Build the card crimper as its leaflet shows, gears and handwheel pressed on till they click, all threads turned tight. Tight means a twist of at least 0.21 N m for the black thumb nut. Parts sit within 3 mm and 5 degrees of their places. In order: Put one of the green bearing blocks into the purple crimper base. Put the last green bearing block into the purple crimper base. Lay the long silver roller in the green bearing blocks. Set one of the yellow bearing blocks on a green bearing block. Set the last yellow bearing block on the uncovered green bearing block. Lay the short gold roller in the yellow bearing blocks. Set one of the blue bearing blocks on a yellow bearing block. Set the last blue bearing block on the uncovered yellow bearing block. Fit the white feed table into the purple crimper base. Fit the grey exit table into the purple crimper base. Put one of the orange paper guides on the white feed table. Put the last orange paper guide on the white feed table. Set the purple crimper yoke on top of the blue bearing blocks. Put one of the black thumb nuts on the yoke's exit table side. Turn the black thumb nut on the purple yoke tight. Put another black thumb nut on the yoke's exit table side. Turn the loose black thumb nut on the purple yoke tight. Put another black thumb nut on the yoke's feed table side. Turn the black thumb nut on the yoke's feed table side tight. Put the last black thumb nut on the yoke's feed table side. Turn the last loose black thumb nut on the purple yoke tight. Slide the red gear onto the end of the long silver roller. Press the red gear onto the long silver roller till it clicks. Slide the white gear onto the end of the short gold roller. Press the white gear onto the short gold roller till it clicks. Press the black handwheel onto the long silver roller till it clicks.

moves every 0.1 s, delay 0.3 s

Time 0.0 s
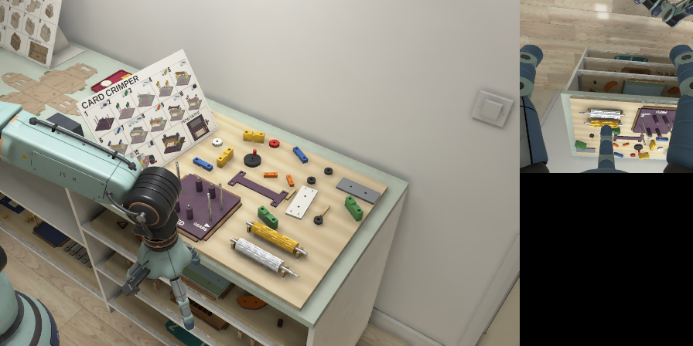C543 R461707385501600500449500586142t500418647i571541647m429541647e378622402

hold
R501496500
R501488501e500489499
R501482501500500499500e500479499
R502483501e501476498
R501494500500500501500e502485498
R498499499
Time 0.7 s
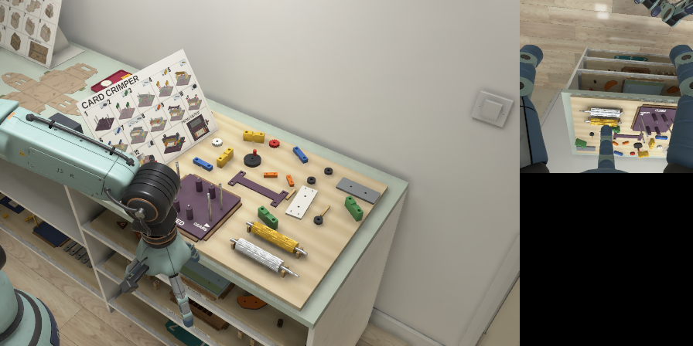C543 R461700385502600501449500586142t500418647i571541647m429541647e378617402

R496501498
hold
R500498500500500500500
hold
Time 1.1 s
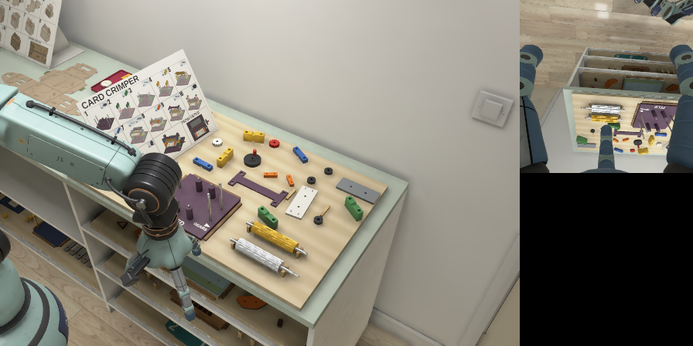C543 R461700385501600501449500586142t500418647i571541647m429541647e379613402

R505504503500502500500t500509500i492495500m508495500
R512512508500508500500t500512500i490494500m510494500
R521520514500516500500t500511500i490495500m509495500
R530526520500524500500t500508499i491495499m509495499
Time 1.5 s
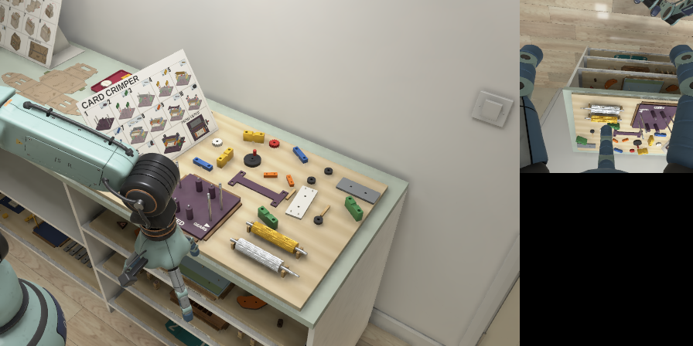C543 R462700386501600501450500586142t500420647i569540647m431540647e379614402

R534529522500530500500t500506500i491495500m509495500
R532528520500532500500t500505500i491494500m509495500
R529526519500533500500t500506500i490494500m510494500
R526524518500533499500t500507500i490494500m510494500
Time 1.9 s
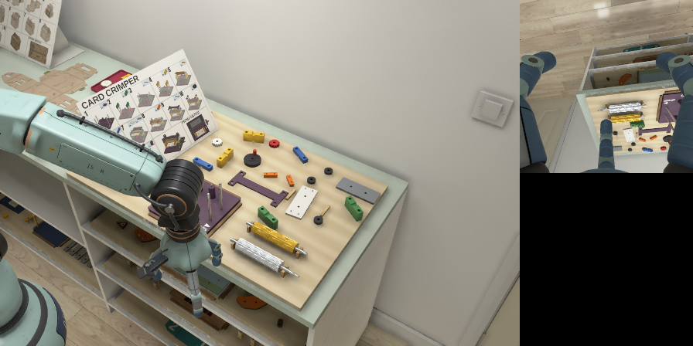C543 R473711394500600500482500598114t500434647i555532647m444532647e392618402

R526524517500533499500t500508500i490495500m510494500
R526523517500533499500t500508500i490494500m510494500
R525523517500533500500t500508500i490494500m510494500
R525523517500533500500t500508500i490494500m511494500
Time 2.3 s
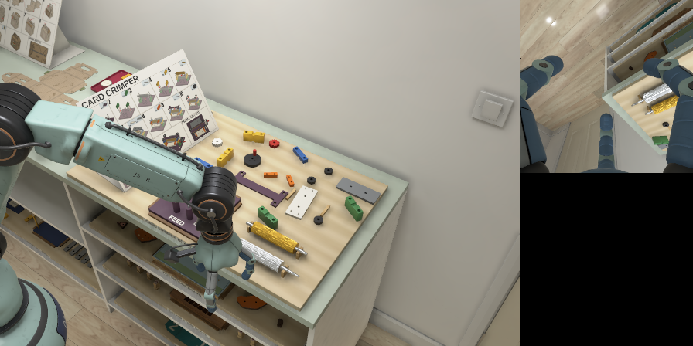C543 R485722402500600500532500595091t500442647i544525647m456525647e406625404

R526523517500534499500t500508500i489494500m511494500
R526523517500533499500t500511500i489494500m511494500
R527524517500533499500t500512500i495497500m505497500
R529526519499533499500t500512500i496498500m504498500
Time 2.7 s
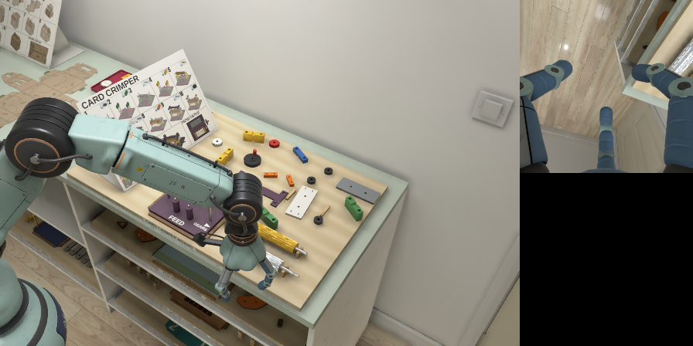C543 R498734411499600500578501562062t500453647i531518647m469518647e418634407

R530527520499532499500t500512500
R529527519500528499500t500506498i489494496m511494496
R527525518500523499500t500503500i499499500m501499500
R522520515500517499500t500502500
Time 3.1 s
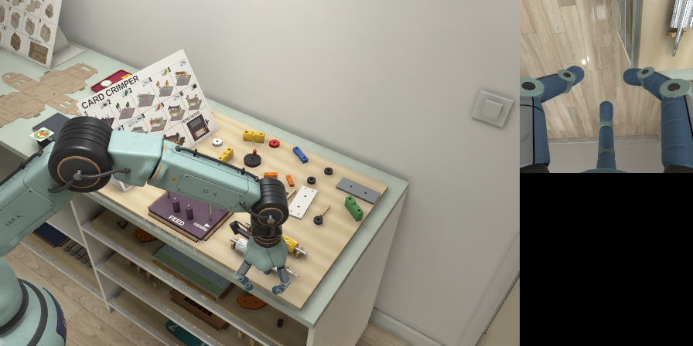C543 R509744418499600499597501524046t500467647i526515647m474515647e430647411

R515514510501511499500
R507507505
R502501501500501499500
R500499500
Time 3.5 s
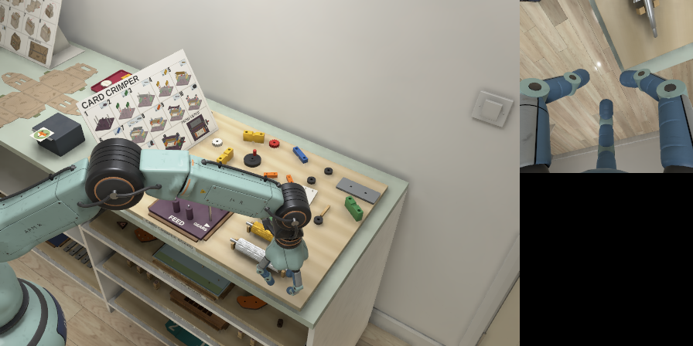C543 R519753425499600500600501496040t500471646i524514647m476514647e438660414

hold
B501499501
B505496506
B513490513
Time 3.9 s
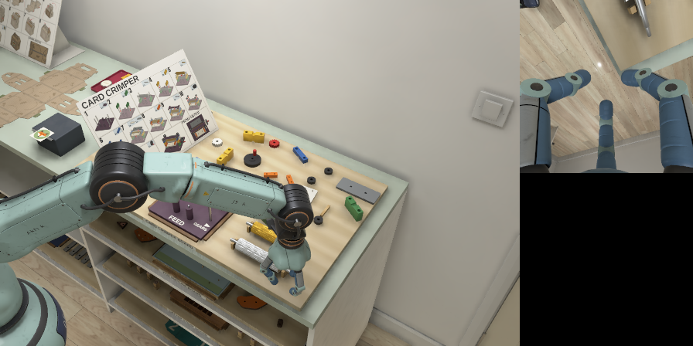C543 R519753425500600499600500496041t500471646i524514647m476514647e439661414

B520485520
B527479527
B533475533
B539472539
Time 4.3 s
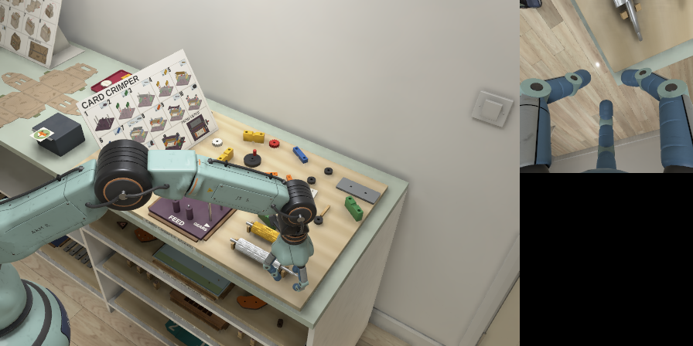C543 R524753430500600500600500499041t500471646i524514647m476514647e444661416

B542470542
B544468545
B546466546
B546467546
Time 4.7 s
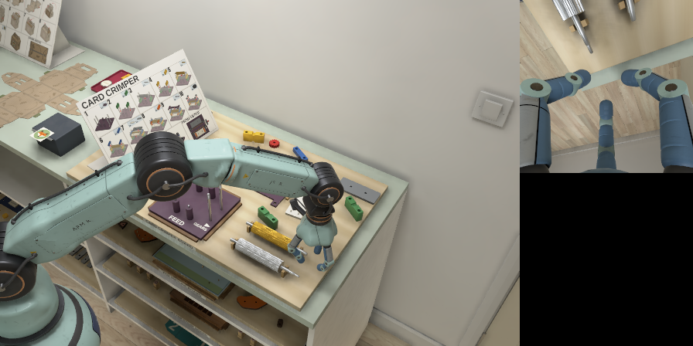C543 R541753447500600500599500511041t500471646i524514647m476514647e462661424

B545468545
B541470542
B538472538
B532476533
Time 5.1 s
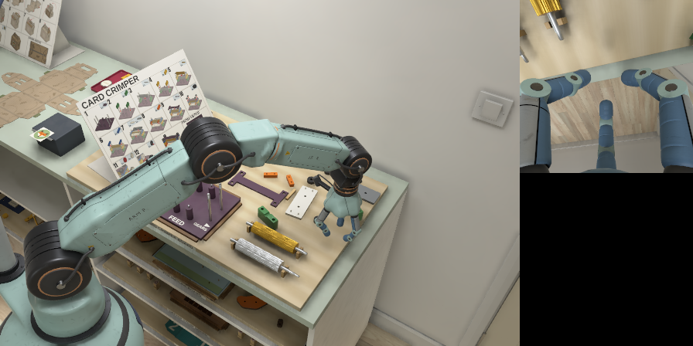C543 R558753471500600499597500525041t500471646i524514647m476514647e483661437

B527480528
B520485521
B513490514
B506495506
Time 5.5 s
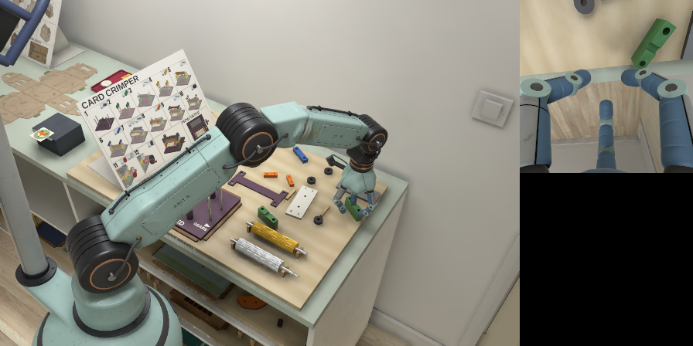C543 R568754490500600499594500535041t500471646i524514647m476514647e497661449

hold
hold
hold
hold
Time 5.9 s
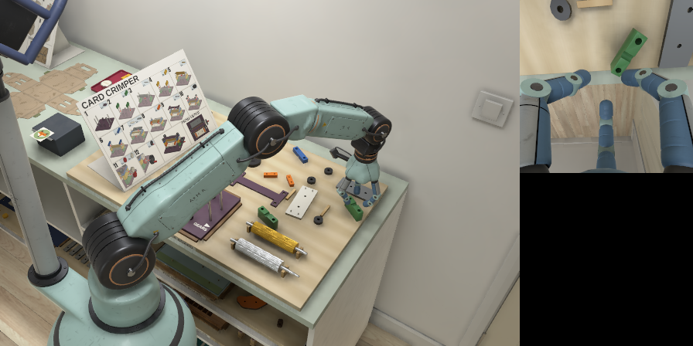C543 R570753495500600499593500537041t500471646i524514647m476514647e500661452

R505508511
R508515522
R508518524500499500500
R508515520
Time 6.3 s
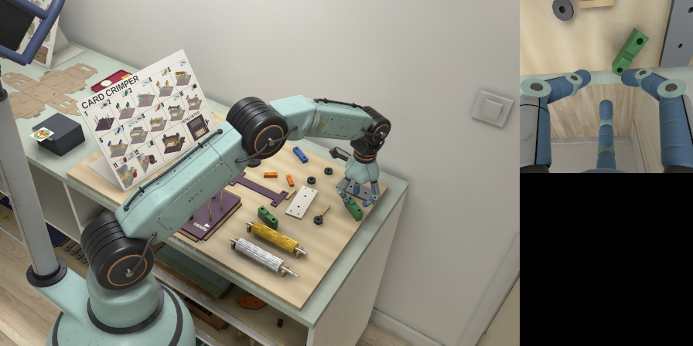C543 R570754496500600500593500537041t500471646i524514647m476514647e501663453

R505509512
hold
hold
hold
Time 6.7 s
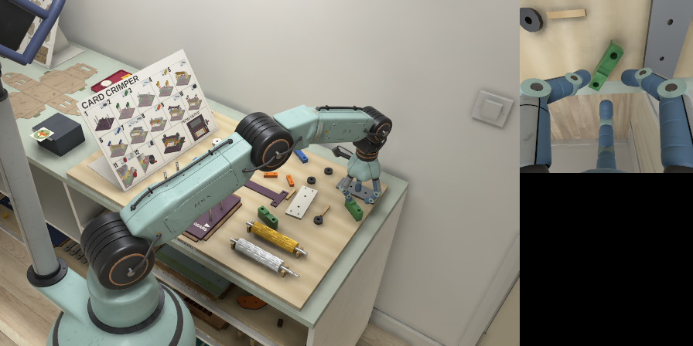C543 R573761505500600499592500538041t500471646i524514647m476514647e504676458

R499512499501500500500
R499524499501499500500
R499525499
R500518500
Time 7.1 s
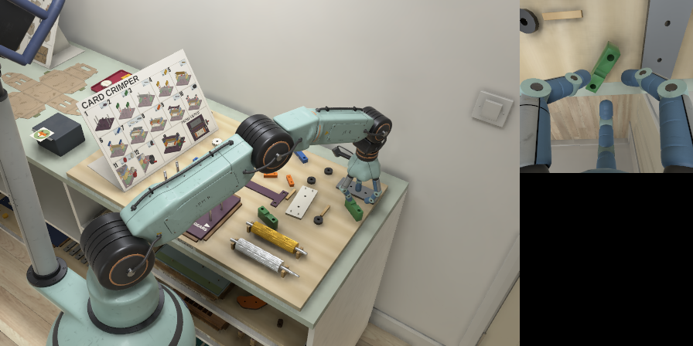C543 R573762505500600500592500538041t500471646i524514647m476514647e504676458

R500509500
hold
R500500500
hold
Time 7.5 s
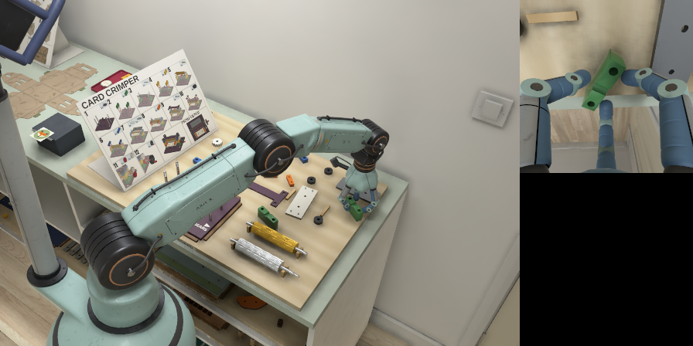C543 R573771505500600500592500539041t500471646i524514647m476514647e505680458

Rt500508500i494497500m506497500
Rt500506502
Rt500506502i494497500m506497500
Rt500507501i496497500m504498500
Rt500509500
Rt500509499
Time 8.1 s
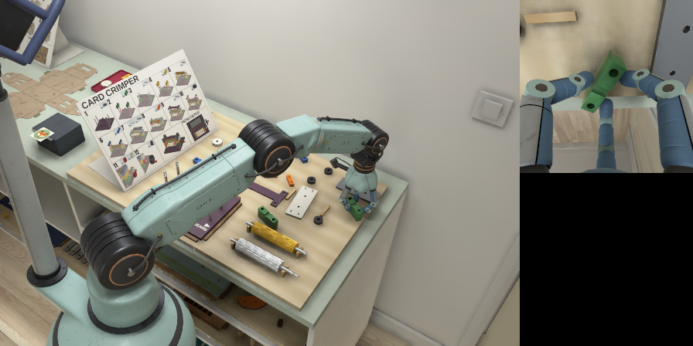C543 R573771505500600500592500539030t500477648i520512647m480512647e505680458

Rt500511498i497498499m503497499
Rt500514495i495496498m504495498
Rt500517492i494493497m505492497
Rt500519491i494490496m506489496
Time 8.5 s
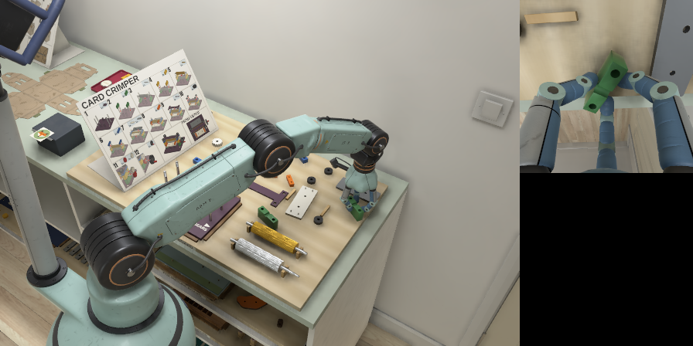C543 R573771505500600500592500539025t500482649i518512648m482512647e505680458

Rt500519490i495487495m506487495
Ri494487495
hold
R500498500
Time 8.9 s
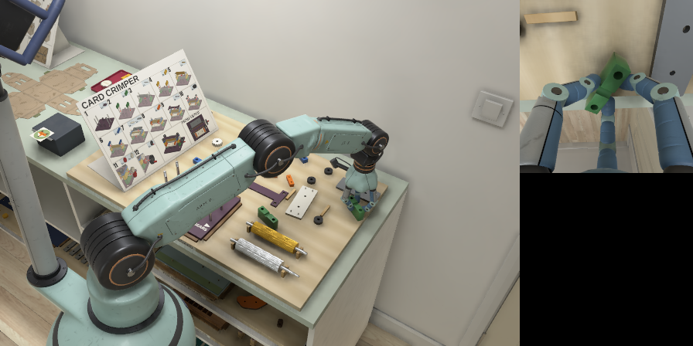C543 R573771505500600500592500539023t500485649i517513647m482513647e505680458

R498486500
R493474499500501500500
R476474498500504500500
R459481497500508500500
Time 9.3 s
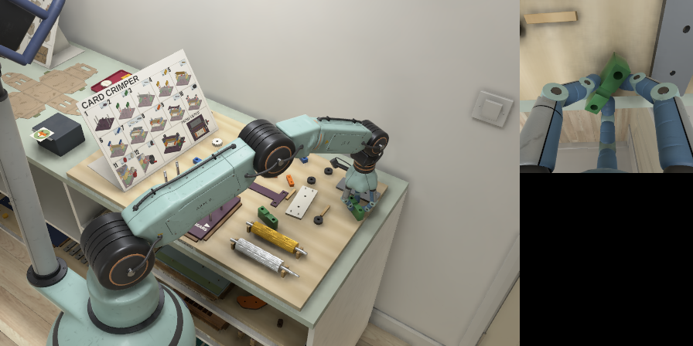C543 R573770505500600500592500539023t500484649i517513647m483513647e505678458

R451483497500511500500
R450484497500512501500
R450485497500514501500
R451485496499515501500
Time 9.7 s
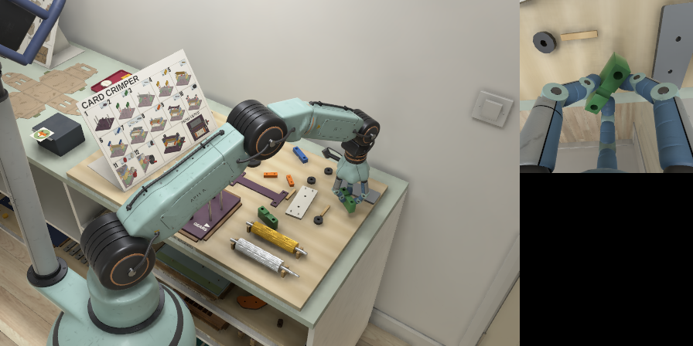C543 R558759504501600501596499528023t500484649i517513647m483513647e495658456

R451485497499516501500
R450485497499517501500
R450485496500517501500
R451485496500517500500
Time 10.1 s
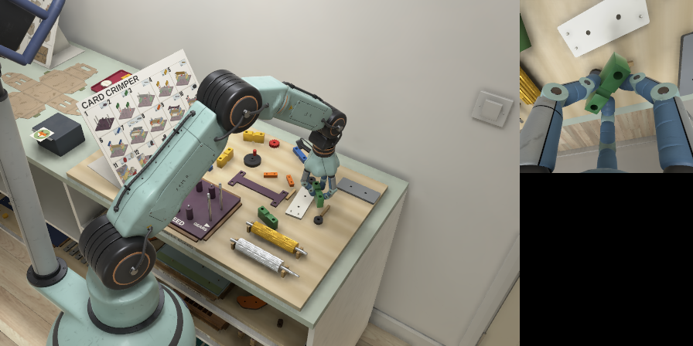C543 R539753502500600501600499509023t500484649i517513647m483513647e482641453

R451485497500517500500
R450485497499517501500
R450485497500517501500
R451485497500516501500
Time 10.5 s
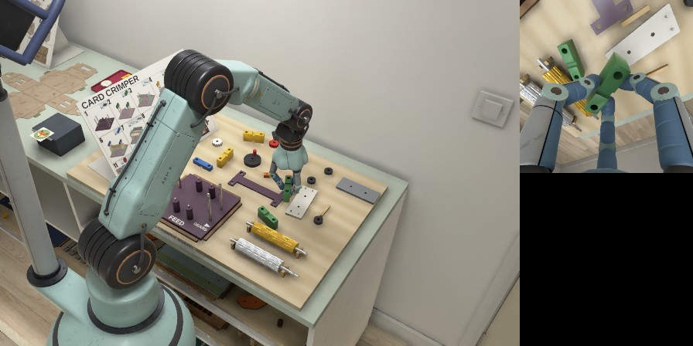C543 R514746500501600501598499480023t500484649i517513647m483513647e468629449

R451485497500514501500
R452486497500513501500
R453488497500511501500
R458492497500509501500
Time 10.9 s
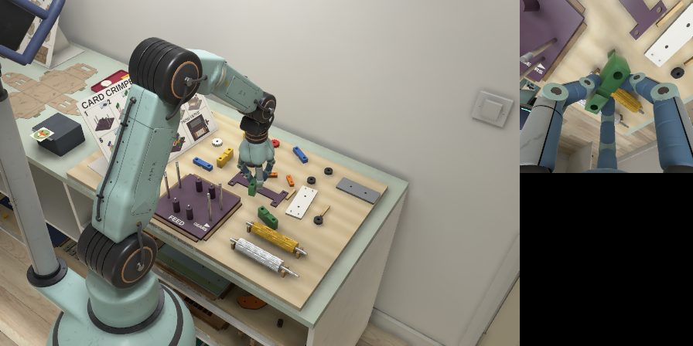C543 R492739499501600501590500457023t500484649i517513647m483513647e455621442

R468500498500506501500
R480507500500503501500
R490507500
hold
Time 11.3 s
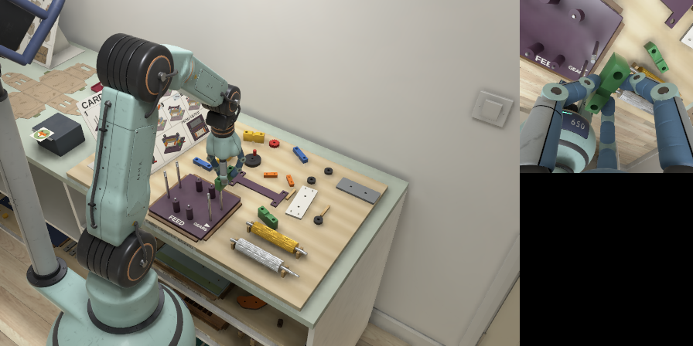C543 R475736497501600501584500445023t500484649i517513647m483513647e446617436

R500500500
hold
hold
hold
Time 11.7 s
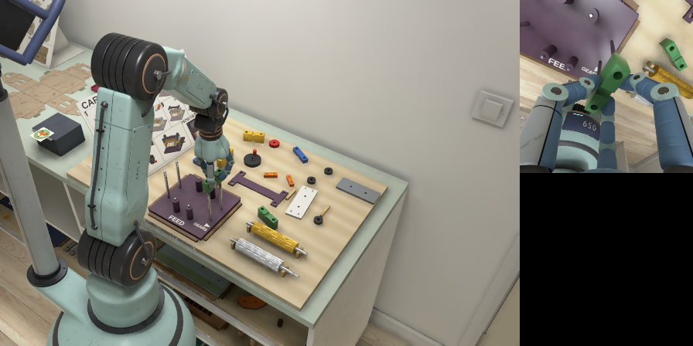C543 R471738497500600501583501444023t500484649i517513647m483513647e446617437

R500501499
R500502499499500500500
R500502499
R500503499
R500504499500499500500
R500504499
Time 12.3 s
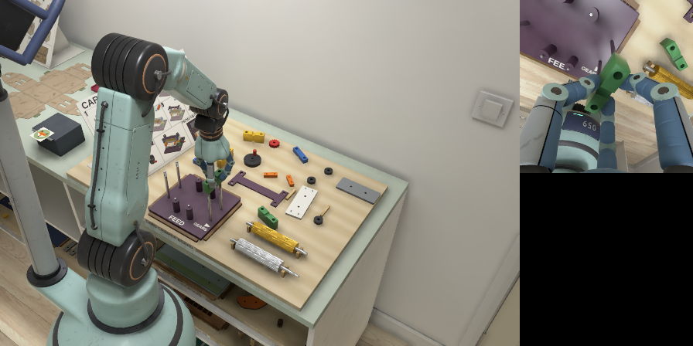C543 R471738497500600500583500444023t500484649i517513647m483513647e446617437

R500505499
R500505500
R500505500
R500505500
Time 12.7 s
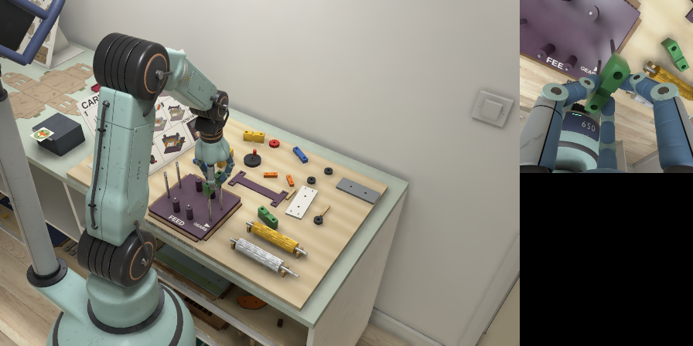C543 R471740496500600500583500445023t500484649i517513647m483513647e447618438

R500505500
R500505500
R500505500
R500505500
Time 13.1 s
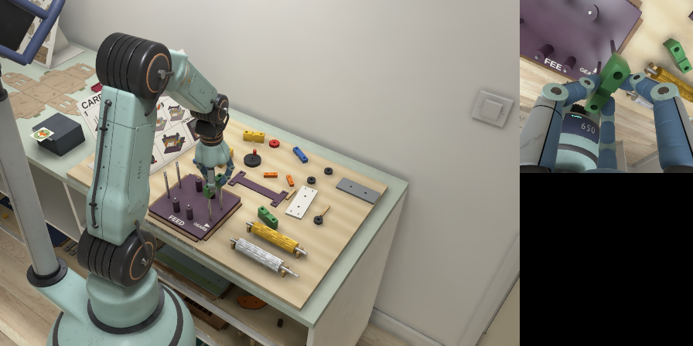C543 R471743496500600500583500445023t500484649i517513647m483513647e447619440

R500505500
R500505500
hold
hold
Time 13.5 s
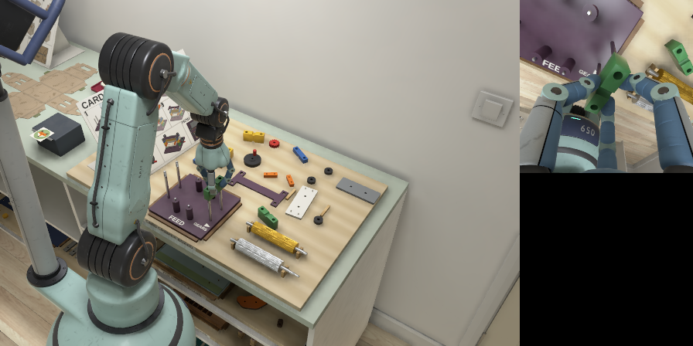C543 R471745496500600500583500445023t500484649i517513647m483513647e448619441

hold
R500510500
R500521500
R500527500
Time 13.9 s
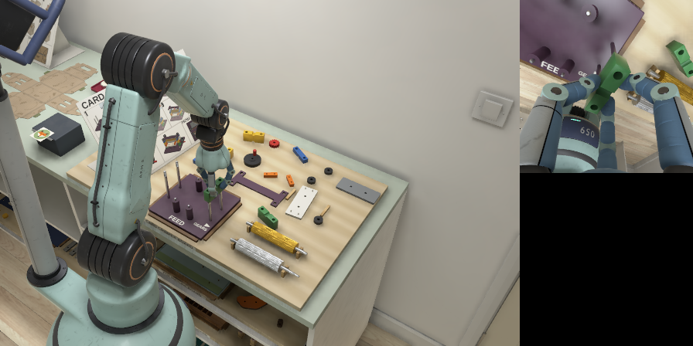C543 R471746496500600500583500445023t500484649i517513647m483513647e448620442

R500529500
R500529500
R500527500
R500522500
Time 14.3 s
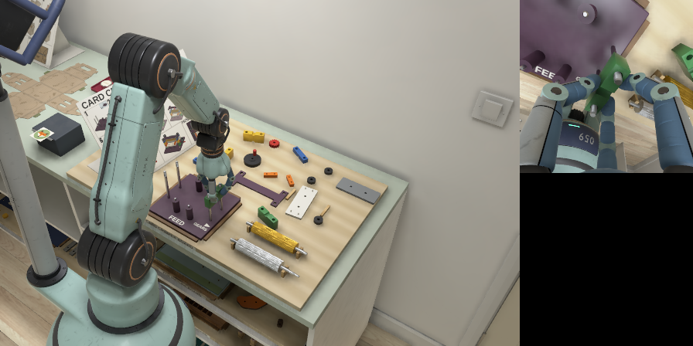C543 R471755496500600500583500445023t500484649i517513647m483513647e451624449

R500515500
R499507500
R499502500
hold
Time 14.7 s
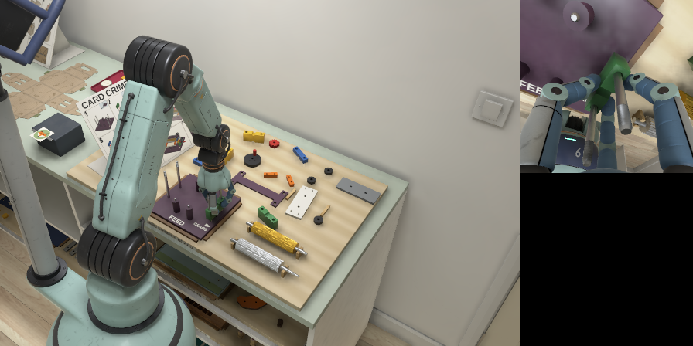C543 R471766496500600500583500445023t500484649i517513647m483513647e455629456

hold
Rt500503499i496491497m505491497
Rt500501499i498497499m502497499
Rt500499500i501501500m499501500
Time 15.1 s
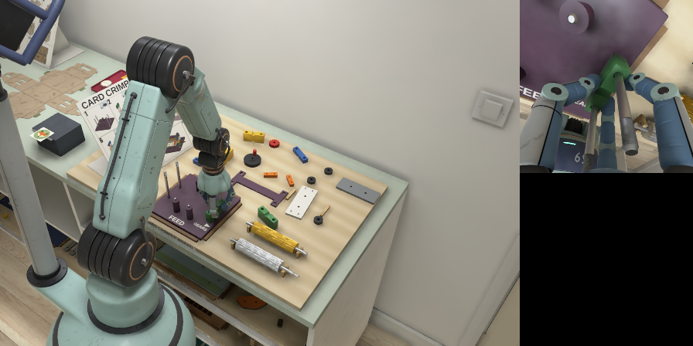C543 R471767496500600500583500445023t500484649i517513647m483513647e455629457

R500498500t500498499i503502500m497502500
R500488500t500496499i505503500m495503500
R500476500t500485498i512505499m488505499
R500465500t500488498i510503499m491503499
R500458500t500494499i504499500m497500500
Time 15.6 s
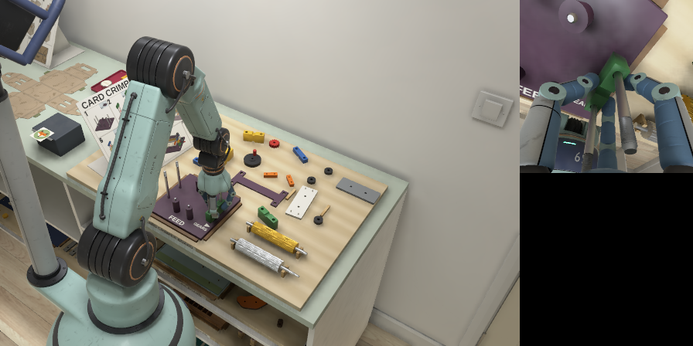C543 R471766496500600500583500445028t500481649i518515647m481514647e454628455

R502459500i499497500m502497500
R507467500499499500500t500502500
R520484499499490500500
R532501498500479500500
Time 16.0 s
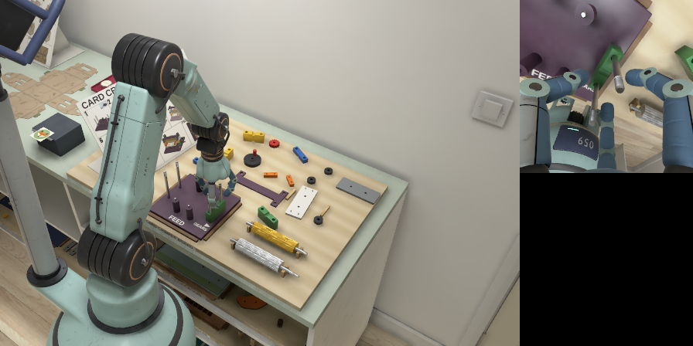C543 R471748496500600500583500445045t500470647i527516647m474516647e449620443

R536509498500471500500
R535509498500467500500
R532508498500466500500
R531508498500466500500
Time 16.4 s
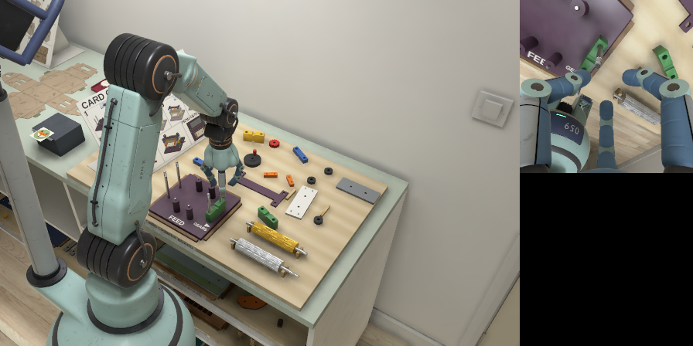C543 R481745496500600500593500464042t500471647i525515646m475514647e453621443

R531508497500466500500
R531509497500466500500
R530512498500469499500
R527516498500473499500
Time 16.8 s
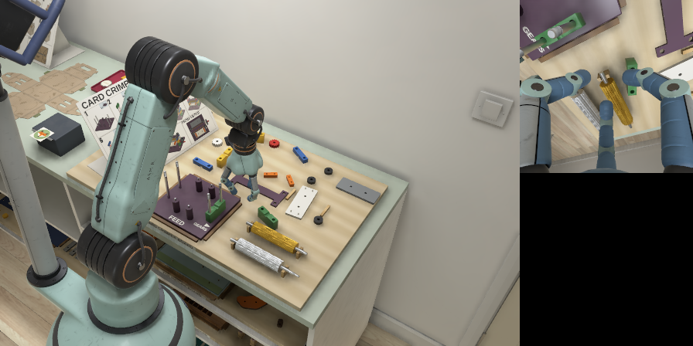C543 R495749495499600500599501515042t500471647i525515646m475514647e461625446

R519521499500481500500
R510522499500490500500
R504514500500495499500
hold
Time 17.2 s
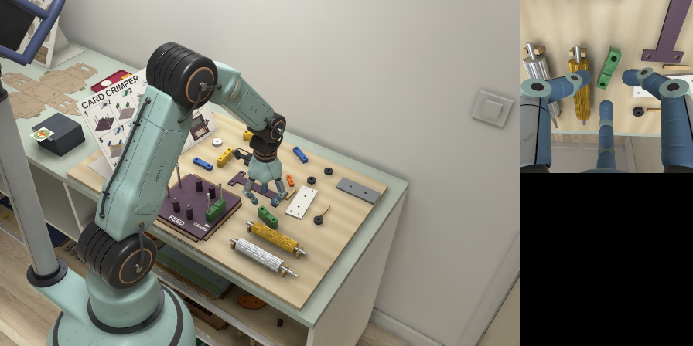C543 R508755494500600500583500555042t500471647i525515646m475514647e469631450

hold
hold
R500513500
R500525501
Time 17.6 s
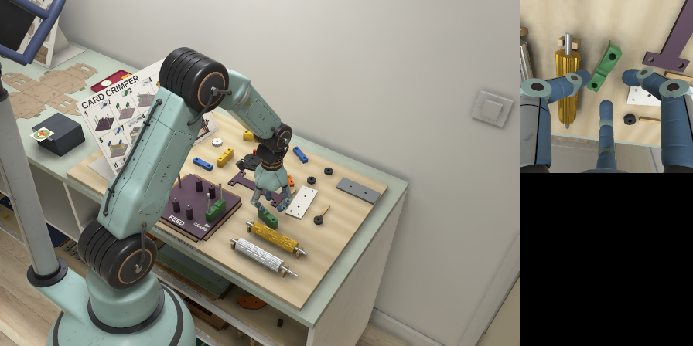C543 R509760494500600500579500561042t500471647i525515646m475514647e470632451

R500525501501499501500
R500519500
R499511499500500500500
hold
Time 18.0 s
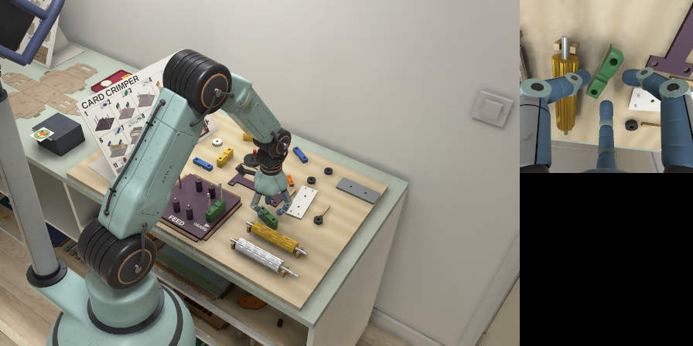C543 R509768494500600500579500561042t500471647i525515646m475514647e474637455

hold
hold
Rt500508501i495497501m505497501
Rt500506502
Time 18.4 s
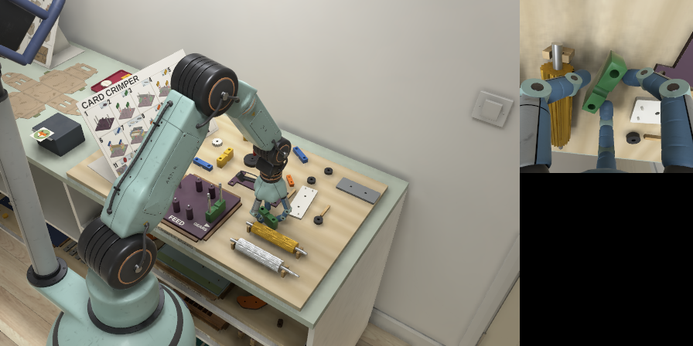C543 R509771494500600500579500561042t500471647i525515646m475514647e475638456

Rt500506502i495497500m506497500
Rt500509499i494497499m505497499
Rt500511498
Rt500511497m503498499
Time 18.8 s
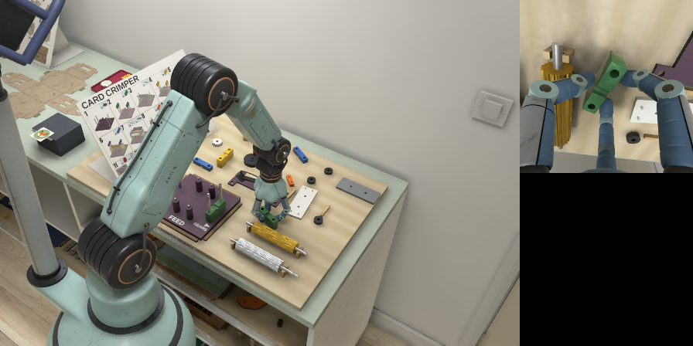C543 R509771494500600500579500561029t500478649i520512647m480511647e475638456

Rt500512497i495495499m505496499
Rt500513496i495493499m506493498
Rt500514495i495491498m506491497
Rt500517493i495488497m506488496
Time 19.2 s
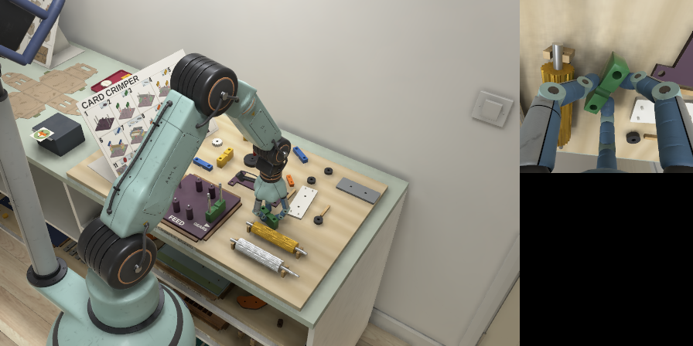C543 R509771494500600500579500561025t500483648i519513647m482513647e475638456

Rt500519490i494487495m506487495
hold
R500498500
R499485500
R497470501500499500500
R488460504500491500500
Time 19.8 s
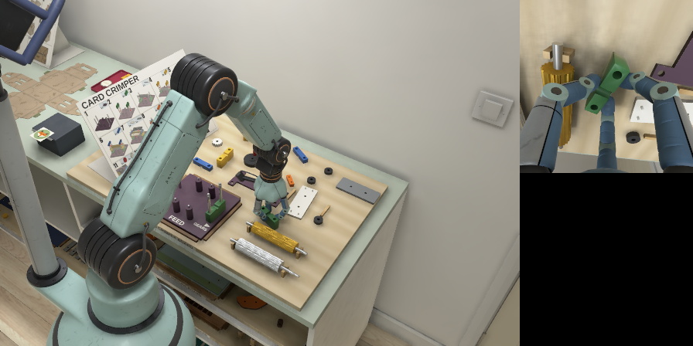C543 R509770494500600500579500561023t500484649i518512648m482512648e474638456

R479457507500482500500
R474456509500475501500
R472458510500472501500
R469461512500469501500
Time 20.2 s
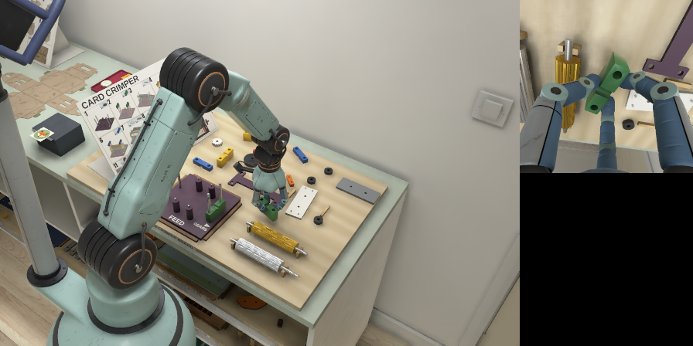C543 R505757495500600500573500569023t500484649i518512648m482512648e466629449

R466467513500467501500
R463475514500466501500
R460483515500466500500
R458491516500466500500
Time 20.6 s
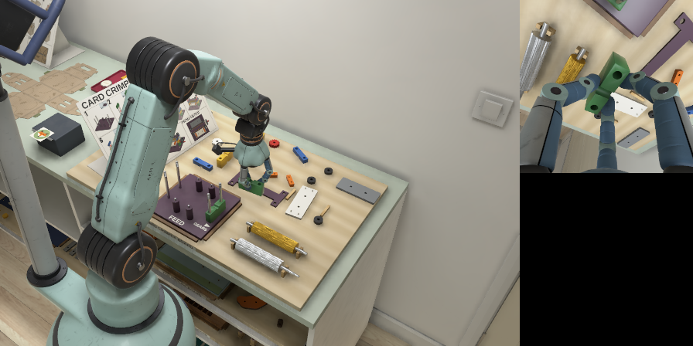C543 R490737500499600500530500595023t500484649i518512648m482512647e454621442

R458496516500466501500
R456499516500466501500
R455500516500467501500
R453500517500468500500
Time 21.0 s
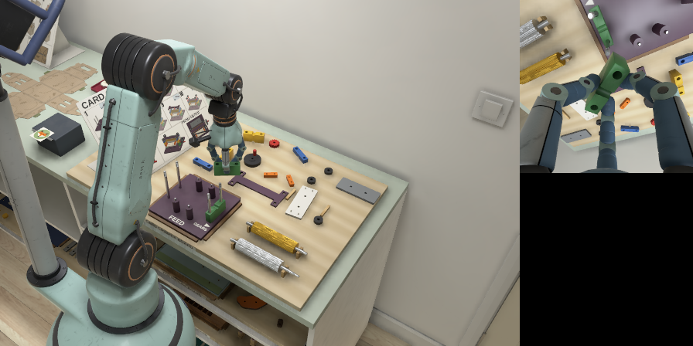C543 R472732507500600500477500597023t500484649i518512648m482512647e447619441

R452500518500469500500
R453501518501473501500
R459504516501479501500
R470510511500486501500
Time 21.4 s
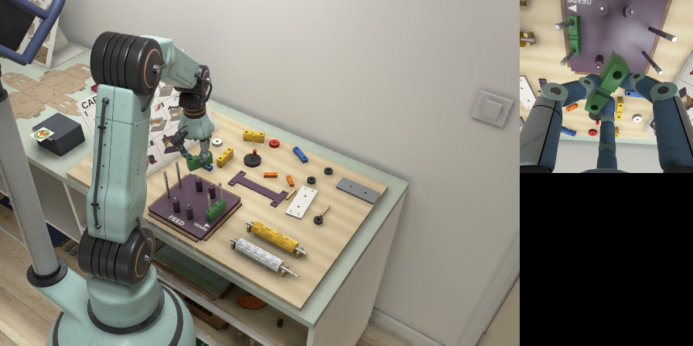C543 R454732514500600499438501579023t500484649i518512648m482512647e440620445

R483515506500493501500
R493511503500497500500
R498503501501499500500
hold
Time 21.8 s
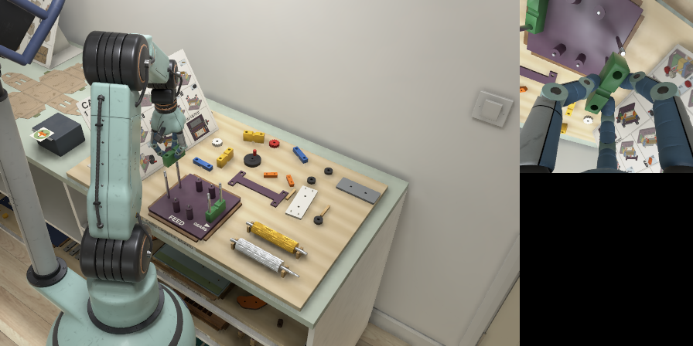C543 R438735519500600500419500558023t500484648i518512648m482512647e437622450

hold
hold
hold
R500502499
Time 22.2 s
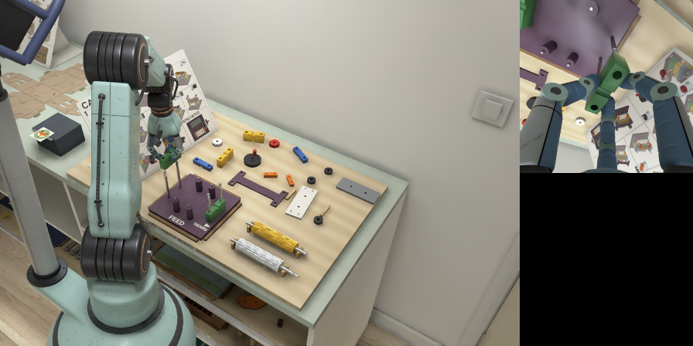C543 R437737520500600500417500557023t500484649i518512648m482512647e436622450

R499503498500500501500
R499504498
R499504498
R500505498
R500505499
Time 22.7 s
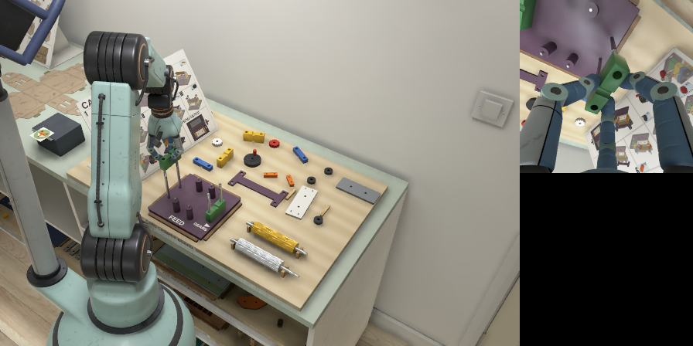C543 R436738519499600500418499557023t500484648i518512648m482512647e436622451

R500505500
R500505500
R500505500
R500505500
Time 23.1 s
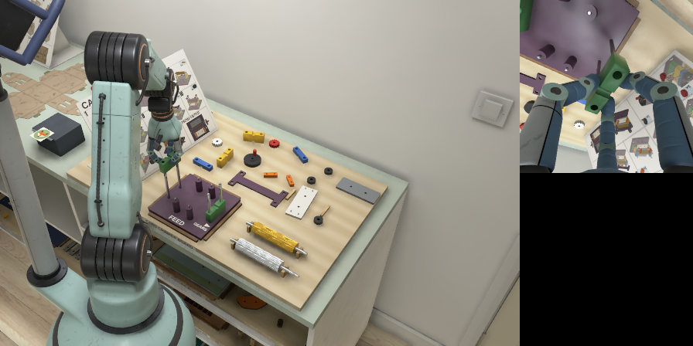C543 R436741519499600500418499557023t500484648i518512648m482512647e437623451

R500505500
R500505500
R500505500
R500505500
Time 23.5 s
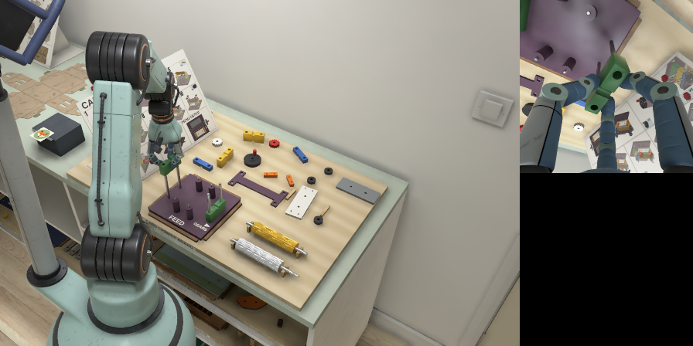C543 R436743519499600500418499557023t500484649i518512648m482512647e437623453

R500505500
R500505500
hold
hold
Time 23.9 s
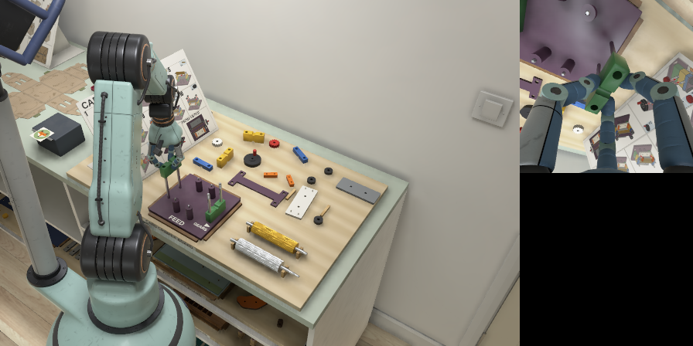C543 R436745519499600500418499557023t500484649i518512648m482512647e437624454

hold
R500510500
R500521500
R500527500
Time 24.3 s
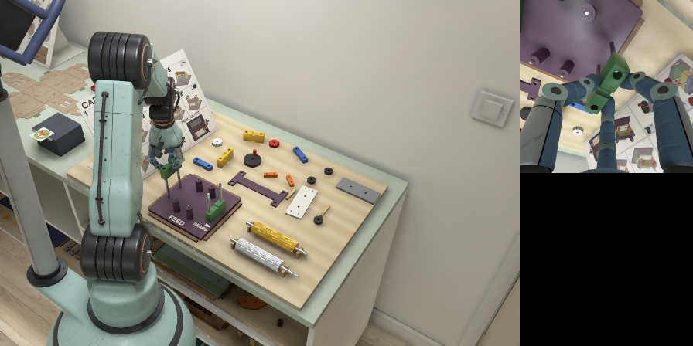C543 R436746519499600500418499557023t500484648i518512648m482512647e437624455

R500529500
R500529500
R500528500
R500522500
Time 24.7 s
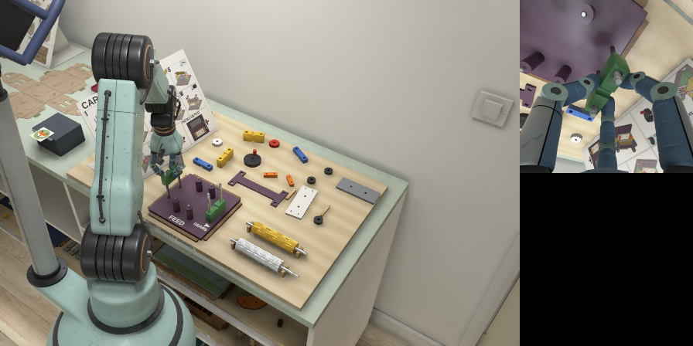C543 R436755519499600500418499557023t500484649i518512648m482512647e437629461

R500514499
R500507499
hold
hold
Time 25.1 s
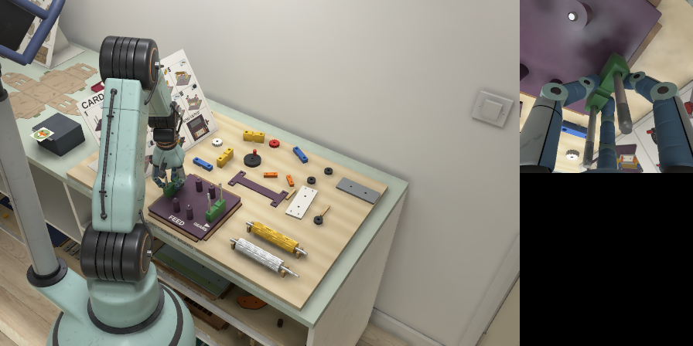C543 R436766519499600500418499557023t500484649i518512648m482512647e437634467

Rt500502499i497494498m503494498
Rt500500501i499500500m501500500
R500501500t500498500i502501500m498501500
Rt500497499i504503500m496502500
Rt500488498i510504500m490504500
Rt500476497i520509499m479510499
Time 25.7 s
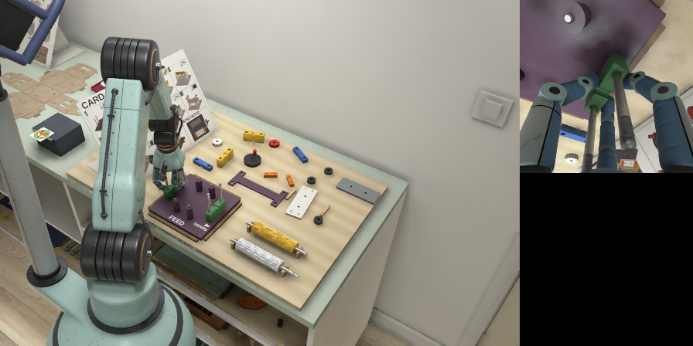C543 R436767519499600500418499557026t500482650i518513648m482513648e437634468

Rt500482498i513506499m485507499
Rt500491499i506502499m494502499
Rt500500499
Rt500502500
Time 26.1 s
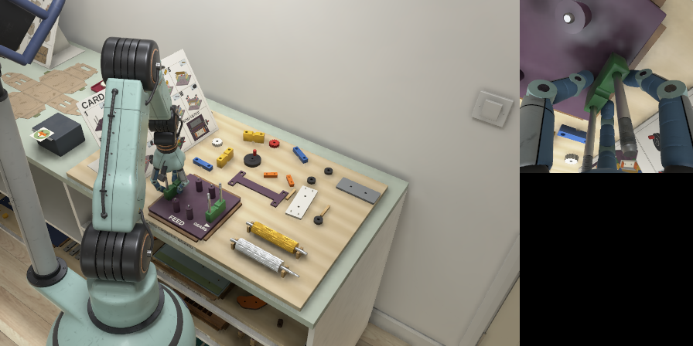C543 R436768519499600500418499557056t500465647i531519647m469519647e437634468

hold
hold
R500493500
R500481500
R501469500
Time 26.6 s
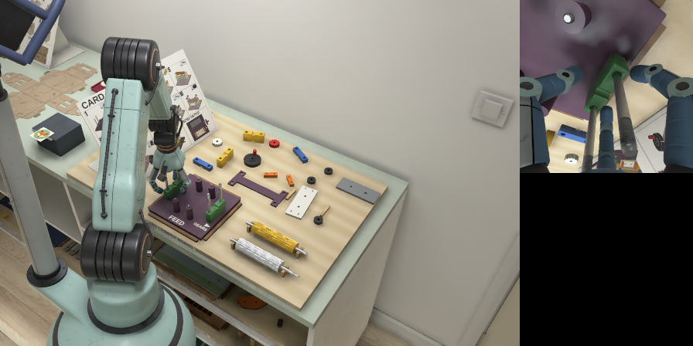C543 R436767519499600500418499557060t500462646i534519647m467519647e437634468

R501462500
R501460499
R501462498
R509470491499503500500
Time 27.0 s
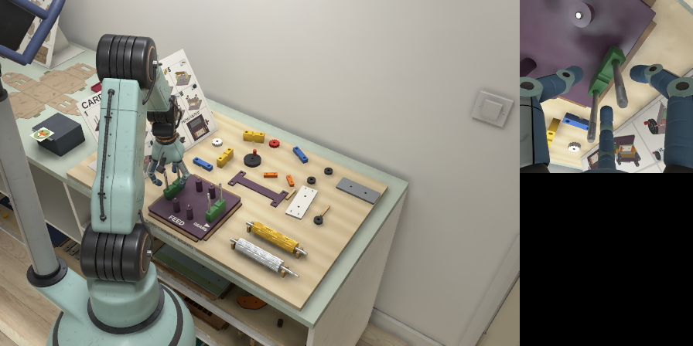C543 R437755519499600501418499557060t500462646i534519647m467519647e437628460

R523481480499509500500
R535489470499515500500
R542492463499519500500
R544494461499523500500
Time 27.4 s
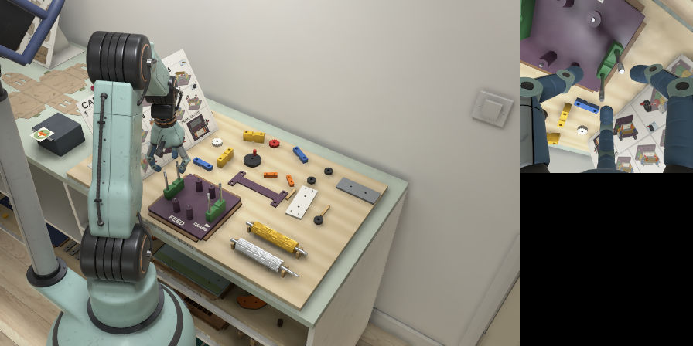C543 R444742512499600500423499564060t500462646i534519647m467519647e438622449

R544496460499527500500
R544498460499530500500
R545500459499532499500
R545501460499532499500
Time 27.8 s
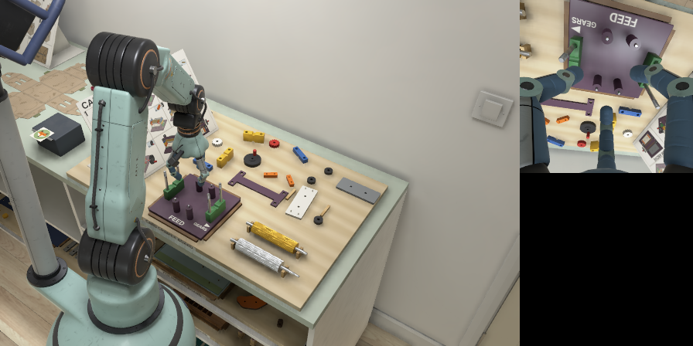C543 R460739498498600500447499585060t500462646i534519647m467519647e443617437

R544501460499532499500
R545501460499532499500
R545501460499531499500
R543508462498529499500
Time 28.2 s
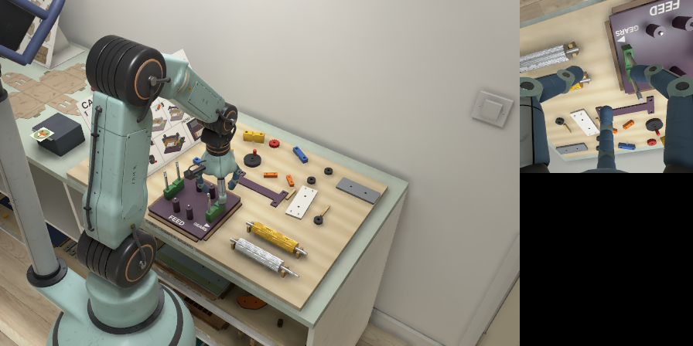C543 R480739480498600501493499600060t500462646i534519647m467519647e447615429

R540519465498527499500
R530531474499524498500
R514541488499519498500
R503542498499513499500
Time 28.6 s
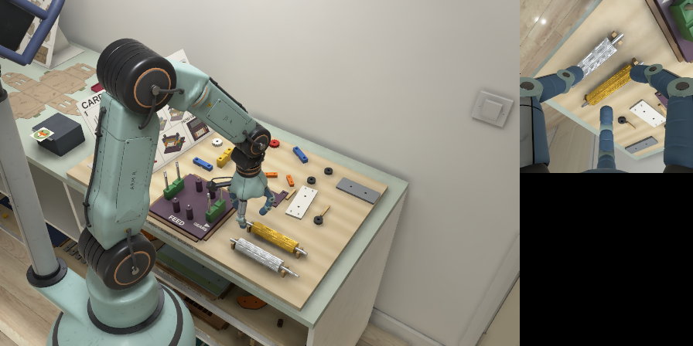C543 R499743463498600500536500593060t500462646i534519647m467519647e454616427

R500536501500508499500
R500523500
R500509499
hold
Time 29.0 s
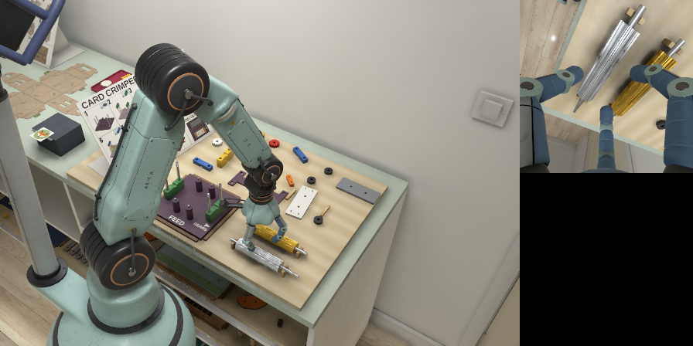C543 R503760460499600500556501583060t500462646i534519647m467519647e466623435

hold
hold
R501513502
R502524503
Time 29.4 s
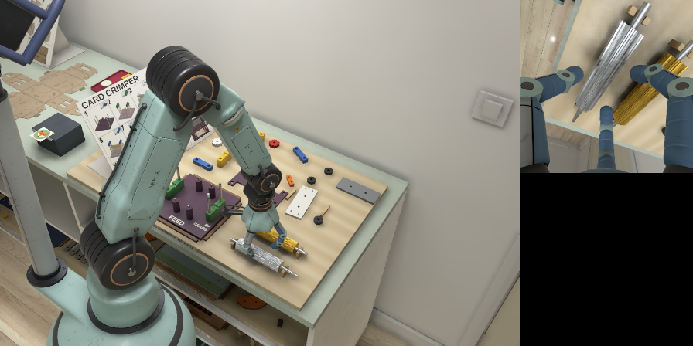C543 R503762460500600500556500583060t500462646i534519647m467519647e468624436

R503525503
R502519501
R500510500
hold
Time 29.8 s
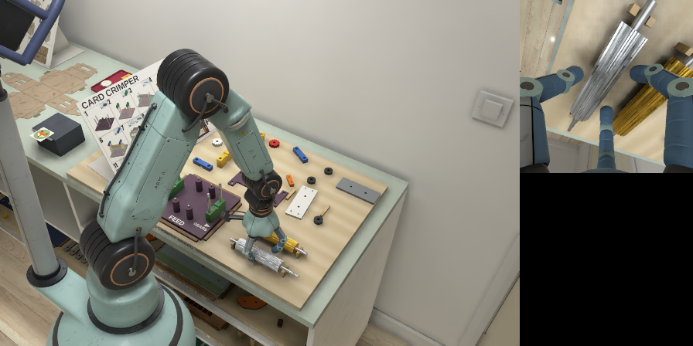C543 R503770461500600500556500583060t500462646i534519647m467519647e474628441

hold
Rt500510500i493496500m507496500
Rt500509501
Rt500509501i493496500m507496500
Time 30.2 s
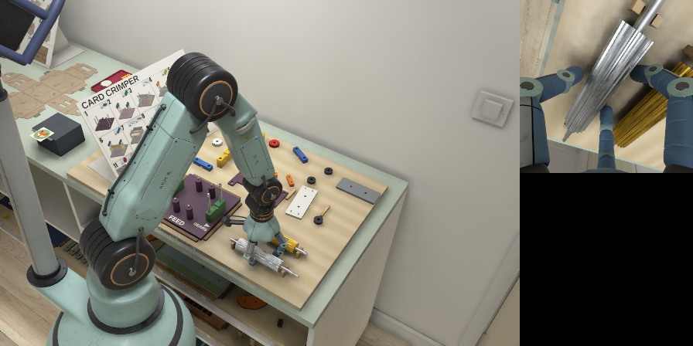C543 R503773461500600500556500583060t500462646i534519647m467519647e475630442

R500500500t500509500i495498500
Rt500511499
Rt500512498i497498500m502499500
Rt500515496i497497499m503497500
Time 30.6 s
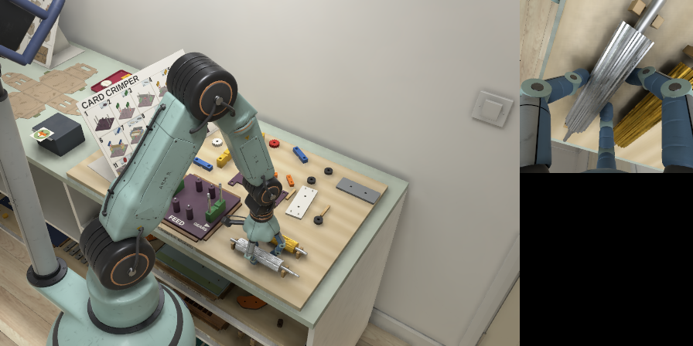C543 R503773461500600500556500583043t500471648i526515647m474515647e475630442

Rt500518493i497495499m504496500
Rt500518492i497494498m504494499
Rt500518492i496492498m504493498
Rt500519492i496491497m504491497
hold
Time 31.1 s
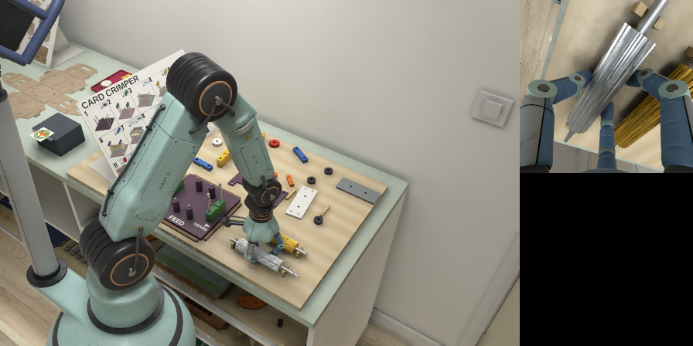C543 R503773460500600500556500583040t500474648i525516647m475516647e475630442

R502497502
R500484502
R498469503500500500500
R490459508i500497500m500497499
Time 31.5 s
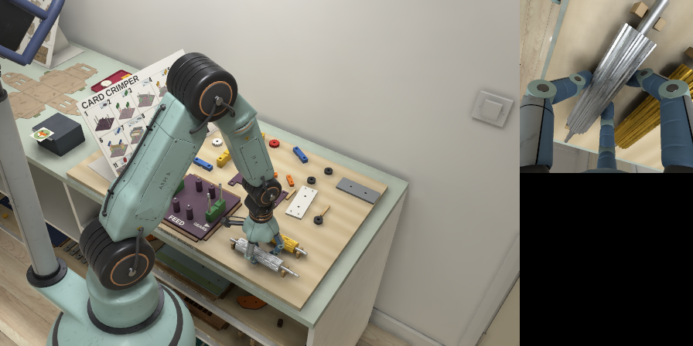C543 R503773460500600500556500583040t500474648i525516647m476515647e475630442

R483454515i500495500m499495499
R480453520t500516493i500491499m499492498
R479457522t500511495i498489498m501489497
R474462527500500501500t500509496i495487497m504488497
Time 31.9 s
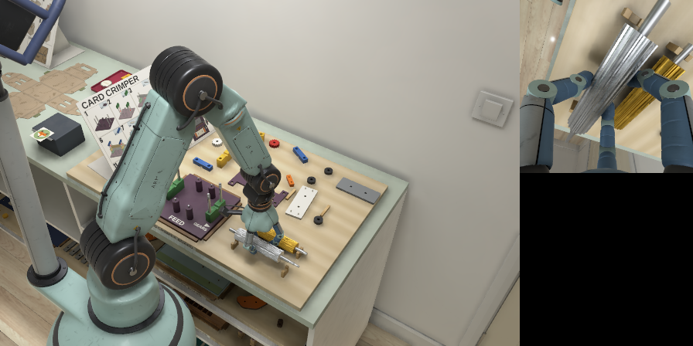C543 R500759463500600500556500583041t500477647i525519647m475518647e462621435

R470470531t500508497i494487497m505487497
R466480535
R464489537
R463495538
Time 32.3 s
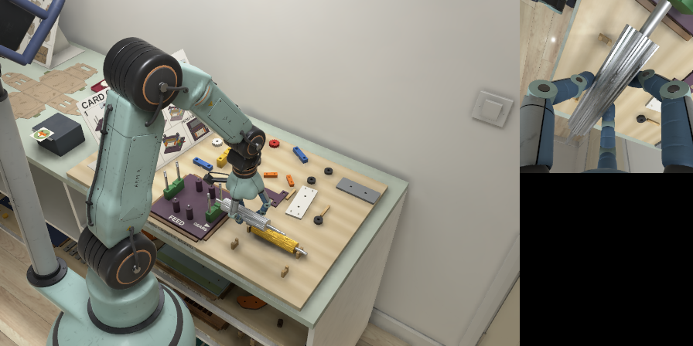C543 R488740476500600500556500583040t500475647i524516647m475516646e449615429

R462500538
R462503539
R462507538500501500500
R466517534
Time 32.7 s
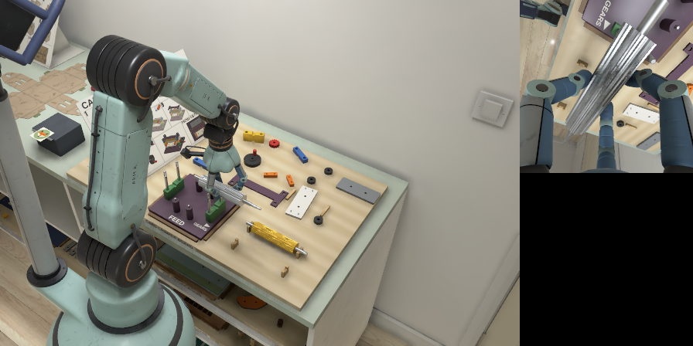C543 R474737490500600500556501583040t500473648i524515647m475514646e445616433

R472529529
R482538519
R491542509
R497538503501500500500
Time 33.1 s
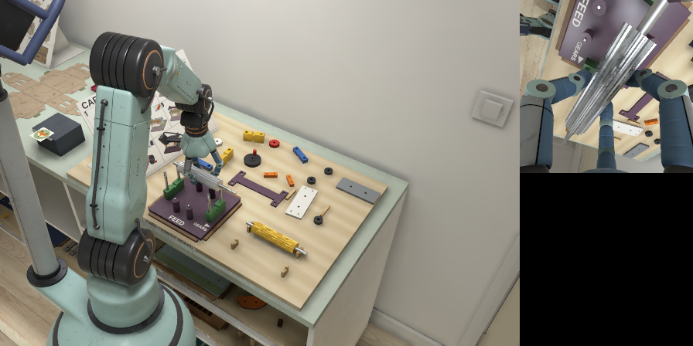C543 R458743505500600499557501582040t500473648i524515647m475514646e443621447

R499530500
R500515500
R500504499
hold
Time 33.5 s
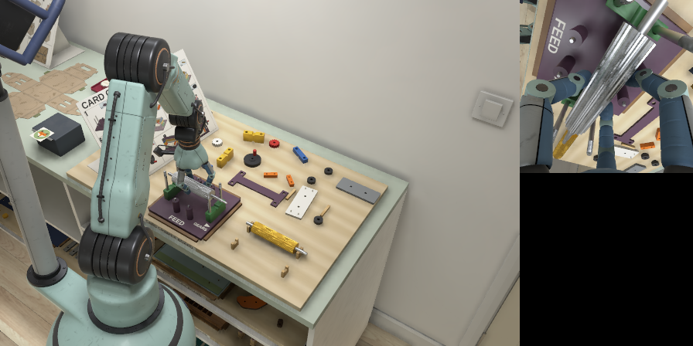C543 R454760509500600499557501582040t500473648i524515647m475514646e445628459

hold
hold
hold
R500501501501499501500
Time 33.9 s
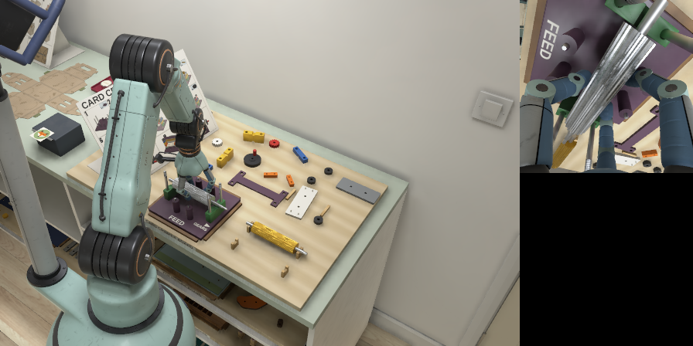C543 R454762509500600500557500582040t500473648i524515647m475514646e445629459

R501503501
R501503500501498502500
R501503500502498502500
R500503500
R500503500
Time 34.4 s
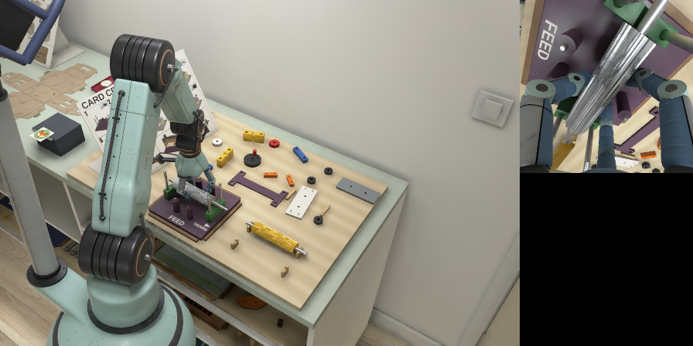C543 R454763509499600501556500583040t500473648i524515647m475514646e446629460

R500503500
R500503500
R500503500
R500503500
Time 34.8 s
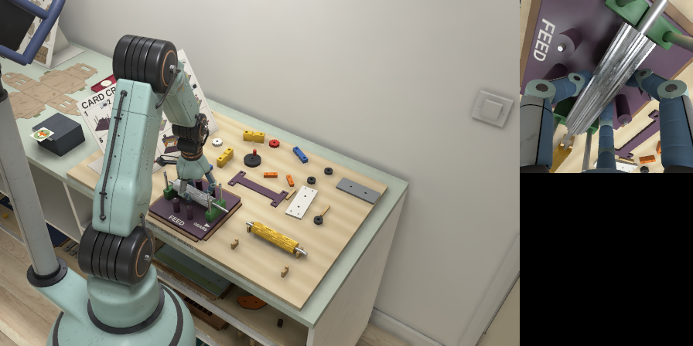C543 R454765509498600502554499584040t500473648i524515647m475514646e447630461

R500499500
hold
hold
hold
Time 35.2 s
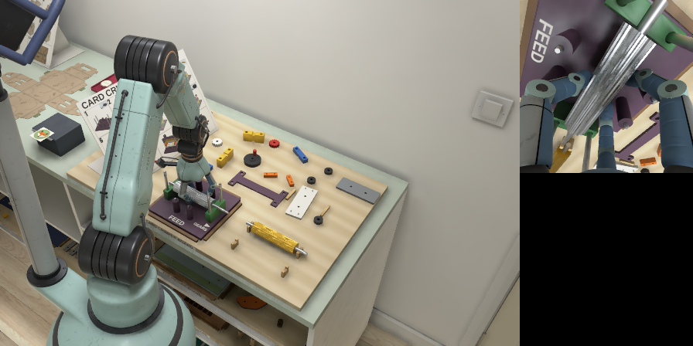C543 R454766509498600502555499584039t500473648i524515647m476514646e447630461

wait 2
Rt500510497i501499500m500500501
R500500500t500504499i501500500m500500501
Rt500499500m499500500
R500498500t500496500i502500500m498500499
R500488500t500495500i504501500m496501499
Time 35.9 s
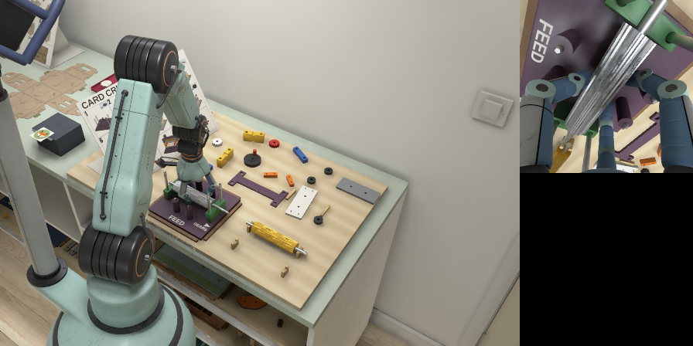C543 R454766509498600502555499584041t500474648i525517647m475516647e447630461

R500476500t500487499i511504500m489505500
R500466500t500488498i509503499
R500461500t500494498i505501499m496502500
R500462502t500501499i500500499
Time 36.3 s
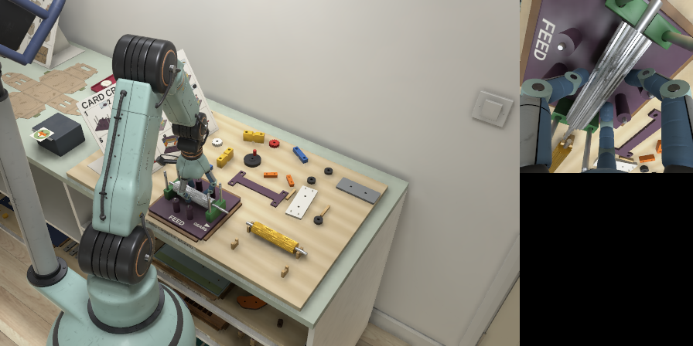C543 R454761509498600503555499584051t500466648i529518647m471517646e446628458

R502469506499502500500
R509485520499511500500i499500500
R515500535499521500500
R517507540499529500500
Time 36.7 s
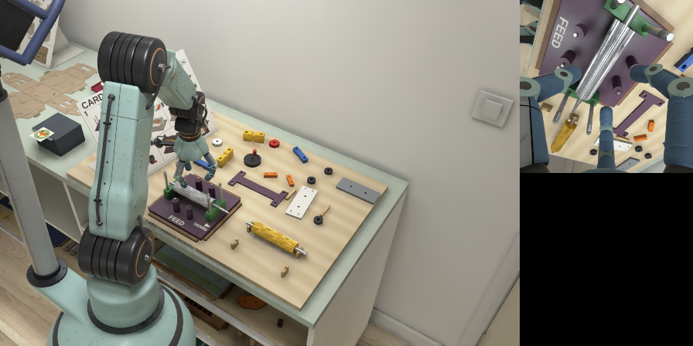C543 R455745510498600502556499583061t500461646i533519646m466519646e444622448

R516508538499533500500
R514507534499534500500
R514507533499535500500
R513507532500534499500
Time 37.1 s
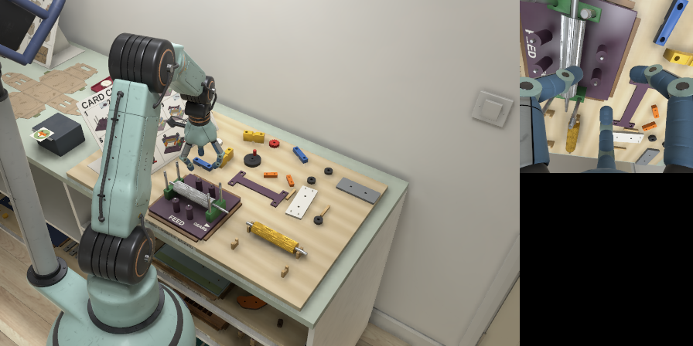C543 R462747528498600501587502549060t500462646i533519646m467519646e447629459

R513507532500534499500
R514507534500535499500
R514509534500534499500
R514512533500531499500
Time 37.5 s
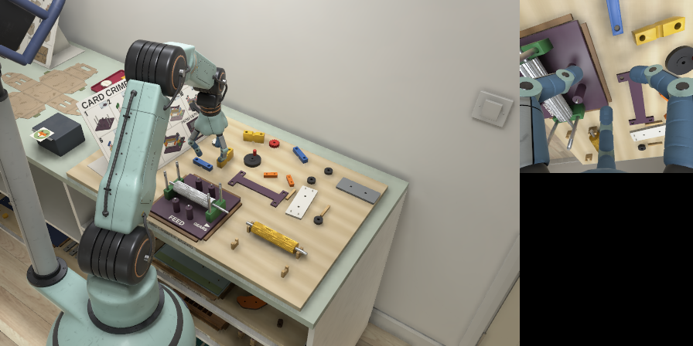C543 R467749541498600500600502504060t500462646i533519646m467519646e450639470

R513516532500528499500
R509521523500519499500
R505522512500510499500
R502513504501504499500
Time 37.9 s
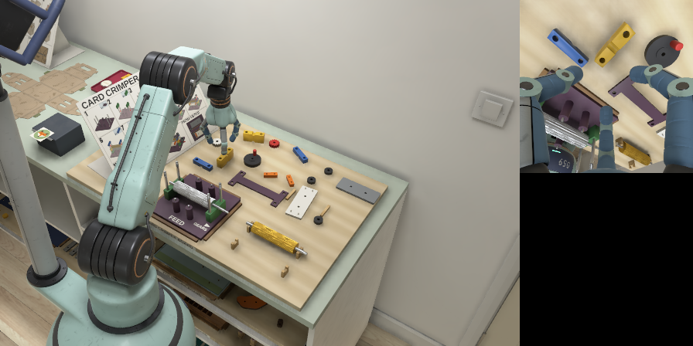C543 R473755555499600499591501458060t500462646i533519646m467519646e454652481

R501504501501501500500
hold
hold
Rt500508500i493496500m507496500
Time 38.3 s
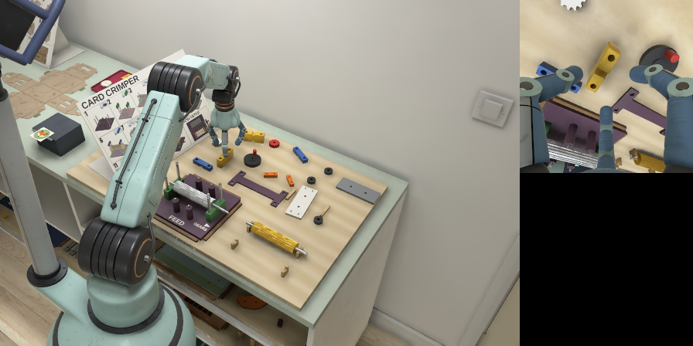C543 R475761559500600500586500449060t500462646i533519646m467519646e455658484

hold
hold
hold
hold
hold
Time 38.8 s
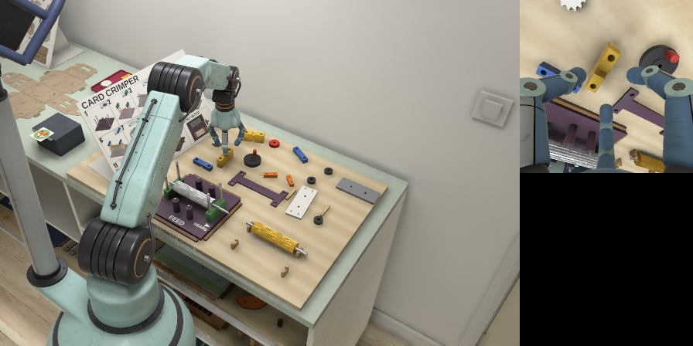C543 R475761559500600500586500450046t500469646i527516646m473516646e455658484

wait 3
R499513500t500502499i497498499m503498499
R498524499500501499500t500508498i490494497m510494497
R499525500t500503499i496497499m504498499
R500519500t500508498i490494496m511494496
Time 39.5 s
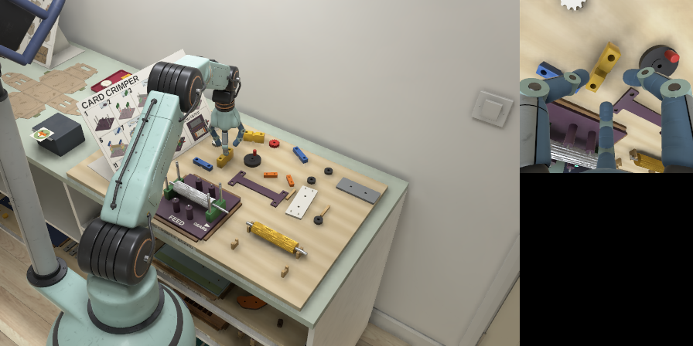C543 R474764558500600500586500449042t500471646i525514646m475514646e455659485

R500510500t500497502i505503502m496503502
Rt500496502
R500500500m493504503
hold
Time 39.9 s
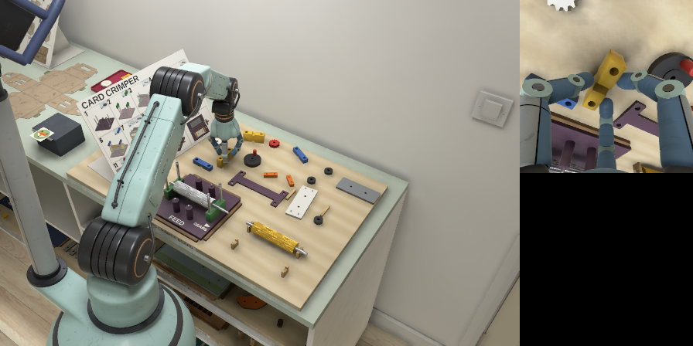C543 R474771559500600500586499449027t500476645i518510644m482510644e455663487

Rt500508501i495497501m505497501
Rt500505502i495497501
Rt500506502i494497500m506496500
Rt500509499i495497499m504497499
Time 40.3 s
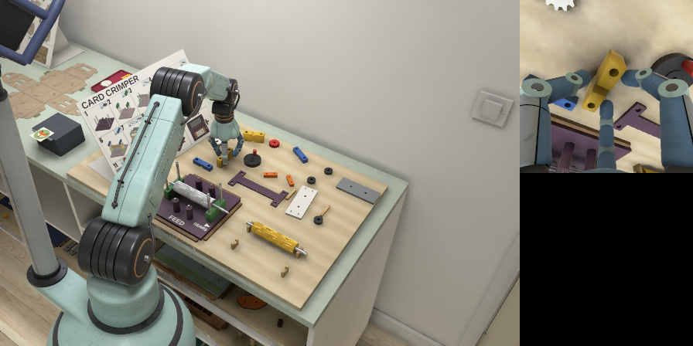C543 R474771559500600500586499449038t500473647i524514647m477514647e455663487

Rt500510498
Rt500511498
Rt500511497i497496499m503497499
Rt500512496i496494498m505494498
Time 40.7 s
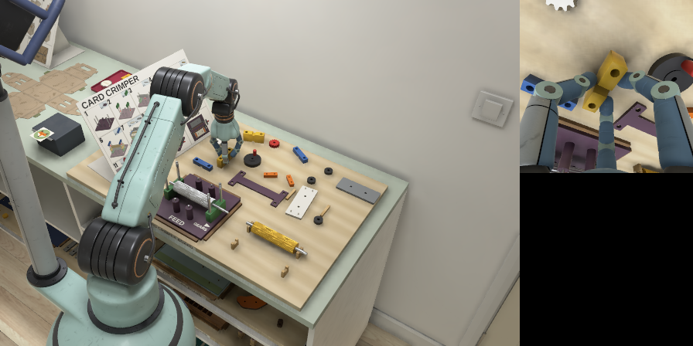C543 R474771559500600500586499449025t500481648i518511647m482511647e455663487

Rt500515494i495491498m506491497
Rt500516493i495490498m505489497
Rt500518491i496488497m505487496
hold
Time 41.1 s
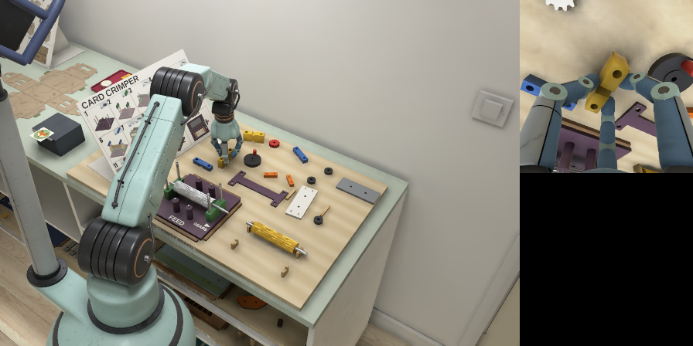C543 R474771559500600500586499449023t500483649i518512648m483512647e455663487

hold
R499486499
R498470498
R494458493
R488454487500501500500
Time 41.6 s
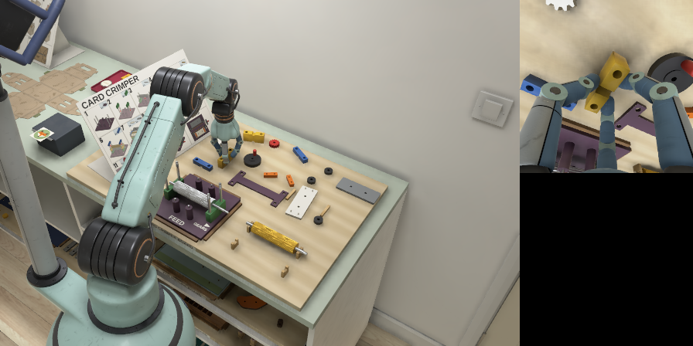C543 R474770558500600500586499449023t500484649i517512648m483512647e455661486

R485452484
R484454482499501500500
R480459478499502500500
R475466473
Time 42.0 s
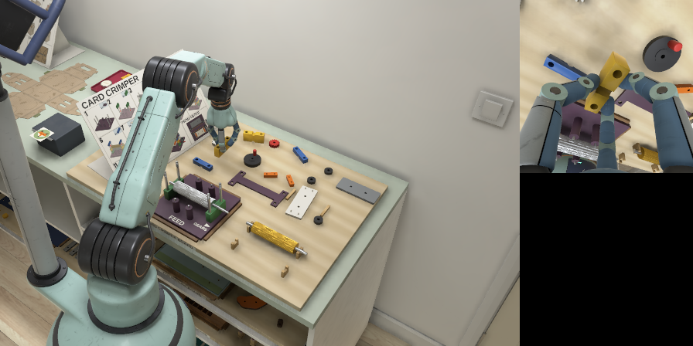C543 R470752554501600500586500448023t500484649i517512648m483512647e451647478

R470477468500501501500
R467488465500502501500
R465495462
R465498462499501500500
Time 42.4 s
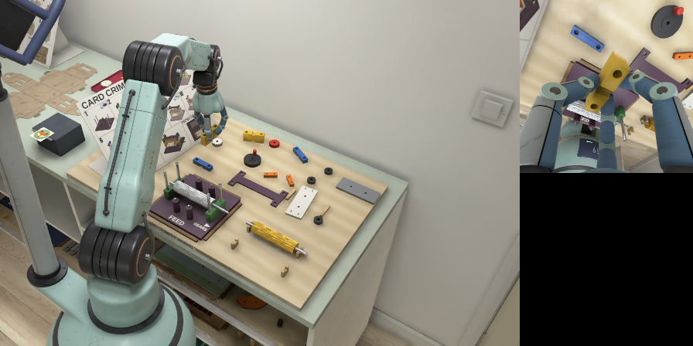C543 R461735544501600500584499447023t500484649i517512648m483512647e445633465

R467500464
R470503468499501501500
R479510477
R488516487
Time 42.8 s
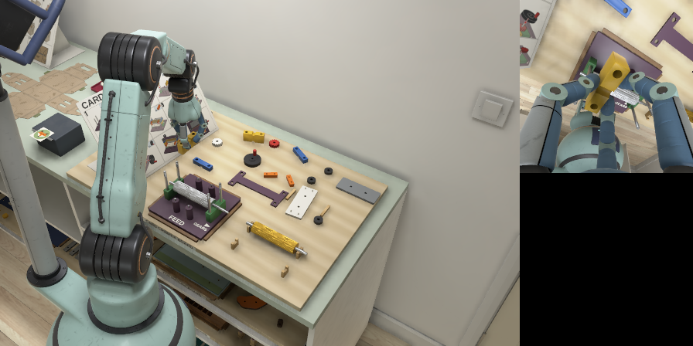C543 R446733527501600501583500445023t500484649i517512648m483512647e439623452

R495512495
hold
hold
hold
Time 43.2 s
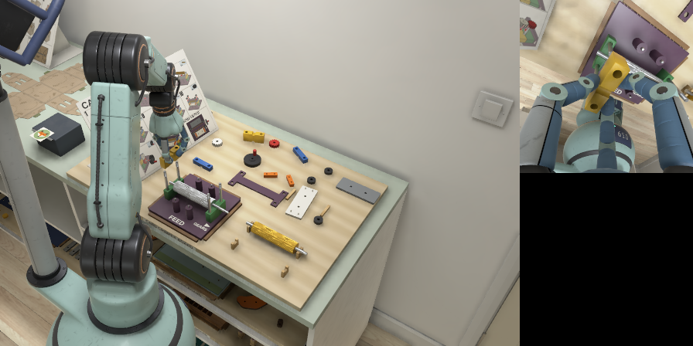C543 R438738518500600500583500444023t500484649i517512648m483512647e437622450

hold
R500501501500500499500
R499503501499500498500
R499505501
R500505500
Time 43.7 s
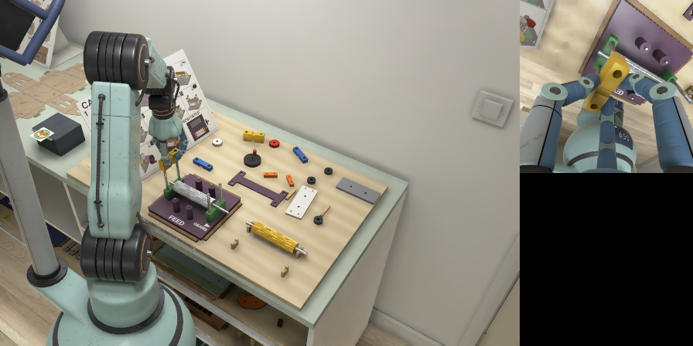C543 R438738518500600500583500444023t500484649i517512648m483512647e437622450

R500505499
R500505500
R500505500
R500505500
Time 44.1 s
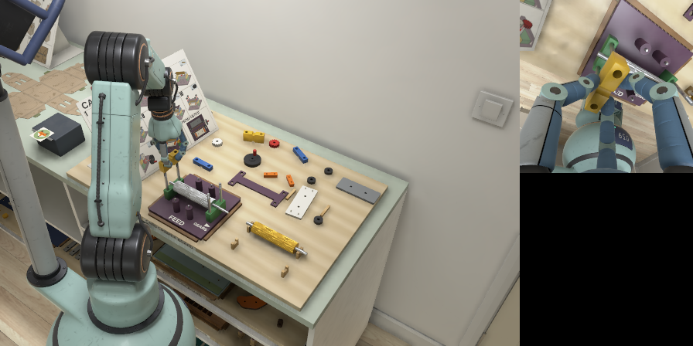C543 R437740518502600499583498444023t500484649i517512648m483512647e436623452

R500505500
R500505500
R500505500
R500505500
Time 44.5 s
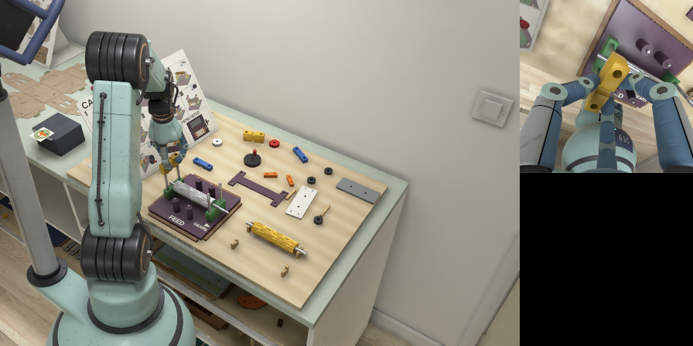C543 R437743518502600499583498444023t500484649i517512648m483512647e436623453

R500505500
R500506500
R500504500
hold
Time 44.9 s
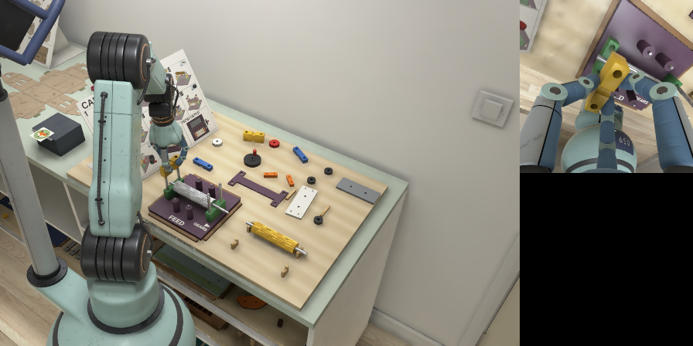C543 R437745518502600499583498444023t500484649i517512648m483512647e436624454

R500500500
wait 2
R500509500
R500518500
R500522500
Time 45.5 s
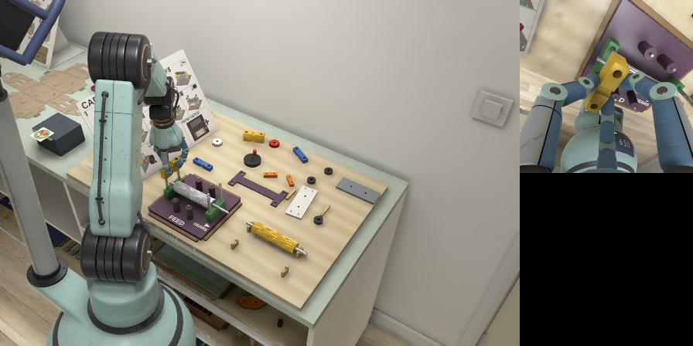C543 R437746518502600499583498444023t500484649i517512648m483512647e436625455

R500522500
R500518500
R500512500
R500507500
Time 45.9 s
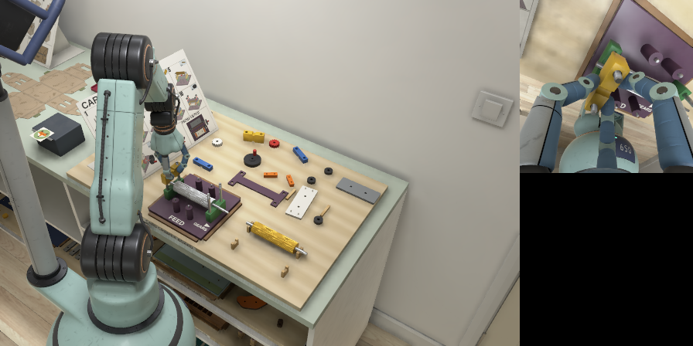C543 R437755518502600499583498444023t500484649i517512648m483512647e437628461

hold
hold
hold
Rt500509496i498495498m503494498
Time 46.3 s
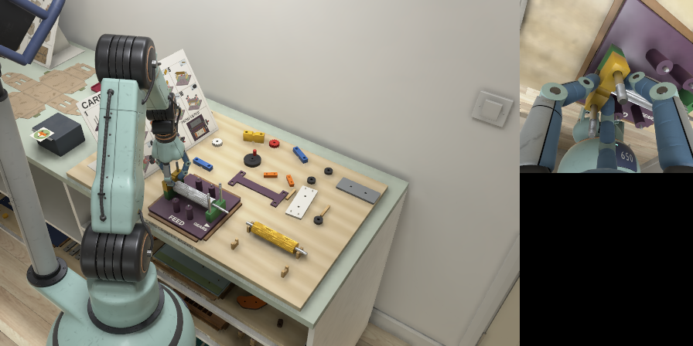C543 R437759518502600499583498444023t500484649i517512648m483512647e437630463

Rt500499500i499500500m501500500
Rt500498500i502501500m498501500
R500498500t500496500i504502500m496502500
R500487501t500488498i510504499m490504499
R500474501t500487498i511504499m488504499
R501467501t500492498i506501499m493502499
R504467504500499500500t500499500i500499500m500499500
R515480517501493500500t500502500i498498500
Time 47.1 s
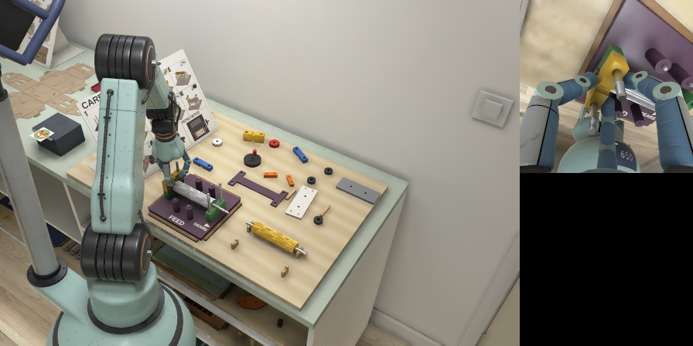C543 R437753519502600499583498444042t500472647i525516647m475516647e437627459

R527495532502484500500m503498500
R535504541504475500500i499499500
R537506543505469499500
R536506541506466498500
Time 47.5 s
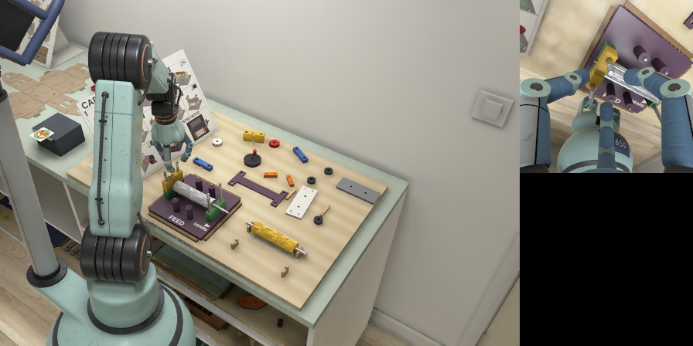C543 R442744524502600501587499451043t500471647i526515647m474515647e439627458

R533506538506465497500
R531505536506465496500
R531505535506465495500
R530506534506465493500
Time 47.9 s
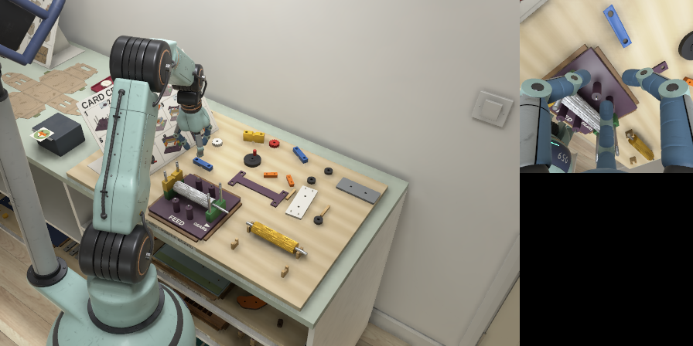C543 R459746545501600509600498503042t500471647i525515647m475515647e446635468

R530506534507465492500
R530505535506466492500
R531505536505466491500
R533506538505466489500
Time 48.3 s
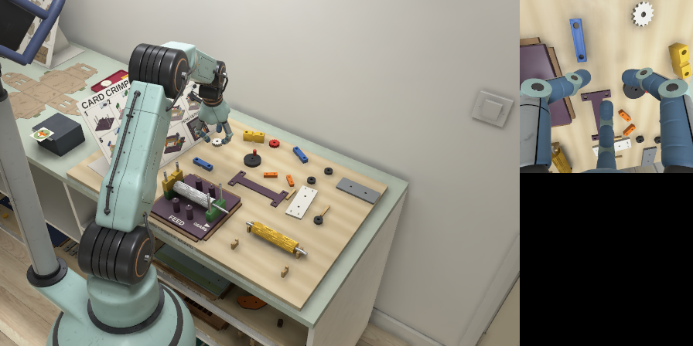C543 R471748558503598518587489547042t500471647i525515647m475515647e452644475

R534507539506467489500
R533510538505471490500
R529514534504477491500
R520520524502485493500
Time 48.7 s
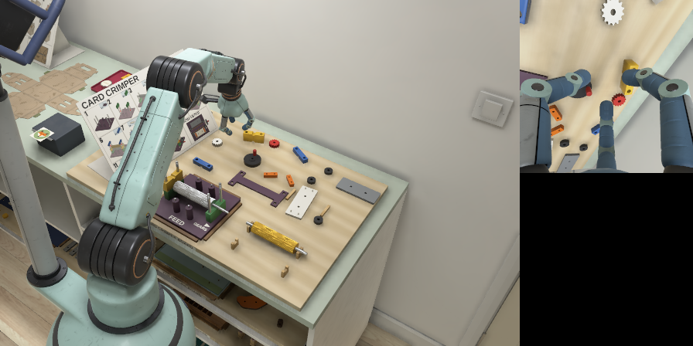C543 R485750575505596527550474583042t500471647i525515647m475515647e459658483

R510522514502492496500
R503513505
R501504501
hold
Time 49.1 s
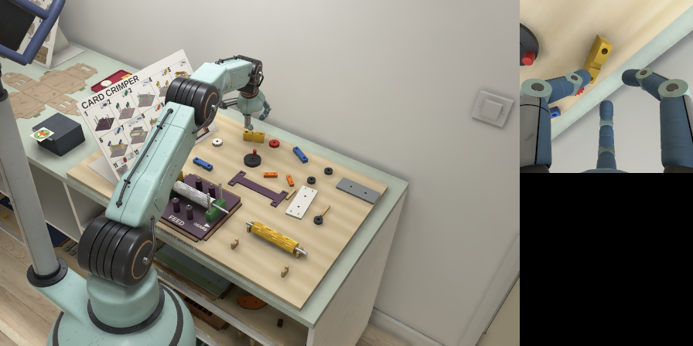C543 R496759588506594533519466592042t500471647i525515647m475515647e463675489

hold
R499512500
R498524500
R499526500
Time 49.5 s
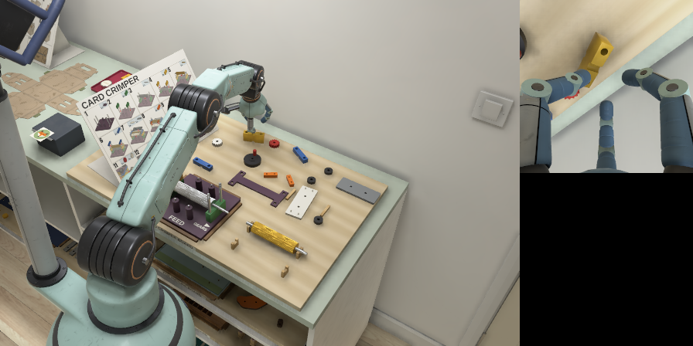C543 R497760589507594534519465592042t500471647i525515647m475515647e464676489

R500519500
R500511499
hold
hold
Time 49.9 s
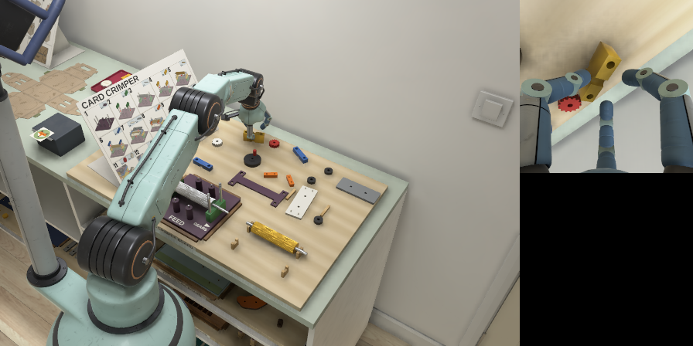C543 R496769589507594534519466592042t500471647i525515647m475515647e464680491

hold
Rt500506502i495497501m505497501
hold
Rt500507501i494496500m506497500
Rt500510499i494497499m505497499
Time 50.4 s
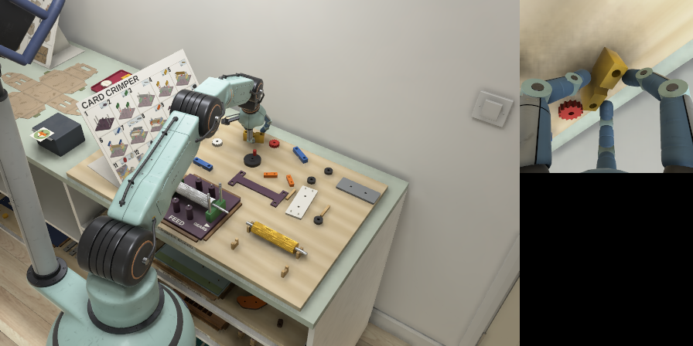C543 R496770589507594534519465592041t500471647i525514647m475515647e464681491

Rt500510499
Rt500510498i494496498m505496498
Rt500513496i493494497m507494498
Rt500515494i493491497m506493498
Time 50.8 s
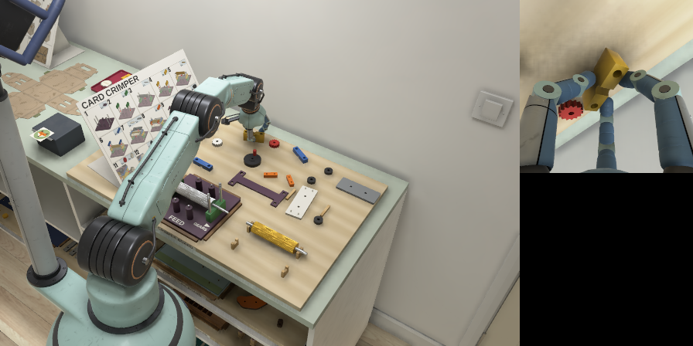C543 R496770589507594534519465592028t500479649i519512647m481512647e464681491

Rt500518492i493490496m505492498
Rt500519491i494488496m505490497
Rt500519490i495487495m505488496
hold
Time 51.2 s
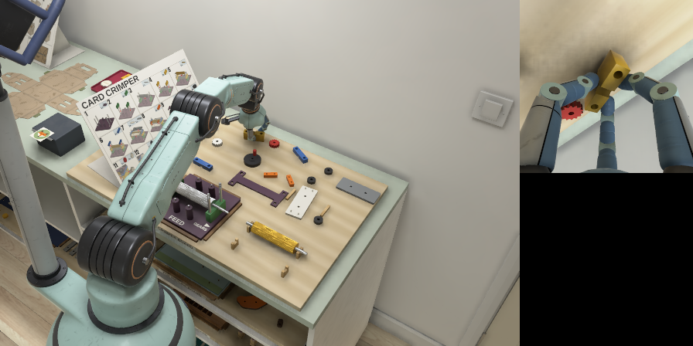C543 R496770589507594534519465592023t500482649i517512647m483512647e464681491

R500497500
R499485498
R497473493500499500500
R492472476498494499500
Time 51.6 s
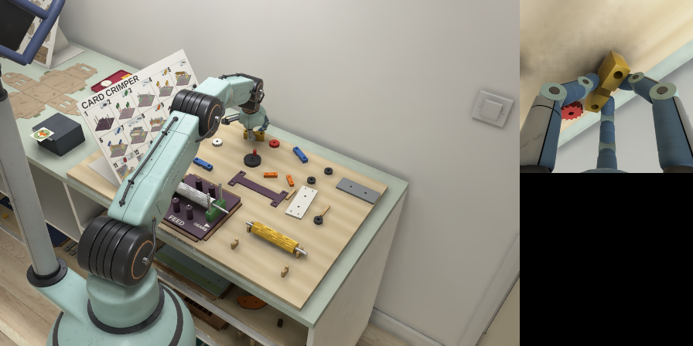C543 R496770589507594534519465592023t500482649i516511647m483511647e464681491

R487479459496489499500
R484482452496485500500
R483483451495482500500
R484483451495480501500
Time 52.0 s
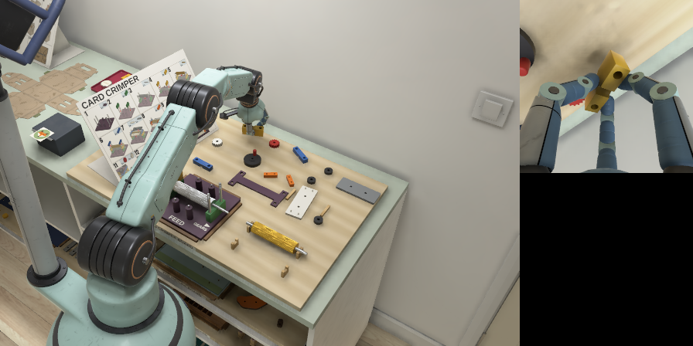C543 R493759579505594532511467594023t500482649i516511647m483511647e462663485

R484483451495479501500
R484483451496477501500
R484483451497476502500
R485483451498477503500
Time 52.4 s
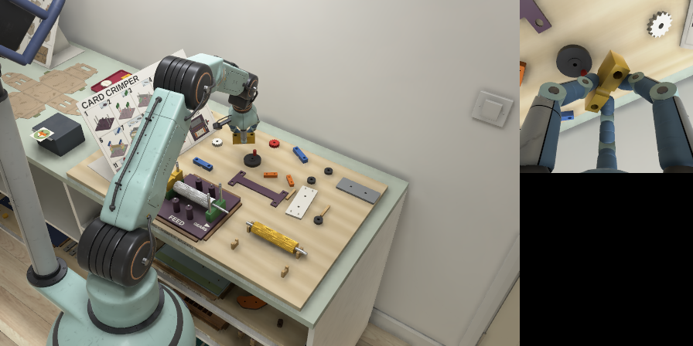C543 R487753560498596528487472595023t500482649i517511647m483511647e460645472

R485484451499477503500
R486484450500477502500
R487484450501478502500
R488484449502479503500
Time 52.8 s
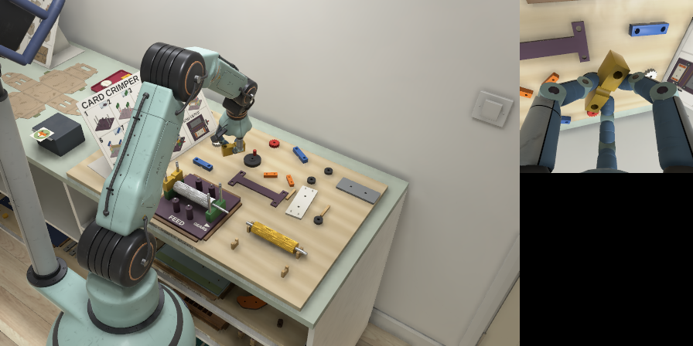C543 R480745538487597523455474585023t500482649i517511647m483511647e458631459

R489485449502481503500
R489488452502485502500
R489491456502488502500
R492500466501491502500
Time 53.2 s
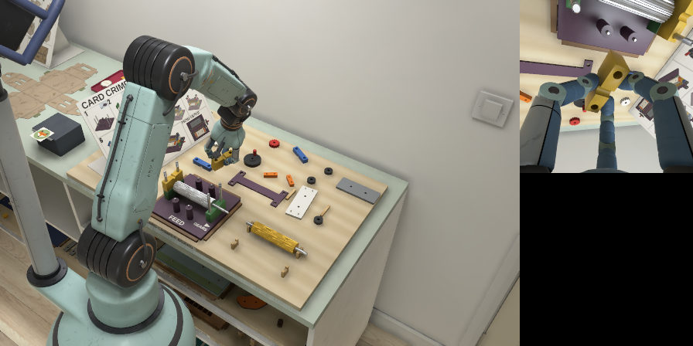C543 R474738516478595520431470566023t500482649i517511647m483511647e454622443

R495507478501495501500
R498507489
hold
R500500500499499500500
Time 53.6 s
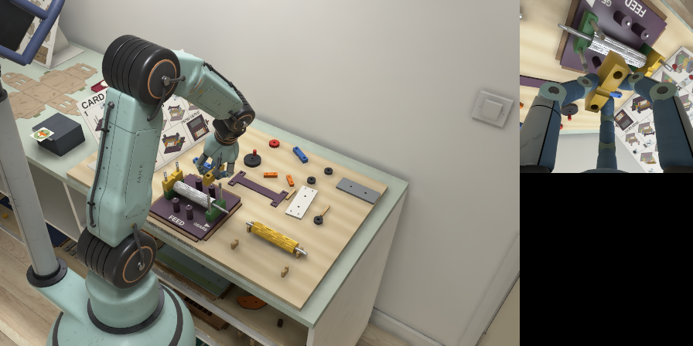C543 R470737498473594520423466554023t500482649i517511647m483511647e451617434

hold
hold
R500501500497501495500
R500502500494501490500
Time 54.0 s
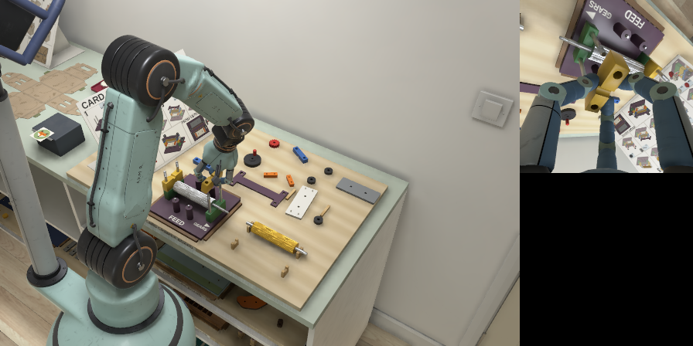C543 R469738497472594519422466552023t500482649i517511647m483511647e451617434

R500502501494500490500
R500501501496500492500
R500500501498500495500
R500500500
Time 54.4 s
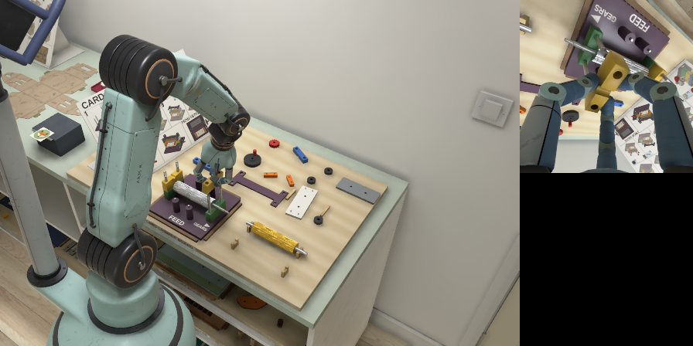C543 R470738497481597514420477555023t500482649i517511647m483511647e449617435

hold
hold
hold
R500500500
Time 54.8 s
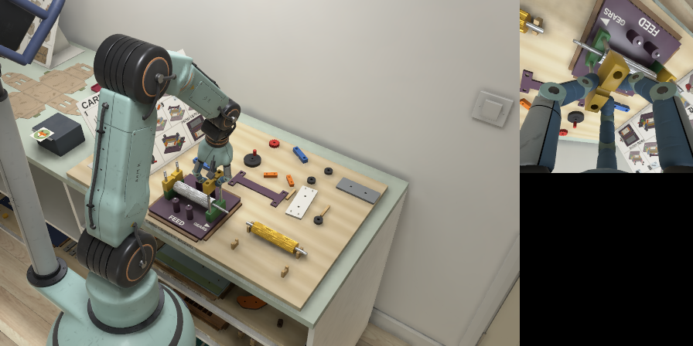C543 R470739497487599511418483555023t500482649i517511647m483511647e448617435

R500501500500500499500
R500502500
R500504500
R500505500
R500505500
R500505500
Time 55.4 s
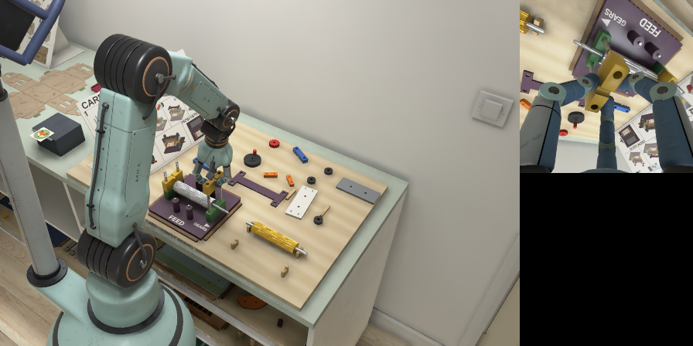C543 R470740497488599511418484555023t500482649i517511647m483511647e448617435

R500505500
R500505500
R500506500
R500506500
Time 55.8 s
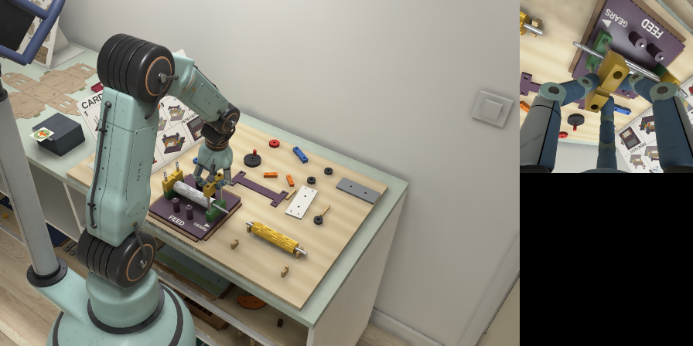C543 R470742497488599511418484555023t500482649i517511647m483511647e449618437

R500505500
R500505500
R500505500
R500504500
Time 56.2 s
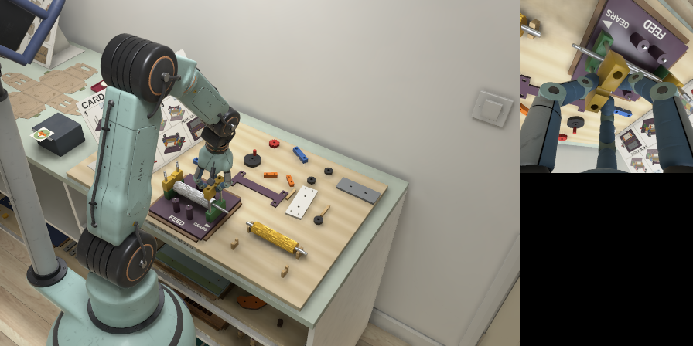C543 R470745497488599511418484555023t500482649i517511647m483511647e450618438

hold
hold
hold
R500508500
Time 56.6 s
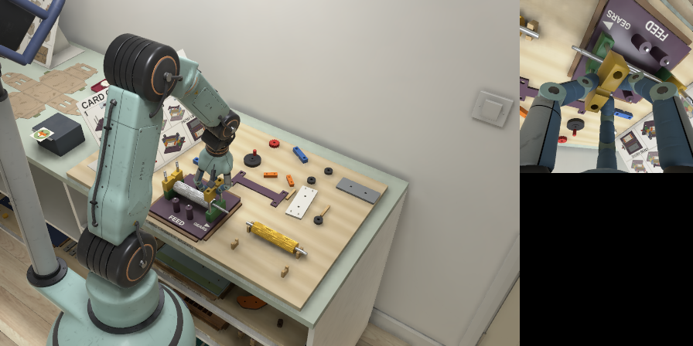C543 R470746497488599511418484555023t500482649i517511647m483511647e450619439

R500517500
R500522500
R500522500
R500518500
R500513500
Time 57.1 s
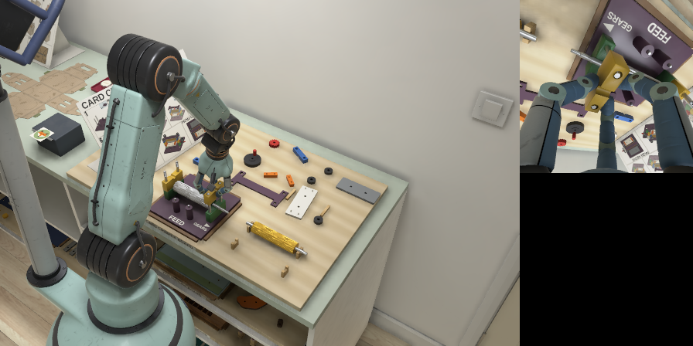C543 R470751497488599511418484555023t500482649i516511647m483511647e453621444

R500507499
hold
Rm501498499
R500500500m501496499
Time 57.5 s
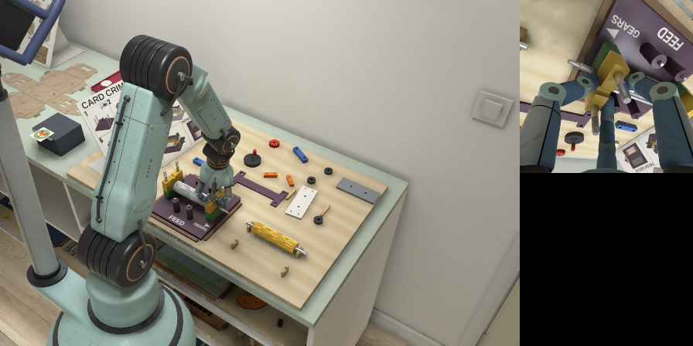C543 R470759497488599511418484555023t500482649i516511647m483511647e455624448

Rm501494498
Rt500514494i496491497m502495498
Rt500505498i499497499m500498499
Rt500499500i501500500m499500500
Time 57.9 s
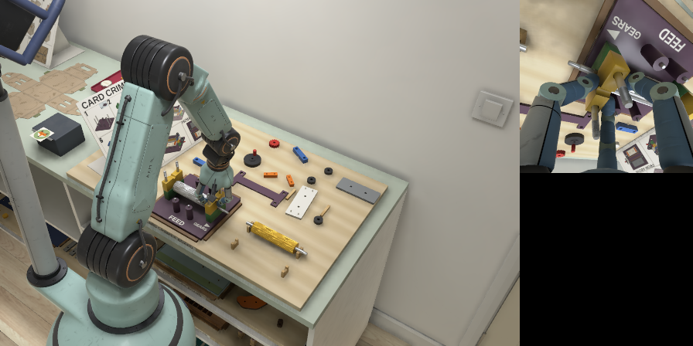C543 R470759497488599511418484555023t500483648i517511647m483513647e455624448

Rt500497500i503501500m497501501
Rt500495499i505502500m495502500
Rt500482498i516507500m484507500
Rt500480498i519509500m484507500
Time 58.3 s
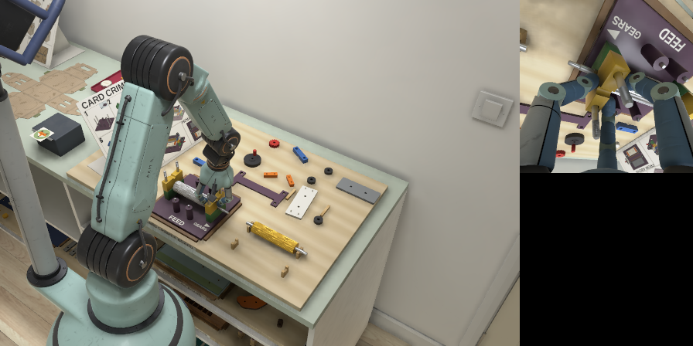C543 R470759497488599511418484555026t500480649i517513647m482513647e455624448

Rt500486499i511505500m490504500
Rt500496499
Ri499499500
hold
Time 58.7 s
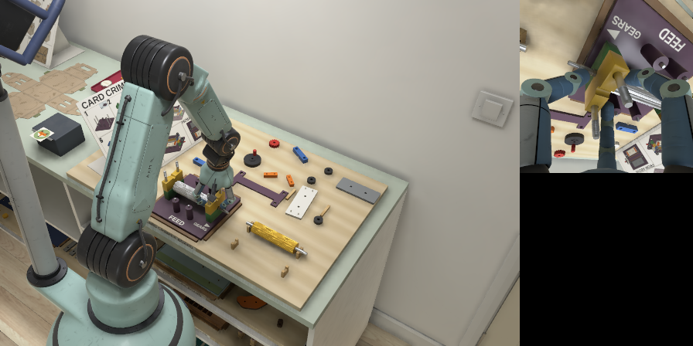C543 R470759497488599511418484555059t500463647i532519647m468519647e455624448

hold
R500498500
R500487500
R500475500
R501467499
R505467497499502500500
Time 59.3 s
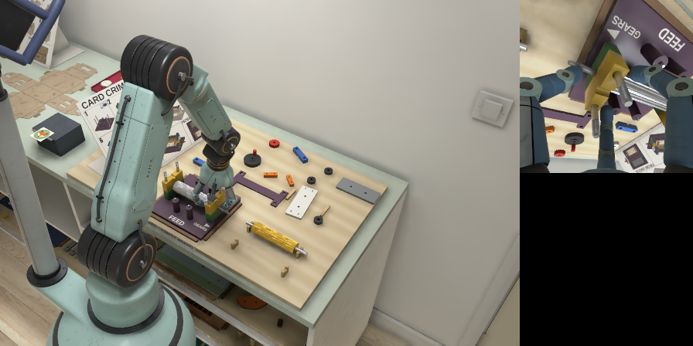C543 R470756497488599511418484555060t500462646i533519647m467519647e454623446

R519482492498511500500
R532499486496522500500
R535508484495529501500
R533509484495533500500
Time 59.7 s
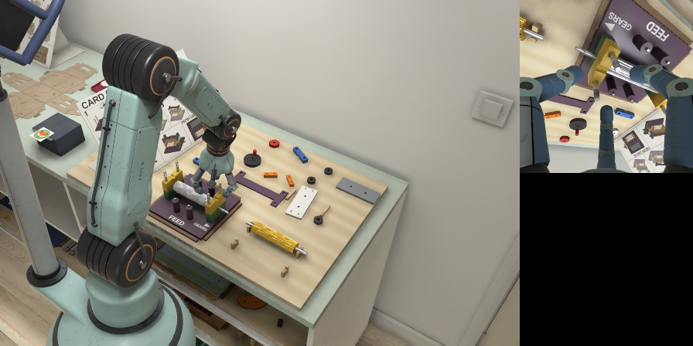C543 R476744494489599511425485565060t500462646i533519647m467519647e451618438

R531508485495535500500
R529507487495535499500
R528508487495535499500
R528508487495535499500
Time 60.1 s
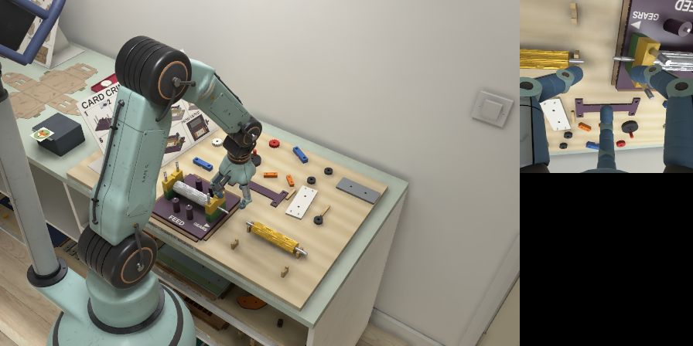C543 R490748487493599508467490594060t500462646i533519647m467519647e457620438

R529508486495536498500
R530509486496535498500
R530513487497532498500
R527517488497528498500
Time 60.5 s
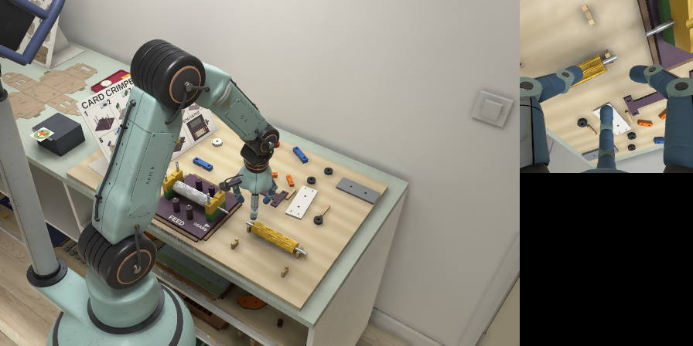C543 R503752481497600503520497598060t500462646i533519647m467519647e463623440

R519520491498520498500
R510522494499511499500
R504514498499505499500
R501505500
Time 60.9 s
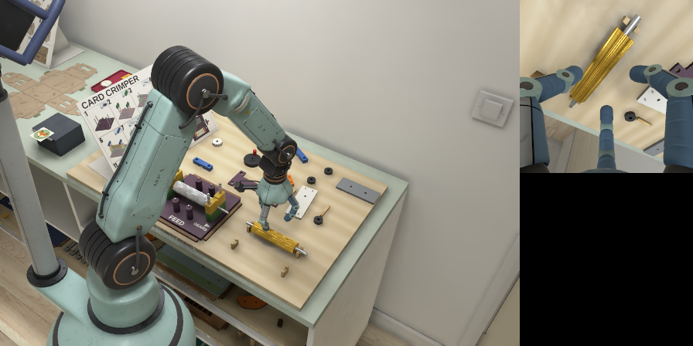C543 R513760477500600501554500584060t500462646i533519647m467519647e471628442

R500500500
hold
hold
hold
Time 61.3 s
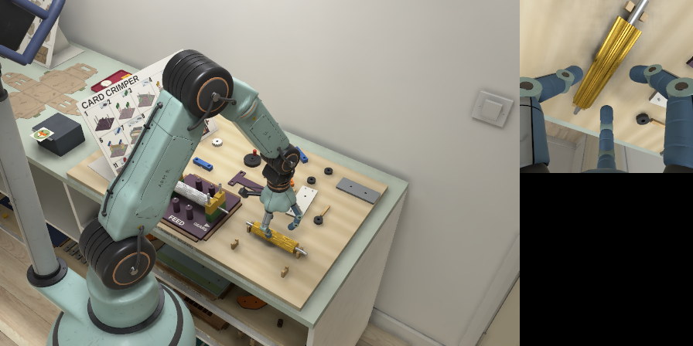C543 R514762476500600500556500583060t500462646i533519647m467519647e473630444

R500513501
R500524501
R500525501
R500519501
R499510500
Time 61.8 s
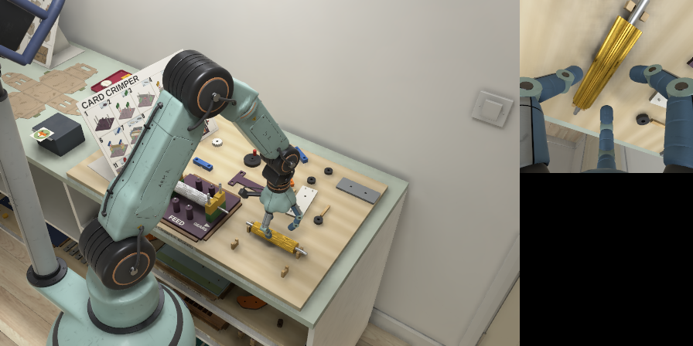C543 R514767476500600500556500583060t500462646i533519647m467519647e476633446

hold
R500500500
hold
Rt500509501i493496500m508495500
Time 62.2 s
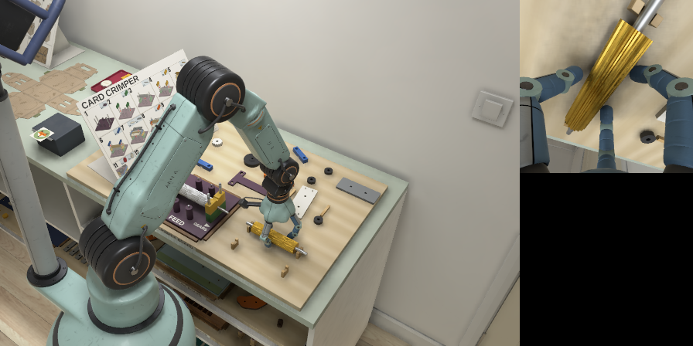C543 R514773476500600500556500583060t500462646i533519647m467519647e478635448

Rt500508501
Rt500509501i493496500
Rt500510499m503498499
Rt500511499
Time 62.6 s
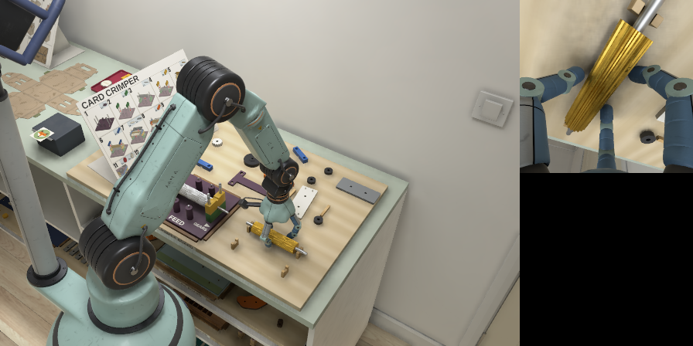C543 R514773477500600500556500583049t500468647i529517647m472516647e478636448

Rt500512498i498498499m502498499
Rt500514497i497497499m503497499
Rt500517494i496495498m504496498
Rt500519492i496494498m504494498
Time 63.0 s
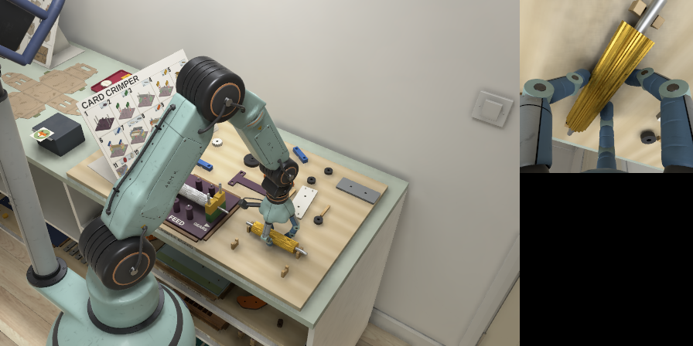C543 R514773476500600500556500583042t500472649i525516647m475516647e478635448

Ri495492498m504493498
Rt500519492i495491498m505491499
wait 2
R500484501
R497468502
R488457506
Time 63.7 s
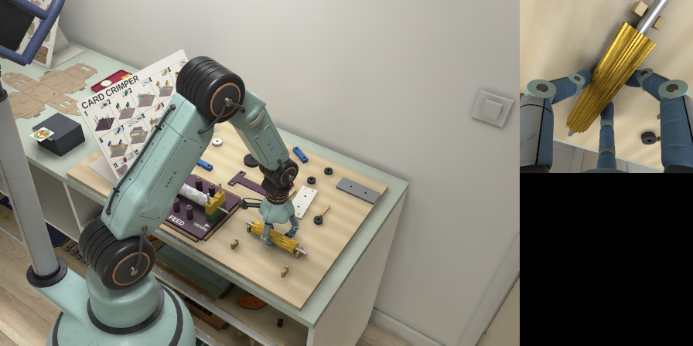C543 R513773476500600500556500583040t500473648i525515647m476515647e478636448

R479453511i500496499m499497498
R474452514i500494498m497496498
R471455516t500516494i500491498m495494498
R466463519t500511495i498489497m498491498
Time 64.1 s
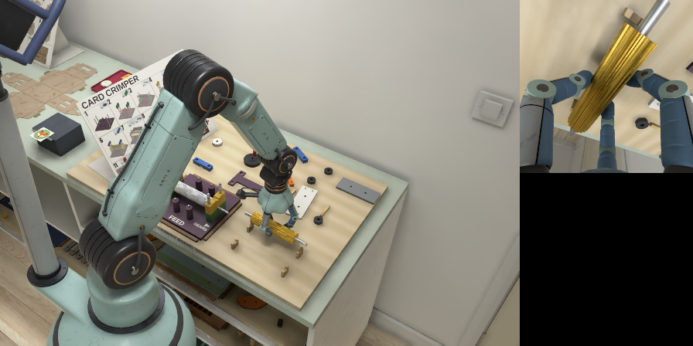C543 R509756479501600500556500583041t500475647i525517647m476517648e467626442

R461470522t500509496i496488497m501490498
R457481525t500508497i495487497m503488498
R454491527500499501500
R453497527
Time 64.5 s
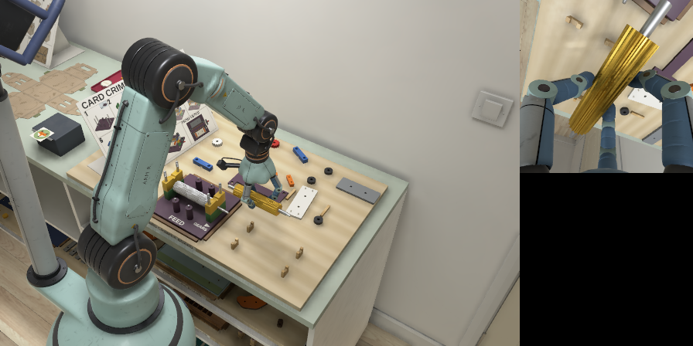C543 R494739487501600500556500583041t500475647i524518646m474517646e453619436

R453501527
R452505527
R453509527
R462519522
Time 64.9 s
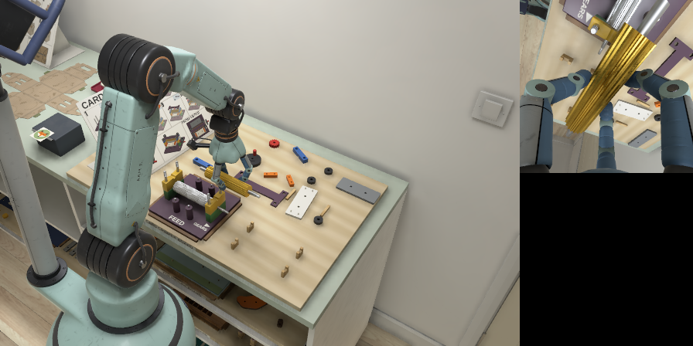C543 R476737497501600500555500583040t500472648i524515646m475514646e447618438

R472530516
R485532509
R494528504
R499516501
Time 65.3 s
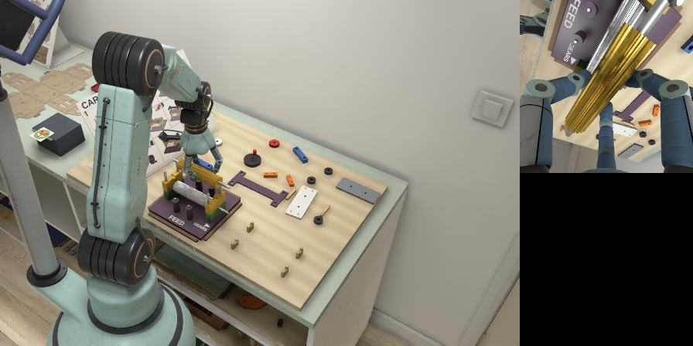C543 R457743507500600500555500583040t500472648i524515646m475514646e443621448

hold
hold
hold
hold
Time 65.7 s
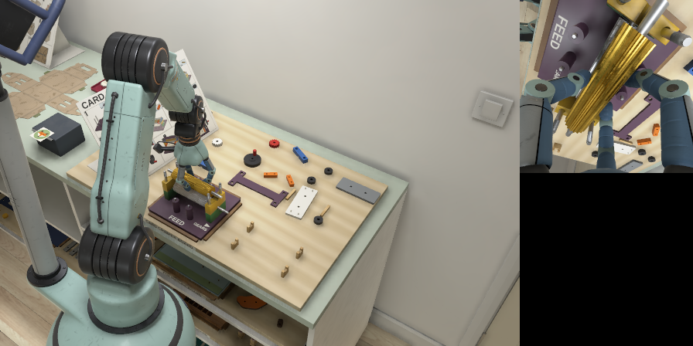C543 R455753509500600500555500583040t500472648i524515646m475514646e444625453

R500500500
R499502500
R499503500501499500500
R499503500
R500503500
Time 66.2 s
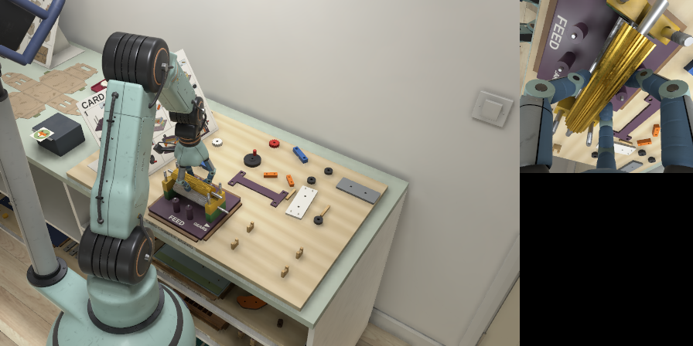C543 R454754509500600500555500583040t500472648i524515646m475514646e444625454

R500504500
R500503500
R500503499
R500503499
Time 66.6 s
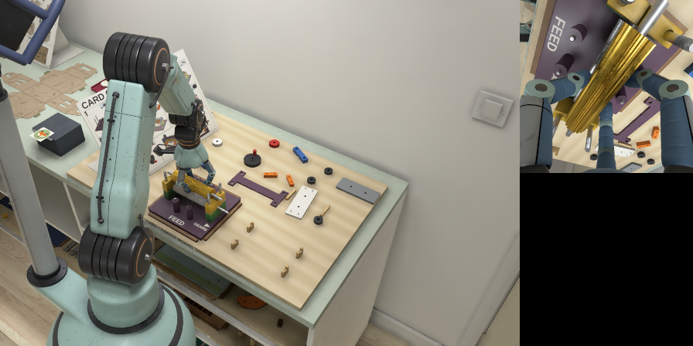C543 R454756509500600501554499584040t500472648i524515646m475514646e445625455

R500504500
hold
R500499500
hold
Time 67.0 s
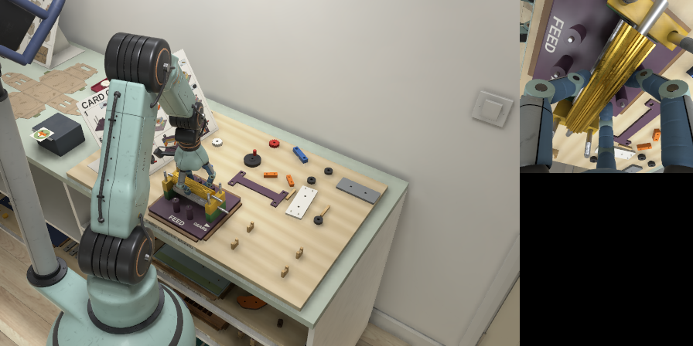C543 R454757509500600501554499584040t500472648i524515646m475514646e445626456

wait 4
R500500500t500510497i501499501m501500501
Rt500504499i501500500m501500500
Rt500499500m499500500
Rt500496500i502500499m497500499
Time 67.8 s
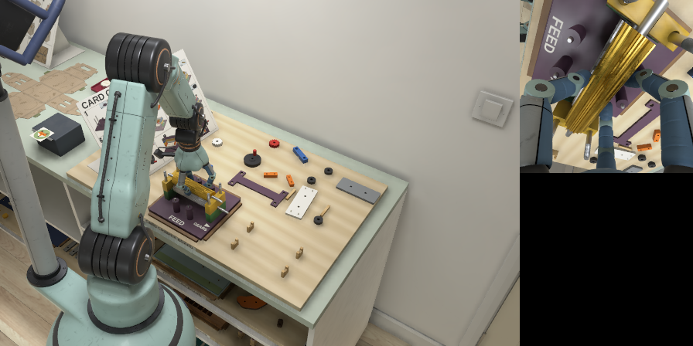C543 R454758509500600501554499584041t500472648i524515646m475514646e445626456

Rt500494500i504501500m495501500
Rt500483499i515507500m485507500
Rt500475498i525512500m476513500
Ri520510500m482511500
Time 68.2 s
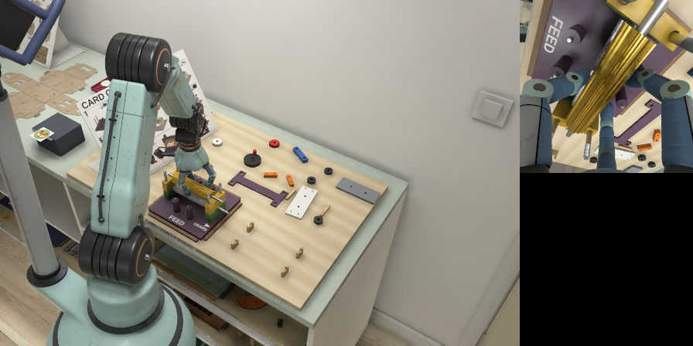C543 R454758509500600501554499584046t500469648i526517646m473516646e445626456

Rt500489499i511506500m490506500
hold
hold
hold
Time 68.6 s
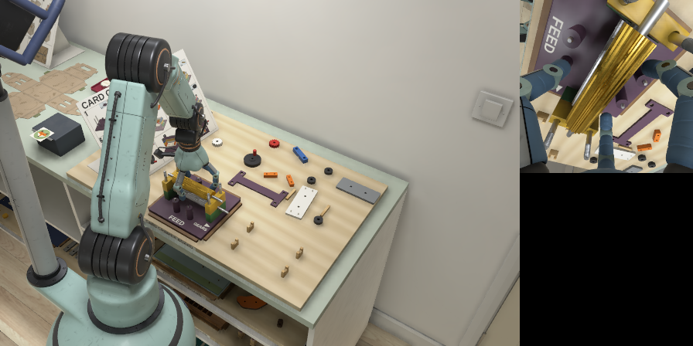C543 R454757509500600501554499584095t500444646i548528647m452528647e445626456

R500498500
R500489500
R500478500
R501470500
R504469502500499500500
R518479513501491499500
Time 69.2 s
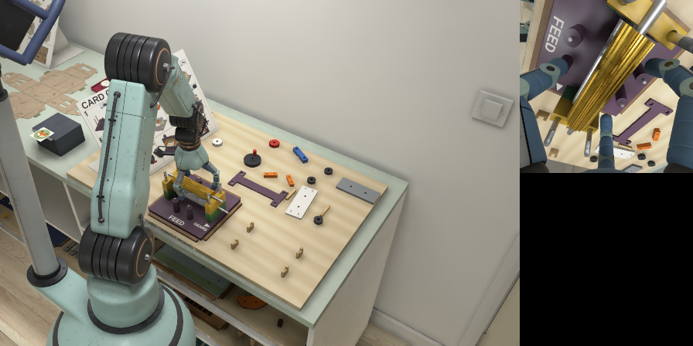C543 R454754509500600501554499584095t500444646i548528647m452528647e444624452

R533494524501482498500
R542504529501473497500
R544506530502467496500
R541506528502465495500
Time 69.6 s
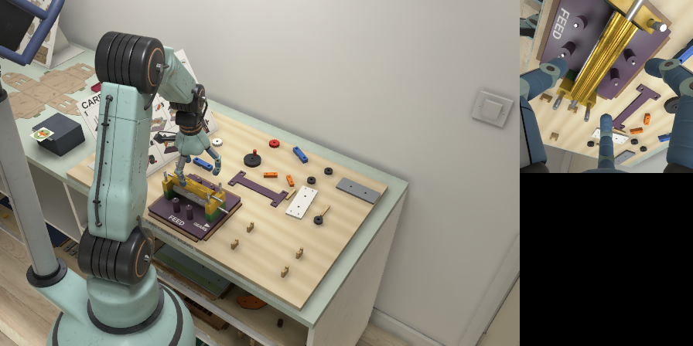C543 R460743513501600502546498589095t500444646i548528647m452528647e446623450

R539506526502464494500
R536506525501464493500
R534505524501464493500
R533505524500464492500
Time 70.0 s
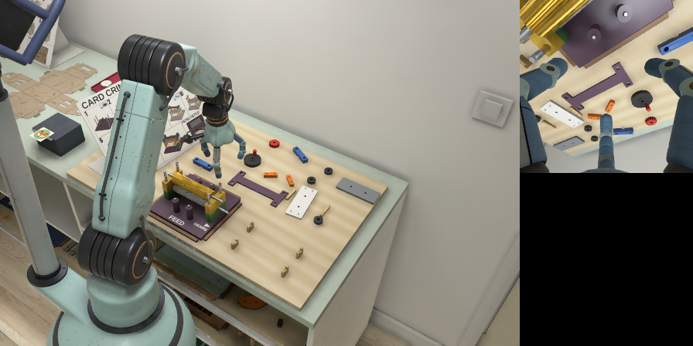C543 R478746526505600505498495600095t500444646i548528647m452528647e453630459

R533505523499465491500
R532505522498465491500
R532504522498465491500
R533504522497466490500
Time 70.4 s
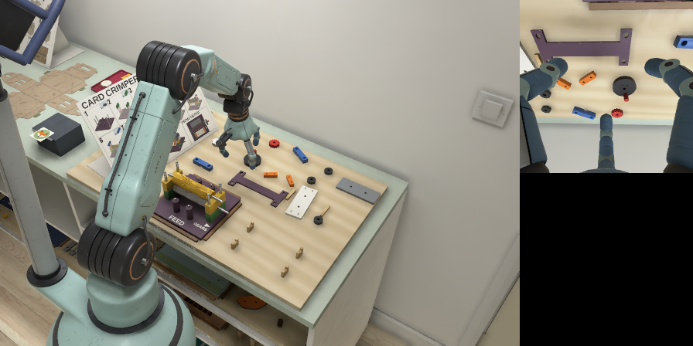C543 R494748537511599510446498584095t500444646i548528647m452528647e459638466

R533505523496466490500
R534506524495466489500
R536506525494466489500
R539506527493466489500
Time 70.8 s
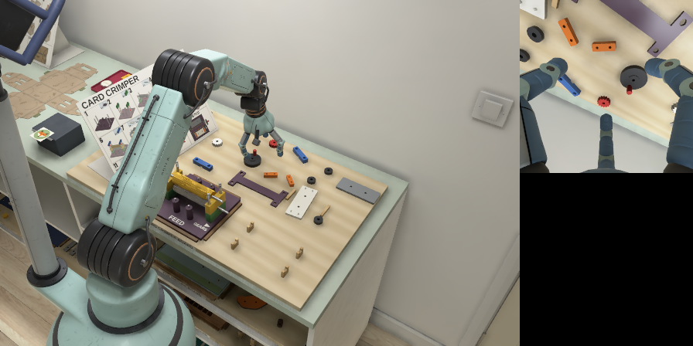C543 R508750547519597513411511544095t500444646i548528647m452528647e465646472

R540506529493467489500
R540510529493470489500
R539514527493475490500
R527519519495484493500
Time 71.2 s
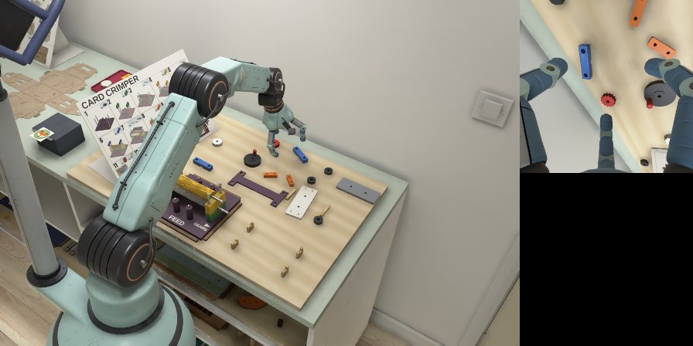C543 R525752558526595515404528493095t500444646i548528647m452528647e472661479

R515522510498491496500
R506515505
hold
hold
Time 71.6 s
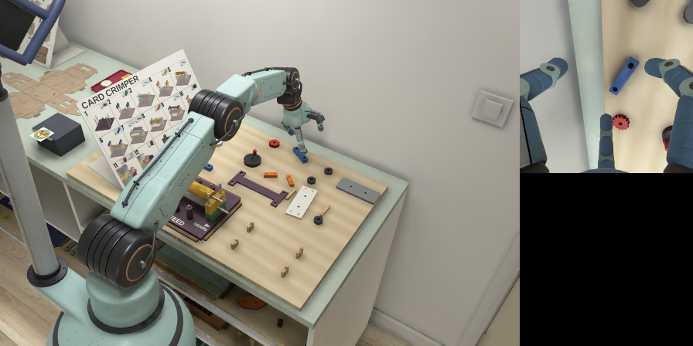C543 R540761568533593516416536459095t500444646i548528647m452528647e477682485

R500500500
R500502500
R500511501500499500500
R499522503
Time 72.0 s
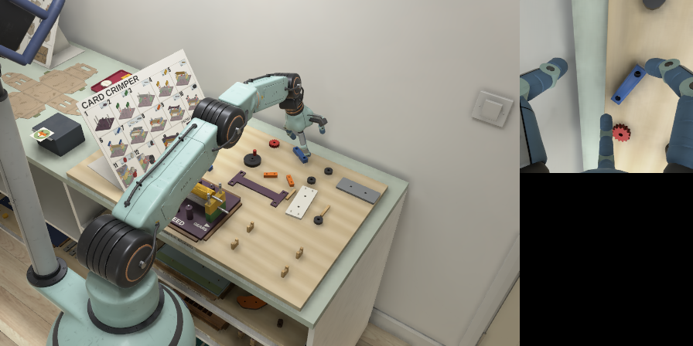C543 R540762569533593517417537459095t500444647i548528647m452528647e477683485

R499524502
R499520501500500499500
R500511500
hold
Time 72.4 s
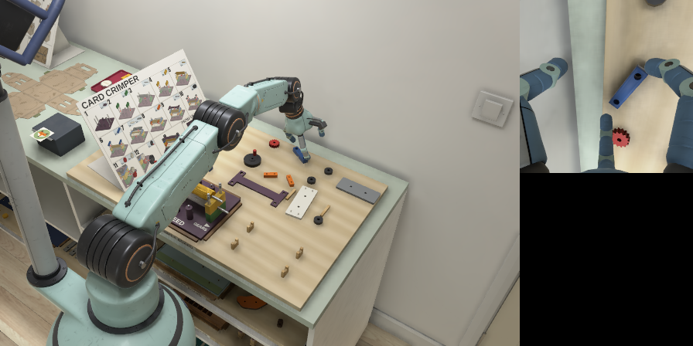C543 R540768569533593517417537458095t500444647i548528647m452528647e478688486

hold
hold
Ri490494500m501499500
Rm511494500
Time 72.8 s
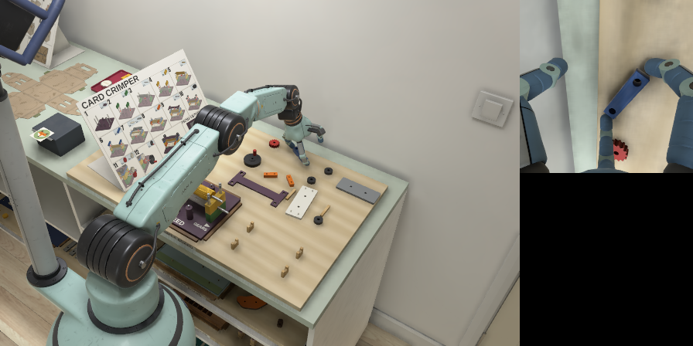C543 R540772570534593517417538458095t500444646i548528647m452528647e478689486

Ri490494500
Ri493495500
Ri490495499
hold
Ri491498499
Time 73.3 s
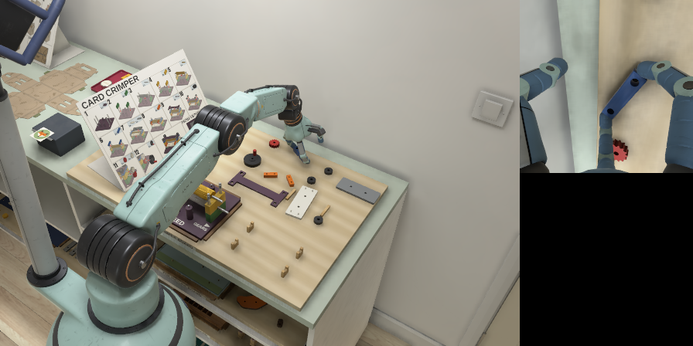C543 R540772570534593517417538458085t500444647i541522647m457523647e478689486

Ri492500499m507499499
hold
Rm508498499
hold
hold
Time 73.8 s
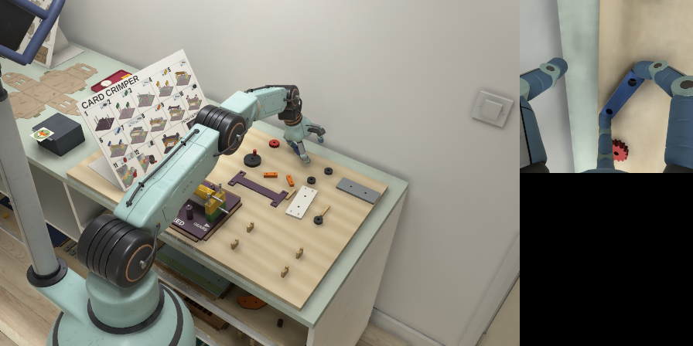C543 R540772570534593517417538458084t500444647i539520647m456523647e478689486

R497485499
R491472496500501500500
R475472487500505502500
R460481478500508504500
R453484475499511505500
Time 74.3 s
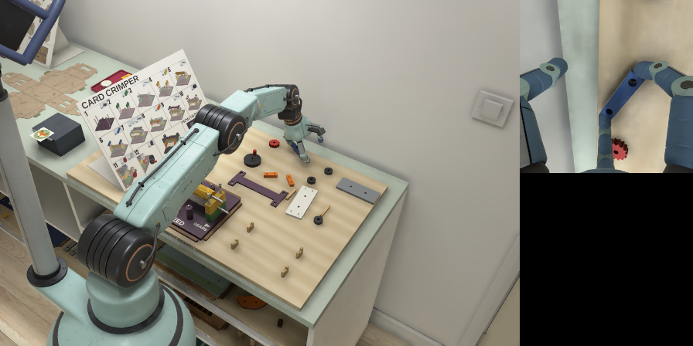C543 R539768569534592517417538458084t500444647i539521647m456523647e476682485

R452486474499514506500
R452486475499515506500
R452485475498516505500
R452485475497518504500
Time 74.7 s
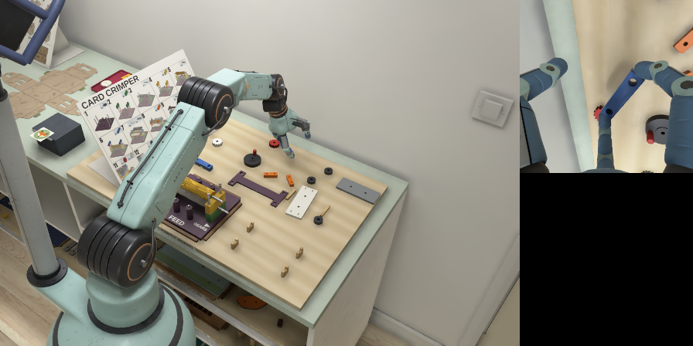C543 R519758558530595512409532473084t500444647i539521647m456523647e468660480

R451486475497519504500
R452486475497519503500
R453486476497519501500
R452486476497519500500
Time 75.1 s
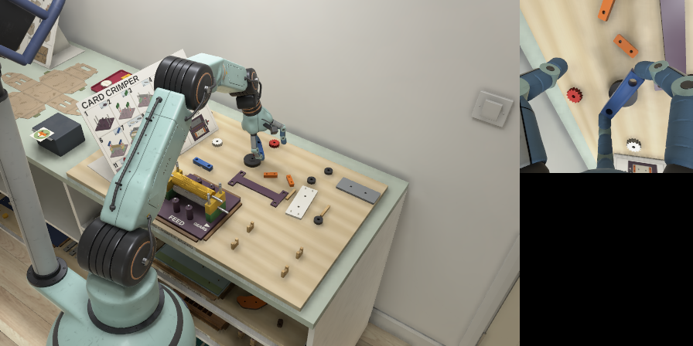C543 R498752547526596503404526497084t500444647i539521647m456523647e457646475

R451486475497519499500
R452485476497518498500
R452485476497517497500
R452486476498515496500
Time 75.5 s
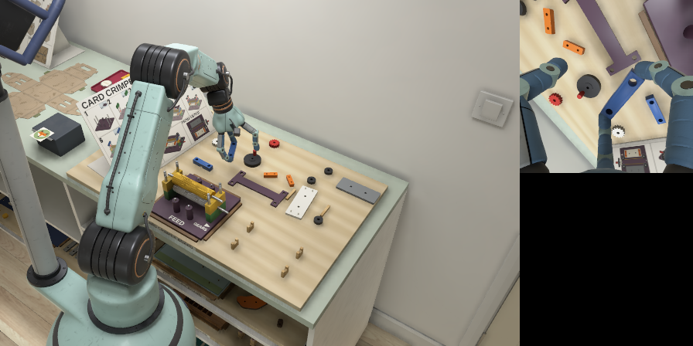C543 R480747537526596493406526520084t500444647i539521647m456523647e447637469

R452487476498514495500
R452488476499512496500
R456492478499510496500
R467501483499507497500
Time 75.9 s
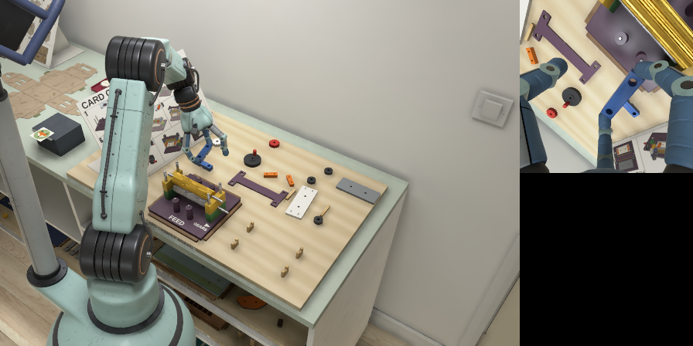C543 R456739524529594483416534543084t500444647i539521647m456523647e437630463

R478508489499504499500
R489507495
hold
hold
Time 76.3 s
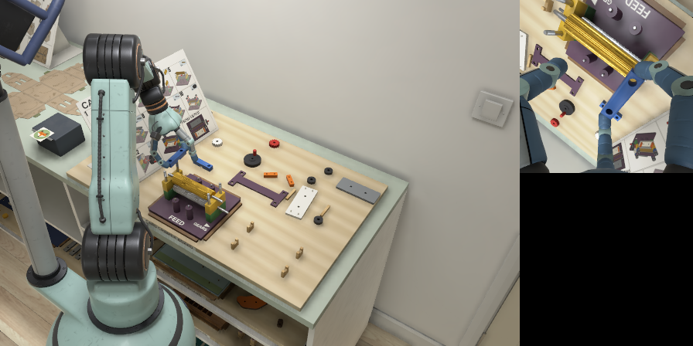C543 R441739516532593480423538552084t500444647i539521647m456523647e430628460

R500500500500501500500
hold
hold
hold
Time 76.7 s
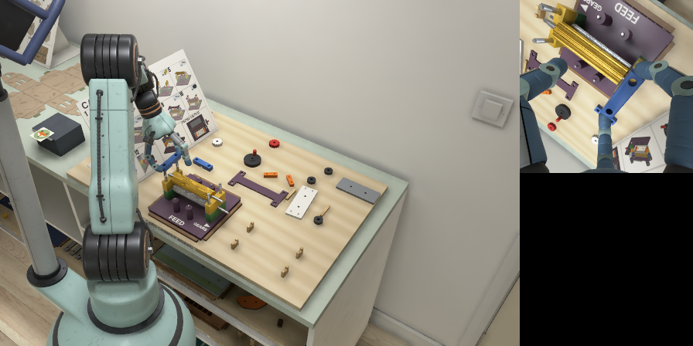C543 R440740516531593479423538552084t500444647i539521647m456523647e430628461

R500501500500501501500
R500503500500501502500
R500504500501501502500
R500503500501502502500
R500504500
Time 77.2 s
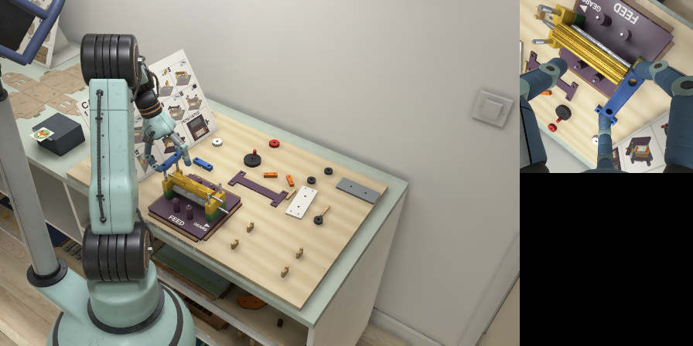C543 R440740516530593479424537553084t500444647i539521647m456523647e430628461

R500505500
R500505500
R500505500
R500505500
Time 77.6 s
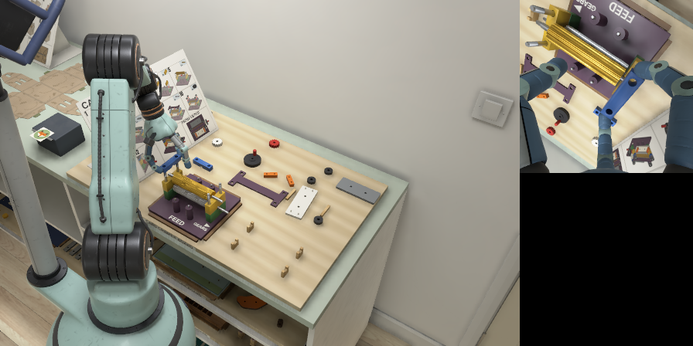C543 R440742516528594479424535555084t500444647i540521647m456523647e431629462

R500505500
R500505500
R500505500
R500505500
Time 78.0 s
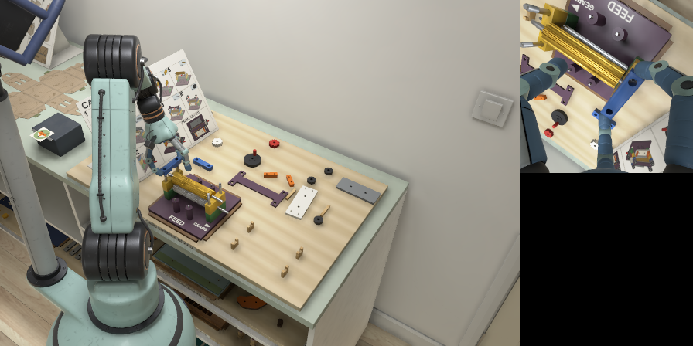C543 R440744516528594479424535555084t500444647i539521647m456523647e431630463

R500505500
R500506500
R500505500
R500499500
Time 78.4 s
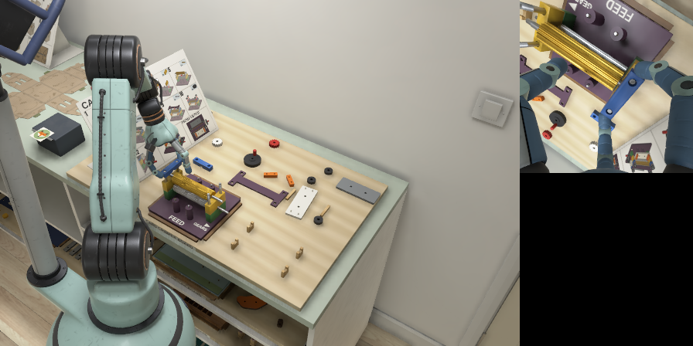C543 R440747516528594479424535555084t500444647i539521647m456523647e431631464

hold
hold
hold
hold
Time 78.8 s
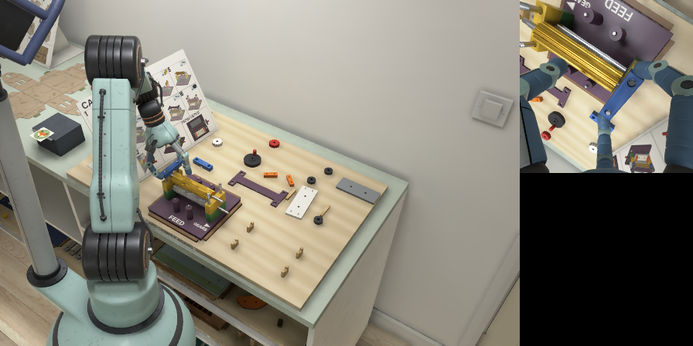C543 R440747516528594479424535555084t500444647i539520647m456522647e431631464

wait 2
R500500500501499500500
R500501500
R500502499500499500500
R500503499
R500504500
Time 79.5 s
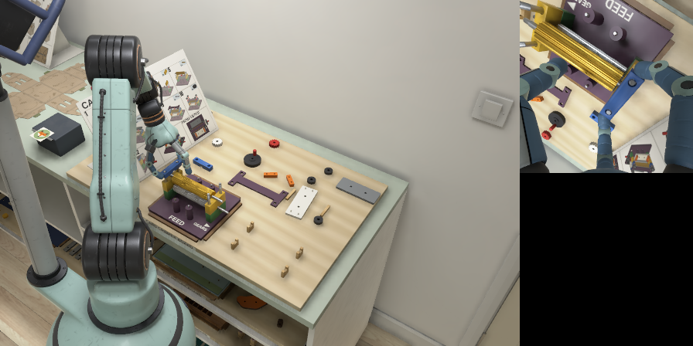C543 R440747516528594480423534554084t500444647i540520647m456522647e431630464

R500503500
hold
R500500500
hold
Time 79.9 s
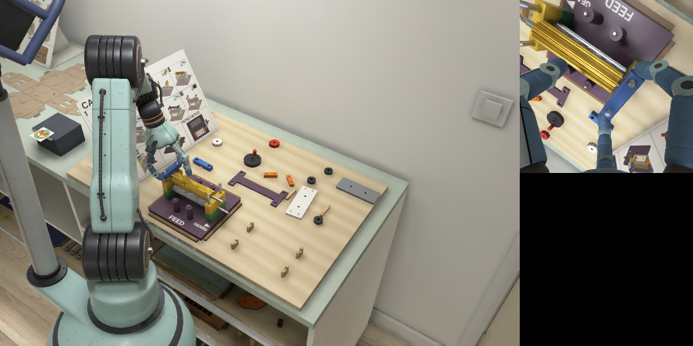C543 R440748515528594480423535554084t500444647i540521647m456522647e430631464

hold
R500505500
R500509500
R500509500
R500507500
R500504500
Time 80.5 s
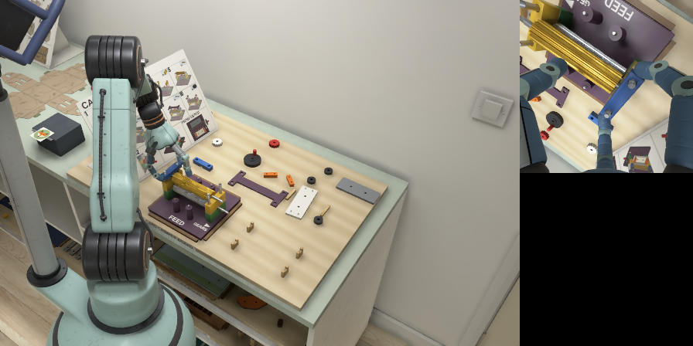C543 R440750515528594480423535554084t500444647i540521647m456522647e430632465

hold
hold
Ri496500500m504500500
Ri500500501m501500500
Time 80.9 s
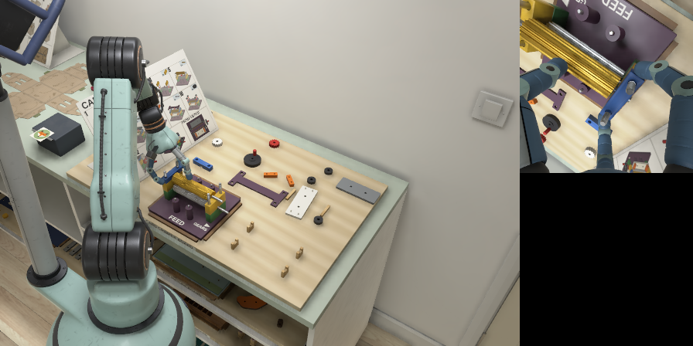C543 R440752516528594480423534554084t500444647i540520647m455522647e430633466

Rt500498500i502501500m498501500
R500498500t500495500i503502500m496502500
R500485500t500498500
R502474504501501500500t500501500i503502500m497502500
R510484521504505502500t500503500i507505500m498503500
R518500539507510504500i506505500m499503500
R523511549511515505500i502504499m500503500
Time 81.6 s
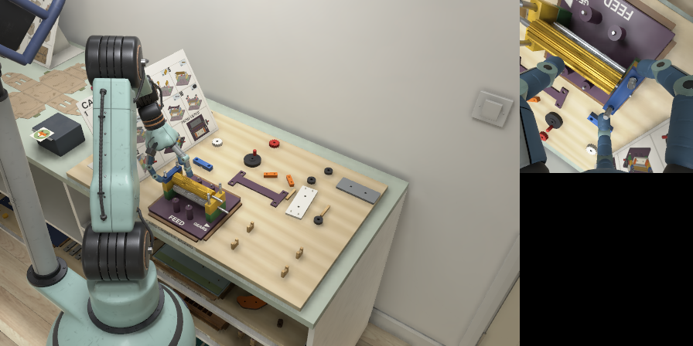C543 R440746516528594481423534554091t500441647i543522647m452524647e431630463

R524515550515518507500t500501500
R523516549517520507500i500501500
R522516547517520506500m500501500
R520518543515517505500
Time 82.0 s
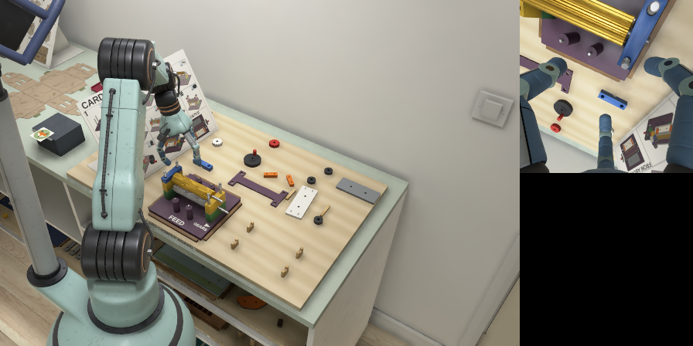C543 R449749536517598491435518574095t500444647i548527646m451527647e437637471

R517521536512514504500
R510523523508509502500
R504522511505504501500
R501514504
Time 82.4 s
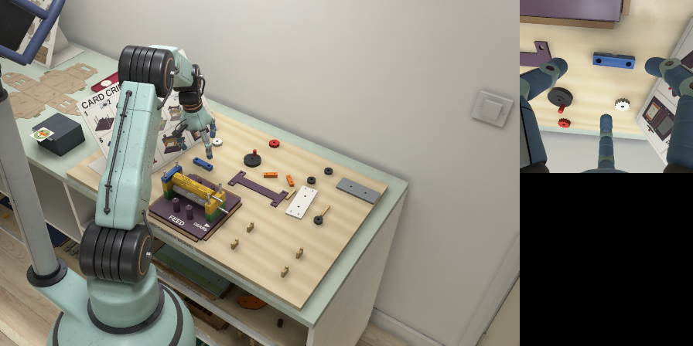C543 R458757555509599508456497590096t500444647i549528647m452528647e444646479

R500505500
R500501499
hold
R500502500
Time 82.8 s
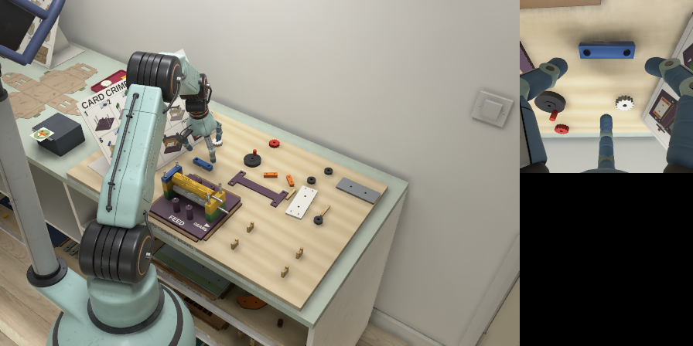C543 R459763558508599511460493591096t500444647i549528647m452528647e445650481

R499512500
R499523500
R499525501
R500519501
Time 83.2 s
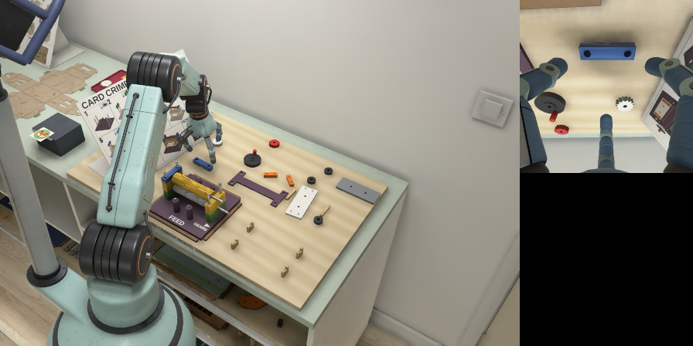C543 R459765558508599512459493591096t500444647i549528647m452528647e445651482

R500510500
hold
hold
R500500500
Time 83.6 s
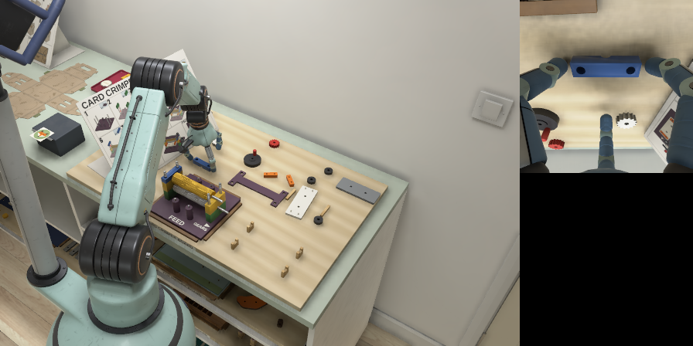C543 R458774558508599512459493591096t500444647i549528647m452528647e445656485

Rt500511500i490495500
Rt500515500i489494500
Rt500514500i489494500
Rt500513499i490494499
Rt500516498i490491499
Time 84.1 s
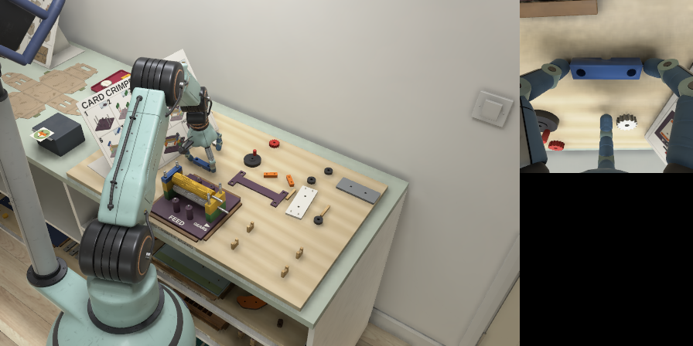C543 R458774558508599512459493591086t500452647i543525647m452528647e445655485

Rt500517497
Rt500518496
Rt500518496
Rt500517496
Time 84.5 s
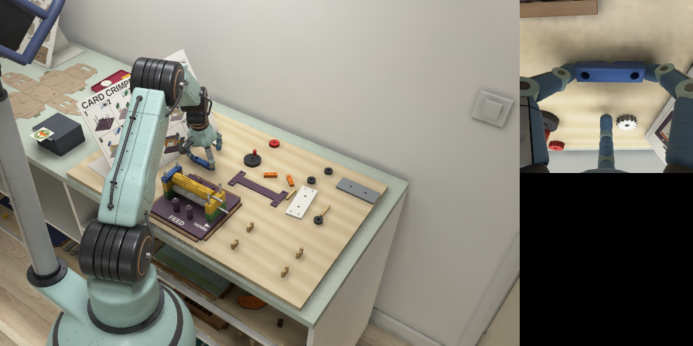C543 R458774558508599512459493591083t500458647i541529647m452528647e445655485

hold
hold
R500485497
R502470491500503500500
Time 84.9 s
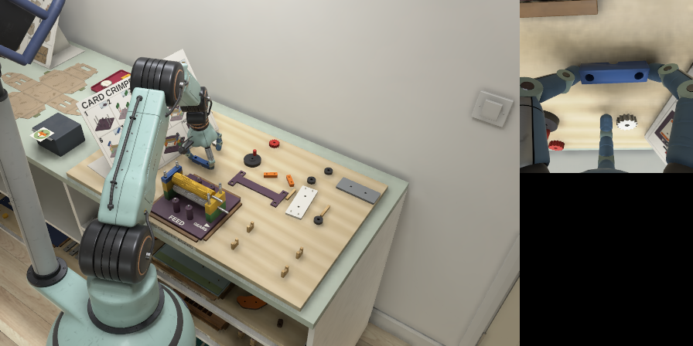C543 R458774558508599512459493591082t500462647i544532647m452528647e445655485

R505469475500512501500
R508475459499521501500
R510477452498528501500
R510478453498533502500
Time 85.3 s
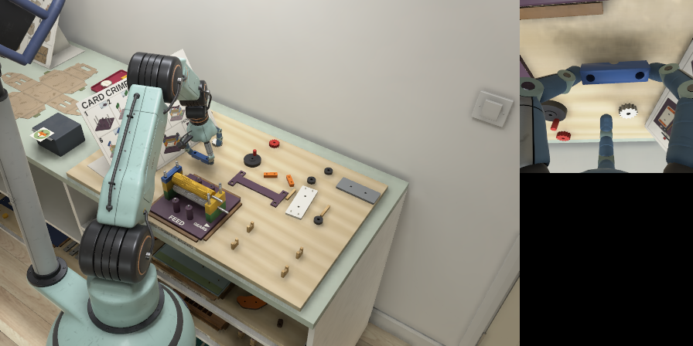C543 R459764553509599511467492594082t500463647i544532647m452528647e445647479

R509479455499535502500
R509480456499536501500
R509480457498536500500
R509480457498536499500
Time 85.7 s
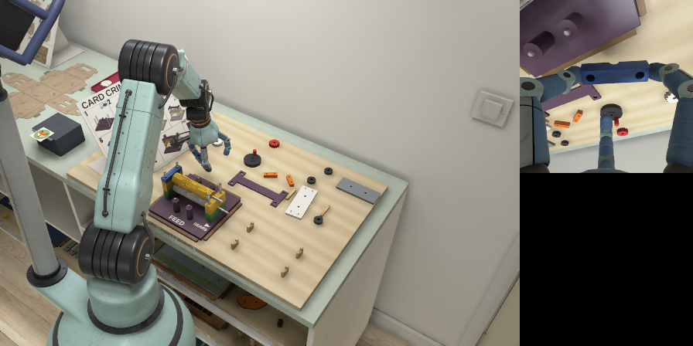C543 R464753530510599505520493598082t500463647i544532647m452528647e446633465

R509480456498536499500
R509480455499535499500
R509481454499531499500
R509484457499525498500
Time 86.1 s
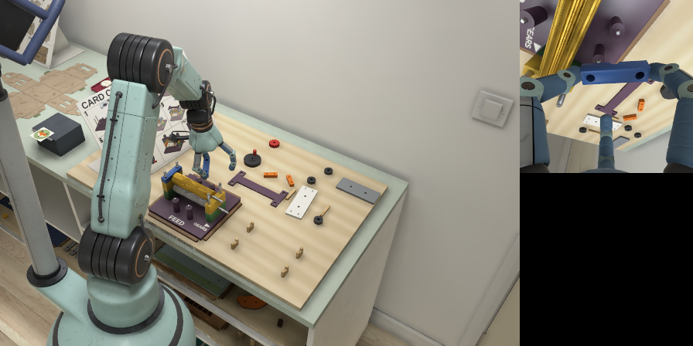C543 R468745513511599498563494577082t500463647i544532647m452528647e446624452

R508494466499518499500
R505504477499510499500
R502506489499504500500
R500502497499501500500
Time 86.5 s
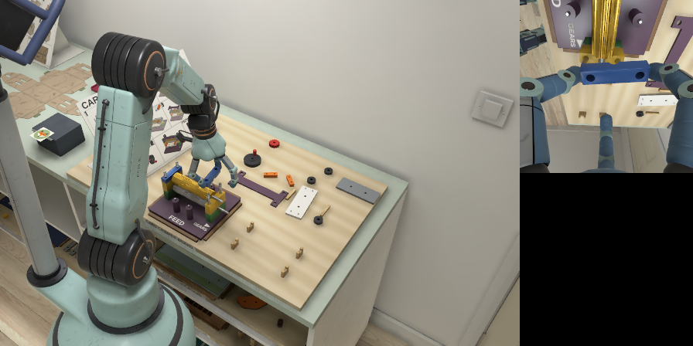C543 R472739494511599494588493547082t500463647i544532647m452528647e445618439

hold
hold
hold
R501502501502502500500
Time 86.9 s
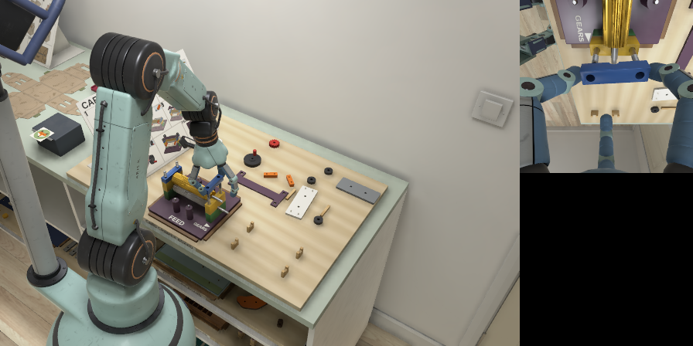C543 R472741491512599492590493544082t500463647i544532647m452528647e445617438

R501504502503504500500
R501503501502503500500
R500501500
hold
hold
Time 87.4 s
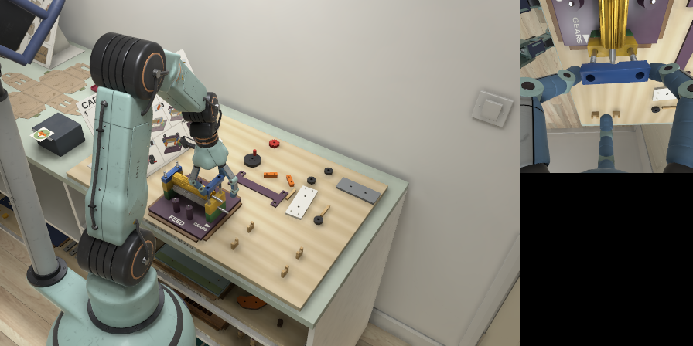C543 R473742492511599494591492540082t500463647i544532647m452528647e445618438

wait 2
R500501500
R500503500501501500500
R500505499
R500505499
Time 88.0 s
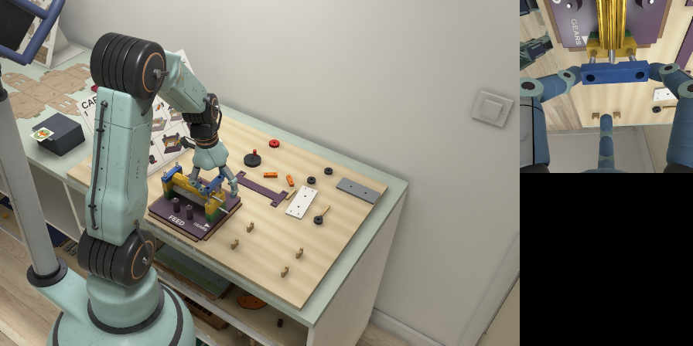C543 R473742492511599495591492540082t500463647i544532647m452528647e445618438

R500505500
R500505500
R500505500
R500505500
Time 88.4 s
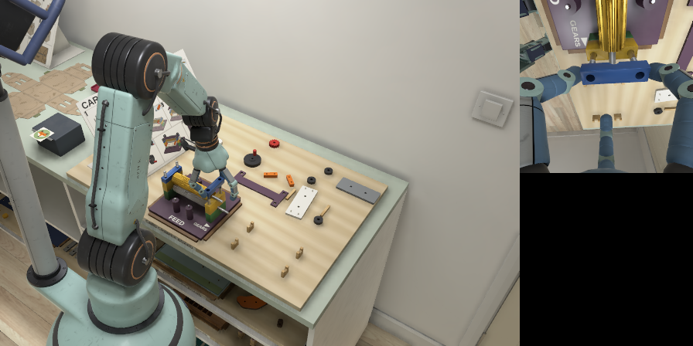C543 R473745492511599495592491539082t500463647i544532647m452528647e446618439

R500505501
R500505501
R500506500
R500506499
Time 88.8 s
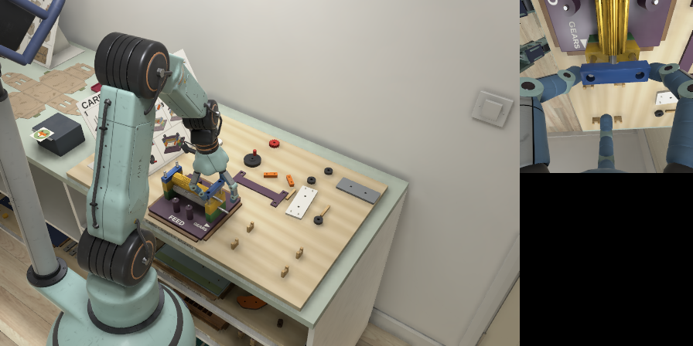C543 R473747492511599495592491539082t500463647i544532647m452528647e446619441

R500505500
R500503500
R500502500
hold
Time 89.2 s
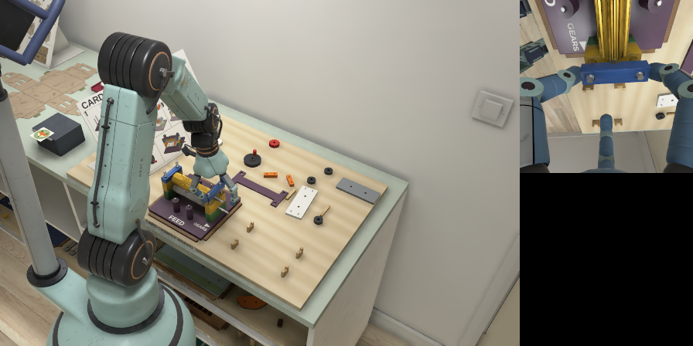C543 R473749492511599495592491539082t500463647i544532647m452528647e447620443

hold
hold
R500504500
R500508500
R500509500
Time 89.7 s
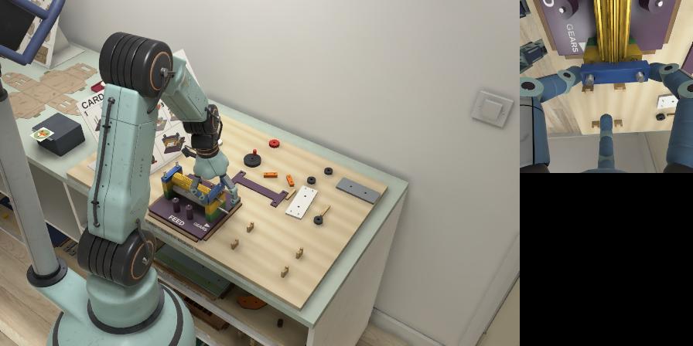C543 R473750492511599496592491539082t500463647i544532647m452528647e447620443

R500507500
R500504500
hold
hold
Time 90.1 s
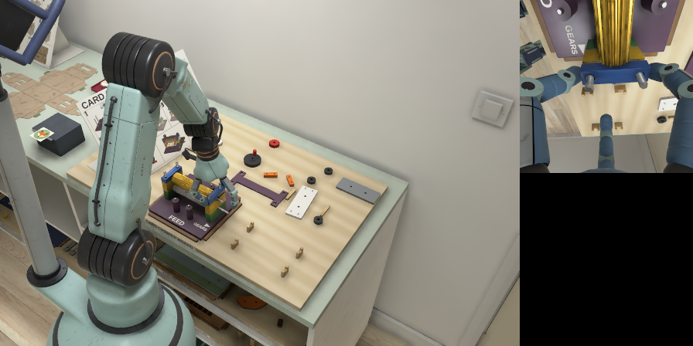C543 R473753492511599495592491539082t500463647i544532647m452528647e448621446

Rt500499500i494492500
Rt500499500i499500500
Rt500498500i502501500m498501500
R500498500t500497500i504502500m496502500
R500485500t500486500i509503500m493504500
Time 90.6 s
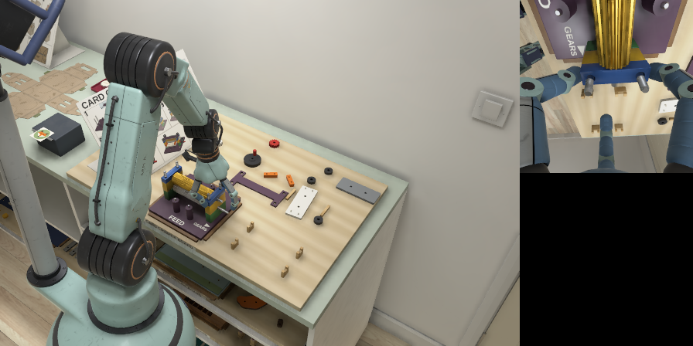C543 R473753492511599495592491539083t500461647i544532647m452528647e448621446

R504474501500501500500t500482500i510501500m497502500
R520482506500506501500t500487500i506498500m501500500
R539497512500512502500t500495500i499495500m505497500
R550509518501519503500i495494499
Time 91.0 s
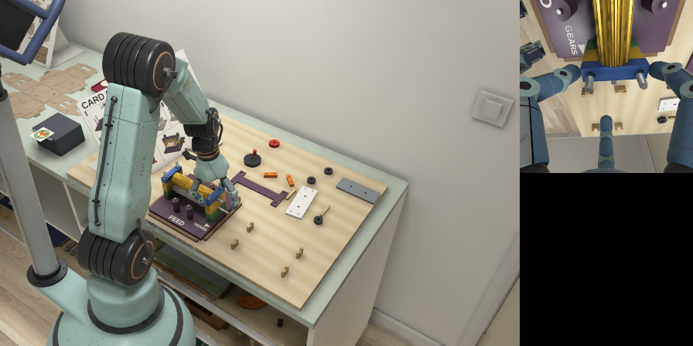C543 R473749492511599496592491539097t500453647i550535647m447530647e447619442

R554514523503525504500t500507500i494495499
R553517528503529505500
R551519527503530506500t500502500
R550518526504529507500
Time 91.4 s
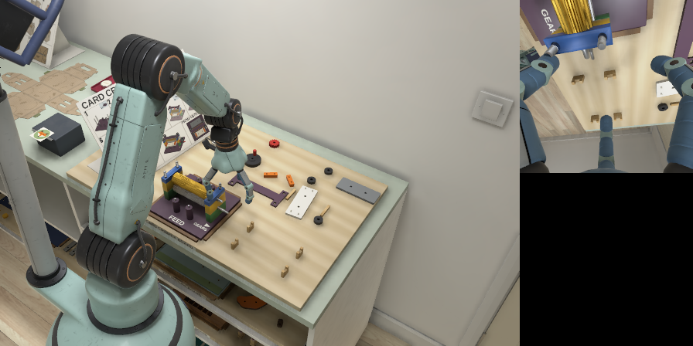C543 R490748497506600495598495518101t500441647i551530647m451528647e458626449

R547518526505527507500
R542520525505522505500
R534523521504516504500
R522524514503509502500
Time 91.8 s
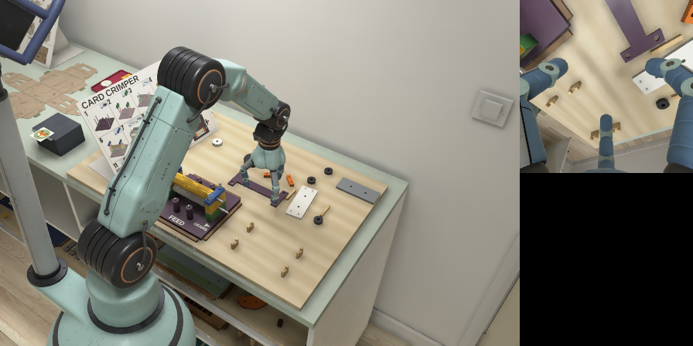C543 R512756509493600499597506475096t500444647i548528646m451528647e475640459

R511522507502504501500
R504514503501502500500
hold
hold
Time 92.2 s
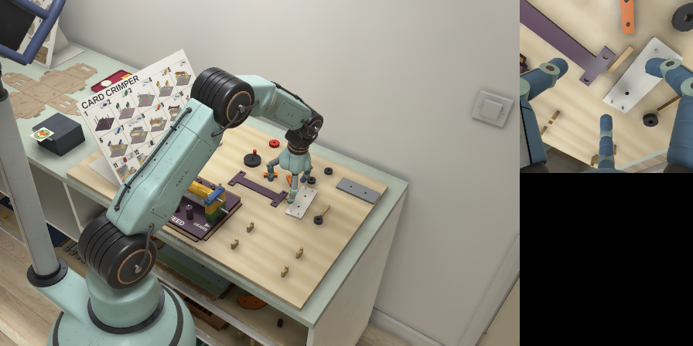C543 R524766517488599505589514456096t500444647i548528646m451528647e484653463

hold
Rt500489500i510505500m489507500
Rt500490501i510505501
Rt500490501i511506500m488507500
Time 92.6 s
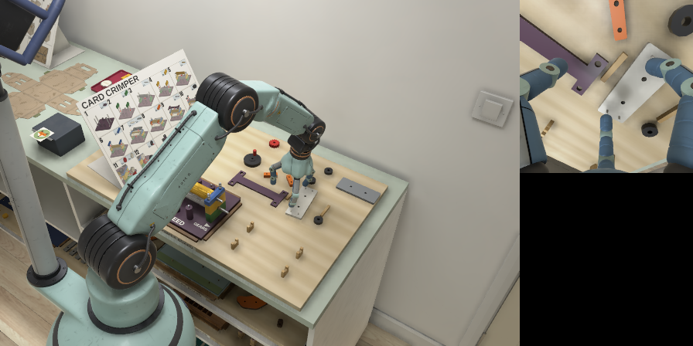C543 R525768518488599506588514455096t500444647i548528646m451528647e485653464

Rt500491500i509506499m490506499
Rt500491500i509506499m491505499
Rt500490499i508505499m491505498
Rt500491499i507504499m492505498
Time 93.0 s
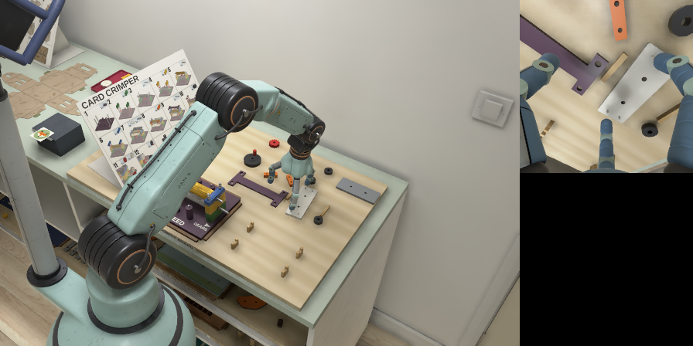C543 R525768518488599506588514455121t500433648i559534647m439535647e485653464

Rt500491498i507504499m492504498
Rt500490497i507504498m493504498
Rt500492497i507504498
hold
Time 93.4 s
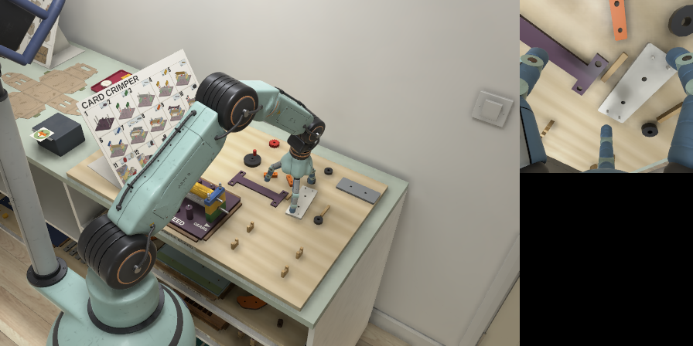C543 R525768518488599506588514455142t500421647i569540646m429541645e485653464

hold
hold
R500502500
R500504500
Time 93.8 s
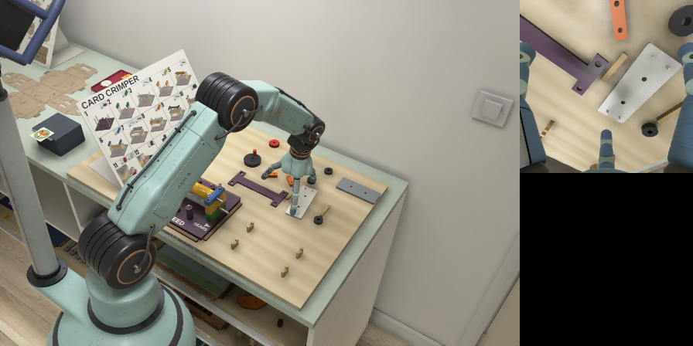C543 R525768518488599506588514455142t500411643i577545643m423545643e485653464

R500504500
R500504500
R500504500
R500504501
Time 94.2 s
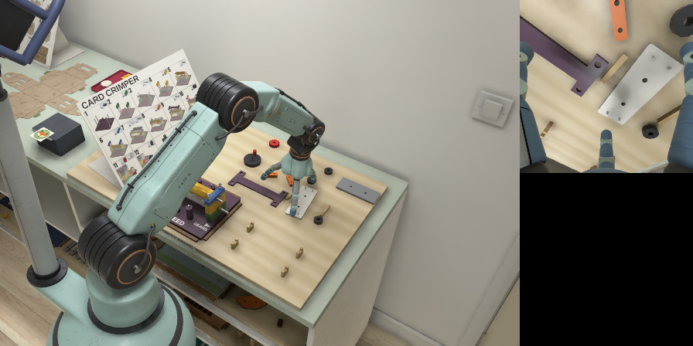C543 R525769518488599506588514455142t500411643i577545643m423545643e485654464

R500505501
R500505500
R500505500
R500506500
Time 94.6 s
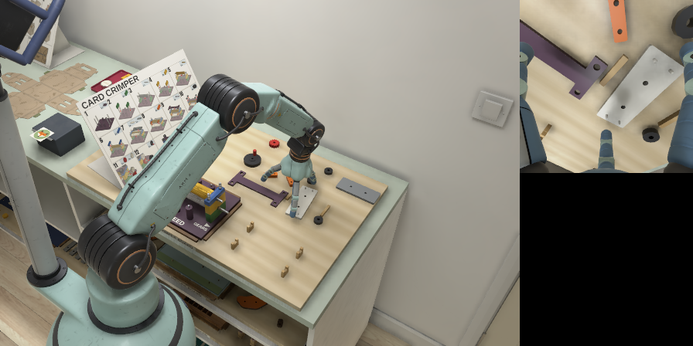C543 R525771518488599506588514455142t500411643i577545643m423545643e485655465

R500506500
R500505500
R500505500
R500505500
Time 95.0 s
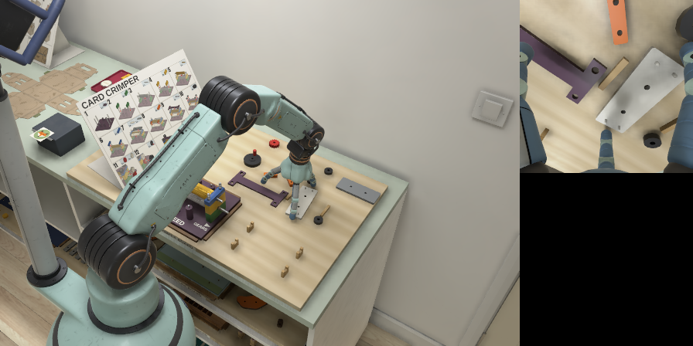C543 R525774518488599506588514455142t500411643i577545643m423545643e486657465

R501506500
R500499500i499499500
Rm502500500
hold
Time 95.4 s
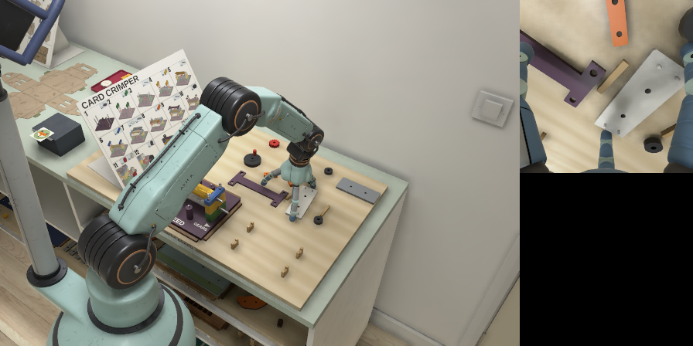C543 R525775518488599506588513455142t500411643i577545643m422544643e486657466

hold
Ri501501500m499500500
hold
Ri500501501
R500499500
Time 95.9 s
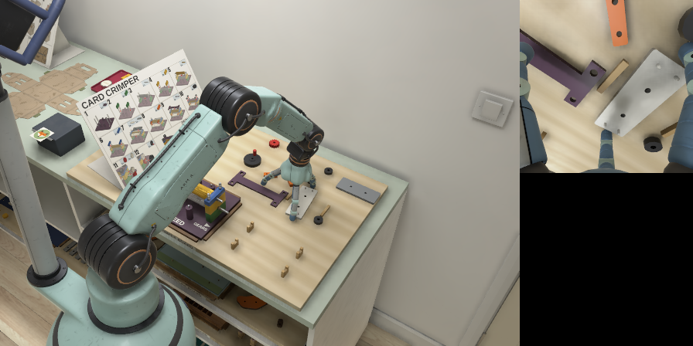C543 R525775518488599506588514455142t500411643i578545643m423545643e486657465

R500498500i499500501
Ri498500500
Ri500500499
Ri500500499
Ri501500499
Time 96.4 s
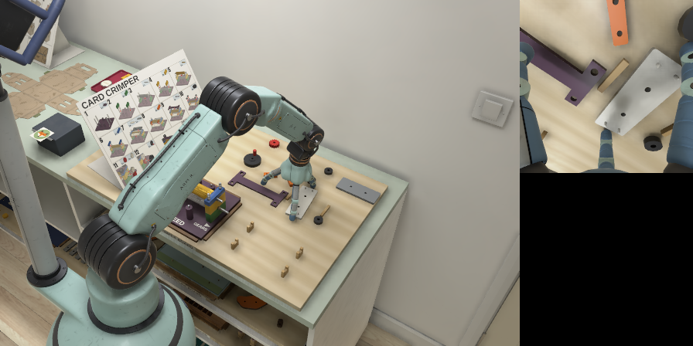C543 R525774518488599506588514455142t500411643i577545644m423544643e486657465

Ri496497502m505497502
Ri494496503m506497503
Ri494496502m506497502
Ri495497502m505497502
Ri496497501
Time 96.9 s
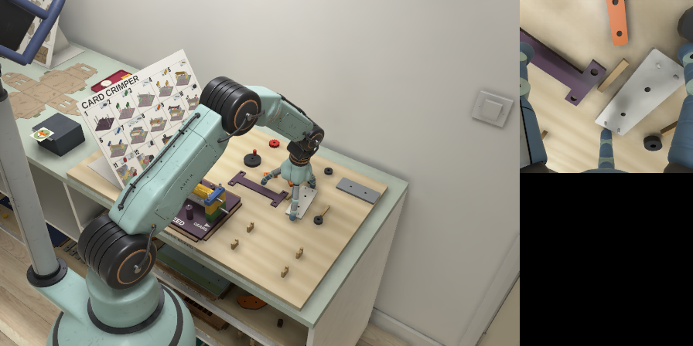C543 R525774518488599506588514455142t500411643i573542645m427542645e486657465

Ri494497502m506497502
hold
Rm506499501
hold
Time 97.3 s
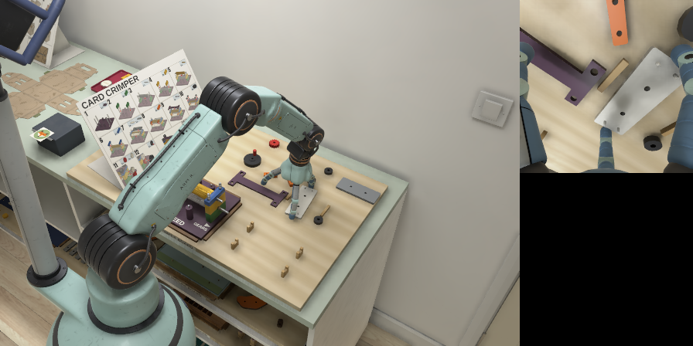C543 R525774518488599506588514455142t500411643i571540646m428540646e486657465

hold
R499484499
R496467498500498500500
R486458495500493500500
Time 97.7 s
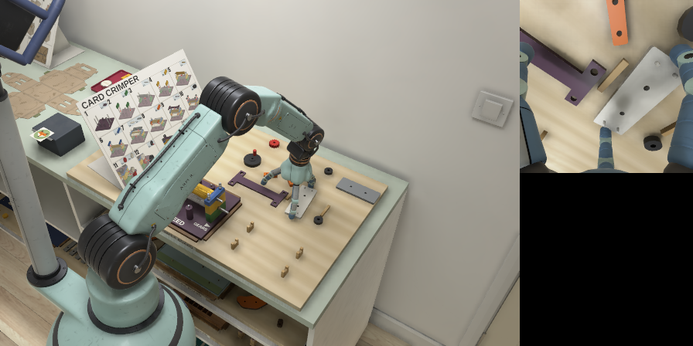C543 R525774518488599506588514455142t500411643i571540646m429540645e486657465

R475455492500488500500
R471454490499485500500
R470454490499482500500
R467457489499479500500
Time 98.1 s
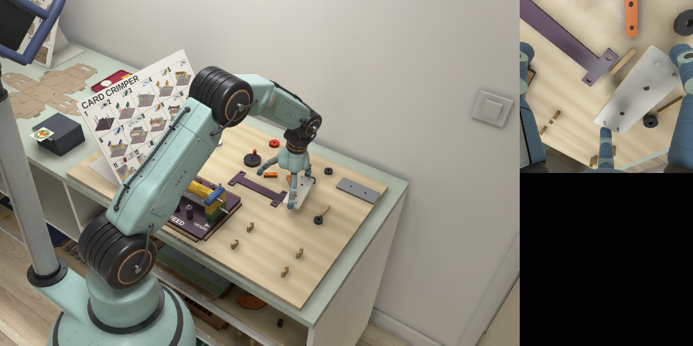C543 R519757516488599506592514464142t500411643i571539646m429540645e479645460

R462463488499477500500
R456472486499476500500
R451480484499475501500
R449489483499474501500
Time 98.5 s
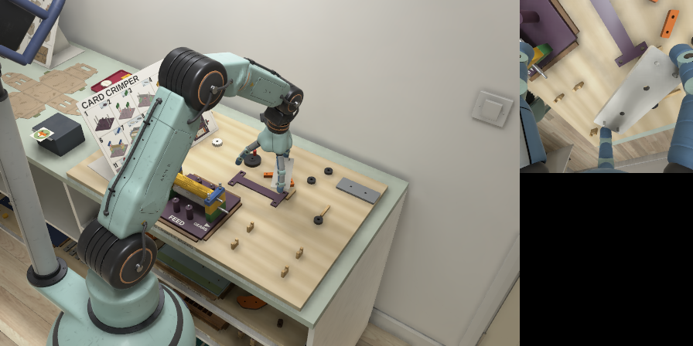C543 R504739511488599501599512494142t500411643i571539646m429540645e466631452

R448496483499474501500
R447500484499475501500
R447502483499475501500
R448504483500476501500
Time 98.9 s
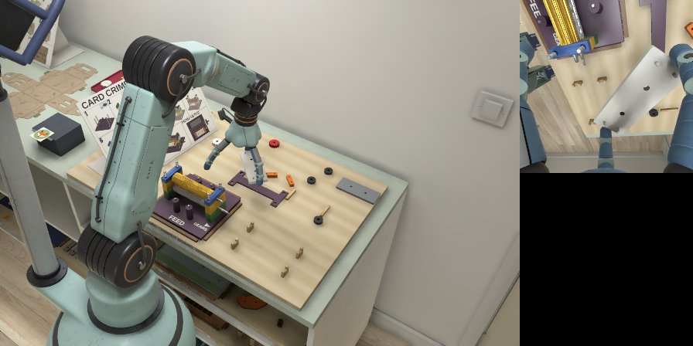C543 R482733503489599496594512532142t500411643i571539646m429540645e454622444

R448507483500477501500
R449513484499479501500
R452520485499481501500
R463530488500484502500
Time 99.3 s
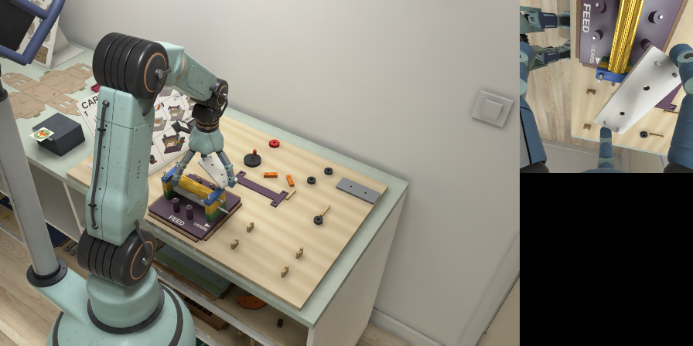C543 R459735495491599492576512564142t500411643i571539646m429540645e444617437

R475537492500488502500
R487536496500493501500
R495529499
R499516500
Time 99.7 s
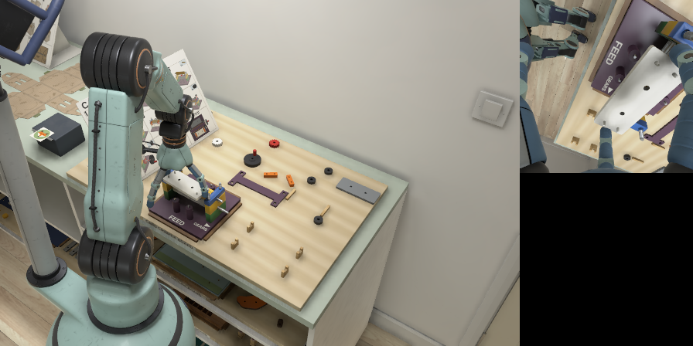C543 R441750489492599488557514581142t500411643i571539646m429540645e440618442

hold
hold
R500500500
hold
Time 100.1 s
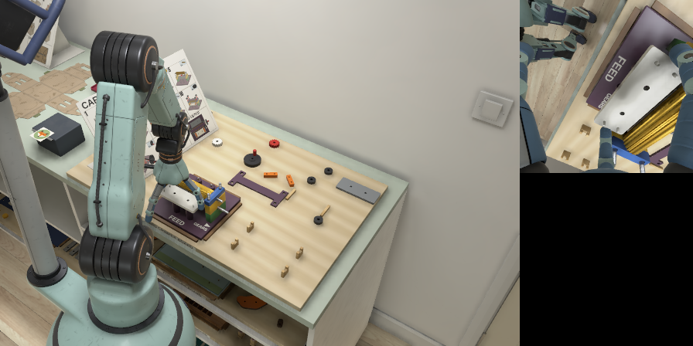C543 R441755489492599488556514582142t500411643i571539646m429540645e441621448

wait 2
R500501499501499500500
R500503499501499499500
R500503498501500499500
R500503498501500499500
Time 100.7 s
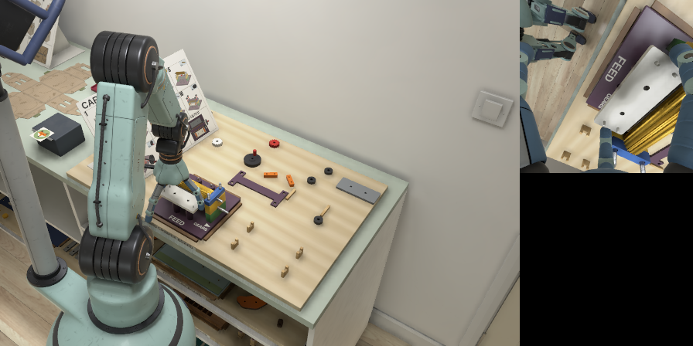C543 R441756489492599489556514582142t500411643i571539646m429540645e441621448

R500504499501500499500
R500505500
R501506500
R501506500
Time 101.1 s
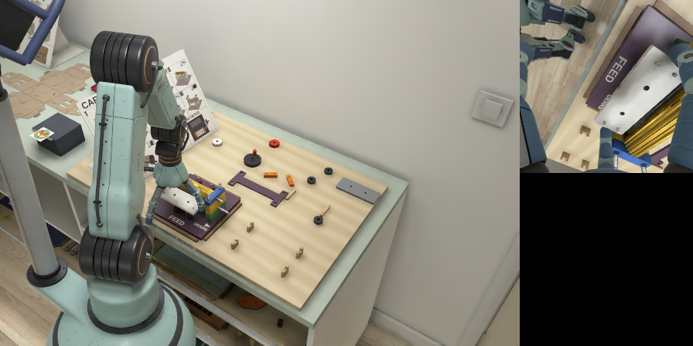C543 R441757489494599490556512582142t500411643i571539646m429540645e441621449

R500505500
R500505500
hold
R500500500
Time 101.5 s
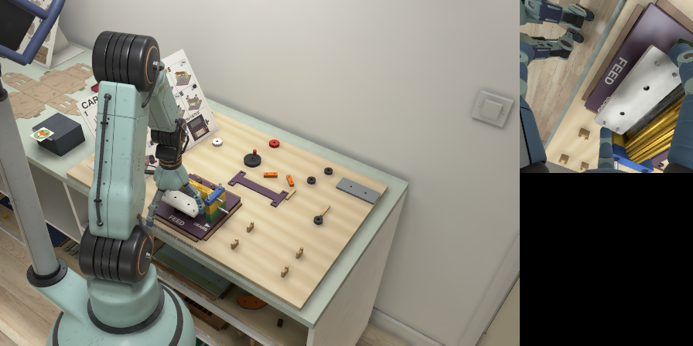C543 R441760489494599491556511582142t500411643i571539646m429540645e441623451

hold
hold
hold
hold
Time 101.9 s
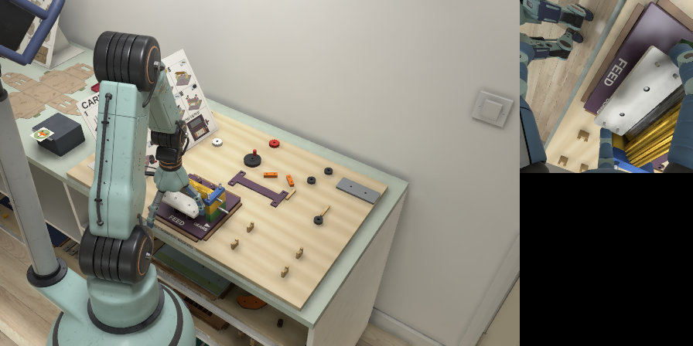C543 R441760489494599491556511582142t500411643i571539646m429540645e441623451

hold
Ri501500500m499501500
Ri509505495m490506495
Ri512507493m488507493
Ri511507494
Ri502503499m499501500
Ri496500502m504499503
Ri495498503m505498504
hold
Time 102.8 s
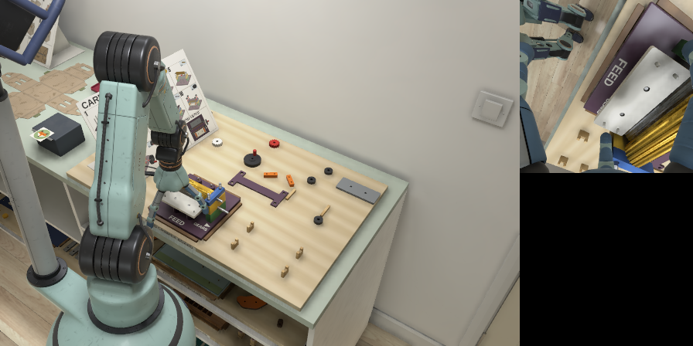C543 R441760489494599491556511582142t500411643i583546640m418547639e441623451

Ri498499502
Ri499500501
hold
hold
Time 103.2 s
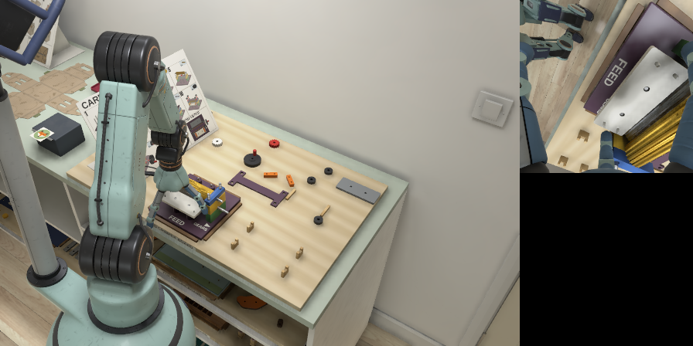C543 R441760489494599491556511582142t500411643i578544643m422545643e441623451

R500486500
R500470500
R501462500
R506463501
R523479505
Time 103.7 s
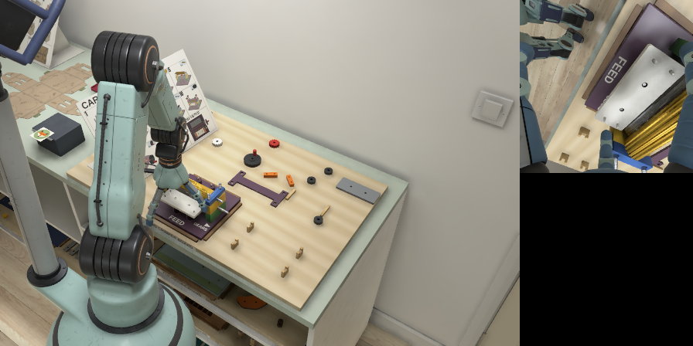C543 R441754489494599491556511582142t500411643i577545643m422545643e440620446

R541497509501500500500
R553506511502501500500
R559509512503501500500
R560510512503500499500
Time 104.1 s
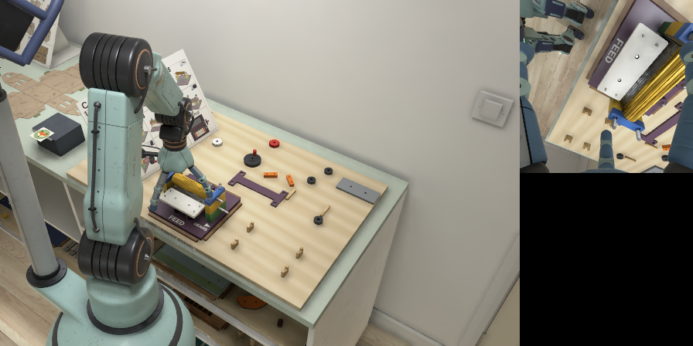C543 R454745492493599492556510582142t500411643i577545643m422545643e442618439

R561510513504500498500
R560510513504500498500
R560510512504501498500
R561510512505501497500
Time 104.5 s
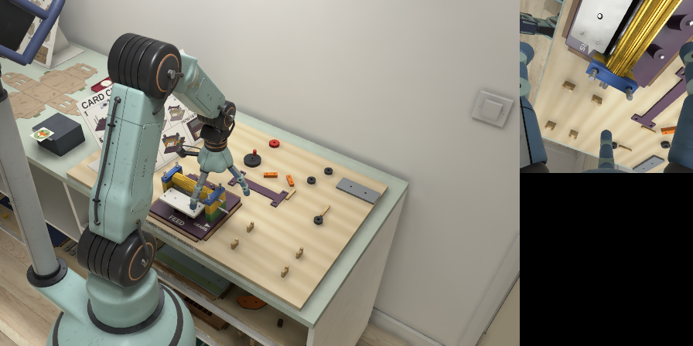C543 R477748497494600497556506582142t500411643i577545643m422545643e453623446

R561510513505500497500
R561510513505500497500
R561510513504500496500
R560510513504500495500
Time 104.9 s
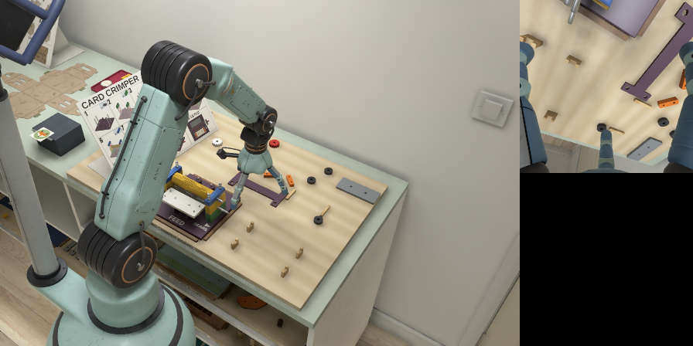C543 R507753503496600504557499582142t500411643i577545643m422545643e467630451

R560511513504500495500
R560510513504500496500
R561510514504500496500
R561511514503500495500
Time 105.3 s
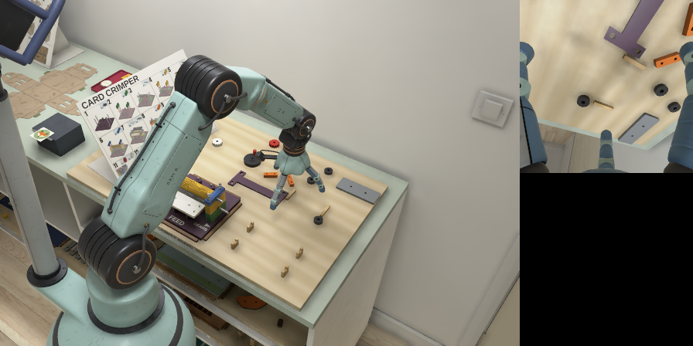C543 R531756508501600509557492582142t500411643i577545643m422545643e480641455

R559512513502500495500
R553514512502499496500
R546517510502500496500
R532522507
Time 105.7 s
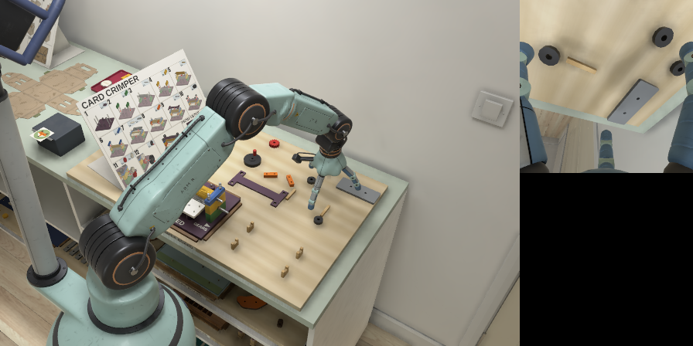C543 R560761514506599513556486582142t500411643i577545643m422545643e494658458

R516523505501500498500
R506515503
R502505502
hold
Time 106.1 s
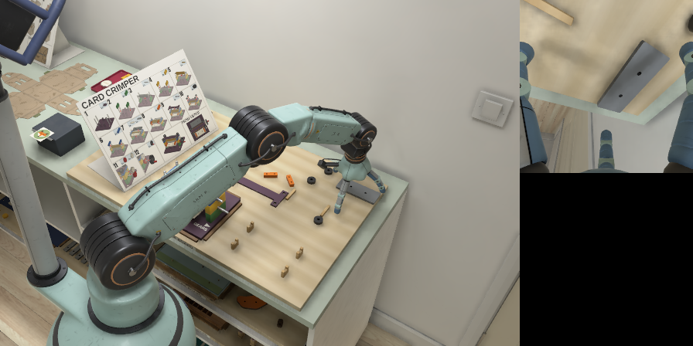C543 R572769517509599514555484582142t500411643i577545643m422545643e502674460

hold
Rt500497498
Rt500508502
Rt500511504
Rt500532510
Rt500535509
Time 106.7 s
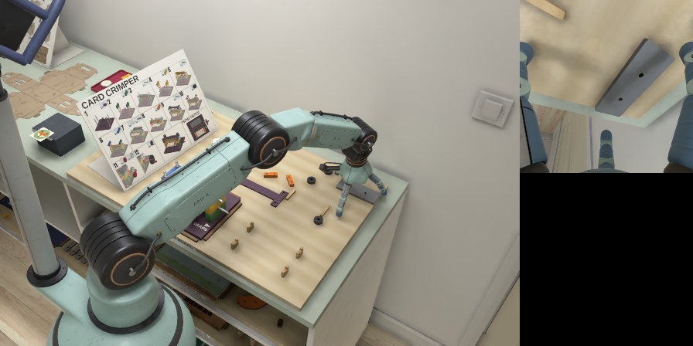C543 R572770517510599514555483582142t500412643i577545643m422545643e502675460

Rt500536506
Rt500538499
Rt500540493
Rt500539487
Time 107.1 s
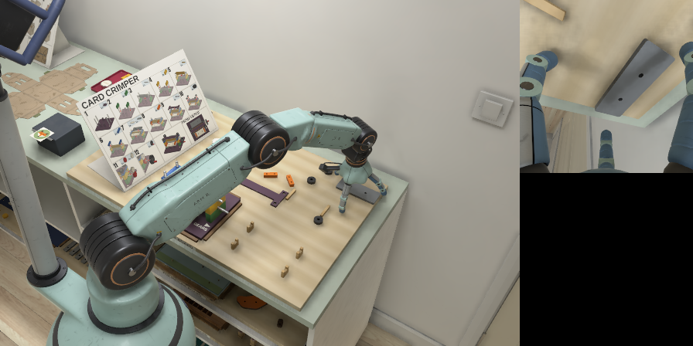C543 R572770517510598514555483582140t500445653i577545643m422545643e502675460

Rt500536481
Rt500532475
Rt500528470
Rt500518470
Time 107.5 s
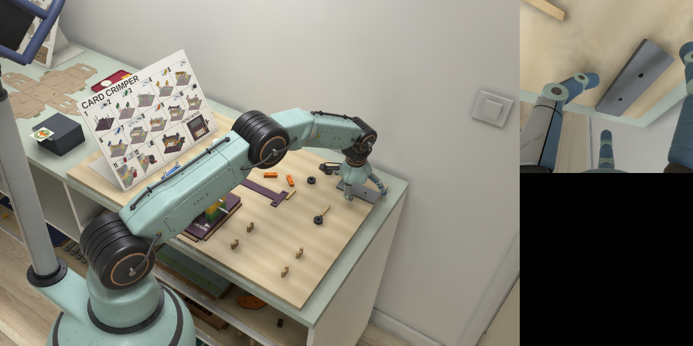C543 R572770517510599514555483582107t500494645i577545643m422545643e502675460

Rt500509479
hold
Rt500501498
Rt500501501
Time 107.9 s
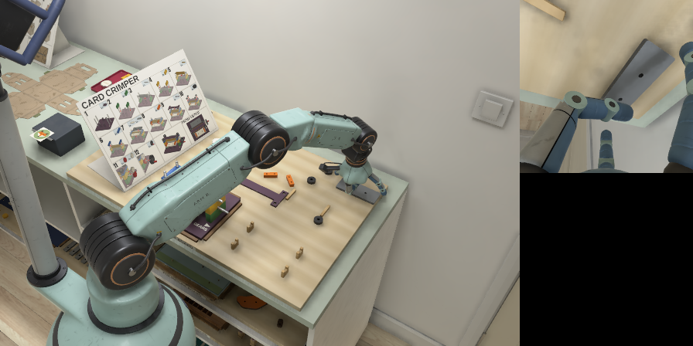C543 R572770517510599514555483582121t500527609i577545643m422545643e502675460

Rt500500499
hold
R500501500t500498499
R499502500t500498499
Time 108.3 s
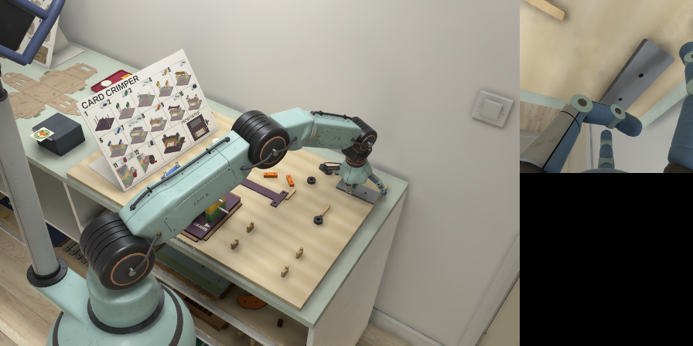C543 R572770517510599514555483582122t500529604i577545643m422545643e502675460

R499504501t500499498
R500505501t500500497
R500505501t500500496
R500505501
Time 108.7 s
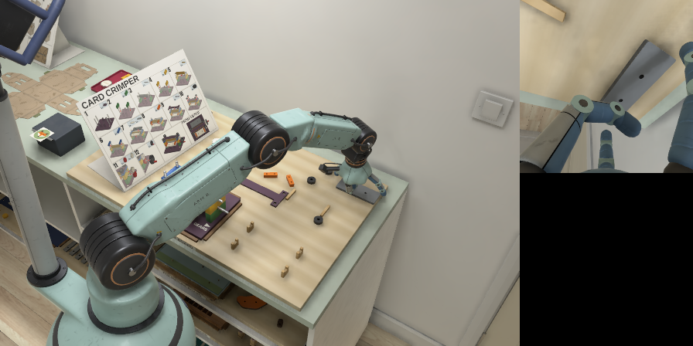C543 R572771517510599514555483582121t500527602i577545643m422545643e502676460

R499506501
R499506501
R500505500t500500501
R500505500
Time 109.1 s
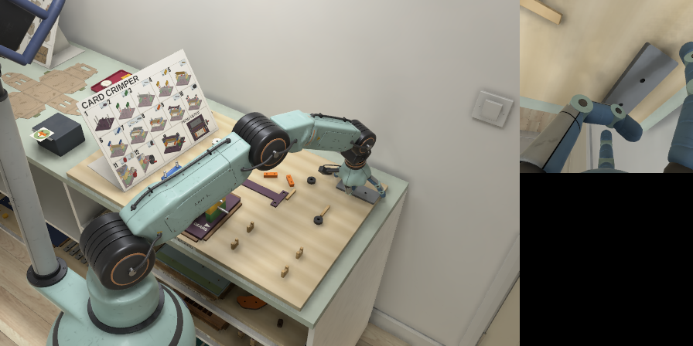C543 R572774518510599514555483582121t500527598i577545643m422545643e502677461

R500505500t500500502
R500505500
R500505500t500499498
R500506500
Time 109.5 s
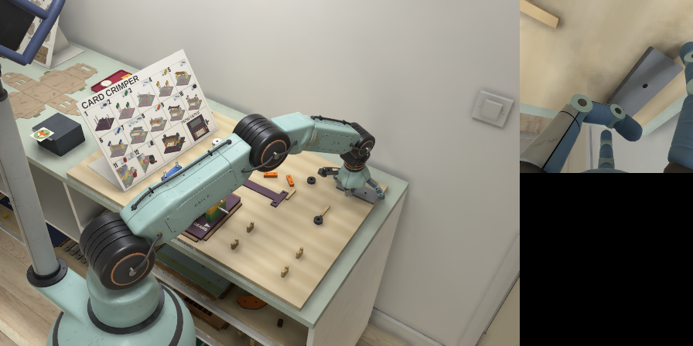C543 R572776518510599514555483582121t500527599i577545643m422545643e502679461

R500506500
R500505500t500500499
R500500500
Ri498499501
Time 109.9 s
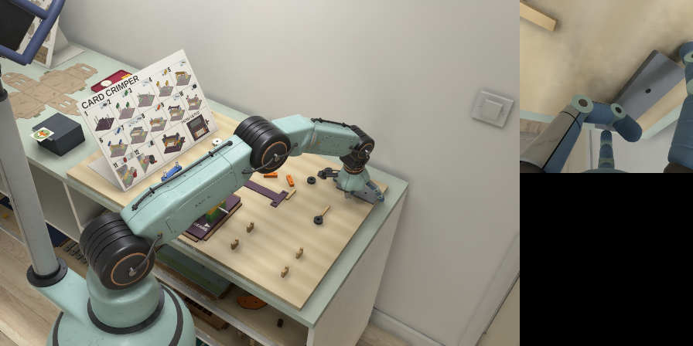C543 R572778518510598514555483582121t500526597i578545643m422545643e503680461

Rt500500501i498498502
Rt500501502i497498502
Rt500501503i497498503
Rt500501503
Rt500501504i499499501m502499502
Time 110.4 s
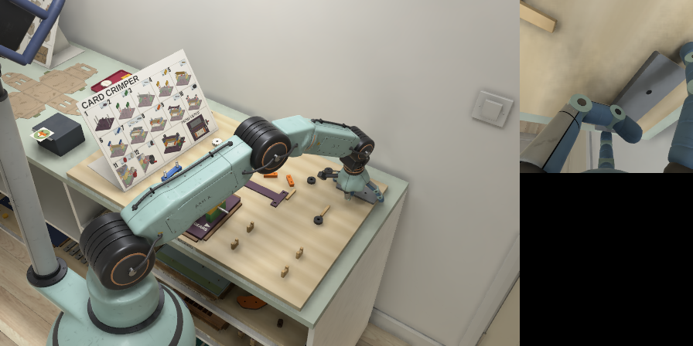C543 R572778518510598515555483582121t500527599i577545644m422545643e503680461

Rt500501502i500500499m506496503
Rt500499498i499499500
Rt500499498i498499500m504498501
Rt500499498i496498501m505498501
Rt500499498i495497502m506498502
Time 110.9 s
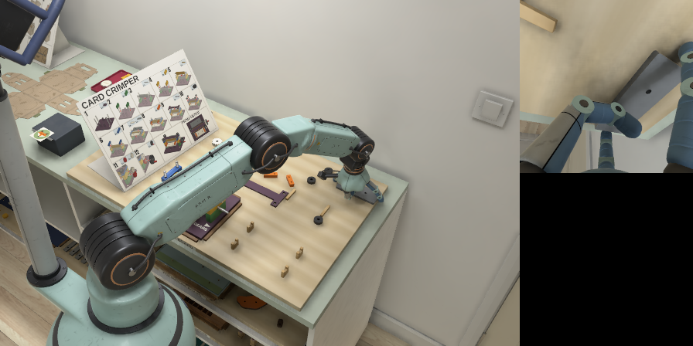C543 R572778518510598515555482582120t500528602i577545644m425543645e503680461

Ri496498502
Rt500500499i497498502
Ri498498501m505498502
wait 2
R498485500
R492471501499497500500
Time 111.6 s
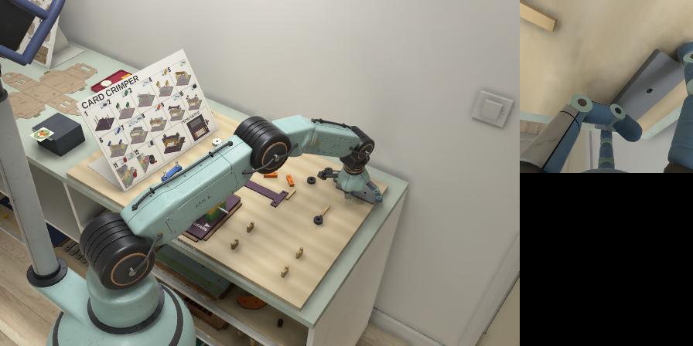C543 R572778518510598515555482581117t500527598i576544643m427542645e503680461

R474471503498487500500t500500501
R457480504497476500500t500499498
R461487504497475500500
R481495502498487500500
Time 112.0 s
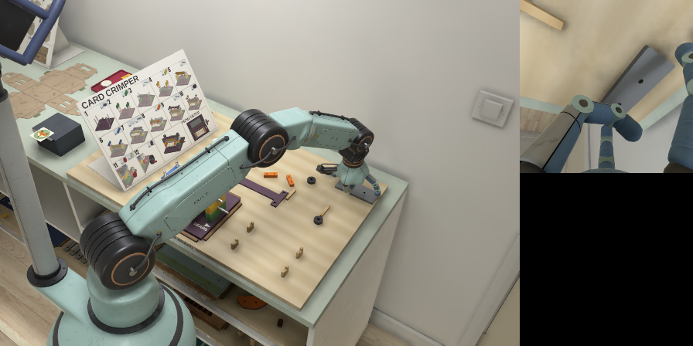C543 R567769518509599514548483586112t500527598i574542644m431540646e499671461

hold
hold
hold
Rt500500501i503502499m497501500
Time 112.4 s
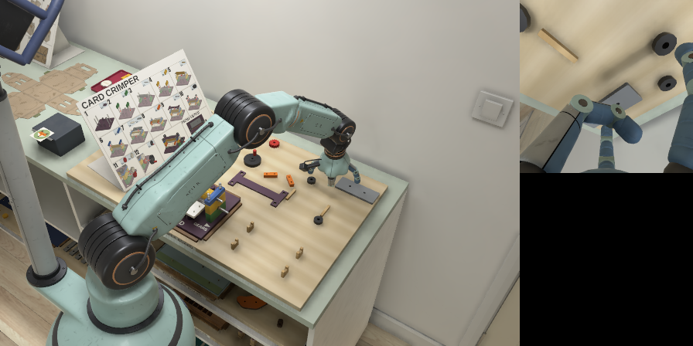C543 R556766519506599513527486595111t500526596i574542644m432540647e494663462

Rm493503497
R500500500t500501501m493504497
Rt500501501m494503497
Rt500501501
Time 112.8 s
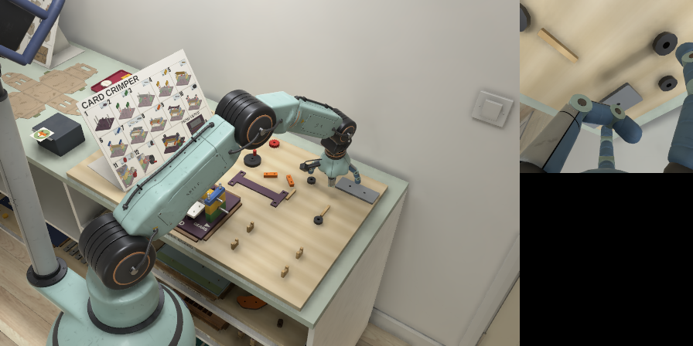C543 R556766519506599513528486595115t500526597i577544643m429541646e494663462

Rt500501502
Rt500500501
Rt500499498
Rt500499498
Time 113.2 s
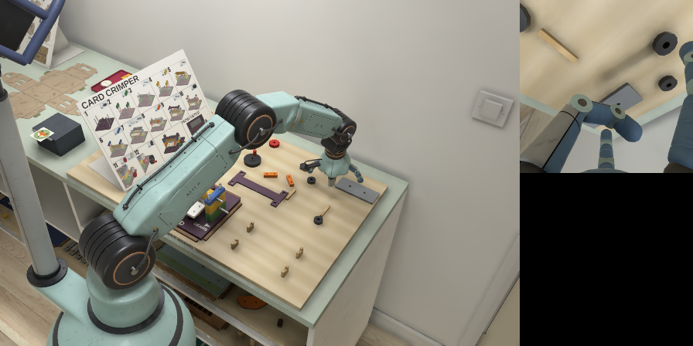C543 R556766519506599513528486595120t500527598i578544643m423544643e494663462

Rt500499498
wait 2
R500499500
R500497500
Rt500500501
Rt500501501
Rt500501502
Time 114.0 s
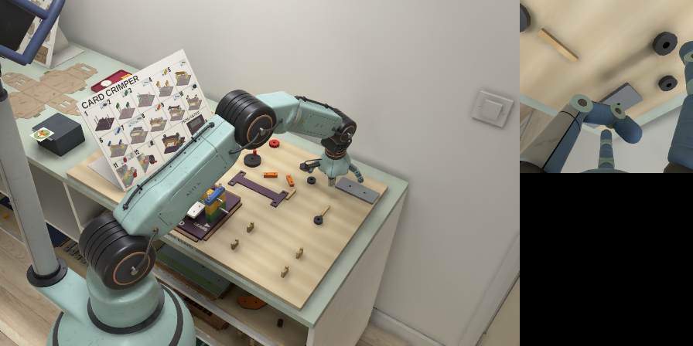C543 R556766519506599513528486595120t500526596i578544643m423544643e494663461

hold
R502501500500501500500t500501504
R510503499501505500500t500501504
R520506499501511500500
R526508499502515500500t500500499
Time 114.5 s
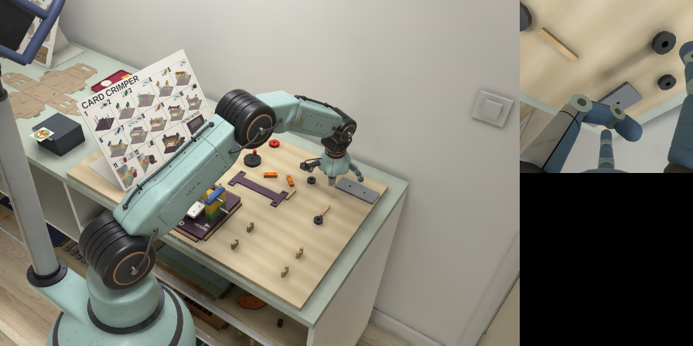C543 R557765519506599513528486595121t500527599i578544643m423544643e494663461

R527509498503517500500t500500497
R523509498502514500500
R518508499501510500500
R510505499
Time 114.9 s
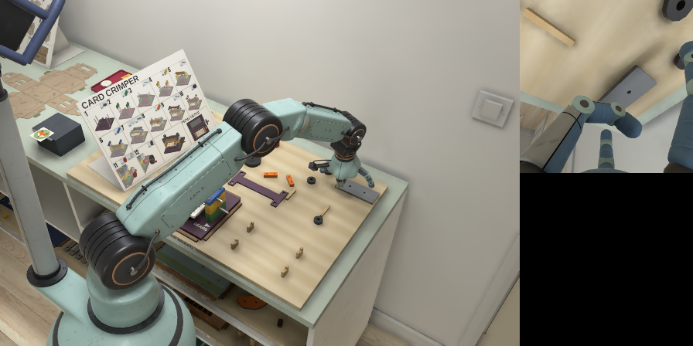C543 R567769519508599514547484587121t500528600i578544643m423544643e499671461

R503502500t500500501
hold
Rt500500501
R500501500t500499499
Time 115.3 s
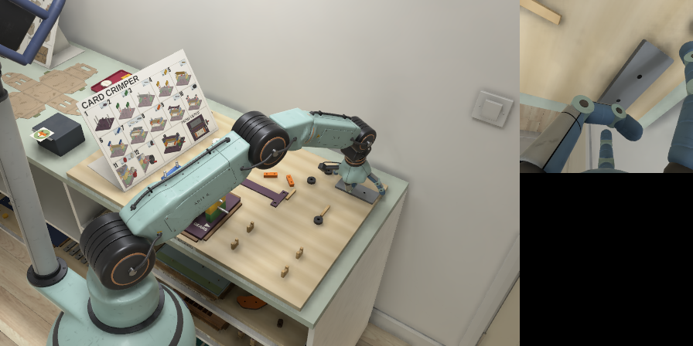C543 R572771518509599514555483582121t500528600i578544643m423544643e502676461

R499508500501501500500t500499499
R497514500501502500500t500499500
R498514500
R499511500t500499497
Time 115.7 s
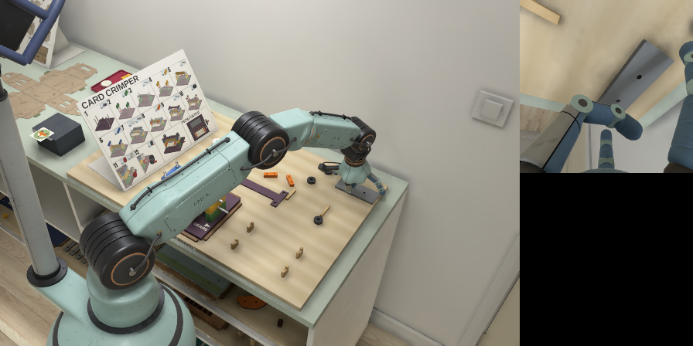C543 R571773518510598515556482581121t500527599i578544643m423544643e502677461

R500506500t500499497
hold
Rt500500499
hold
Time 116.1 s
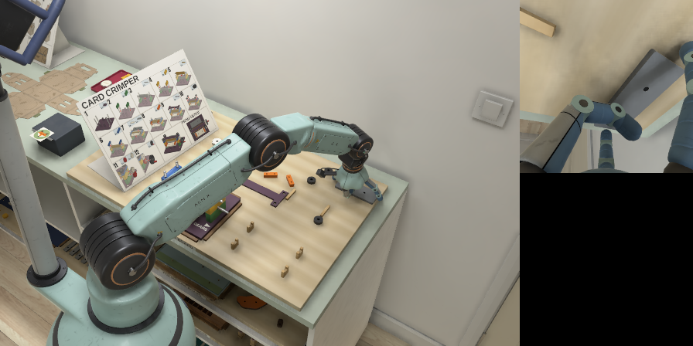C543 R571777518510598515556482581120t500526597i578544643m423544643e502679462

Ri494497503m506497503
Rt500500501i493497503m507496503
Ri494497502
Rt500500502i496498501m506497502
Rt500501502i496498501m507497502
Ri494497501m508497502
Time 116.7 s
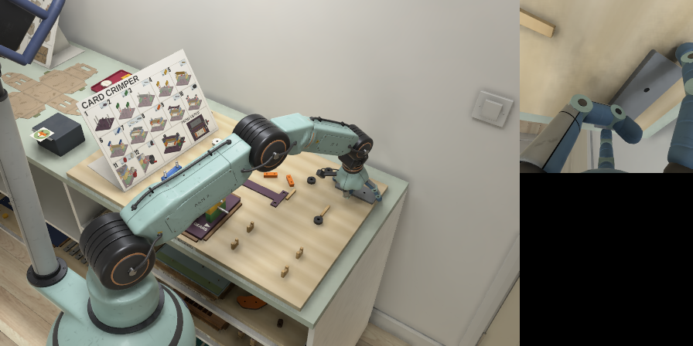C543 R571777518510598515556482581113t500526597i572542645m427542645e502679462

Rt500501502i494497502m509497503
Rt500500501m510496503
Rt500499498m512496503
Rt500499498i493499502m511497503
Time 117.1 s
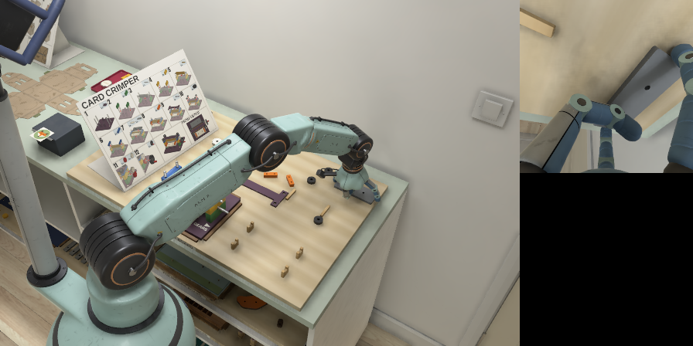C543 R571777518510598515556482581110t500527599i572539645m430540646e502679462

hold
hold
R497485500500499500500
R490472501500496500500
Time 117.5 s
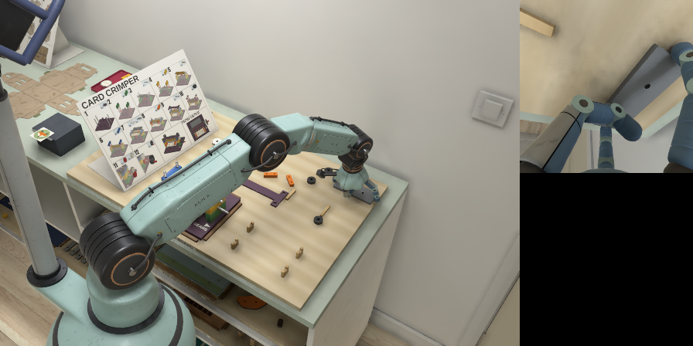C543 R571777518510598515556482581109t500527598i573539645m432539646e502678462

R472473503499486499500
R456481504496475499500
R451485504495469500500
R453487504495466500500
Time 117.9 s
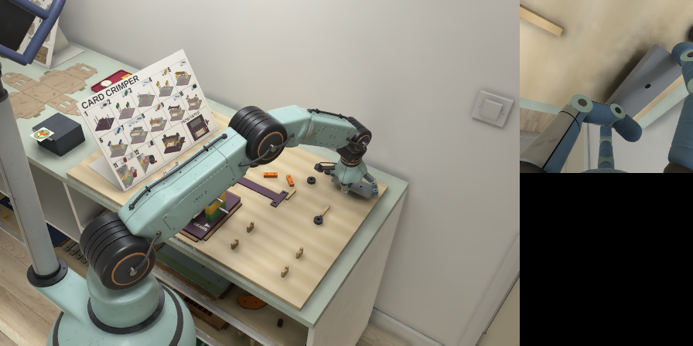C543 R563768519509598515543483589109t500526598i573539644m432538646e498668461

R457488504496464500500
R460489504496464500500
R462489503496464501500
R464489503496465501500
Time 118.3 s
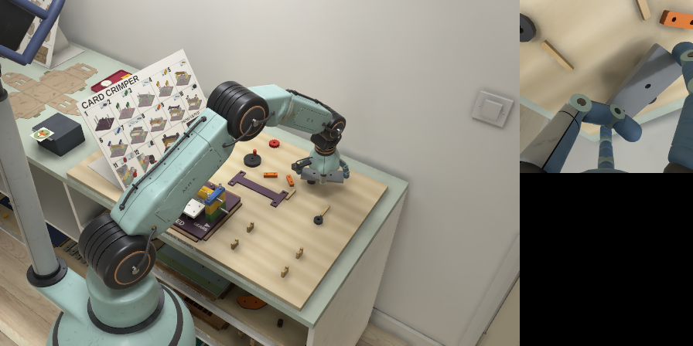C543 R545763521504599512499488599109t500526598i574539644m432538646e488655462

R465490504497465501500
R466491503497465501500
R466491503497464501500
R467491503498465501500
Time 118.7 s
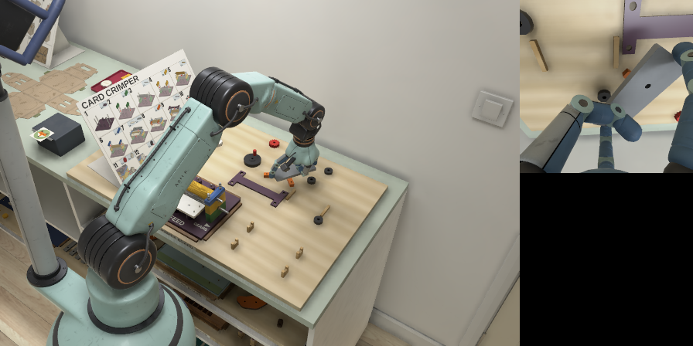C543 R528758522499600507448493585109t500526598i574539644m432538646e480648463

R467490504498465502500
R467490504498465502500
R466491503498465503500
R466490503498464503500
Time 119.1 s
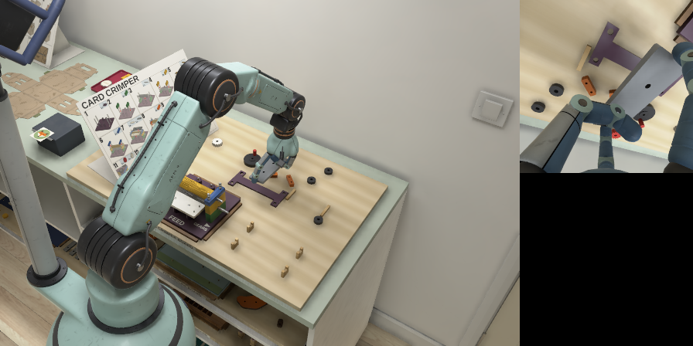C543 R513754523496600502411495546109t500526598i574539644m432538646e473643463

R465490503499464503500
R464490503499465503500
R462489504499465504500
R460490504499465504500
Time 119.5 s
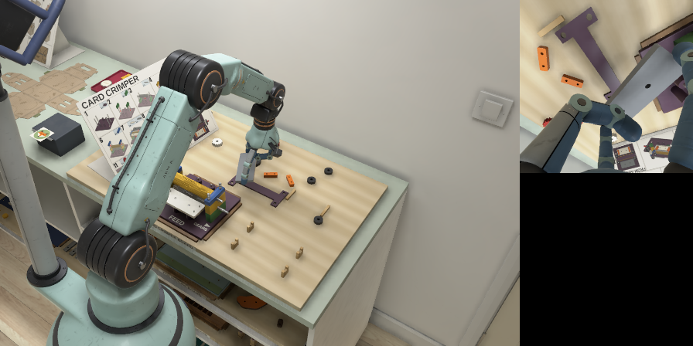C543 R498750524493600496401492493109t500526598i574539644m432538646e466639464

R456492505499465504500
R454497504499466505500
R460512504499471505500
R469527504499477504500
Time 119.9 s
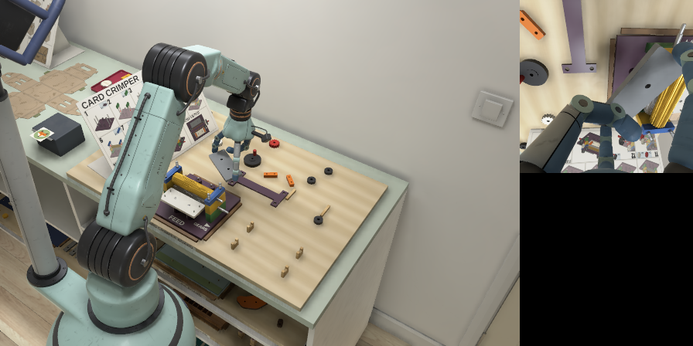C543 R479746526492599490419487442109t500526598i574539644m432538646e457636464

R483532502500487502500
R494528500500495501500
R500516499
hold
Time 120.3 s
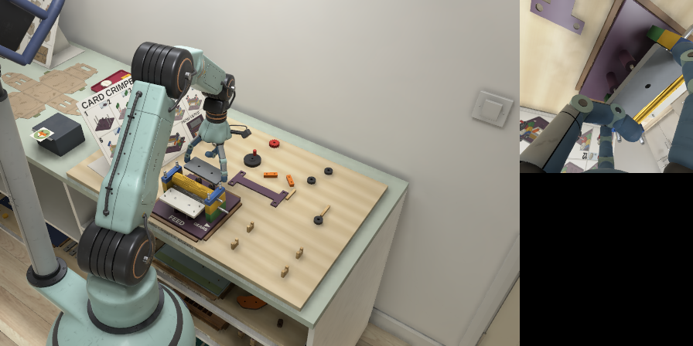C543 R466755527491599486444483419109t500526598i574539644m432538646e453639470

hold
hold
hold
R500501501500500501500
R499502501499499502500
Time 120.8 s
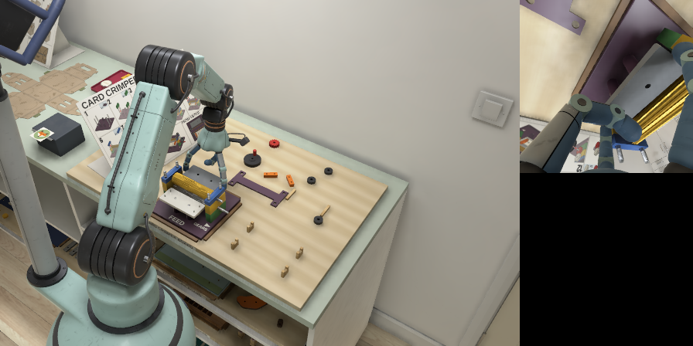C543 R466759527491599486445483418109t500526598i574539644m432538646e453641472

R499504501499499503500
R500505500
R501506500
R500506500
R500505500
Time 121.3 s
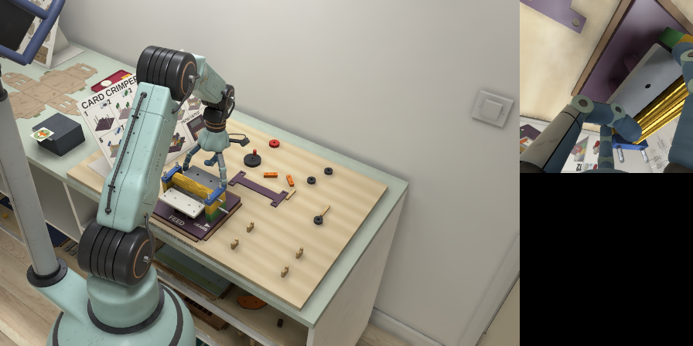C543 R465760527488598485447481418109t500526598i574539644m432538646e454643473

R500505500
R500504500
hold
R500500500
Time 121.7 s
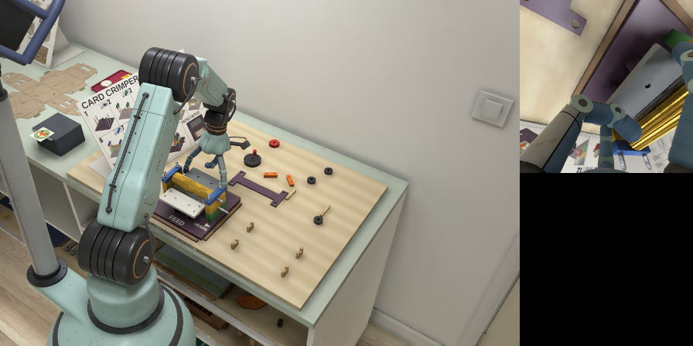C543 R465763527488598485447481418109t500526598i574539644m432538646e455644474

hold
R500500500
hold
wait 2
Rt500500498i505503497m493504498
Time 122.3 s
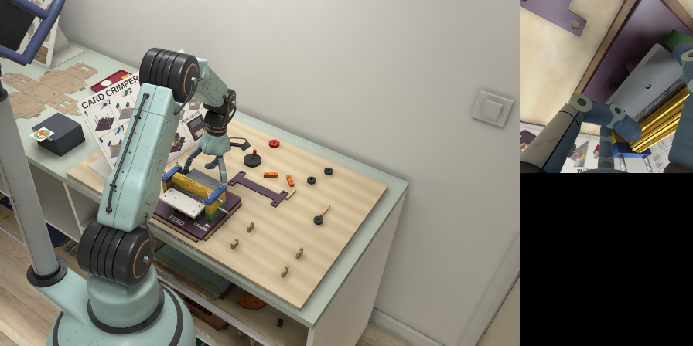C543 R465763527488598485447480418109t500526598i574540644m432538646e455644474

Ri509505495m492505497
Ri512507493m490506495
Ri504503498m493504497
Ri497500502m497502499
Rt500500501i494499504
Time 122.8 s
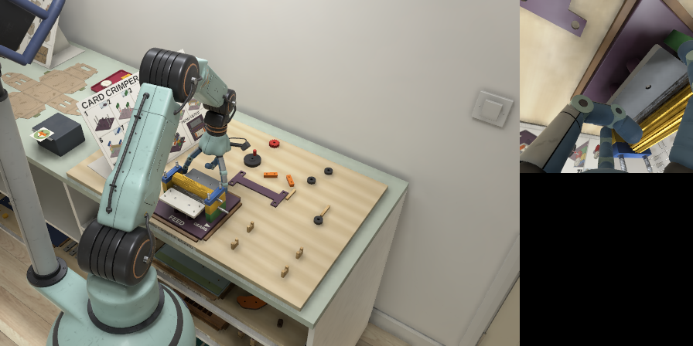C543 R465763527488598485447481418121t500526596i581544640m425543644e455644474

Rm502500501
Rt500501503
Rt500501504
Rt500501505i499500501
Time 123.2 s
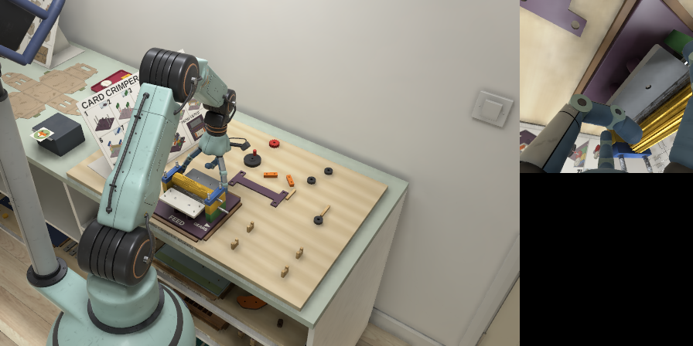C543 R465763527488598485447481418122t500527598i578545643m423545643e455644474

Rt500501504
Rt500501502
R500499500
R500490500
R500480500
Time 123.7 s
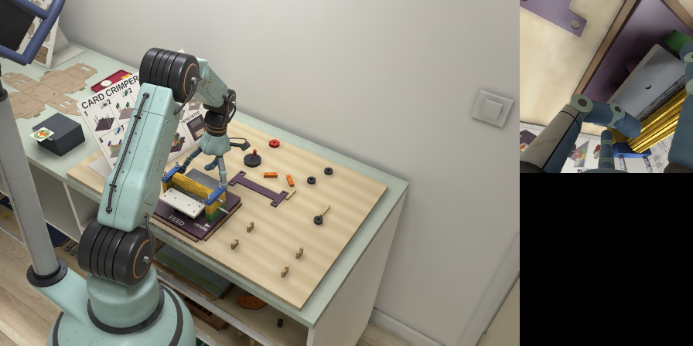C543 R465763527488598485447481418122t500528603i577545643m423545643e455644474

R499472500
R500467500
R501467500
R505472502499501499500t500499497
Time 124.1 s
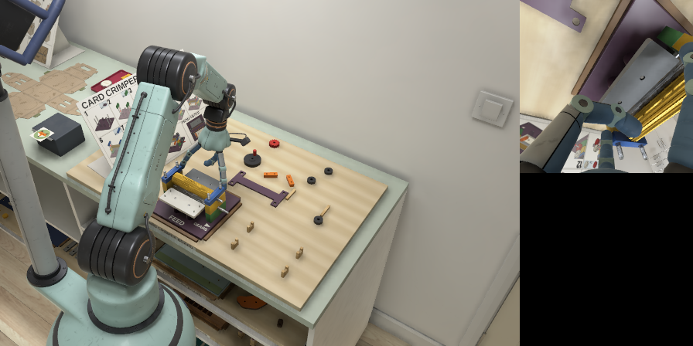C543 R465755527488598485447481418122t500529603i577545643m423545643e453640471

R519487506500506498500
R533503510501513497500
R543511513501521496500
R546513514502527494500
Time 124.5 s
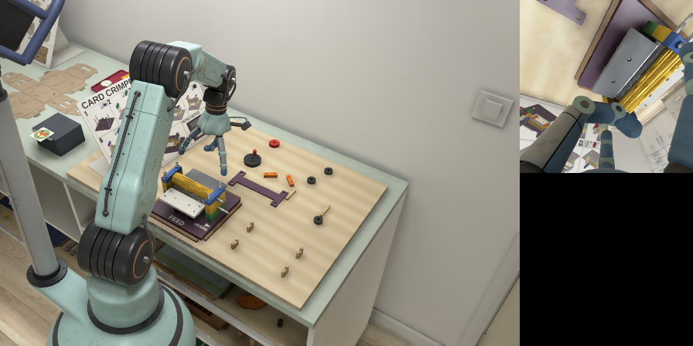C543 R469744528489598486443482420122t500528600i577545643m423545643e453637467

R544513513503530493500
R542512513503531493500
R543513513503530493500t500500501
R543515513503528494500
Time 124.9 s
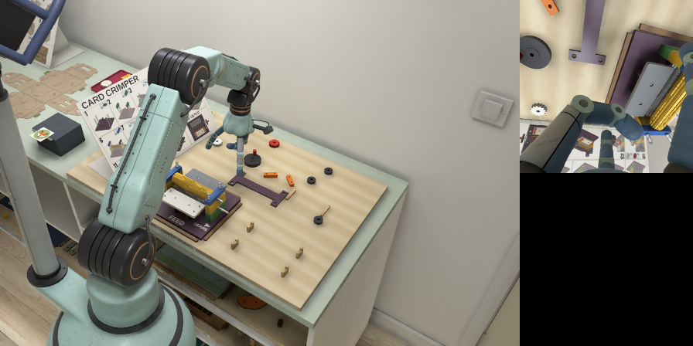C543 R488749534492599492416489447121t500528600i577545643m423545643e462644471

R539517512503524495500t500500501
R532520510503519496500t500501502
R519522507502512497500
R509521503501506498500
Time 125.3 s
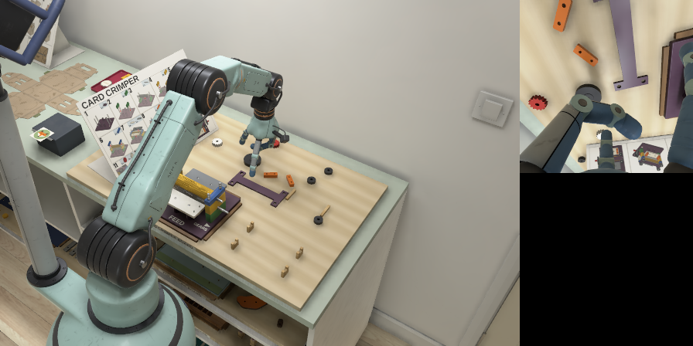C543 R509757541498600498401498490121t500528601i577545643m423545643e471653474

R503512501t500499498
Rt500499497
hold
hold
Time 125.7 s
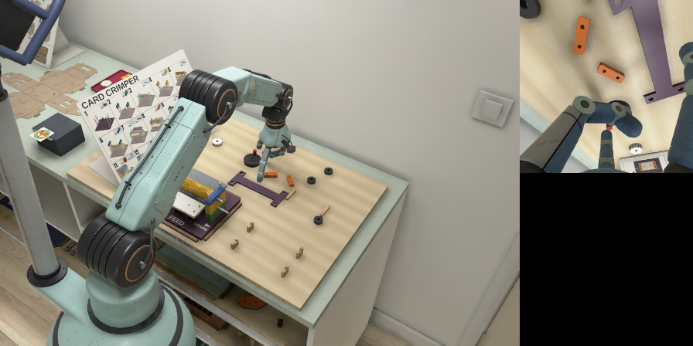C543 R513764542500600500400500499122t500528602i577545643m423545643e474660477

Rt500497508i495497503m505497503
Rt500486525i491494503m510494504
Rt500480531i478487508m523486508
Rt500483518i476486507m524486507
Rt500480514i476486505m524486505
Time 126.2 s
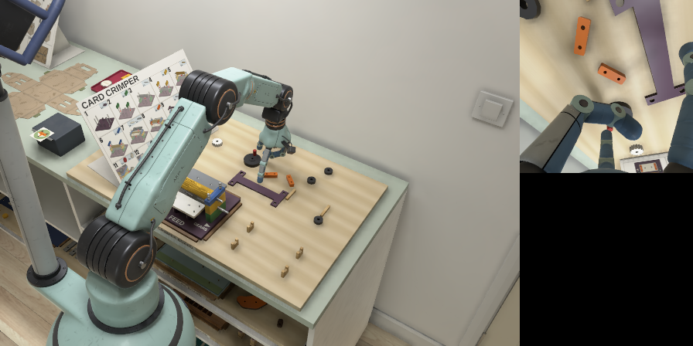C543 R513764542500600500400500499117t500526604i575544645m425544644e474659477

Rt500464523i476486502m524486502
Rt500462521i476486499m524486499
Rt500460513i480488497m520488497
Rt500460503i485491496m515492496
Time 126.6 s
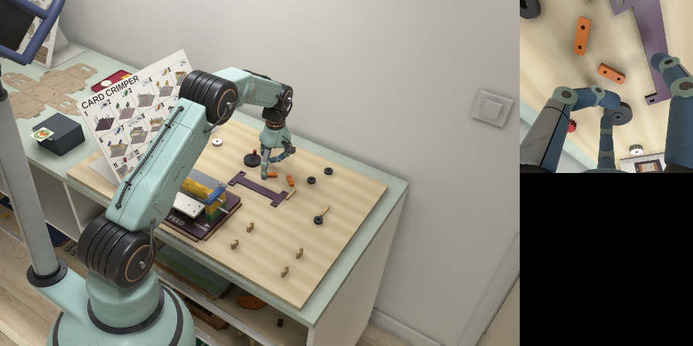C543 R513764542501600500400501498059t500502633i548528652m452528652e474659477

Rt500461498i489494495m511494495
Rt500465494
Rt500466489m503498498
Rt500468486
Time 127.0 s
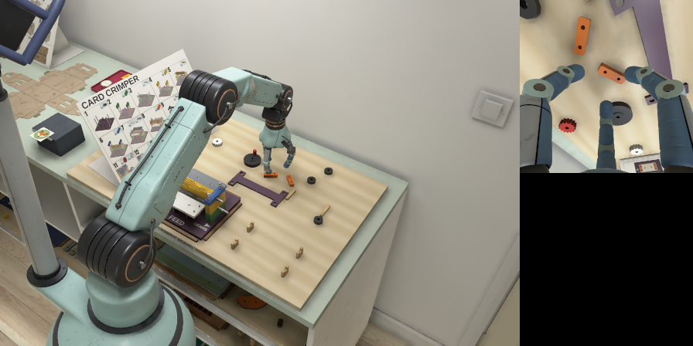C543 R513764542501600500400501498055t500449652i525514649m476514649e474659477

Rt500476488
Rt500484491
Rt500489493
Rt500491494
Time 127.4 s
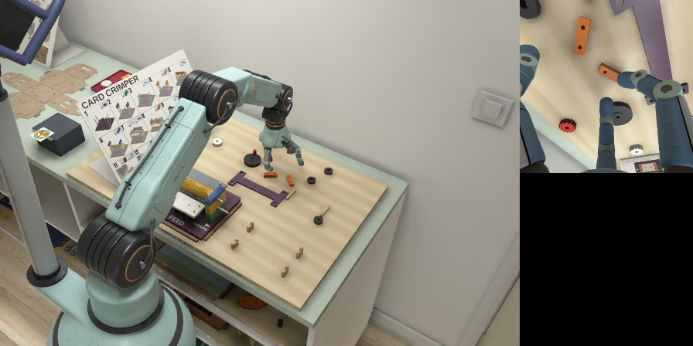C543 R513764542501600500400501498077t500406639i520512646m480512647e474659477

Rt500492494
Rt500493494
R500503500t500498498
R499513500500499500500t500498498
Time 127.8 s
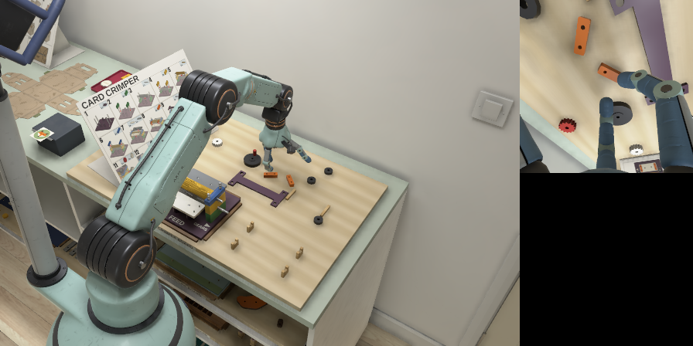C543 R513764542501600500400501498087t500391630i520512646m480512647e474659477

R499523499500498501500
R500524500t500499500
R500518500t500499499
R500510500t500498498
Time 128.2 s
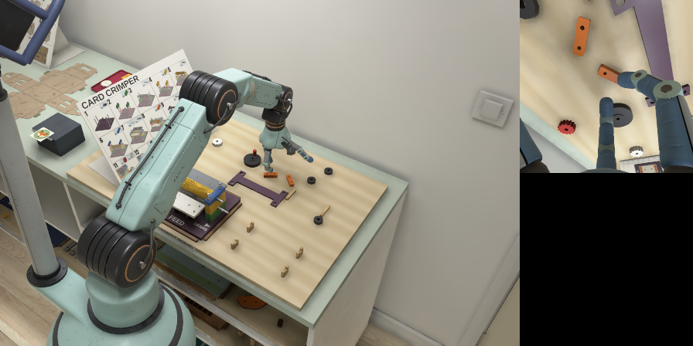C543 R512769542500600500400500497090t500387626i520512646m480512647e475662478

R500503500t500497497
Rt500498498
Rt500498498
Rt500500499i496498501m504498501
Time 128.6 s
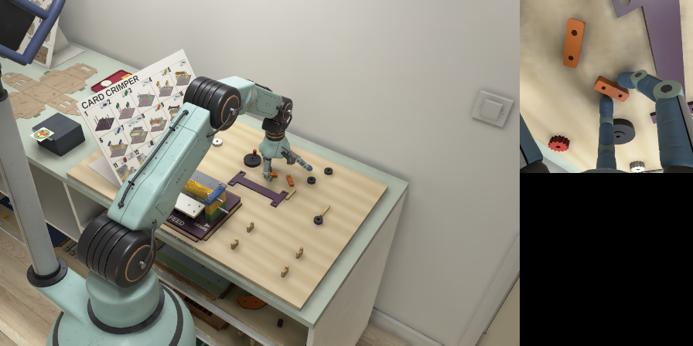C543 R513774542500600500400500497091t500385624i520512646m480512647e475665479

hold
hold
Rt500499500i496497500m505497500
Rt500499500i495497499m505497499
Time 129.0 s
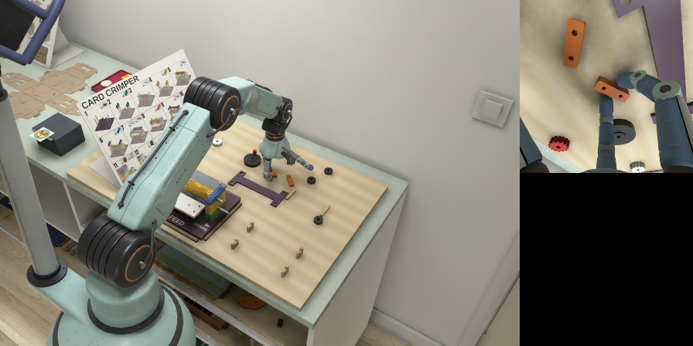C543 R512774542500600500400500497086t500387626i517510647m483510648e475665479

Rt500499499
Rt500498497
Rt500497497i496498499m504498499
Ri494498499m506497498
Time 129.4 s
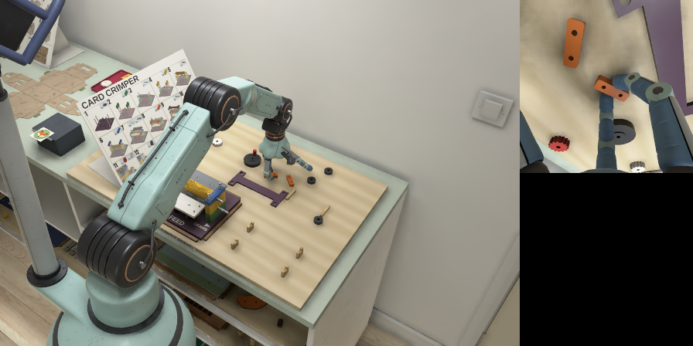C543 R512774542500600500400500497081t500386625i514507647m486508647e475665479

Rm507497497
Ri493499498m508498497
Ri492499496m509499496
Ri492501497m509500496
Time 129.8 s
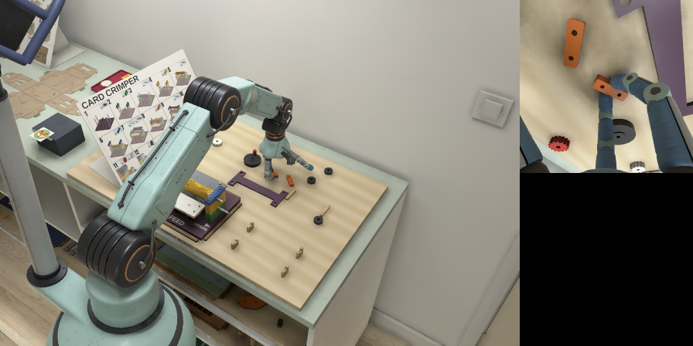C543 R512774542500600500400500497081t500383623i513506648m487506647e475665479

R499498500
R498484499
R495469498500499500500
R485460493500495500500
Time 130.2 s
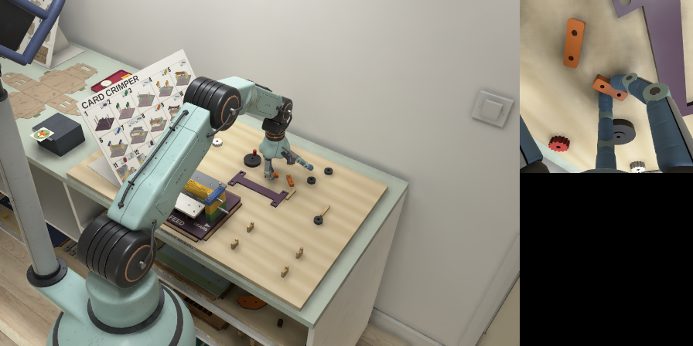C543 R512774542500600500400500497081t500383623i513507647m488506647e475665479

R474458488499491500500
R468459485499488500500
R465461483499486500500
R461466481499484501500
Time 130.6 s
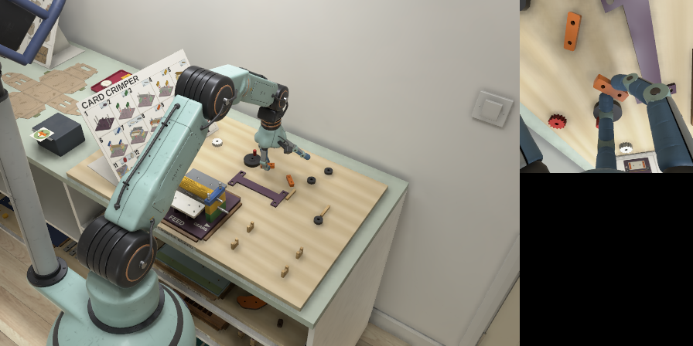C543 R506758539500600500401500490081t500383623i513507648m488507647e470652473

R457474480499483501500
R454483479500482500500
R452491478500481500500
R450496477499481501500
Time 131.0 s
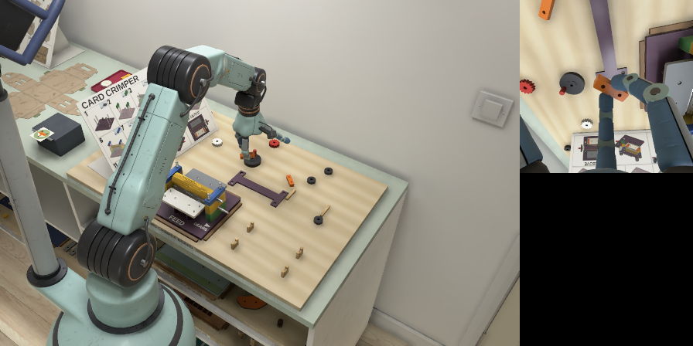C543 R489743531500600500406500467081t500383623i513507648m488507647e458635463

R450498477499482501500
R450500476499482501500
R450500476500482501500
R450500477500484501500
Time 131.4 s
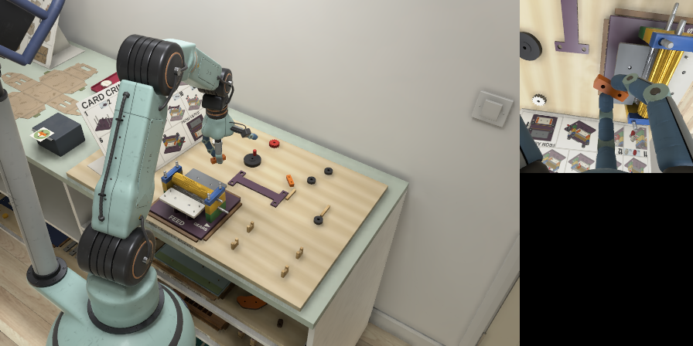C543 R467741521501600500419501441081t500383623i513507648m488507647e448626454

R452503478500486501500
R458514481499488501500
R468524485499490501500
R482529492500494501500
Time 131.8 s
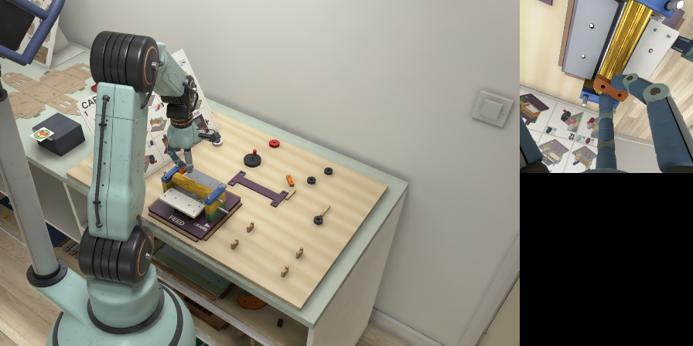C543 R443742509501600500438501422081t500383623i513507648m488507647e439620446

R493527497
R499517499
hold
hold
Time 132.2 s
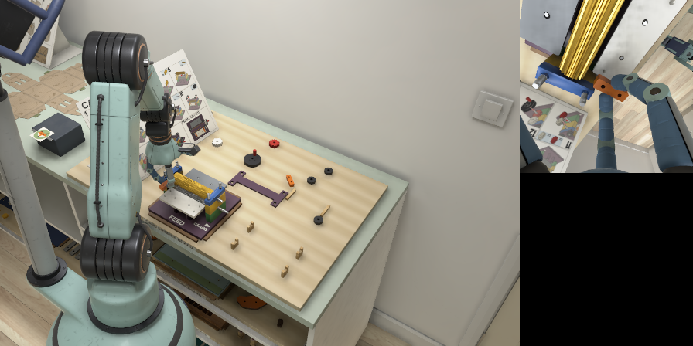C543 R436753506500600500444500417081t500383623i513507648m488507647e436622451

hold
hold
R500501501497496497500
R500502502495493494500
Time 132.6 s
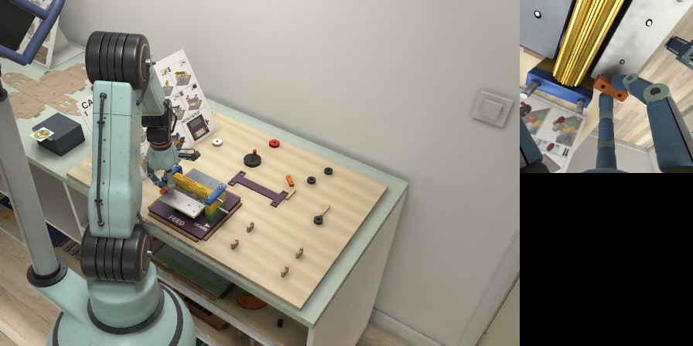C543 R436754506500600500444500417081t500383623i513507648m488507647e437623452

R499501502496495496500
hold
hold
hold
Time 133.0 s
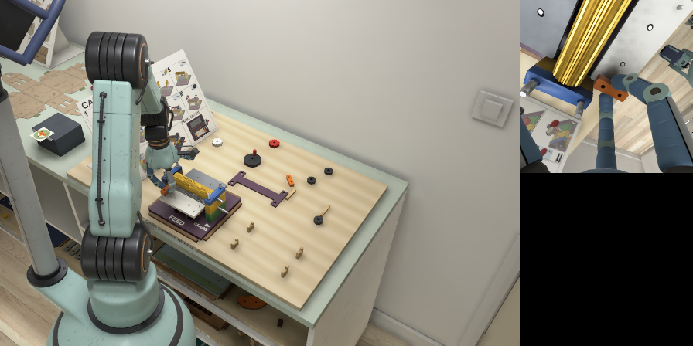C543 R436755506505600495449499414081t500383623i513507648m488507647e435624454

hold
R500501500
R500502500500500499500
R500503499
R500503500
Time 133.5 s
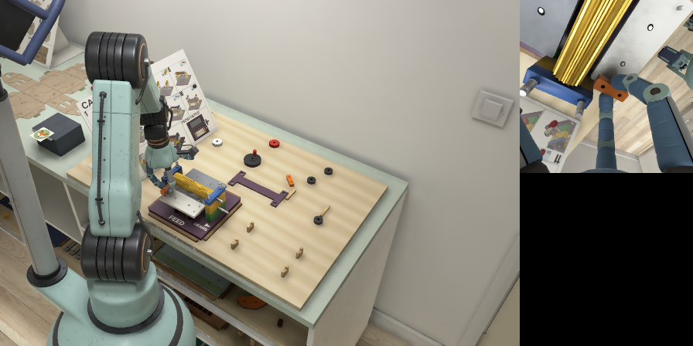C543 R436755506506600495449498414081t500383623i513507648m488507647e435624455

R500504500
R500504500
R500504500
R500505500
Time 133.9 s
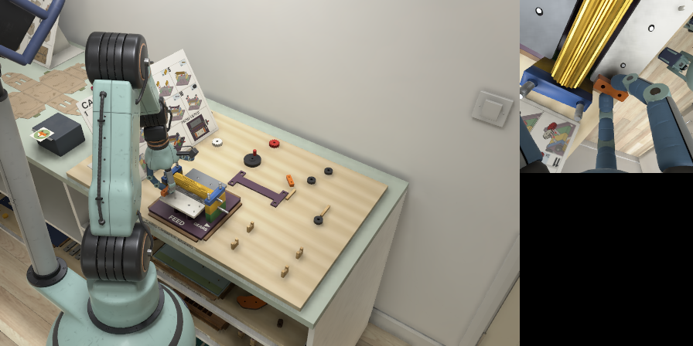C543 R436756506506600495449499414081t500383623i513507648m488507647e435625456

R500505500
hold
hold
hold
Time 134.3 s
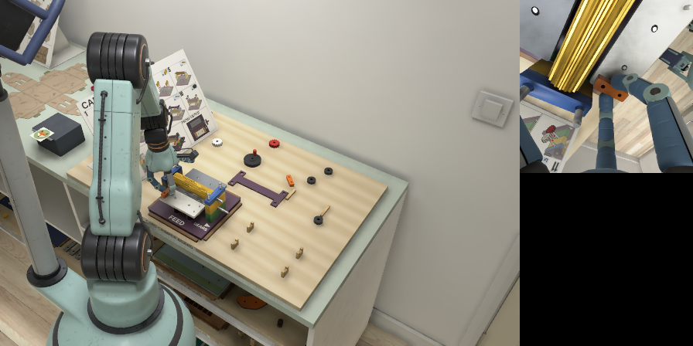C543 R436758506506600495449499414081t500383623i513508648m488507647e435626457

Rt500499499i504502499m496502499
hold
hold
Rt500501500i505503500m495503500
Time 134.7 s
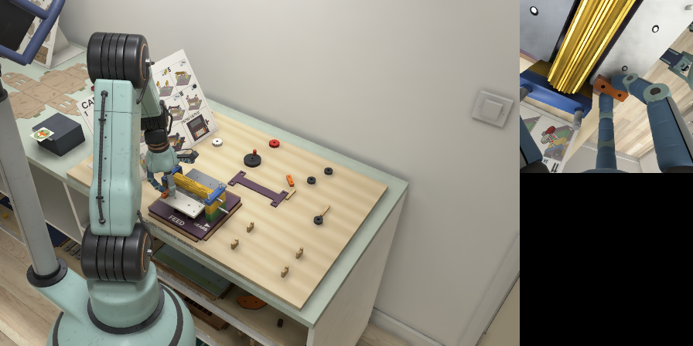C543 R436758506506600495449499414082t500383623i514508647m487507646e435626457

Rt500501501i503502501m496503501
Rt500499500i502501500
Rt500499500
Rt500499499
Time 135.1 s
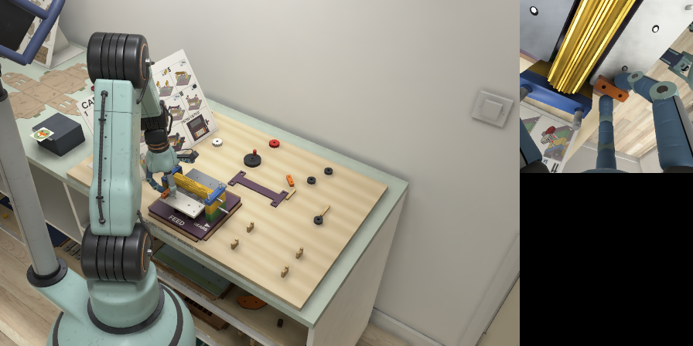C543 R436758506506600495449499414090t500384624i519511647m481510646e435626457

Rt500500501
Ri501501500
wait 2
R500487500t500502502
R500474500
R501467500
R506468502500502500500
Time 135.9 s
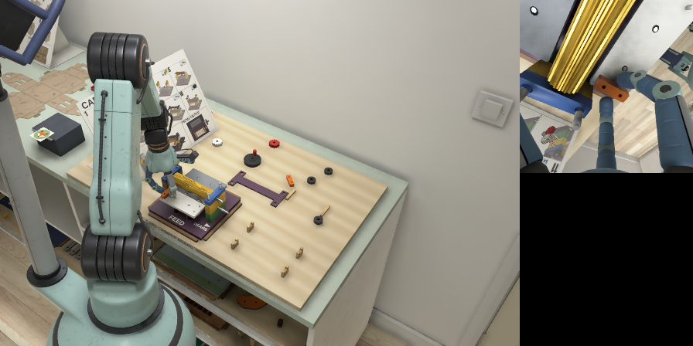C543 R436758506506600495449499414092t500384623i520512647m481511646e435625456

R523481507501510499500t500500499
R539498512501519499500
R548506516501527499500t500499499
R551508516502533499500
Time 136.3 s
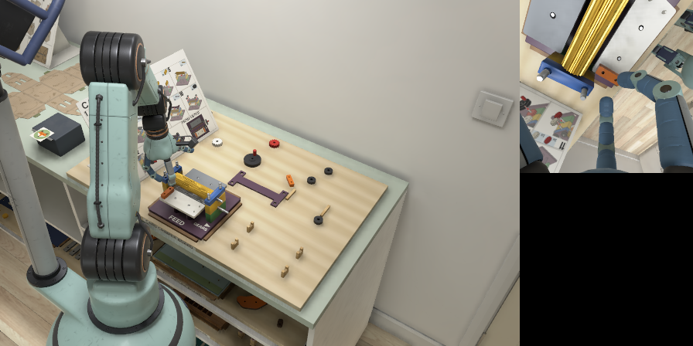C543 R438744507506600496447500415090t500385625i520512647m481511646e437621448

R549507514502536499500
R545507513502536498500
R542507513502536498500
R539506512502535498500
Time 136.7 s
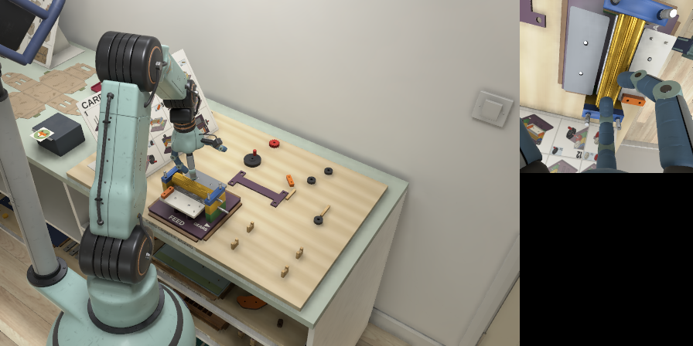C543 R459746513505600495416501446091t500385624i520512647m481511646e445625454

R538506511502535499500
R539506512502536499500
R539506512502536499500
R540506512502535499500
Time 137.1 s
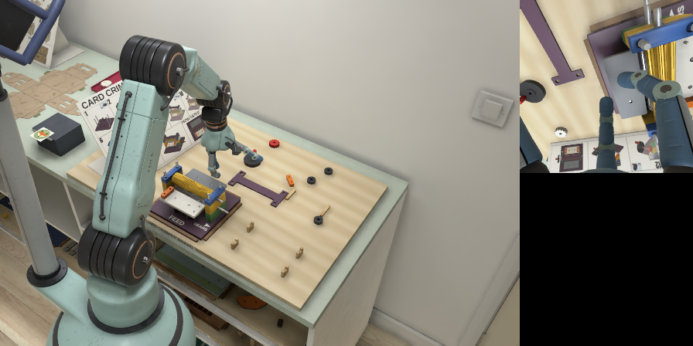C543 R477749519504600495400503498091t500384624i520512647m481511646e454631460

R540506512502535499500
R542507512503536499500
R545508513503536499500
R547508514502534499500
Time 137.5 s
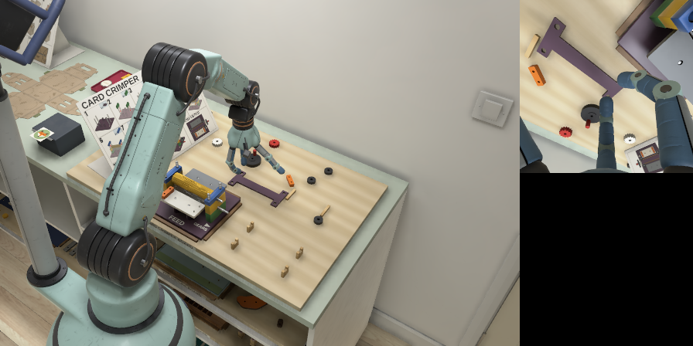C543 R495752524501600496414503551091t500384624i520512647m481511646e463639465

R547512515502531500500
R542516513502526500500
R530520509501517500500
R516521505501509499500
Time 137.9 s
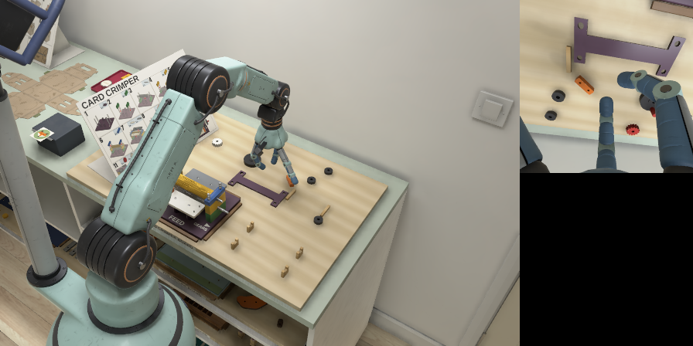C543 R515755530500600499452501588091t500384624i520512647m481511646e475651469

R506514502
hold
hold
hold
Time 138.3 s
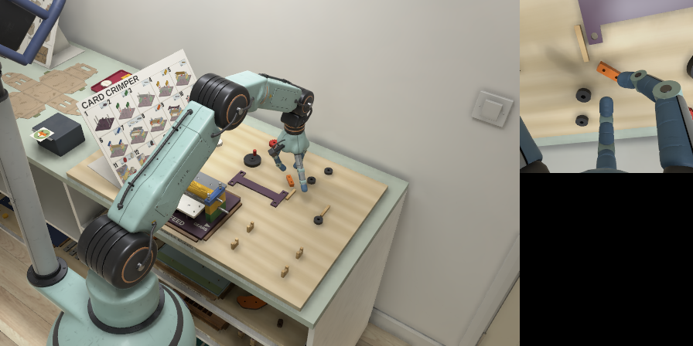C543 R526764534500600500474500596091t500384624i520512647m481511646e481660472

R499513500t500498499
R498524499
R498525500500501501500
R499518500
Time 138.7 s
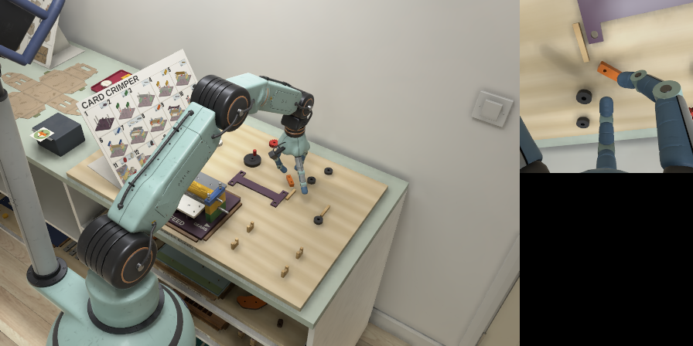C543 R527764534501600500473500596091t500384624i520512647m481511646e481661473

R500510500500500500500
R500503500
hold
hold
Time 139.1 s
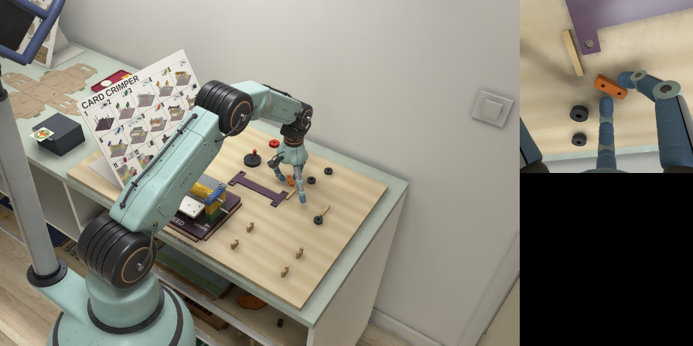C543 R526774534500600500474500597092t500383622i520512647m481511646e482665475

Ri497498501m504498501
hold
Ri496498501
Ri495497500m505497500
Ri495497499m504497499
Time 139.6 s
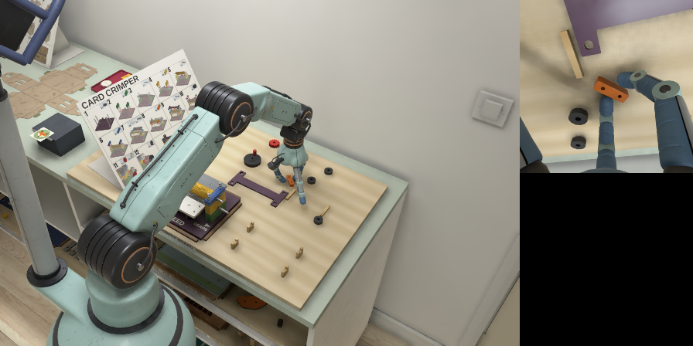C543 R526774534500600500474500597089t500383622i518511648m483510647e482666475

Ri496497499
Ri496498499m503499499
Ri495497498m504499499
Ri493497497m506498498
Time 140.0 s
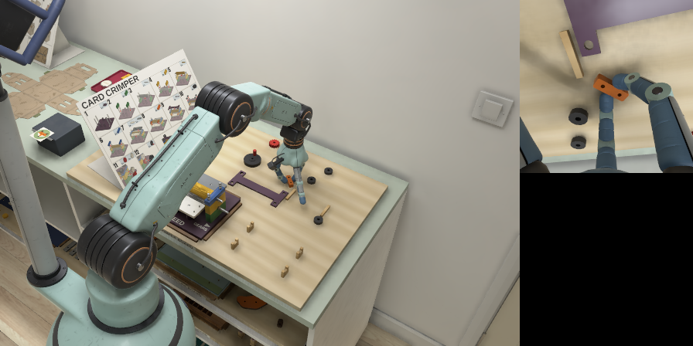C543 R526774534500600500474500597083t500383622i514508648m486507647e482666475

Ri492498497m508498497
Ri492499496m509498496
Ri492501496m509499496
R500497500i491502497m510500496
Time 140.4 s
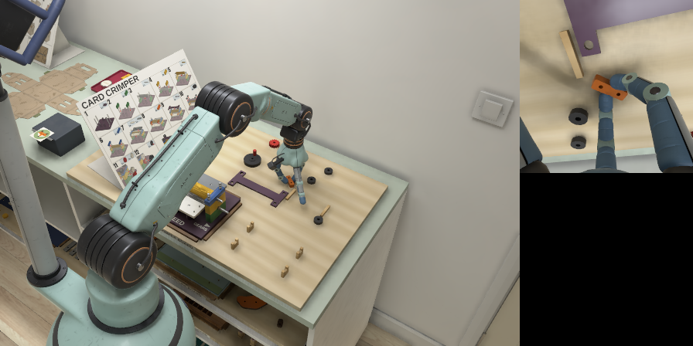C543 R526774534500600500474500597081t500383622i513506647m487506647e482666475

R499484499500499500500
R495470498500497500500
R487460492500488500500
R478455486500478500500
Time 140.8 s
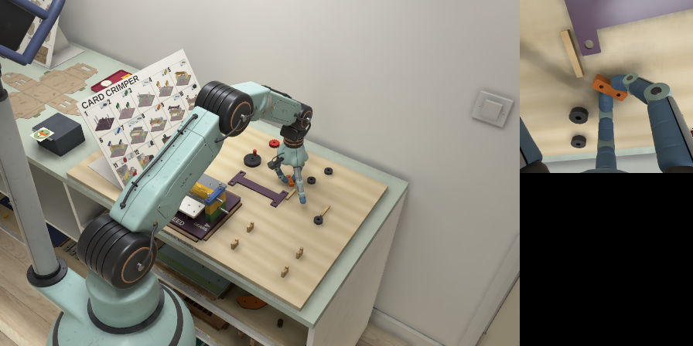C543 R526772534500600500473500596082t500383622i513508647m488507647e482664474

R474455484500472500500
R473457483499467500500
R472464481499465501500
R469470480499464501500
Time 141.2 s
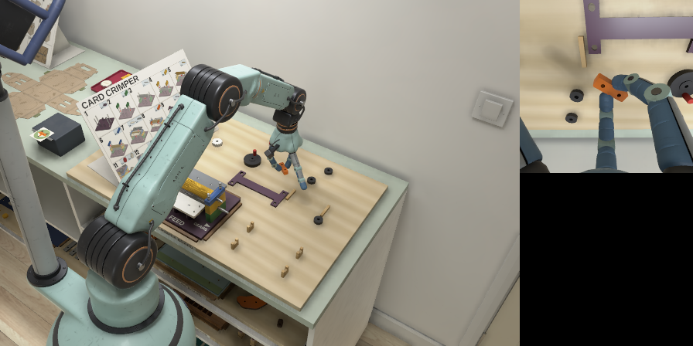C543 R516751528501600501442500581082t500383622i513508647m488507647e474647466

R467478479499465500500
R466485478499464500500
R465492478499464501500
R465496477499465501500
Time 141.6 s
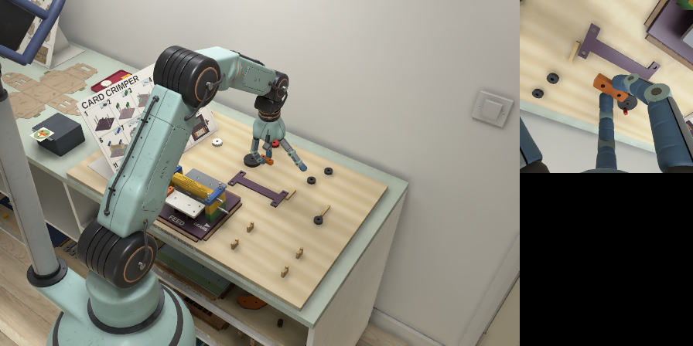C543 R504739520501600500411500545082t500383622i513509647m488507647e463632456

R464499477499464501500
R463500476499464501500
R462502476500464501500
R460503475500465501500
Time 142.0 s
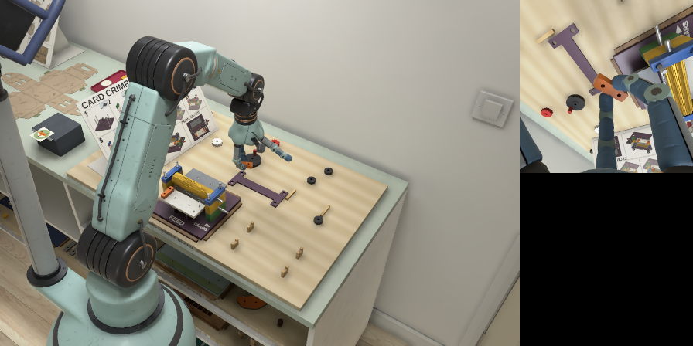C543 R486737508501600500401500485082t500383622i513509647m488507647e454624447

R459505474500466501500
R458509474500467501500
R464520477499471501500
R474530483499477500500
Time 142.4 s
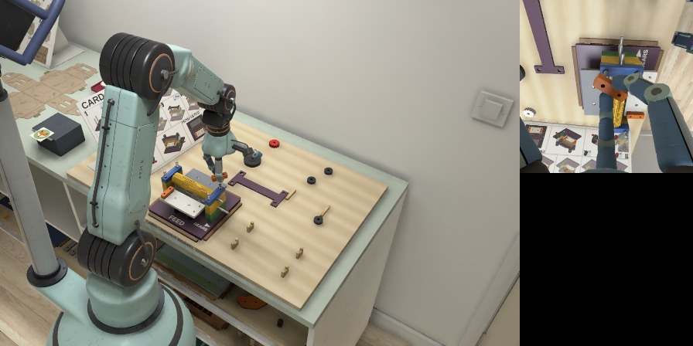C543 R471739498500600500419500442082t500383622i513509647m488507647e446618438

R485533491500486501500
R494528497500495501500
R499516499500499500500
hold
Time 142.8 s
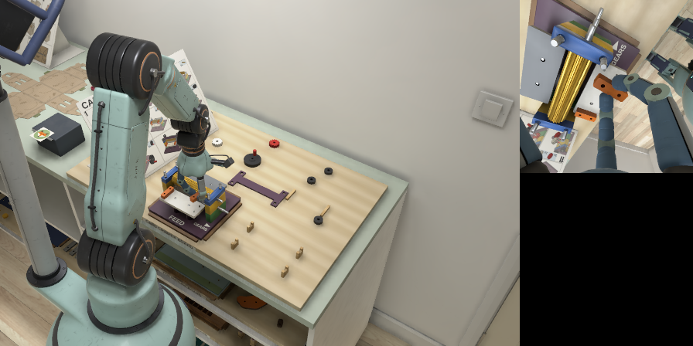C543 R459750491500600500444500417082t500383622i513509647m488507647e444618440

hold
hold
R501500500
hold
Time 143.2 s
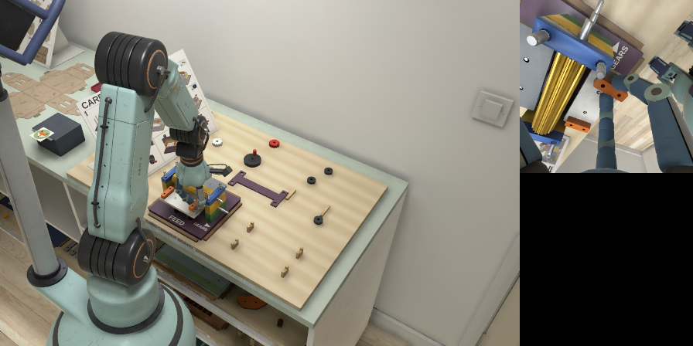C543 R458754490500600500445500416082t500383622i513509647m488507647e445619443

hold
R500501502499496498500
R500502503498492496500
R500502502498494497500
hold
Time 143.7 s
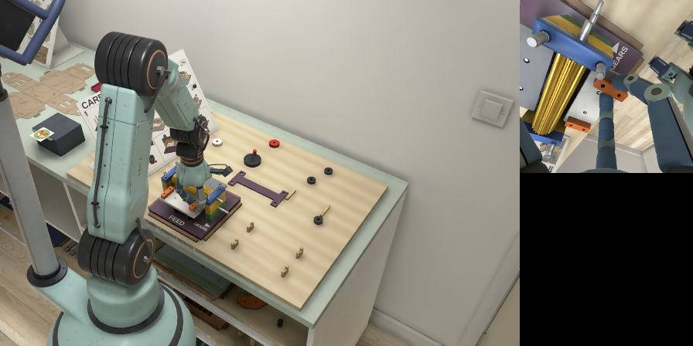C543 R459754490501600500446500416082t500383622i513509647m488507647e445620444

hold
hold
hold
R500501500499499500500
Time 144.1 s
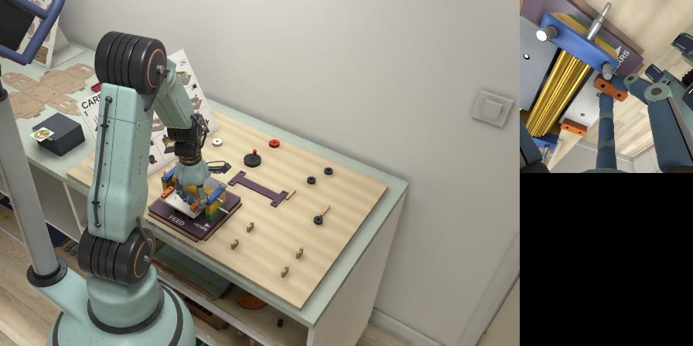C543 R459755491504600498452500412082t500383622i513509647m488507647e444620445

R500503500
R499504500
R499504500
R500504500
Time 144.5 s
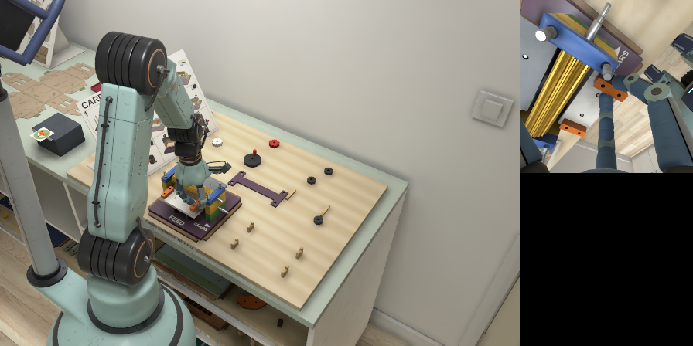C543 R459755491504600497452499412082t500383622i513509647m488507647e445621446

R500504500
R500504500
R500504500
hold
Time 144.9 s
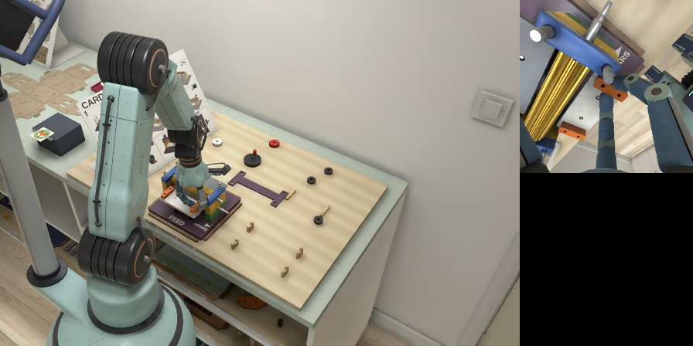C543 R458757491504600497452499412082t500383622i513509647m488507647e445621447

hold
hold
Ri504502500m496502500
hold
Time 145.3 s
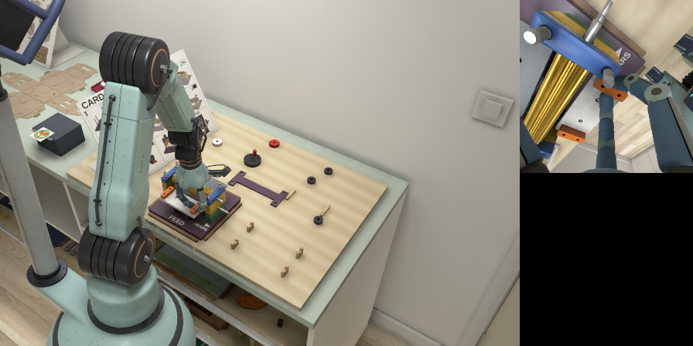C543 R458758491504600497452499412082t500383622i513509648m488507647e445622448

Rt500499499
Ri504502500m496502500
Rm496503500
Rt500501501
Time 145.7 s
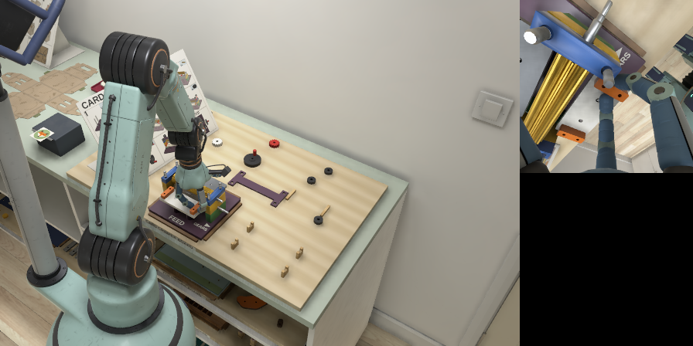C543 R458758491504600497452499412087t500382622i517510647m484509647e445622448

Ri501500499
Ri501500499
Rt500499500m499500500
hold
hold
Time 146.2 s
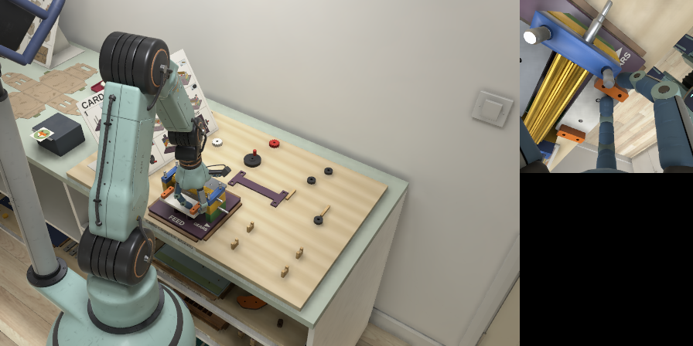C543 R458758491504600497452499412092t500383623i519512647m481511647e445622448

R500487500t500500501
R500475500t500500501
R500468499
R500466499t500501501
R500470500t500499500
R500478501t500499499
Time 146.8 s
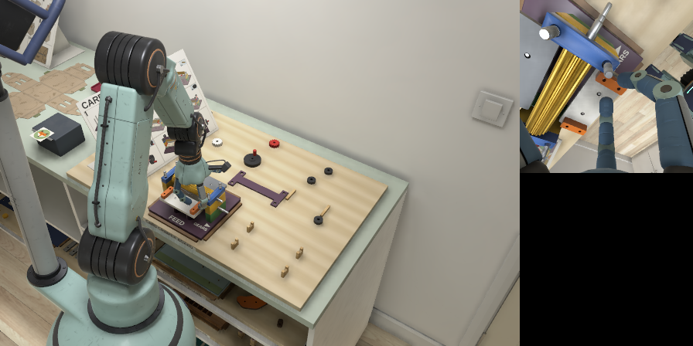C543 R458751491504600497452500412092t500383623i520512647m480511647e443618440

R500488500t500499499
R500496500t500500501
Rt500501501
hold
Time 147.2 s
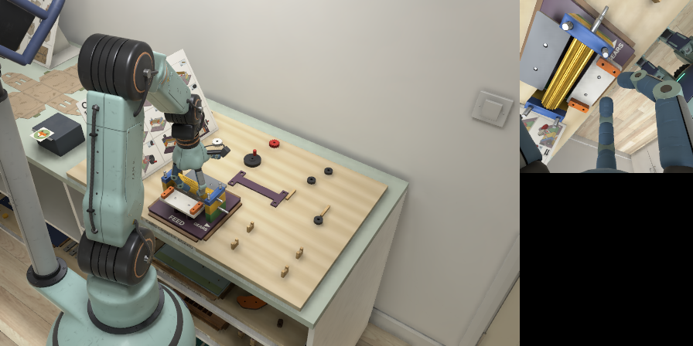C543 R458739491504600497452500412092t500383622i520512647m480511647e441615433

Rt500498498
Rt500503504i507504503m493504503
Rt500515512i524514505m476514505
Rt500526520i540523503m460523503
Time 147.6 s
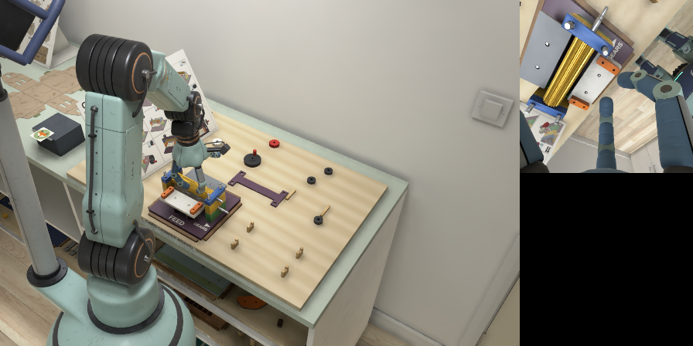C543 R458739491504600497452499412092t500384623i520512647m480511647e441615433

Rt500528517i543524497m457525497
Rt500520511i530517495
Ri516509495m484509495
hold
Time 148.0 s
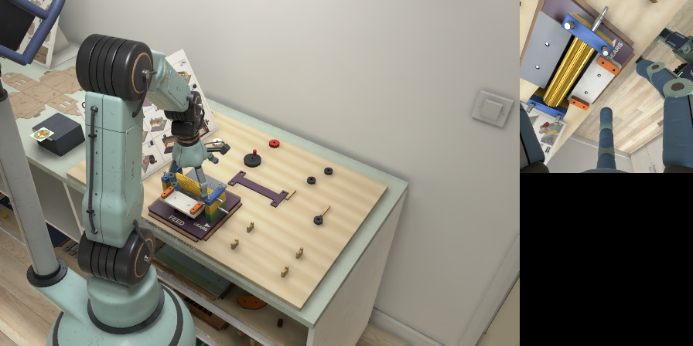C543 R458739491504600497452499412131t500408642i555532651m445532652e441615433

hold
R510500509500509500500t500506500i495497499m504498499
R520500518501520499500t500513500i490494500m510494500
R526500522501528499500i490494500m510494500
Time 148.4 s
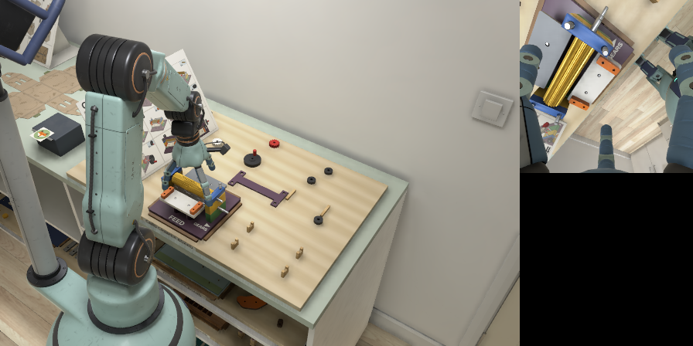C543 R459739491504600497451499413142t500418647i571541647m429541647e441615433

R527500523502532499500t500509500i490494500m510495500
R526500523502535499500t500506500i490494500m509495500
R524500521502536499500t500505500i490494500m509495500
R522500520502536499500t500505500i490494500m509494500
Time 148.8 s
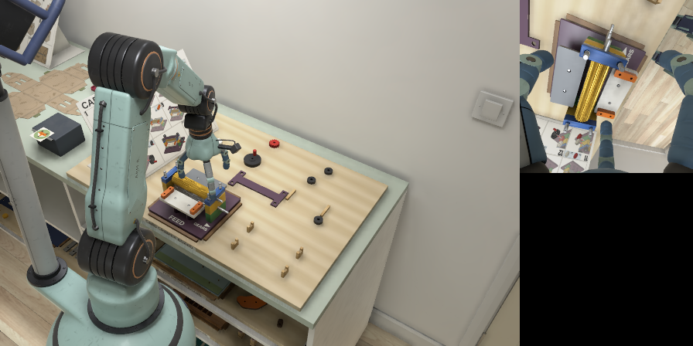C543 R470739501503600497418501442118t500432647i558533647m442534647e445618440

R521500519501536499500t500507500i490494500m509494500
R521500518501536499500t500508500i490494500m509495500
R520500517502536499500t500508500i490494498m510495500
R519500517502536499500t500508500i490494494m510495497
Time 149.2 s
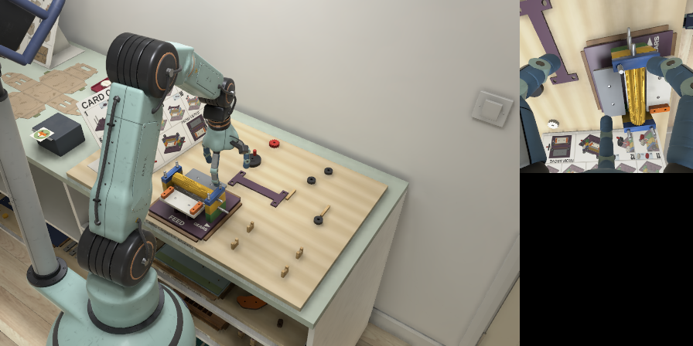C543 R479739509503600497401502487098t500438647i547527647m451528647e450623447

R519500517501536499500t500508500i489494490m510494493
R519501517501536499500t500509500i490495488m510494489
R519502517502536499500t500511496i496498494m507496491
R519504517502536499500t500512491i498499495
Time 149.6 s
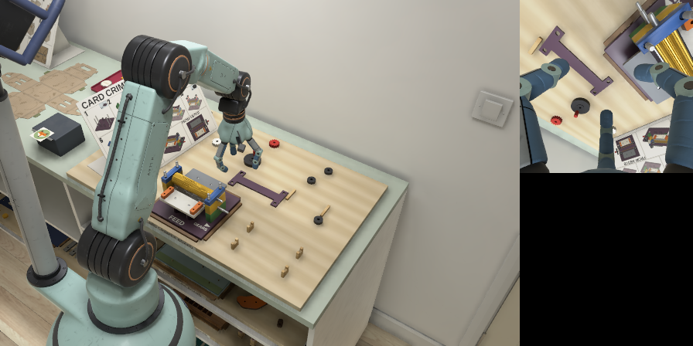C543 R487739517502600497409503541072t500449647i534519641m464521644e455627453

R519507516501536500500t500512488m503499496
R518511515501536500500t500511492i496498498m503498498
R516516513501536499500t500514497i486492493m514491491
R512521510501536499500t500499500i500500501m500500499
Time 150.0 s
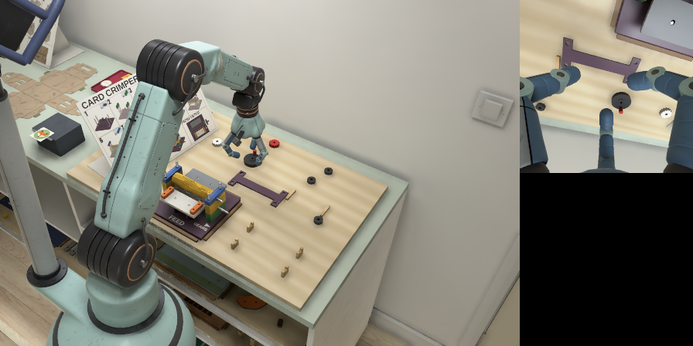C543 R497741525501600498451502587050t500465637i528516632m472517634e460633459

R507526507502536500500t500499497i501501500m499500499
R503530504502536500500t500495497i507504503m493504503
R501532501501535499500
R500534500501533499500
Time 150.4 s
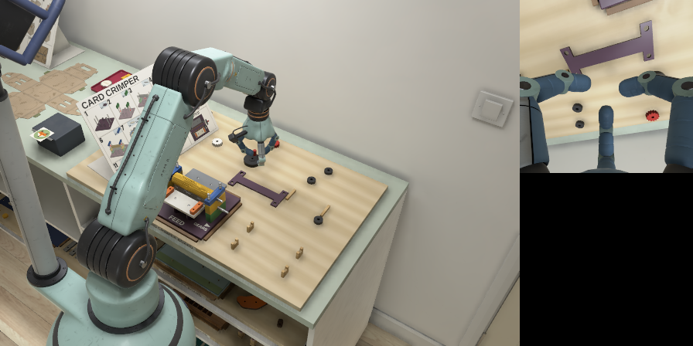C543 R501750529500600499497501600041t500469635i524514632m476514631e465640465

R500534500501529500500
R500532500501520500500
R500527500500512500500
R500516499500506500500
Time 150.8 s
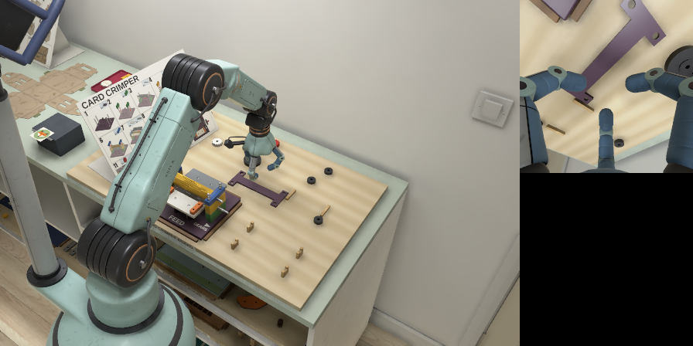C543 R501764529500600500546500589047t500468633i527516632m472516633e468647470

hold
hold
hold
hold
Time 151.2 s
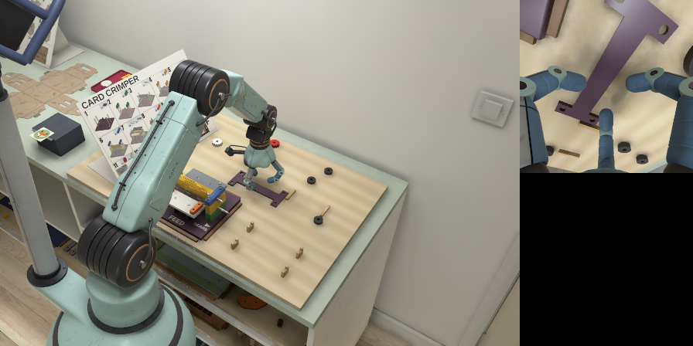C543 R501772529500600500556500583047t500468633i527516633m472516633e470651473

R500502501
R500503501
R499504500
R499504500
R499504500
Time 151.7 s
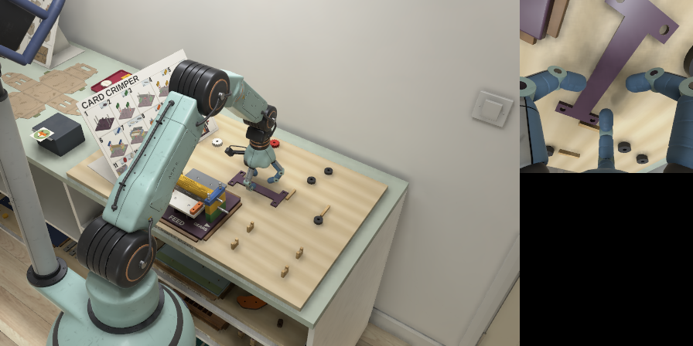C543 R501773529500600500556500583047t500468633i527516633m472516633e470652473

R500504500
R500505500
R500506500
R500506500
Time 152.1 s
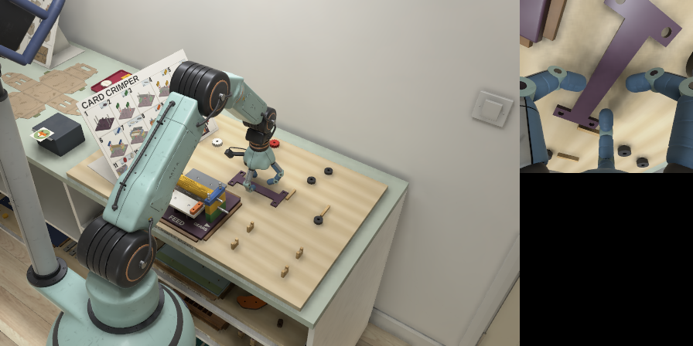C543 R501774529500600500555500583047t500468633i527516633m472516633e470652474

R500505500
R500505500
R500505500
R500506500
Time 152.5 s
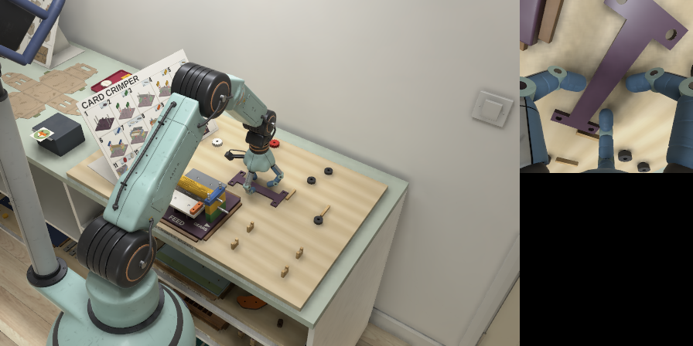C543 R501777529500600500555500583047t500468633i527516633m472516633e471654475

R500506500
R500505500
R500500500
Ri501501501
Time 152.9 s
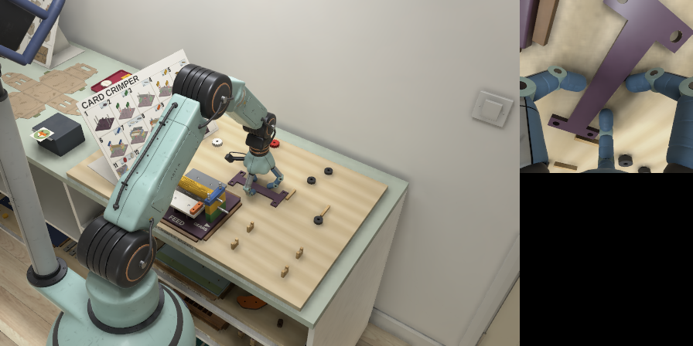C543 R501779529500600500555500583047t500468633i527516632m472515632e471655475

hold
hold
hold
hold
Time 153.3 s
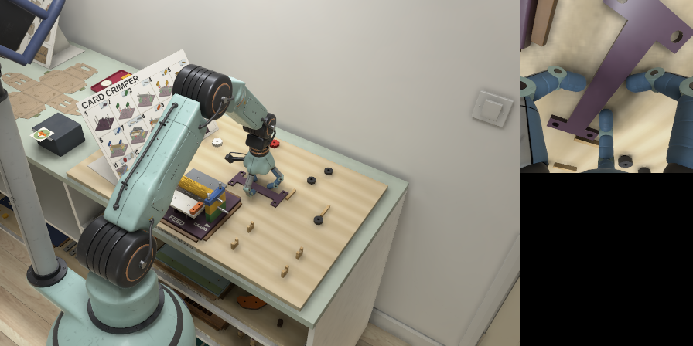C543 R501779529500600500555500583048t500468633i527516632m472516633e471655475

Rt500505500i496498500m504498500
hold
Ri496497500m504498500
R500501500t500507500i496497500m504498500
R500501500t500501500i496497500m504498500
Ri496497500m504497500
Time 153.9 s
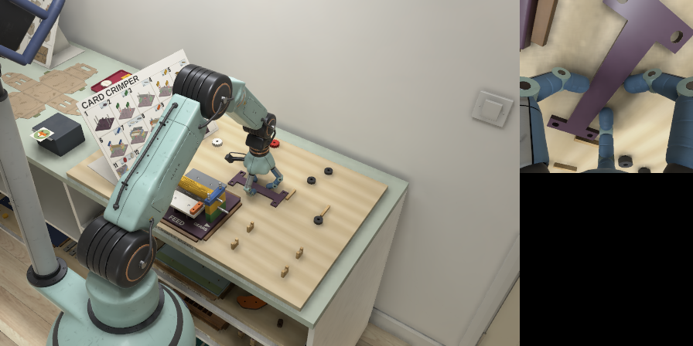C543 R501779529500600500555500583040t500472633i524514632m476514633e471655475

Ri496497500m504497500
Ri495497500m504497500
Rm505497500
Ri495497499m505497499
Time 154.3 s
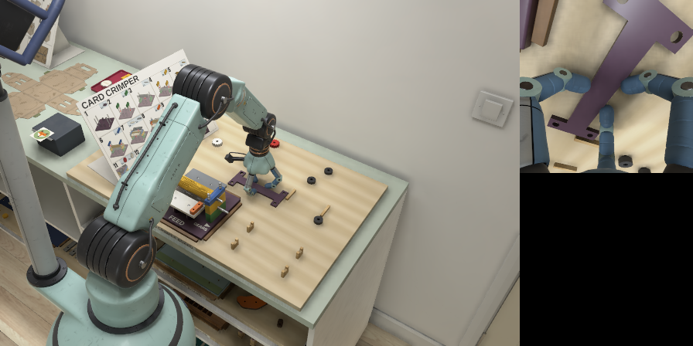C543 R501779529500600500555500583036t500472633i522513633m479513633e471655475

R500501499i495497499m505496499
Ri495496499m501499499
hold
Ri496496499
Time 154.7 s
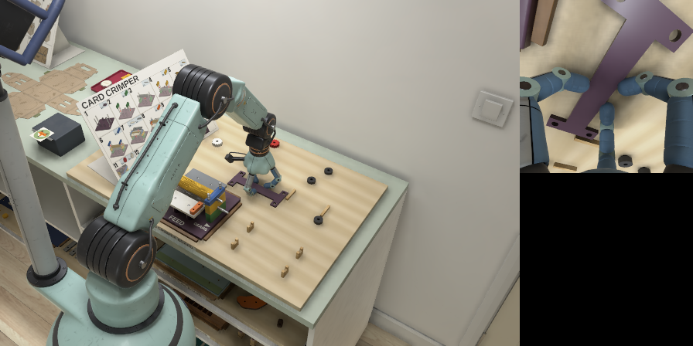C543 R501779529500600500555500583031t500471633i518511633m483511633e471655475

Rt500504498i498497498m503497498
Rt500507497i496496496m505496497
Rt500508497i494495495m507495496
R500501500
Ri496494497m504494497
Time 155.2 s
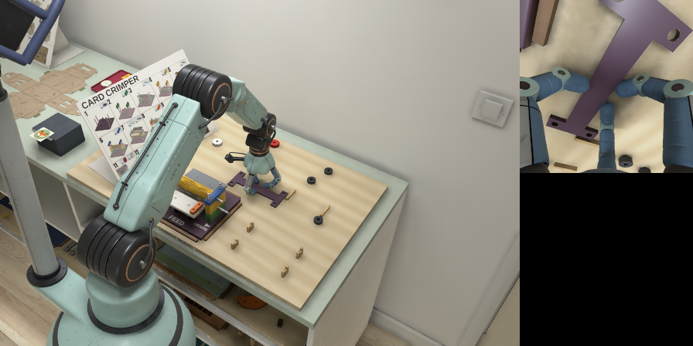C543 R501779529500600500555500583028t500471633i515511633m484511632e471655475

hold
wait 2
R500486500
R498472499
R493460497
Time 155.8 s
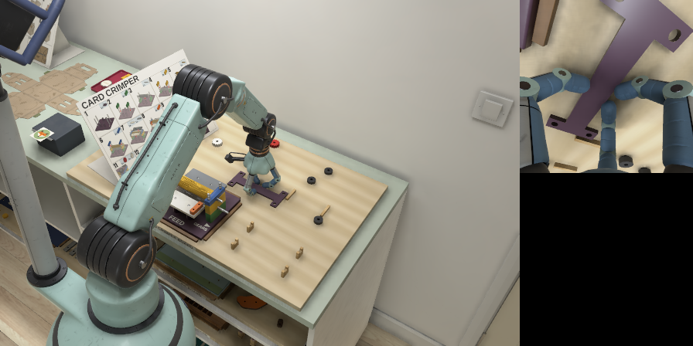C543 R501778529500600500555500583025t500472633i513511632m487511632e471655475

R487454494
R483453493
R481453492500500501500
R476457490
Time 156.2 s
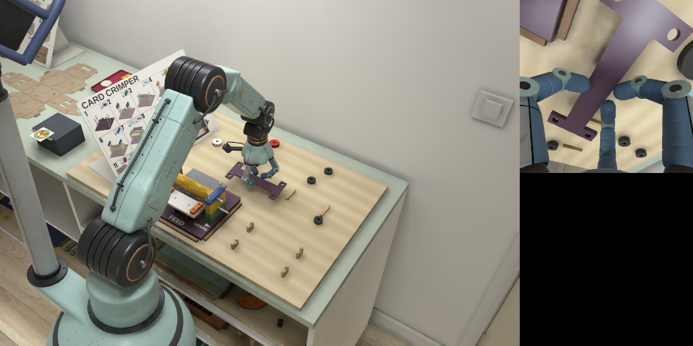C543 R498763528500600500555500583025t500471634i513510632m487510631e466644469

R470462487
R464474485
R458485483
R455493481
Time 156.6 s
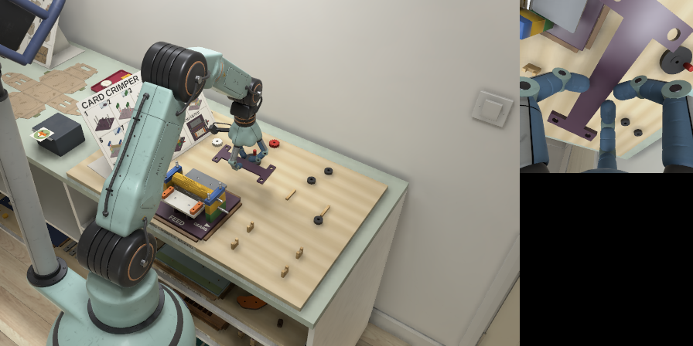C543 R486742522500600501555499583025t500471634i513510631m487510631e457631458

R454498481
R457501482
R461503484
R472509488
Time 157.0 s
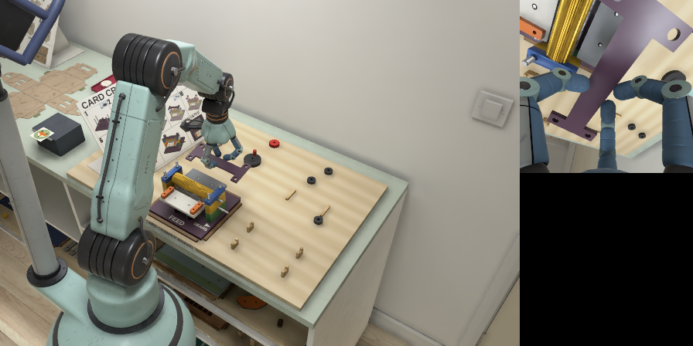C543 R466740514500600501555499583025t500471634i513510631m487510631e448623450

R485515493
R495511498
R499504500
hold
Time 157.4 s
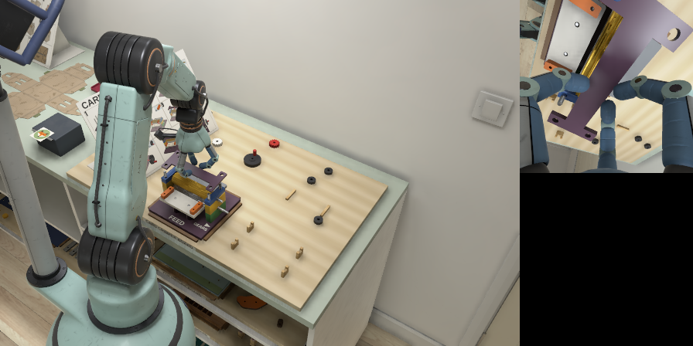C543 R455744509500600500556500583025t500471634i513510631m487510631e443621447

hold
hold
hold
R500501501496500503500
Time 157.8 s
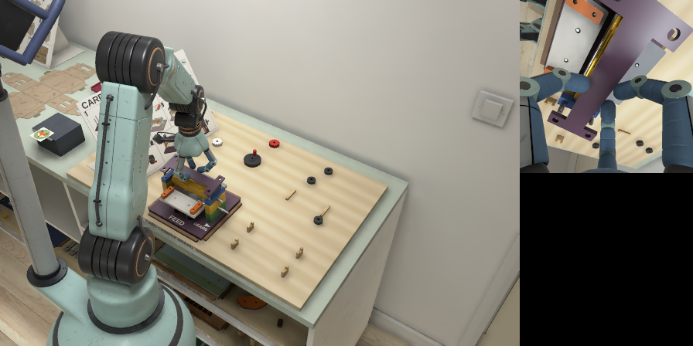C543 R455745509499600500555500583025t500471634i513510631m487510631e443622448

R500503502493500505500
R500504503493500505500
R500503502494500504500
R500501501496500502500
hold
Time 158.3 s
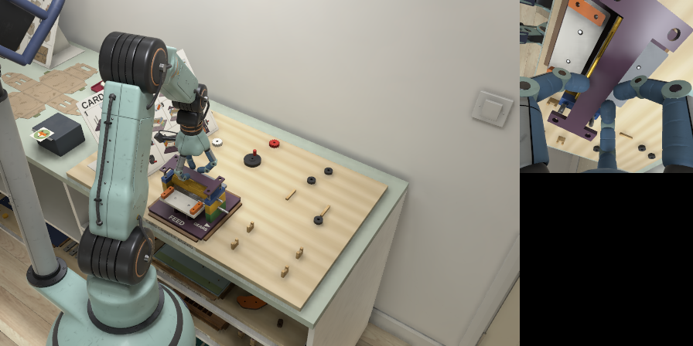C543 R455746510495600494555508583025t500471634i513510631m487510631e445624453

hold
hold
R500501500500501500500
R500501500499501500500
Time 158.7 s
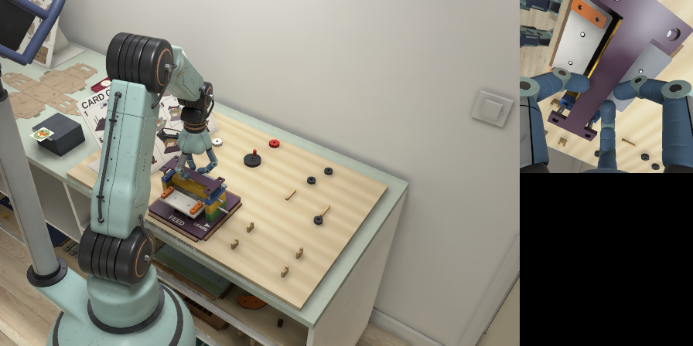C543 R455746510492599489555514582025t500471634i513510631m487510631e446626455

R500502499
R500504500
R500505500
R500504500
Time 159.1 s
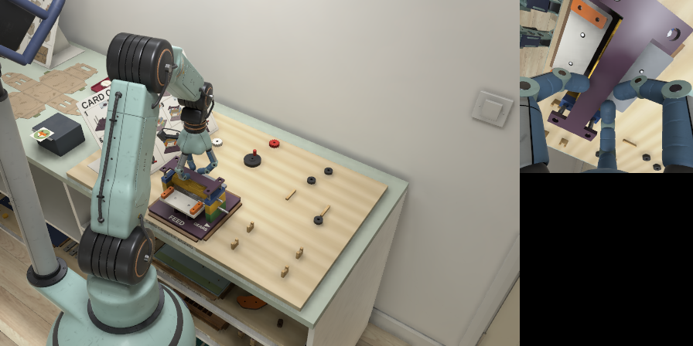C543 R455747510492599488556514582025t500471634i513510631m487510631e446626455

R500504500
R500505500
R500505500
R500504500
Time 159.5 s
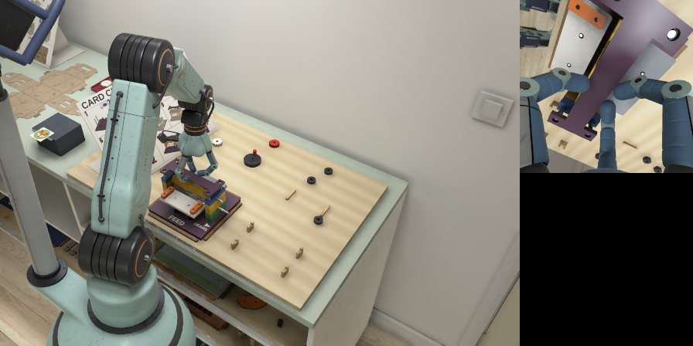C543 R455749510492599488556514582025t500471634i513510631m487510631e446627456

R500504500
R500505500
R500505500
R500504500
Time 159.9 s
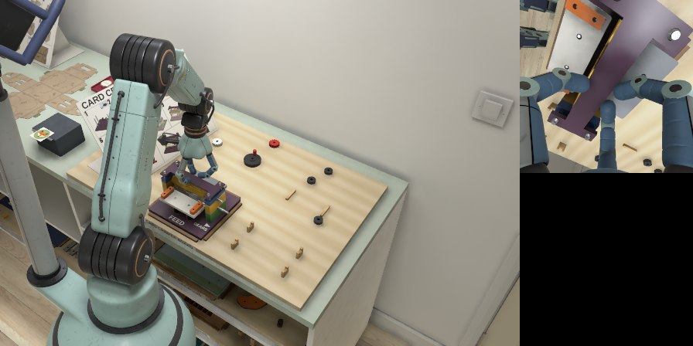C543 R455752510492599488556514582025t500471634i513510631m487510631e446628458

R500504500
R500505500
hold
R500499500
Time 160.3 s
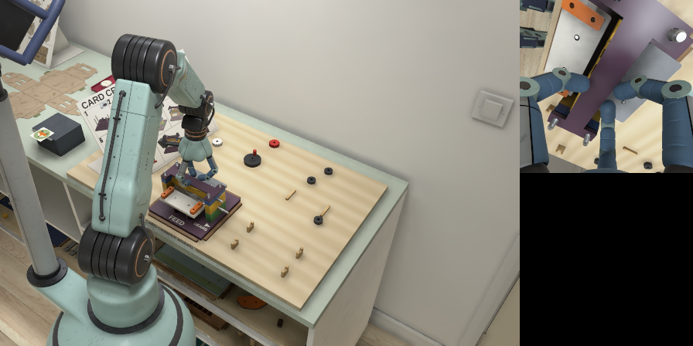C543 R455753510492599488556514582025t500471634i513510631m487510631e447629459

hold
hold
R500500500
hold
hold
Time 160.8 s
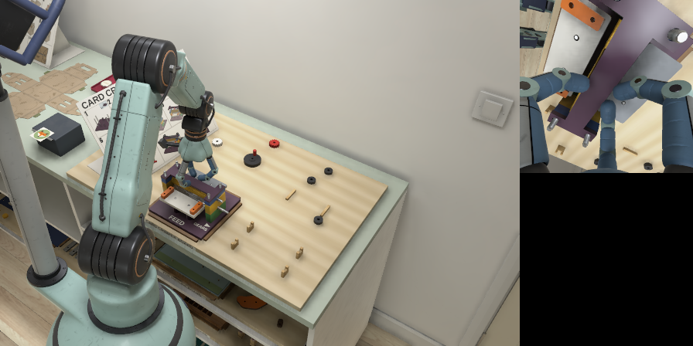C543 R455753510492599488556515582024t500471634i512510631m487510631e447629459

R500500500499501500500
R501501501498501500500
R501501500498500500500
R500501499
R499501499
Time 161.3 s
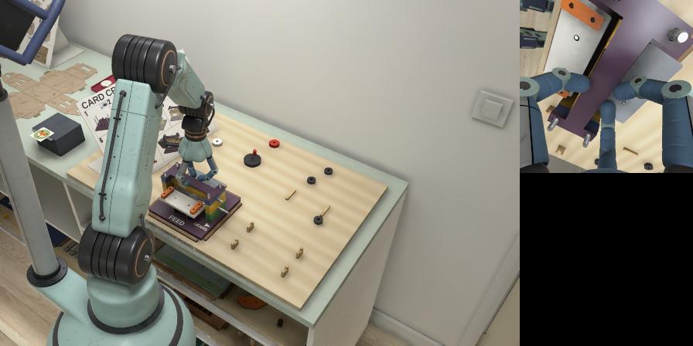C543 R455754510492599487556515581024t500471634i512510631m487510631e447629460

hold
R499500500
R499500501
hold
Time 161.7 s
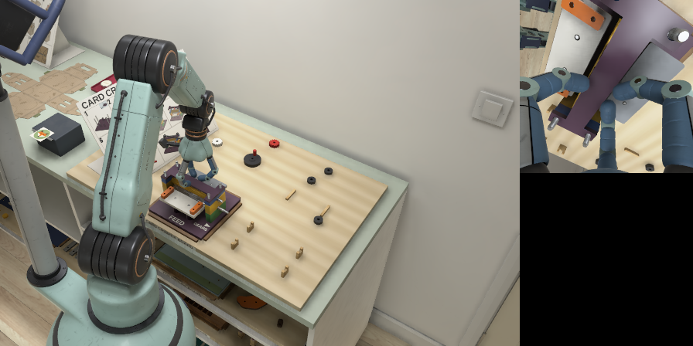C543 R455754510492599486556517581024t500471634i512510631m487510631e447629460

R500501501
hold
R501501501
hold
hold
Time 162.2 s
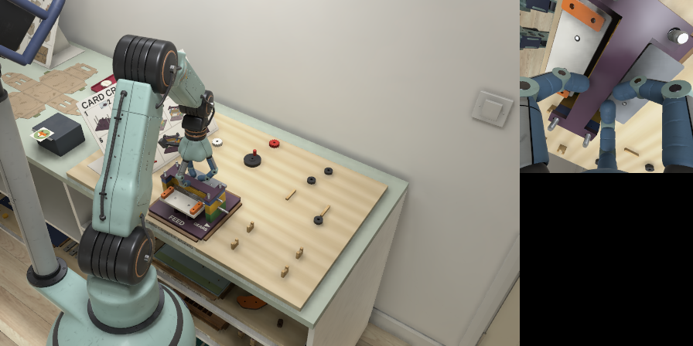C543 R455754510492599485556517581024t500471634i512510631m487510631e447629460

hold
hold
R500503500
R500504499
R500500500
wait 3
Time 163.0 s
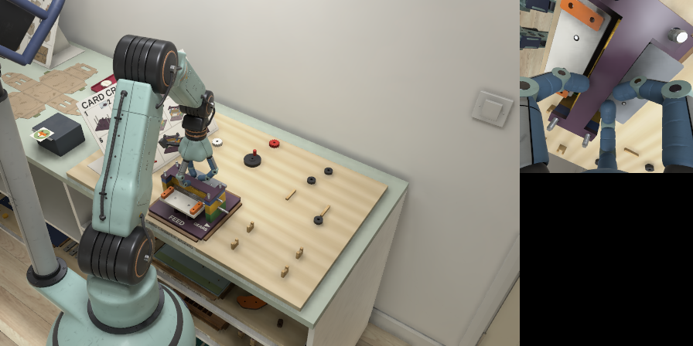C543 R455754510492599485556517581024t500471634i512510631m488510631e447629460

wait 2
Ri498496498m502496498
Rt500505497i503499499m497499499
Rt500500499i511503501m490503501
Rt500497500i515506502m485506502
Rt500496500i515506502m486506502
Rt500497499i508504501m492504501
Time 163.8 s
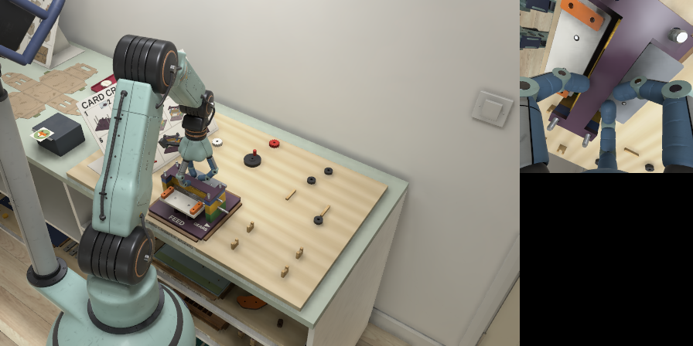C543 R455754510492599485556517581027t500471633i514510631m485511630e447629460

Rt500499499
hold
R501496500
R501483500
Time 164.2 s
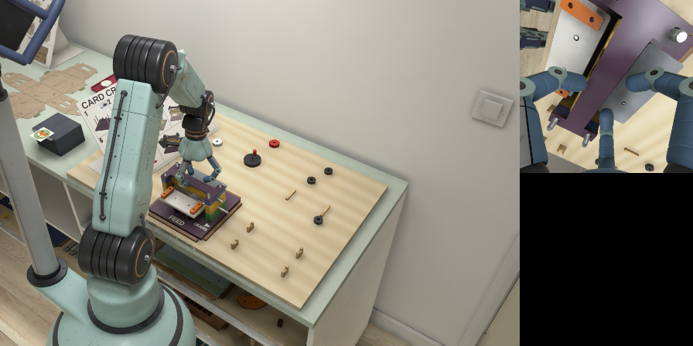C543 R455754510492599486556516581048t500468632i528516633m472516633e447629460

R500471500
R499467500
R499472500
R500485500
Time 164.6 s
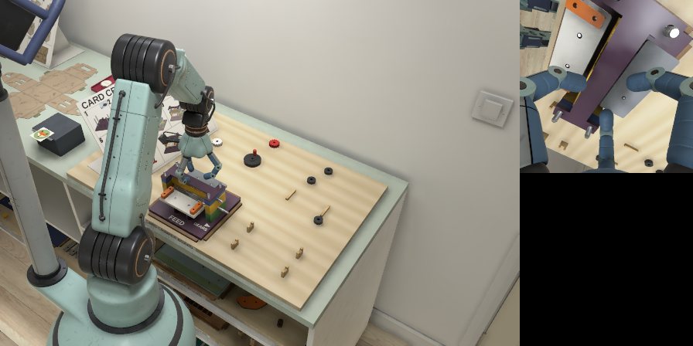C543 R455747510492599486556516581048t500468632i528516633m472516633e446626456

hold
R500500500
hold
Rt500500501
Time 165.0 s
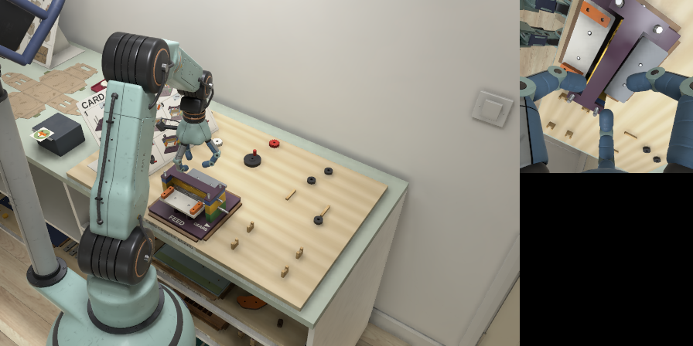C543 R455739510492599486556516581048t500468632i528516633m472516633e445624452

Rt500493506i506504506m494503506
Rt500477514i520512514m480511514
Rt500464514i532518514m468518514
Rt500459507i535520507m465520507
Ri525514501m475514501
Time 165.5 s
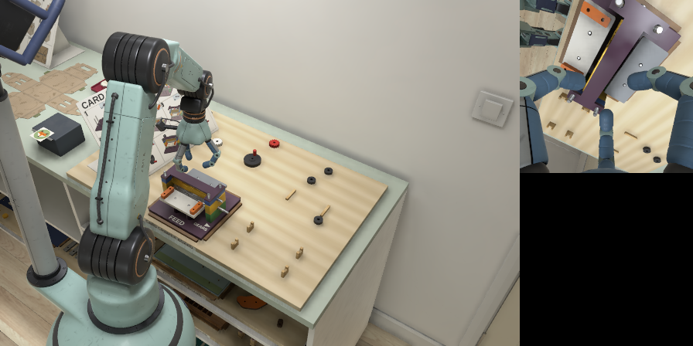C543 R455739510492599486556516581065t500460640i535520640m465520640e445624452

Rt500486498
hold
hold
R514502504501496500500t500506500i494496500m506497500
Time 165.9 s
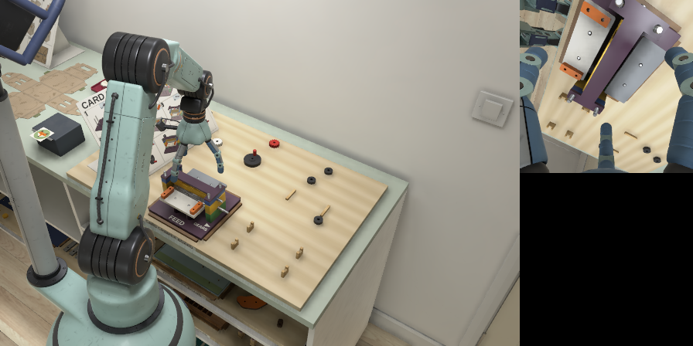C543 R455739510492599486556516581142t500419647i571541647m429541647e445624452

R529505508502492501500t500514500i489494500m511494500
R541507512503486502500
R548507514504481502500t500509499i491495499m509495499
R552508515504476502500t500505500i491495500m509495500
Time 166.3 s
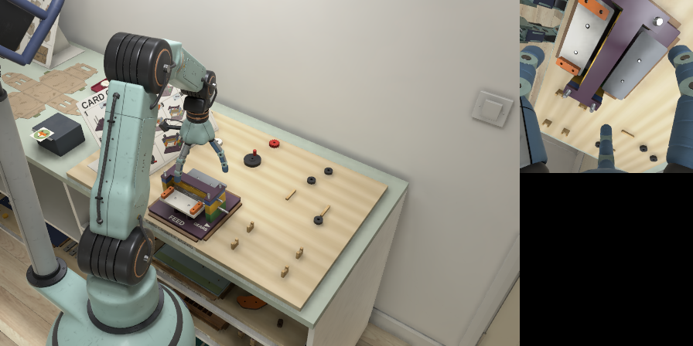C543 R461740512492599487551516585134t500425647i565537647m435537647e448625454

R553509515505473501500t500504500i491495500m510495500
R554509516506471501500t500505500i490494500m510494500
R554509515506469501500t500506500i490495500m510494500
R554510515505468500500t500507500i490494500m510494500
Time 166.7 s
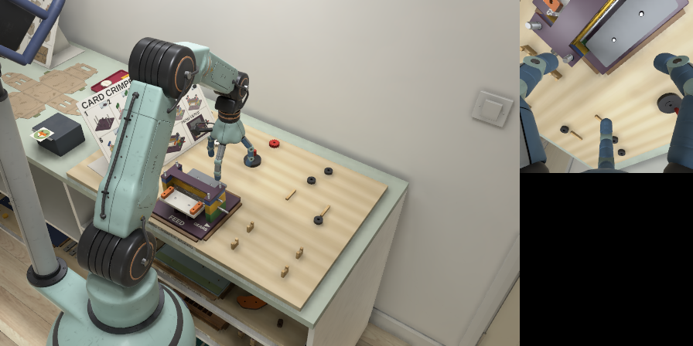C543 R483744519493599490518511598110t500435647i554531647m446531647e458632460

R553511516505469499500t500508500i490494500m510494500
R553512516505469498500t500509500i490494500m510494500
R554512516504469498500t500509500i490494500m510494500
R553513515503472498500t500508500i489494500m511494500
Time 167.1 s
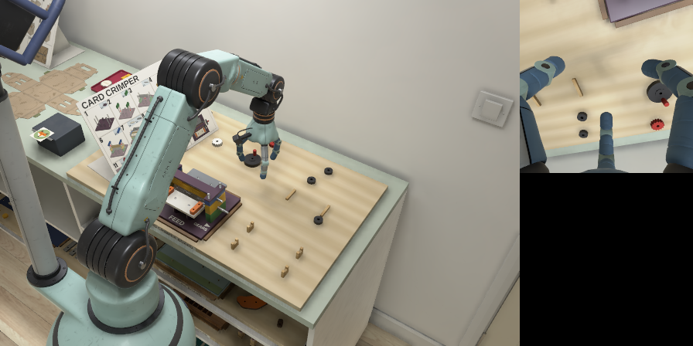C543 R507748526495600495471503596086t500444647i542524647m458524647e470643465

R552515515503475498500t500511500i489494500m511494500
R545517514503480498500t500512500i489494500m510494500
R537519512502485498500t500512500i495497500m505497500
R524521508501490498500t500512500i496497500m504498500
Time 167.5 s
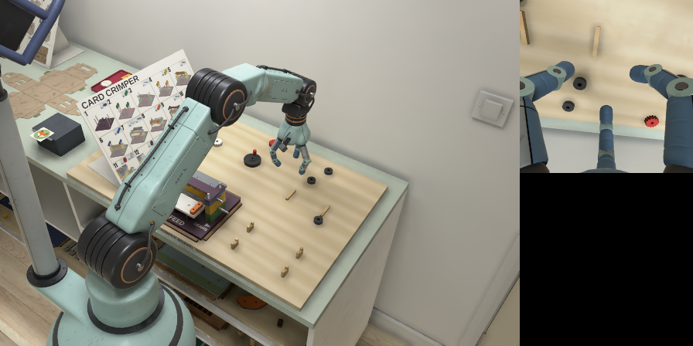C543 R533755533498600498431500572056t500457647i528516647m472516647e482659470

R512521504501495499500t500506500i498499499m502499499
R505513502t500509497i486492494m514492494
Rt500505500i499500500m501499500
Rt500509497i490494496m510494496
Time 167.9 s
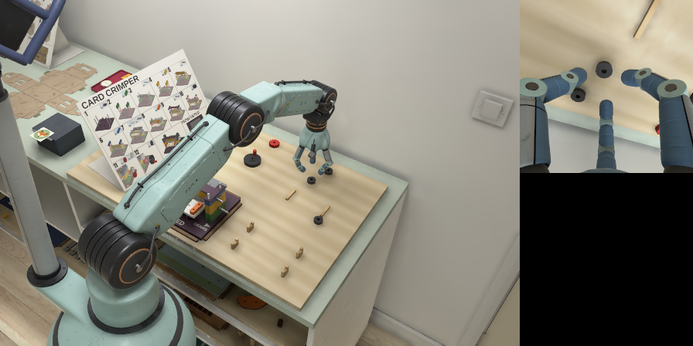C543 R542763536500600499422500563040t500469647i523513647m477514647e489673473

R499500500t500518493i481489489m519489489
Rt500499501i505503502m495503502
hold
R500502500
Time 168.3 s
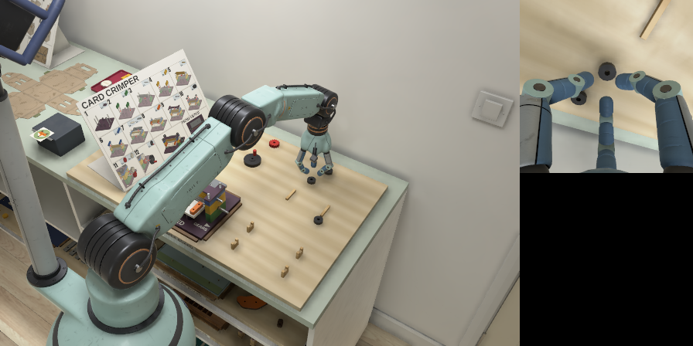C543 R543764536500600500422500563005t500484642i507504640m493504639e489674473

R499513501
R498524501
R499525501
R500520501
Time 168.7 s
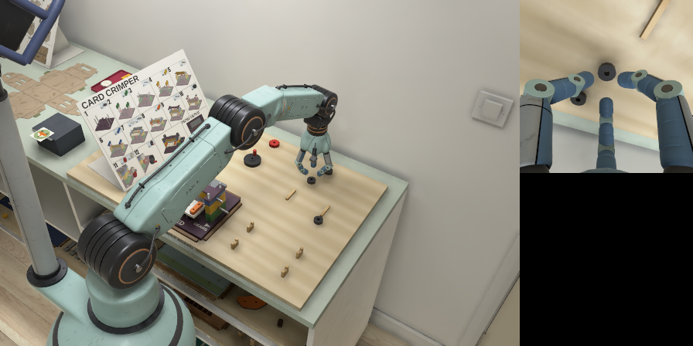C543 R542768536500600500422500563035t500474646i522513647m478512647e489675474

R500511500
hold
R499500500
hold
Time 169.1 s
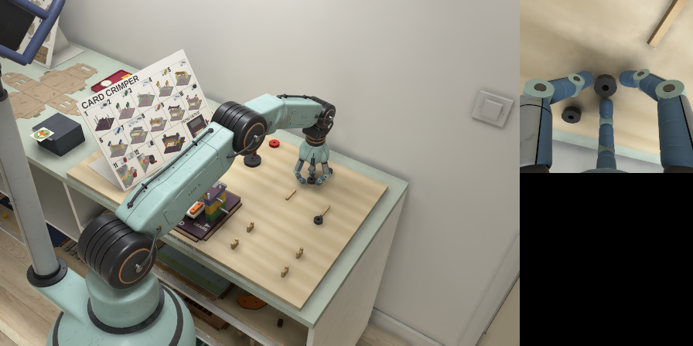C543 R542775536500600500422500563035t500474646i522513647m478513647e490679475

Rt500505500i495497500m505498500
hold
Rt500505500i495497500m505497500
Rt500505500i495497500m505497500
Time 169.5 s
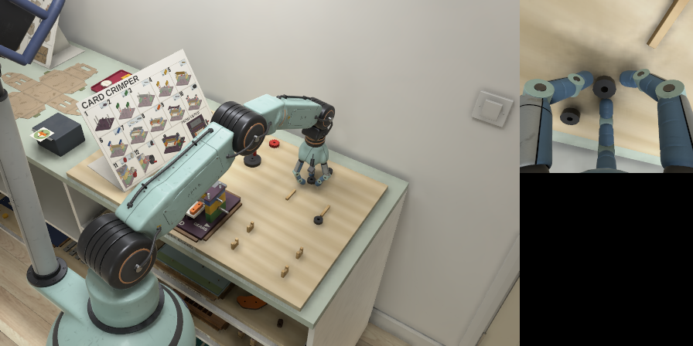C543 R542775536500600500422500563034t500475646i522513647m478512647e490679475

Rt500505500i495497500m505497500
Rt500501499i499499499m501499499
Rt500503498i495497497m505496497
Rt500507497i491495495m510494495
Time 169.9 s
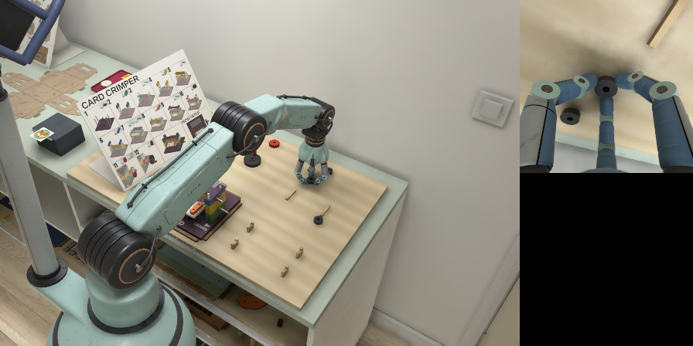C543 R542774536500600500422500563024t500480647i517510648m483511648e490679475

Rt500507497m509494495
Rm509495496
Rt500506498i493496497m507496497
Rt500505498i495497497m506497497
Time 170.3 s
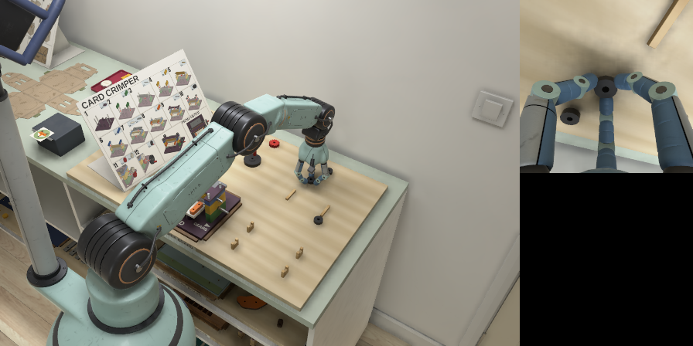C543 R542775536500600500422500563022t500480647i516509646m483510647e490679475

hold
R500498500m506496497
R498486499i495496498
R494474497500499500500
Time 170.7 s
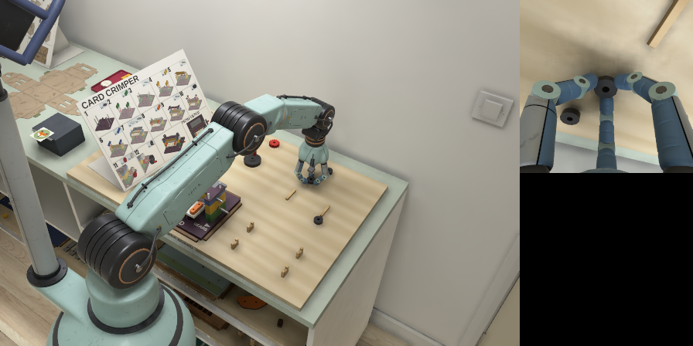C543 R542775536500600500422500563022t500480646i516510646m484510647e490679475

R480472490500493500500
R465477483500486500500
R458479480500481500500
R457481479499478500500t500506498i493496497m507495497
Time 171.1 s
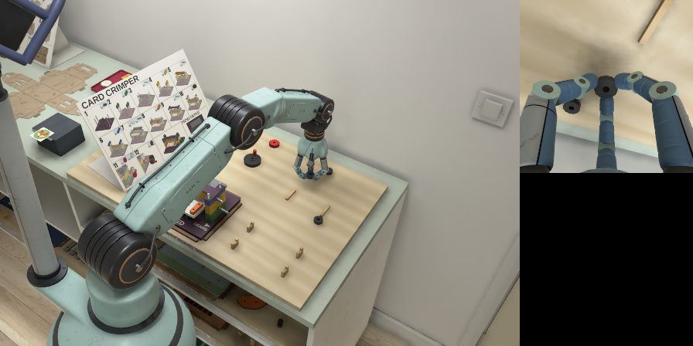C543 R536765533500600500418500557023t500480646i517509646m484510647e487669473

R458482479499475500500i492495496
R458481479499473501500t500507497m508494496
R457481479499472501500
R458481479499471501500
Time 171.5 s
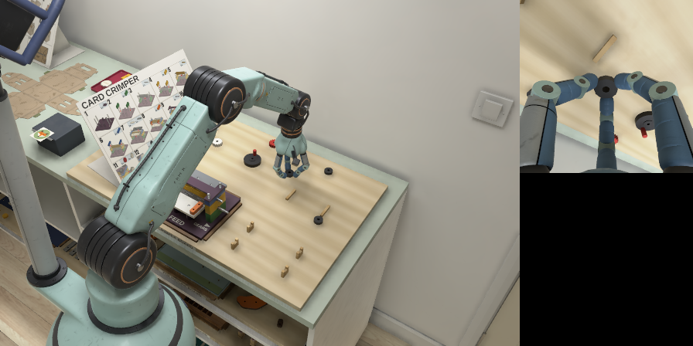C543 R519757525501600501405501530022t500480647i516509646m484510647e475647466

R458481479499471501500
R458481479499471501500
R458482479499473500500
R458482479499475501500
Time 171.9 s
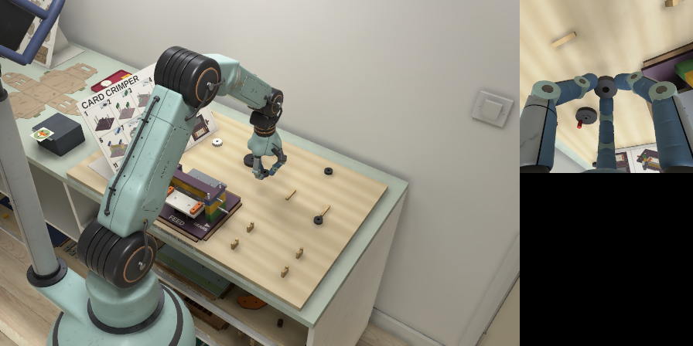C543 R500749515501600500401501486022t500480646i516509646m483510647e463633457

R459484480499479501500
R463488482500484501500
R473498487500490501500
R482506491499494501500
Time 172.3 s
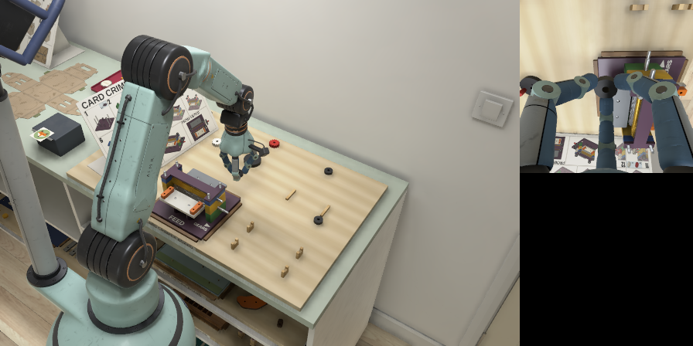C543 R482741506501600500413501451022t500480646i516509646m483510647e452622446

R492506496t500506498i494496498m507495497
R498502499t500505498i495497498m506496497
R500501500
hold
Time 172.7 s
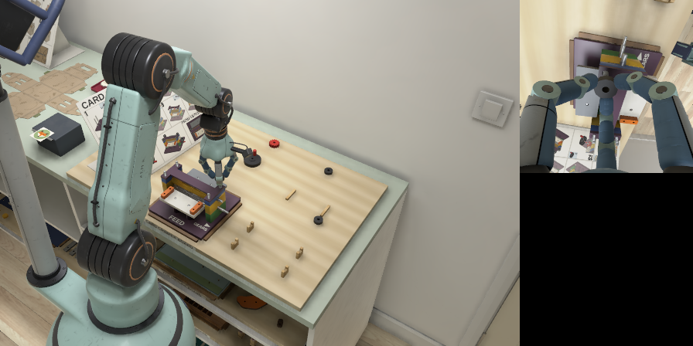C543 R473742502501600500419501441022t500480646i516509647m483510647e448620443

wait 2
R500501500
R500502501501500499500
R501503501
R501503501501500499500
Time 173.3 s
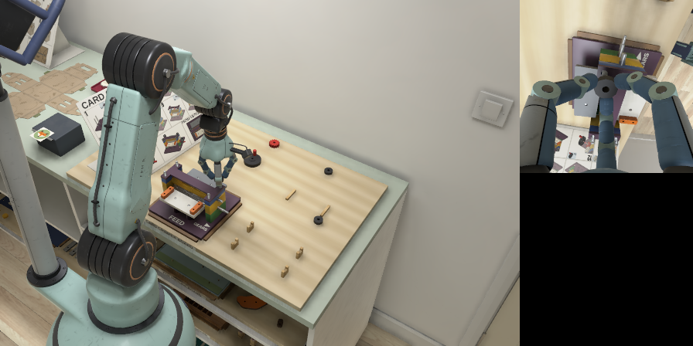C543 R473742502500600500419500442022t500480647i516509647m483510647e448620443

R501504501
R500505500
R500505500
R500505500
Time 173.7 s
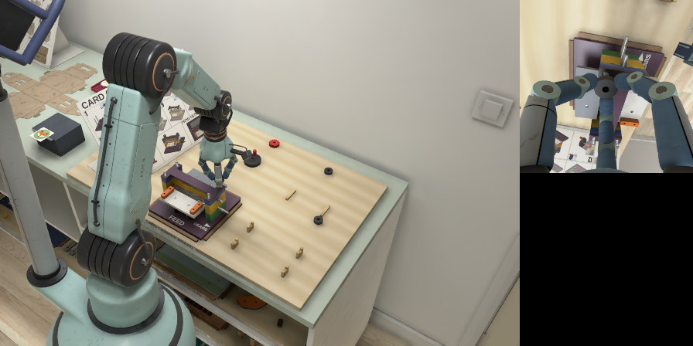C543 R473743502502600501419502442022t500480647i516509647m483510647e449620444

R500506500
R500506501
R500506500
R500505500
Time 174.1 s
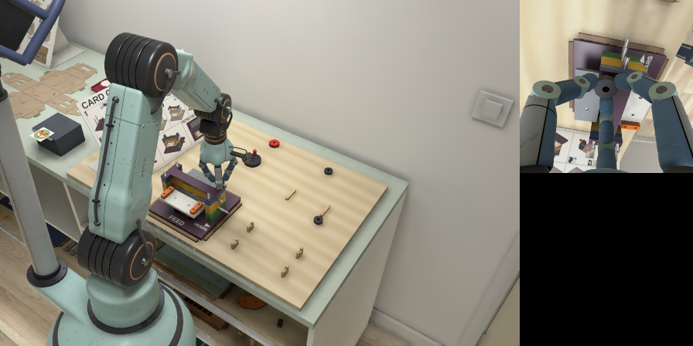C543 R474746502502600501419502442022t500480646i516509647m483510646e449621445

Ri494496498m505496498
Rt500506498i493495497
Rt500506497m506495497
Rt500507497i492494496m507495497
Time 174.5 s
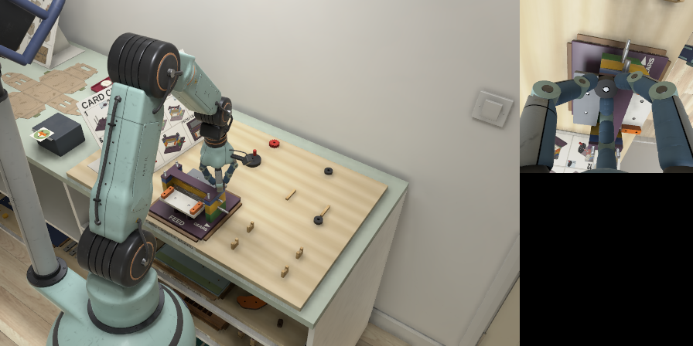C543 R474747502502600501419502442022t500480646i517509647m484510646e450622446

R500500500
hold
Ri492495496
hold
R500500501500501500500t500508497i491494496m508494496
R500501501500519500500t500511495i486492493m513492493
R499502501501541500500t500512495i485491492m514491493
R499502501501552500500t500513494i483491491m515490492
R500502501501555500500t500515493i481490490m516489491
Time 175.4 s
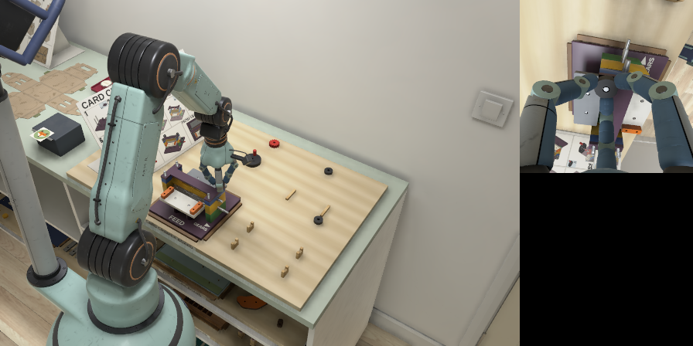C543 R474747502502600501413502451022t500481646i517509646m484510646e450622446

R500502501501556500500t500517492i479489488m517488490
R499501500501555500500t500518491i478488487m518487489
R499501500502555501500
R500502501502556501500i480489488
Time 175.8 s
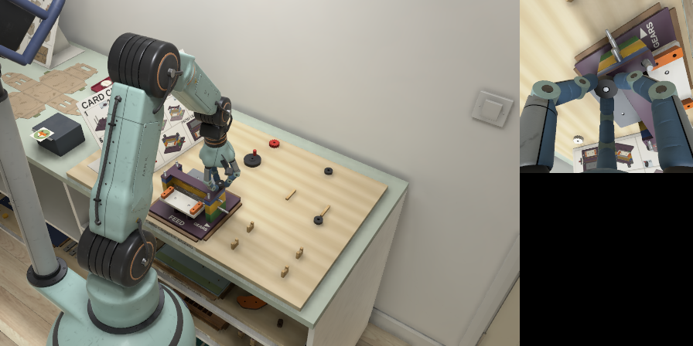C543 R474748502502600501408502540021t500481646i516508646m485509646e450622446

R500502501501556500500
R499501501501555500500
R499501501501555501500
R500502501502555501500
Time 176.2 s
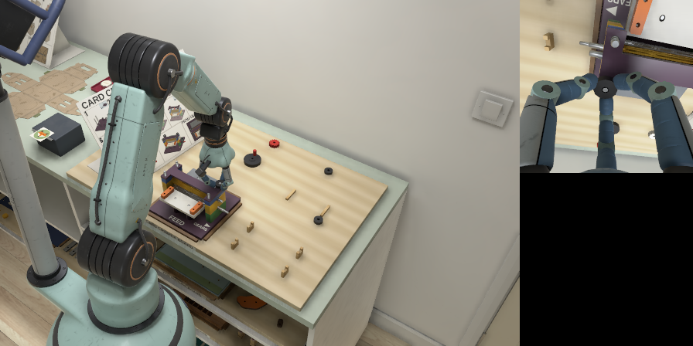C543 R474748502502600501459500591020t500481646i515509646m484509646e450622446

R500502501502556500500
R500501501501556500500i482487489m520488488
R500501501501556501500
R500502501502555500500
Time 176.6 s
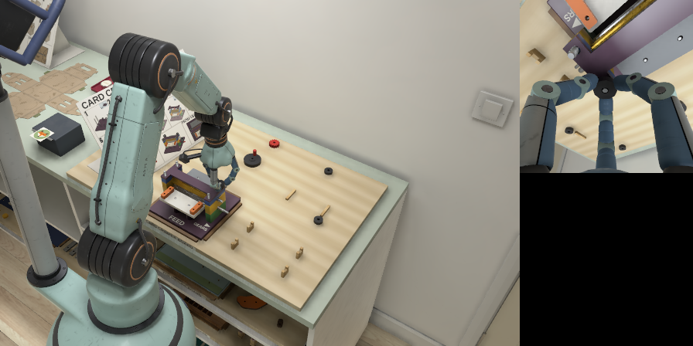C543 R474748502502600501540498592020t500481646i514509646m484509646e450622446

R499502500502555500500
R499501501502555500500
R499501501501556500500
R499502501502555500500
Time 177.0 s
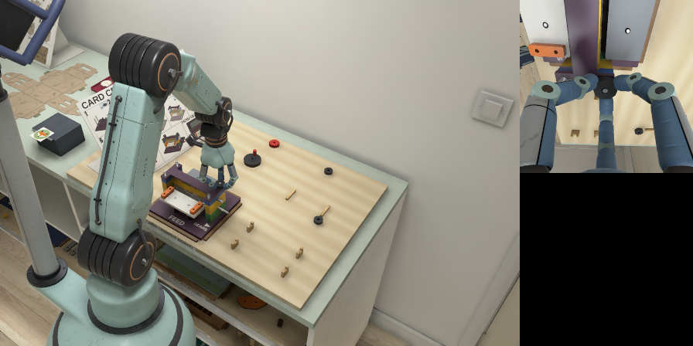C543 R474748502502600501595498531020t500481646i515510646m484510646e450622446

R499502501502556500500
R499501501502555501500i482485488
R499502501501556501500
R499502501501556500500
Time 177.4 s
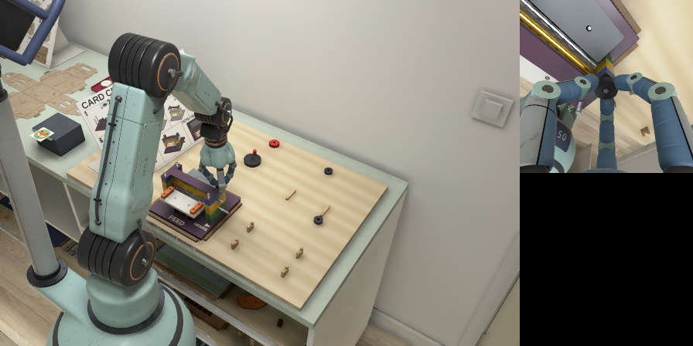C543 R474748502502600501581499441020t500482646i515510646m485510646e450622446

R499501501501555500500
R500502501501553500500
R500502501501537500500
R500501501501515500500i480487487m518485488
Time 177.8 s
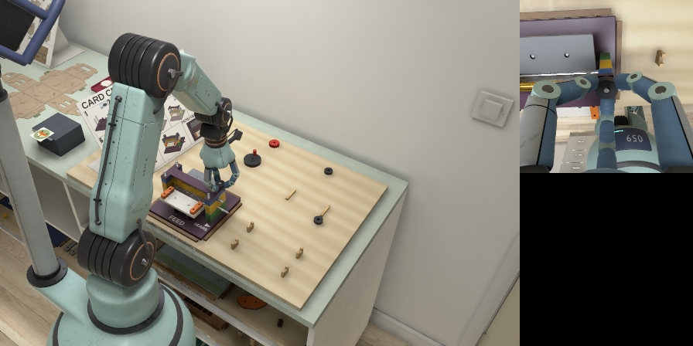C543 R474748502502600501521500402020t500482646i516509646m485510646e450622446

hold
hold
R500500500
hold
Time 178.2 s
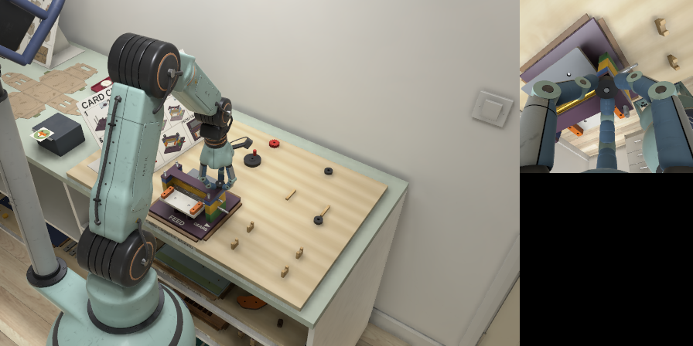C543 R474748502502600501487501401020t500482646i516509646m485510646e450622446

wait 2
Rt500512495i485490492m513490493
R500501501t500504498i495497498m504497498
Rt500499500i501501500m499501500
R500502501t500497500i503502500m497501500
Rt500495500i505503500m495502500
Rt500493500i506503500m494502500
Rt500496500i504502500
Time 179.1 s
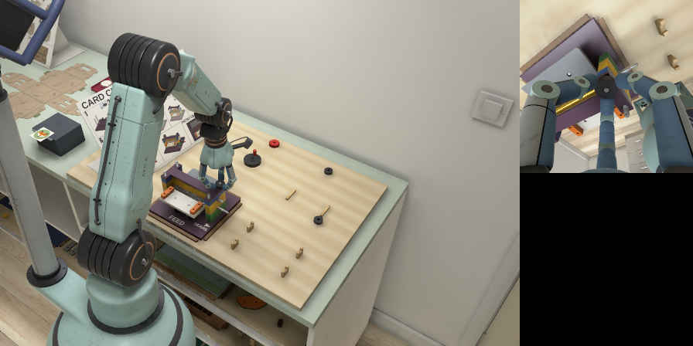C543 R474748502502600501488502401026t500479646i518511647m482511646e450622446

Rm498501500
R500499500500495500500
R500498500499473500500
R500497500499452499500
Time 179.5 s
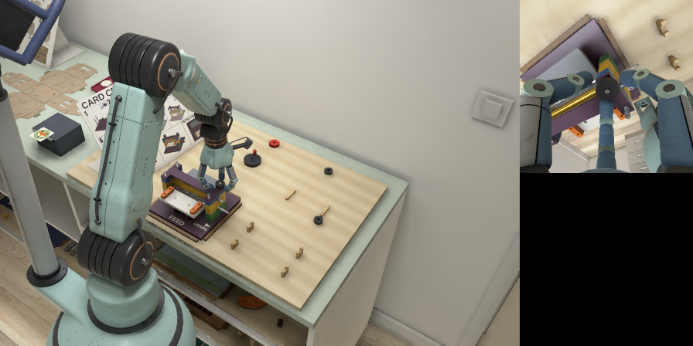C543 R474748502502600501488502401036t500474646i523513647m478513646e450622446

R500497500499443499500
R500499500498442500500
R500500500498442500500
R500500500499442500500
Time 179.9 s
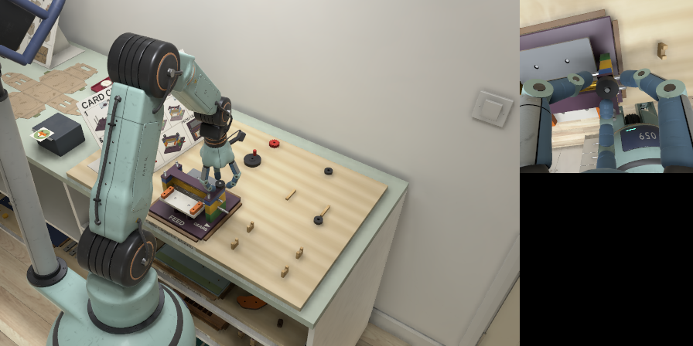C543 R474747502502600501557500418036t500474646i523513647m478513646e449622446

R500500500499441500500
R500501500499441500500
R500500500499442500500
R500500500498442500500
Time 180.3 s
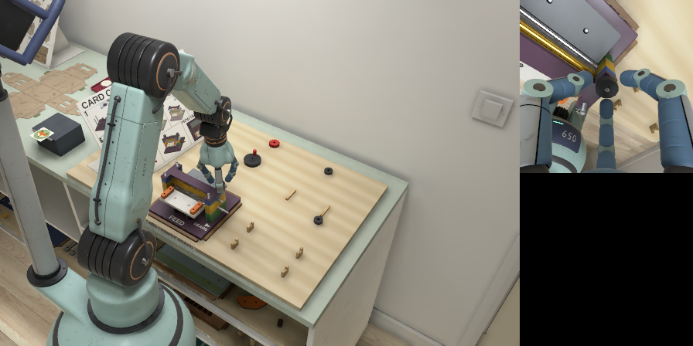C543 R474747502502600501598498481036t500474646i523513647m478513646e450622446

R500500500498441499500
R500500500499442500500
R500500500499442500500
R500500500499442500500
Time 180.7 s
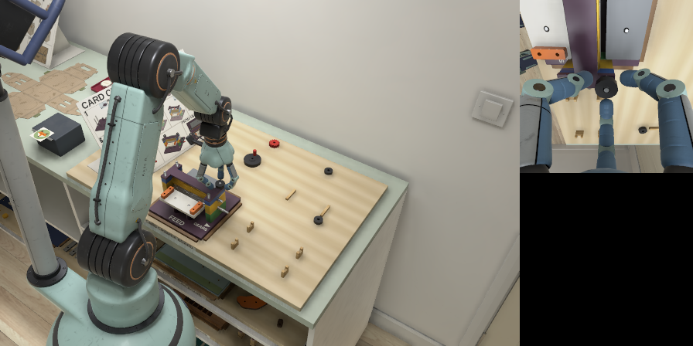C543 R474747502502600501576498564036t500474646i523513647m478513646e450622446

R500500500498441500500
R500500500498441499500
R500500500499442499500
R500500500499442500500
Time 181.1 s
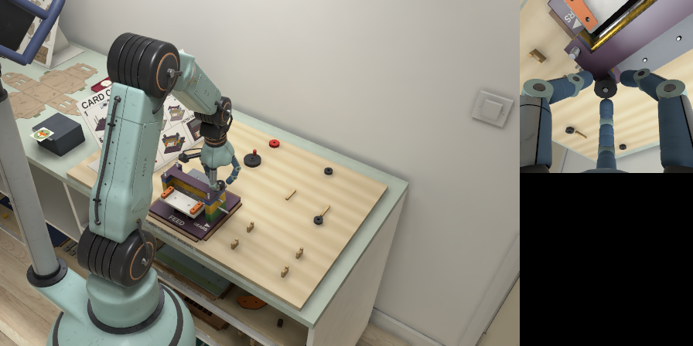C543 R474747502502600501498499600036t500474646i523513647m478513646e450622446

R500500500499442500500
R500500500499442500500
R500500500498441499500
R500500500498441499500
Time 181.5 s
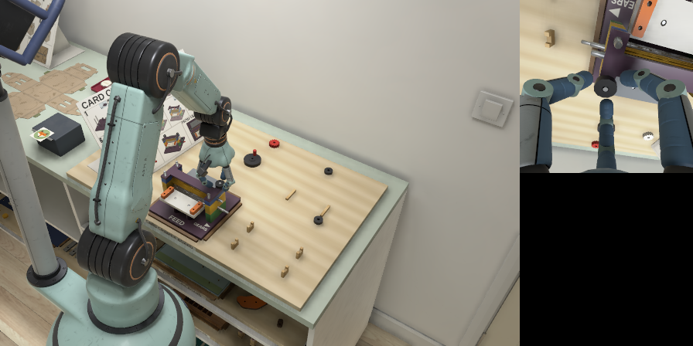C543 R474747502502600501421501562036t500474646i523513647m478513646e450622446

R500500500499442500500
R500500500499442500500
R500501500499442500500
R500502500499448500500
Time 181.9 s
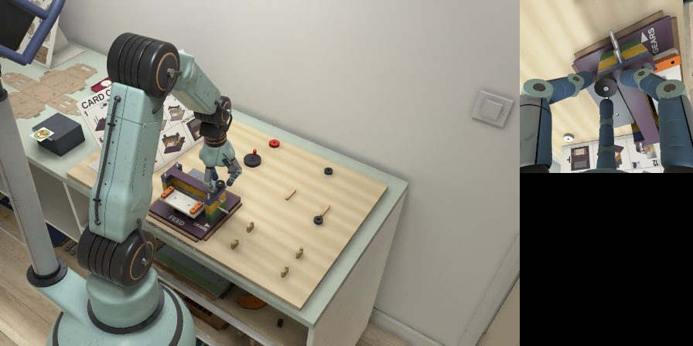C543 R474747502502600501403502477036t500474646i523513647m478513646e450622446

R500502500499469499500
R500500500500490499500
R500500500
hold
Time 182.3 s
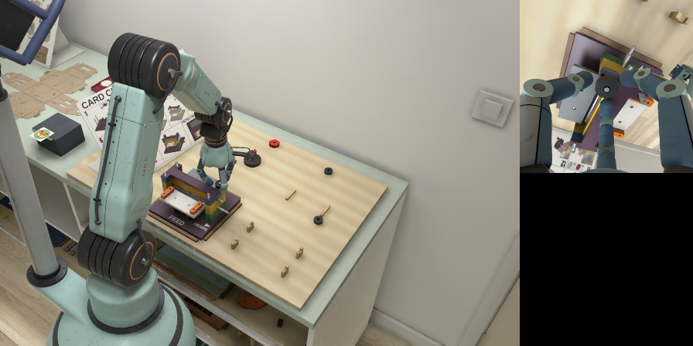C543 R474748502502600501442502419036t500474646i523513647m478513646e450622446

Rt500506500i495497500m504498500
R501499500499500502500t500509500
R501498500499500503500t500504501
R501499500t500504500i495497499m504497500
R500500499500506500500t500499500i496498500
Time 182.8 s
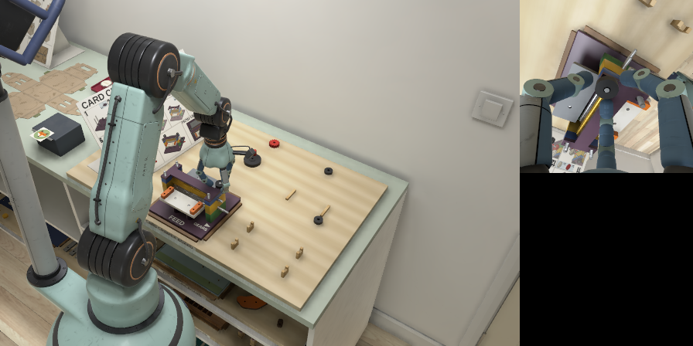C543 R474748502501600501442501418029t500479646i520511647m480512646e450622446

R500500500500527500500t500501500i499499500m501499500
R500500500500548500500t500507497i493496496m506496496
R500500500500557500500t500513494i485493492m513492493
R500500500499558500500t500518491i479489487m519487488
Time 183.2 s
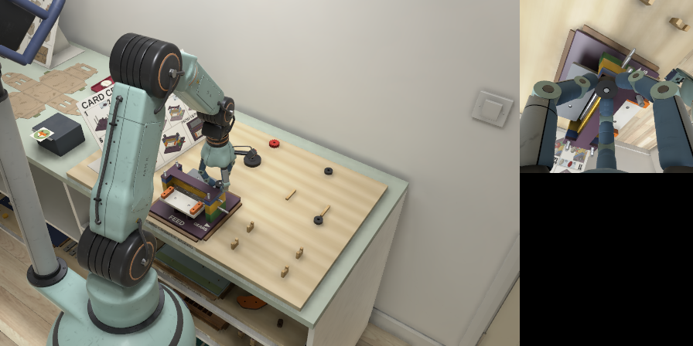C543 R474747502500600500435500424025t500480647i518510647m482510647e450622446

R500499500499559500500m519486488
R500499500500559499500
R500499500500558499500
R500499500500559500500m518486489
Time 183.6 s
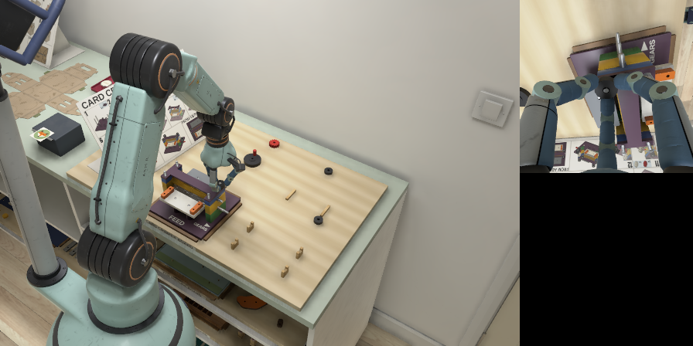C543 R474748502500600500400500499021t500482646i515509646m484511646e450622447

R500499500500559500500
R500499500500558500500
R501499500500558500500
R501499500500558500500
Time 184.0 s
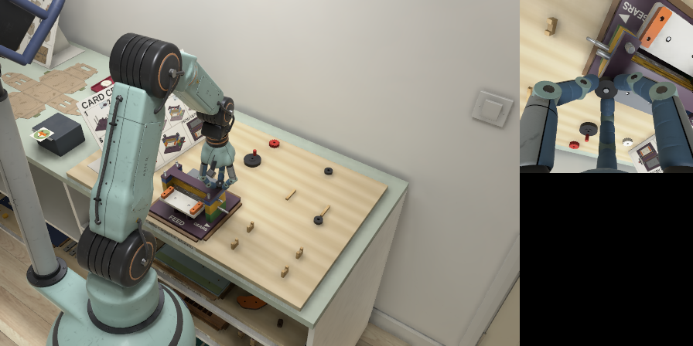C543 R474748502500600500446500584020t500482646i515509646m485511646e450622447

R500499500500558499500i481488489m517485489
R500499500500559499500
R500499500500559500500
R500499500500558500500
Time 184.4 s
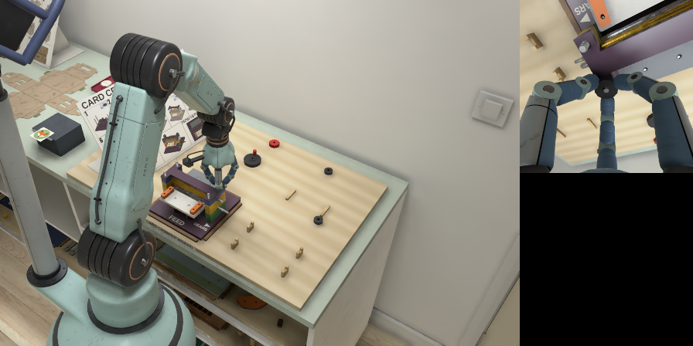C543 R474748502500600500520500598020t500482646i516509646m485511646e450622447

R500499499500559500500
R500499499500558500500
R500499499500559499500
R500499500500558499500
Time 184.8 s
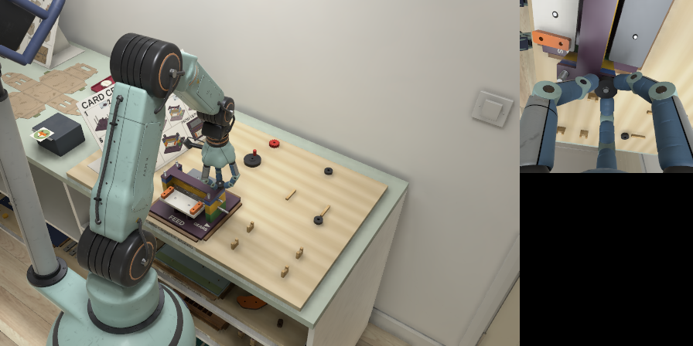C543 R474748502500600500588500547020t500482646i515509646m484510646e451622447

R500499500500558500500i482488489m516485488
R500499500500559500500
R500499500500559499500
R500499500500559499500
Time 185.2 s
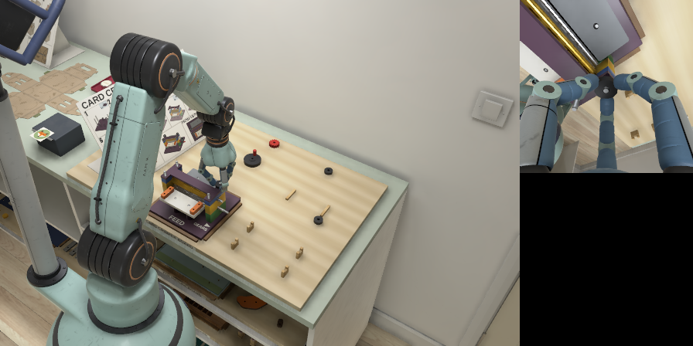C543 R474748502500600500592500461020t500482646i515509646m484510646e451622447

R500499500500558500500
R500499500500552500500
R500499500500532500500
hold
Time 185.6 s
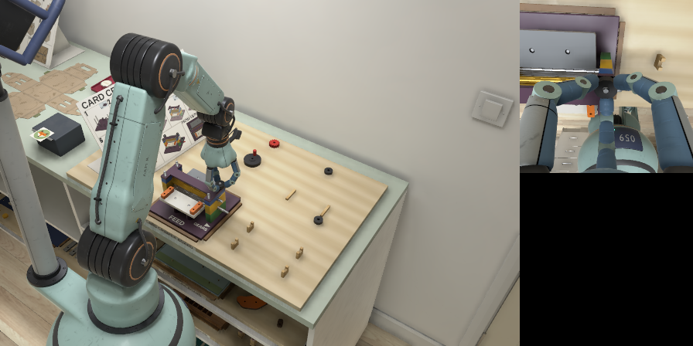C543 R474748502500600500516500401020t500482646i515509646m484510646e451622447

Rt500514493i486490491m514486490
Rt500512495i489492494m510487493
hold
Rm511490493
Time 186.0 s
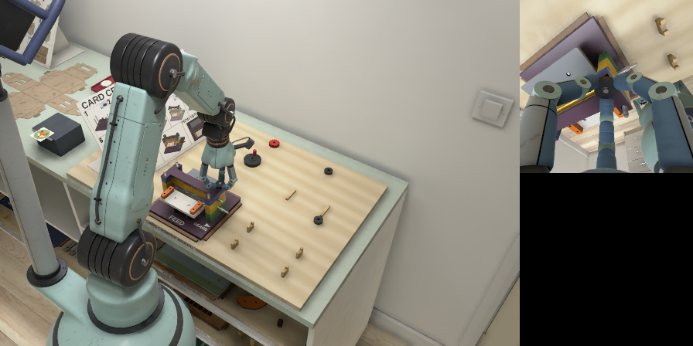C543 R474748502499600500488500401020t500482646i515509646m484510646e451622447

Rt500506497i495496497m505495497
Rt500500499i501500500m500501500
Rt500498500i502501500m498501500
Rt500496500i504502500m497502500
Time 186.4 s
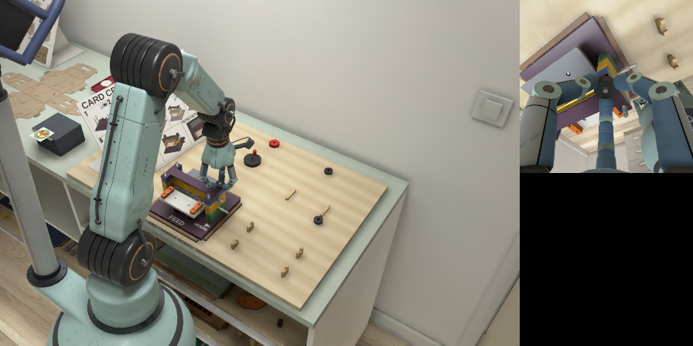C543 R474748502499600500489500401023t500481646i516510646m483510646e451622447

Rt500495500i505502500m495502500
Rt500495500i505502500
Rt500497500m498501500
hold
R500499500500485500500
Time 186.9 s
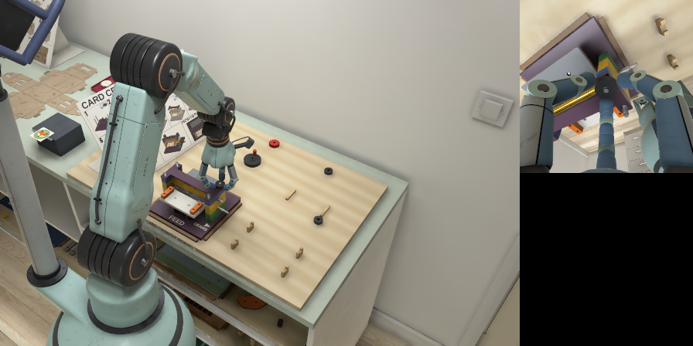C543 R474748502499600500489500401033t500475646i521512646m478512646e451622447

R500497500500461500500
R500497500500447500500
R500499500500442500500
R500500500500442500500
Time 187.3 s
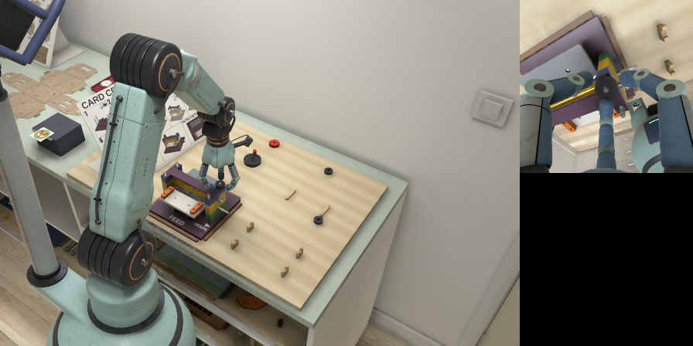C543 R474747502500600500516500401036t500474646i523513646m478513646e450622446

R500500500500442500500
R500500500500442501500
R499500500500442501500
R500500500500442500500
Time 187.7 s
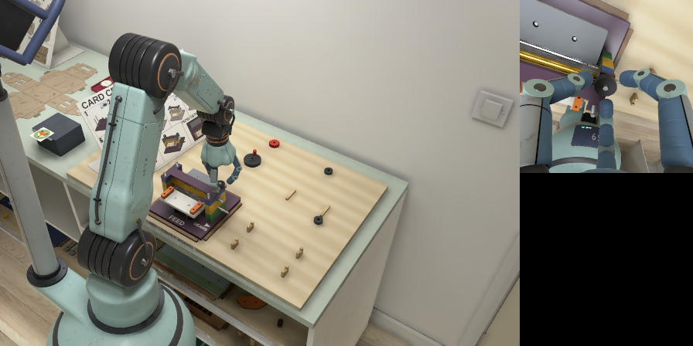C543 R474747502500600500591500459036t500474646i523513646m478513646e450622446

R500500500500443500500
R500500500500442501500
R500500500500442501500
R500500500500441500500
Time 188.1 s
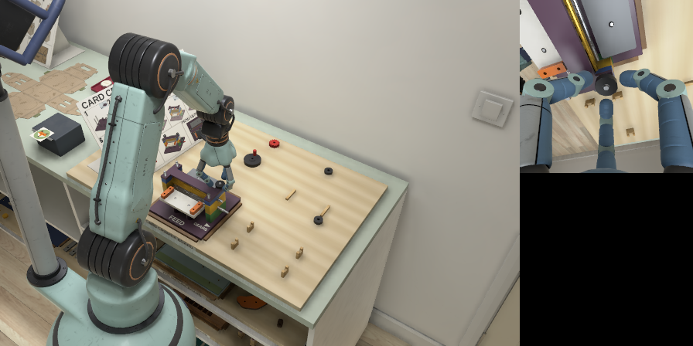C543 R474747502500600500594500534036t500474646i523513646m478513646e450622446

R500500500500441500500
R500500500500442500500
R500500500500442500500
R500500500500442501500
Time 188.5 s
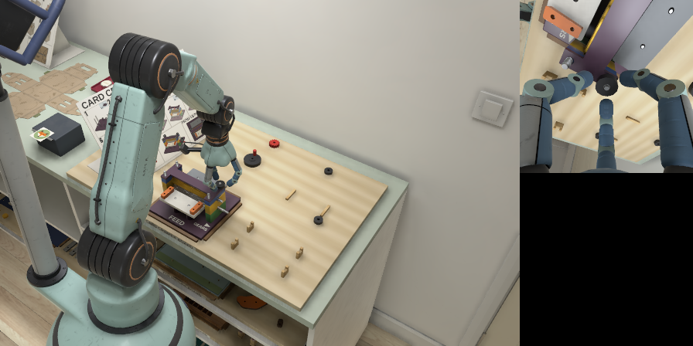C543 R474747502500600500533500595036t500474646i523513646m478513646e450622446

R500500500500443501500
R500500501500443500500
R500500500500441500500
R500500500500441500500
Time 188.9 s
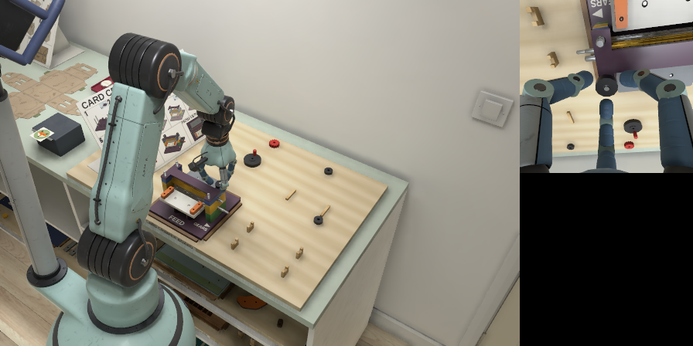C543 R474747502499600500439499579036t500474646i523513646m478513646e450622446

R500500500500442500500
R500500500500442500500
R500500500500442500500
R500500500500443500500
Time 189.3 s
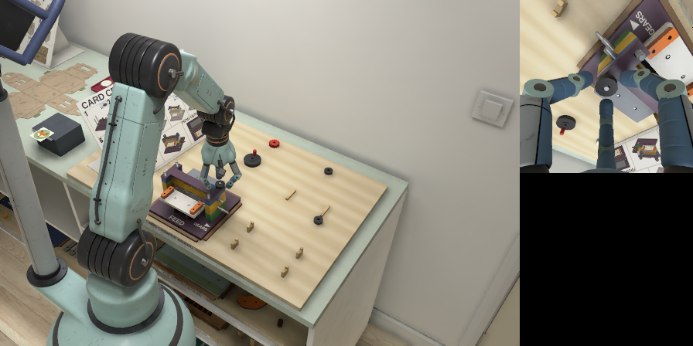C543 R474747502500600500401500514036t500474646i523513646m478513646e450622446

R500501500500442500500
R500502500500458501500
R500501500500481501500
hold
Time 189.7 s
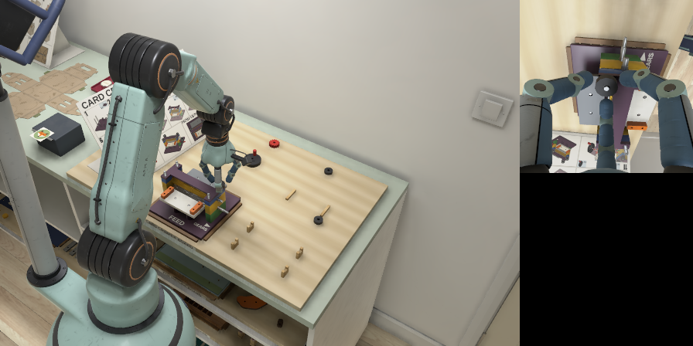C543 R474747502500600500426500432036t500474646i523513646m478513646e450622446

hold
Rt500501500
R500501500500500499500t500505500i496498500m504498500
R500502500
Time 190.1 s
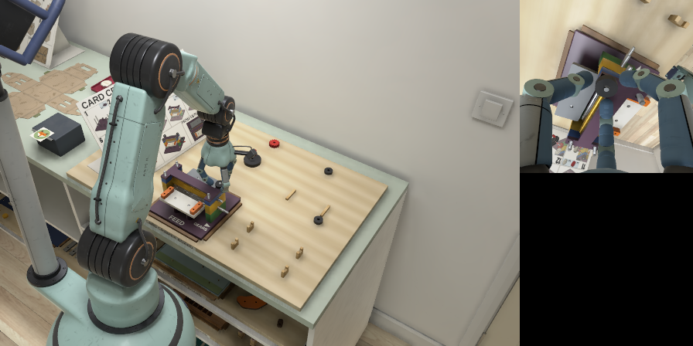C543 R474747502499600500439499421036t500474646i523513646m478513646e450622446

Rt500504500
R500500500500504500500t500504500i496498500m504498500
R500500500500525500500t500504500i496498500m504498500
R500500500501547500500t500501500i496498500
R500500500501556500500t500505498i493496497m506495497
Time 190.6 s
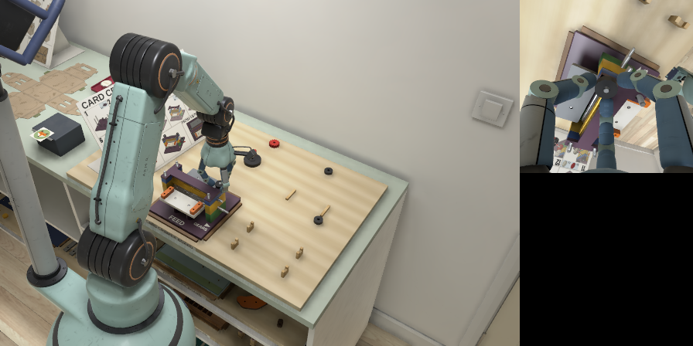C543 R474748502500600500437500422026t500480646i519511646m482511646e450622447

R500500500500558500500t500511495i485492492m513490492
R500501500500558500500t500517491i479489487m520486487
R500500500500558500500m519487488
R501499500500558500500m518487488
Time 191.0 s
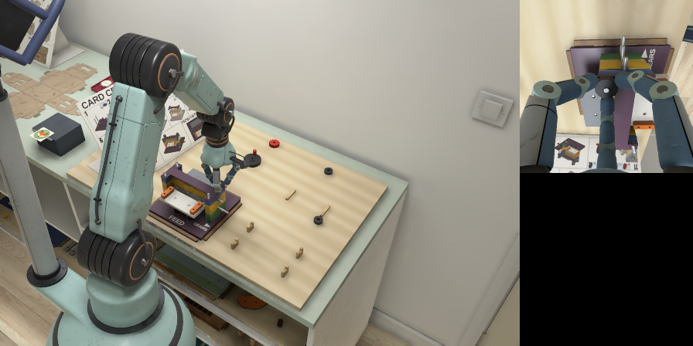C543 R474748502500600501402500479023t500481647i517509647m484511646e450622446

R501500500500559500500m517486488
R500500500500559500500
R500499500500558500500
R501499500500559500500
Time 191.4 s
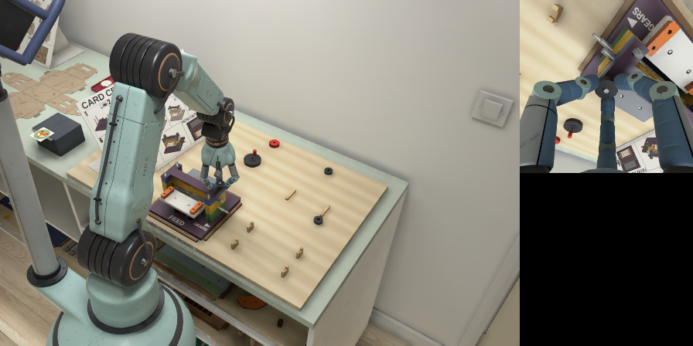C543 R474748502500600500422500563020t500482646i516509646m485511646e450622447

R501499500500559500500
R500499500500559499500
R500500500500559499500m516485489
R500500500500559500500
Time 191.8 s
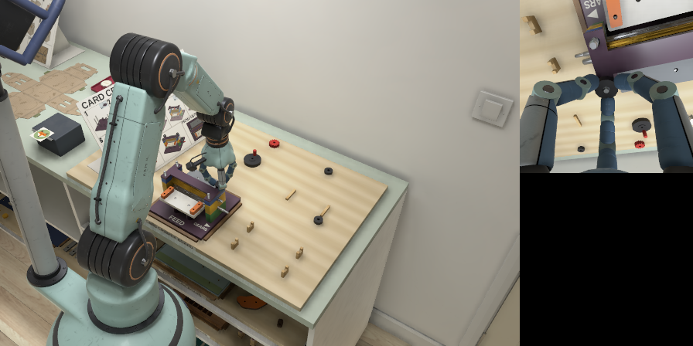C543 R474748502500600500500500600020t500482646i516509646m485511645e451622447

R501499499501559500500
R500499499501558500500
R500499499500559500500
R500500500500559500500
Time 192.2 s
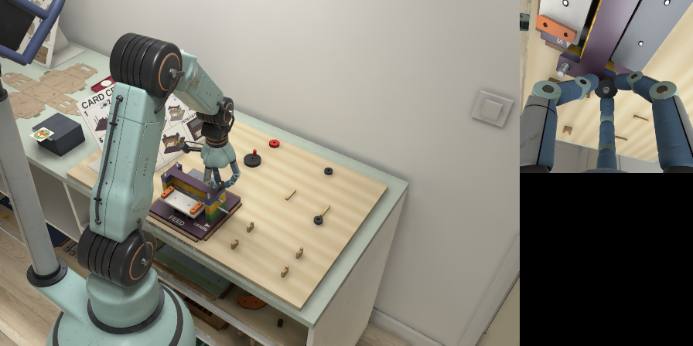C543 R474748502500600500578500563020t500482646i516509646m485510645e450622447

R500500500500558499500
R500499499500559499500
R500499500500558500500
R500500500500558500500
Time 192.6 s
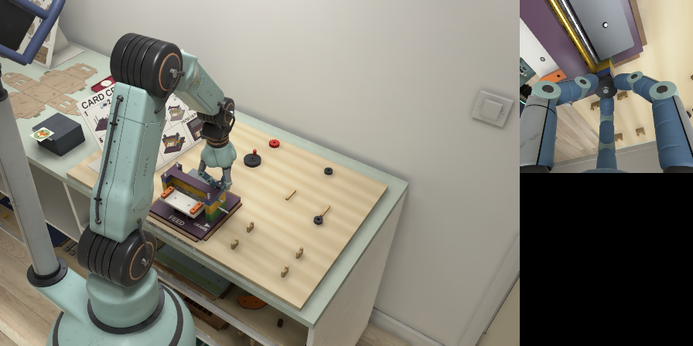C543 R474748502500600500598500479020t500482646i516509645m485510645e451622447

R500499500500559499500
R500499500500559499500
R500500500501554500500
R500499500501534500500i482490489m516485488
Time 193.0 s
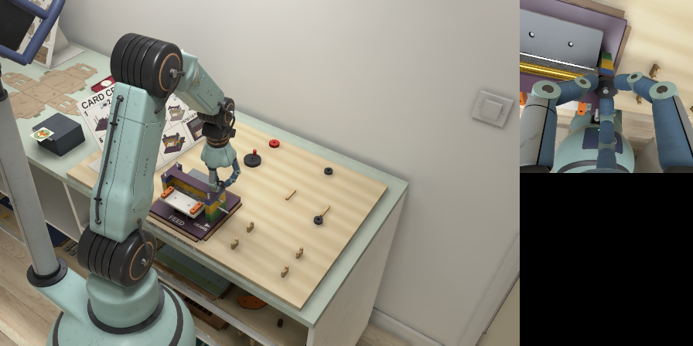C543 R474748502500600500545500411020t500482646i516509645m484510646e451622447

R500499500500512500500
hold
hold
hold
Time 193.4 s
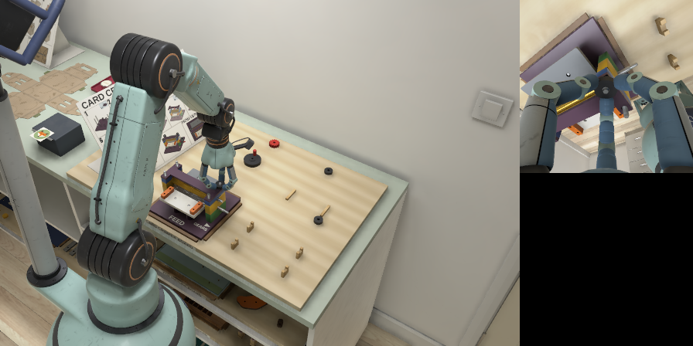C543 R474748502500600501483501401021t500482646i515509645m484509646e451622447

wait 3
Rt500508496i491494495m509492495
Rt500501500i499500500m501500500
Rt500498500i502501500m498501500
R500499501t500496500i503502500m497502500
Rt500496500i503502500m497501500
Rt500497500i502501500
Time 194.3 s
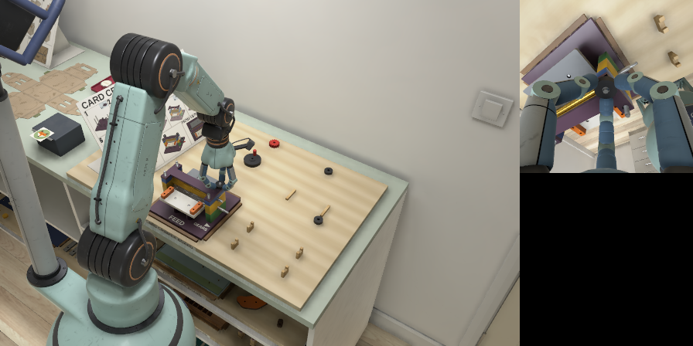C543 R474748502500600500484500401024t500480646i517510646m483511646e451622447

Rt500498500i502501500
Rt500498500i502501500m498501500
R500499499500487500500
R500497500500464500500m498501500
R500497500500448500500i501500500
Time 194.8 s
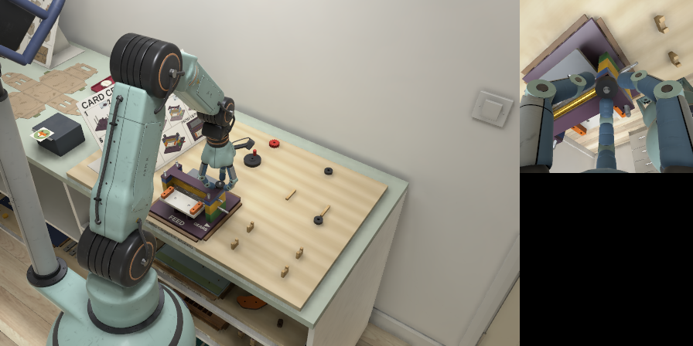C543 R474748502500600500484500401031t500476646i520512646m480512646e451622447

R500498500500442500500
R500499500500442500500
R500500500500442500500
R500500500500443500500
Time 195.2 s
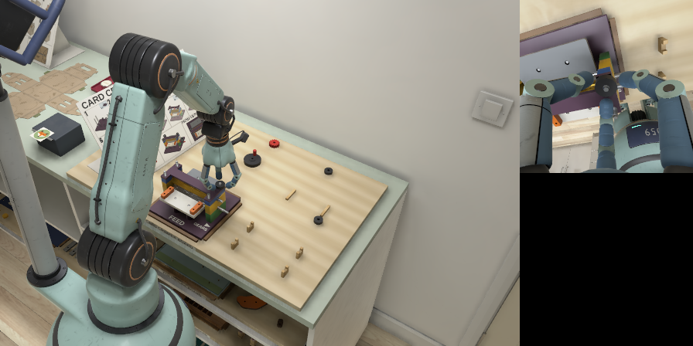C543 R474747502500600500540500408034t500475646i521513646m478513646e450622446

R500500500499441500500
R500500500499441500500
R500500500500442501500
R500500500500442501500
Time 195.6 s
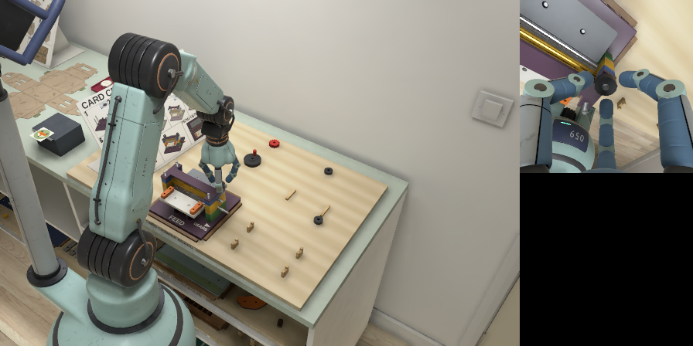C543 R474747502500600500596500473035t500475646i522512646m478513646e450622446

R500500500500442500500
R500500500500442500500
R500500500500442500500
R500500500499442500500
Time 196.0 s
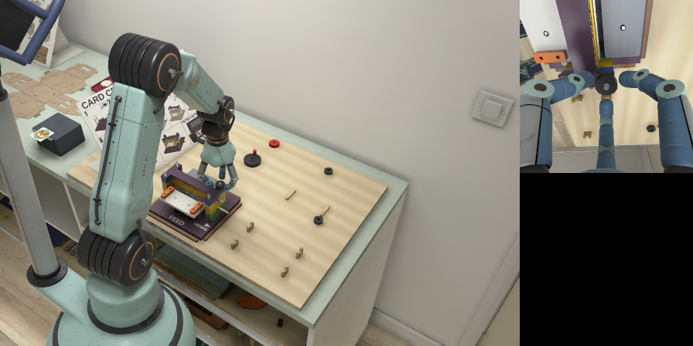C543 R474747502500600500582500557035t500475646i522512646m478513646e450622446

R500500500499442500500
R500500500500443500500
R500500500500442500500
R500500500499442500500
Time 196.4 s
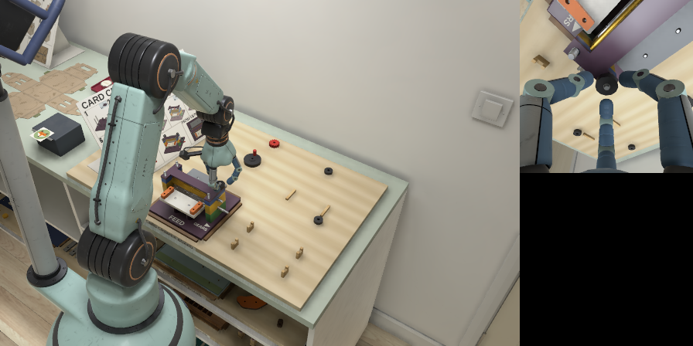C543 R474747502500600500508500600035t500475646i522512646m478513646e450622446

R500500500499442500500
R500500501500442501500
R500500500500442501500
R500500500500443500500
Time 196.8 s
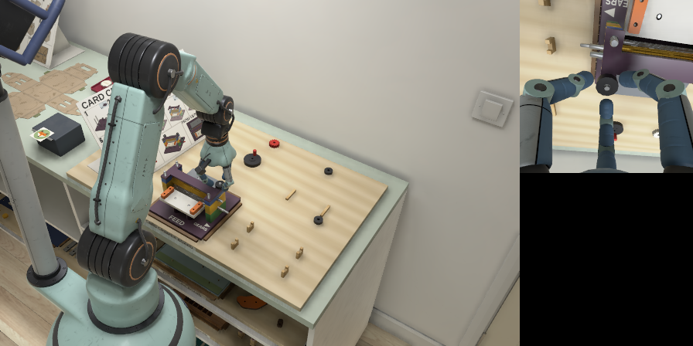C543 R474747502501600500421500561035t500475646i522512646m478513646e450622446

R500500500500442500500
R500501500500442500500
R500502500500442500500
R500501500500456500500
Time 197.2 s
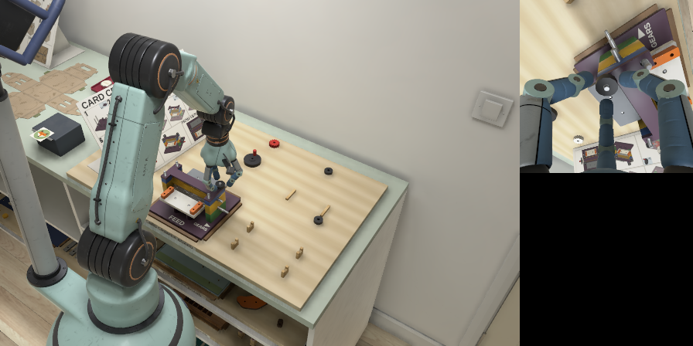C543 R474747502500600500401500488035t500475646i522512646m478513646e450622446

R500500500500478500500
R500500500
hold
hold
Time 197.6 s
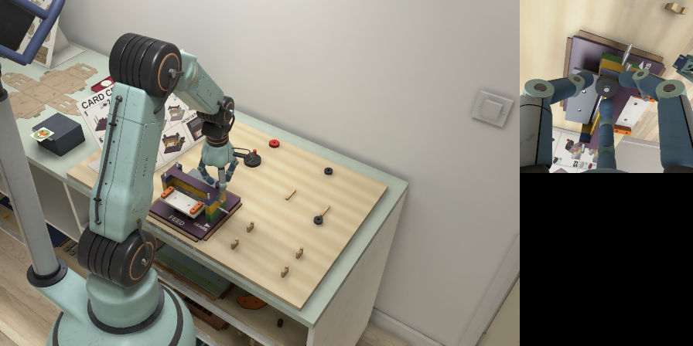C543 R474747502500600500434500425035t500475646i522512646m478513646e450622446

hold
hold
R500501500
hold
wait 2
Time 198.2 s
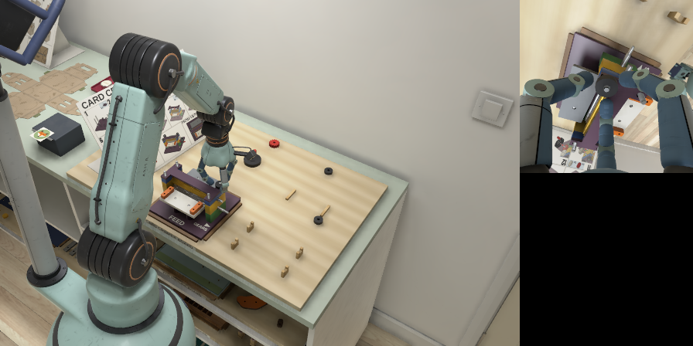C543 R474747502500600500435500424035t500475646i522512646m478513646e450622446

R500501499t500504500i497498500m504498500
R500503499
Rt500504500
R500501500500504500500t500504500i497498500m504498500
R500500500500523500500t500504500i497498500m504498500
R500500500500543500500t500501500i497498500
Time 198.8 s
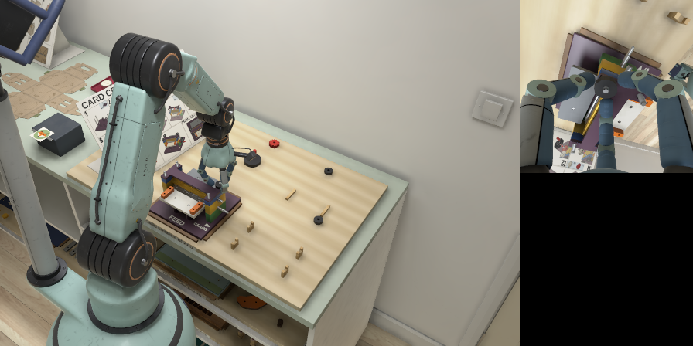C543 R474748502500600500435500424028t500478646i520511646m481511646e451622447

R500500500500552500500t500503499i497499499m503497498
R500500500500554500500t500511495i486493493m513490492
R500500500500555500500t500519490i477489486m522485485
R500500500500554500500t500520489i475487484m524483483
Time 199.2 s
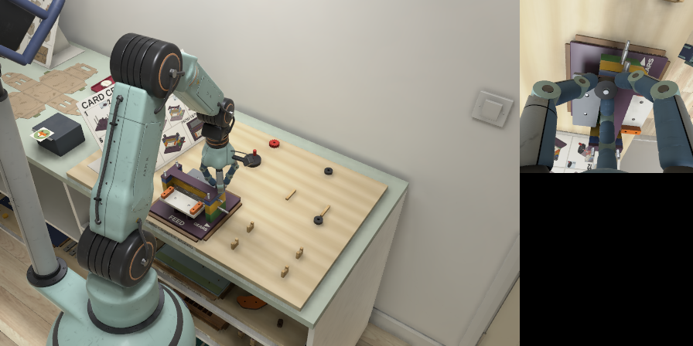C543 R474748502500600500409500459024t500480647i518509646m483512647e451622447

R500500501500554499500
R500499501500554499500i476488485
R501499500500555500500
R501499500500554500500m522483484
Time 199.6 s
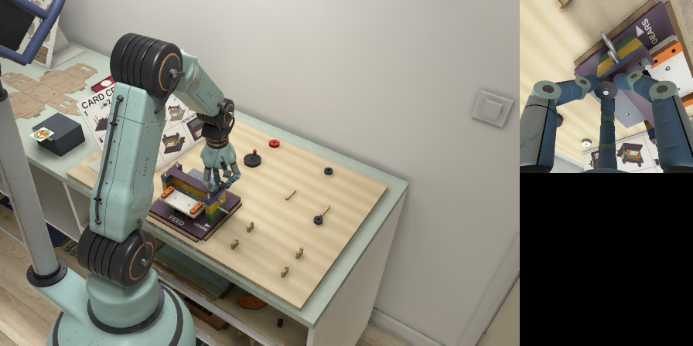C543 R474749502500600500412500548020t500482645i516508645m485511646e450622447

R501499500500554500500
R501499500500555500500
R501499500500554500500
R501499500500554499500
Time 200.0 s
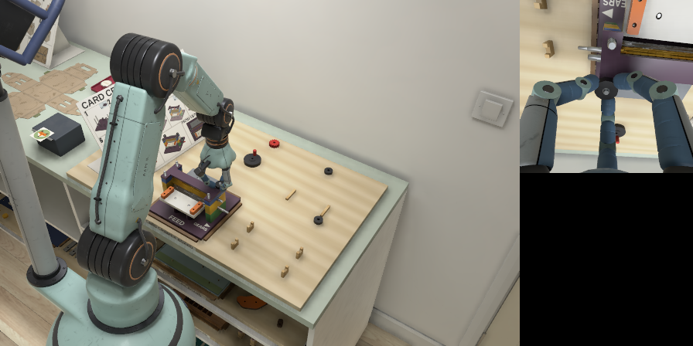C543 R474749502500600500466500594020t500482645i516508645m485511645e451622447

R501499499500554499500m521481484
R501499499500553500500
R501499499500548500500
R500499499500543500500
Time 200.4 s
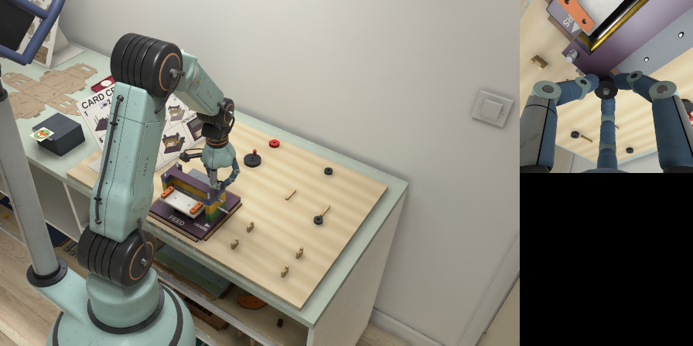C543 R474749502500600500546500589020t500482646i516508645m486511645e451623447

R500499499500541500500i475489485m520481485
R500499499500540499500
R500499499500540499500
R500499499500541500500i474491485m518479485
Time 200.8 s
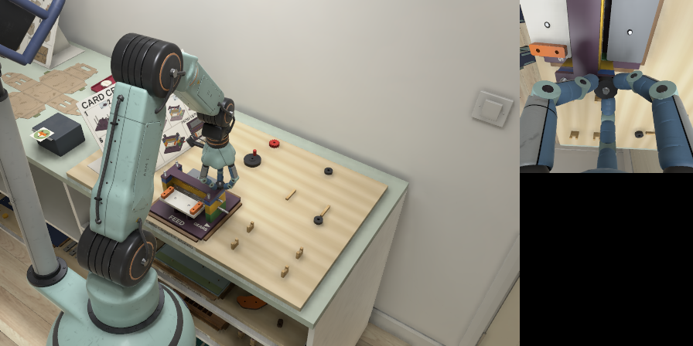C543 R474749502500600500593500538020t500482646i516508645m486511645e451623447

R500499500500540500500
R500499500500540499500
R500499500500540499500i473492484m516477485
R500499500500541500500
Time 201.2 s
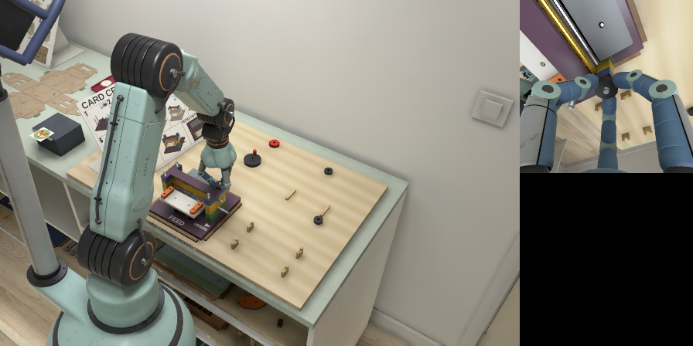C543 R474749502500600500597500478020t500482646i517507645m487512645e451623447

R500499500500541500500i472494484m515475485
R500499500500539499500
R501499501500524499500i471497484m513473485
R501499501500509500500
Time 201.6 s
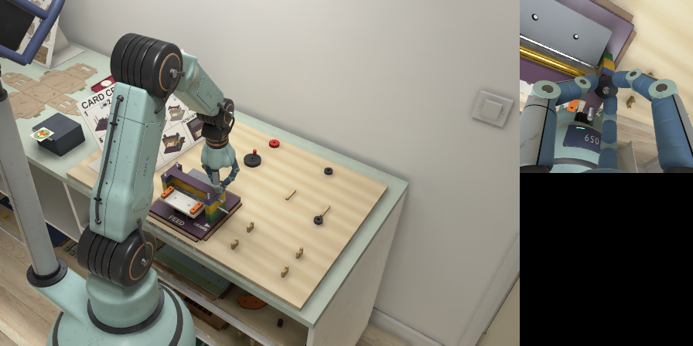C543 R474749502500600500568500426020t500481646i518505645m489513645e451623447

Rt501520490i470498484m512472485
hold
Rt501520490i470499485m511470485
hold
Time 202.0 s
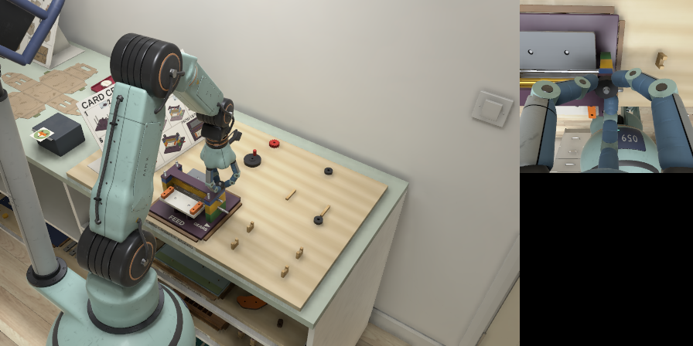C543 R474749502500600500545500411020t500481646i518505645m489513645e451623447

Rt501516493i477496489m510477489
Rt500505498i492499497m504494497
Rt500499500i501500500m499501500
Rt500497500i503501500m497501500
Rt500495500i504503500m495501500
Rt500494499i505506500m491501500
Rt500496500i503506501m490501501
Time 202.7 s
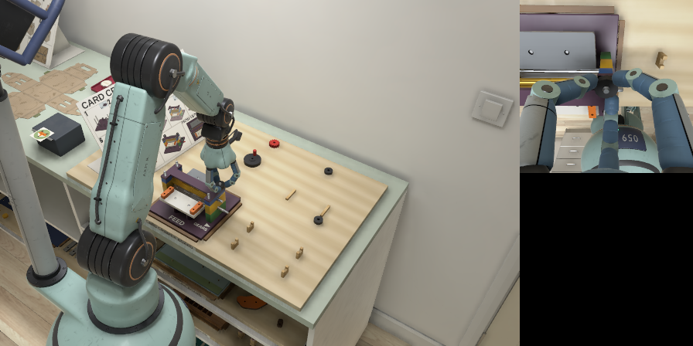C543 R474748502500600500544500410024t500479646i519506646m488516645e451622447

Rm492498501
Ri500503501
hold
R500498500
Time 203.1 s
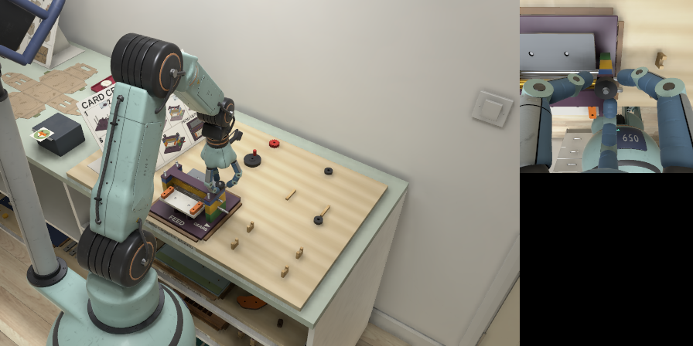C543 R474748502500600500544500410037t500473646i523512646m478516646e451623447

R501487500
R506478502500497500500
R523487511501490499500
R541501521502482498500
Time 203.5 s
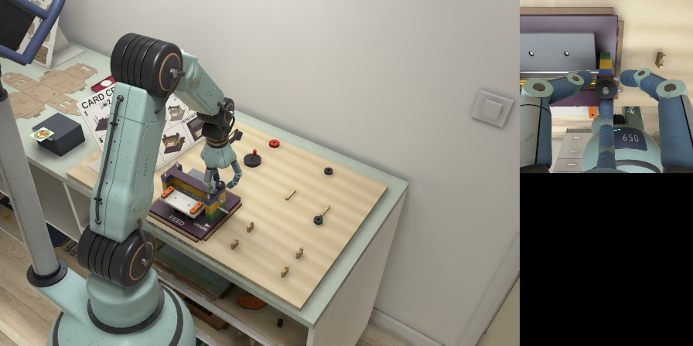C543 R474746502500600500544500410038t500473646i523513647m477514646e450622446

R549509526502475498500
R549510527503471497500
R547510525503468495500
R545509523503467494500
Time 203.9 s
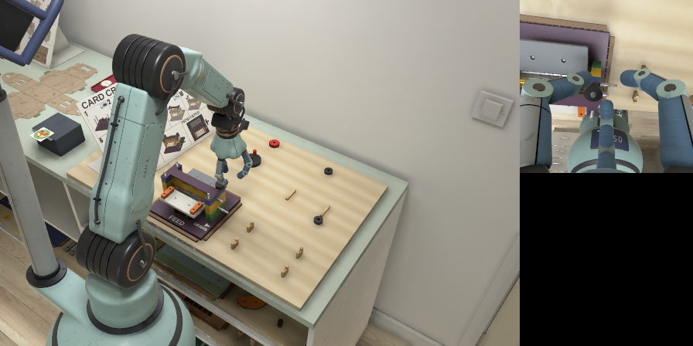C543 R486744508501600502561500420038t500473646i523513647m477514646e456626450

R543509522503467494500
R541509522502467493500
R541508521501467492500
R541508522500467492500
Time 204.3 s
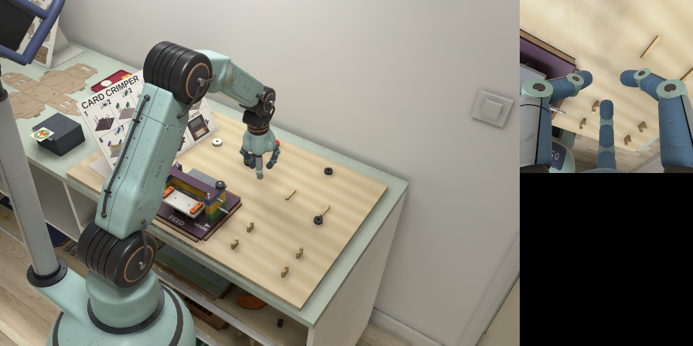C543 R507748519506600507591498458038t500473646i523513647m477514646e466634458

R543509522500467491500
R544509523499468491500
R546510524498469491500
R546511525498471491500
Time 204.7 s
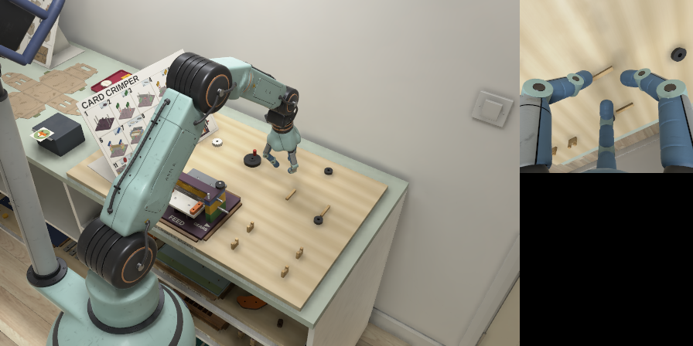C543 R525752529512599512599488507038t500473646i523513647m477514646e475645464

R543514523499475491500
R536518519499481493500
R523521513499488495500
R512521507500494497500
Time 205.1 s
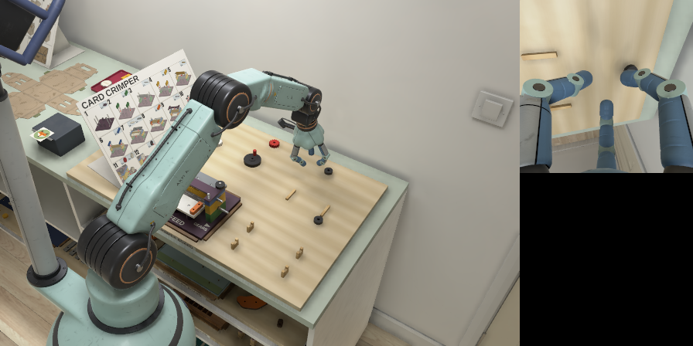C543 R546756540518597516583476550038t500473646i523513647m477514646e485661470

R505513503
hold
R500500500500500500500
hold
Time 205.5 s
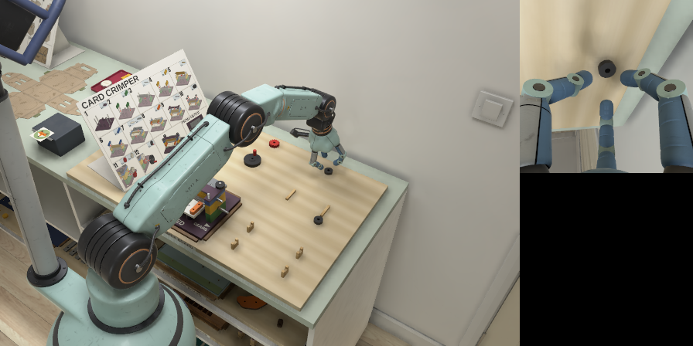C543 R555765545521596518573473563038t500473646i523513647m477514646e489672473

R499500500
Rt500508500i501501500m499500500
Rt500522496
Rt500530486
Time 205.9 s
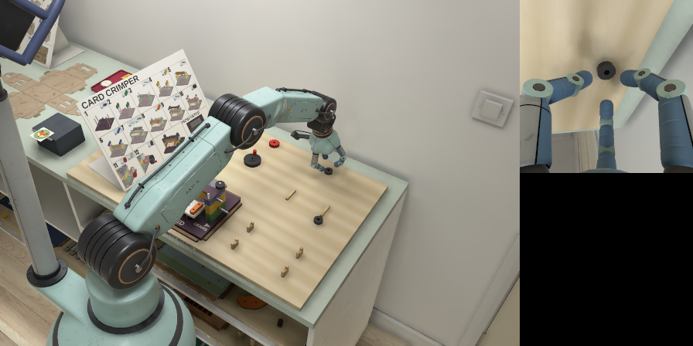C543 R555765545521596518573473563038t500473646i523513647m477514646e489672473

Rt500533475
Rt500529473
Rt500522477
Rt500515483
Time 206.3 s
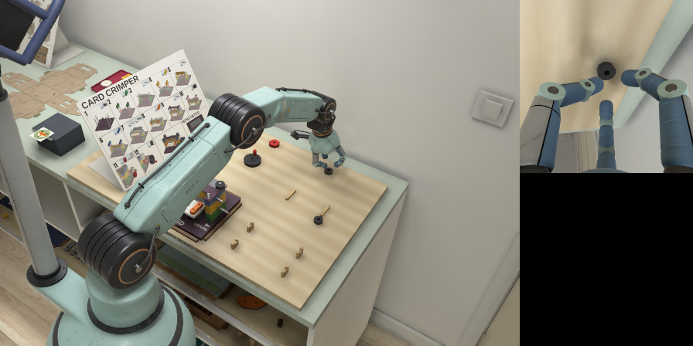C543 R555765545521596518573472563022t500499638i524514647m476514646e489672473

Rt500507486
hold
Rt500500494
Rt500499496
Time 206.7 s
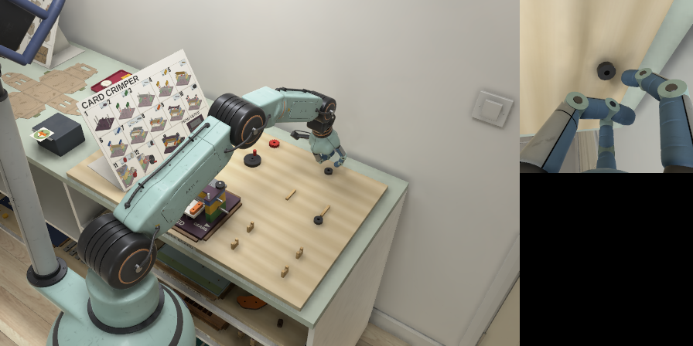C543 R555765545521596518573472563039t500527609i524514647m476514646e489672473

hold
hold
R500512500t500499499
R500524500t500499499
R500526501t500499499
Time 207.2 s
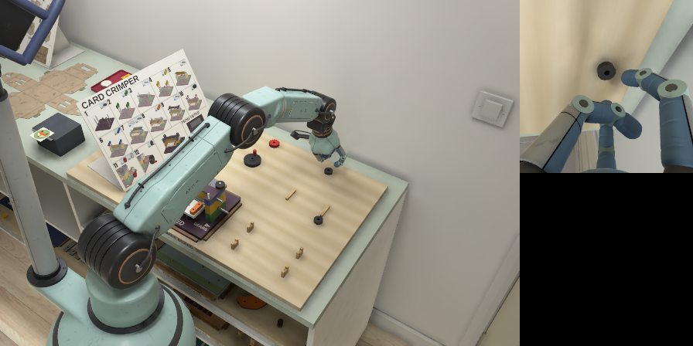C543 R555765545521596518573472563040t500527600i524514647m476514646e489672473

R500519501t500500498
R499510500
hold
Rt500500501
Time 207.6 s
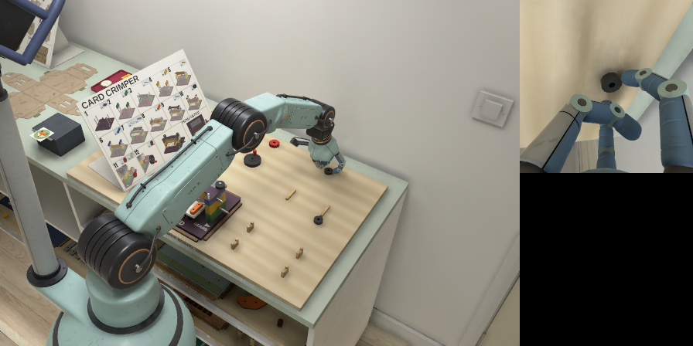C543 R555775545521596518573473563039t500526599i524514647m476514646e490678474

Rt500501501
Rt500501502i497498501m504498501
Rt500501502
Rt500501502i496498501
Rt500501503i495497500m504497500
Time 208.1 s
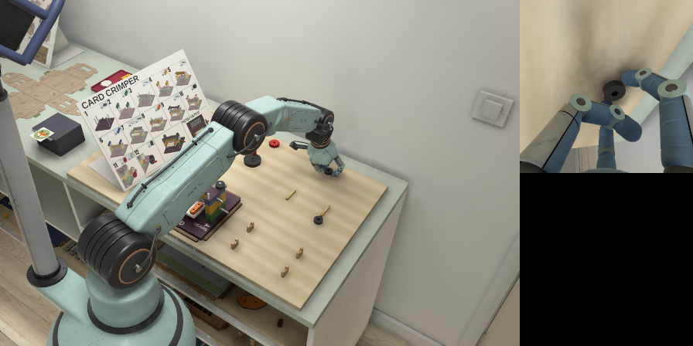C543 R554775545521596518573472563039t500527599i524514647m476514646e490678474

Rt500500502i495497499m505497500
Ri494496498
Rm506498499
Rm507498498
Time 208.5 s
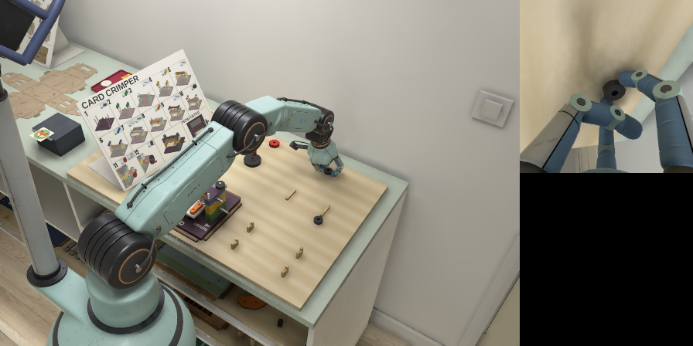C543 R554775545521596518573472563035t500529602i521512648m479511648e490678474

Rm509498497
Rm510498497
Rm510499496
Rm510499496
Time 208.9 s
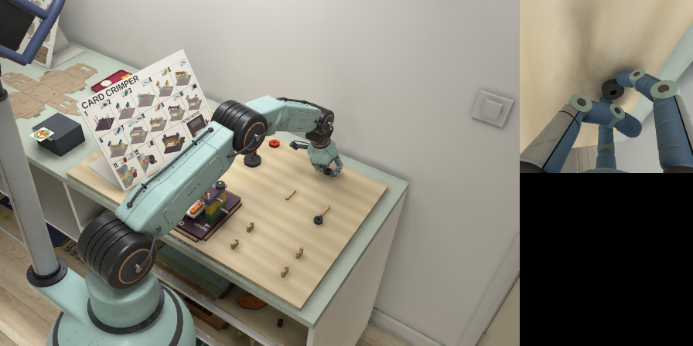C543 R555775545521596518573472563032t500528602i520510648m481510648e490678474

hold
R500498500
R498486499
R492473498
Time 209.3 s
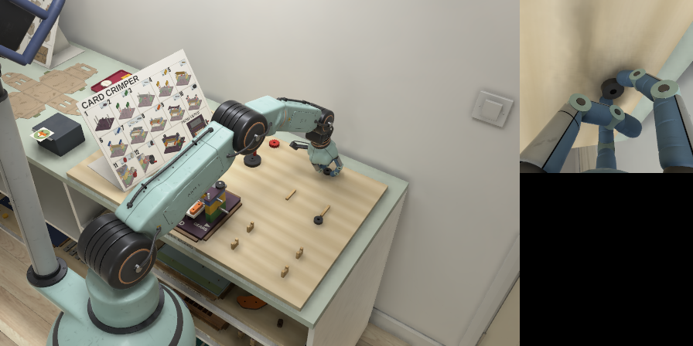C543 R555775545521596518573472563032t500528602i521510648m482510647e490678474

R475474495500503501500
R458482493499506503500
R449486492498508503500
R449487491498509503500
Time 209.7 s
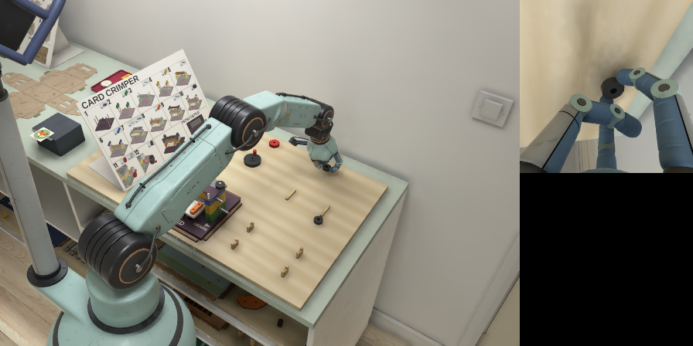C543 R552768544521596518573472562032t500528602i522509648m483510647e486668473

R450487492498509504500
R449487492498510504500
R448486492498511503500
R449486491497512502500
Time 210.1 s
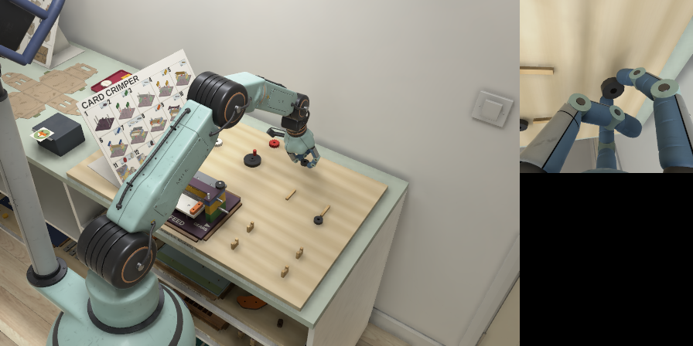C543 R530761540519597514581476553032t500528602i522509648m483510647e475653471

R449487492497513502500
R449487492498512501500
R450487492498512500500
R450487492498512499500
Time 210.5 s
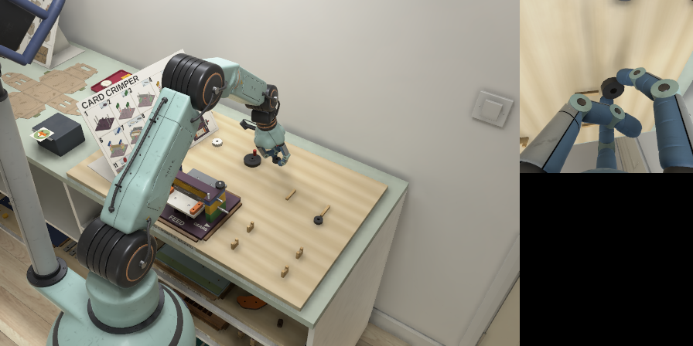C543 R507755536517598508590481539032t500528602i522509648m483510647e463642468

R449486492499512499500
R449486492499512498500
R450487491499512498500
R449487492500511497500
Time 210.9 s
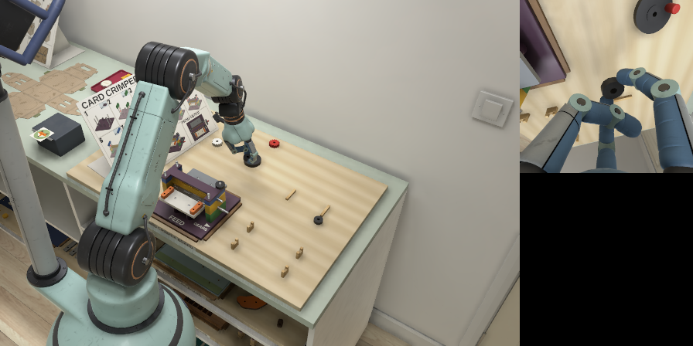C543 R485750532519598503596481522032t500528602i522509648m483510647e451634464

R449487492501510497500
R450488491501508498500
R452490491501507498500
R455493493501506498500
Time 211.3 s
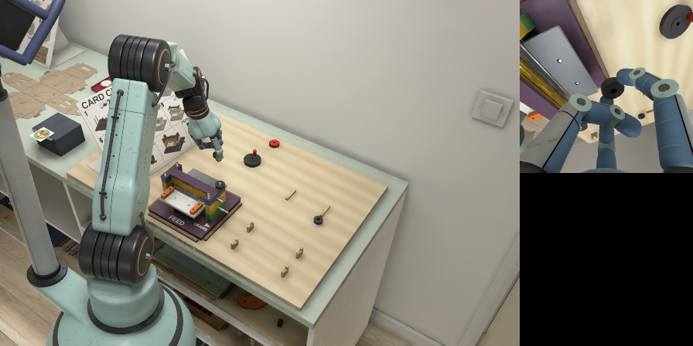C543 R459743528524597499597476504032t500528602i522509648m483510647e439628460

R466502495501504499500
R479508497500503499500
R490507498
R497503499500500501500
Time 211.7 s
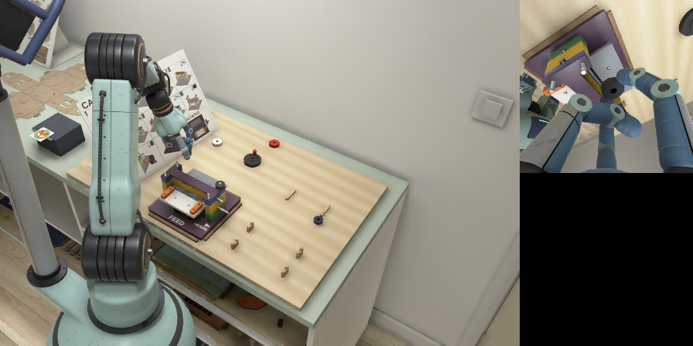C543 R442740525527596499596473496032t500528602i522509648m483510647e431626458

hold
hold
R500501500501500500500
R500503500502500499500
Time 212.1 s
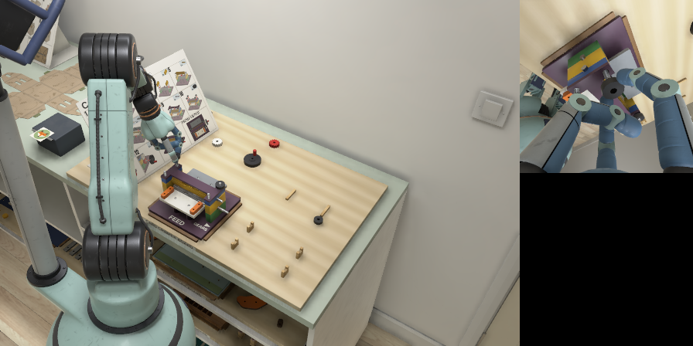C543 R438742524527596498596473494032t500528602i522509648m483510647e430627458

R500504499503500499500
R500504498503500499500
R500504498
R500504499501500500500
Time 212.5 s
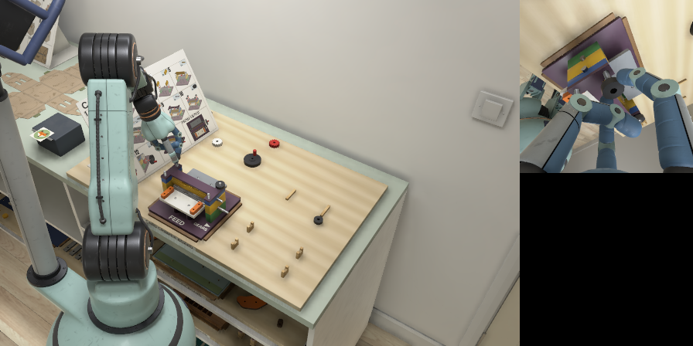C543 R438743524528596500596472493032t500528602i522509648m483510647e430626458

R500505501
R500505501
R500506500
R500506500
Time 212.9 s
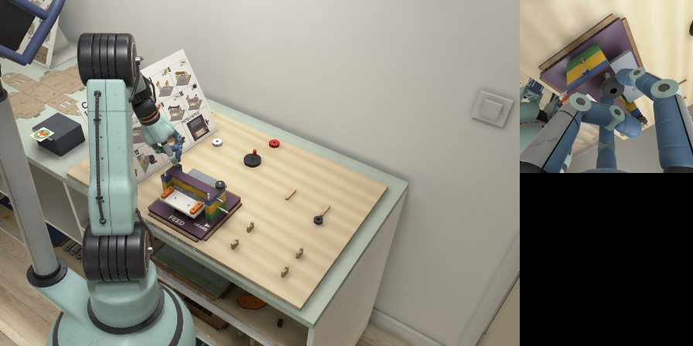C543 R438745523529596503596472492032t500528602i522509648m483510647e430626458

R500505500
R500505500
R500504500
hold
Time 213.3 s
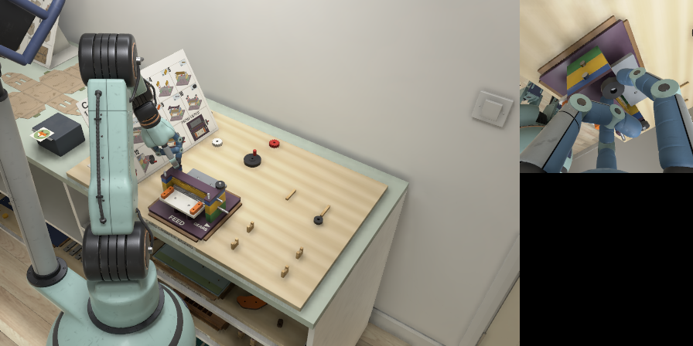C543 R438747523529596502596472492032t500528602i522509648m483510647e430627460

hold
hold
Ri503502500m496502499
Ri504502500
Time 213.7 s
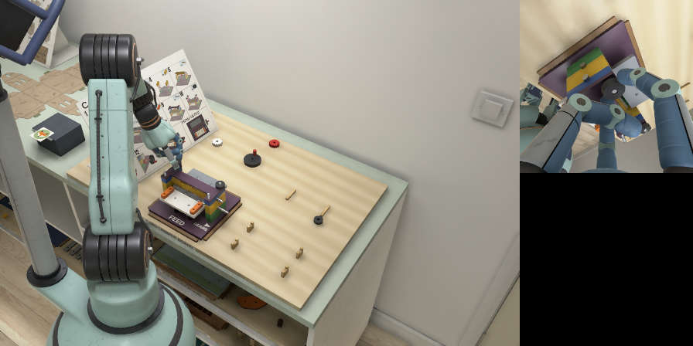C543 R438748523529596503596472492032t500528602i522510648m484511647e430628460

Ri505503500
Ri503501500m495503500
Ri500501499m495502501
Ri498501499
Ri498502499
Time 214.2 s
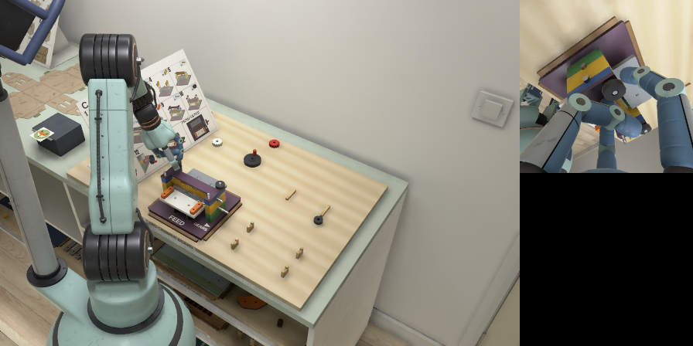C543 R438749523529596503596472492038t500528602i527512648m480513646e430628460

hold
hold
R500493500t500473533i499500500
R500488500499497500500t500453541
R501490500495482501500t500456534
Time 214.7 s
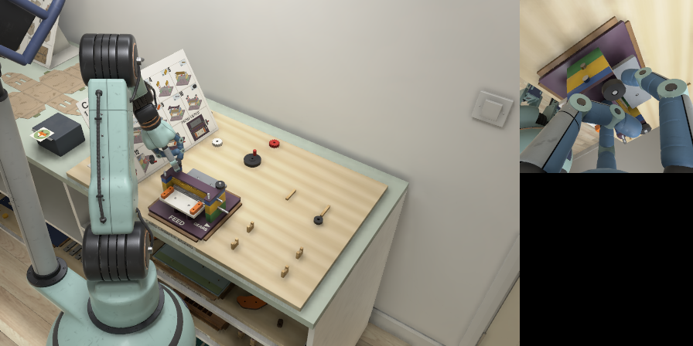C543 R438749523529596503596472492040t500528602i525514647m476514647e430628460

R501496500490466502500t500467515
R501499500488458502500t500483506
R501500501488457502500
R501500500488456502500
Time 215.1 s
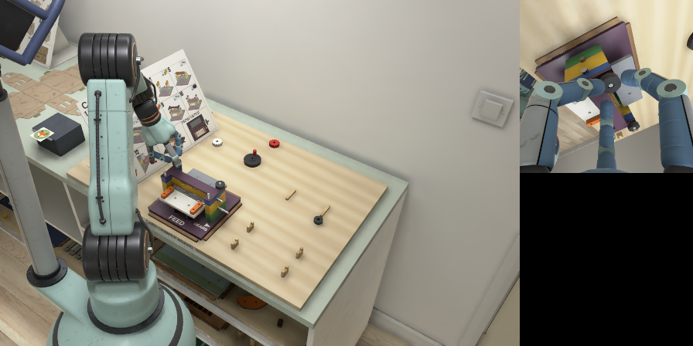C543 R438745523527596503594473520033t500481644i524514647m476514647e430626458

R501500500489456502500
R501499500490456502500
R501499500490456502500
R501499501490456502500
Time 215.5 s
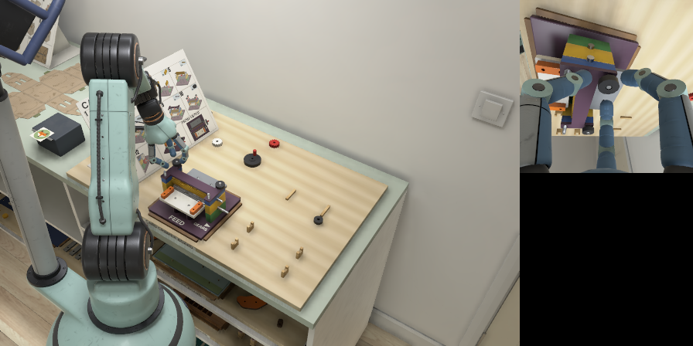C543 R438745523522597502561484578039t500472647i524514647m476514647e432626457

R501499501491456502500
R501500500492456502500
R501500500492455503500
R501499500492455502500
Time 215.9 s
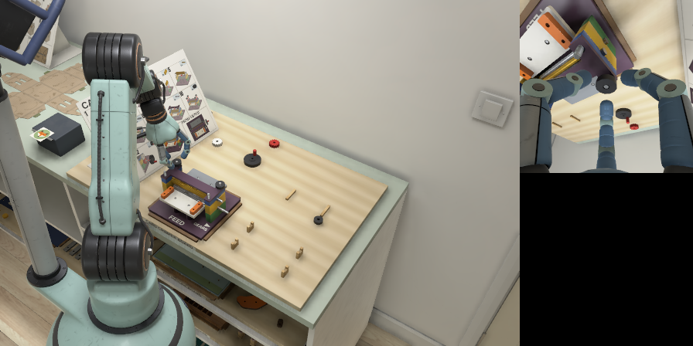C543 R439744524518598502491500600039t500472647i524514647m476514647e433626457

R501499500493456502500
R501500500493455502500
R501500500494455503500
R501500500494455503500
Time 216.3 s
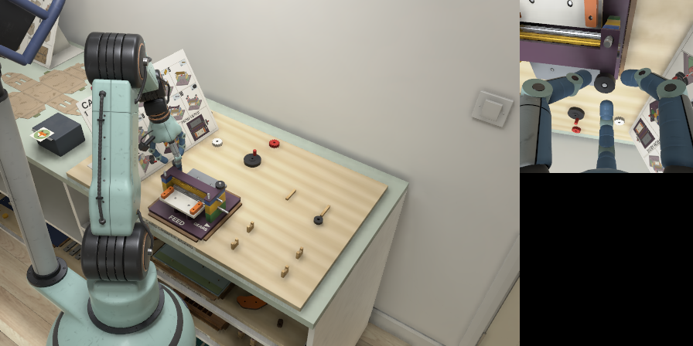C543 R439744524514599502437507577039t500472647i524514647m476514647e434625457

R502499500495455502500
R501499500496455502500
R501499500496455503500
R501500500496455503500
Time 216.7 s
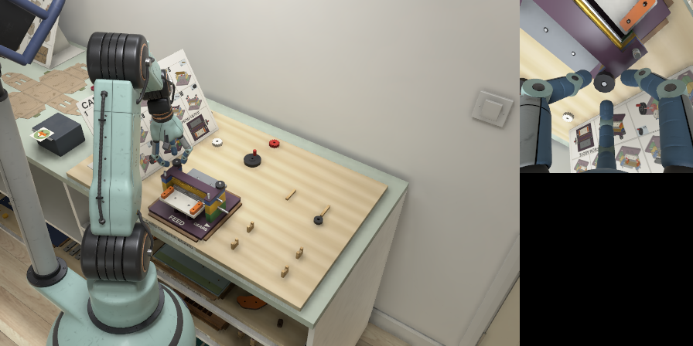C543 R439744524509600501402509519039t500472647i524514647m476514647e435626457

R501500501497455503500
R501500501498456503500
R501499500498455502500
R501499500499454502500
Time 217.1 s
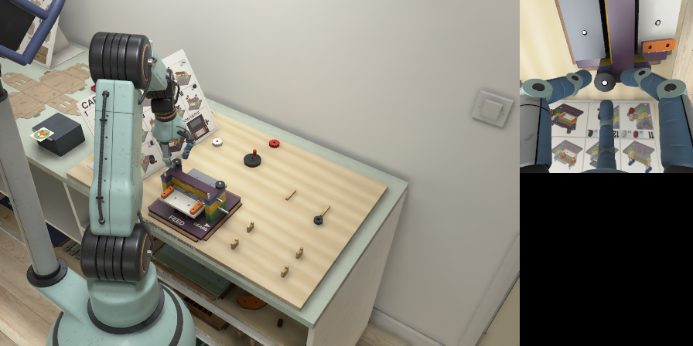C543 R440744524504600501412504452039t500472647i524514647m476514647e437626457

R501499500499458503500
R501500500499475502500
R501500500500491501500
hold
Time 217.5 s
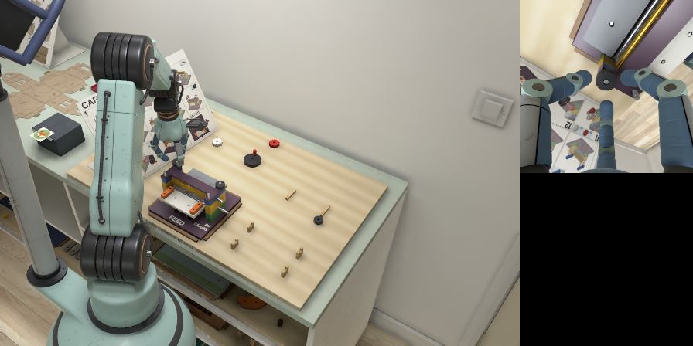C543 R440743524500600500461500408039t500472647i524514647m476514647e438626457

hold
R500507500t500506500i495497500m505497500
R500513500t500511500m509494500
R501510501t500505500i495497500
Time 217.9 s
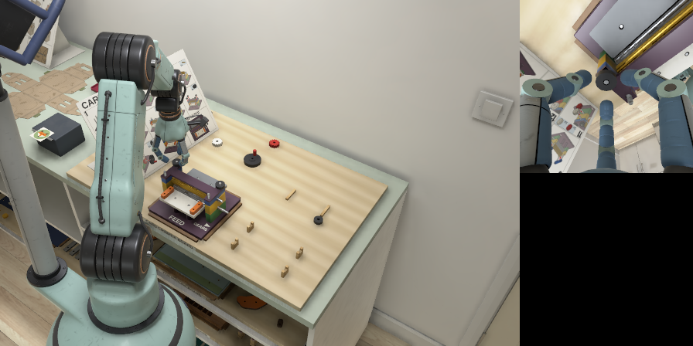C543 R440743524500600500469500405039t500472647i524514647m476514647e438626456

R500503500500500499500t500505500i495497500m505497500
Rt500502499i497498499m502499499
R500500500500504500500t500508497i491495496m508496496
R500500500500525500500t500512494i486493492m513493492
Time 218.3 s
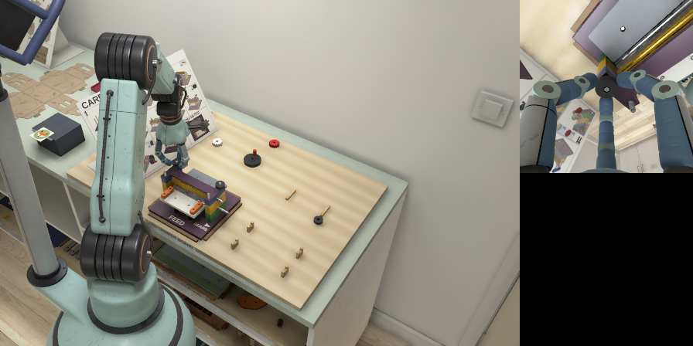C543 R440747524500600500468500405025t500480647i519510647m483510647e438627459

R500500500500547500500t500513494i485492492m514492492
R500500500500556500500i484492491m514490491
R500499500500558500500t500514493i482491490m516489490
R500499500500558500500t500516492i480490489m517488489
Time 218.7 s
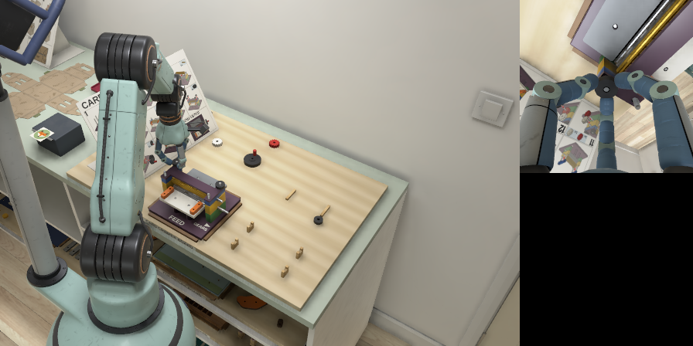C543 R440747524500600500437500423021t500482646i517509646m485510646e438627459

R500499500500558499500i480490488m518487489
R500499500500558499500
R500499500501559500500t500516492
R500499500501559500500
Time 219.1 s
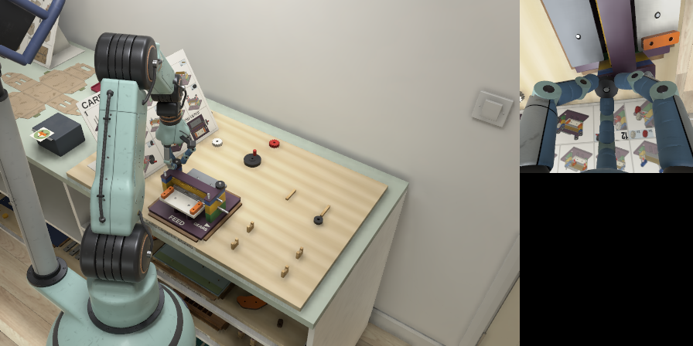C543 R440747524500600500400500500021t500482646i517509646m485510646e438627459

R500499500500558500500
R500499500500558500500
R500499500500558500500
R500499500500558500500
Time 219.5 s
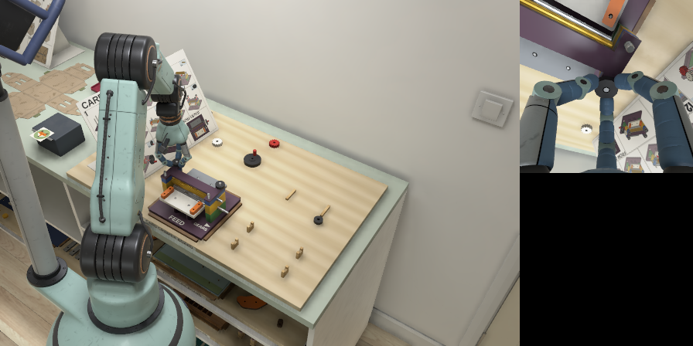C543 R440747524500600500446500584021t500482646i517509646m485510646e438627459

R500499500501558500500
R500499500501558499500
R500499500500559500500
R500499500500559500500
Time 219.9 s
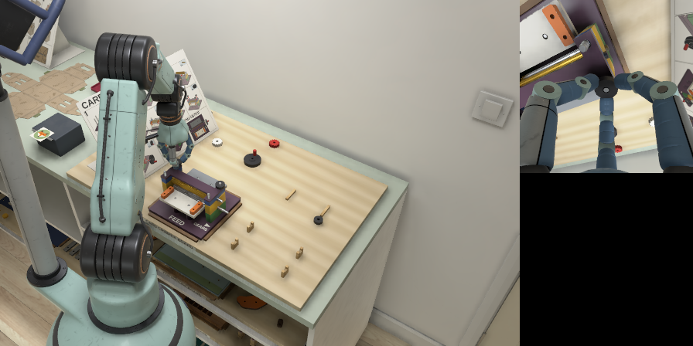C543 R440747524500600500519500598021t500482646i516509646m485509646e438627459

R500499500500559500500
R500500500501558500500
R500499500501557499500
R500499500500557499500
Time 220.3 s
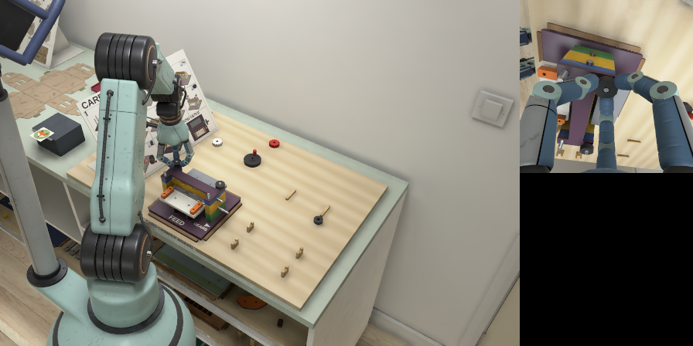C543 R440747524500600500589500546021t500482646i516509646m484509646e438627459

R500500500500558500500
R500499500501559500500
R500499500501559500500
R500500500500559500500i481490489m518486488
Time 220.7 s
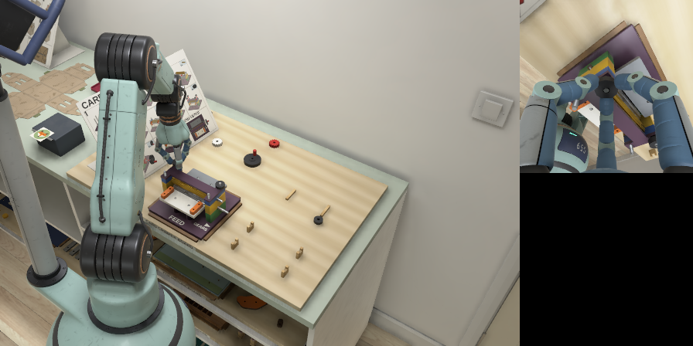C543 R440748524500600500592500461021t500482646i516509646m484509646e438627459

R500499500500555500500
R500499500500533499500
hold
R500499500500501500500
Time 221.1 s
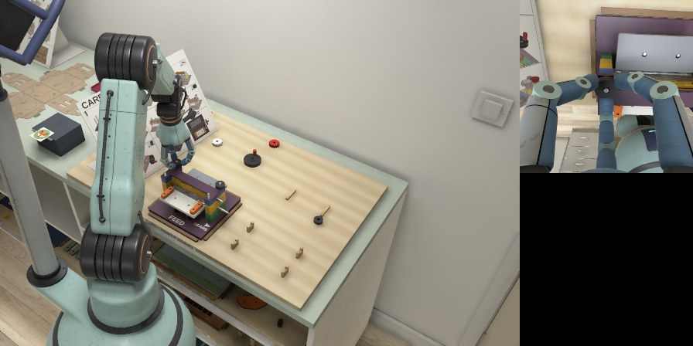C543 R440748524500600500530500405021t500482646i516510646m484509646e438627459

hold
R500499500500500500500t500513494i486492492m514490492
Rt500504498i495497498m505496498
Rt500499500i501501500m499500500
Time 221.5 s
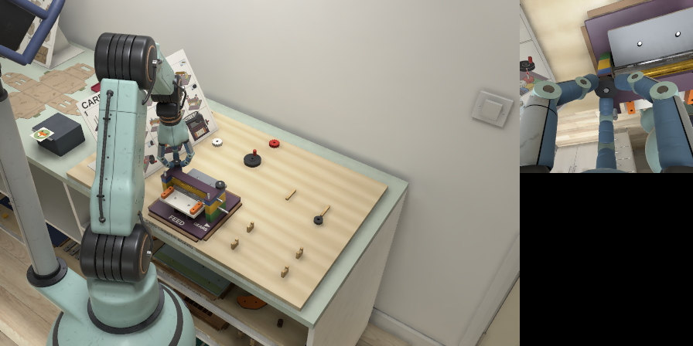C543 R440747524500600500520500402023t500481646i517510646m483510646e438627459

Rt500497500i502502500m497501500
Rt500495500i504502500m496502500
Rt500494500i505503500m495503500
Rt500496500i503502500
hold
R500500500500496500500
R500498500500475500500i501500500
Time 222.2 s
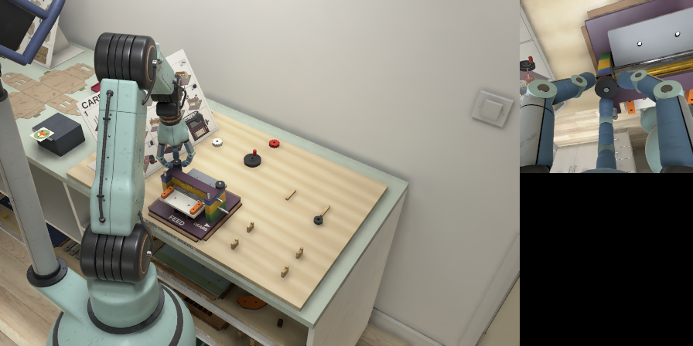C543 R440747524500600500520500402034t500475646i522513646m478512646e438627459

R500497500500453500500
R500498500500444500500
R500499500499443500500
R500500500499442500500
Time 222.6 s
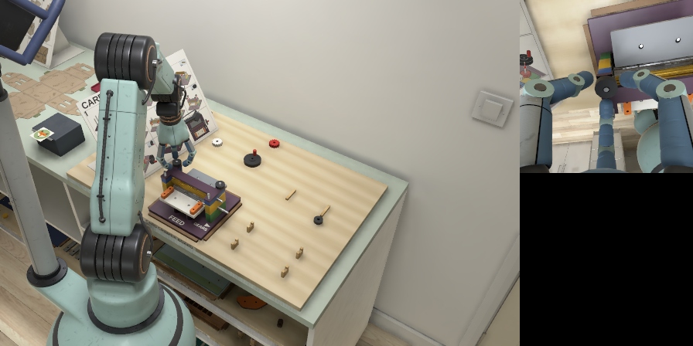C543 R440747524500600500546500411036t500474646i522513646m477513646e438627458

R500500500500441501500
R500500500500442501500
R500500500500441500500
R500500500500442500500
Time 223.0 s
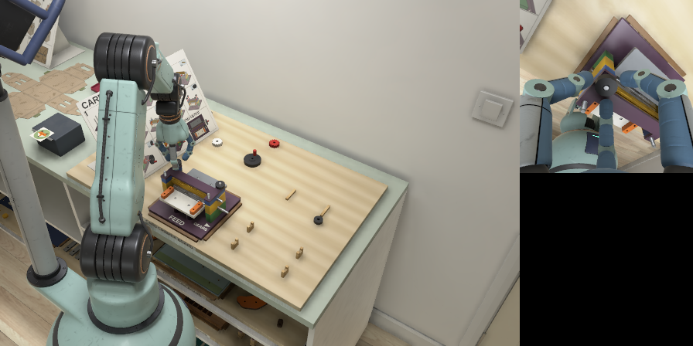C543 R440746524500600500598500478036t500474646i523513646m477513646e438627458

R500500500499442500500
R500500500499441500500
R500500500500441500500
R500500500500442500500
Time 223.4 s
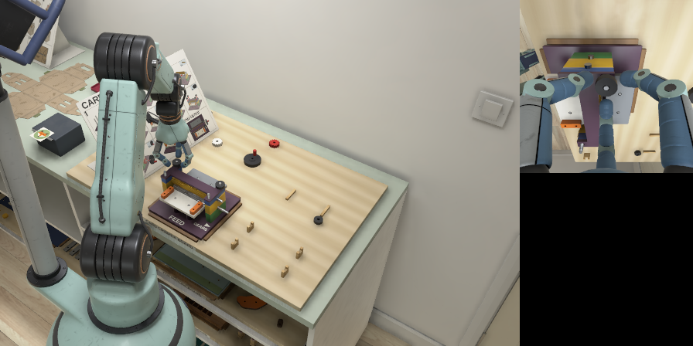C543 R440746524500600500571500570036t500474646i523513646m477513646e438627458

R500500500499442500500
R500500500499442500500
R500500500500442501500
R500500500500441501500
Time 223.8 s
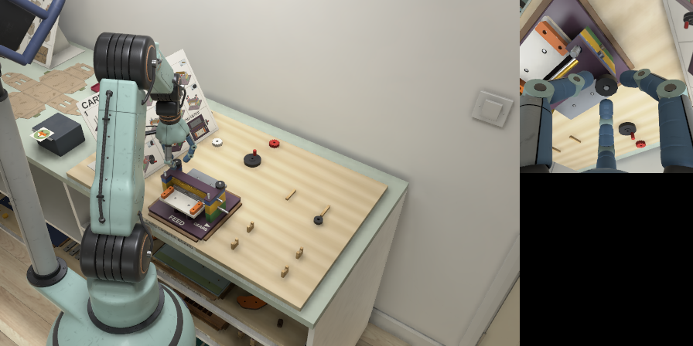C543 R440746524500600500500500600036t500474646i523513646m477513646e438627458

R500500500500442500500
R500500500500441500500
R500500500499441500500
R500500500500442500500
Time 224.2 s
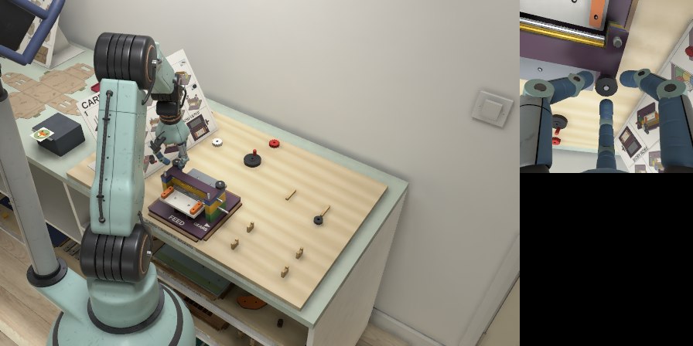C543 R440746524500600500422500563036t500474646i523513646m477513646e438627458

R500500500500441500500
R500500500500442500500
R500500500500442500500
R500501500500441500500
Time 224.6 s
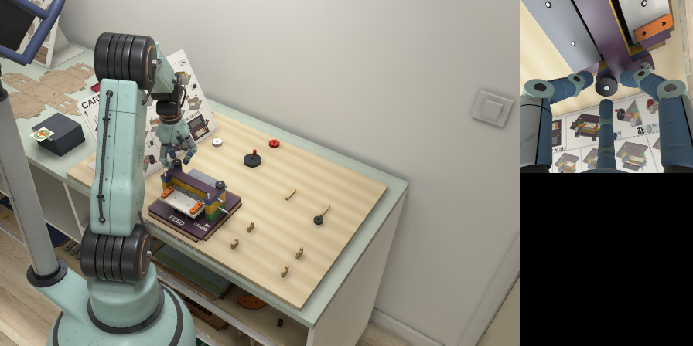C543 R440746524500600500402500479036t500474646i523513646m477513646e438627458

R500501500500446500500
R500501500500467500500
R500501500500488500500
hold
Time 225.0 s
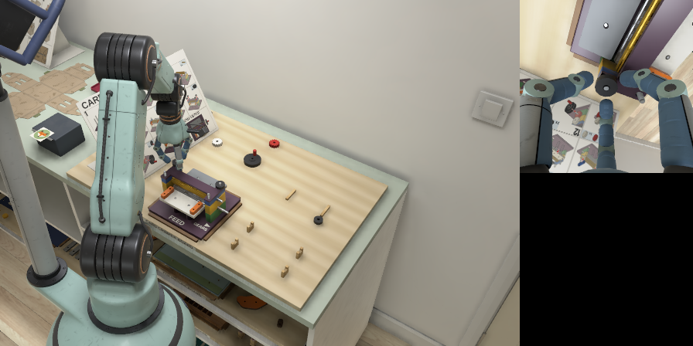C543 R440747524500600500455500411036t500474646i523513646m477513646e438627458

hold
R500501500t500504500i496497500m504498500
R500502500i492495500
Rt500504500i496498500m504498500
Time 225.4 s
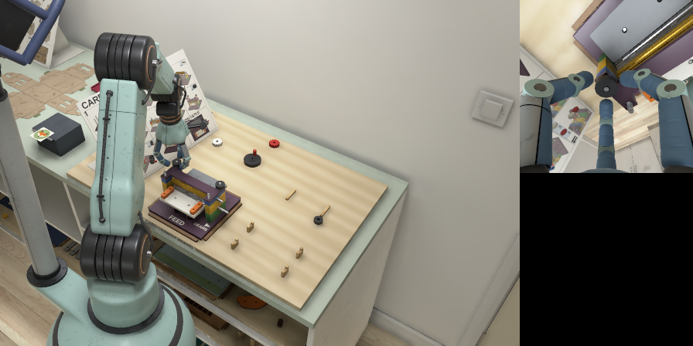C543 R440747524500600500473500404036t500474646i523513646m477513646e438627458

R500500500499504500500t500504500i496498500m504498500
R500500500500525500500t500504500i500501500m504498500
R500500500500547500500t500501500i499500500m501499500
R500500500500557500500t500505497i491496496m507496496
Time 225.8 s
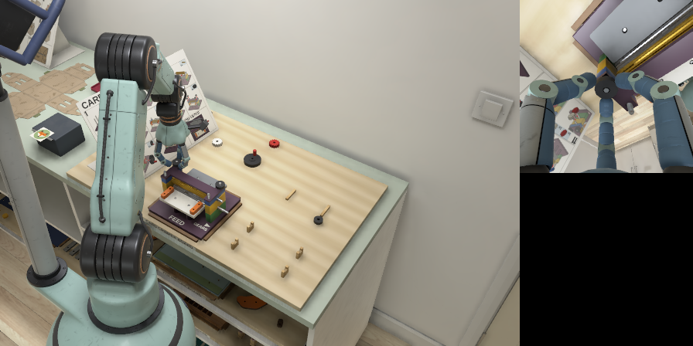C543 R440747524500600500466500406025t500479647i518510647m482511647e438627459

R500500500500558499500t500511495i483491491m514491492
R500500500500558499500t500516492i479488487m520486487
R500500500500558500500i481489488m518486488
R500499500500558500500i481489489
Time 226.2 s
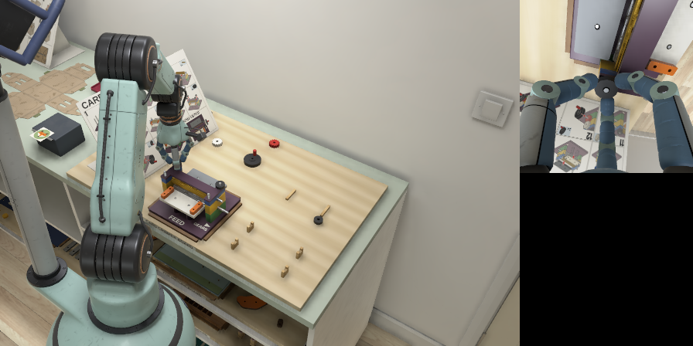C543 R440748524500600500411500454022t500481646i516509646m484511646e438627459

R501499500500559499500m517487489
R501499500500559499500
R501499500501558500500
R501499500501559500500
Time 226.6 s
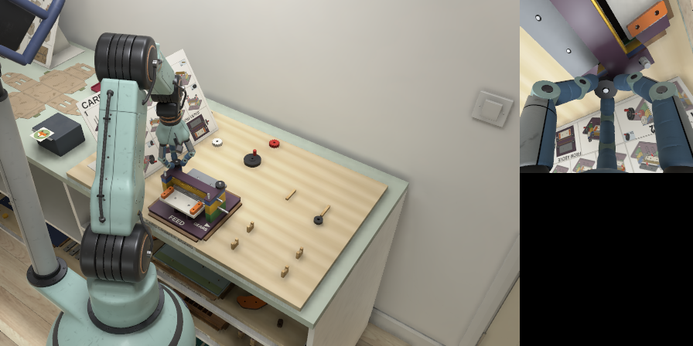C543 R440748524500600499408500540020t500481646i515509645m485510645e438627459

R500499500500558500500
R500500500500559500500
R501499499500559499500i482489489m517486489
R500499499500558499500
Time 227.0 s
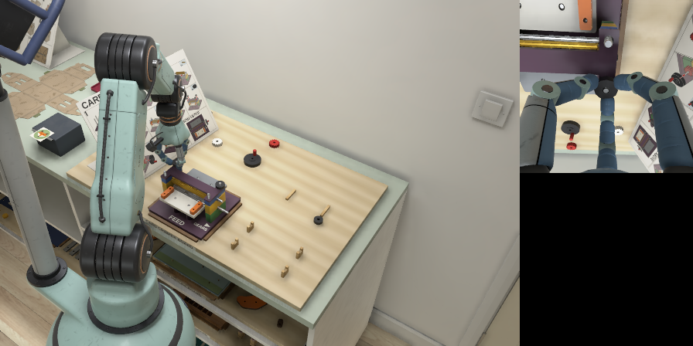C543 R440748524500600500484500599020t500481646i515509645m485510645e438627459

R500500499500558500500
R500499499500559500500
R500499499500558499500
R500500499500558499500m516485488
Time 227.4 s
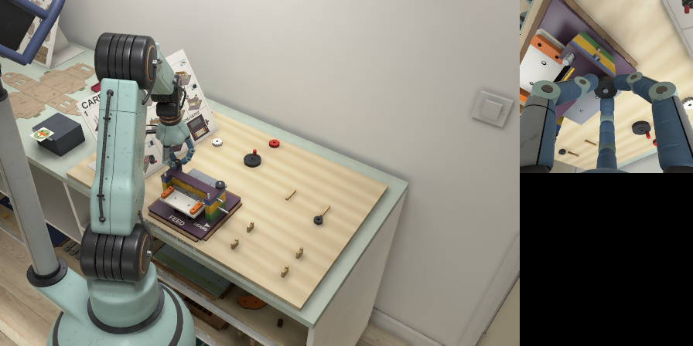C543 R440748524500600500558500581020t500481646i515509645m485510646e438627459

R500499499501558500500
R500499499501559500500
R499500500500559499500
R499500500500560499500
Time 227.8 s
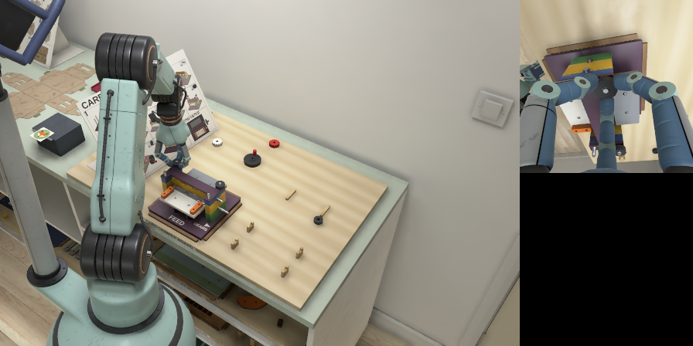C543 R441748524500600500600500496020t500481646i515509645m485510645e438627459

R499499500500559500500
R499499500500558500500
R499500500500554499500
R499499500500534499500
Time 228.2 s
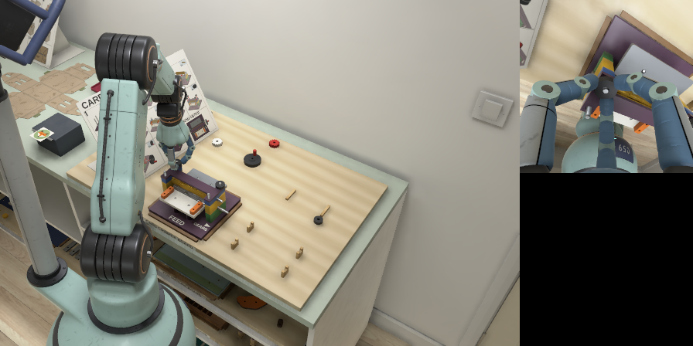C543 R441748524500600500567500426020t500481646i515509645m484510645e438627459

R500499501500512500500
R500499501500502500500
Ri483488490m516485489
hold
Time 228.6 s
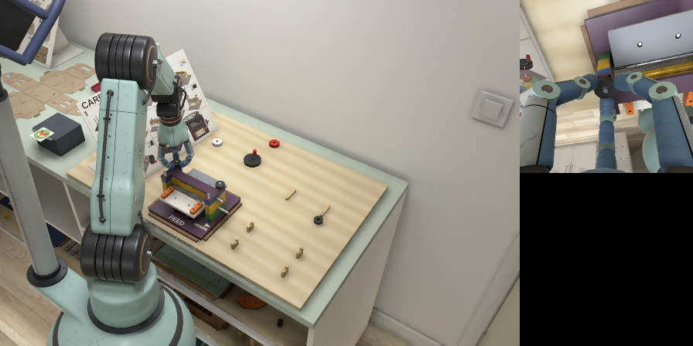C543 R441748524500600500521500402020t500481646i515509645m484510645e438628459

Rt500512494i487491492m513489492
Rt500504499i495497498m504496498
Rt500499500i501501500m499501500
Rt500497500i503502500m498501500
Rt500496500i503502500m497502500
hold
Rt500498500
Rt500498500i503501500m498500500
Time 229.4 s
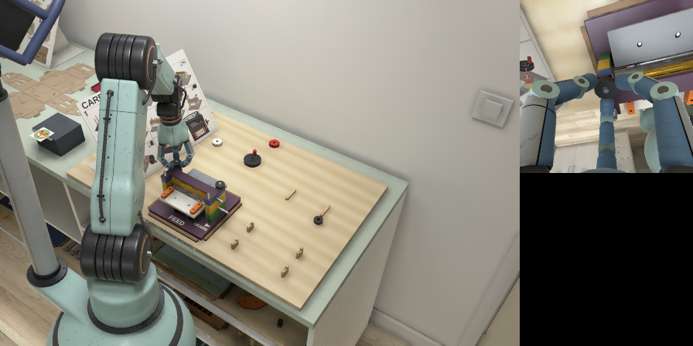C543 R441748524500600500521500402027t500478646i518511646m482512646e438627459

R500500499500496500500m498500500
R500499500500475500500i503501500
R500497500500453500500t500499500m498501500
R500497500500444501500
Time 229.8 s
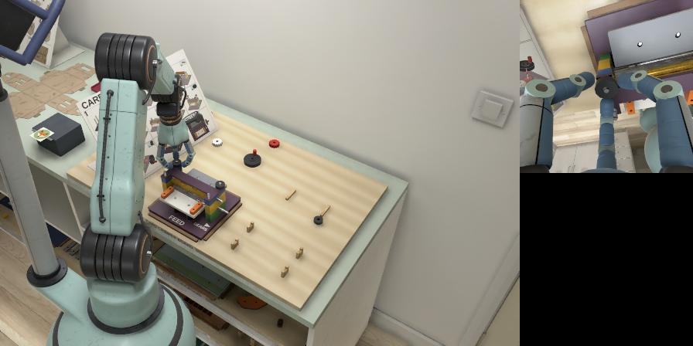C543 R440748524500600500523500403032t500475646i520512646m479512646e438627459

R500499500499442501500
R500500500500442500500
R500500500500442500500
R500500500500442501500
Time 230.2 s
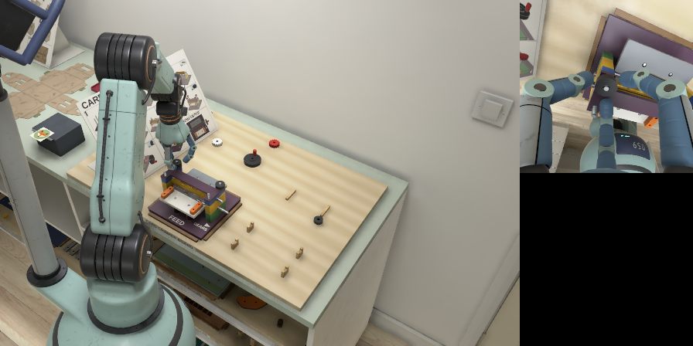C543 R441747524500600500586500448035t500475646i522513646m478513646e438627459

R500500500499442501500
R500500500499442500500
R500500500500441500500
R500500500500441501500
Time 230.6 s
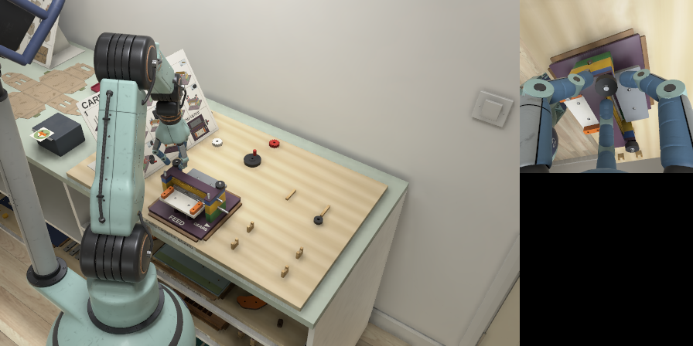C543 R440747524500600500594500533035t500475646i522513646m477513646e438627459

R500500500500441501500
R500500500500441500500
R500500500500441500500
R500500500499441500500
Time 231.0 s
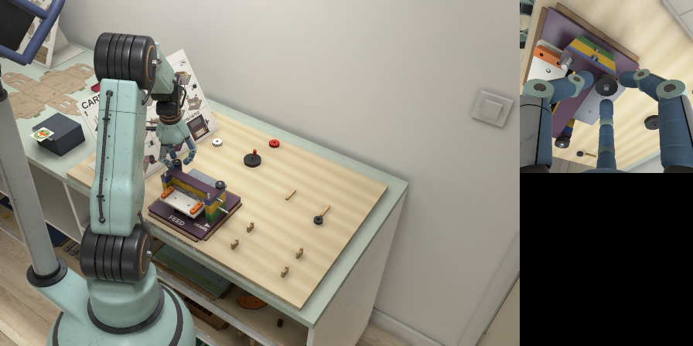C543 R440747524500600500533500595035t500475646i522513646m477513646e438627458

R500500500499441500500
R500500500500442501500
R500500500500442501500
R500500500500441500500
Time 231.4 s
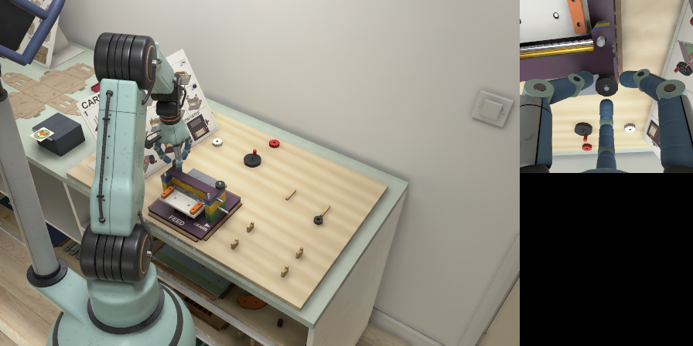C543 R440747524500600500446500584035t500475646i522513646m477513646e438627459

R500500500500442500500
R500500500500441500500
R500500500500441500500
R500500500499441500500
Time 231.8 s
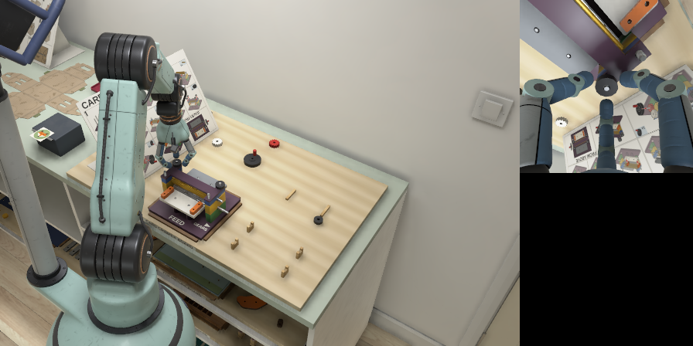C543 R440747524500600500401500512035t500475646i522513646m477513646e438627458

R500500500499441500500
R500501500500441501500
R500502500500446501500
R500502500500467500500
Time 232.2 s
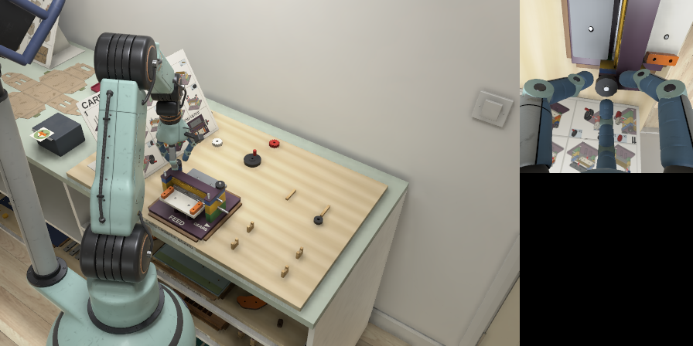C543 R441747524500600499429500429035t500475646i522513646m477513646e438627459

R500501500500488500500
hold
hold
Rt500504501i497498501m504497501
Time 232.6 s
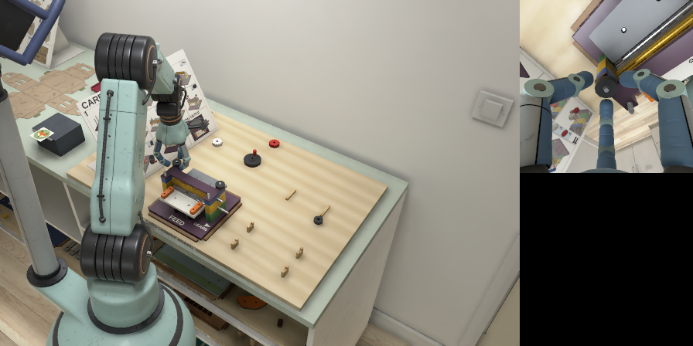C543 R440747524500600500474500403035t500475646i522513646m477513646e438627459

R500501500501505500500m508495501
R500501500501525500500t500504500i496498500m504498500
R500500500500547500500t500506500i495497500m505497500
R500500500500556499500t500502499i497498499m503498498
R500500500500559499500t500507497i492495496m510493495
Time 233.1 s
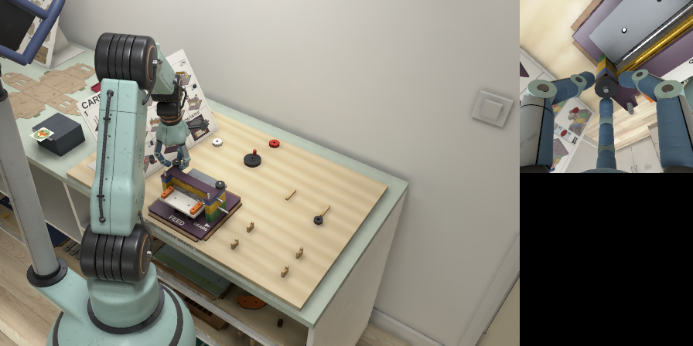C543 R441748524500600500458500409027t500478647i519511647m482510647e438627459

R500500500500559500500t500513494i485491491m518488490
R500500500501558500500t500517491i480489488m522485486
R500500500501558500500t500516492i481490489
R501500500500559500500m519485487
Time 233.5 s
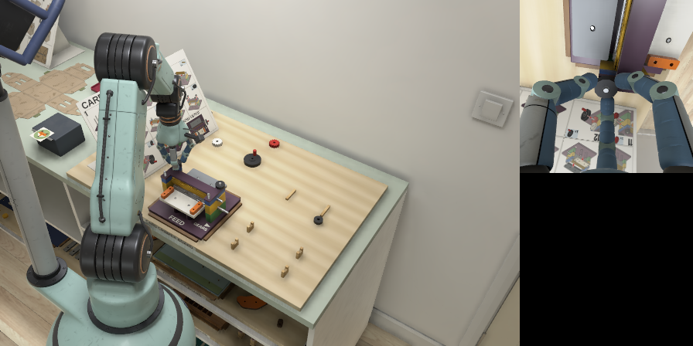C543 R440748524500600500407500464022t500480646i516509646m484511647e438627459

R501499500500559500500
R500499500500558500500i482489489
R500500499500558500500
R500500499500558500500
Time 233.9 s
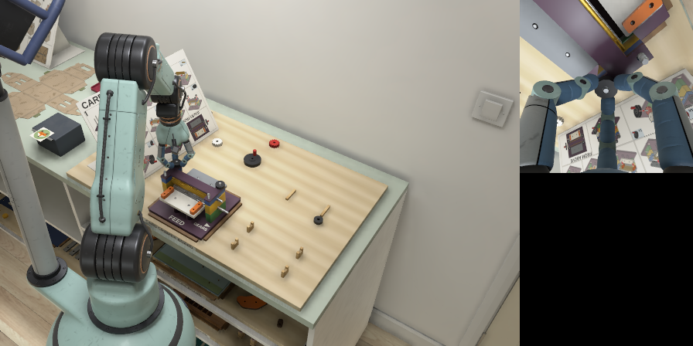C543 R440748524500600500413500550020t500482646i515510645m485511646e438627459

R500499499500559500500
R500499499500559500500
R500500499501559500500
R500500499501559500500
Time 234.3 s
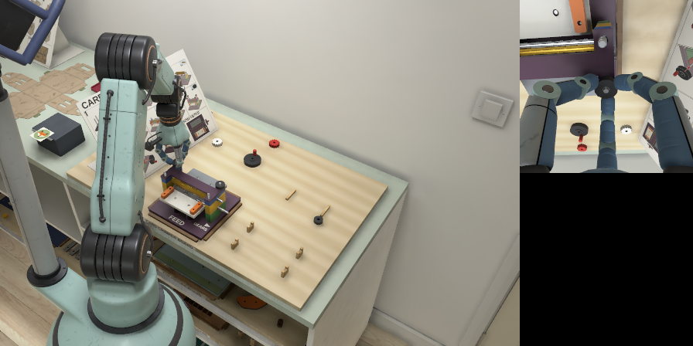C543 R440748524500600500483500599020t500481646i515509645m485511646e438627459

R500499499500559500500
R500499500500559500500m519484487
R500500500500559500500
R499499500500559500500
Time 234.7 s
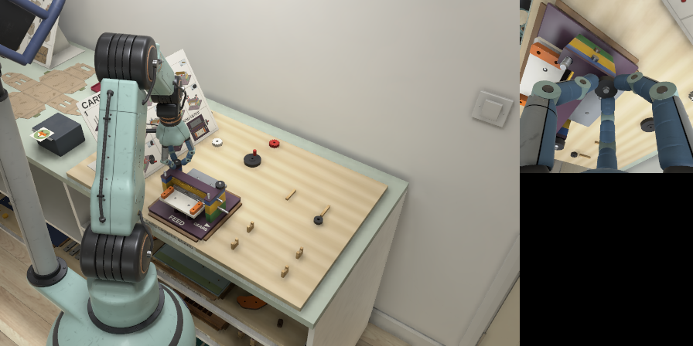C543 R441748524500600501567499575020t500482646i515509645m485511646e438627459

R499499500500558500500
R500500500501558499500
R500500500501559499500
R499499500501559500500i483489490m519484487
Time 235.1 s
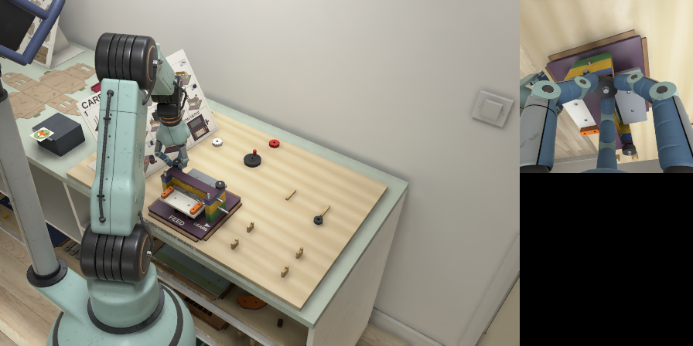C543 R441748524500600500600500495020t500481646i515509645m485511646e438628459

R500499500500559500500
R500500500500555500500
R500500501500534500500
R500499501500512500500
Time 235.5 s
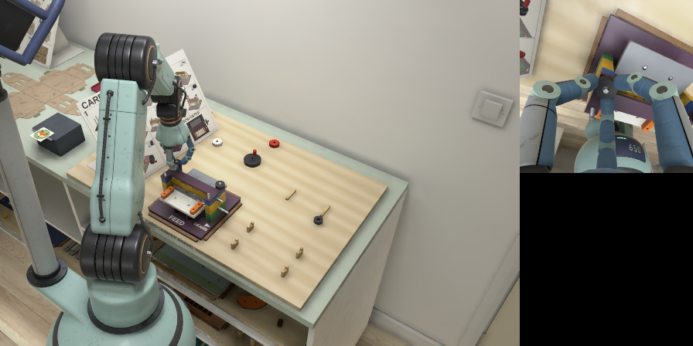C543 R441748524500600500559500419020t500481646i515509645m485510646e438627459

hold
hold
Rt500512494i487492493m515488491
Rt500504498i496497498m505495497
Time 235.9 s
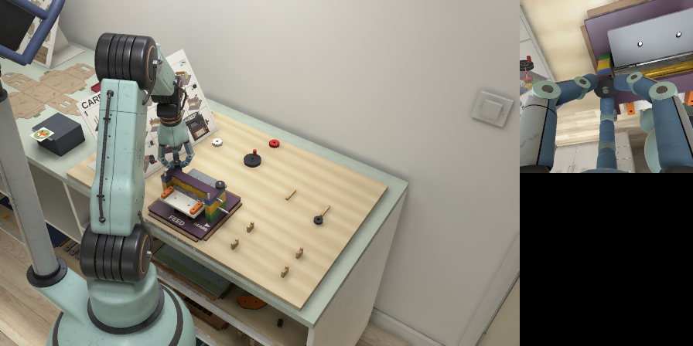C543 R440748524500600500520500402020t500481646i515509645m485510646e438627459

Rt500499500i501500500m499500500
Rt500497500i503501500m497501500
Rt500495500i504502500m496502500
Rt500494500i505503500m494502499
Rt500497501
Ri503501501m497501500
R500500499500496500500
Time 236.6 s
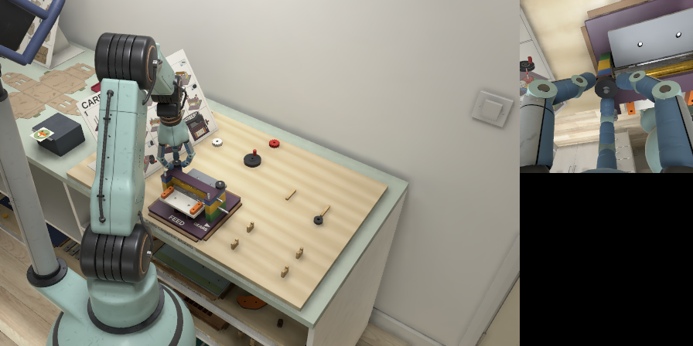C543 R441748524500600500521500402031t500476646i519512646m480512647e438627459

R500498499500475500500
R500497500500454500500
R500498500500444500500t500499500
R500499500500442500500
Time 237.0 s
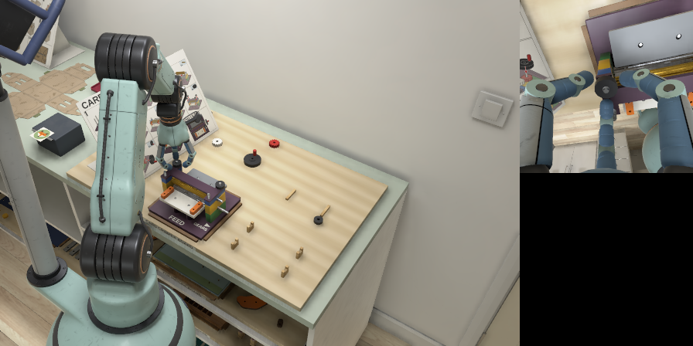C543 R441748524500600500536500407036t500475647i523513647m477514646e438627459

R500500500500441500500
R500500500499442500500
R500500500499442500500
R500500500500441500500
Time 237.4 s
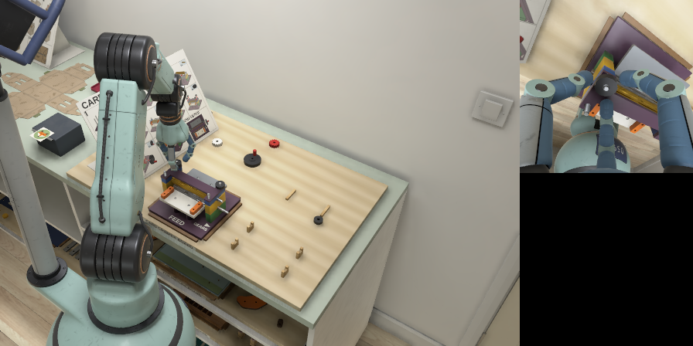C543 R440747524500600501598500478036t500474647i523513647m477514646e438627458

R500500500500441500500
R500500500499442500500
R500500500499442500500
R500500500500441501500
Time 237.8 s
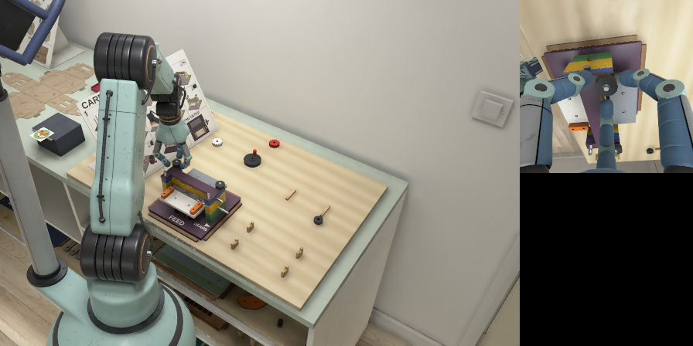C543 R440747524501600501585499553036t500474647i523513647m477514646e438627458

R500500500500441501500
R500500500499442500500
R500500500499441500500
R500500500500442500500
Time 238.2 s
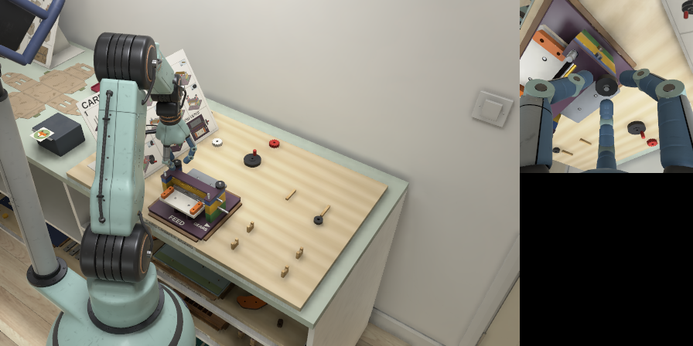C543 R440747524500600500501500600036t500474647i523513647m477514646e438627458

R500500500500442500500
R500500500500441500500
R500500500500441500500
R500500500500442500500
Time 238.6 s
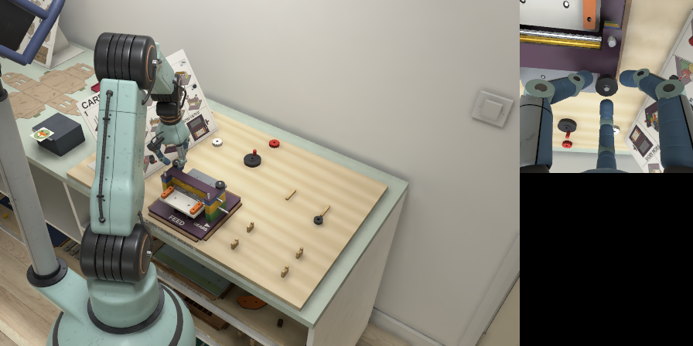C543 R440747524500600500431500572036t500474647i523513647m477514646e438627458

R500500500499442500500
R500500500499442500500
R500501500500441500500
R500502500500446500500
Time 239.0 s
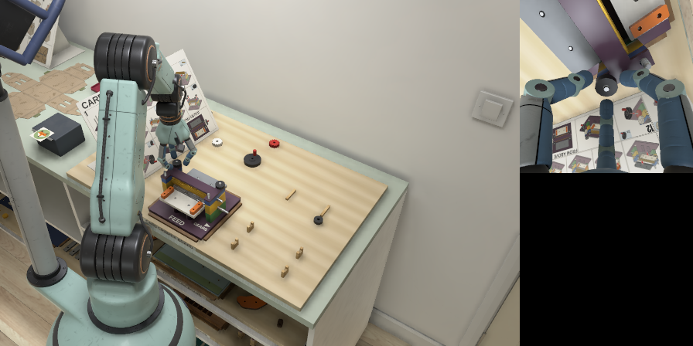C543 R441747524500600500402500480036t500474647i523513647m477514646e438627458

R500501500500466500500
hold
R500500500500498500500
hold
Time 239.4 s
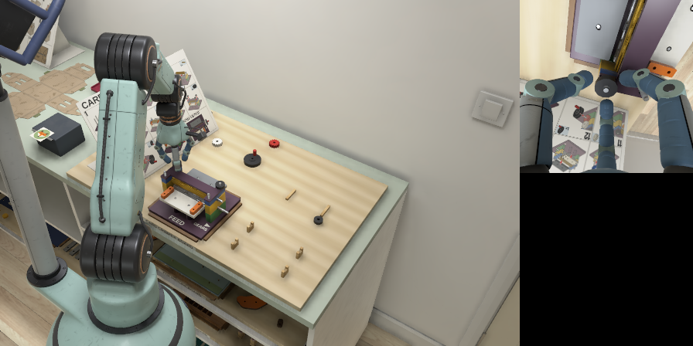C543 R440747524500600500432500427036t500474647i523513647m477514646e438627459

hold
R500501500t500506500i495498500m504497500
R500503500
Rt500506500i495497500m504497500
R500501500500504500500t500505500i495497500m504498500
R500500500500523500500t500501500m504498500
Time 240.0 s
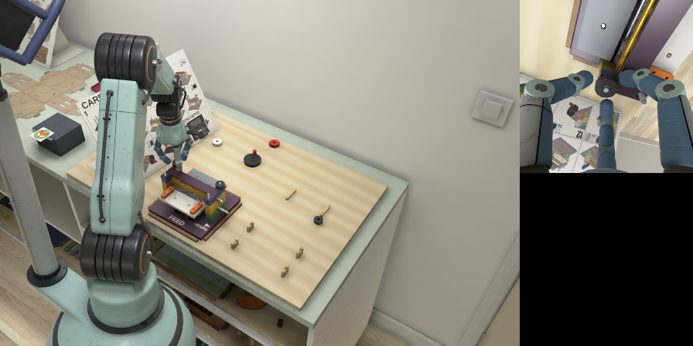C543 R440748524500600500433500426032t500477647i521512647m479512647e438627459

R500500500500543500500t500505497i495497497m505497497
R500500500501552500500t500513493i485492491m514491492
R500500500501554500500t500520489i477488485m521487486
R500499500500554500500t500521489i475487484m522486485
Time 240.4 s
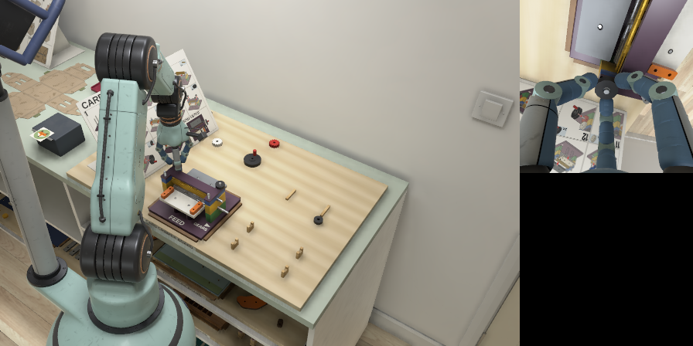C543 R441748524500600500417500444024t500480648i517509647m482511647e438628459

R499499500500555500500i475487483m523486485
R499499500500554500500i475486483
R499499500500554500500
R500499500500554500500
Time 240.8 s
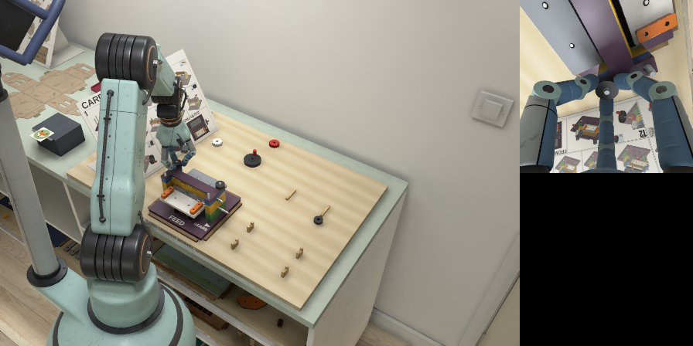C543 R441749524500600500403500522020t500482646i516509646m484509645e438628459

R500499500501554500500
R500499500501554500500
R500499500500555500500
R500499500500555500500
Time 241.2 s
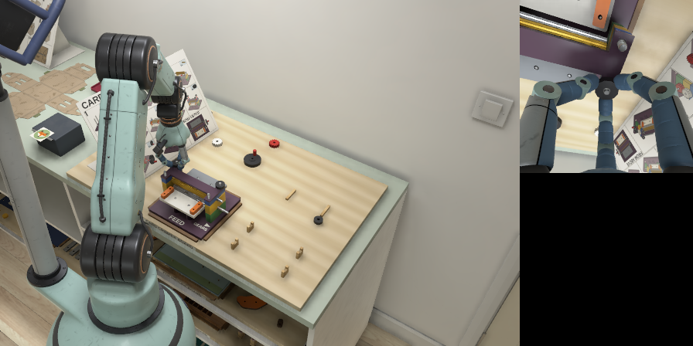C543 R441749524500600500450500586020t500482646i516509646m484508645e438628459

R500499500500553500500
R500499500500548500500
R500499500500542500500
R500499500500540500500
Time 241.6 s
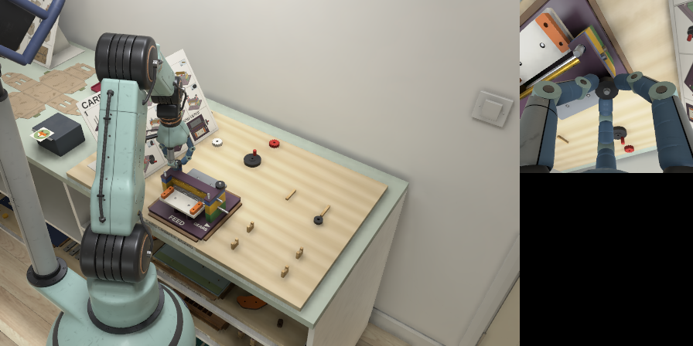C543 R440749524500600500539500592020t500482646i516509646m484509645e438628459

R500499500501540500500
R500499500501540499500
R500499500500541499500t500518491i476492486m517485488
R500499500500541500500t500514494i479496490m512486492
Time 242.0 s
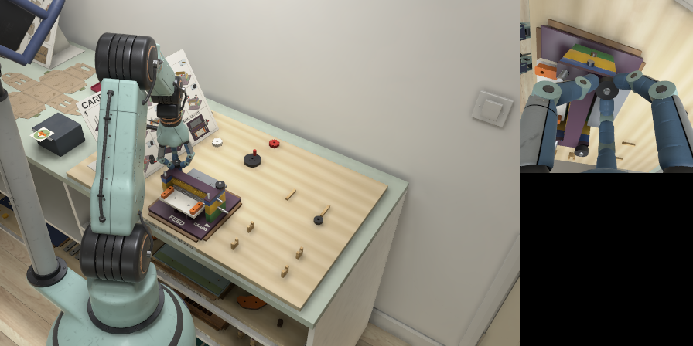C543 R440749524500600500586500551020t500482646i517506646m486512645e438628459

R501499500500540500500i478497490m511485492
R501499500500539500500t500516493i476496488m514483490
R500499500500540500500t500518490i473495485m516481487
R500499500500541500500t501520489i471494483m518479485
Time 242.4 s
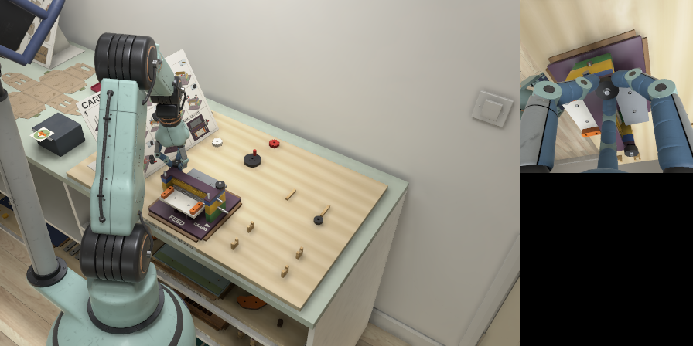C543 R440749524500600500600500500020t500482646i518505646m486512645e438628459

R501499499500538500500i470495483
R501499499500523500500t501519490i470496484m517477485
R500499499500509499500t501519490i470498484
Rt501519490i469499484m516475485
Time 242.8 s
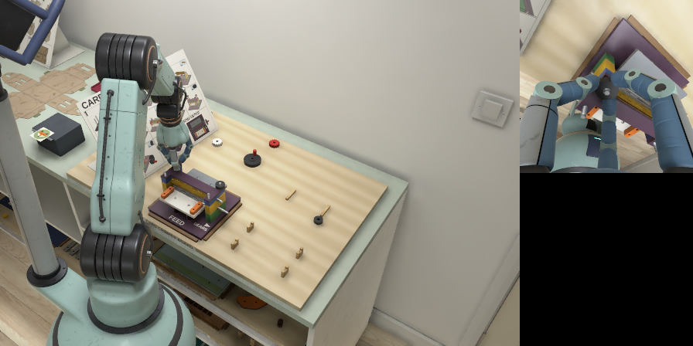C543 R440749524500600500583500444020t500483646i517504645m487513645e438628460

hold
R500498499500500500500t501519489i469500483m516474484
hold
Rt501519490i468501483m515473484
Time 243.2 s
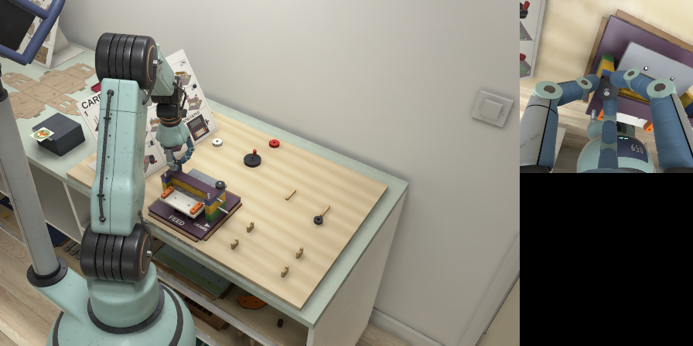C543 R440749524500600500574500433019t500483646i517503645m487513645e438628460

R500499499500502500500
R500499499500510500500t501519490i468502483m515472484
R500498498500518500500
R500499498500521500500t501519490i468503483m515471483
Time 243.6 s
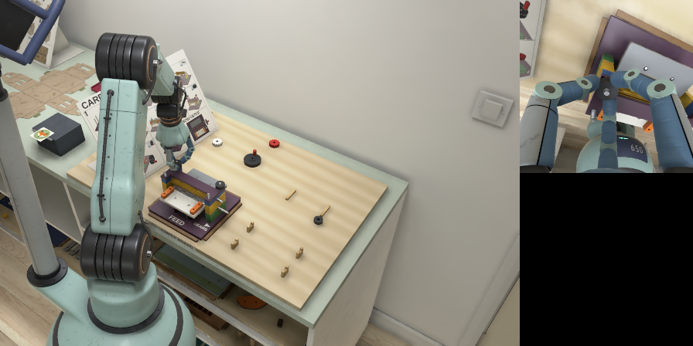C543 R440749524500600500572500431019t500483646i517504645m486513645e438628460

R500499499500521500500t501519490
R500498499500513500500t501519490
R499499498500505500500t502519490m515470483
Rt502519490
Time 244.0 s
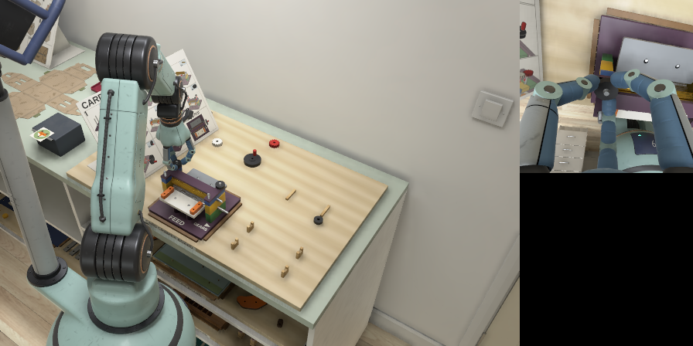C543 R441749524500600500550500414019t500483646i517504645m486513645e438628460

Rt502519490
Rt502519490
Rt502519490
R500500499500500500500t502519490
Rt502519490
Rt502519490
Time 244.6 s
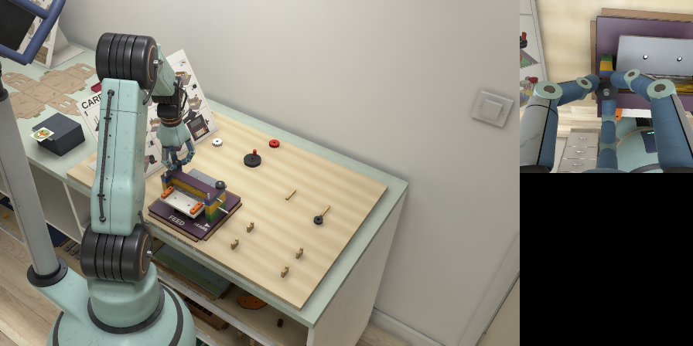C543 R441749524500600500549500413019t500483646i517504645m486512645e438628459

Rt502519490
R500500500500500500500t502519490
Rt502519490
Rt502519490
Rt502519490
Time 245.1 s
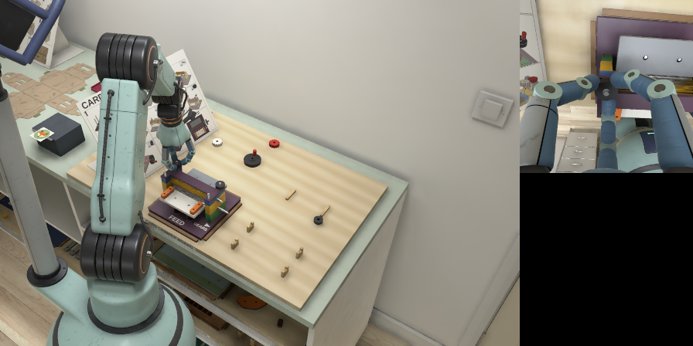C543 R441749524500600500551501414019t500483646i516505645m485512646e438628460

Rt502518490i470501484m517473483
R499499499500502500500t501509496i484500494m509486493
R499499499500503499500t500499500i500501500m500500501
R499499498500503499500t500498500i502501500m498501500
Rt500496500i503503500m496501500
Rt500494500i503506500m493501500
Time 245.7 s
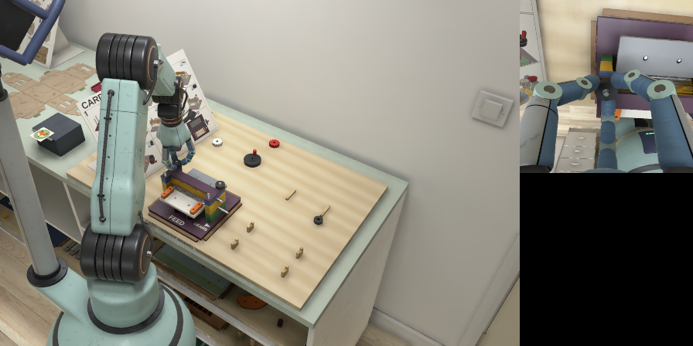C543 R441749524499600500550501413020t500482646i517505645m485512646e438628459

Rt500494500i504507500m495500500
Rt500496500i503507500
Ri501504500m499499500
Ri500501501
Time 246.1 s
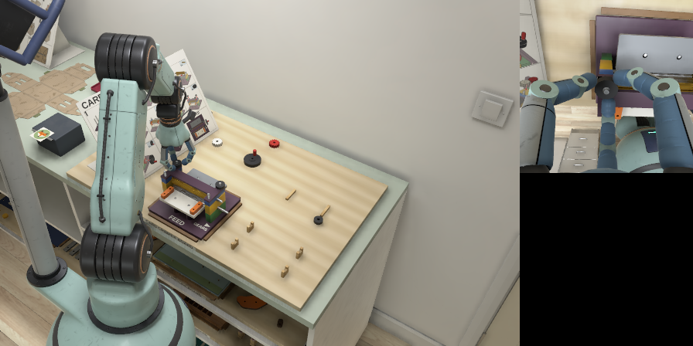C543 R440748524500600500548500412031t500477646i521508646m480514646e438627459

Rm499500501
R502491500
R505478500500499501500
R520479495500493501500
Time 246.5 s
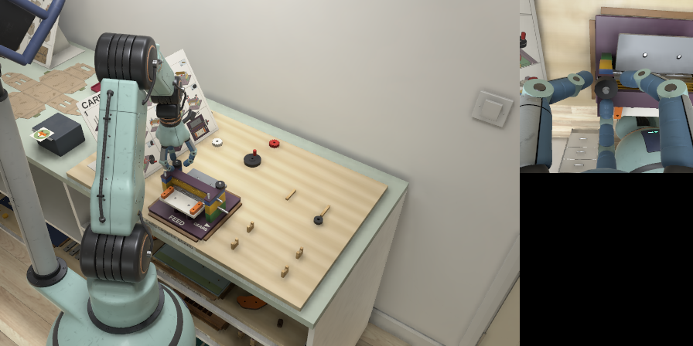C543 R440748524500600500548500412036t500474646i523513647m478513646e438627459

R541489489500484500500
R555498484500476500500
R558500483500471500500
R556500483499468500500
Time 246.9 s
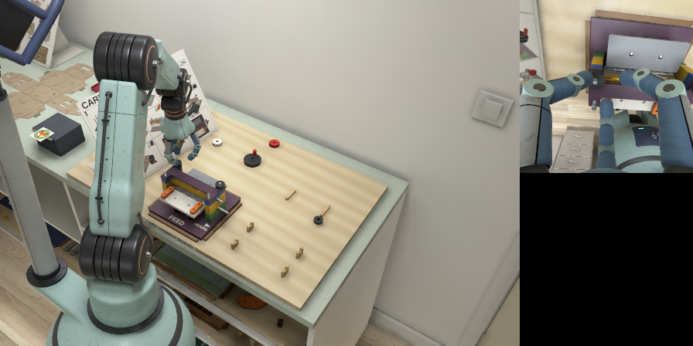C543 R450741522499600501559501419036t500474646i523513647m477513647e442624454

R554500483499466499500
R553501484500465499500
R550500485500465500500
R548500486500464500500
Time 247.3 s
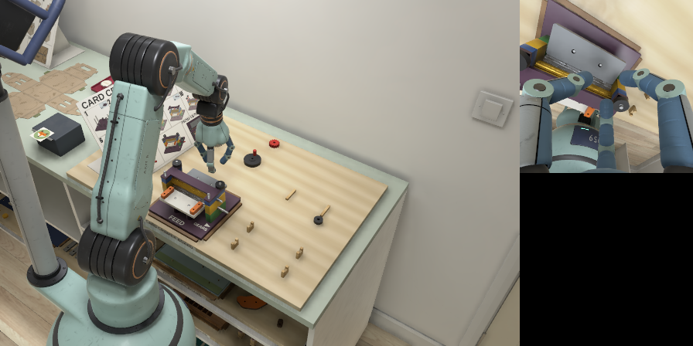C543 R478741513499600500592501461036t500474646i523513647m477513647e451624451

R547500486500465499500
R547500486500465499500
R546500486500464500500
R546500486500465500500
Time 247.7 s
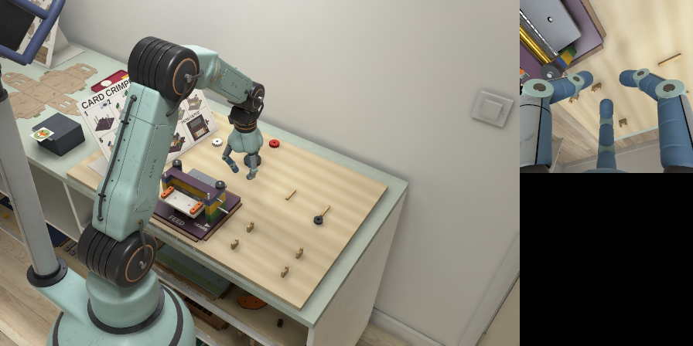C543 R497741508499600500600501506036t500474646i523513647m477513647e460626449

R548501486500465499500
R550501485500464499500
R551501484500465500500
R551508485500466500500
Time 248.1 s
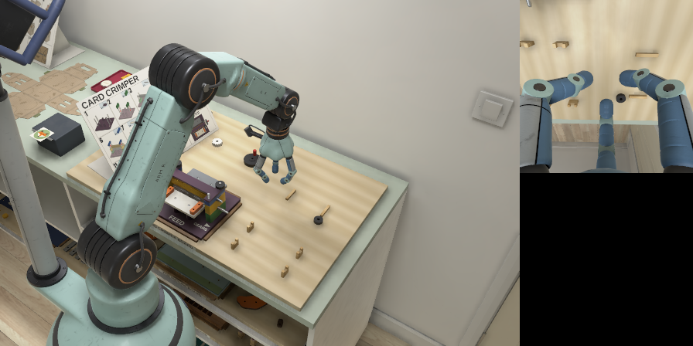C543 R518741502499600500582501557036t500474646i523513647m477513647e469630449

R549518486500467499500
R535530490500471499500
R516541495500477499500
R503542499501484499500
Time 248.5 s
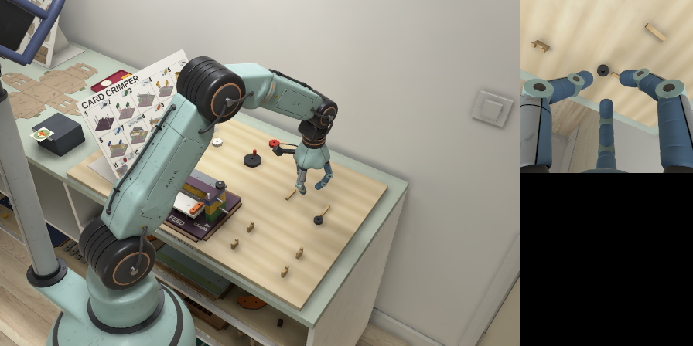C543 R541745495499600500543501590036t500474646i523513647m477513647e482638449

R499534501501491499500
R499521501500496499500
R499509500
hold
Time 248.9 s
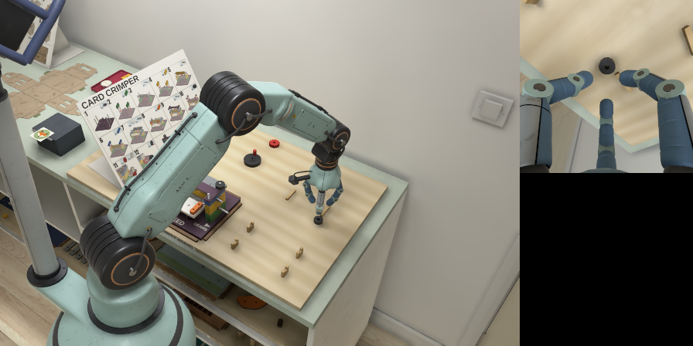C543 R545763494500600500518500598036t500474646i523513647m477513647e489647452

R500499500500500500500
hold
R500500500
R500508501
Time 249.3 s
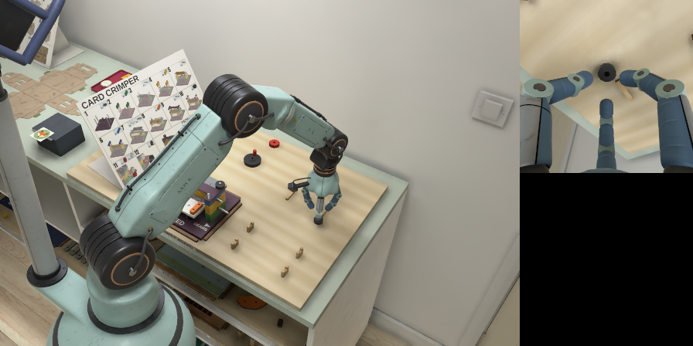C543 R545764494500600500517500599036t500474646i523513647m477513647e490648453

R500520502500499500500
R500524502
R500521501
R500514500
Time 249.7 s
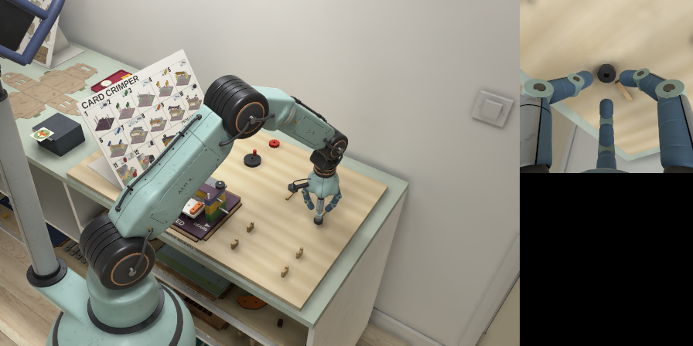C543 R545768494500600500517500599036t500474646i523513647m477513647e491650454

R500506500
hold
hold
Ri498500500m502499500
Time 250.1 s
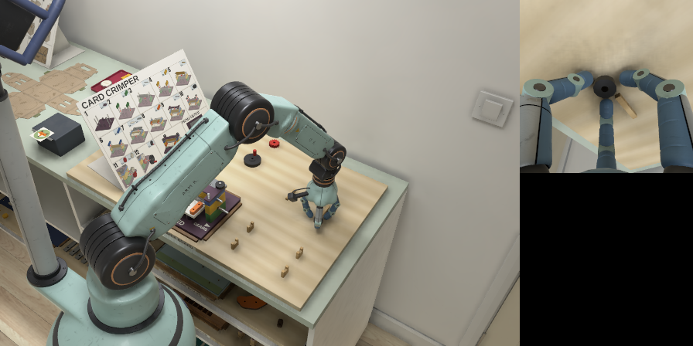C543 R545775494500600500516500599036t500474646i523513647m477513647e493654455

Rt500504501i495498500m505497500
hold
Rt500505500i495497500m505497500
Rt500506500i495497500m505497500
Rt500506500i495497500m505497500
Rt500502499i498499499m502498499
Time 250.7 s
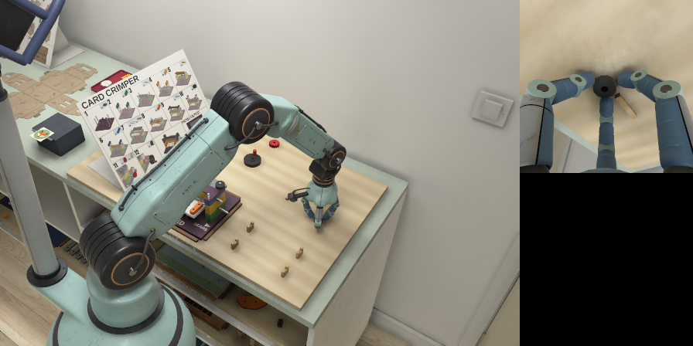C543 R545774494500600500516500599026t500478647i518511647m482511647e493654455

Rt500504497i494496496m506496496
Rt500507496i491494495m510494494
Ri492495496
Rm508495496
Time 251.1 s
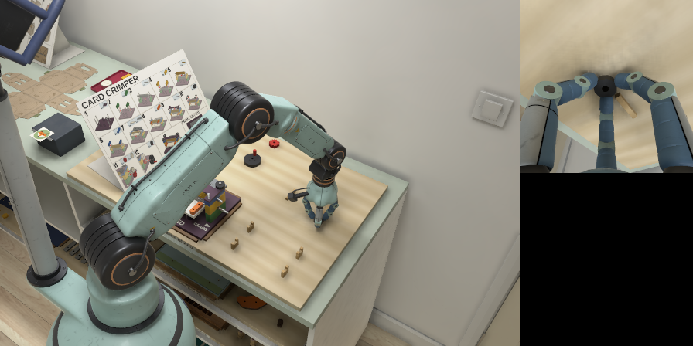C543 R545774494500600500516500599023t500480647i517510647m483510648e493654455

hold
hold
R498485500
R493472500500497500500
R476471499500486500500
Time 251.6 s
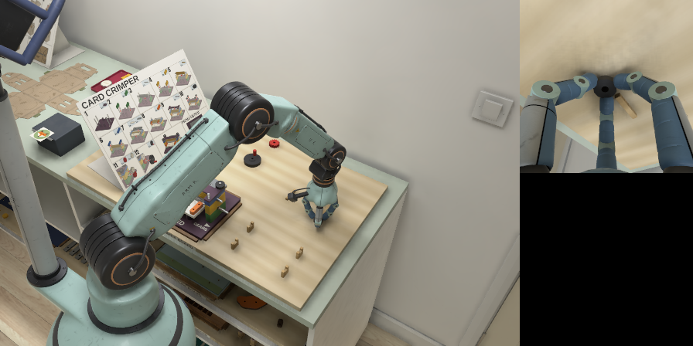C543 R545774494500600500516500599022t500480647i516509646m485509646e493654455

R460478498500475500500
R456482498500469500500
R459484498500467501500
R463486498499466501500
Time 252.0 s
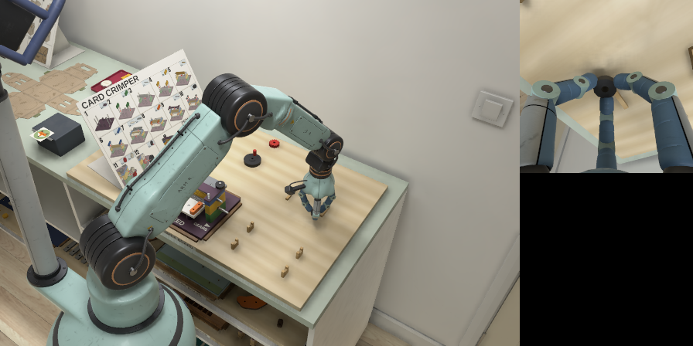C543 R538764494500600500502500600022t500480647i516509646m485509646e484643453

R466487499499466501500
R468487499500466501500m507494496
R468487499500466501500
R469488499499466500500
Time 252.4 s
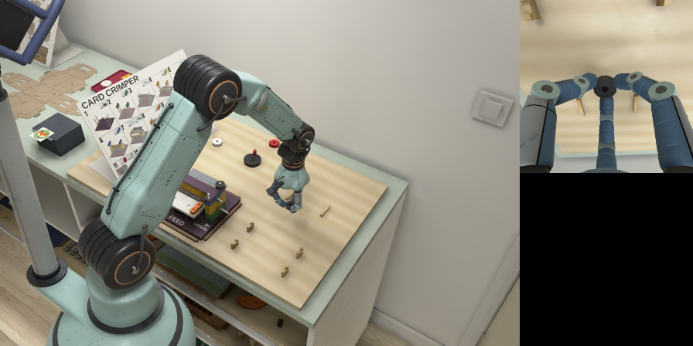C543 R520757493501600500452500588022t500480647i516509646m485509646e473633450

R469488499499466500500
R469488499500466501500
R469488498500466501500
R468488498500466501500
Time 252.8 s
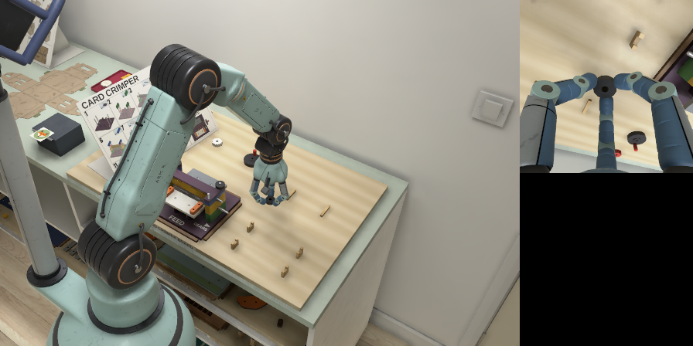C543 R506752493501600500415501552022t500480647i516509646m484509646e464626446

R466487499500466501500
R465486499500466501500
R463486498500466500500
R461487498500468500500
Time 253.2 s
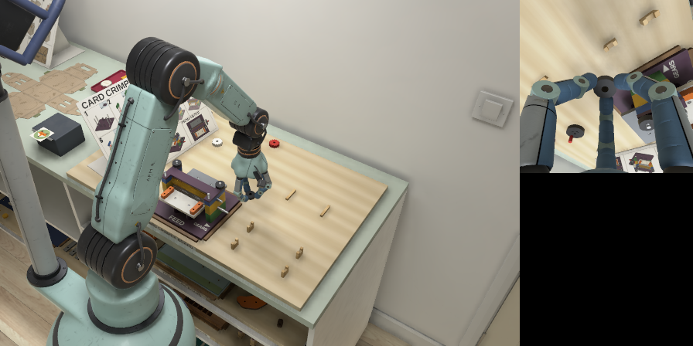C543 R489746492500600500400500496022t500480647i516509646m484509646e455621441

R460489499500472501500
R468498499500481501500
R478506499499489501500
R490506500500495501500
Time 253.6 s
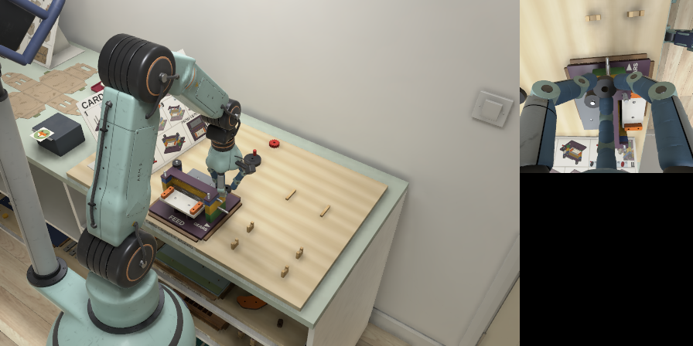C543 R472740491501600501414501450022t500480647i516509646m484509646e446616434

hold
Rm506494497
hold
hold
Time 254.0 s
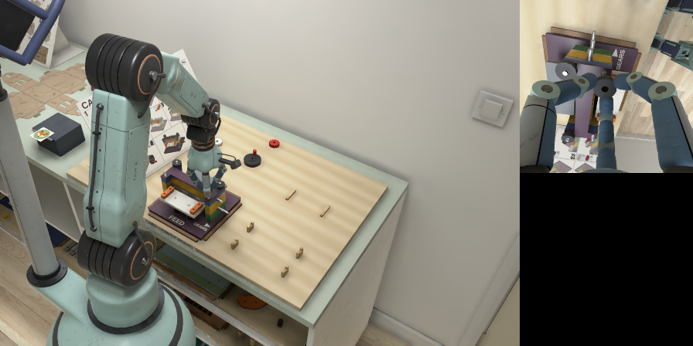C543 R466742491500600500420500441022t500480647i516509646m484509646e444616434

R500501500
R500503501499500499500
R500505501499500498500
R499506500
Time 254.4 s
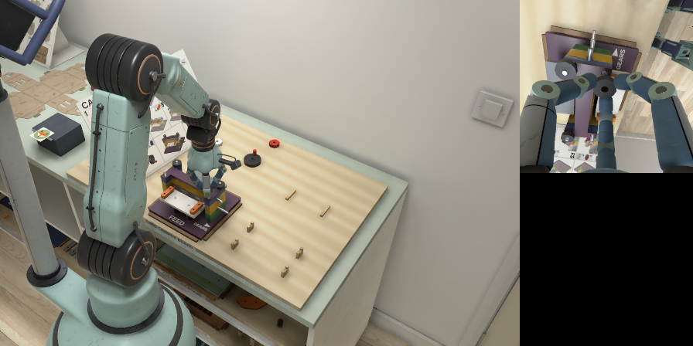C543 R466742491500600500419500441022t500480647i515509646m484509647e444616434

R499506500
R500505500
R500505500
R500506500
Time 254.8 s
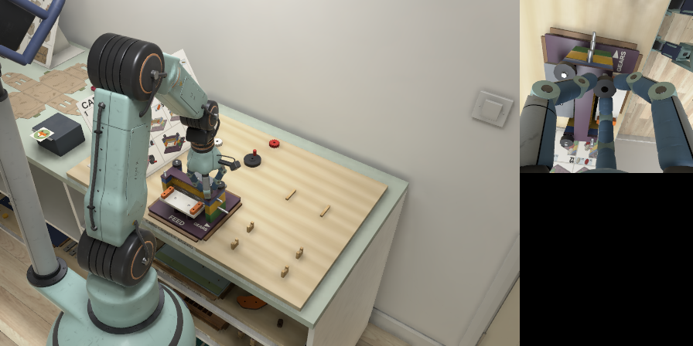C543 R466744491502600500419501441022t500480647i515509646m484509647e445617437

R500505500i494494497m507495497
R500505500
R500504500
hold
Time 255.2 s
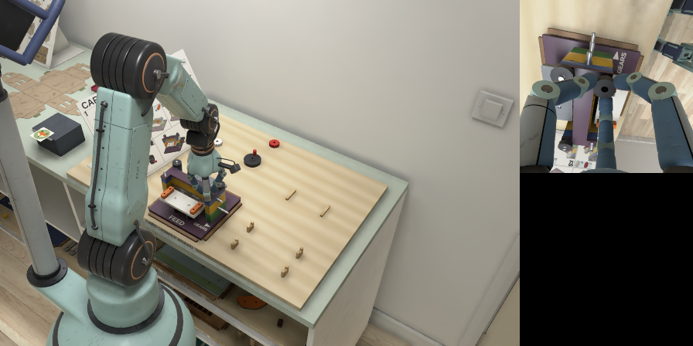C543 R466746491502600500419501441022t500480647i515509646m484509647e445618438

hold
R499501500500523500500t500512494i487492493m512492493
R499501501501546499500t500518491i480488488m519488488
R499501501501554499500i479489487m519487488
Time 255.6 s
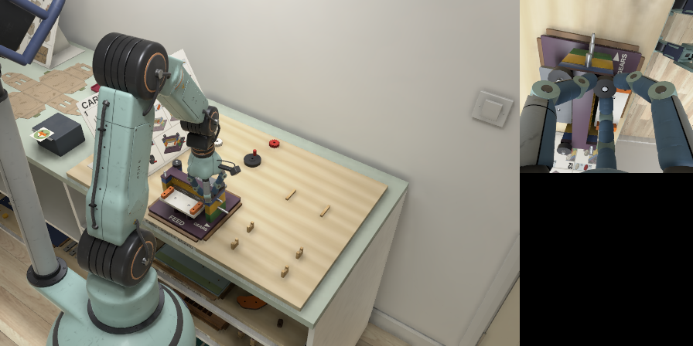C543 R466747491502600500419501441022t500480647i516509646m484509647e446618439

R500501501501554500500t500518491m517486489
R500501501501555500500
R500501501501555499500i480489488
R500501501501554499500
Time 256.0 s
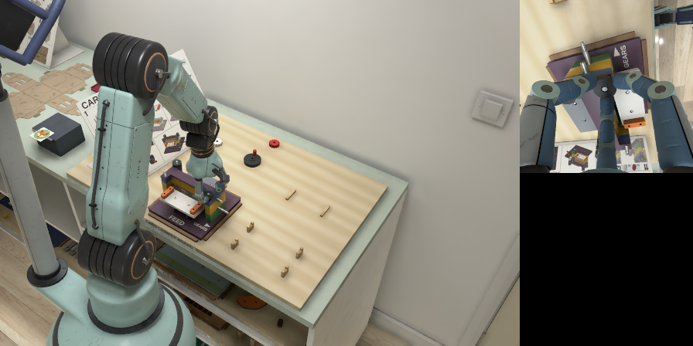C543 R466747491502600500400502502020t500480646i516508646m486509646e446618439

R500501501501555500500
R501501501501555500500
R501501500501555500500
R500501500501555499500
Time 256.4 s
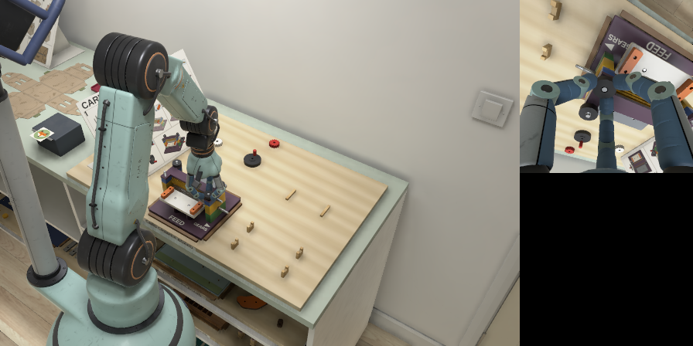C543 R466748492502600499434502576020t500480646i515508646m485509646e446618440

R501501500501554499500
R501501500502555499500
R501501500502555500500
R501501500501555500500
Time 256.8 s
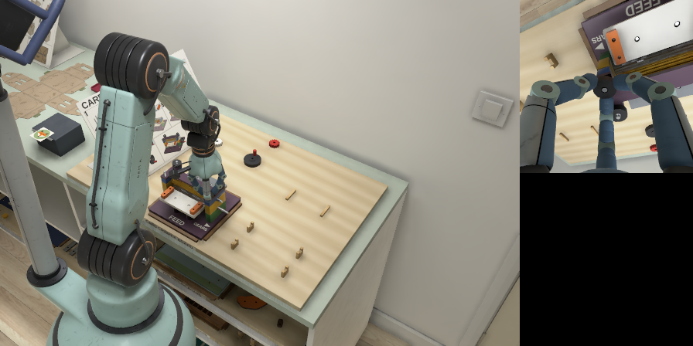C543 R467748492502600499512501599020t500480646i515508646m485509646e446618440

R500501500501555500500
R500501499501555499500
R500501499501555499500i482488489m518485488
R500501499501554499500
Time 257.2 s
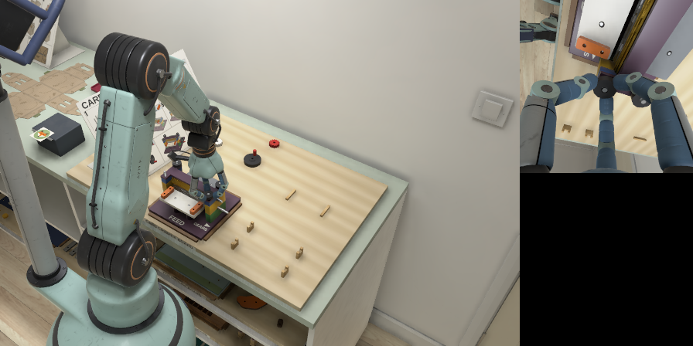C543 R467748492502600499582499558020t500480646i515509646m485509646e446618440

R500501499501555499500
R500501499501555499500
R499501499501555500500
R499501499502555499500
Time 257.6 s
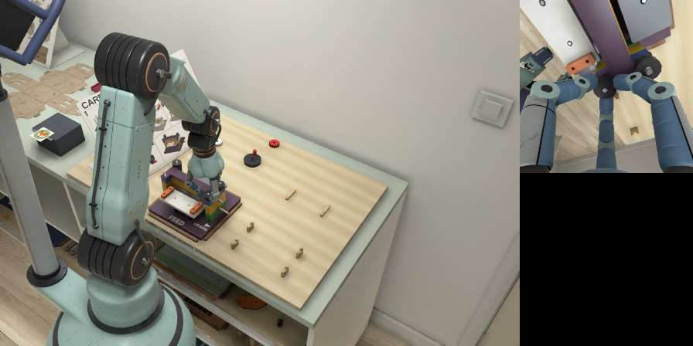C543 R467748491502600499598498478020t500480646i515509646m485509646e446618439

R499501499501555499500
R499501500501555499500
R499501500501550499500
R499501500501531500500
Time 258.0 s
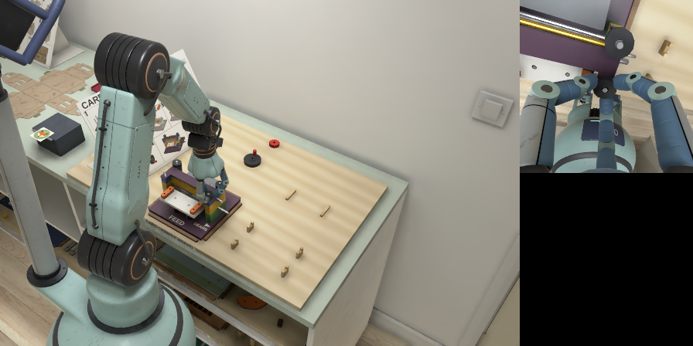C543 R467748491502600500549499413020t500480646i515508646m485509646e446618439

R500501500500512500500
hold
hold
Rt500514494i485491492m513489492
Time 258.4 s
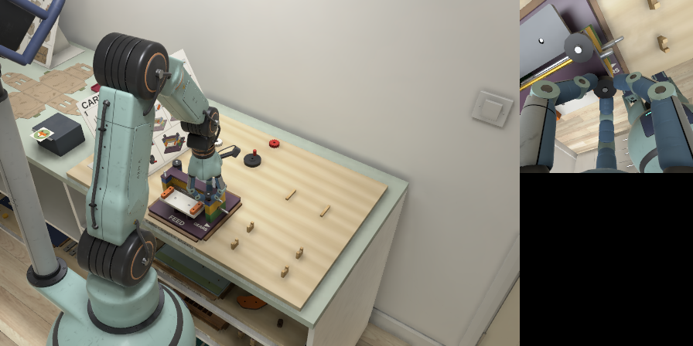C543 R467748491502600500492500400020t500480646i515508646m485509646e446618439

Rt500505498i495497498m505496498
Rt500499500i501500500m499500500
Rt500497500i503501500m497501500
Rt500495500i504502500m496502500
Rt500494500i506504500m493503500
Rt500496500m495503500
Rt500499500i503502500
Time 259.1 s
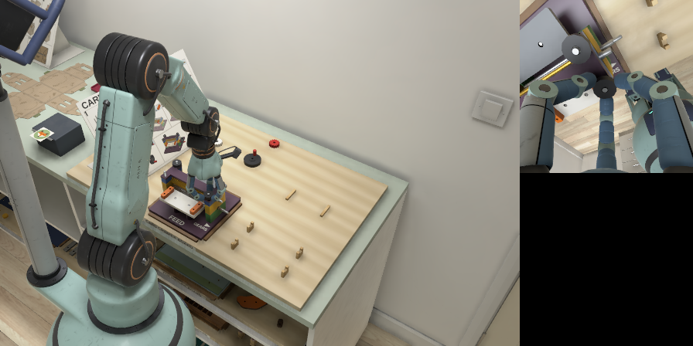C543 R467748491502600499491500400026t500477646i518510646m482510646e446618439

R500499500500496500500
R499498500500475500500
R499497500499453501500
R500497500499444501500
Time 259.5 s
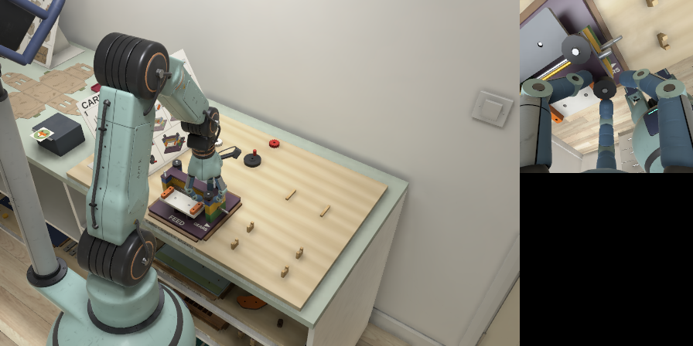C543 R467748491502600499494500400036t500473646i522513646m478513646e446618439

R501499500499442501500
R500500500499441500500
R500500500499442500500
R500500500499442501500
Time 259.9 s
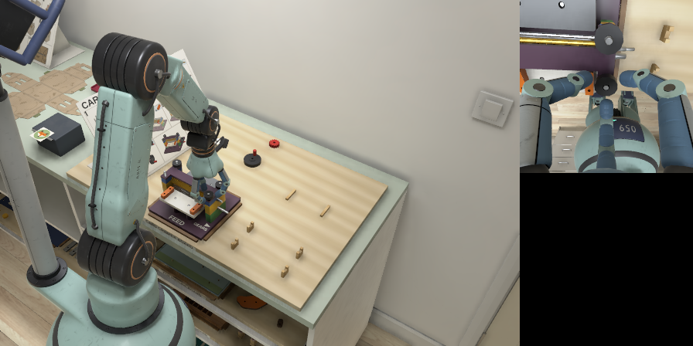C543 R467747491502600500575498434036t500474646i522513646m477513646e446618438

R500500500498441501500
R500500500499442500500
R500500500499442501500
R500500500499442501500
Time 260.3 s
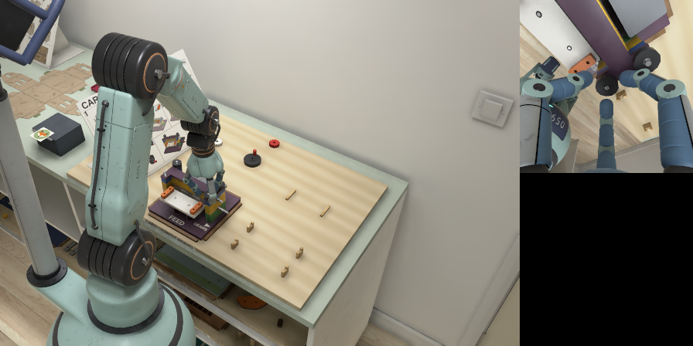C543 R467747491502600499599498517036t500474646i522513646m477513646e446618438

R500501500499441500500
R500500500499441500500
R500500500498442501500
R500500500498442501500
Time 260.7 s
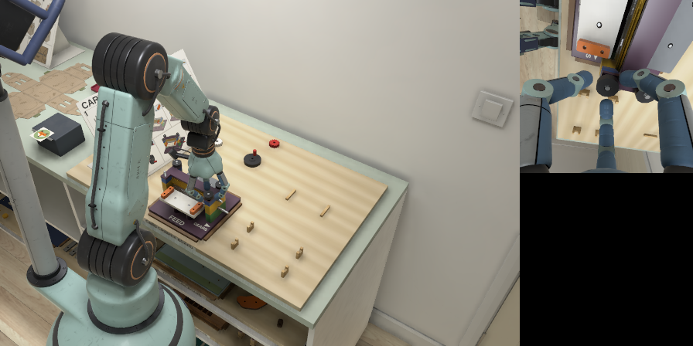C543 R467747491502600500558499581036t500474646i522513646m477513646e446618438

R500500500499441500500
R500500500499442500500
R500500500499442501500
R500500500499442501500
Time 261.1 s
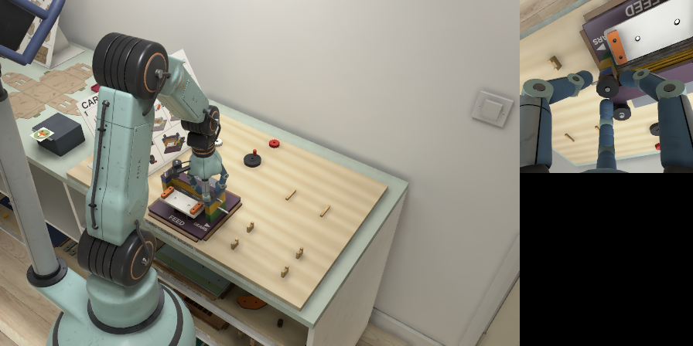C543 R467747491502600500474501596036t500474646i522513646m477513646e446618438

R500500500499442500500
R500500500499441500500
R500500500499441500500
R500500500499442500500
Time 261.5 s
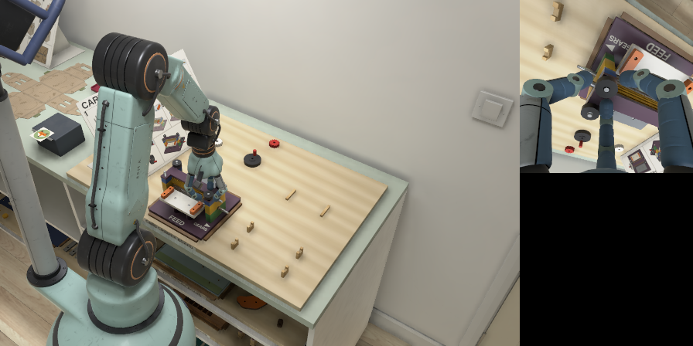C543 R467747491502600500409502541036t500474646i522513646m477513646e446618438

R500500500498441501500
R500501500498442501500
R500502500499446500500
R500501500500466500500
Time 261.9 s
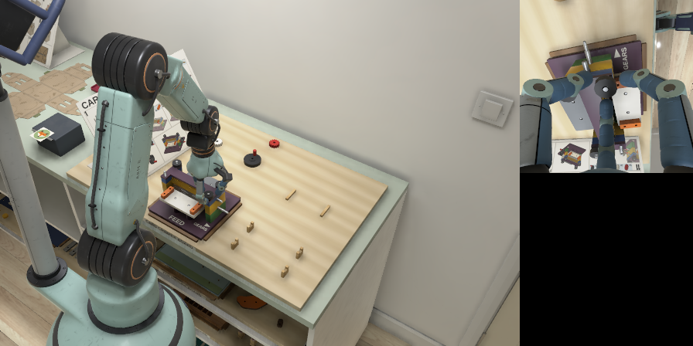C543 R467747491502600499411501454036t500474646i522513646m477513646e446618439

hold
hold
R500500500500500500500
hold
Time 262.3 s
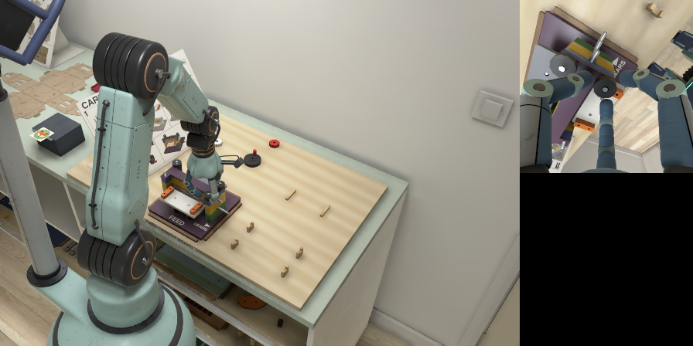C543 R467747491502600500446501416036t500474646i522513646m477513646e446618439

Rt500505500i496498500m504498500
R500501500500500501500t500509500
R500501501500500502500t500504500i496498500m504498500
Rt500499500i496498500m504497500
R500500500500504501500t500498500i496498500m504497500
R500500500501525500500t500501500i499500500m500499500
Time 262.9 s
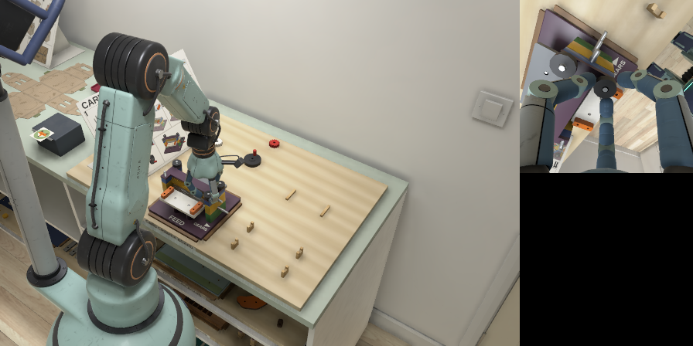C543 R467747491501600500446500416027t500479647i519511646m481511646e446618439

R500500500500547499500t500507498i494496497m506497497
R500500500500557500500t500512495i487494493m512493493
R500501501500558500500t500516493i482490489m518489489
R501500501500559499500t500516492i481490488m518487488
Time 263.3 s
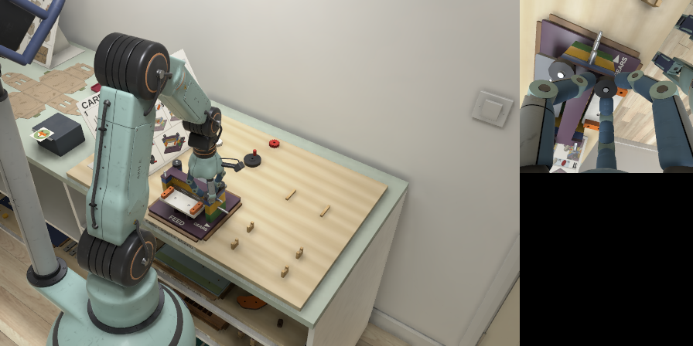C543 R467747491500600500419500441024t500479646i517509646m483511647e446618439

R501499500500559499500t500515493
R500500500500558500500
R500500500500558500500i482489489m517486489
R501499500500558500500
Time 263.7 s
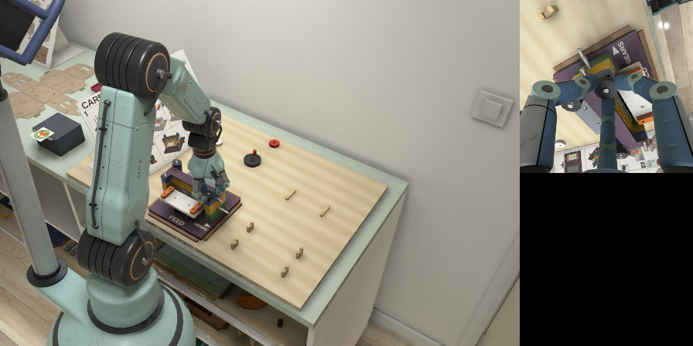C543 R467748491500600500403500526020t500482645i515509645m485511645e446618439

R501499500500559500500
R501500500500559499500
R500500500500558499500
R500499499500558500500m516486489
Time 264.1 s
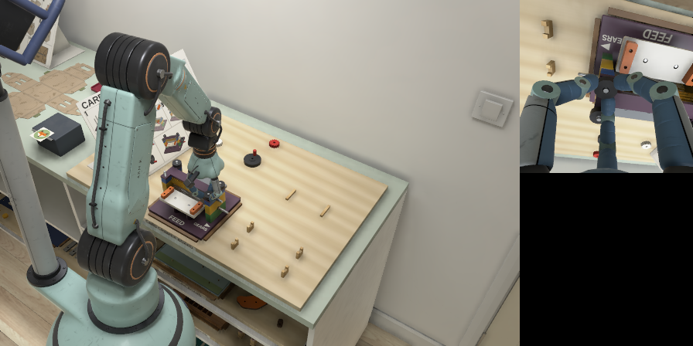C543 R467748491500600500460500591020t500481646i515509645m485511645e446618439

R500499499501558500500
R500500499500559499500
R500500499500558500500
R500499499500559500500
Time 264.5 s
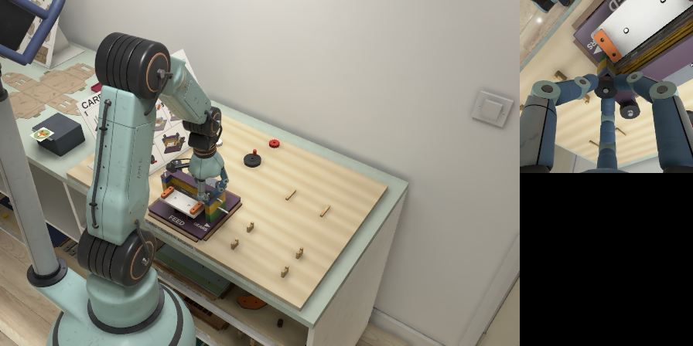C543 R467748491500600500555500584020t500481646i515509645m485511645e446618439

R500499499500559500500m515485489
R500500499500558499500
R499500499500558499500
R499499500500558500500
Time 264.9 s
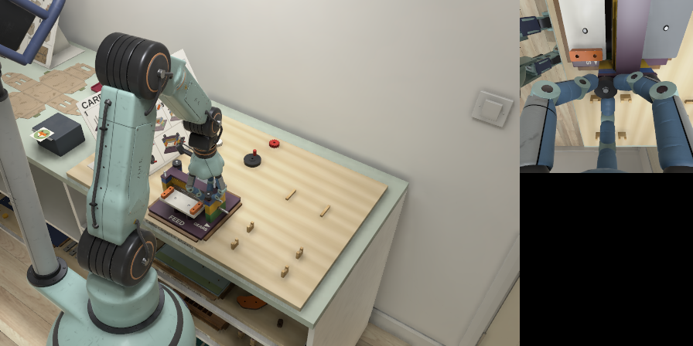C543 R467748491500600500600500509020t500481646i515509645m485510645e447618440

R499499500500558500500
R499500500500558499500
R499500500500559499500
R499499500500559499500
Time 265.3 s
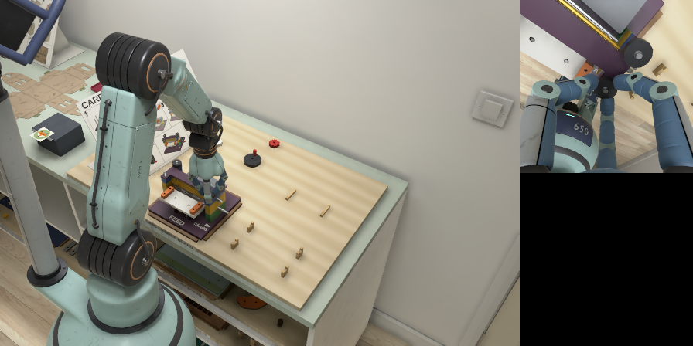C543 R467748491500600500578500437020t500481646i515509645m485510645e447618440

R500499500500555500500
R500500500500534500500
hold
Rt500513494i486491493m513487492
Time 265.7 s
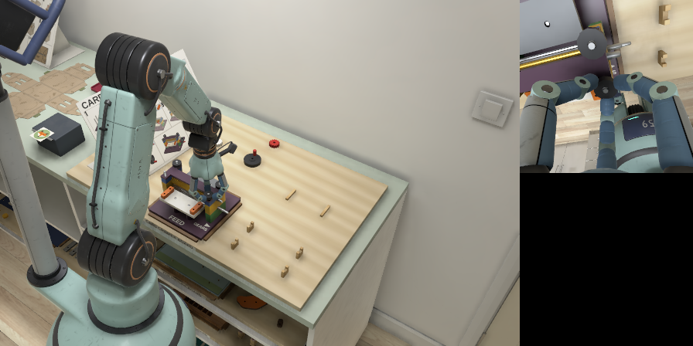C543 R467748491500600500502500400020t500481646i515509645m485510645e447618439

R500499501500500500500t500511495i489493495m509489494
Rt500508496i492494496m508492495
Rt500503499i497498498m503497498
Rt500499500i500500499m499500500
Rt500497500i502501500m498501500
Rt500496500i503501500m497501500
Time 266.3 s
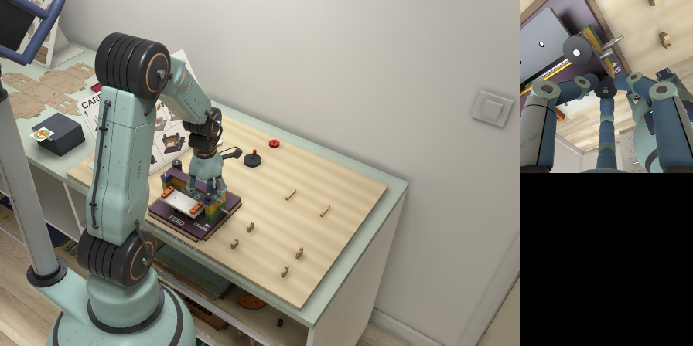C543 R467748491500600500491500400023t500480646i516510646m483511646e447618439

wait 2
Rt500499500i502501500m498501500
R500500500500496500500t500498500i503502500m498501500
R500498500500475500500i503502501m498501501
R500497500500454500500m498500501
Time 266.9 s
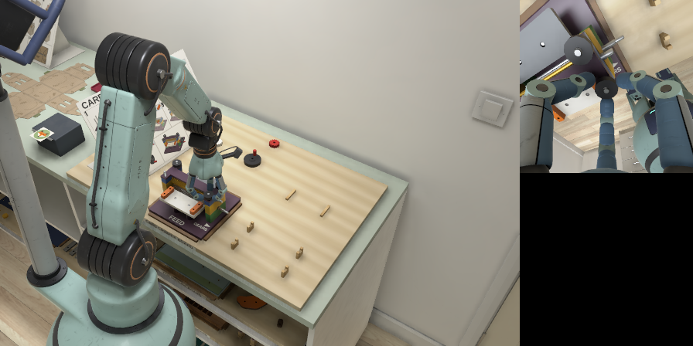C543 R467748491500600500491500400029t500476646i519511646m481512646e446618439

R499498500500445500500t500499501
R500499500500442500500
R500500500500441501500
R500500500500442501500
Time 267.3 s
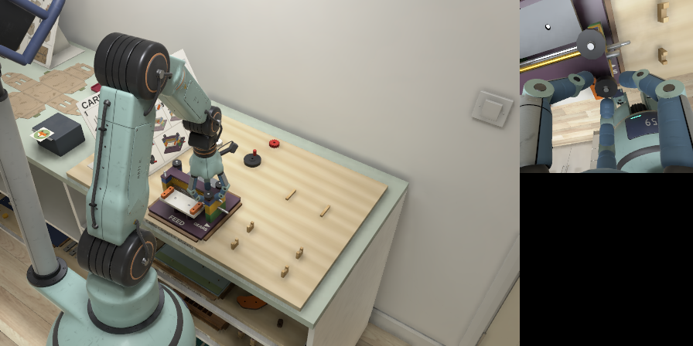C543 R467747491500600500537500407035t500475646i522513646m478513647e446618439

R500500500500443500500
R500500500500443500500
R500500500500442500500
R500500500500442500500
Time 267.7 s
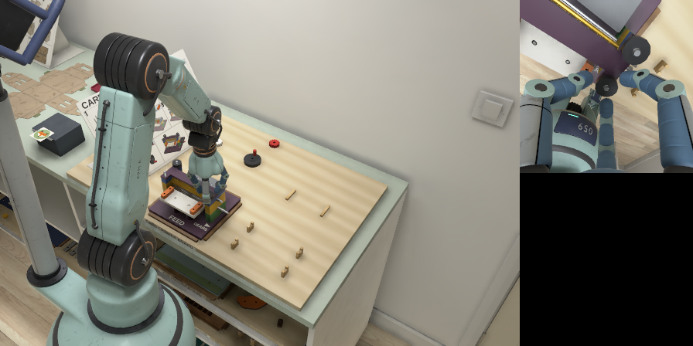C543 R467747491500600500596500471035t500474647i522513647m478513647e446618439

R500500499499442501500
R500500499499442501500
R500500500500441500500
R500500501500442500500
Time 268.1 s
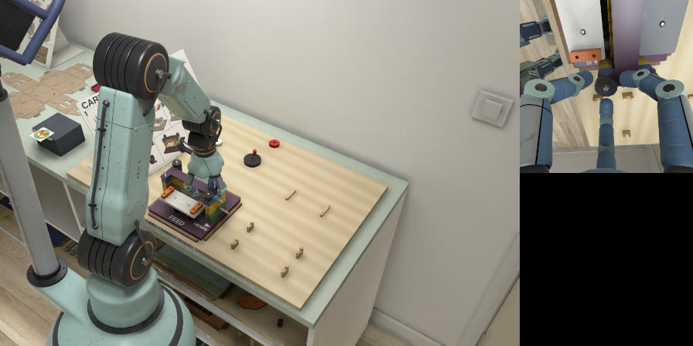C543 R467747491500600500583500555035t500474647i522513647m478513647e446618439

R500500500500443500500
R500500500500442501500
R500500500500441501500
R500500500500442500500
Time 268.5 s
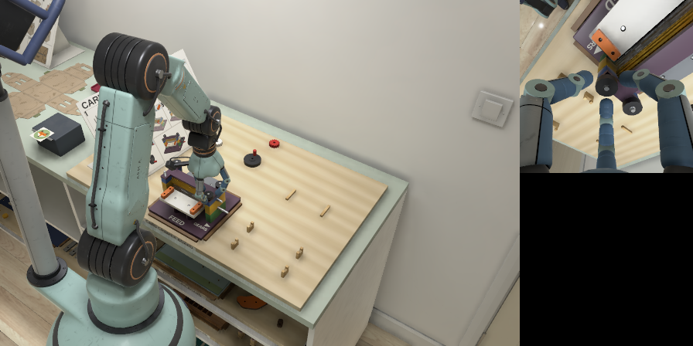C543 R467747491500600500510500599035t500474647i522513647m478513647e446618439

R500500500500442500500
R500500500500442500500
R500500500500443500500
R500500500500442500500
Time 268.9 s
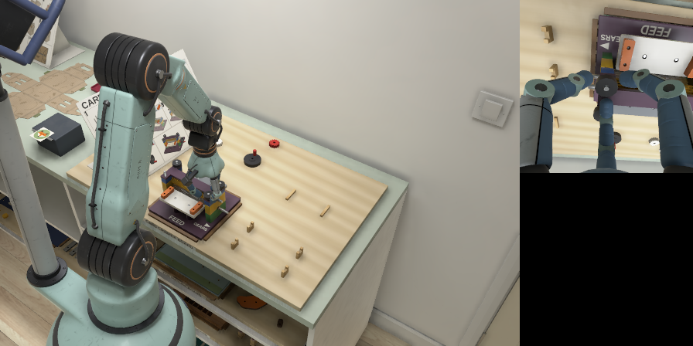C543 R467747491500600500429500571035t500474647i522513647m478513647e446618439

R500500500500441500500
R500500500500441500500
R500501500500442500500
R500502500500446500500
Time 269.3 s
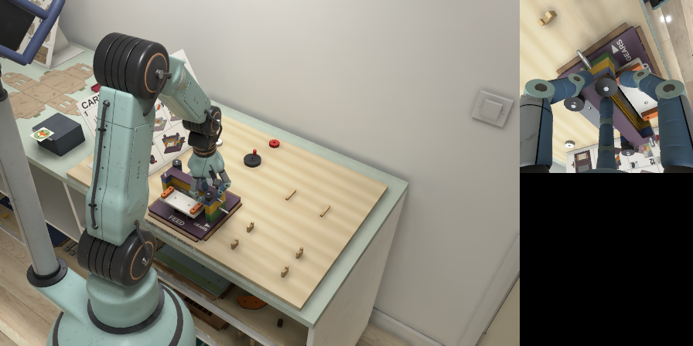C543 R467747491500600500400500490035t500474647i522513647m478513647e446618439

R500502500500467500500
R500500500500489500500
hold
R500500500500500500500
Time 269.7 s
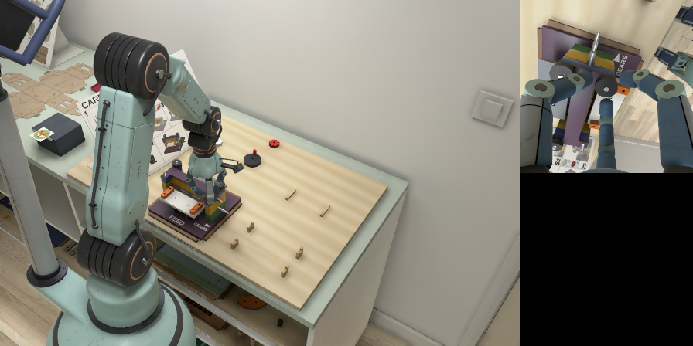C543 R467747491500600500439500421035t500474647i522513647m478513647e446618439

Rt500506500i496497500m505497500
R500501500
Rt500506500i496497500m505497500
Rt500505500i495498500m504497500
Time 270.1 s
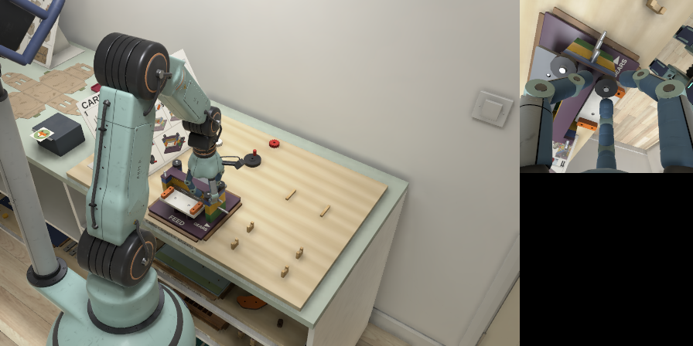C543 R467747491500600500442500418034t500475647i522513647m479512647e446618439

R500500500500504500500t500504498i495498498m505497498
R500500500500525500500t500510495i488493494m513493493
R500501500500547500500t500516491i481489488m520489487
R500500500500556500500t500516492i480490488m520488487
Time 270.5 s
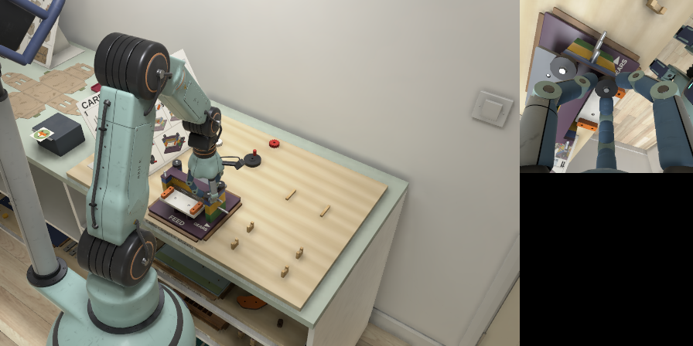C543 R467748491500600500440500420024t500480647i518510647m483510647e446618439

R500499500500558500500m519487488
R500499500500559500500i479491489
R500499500500559500500
R500499500500558500500
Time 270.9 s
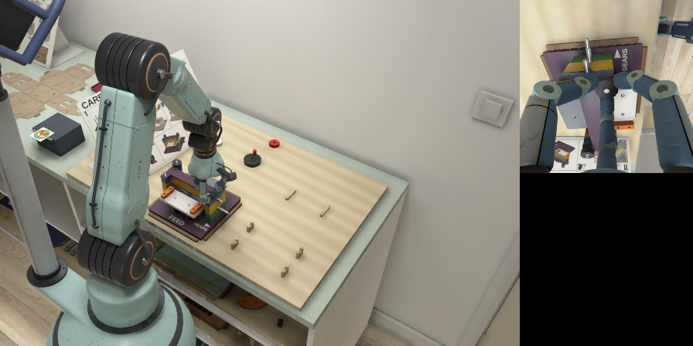C543 R467748491500600500401500485021t500482646i517508646m485510646e446618439

R500499500500558500500
R500499500500559499500
R500500500499559499500
R500500500500558500500i479492488
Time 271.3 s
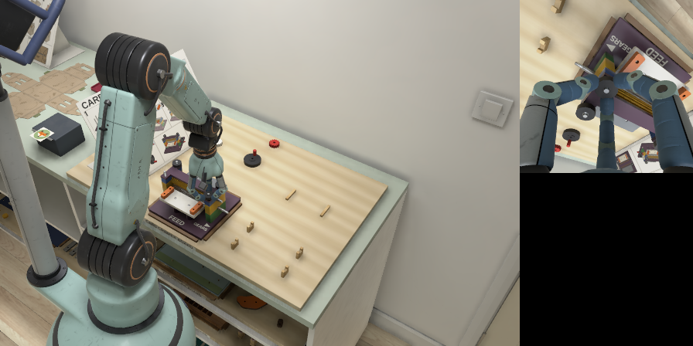C543 R467748491500600500435500576021t500482646i517508646m485510646e447618439

R500499500500558500500
R500499500500559500500
R500500500500559500500
R500499500500559499500m519486488
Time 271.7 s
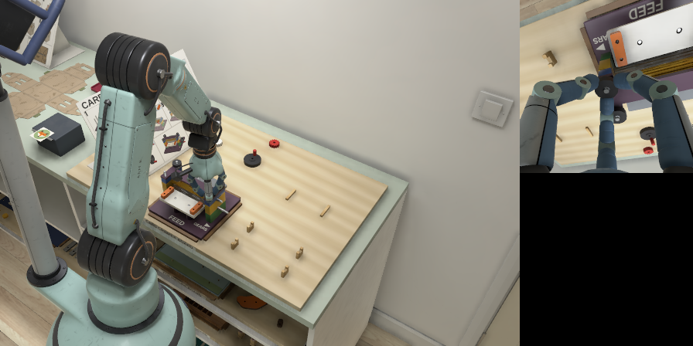C543 R467748491500600500518500598020t500482646i517508646m485510646e446618440

R500499500500559499500
R500500500500558500500
R501499499500558500500
R500499499500558499500
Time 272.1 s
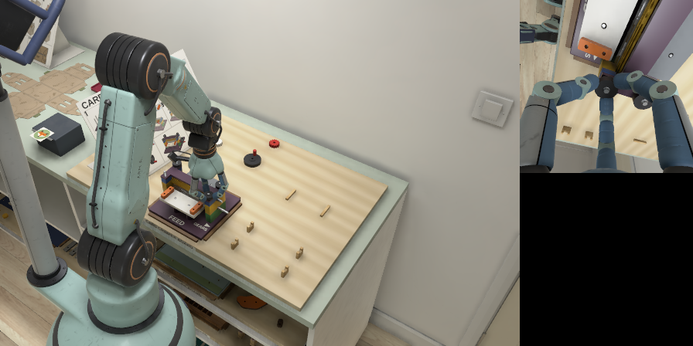C543 R467748491500600500582500557020t500482646i516509645m484509646e446618440

R500500499500559499500
R500499499500559500500
R500499499500558500500
R500500499500559499500
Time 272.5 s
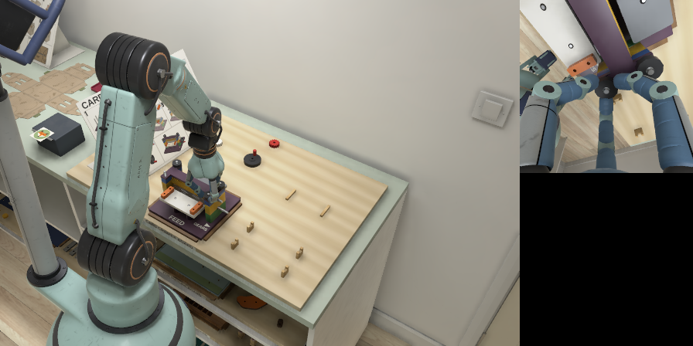C543 R467748491500600500596500472020t500482646i516509645m484509646e447618440

R500499499500558499500i480493489m520487487
R500499499500559499500
R500500500500555500500
R499499500500534500500
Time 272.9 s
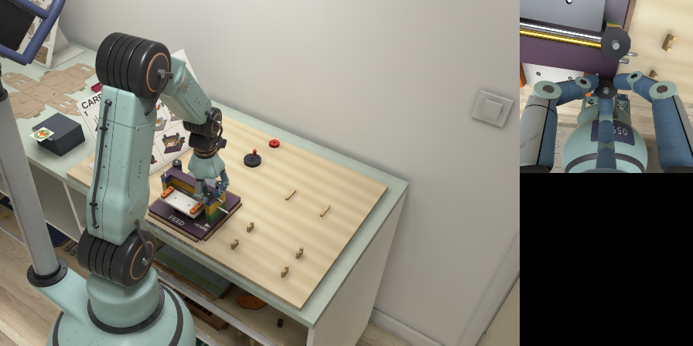C543 R467748491500600500539500408020t500482646i516509645m484509646e447618440

hold
hold
R500499500500500500500
Rt500512494i485494492m515490491
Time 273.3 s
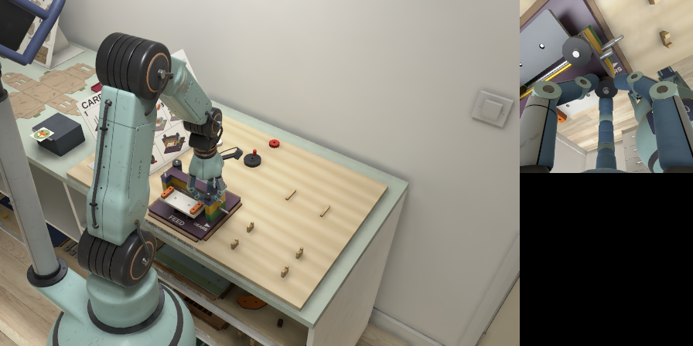C543 R467748491500600500488500401021t500482646i516509645m484509646e447618440

Rt500504499i495498498m506496498
Rt500499500i501500500m499500500
Rt500497500i503501500m498501500
Rt500495500i504502500m496502500
Rt500494500i505503500m495503500
Ri503503501
Rt500498500m498502500
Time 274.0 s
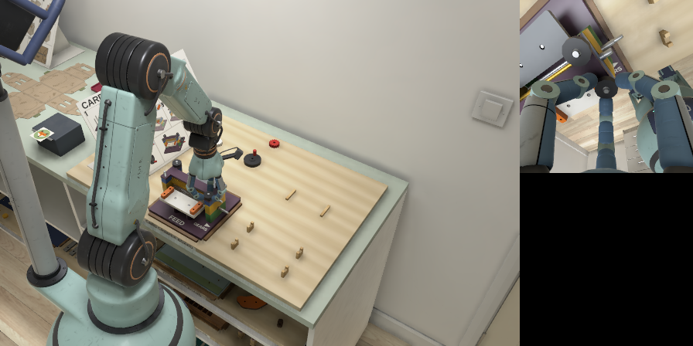C543 R467748491500600500488500401027t500478646i519510646m481510647e447618440

R500500500500496500500
R500498500500477500500
R500497500500456500500
R500498500500447500500
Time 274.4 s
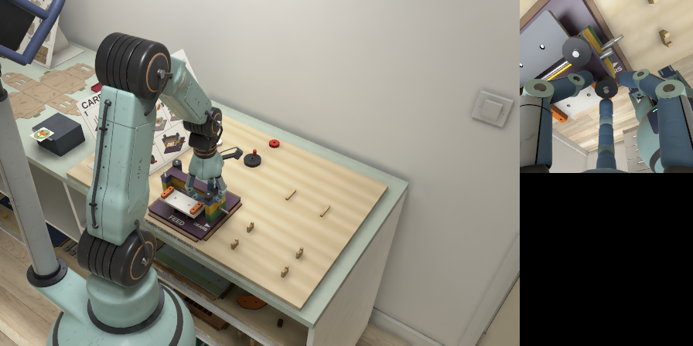C543 R467748491500600500490500401036t500474646i522513647m478513647e447618440

R500499500500445500500
R500500500500445501500
R500500500500446501500
R500500500500445500500
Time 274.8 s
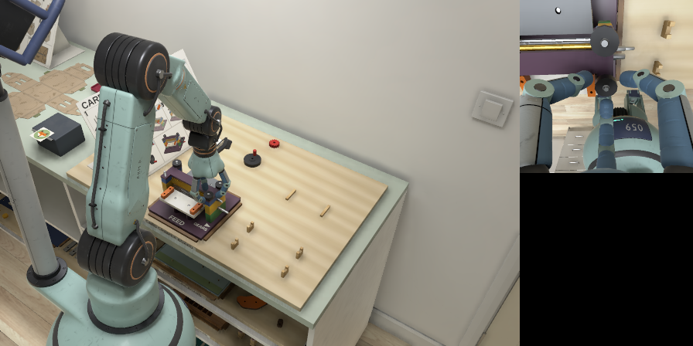C543 R467747491500600500568500427036t500474646i522513647m478513647e446618439

R500500500500445500500
R500500500500445501500
R500500500500446501500
R500500500500445500500
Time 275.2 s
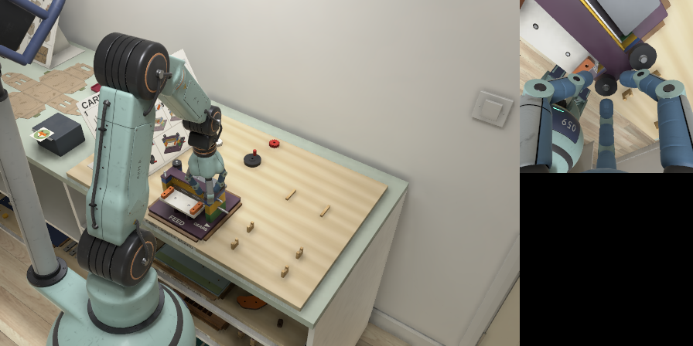C543 R467747491500600500600500491036t500474646i522513647m478513647e446618439

R500500500500445500500
R500500500500445501500
R500500500500445501500
R500500500500445500500
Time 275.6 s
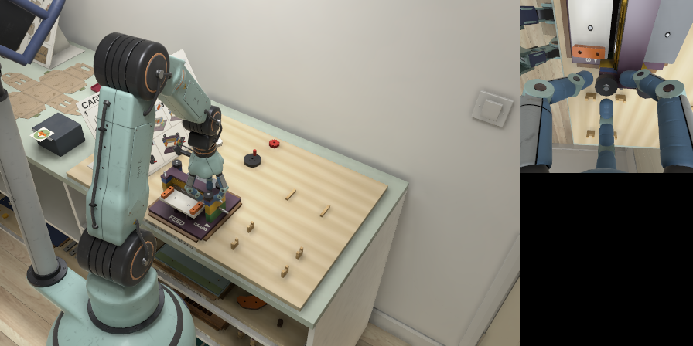C543 R467747491500600500566500575036t500474646i522513647m478513647e446618439

R500500500500445500500
R500500500500445500500
R500500500500445500500
R500500500500446500500
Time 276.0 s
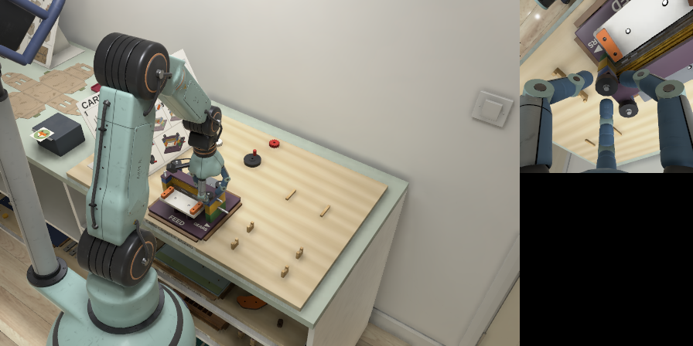C543 R467747491500600500499500600036t500474646i522513647m478513647e446618439

R500500500500446500500
R500500500499445501500
R500500500499445501500
R500500500500445500500
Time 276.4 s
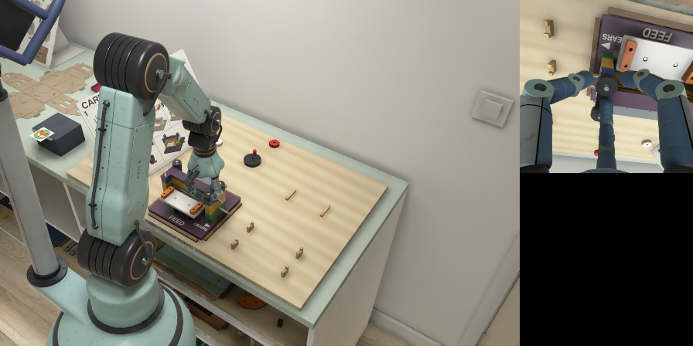C543 R467747491500600500418500558036t500474646i522513647m478513647e446618439

R500500500501445500500
R500501500500445500500
R500502500500449500500
R500501500500467500500
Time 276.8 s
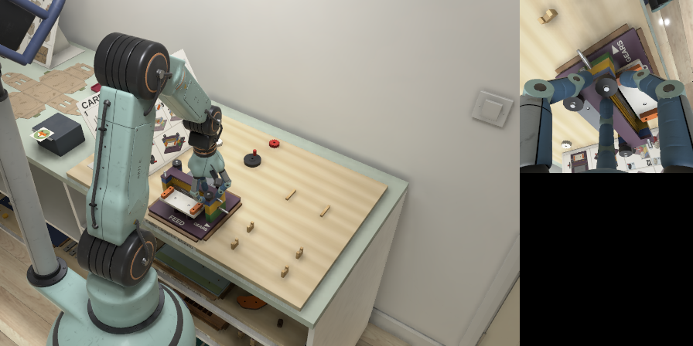C543 R467747491500600500401500488036t500474646i522513647m478513647e446618439

hold
hold
hold
R500502500t500505500i495497500m505497500
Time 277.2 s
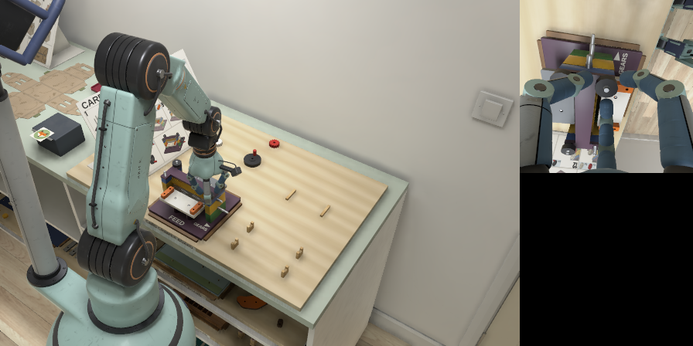C543 R467747491500600500418500442036t500474646i522513647m478513647e446618439

R500503500500500501500
Rt500505500i495497500m505497500
R500500500500504500500t500505500i496497500m505497500
R500500500500523499500t500502499i496497498m504498498
R500500500500543500500t500508496i489493494m511493494
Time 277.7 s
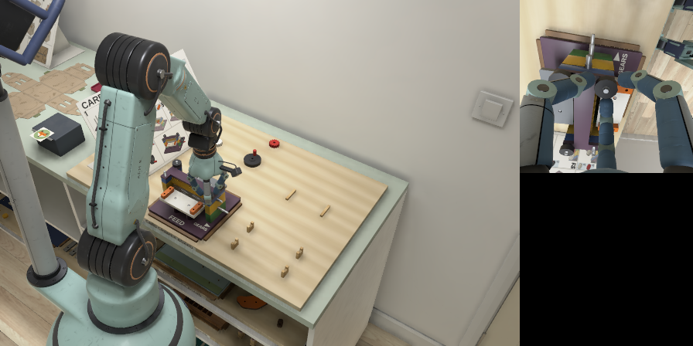C543 R467748491500600500418499443027t500478646i518511647m481511647e447618440

R500500500500552500500t500513493i482491489m517489489
R500500500500554500500t500516492i478489487m520487487
R500500500500554499500t500517491i476488485m522485485
R501499500500554499500t500519490i475487484m523484484
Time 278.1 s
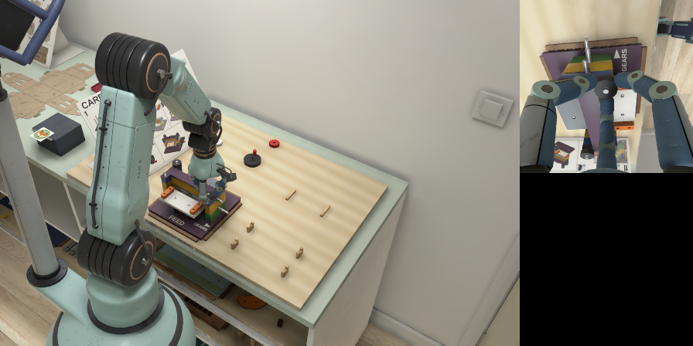C543 R467748491500600500400500494021t500481646i517509646m484510646e447618440

R501499500500554500500
R501499499500554500500m522483484
R501499499500555500500
R500499499500555500500
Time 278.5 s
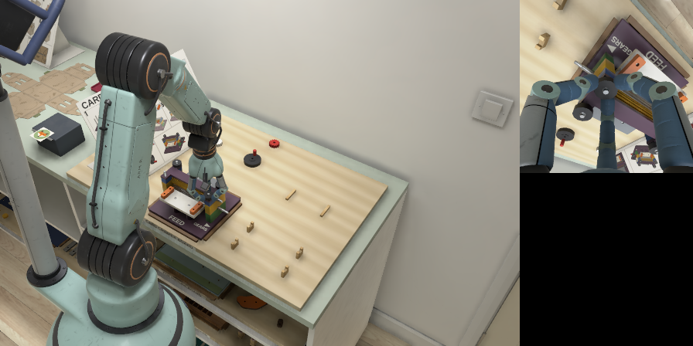C543 R467748491500600500421500561020t500482645i516509646m485510646e447618440

R500499499500554500500
R500499499500555500500
R500499499500555500500
R500499499500554500500
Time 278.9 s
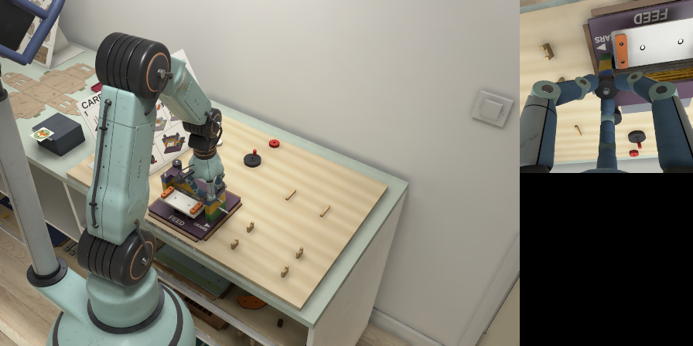C543 R467748491500600500491500600020t500482645i515509646m485511646e447618440

R500499499499555500500
R500499499499554500500
R500499499500545499500m521482484
R500499499500537499500
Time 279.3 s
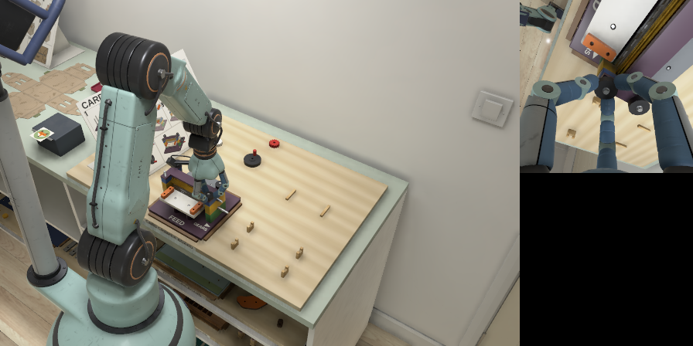C543 R467749491499600500575500566020t500482645i516509646m485511646e447619440

R500499499500534500500
R500499499500534500500
R500499499500534500500i474489484m520481484
R499499500500534500500
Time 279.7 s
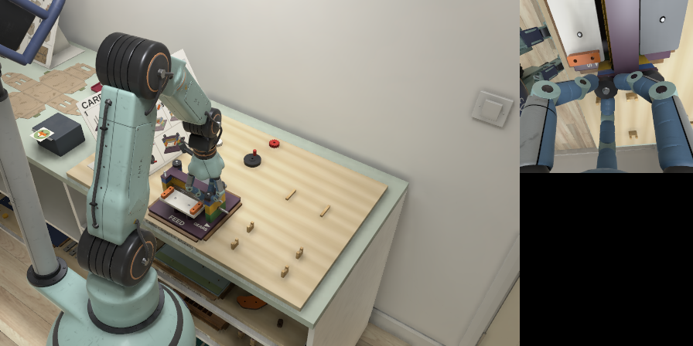C543 R467749491500600500599500517020t500482645i516508646m486511646e447619440

R500499500500534500500i473491484m518479485
R500499500500534500500
R500499500500534499500i472493484m516477485
R500499501500534499500
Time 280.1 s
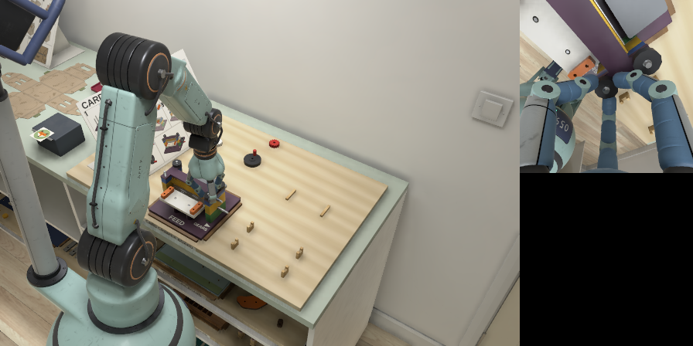C543 R467749491499600500592501461020t500482645i518506646m488512645e447618440

R500499501500534500500i470495483m514475485
R501499501500533500500t501519490i470496484m513473485
R501499501500521500500t501519490i469498484m512471485
Ri471501485m513469483
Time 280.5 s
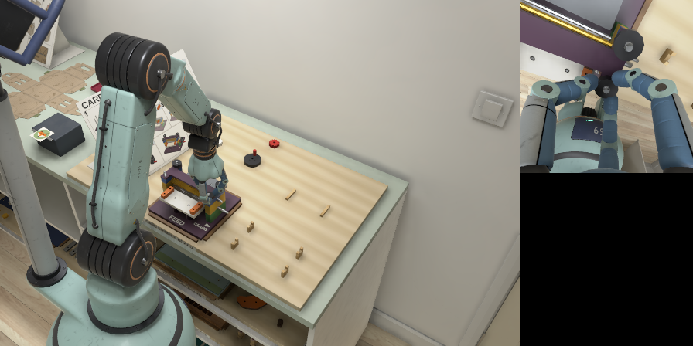C543 R467749491500600500566500425021t500481645i519505646m490514645e447618440

R498499499t501519490i473503487m513467483
hold
Rt501520490i473505487
hold
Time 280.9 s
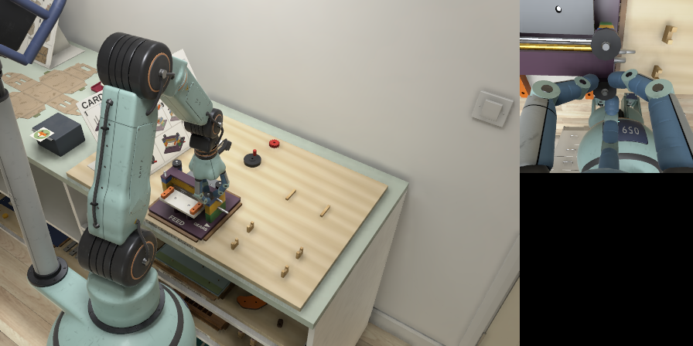C543 R467749491500600500546500411019t500481645i515502645m488515645e447619440

R498499499500502500500t501519490i471505486
R499499499500513500500
R499499498500523500500t501518490i470505485m519474482
R499499499500518500500
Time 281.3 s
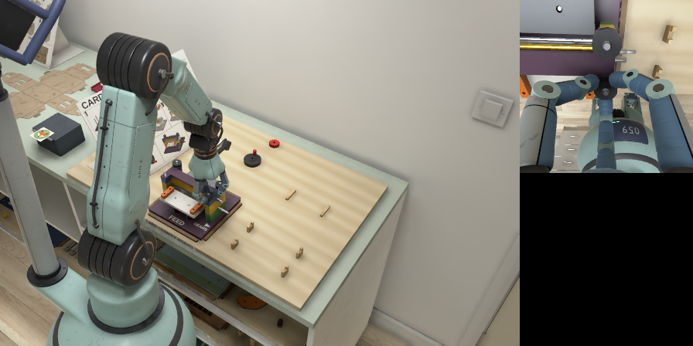C543 R467749491500600500546500411019t500482645i516503645m483509646e447618440

hold
hold
Rt501513493i476503489m517479486
Rt500505498i493500498m506493497
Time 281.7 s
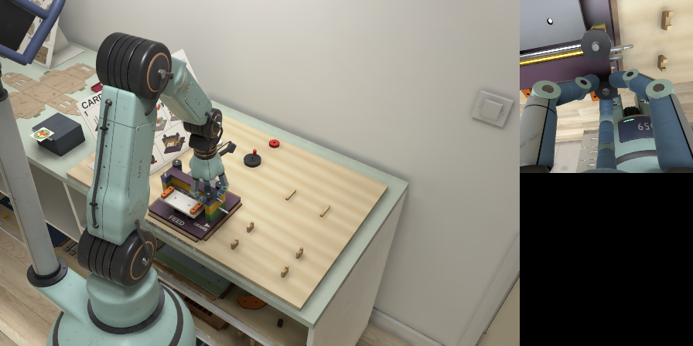C543 R467749491500600500525500403019t500483645i516503645m483510646e447618440

Rt500499500i501501500m499500500
Rt500497500i502503500m497501500
Rt500495500i503504500m494501500
Rt500493500i506508500m493502500
Rt500494501i506509501
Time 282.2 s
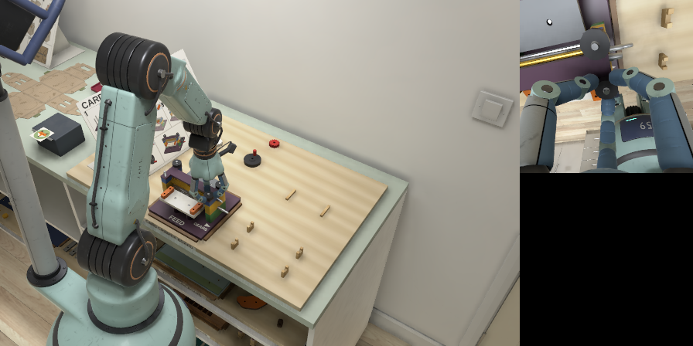C543 R467748491500600500525500403025t500480645i520503645m482512646e447618440

Ri503508501m497501500
Ri500505501m499500500
hold
R500498500
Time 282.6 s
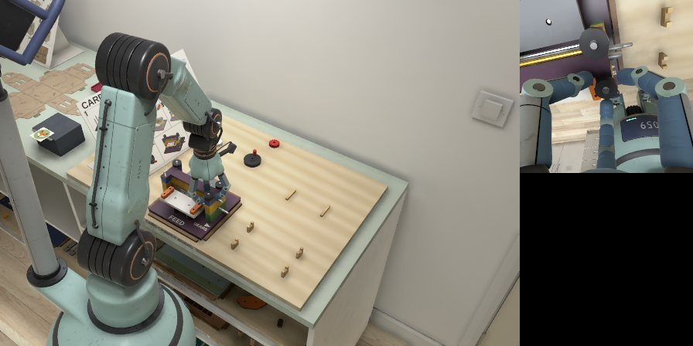C543 R467748491500600500524500403038t500474646i525511646m477514647e447618440

R498486501500499500500
R492474503500496500500
R472476508499487499500
R453484513499477497500
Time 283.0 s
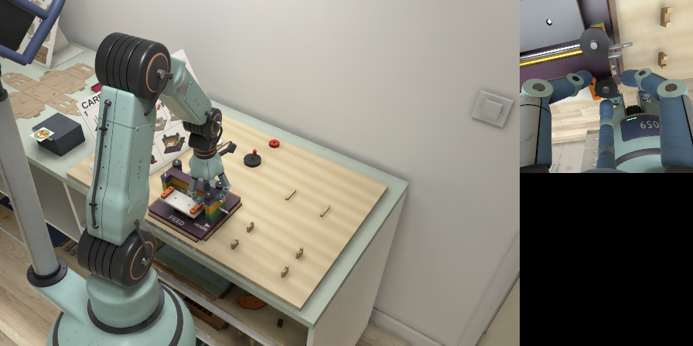C543 R466744492500600500526501403038t500473646i524514647m476514647e446618438

R446488515498469496500
R447490514498466496500
R452491513498465496500
R455491512498465496500
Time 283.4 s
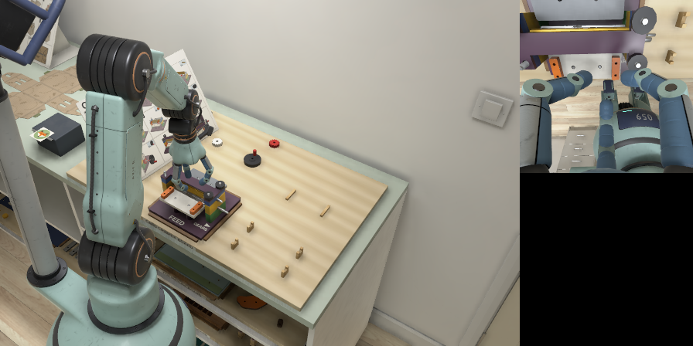C543 R449737496504600499554497416038t500473646i524514647m476514647e439615433

R456491511498465496500
R457492511499465495500
R459493510499466494500
R459492510499466494500
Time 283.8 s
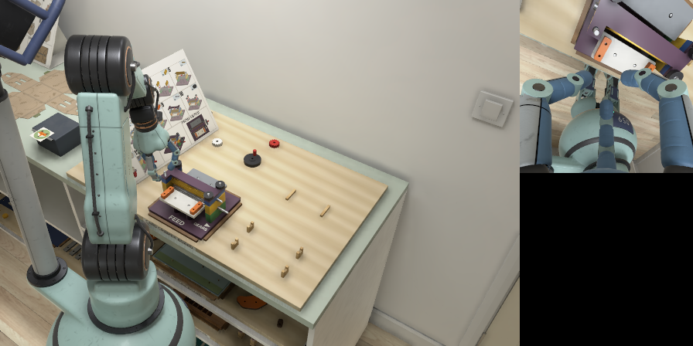C543 R426733502513599501592488462038t500473646i524514647m476514647e432615435

R458492510500466494500
R458492511501466493500
R458492511501467493500
R470494507501478495500
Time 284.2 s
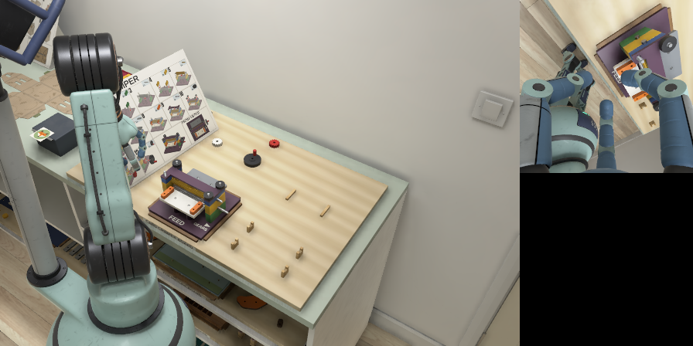C543 R408729506521597510597478512038t500473646i524514647m476514647e426616437

R487497503500491498500
hold
R502500500500500501500
hold
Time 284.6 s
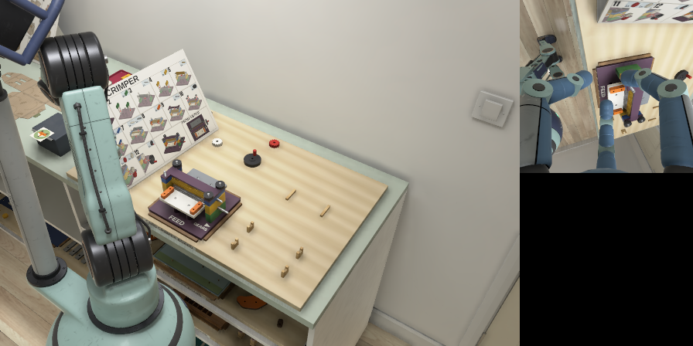C543 R398727509524596517588471538038t500473646i524514647m476514647e421617438

hold
hold
hold
hold
hold
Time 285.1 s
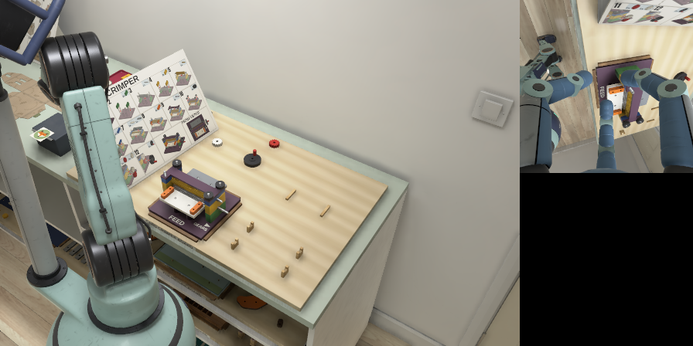C543 R398727509523596517588472537038t500473646i524514647m476514647e421617438

B500502500
B500504500
B500506500
B500508500
B500511501
B500513501
B499514500
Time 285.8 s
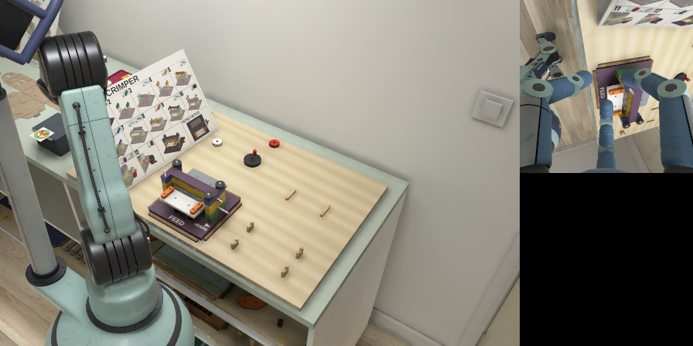C543 R397727510523596517588472537038t500473646i524514647m476514647e419617439

B499516500
B500518501
B500520501
B500522501
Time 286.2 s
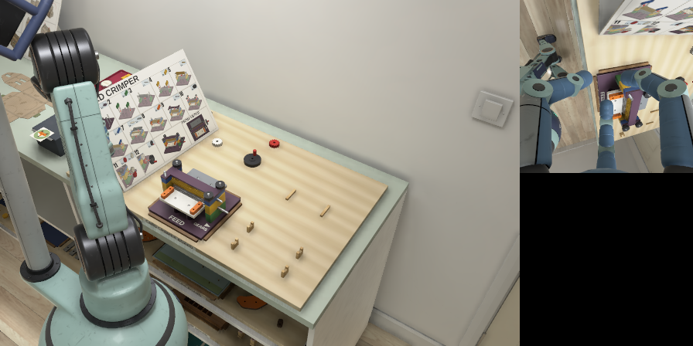C543 R391727514523596517588472538038t500473646i524514647m476514647e414617443

B500524501
B499525501
B499527500
B499529500
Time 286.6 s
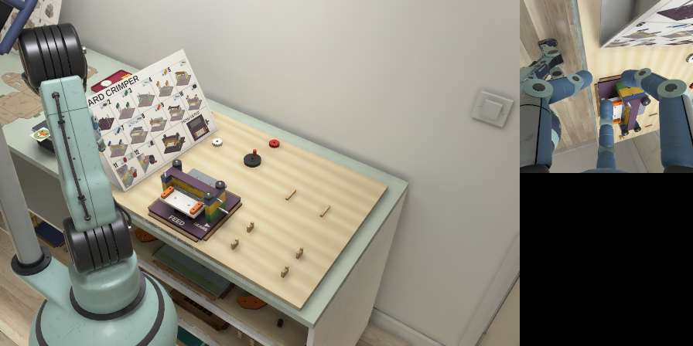C543 R384727518523596517588472538038t500473646i524514647m476514647e406617448

B500530501
B500531501
B499532501
B499534501
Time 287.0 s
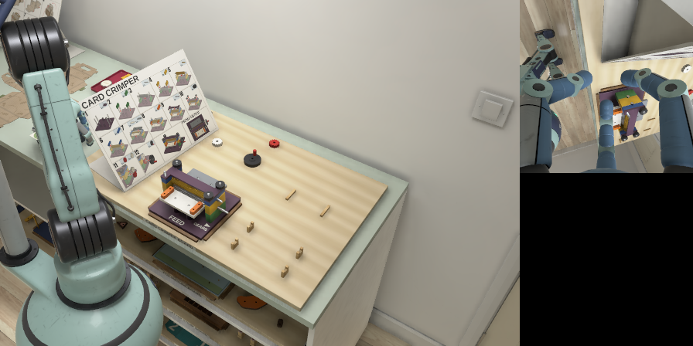C543 R372727526523596517588472538038t500473646i524514647m476514647e395617455

B499534502
B500535501
B500536501
B499538501
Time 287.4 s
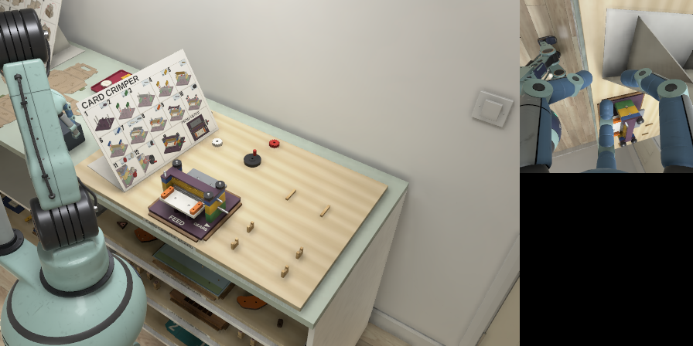C543 R361727533523596517588472538038t500473646i524514647m476514647e382617463

B499538501
B499539501
B499539502
B499540502
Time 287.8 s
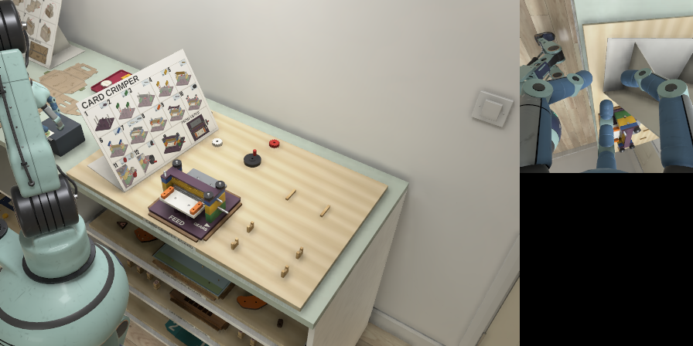C543 R347727542523596517588472539038t500473646i524514647m476514647e369617472

B500540501
B500539501
B499540501
B499540501
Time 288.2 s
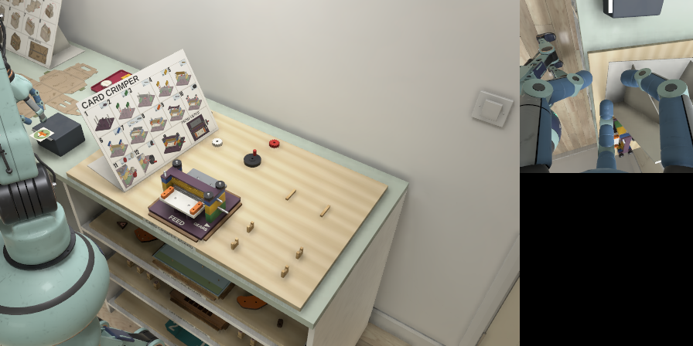C543 R331727551523596517588472539038t500473646i524514647m476514647e354617481

B499539501
B499539502
B499539502
B500539501
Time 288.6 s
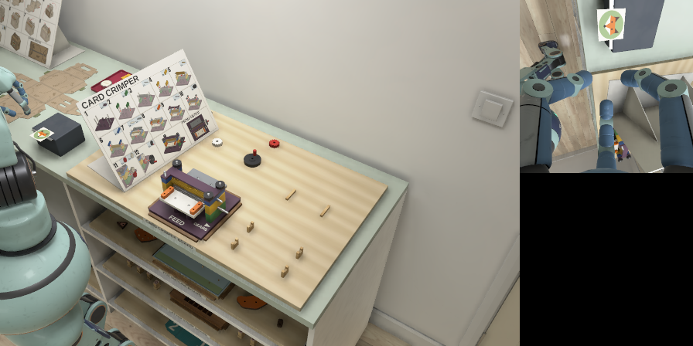C543 R314727561523596517588472539038t500473646i524514647m476514647e339617491

B500537501
B499537501
B499536501
B499535501
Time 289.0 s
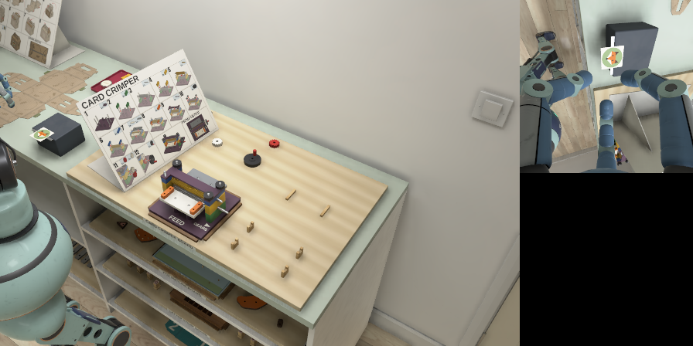C543 R301727569523596517587472540038t500473646i524514647m476514647e324617500

B499534501
B500532501
B500532501
B499530501
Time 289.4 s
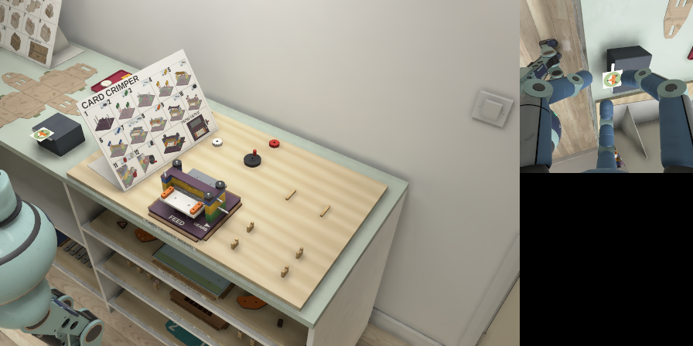C543 R287727578523596517587472540038t500473646i524514647m476514647e311617508

B499529501
B500527501
B500526501
B500524501
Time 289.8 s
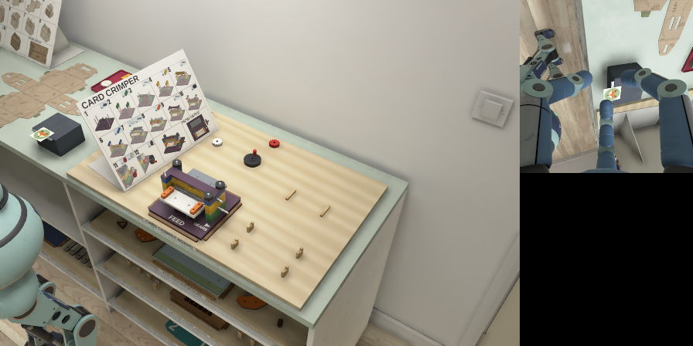C543 R275727585523596517587472540038t500473646i524514647m476514647e299617515

B499522501
B499521501
B500519500
B500517500
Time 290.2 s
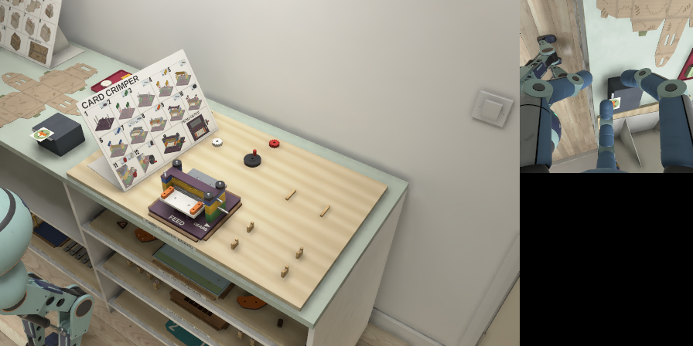C543 R266727591523596518587472541038t500473646i524514647m476514647e290617521

B500515500
B500513501
B500511501
B499509500
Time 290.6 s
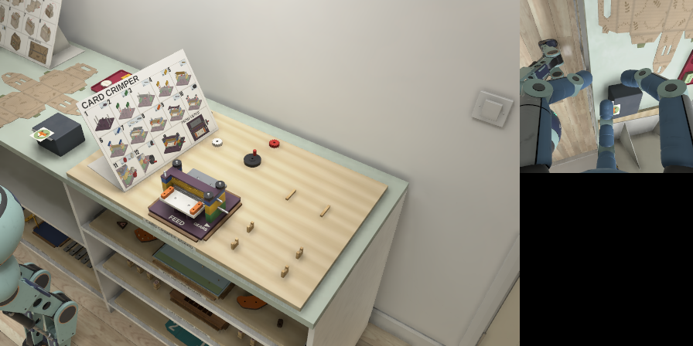C543 R259727595523596518587472541038t500473646i524514647m476514647e283617525

B500507500
B500505500
hold
B500501500
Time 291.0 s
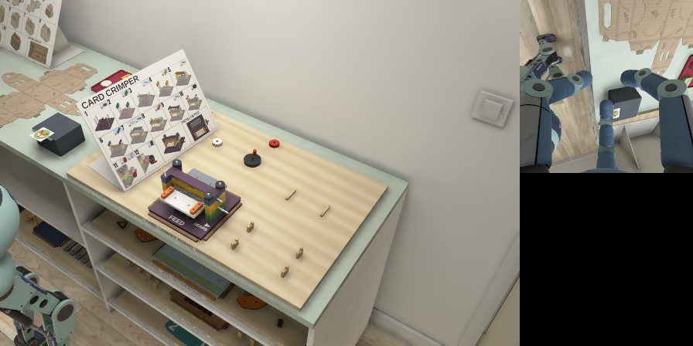C543 R254727598523596518587472541038t500473646i524514647m476514647e280617527

hold
hold
R515500504
R533500507501501499500
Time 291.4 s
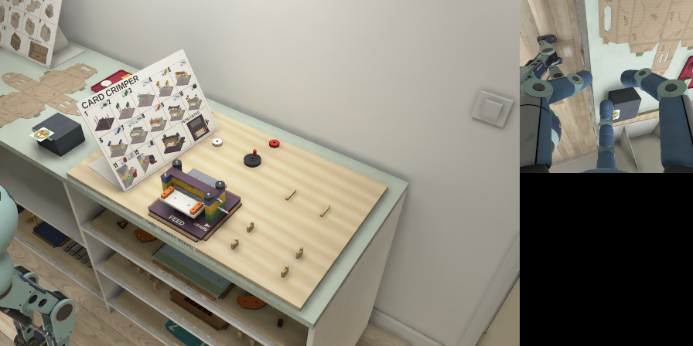C543 R254727598523596518587472541038t500473646i524514647m476514647e279617528

R547500510501503499500
R555500512501503499500
R558500513502503498500
R559500513502504497500
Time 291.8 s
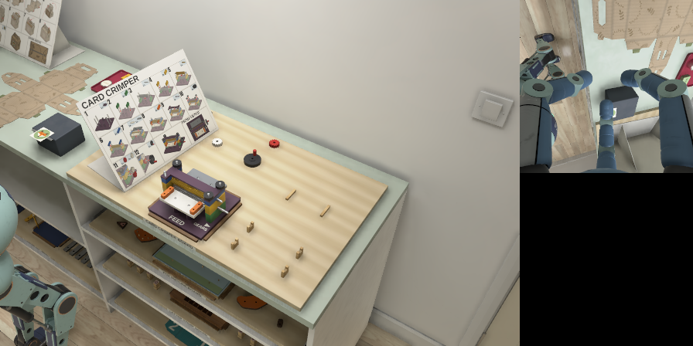C543 R263727600523596518587471539038t500473646i524514647m476514647e283616527

R559500513502504497500
R559500513502504497500
R560500514502505496500
R559500514502505496500
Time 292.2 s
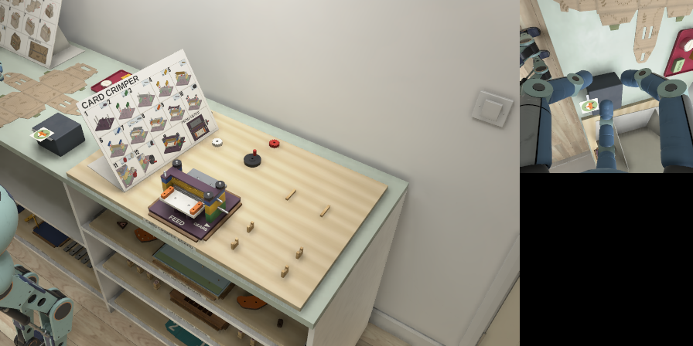C543 R289727606526595519589469534038t500473646i524514647m476514647e290616527

R560500514502506495500
R560499514502506495500
R559500514501505495500
R560500514501505495500
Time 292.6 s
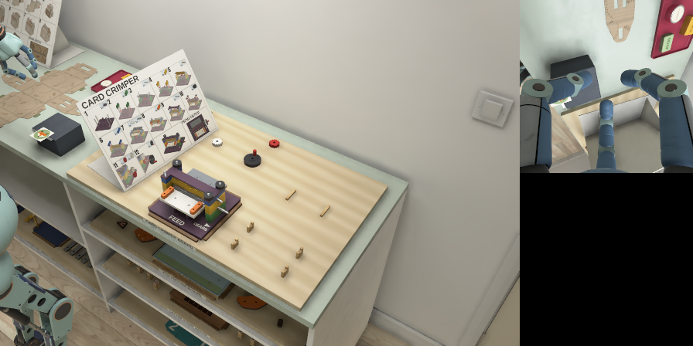C543 R319727613533592519589463525038t500473646i524514647m476514647e296618531

R560500514501506495500
R559500514501506494500
R559501514501506494500
R559501514500506494500
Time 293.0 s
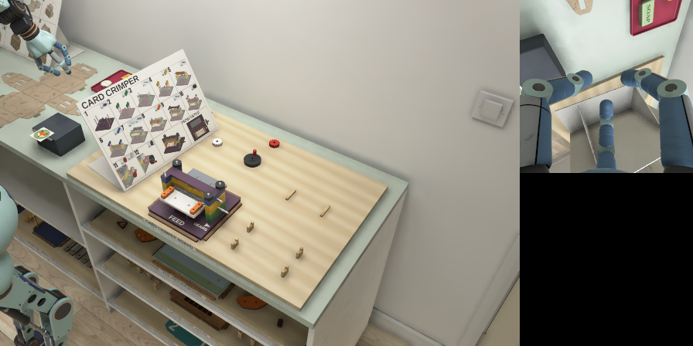C543 R342727618539590517589458519038t500473646i524514647m476514647e303622538

R560500515500506494500
R560500515500506494500
R560500515500506494500
R559500515499505494500
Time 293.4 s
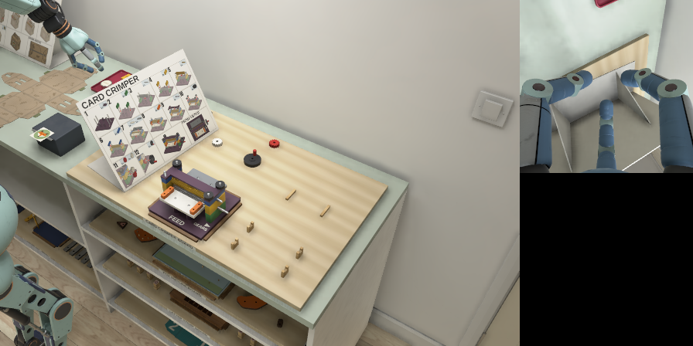C543 R369727624547587513587451510038t500473646i524514647m476514647e313629547

R559501514499505494500
R559504514499505495500
R557513511499505495500
R554524507499505495500
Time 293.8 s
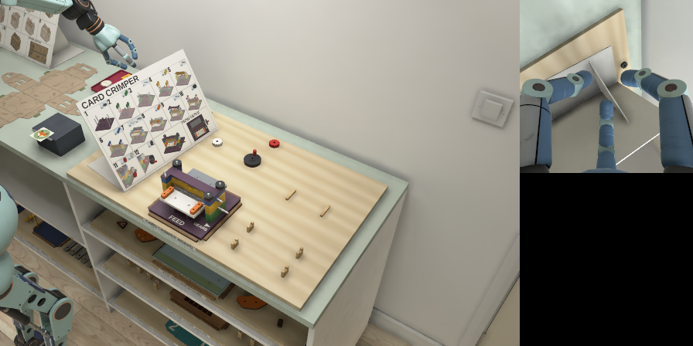C543 R396727630555583508583445504038t500473646i524514647m476514647e325641557

R542538501499504495500
R528550495499504495500
R519551492499503496500
R515548491499502497500
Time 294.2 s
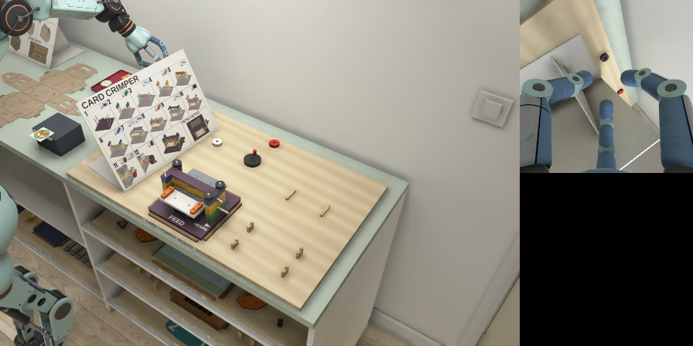C543 R420734634560580501580440498038t500473646i524514647m476514647e337660565

R512537491499502498500
R510527492
R506514496
hold
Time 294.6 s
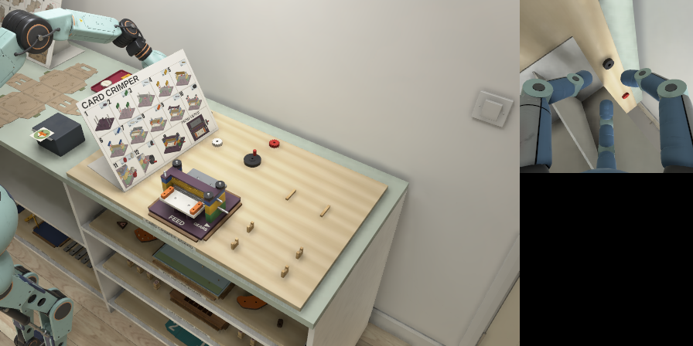C543 R429757629564577496577436496038t500473646i524514647m476514647e343672568

hold
hold
Rt500516501i501501500m499500500
Rt500526492
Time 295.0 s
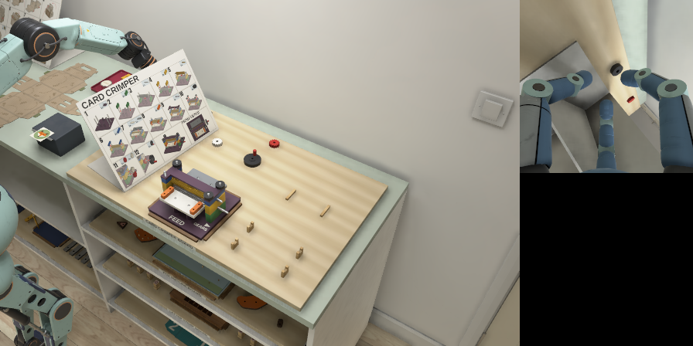C543 R431761628564577496577436496038t500473646i524514647m476514647e344675568

Rt500533480
Rt500533472
Rt500526474
Rt500519478
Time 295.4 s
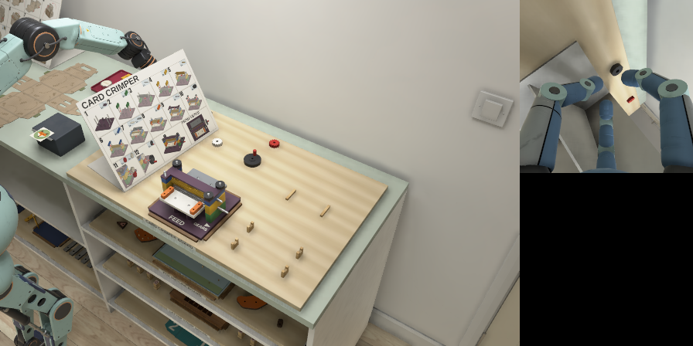C543 R431761628564577496577436496024t500504634i525514647m476514647e344675568

Rt500511486
Rt500504489
hold
Rt500500494
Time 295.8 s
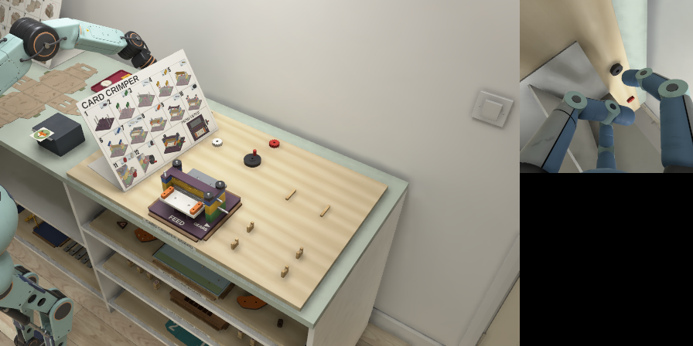C543 R431761628564577496577436496040t500527609i525515647m476514647e344675568

hold
Rt500500497
R502501499
R511508497500499500500
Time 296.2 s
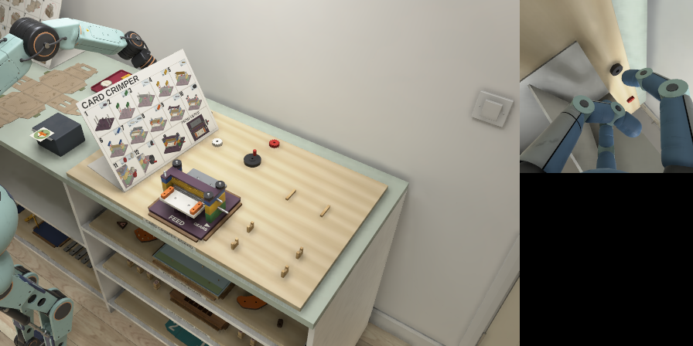C543 R431761628564577496577436496040t500528601i525515647m476514647e344675568

R520516495
R525521493500498500500t500500501
R526521493
R523517493t500500502
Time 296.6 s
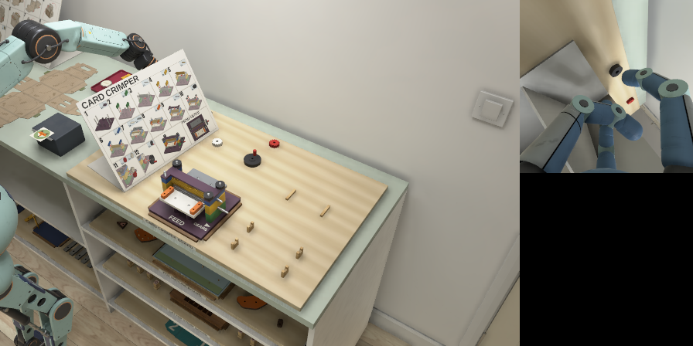C543 R435764627564577497577436496040t500528599i525515647m476514647e346679567

R517513495t500500502
R510507497
hold
hold
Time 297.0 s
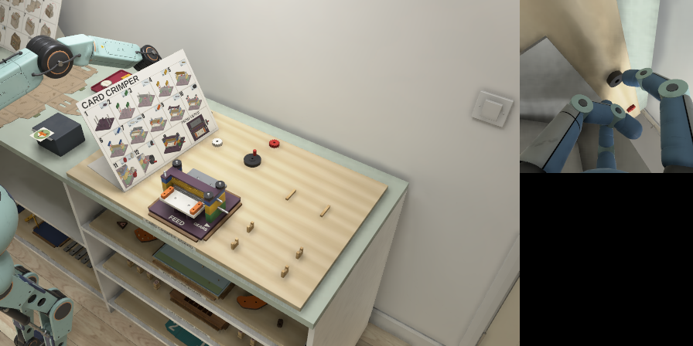C543 R445772624564577498577436497040t500528601i525515647m476514647e352689566

hold
hold
R506505500
R511510500
R512511499
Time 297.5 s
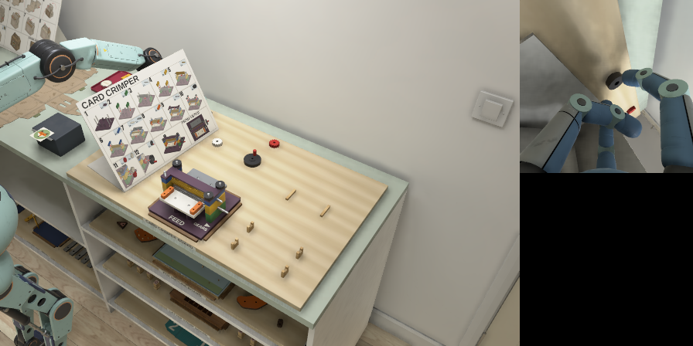C543 R446772624564577498577436497040t500528602i525515647m476514647e352690566

R510507500
R506504500
hold
hold
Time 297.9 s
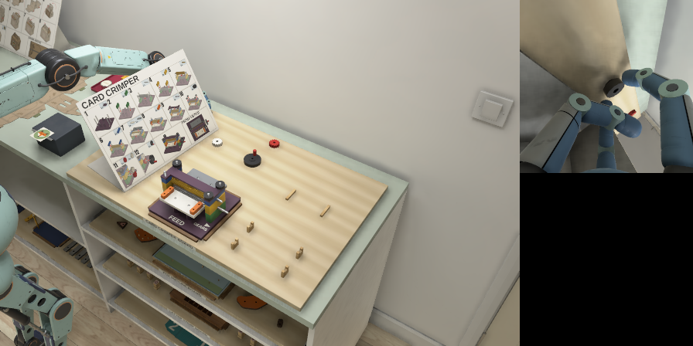C543 R451776624564577498577436497040t500528602i525515647m476514647e354700565

hold
Ri497498501m504498501
hold
Ri497498501
Ri496497500m505497500
Ri495497499m505497499
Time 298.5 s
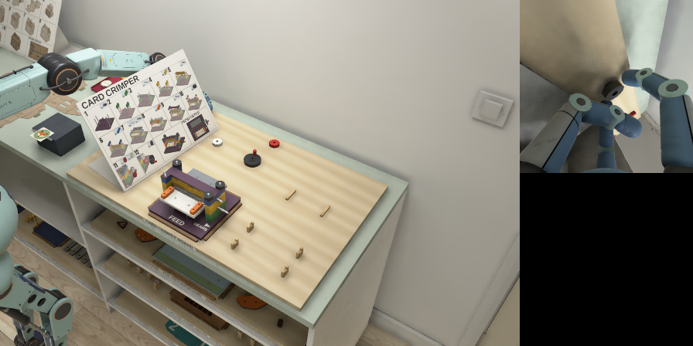C543 R451777624564577498577436497039t500528602i524514647m477513647e355701565

Ri495497499m506497499
Ri494498499m507497498
hold
Ri493499499m508498497
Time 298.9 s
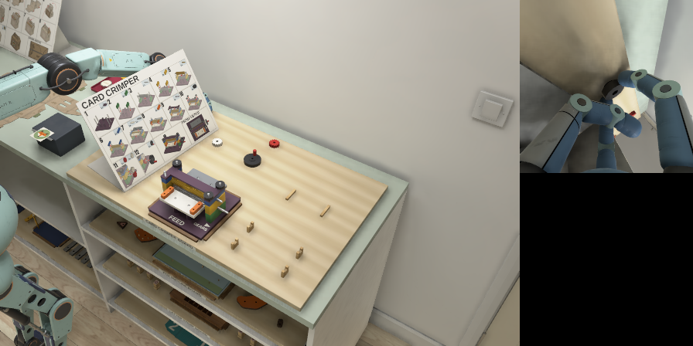C543 R451777624564577498577436497033t500528602i521511648m481511648e355701565

Ri492499498m509498497
Ri491499497m510499496
Ri490499496
R499499500
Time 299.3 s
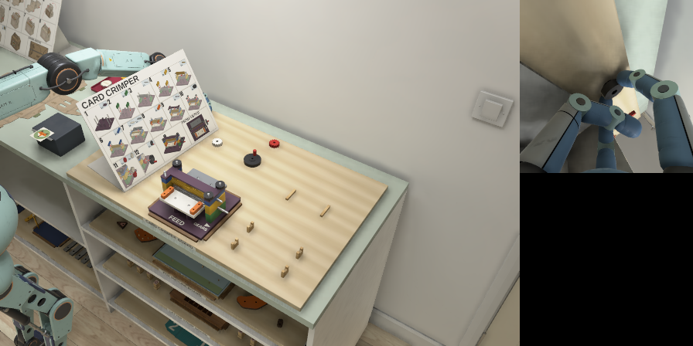C543 R451776624564577498577436497032t500528602i520511648m482510648e355700565

R491494501
R481488502500500499500
R475483501
R473481502499499501500
R471473506494495504500
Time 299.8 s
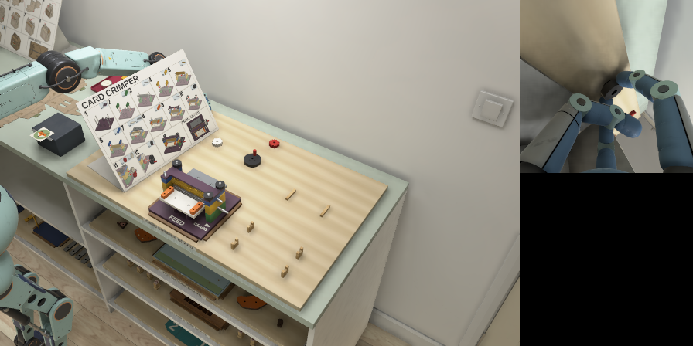C543 R448775624564576498576436497031t500528602i519511648m482510647e353693566

R471465508488491507500
R468459509484486511500
R466457506481483514500
R465458499480479517500
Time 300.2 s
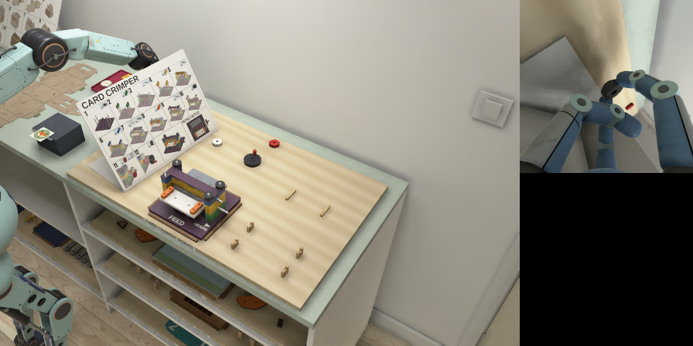C543 R436764626563578497578438506031t500528602i519511647m482510647e346677567

R465462490480476519500
R467466483482474520500
R469470479485472521500
R471474477488472521500
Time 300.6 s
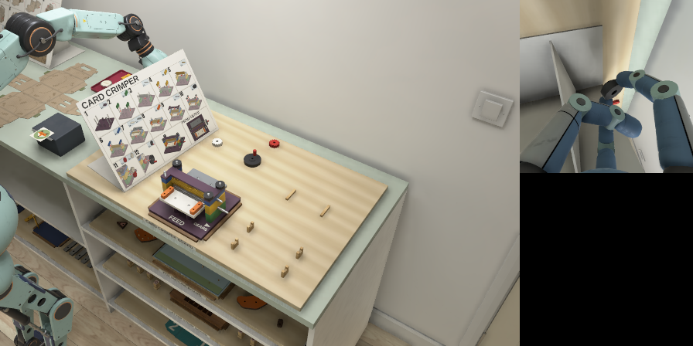C543 R421747626547587489581461543031t500528602i519511647m482510647e341666565

R473476476490472521500
R474477477492471521500
R474477478494469522500
R475478478497469522500
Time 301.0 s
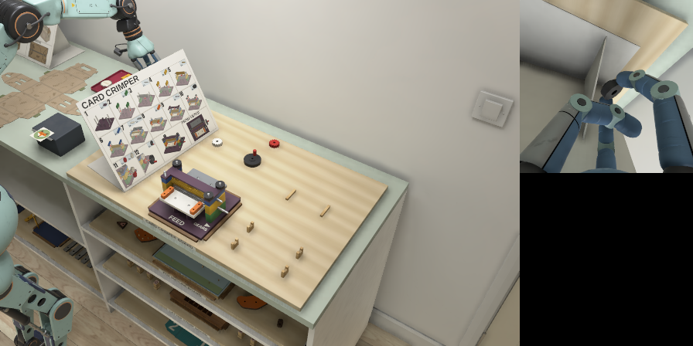C543 R407734617526595485561495579031t500528602i519511647m482510647e339653558

R476478478500469521500
R476479479503469521500
R476479479505469521500
R477479479507469519500
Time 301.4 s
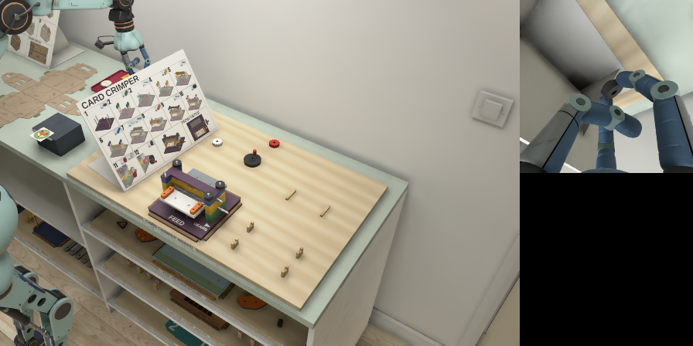C543 R393723606500599486511514598031t500528602i519511647m482510647e337644551

R476479479509469519500
R474480479511470519500
R473481481513471518500
R470480481516470517500
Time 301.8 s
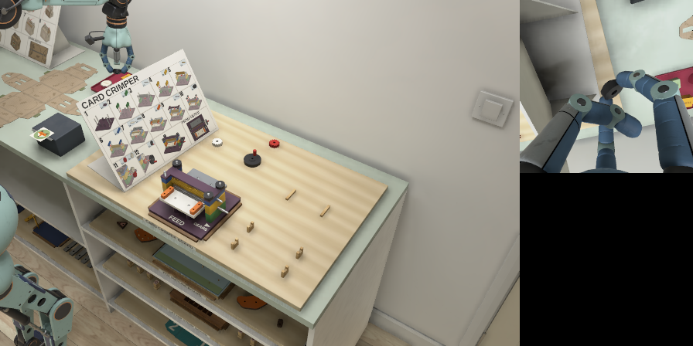C543 R384715598481598490468503595031t500528602i519511647m482510647e335636542

R467481482518471516500
R464482483519472515500
R461483484520473514500
R459483485521475512500
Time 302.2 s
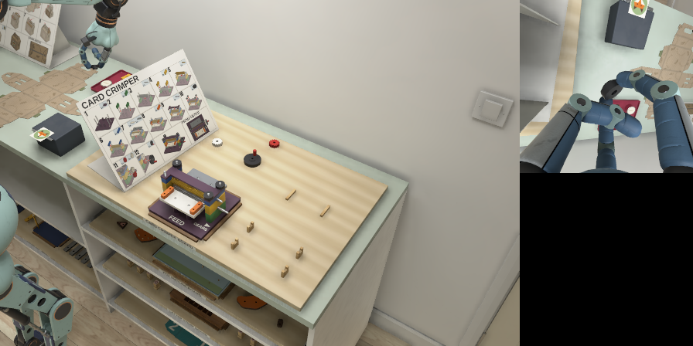C543 R368706588457590498431469565031t500528602i519511647m482510647e331629534

R460482485520478511500
R467482485516484509500
R477485487511489506500
R489491493506494503500
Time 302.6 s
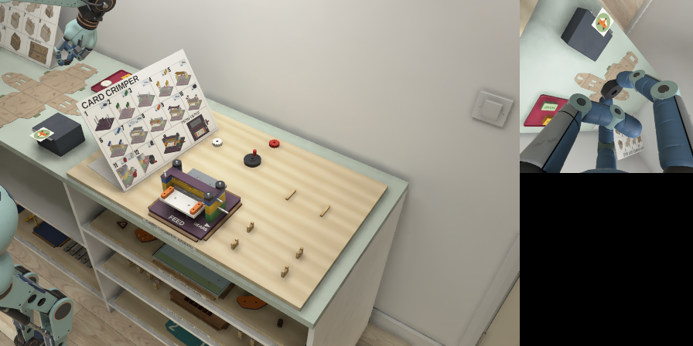C543 R350698581441581504422442522031t500528602i519511647m482510647e322621526

hold
hold
R500500500
hold
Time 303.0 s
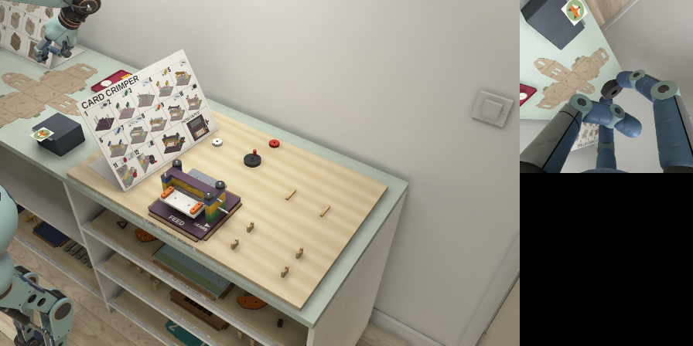C543 R343693578437577507423436507031t500528602i519511647m482510647e318619522

R500500500 B500499500
B500496500
B500494500
B500491500
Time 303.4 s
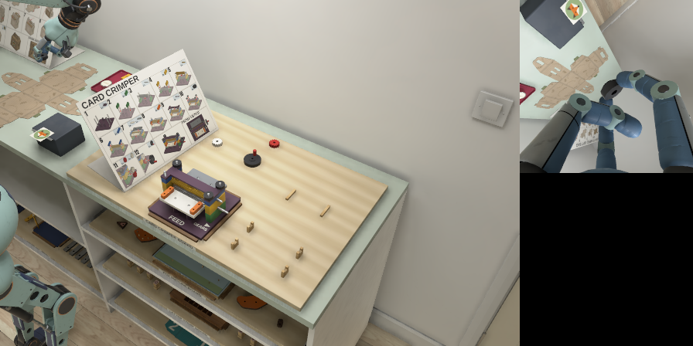C543 R343693578436577507423436507031t500528602i519511647m482510647e319619522

B500489500
B500487499
B500484499
B500481500
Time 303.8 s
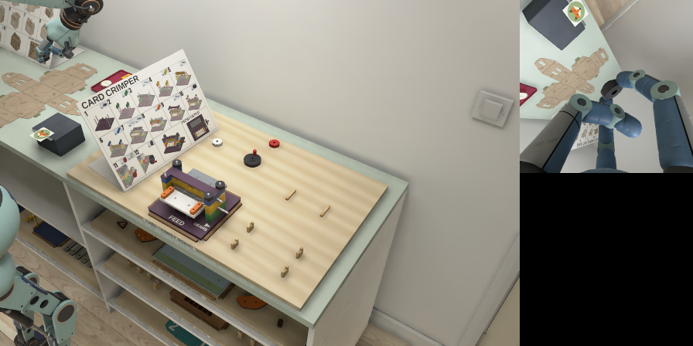C543 R347693576436577507423436507031t500528602i519511647m482510647e322619520

B500479500
B500478499
B500476499
B500474499
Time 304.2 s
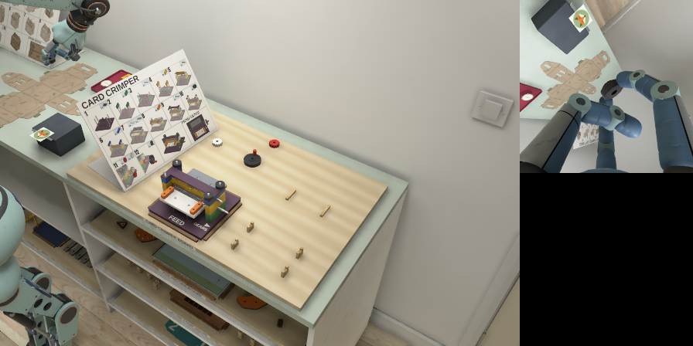C543 R354693571436577507423436508031t500528602i519511647m482510647e328619516

B500472499
B500470499
B500468500
B500467500
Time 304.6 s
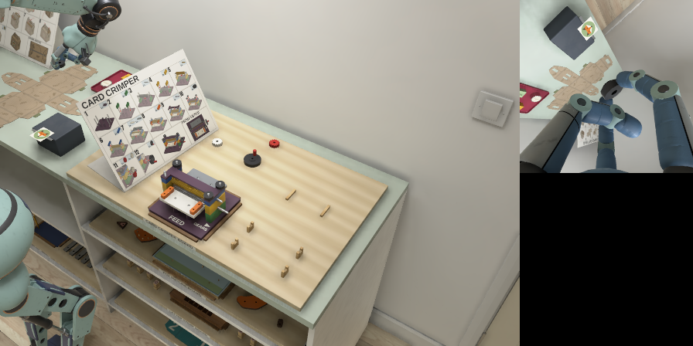C543 R362693566437577507423436508031t500528602i519511647m482510647e338619509

B500466499
B500465499
B500463499
B500462499
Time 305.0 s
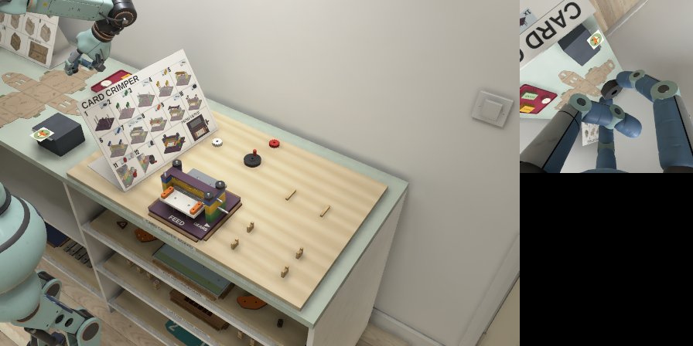C543 R374693558437577507423436508031t500528602i519511647m482510647e350619501

B500462499
B500462499
B500461499
B500460499
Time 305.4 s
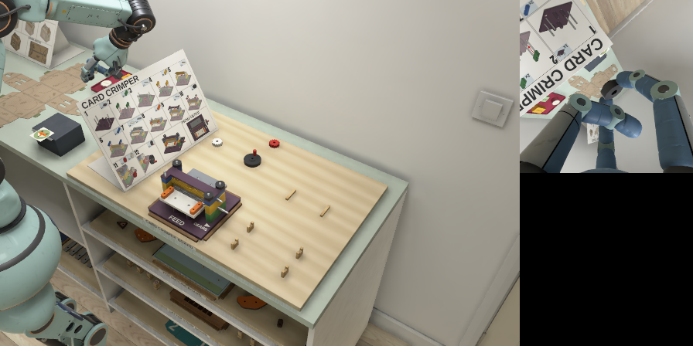C543 R388693549437577507423436508031t500528602i519511647m482510647e364619492

B500461499
B500460499
B500461499
B500461499
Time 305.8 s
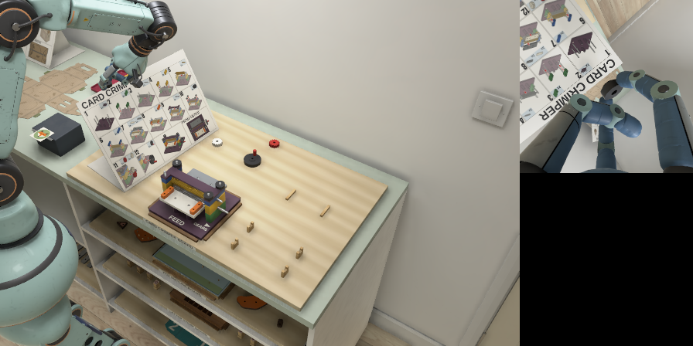C543 R403693539437577507424436508031t500528602i519511647m482510647e379619483

B500462499
B500462499
B500463499
B500464499
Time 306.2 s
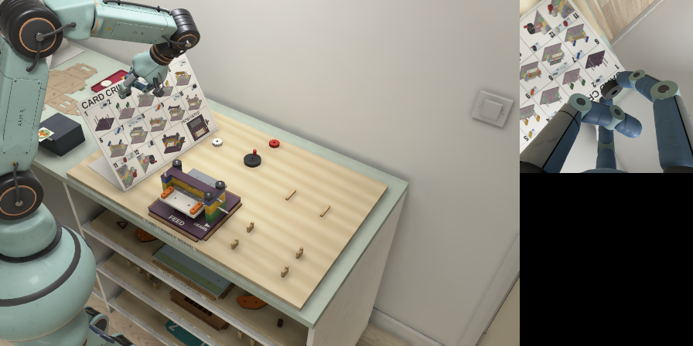C543 R418693530437577508424436509031t500528602i519511647m482510647e393619473

B500466499
B500467499
B500469499
B500470499
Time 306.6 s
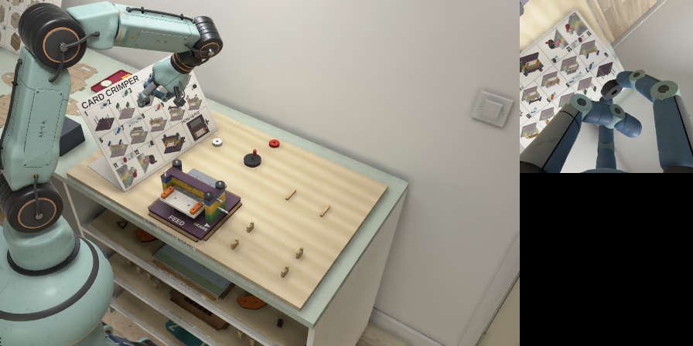C543 R432693520437577508424436509031t500528602i519511647m482510647e407619464

B500471499
B500473499
B500475499
B500477499
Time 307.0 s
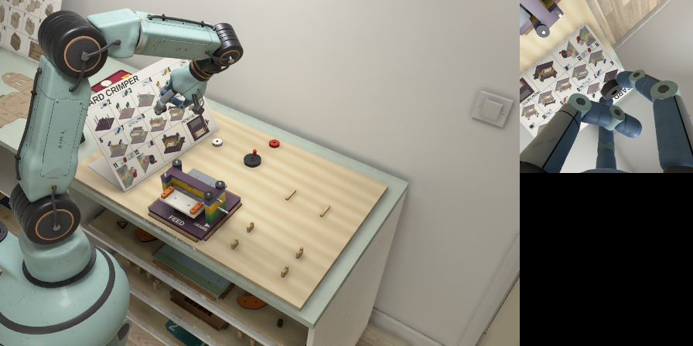C543 R443693512437577508424436509031t500528602i519511647m482510647e418619457

B500479500
B500481500
B500484500
B500486499
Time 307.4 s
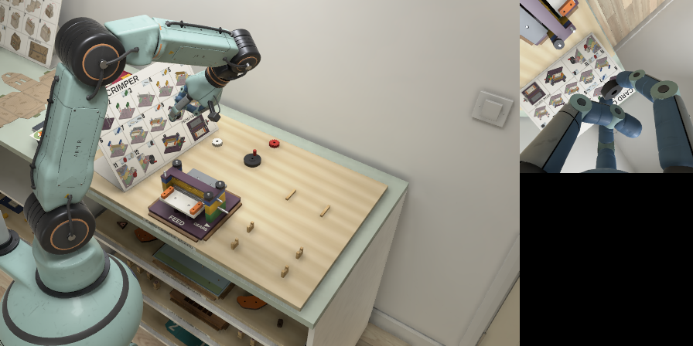C543 R453693506437577508424436509031t500528602i519511647m482510647e427619451

B500489499
B501491500
B501493500
B500496500
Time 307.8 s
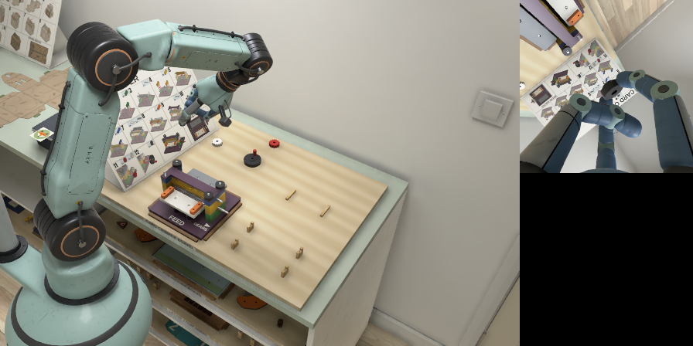C543 R459693502437577508424436509031t500528602i519511647m482510647e432619447

hold
hold
hold
hold
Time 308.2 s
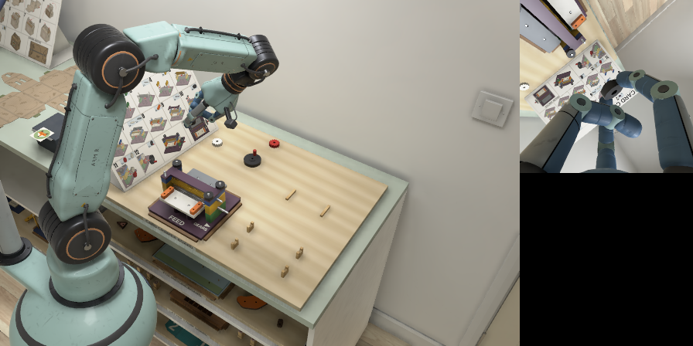C543 R461693501437577508424436509031t500528602i519511647m482510647e434619446

hold
hold
hold
R494507503500499500500
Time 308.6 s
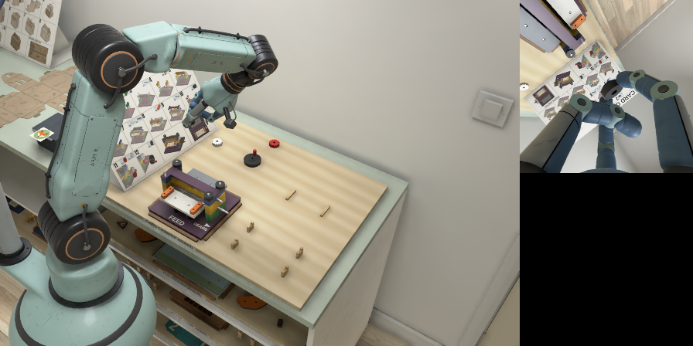C543 R460693501437577508424436509031t500528602i519511647m482510647e434619446

R488516507500498500500
R482529511501496500500
R478541513501494501500
R477546514500492501500
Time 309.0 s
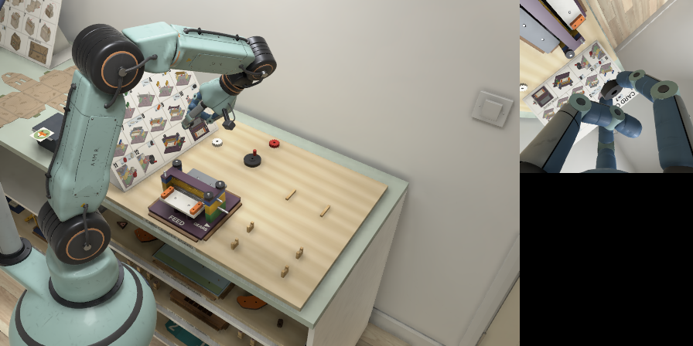C543 R457698503436577507423436508031t500528602i519511647m482510647e434619447

R477546514500492500500
R476546514500492500500
R476545514500491500500
R478544513500492499500
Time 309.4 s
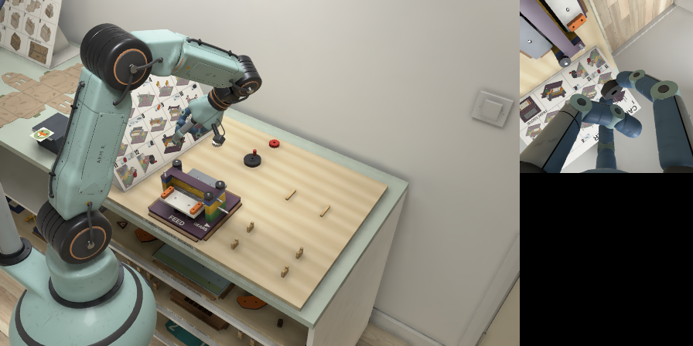C543 R448716508435576500424435500031t500528602i519511647m482510647e436623455

R482542511500494499500
R487535507500496499500
R493526503
R497515501
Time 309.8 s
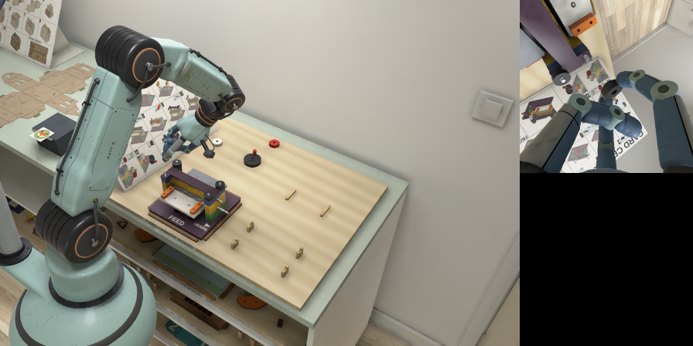C543 R438736514436576492424435491031t500528602i519511647m482510647e439630467

R500504500501500500500
R500500500
hold
hold
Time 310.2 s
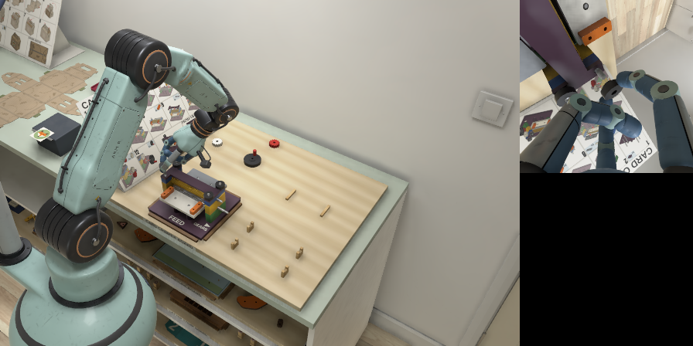C543 R436743514436576491424436489031t500528602i519511647m482510647e441633471

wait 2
R500501500
R500503499
R500504499
R500504499500500501500
R500504500
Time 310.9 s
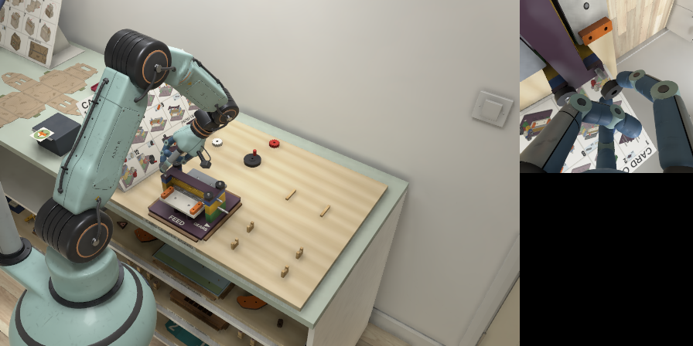C543 R436743514436577491424436489031t500528602i519511647m482510647e441633471

R500505500
R500505500
R500505500
R500505500
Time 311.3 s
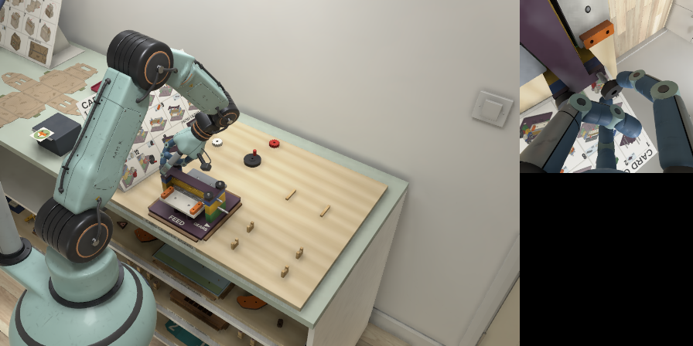C543 R436746514436576491425435489031t500528602i519511647m482510647e442634472

R500506500
R500506500
R500505500
hold
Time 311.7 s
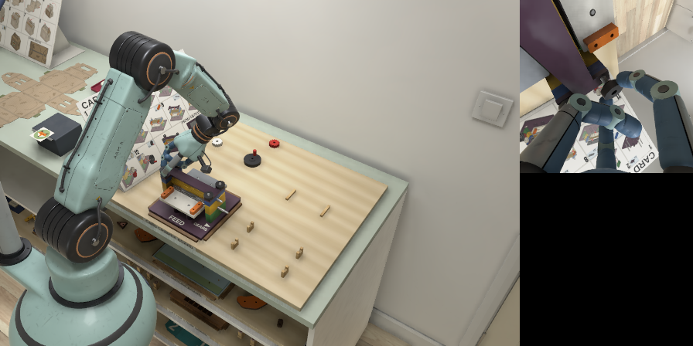C543 R436748514436576491425435489031t500528602i519511647m482510647e442636473

hold
Ri504502500m496502499
hold
hold
Ri503502500m495503500
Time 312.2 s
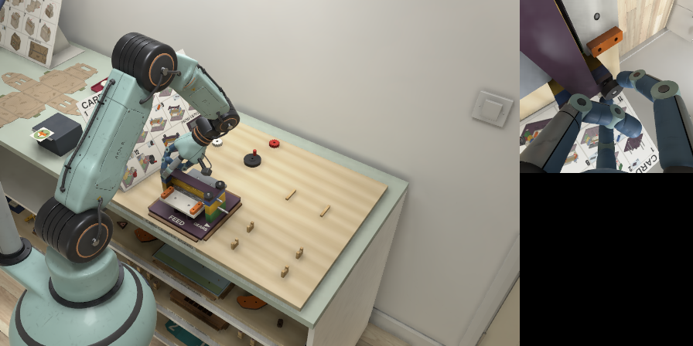C543 R436749514436576491425435489032t500528602i520511647m481510647e443636473

hold
Ri501501499
hold
hold
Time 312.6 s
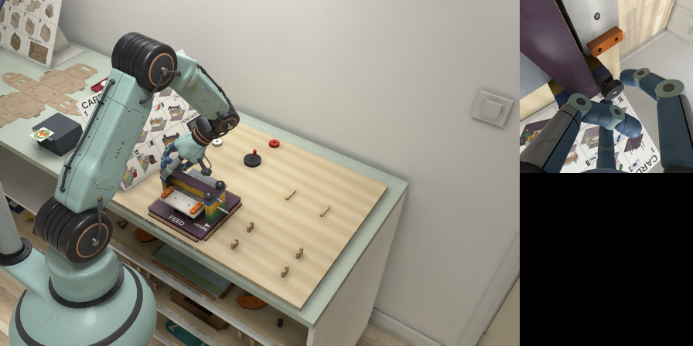C543 R436749514436576491425435489040t500528602i525513647m475514646e443636473

Ri500501500
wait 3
R500493500t500473532m501500500
R500487500501499499500t500451542
R498489500507492493500t500453535
R496495499512485487500t500467516
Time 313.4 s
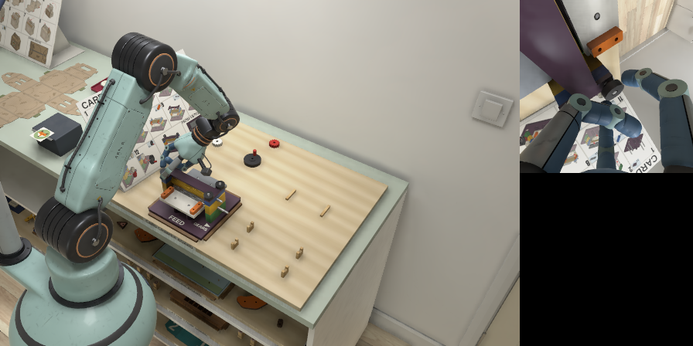C543 R436749514436576491425435489040t500528603i524514647m475514646e442636473

R496497499514481484500t500479507
R496499500514480483500t500480506
R496499500512479482500t500482505
R496497499510479482500t500497501
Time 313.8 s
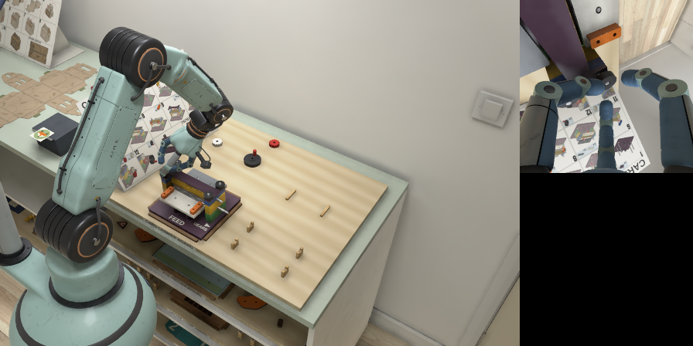C543 R435745514447585492420448470030t500486641i524514647m476514646e434628467

R496497499509479483500t500503500
R496497500508478483500
R496497500506477482500
R496497499504479483500
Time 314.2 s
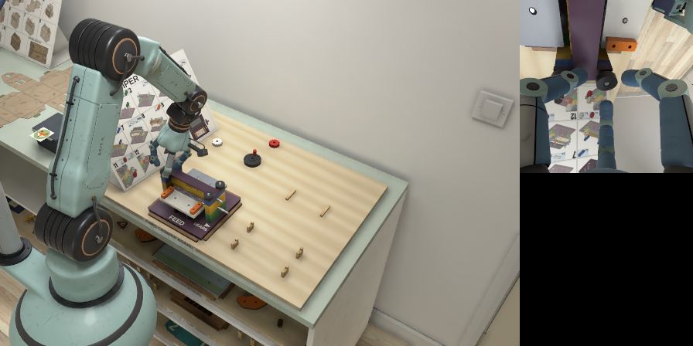C543 R434744514474596496425477438042t500468647i524514647m476514646e424621460

R497498500502487490500
hold
hold
hold
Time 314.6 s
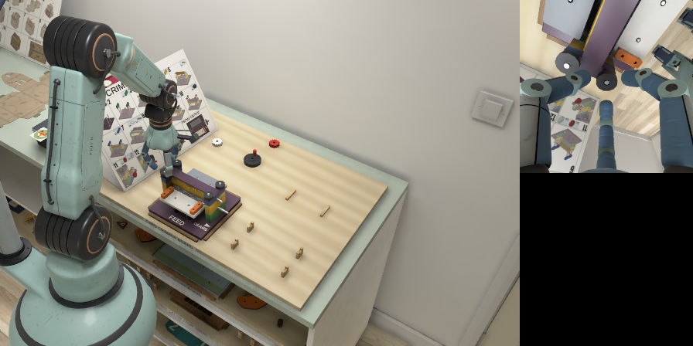C543 R433743513500600500447500415040t500471646i524514647m476514646e417618455

hold
R501508499t500512500i491494500m509495500
R502515499501500499500t500504499i495497498m505497499
R501511499t500503500i497498500m503498500
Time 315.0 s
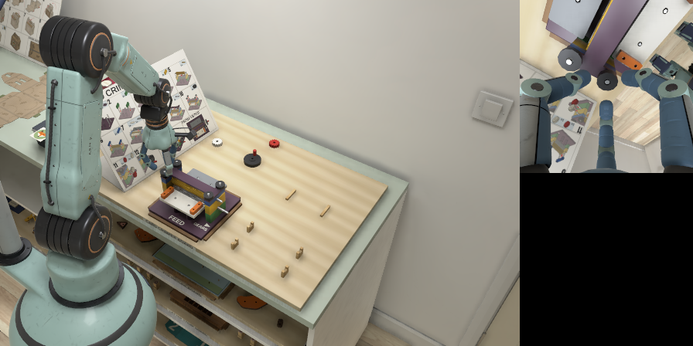C543 R433743514500600500447500415040t500471646i524514647m476514646e418618455

R500503499500504500500t500505500i496498500m504498500
R500500500500525500500t500504501i497499501m499501501
R500500500500547500500t500505500i496498500
R500500500500555500500t500503498i494497497m506495497
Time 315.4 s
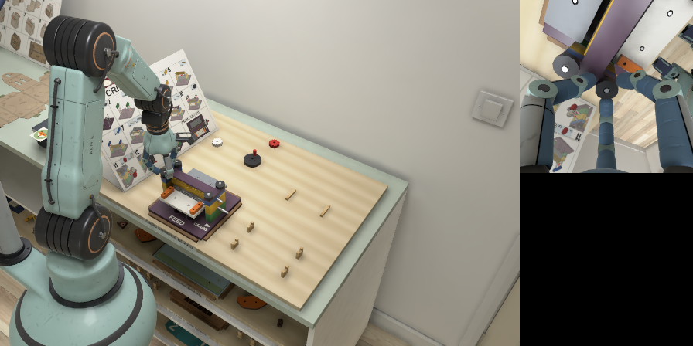C543 R434747513500600500445501416028t500478646i519511646m481511646e418619458

R500500500500557500500t500510495i486493493m516490492
R500501500500558500500t500516491i479489487m522487487
R500500500500559500500t500515492m520488488
R500499500500558499500m519489489
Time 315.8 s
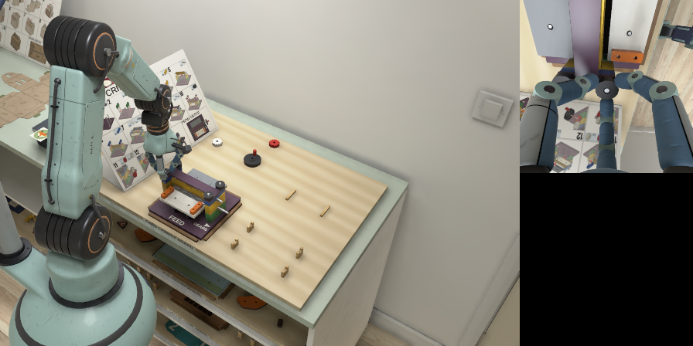C543 R434747513500600500402500479022t500482646i517509646m483510646e418619458

R500499500500557499500m518490490
R500500500501558500500
R500500500501558500500i479490487
R500499501500558500500
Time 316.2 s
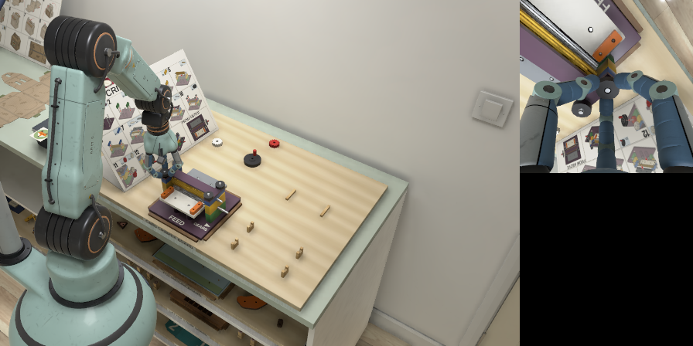C543 R434747513501600500422501562021t500483645i517508646m484510645e418619458

R500499501500558500500
R501500501501558499500
R501500501501558499500
R501499501500558500500
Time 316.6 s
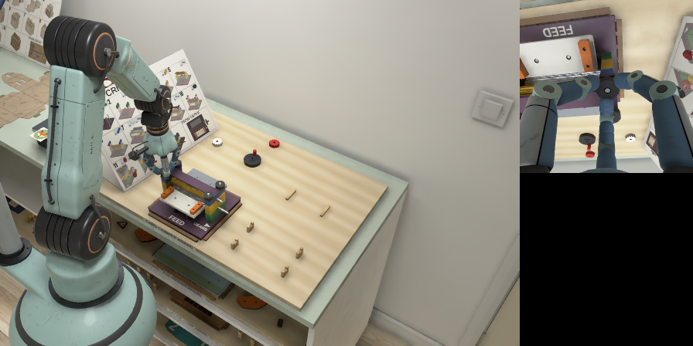C543 R434748513500600500488500599021t500482646i517508646m484509645e418619458

R501499501500557500500
R501500501501558500500
R501499500501559500500
R502499500500558500500
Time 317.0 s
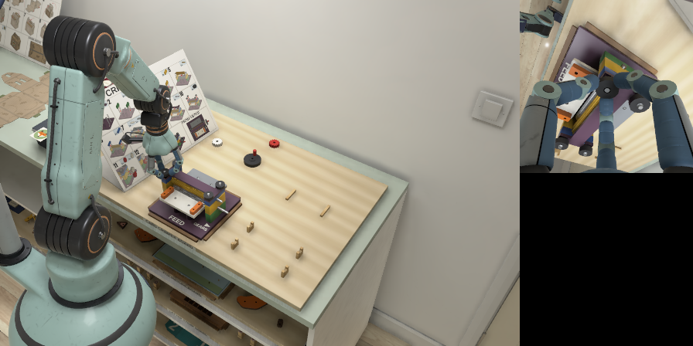C543 R433748513500600500569500573021t500482646i517508646m484509645e418619458

R502500501500558499500
R501499500500558499500
R501499500501558499500
R502500500501557500500
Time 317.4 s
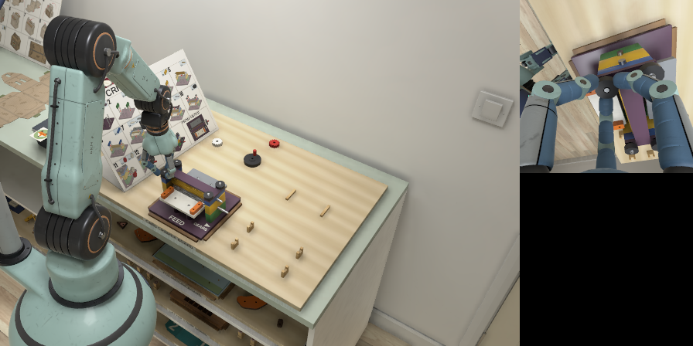C543 R433748513500600500598500481021t500482646i517507645m484508645e418619458

R502499500500557500500
R502499500500558499500
R501500499500554499500
R501499499500533500500i480490489m519492490
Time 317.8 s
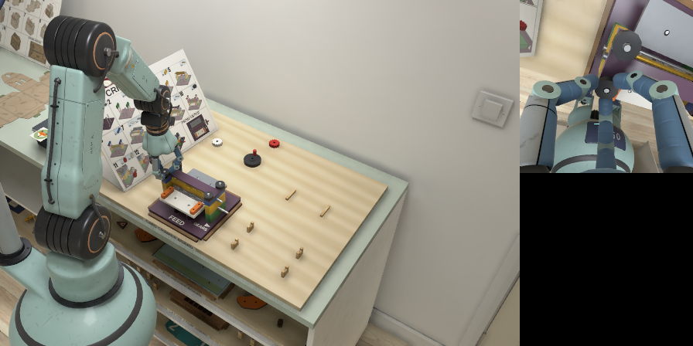C543 R433748513500600500548500412021t500482646i516508645m483508646e419619458

R501499499500512500500
hold
hold
Rt501512495i485492492m515494493
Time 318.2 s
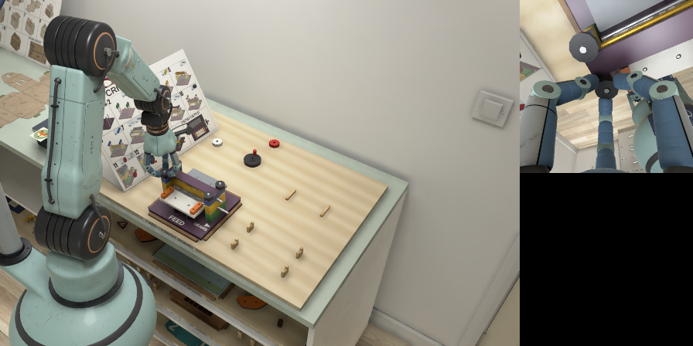C543 R434748513500600500498500400021t500482646i516508645m483509646e418619458

Rt500504498i495497497m505498498
Rt500499500i501501500m499500500
Rt500497500i503502500m497501500
Rt500496500i504502500m497502500
Ri503502500
hold
Rt500498500i501502500m499501500
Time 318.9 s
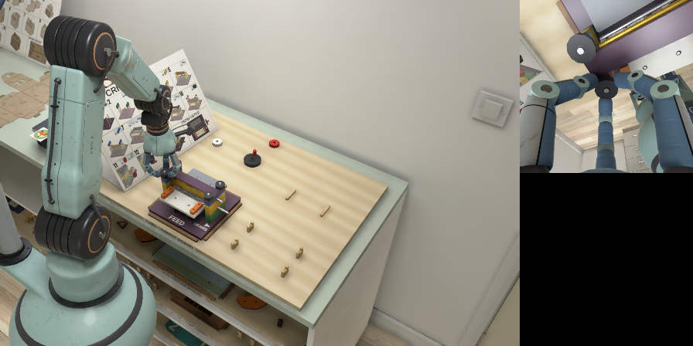C543 R434747513500600500497500400027t500478646i519509646m480510646e418619458

R500500500500496500500i501502500m499502500
R500498500500475500500t500498500m499502500
R500497500500453500500i501501501
R500498500500443500500t500499501
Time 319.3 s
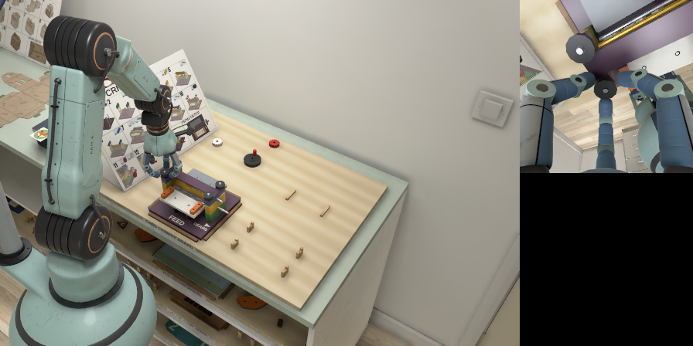C543 R434747513500600500498500400032t500476646i521511646m479511646e418619458

R500499500499442500500
R500500500499441500500m499500500
R500500500500441501500
R500500500500442501500
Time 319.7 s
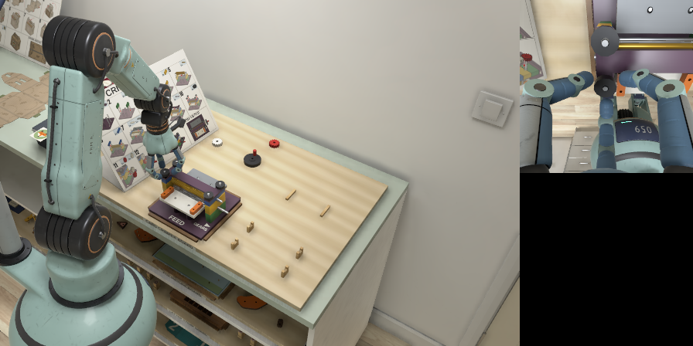C543 R434747513501600500563500422035t500474646i522513647m478513646e418619457

R500500500500442500500
R500500500499441500500
R500500500499441500500
R500500500500442500500
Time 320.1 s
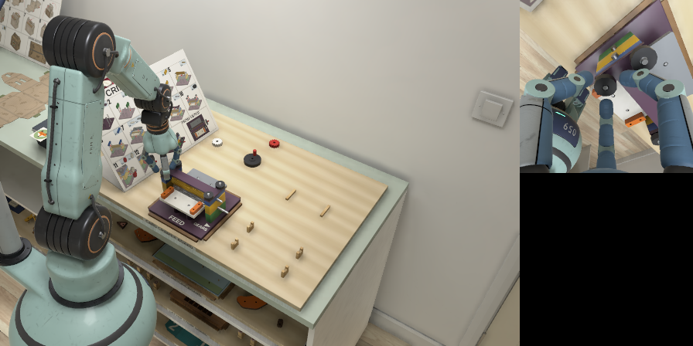C543 R434747513500600500600500500035t500474647i522513647m477513646e418619457

R500500500500441500500
R500500500499441500500
R500500500499441500500
R500500500500442501500
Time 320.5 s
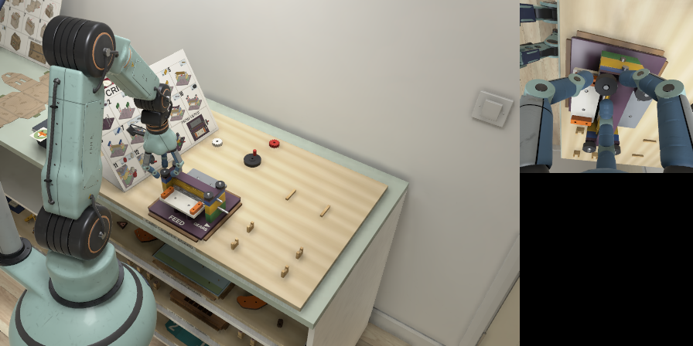C543 R434747513501600500563499578035t500474647i522513647m477513646e418619457

R500500500500442501500
R500500500499441500500
R500500500499442500500
R500500500500441500500
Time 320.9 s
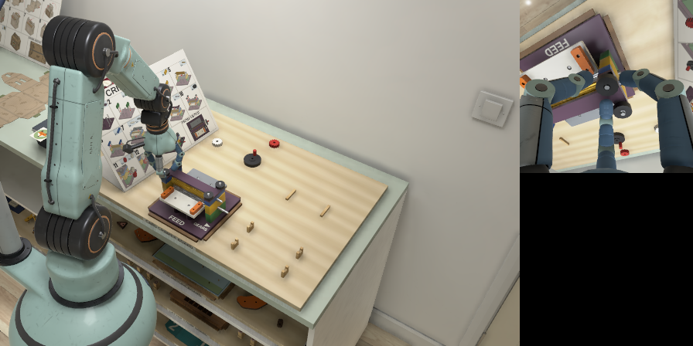C543 R434747513500600501478500598035t500474647i522513647m477513646e418619457

R500500500500442500500
R500500500500442500500
R500500500500441500500
R500500500500441500500
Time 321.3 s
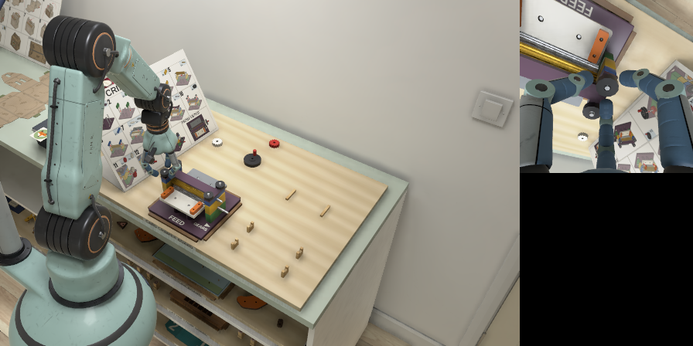C543 R434747513500600500410500544035t500474647i522513647m477513646e418619457

R500500500499442500500
R500501500499442500500
R500502500500446500500
R500501500500467500500
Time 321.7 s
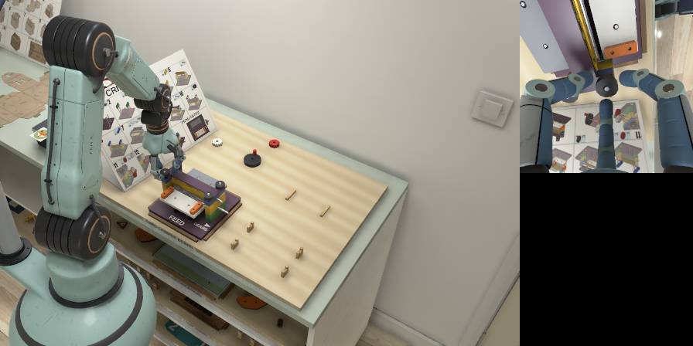C543 R434747513500600500409500458035t500474647i522513647m477513646e418619457

R500500500500488500500
hold
hold
R500501500t500506500i495497500m504498501
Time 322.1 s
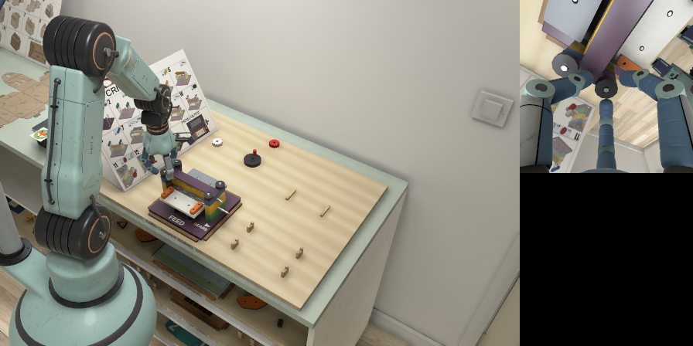C543 R434747513501600500452500412035t500474647i522513647m477513646e418619458

R500502500500500501500
Rt500506500i495497500m504498500
R500500500500504500500t500504500i495498500m505497500
R499500500500525500500t500505498i494497497m506496497
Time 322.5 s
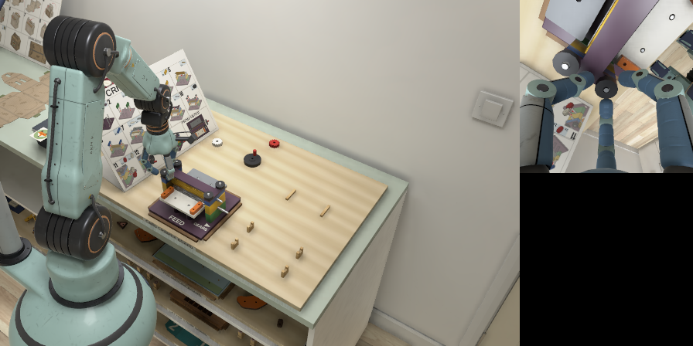C543 R434748513500600500452500412027t500479647i519510647m480511647e418619458

R499500500500547500500t500509496i488493494m512493494
R500500500500556500500t500513493i483491490m515491491
R500500500500559499500t500514493i482491490m516490491
R500500500500559499500t500516492i480490488m518488489
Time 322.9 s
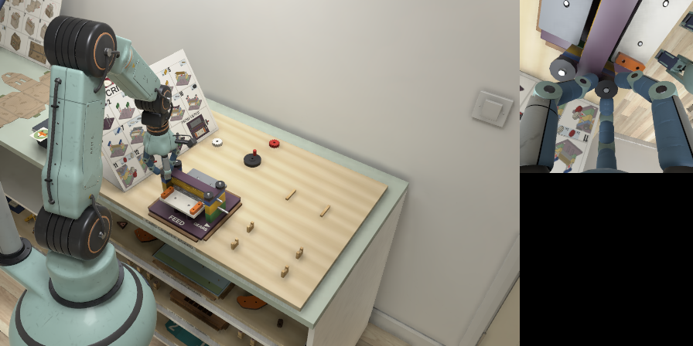C543 R433748513500600500417500444022t500481647i517509647m484510646e418619458

R500499500500558500500i479489487m518486488
R500499500500559500500t500516492
R500499500500559500500
R500499500500559500500i480488488
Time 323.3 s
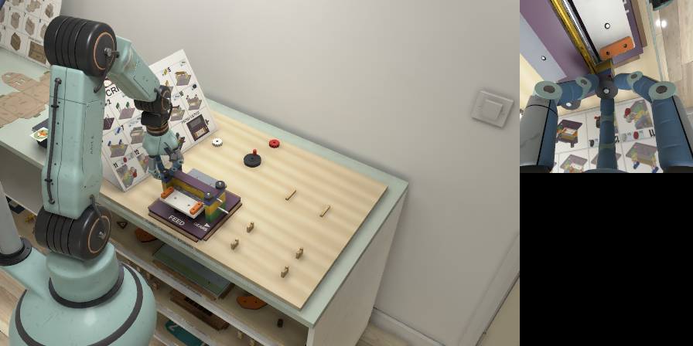C543 R433748513500600500402500518021t500482646i516509646m484511646e418619458

R501499500500558500500
R501499500500558500500
R501499500500559500500
R501499500500559499500
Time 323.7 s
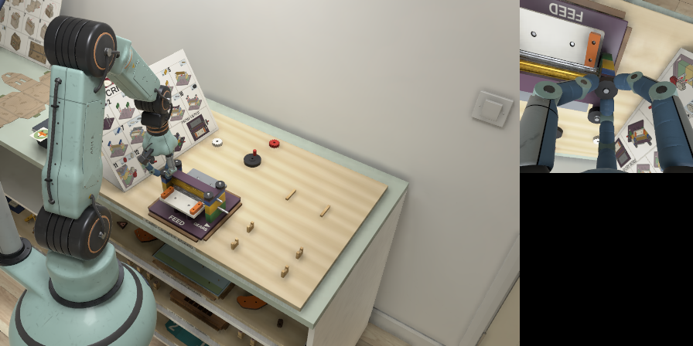C543 R433748513500600500453500588021t500482646i516509646m484510646e418619458

R500499500500559499500
R500499500500558500500
R501499500500558500500
R501499500500559500500m517486489
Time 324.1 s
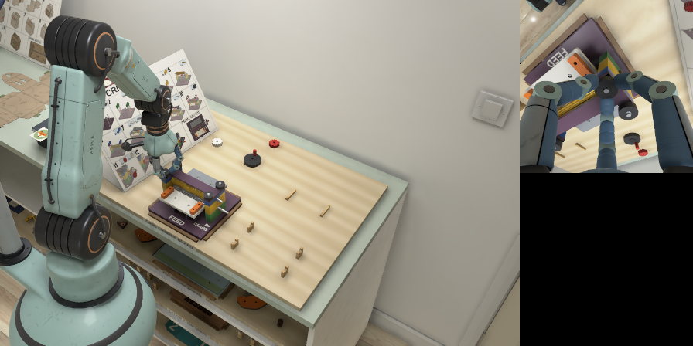C543 R433748513500600500549500587021t500482646i516509646m484510646e418619458

R500499499501559499500
R500499499500559499500
R500499500500558500500
R500499500500559500500
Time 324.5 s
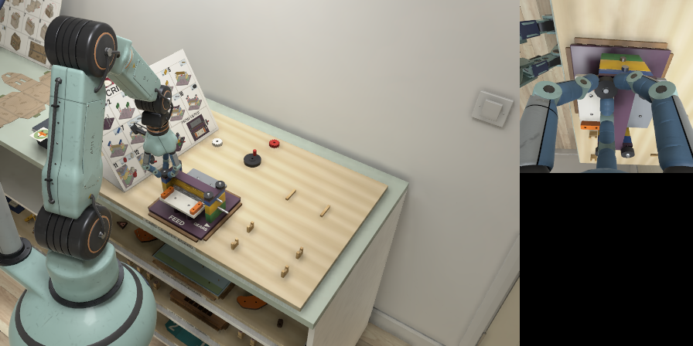C543 R433748513500600500596500527021t500482646i516509646m484510646e418619458

R500499499500559500500
R500499499500558500500
R500499500500558499500
R500499500500559499500
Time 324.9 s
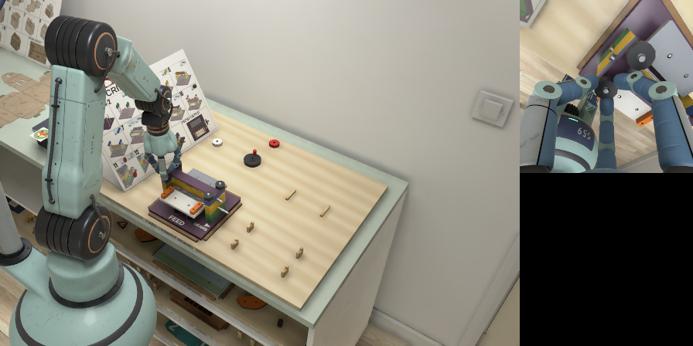C543 R434748513500600500582500442021t500482646i516509646m484510646e419619458

R500499500500554500500
R500499500500533500500
R500499500500512500500t500517491m517485489
Rt500514493i484490491m514487492
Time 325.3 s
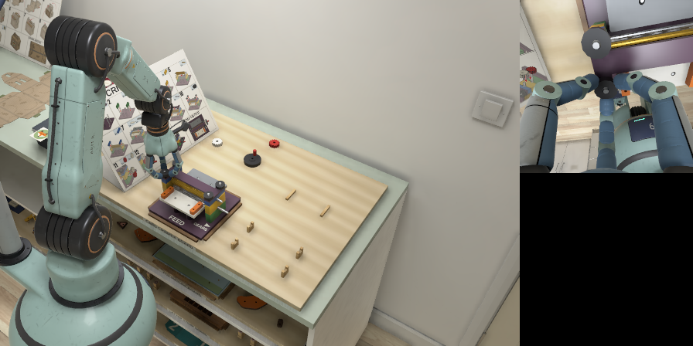C543 R434748513500600500509500400021t500482646i516509646m484510646e419619458

Rt500512494i487491492m510489493
Ri487491493m511489493
hold
hold
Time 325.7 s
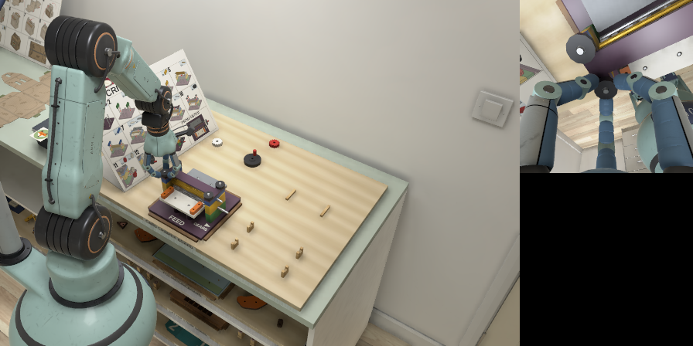C543 R434748513500600500499500400022t500481647i516509646m483509646e419619458

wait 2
Rt500506498i493495497m506494497
Rt500499500i499500500m501500500
Rt500498500i502501500m498501500
Rt500496500i503502500m496502500
Rt500495500i505503500m495502500
R500499500m496502500
Rt500497500i503502500
hold
R500499500500487500500
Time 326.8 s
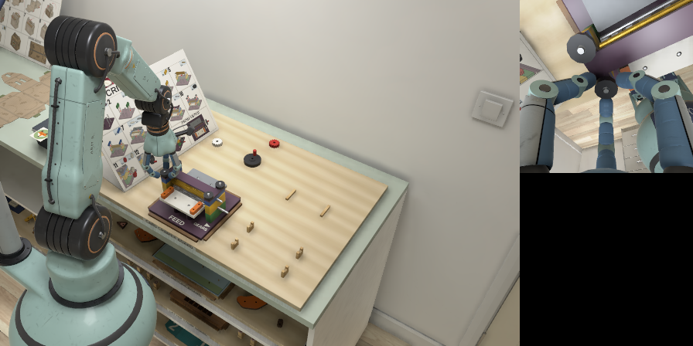C543 R434748513500600500499500400033t500475647i521512647m478512647e419619458

R500497500500463500500
R500497500500447500500
R500499500500442500500
R500500500500442500500
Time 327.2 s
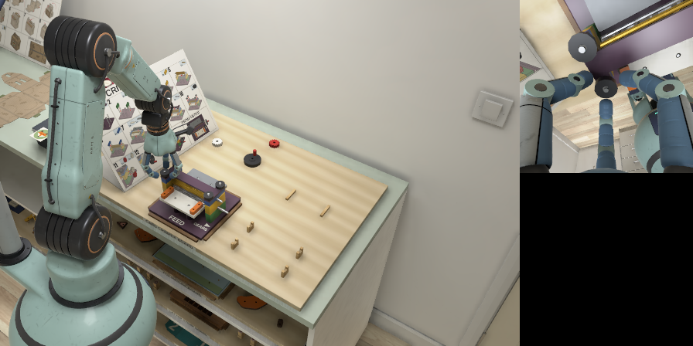C543 R434747513500600500514500401036t500474647i522513647m477513647e418619458

R500500500500441500500
R500500500500442500500
R500500500500441500500
R500500500500442500500
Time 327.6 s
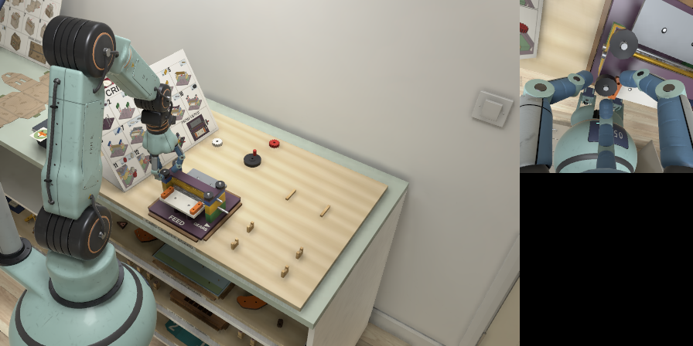C543 R434747513500600500585500447036t500474647i522513647m477513647e418619457

R500500500499442500500
R500500500499442500500
R500500500500442501500
R500500500500442501500
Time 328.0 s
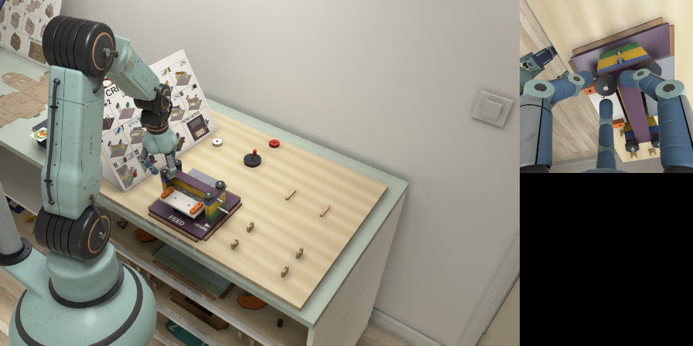C543 R434747513500600501594500533036t500474647i522513647m477513647e418619457

R500500500500442500500
R500500500500442500500
R500500500500442500500
R500500500500442500500
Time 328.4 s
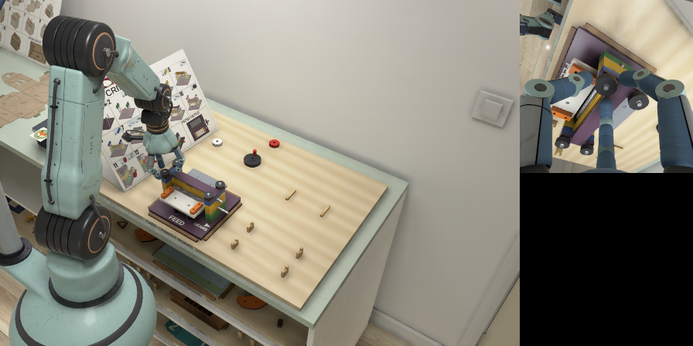C543 R434747513500600500523500597036t500474647i522513647m477513647e418619457

R500500500500441500500
R500500500500441500500
R500500500500442500500
R500500500500442500500
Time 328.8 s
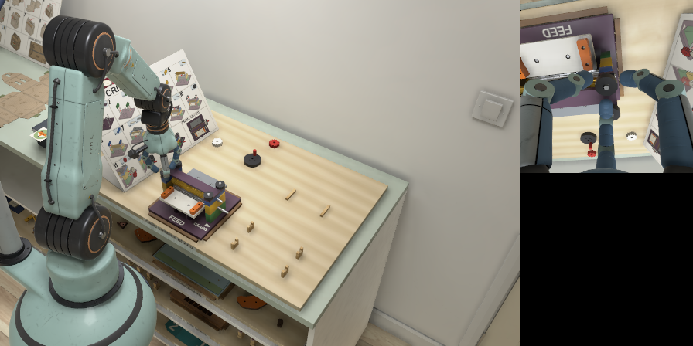C543 R434747513500600501448499586036t500474647i522513647m477513647e418619457

R500500500500441500500
R500500500500442500500
R500500500500441500500
R500501500500442500500
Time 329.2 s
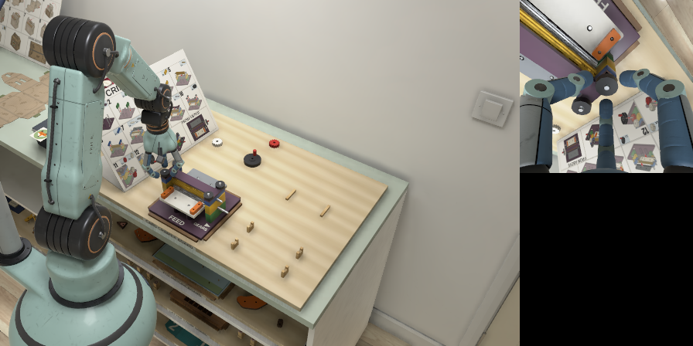C543 R434747513500600501400500503036t500474647i522513647m477513647e418619457

R500502500500442500500
R500501500500454500500
R500500500500478500500
hold
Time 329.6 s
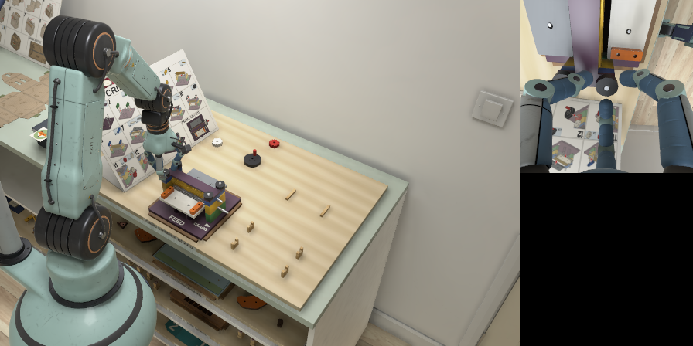C543 R434747513500600500427500432036t500474647i522513647m477513647e418619458

hold
hold
hold
R500501500
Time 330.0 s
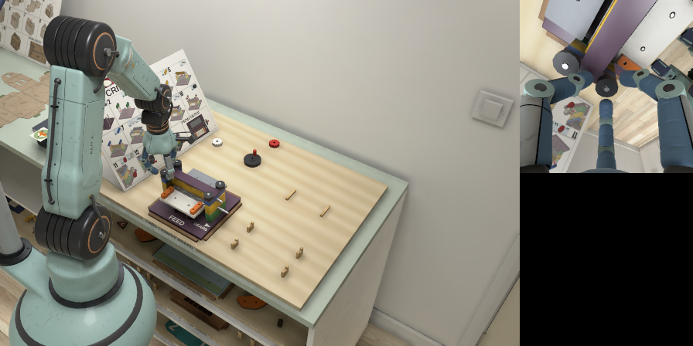C543 R434747513500600500451500413036t500474647i522513647m477513647e418619458

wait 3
R500501499t500505500i495498500m505498500
R500502499
R500502500t500505500i495497500
R500501500500504500500t500505500i495497500m504497500
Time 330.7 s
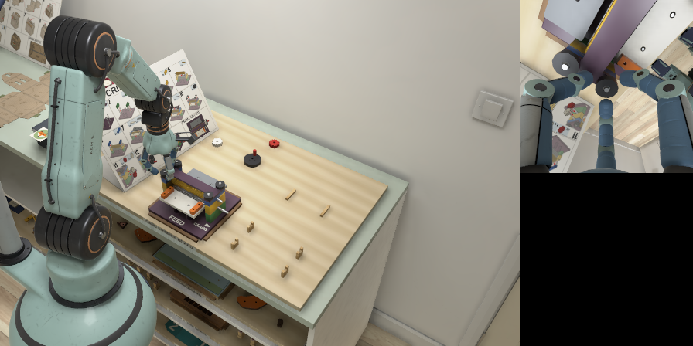C543 R434747513500600500451500413034t500475647i522512647m478512647e418619458

R500500500500525499500t500502499i498498499m502498499
R500500500500547499500t500506497i492495496m508495496
R500500500500556500500t500510495i486493492m513492493
R500500500500558500500t500514493i482491489m517489490
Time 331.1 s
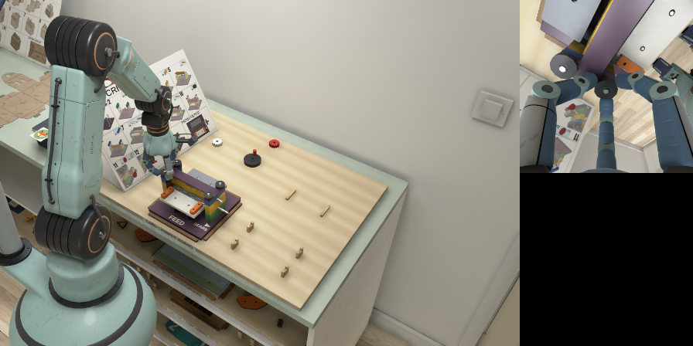C543 R434748513500600500437500422024t500480647i517509647m482511647e418619458

R500500501500558500500t500515493i480491489m518488489
R500499501500559500500t500515493i480491488m519487488
R500499500500558499500
R500499501500559499500t500514493
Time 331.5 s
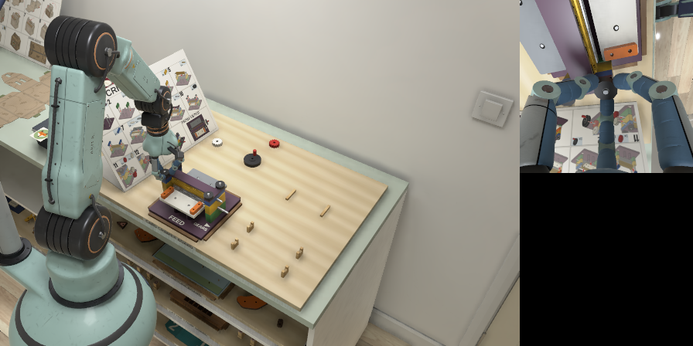C543 R433748513500600500400500498021t500482645i516508646m484510646e419620459

R501499501500559500500i480492489
R501499500501558500500
R501499500500559500500
R501499500500558500500
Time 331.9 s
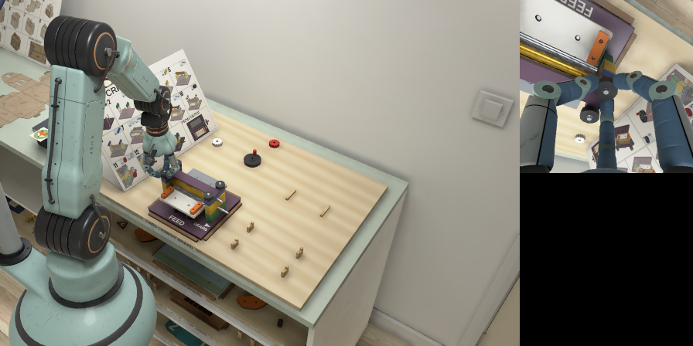C543 R433748513500600500436500577020t500482645i516508645m484510646e419620459

R501499500500559499500
R501499500500558499500i479493488m518486488
R501499500500559500500
R501499499501559500500
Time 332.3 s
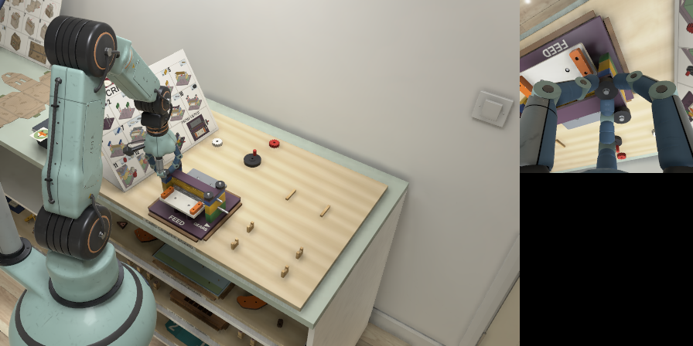C543 R433748513500600500519500598020t500482645i516508645m484510646e418620459

R501499499500558500500
R501499499500559500500
R501499499500558500500
R501499498500558499500
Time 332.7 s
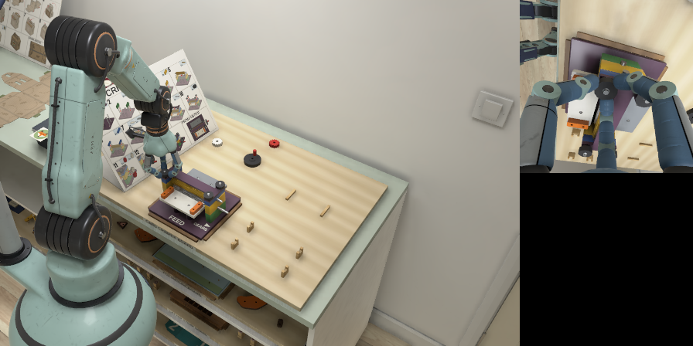C543 R433748514500600500593500536020t500482646i516508645m484510646e419620459

R501499498500559499500i479493489
R500499498500559500500
R500499498500558500500
R500499498500558500500
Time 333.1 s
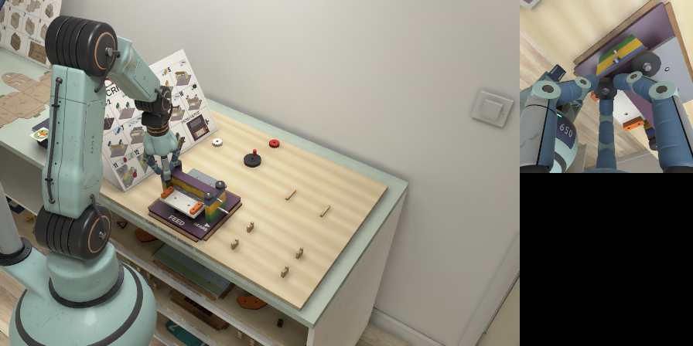C543 R434748514500600500587500451020t500482646i515509645m483510646e419620459

R499499499500559500500
R499499499500555499500
R499499499500534499500
R499499499500512500500
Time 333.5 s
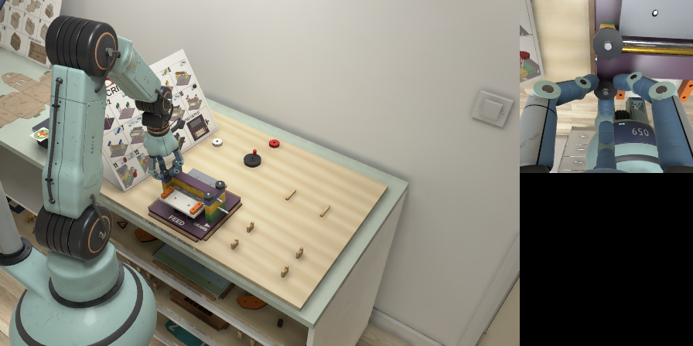C543 R434748513500600500527500404020t500482646i515509645m483509646e419620459

hold
hold
Rt500507497i489497495m510493495
Rt500501500i499500500m501500500
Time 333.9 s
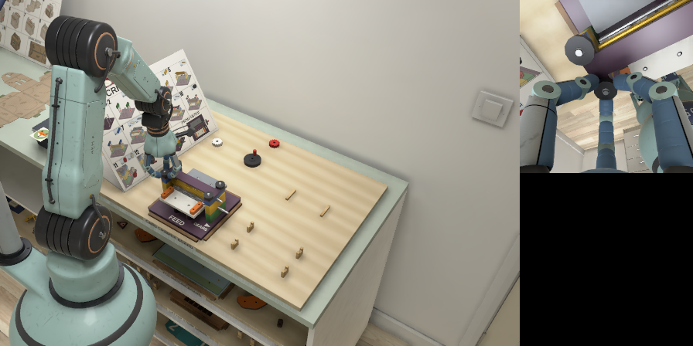C543 R434748513500600500497500400021t500481646i515509646m483510646e419620459

Rt500498500i502501500m498501500
Rt500496500i503502500m497502500
Rt500496499i503502499m497502499
Rm498501500
Rt500498500i502501500m498501500
Rt500498501i502501501
R500499500500487500500i502501501
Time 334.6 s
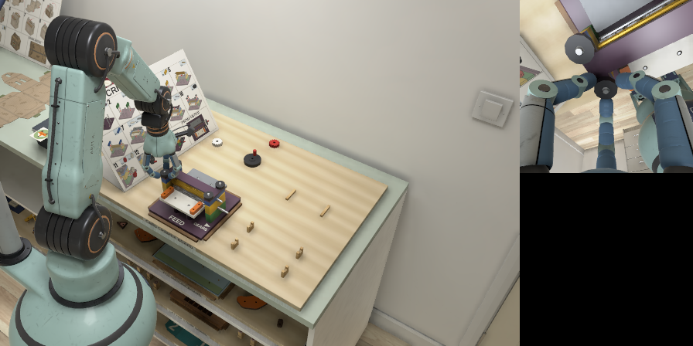C543 R433748513500600500497500400029t500477646i519511646m480512646e418619458

R500497500500464500500i502501501m499501501
R500497500500450500500t500499500
R500498500500445500500
R500500500499444500500
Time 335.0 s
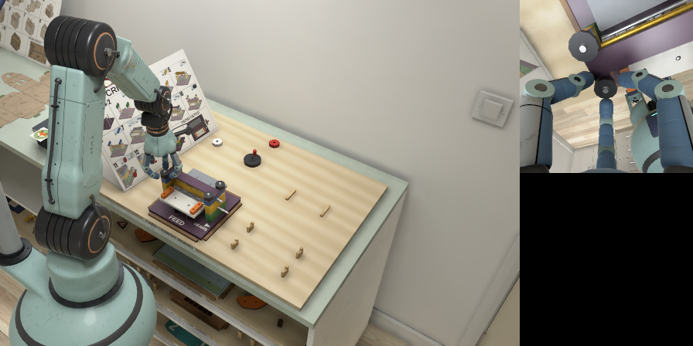C543 R433748513500600500522500402033t500475646i521512646m478512646e418619458

R500500500499444500500
R500500500500444501500
R500500500500444501500
R500500500500444500500
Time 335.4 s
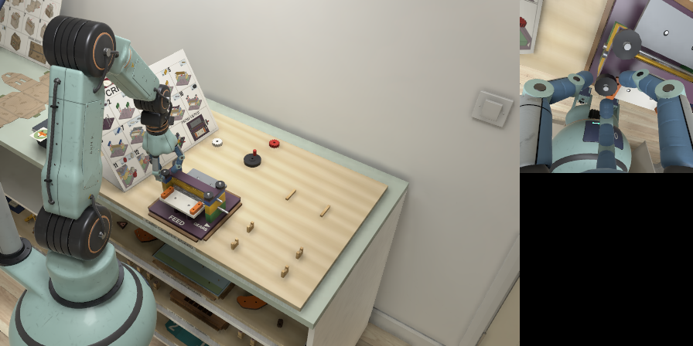C543 R434747513501600500587499452035t500474646i522513647m478513647e418619458

R500500500500444500500
R500500500500445500500
R500500500499445500500
R500500500499444500500
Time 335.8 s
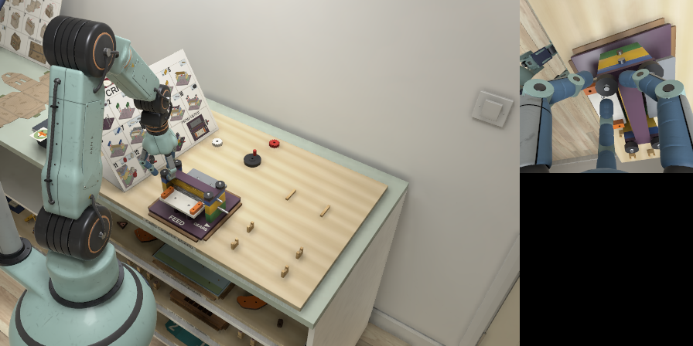C543 R433747513500600500594500534035t500474646i522513647m478513647e418619458

R500500501500444501500
R500500500500445501500
R501500500500445500500
R500500500500444500500
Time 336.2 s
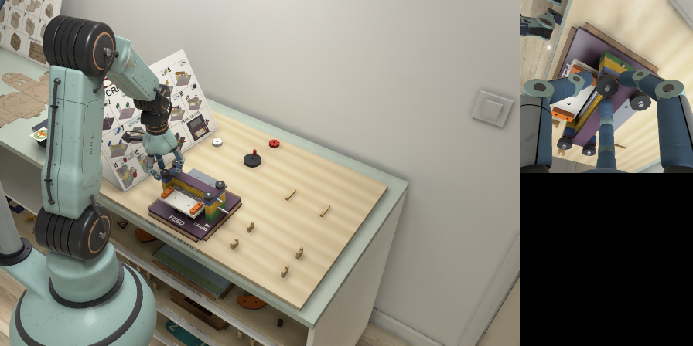C543 R433747513500600500527500596035t500474646i522513647m478513647e418619458

R500500500499444500500
R500500500499444500500
R500500500500444500500
R500500500500444500500
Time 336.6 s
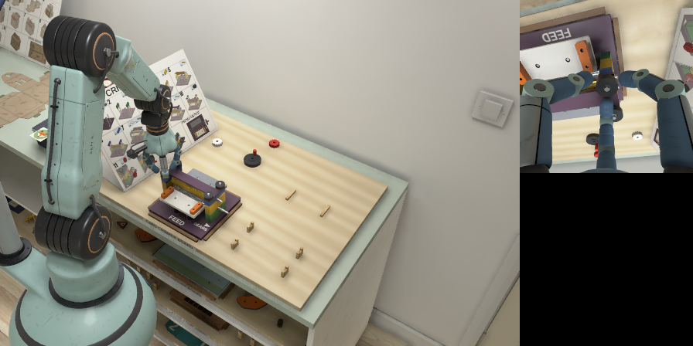C543 R434747513500600500455500589035t500474646i522513647m478513647e418619458

R500500500500445500500
R500501500500445501500
R500502500500444501500
R500502500500457500500
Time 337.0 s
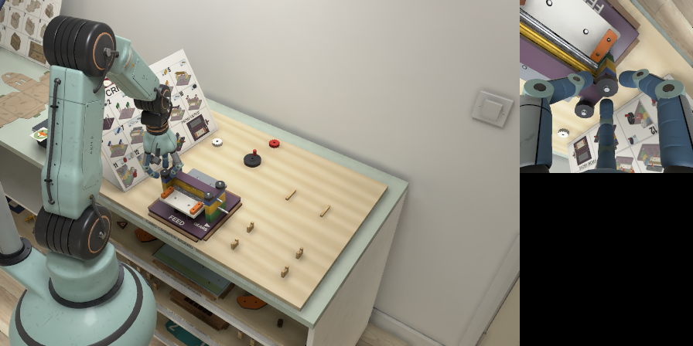C543 R434747513500600500401500514035t500474646i522513647m478513647e418619458

R500500500500480499500
R500500500500495500500
hold
hold
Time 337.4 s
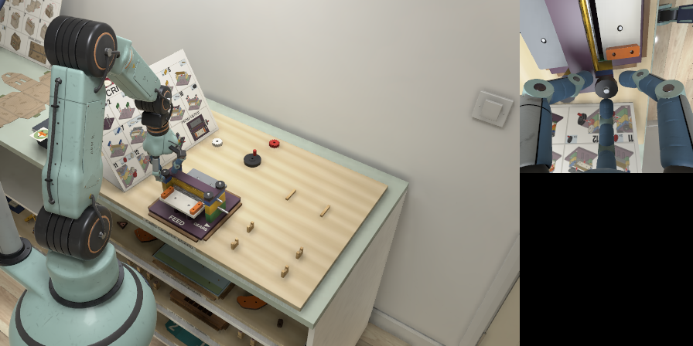C543 R434748513500600500406500465035t500474646i522513647m478513647e418619458

hold
Rt500504500i496498500m505497500
R500501500
Rt500504500i496497500m505497500
R500501500500504499500t500504501i496497500m504497500
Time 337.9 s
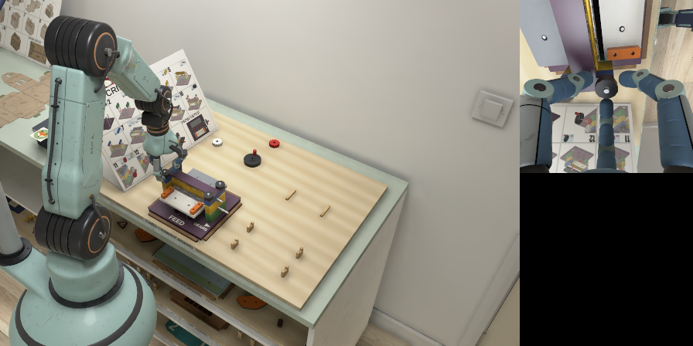C543 R434748513500600500406500465034t500475646i521512647m479513647e419619458

R500501500500523499500t500504500i496498500m501499499
R500500500500544500500t500500499i499500500m502498499
R500500500500554500500t500507496i489495494m512493494
R500500500500554500500t500515493i480490488m521487488
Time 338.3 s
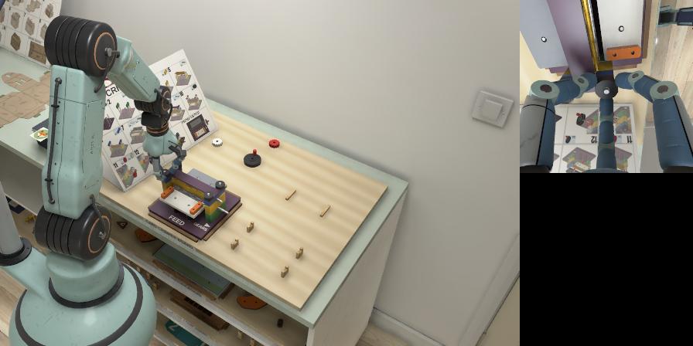C543 R434748513500600500401500489024t500480647i517509647m482511647e418619459

R500500500500555500500t500520490i473486482m527484482
R500500500500555500500i474488483
R500500500500555499500
R500500500500555499500i473491484m524483483
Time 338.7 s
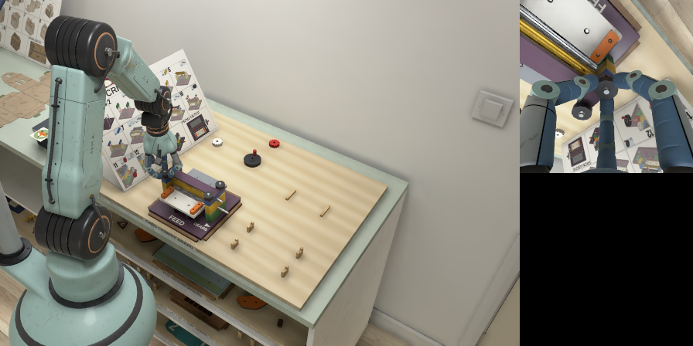C543 R433748513500600500418500558020t500482645i517507646m485510646e419620459

R500500500500555500500
R500500500501555500500m523482483
R501500500501555500500
R501499500500555500500i472492483
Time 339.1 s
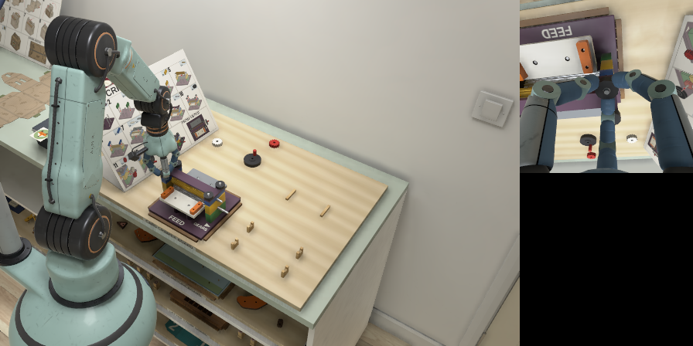C543 R433748513500600500488500599020t500482645i517506646m485511646e419620459

R501500500500556500500
R501500500500553499500
R501499500500545500500
R501500500500538500500
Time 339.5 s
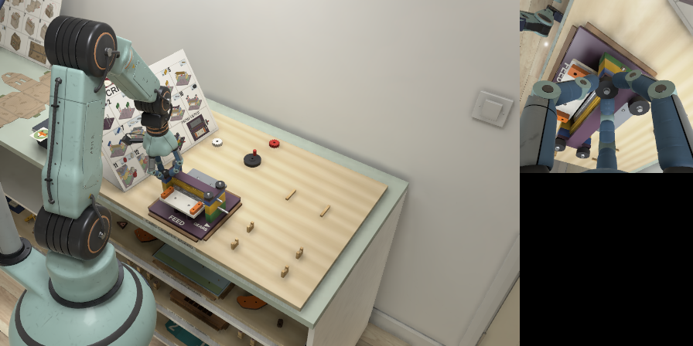C543 R433749513500600500567500575020t500482645i516507646m485510646e419620459

R501500499500535500500
R501499499500533499500
R501499499500533499500
R501500499501533500500i472493484m524482483
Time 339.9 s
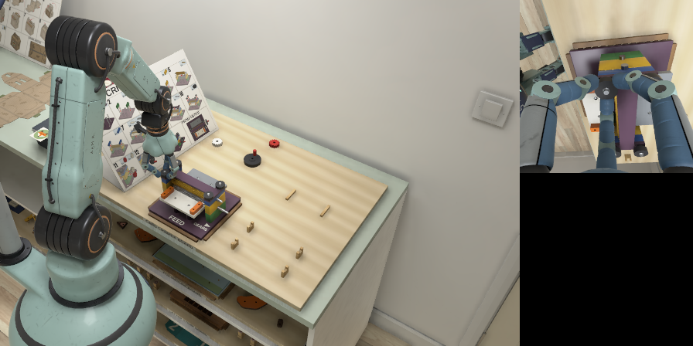C543 R433749513500600500598500522020t500482645i516507646m485510646e419620459

R501500499501533500500
R501499499500534500500
R500499499500534500500
R500500499500534500500
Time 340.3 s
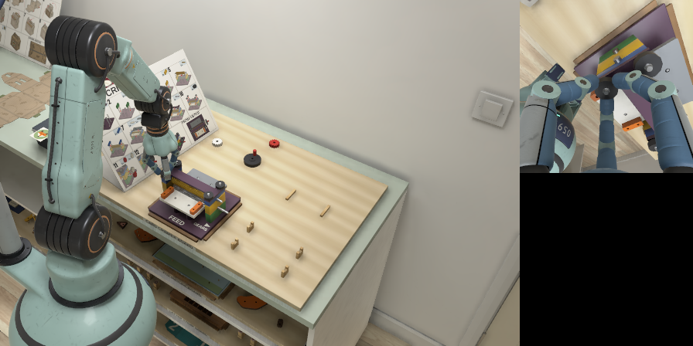C543 R433749513500600500596500472020t500482645i516507646m485510646e419620459

R501499499500533500500i471495483m523480483
R501499499500532499500
R500499500500520499500i469498483m520478483
hold
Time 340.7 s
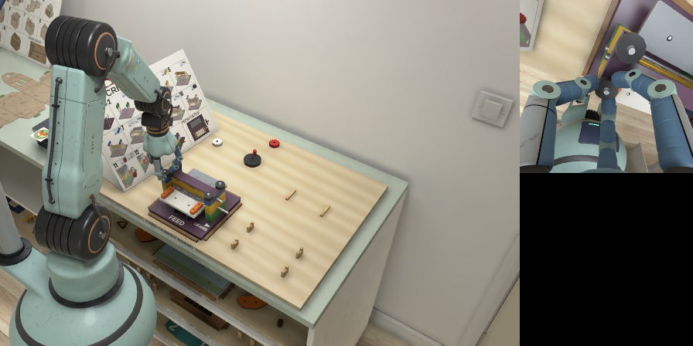C543 R433749513500600500570500429020t500482645i518504645m487512646e419620459

R501499499t501517491i468500483m519475482
hold
Rt501517491i468501483m519474482
hold
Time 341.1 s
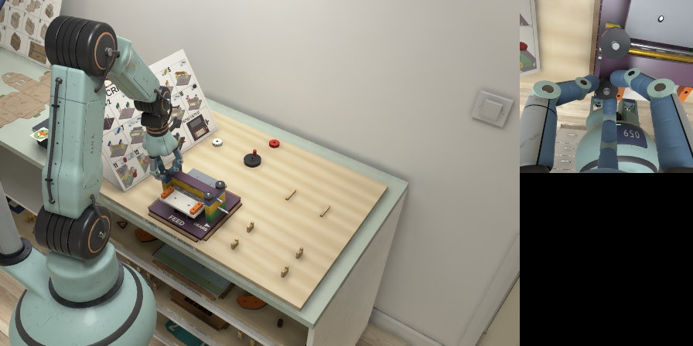C543 R433749513500600500557500418020t500482645i518504645m487513646e419620459

Rt501513494i474499487m518482487
Rt500505498i492499497m505493497
Rt500499500i501501500m499501500
Rt500497500i502502500m497501500
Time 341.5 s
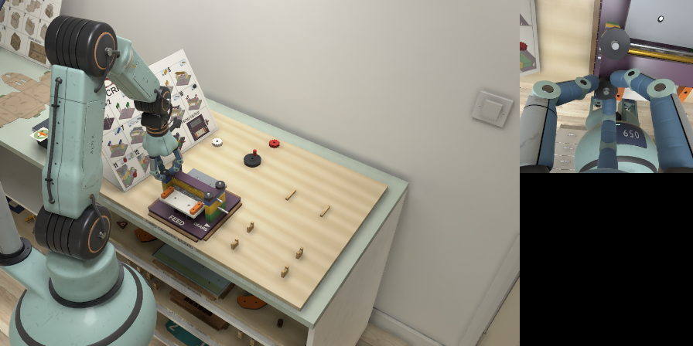C543 R433749513500600500557500418020t500482645i518503645m487513646e419620459

Rt500496500i503504500m496502500
Rt500493500i505507500m491502500
Rt500493500i504508500m493501500
Rt500497501i502506501m495499500
hold
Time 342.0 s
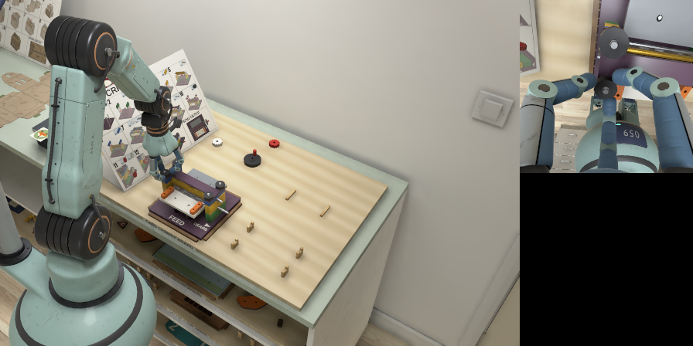C543 R434748513501600500557500418033t500475646i523508646m481515646e419619459

Ri500502501
R500498501m499500500
R502486502m499500500
R506476506500498500500t500499500
R521482518501491499500
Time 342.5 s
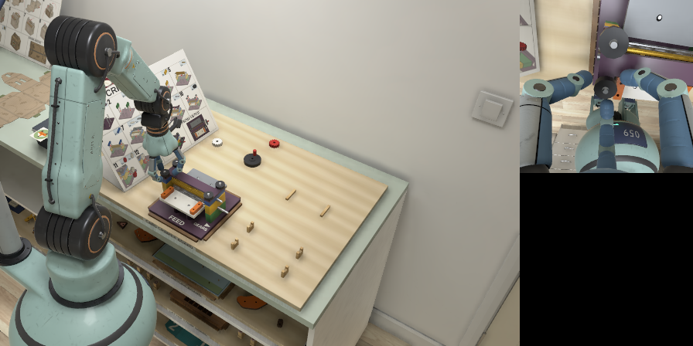C543 R434748513501600500557500418037t500474647i524513647m477514646e418619458

R538493531503484499500
R546500537504479498500
R547501538505475497500
R546500537505471496500
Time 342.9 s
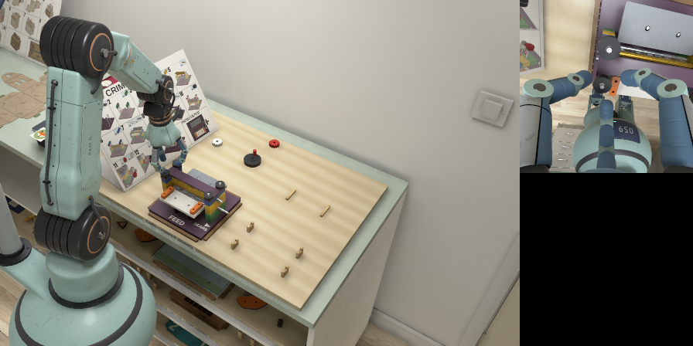C543 R440741519501600502564501423038t500473647i524513647m477514646e421620459

R546500537505468494500
R546501537505467493500
R546501537505467492500
R545500536505467491500
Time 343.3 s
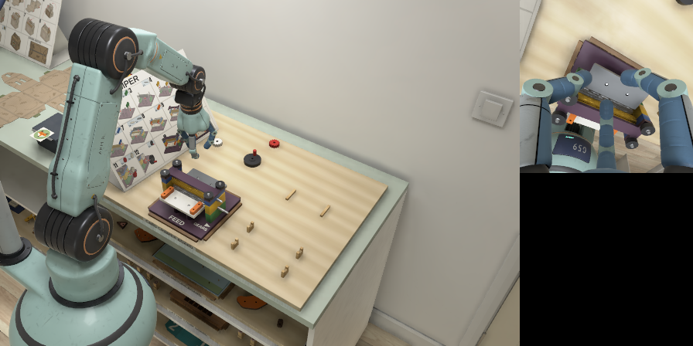C543 R461741536503600509589501454038t500473647i524513647m477514646e430627468

R543500535504467490500
R543500535503467488500
R544501537503467487500
R545502537502468487500
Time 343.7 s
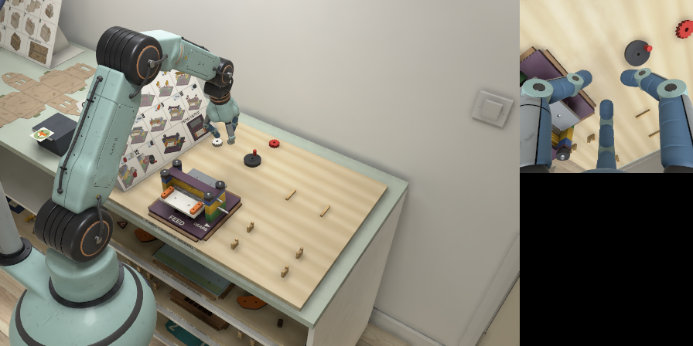C543 R481741552508598518600491502038t500473647i524513647m477514646e439637477

R545505537501469487500
R541516534501472487500
R533529528501475487500
R519539517501479489500
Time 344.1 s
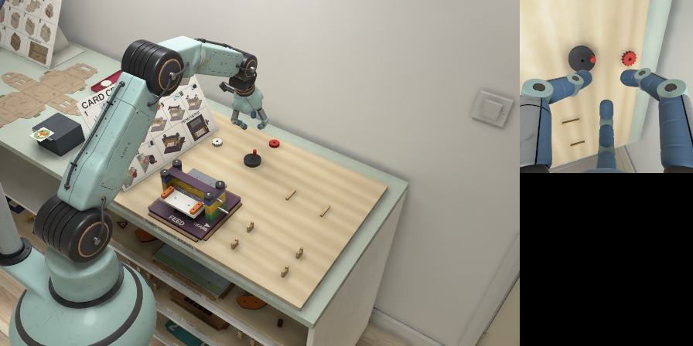C543 R503742570515595527580472553039t500473647i524513647m477514646e448651485

R506544506500484491500
R500539501500490494500
R499530500500495497500
R499517500500498498500
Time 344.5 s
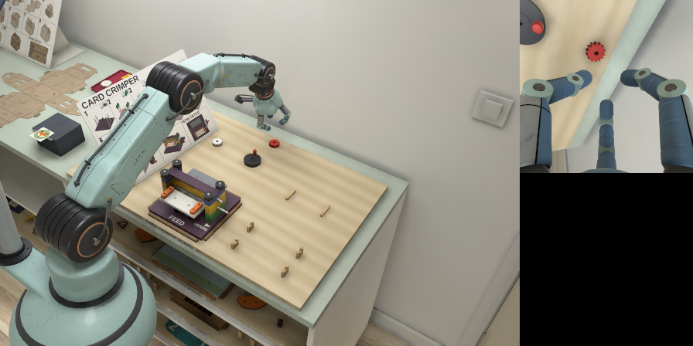C543 R513755578520592533556462574039t500473647i524513647m477514646e454666491

hold
hold
hold
Rt500511500i506504500m494503500
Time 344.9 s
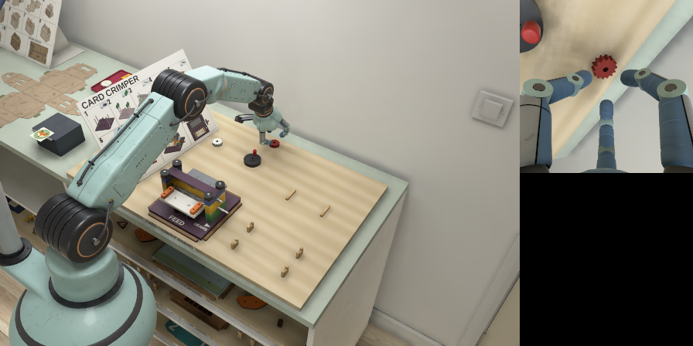C543 R512765578522591534548459578039t500473647i524513647m477514646e455669493

Rt500523495
Rt500531485
Rt500533474i502501500
Rt500528473
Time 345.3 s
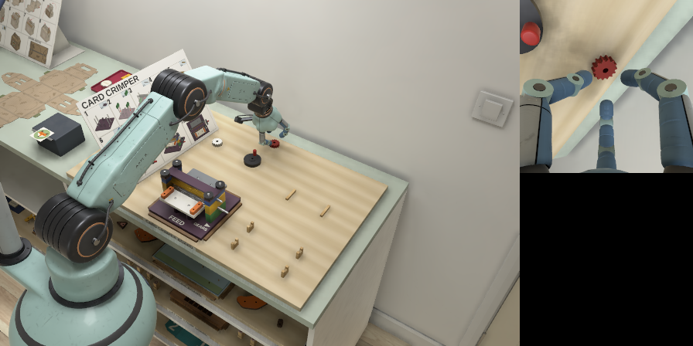C543 R512765578522591534548459578038t500478647i526515647m474515646e455669493

Rt500521477
Rt500514483
Rt500507486
hold
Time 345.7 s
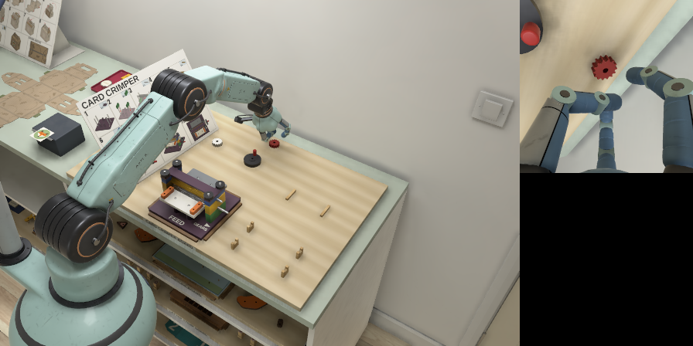C543 R512765578522591534548459578041t500518619i529517647m471517646e455669493

Rt500500494
Rt500499496
hold
R500502500t500499497
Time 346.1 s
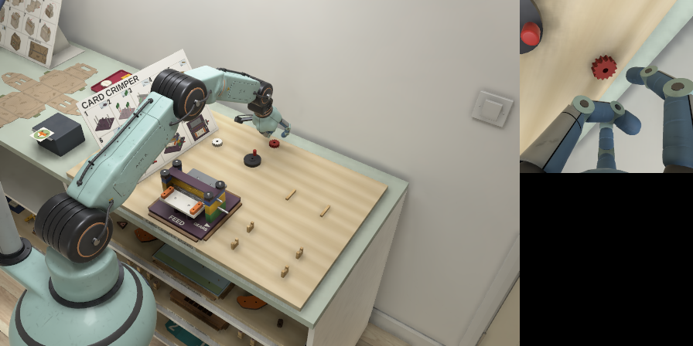C543 R512765578522591534548459578048t500528603i529517647m471517646e455669493

R500513501501499501500
R500523502t500500499
R500525502
R499519501t500500501
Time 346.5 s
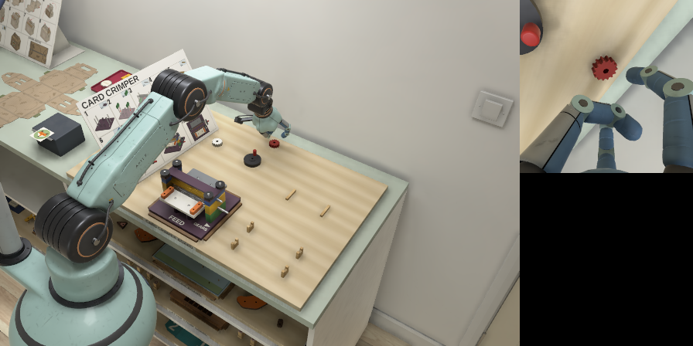C543 R512767578521591535548459578047t500527598i529517647m471517646e455670493

R499510500t500500501
R500503500t500500502
hold
Rt500501502
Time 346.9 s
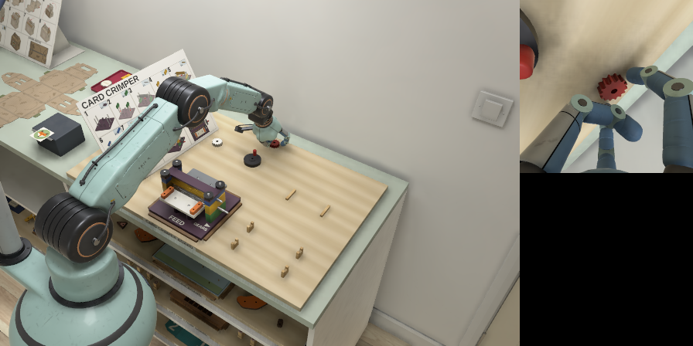C543 R512776579521591535548459578047t500527599i529517647m471517646e456675495

Rt500501502i492495500m509495500
Rt500501502i493496502m507496502
Ri493496502m507496502
Ri492496501m507496501
Ri491495500m509495500
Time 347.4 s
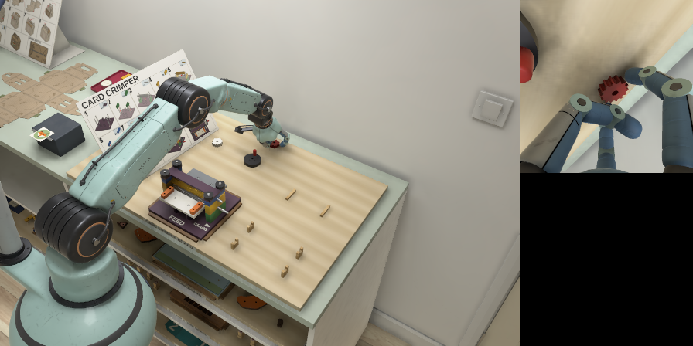C543 R512776579521591535548459578040t500528602i524514648m476514648e456676495

Ri490495499m509495499
Ri489495498m511495498
Rm511496497
Ri488496497
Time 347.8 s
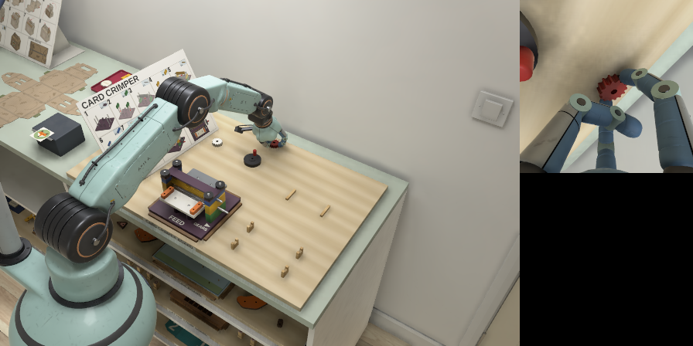C543 R512775579521591535548459577037t500529602i523512650m478511650e456675495

Rm511497497
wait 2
R499489496
R498476489499502503500
R495477473496509508500m511498497
R491490456493516515500i489498497m511499497
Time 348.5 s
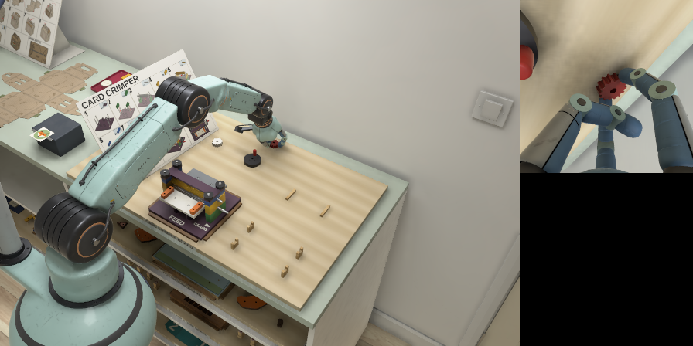C543 R512775579521591535548459578036t500529602i523511651m479510650e456673494

R490496451491520519500
R490497452489523522500i489499497
R491498456489524523500
R492498458490524524500
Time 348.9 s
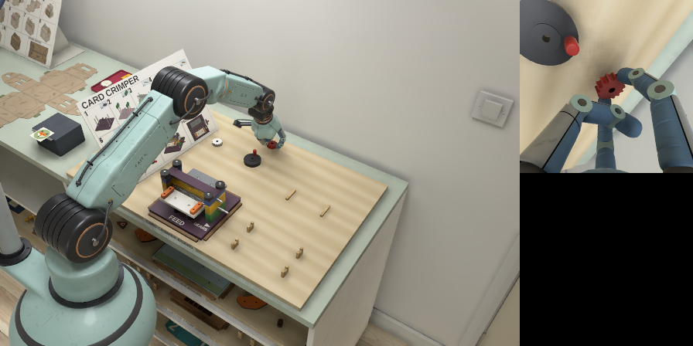C543 R509767562509597524570477568035t500529602i523510651m479510650e457663488

R492498459490524524500
R493499460490524524500
R493499460490524525500
R493499461491523525500
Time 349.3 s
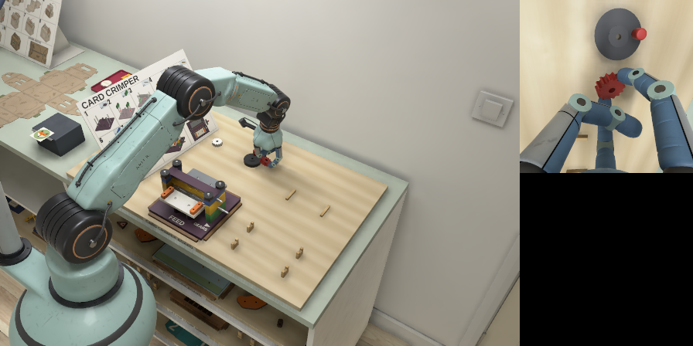C543 R504766543481598511591513539035t500529602i522510651m479510650e463662482

R493499461492523525500
R493500460492523525500
R492500457493523526500
R491499456494522526500
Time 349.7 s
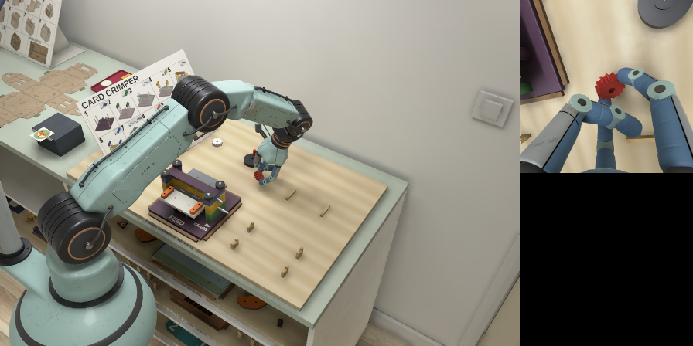C543 R500765527454588510589546506035t500529602i522510651m479510650e472665474

R490499453495521526500
R489500450495520526500
R488499452497517523500
R486499456498514520500
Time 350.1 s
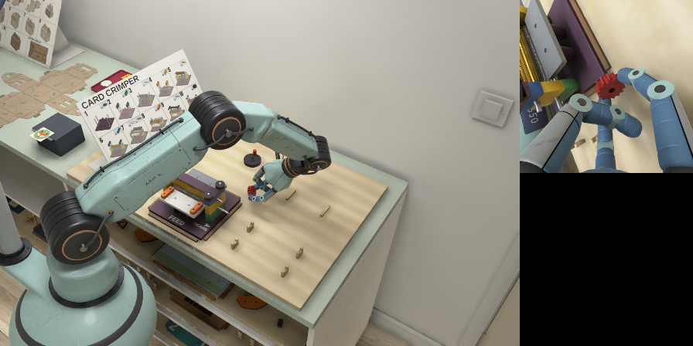C543 R495764506426563526556578470035t500529602i522510651m479510650e482668461

R483499470499509513500
R483499484499504507500
R489500494499501503500
R496500499500500501500
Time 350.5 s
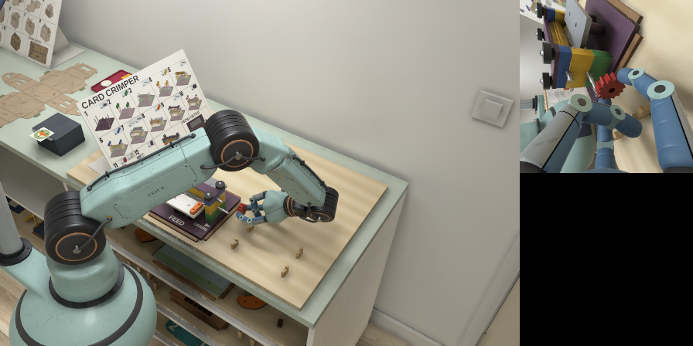C543 R490764489419542540525588459035t500529602i522510651m479510650e488669449

hold
hold
hold
R500502501
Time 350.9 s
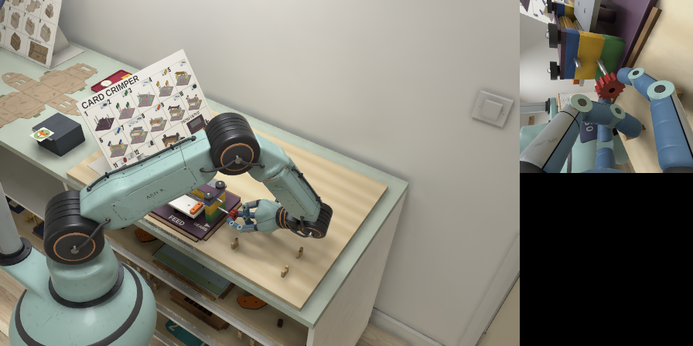C543 R486763487418539542521588458035t500529602i522510651m479510650e487668448

R499504502
R499503502
hold
hold
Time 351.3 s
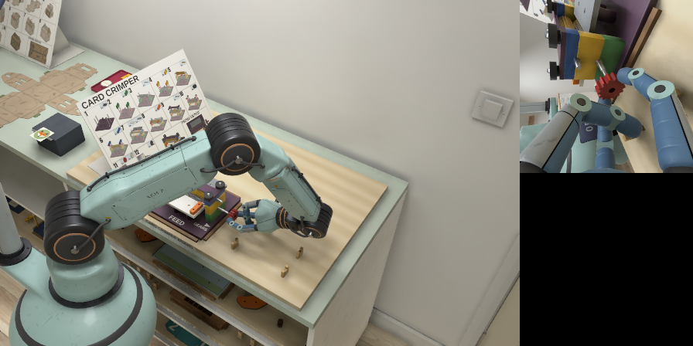C543 R486764487418539542521588458035t500529602i522510651m479510650e488669449

hold
R499500501
R497500502500501500500
R497500502
R497500502
R496500503
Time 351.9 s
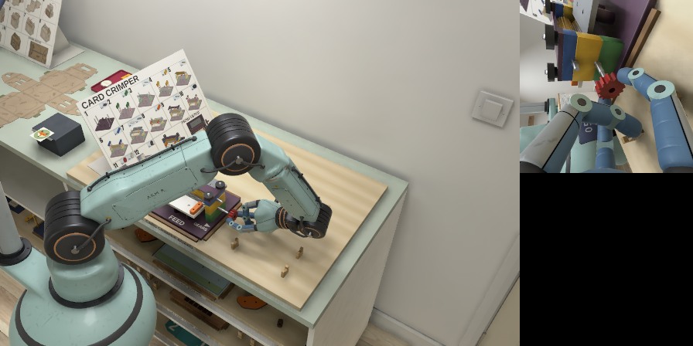C543 R485764488418539543520588458035t500529602i522510651m479510650e487669449

R496500503
R496500503
R495500503
R495500503
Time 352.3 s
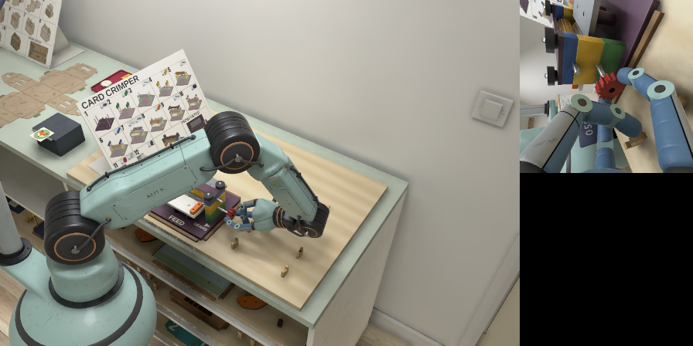C543 R484764489419539543520588458035t500529602i522510651m479510650e487668450

R495500503
R495500504
R496500504
R496500503
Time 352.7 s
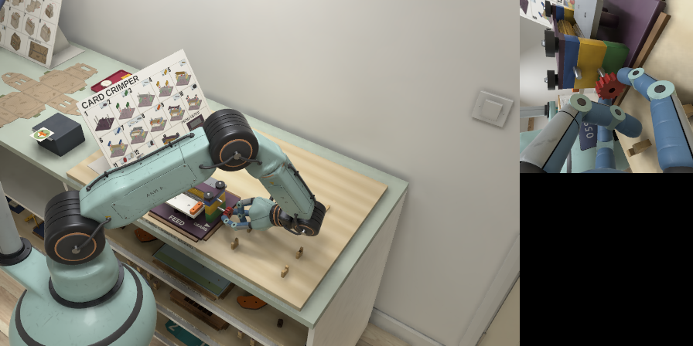C543 R482764490418539543520588458035t500529602i522510651m479510650e486667451

R495500503
R495500503
R495500503
R495500504
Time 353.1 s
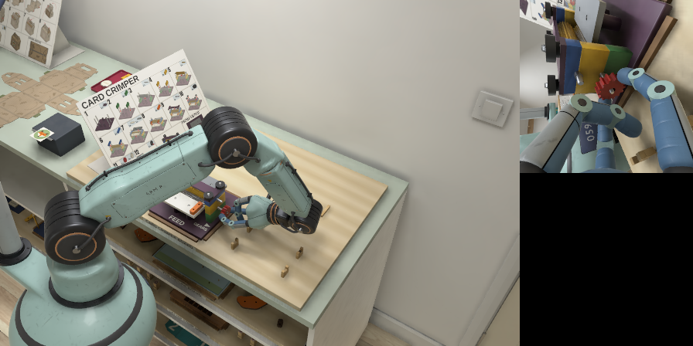C543 R480764491418539543520588458035t500529602i522510651m479510650e485667452

R495500504
R496500503
R497500503
R498500502
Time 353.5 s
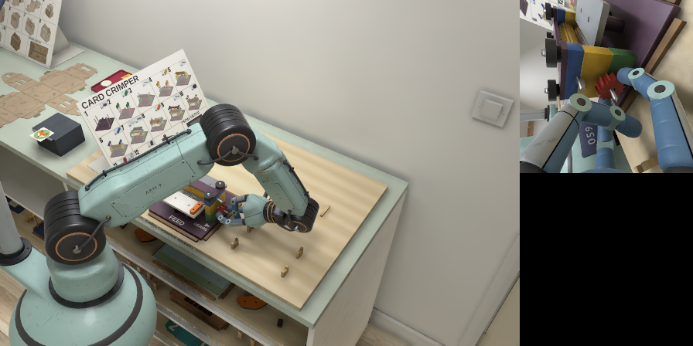C543 R477764493418539543520588458035t500529602i522510651m479510650e484666453

R500500500
hold
hold
hold
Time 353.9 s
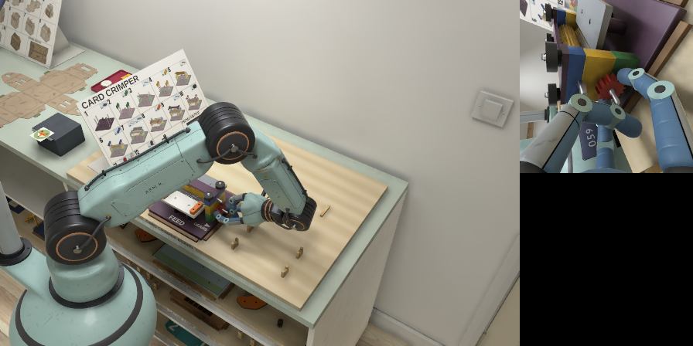C543 R477764493418539543520588458035t500529602i522510651m478510650e484666453

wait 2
Ri499501499m502501499
Ri509505500m491505500
Ri509506500
Ri511506500m491505500
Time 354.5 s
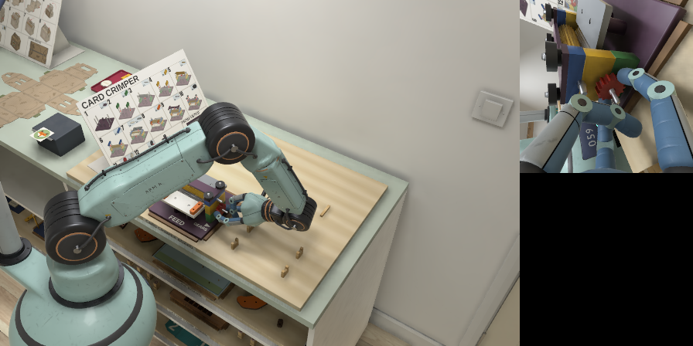C543 R477764493418539543520588458036t500529602i523510651m478510650e484666453

Ri503503498m496503498
Ri499501498m499502498
Ri497500497m501501497
Rm501501498
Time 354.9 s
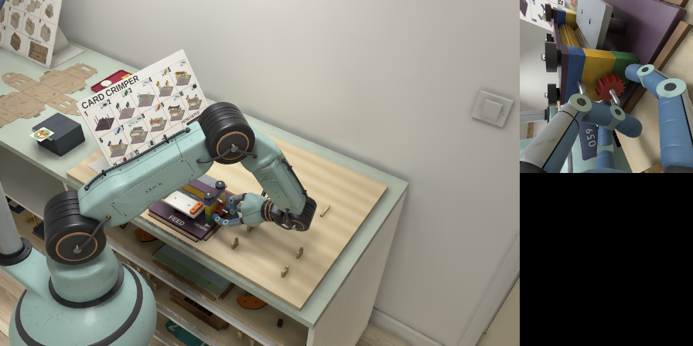C543 R477764494418539543520588458050t500529602i532516650m469515650e484666453

hold
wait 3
R505502497
R509503494
R507502495
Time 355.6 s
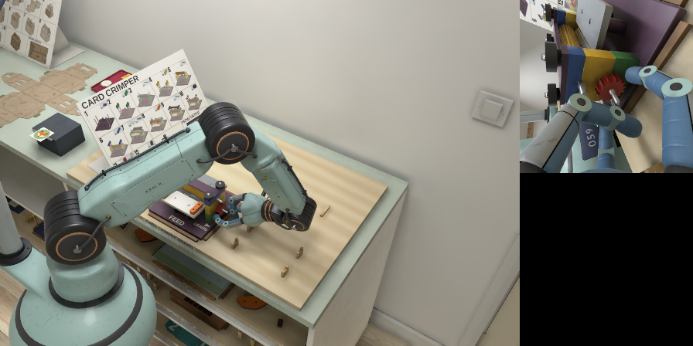C543 R477764493418539543520588458048t500529602i529516647m471517647e484666453

R502501498
hold
R500500500
Ri491495499m508496499
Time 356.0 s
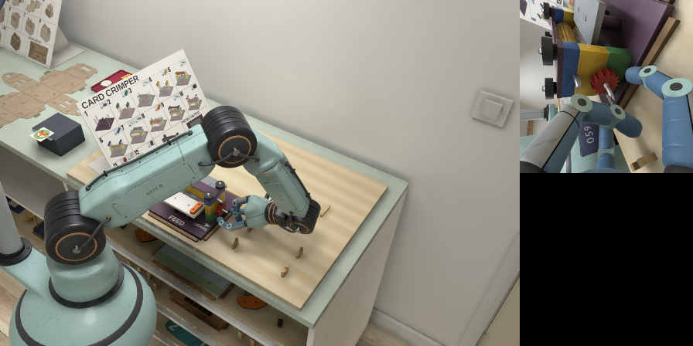C543 R479765492419539543520588458048t500529602i529516647m471517647e485667452

Ri493497502m507496502
Ri493497502m507496502
Ri493496501m507496501
Ri491494499m509495499
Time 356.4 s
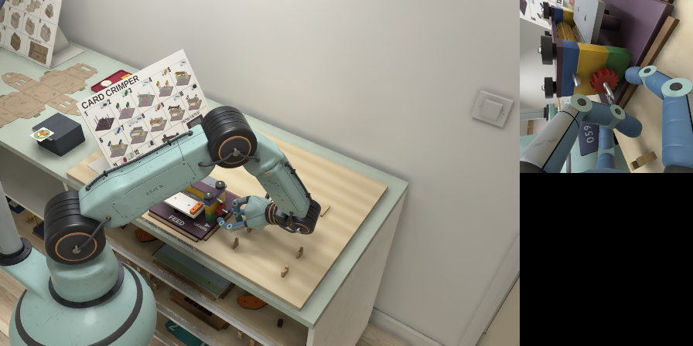C543 R479765492418539543520588458043t500529602i526514647m474515647e486667452

Ri490494498m510494498
Ri492495498m509495498
hold
hold
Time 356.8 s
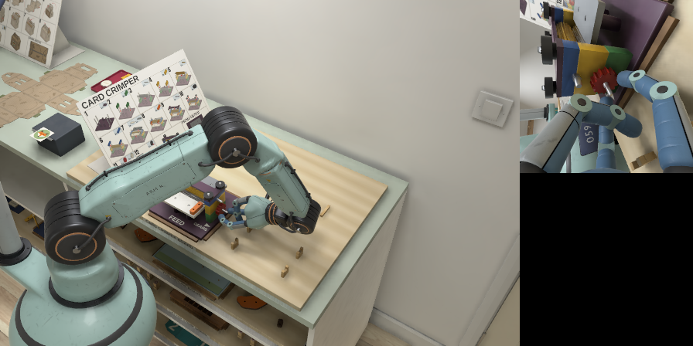C543 R479765492418539543520588458029t500529602i517509648m483510648e486667452

hold
Rm502499500
Rm503499500
Rt500499498m503498500
Rt500499497m504498499
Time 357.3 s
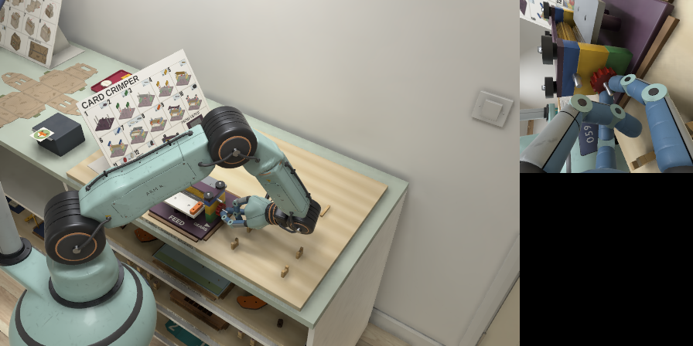C543 R479765492418539543520588458019t500529602i511506647m489506647e486667452

R498500502m504498498
R495500504m503498497
R494500505m503499497
R493500505500501500500t500500501m502498497
R493501505t500500502
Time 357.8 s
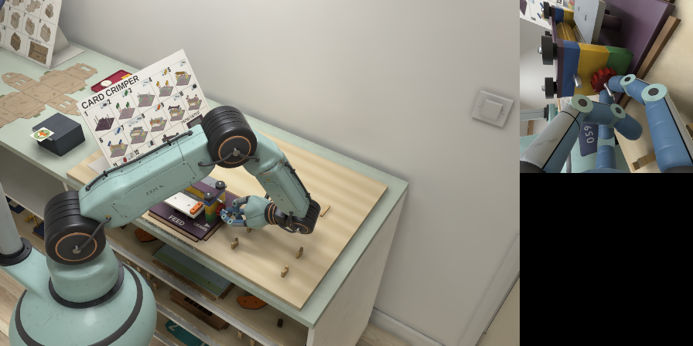C543 R479765492419539543521588458018t500528599i510506646m490506646e485667452

Rm503496498
Rt500501502i500498502m503494500
Ri500497502m504493500
Rt500500498i500495502m505492500
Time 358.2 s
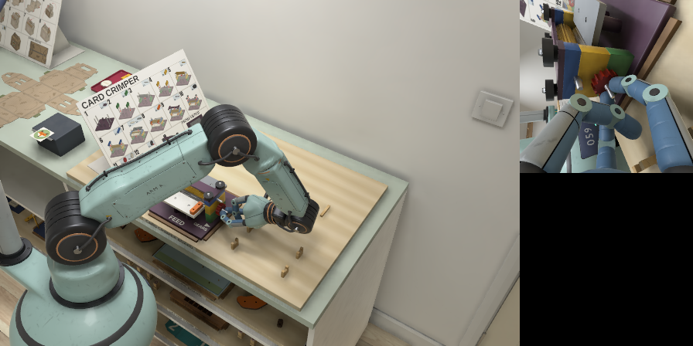C543 R479765492419540543520588458019t500528601i510507646m489507645e485666452

R491501506
R489500508
Rm503495499
hold
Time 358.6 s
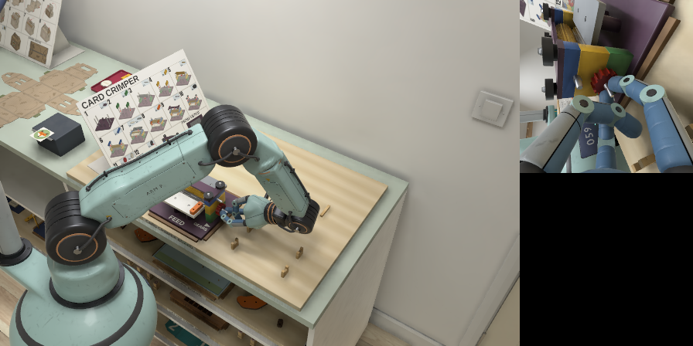C543 R479765492419540543521588458017t500528600i509505648m490506647e485666452

Rt500500501
Ri500496500
R490501507t500500502
R495501503t500500502m502496499
R500501500
R501501500t500500498
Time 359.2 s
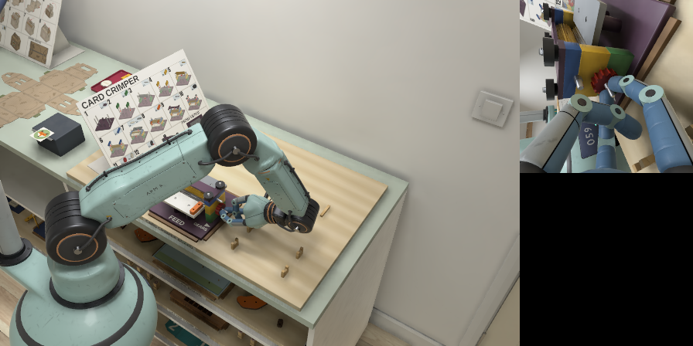C543 R479765492419540543521588457018t500528601i509506648m490506647e485666452

hold
Ri500498500m503498499
hold
hold
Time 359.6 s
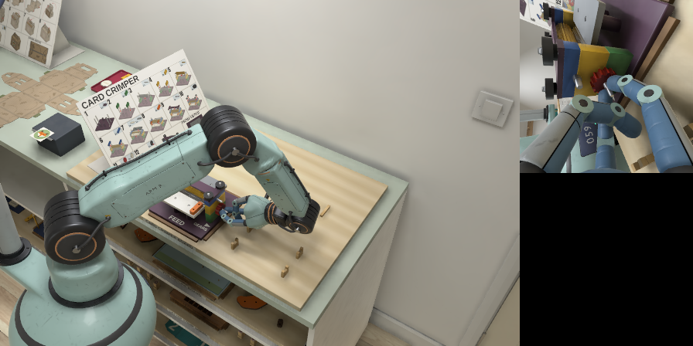C543 R479765492419539543520588458017t500528600i509503648m489504648e485667452

R512500499500499499500t500500503m503498499
R523499503499497497500
R523498525498490490500i500498500m504498498
R517497549497483482500m505498498
R508495562498479478500
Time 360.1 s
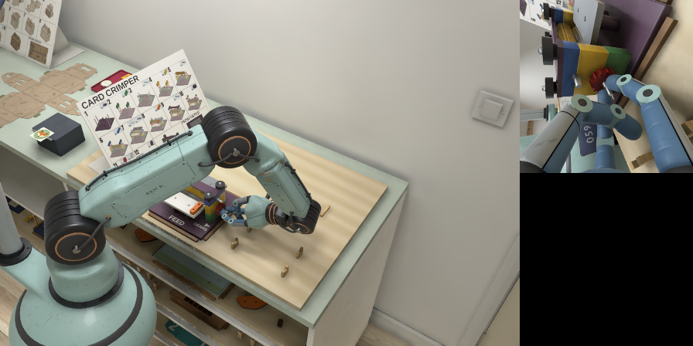C543 R482765492419540542522588458019t500528601i509503648m486502649e486668452

R502495565500477475500t500500499
R496496557501475474500m513495496
R495494548503475474500t500500499
R493493544505475475500
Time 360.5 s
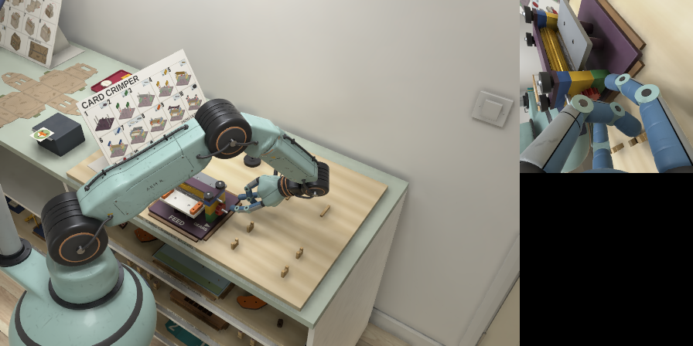C543 R488764514426566515560574469019t500528603i509501648m486502649e477667469

R490493542506474476500
R487493540508474477500t500500501
R485492539509474477500
R482491535510474478500
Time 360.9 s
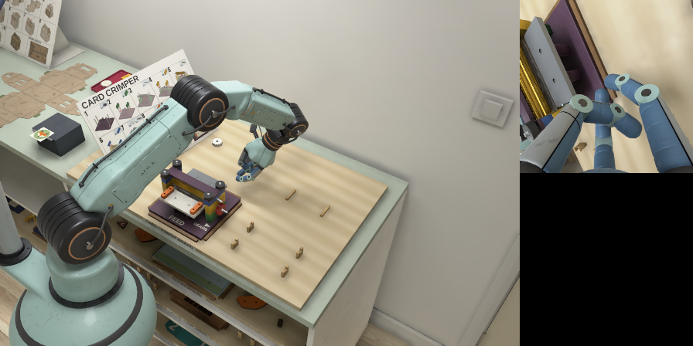C543 R486762531450587497587550497016t500528601i509501648m489500648e463662482

R479491534511474479500
R477491534513474480500
R476492536514473481500t500500499
R477495539514473482500
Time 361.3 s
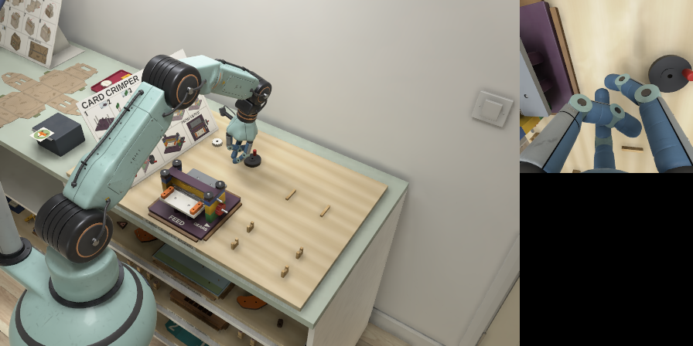C543 R480759548484599497591516539016t500528603i509501648m489500648e447652487

R479500541514474483500
R481507542514476486500
R484515539513479489500
R491521526509486492500t500500501
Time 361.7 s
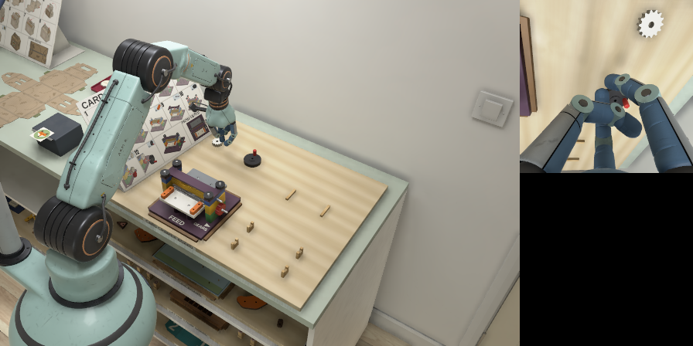C543 R470756565510598516567481572016t500528602i509501648m489500648e435646489

R497524512505493496500
R499516504
R500505501501500500500
hold
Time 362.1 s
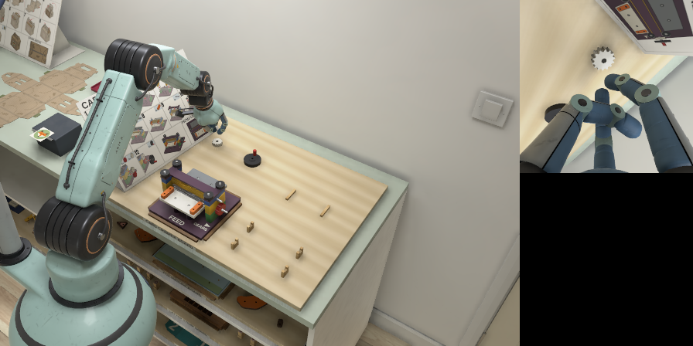C543 R464763579518592535541461582016t500528602i509501648m489500648e432651494

Rt500500499
Ri508509500m493510500
hold
Ri508509499m492510499
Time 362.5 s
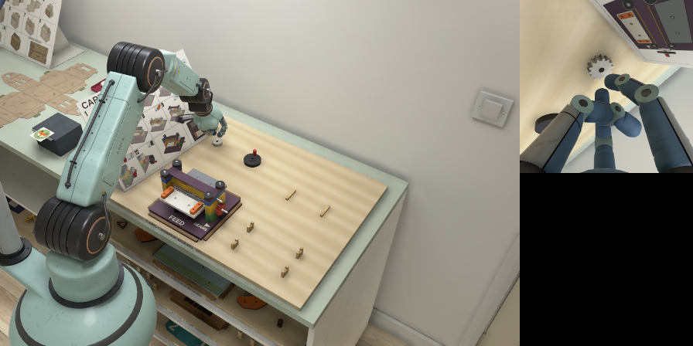C543 R464765580518591537540459582016t500528603i509501648m489500648e432652494

Ri509507499m490507499
Rt500500501i511507499m488507499
Ri512507500m490506500
hold
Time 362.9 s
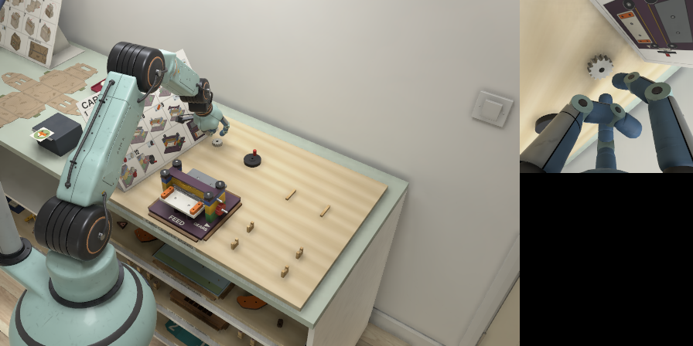C543 R464765580518591537540459582029t500528602i517510647m482510647e432652494

hold
hold
hold
hold
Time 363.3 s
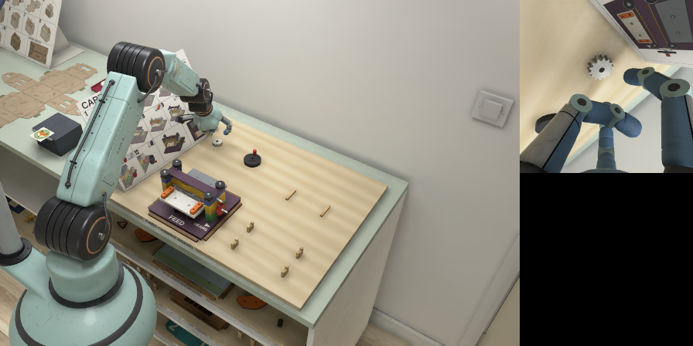C543 R464765580518591537540459582047t500528602i529517647m471516647e432652494

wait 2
R498513499
R497525498
R497526498
R499518499
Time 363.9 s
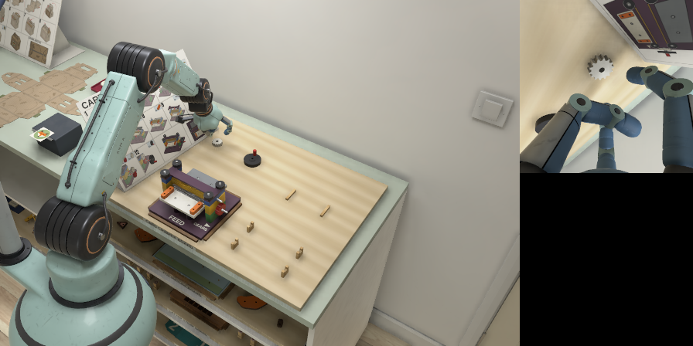C543 R464766580518591537540459582048t500528603i530517647m471517647e433653495

R500511499
hold
hold
hold
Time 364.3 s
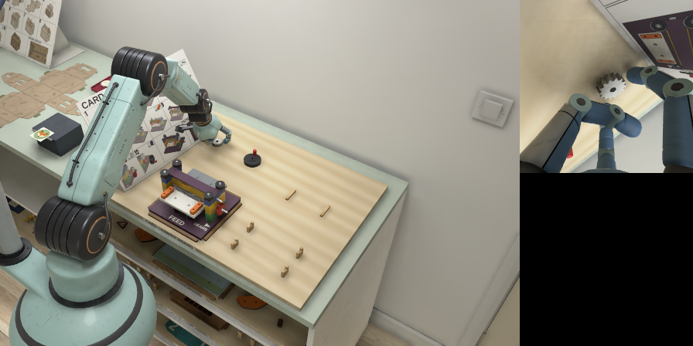C543 R463776579518591537540459582048t500528602i530517647m471517647e433657498

Ri492495500m509495500
Ri493496502m507496502
Ri493496502m507496502
Ri493496501m508496501
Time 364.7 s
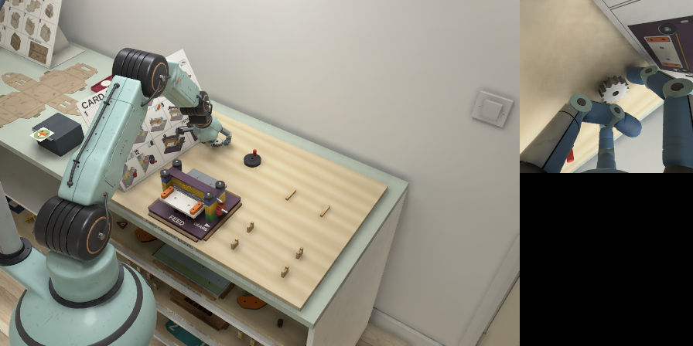C543 R463776579518591537540459582046t500528603i529517647m472516647e433657498

Ri492496500m508496500
Ri490495499m509495499
Rm510495498
hold
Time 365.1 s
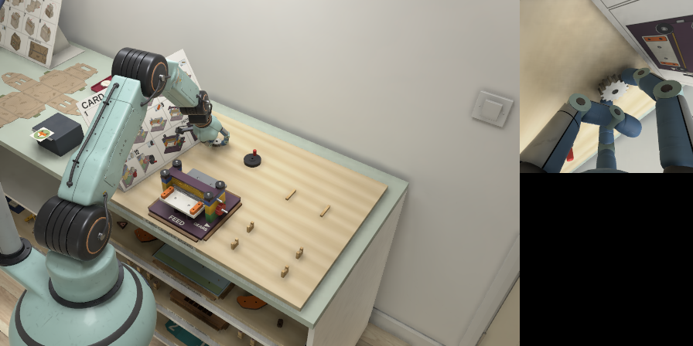C543 R463775579518591537540459582038t500528603i524514650m478512650e433657497

hold
R501486498m509496498
R502469494498502501500
R505457484495508503500
R507455474491514507500
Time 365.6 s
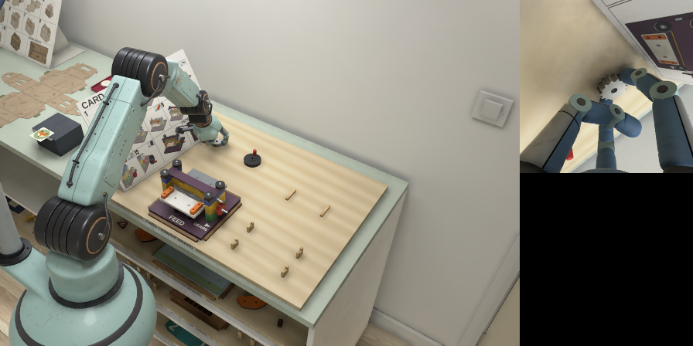C543 R464773579518591537540459582035t500528603i524511651m479510650e433655496

R508454470489519510500
R509456469487521512500
R510459465486523514500
R512464461486524516500
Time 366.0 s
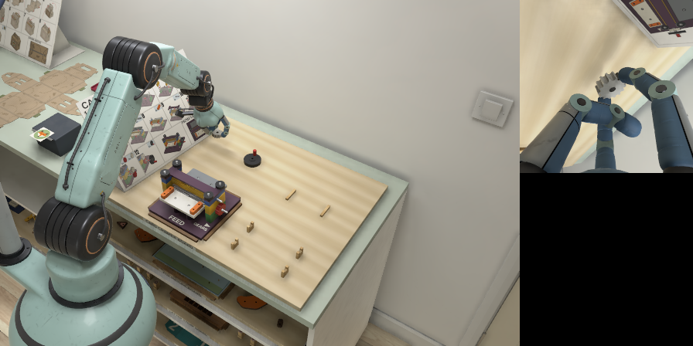C543 R466754569515596524558472576035t500528603i524511651m479509651e432644488

R513473457487525518500
R514481452487526520500
R515489449488527523500
R515496448491526524500
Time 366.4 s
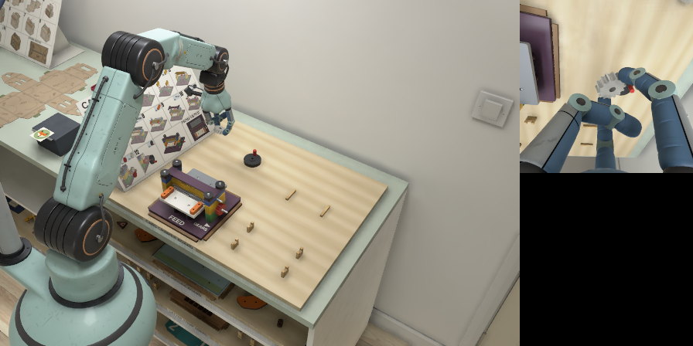C543 R471738549492600500587507549035t500528602i524511651m479509651e437639480

R516500447493526524500
R516501446495525525500
R515502446498524525500
R515502445500524525500
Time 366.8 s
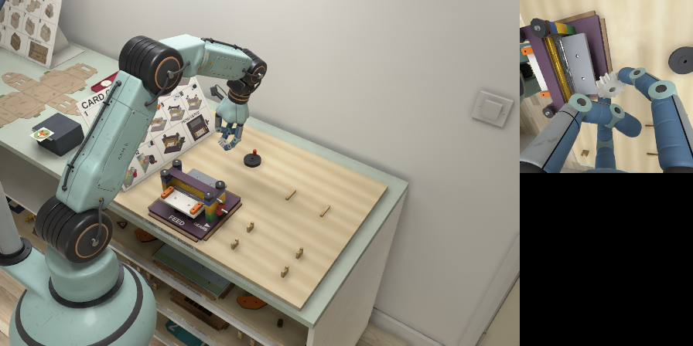C543 R477736526457590499590543510035t500528602i524511651m479509651e449639472

R514502445502523523500
R514504445504522522500
R513511447505519520500
R511521453506517518500
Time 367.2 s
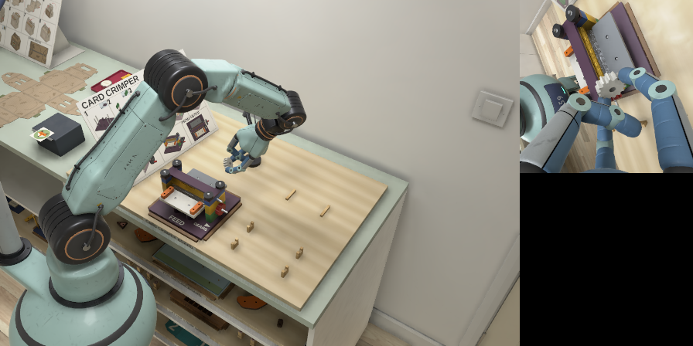C543 R482736505433572517570569485035t500528603i524511651m479509651e463641459

R506534470506515515500
R501541487506512511500
R493533501504508507500
R487521508502505504500
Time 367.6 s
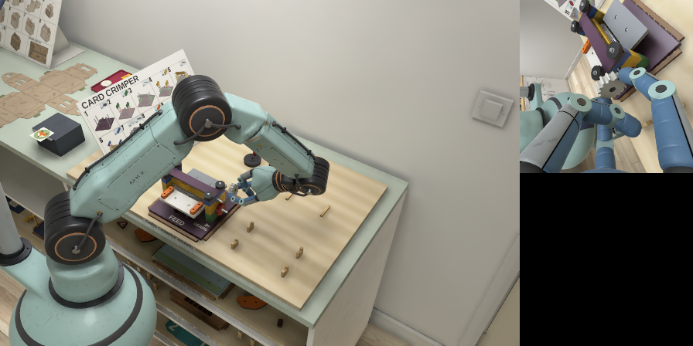C543 R487744487424549543543587476035t500528602i524511651m479509651e477650446

R490510507
R496503502
hold
hold
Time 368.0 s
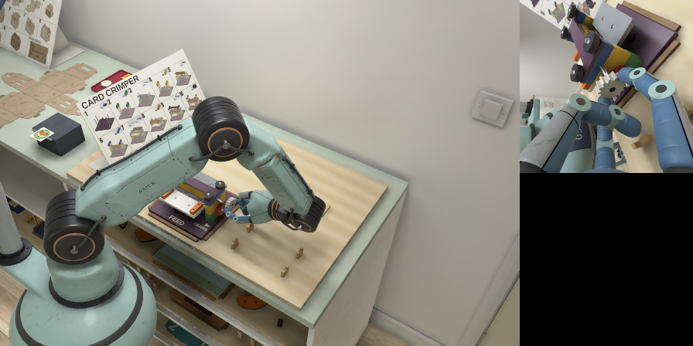C543 R483754489425541552534591477035t500528603i524511651m479509651e482657446

hold
R497502500506499496500
R495503500512498492500
R495502500512498492500
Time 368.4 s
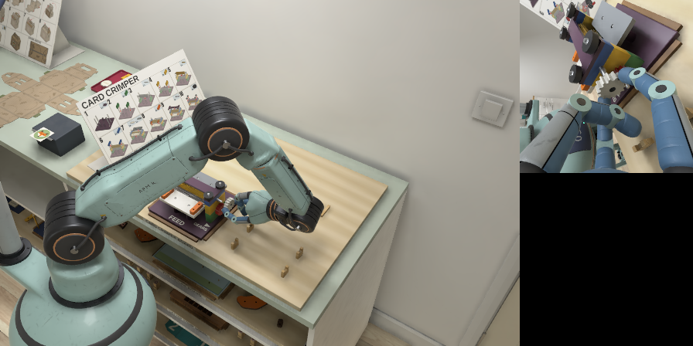C543 R483754488425541551534591477035t500528602i524511651m479509651e482657446

R496502500509498494500
R498502500505499496500
hold
hold
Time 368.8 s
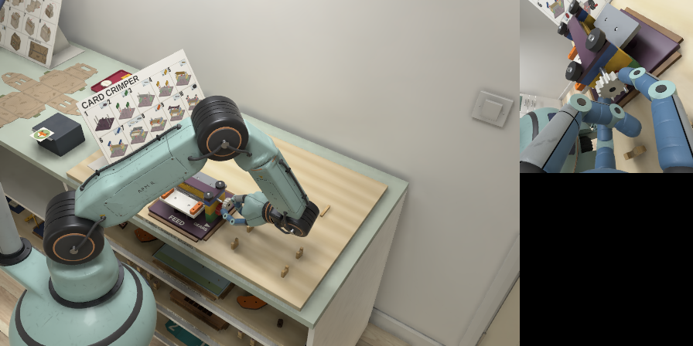C543 R481756489428540556544589493035t500528603i524511651m479509651e482656445

hold
R499500501
R497500502
R497500502
R497500502
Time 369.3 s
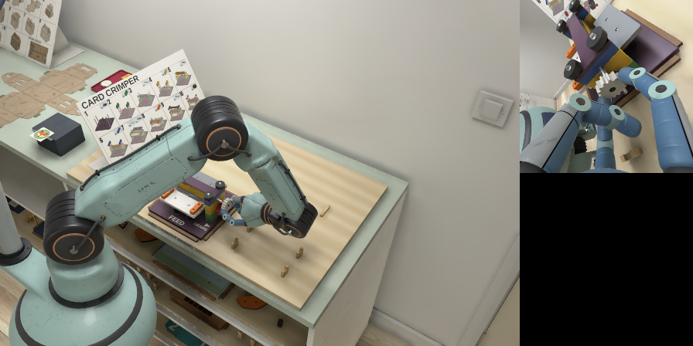C543 R481756489428541556546589494035t500528603i524511651m479509651e482656445

R496500503
R496500503
R496500503
R495500503
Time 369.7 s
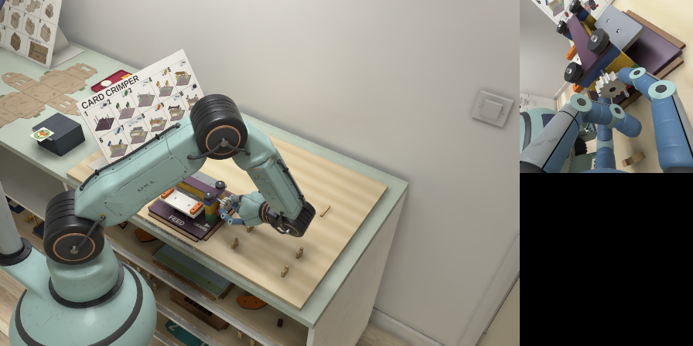C543 R479756490428541556546589494035t500528602i524511651m479509651e481655446

R495500503
R495500504
R495500504
R496500503
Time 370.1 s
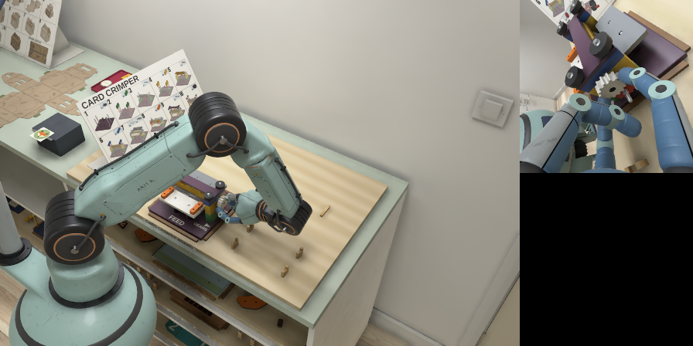C543 R477756491428541556546589494035t500528603i524511651m480509651e480655447

hold
hold
hold
hold
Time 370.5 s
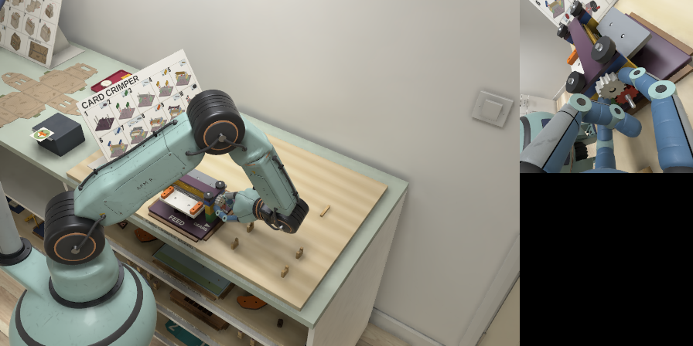C543 R476756492428541556546589494035t500528602i523511651m479509651e480654447

Ri509505500m490506500
Rm491505500
Ri509505500m491505500
R499500500i504503499m495504499
Ri500502498m498503498
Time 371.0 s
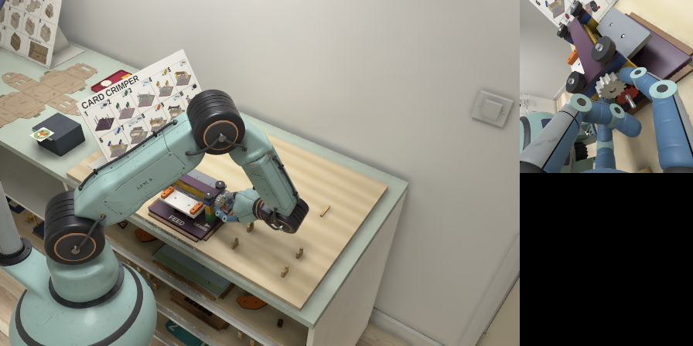C543 R475756492428541556546589494045t500528602i530515651m473513651e480654448

Ri499501498m499503498
Ri498501498m500502498
Ri498500498m501501498
Ri499500498
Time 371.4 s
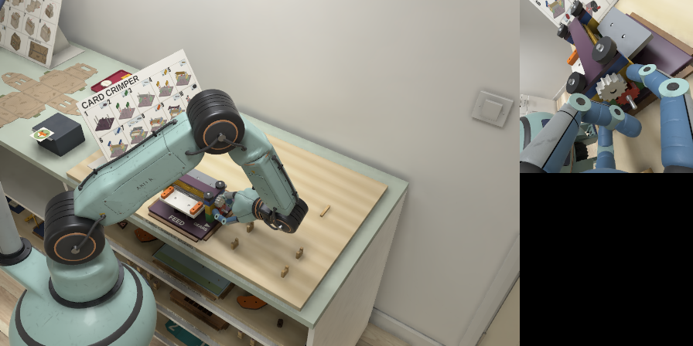C543 R475756492428541556546589494049t500528603i531517649m470516649e480654448

Rm500500499
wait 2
R507501497
R513502495
R509501496
R503500499
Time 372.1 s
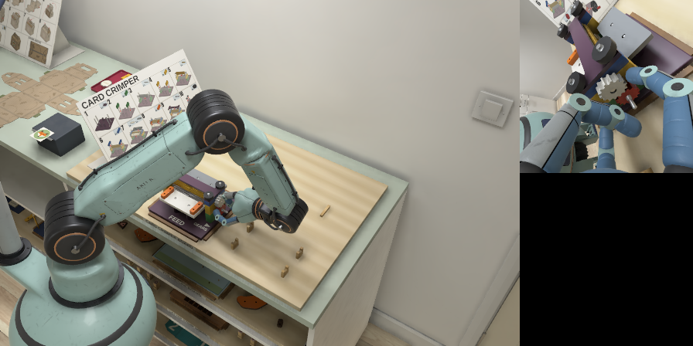C543 R476756492428541556546589494048t500528603i529517647m471517647e480655447

R500500500
hold
Ri491495500m509495500
Ri493496502m507496502
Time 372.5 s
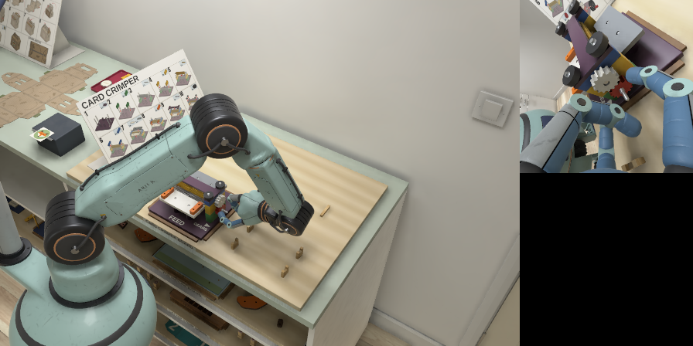C543 R479756491428541556546589494048t500528602i529517647m471517647e481656446

Ri493496502m507496502
Ri493496501m507496501
Ri491495499m509495499
Ri490494498m510494498
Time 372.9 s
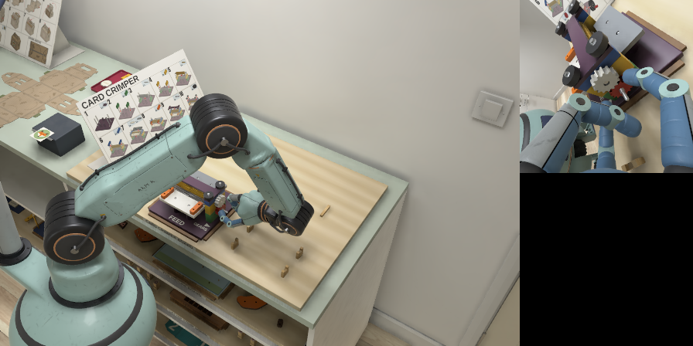C543 R479756491428541556546589494039t500528603i524514648m476513648e481656446

Ri491495498m508495498
hold
hold
hold
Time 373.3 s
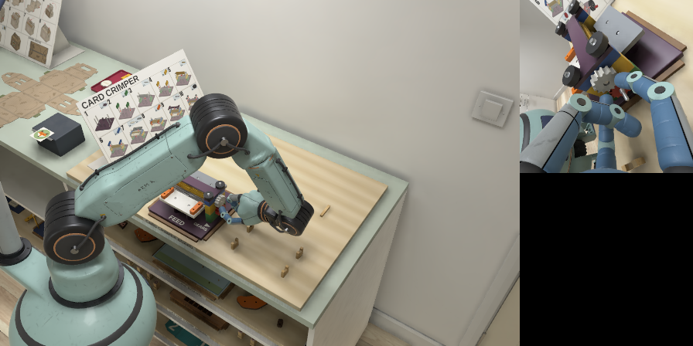C543 R479756491428541556546589494024t500528602i514508647m486508647e481656446

R498500502m501500500
R495500503
R494500504
R493500504i501500501
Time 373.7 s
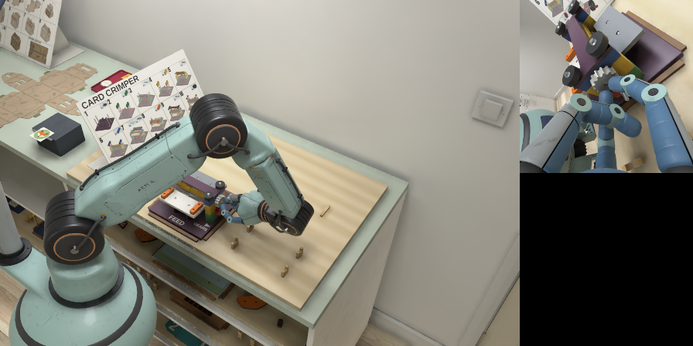C543 R479756491428541556546589494018t500528603i510506646m489506647e481656447

hold
R494501504499500500500t500500497i502499501m501498500
Ri502498502
Ri502497502m501497501
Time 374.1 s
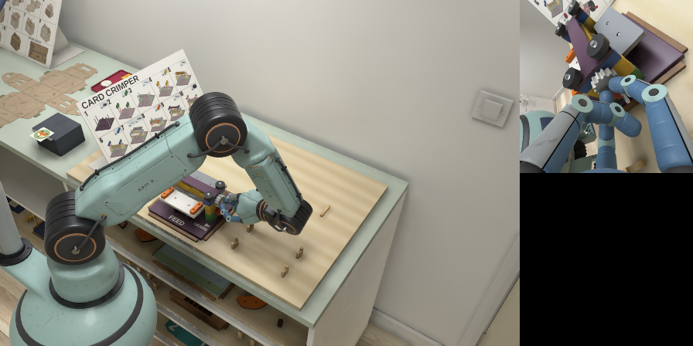C543 R478756491428541557546589494019t500528603i510507646m490507646e480655447

R495501503i502497502m501496500
R498501500
R501501498
R502501498t500500501i501501499m499502499
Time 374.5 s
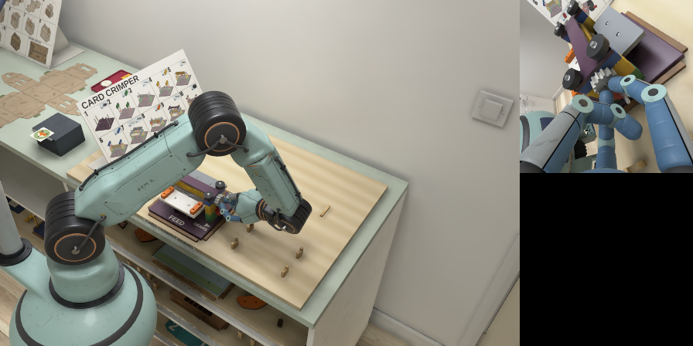C543 R478756491429542556546588493018t500528600i509506647m490506647e480654447

Rt500500502i501504498m499503500
Rt500500502i499503498
Ri500501500
Rt500500498i500499501
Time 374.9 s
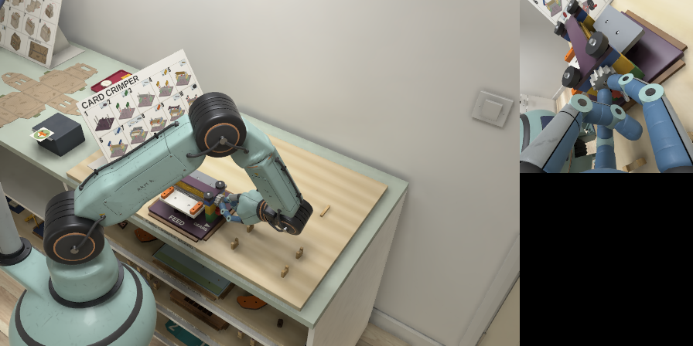C543 R478756491428542556546589493017t500528600i511505647m490504646e481655446

Ri504502501m495503500
Ri507503499m493504499
Ri507504499m493504499
Ri507504499m493504499
Rt500500501i509505500m491505500
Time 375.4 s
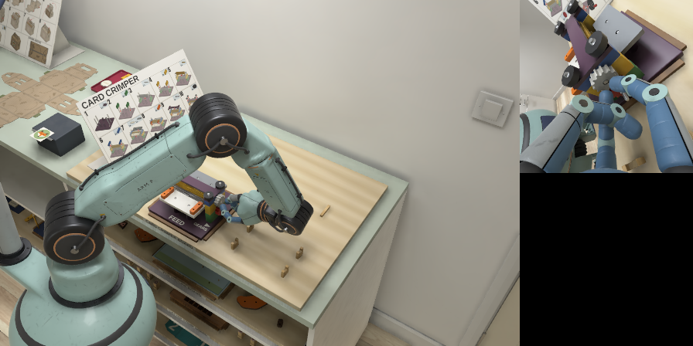C543 R479756491428542556546589493021t500528600i512507647m488507646e481655446

Rt500500502i510506501m490506501
Rt500500502i510506501m490506501
Rt500500502
hold
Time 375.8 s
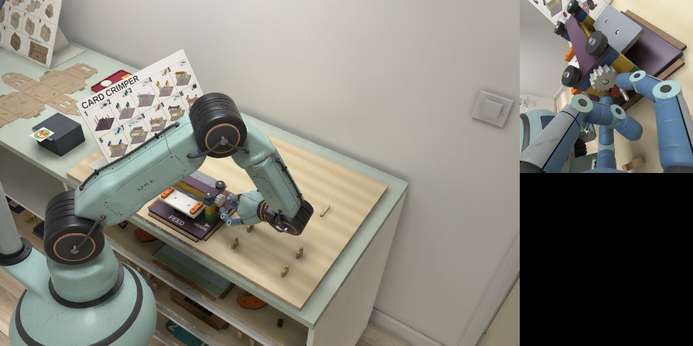C543 R479756491428542556546589493038t500528600i523513646m477513646e481655446

hold
hold
hold
hold
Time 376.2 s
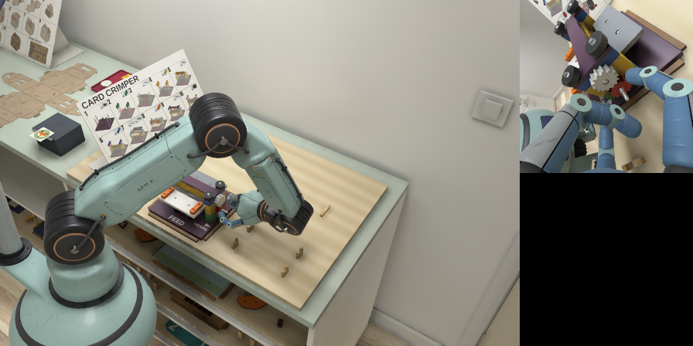C543 R479756491428542556546589493048t500528602i529517646m470517646e481655446

R495498503
R491496506
R491496506
R493498504501500500500
R496499502
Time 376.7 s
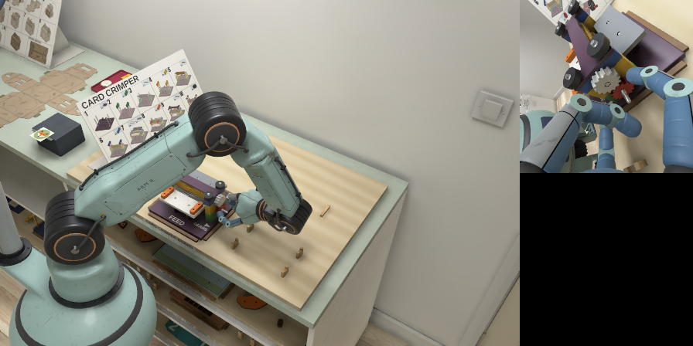C543 R476755492428542556546589493048t500528602i529517646m470517646e480654447

hold
hold
Ri492495500m508495500
Ri493496502m507496502
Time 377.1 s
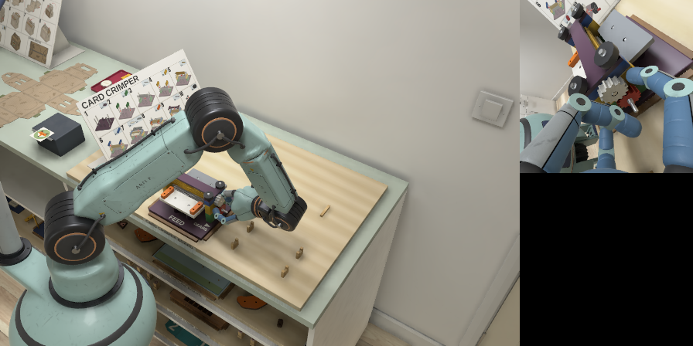C543 R475755493428541556546589494048t500528602i529517646m470517646e479653448

Ri493496501m507496501
Ri491495500m509495500
Ri490494498m510494498
Ri489494498m511494498
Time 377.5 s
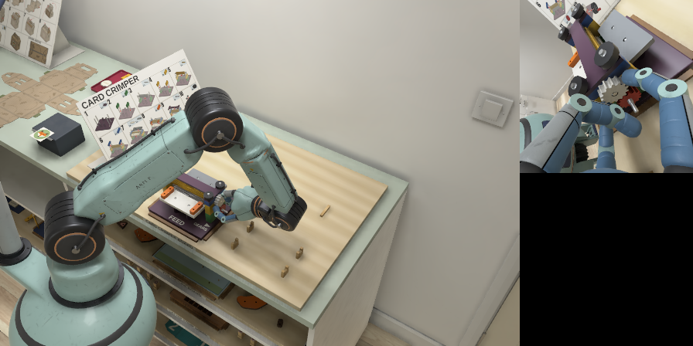C543 R475755493428541556546589494039t500528602i524514648m476514648e479653448

Ri488494497m512495497
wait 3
R500499499
R502499498
hold
hold
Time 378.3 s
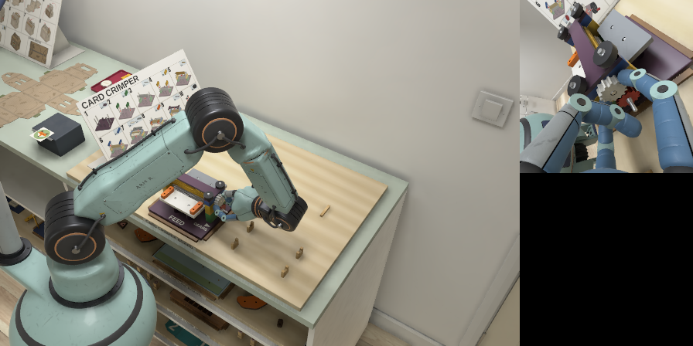C543 R475755493429541556546589494036t500528602i522511649m478511649e479653448

hold
hold
Ri509505500m492505500
Rm491505500
Ri508505499m491505499
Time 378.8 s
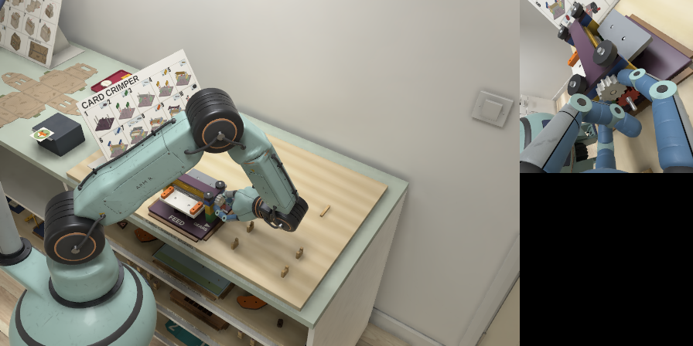C543 R475755493428541556546589494036t500528602i522511649m477511649e479653448

Ri506504499m495503499
Ri501502498m500501498
hold
Rm502500499
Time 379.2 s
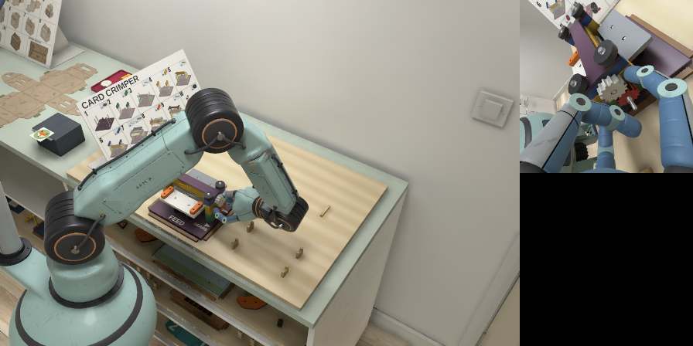C543 R476755493428541557546589494049t500528602i531516649m469516649e479653447

Ri499500499
hold
Rm500500499
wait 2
R513500493
R525500491500499498500
R523501513499492489500
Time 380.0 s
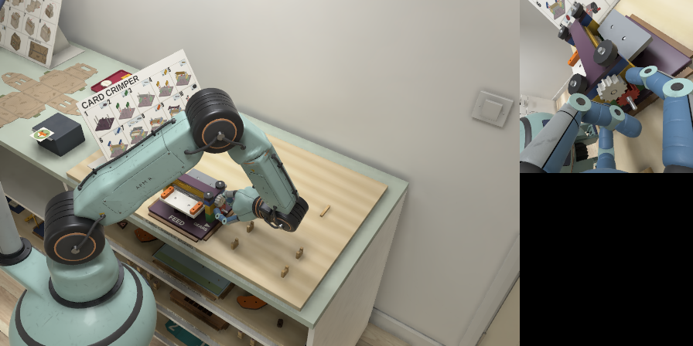C543 R476755493428541556546589494047t500528602i529517647m471516647e479653448

R514501539499485480500
R508501549499482474500
R506501544500481472500
R506500537501480473500
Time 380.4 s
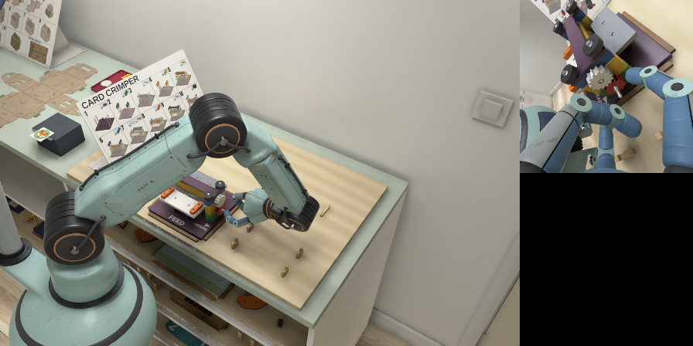C543 R485755498430553548560580500048t500528602i529517647m470516646e478654452

R505500534502479473500
R504500534504478473500
R504501533505479473500
R504501531505479473500
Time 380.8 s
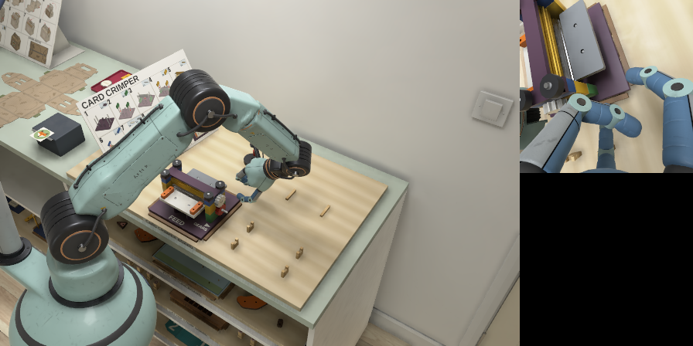C543 R487756513442576531582554520047t500528602i529517647m470516646e467648464

R504501530506478474500
R503501530506478475500
R504502532507478474500
R504503533508478475500
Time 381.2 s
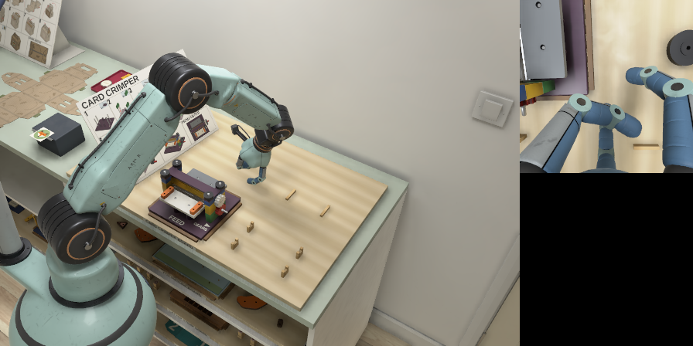C543 R489757527469592522584517551048t500528602i529517647m470517646e457644470

R504504534508478475500
R505507535508480477500
R505511533508483481500
R504518523506489487500
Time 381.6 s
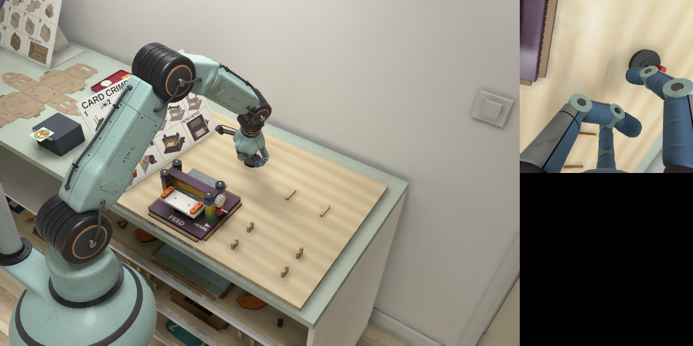C543 R492758542497596526561481577048t500528602i529517647m470517646e449642476

R502521513503494492500
R501514505
hold
R500501499501500500500
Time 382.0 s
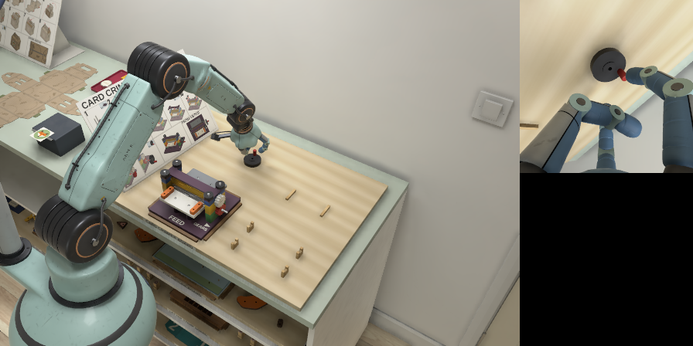C543 R494765555515592537535460585048t500528602i529517647m470517646e449647481

hold
hold
Ri510506500m491506500
Ri513508500m487508500
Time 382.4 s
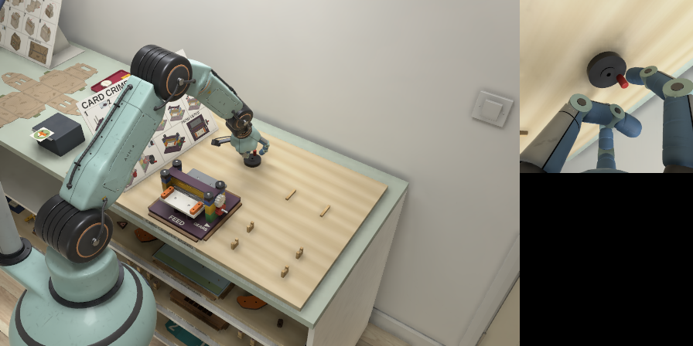C543 R494767555515591538534459585048t500528602i529517647m470516646e449648482

Rm489507500
hold
hold
Ri501500500
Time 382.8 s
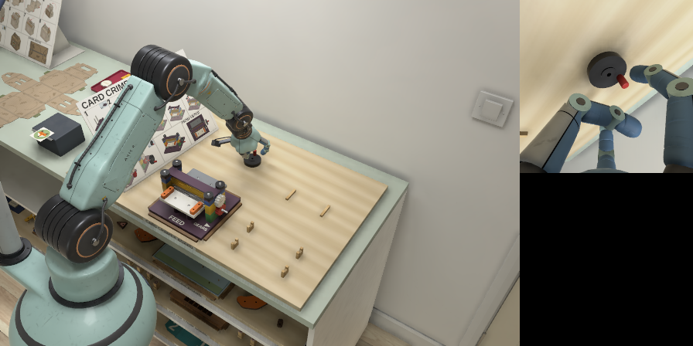C543 R494767555515591538534459585061t500528602i538522647m462522647e449648482

hold
hold
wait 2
R499512500500498500500
R498523500500496500500
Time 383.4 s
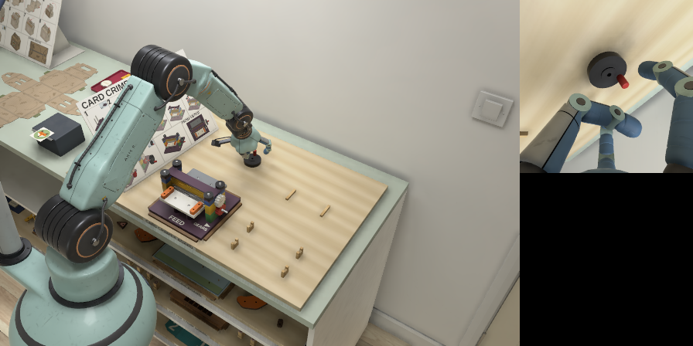C543 R494767555515591538534459585067t500528602i542524647m458524647e449648482

R499524500
R500518500500499500500
R500509499
hold
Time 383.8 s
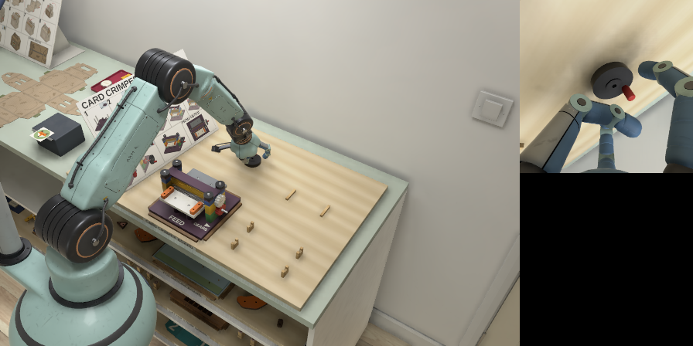C543 R494774555514591538531459586067t500528602i542524647m458524646e451652484

R500500500
hold
hold
hold
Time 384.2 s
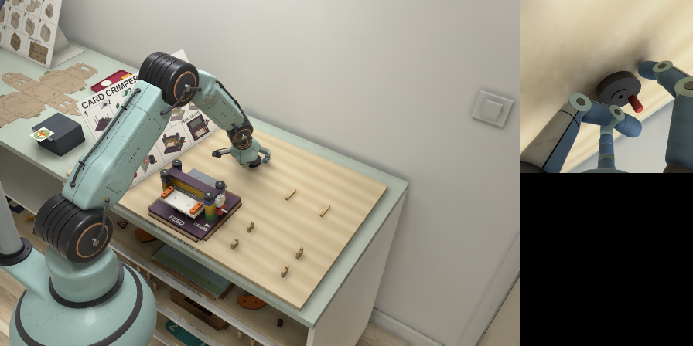C543 R494776555514591538531459586067t500528602i542524647m458524646e452654485

Ri489494501m510494501
hold
Ri489494500m511494500
Ri488493499m511494499
Ri487493498m512494499
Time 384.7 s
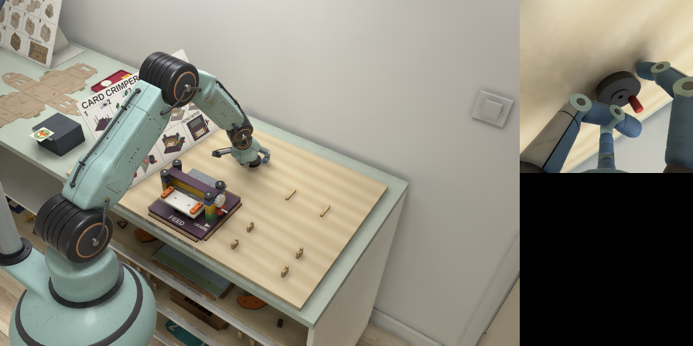C543 R494777555514591538531459586058t500528602i535520648m464521647e452654485

hold
Ri488496498m512497499
Rm512498498
Ri488497498
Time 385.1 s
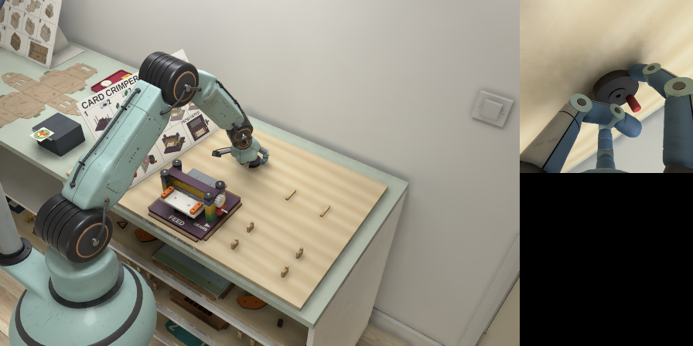C543 R494776555514591538531459586053t500528602i534517648m466517648e452653485

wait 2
R500484500499501501500
R500467498499504504500
R500459488497511512500
R501462476494519520500
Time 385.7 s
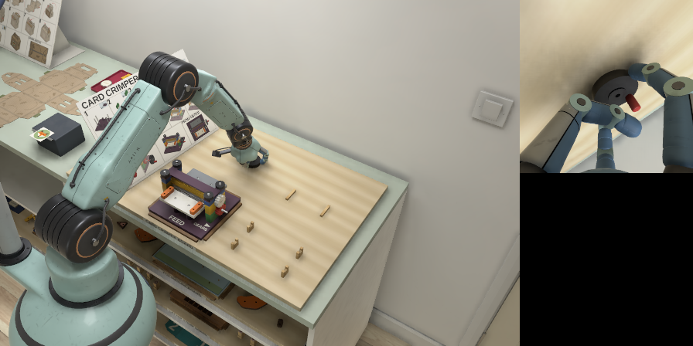C543 R494776555514591538531459586053t500528602i534517648m466517648e451652484

R502476466493523524500
R501490460492524526500
R501497458492524527500
R501500460492525526500
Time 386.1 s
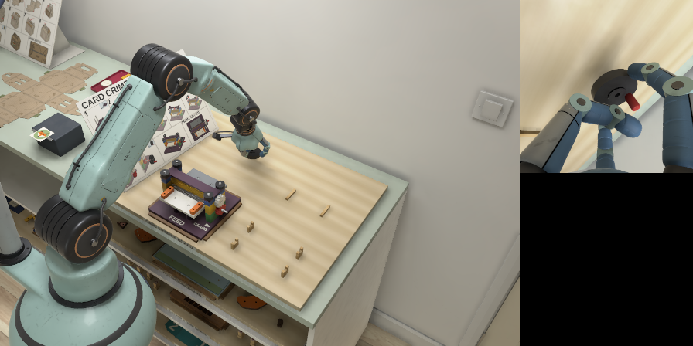C543 R494759548501595531555473579053t500528602i534516648m466517648e451644476

R501501461492525527500
R500501462492524527500
R501501461492524527500
R501501461492524527500
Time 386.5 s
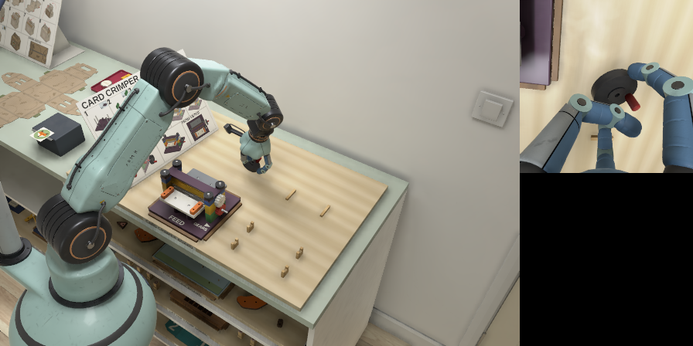C543 R493758530474593525584509553053t500528602i534516648m466517648e460645469

R500501460493523528500
R500501459493522528500
R500502456493521529500
R499503454493520529500
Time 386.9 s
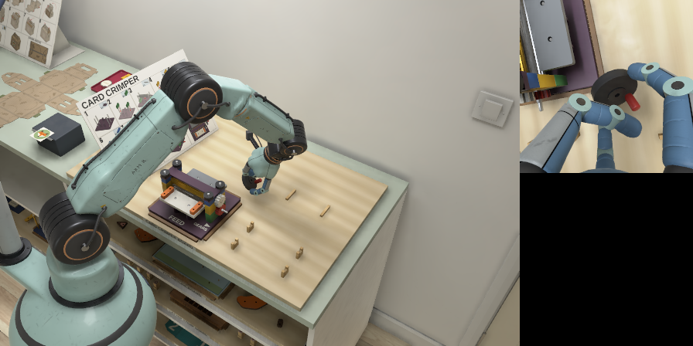C543 R493758513448580530585549517053t500528602i534516648m466517648e471651461

R499505452494517527500
R498507454496515525500
R491509476497510517500
R486510499498505510500
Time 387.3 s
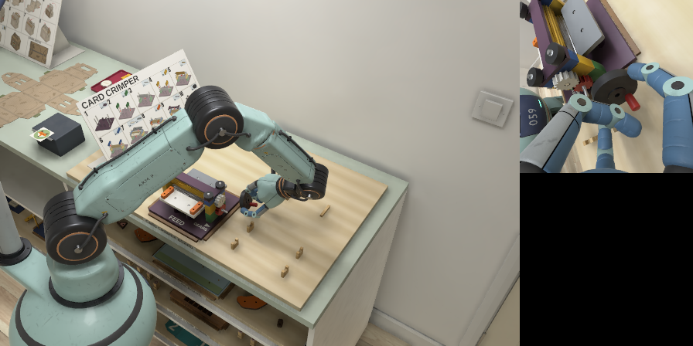C543 R492758491428553544552584484053t500528602i534516648m466517648e483659448

R489506507499502504500
hold
hold
hold
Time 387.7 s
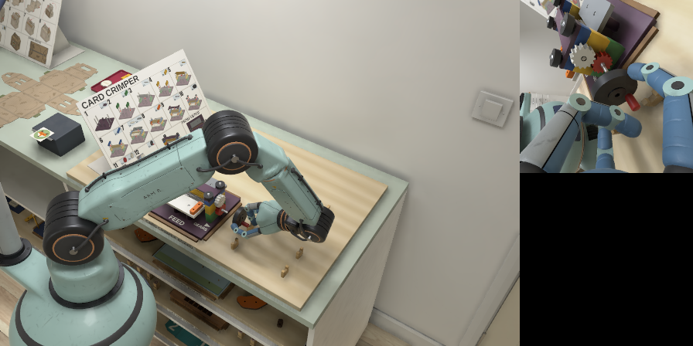C543 R488762486424541551534591477053t500528602i534516648m466517648e487665445

hold
hold
R495501503
R490502506
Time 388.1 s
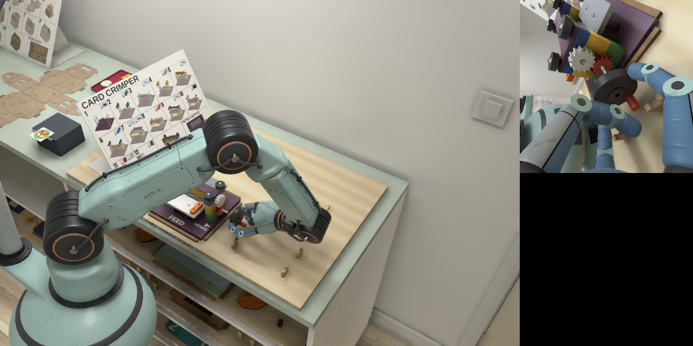C543 R488762486424541551534591477053t500528602i534516648m466517648e487664445

R490502506499499499500
R493502504
R496501502
hold
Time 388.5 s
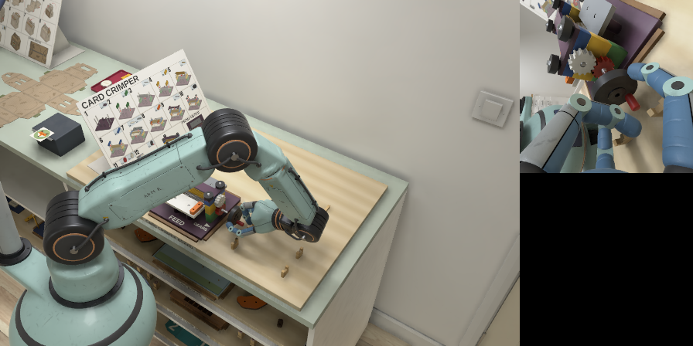C543 R485762488424541551534591477053t500528602i534516648m466517648e486663446

hold
hold
hold
hold
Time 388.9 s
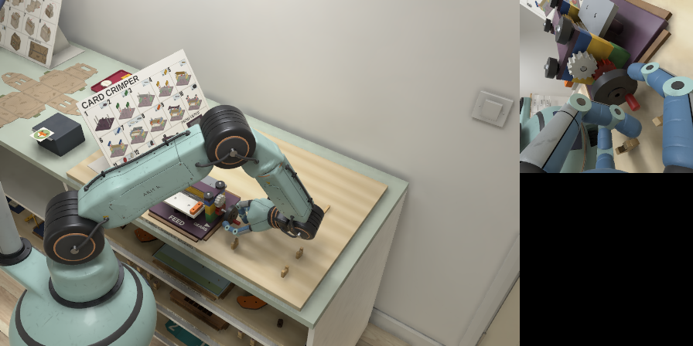C543 R484763488424542550535591477053t500528602i534516648m466517648e485663447

R499500501
R498500502500501500500
R497500502
R497500502
R497500502
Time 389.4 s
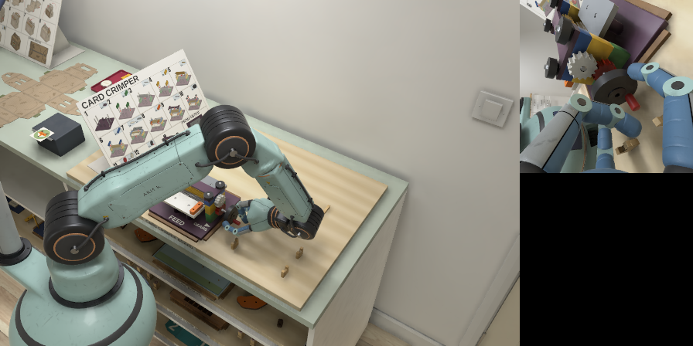C543 R483763489424542550535591477053t500528602i534516648m466517648e485663447

R496500502
R495499503
R496499503
R496500503
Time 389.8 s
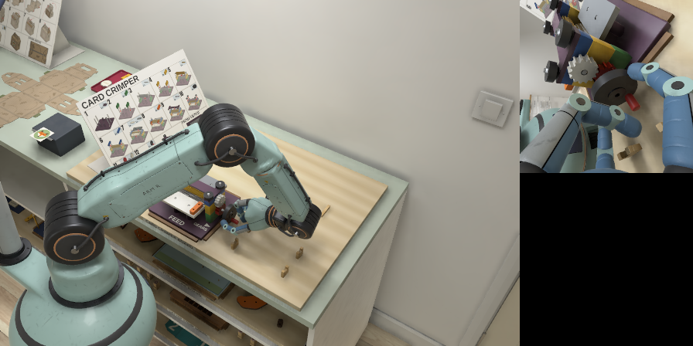C543 R482763490425542551535591476053t500528602i534516648m466517648e484662448

R496500503
R496500503
R496500503
R496500503
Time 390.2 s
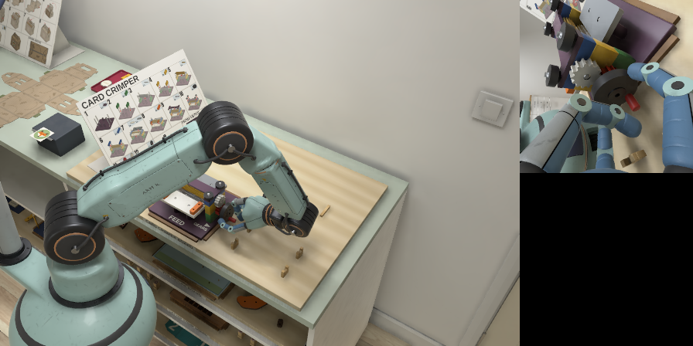C543 R480762491425542551535591476053t500528602i534516648m466517648e484661449

R500500500
hold
hold
hold
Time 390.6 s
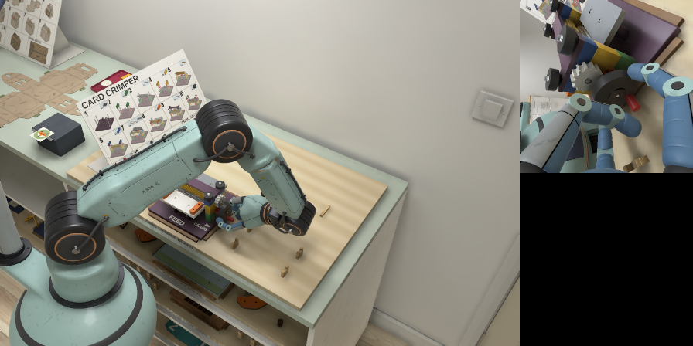C543 R479762491425542550535591476053t500528602i533517648m465517648e483661449

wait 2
R501500499
R502500498
R502500499
hold
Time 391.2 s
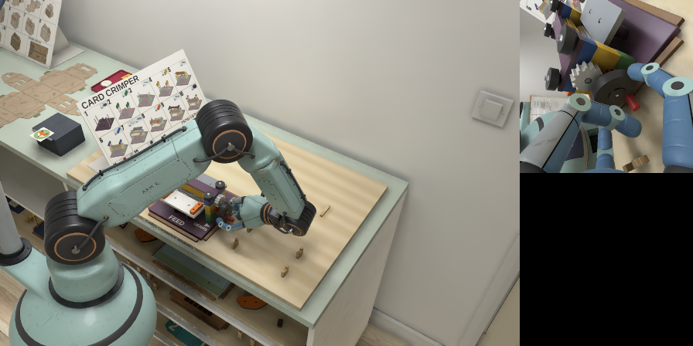C543 R479762491425542550535591476053t500528602i534516648m465517648e484661449

hold
Ri509505500m491505500
Ri513508500m487508500
Ri514508500m486508500
Ri508506499m492505499
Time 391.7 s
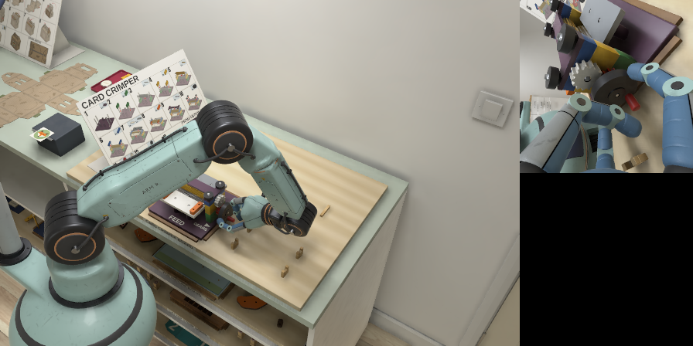C543 R480763491425542550535591476053t500528602i534516648m465517648e484661449

Ri500502499m501501499
Ri496500499m505500499
Ri496500499
Rm503499499
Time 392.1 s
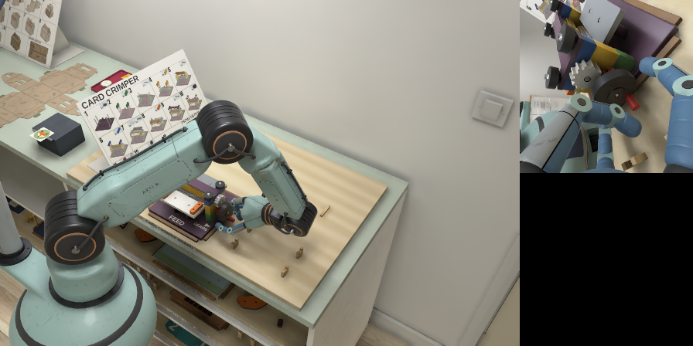C543 R480762491425542551535591476073t500528602i546524648m452525648e484661449

hold
hold
hold
hold
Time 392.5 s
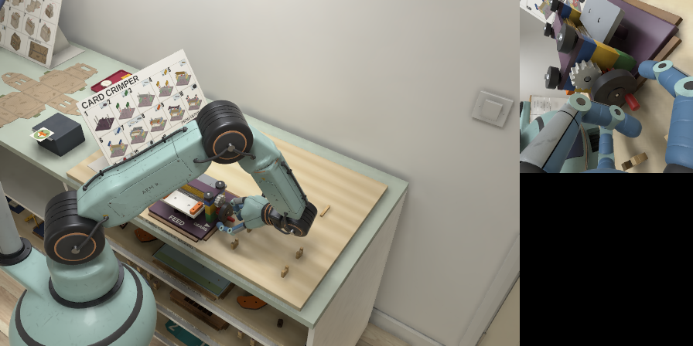C543 R480762491425542551535591476067t500528602i542524647m458524647e484661449

R511499492500500499500
R522495485498500497500
R527483481494500491500
R527470481489500484500
R524459483485500479500
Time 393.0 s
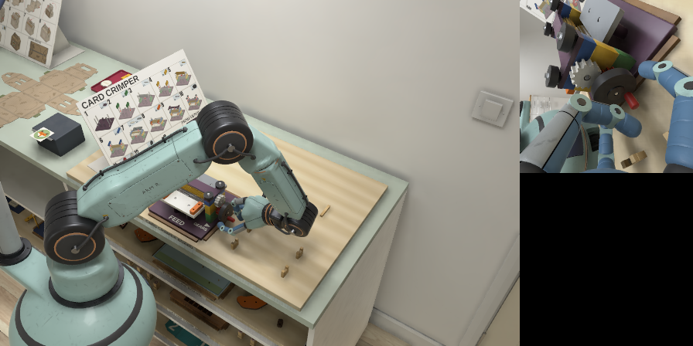C543 R483762489425543550536590476067t500528602i542524647m458524647e484661446

R520456487484500477500
R517459489485500478500
R515464490487499481500
R513470492489499484500
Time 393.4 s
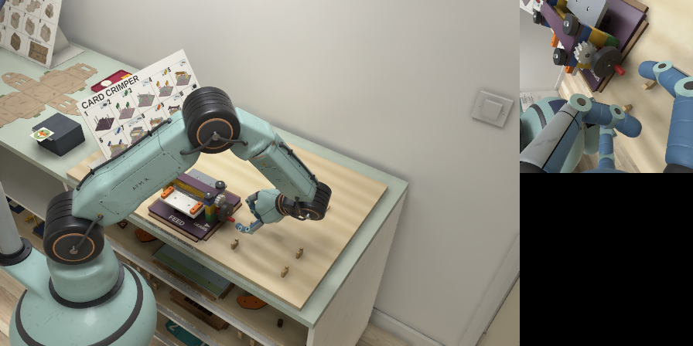C543 R495749481440569541557573461067t500528602i542524647m458524647e470641442

R509478494491500488500
R505488497495500494500
hold
hold
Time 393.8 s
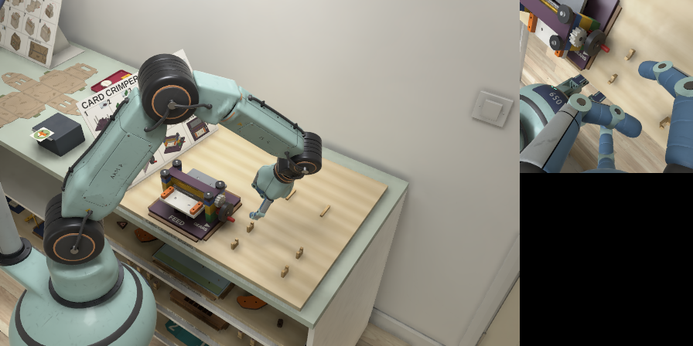C543 R502733476463590525574544450067t500528602i542524647m458524647e456628441

R500500500500500500500
Rt500500501m500501500
Rt500491516i504502501m496503501
Rt500462541i514508502m486508502
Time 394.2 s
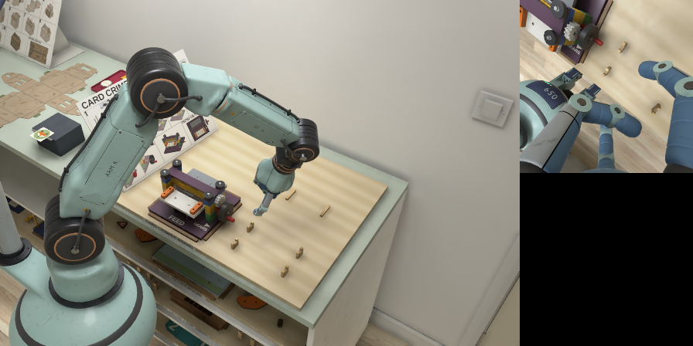C543 R503733476465591524575542449067t500528602i542524647m458524647e455628441

Rt500419546i523513501m477513501
Rt500405527i524514499m476514499
Rt500432505i516509497
Rt500463494
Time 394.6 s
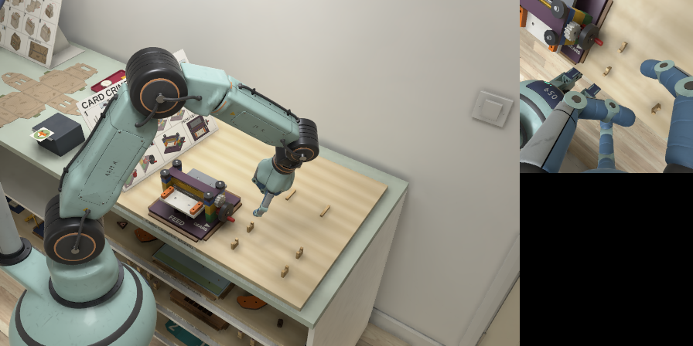C543 R502732476465591524575542449066t500507633i550529649m450529649e455628441

hold
hold
hold
hold
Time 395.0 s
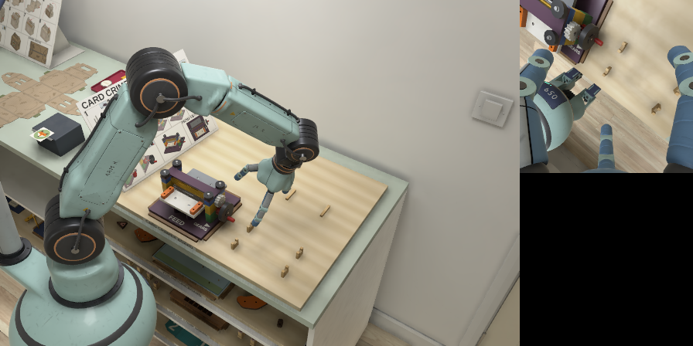C543 R502732476465591524575542449142t500422648i570540647m430541647e455628441

hold
hold
hold
hold
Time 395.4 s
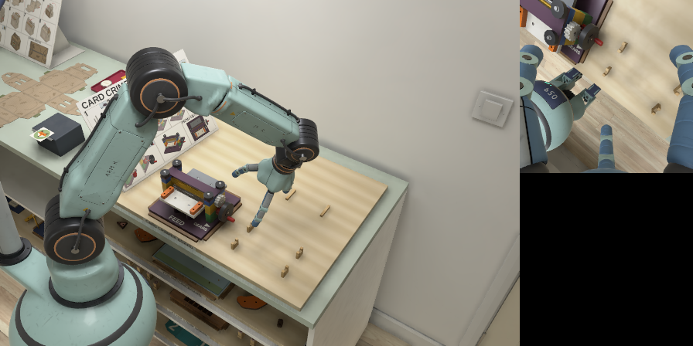C543 R502732476465591524575542449142t500418647i571541646m430541647e455628441

hold
hold
hold
hold
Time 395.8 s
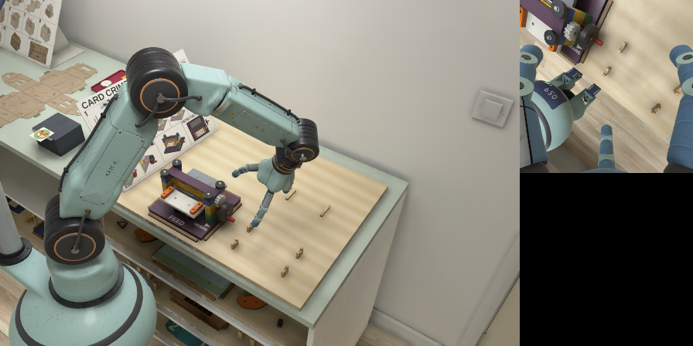C543 R502732476465591524575542449142t500418647i571541646m430541647e455628441

hold
hold
hold
hold
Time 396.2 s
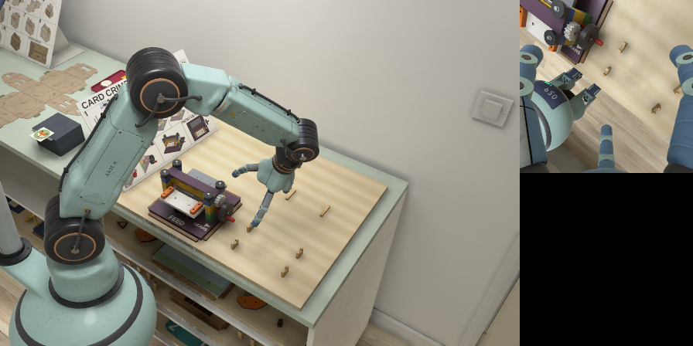C543 R502732476465591524575542449142t500418647i571541646m430541647e455628441

done
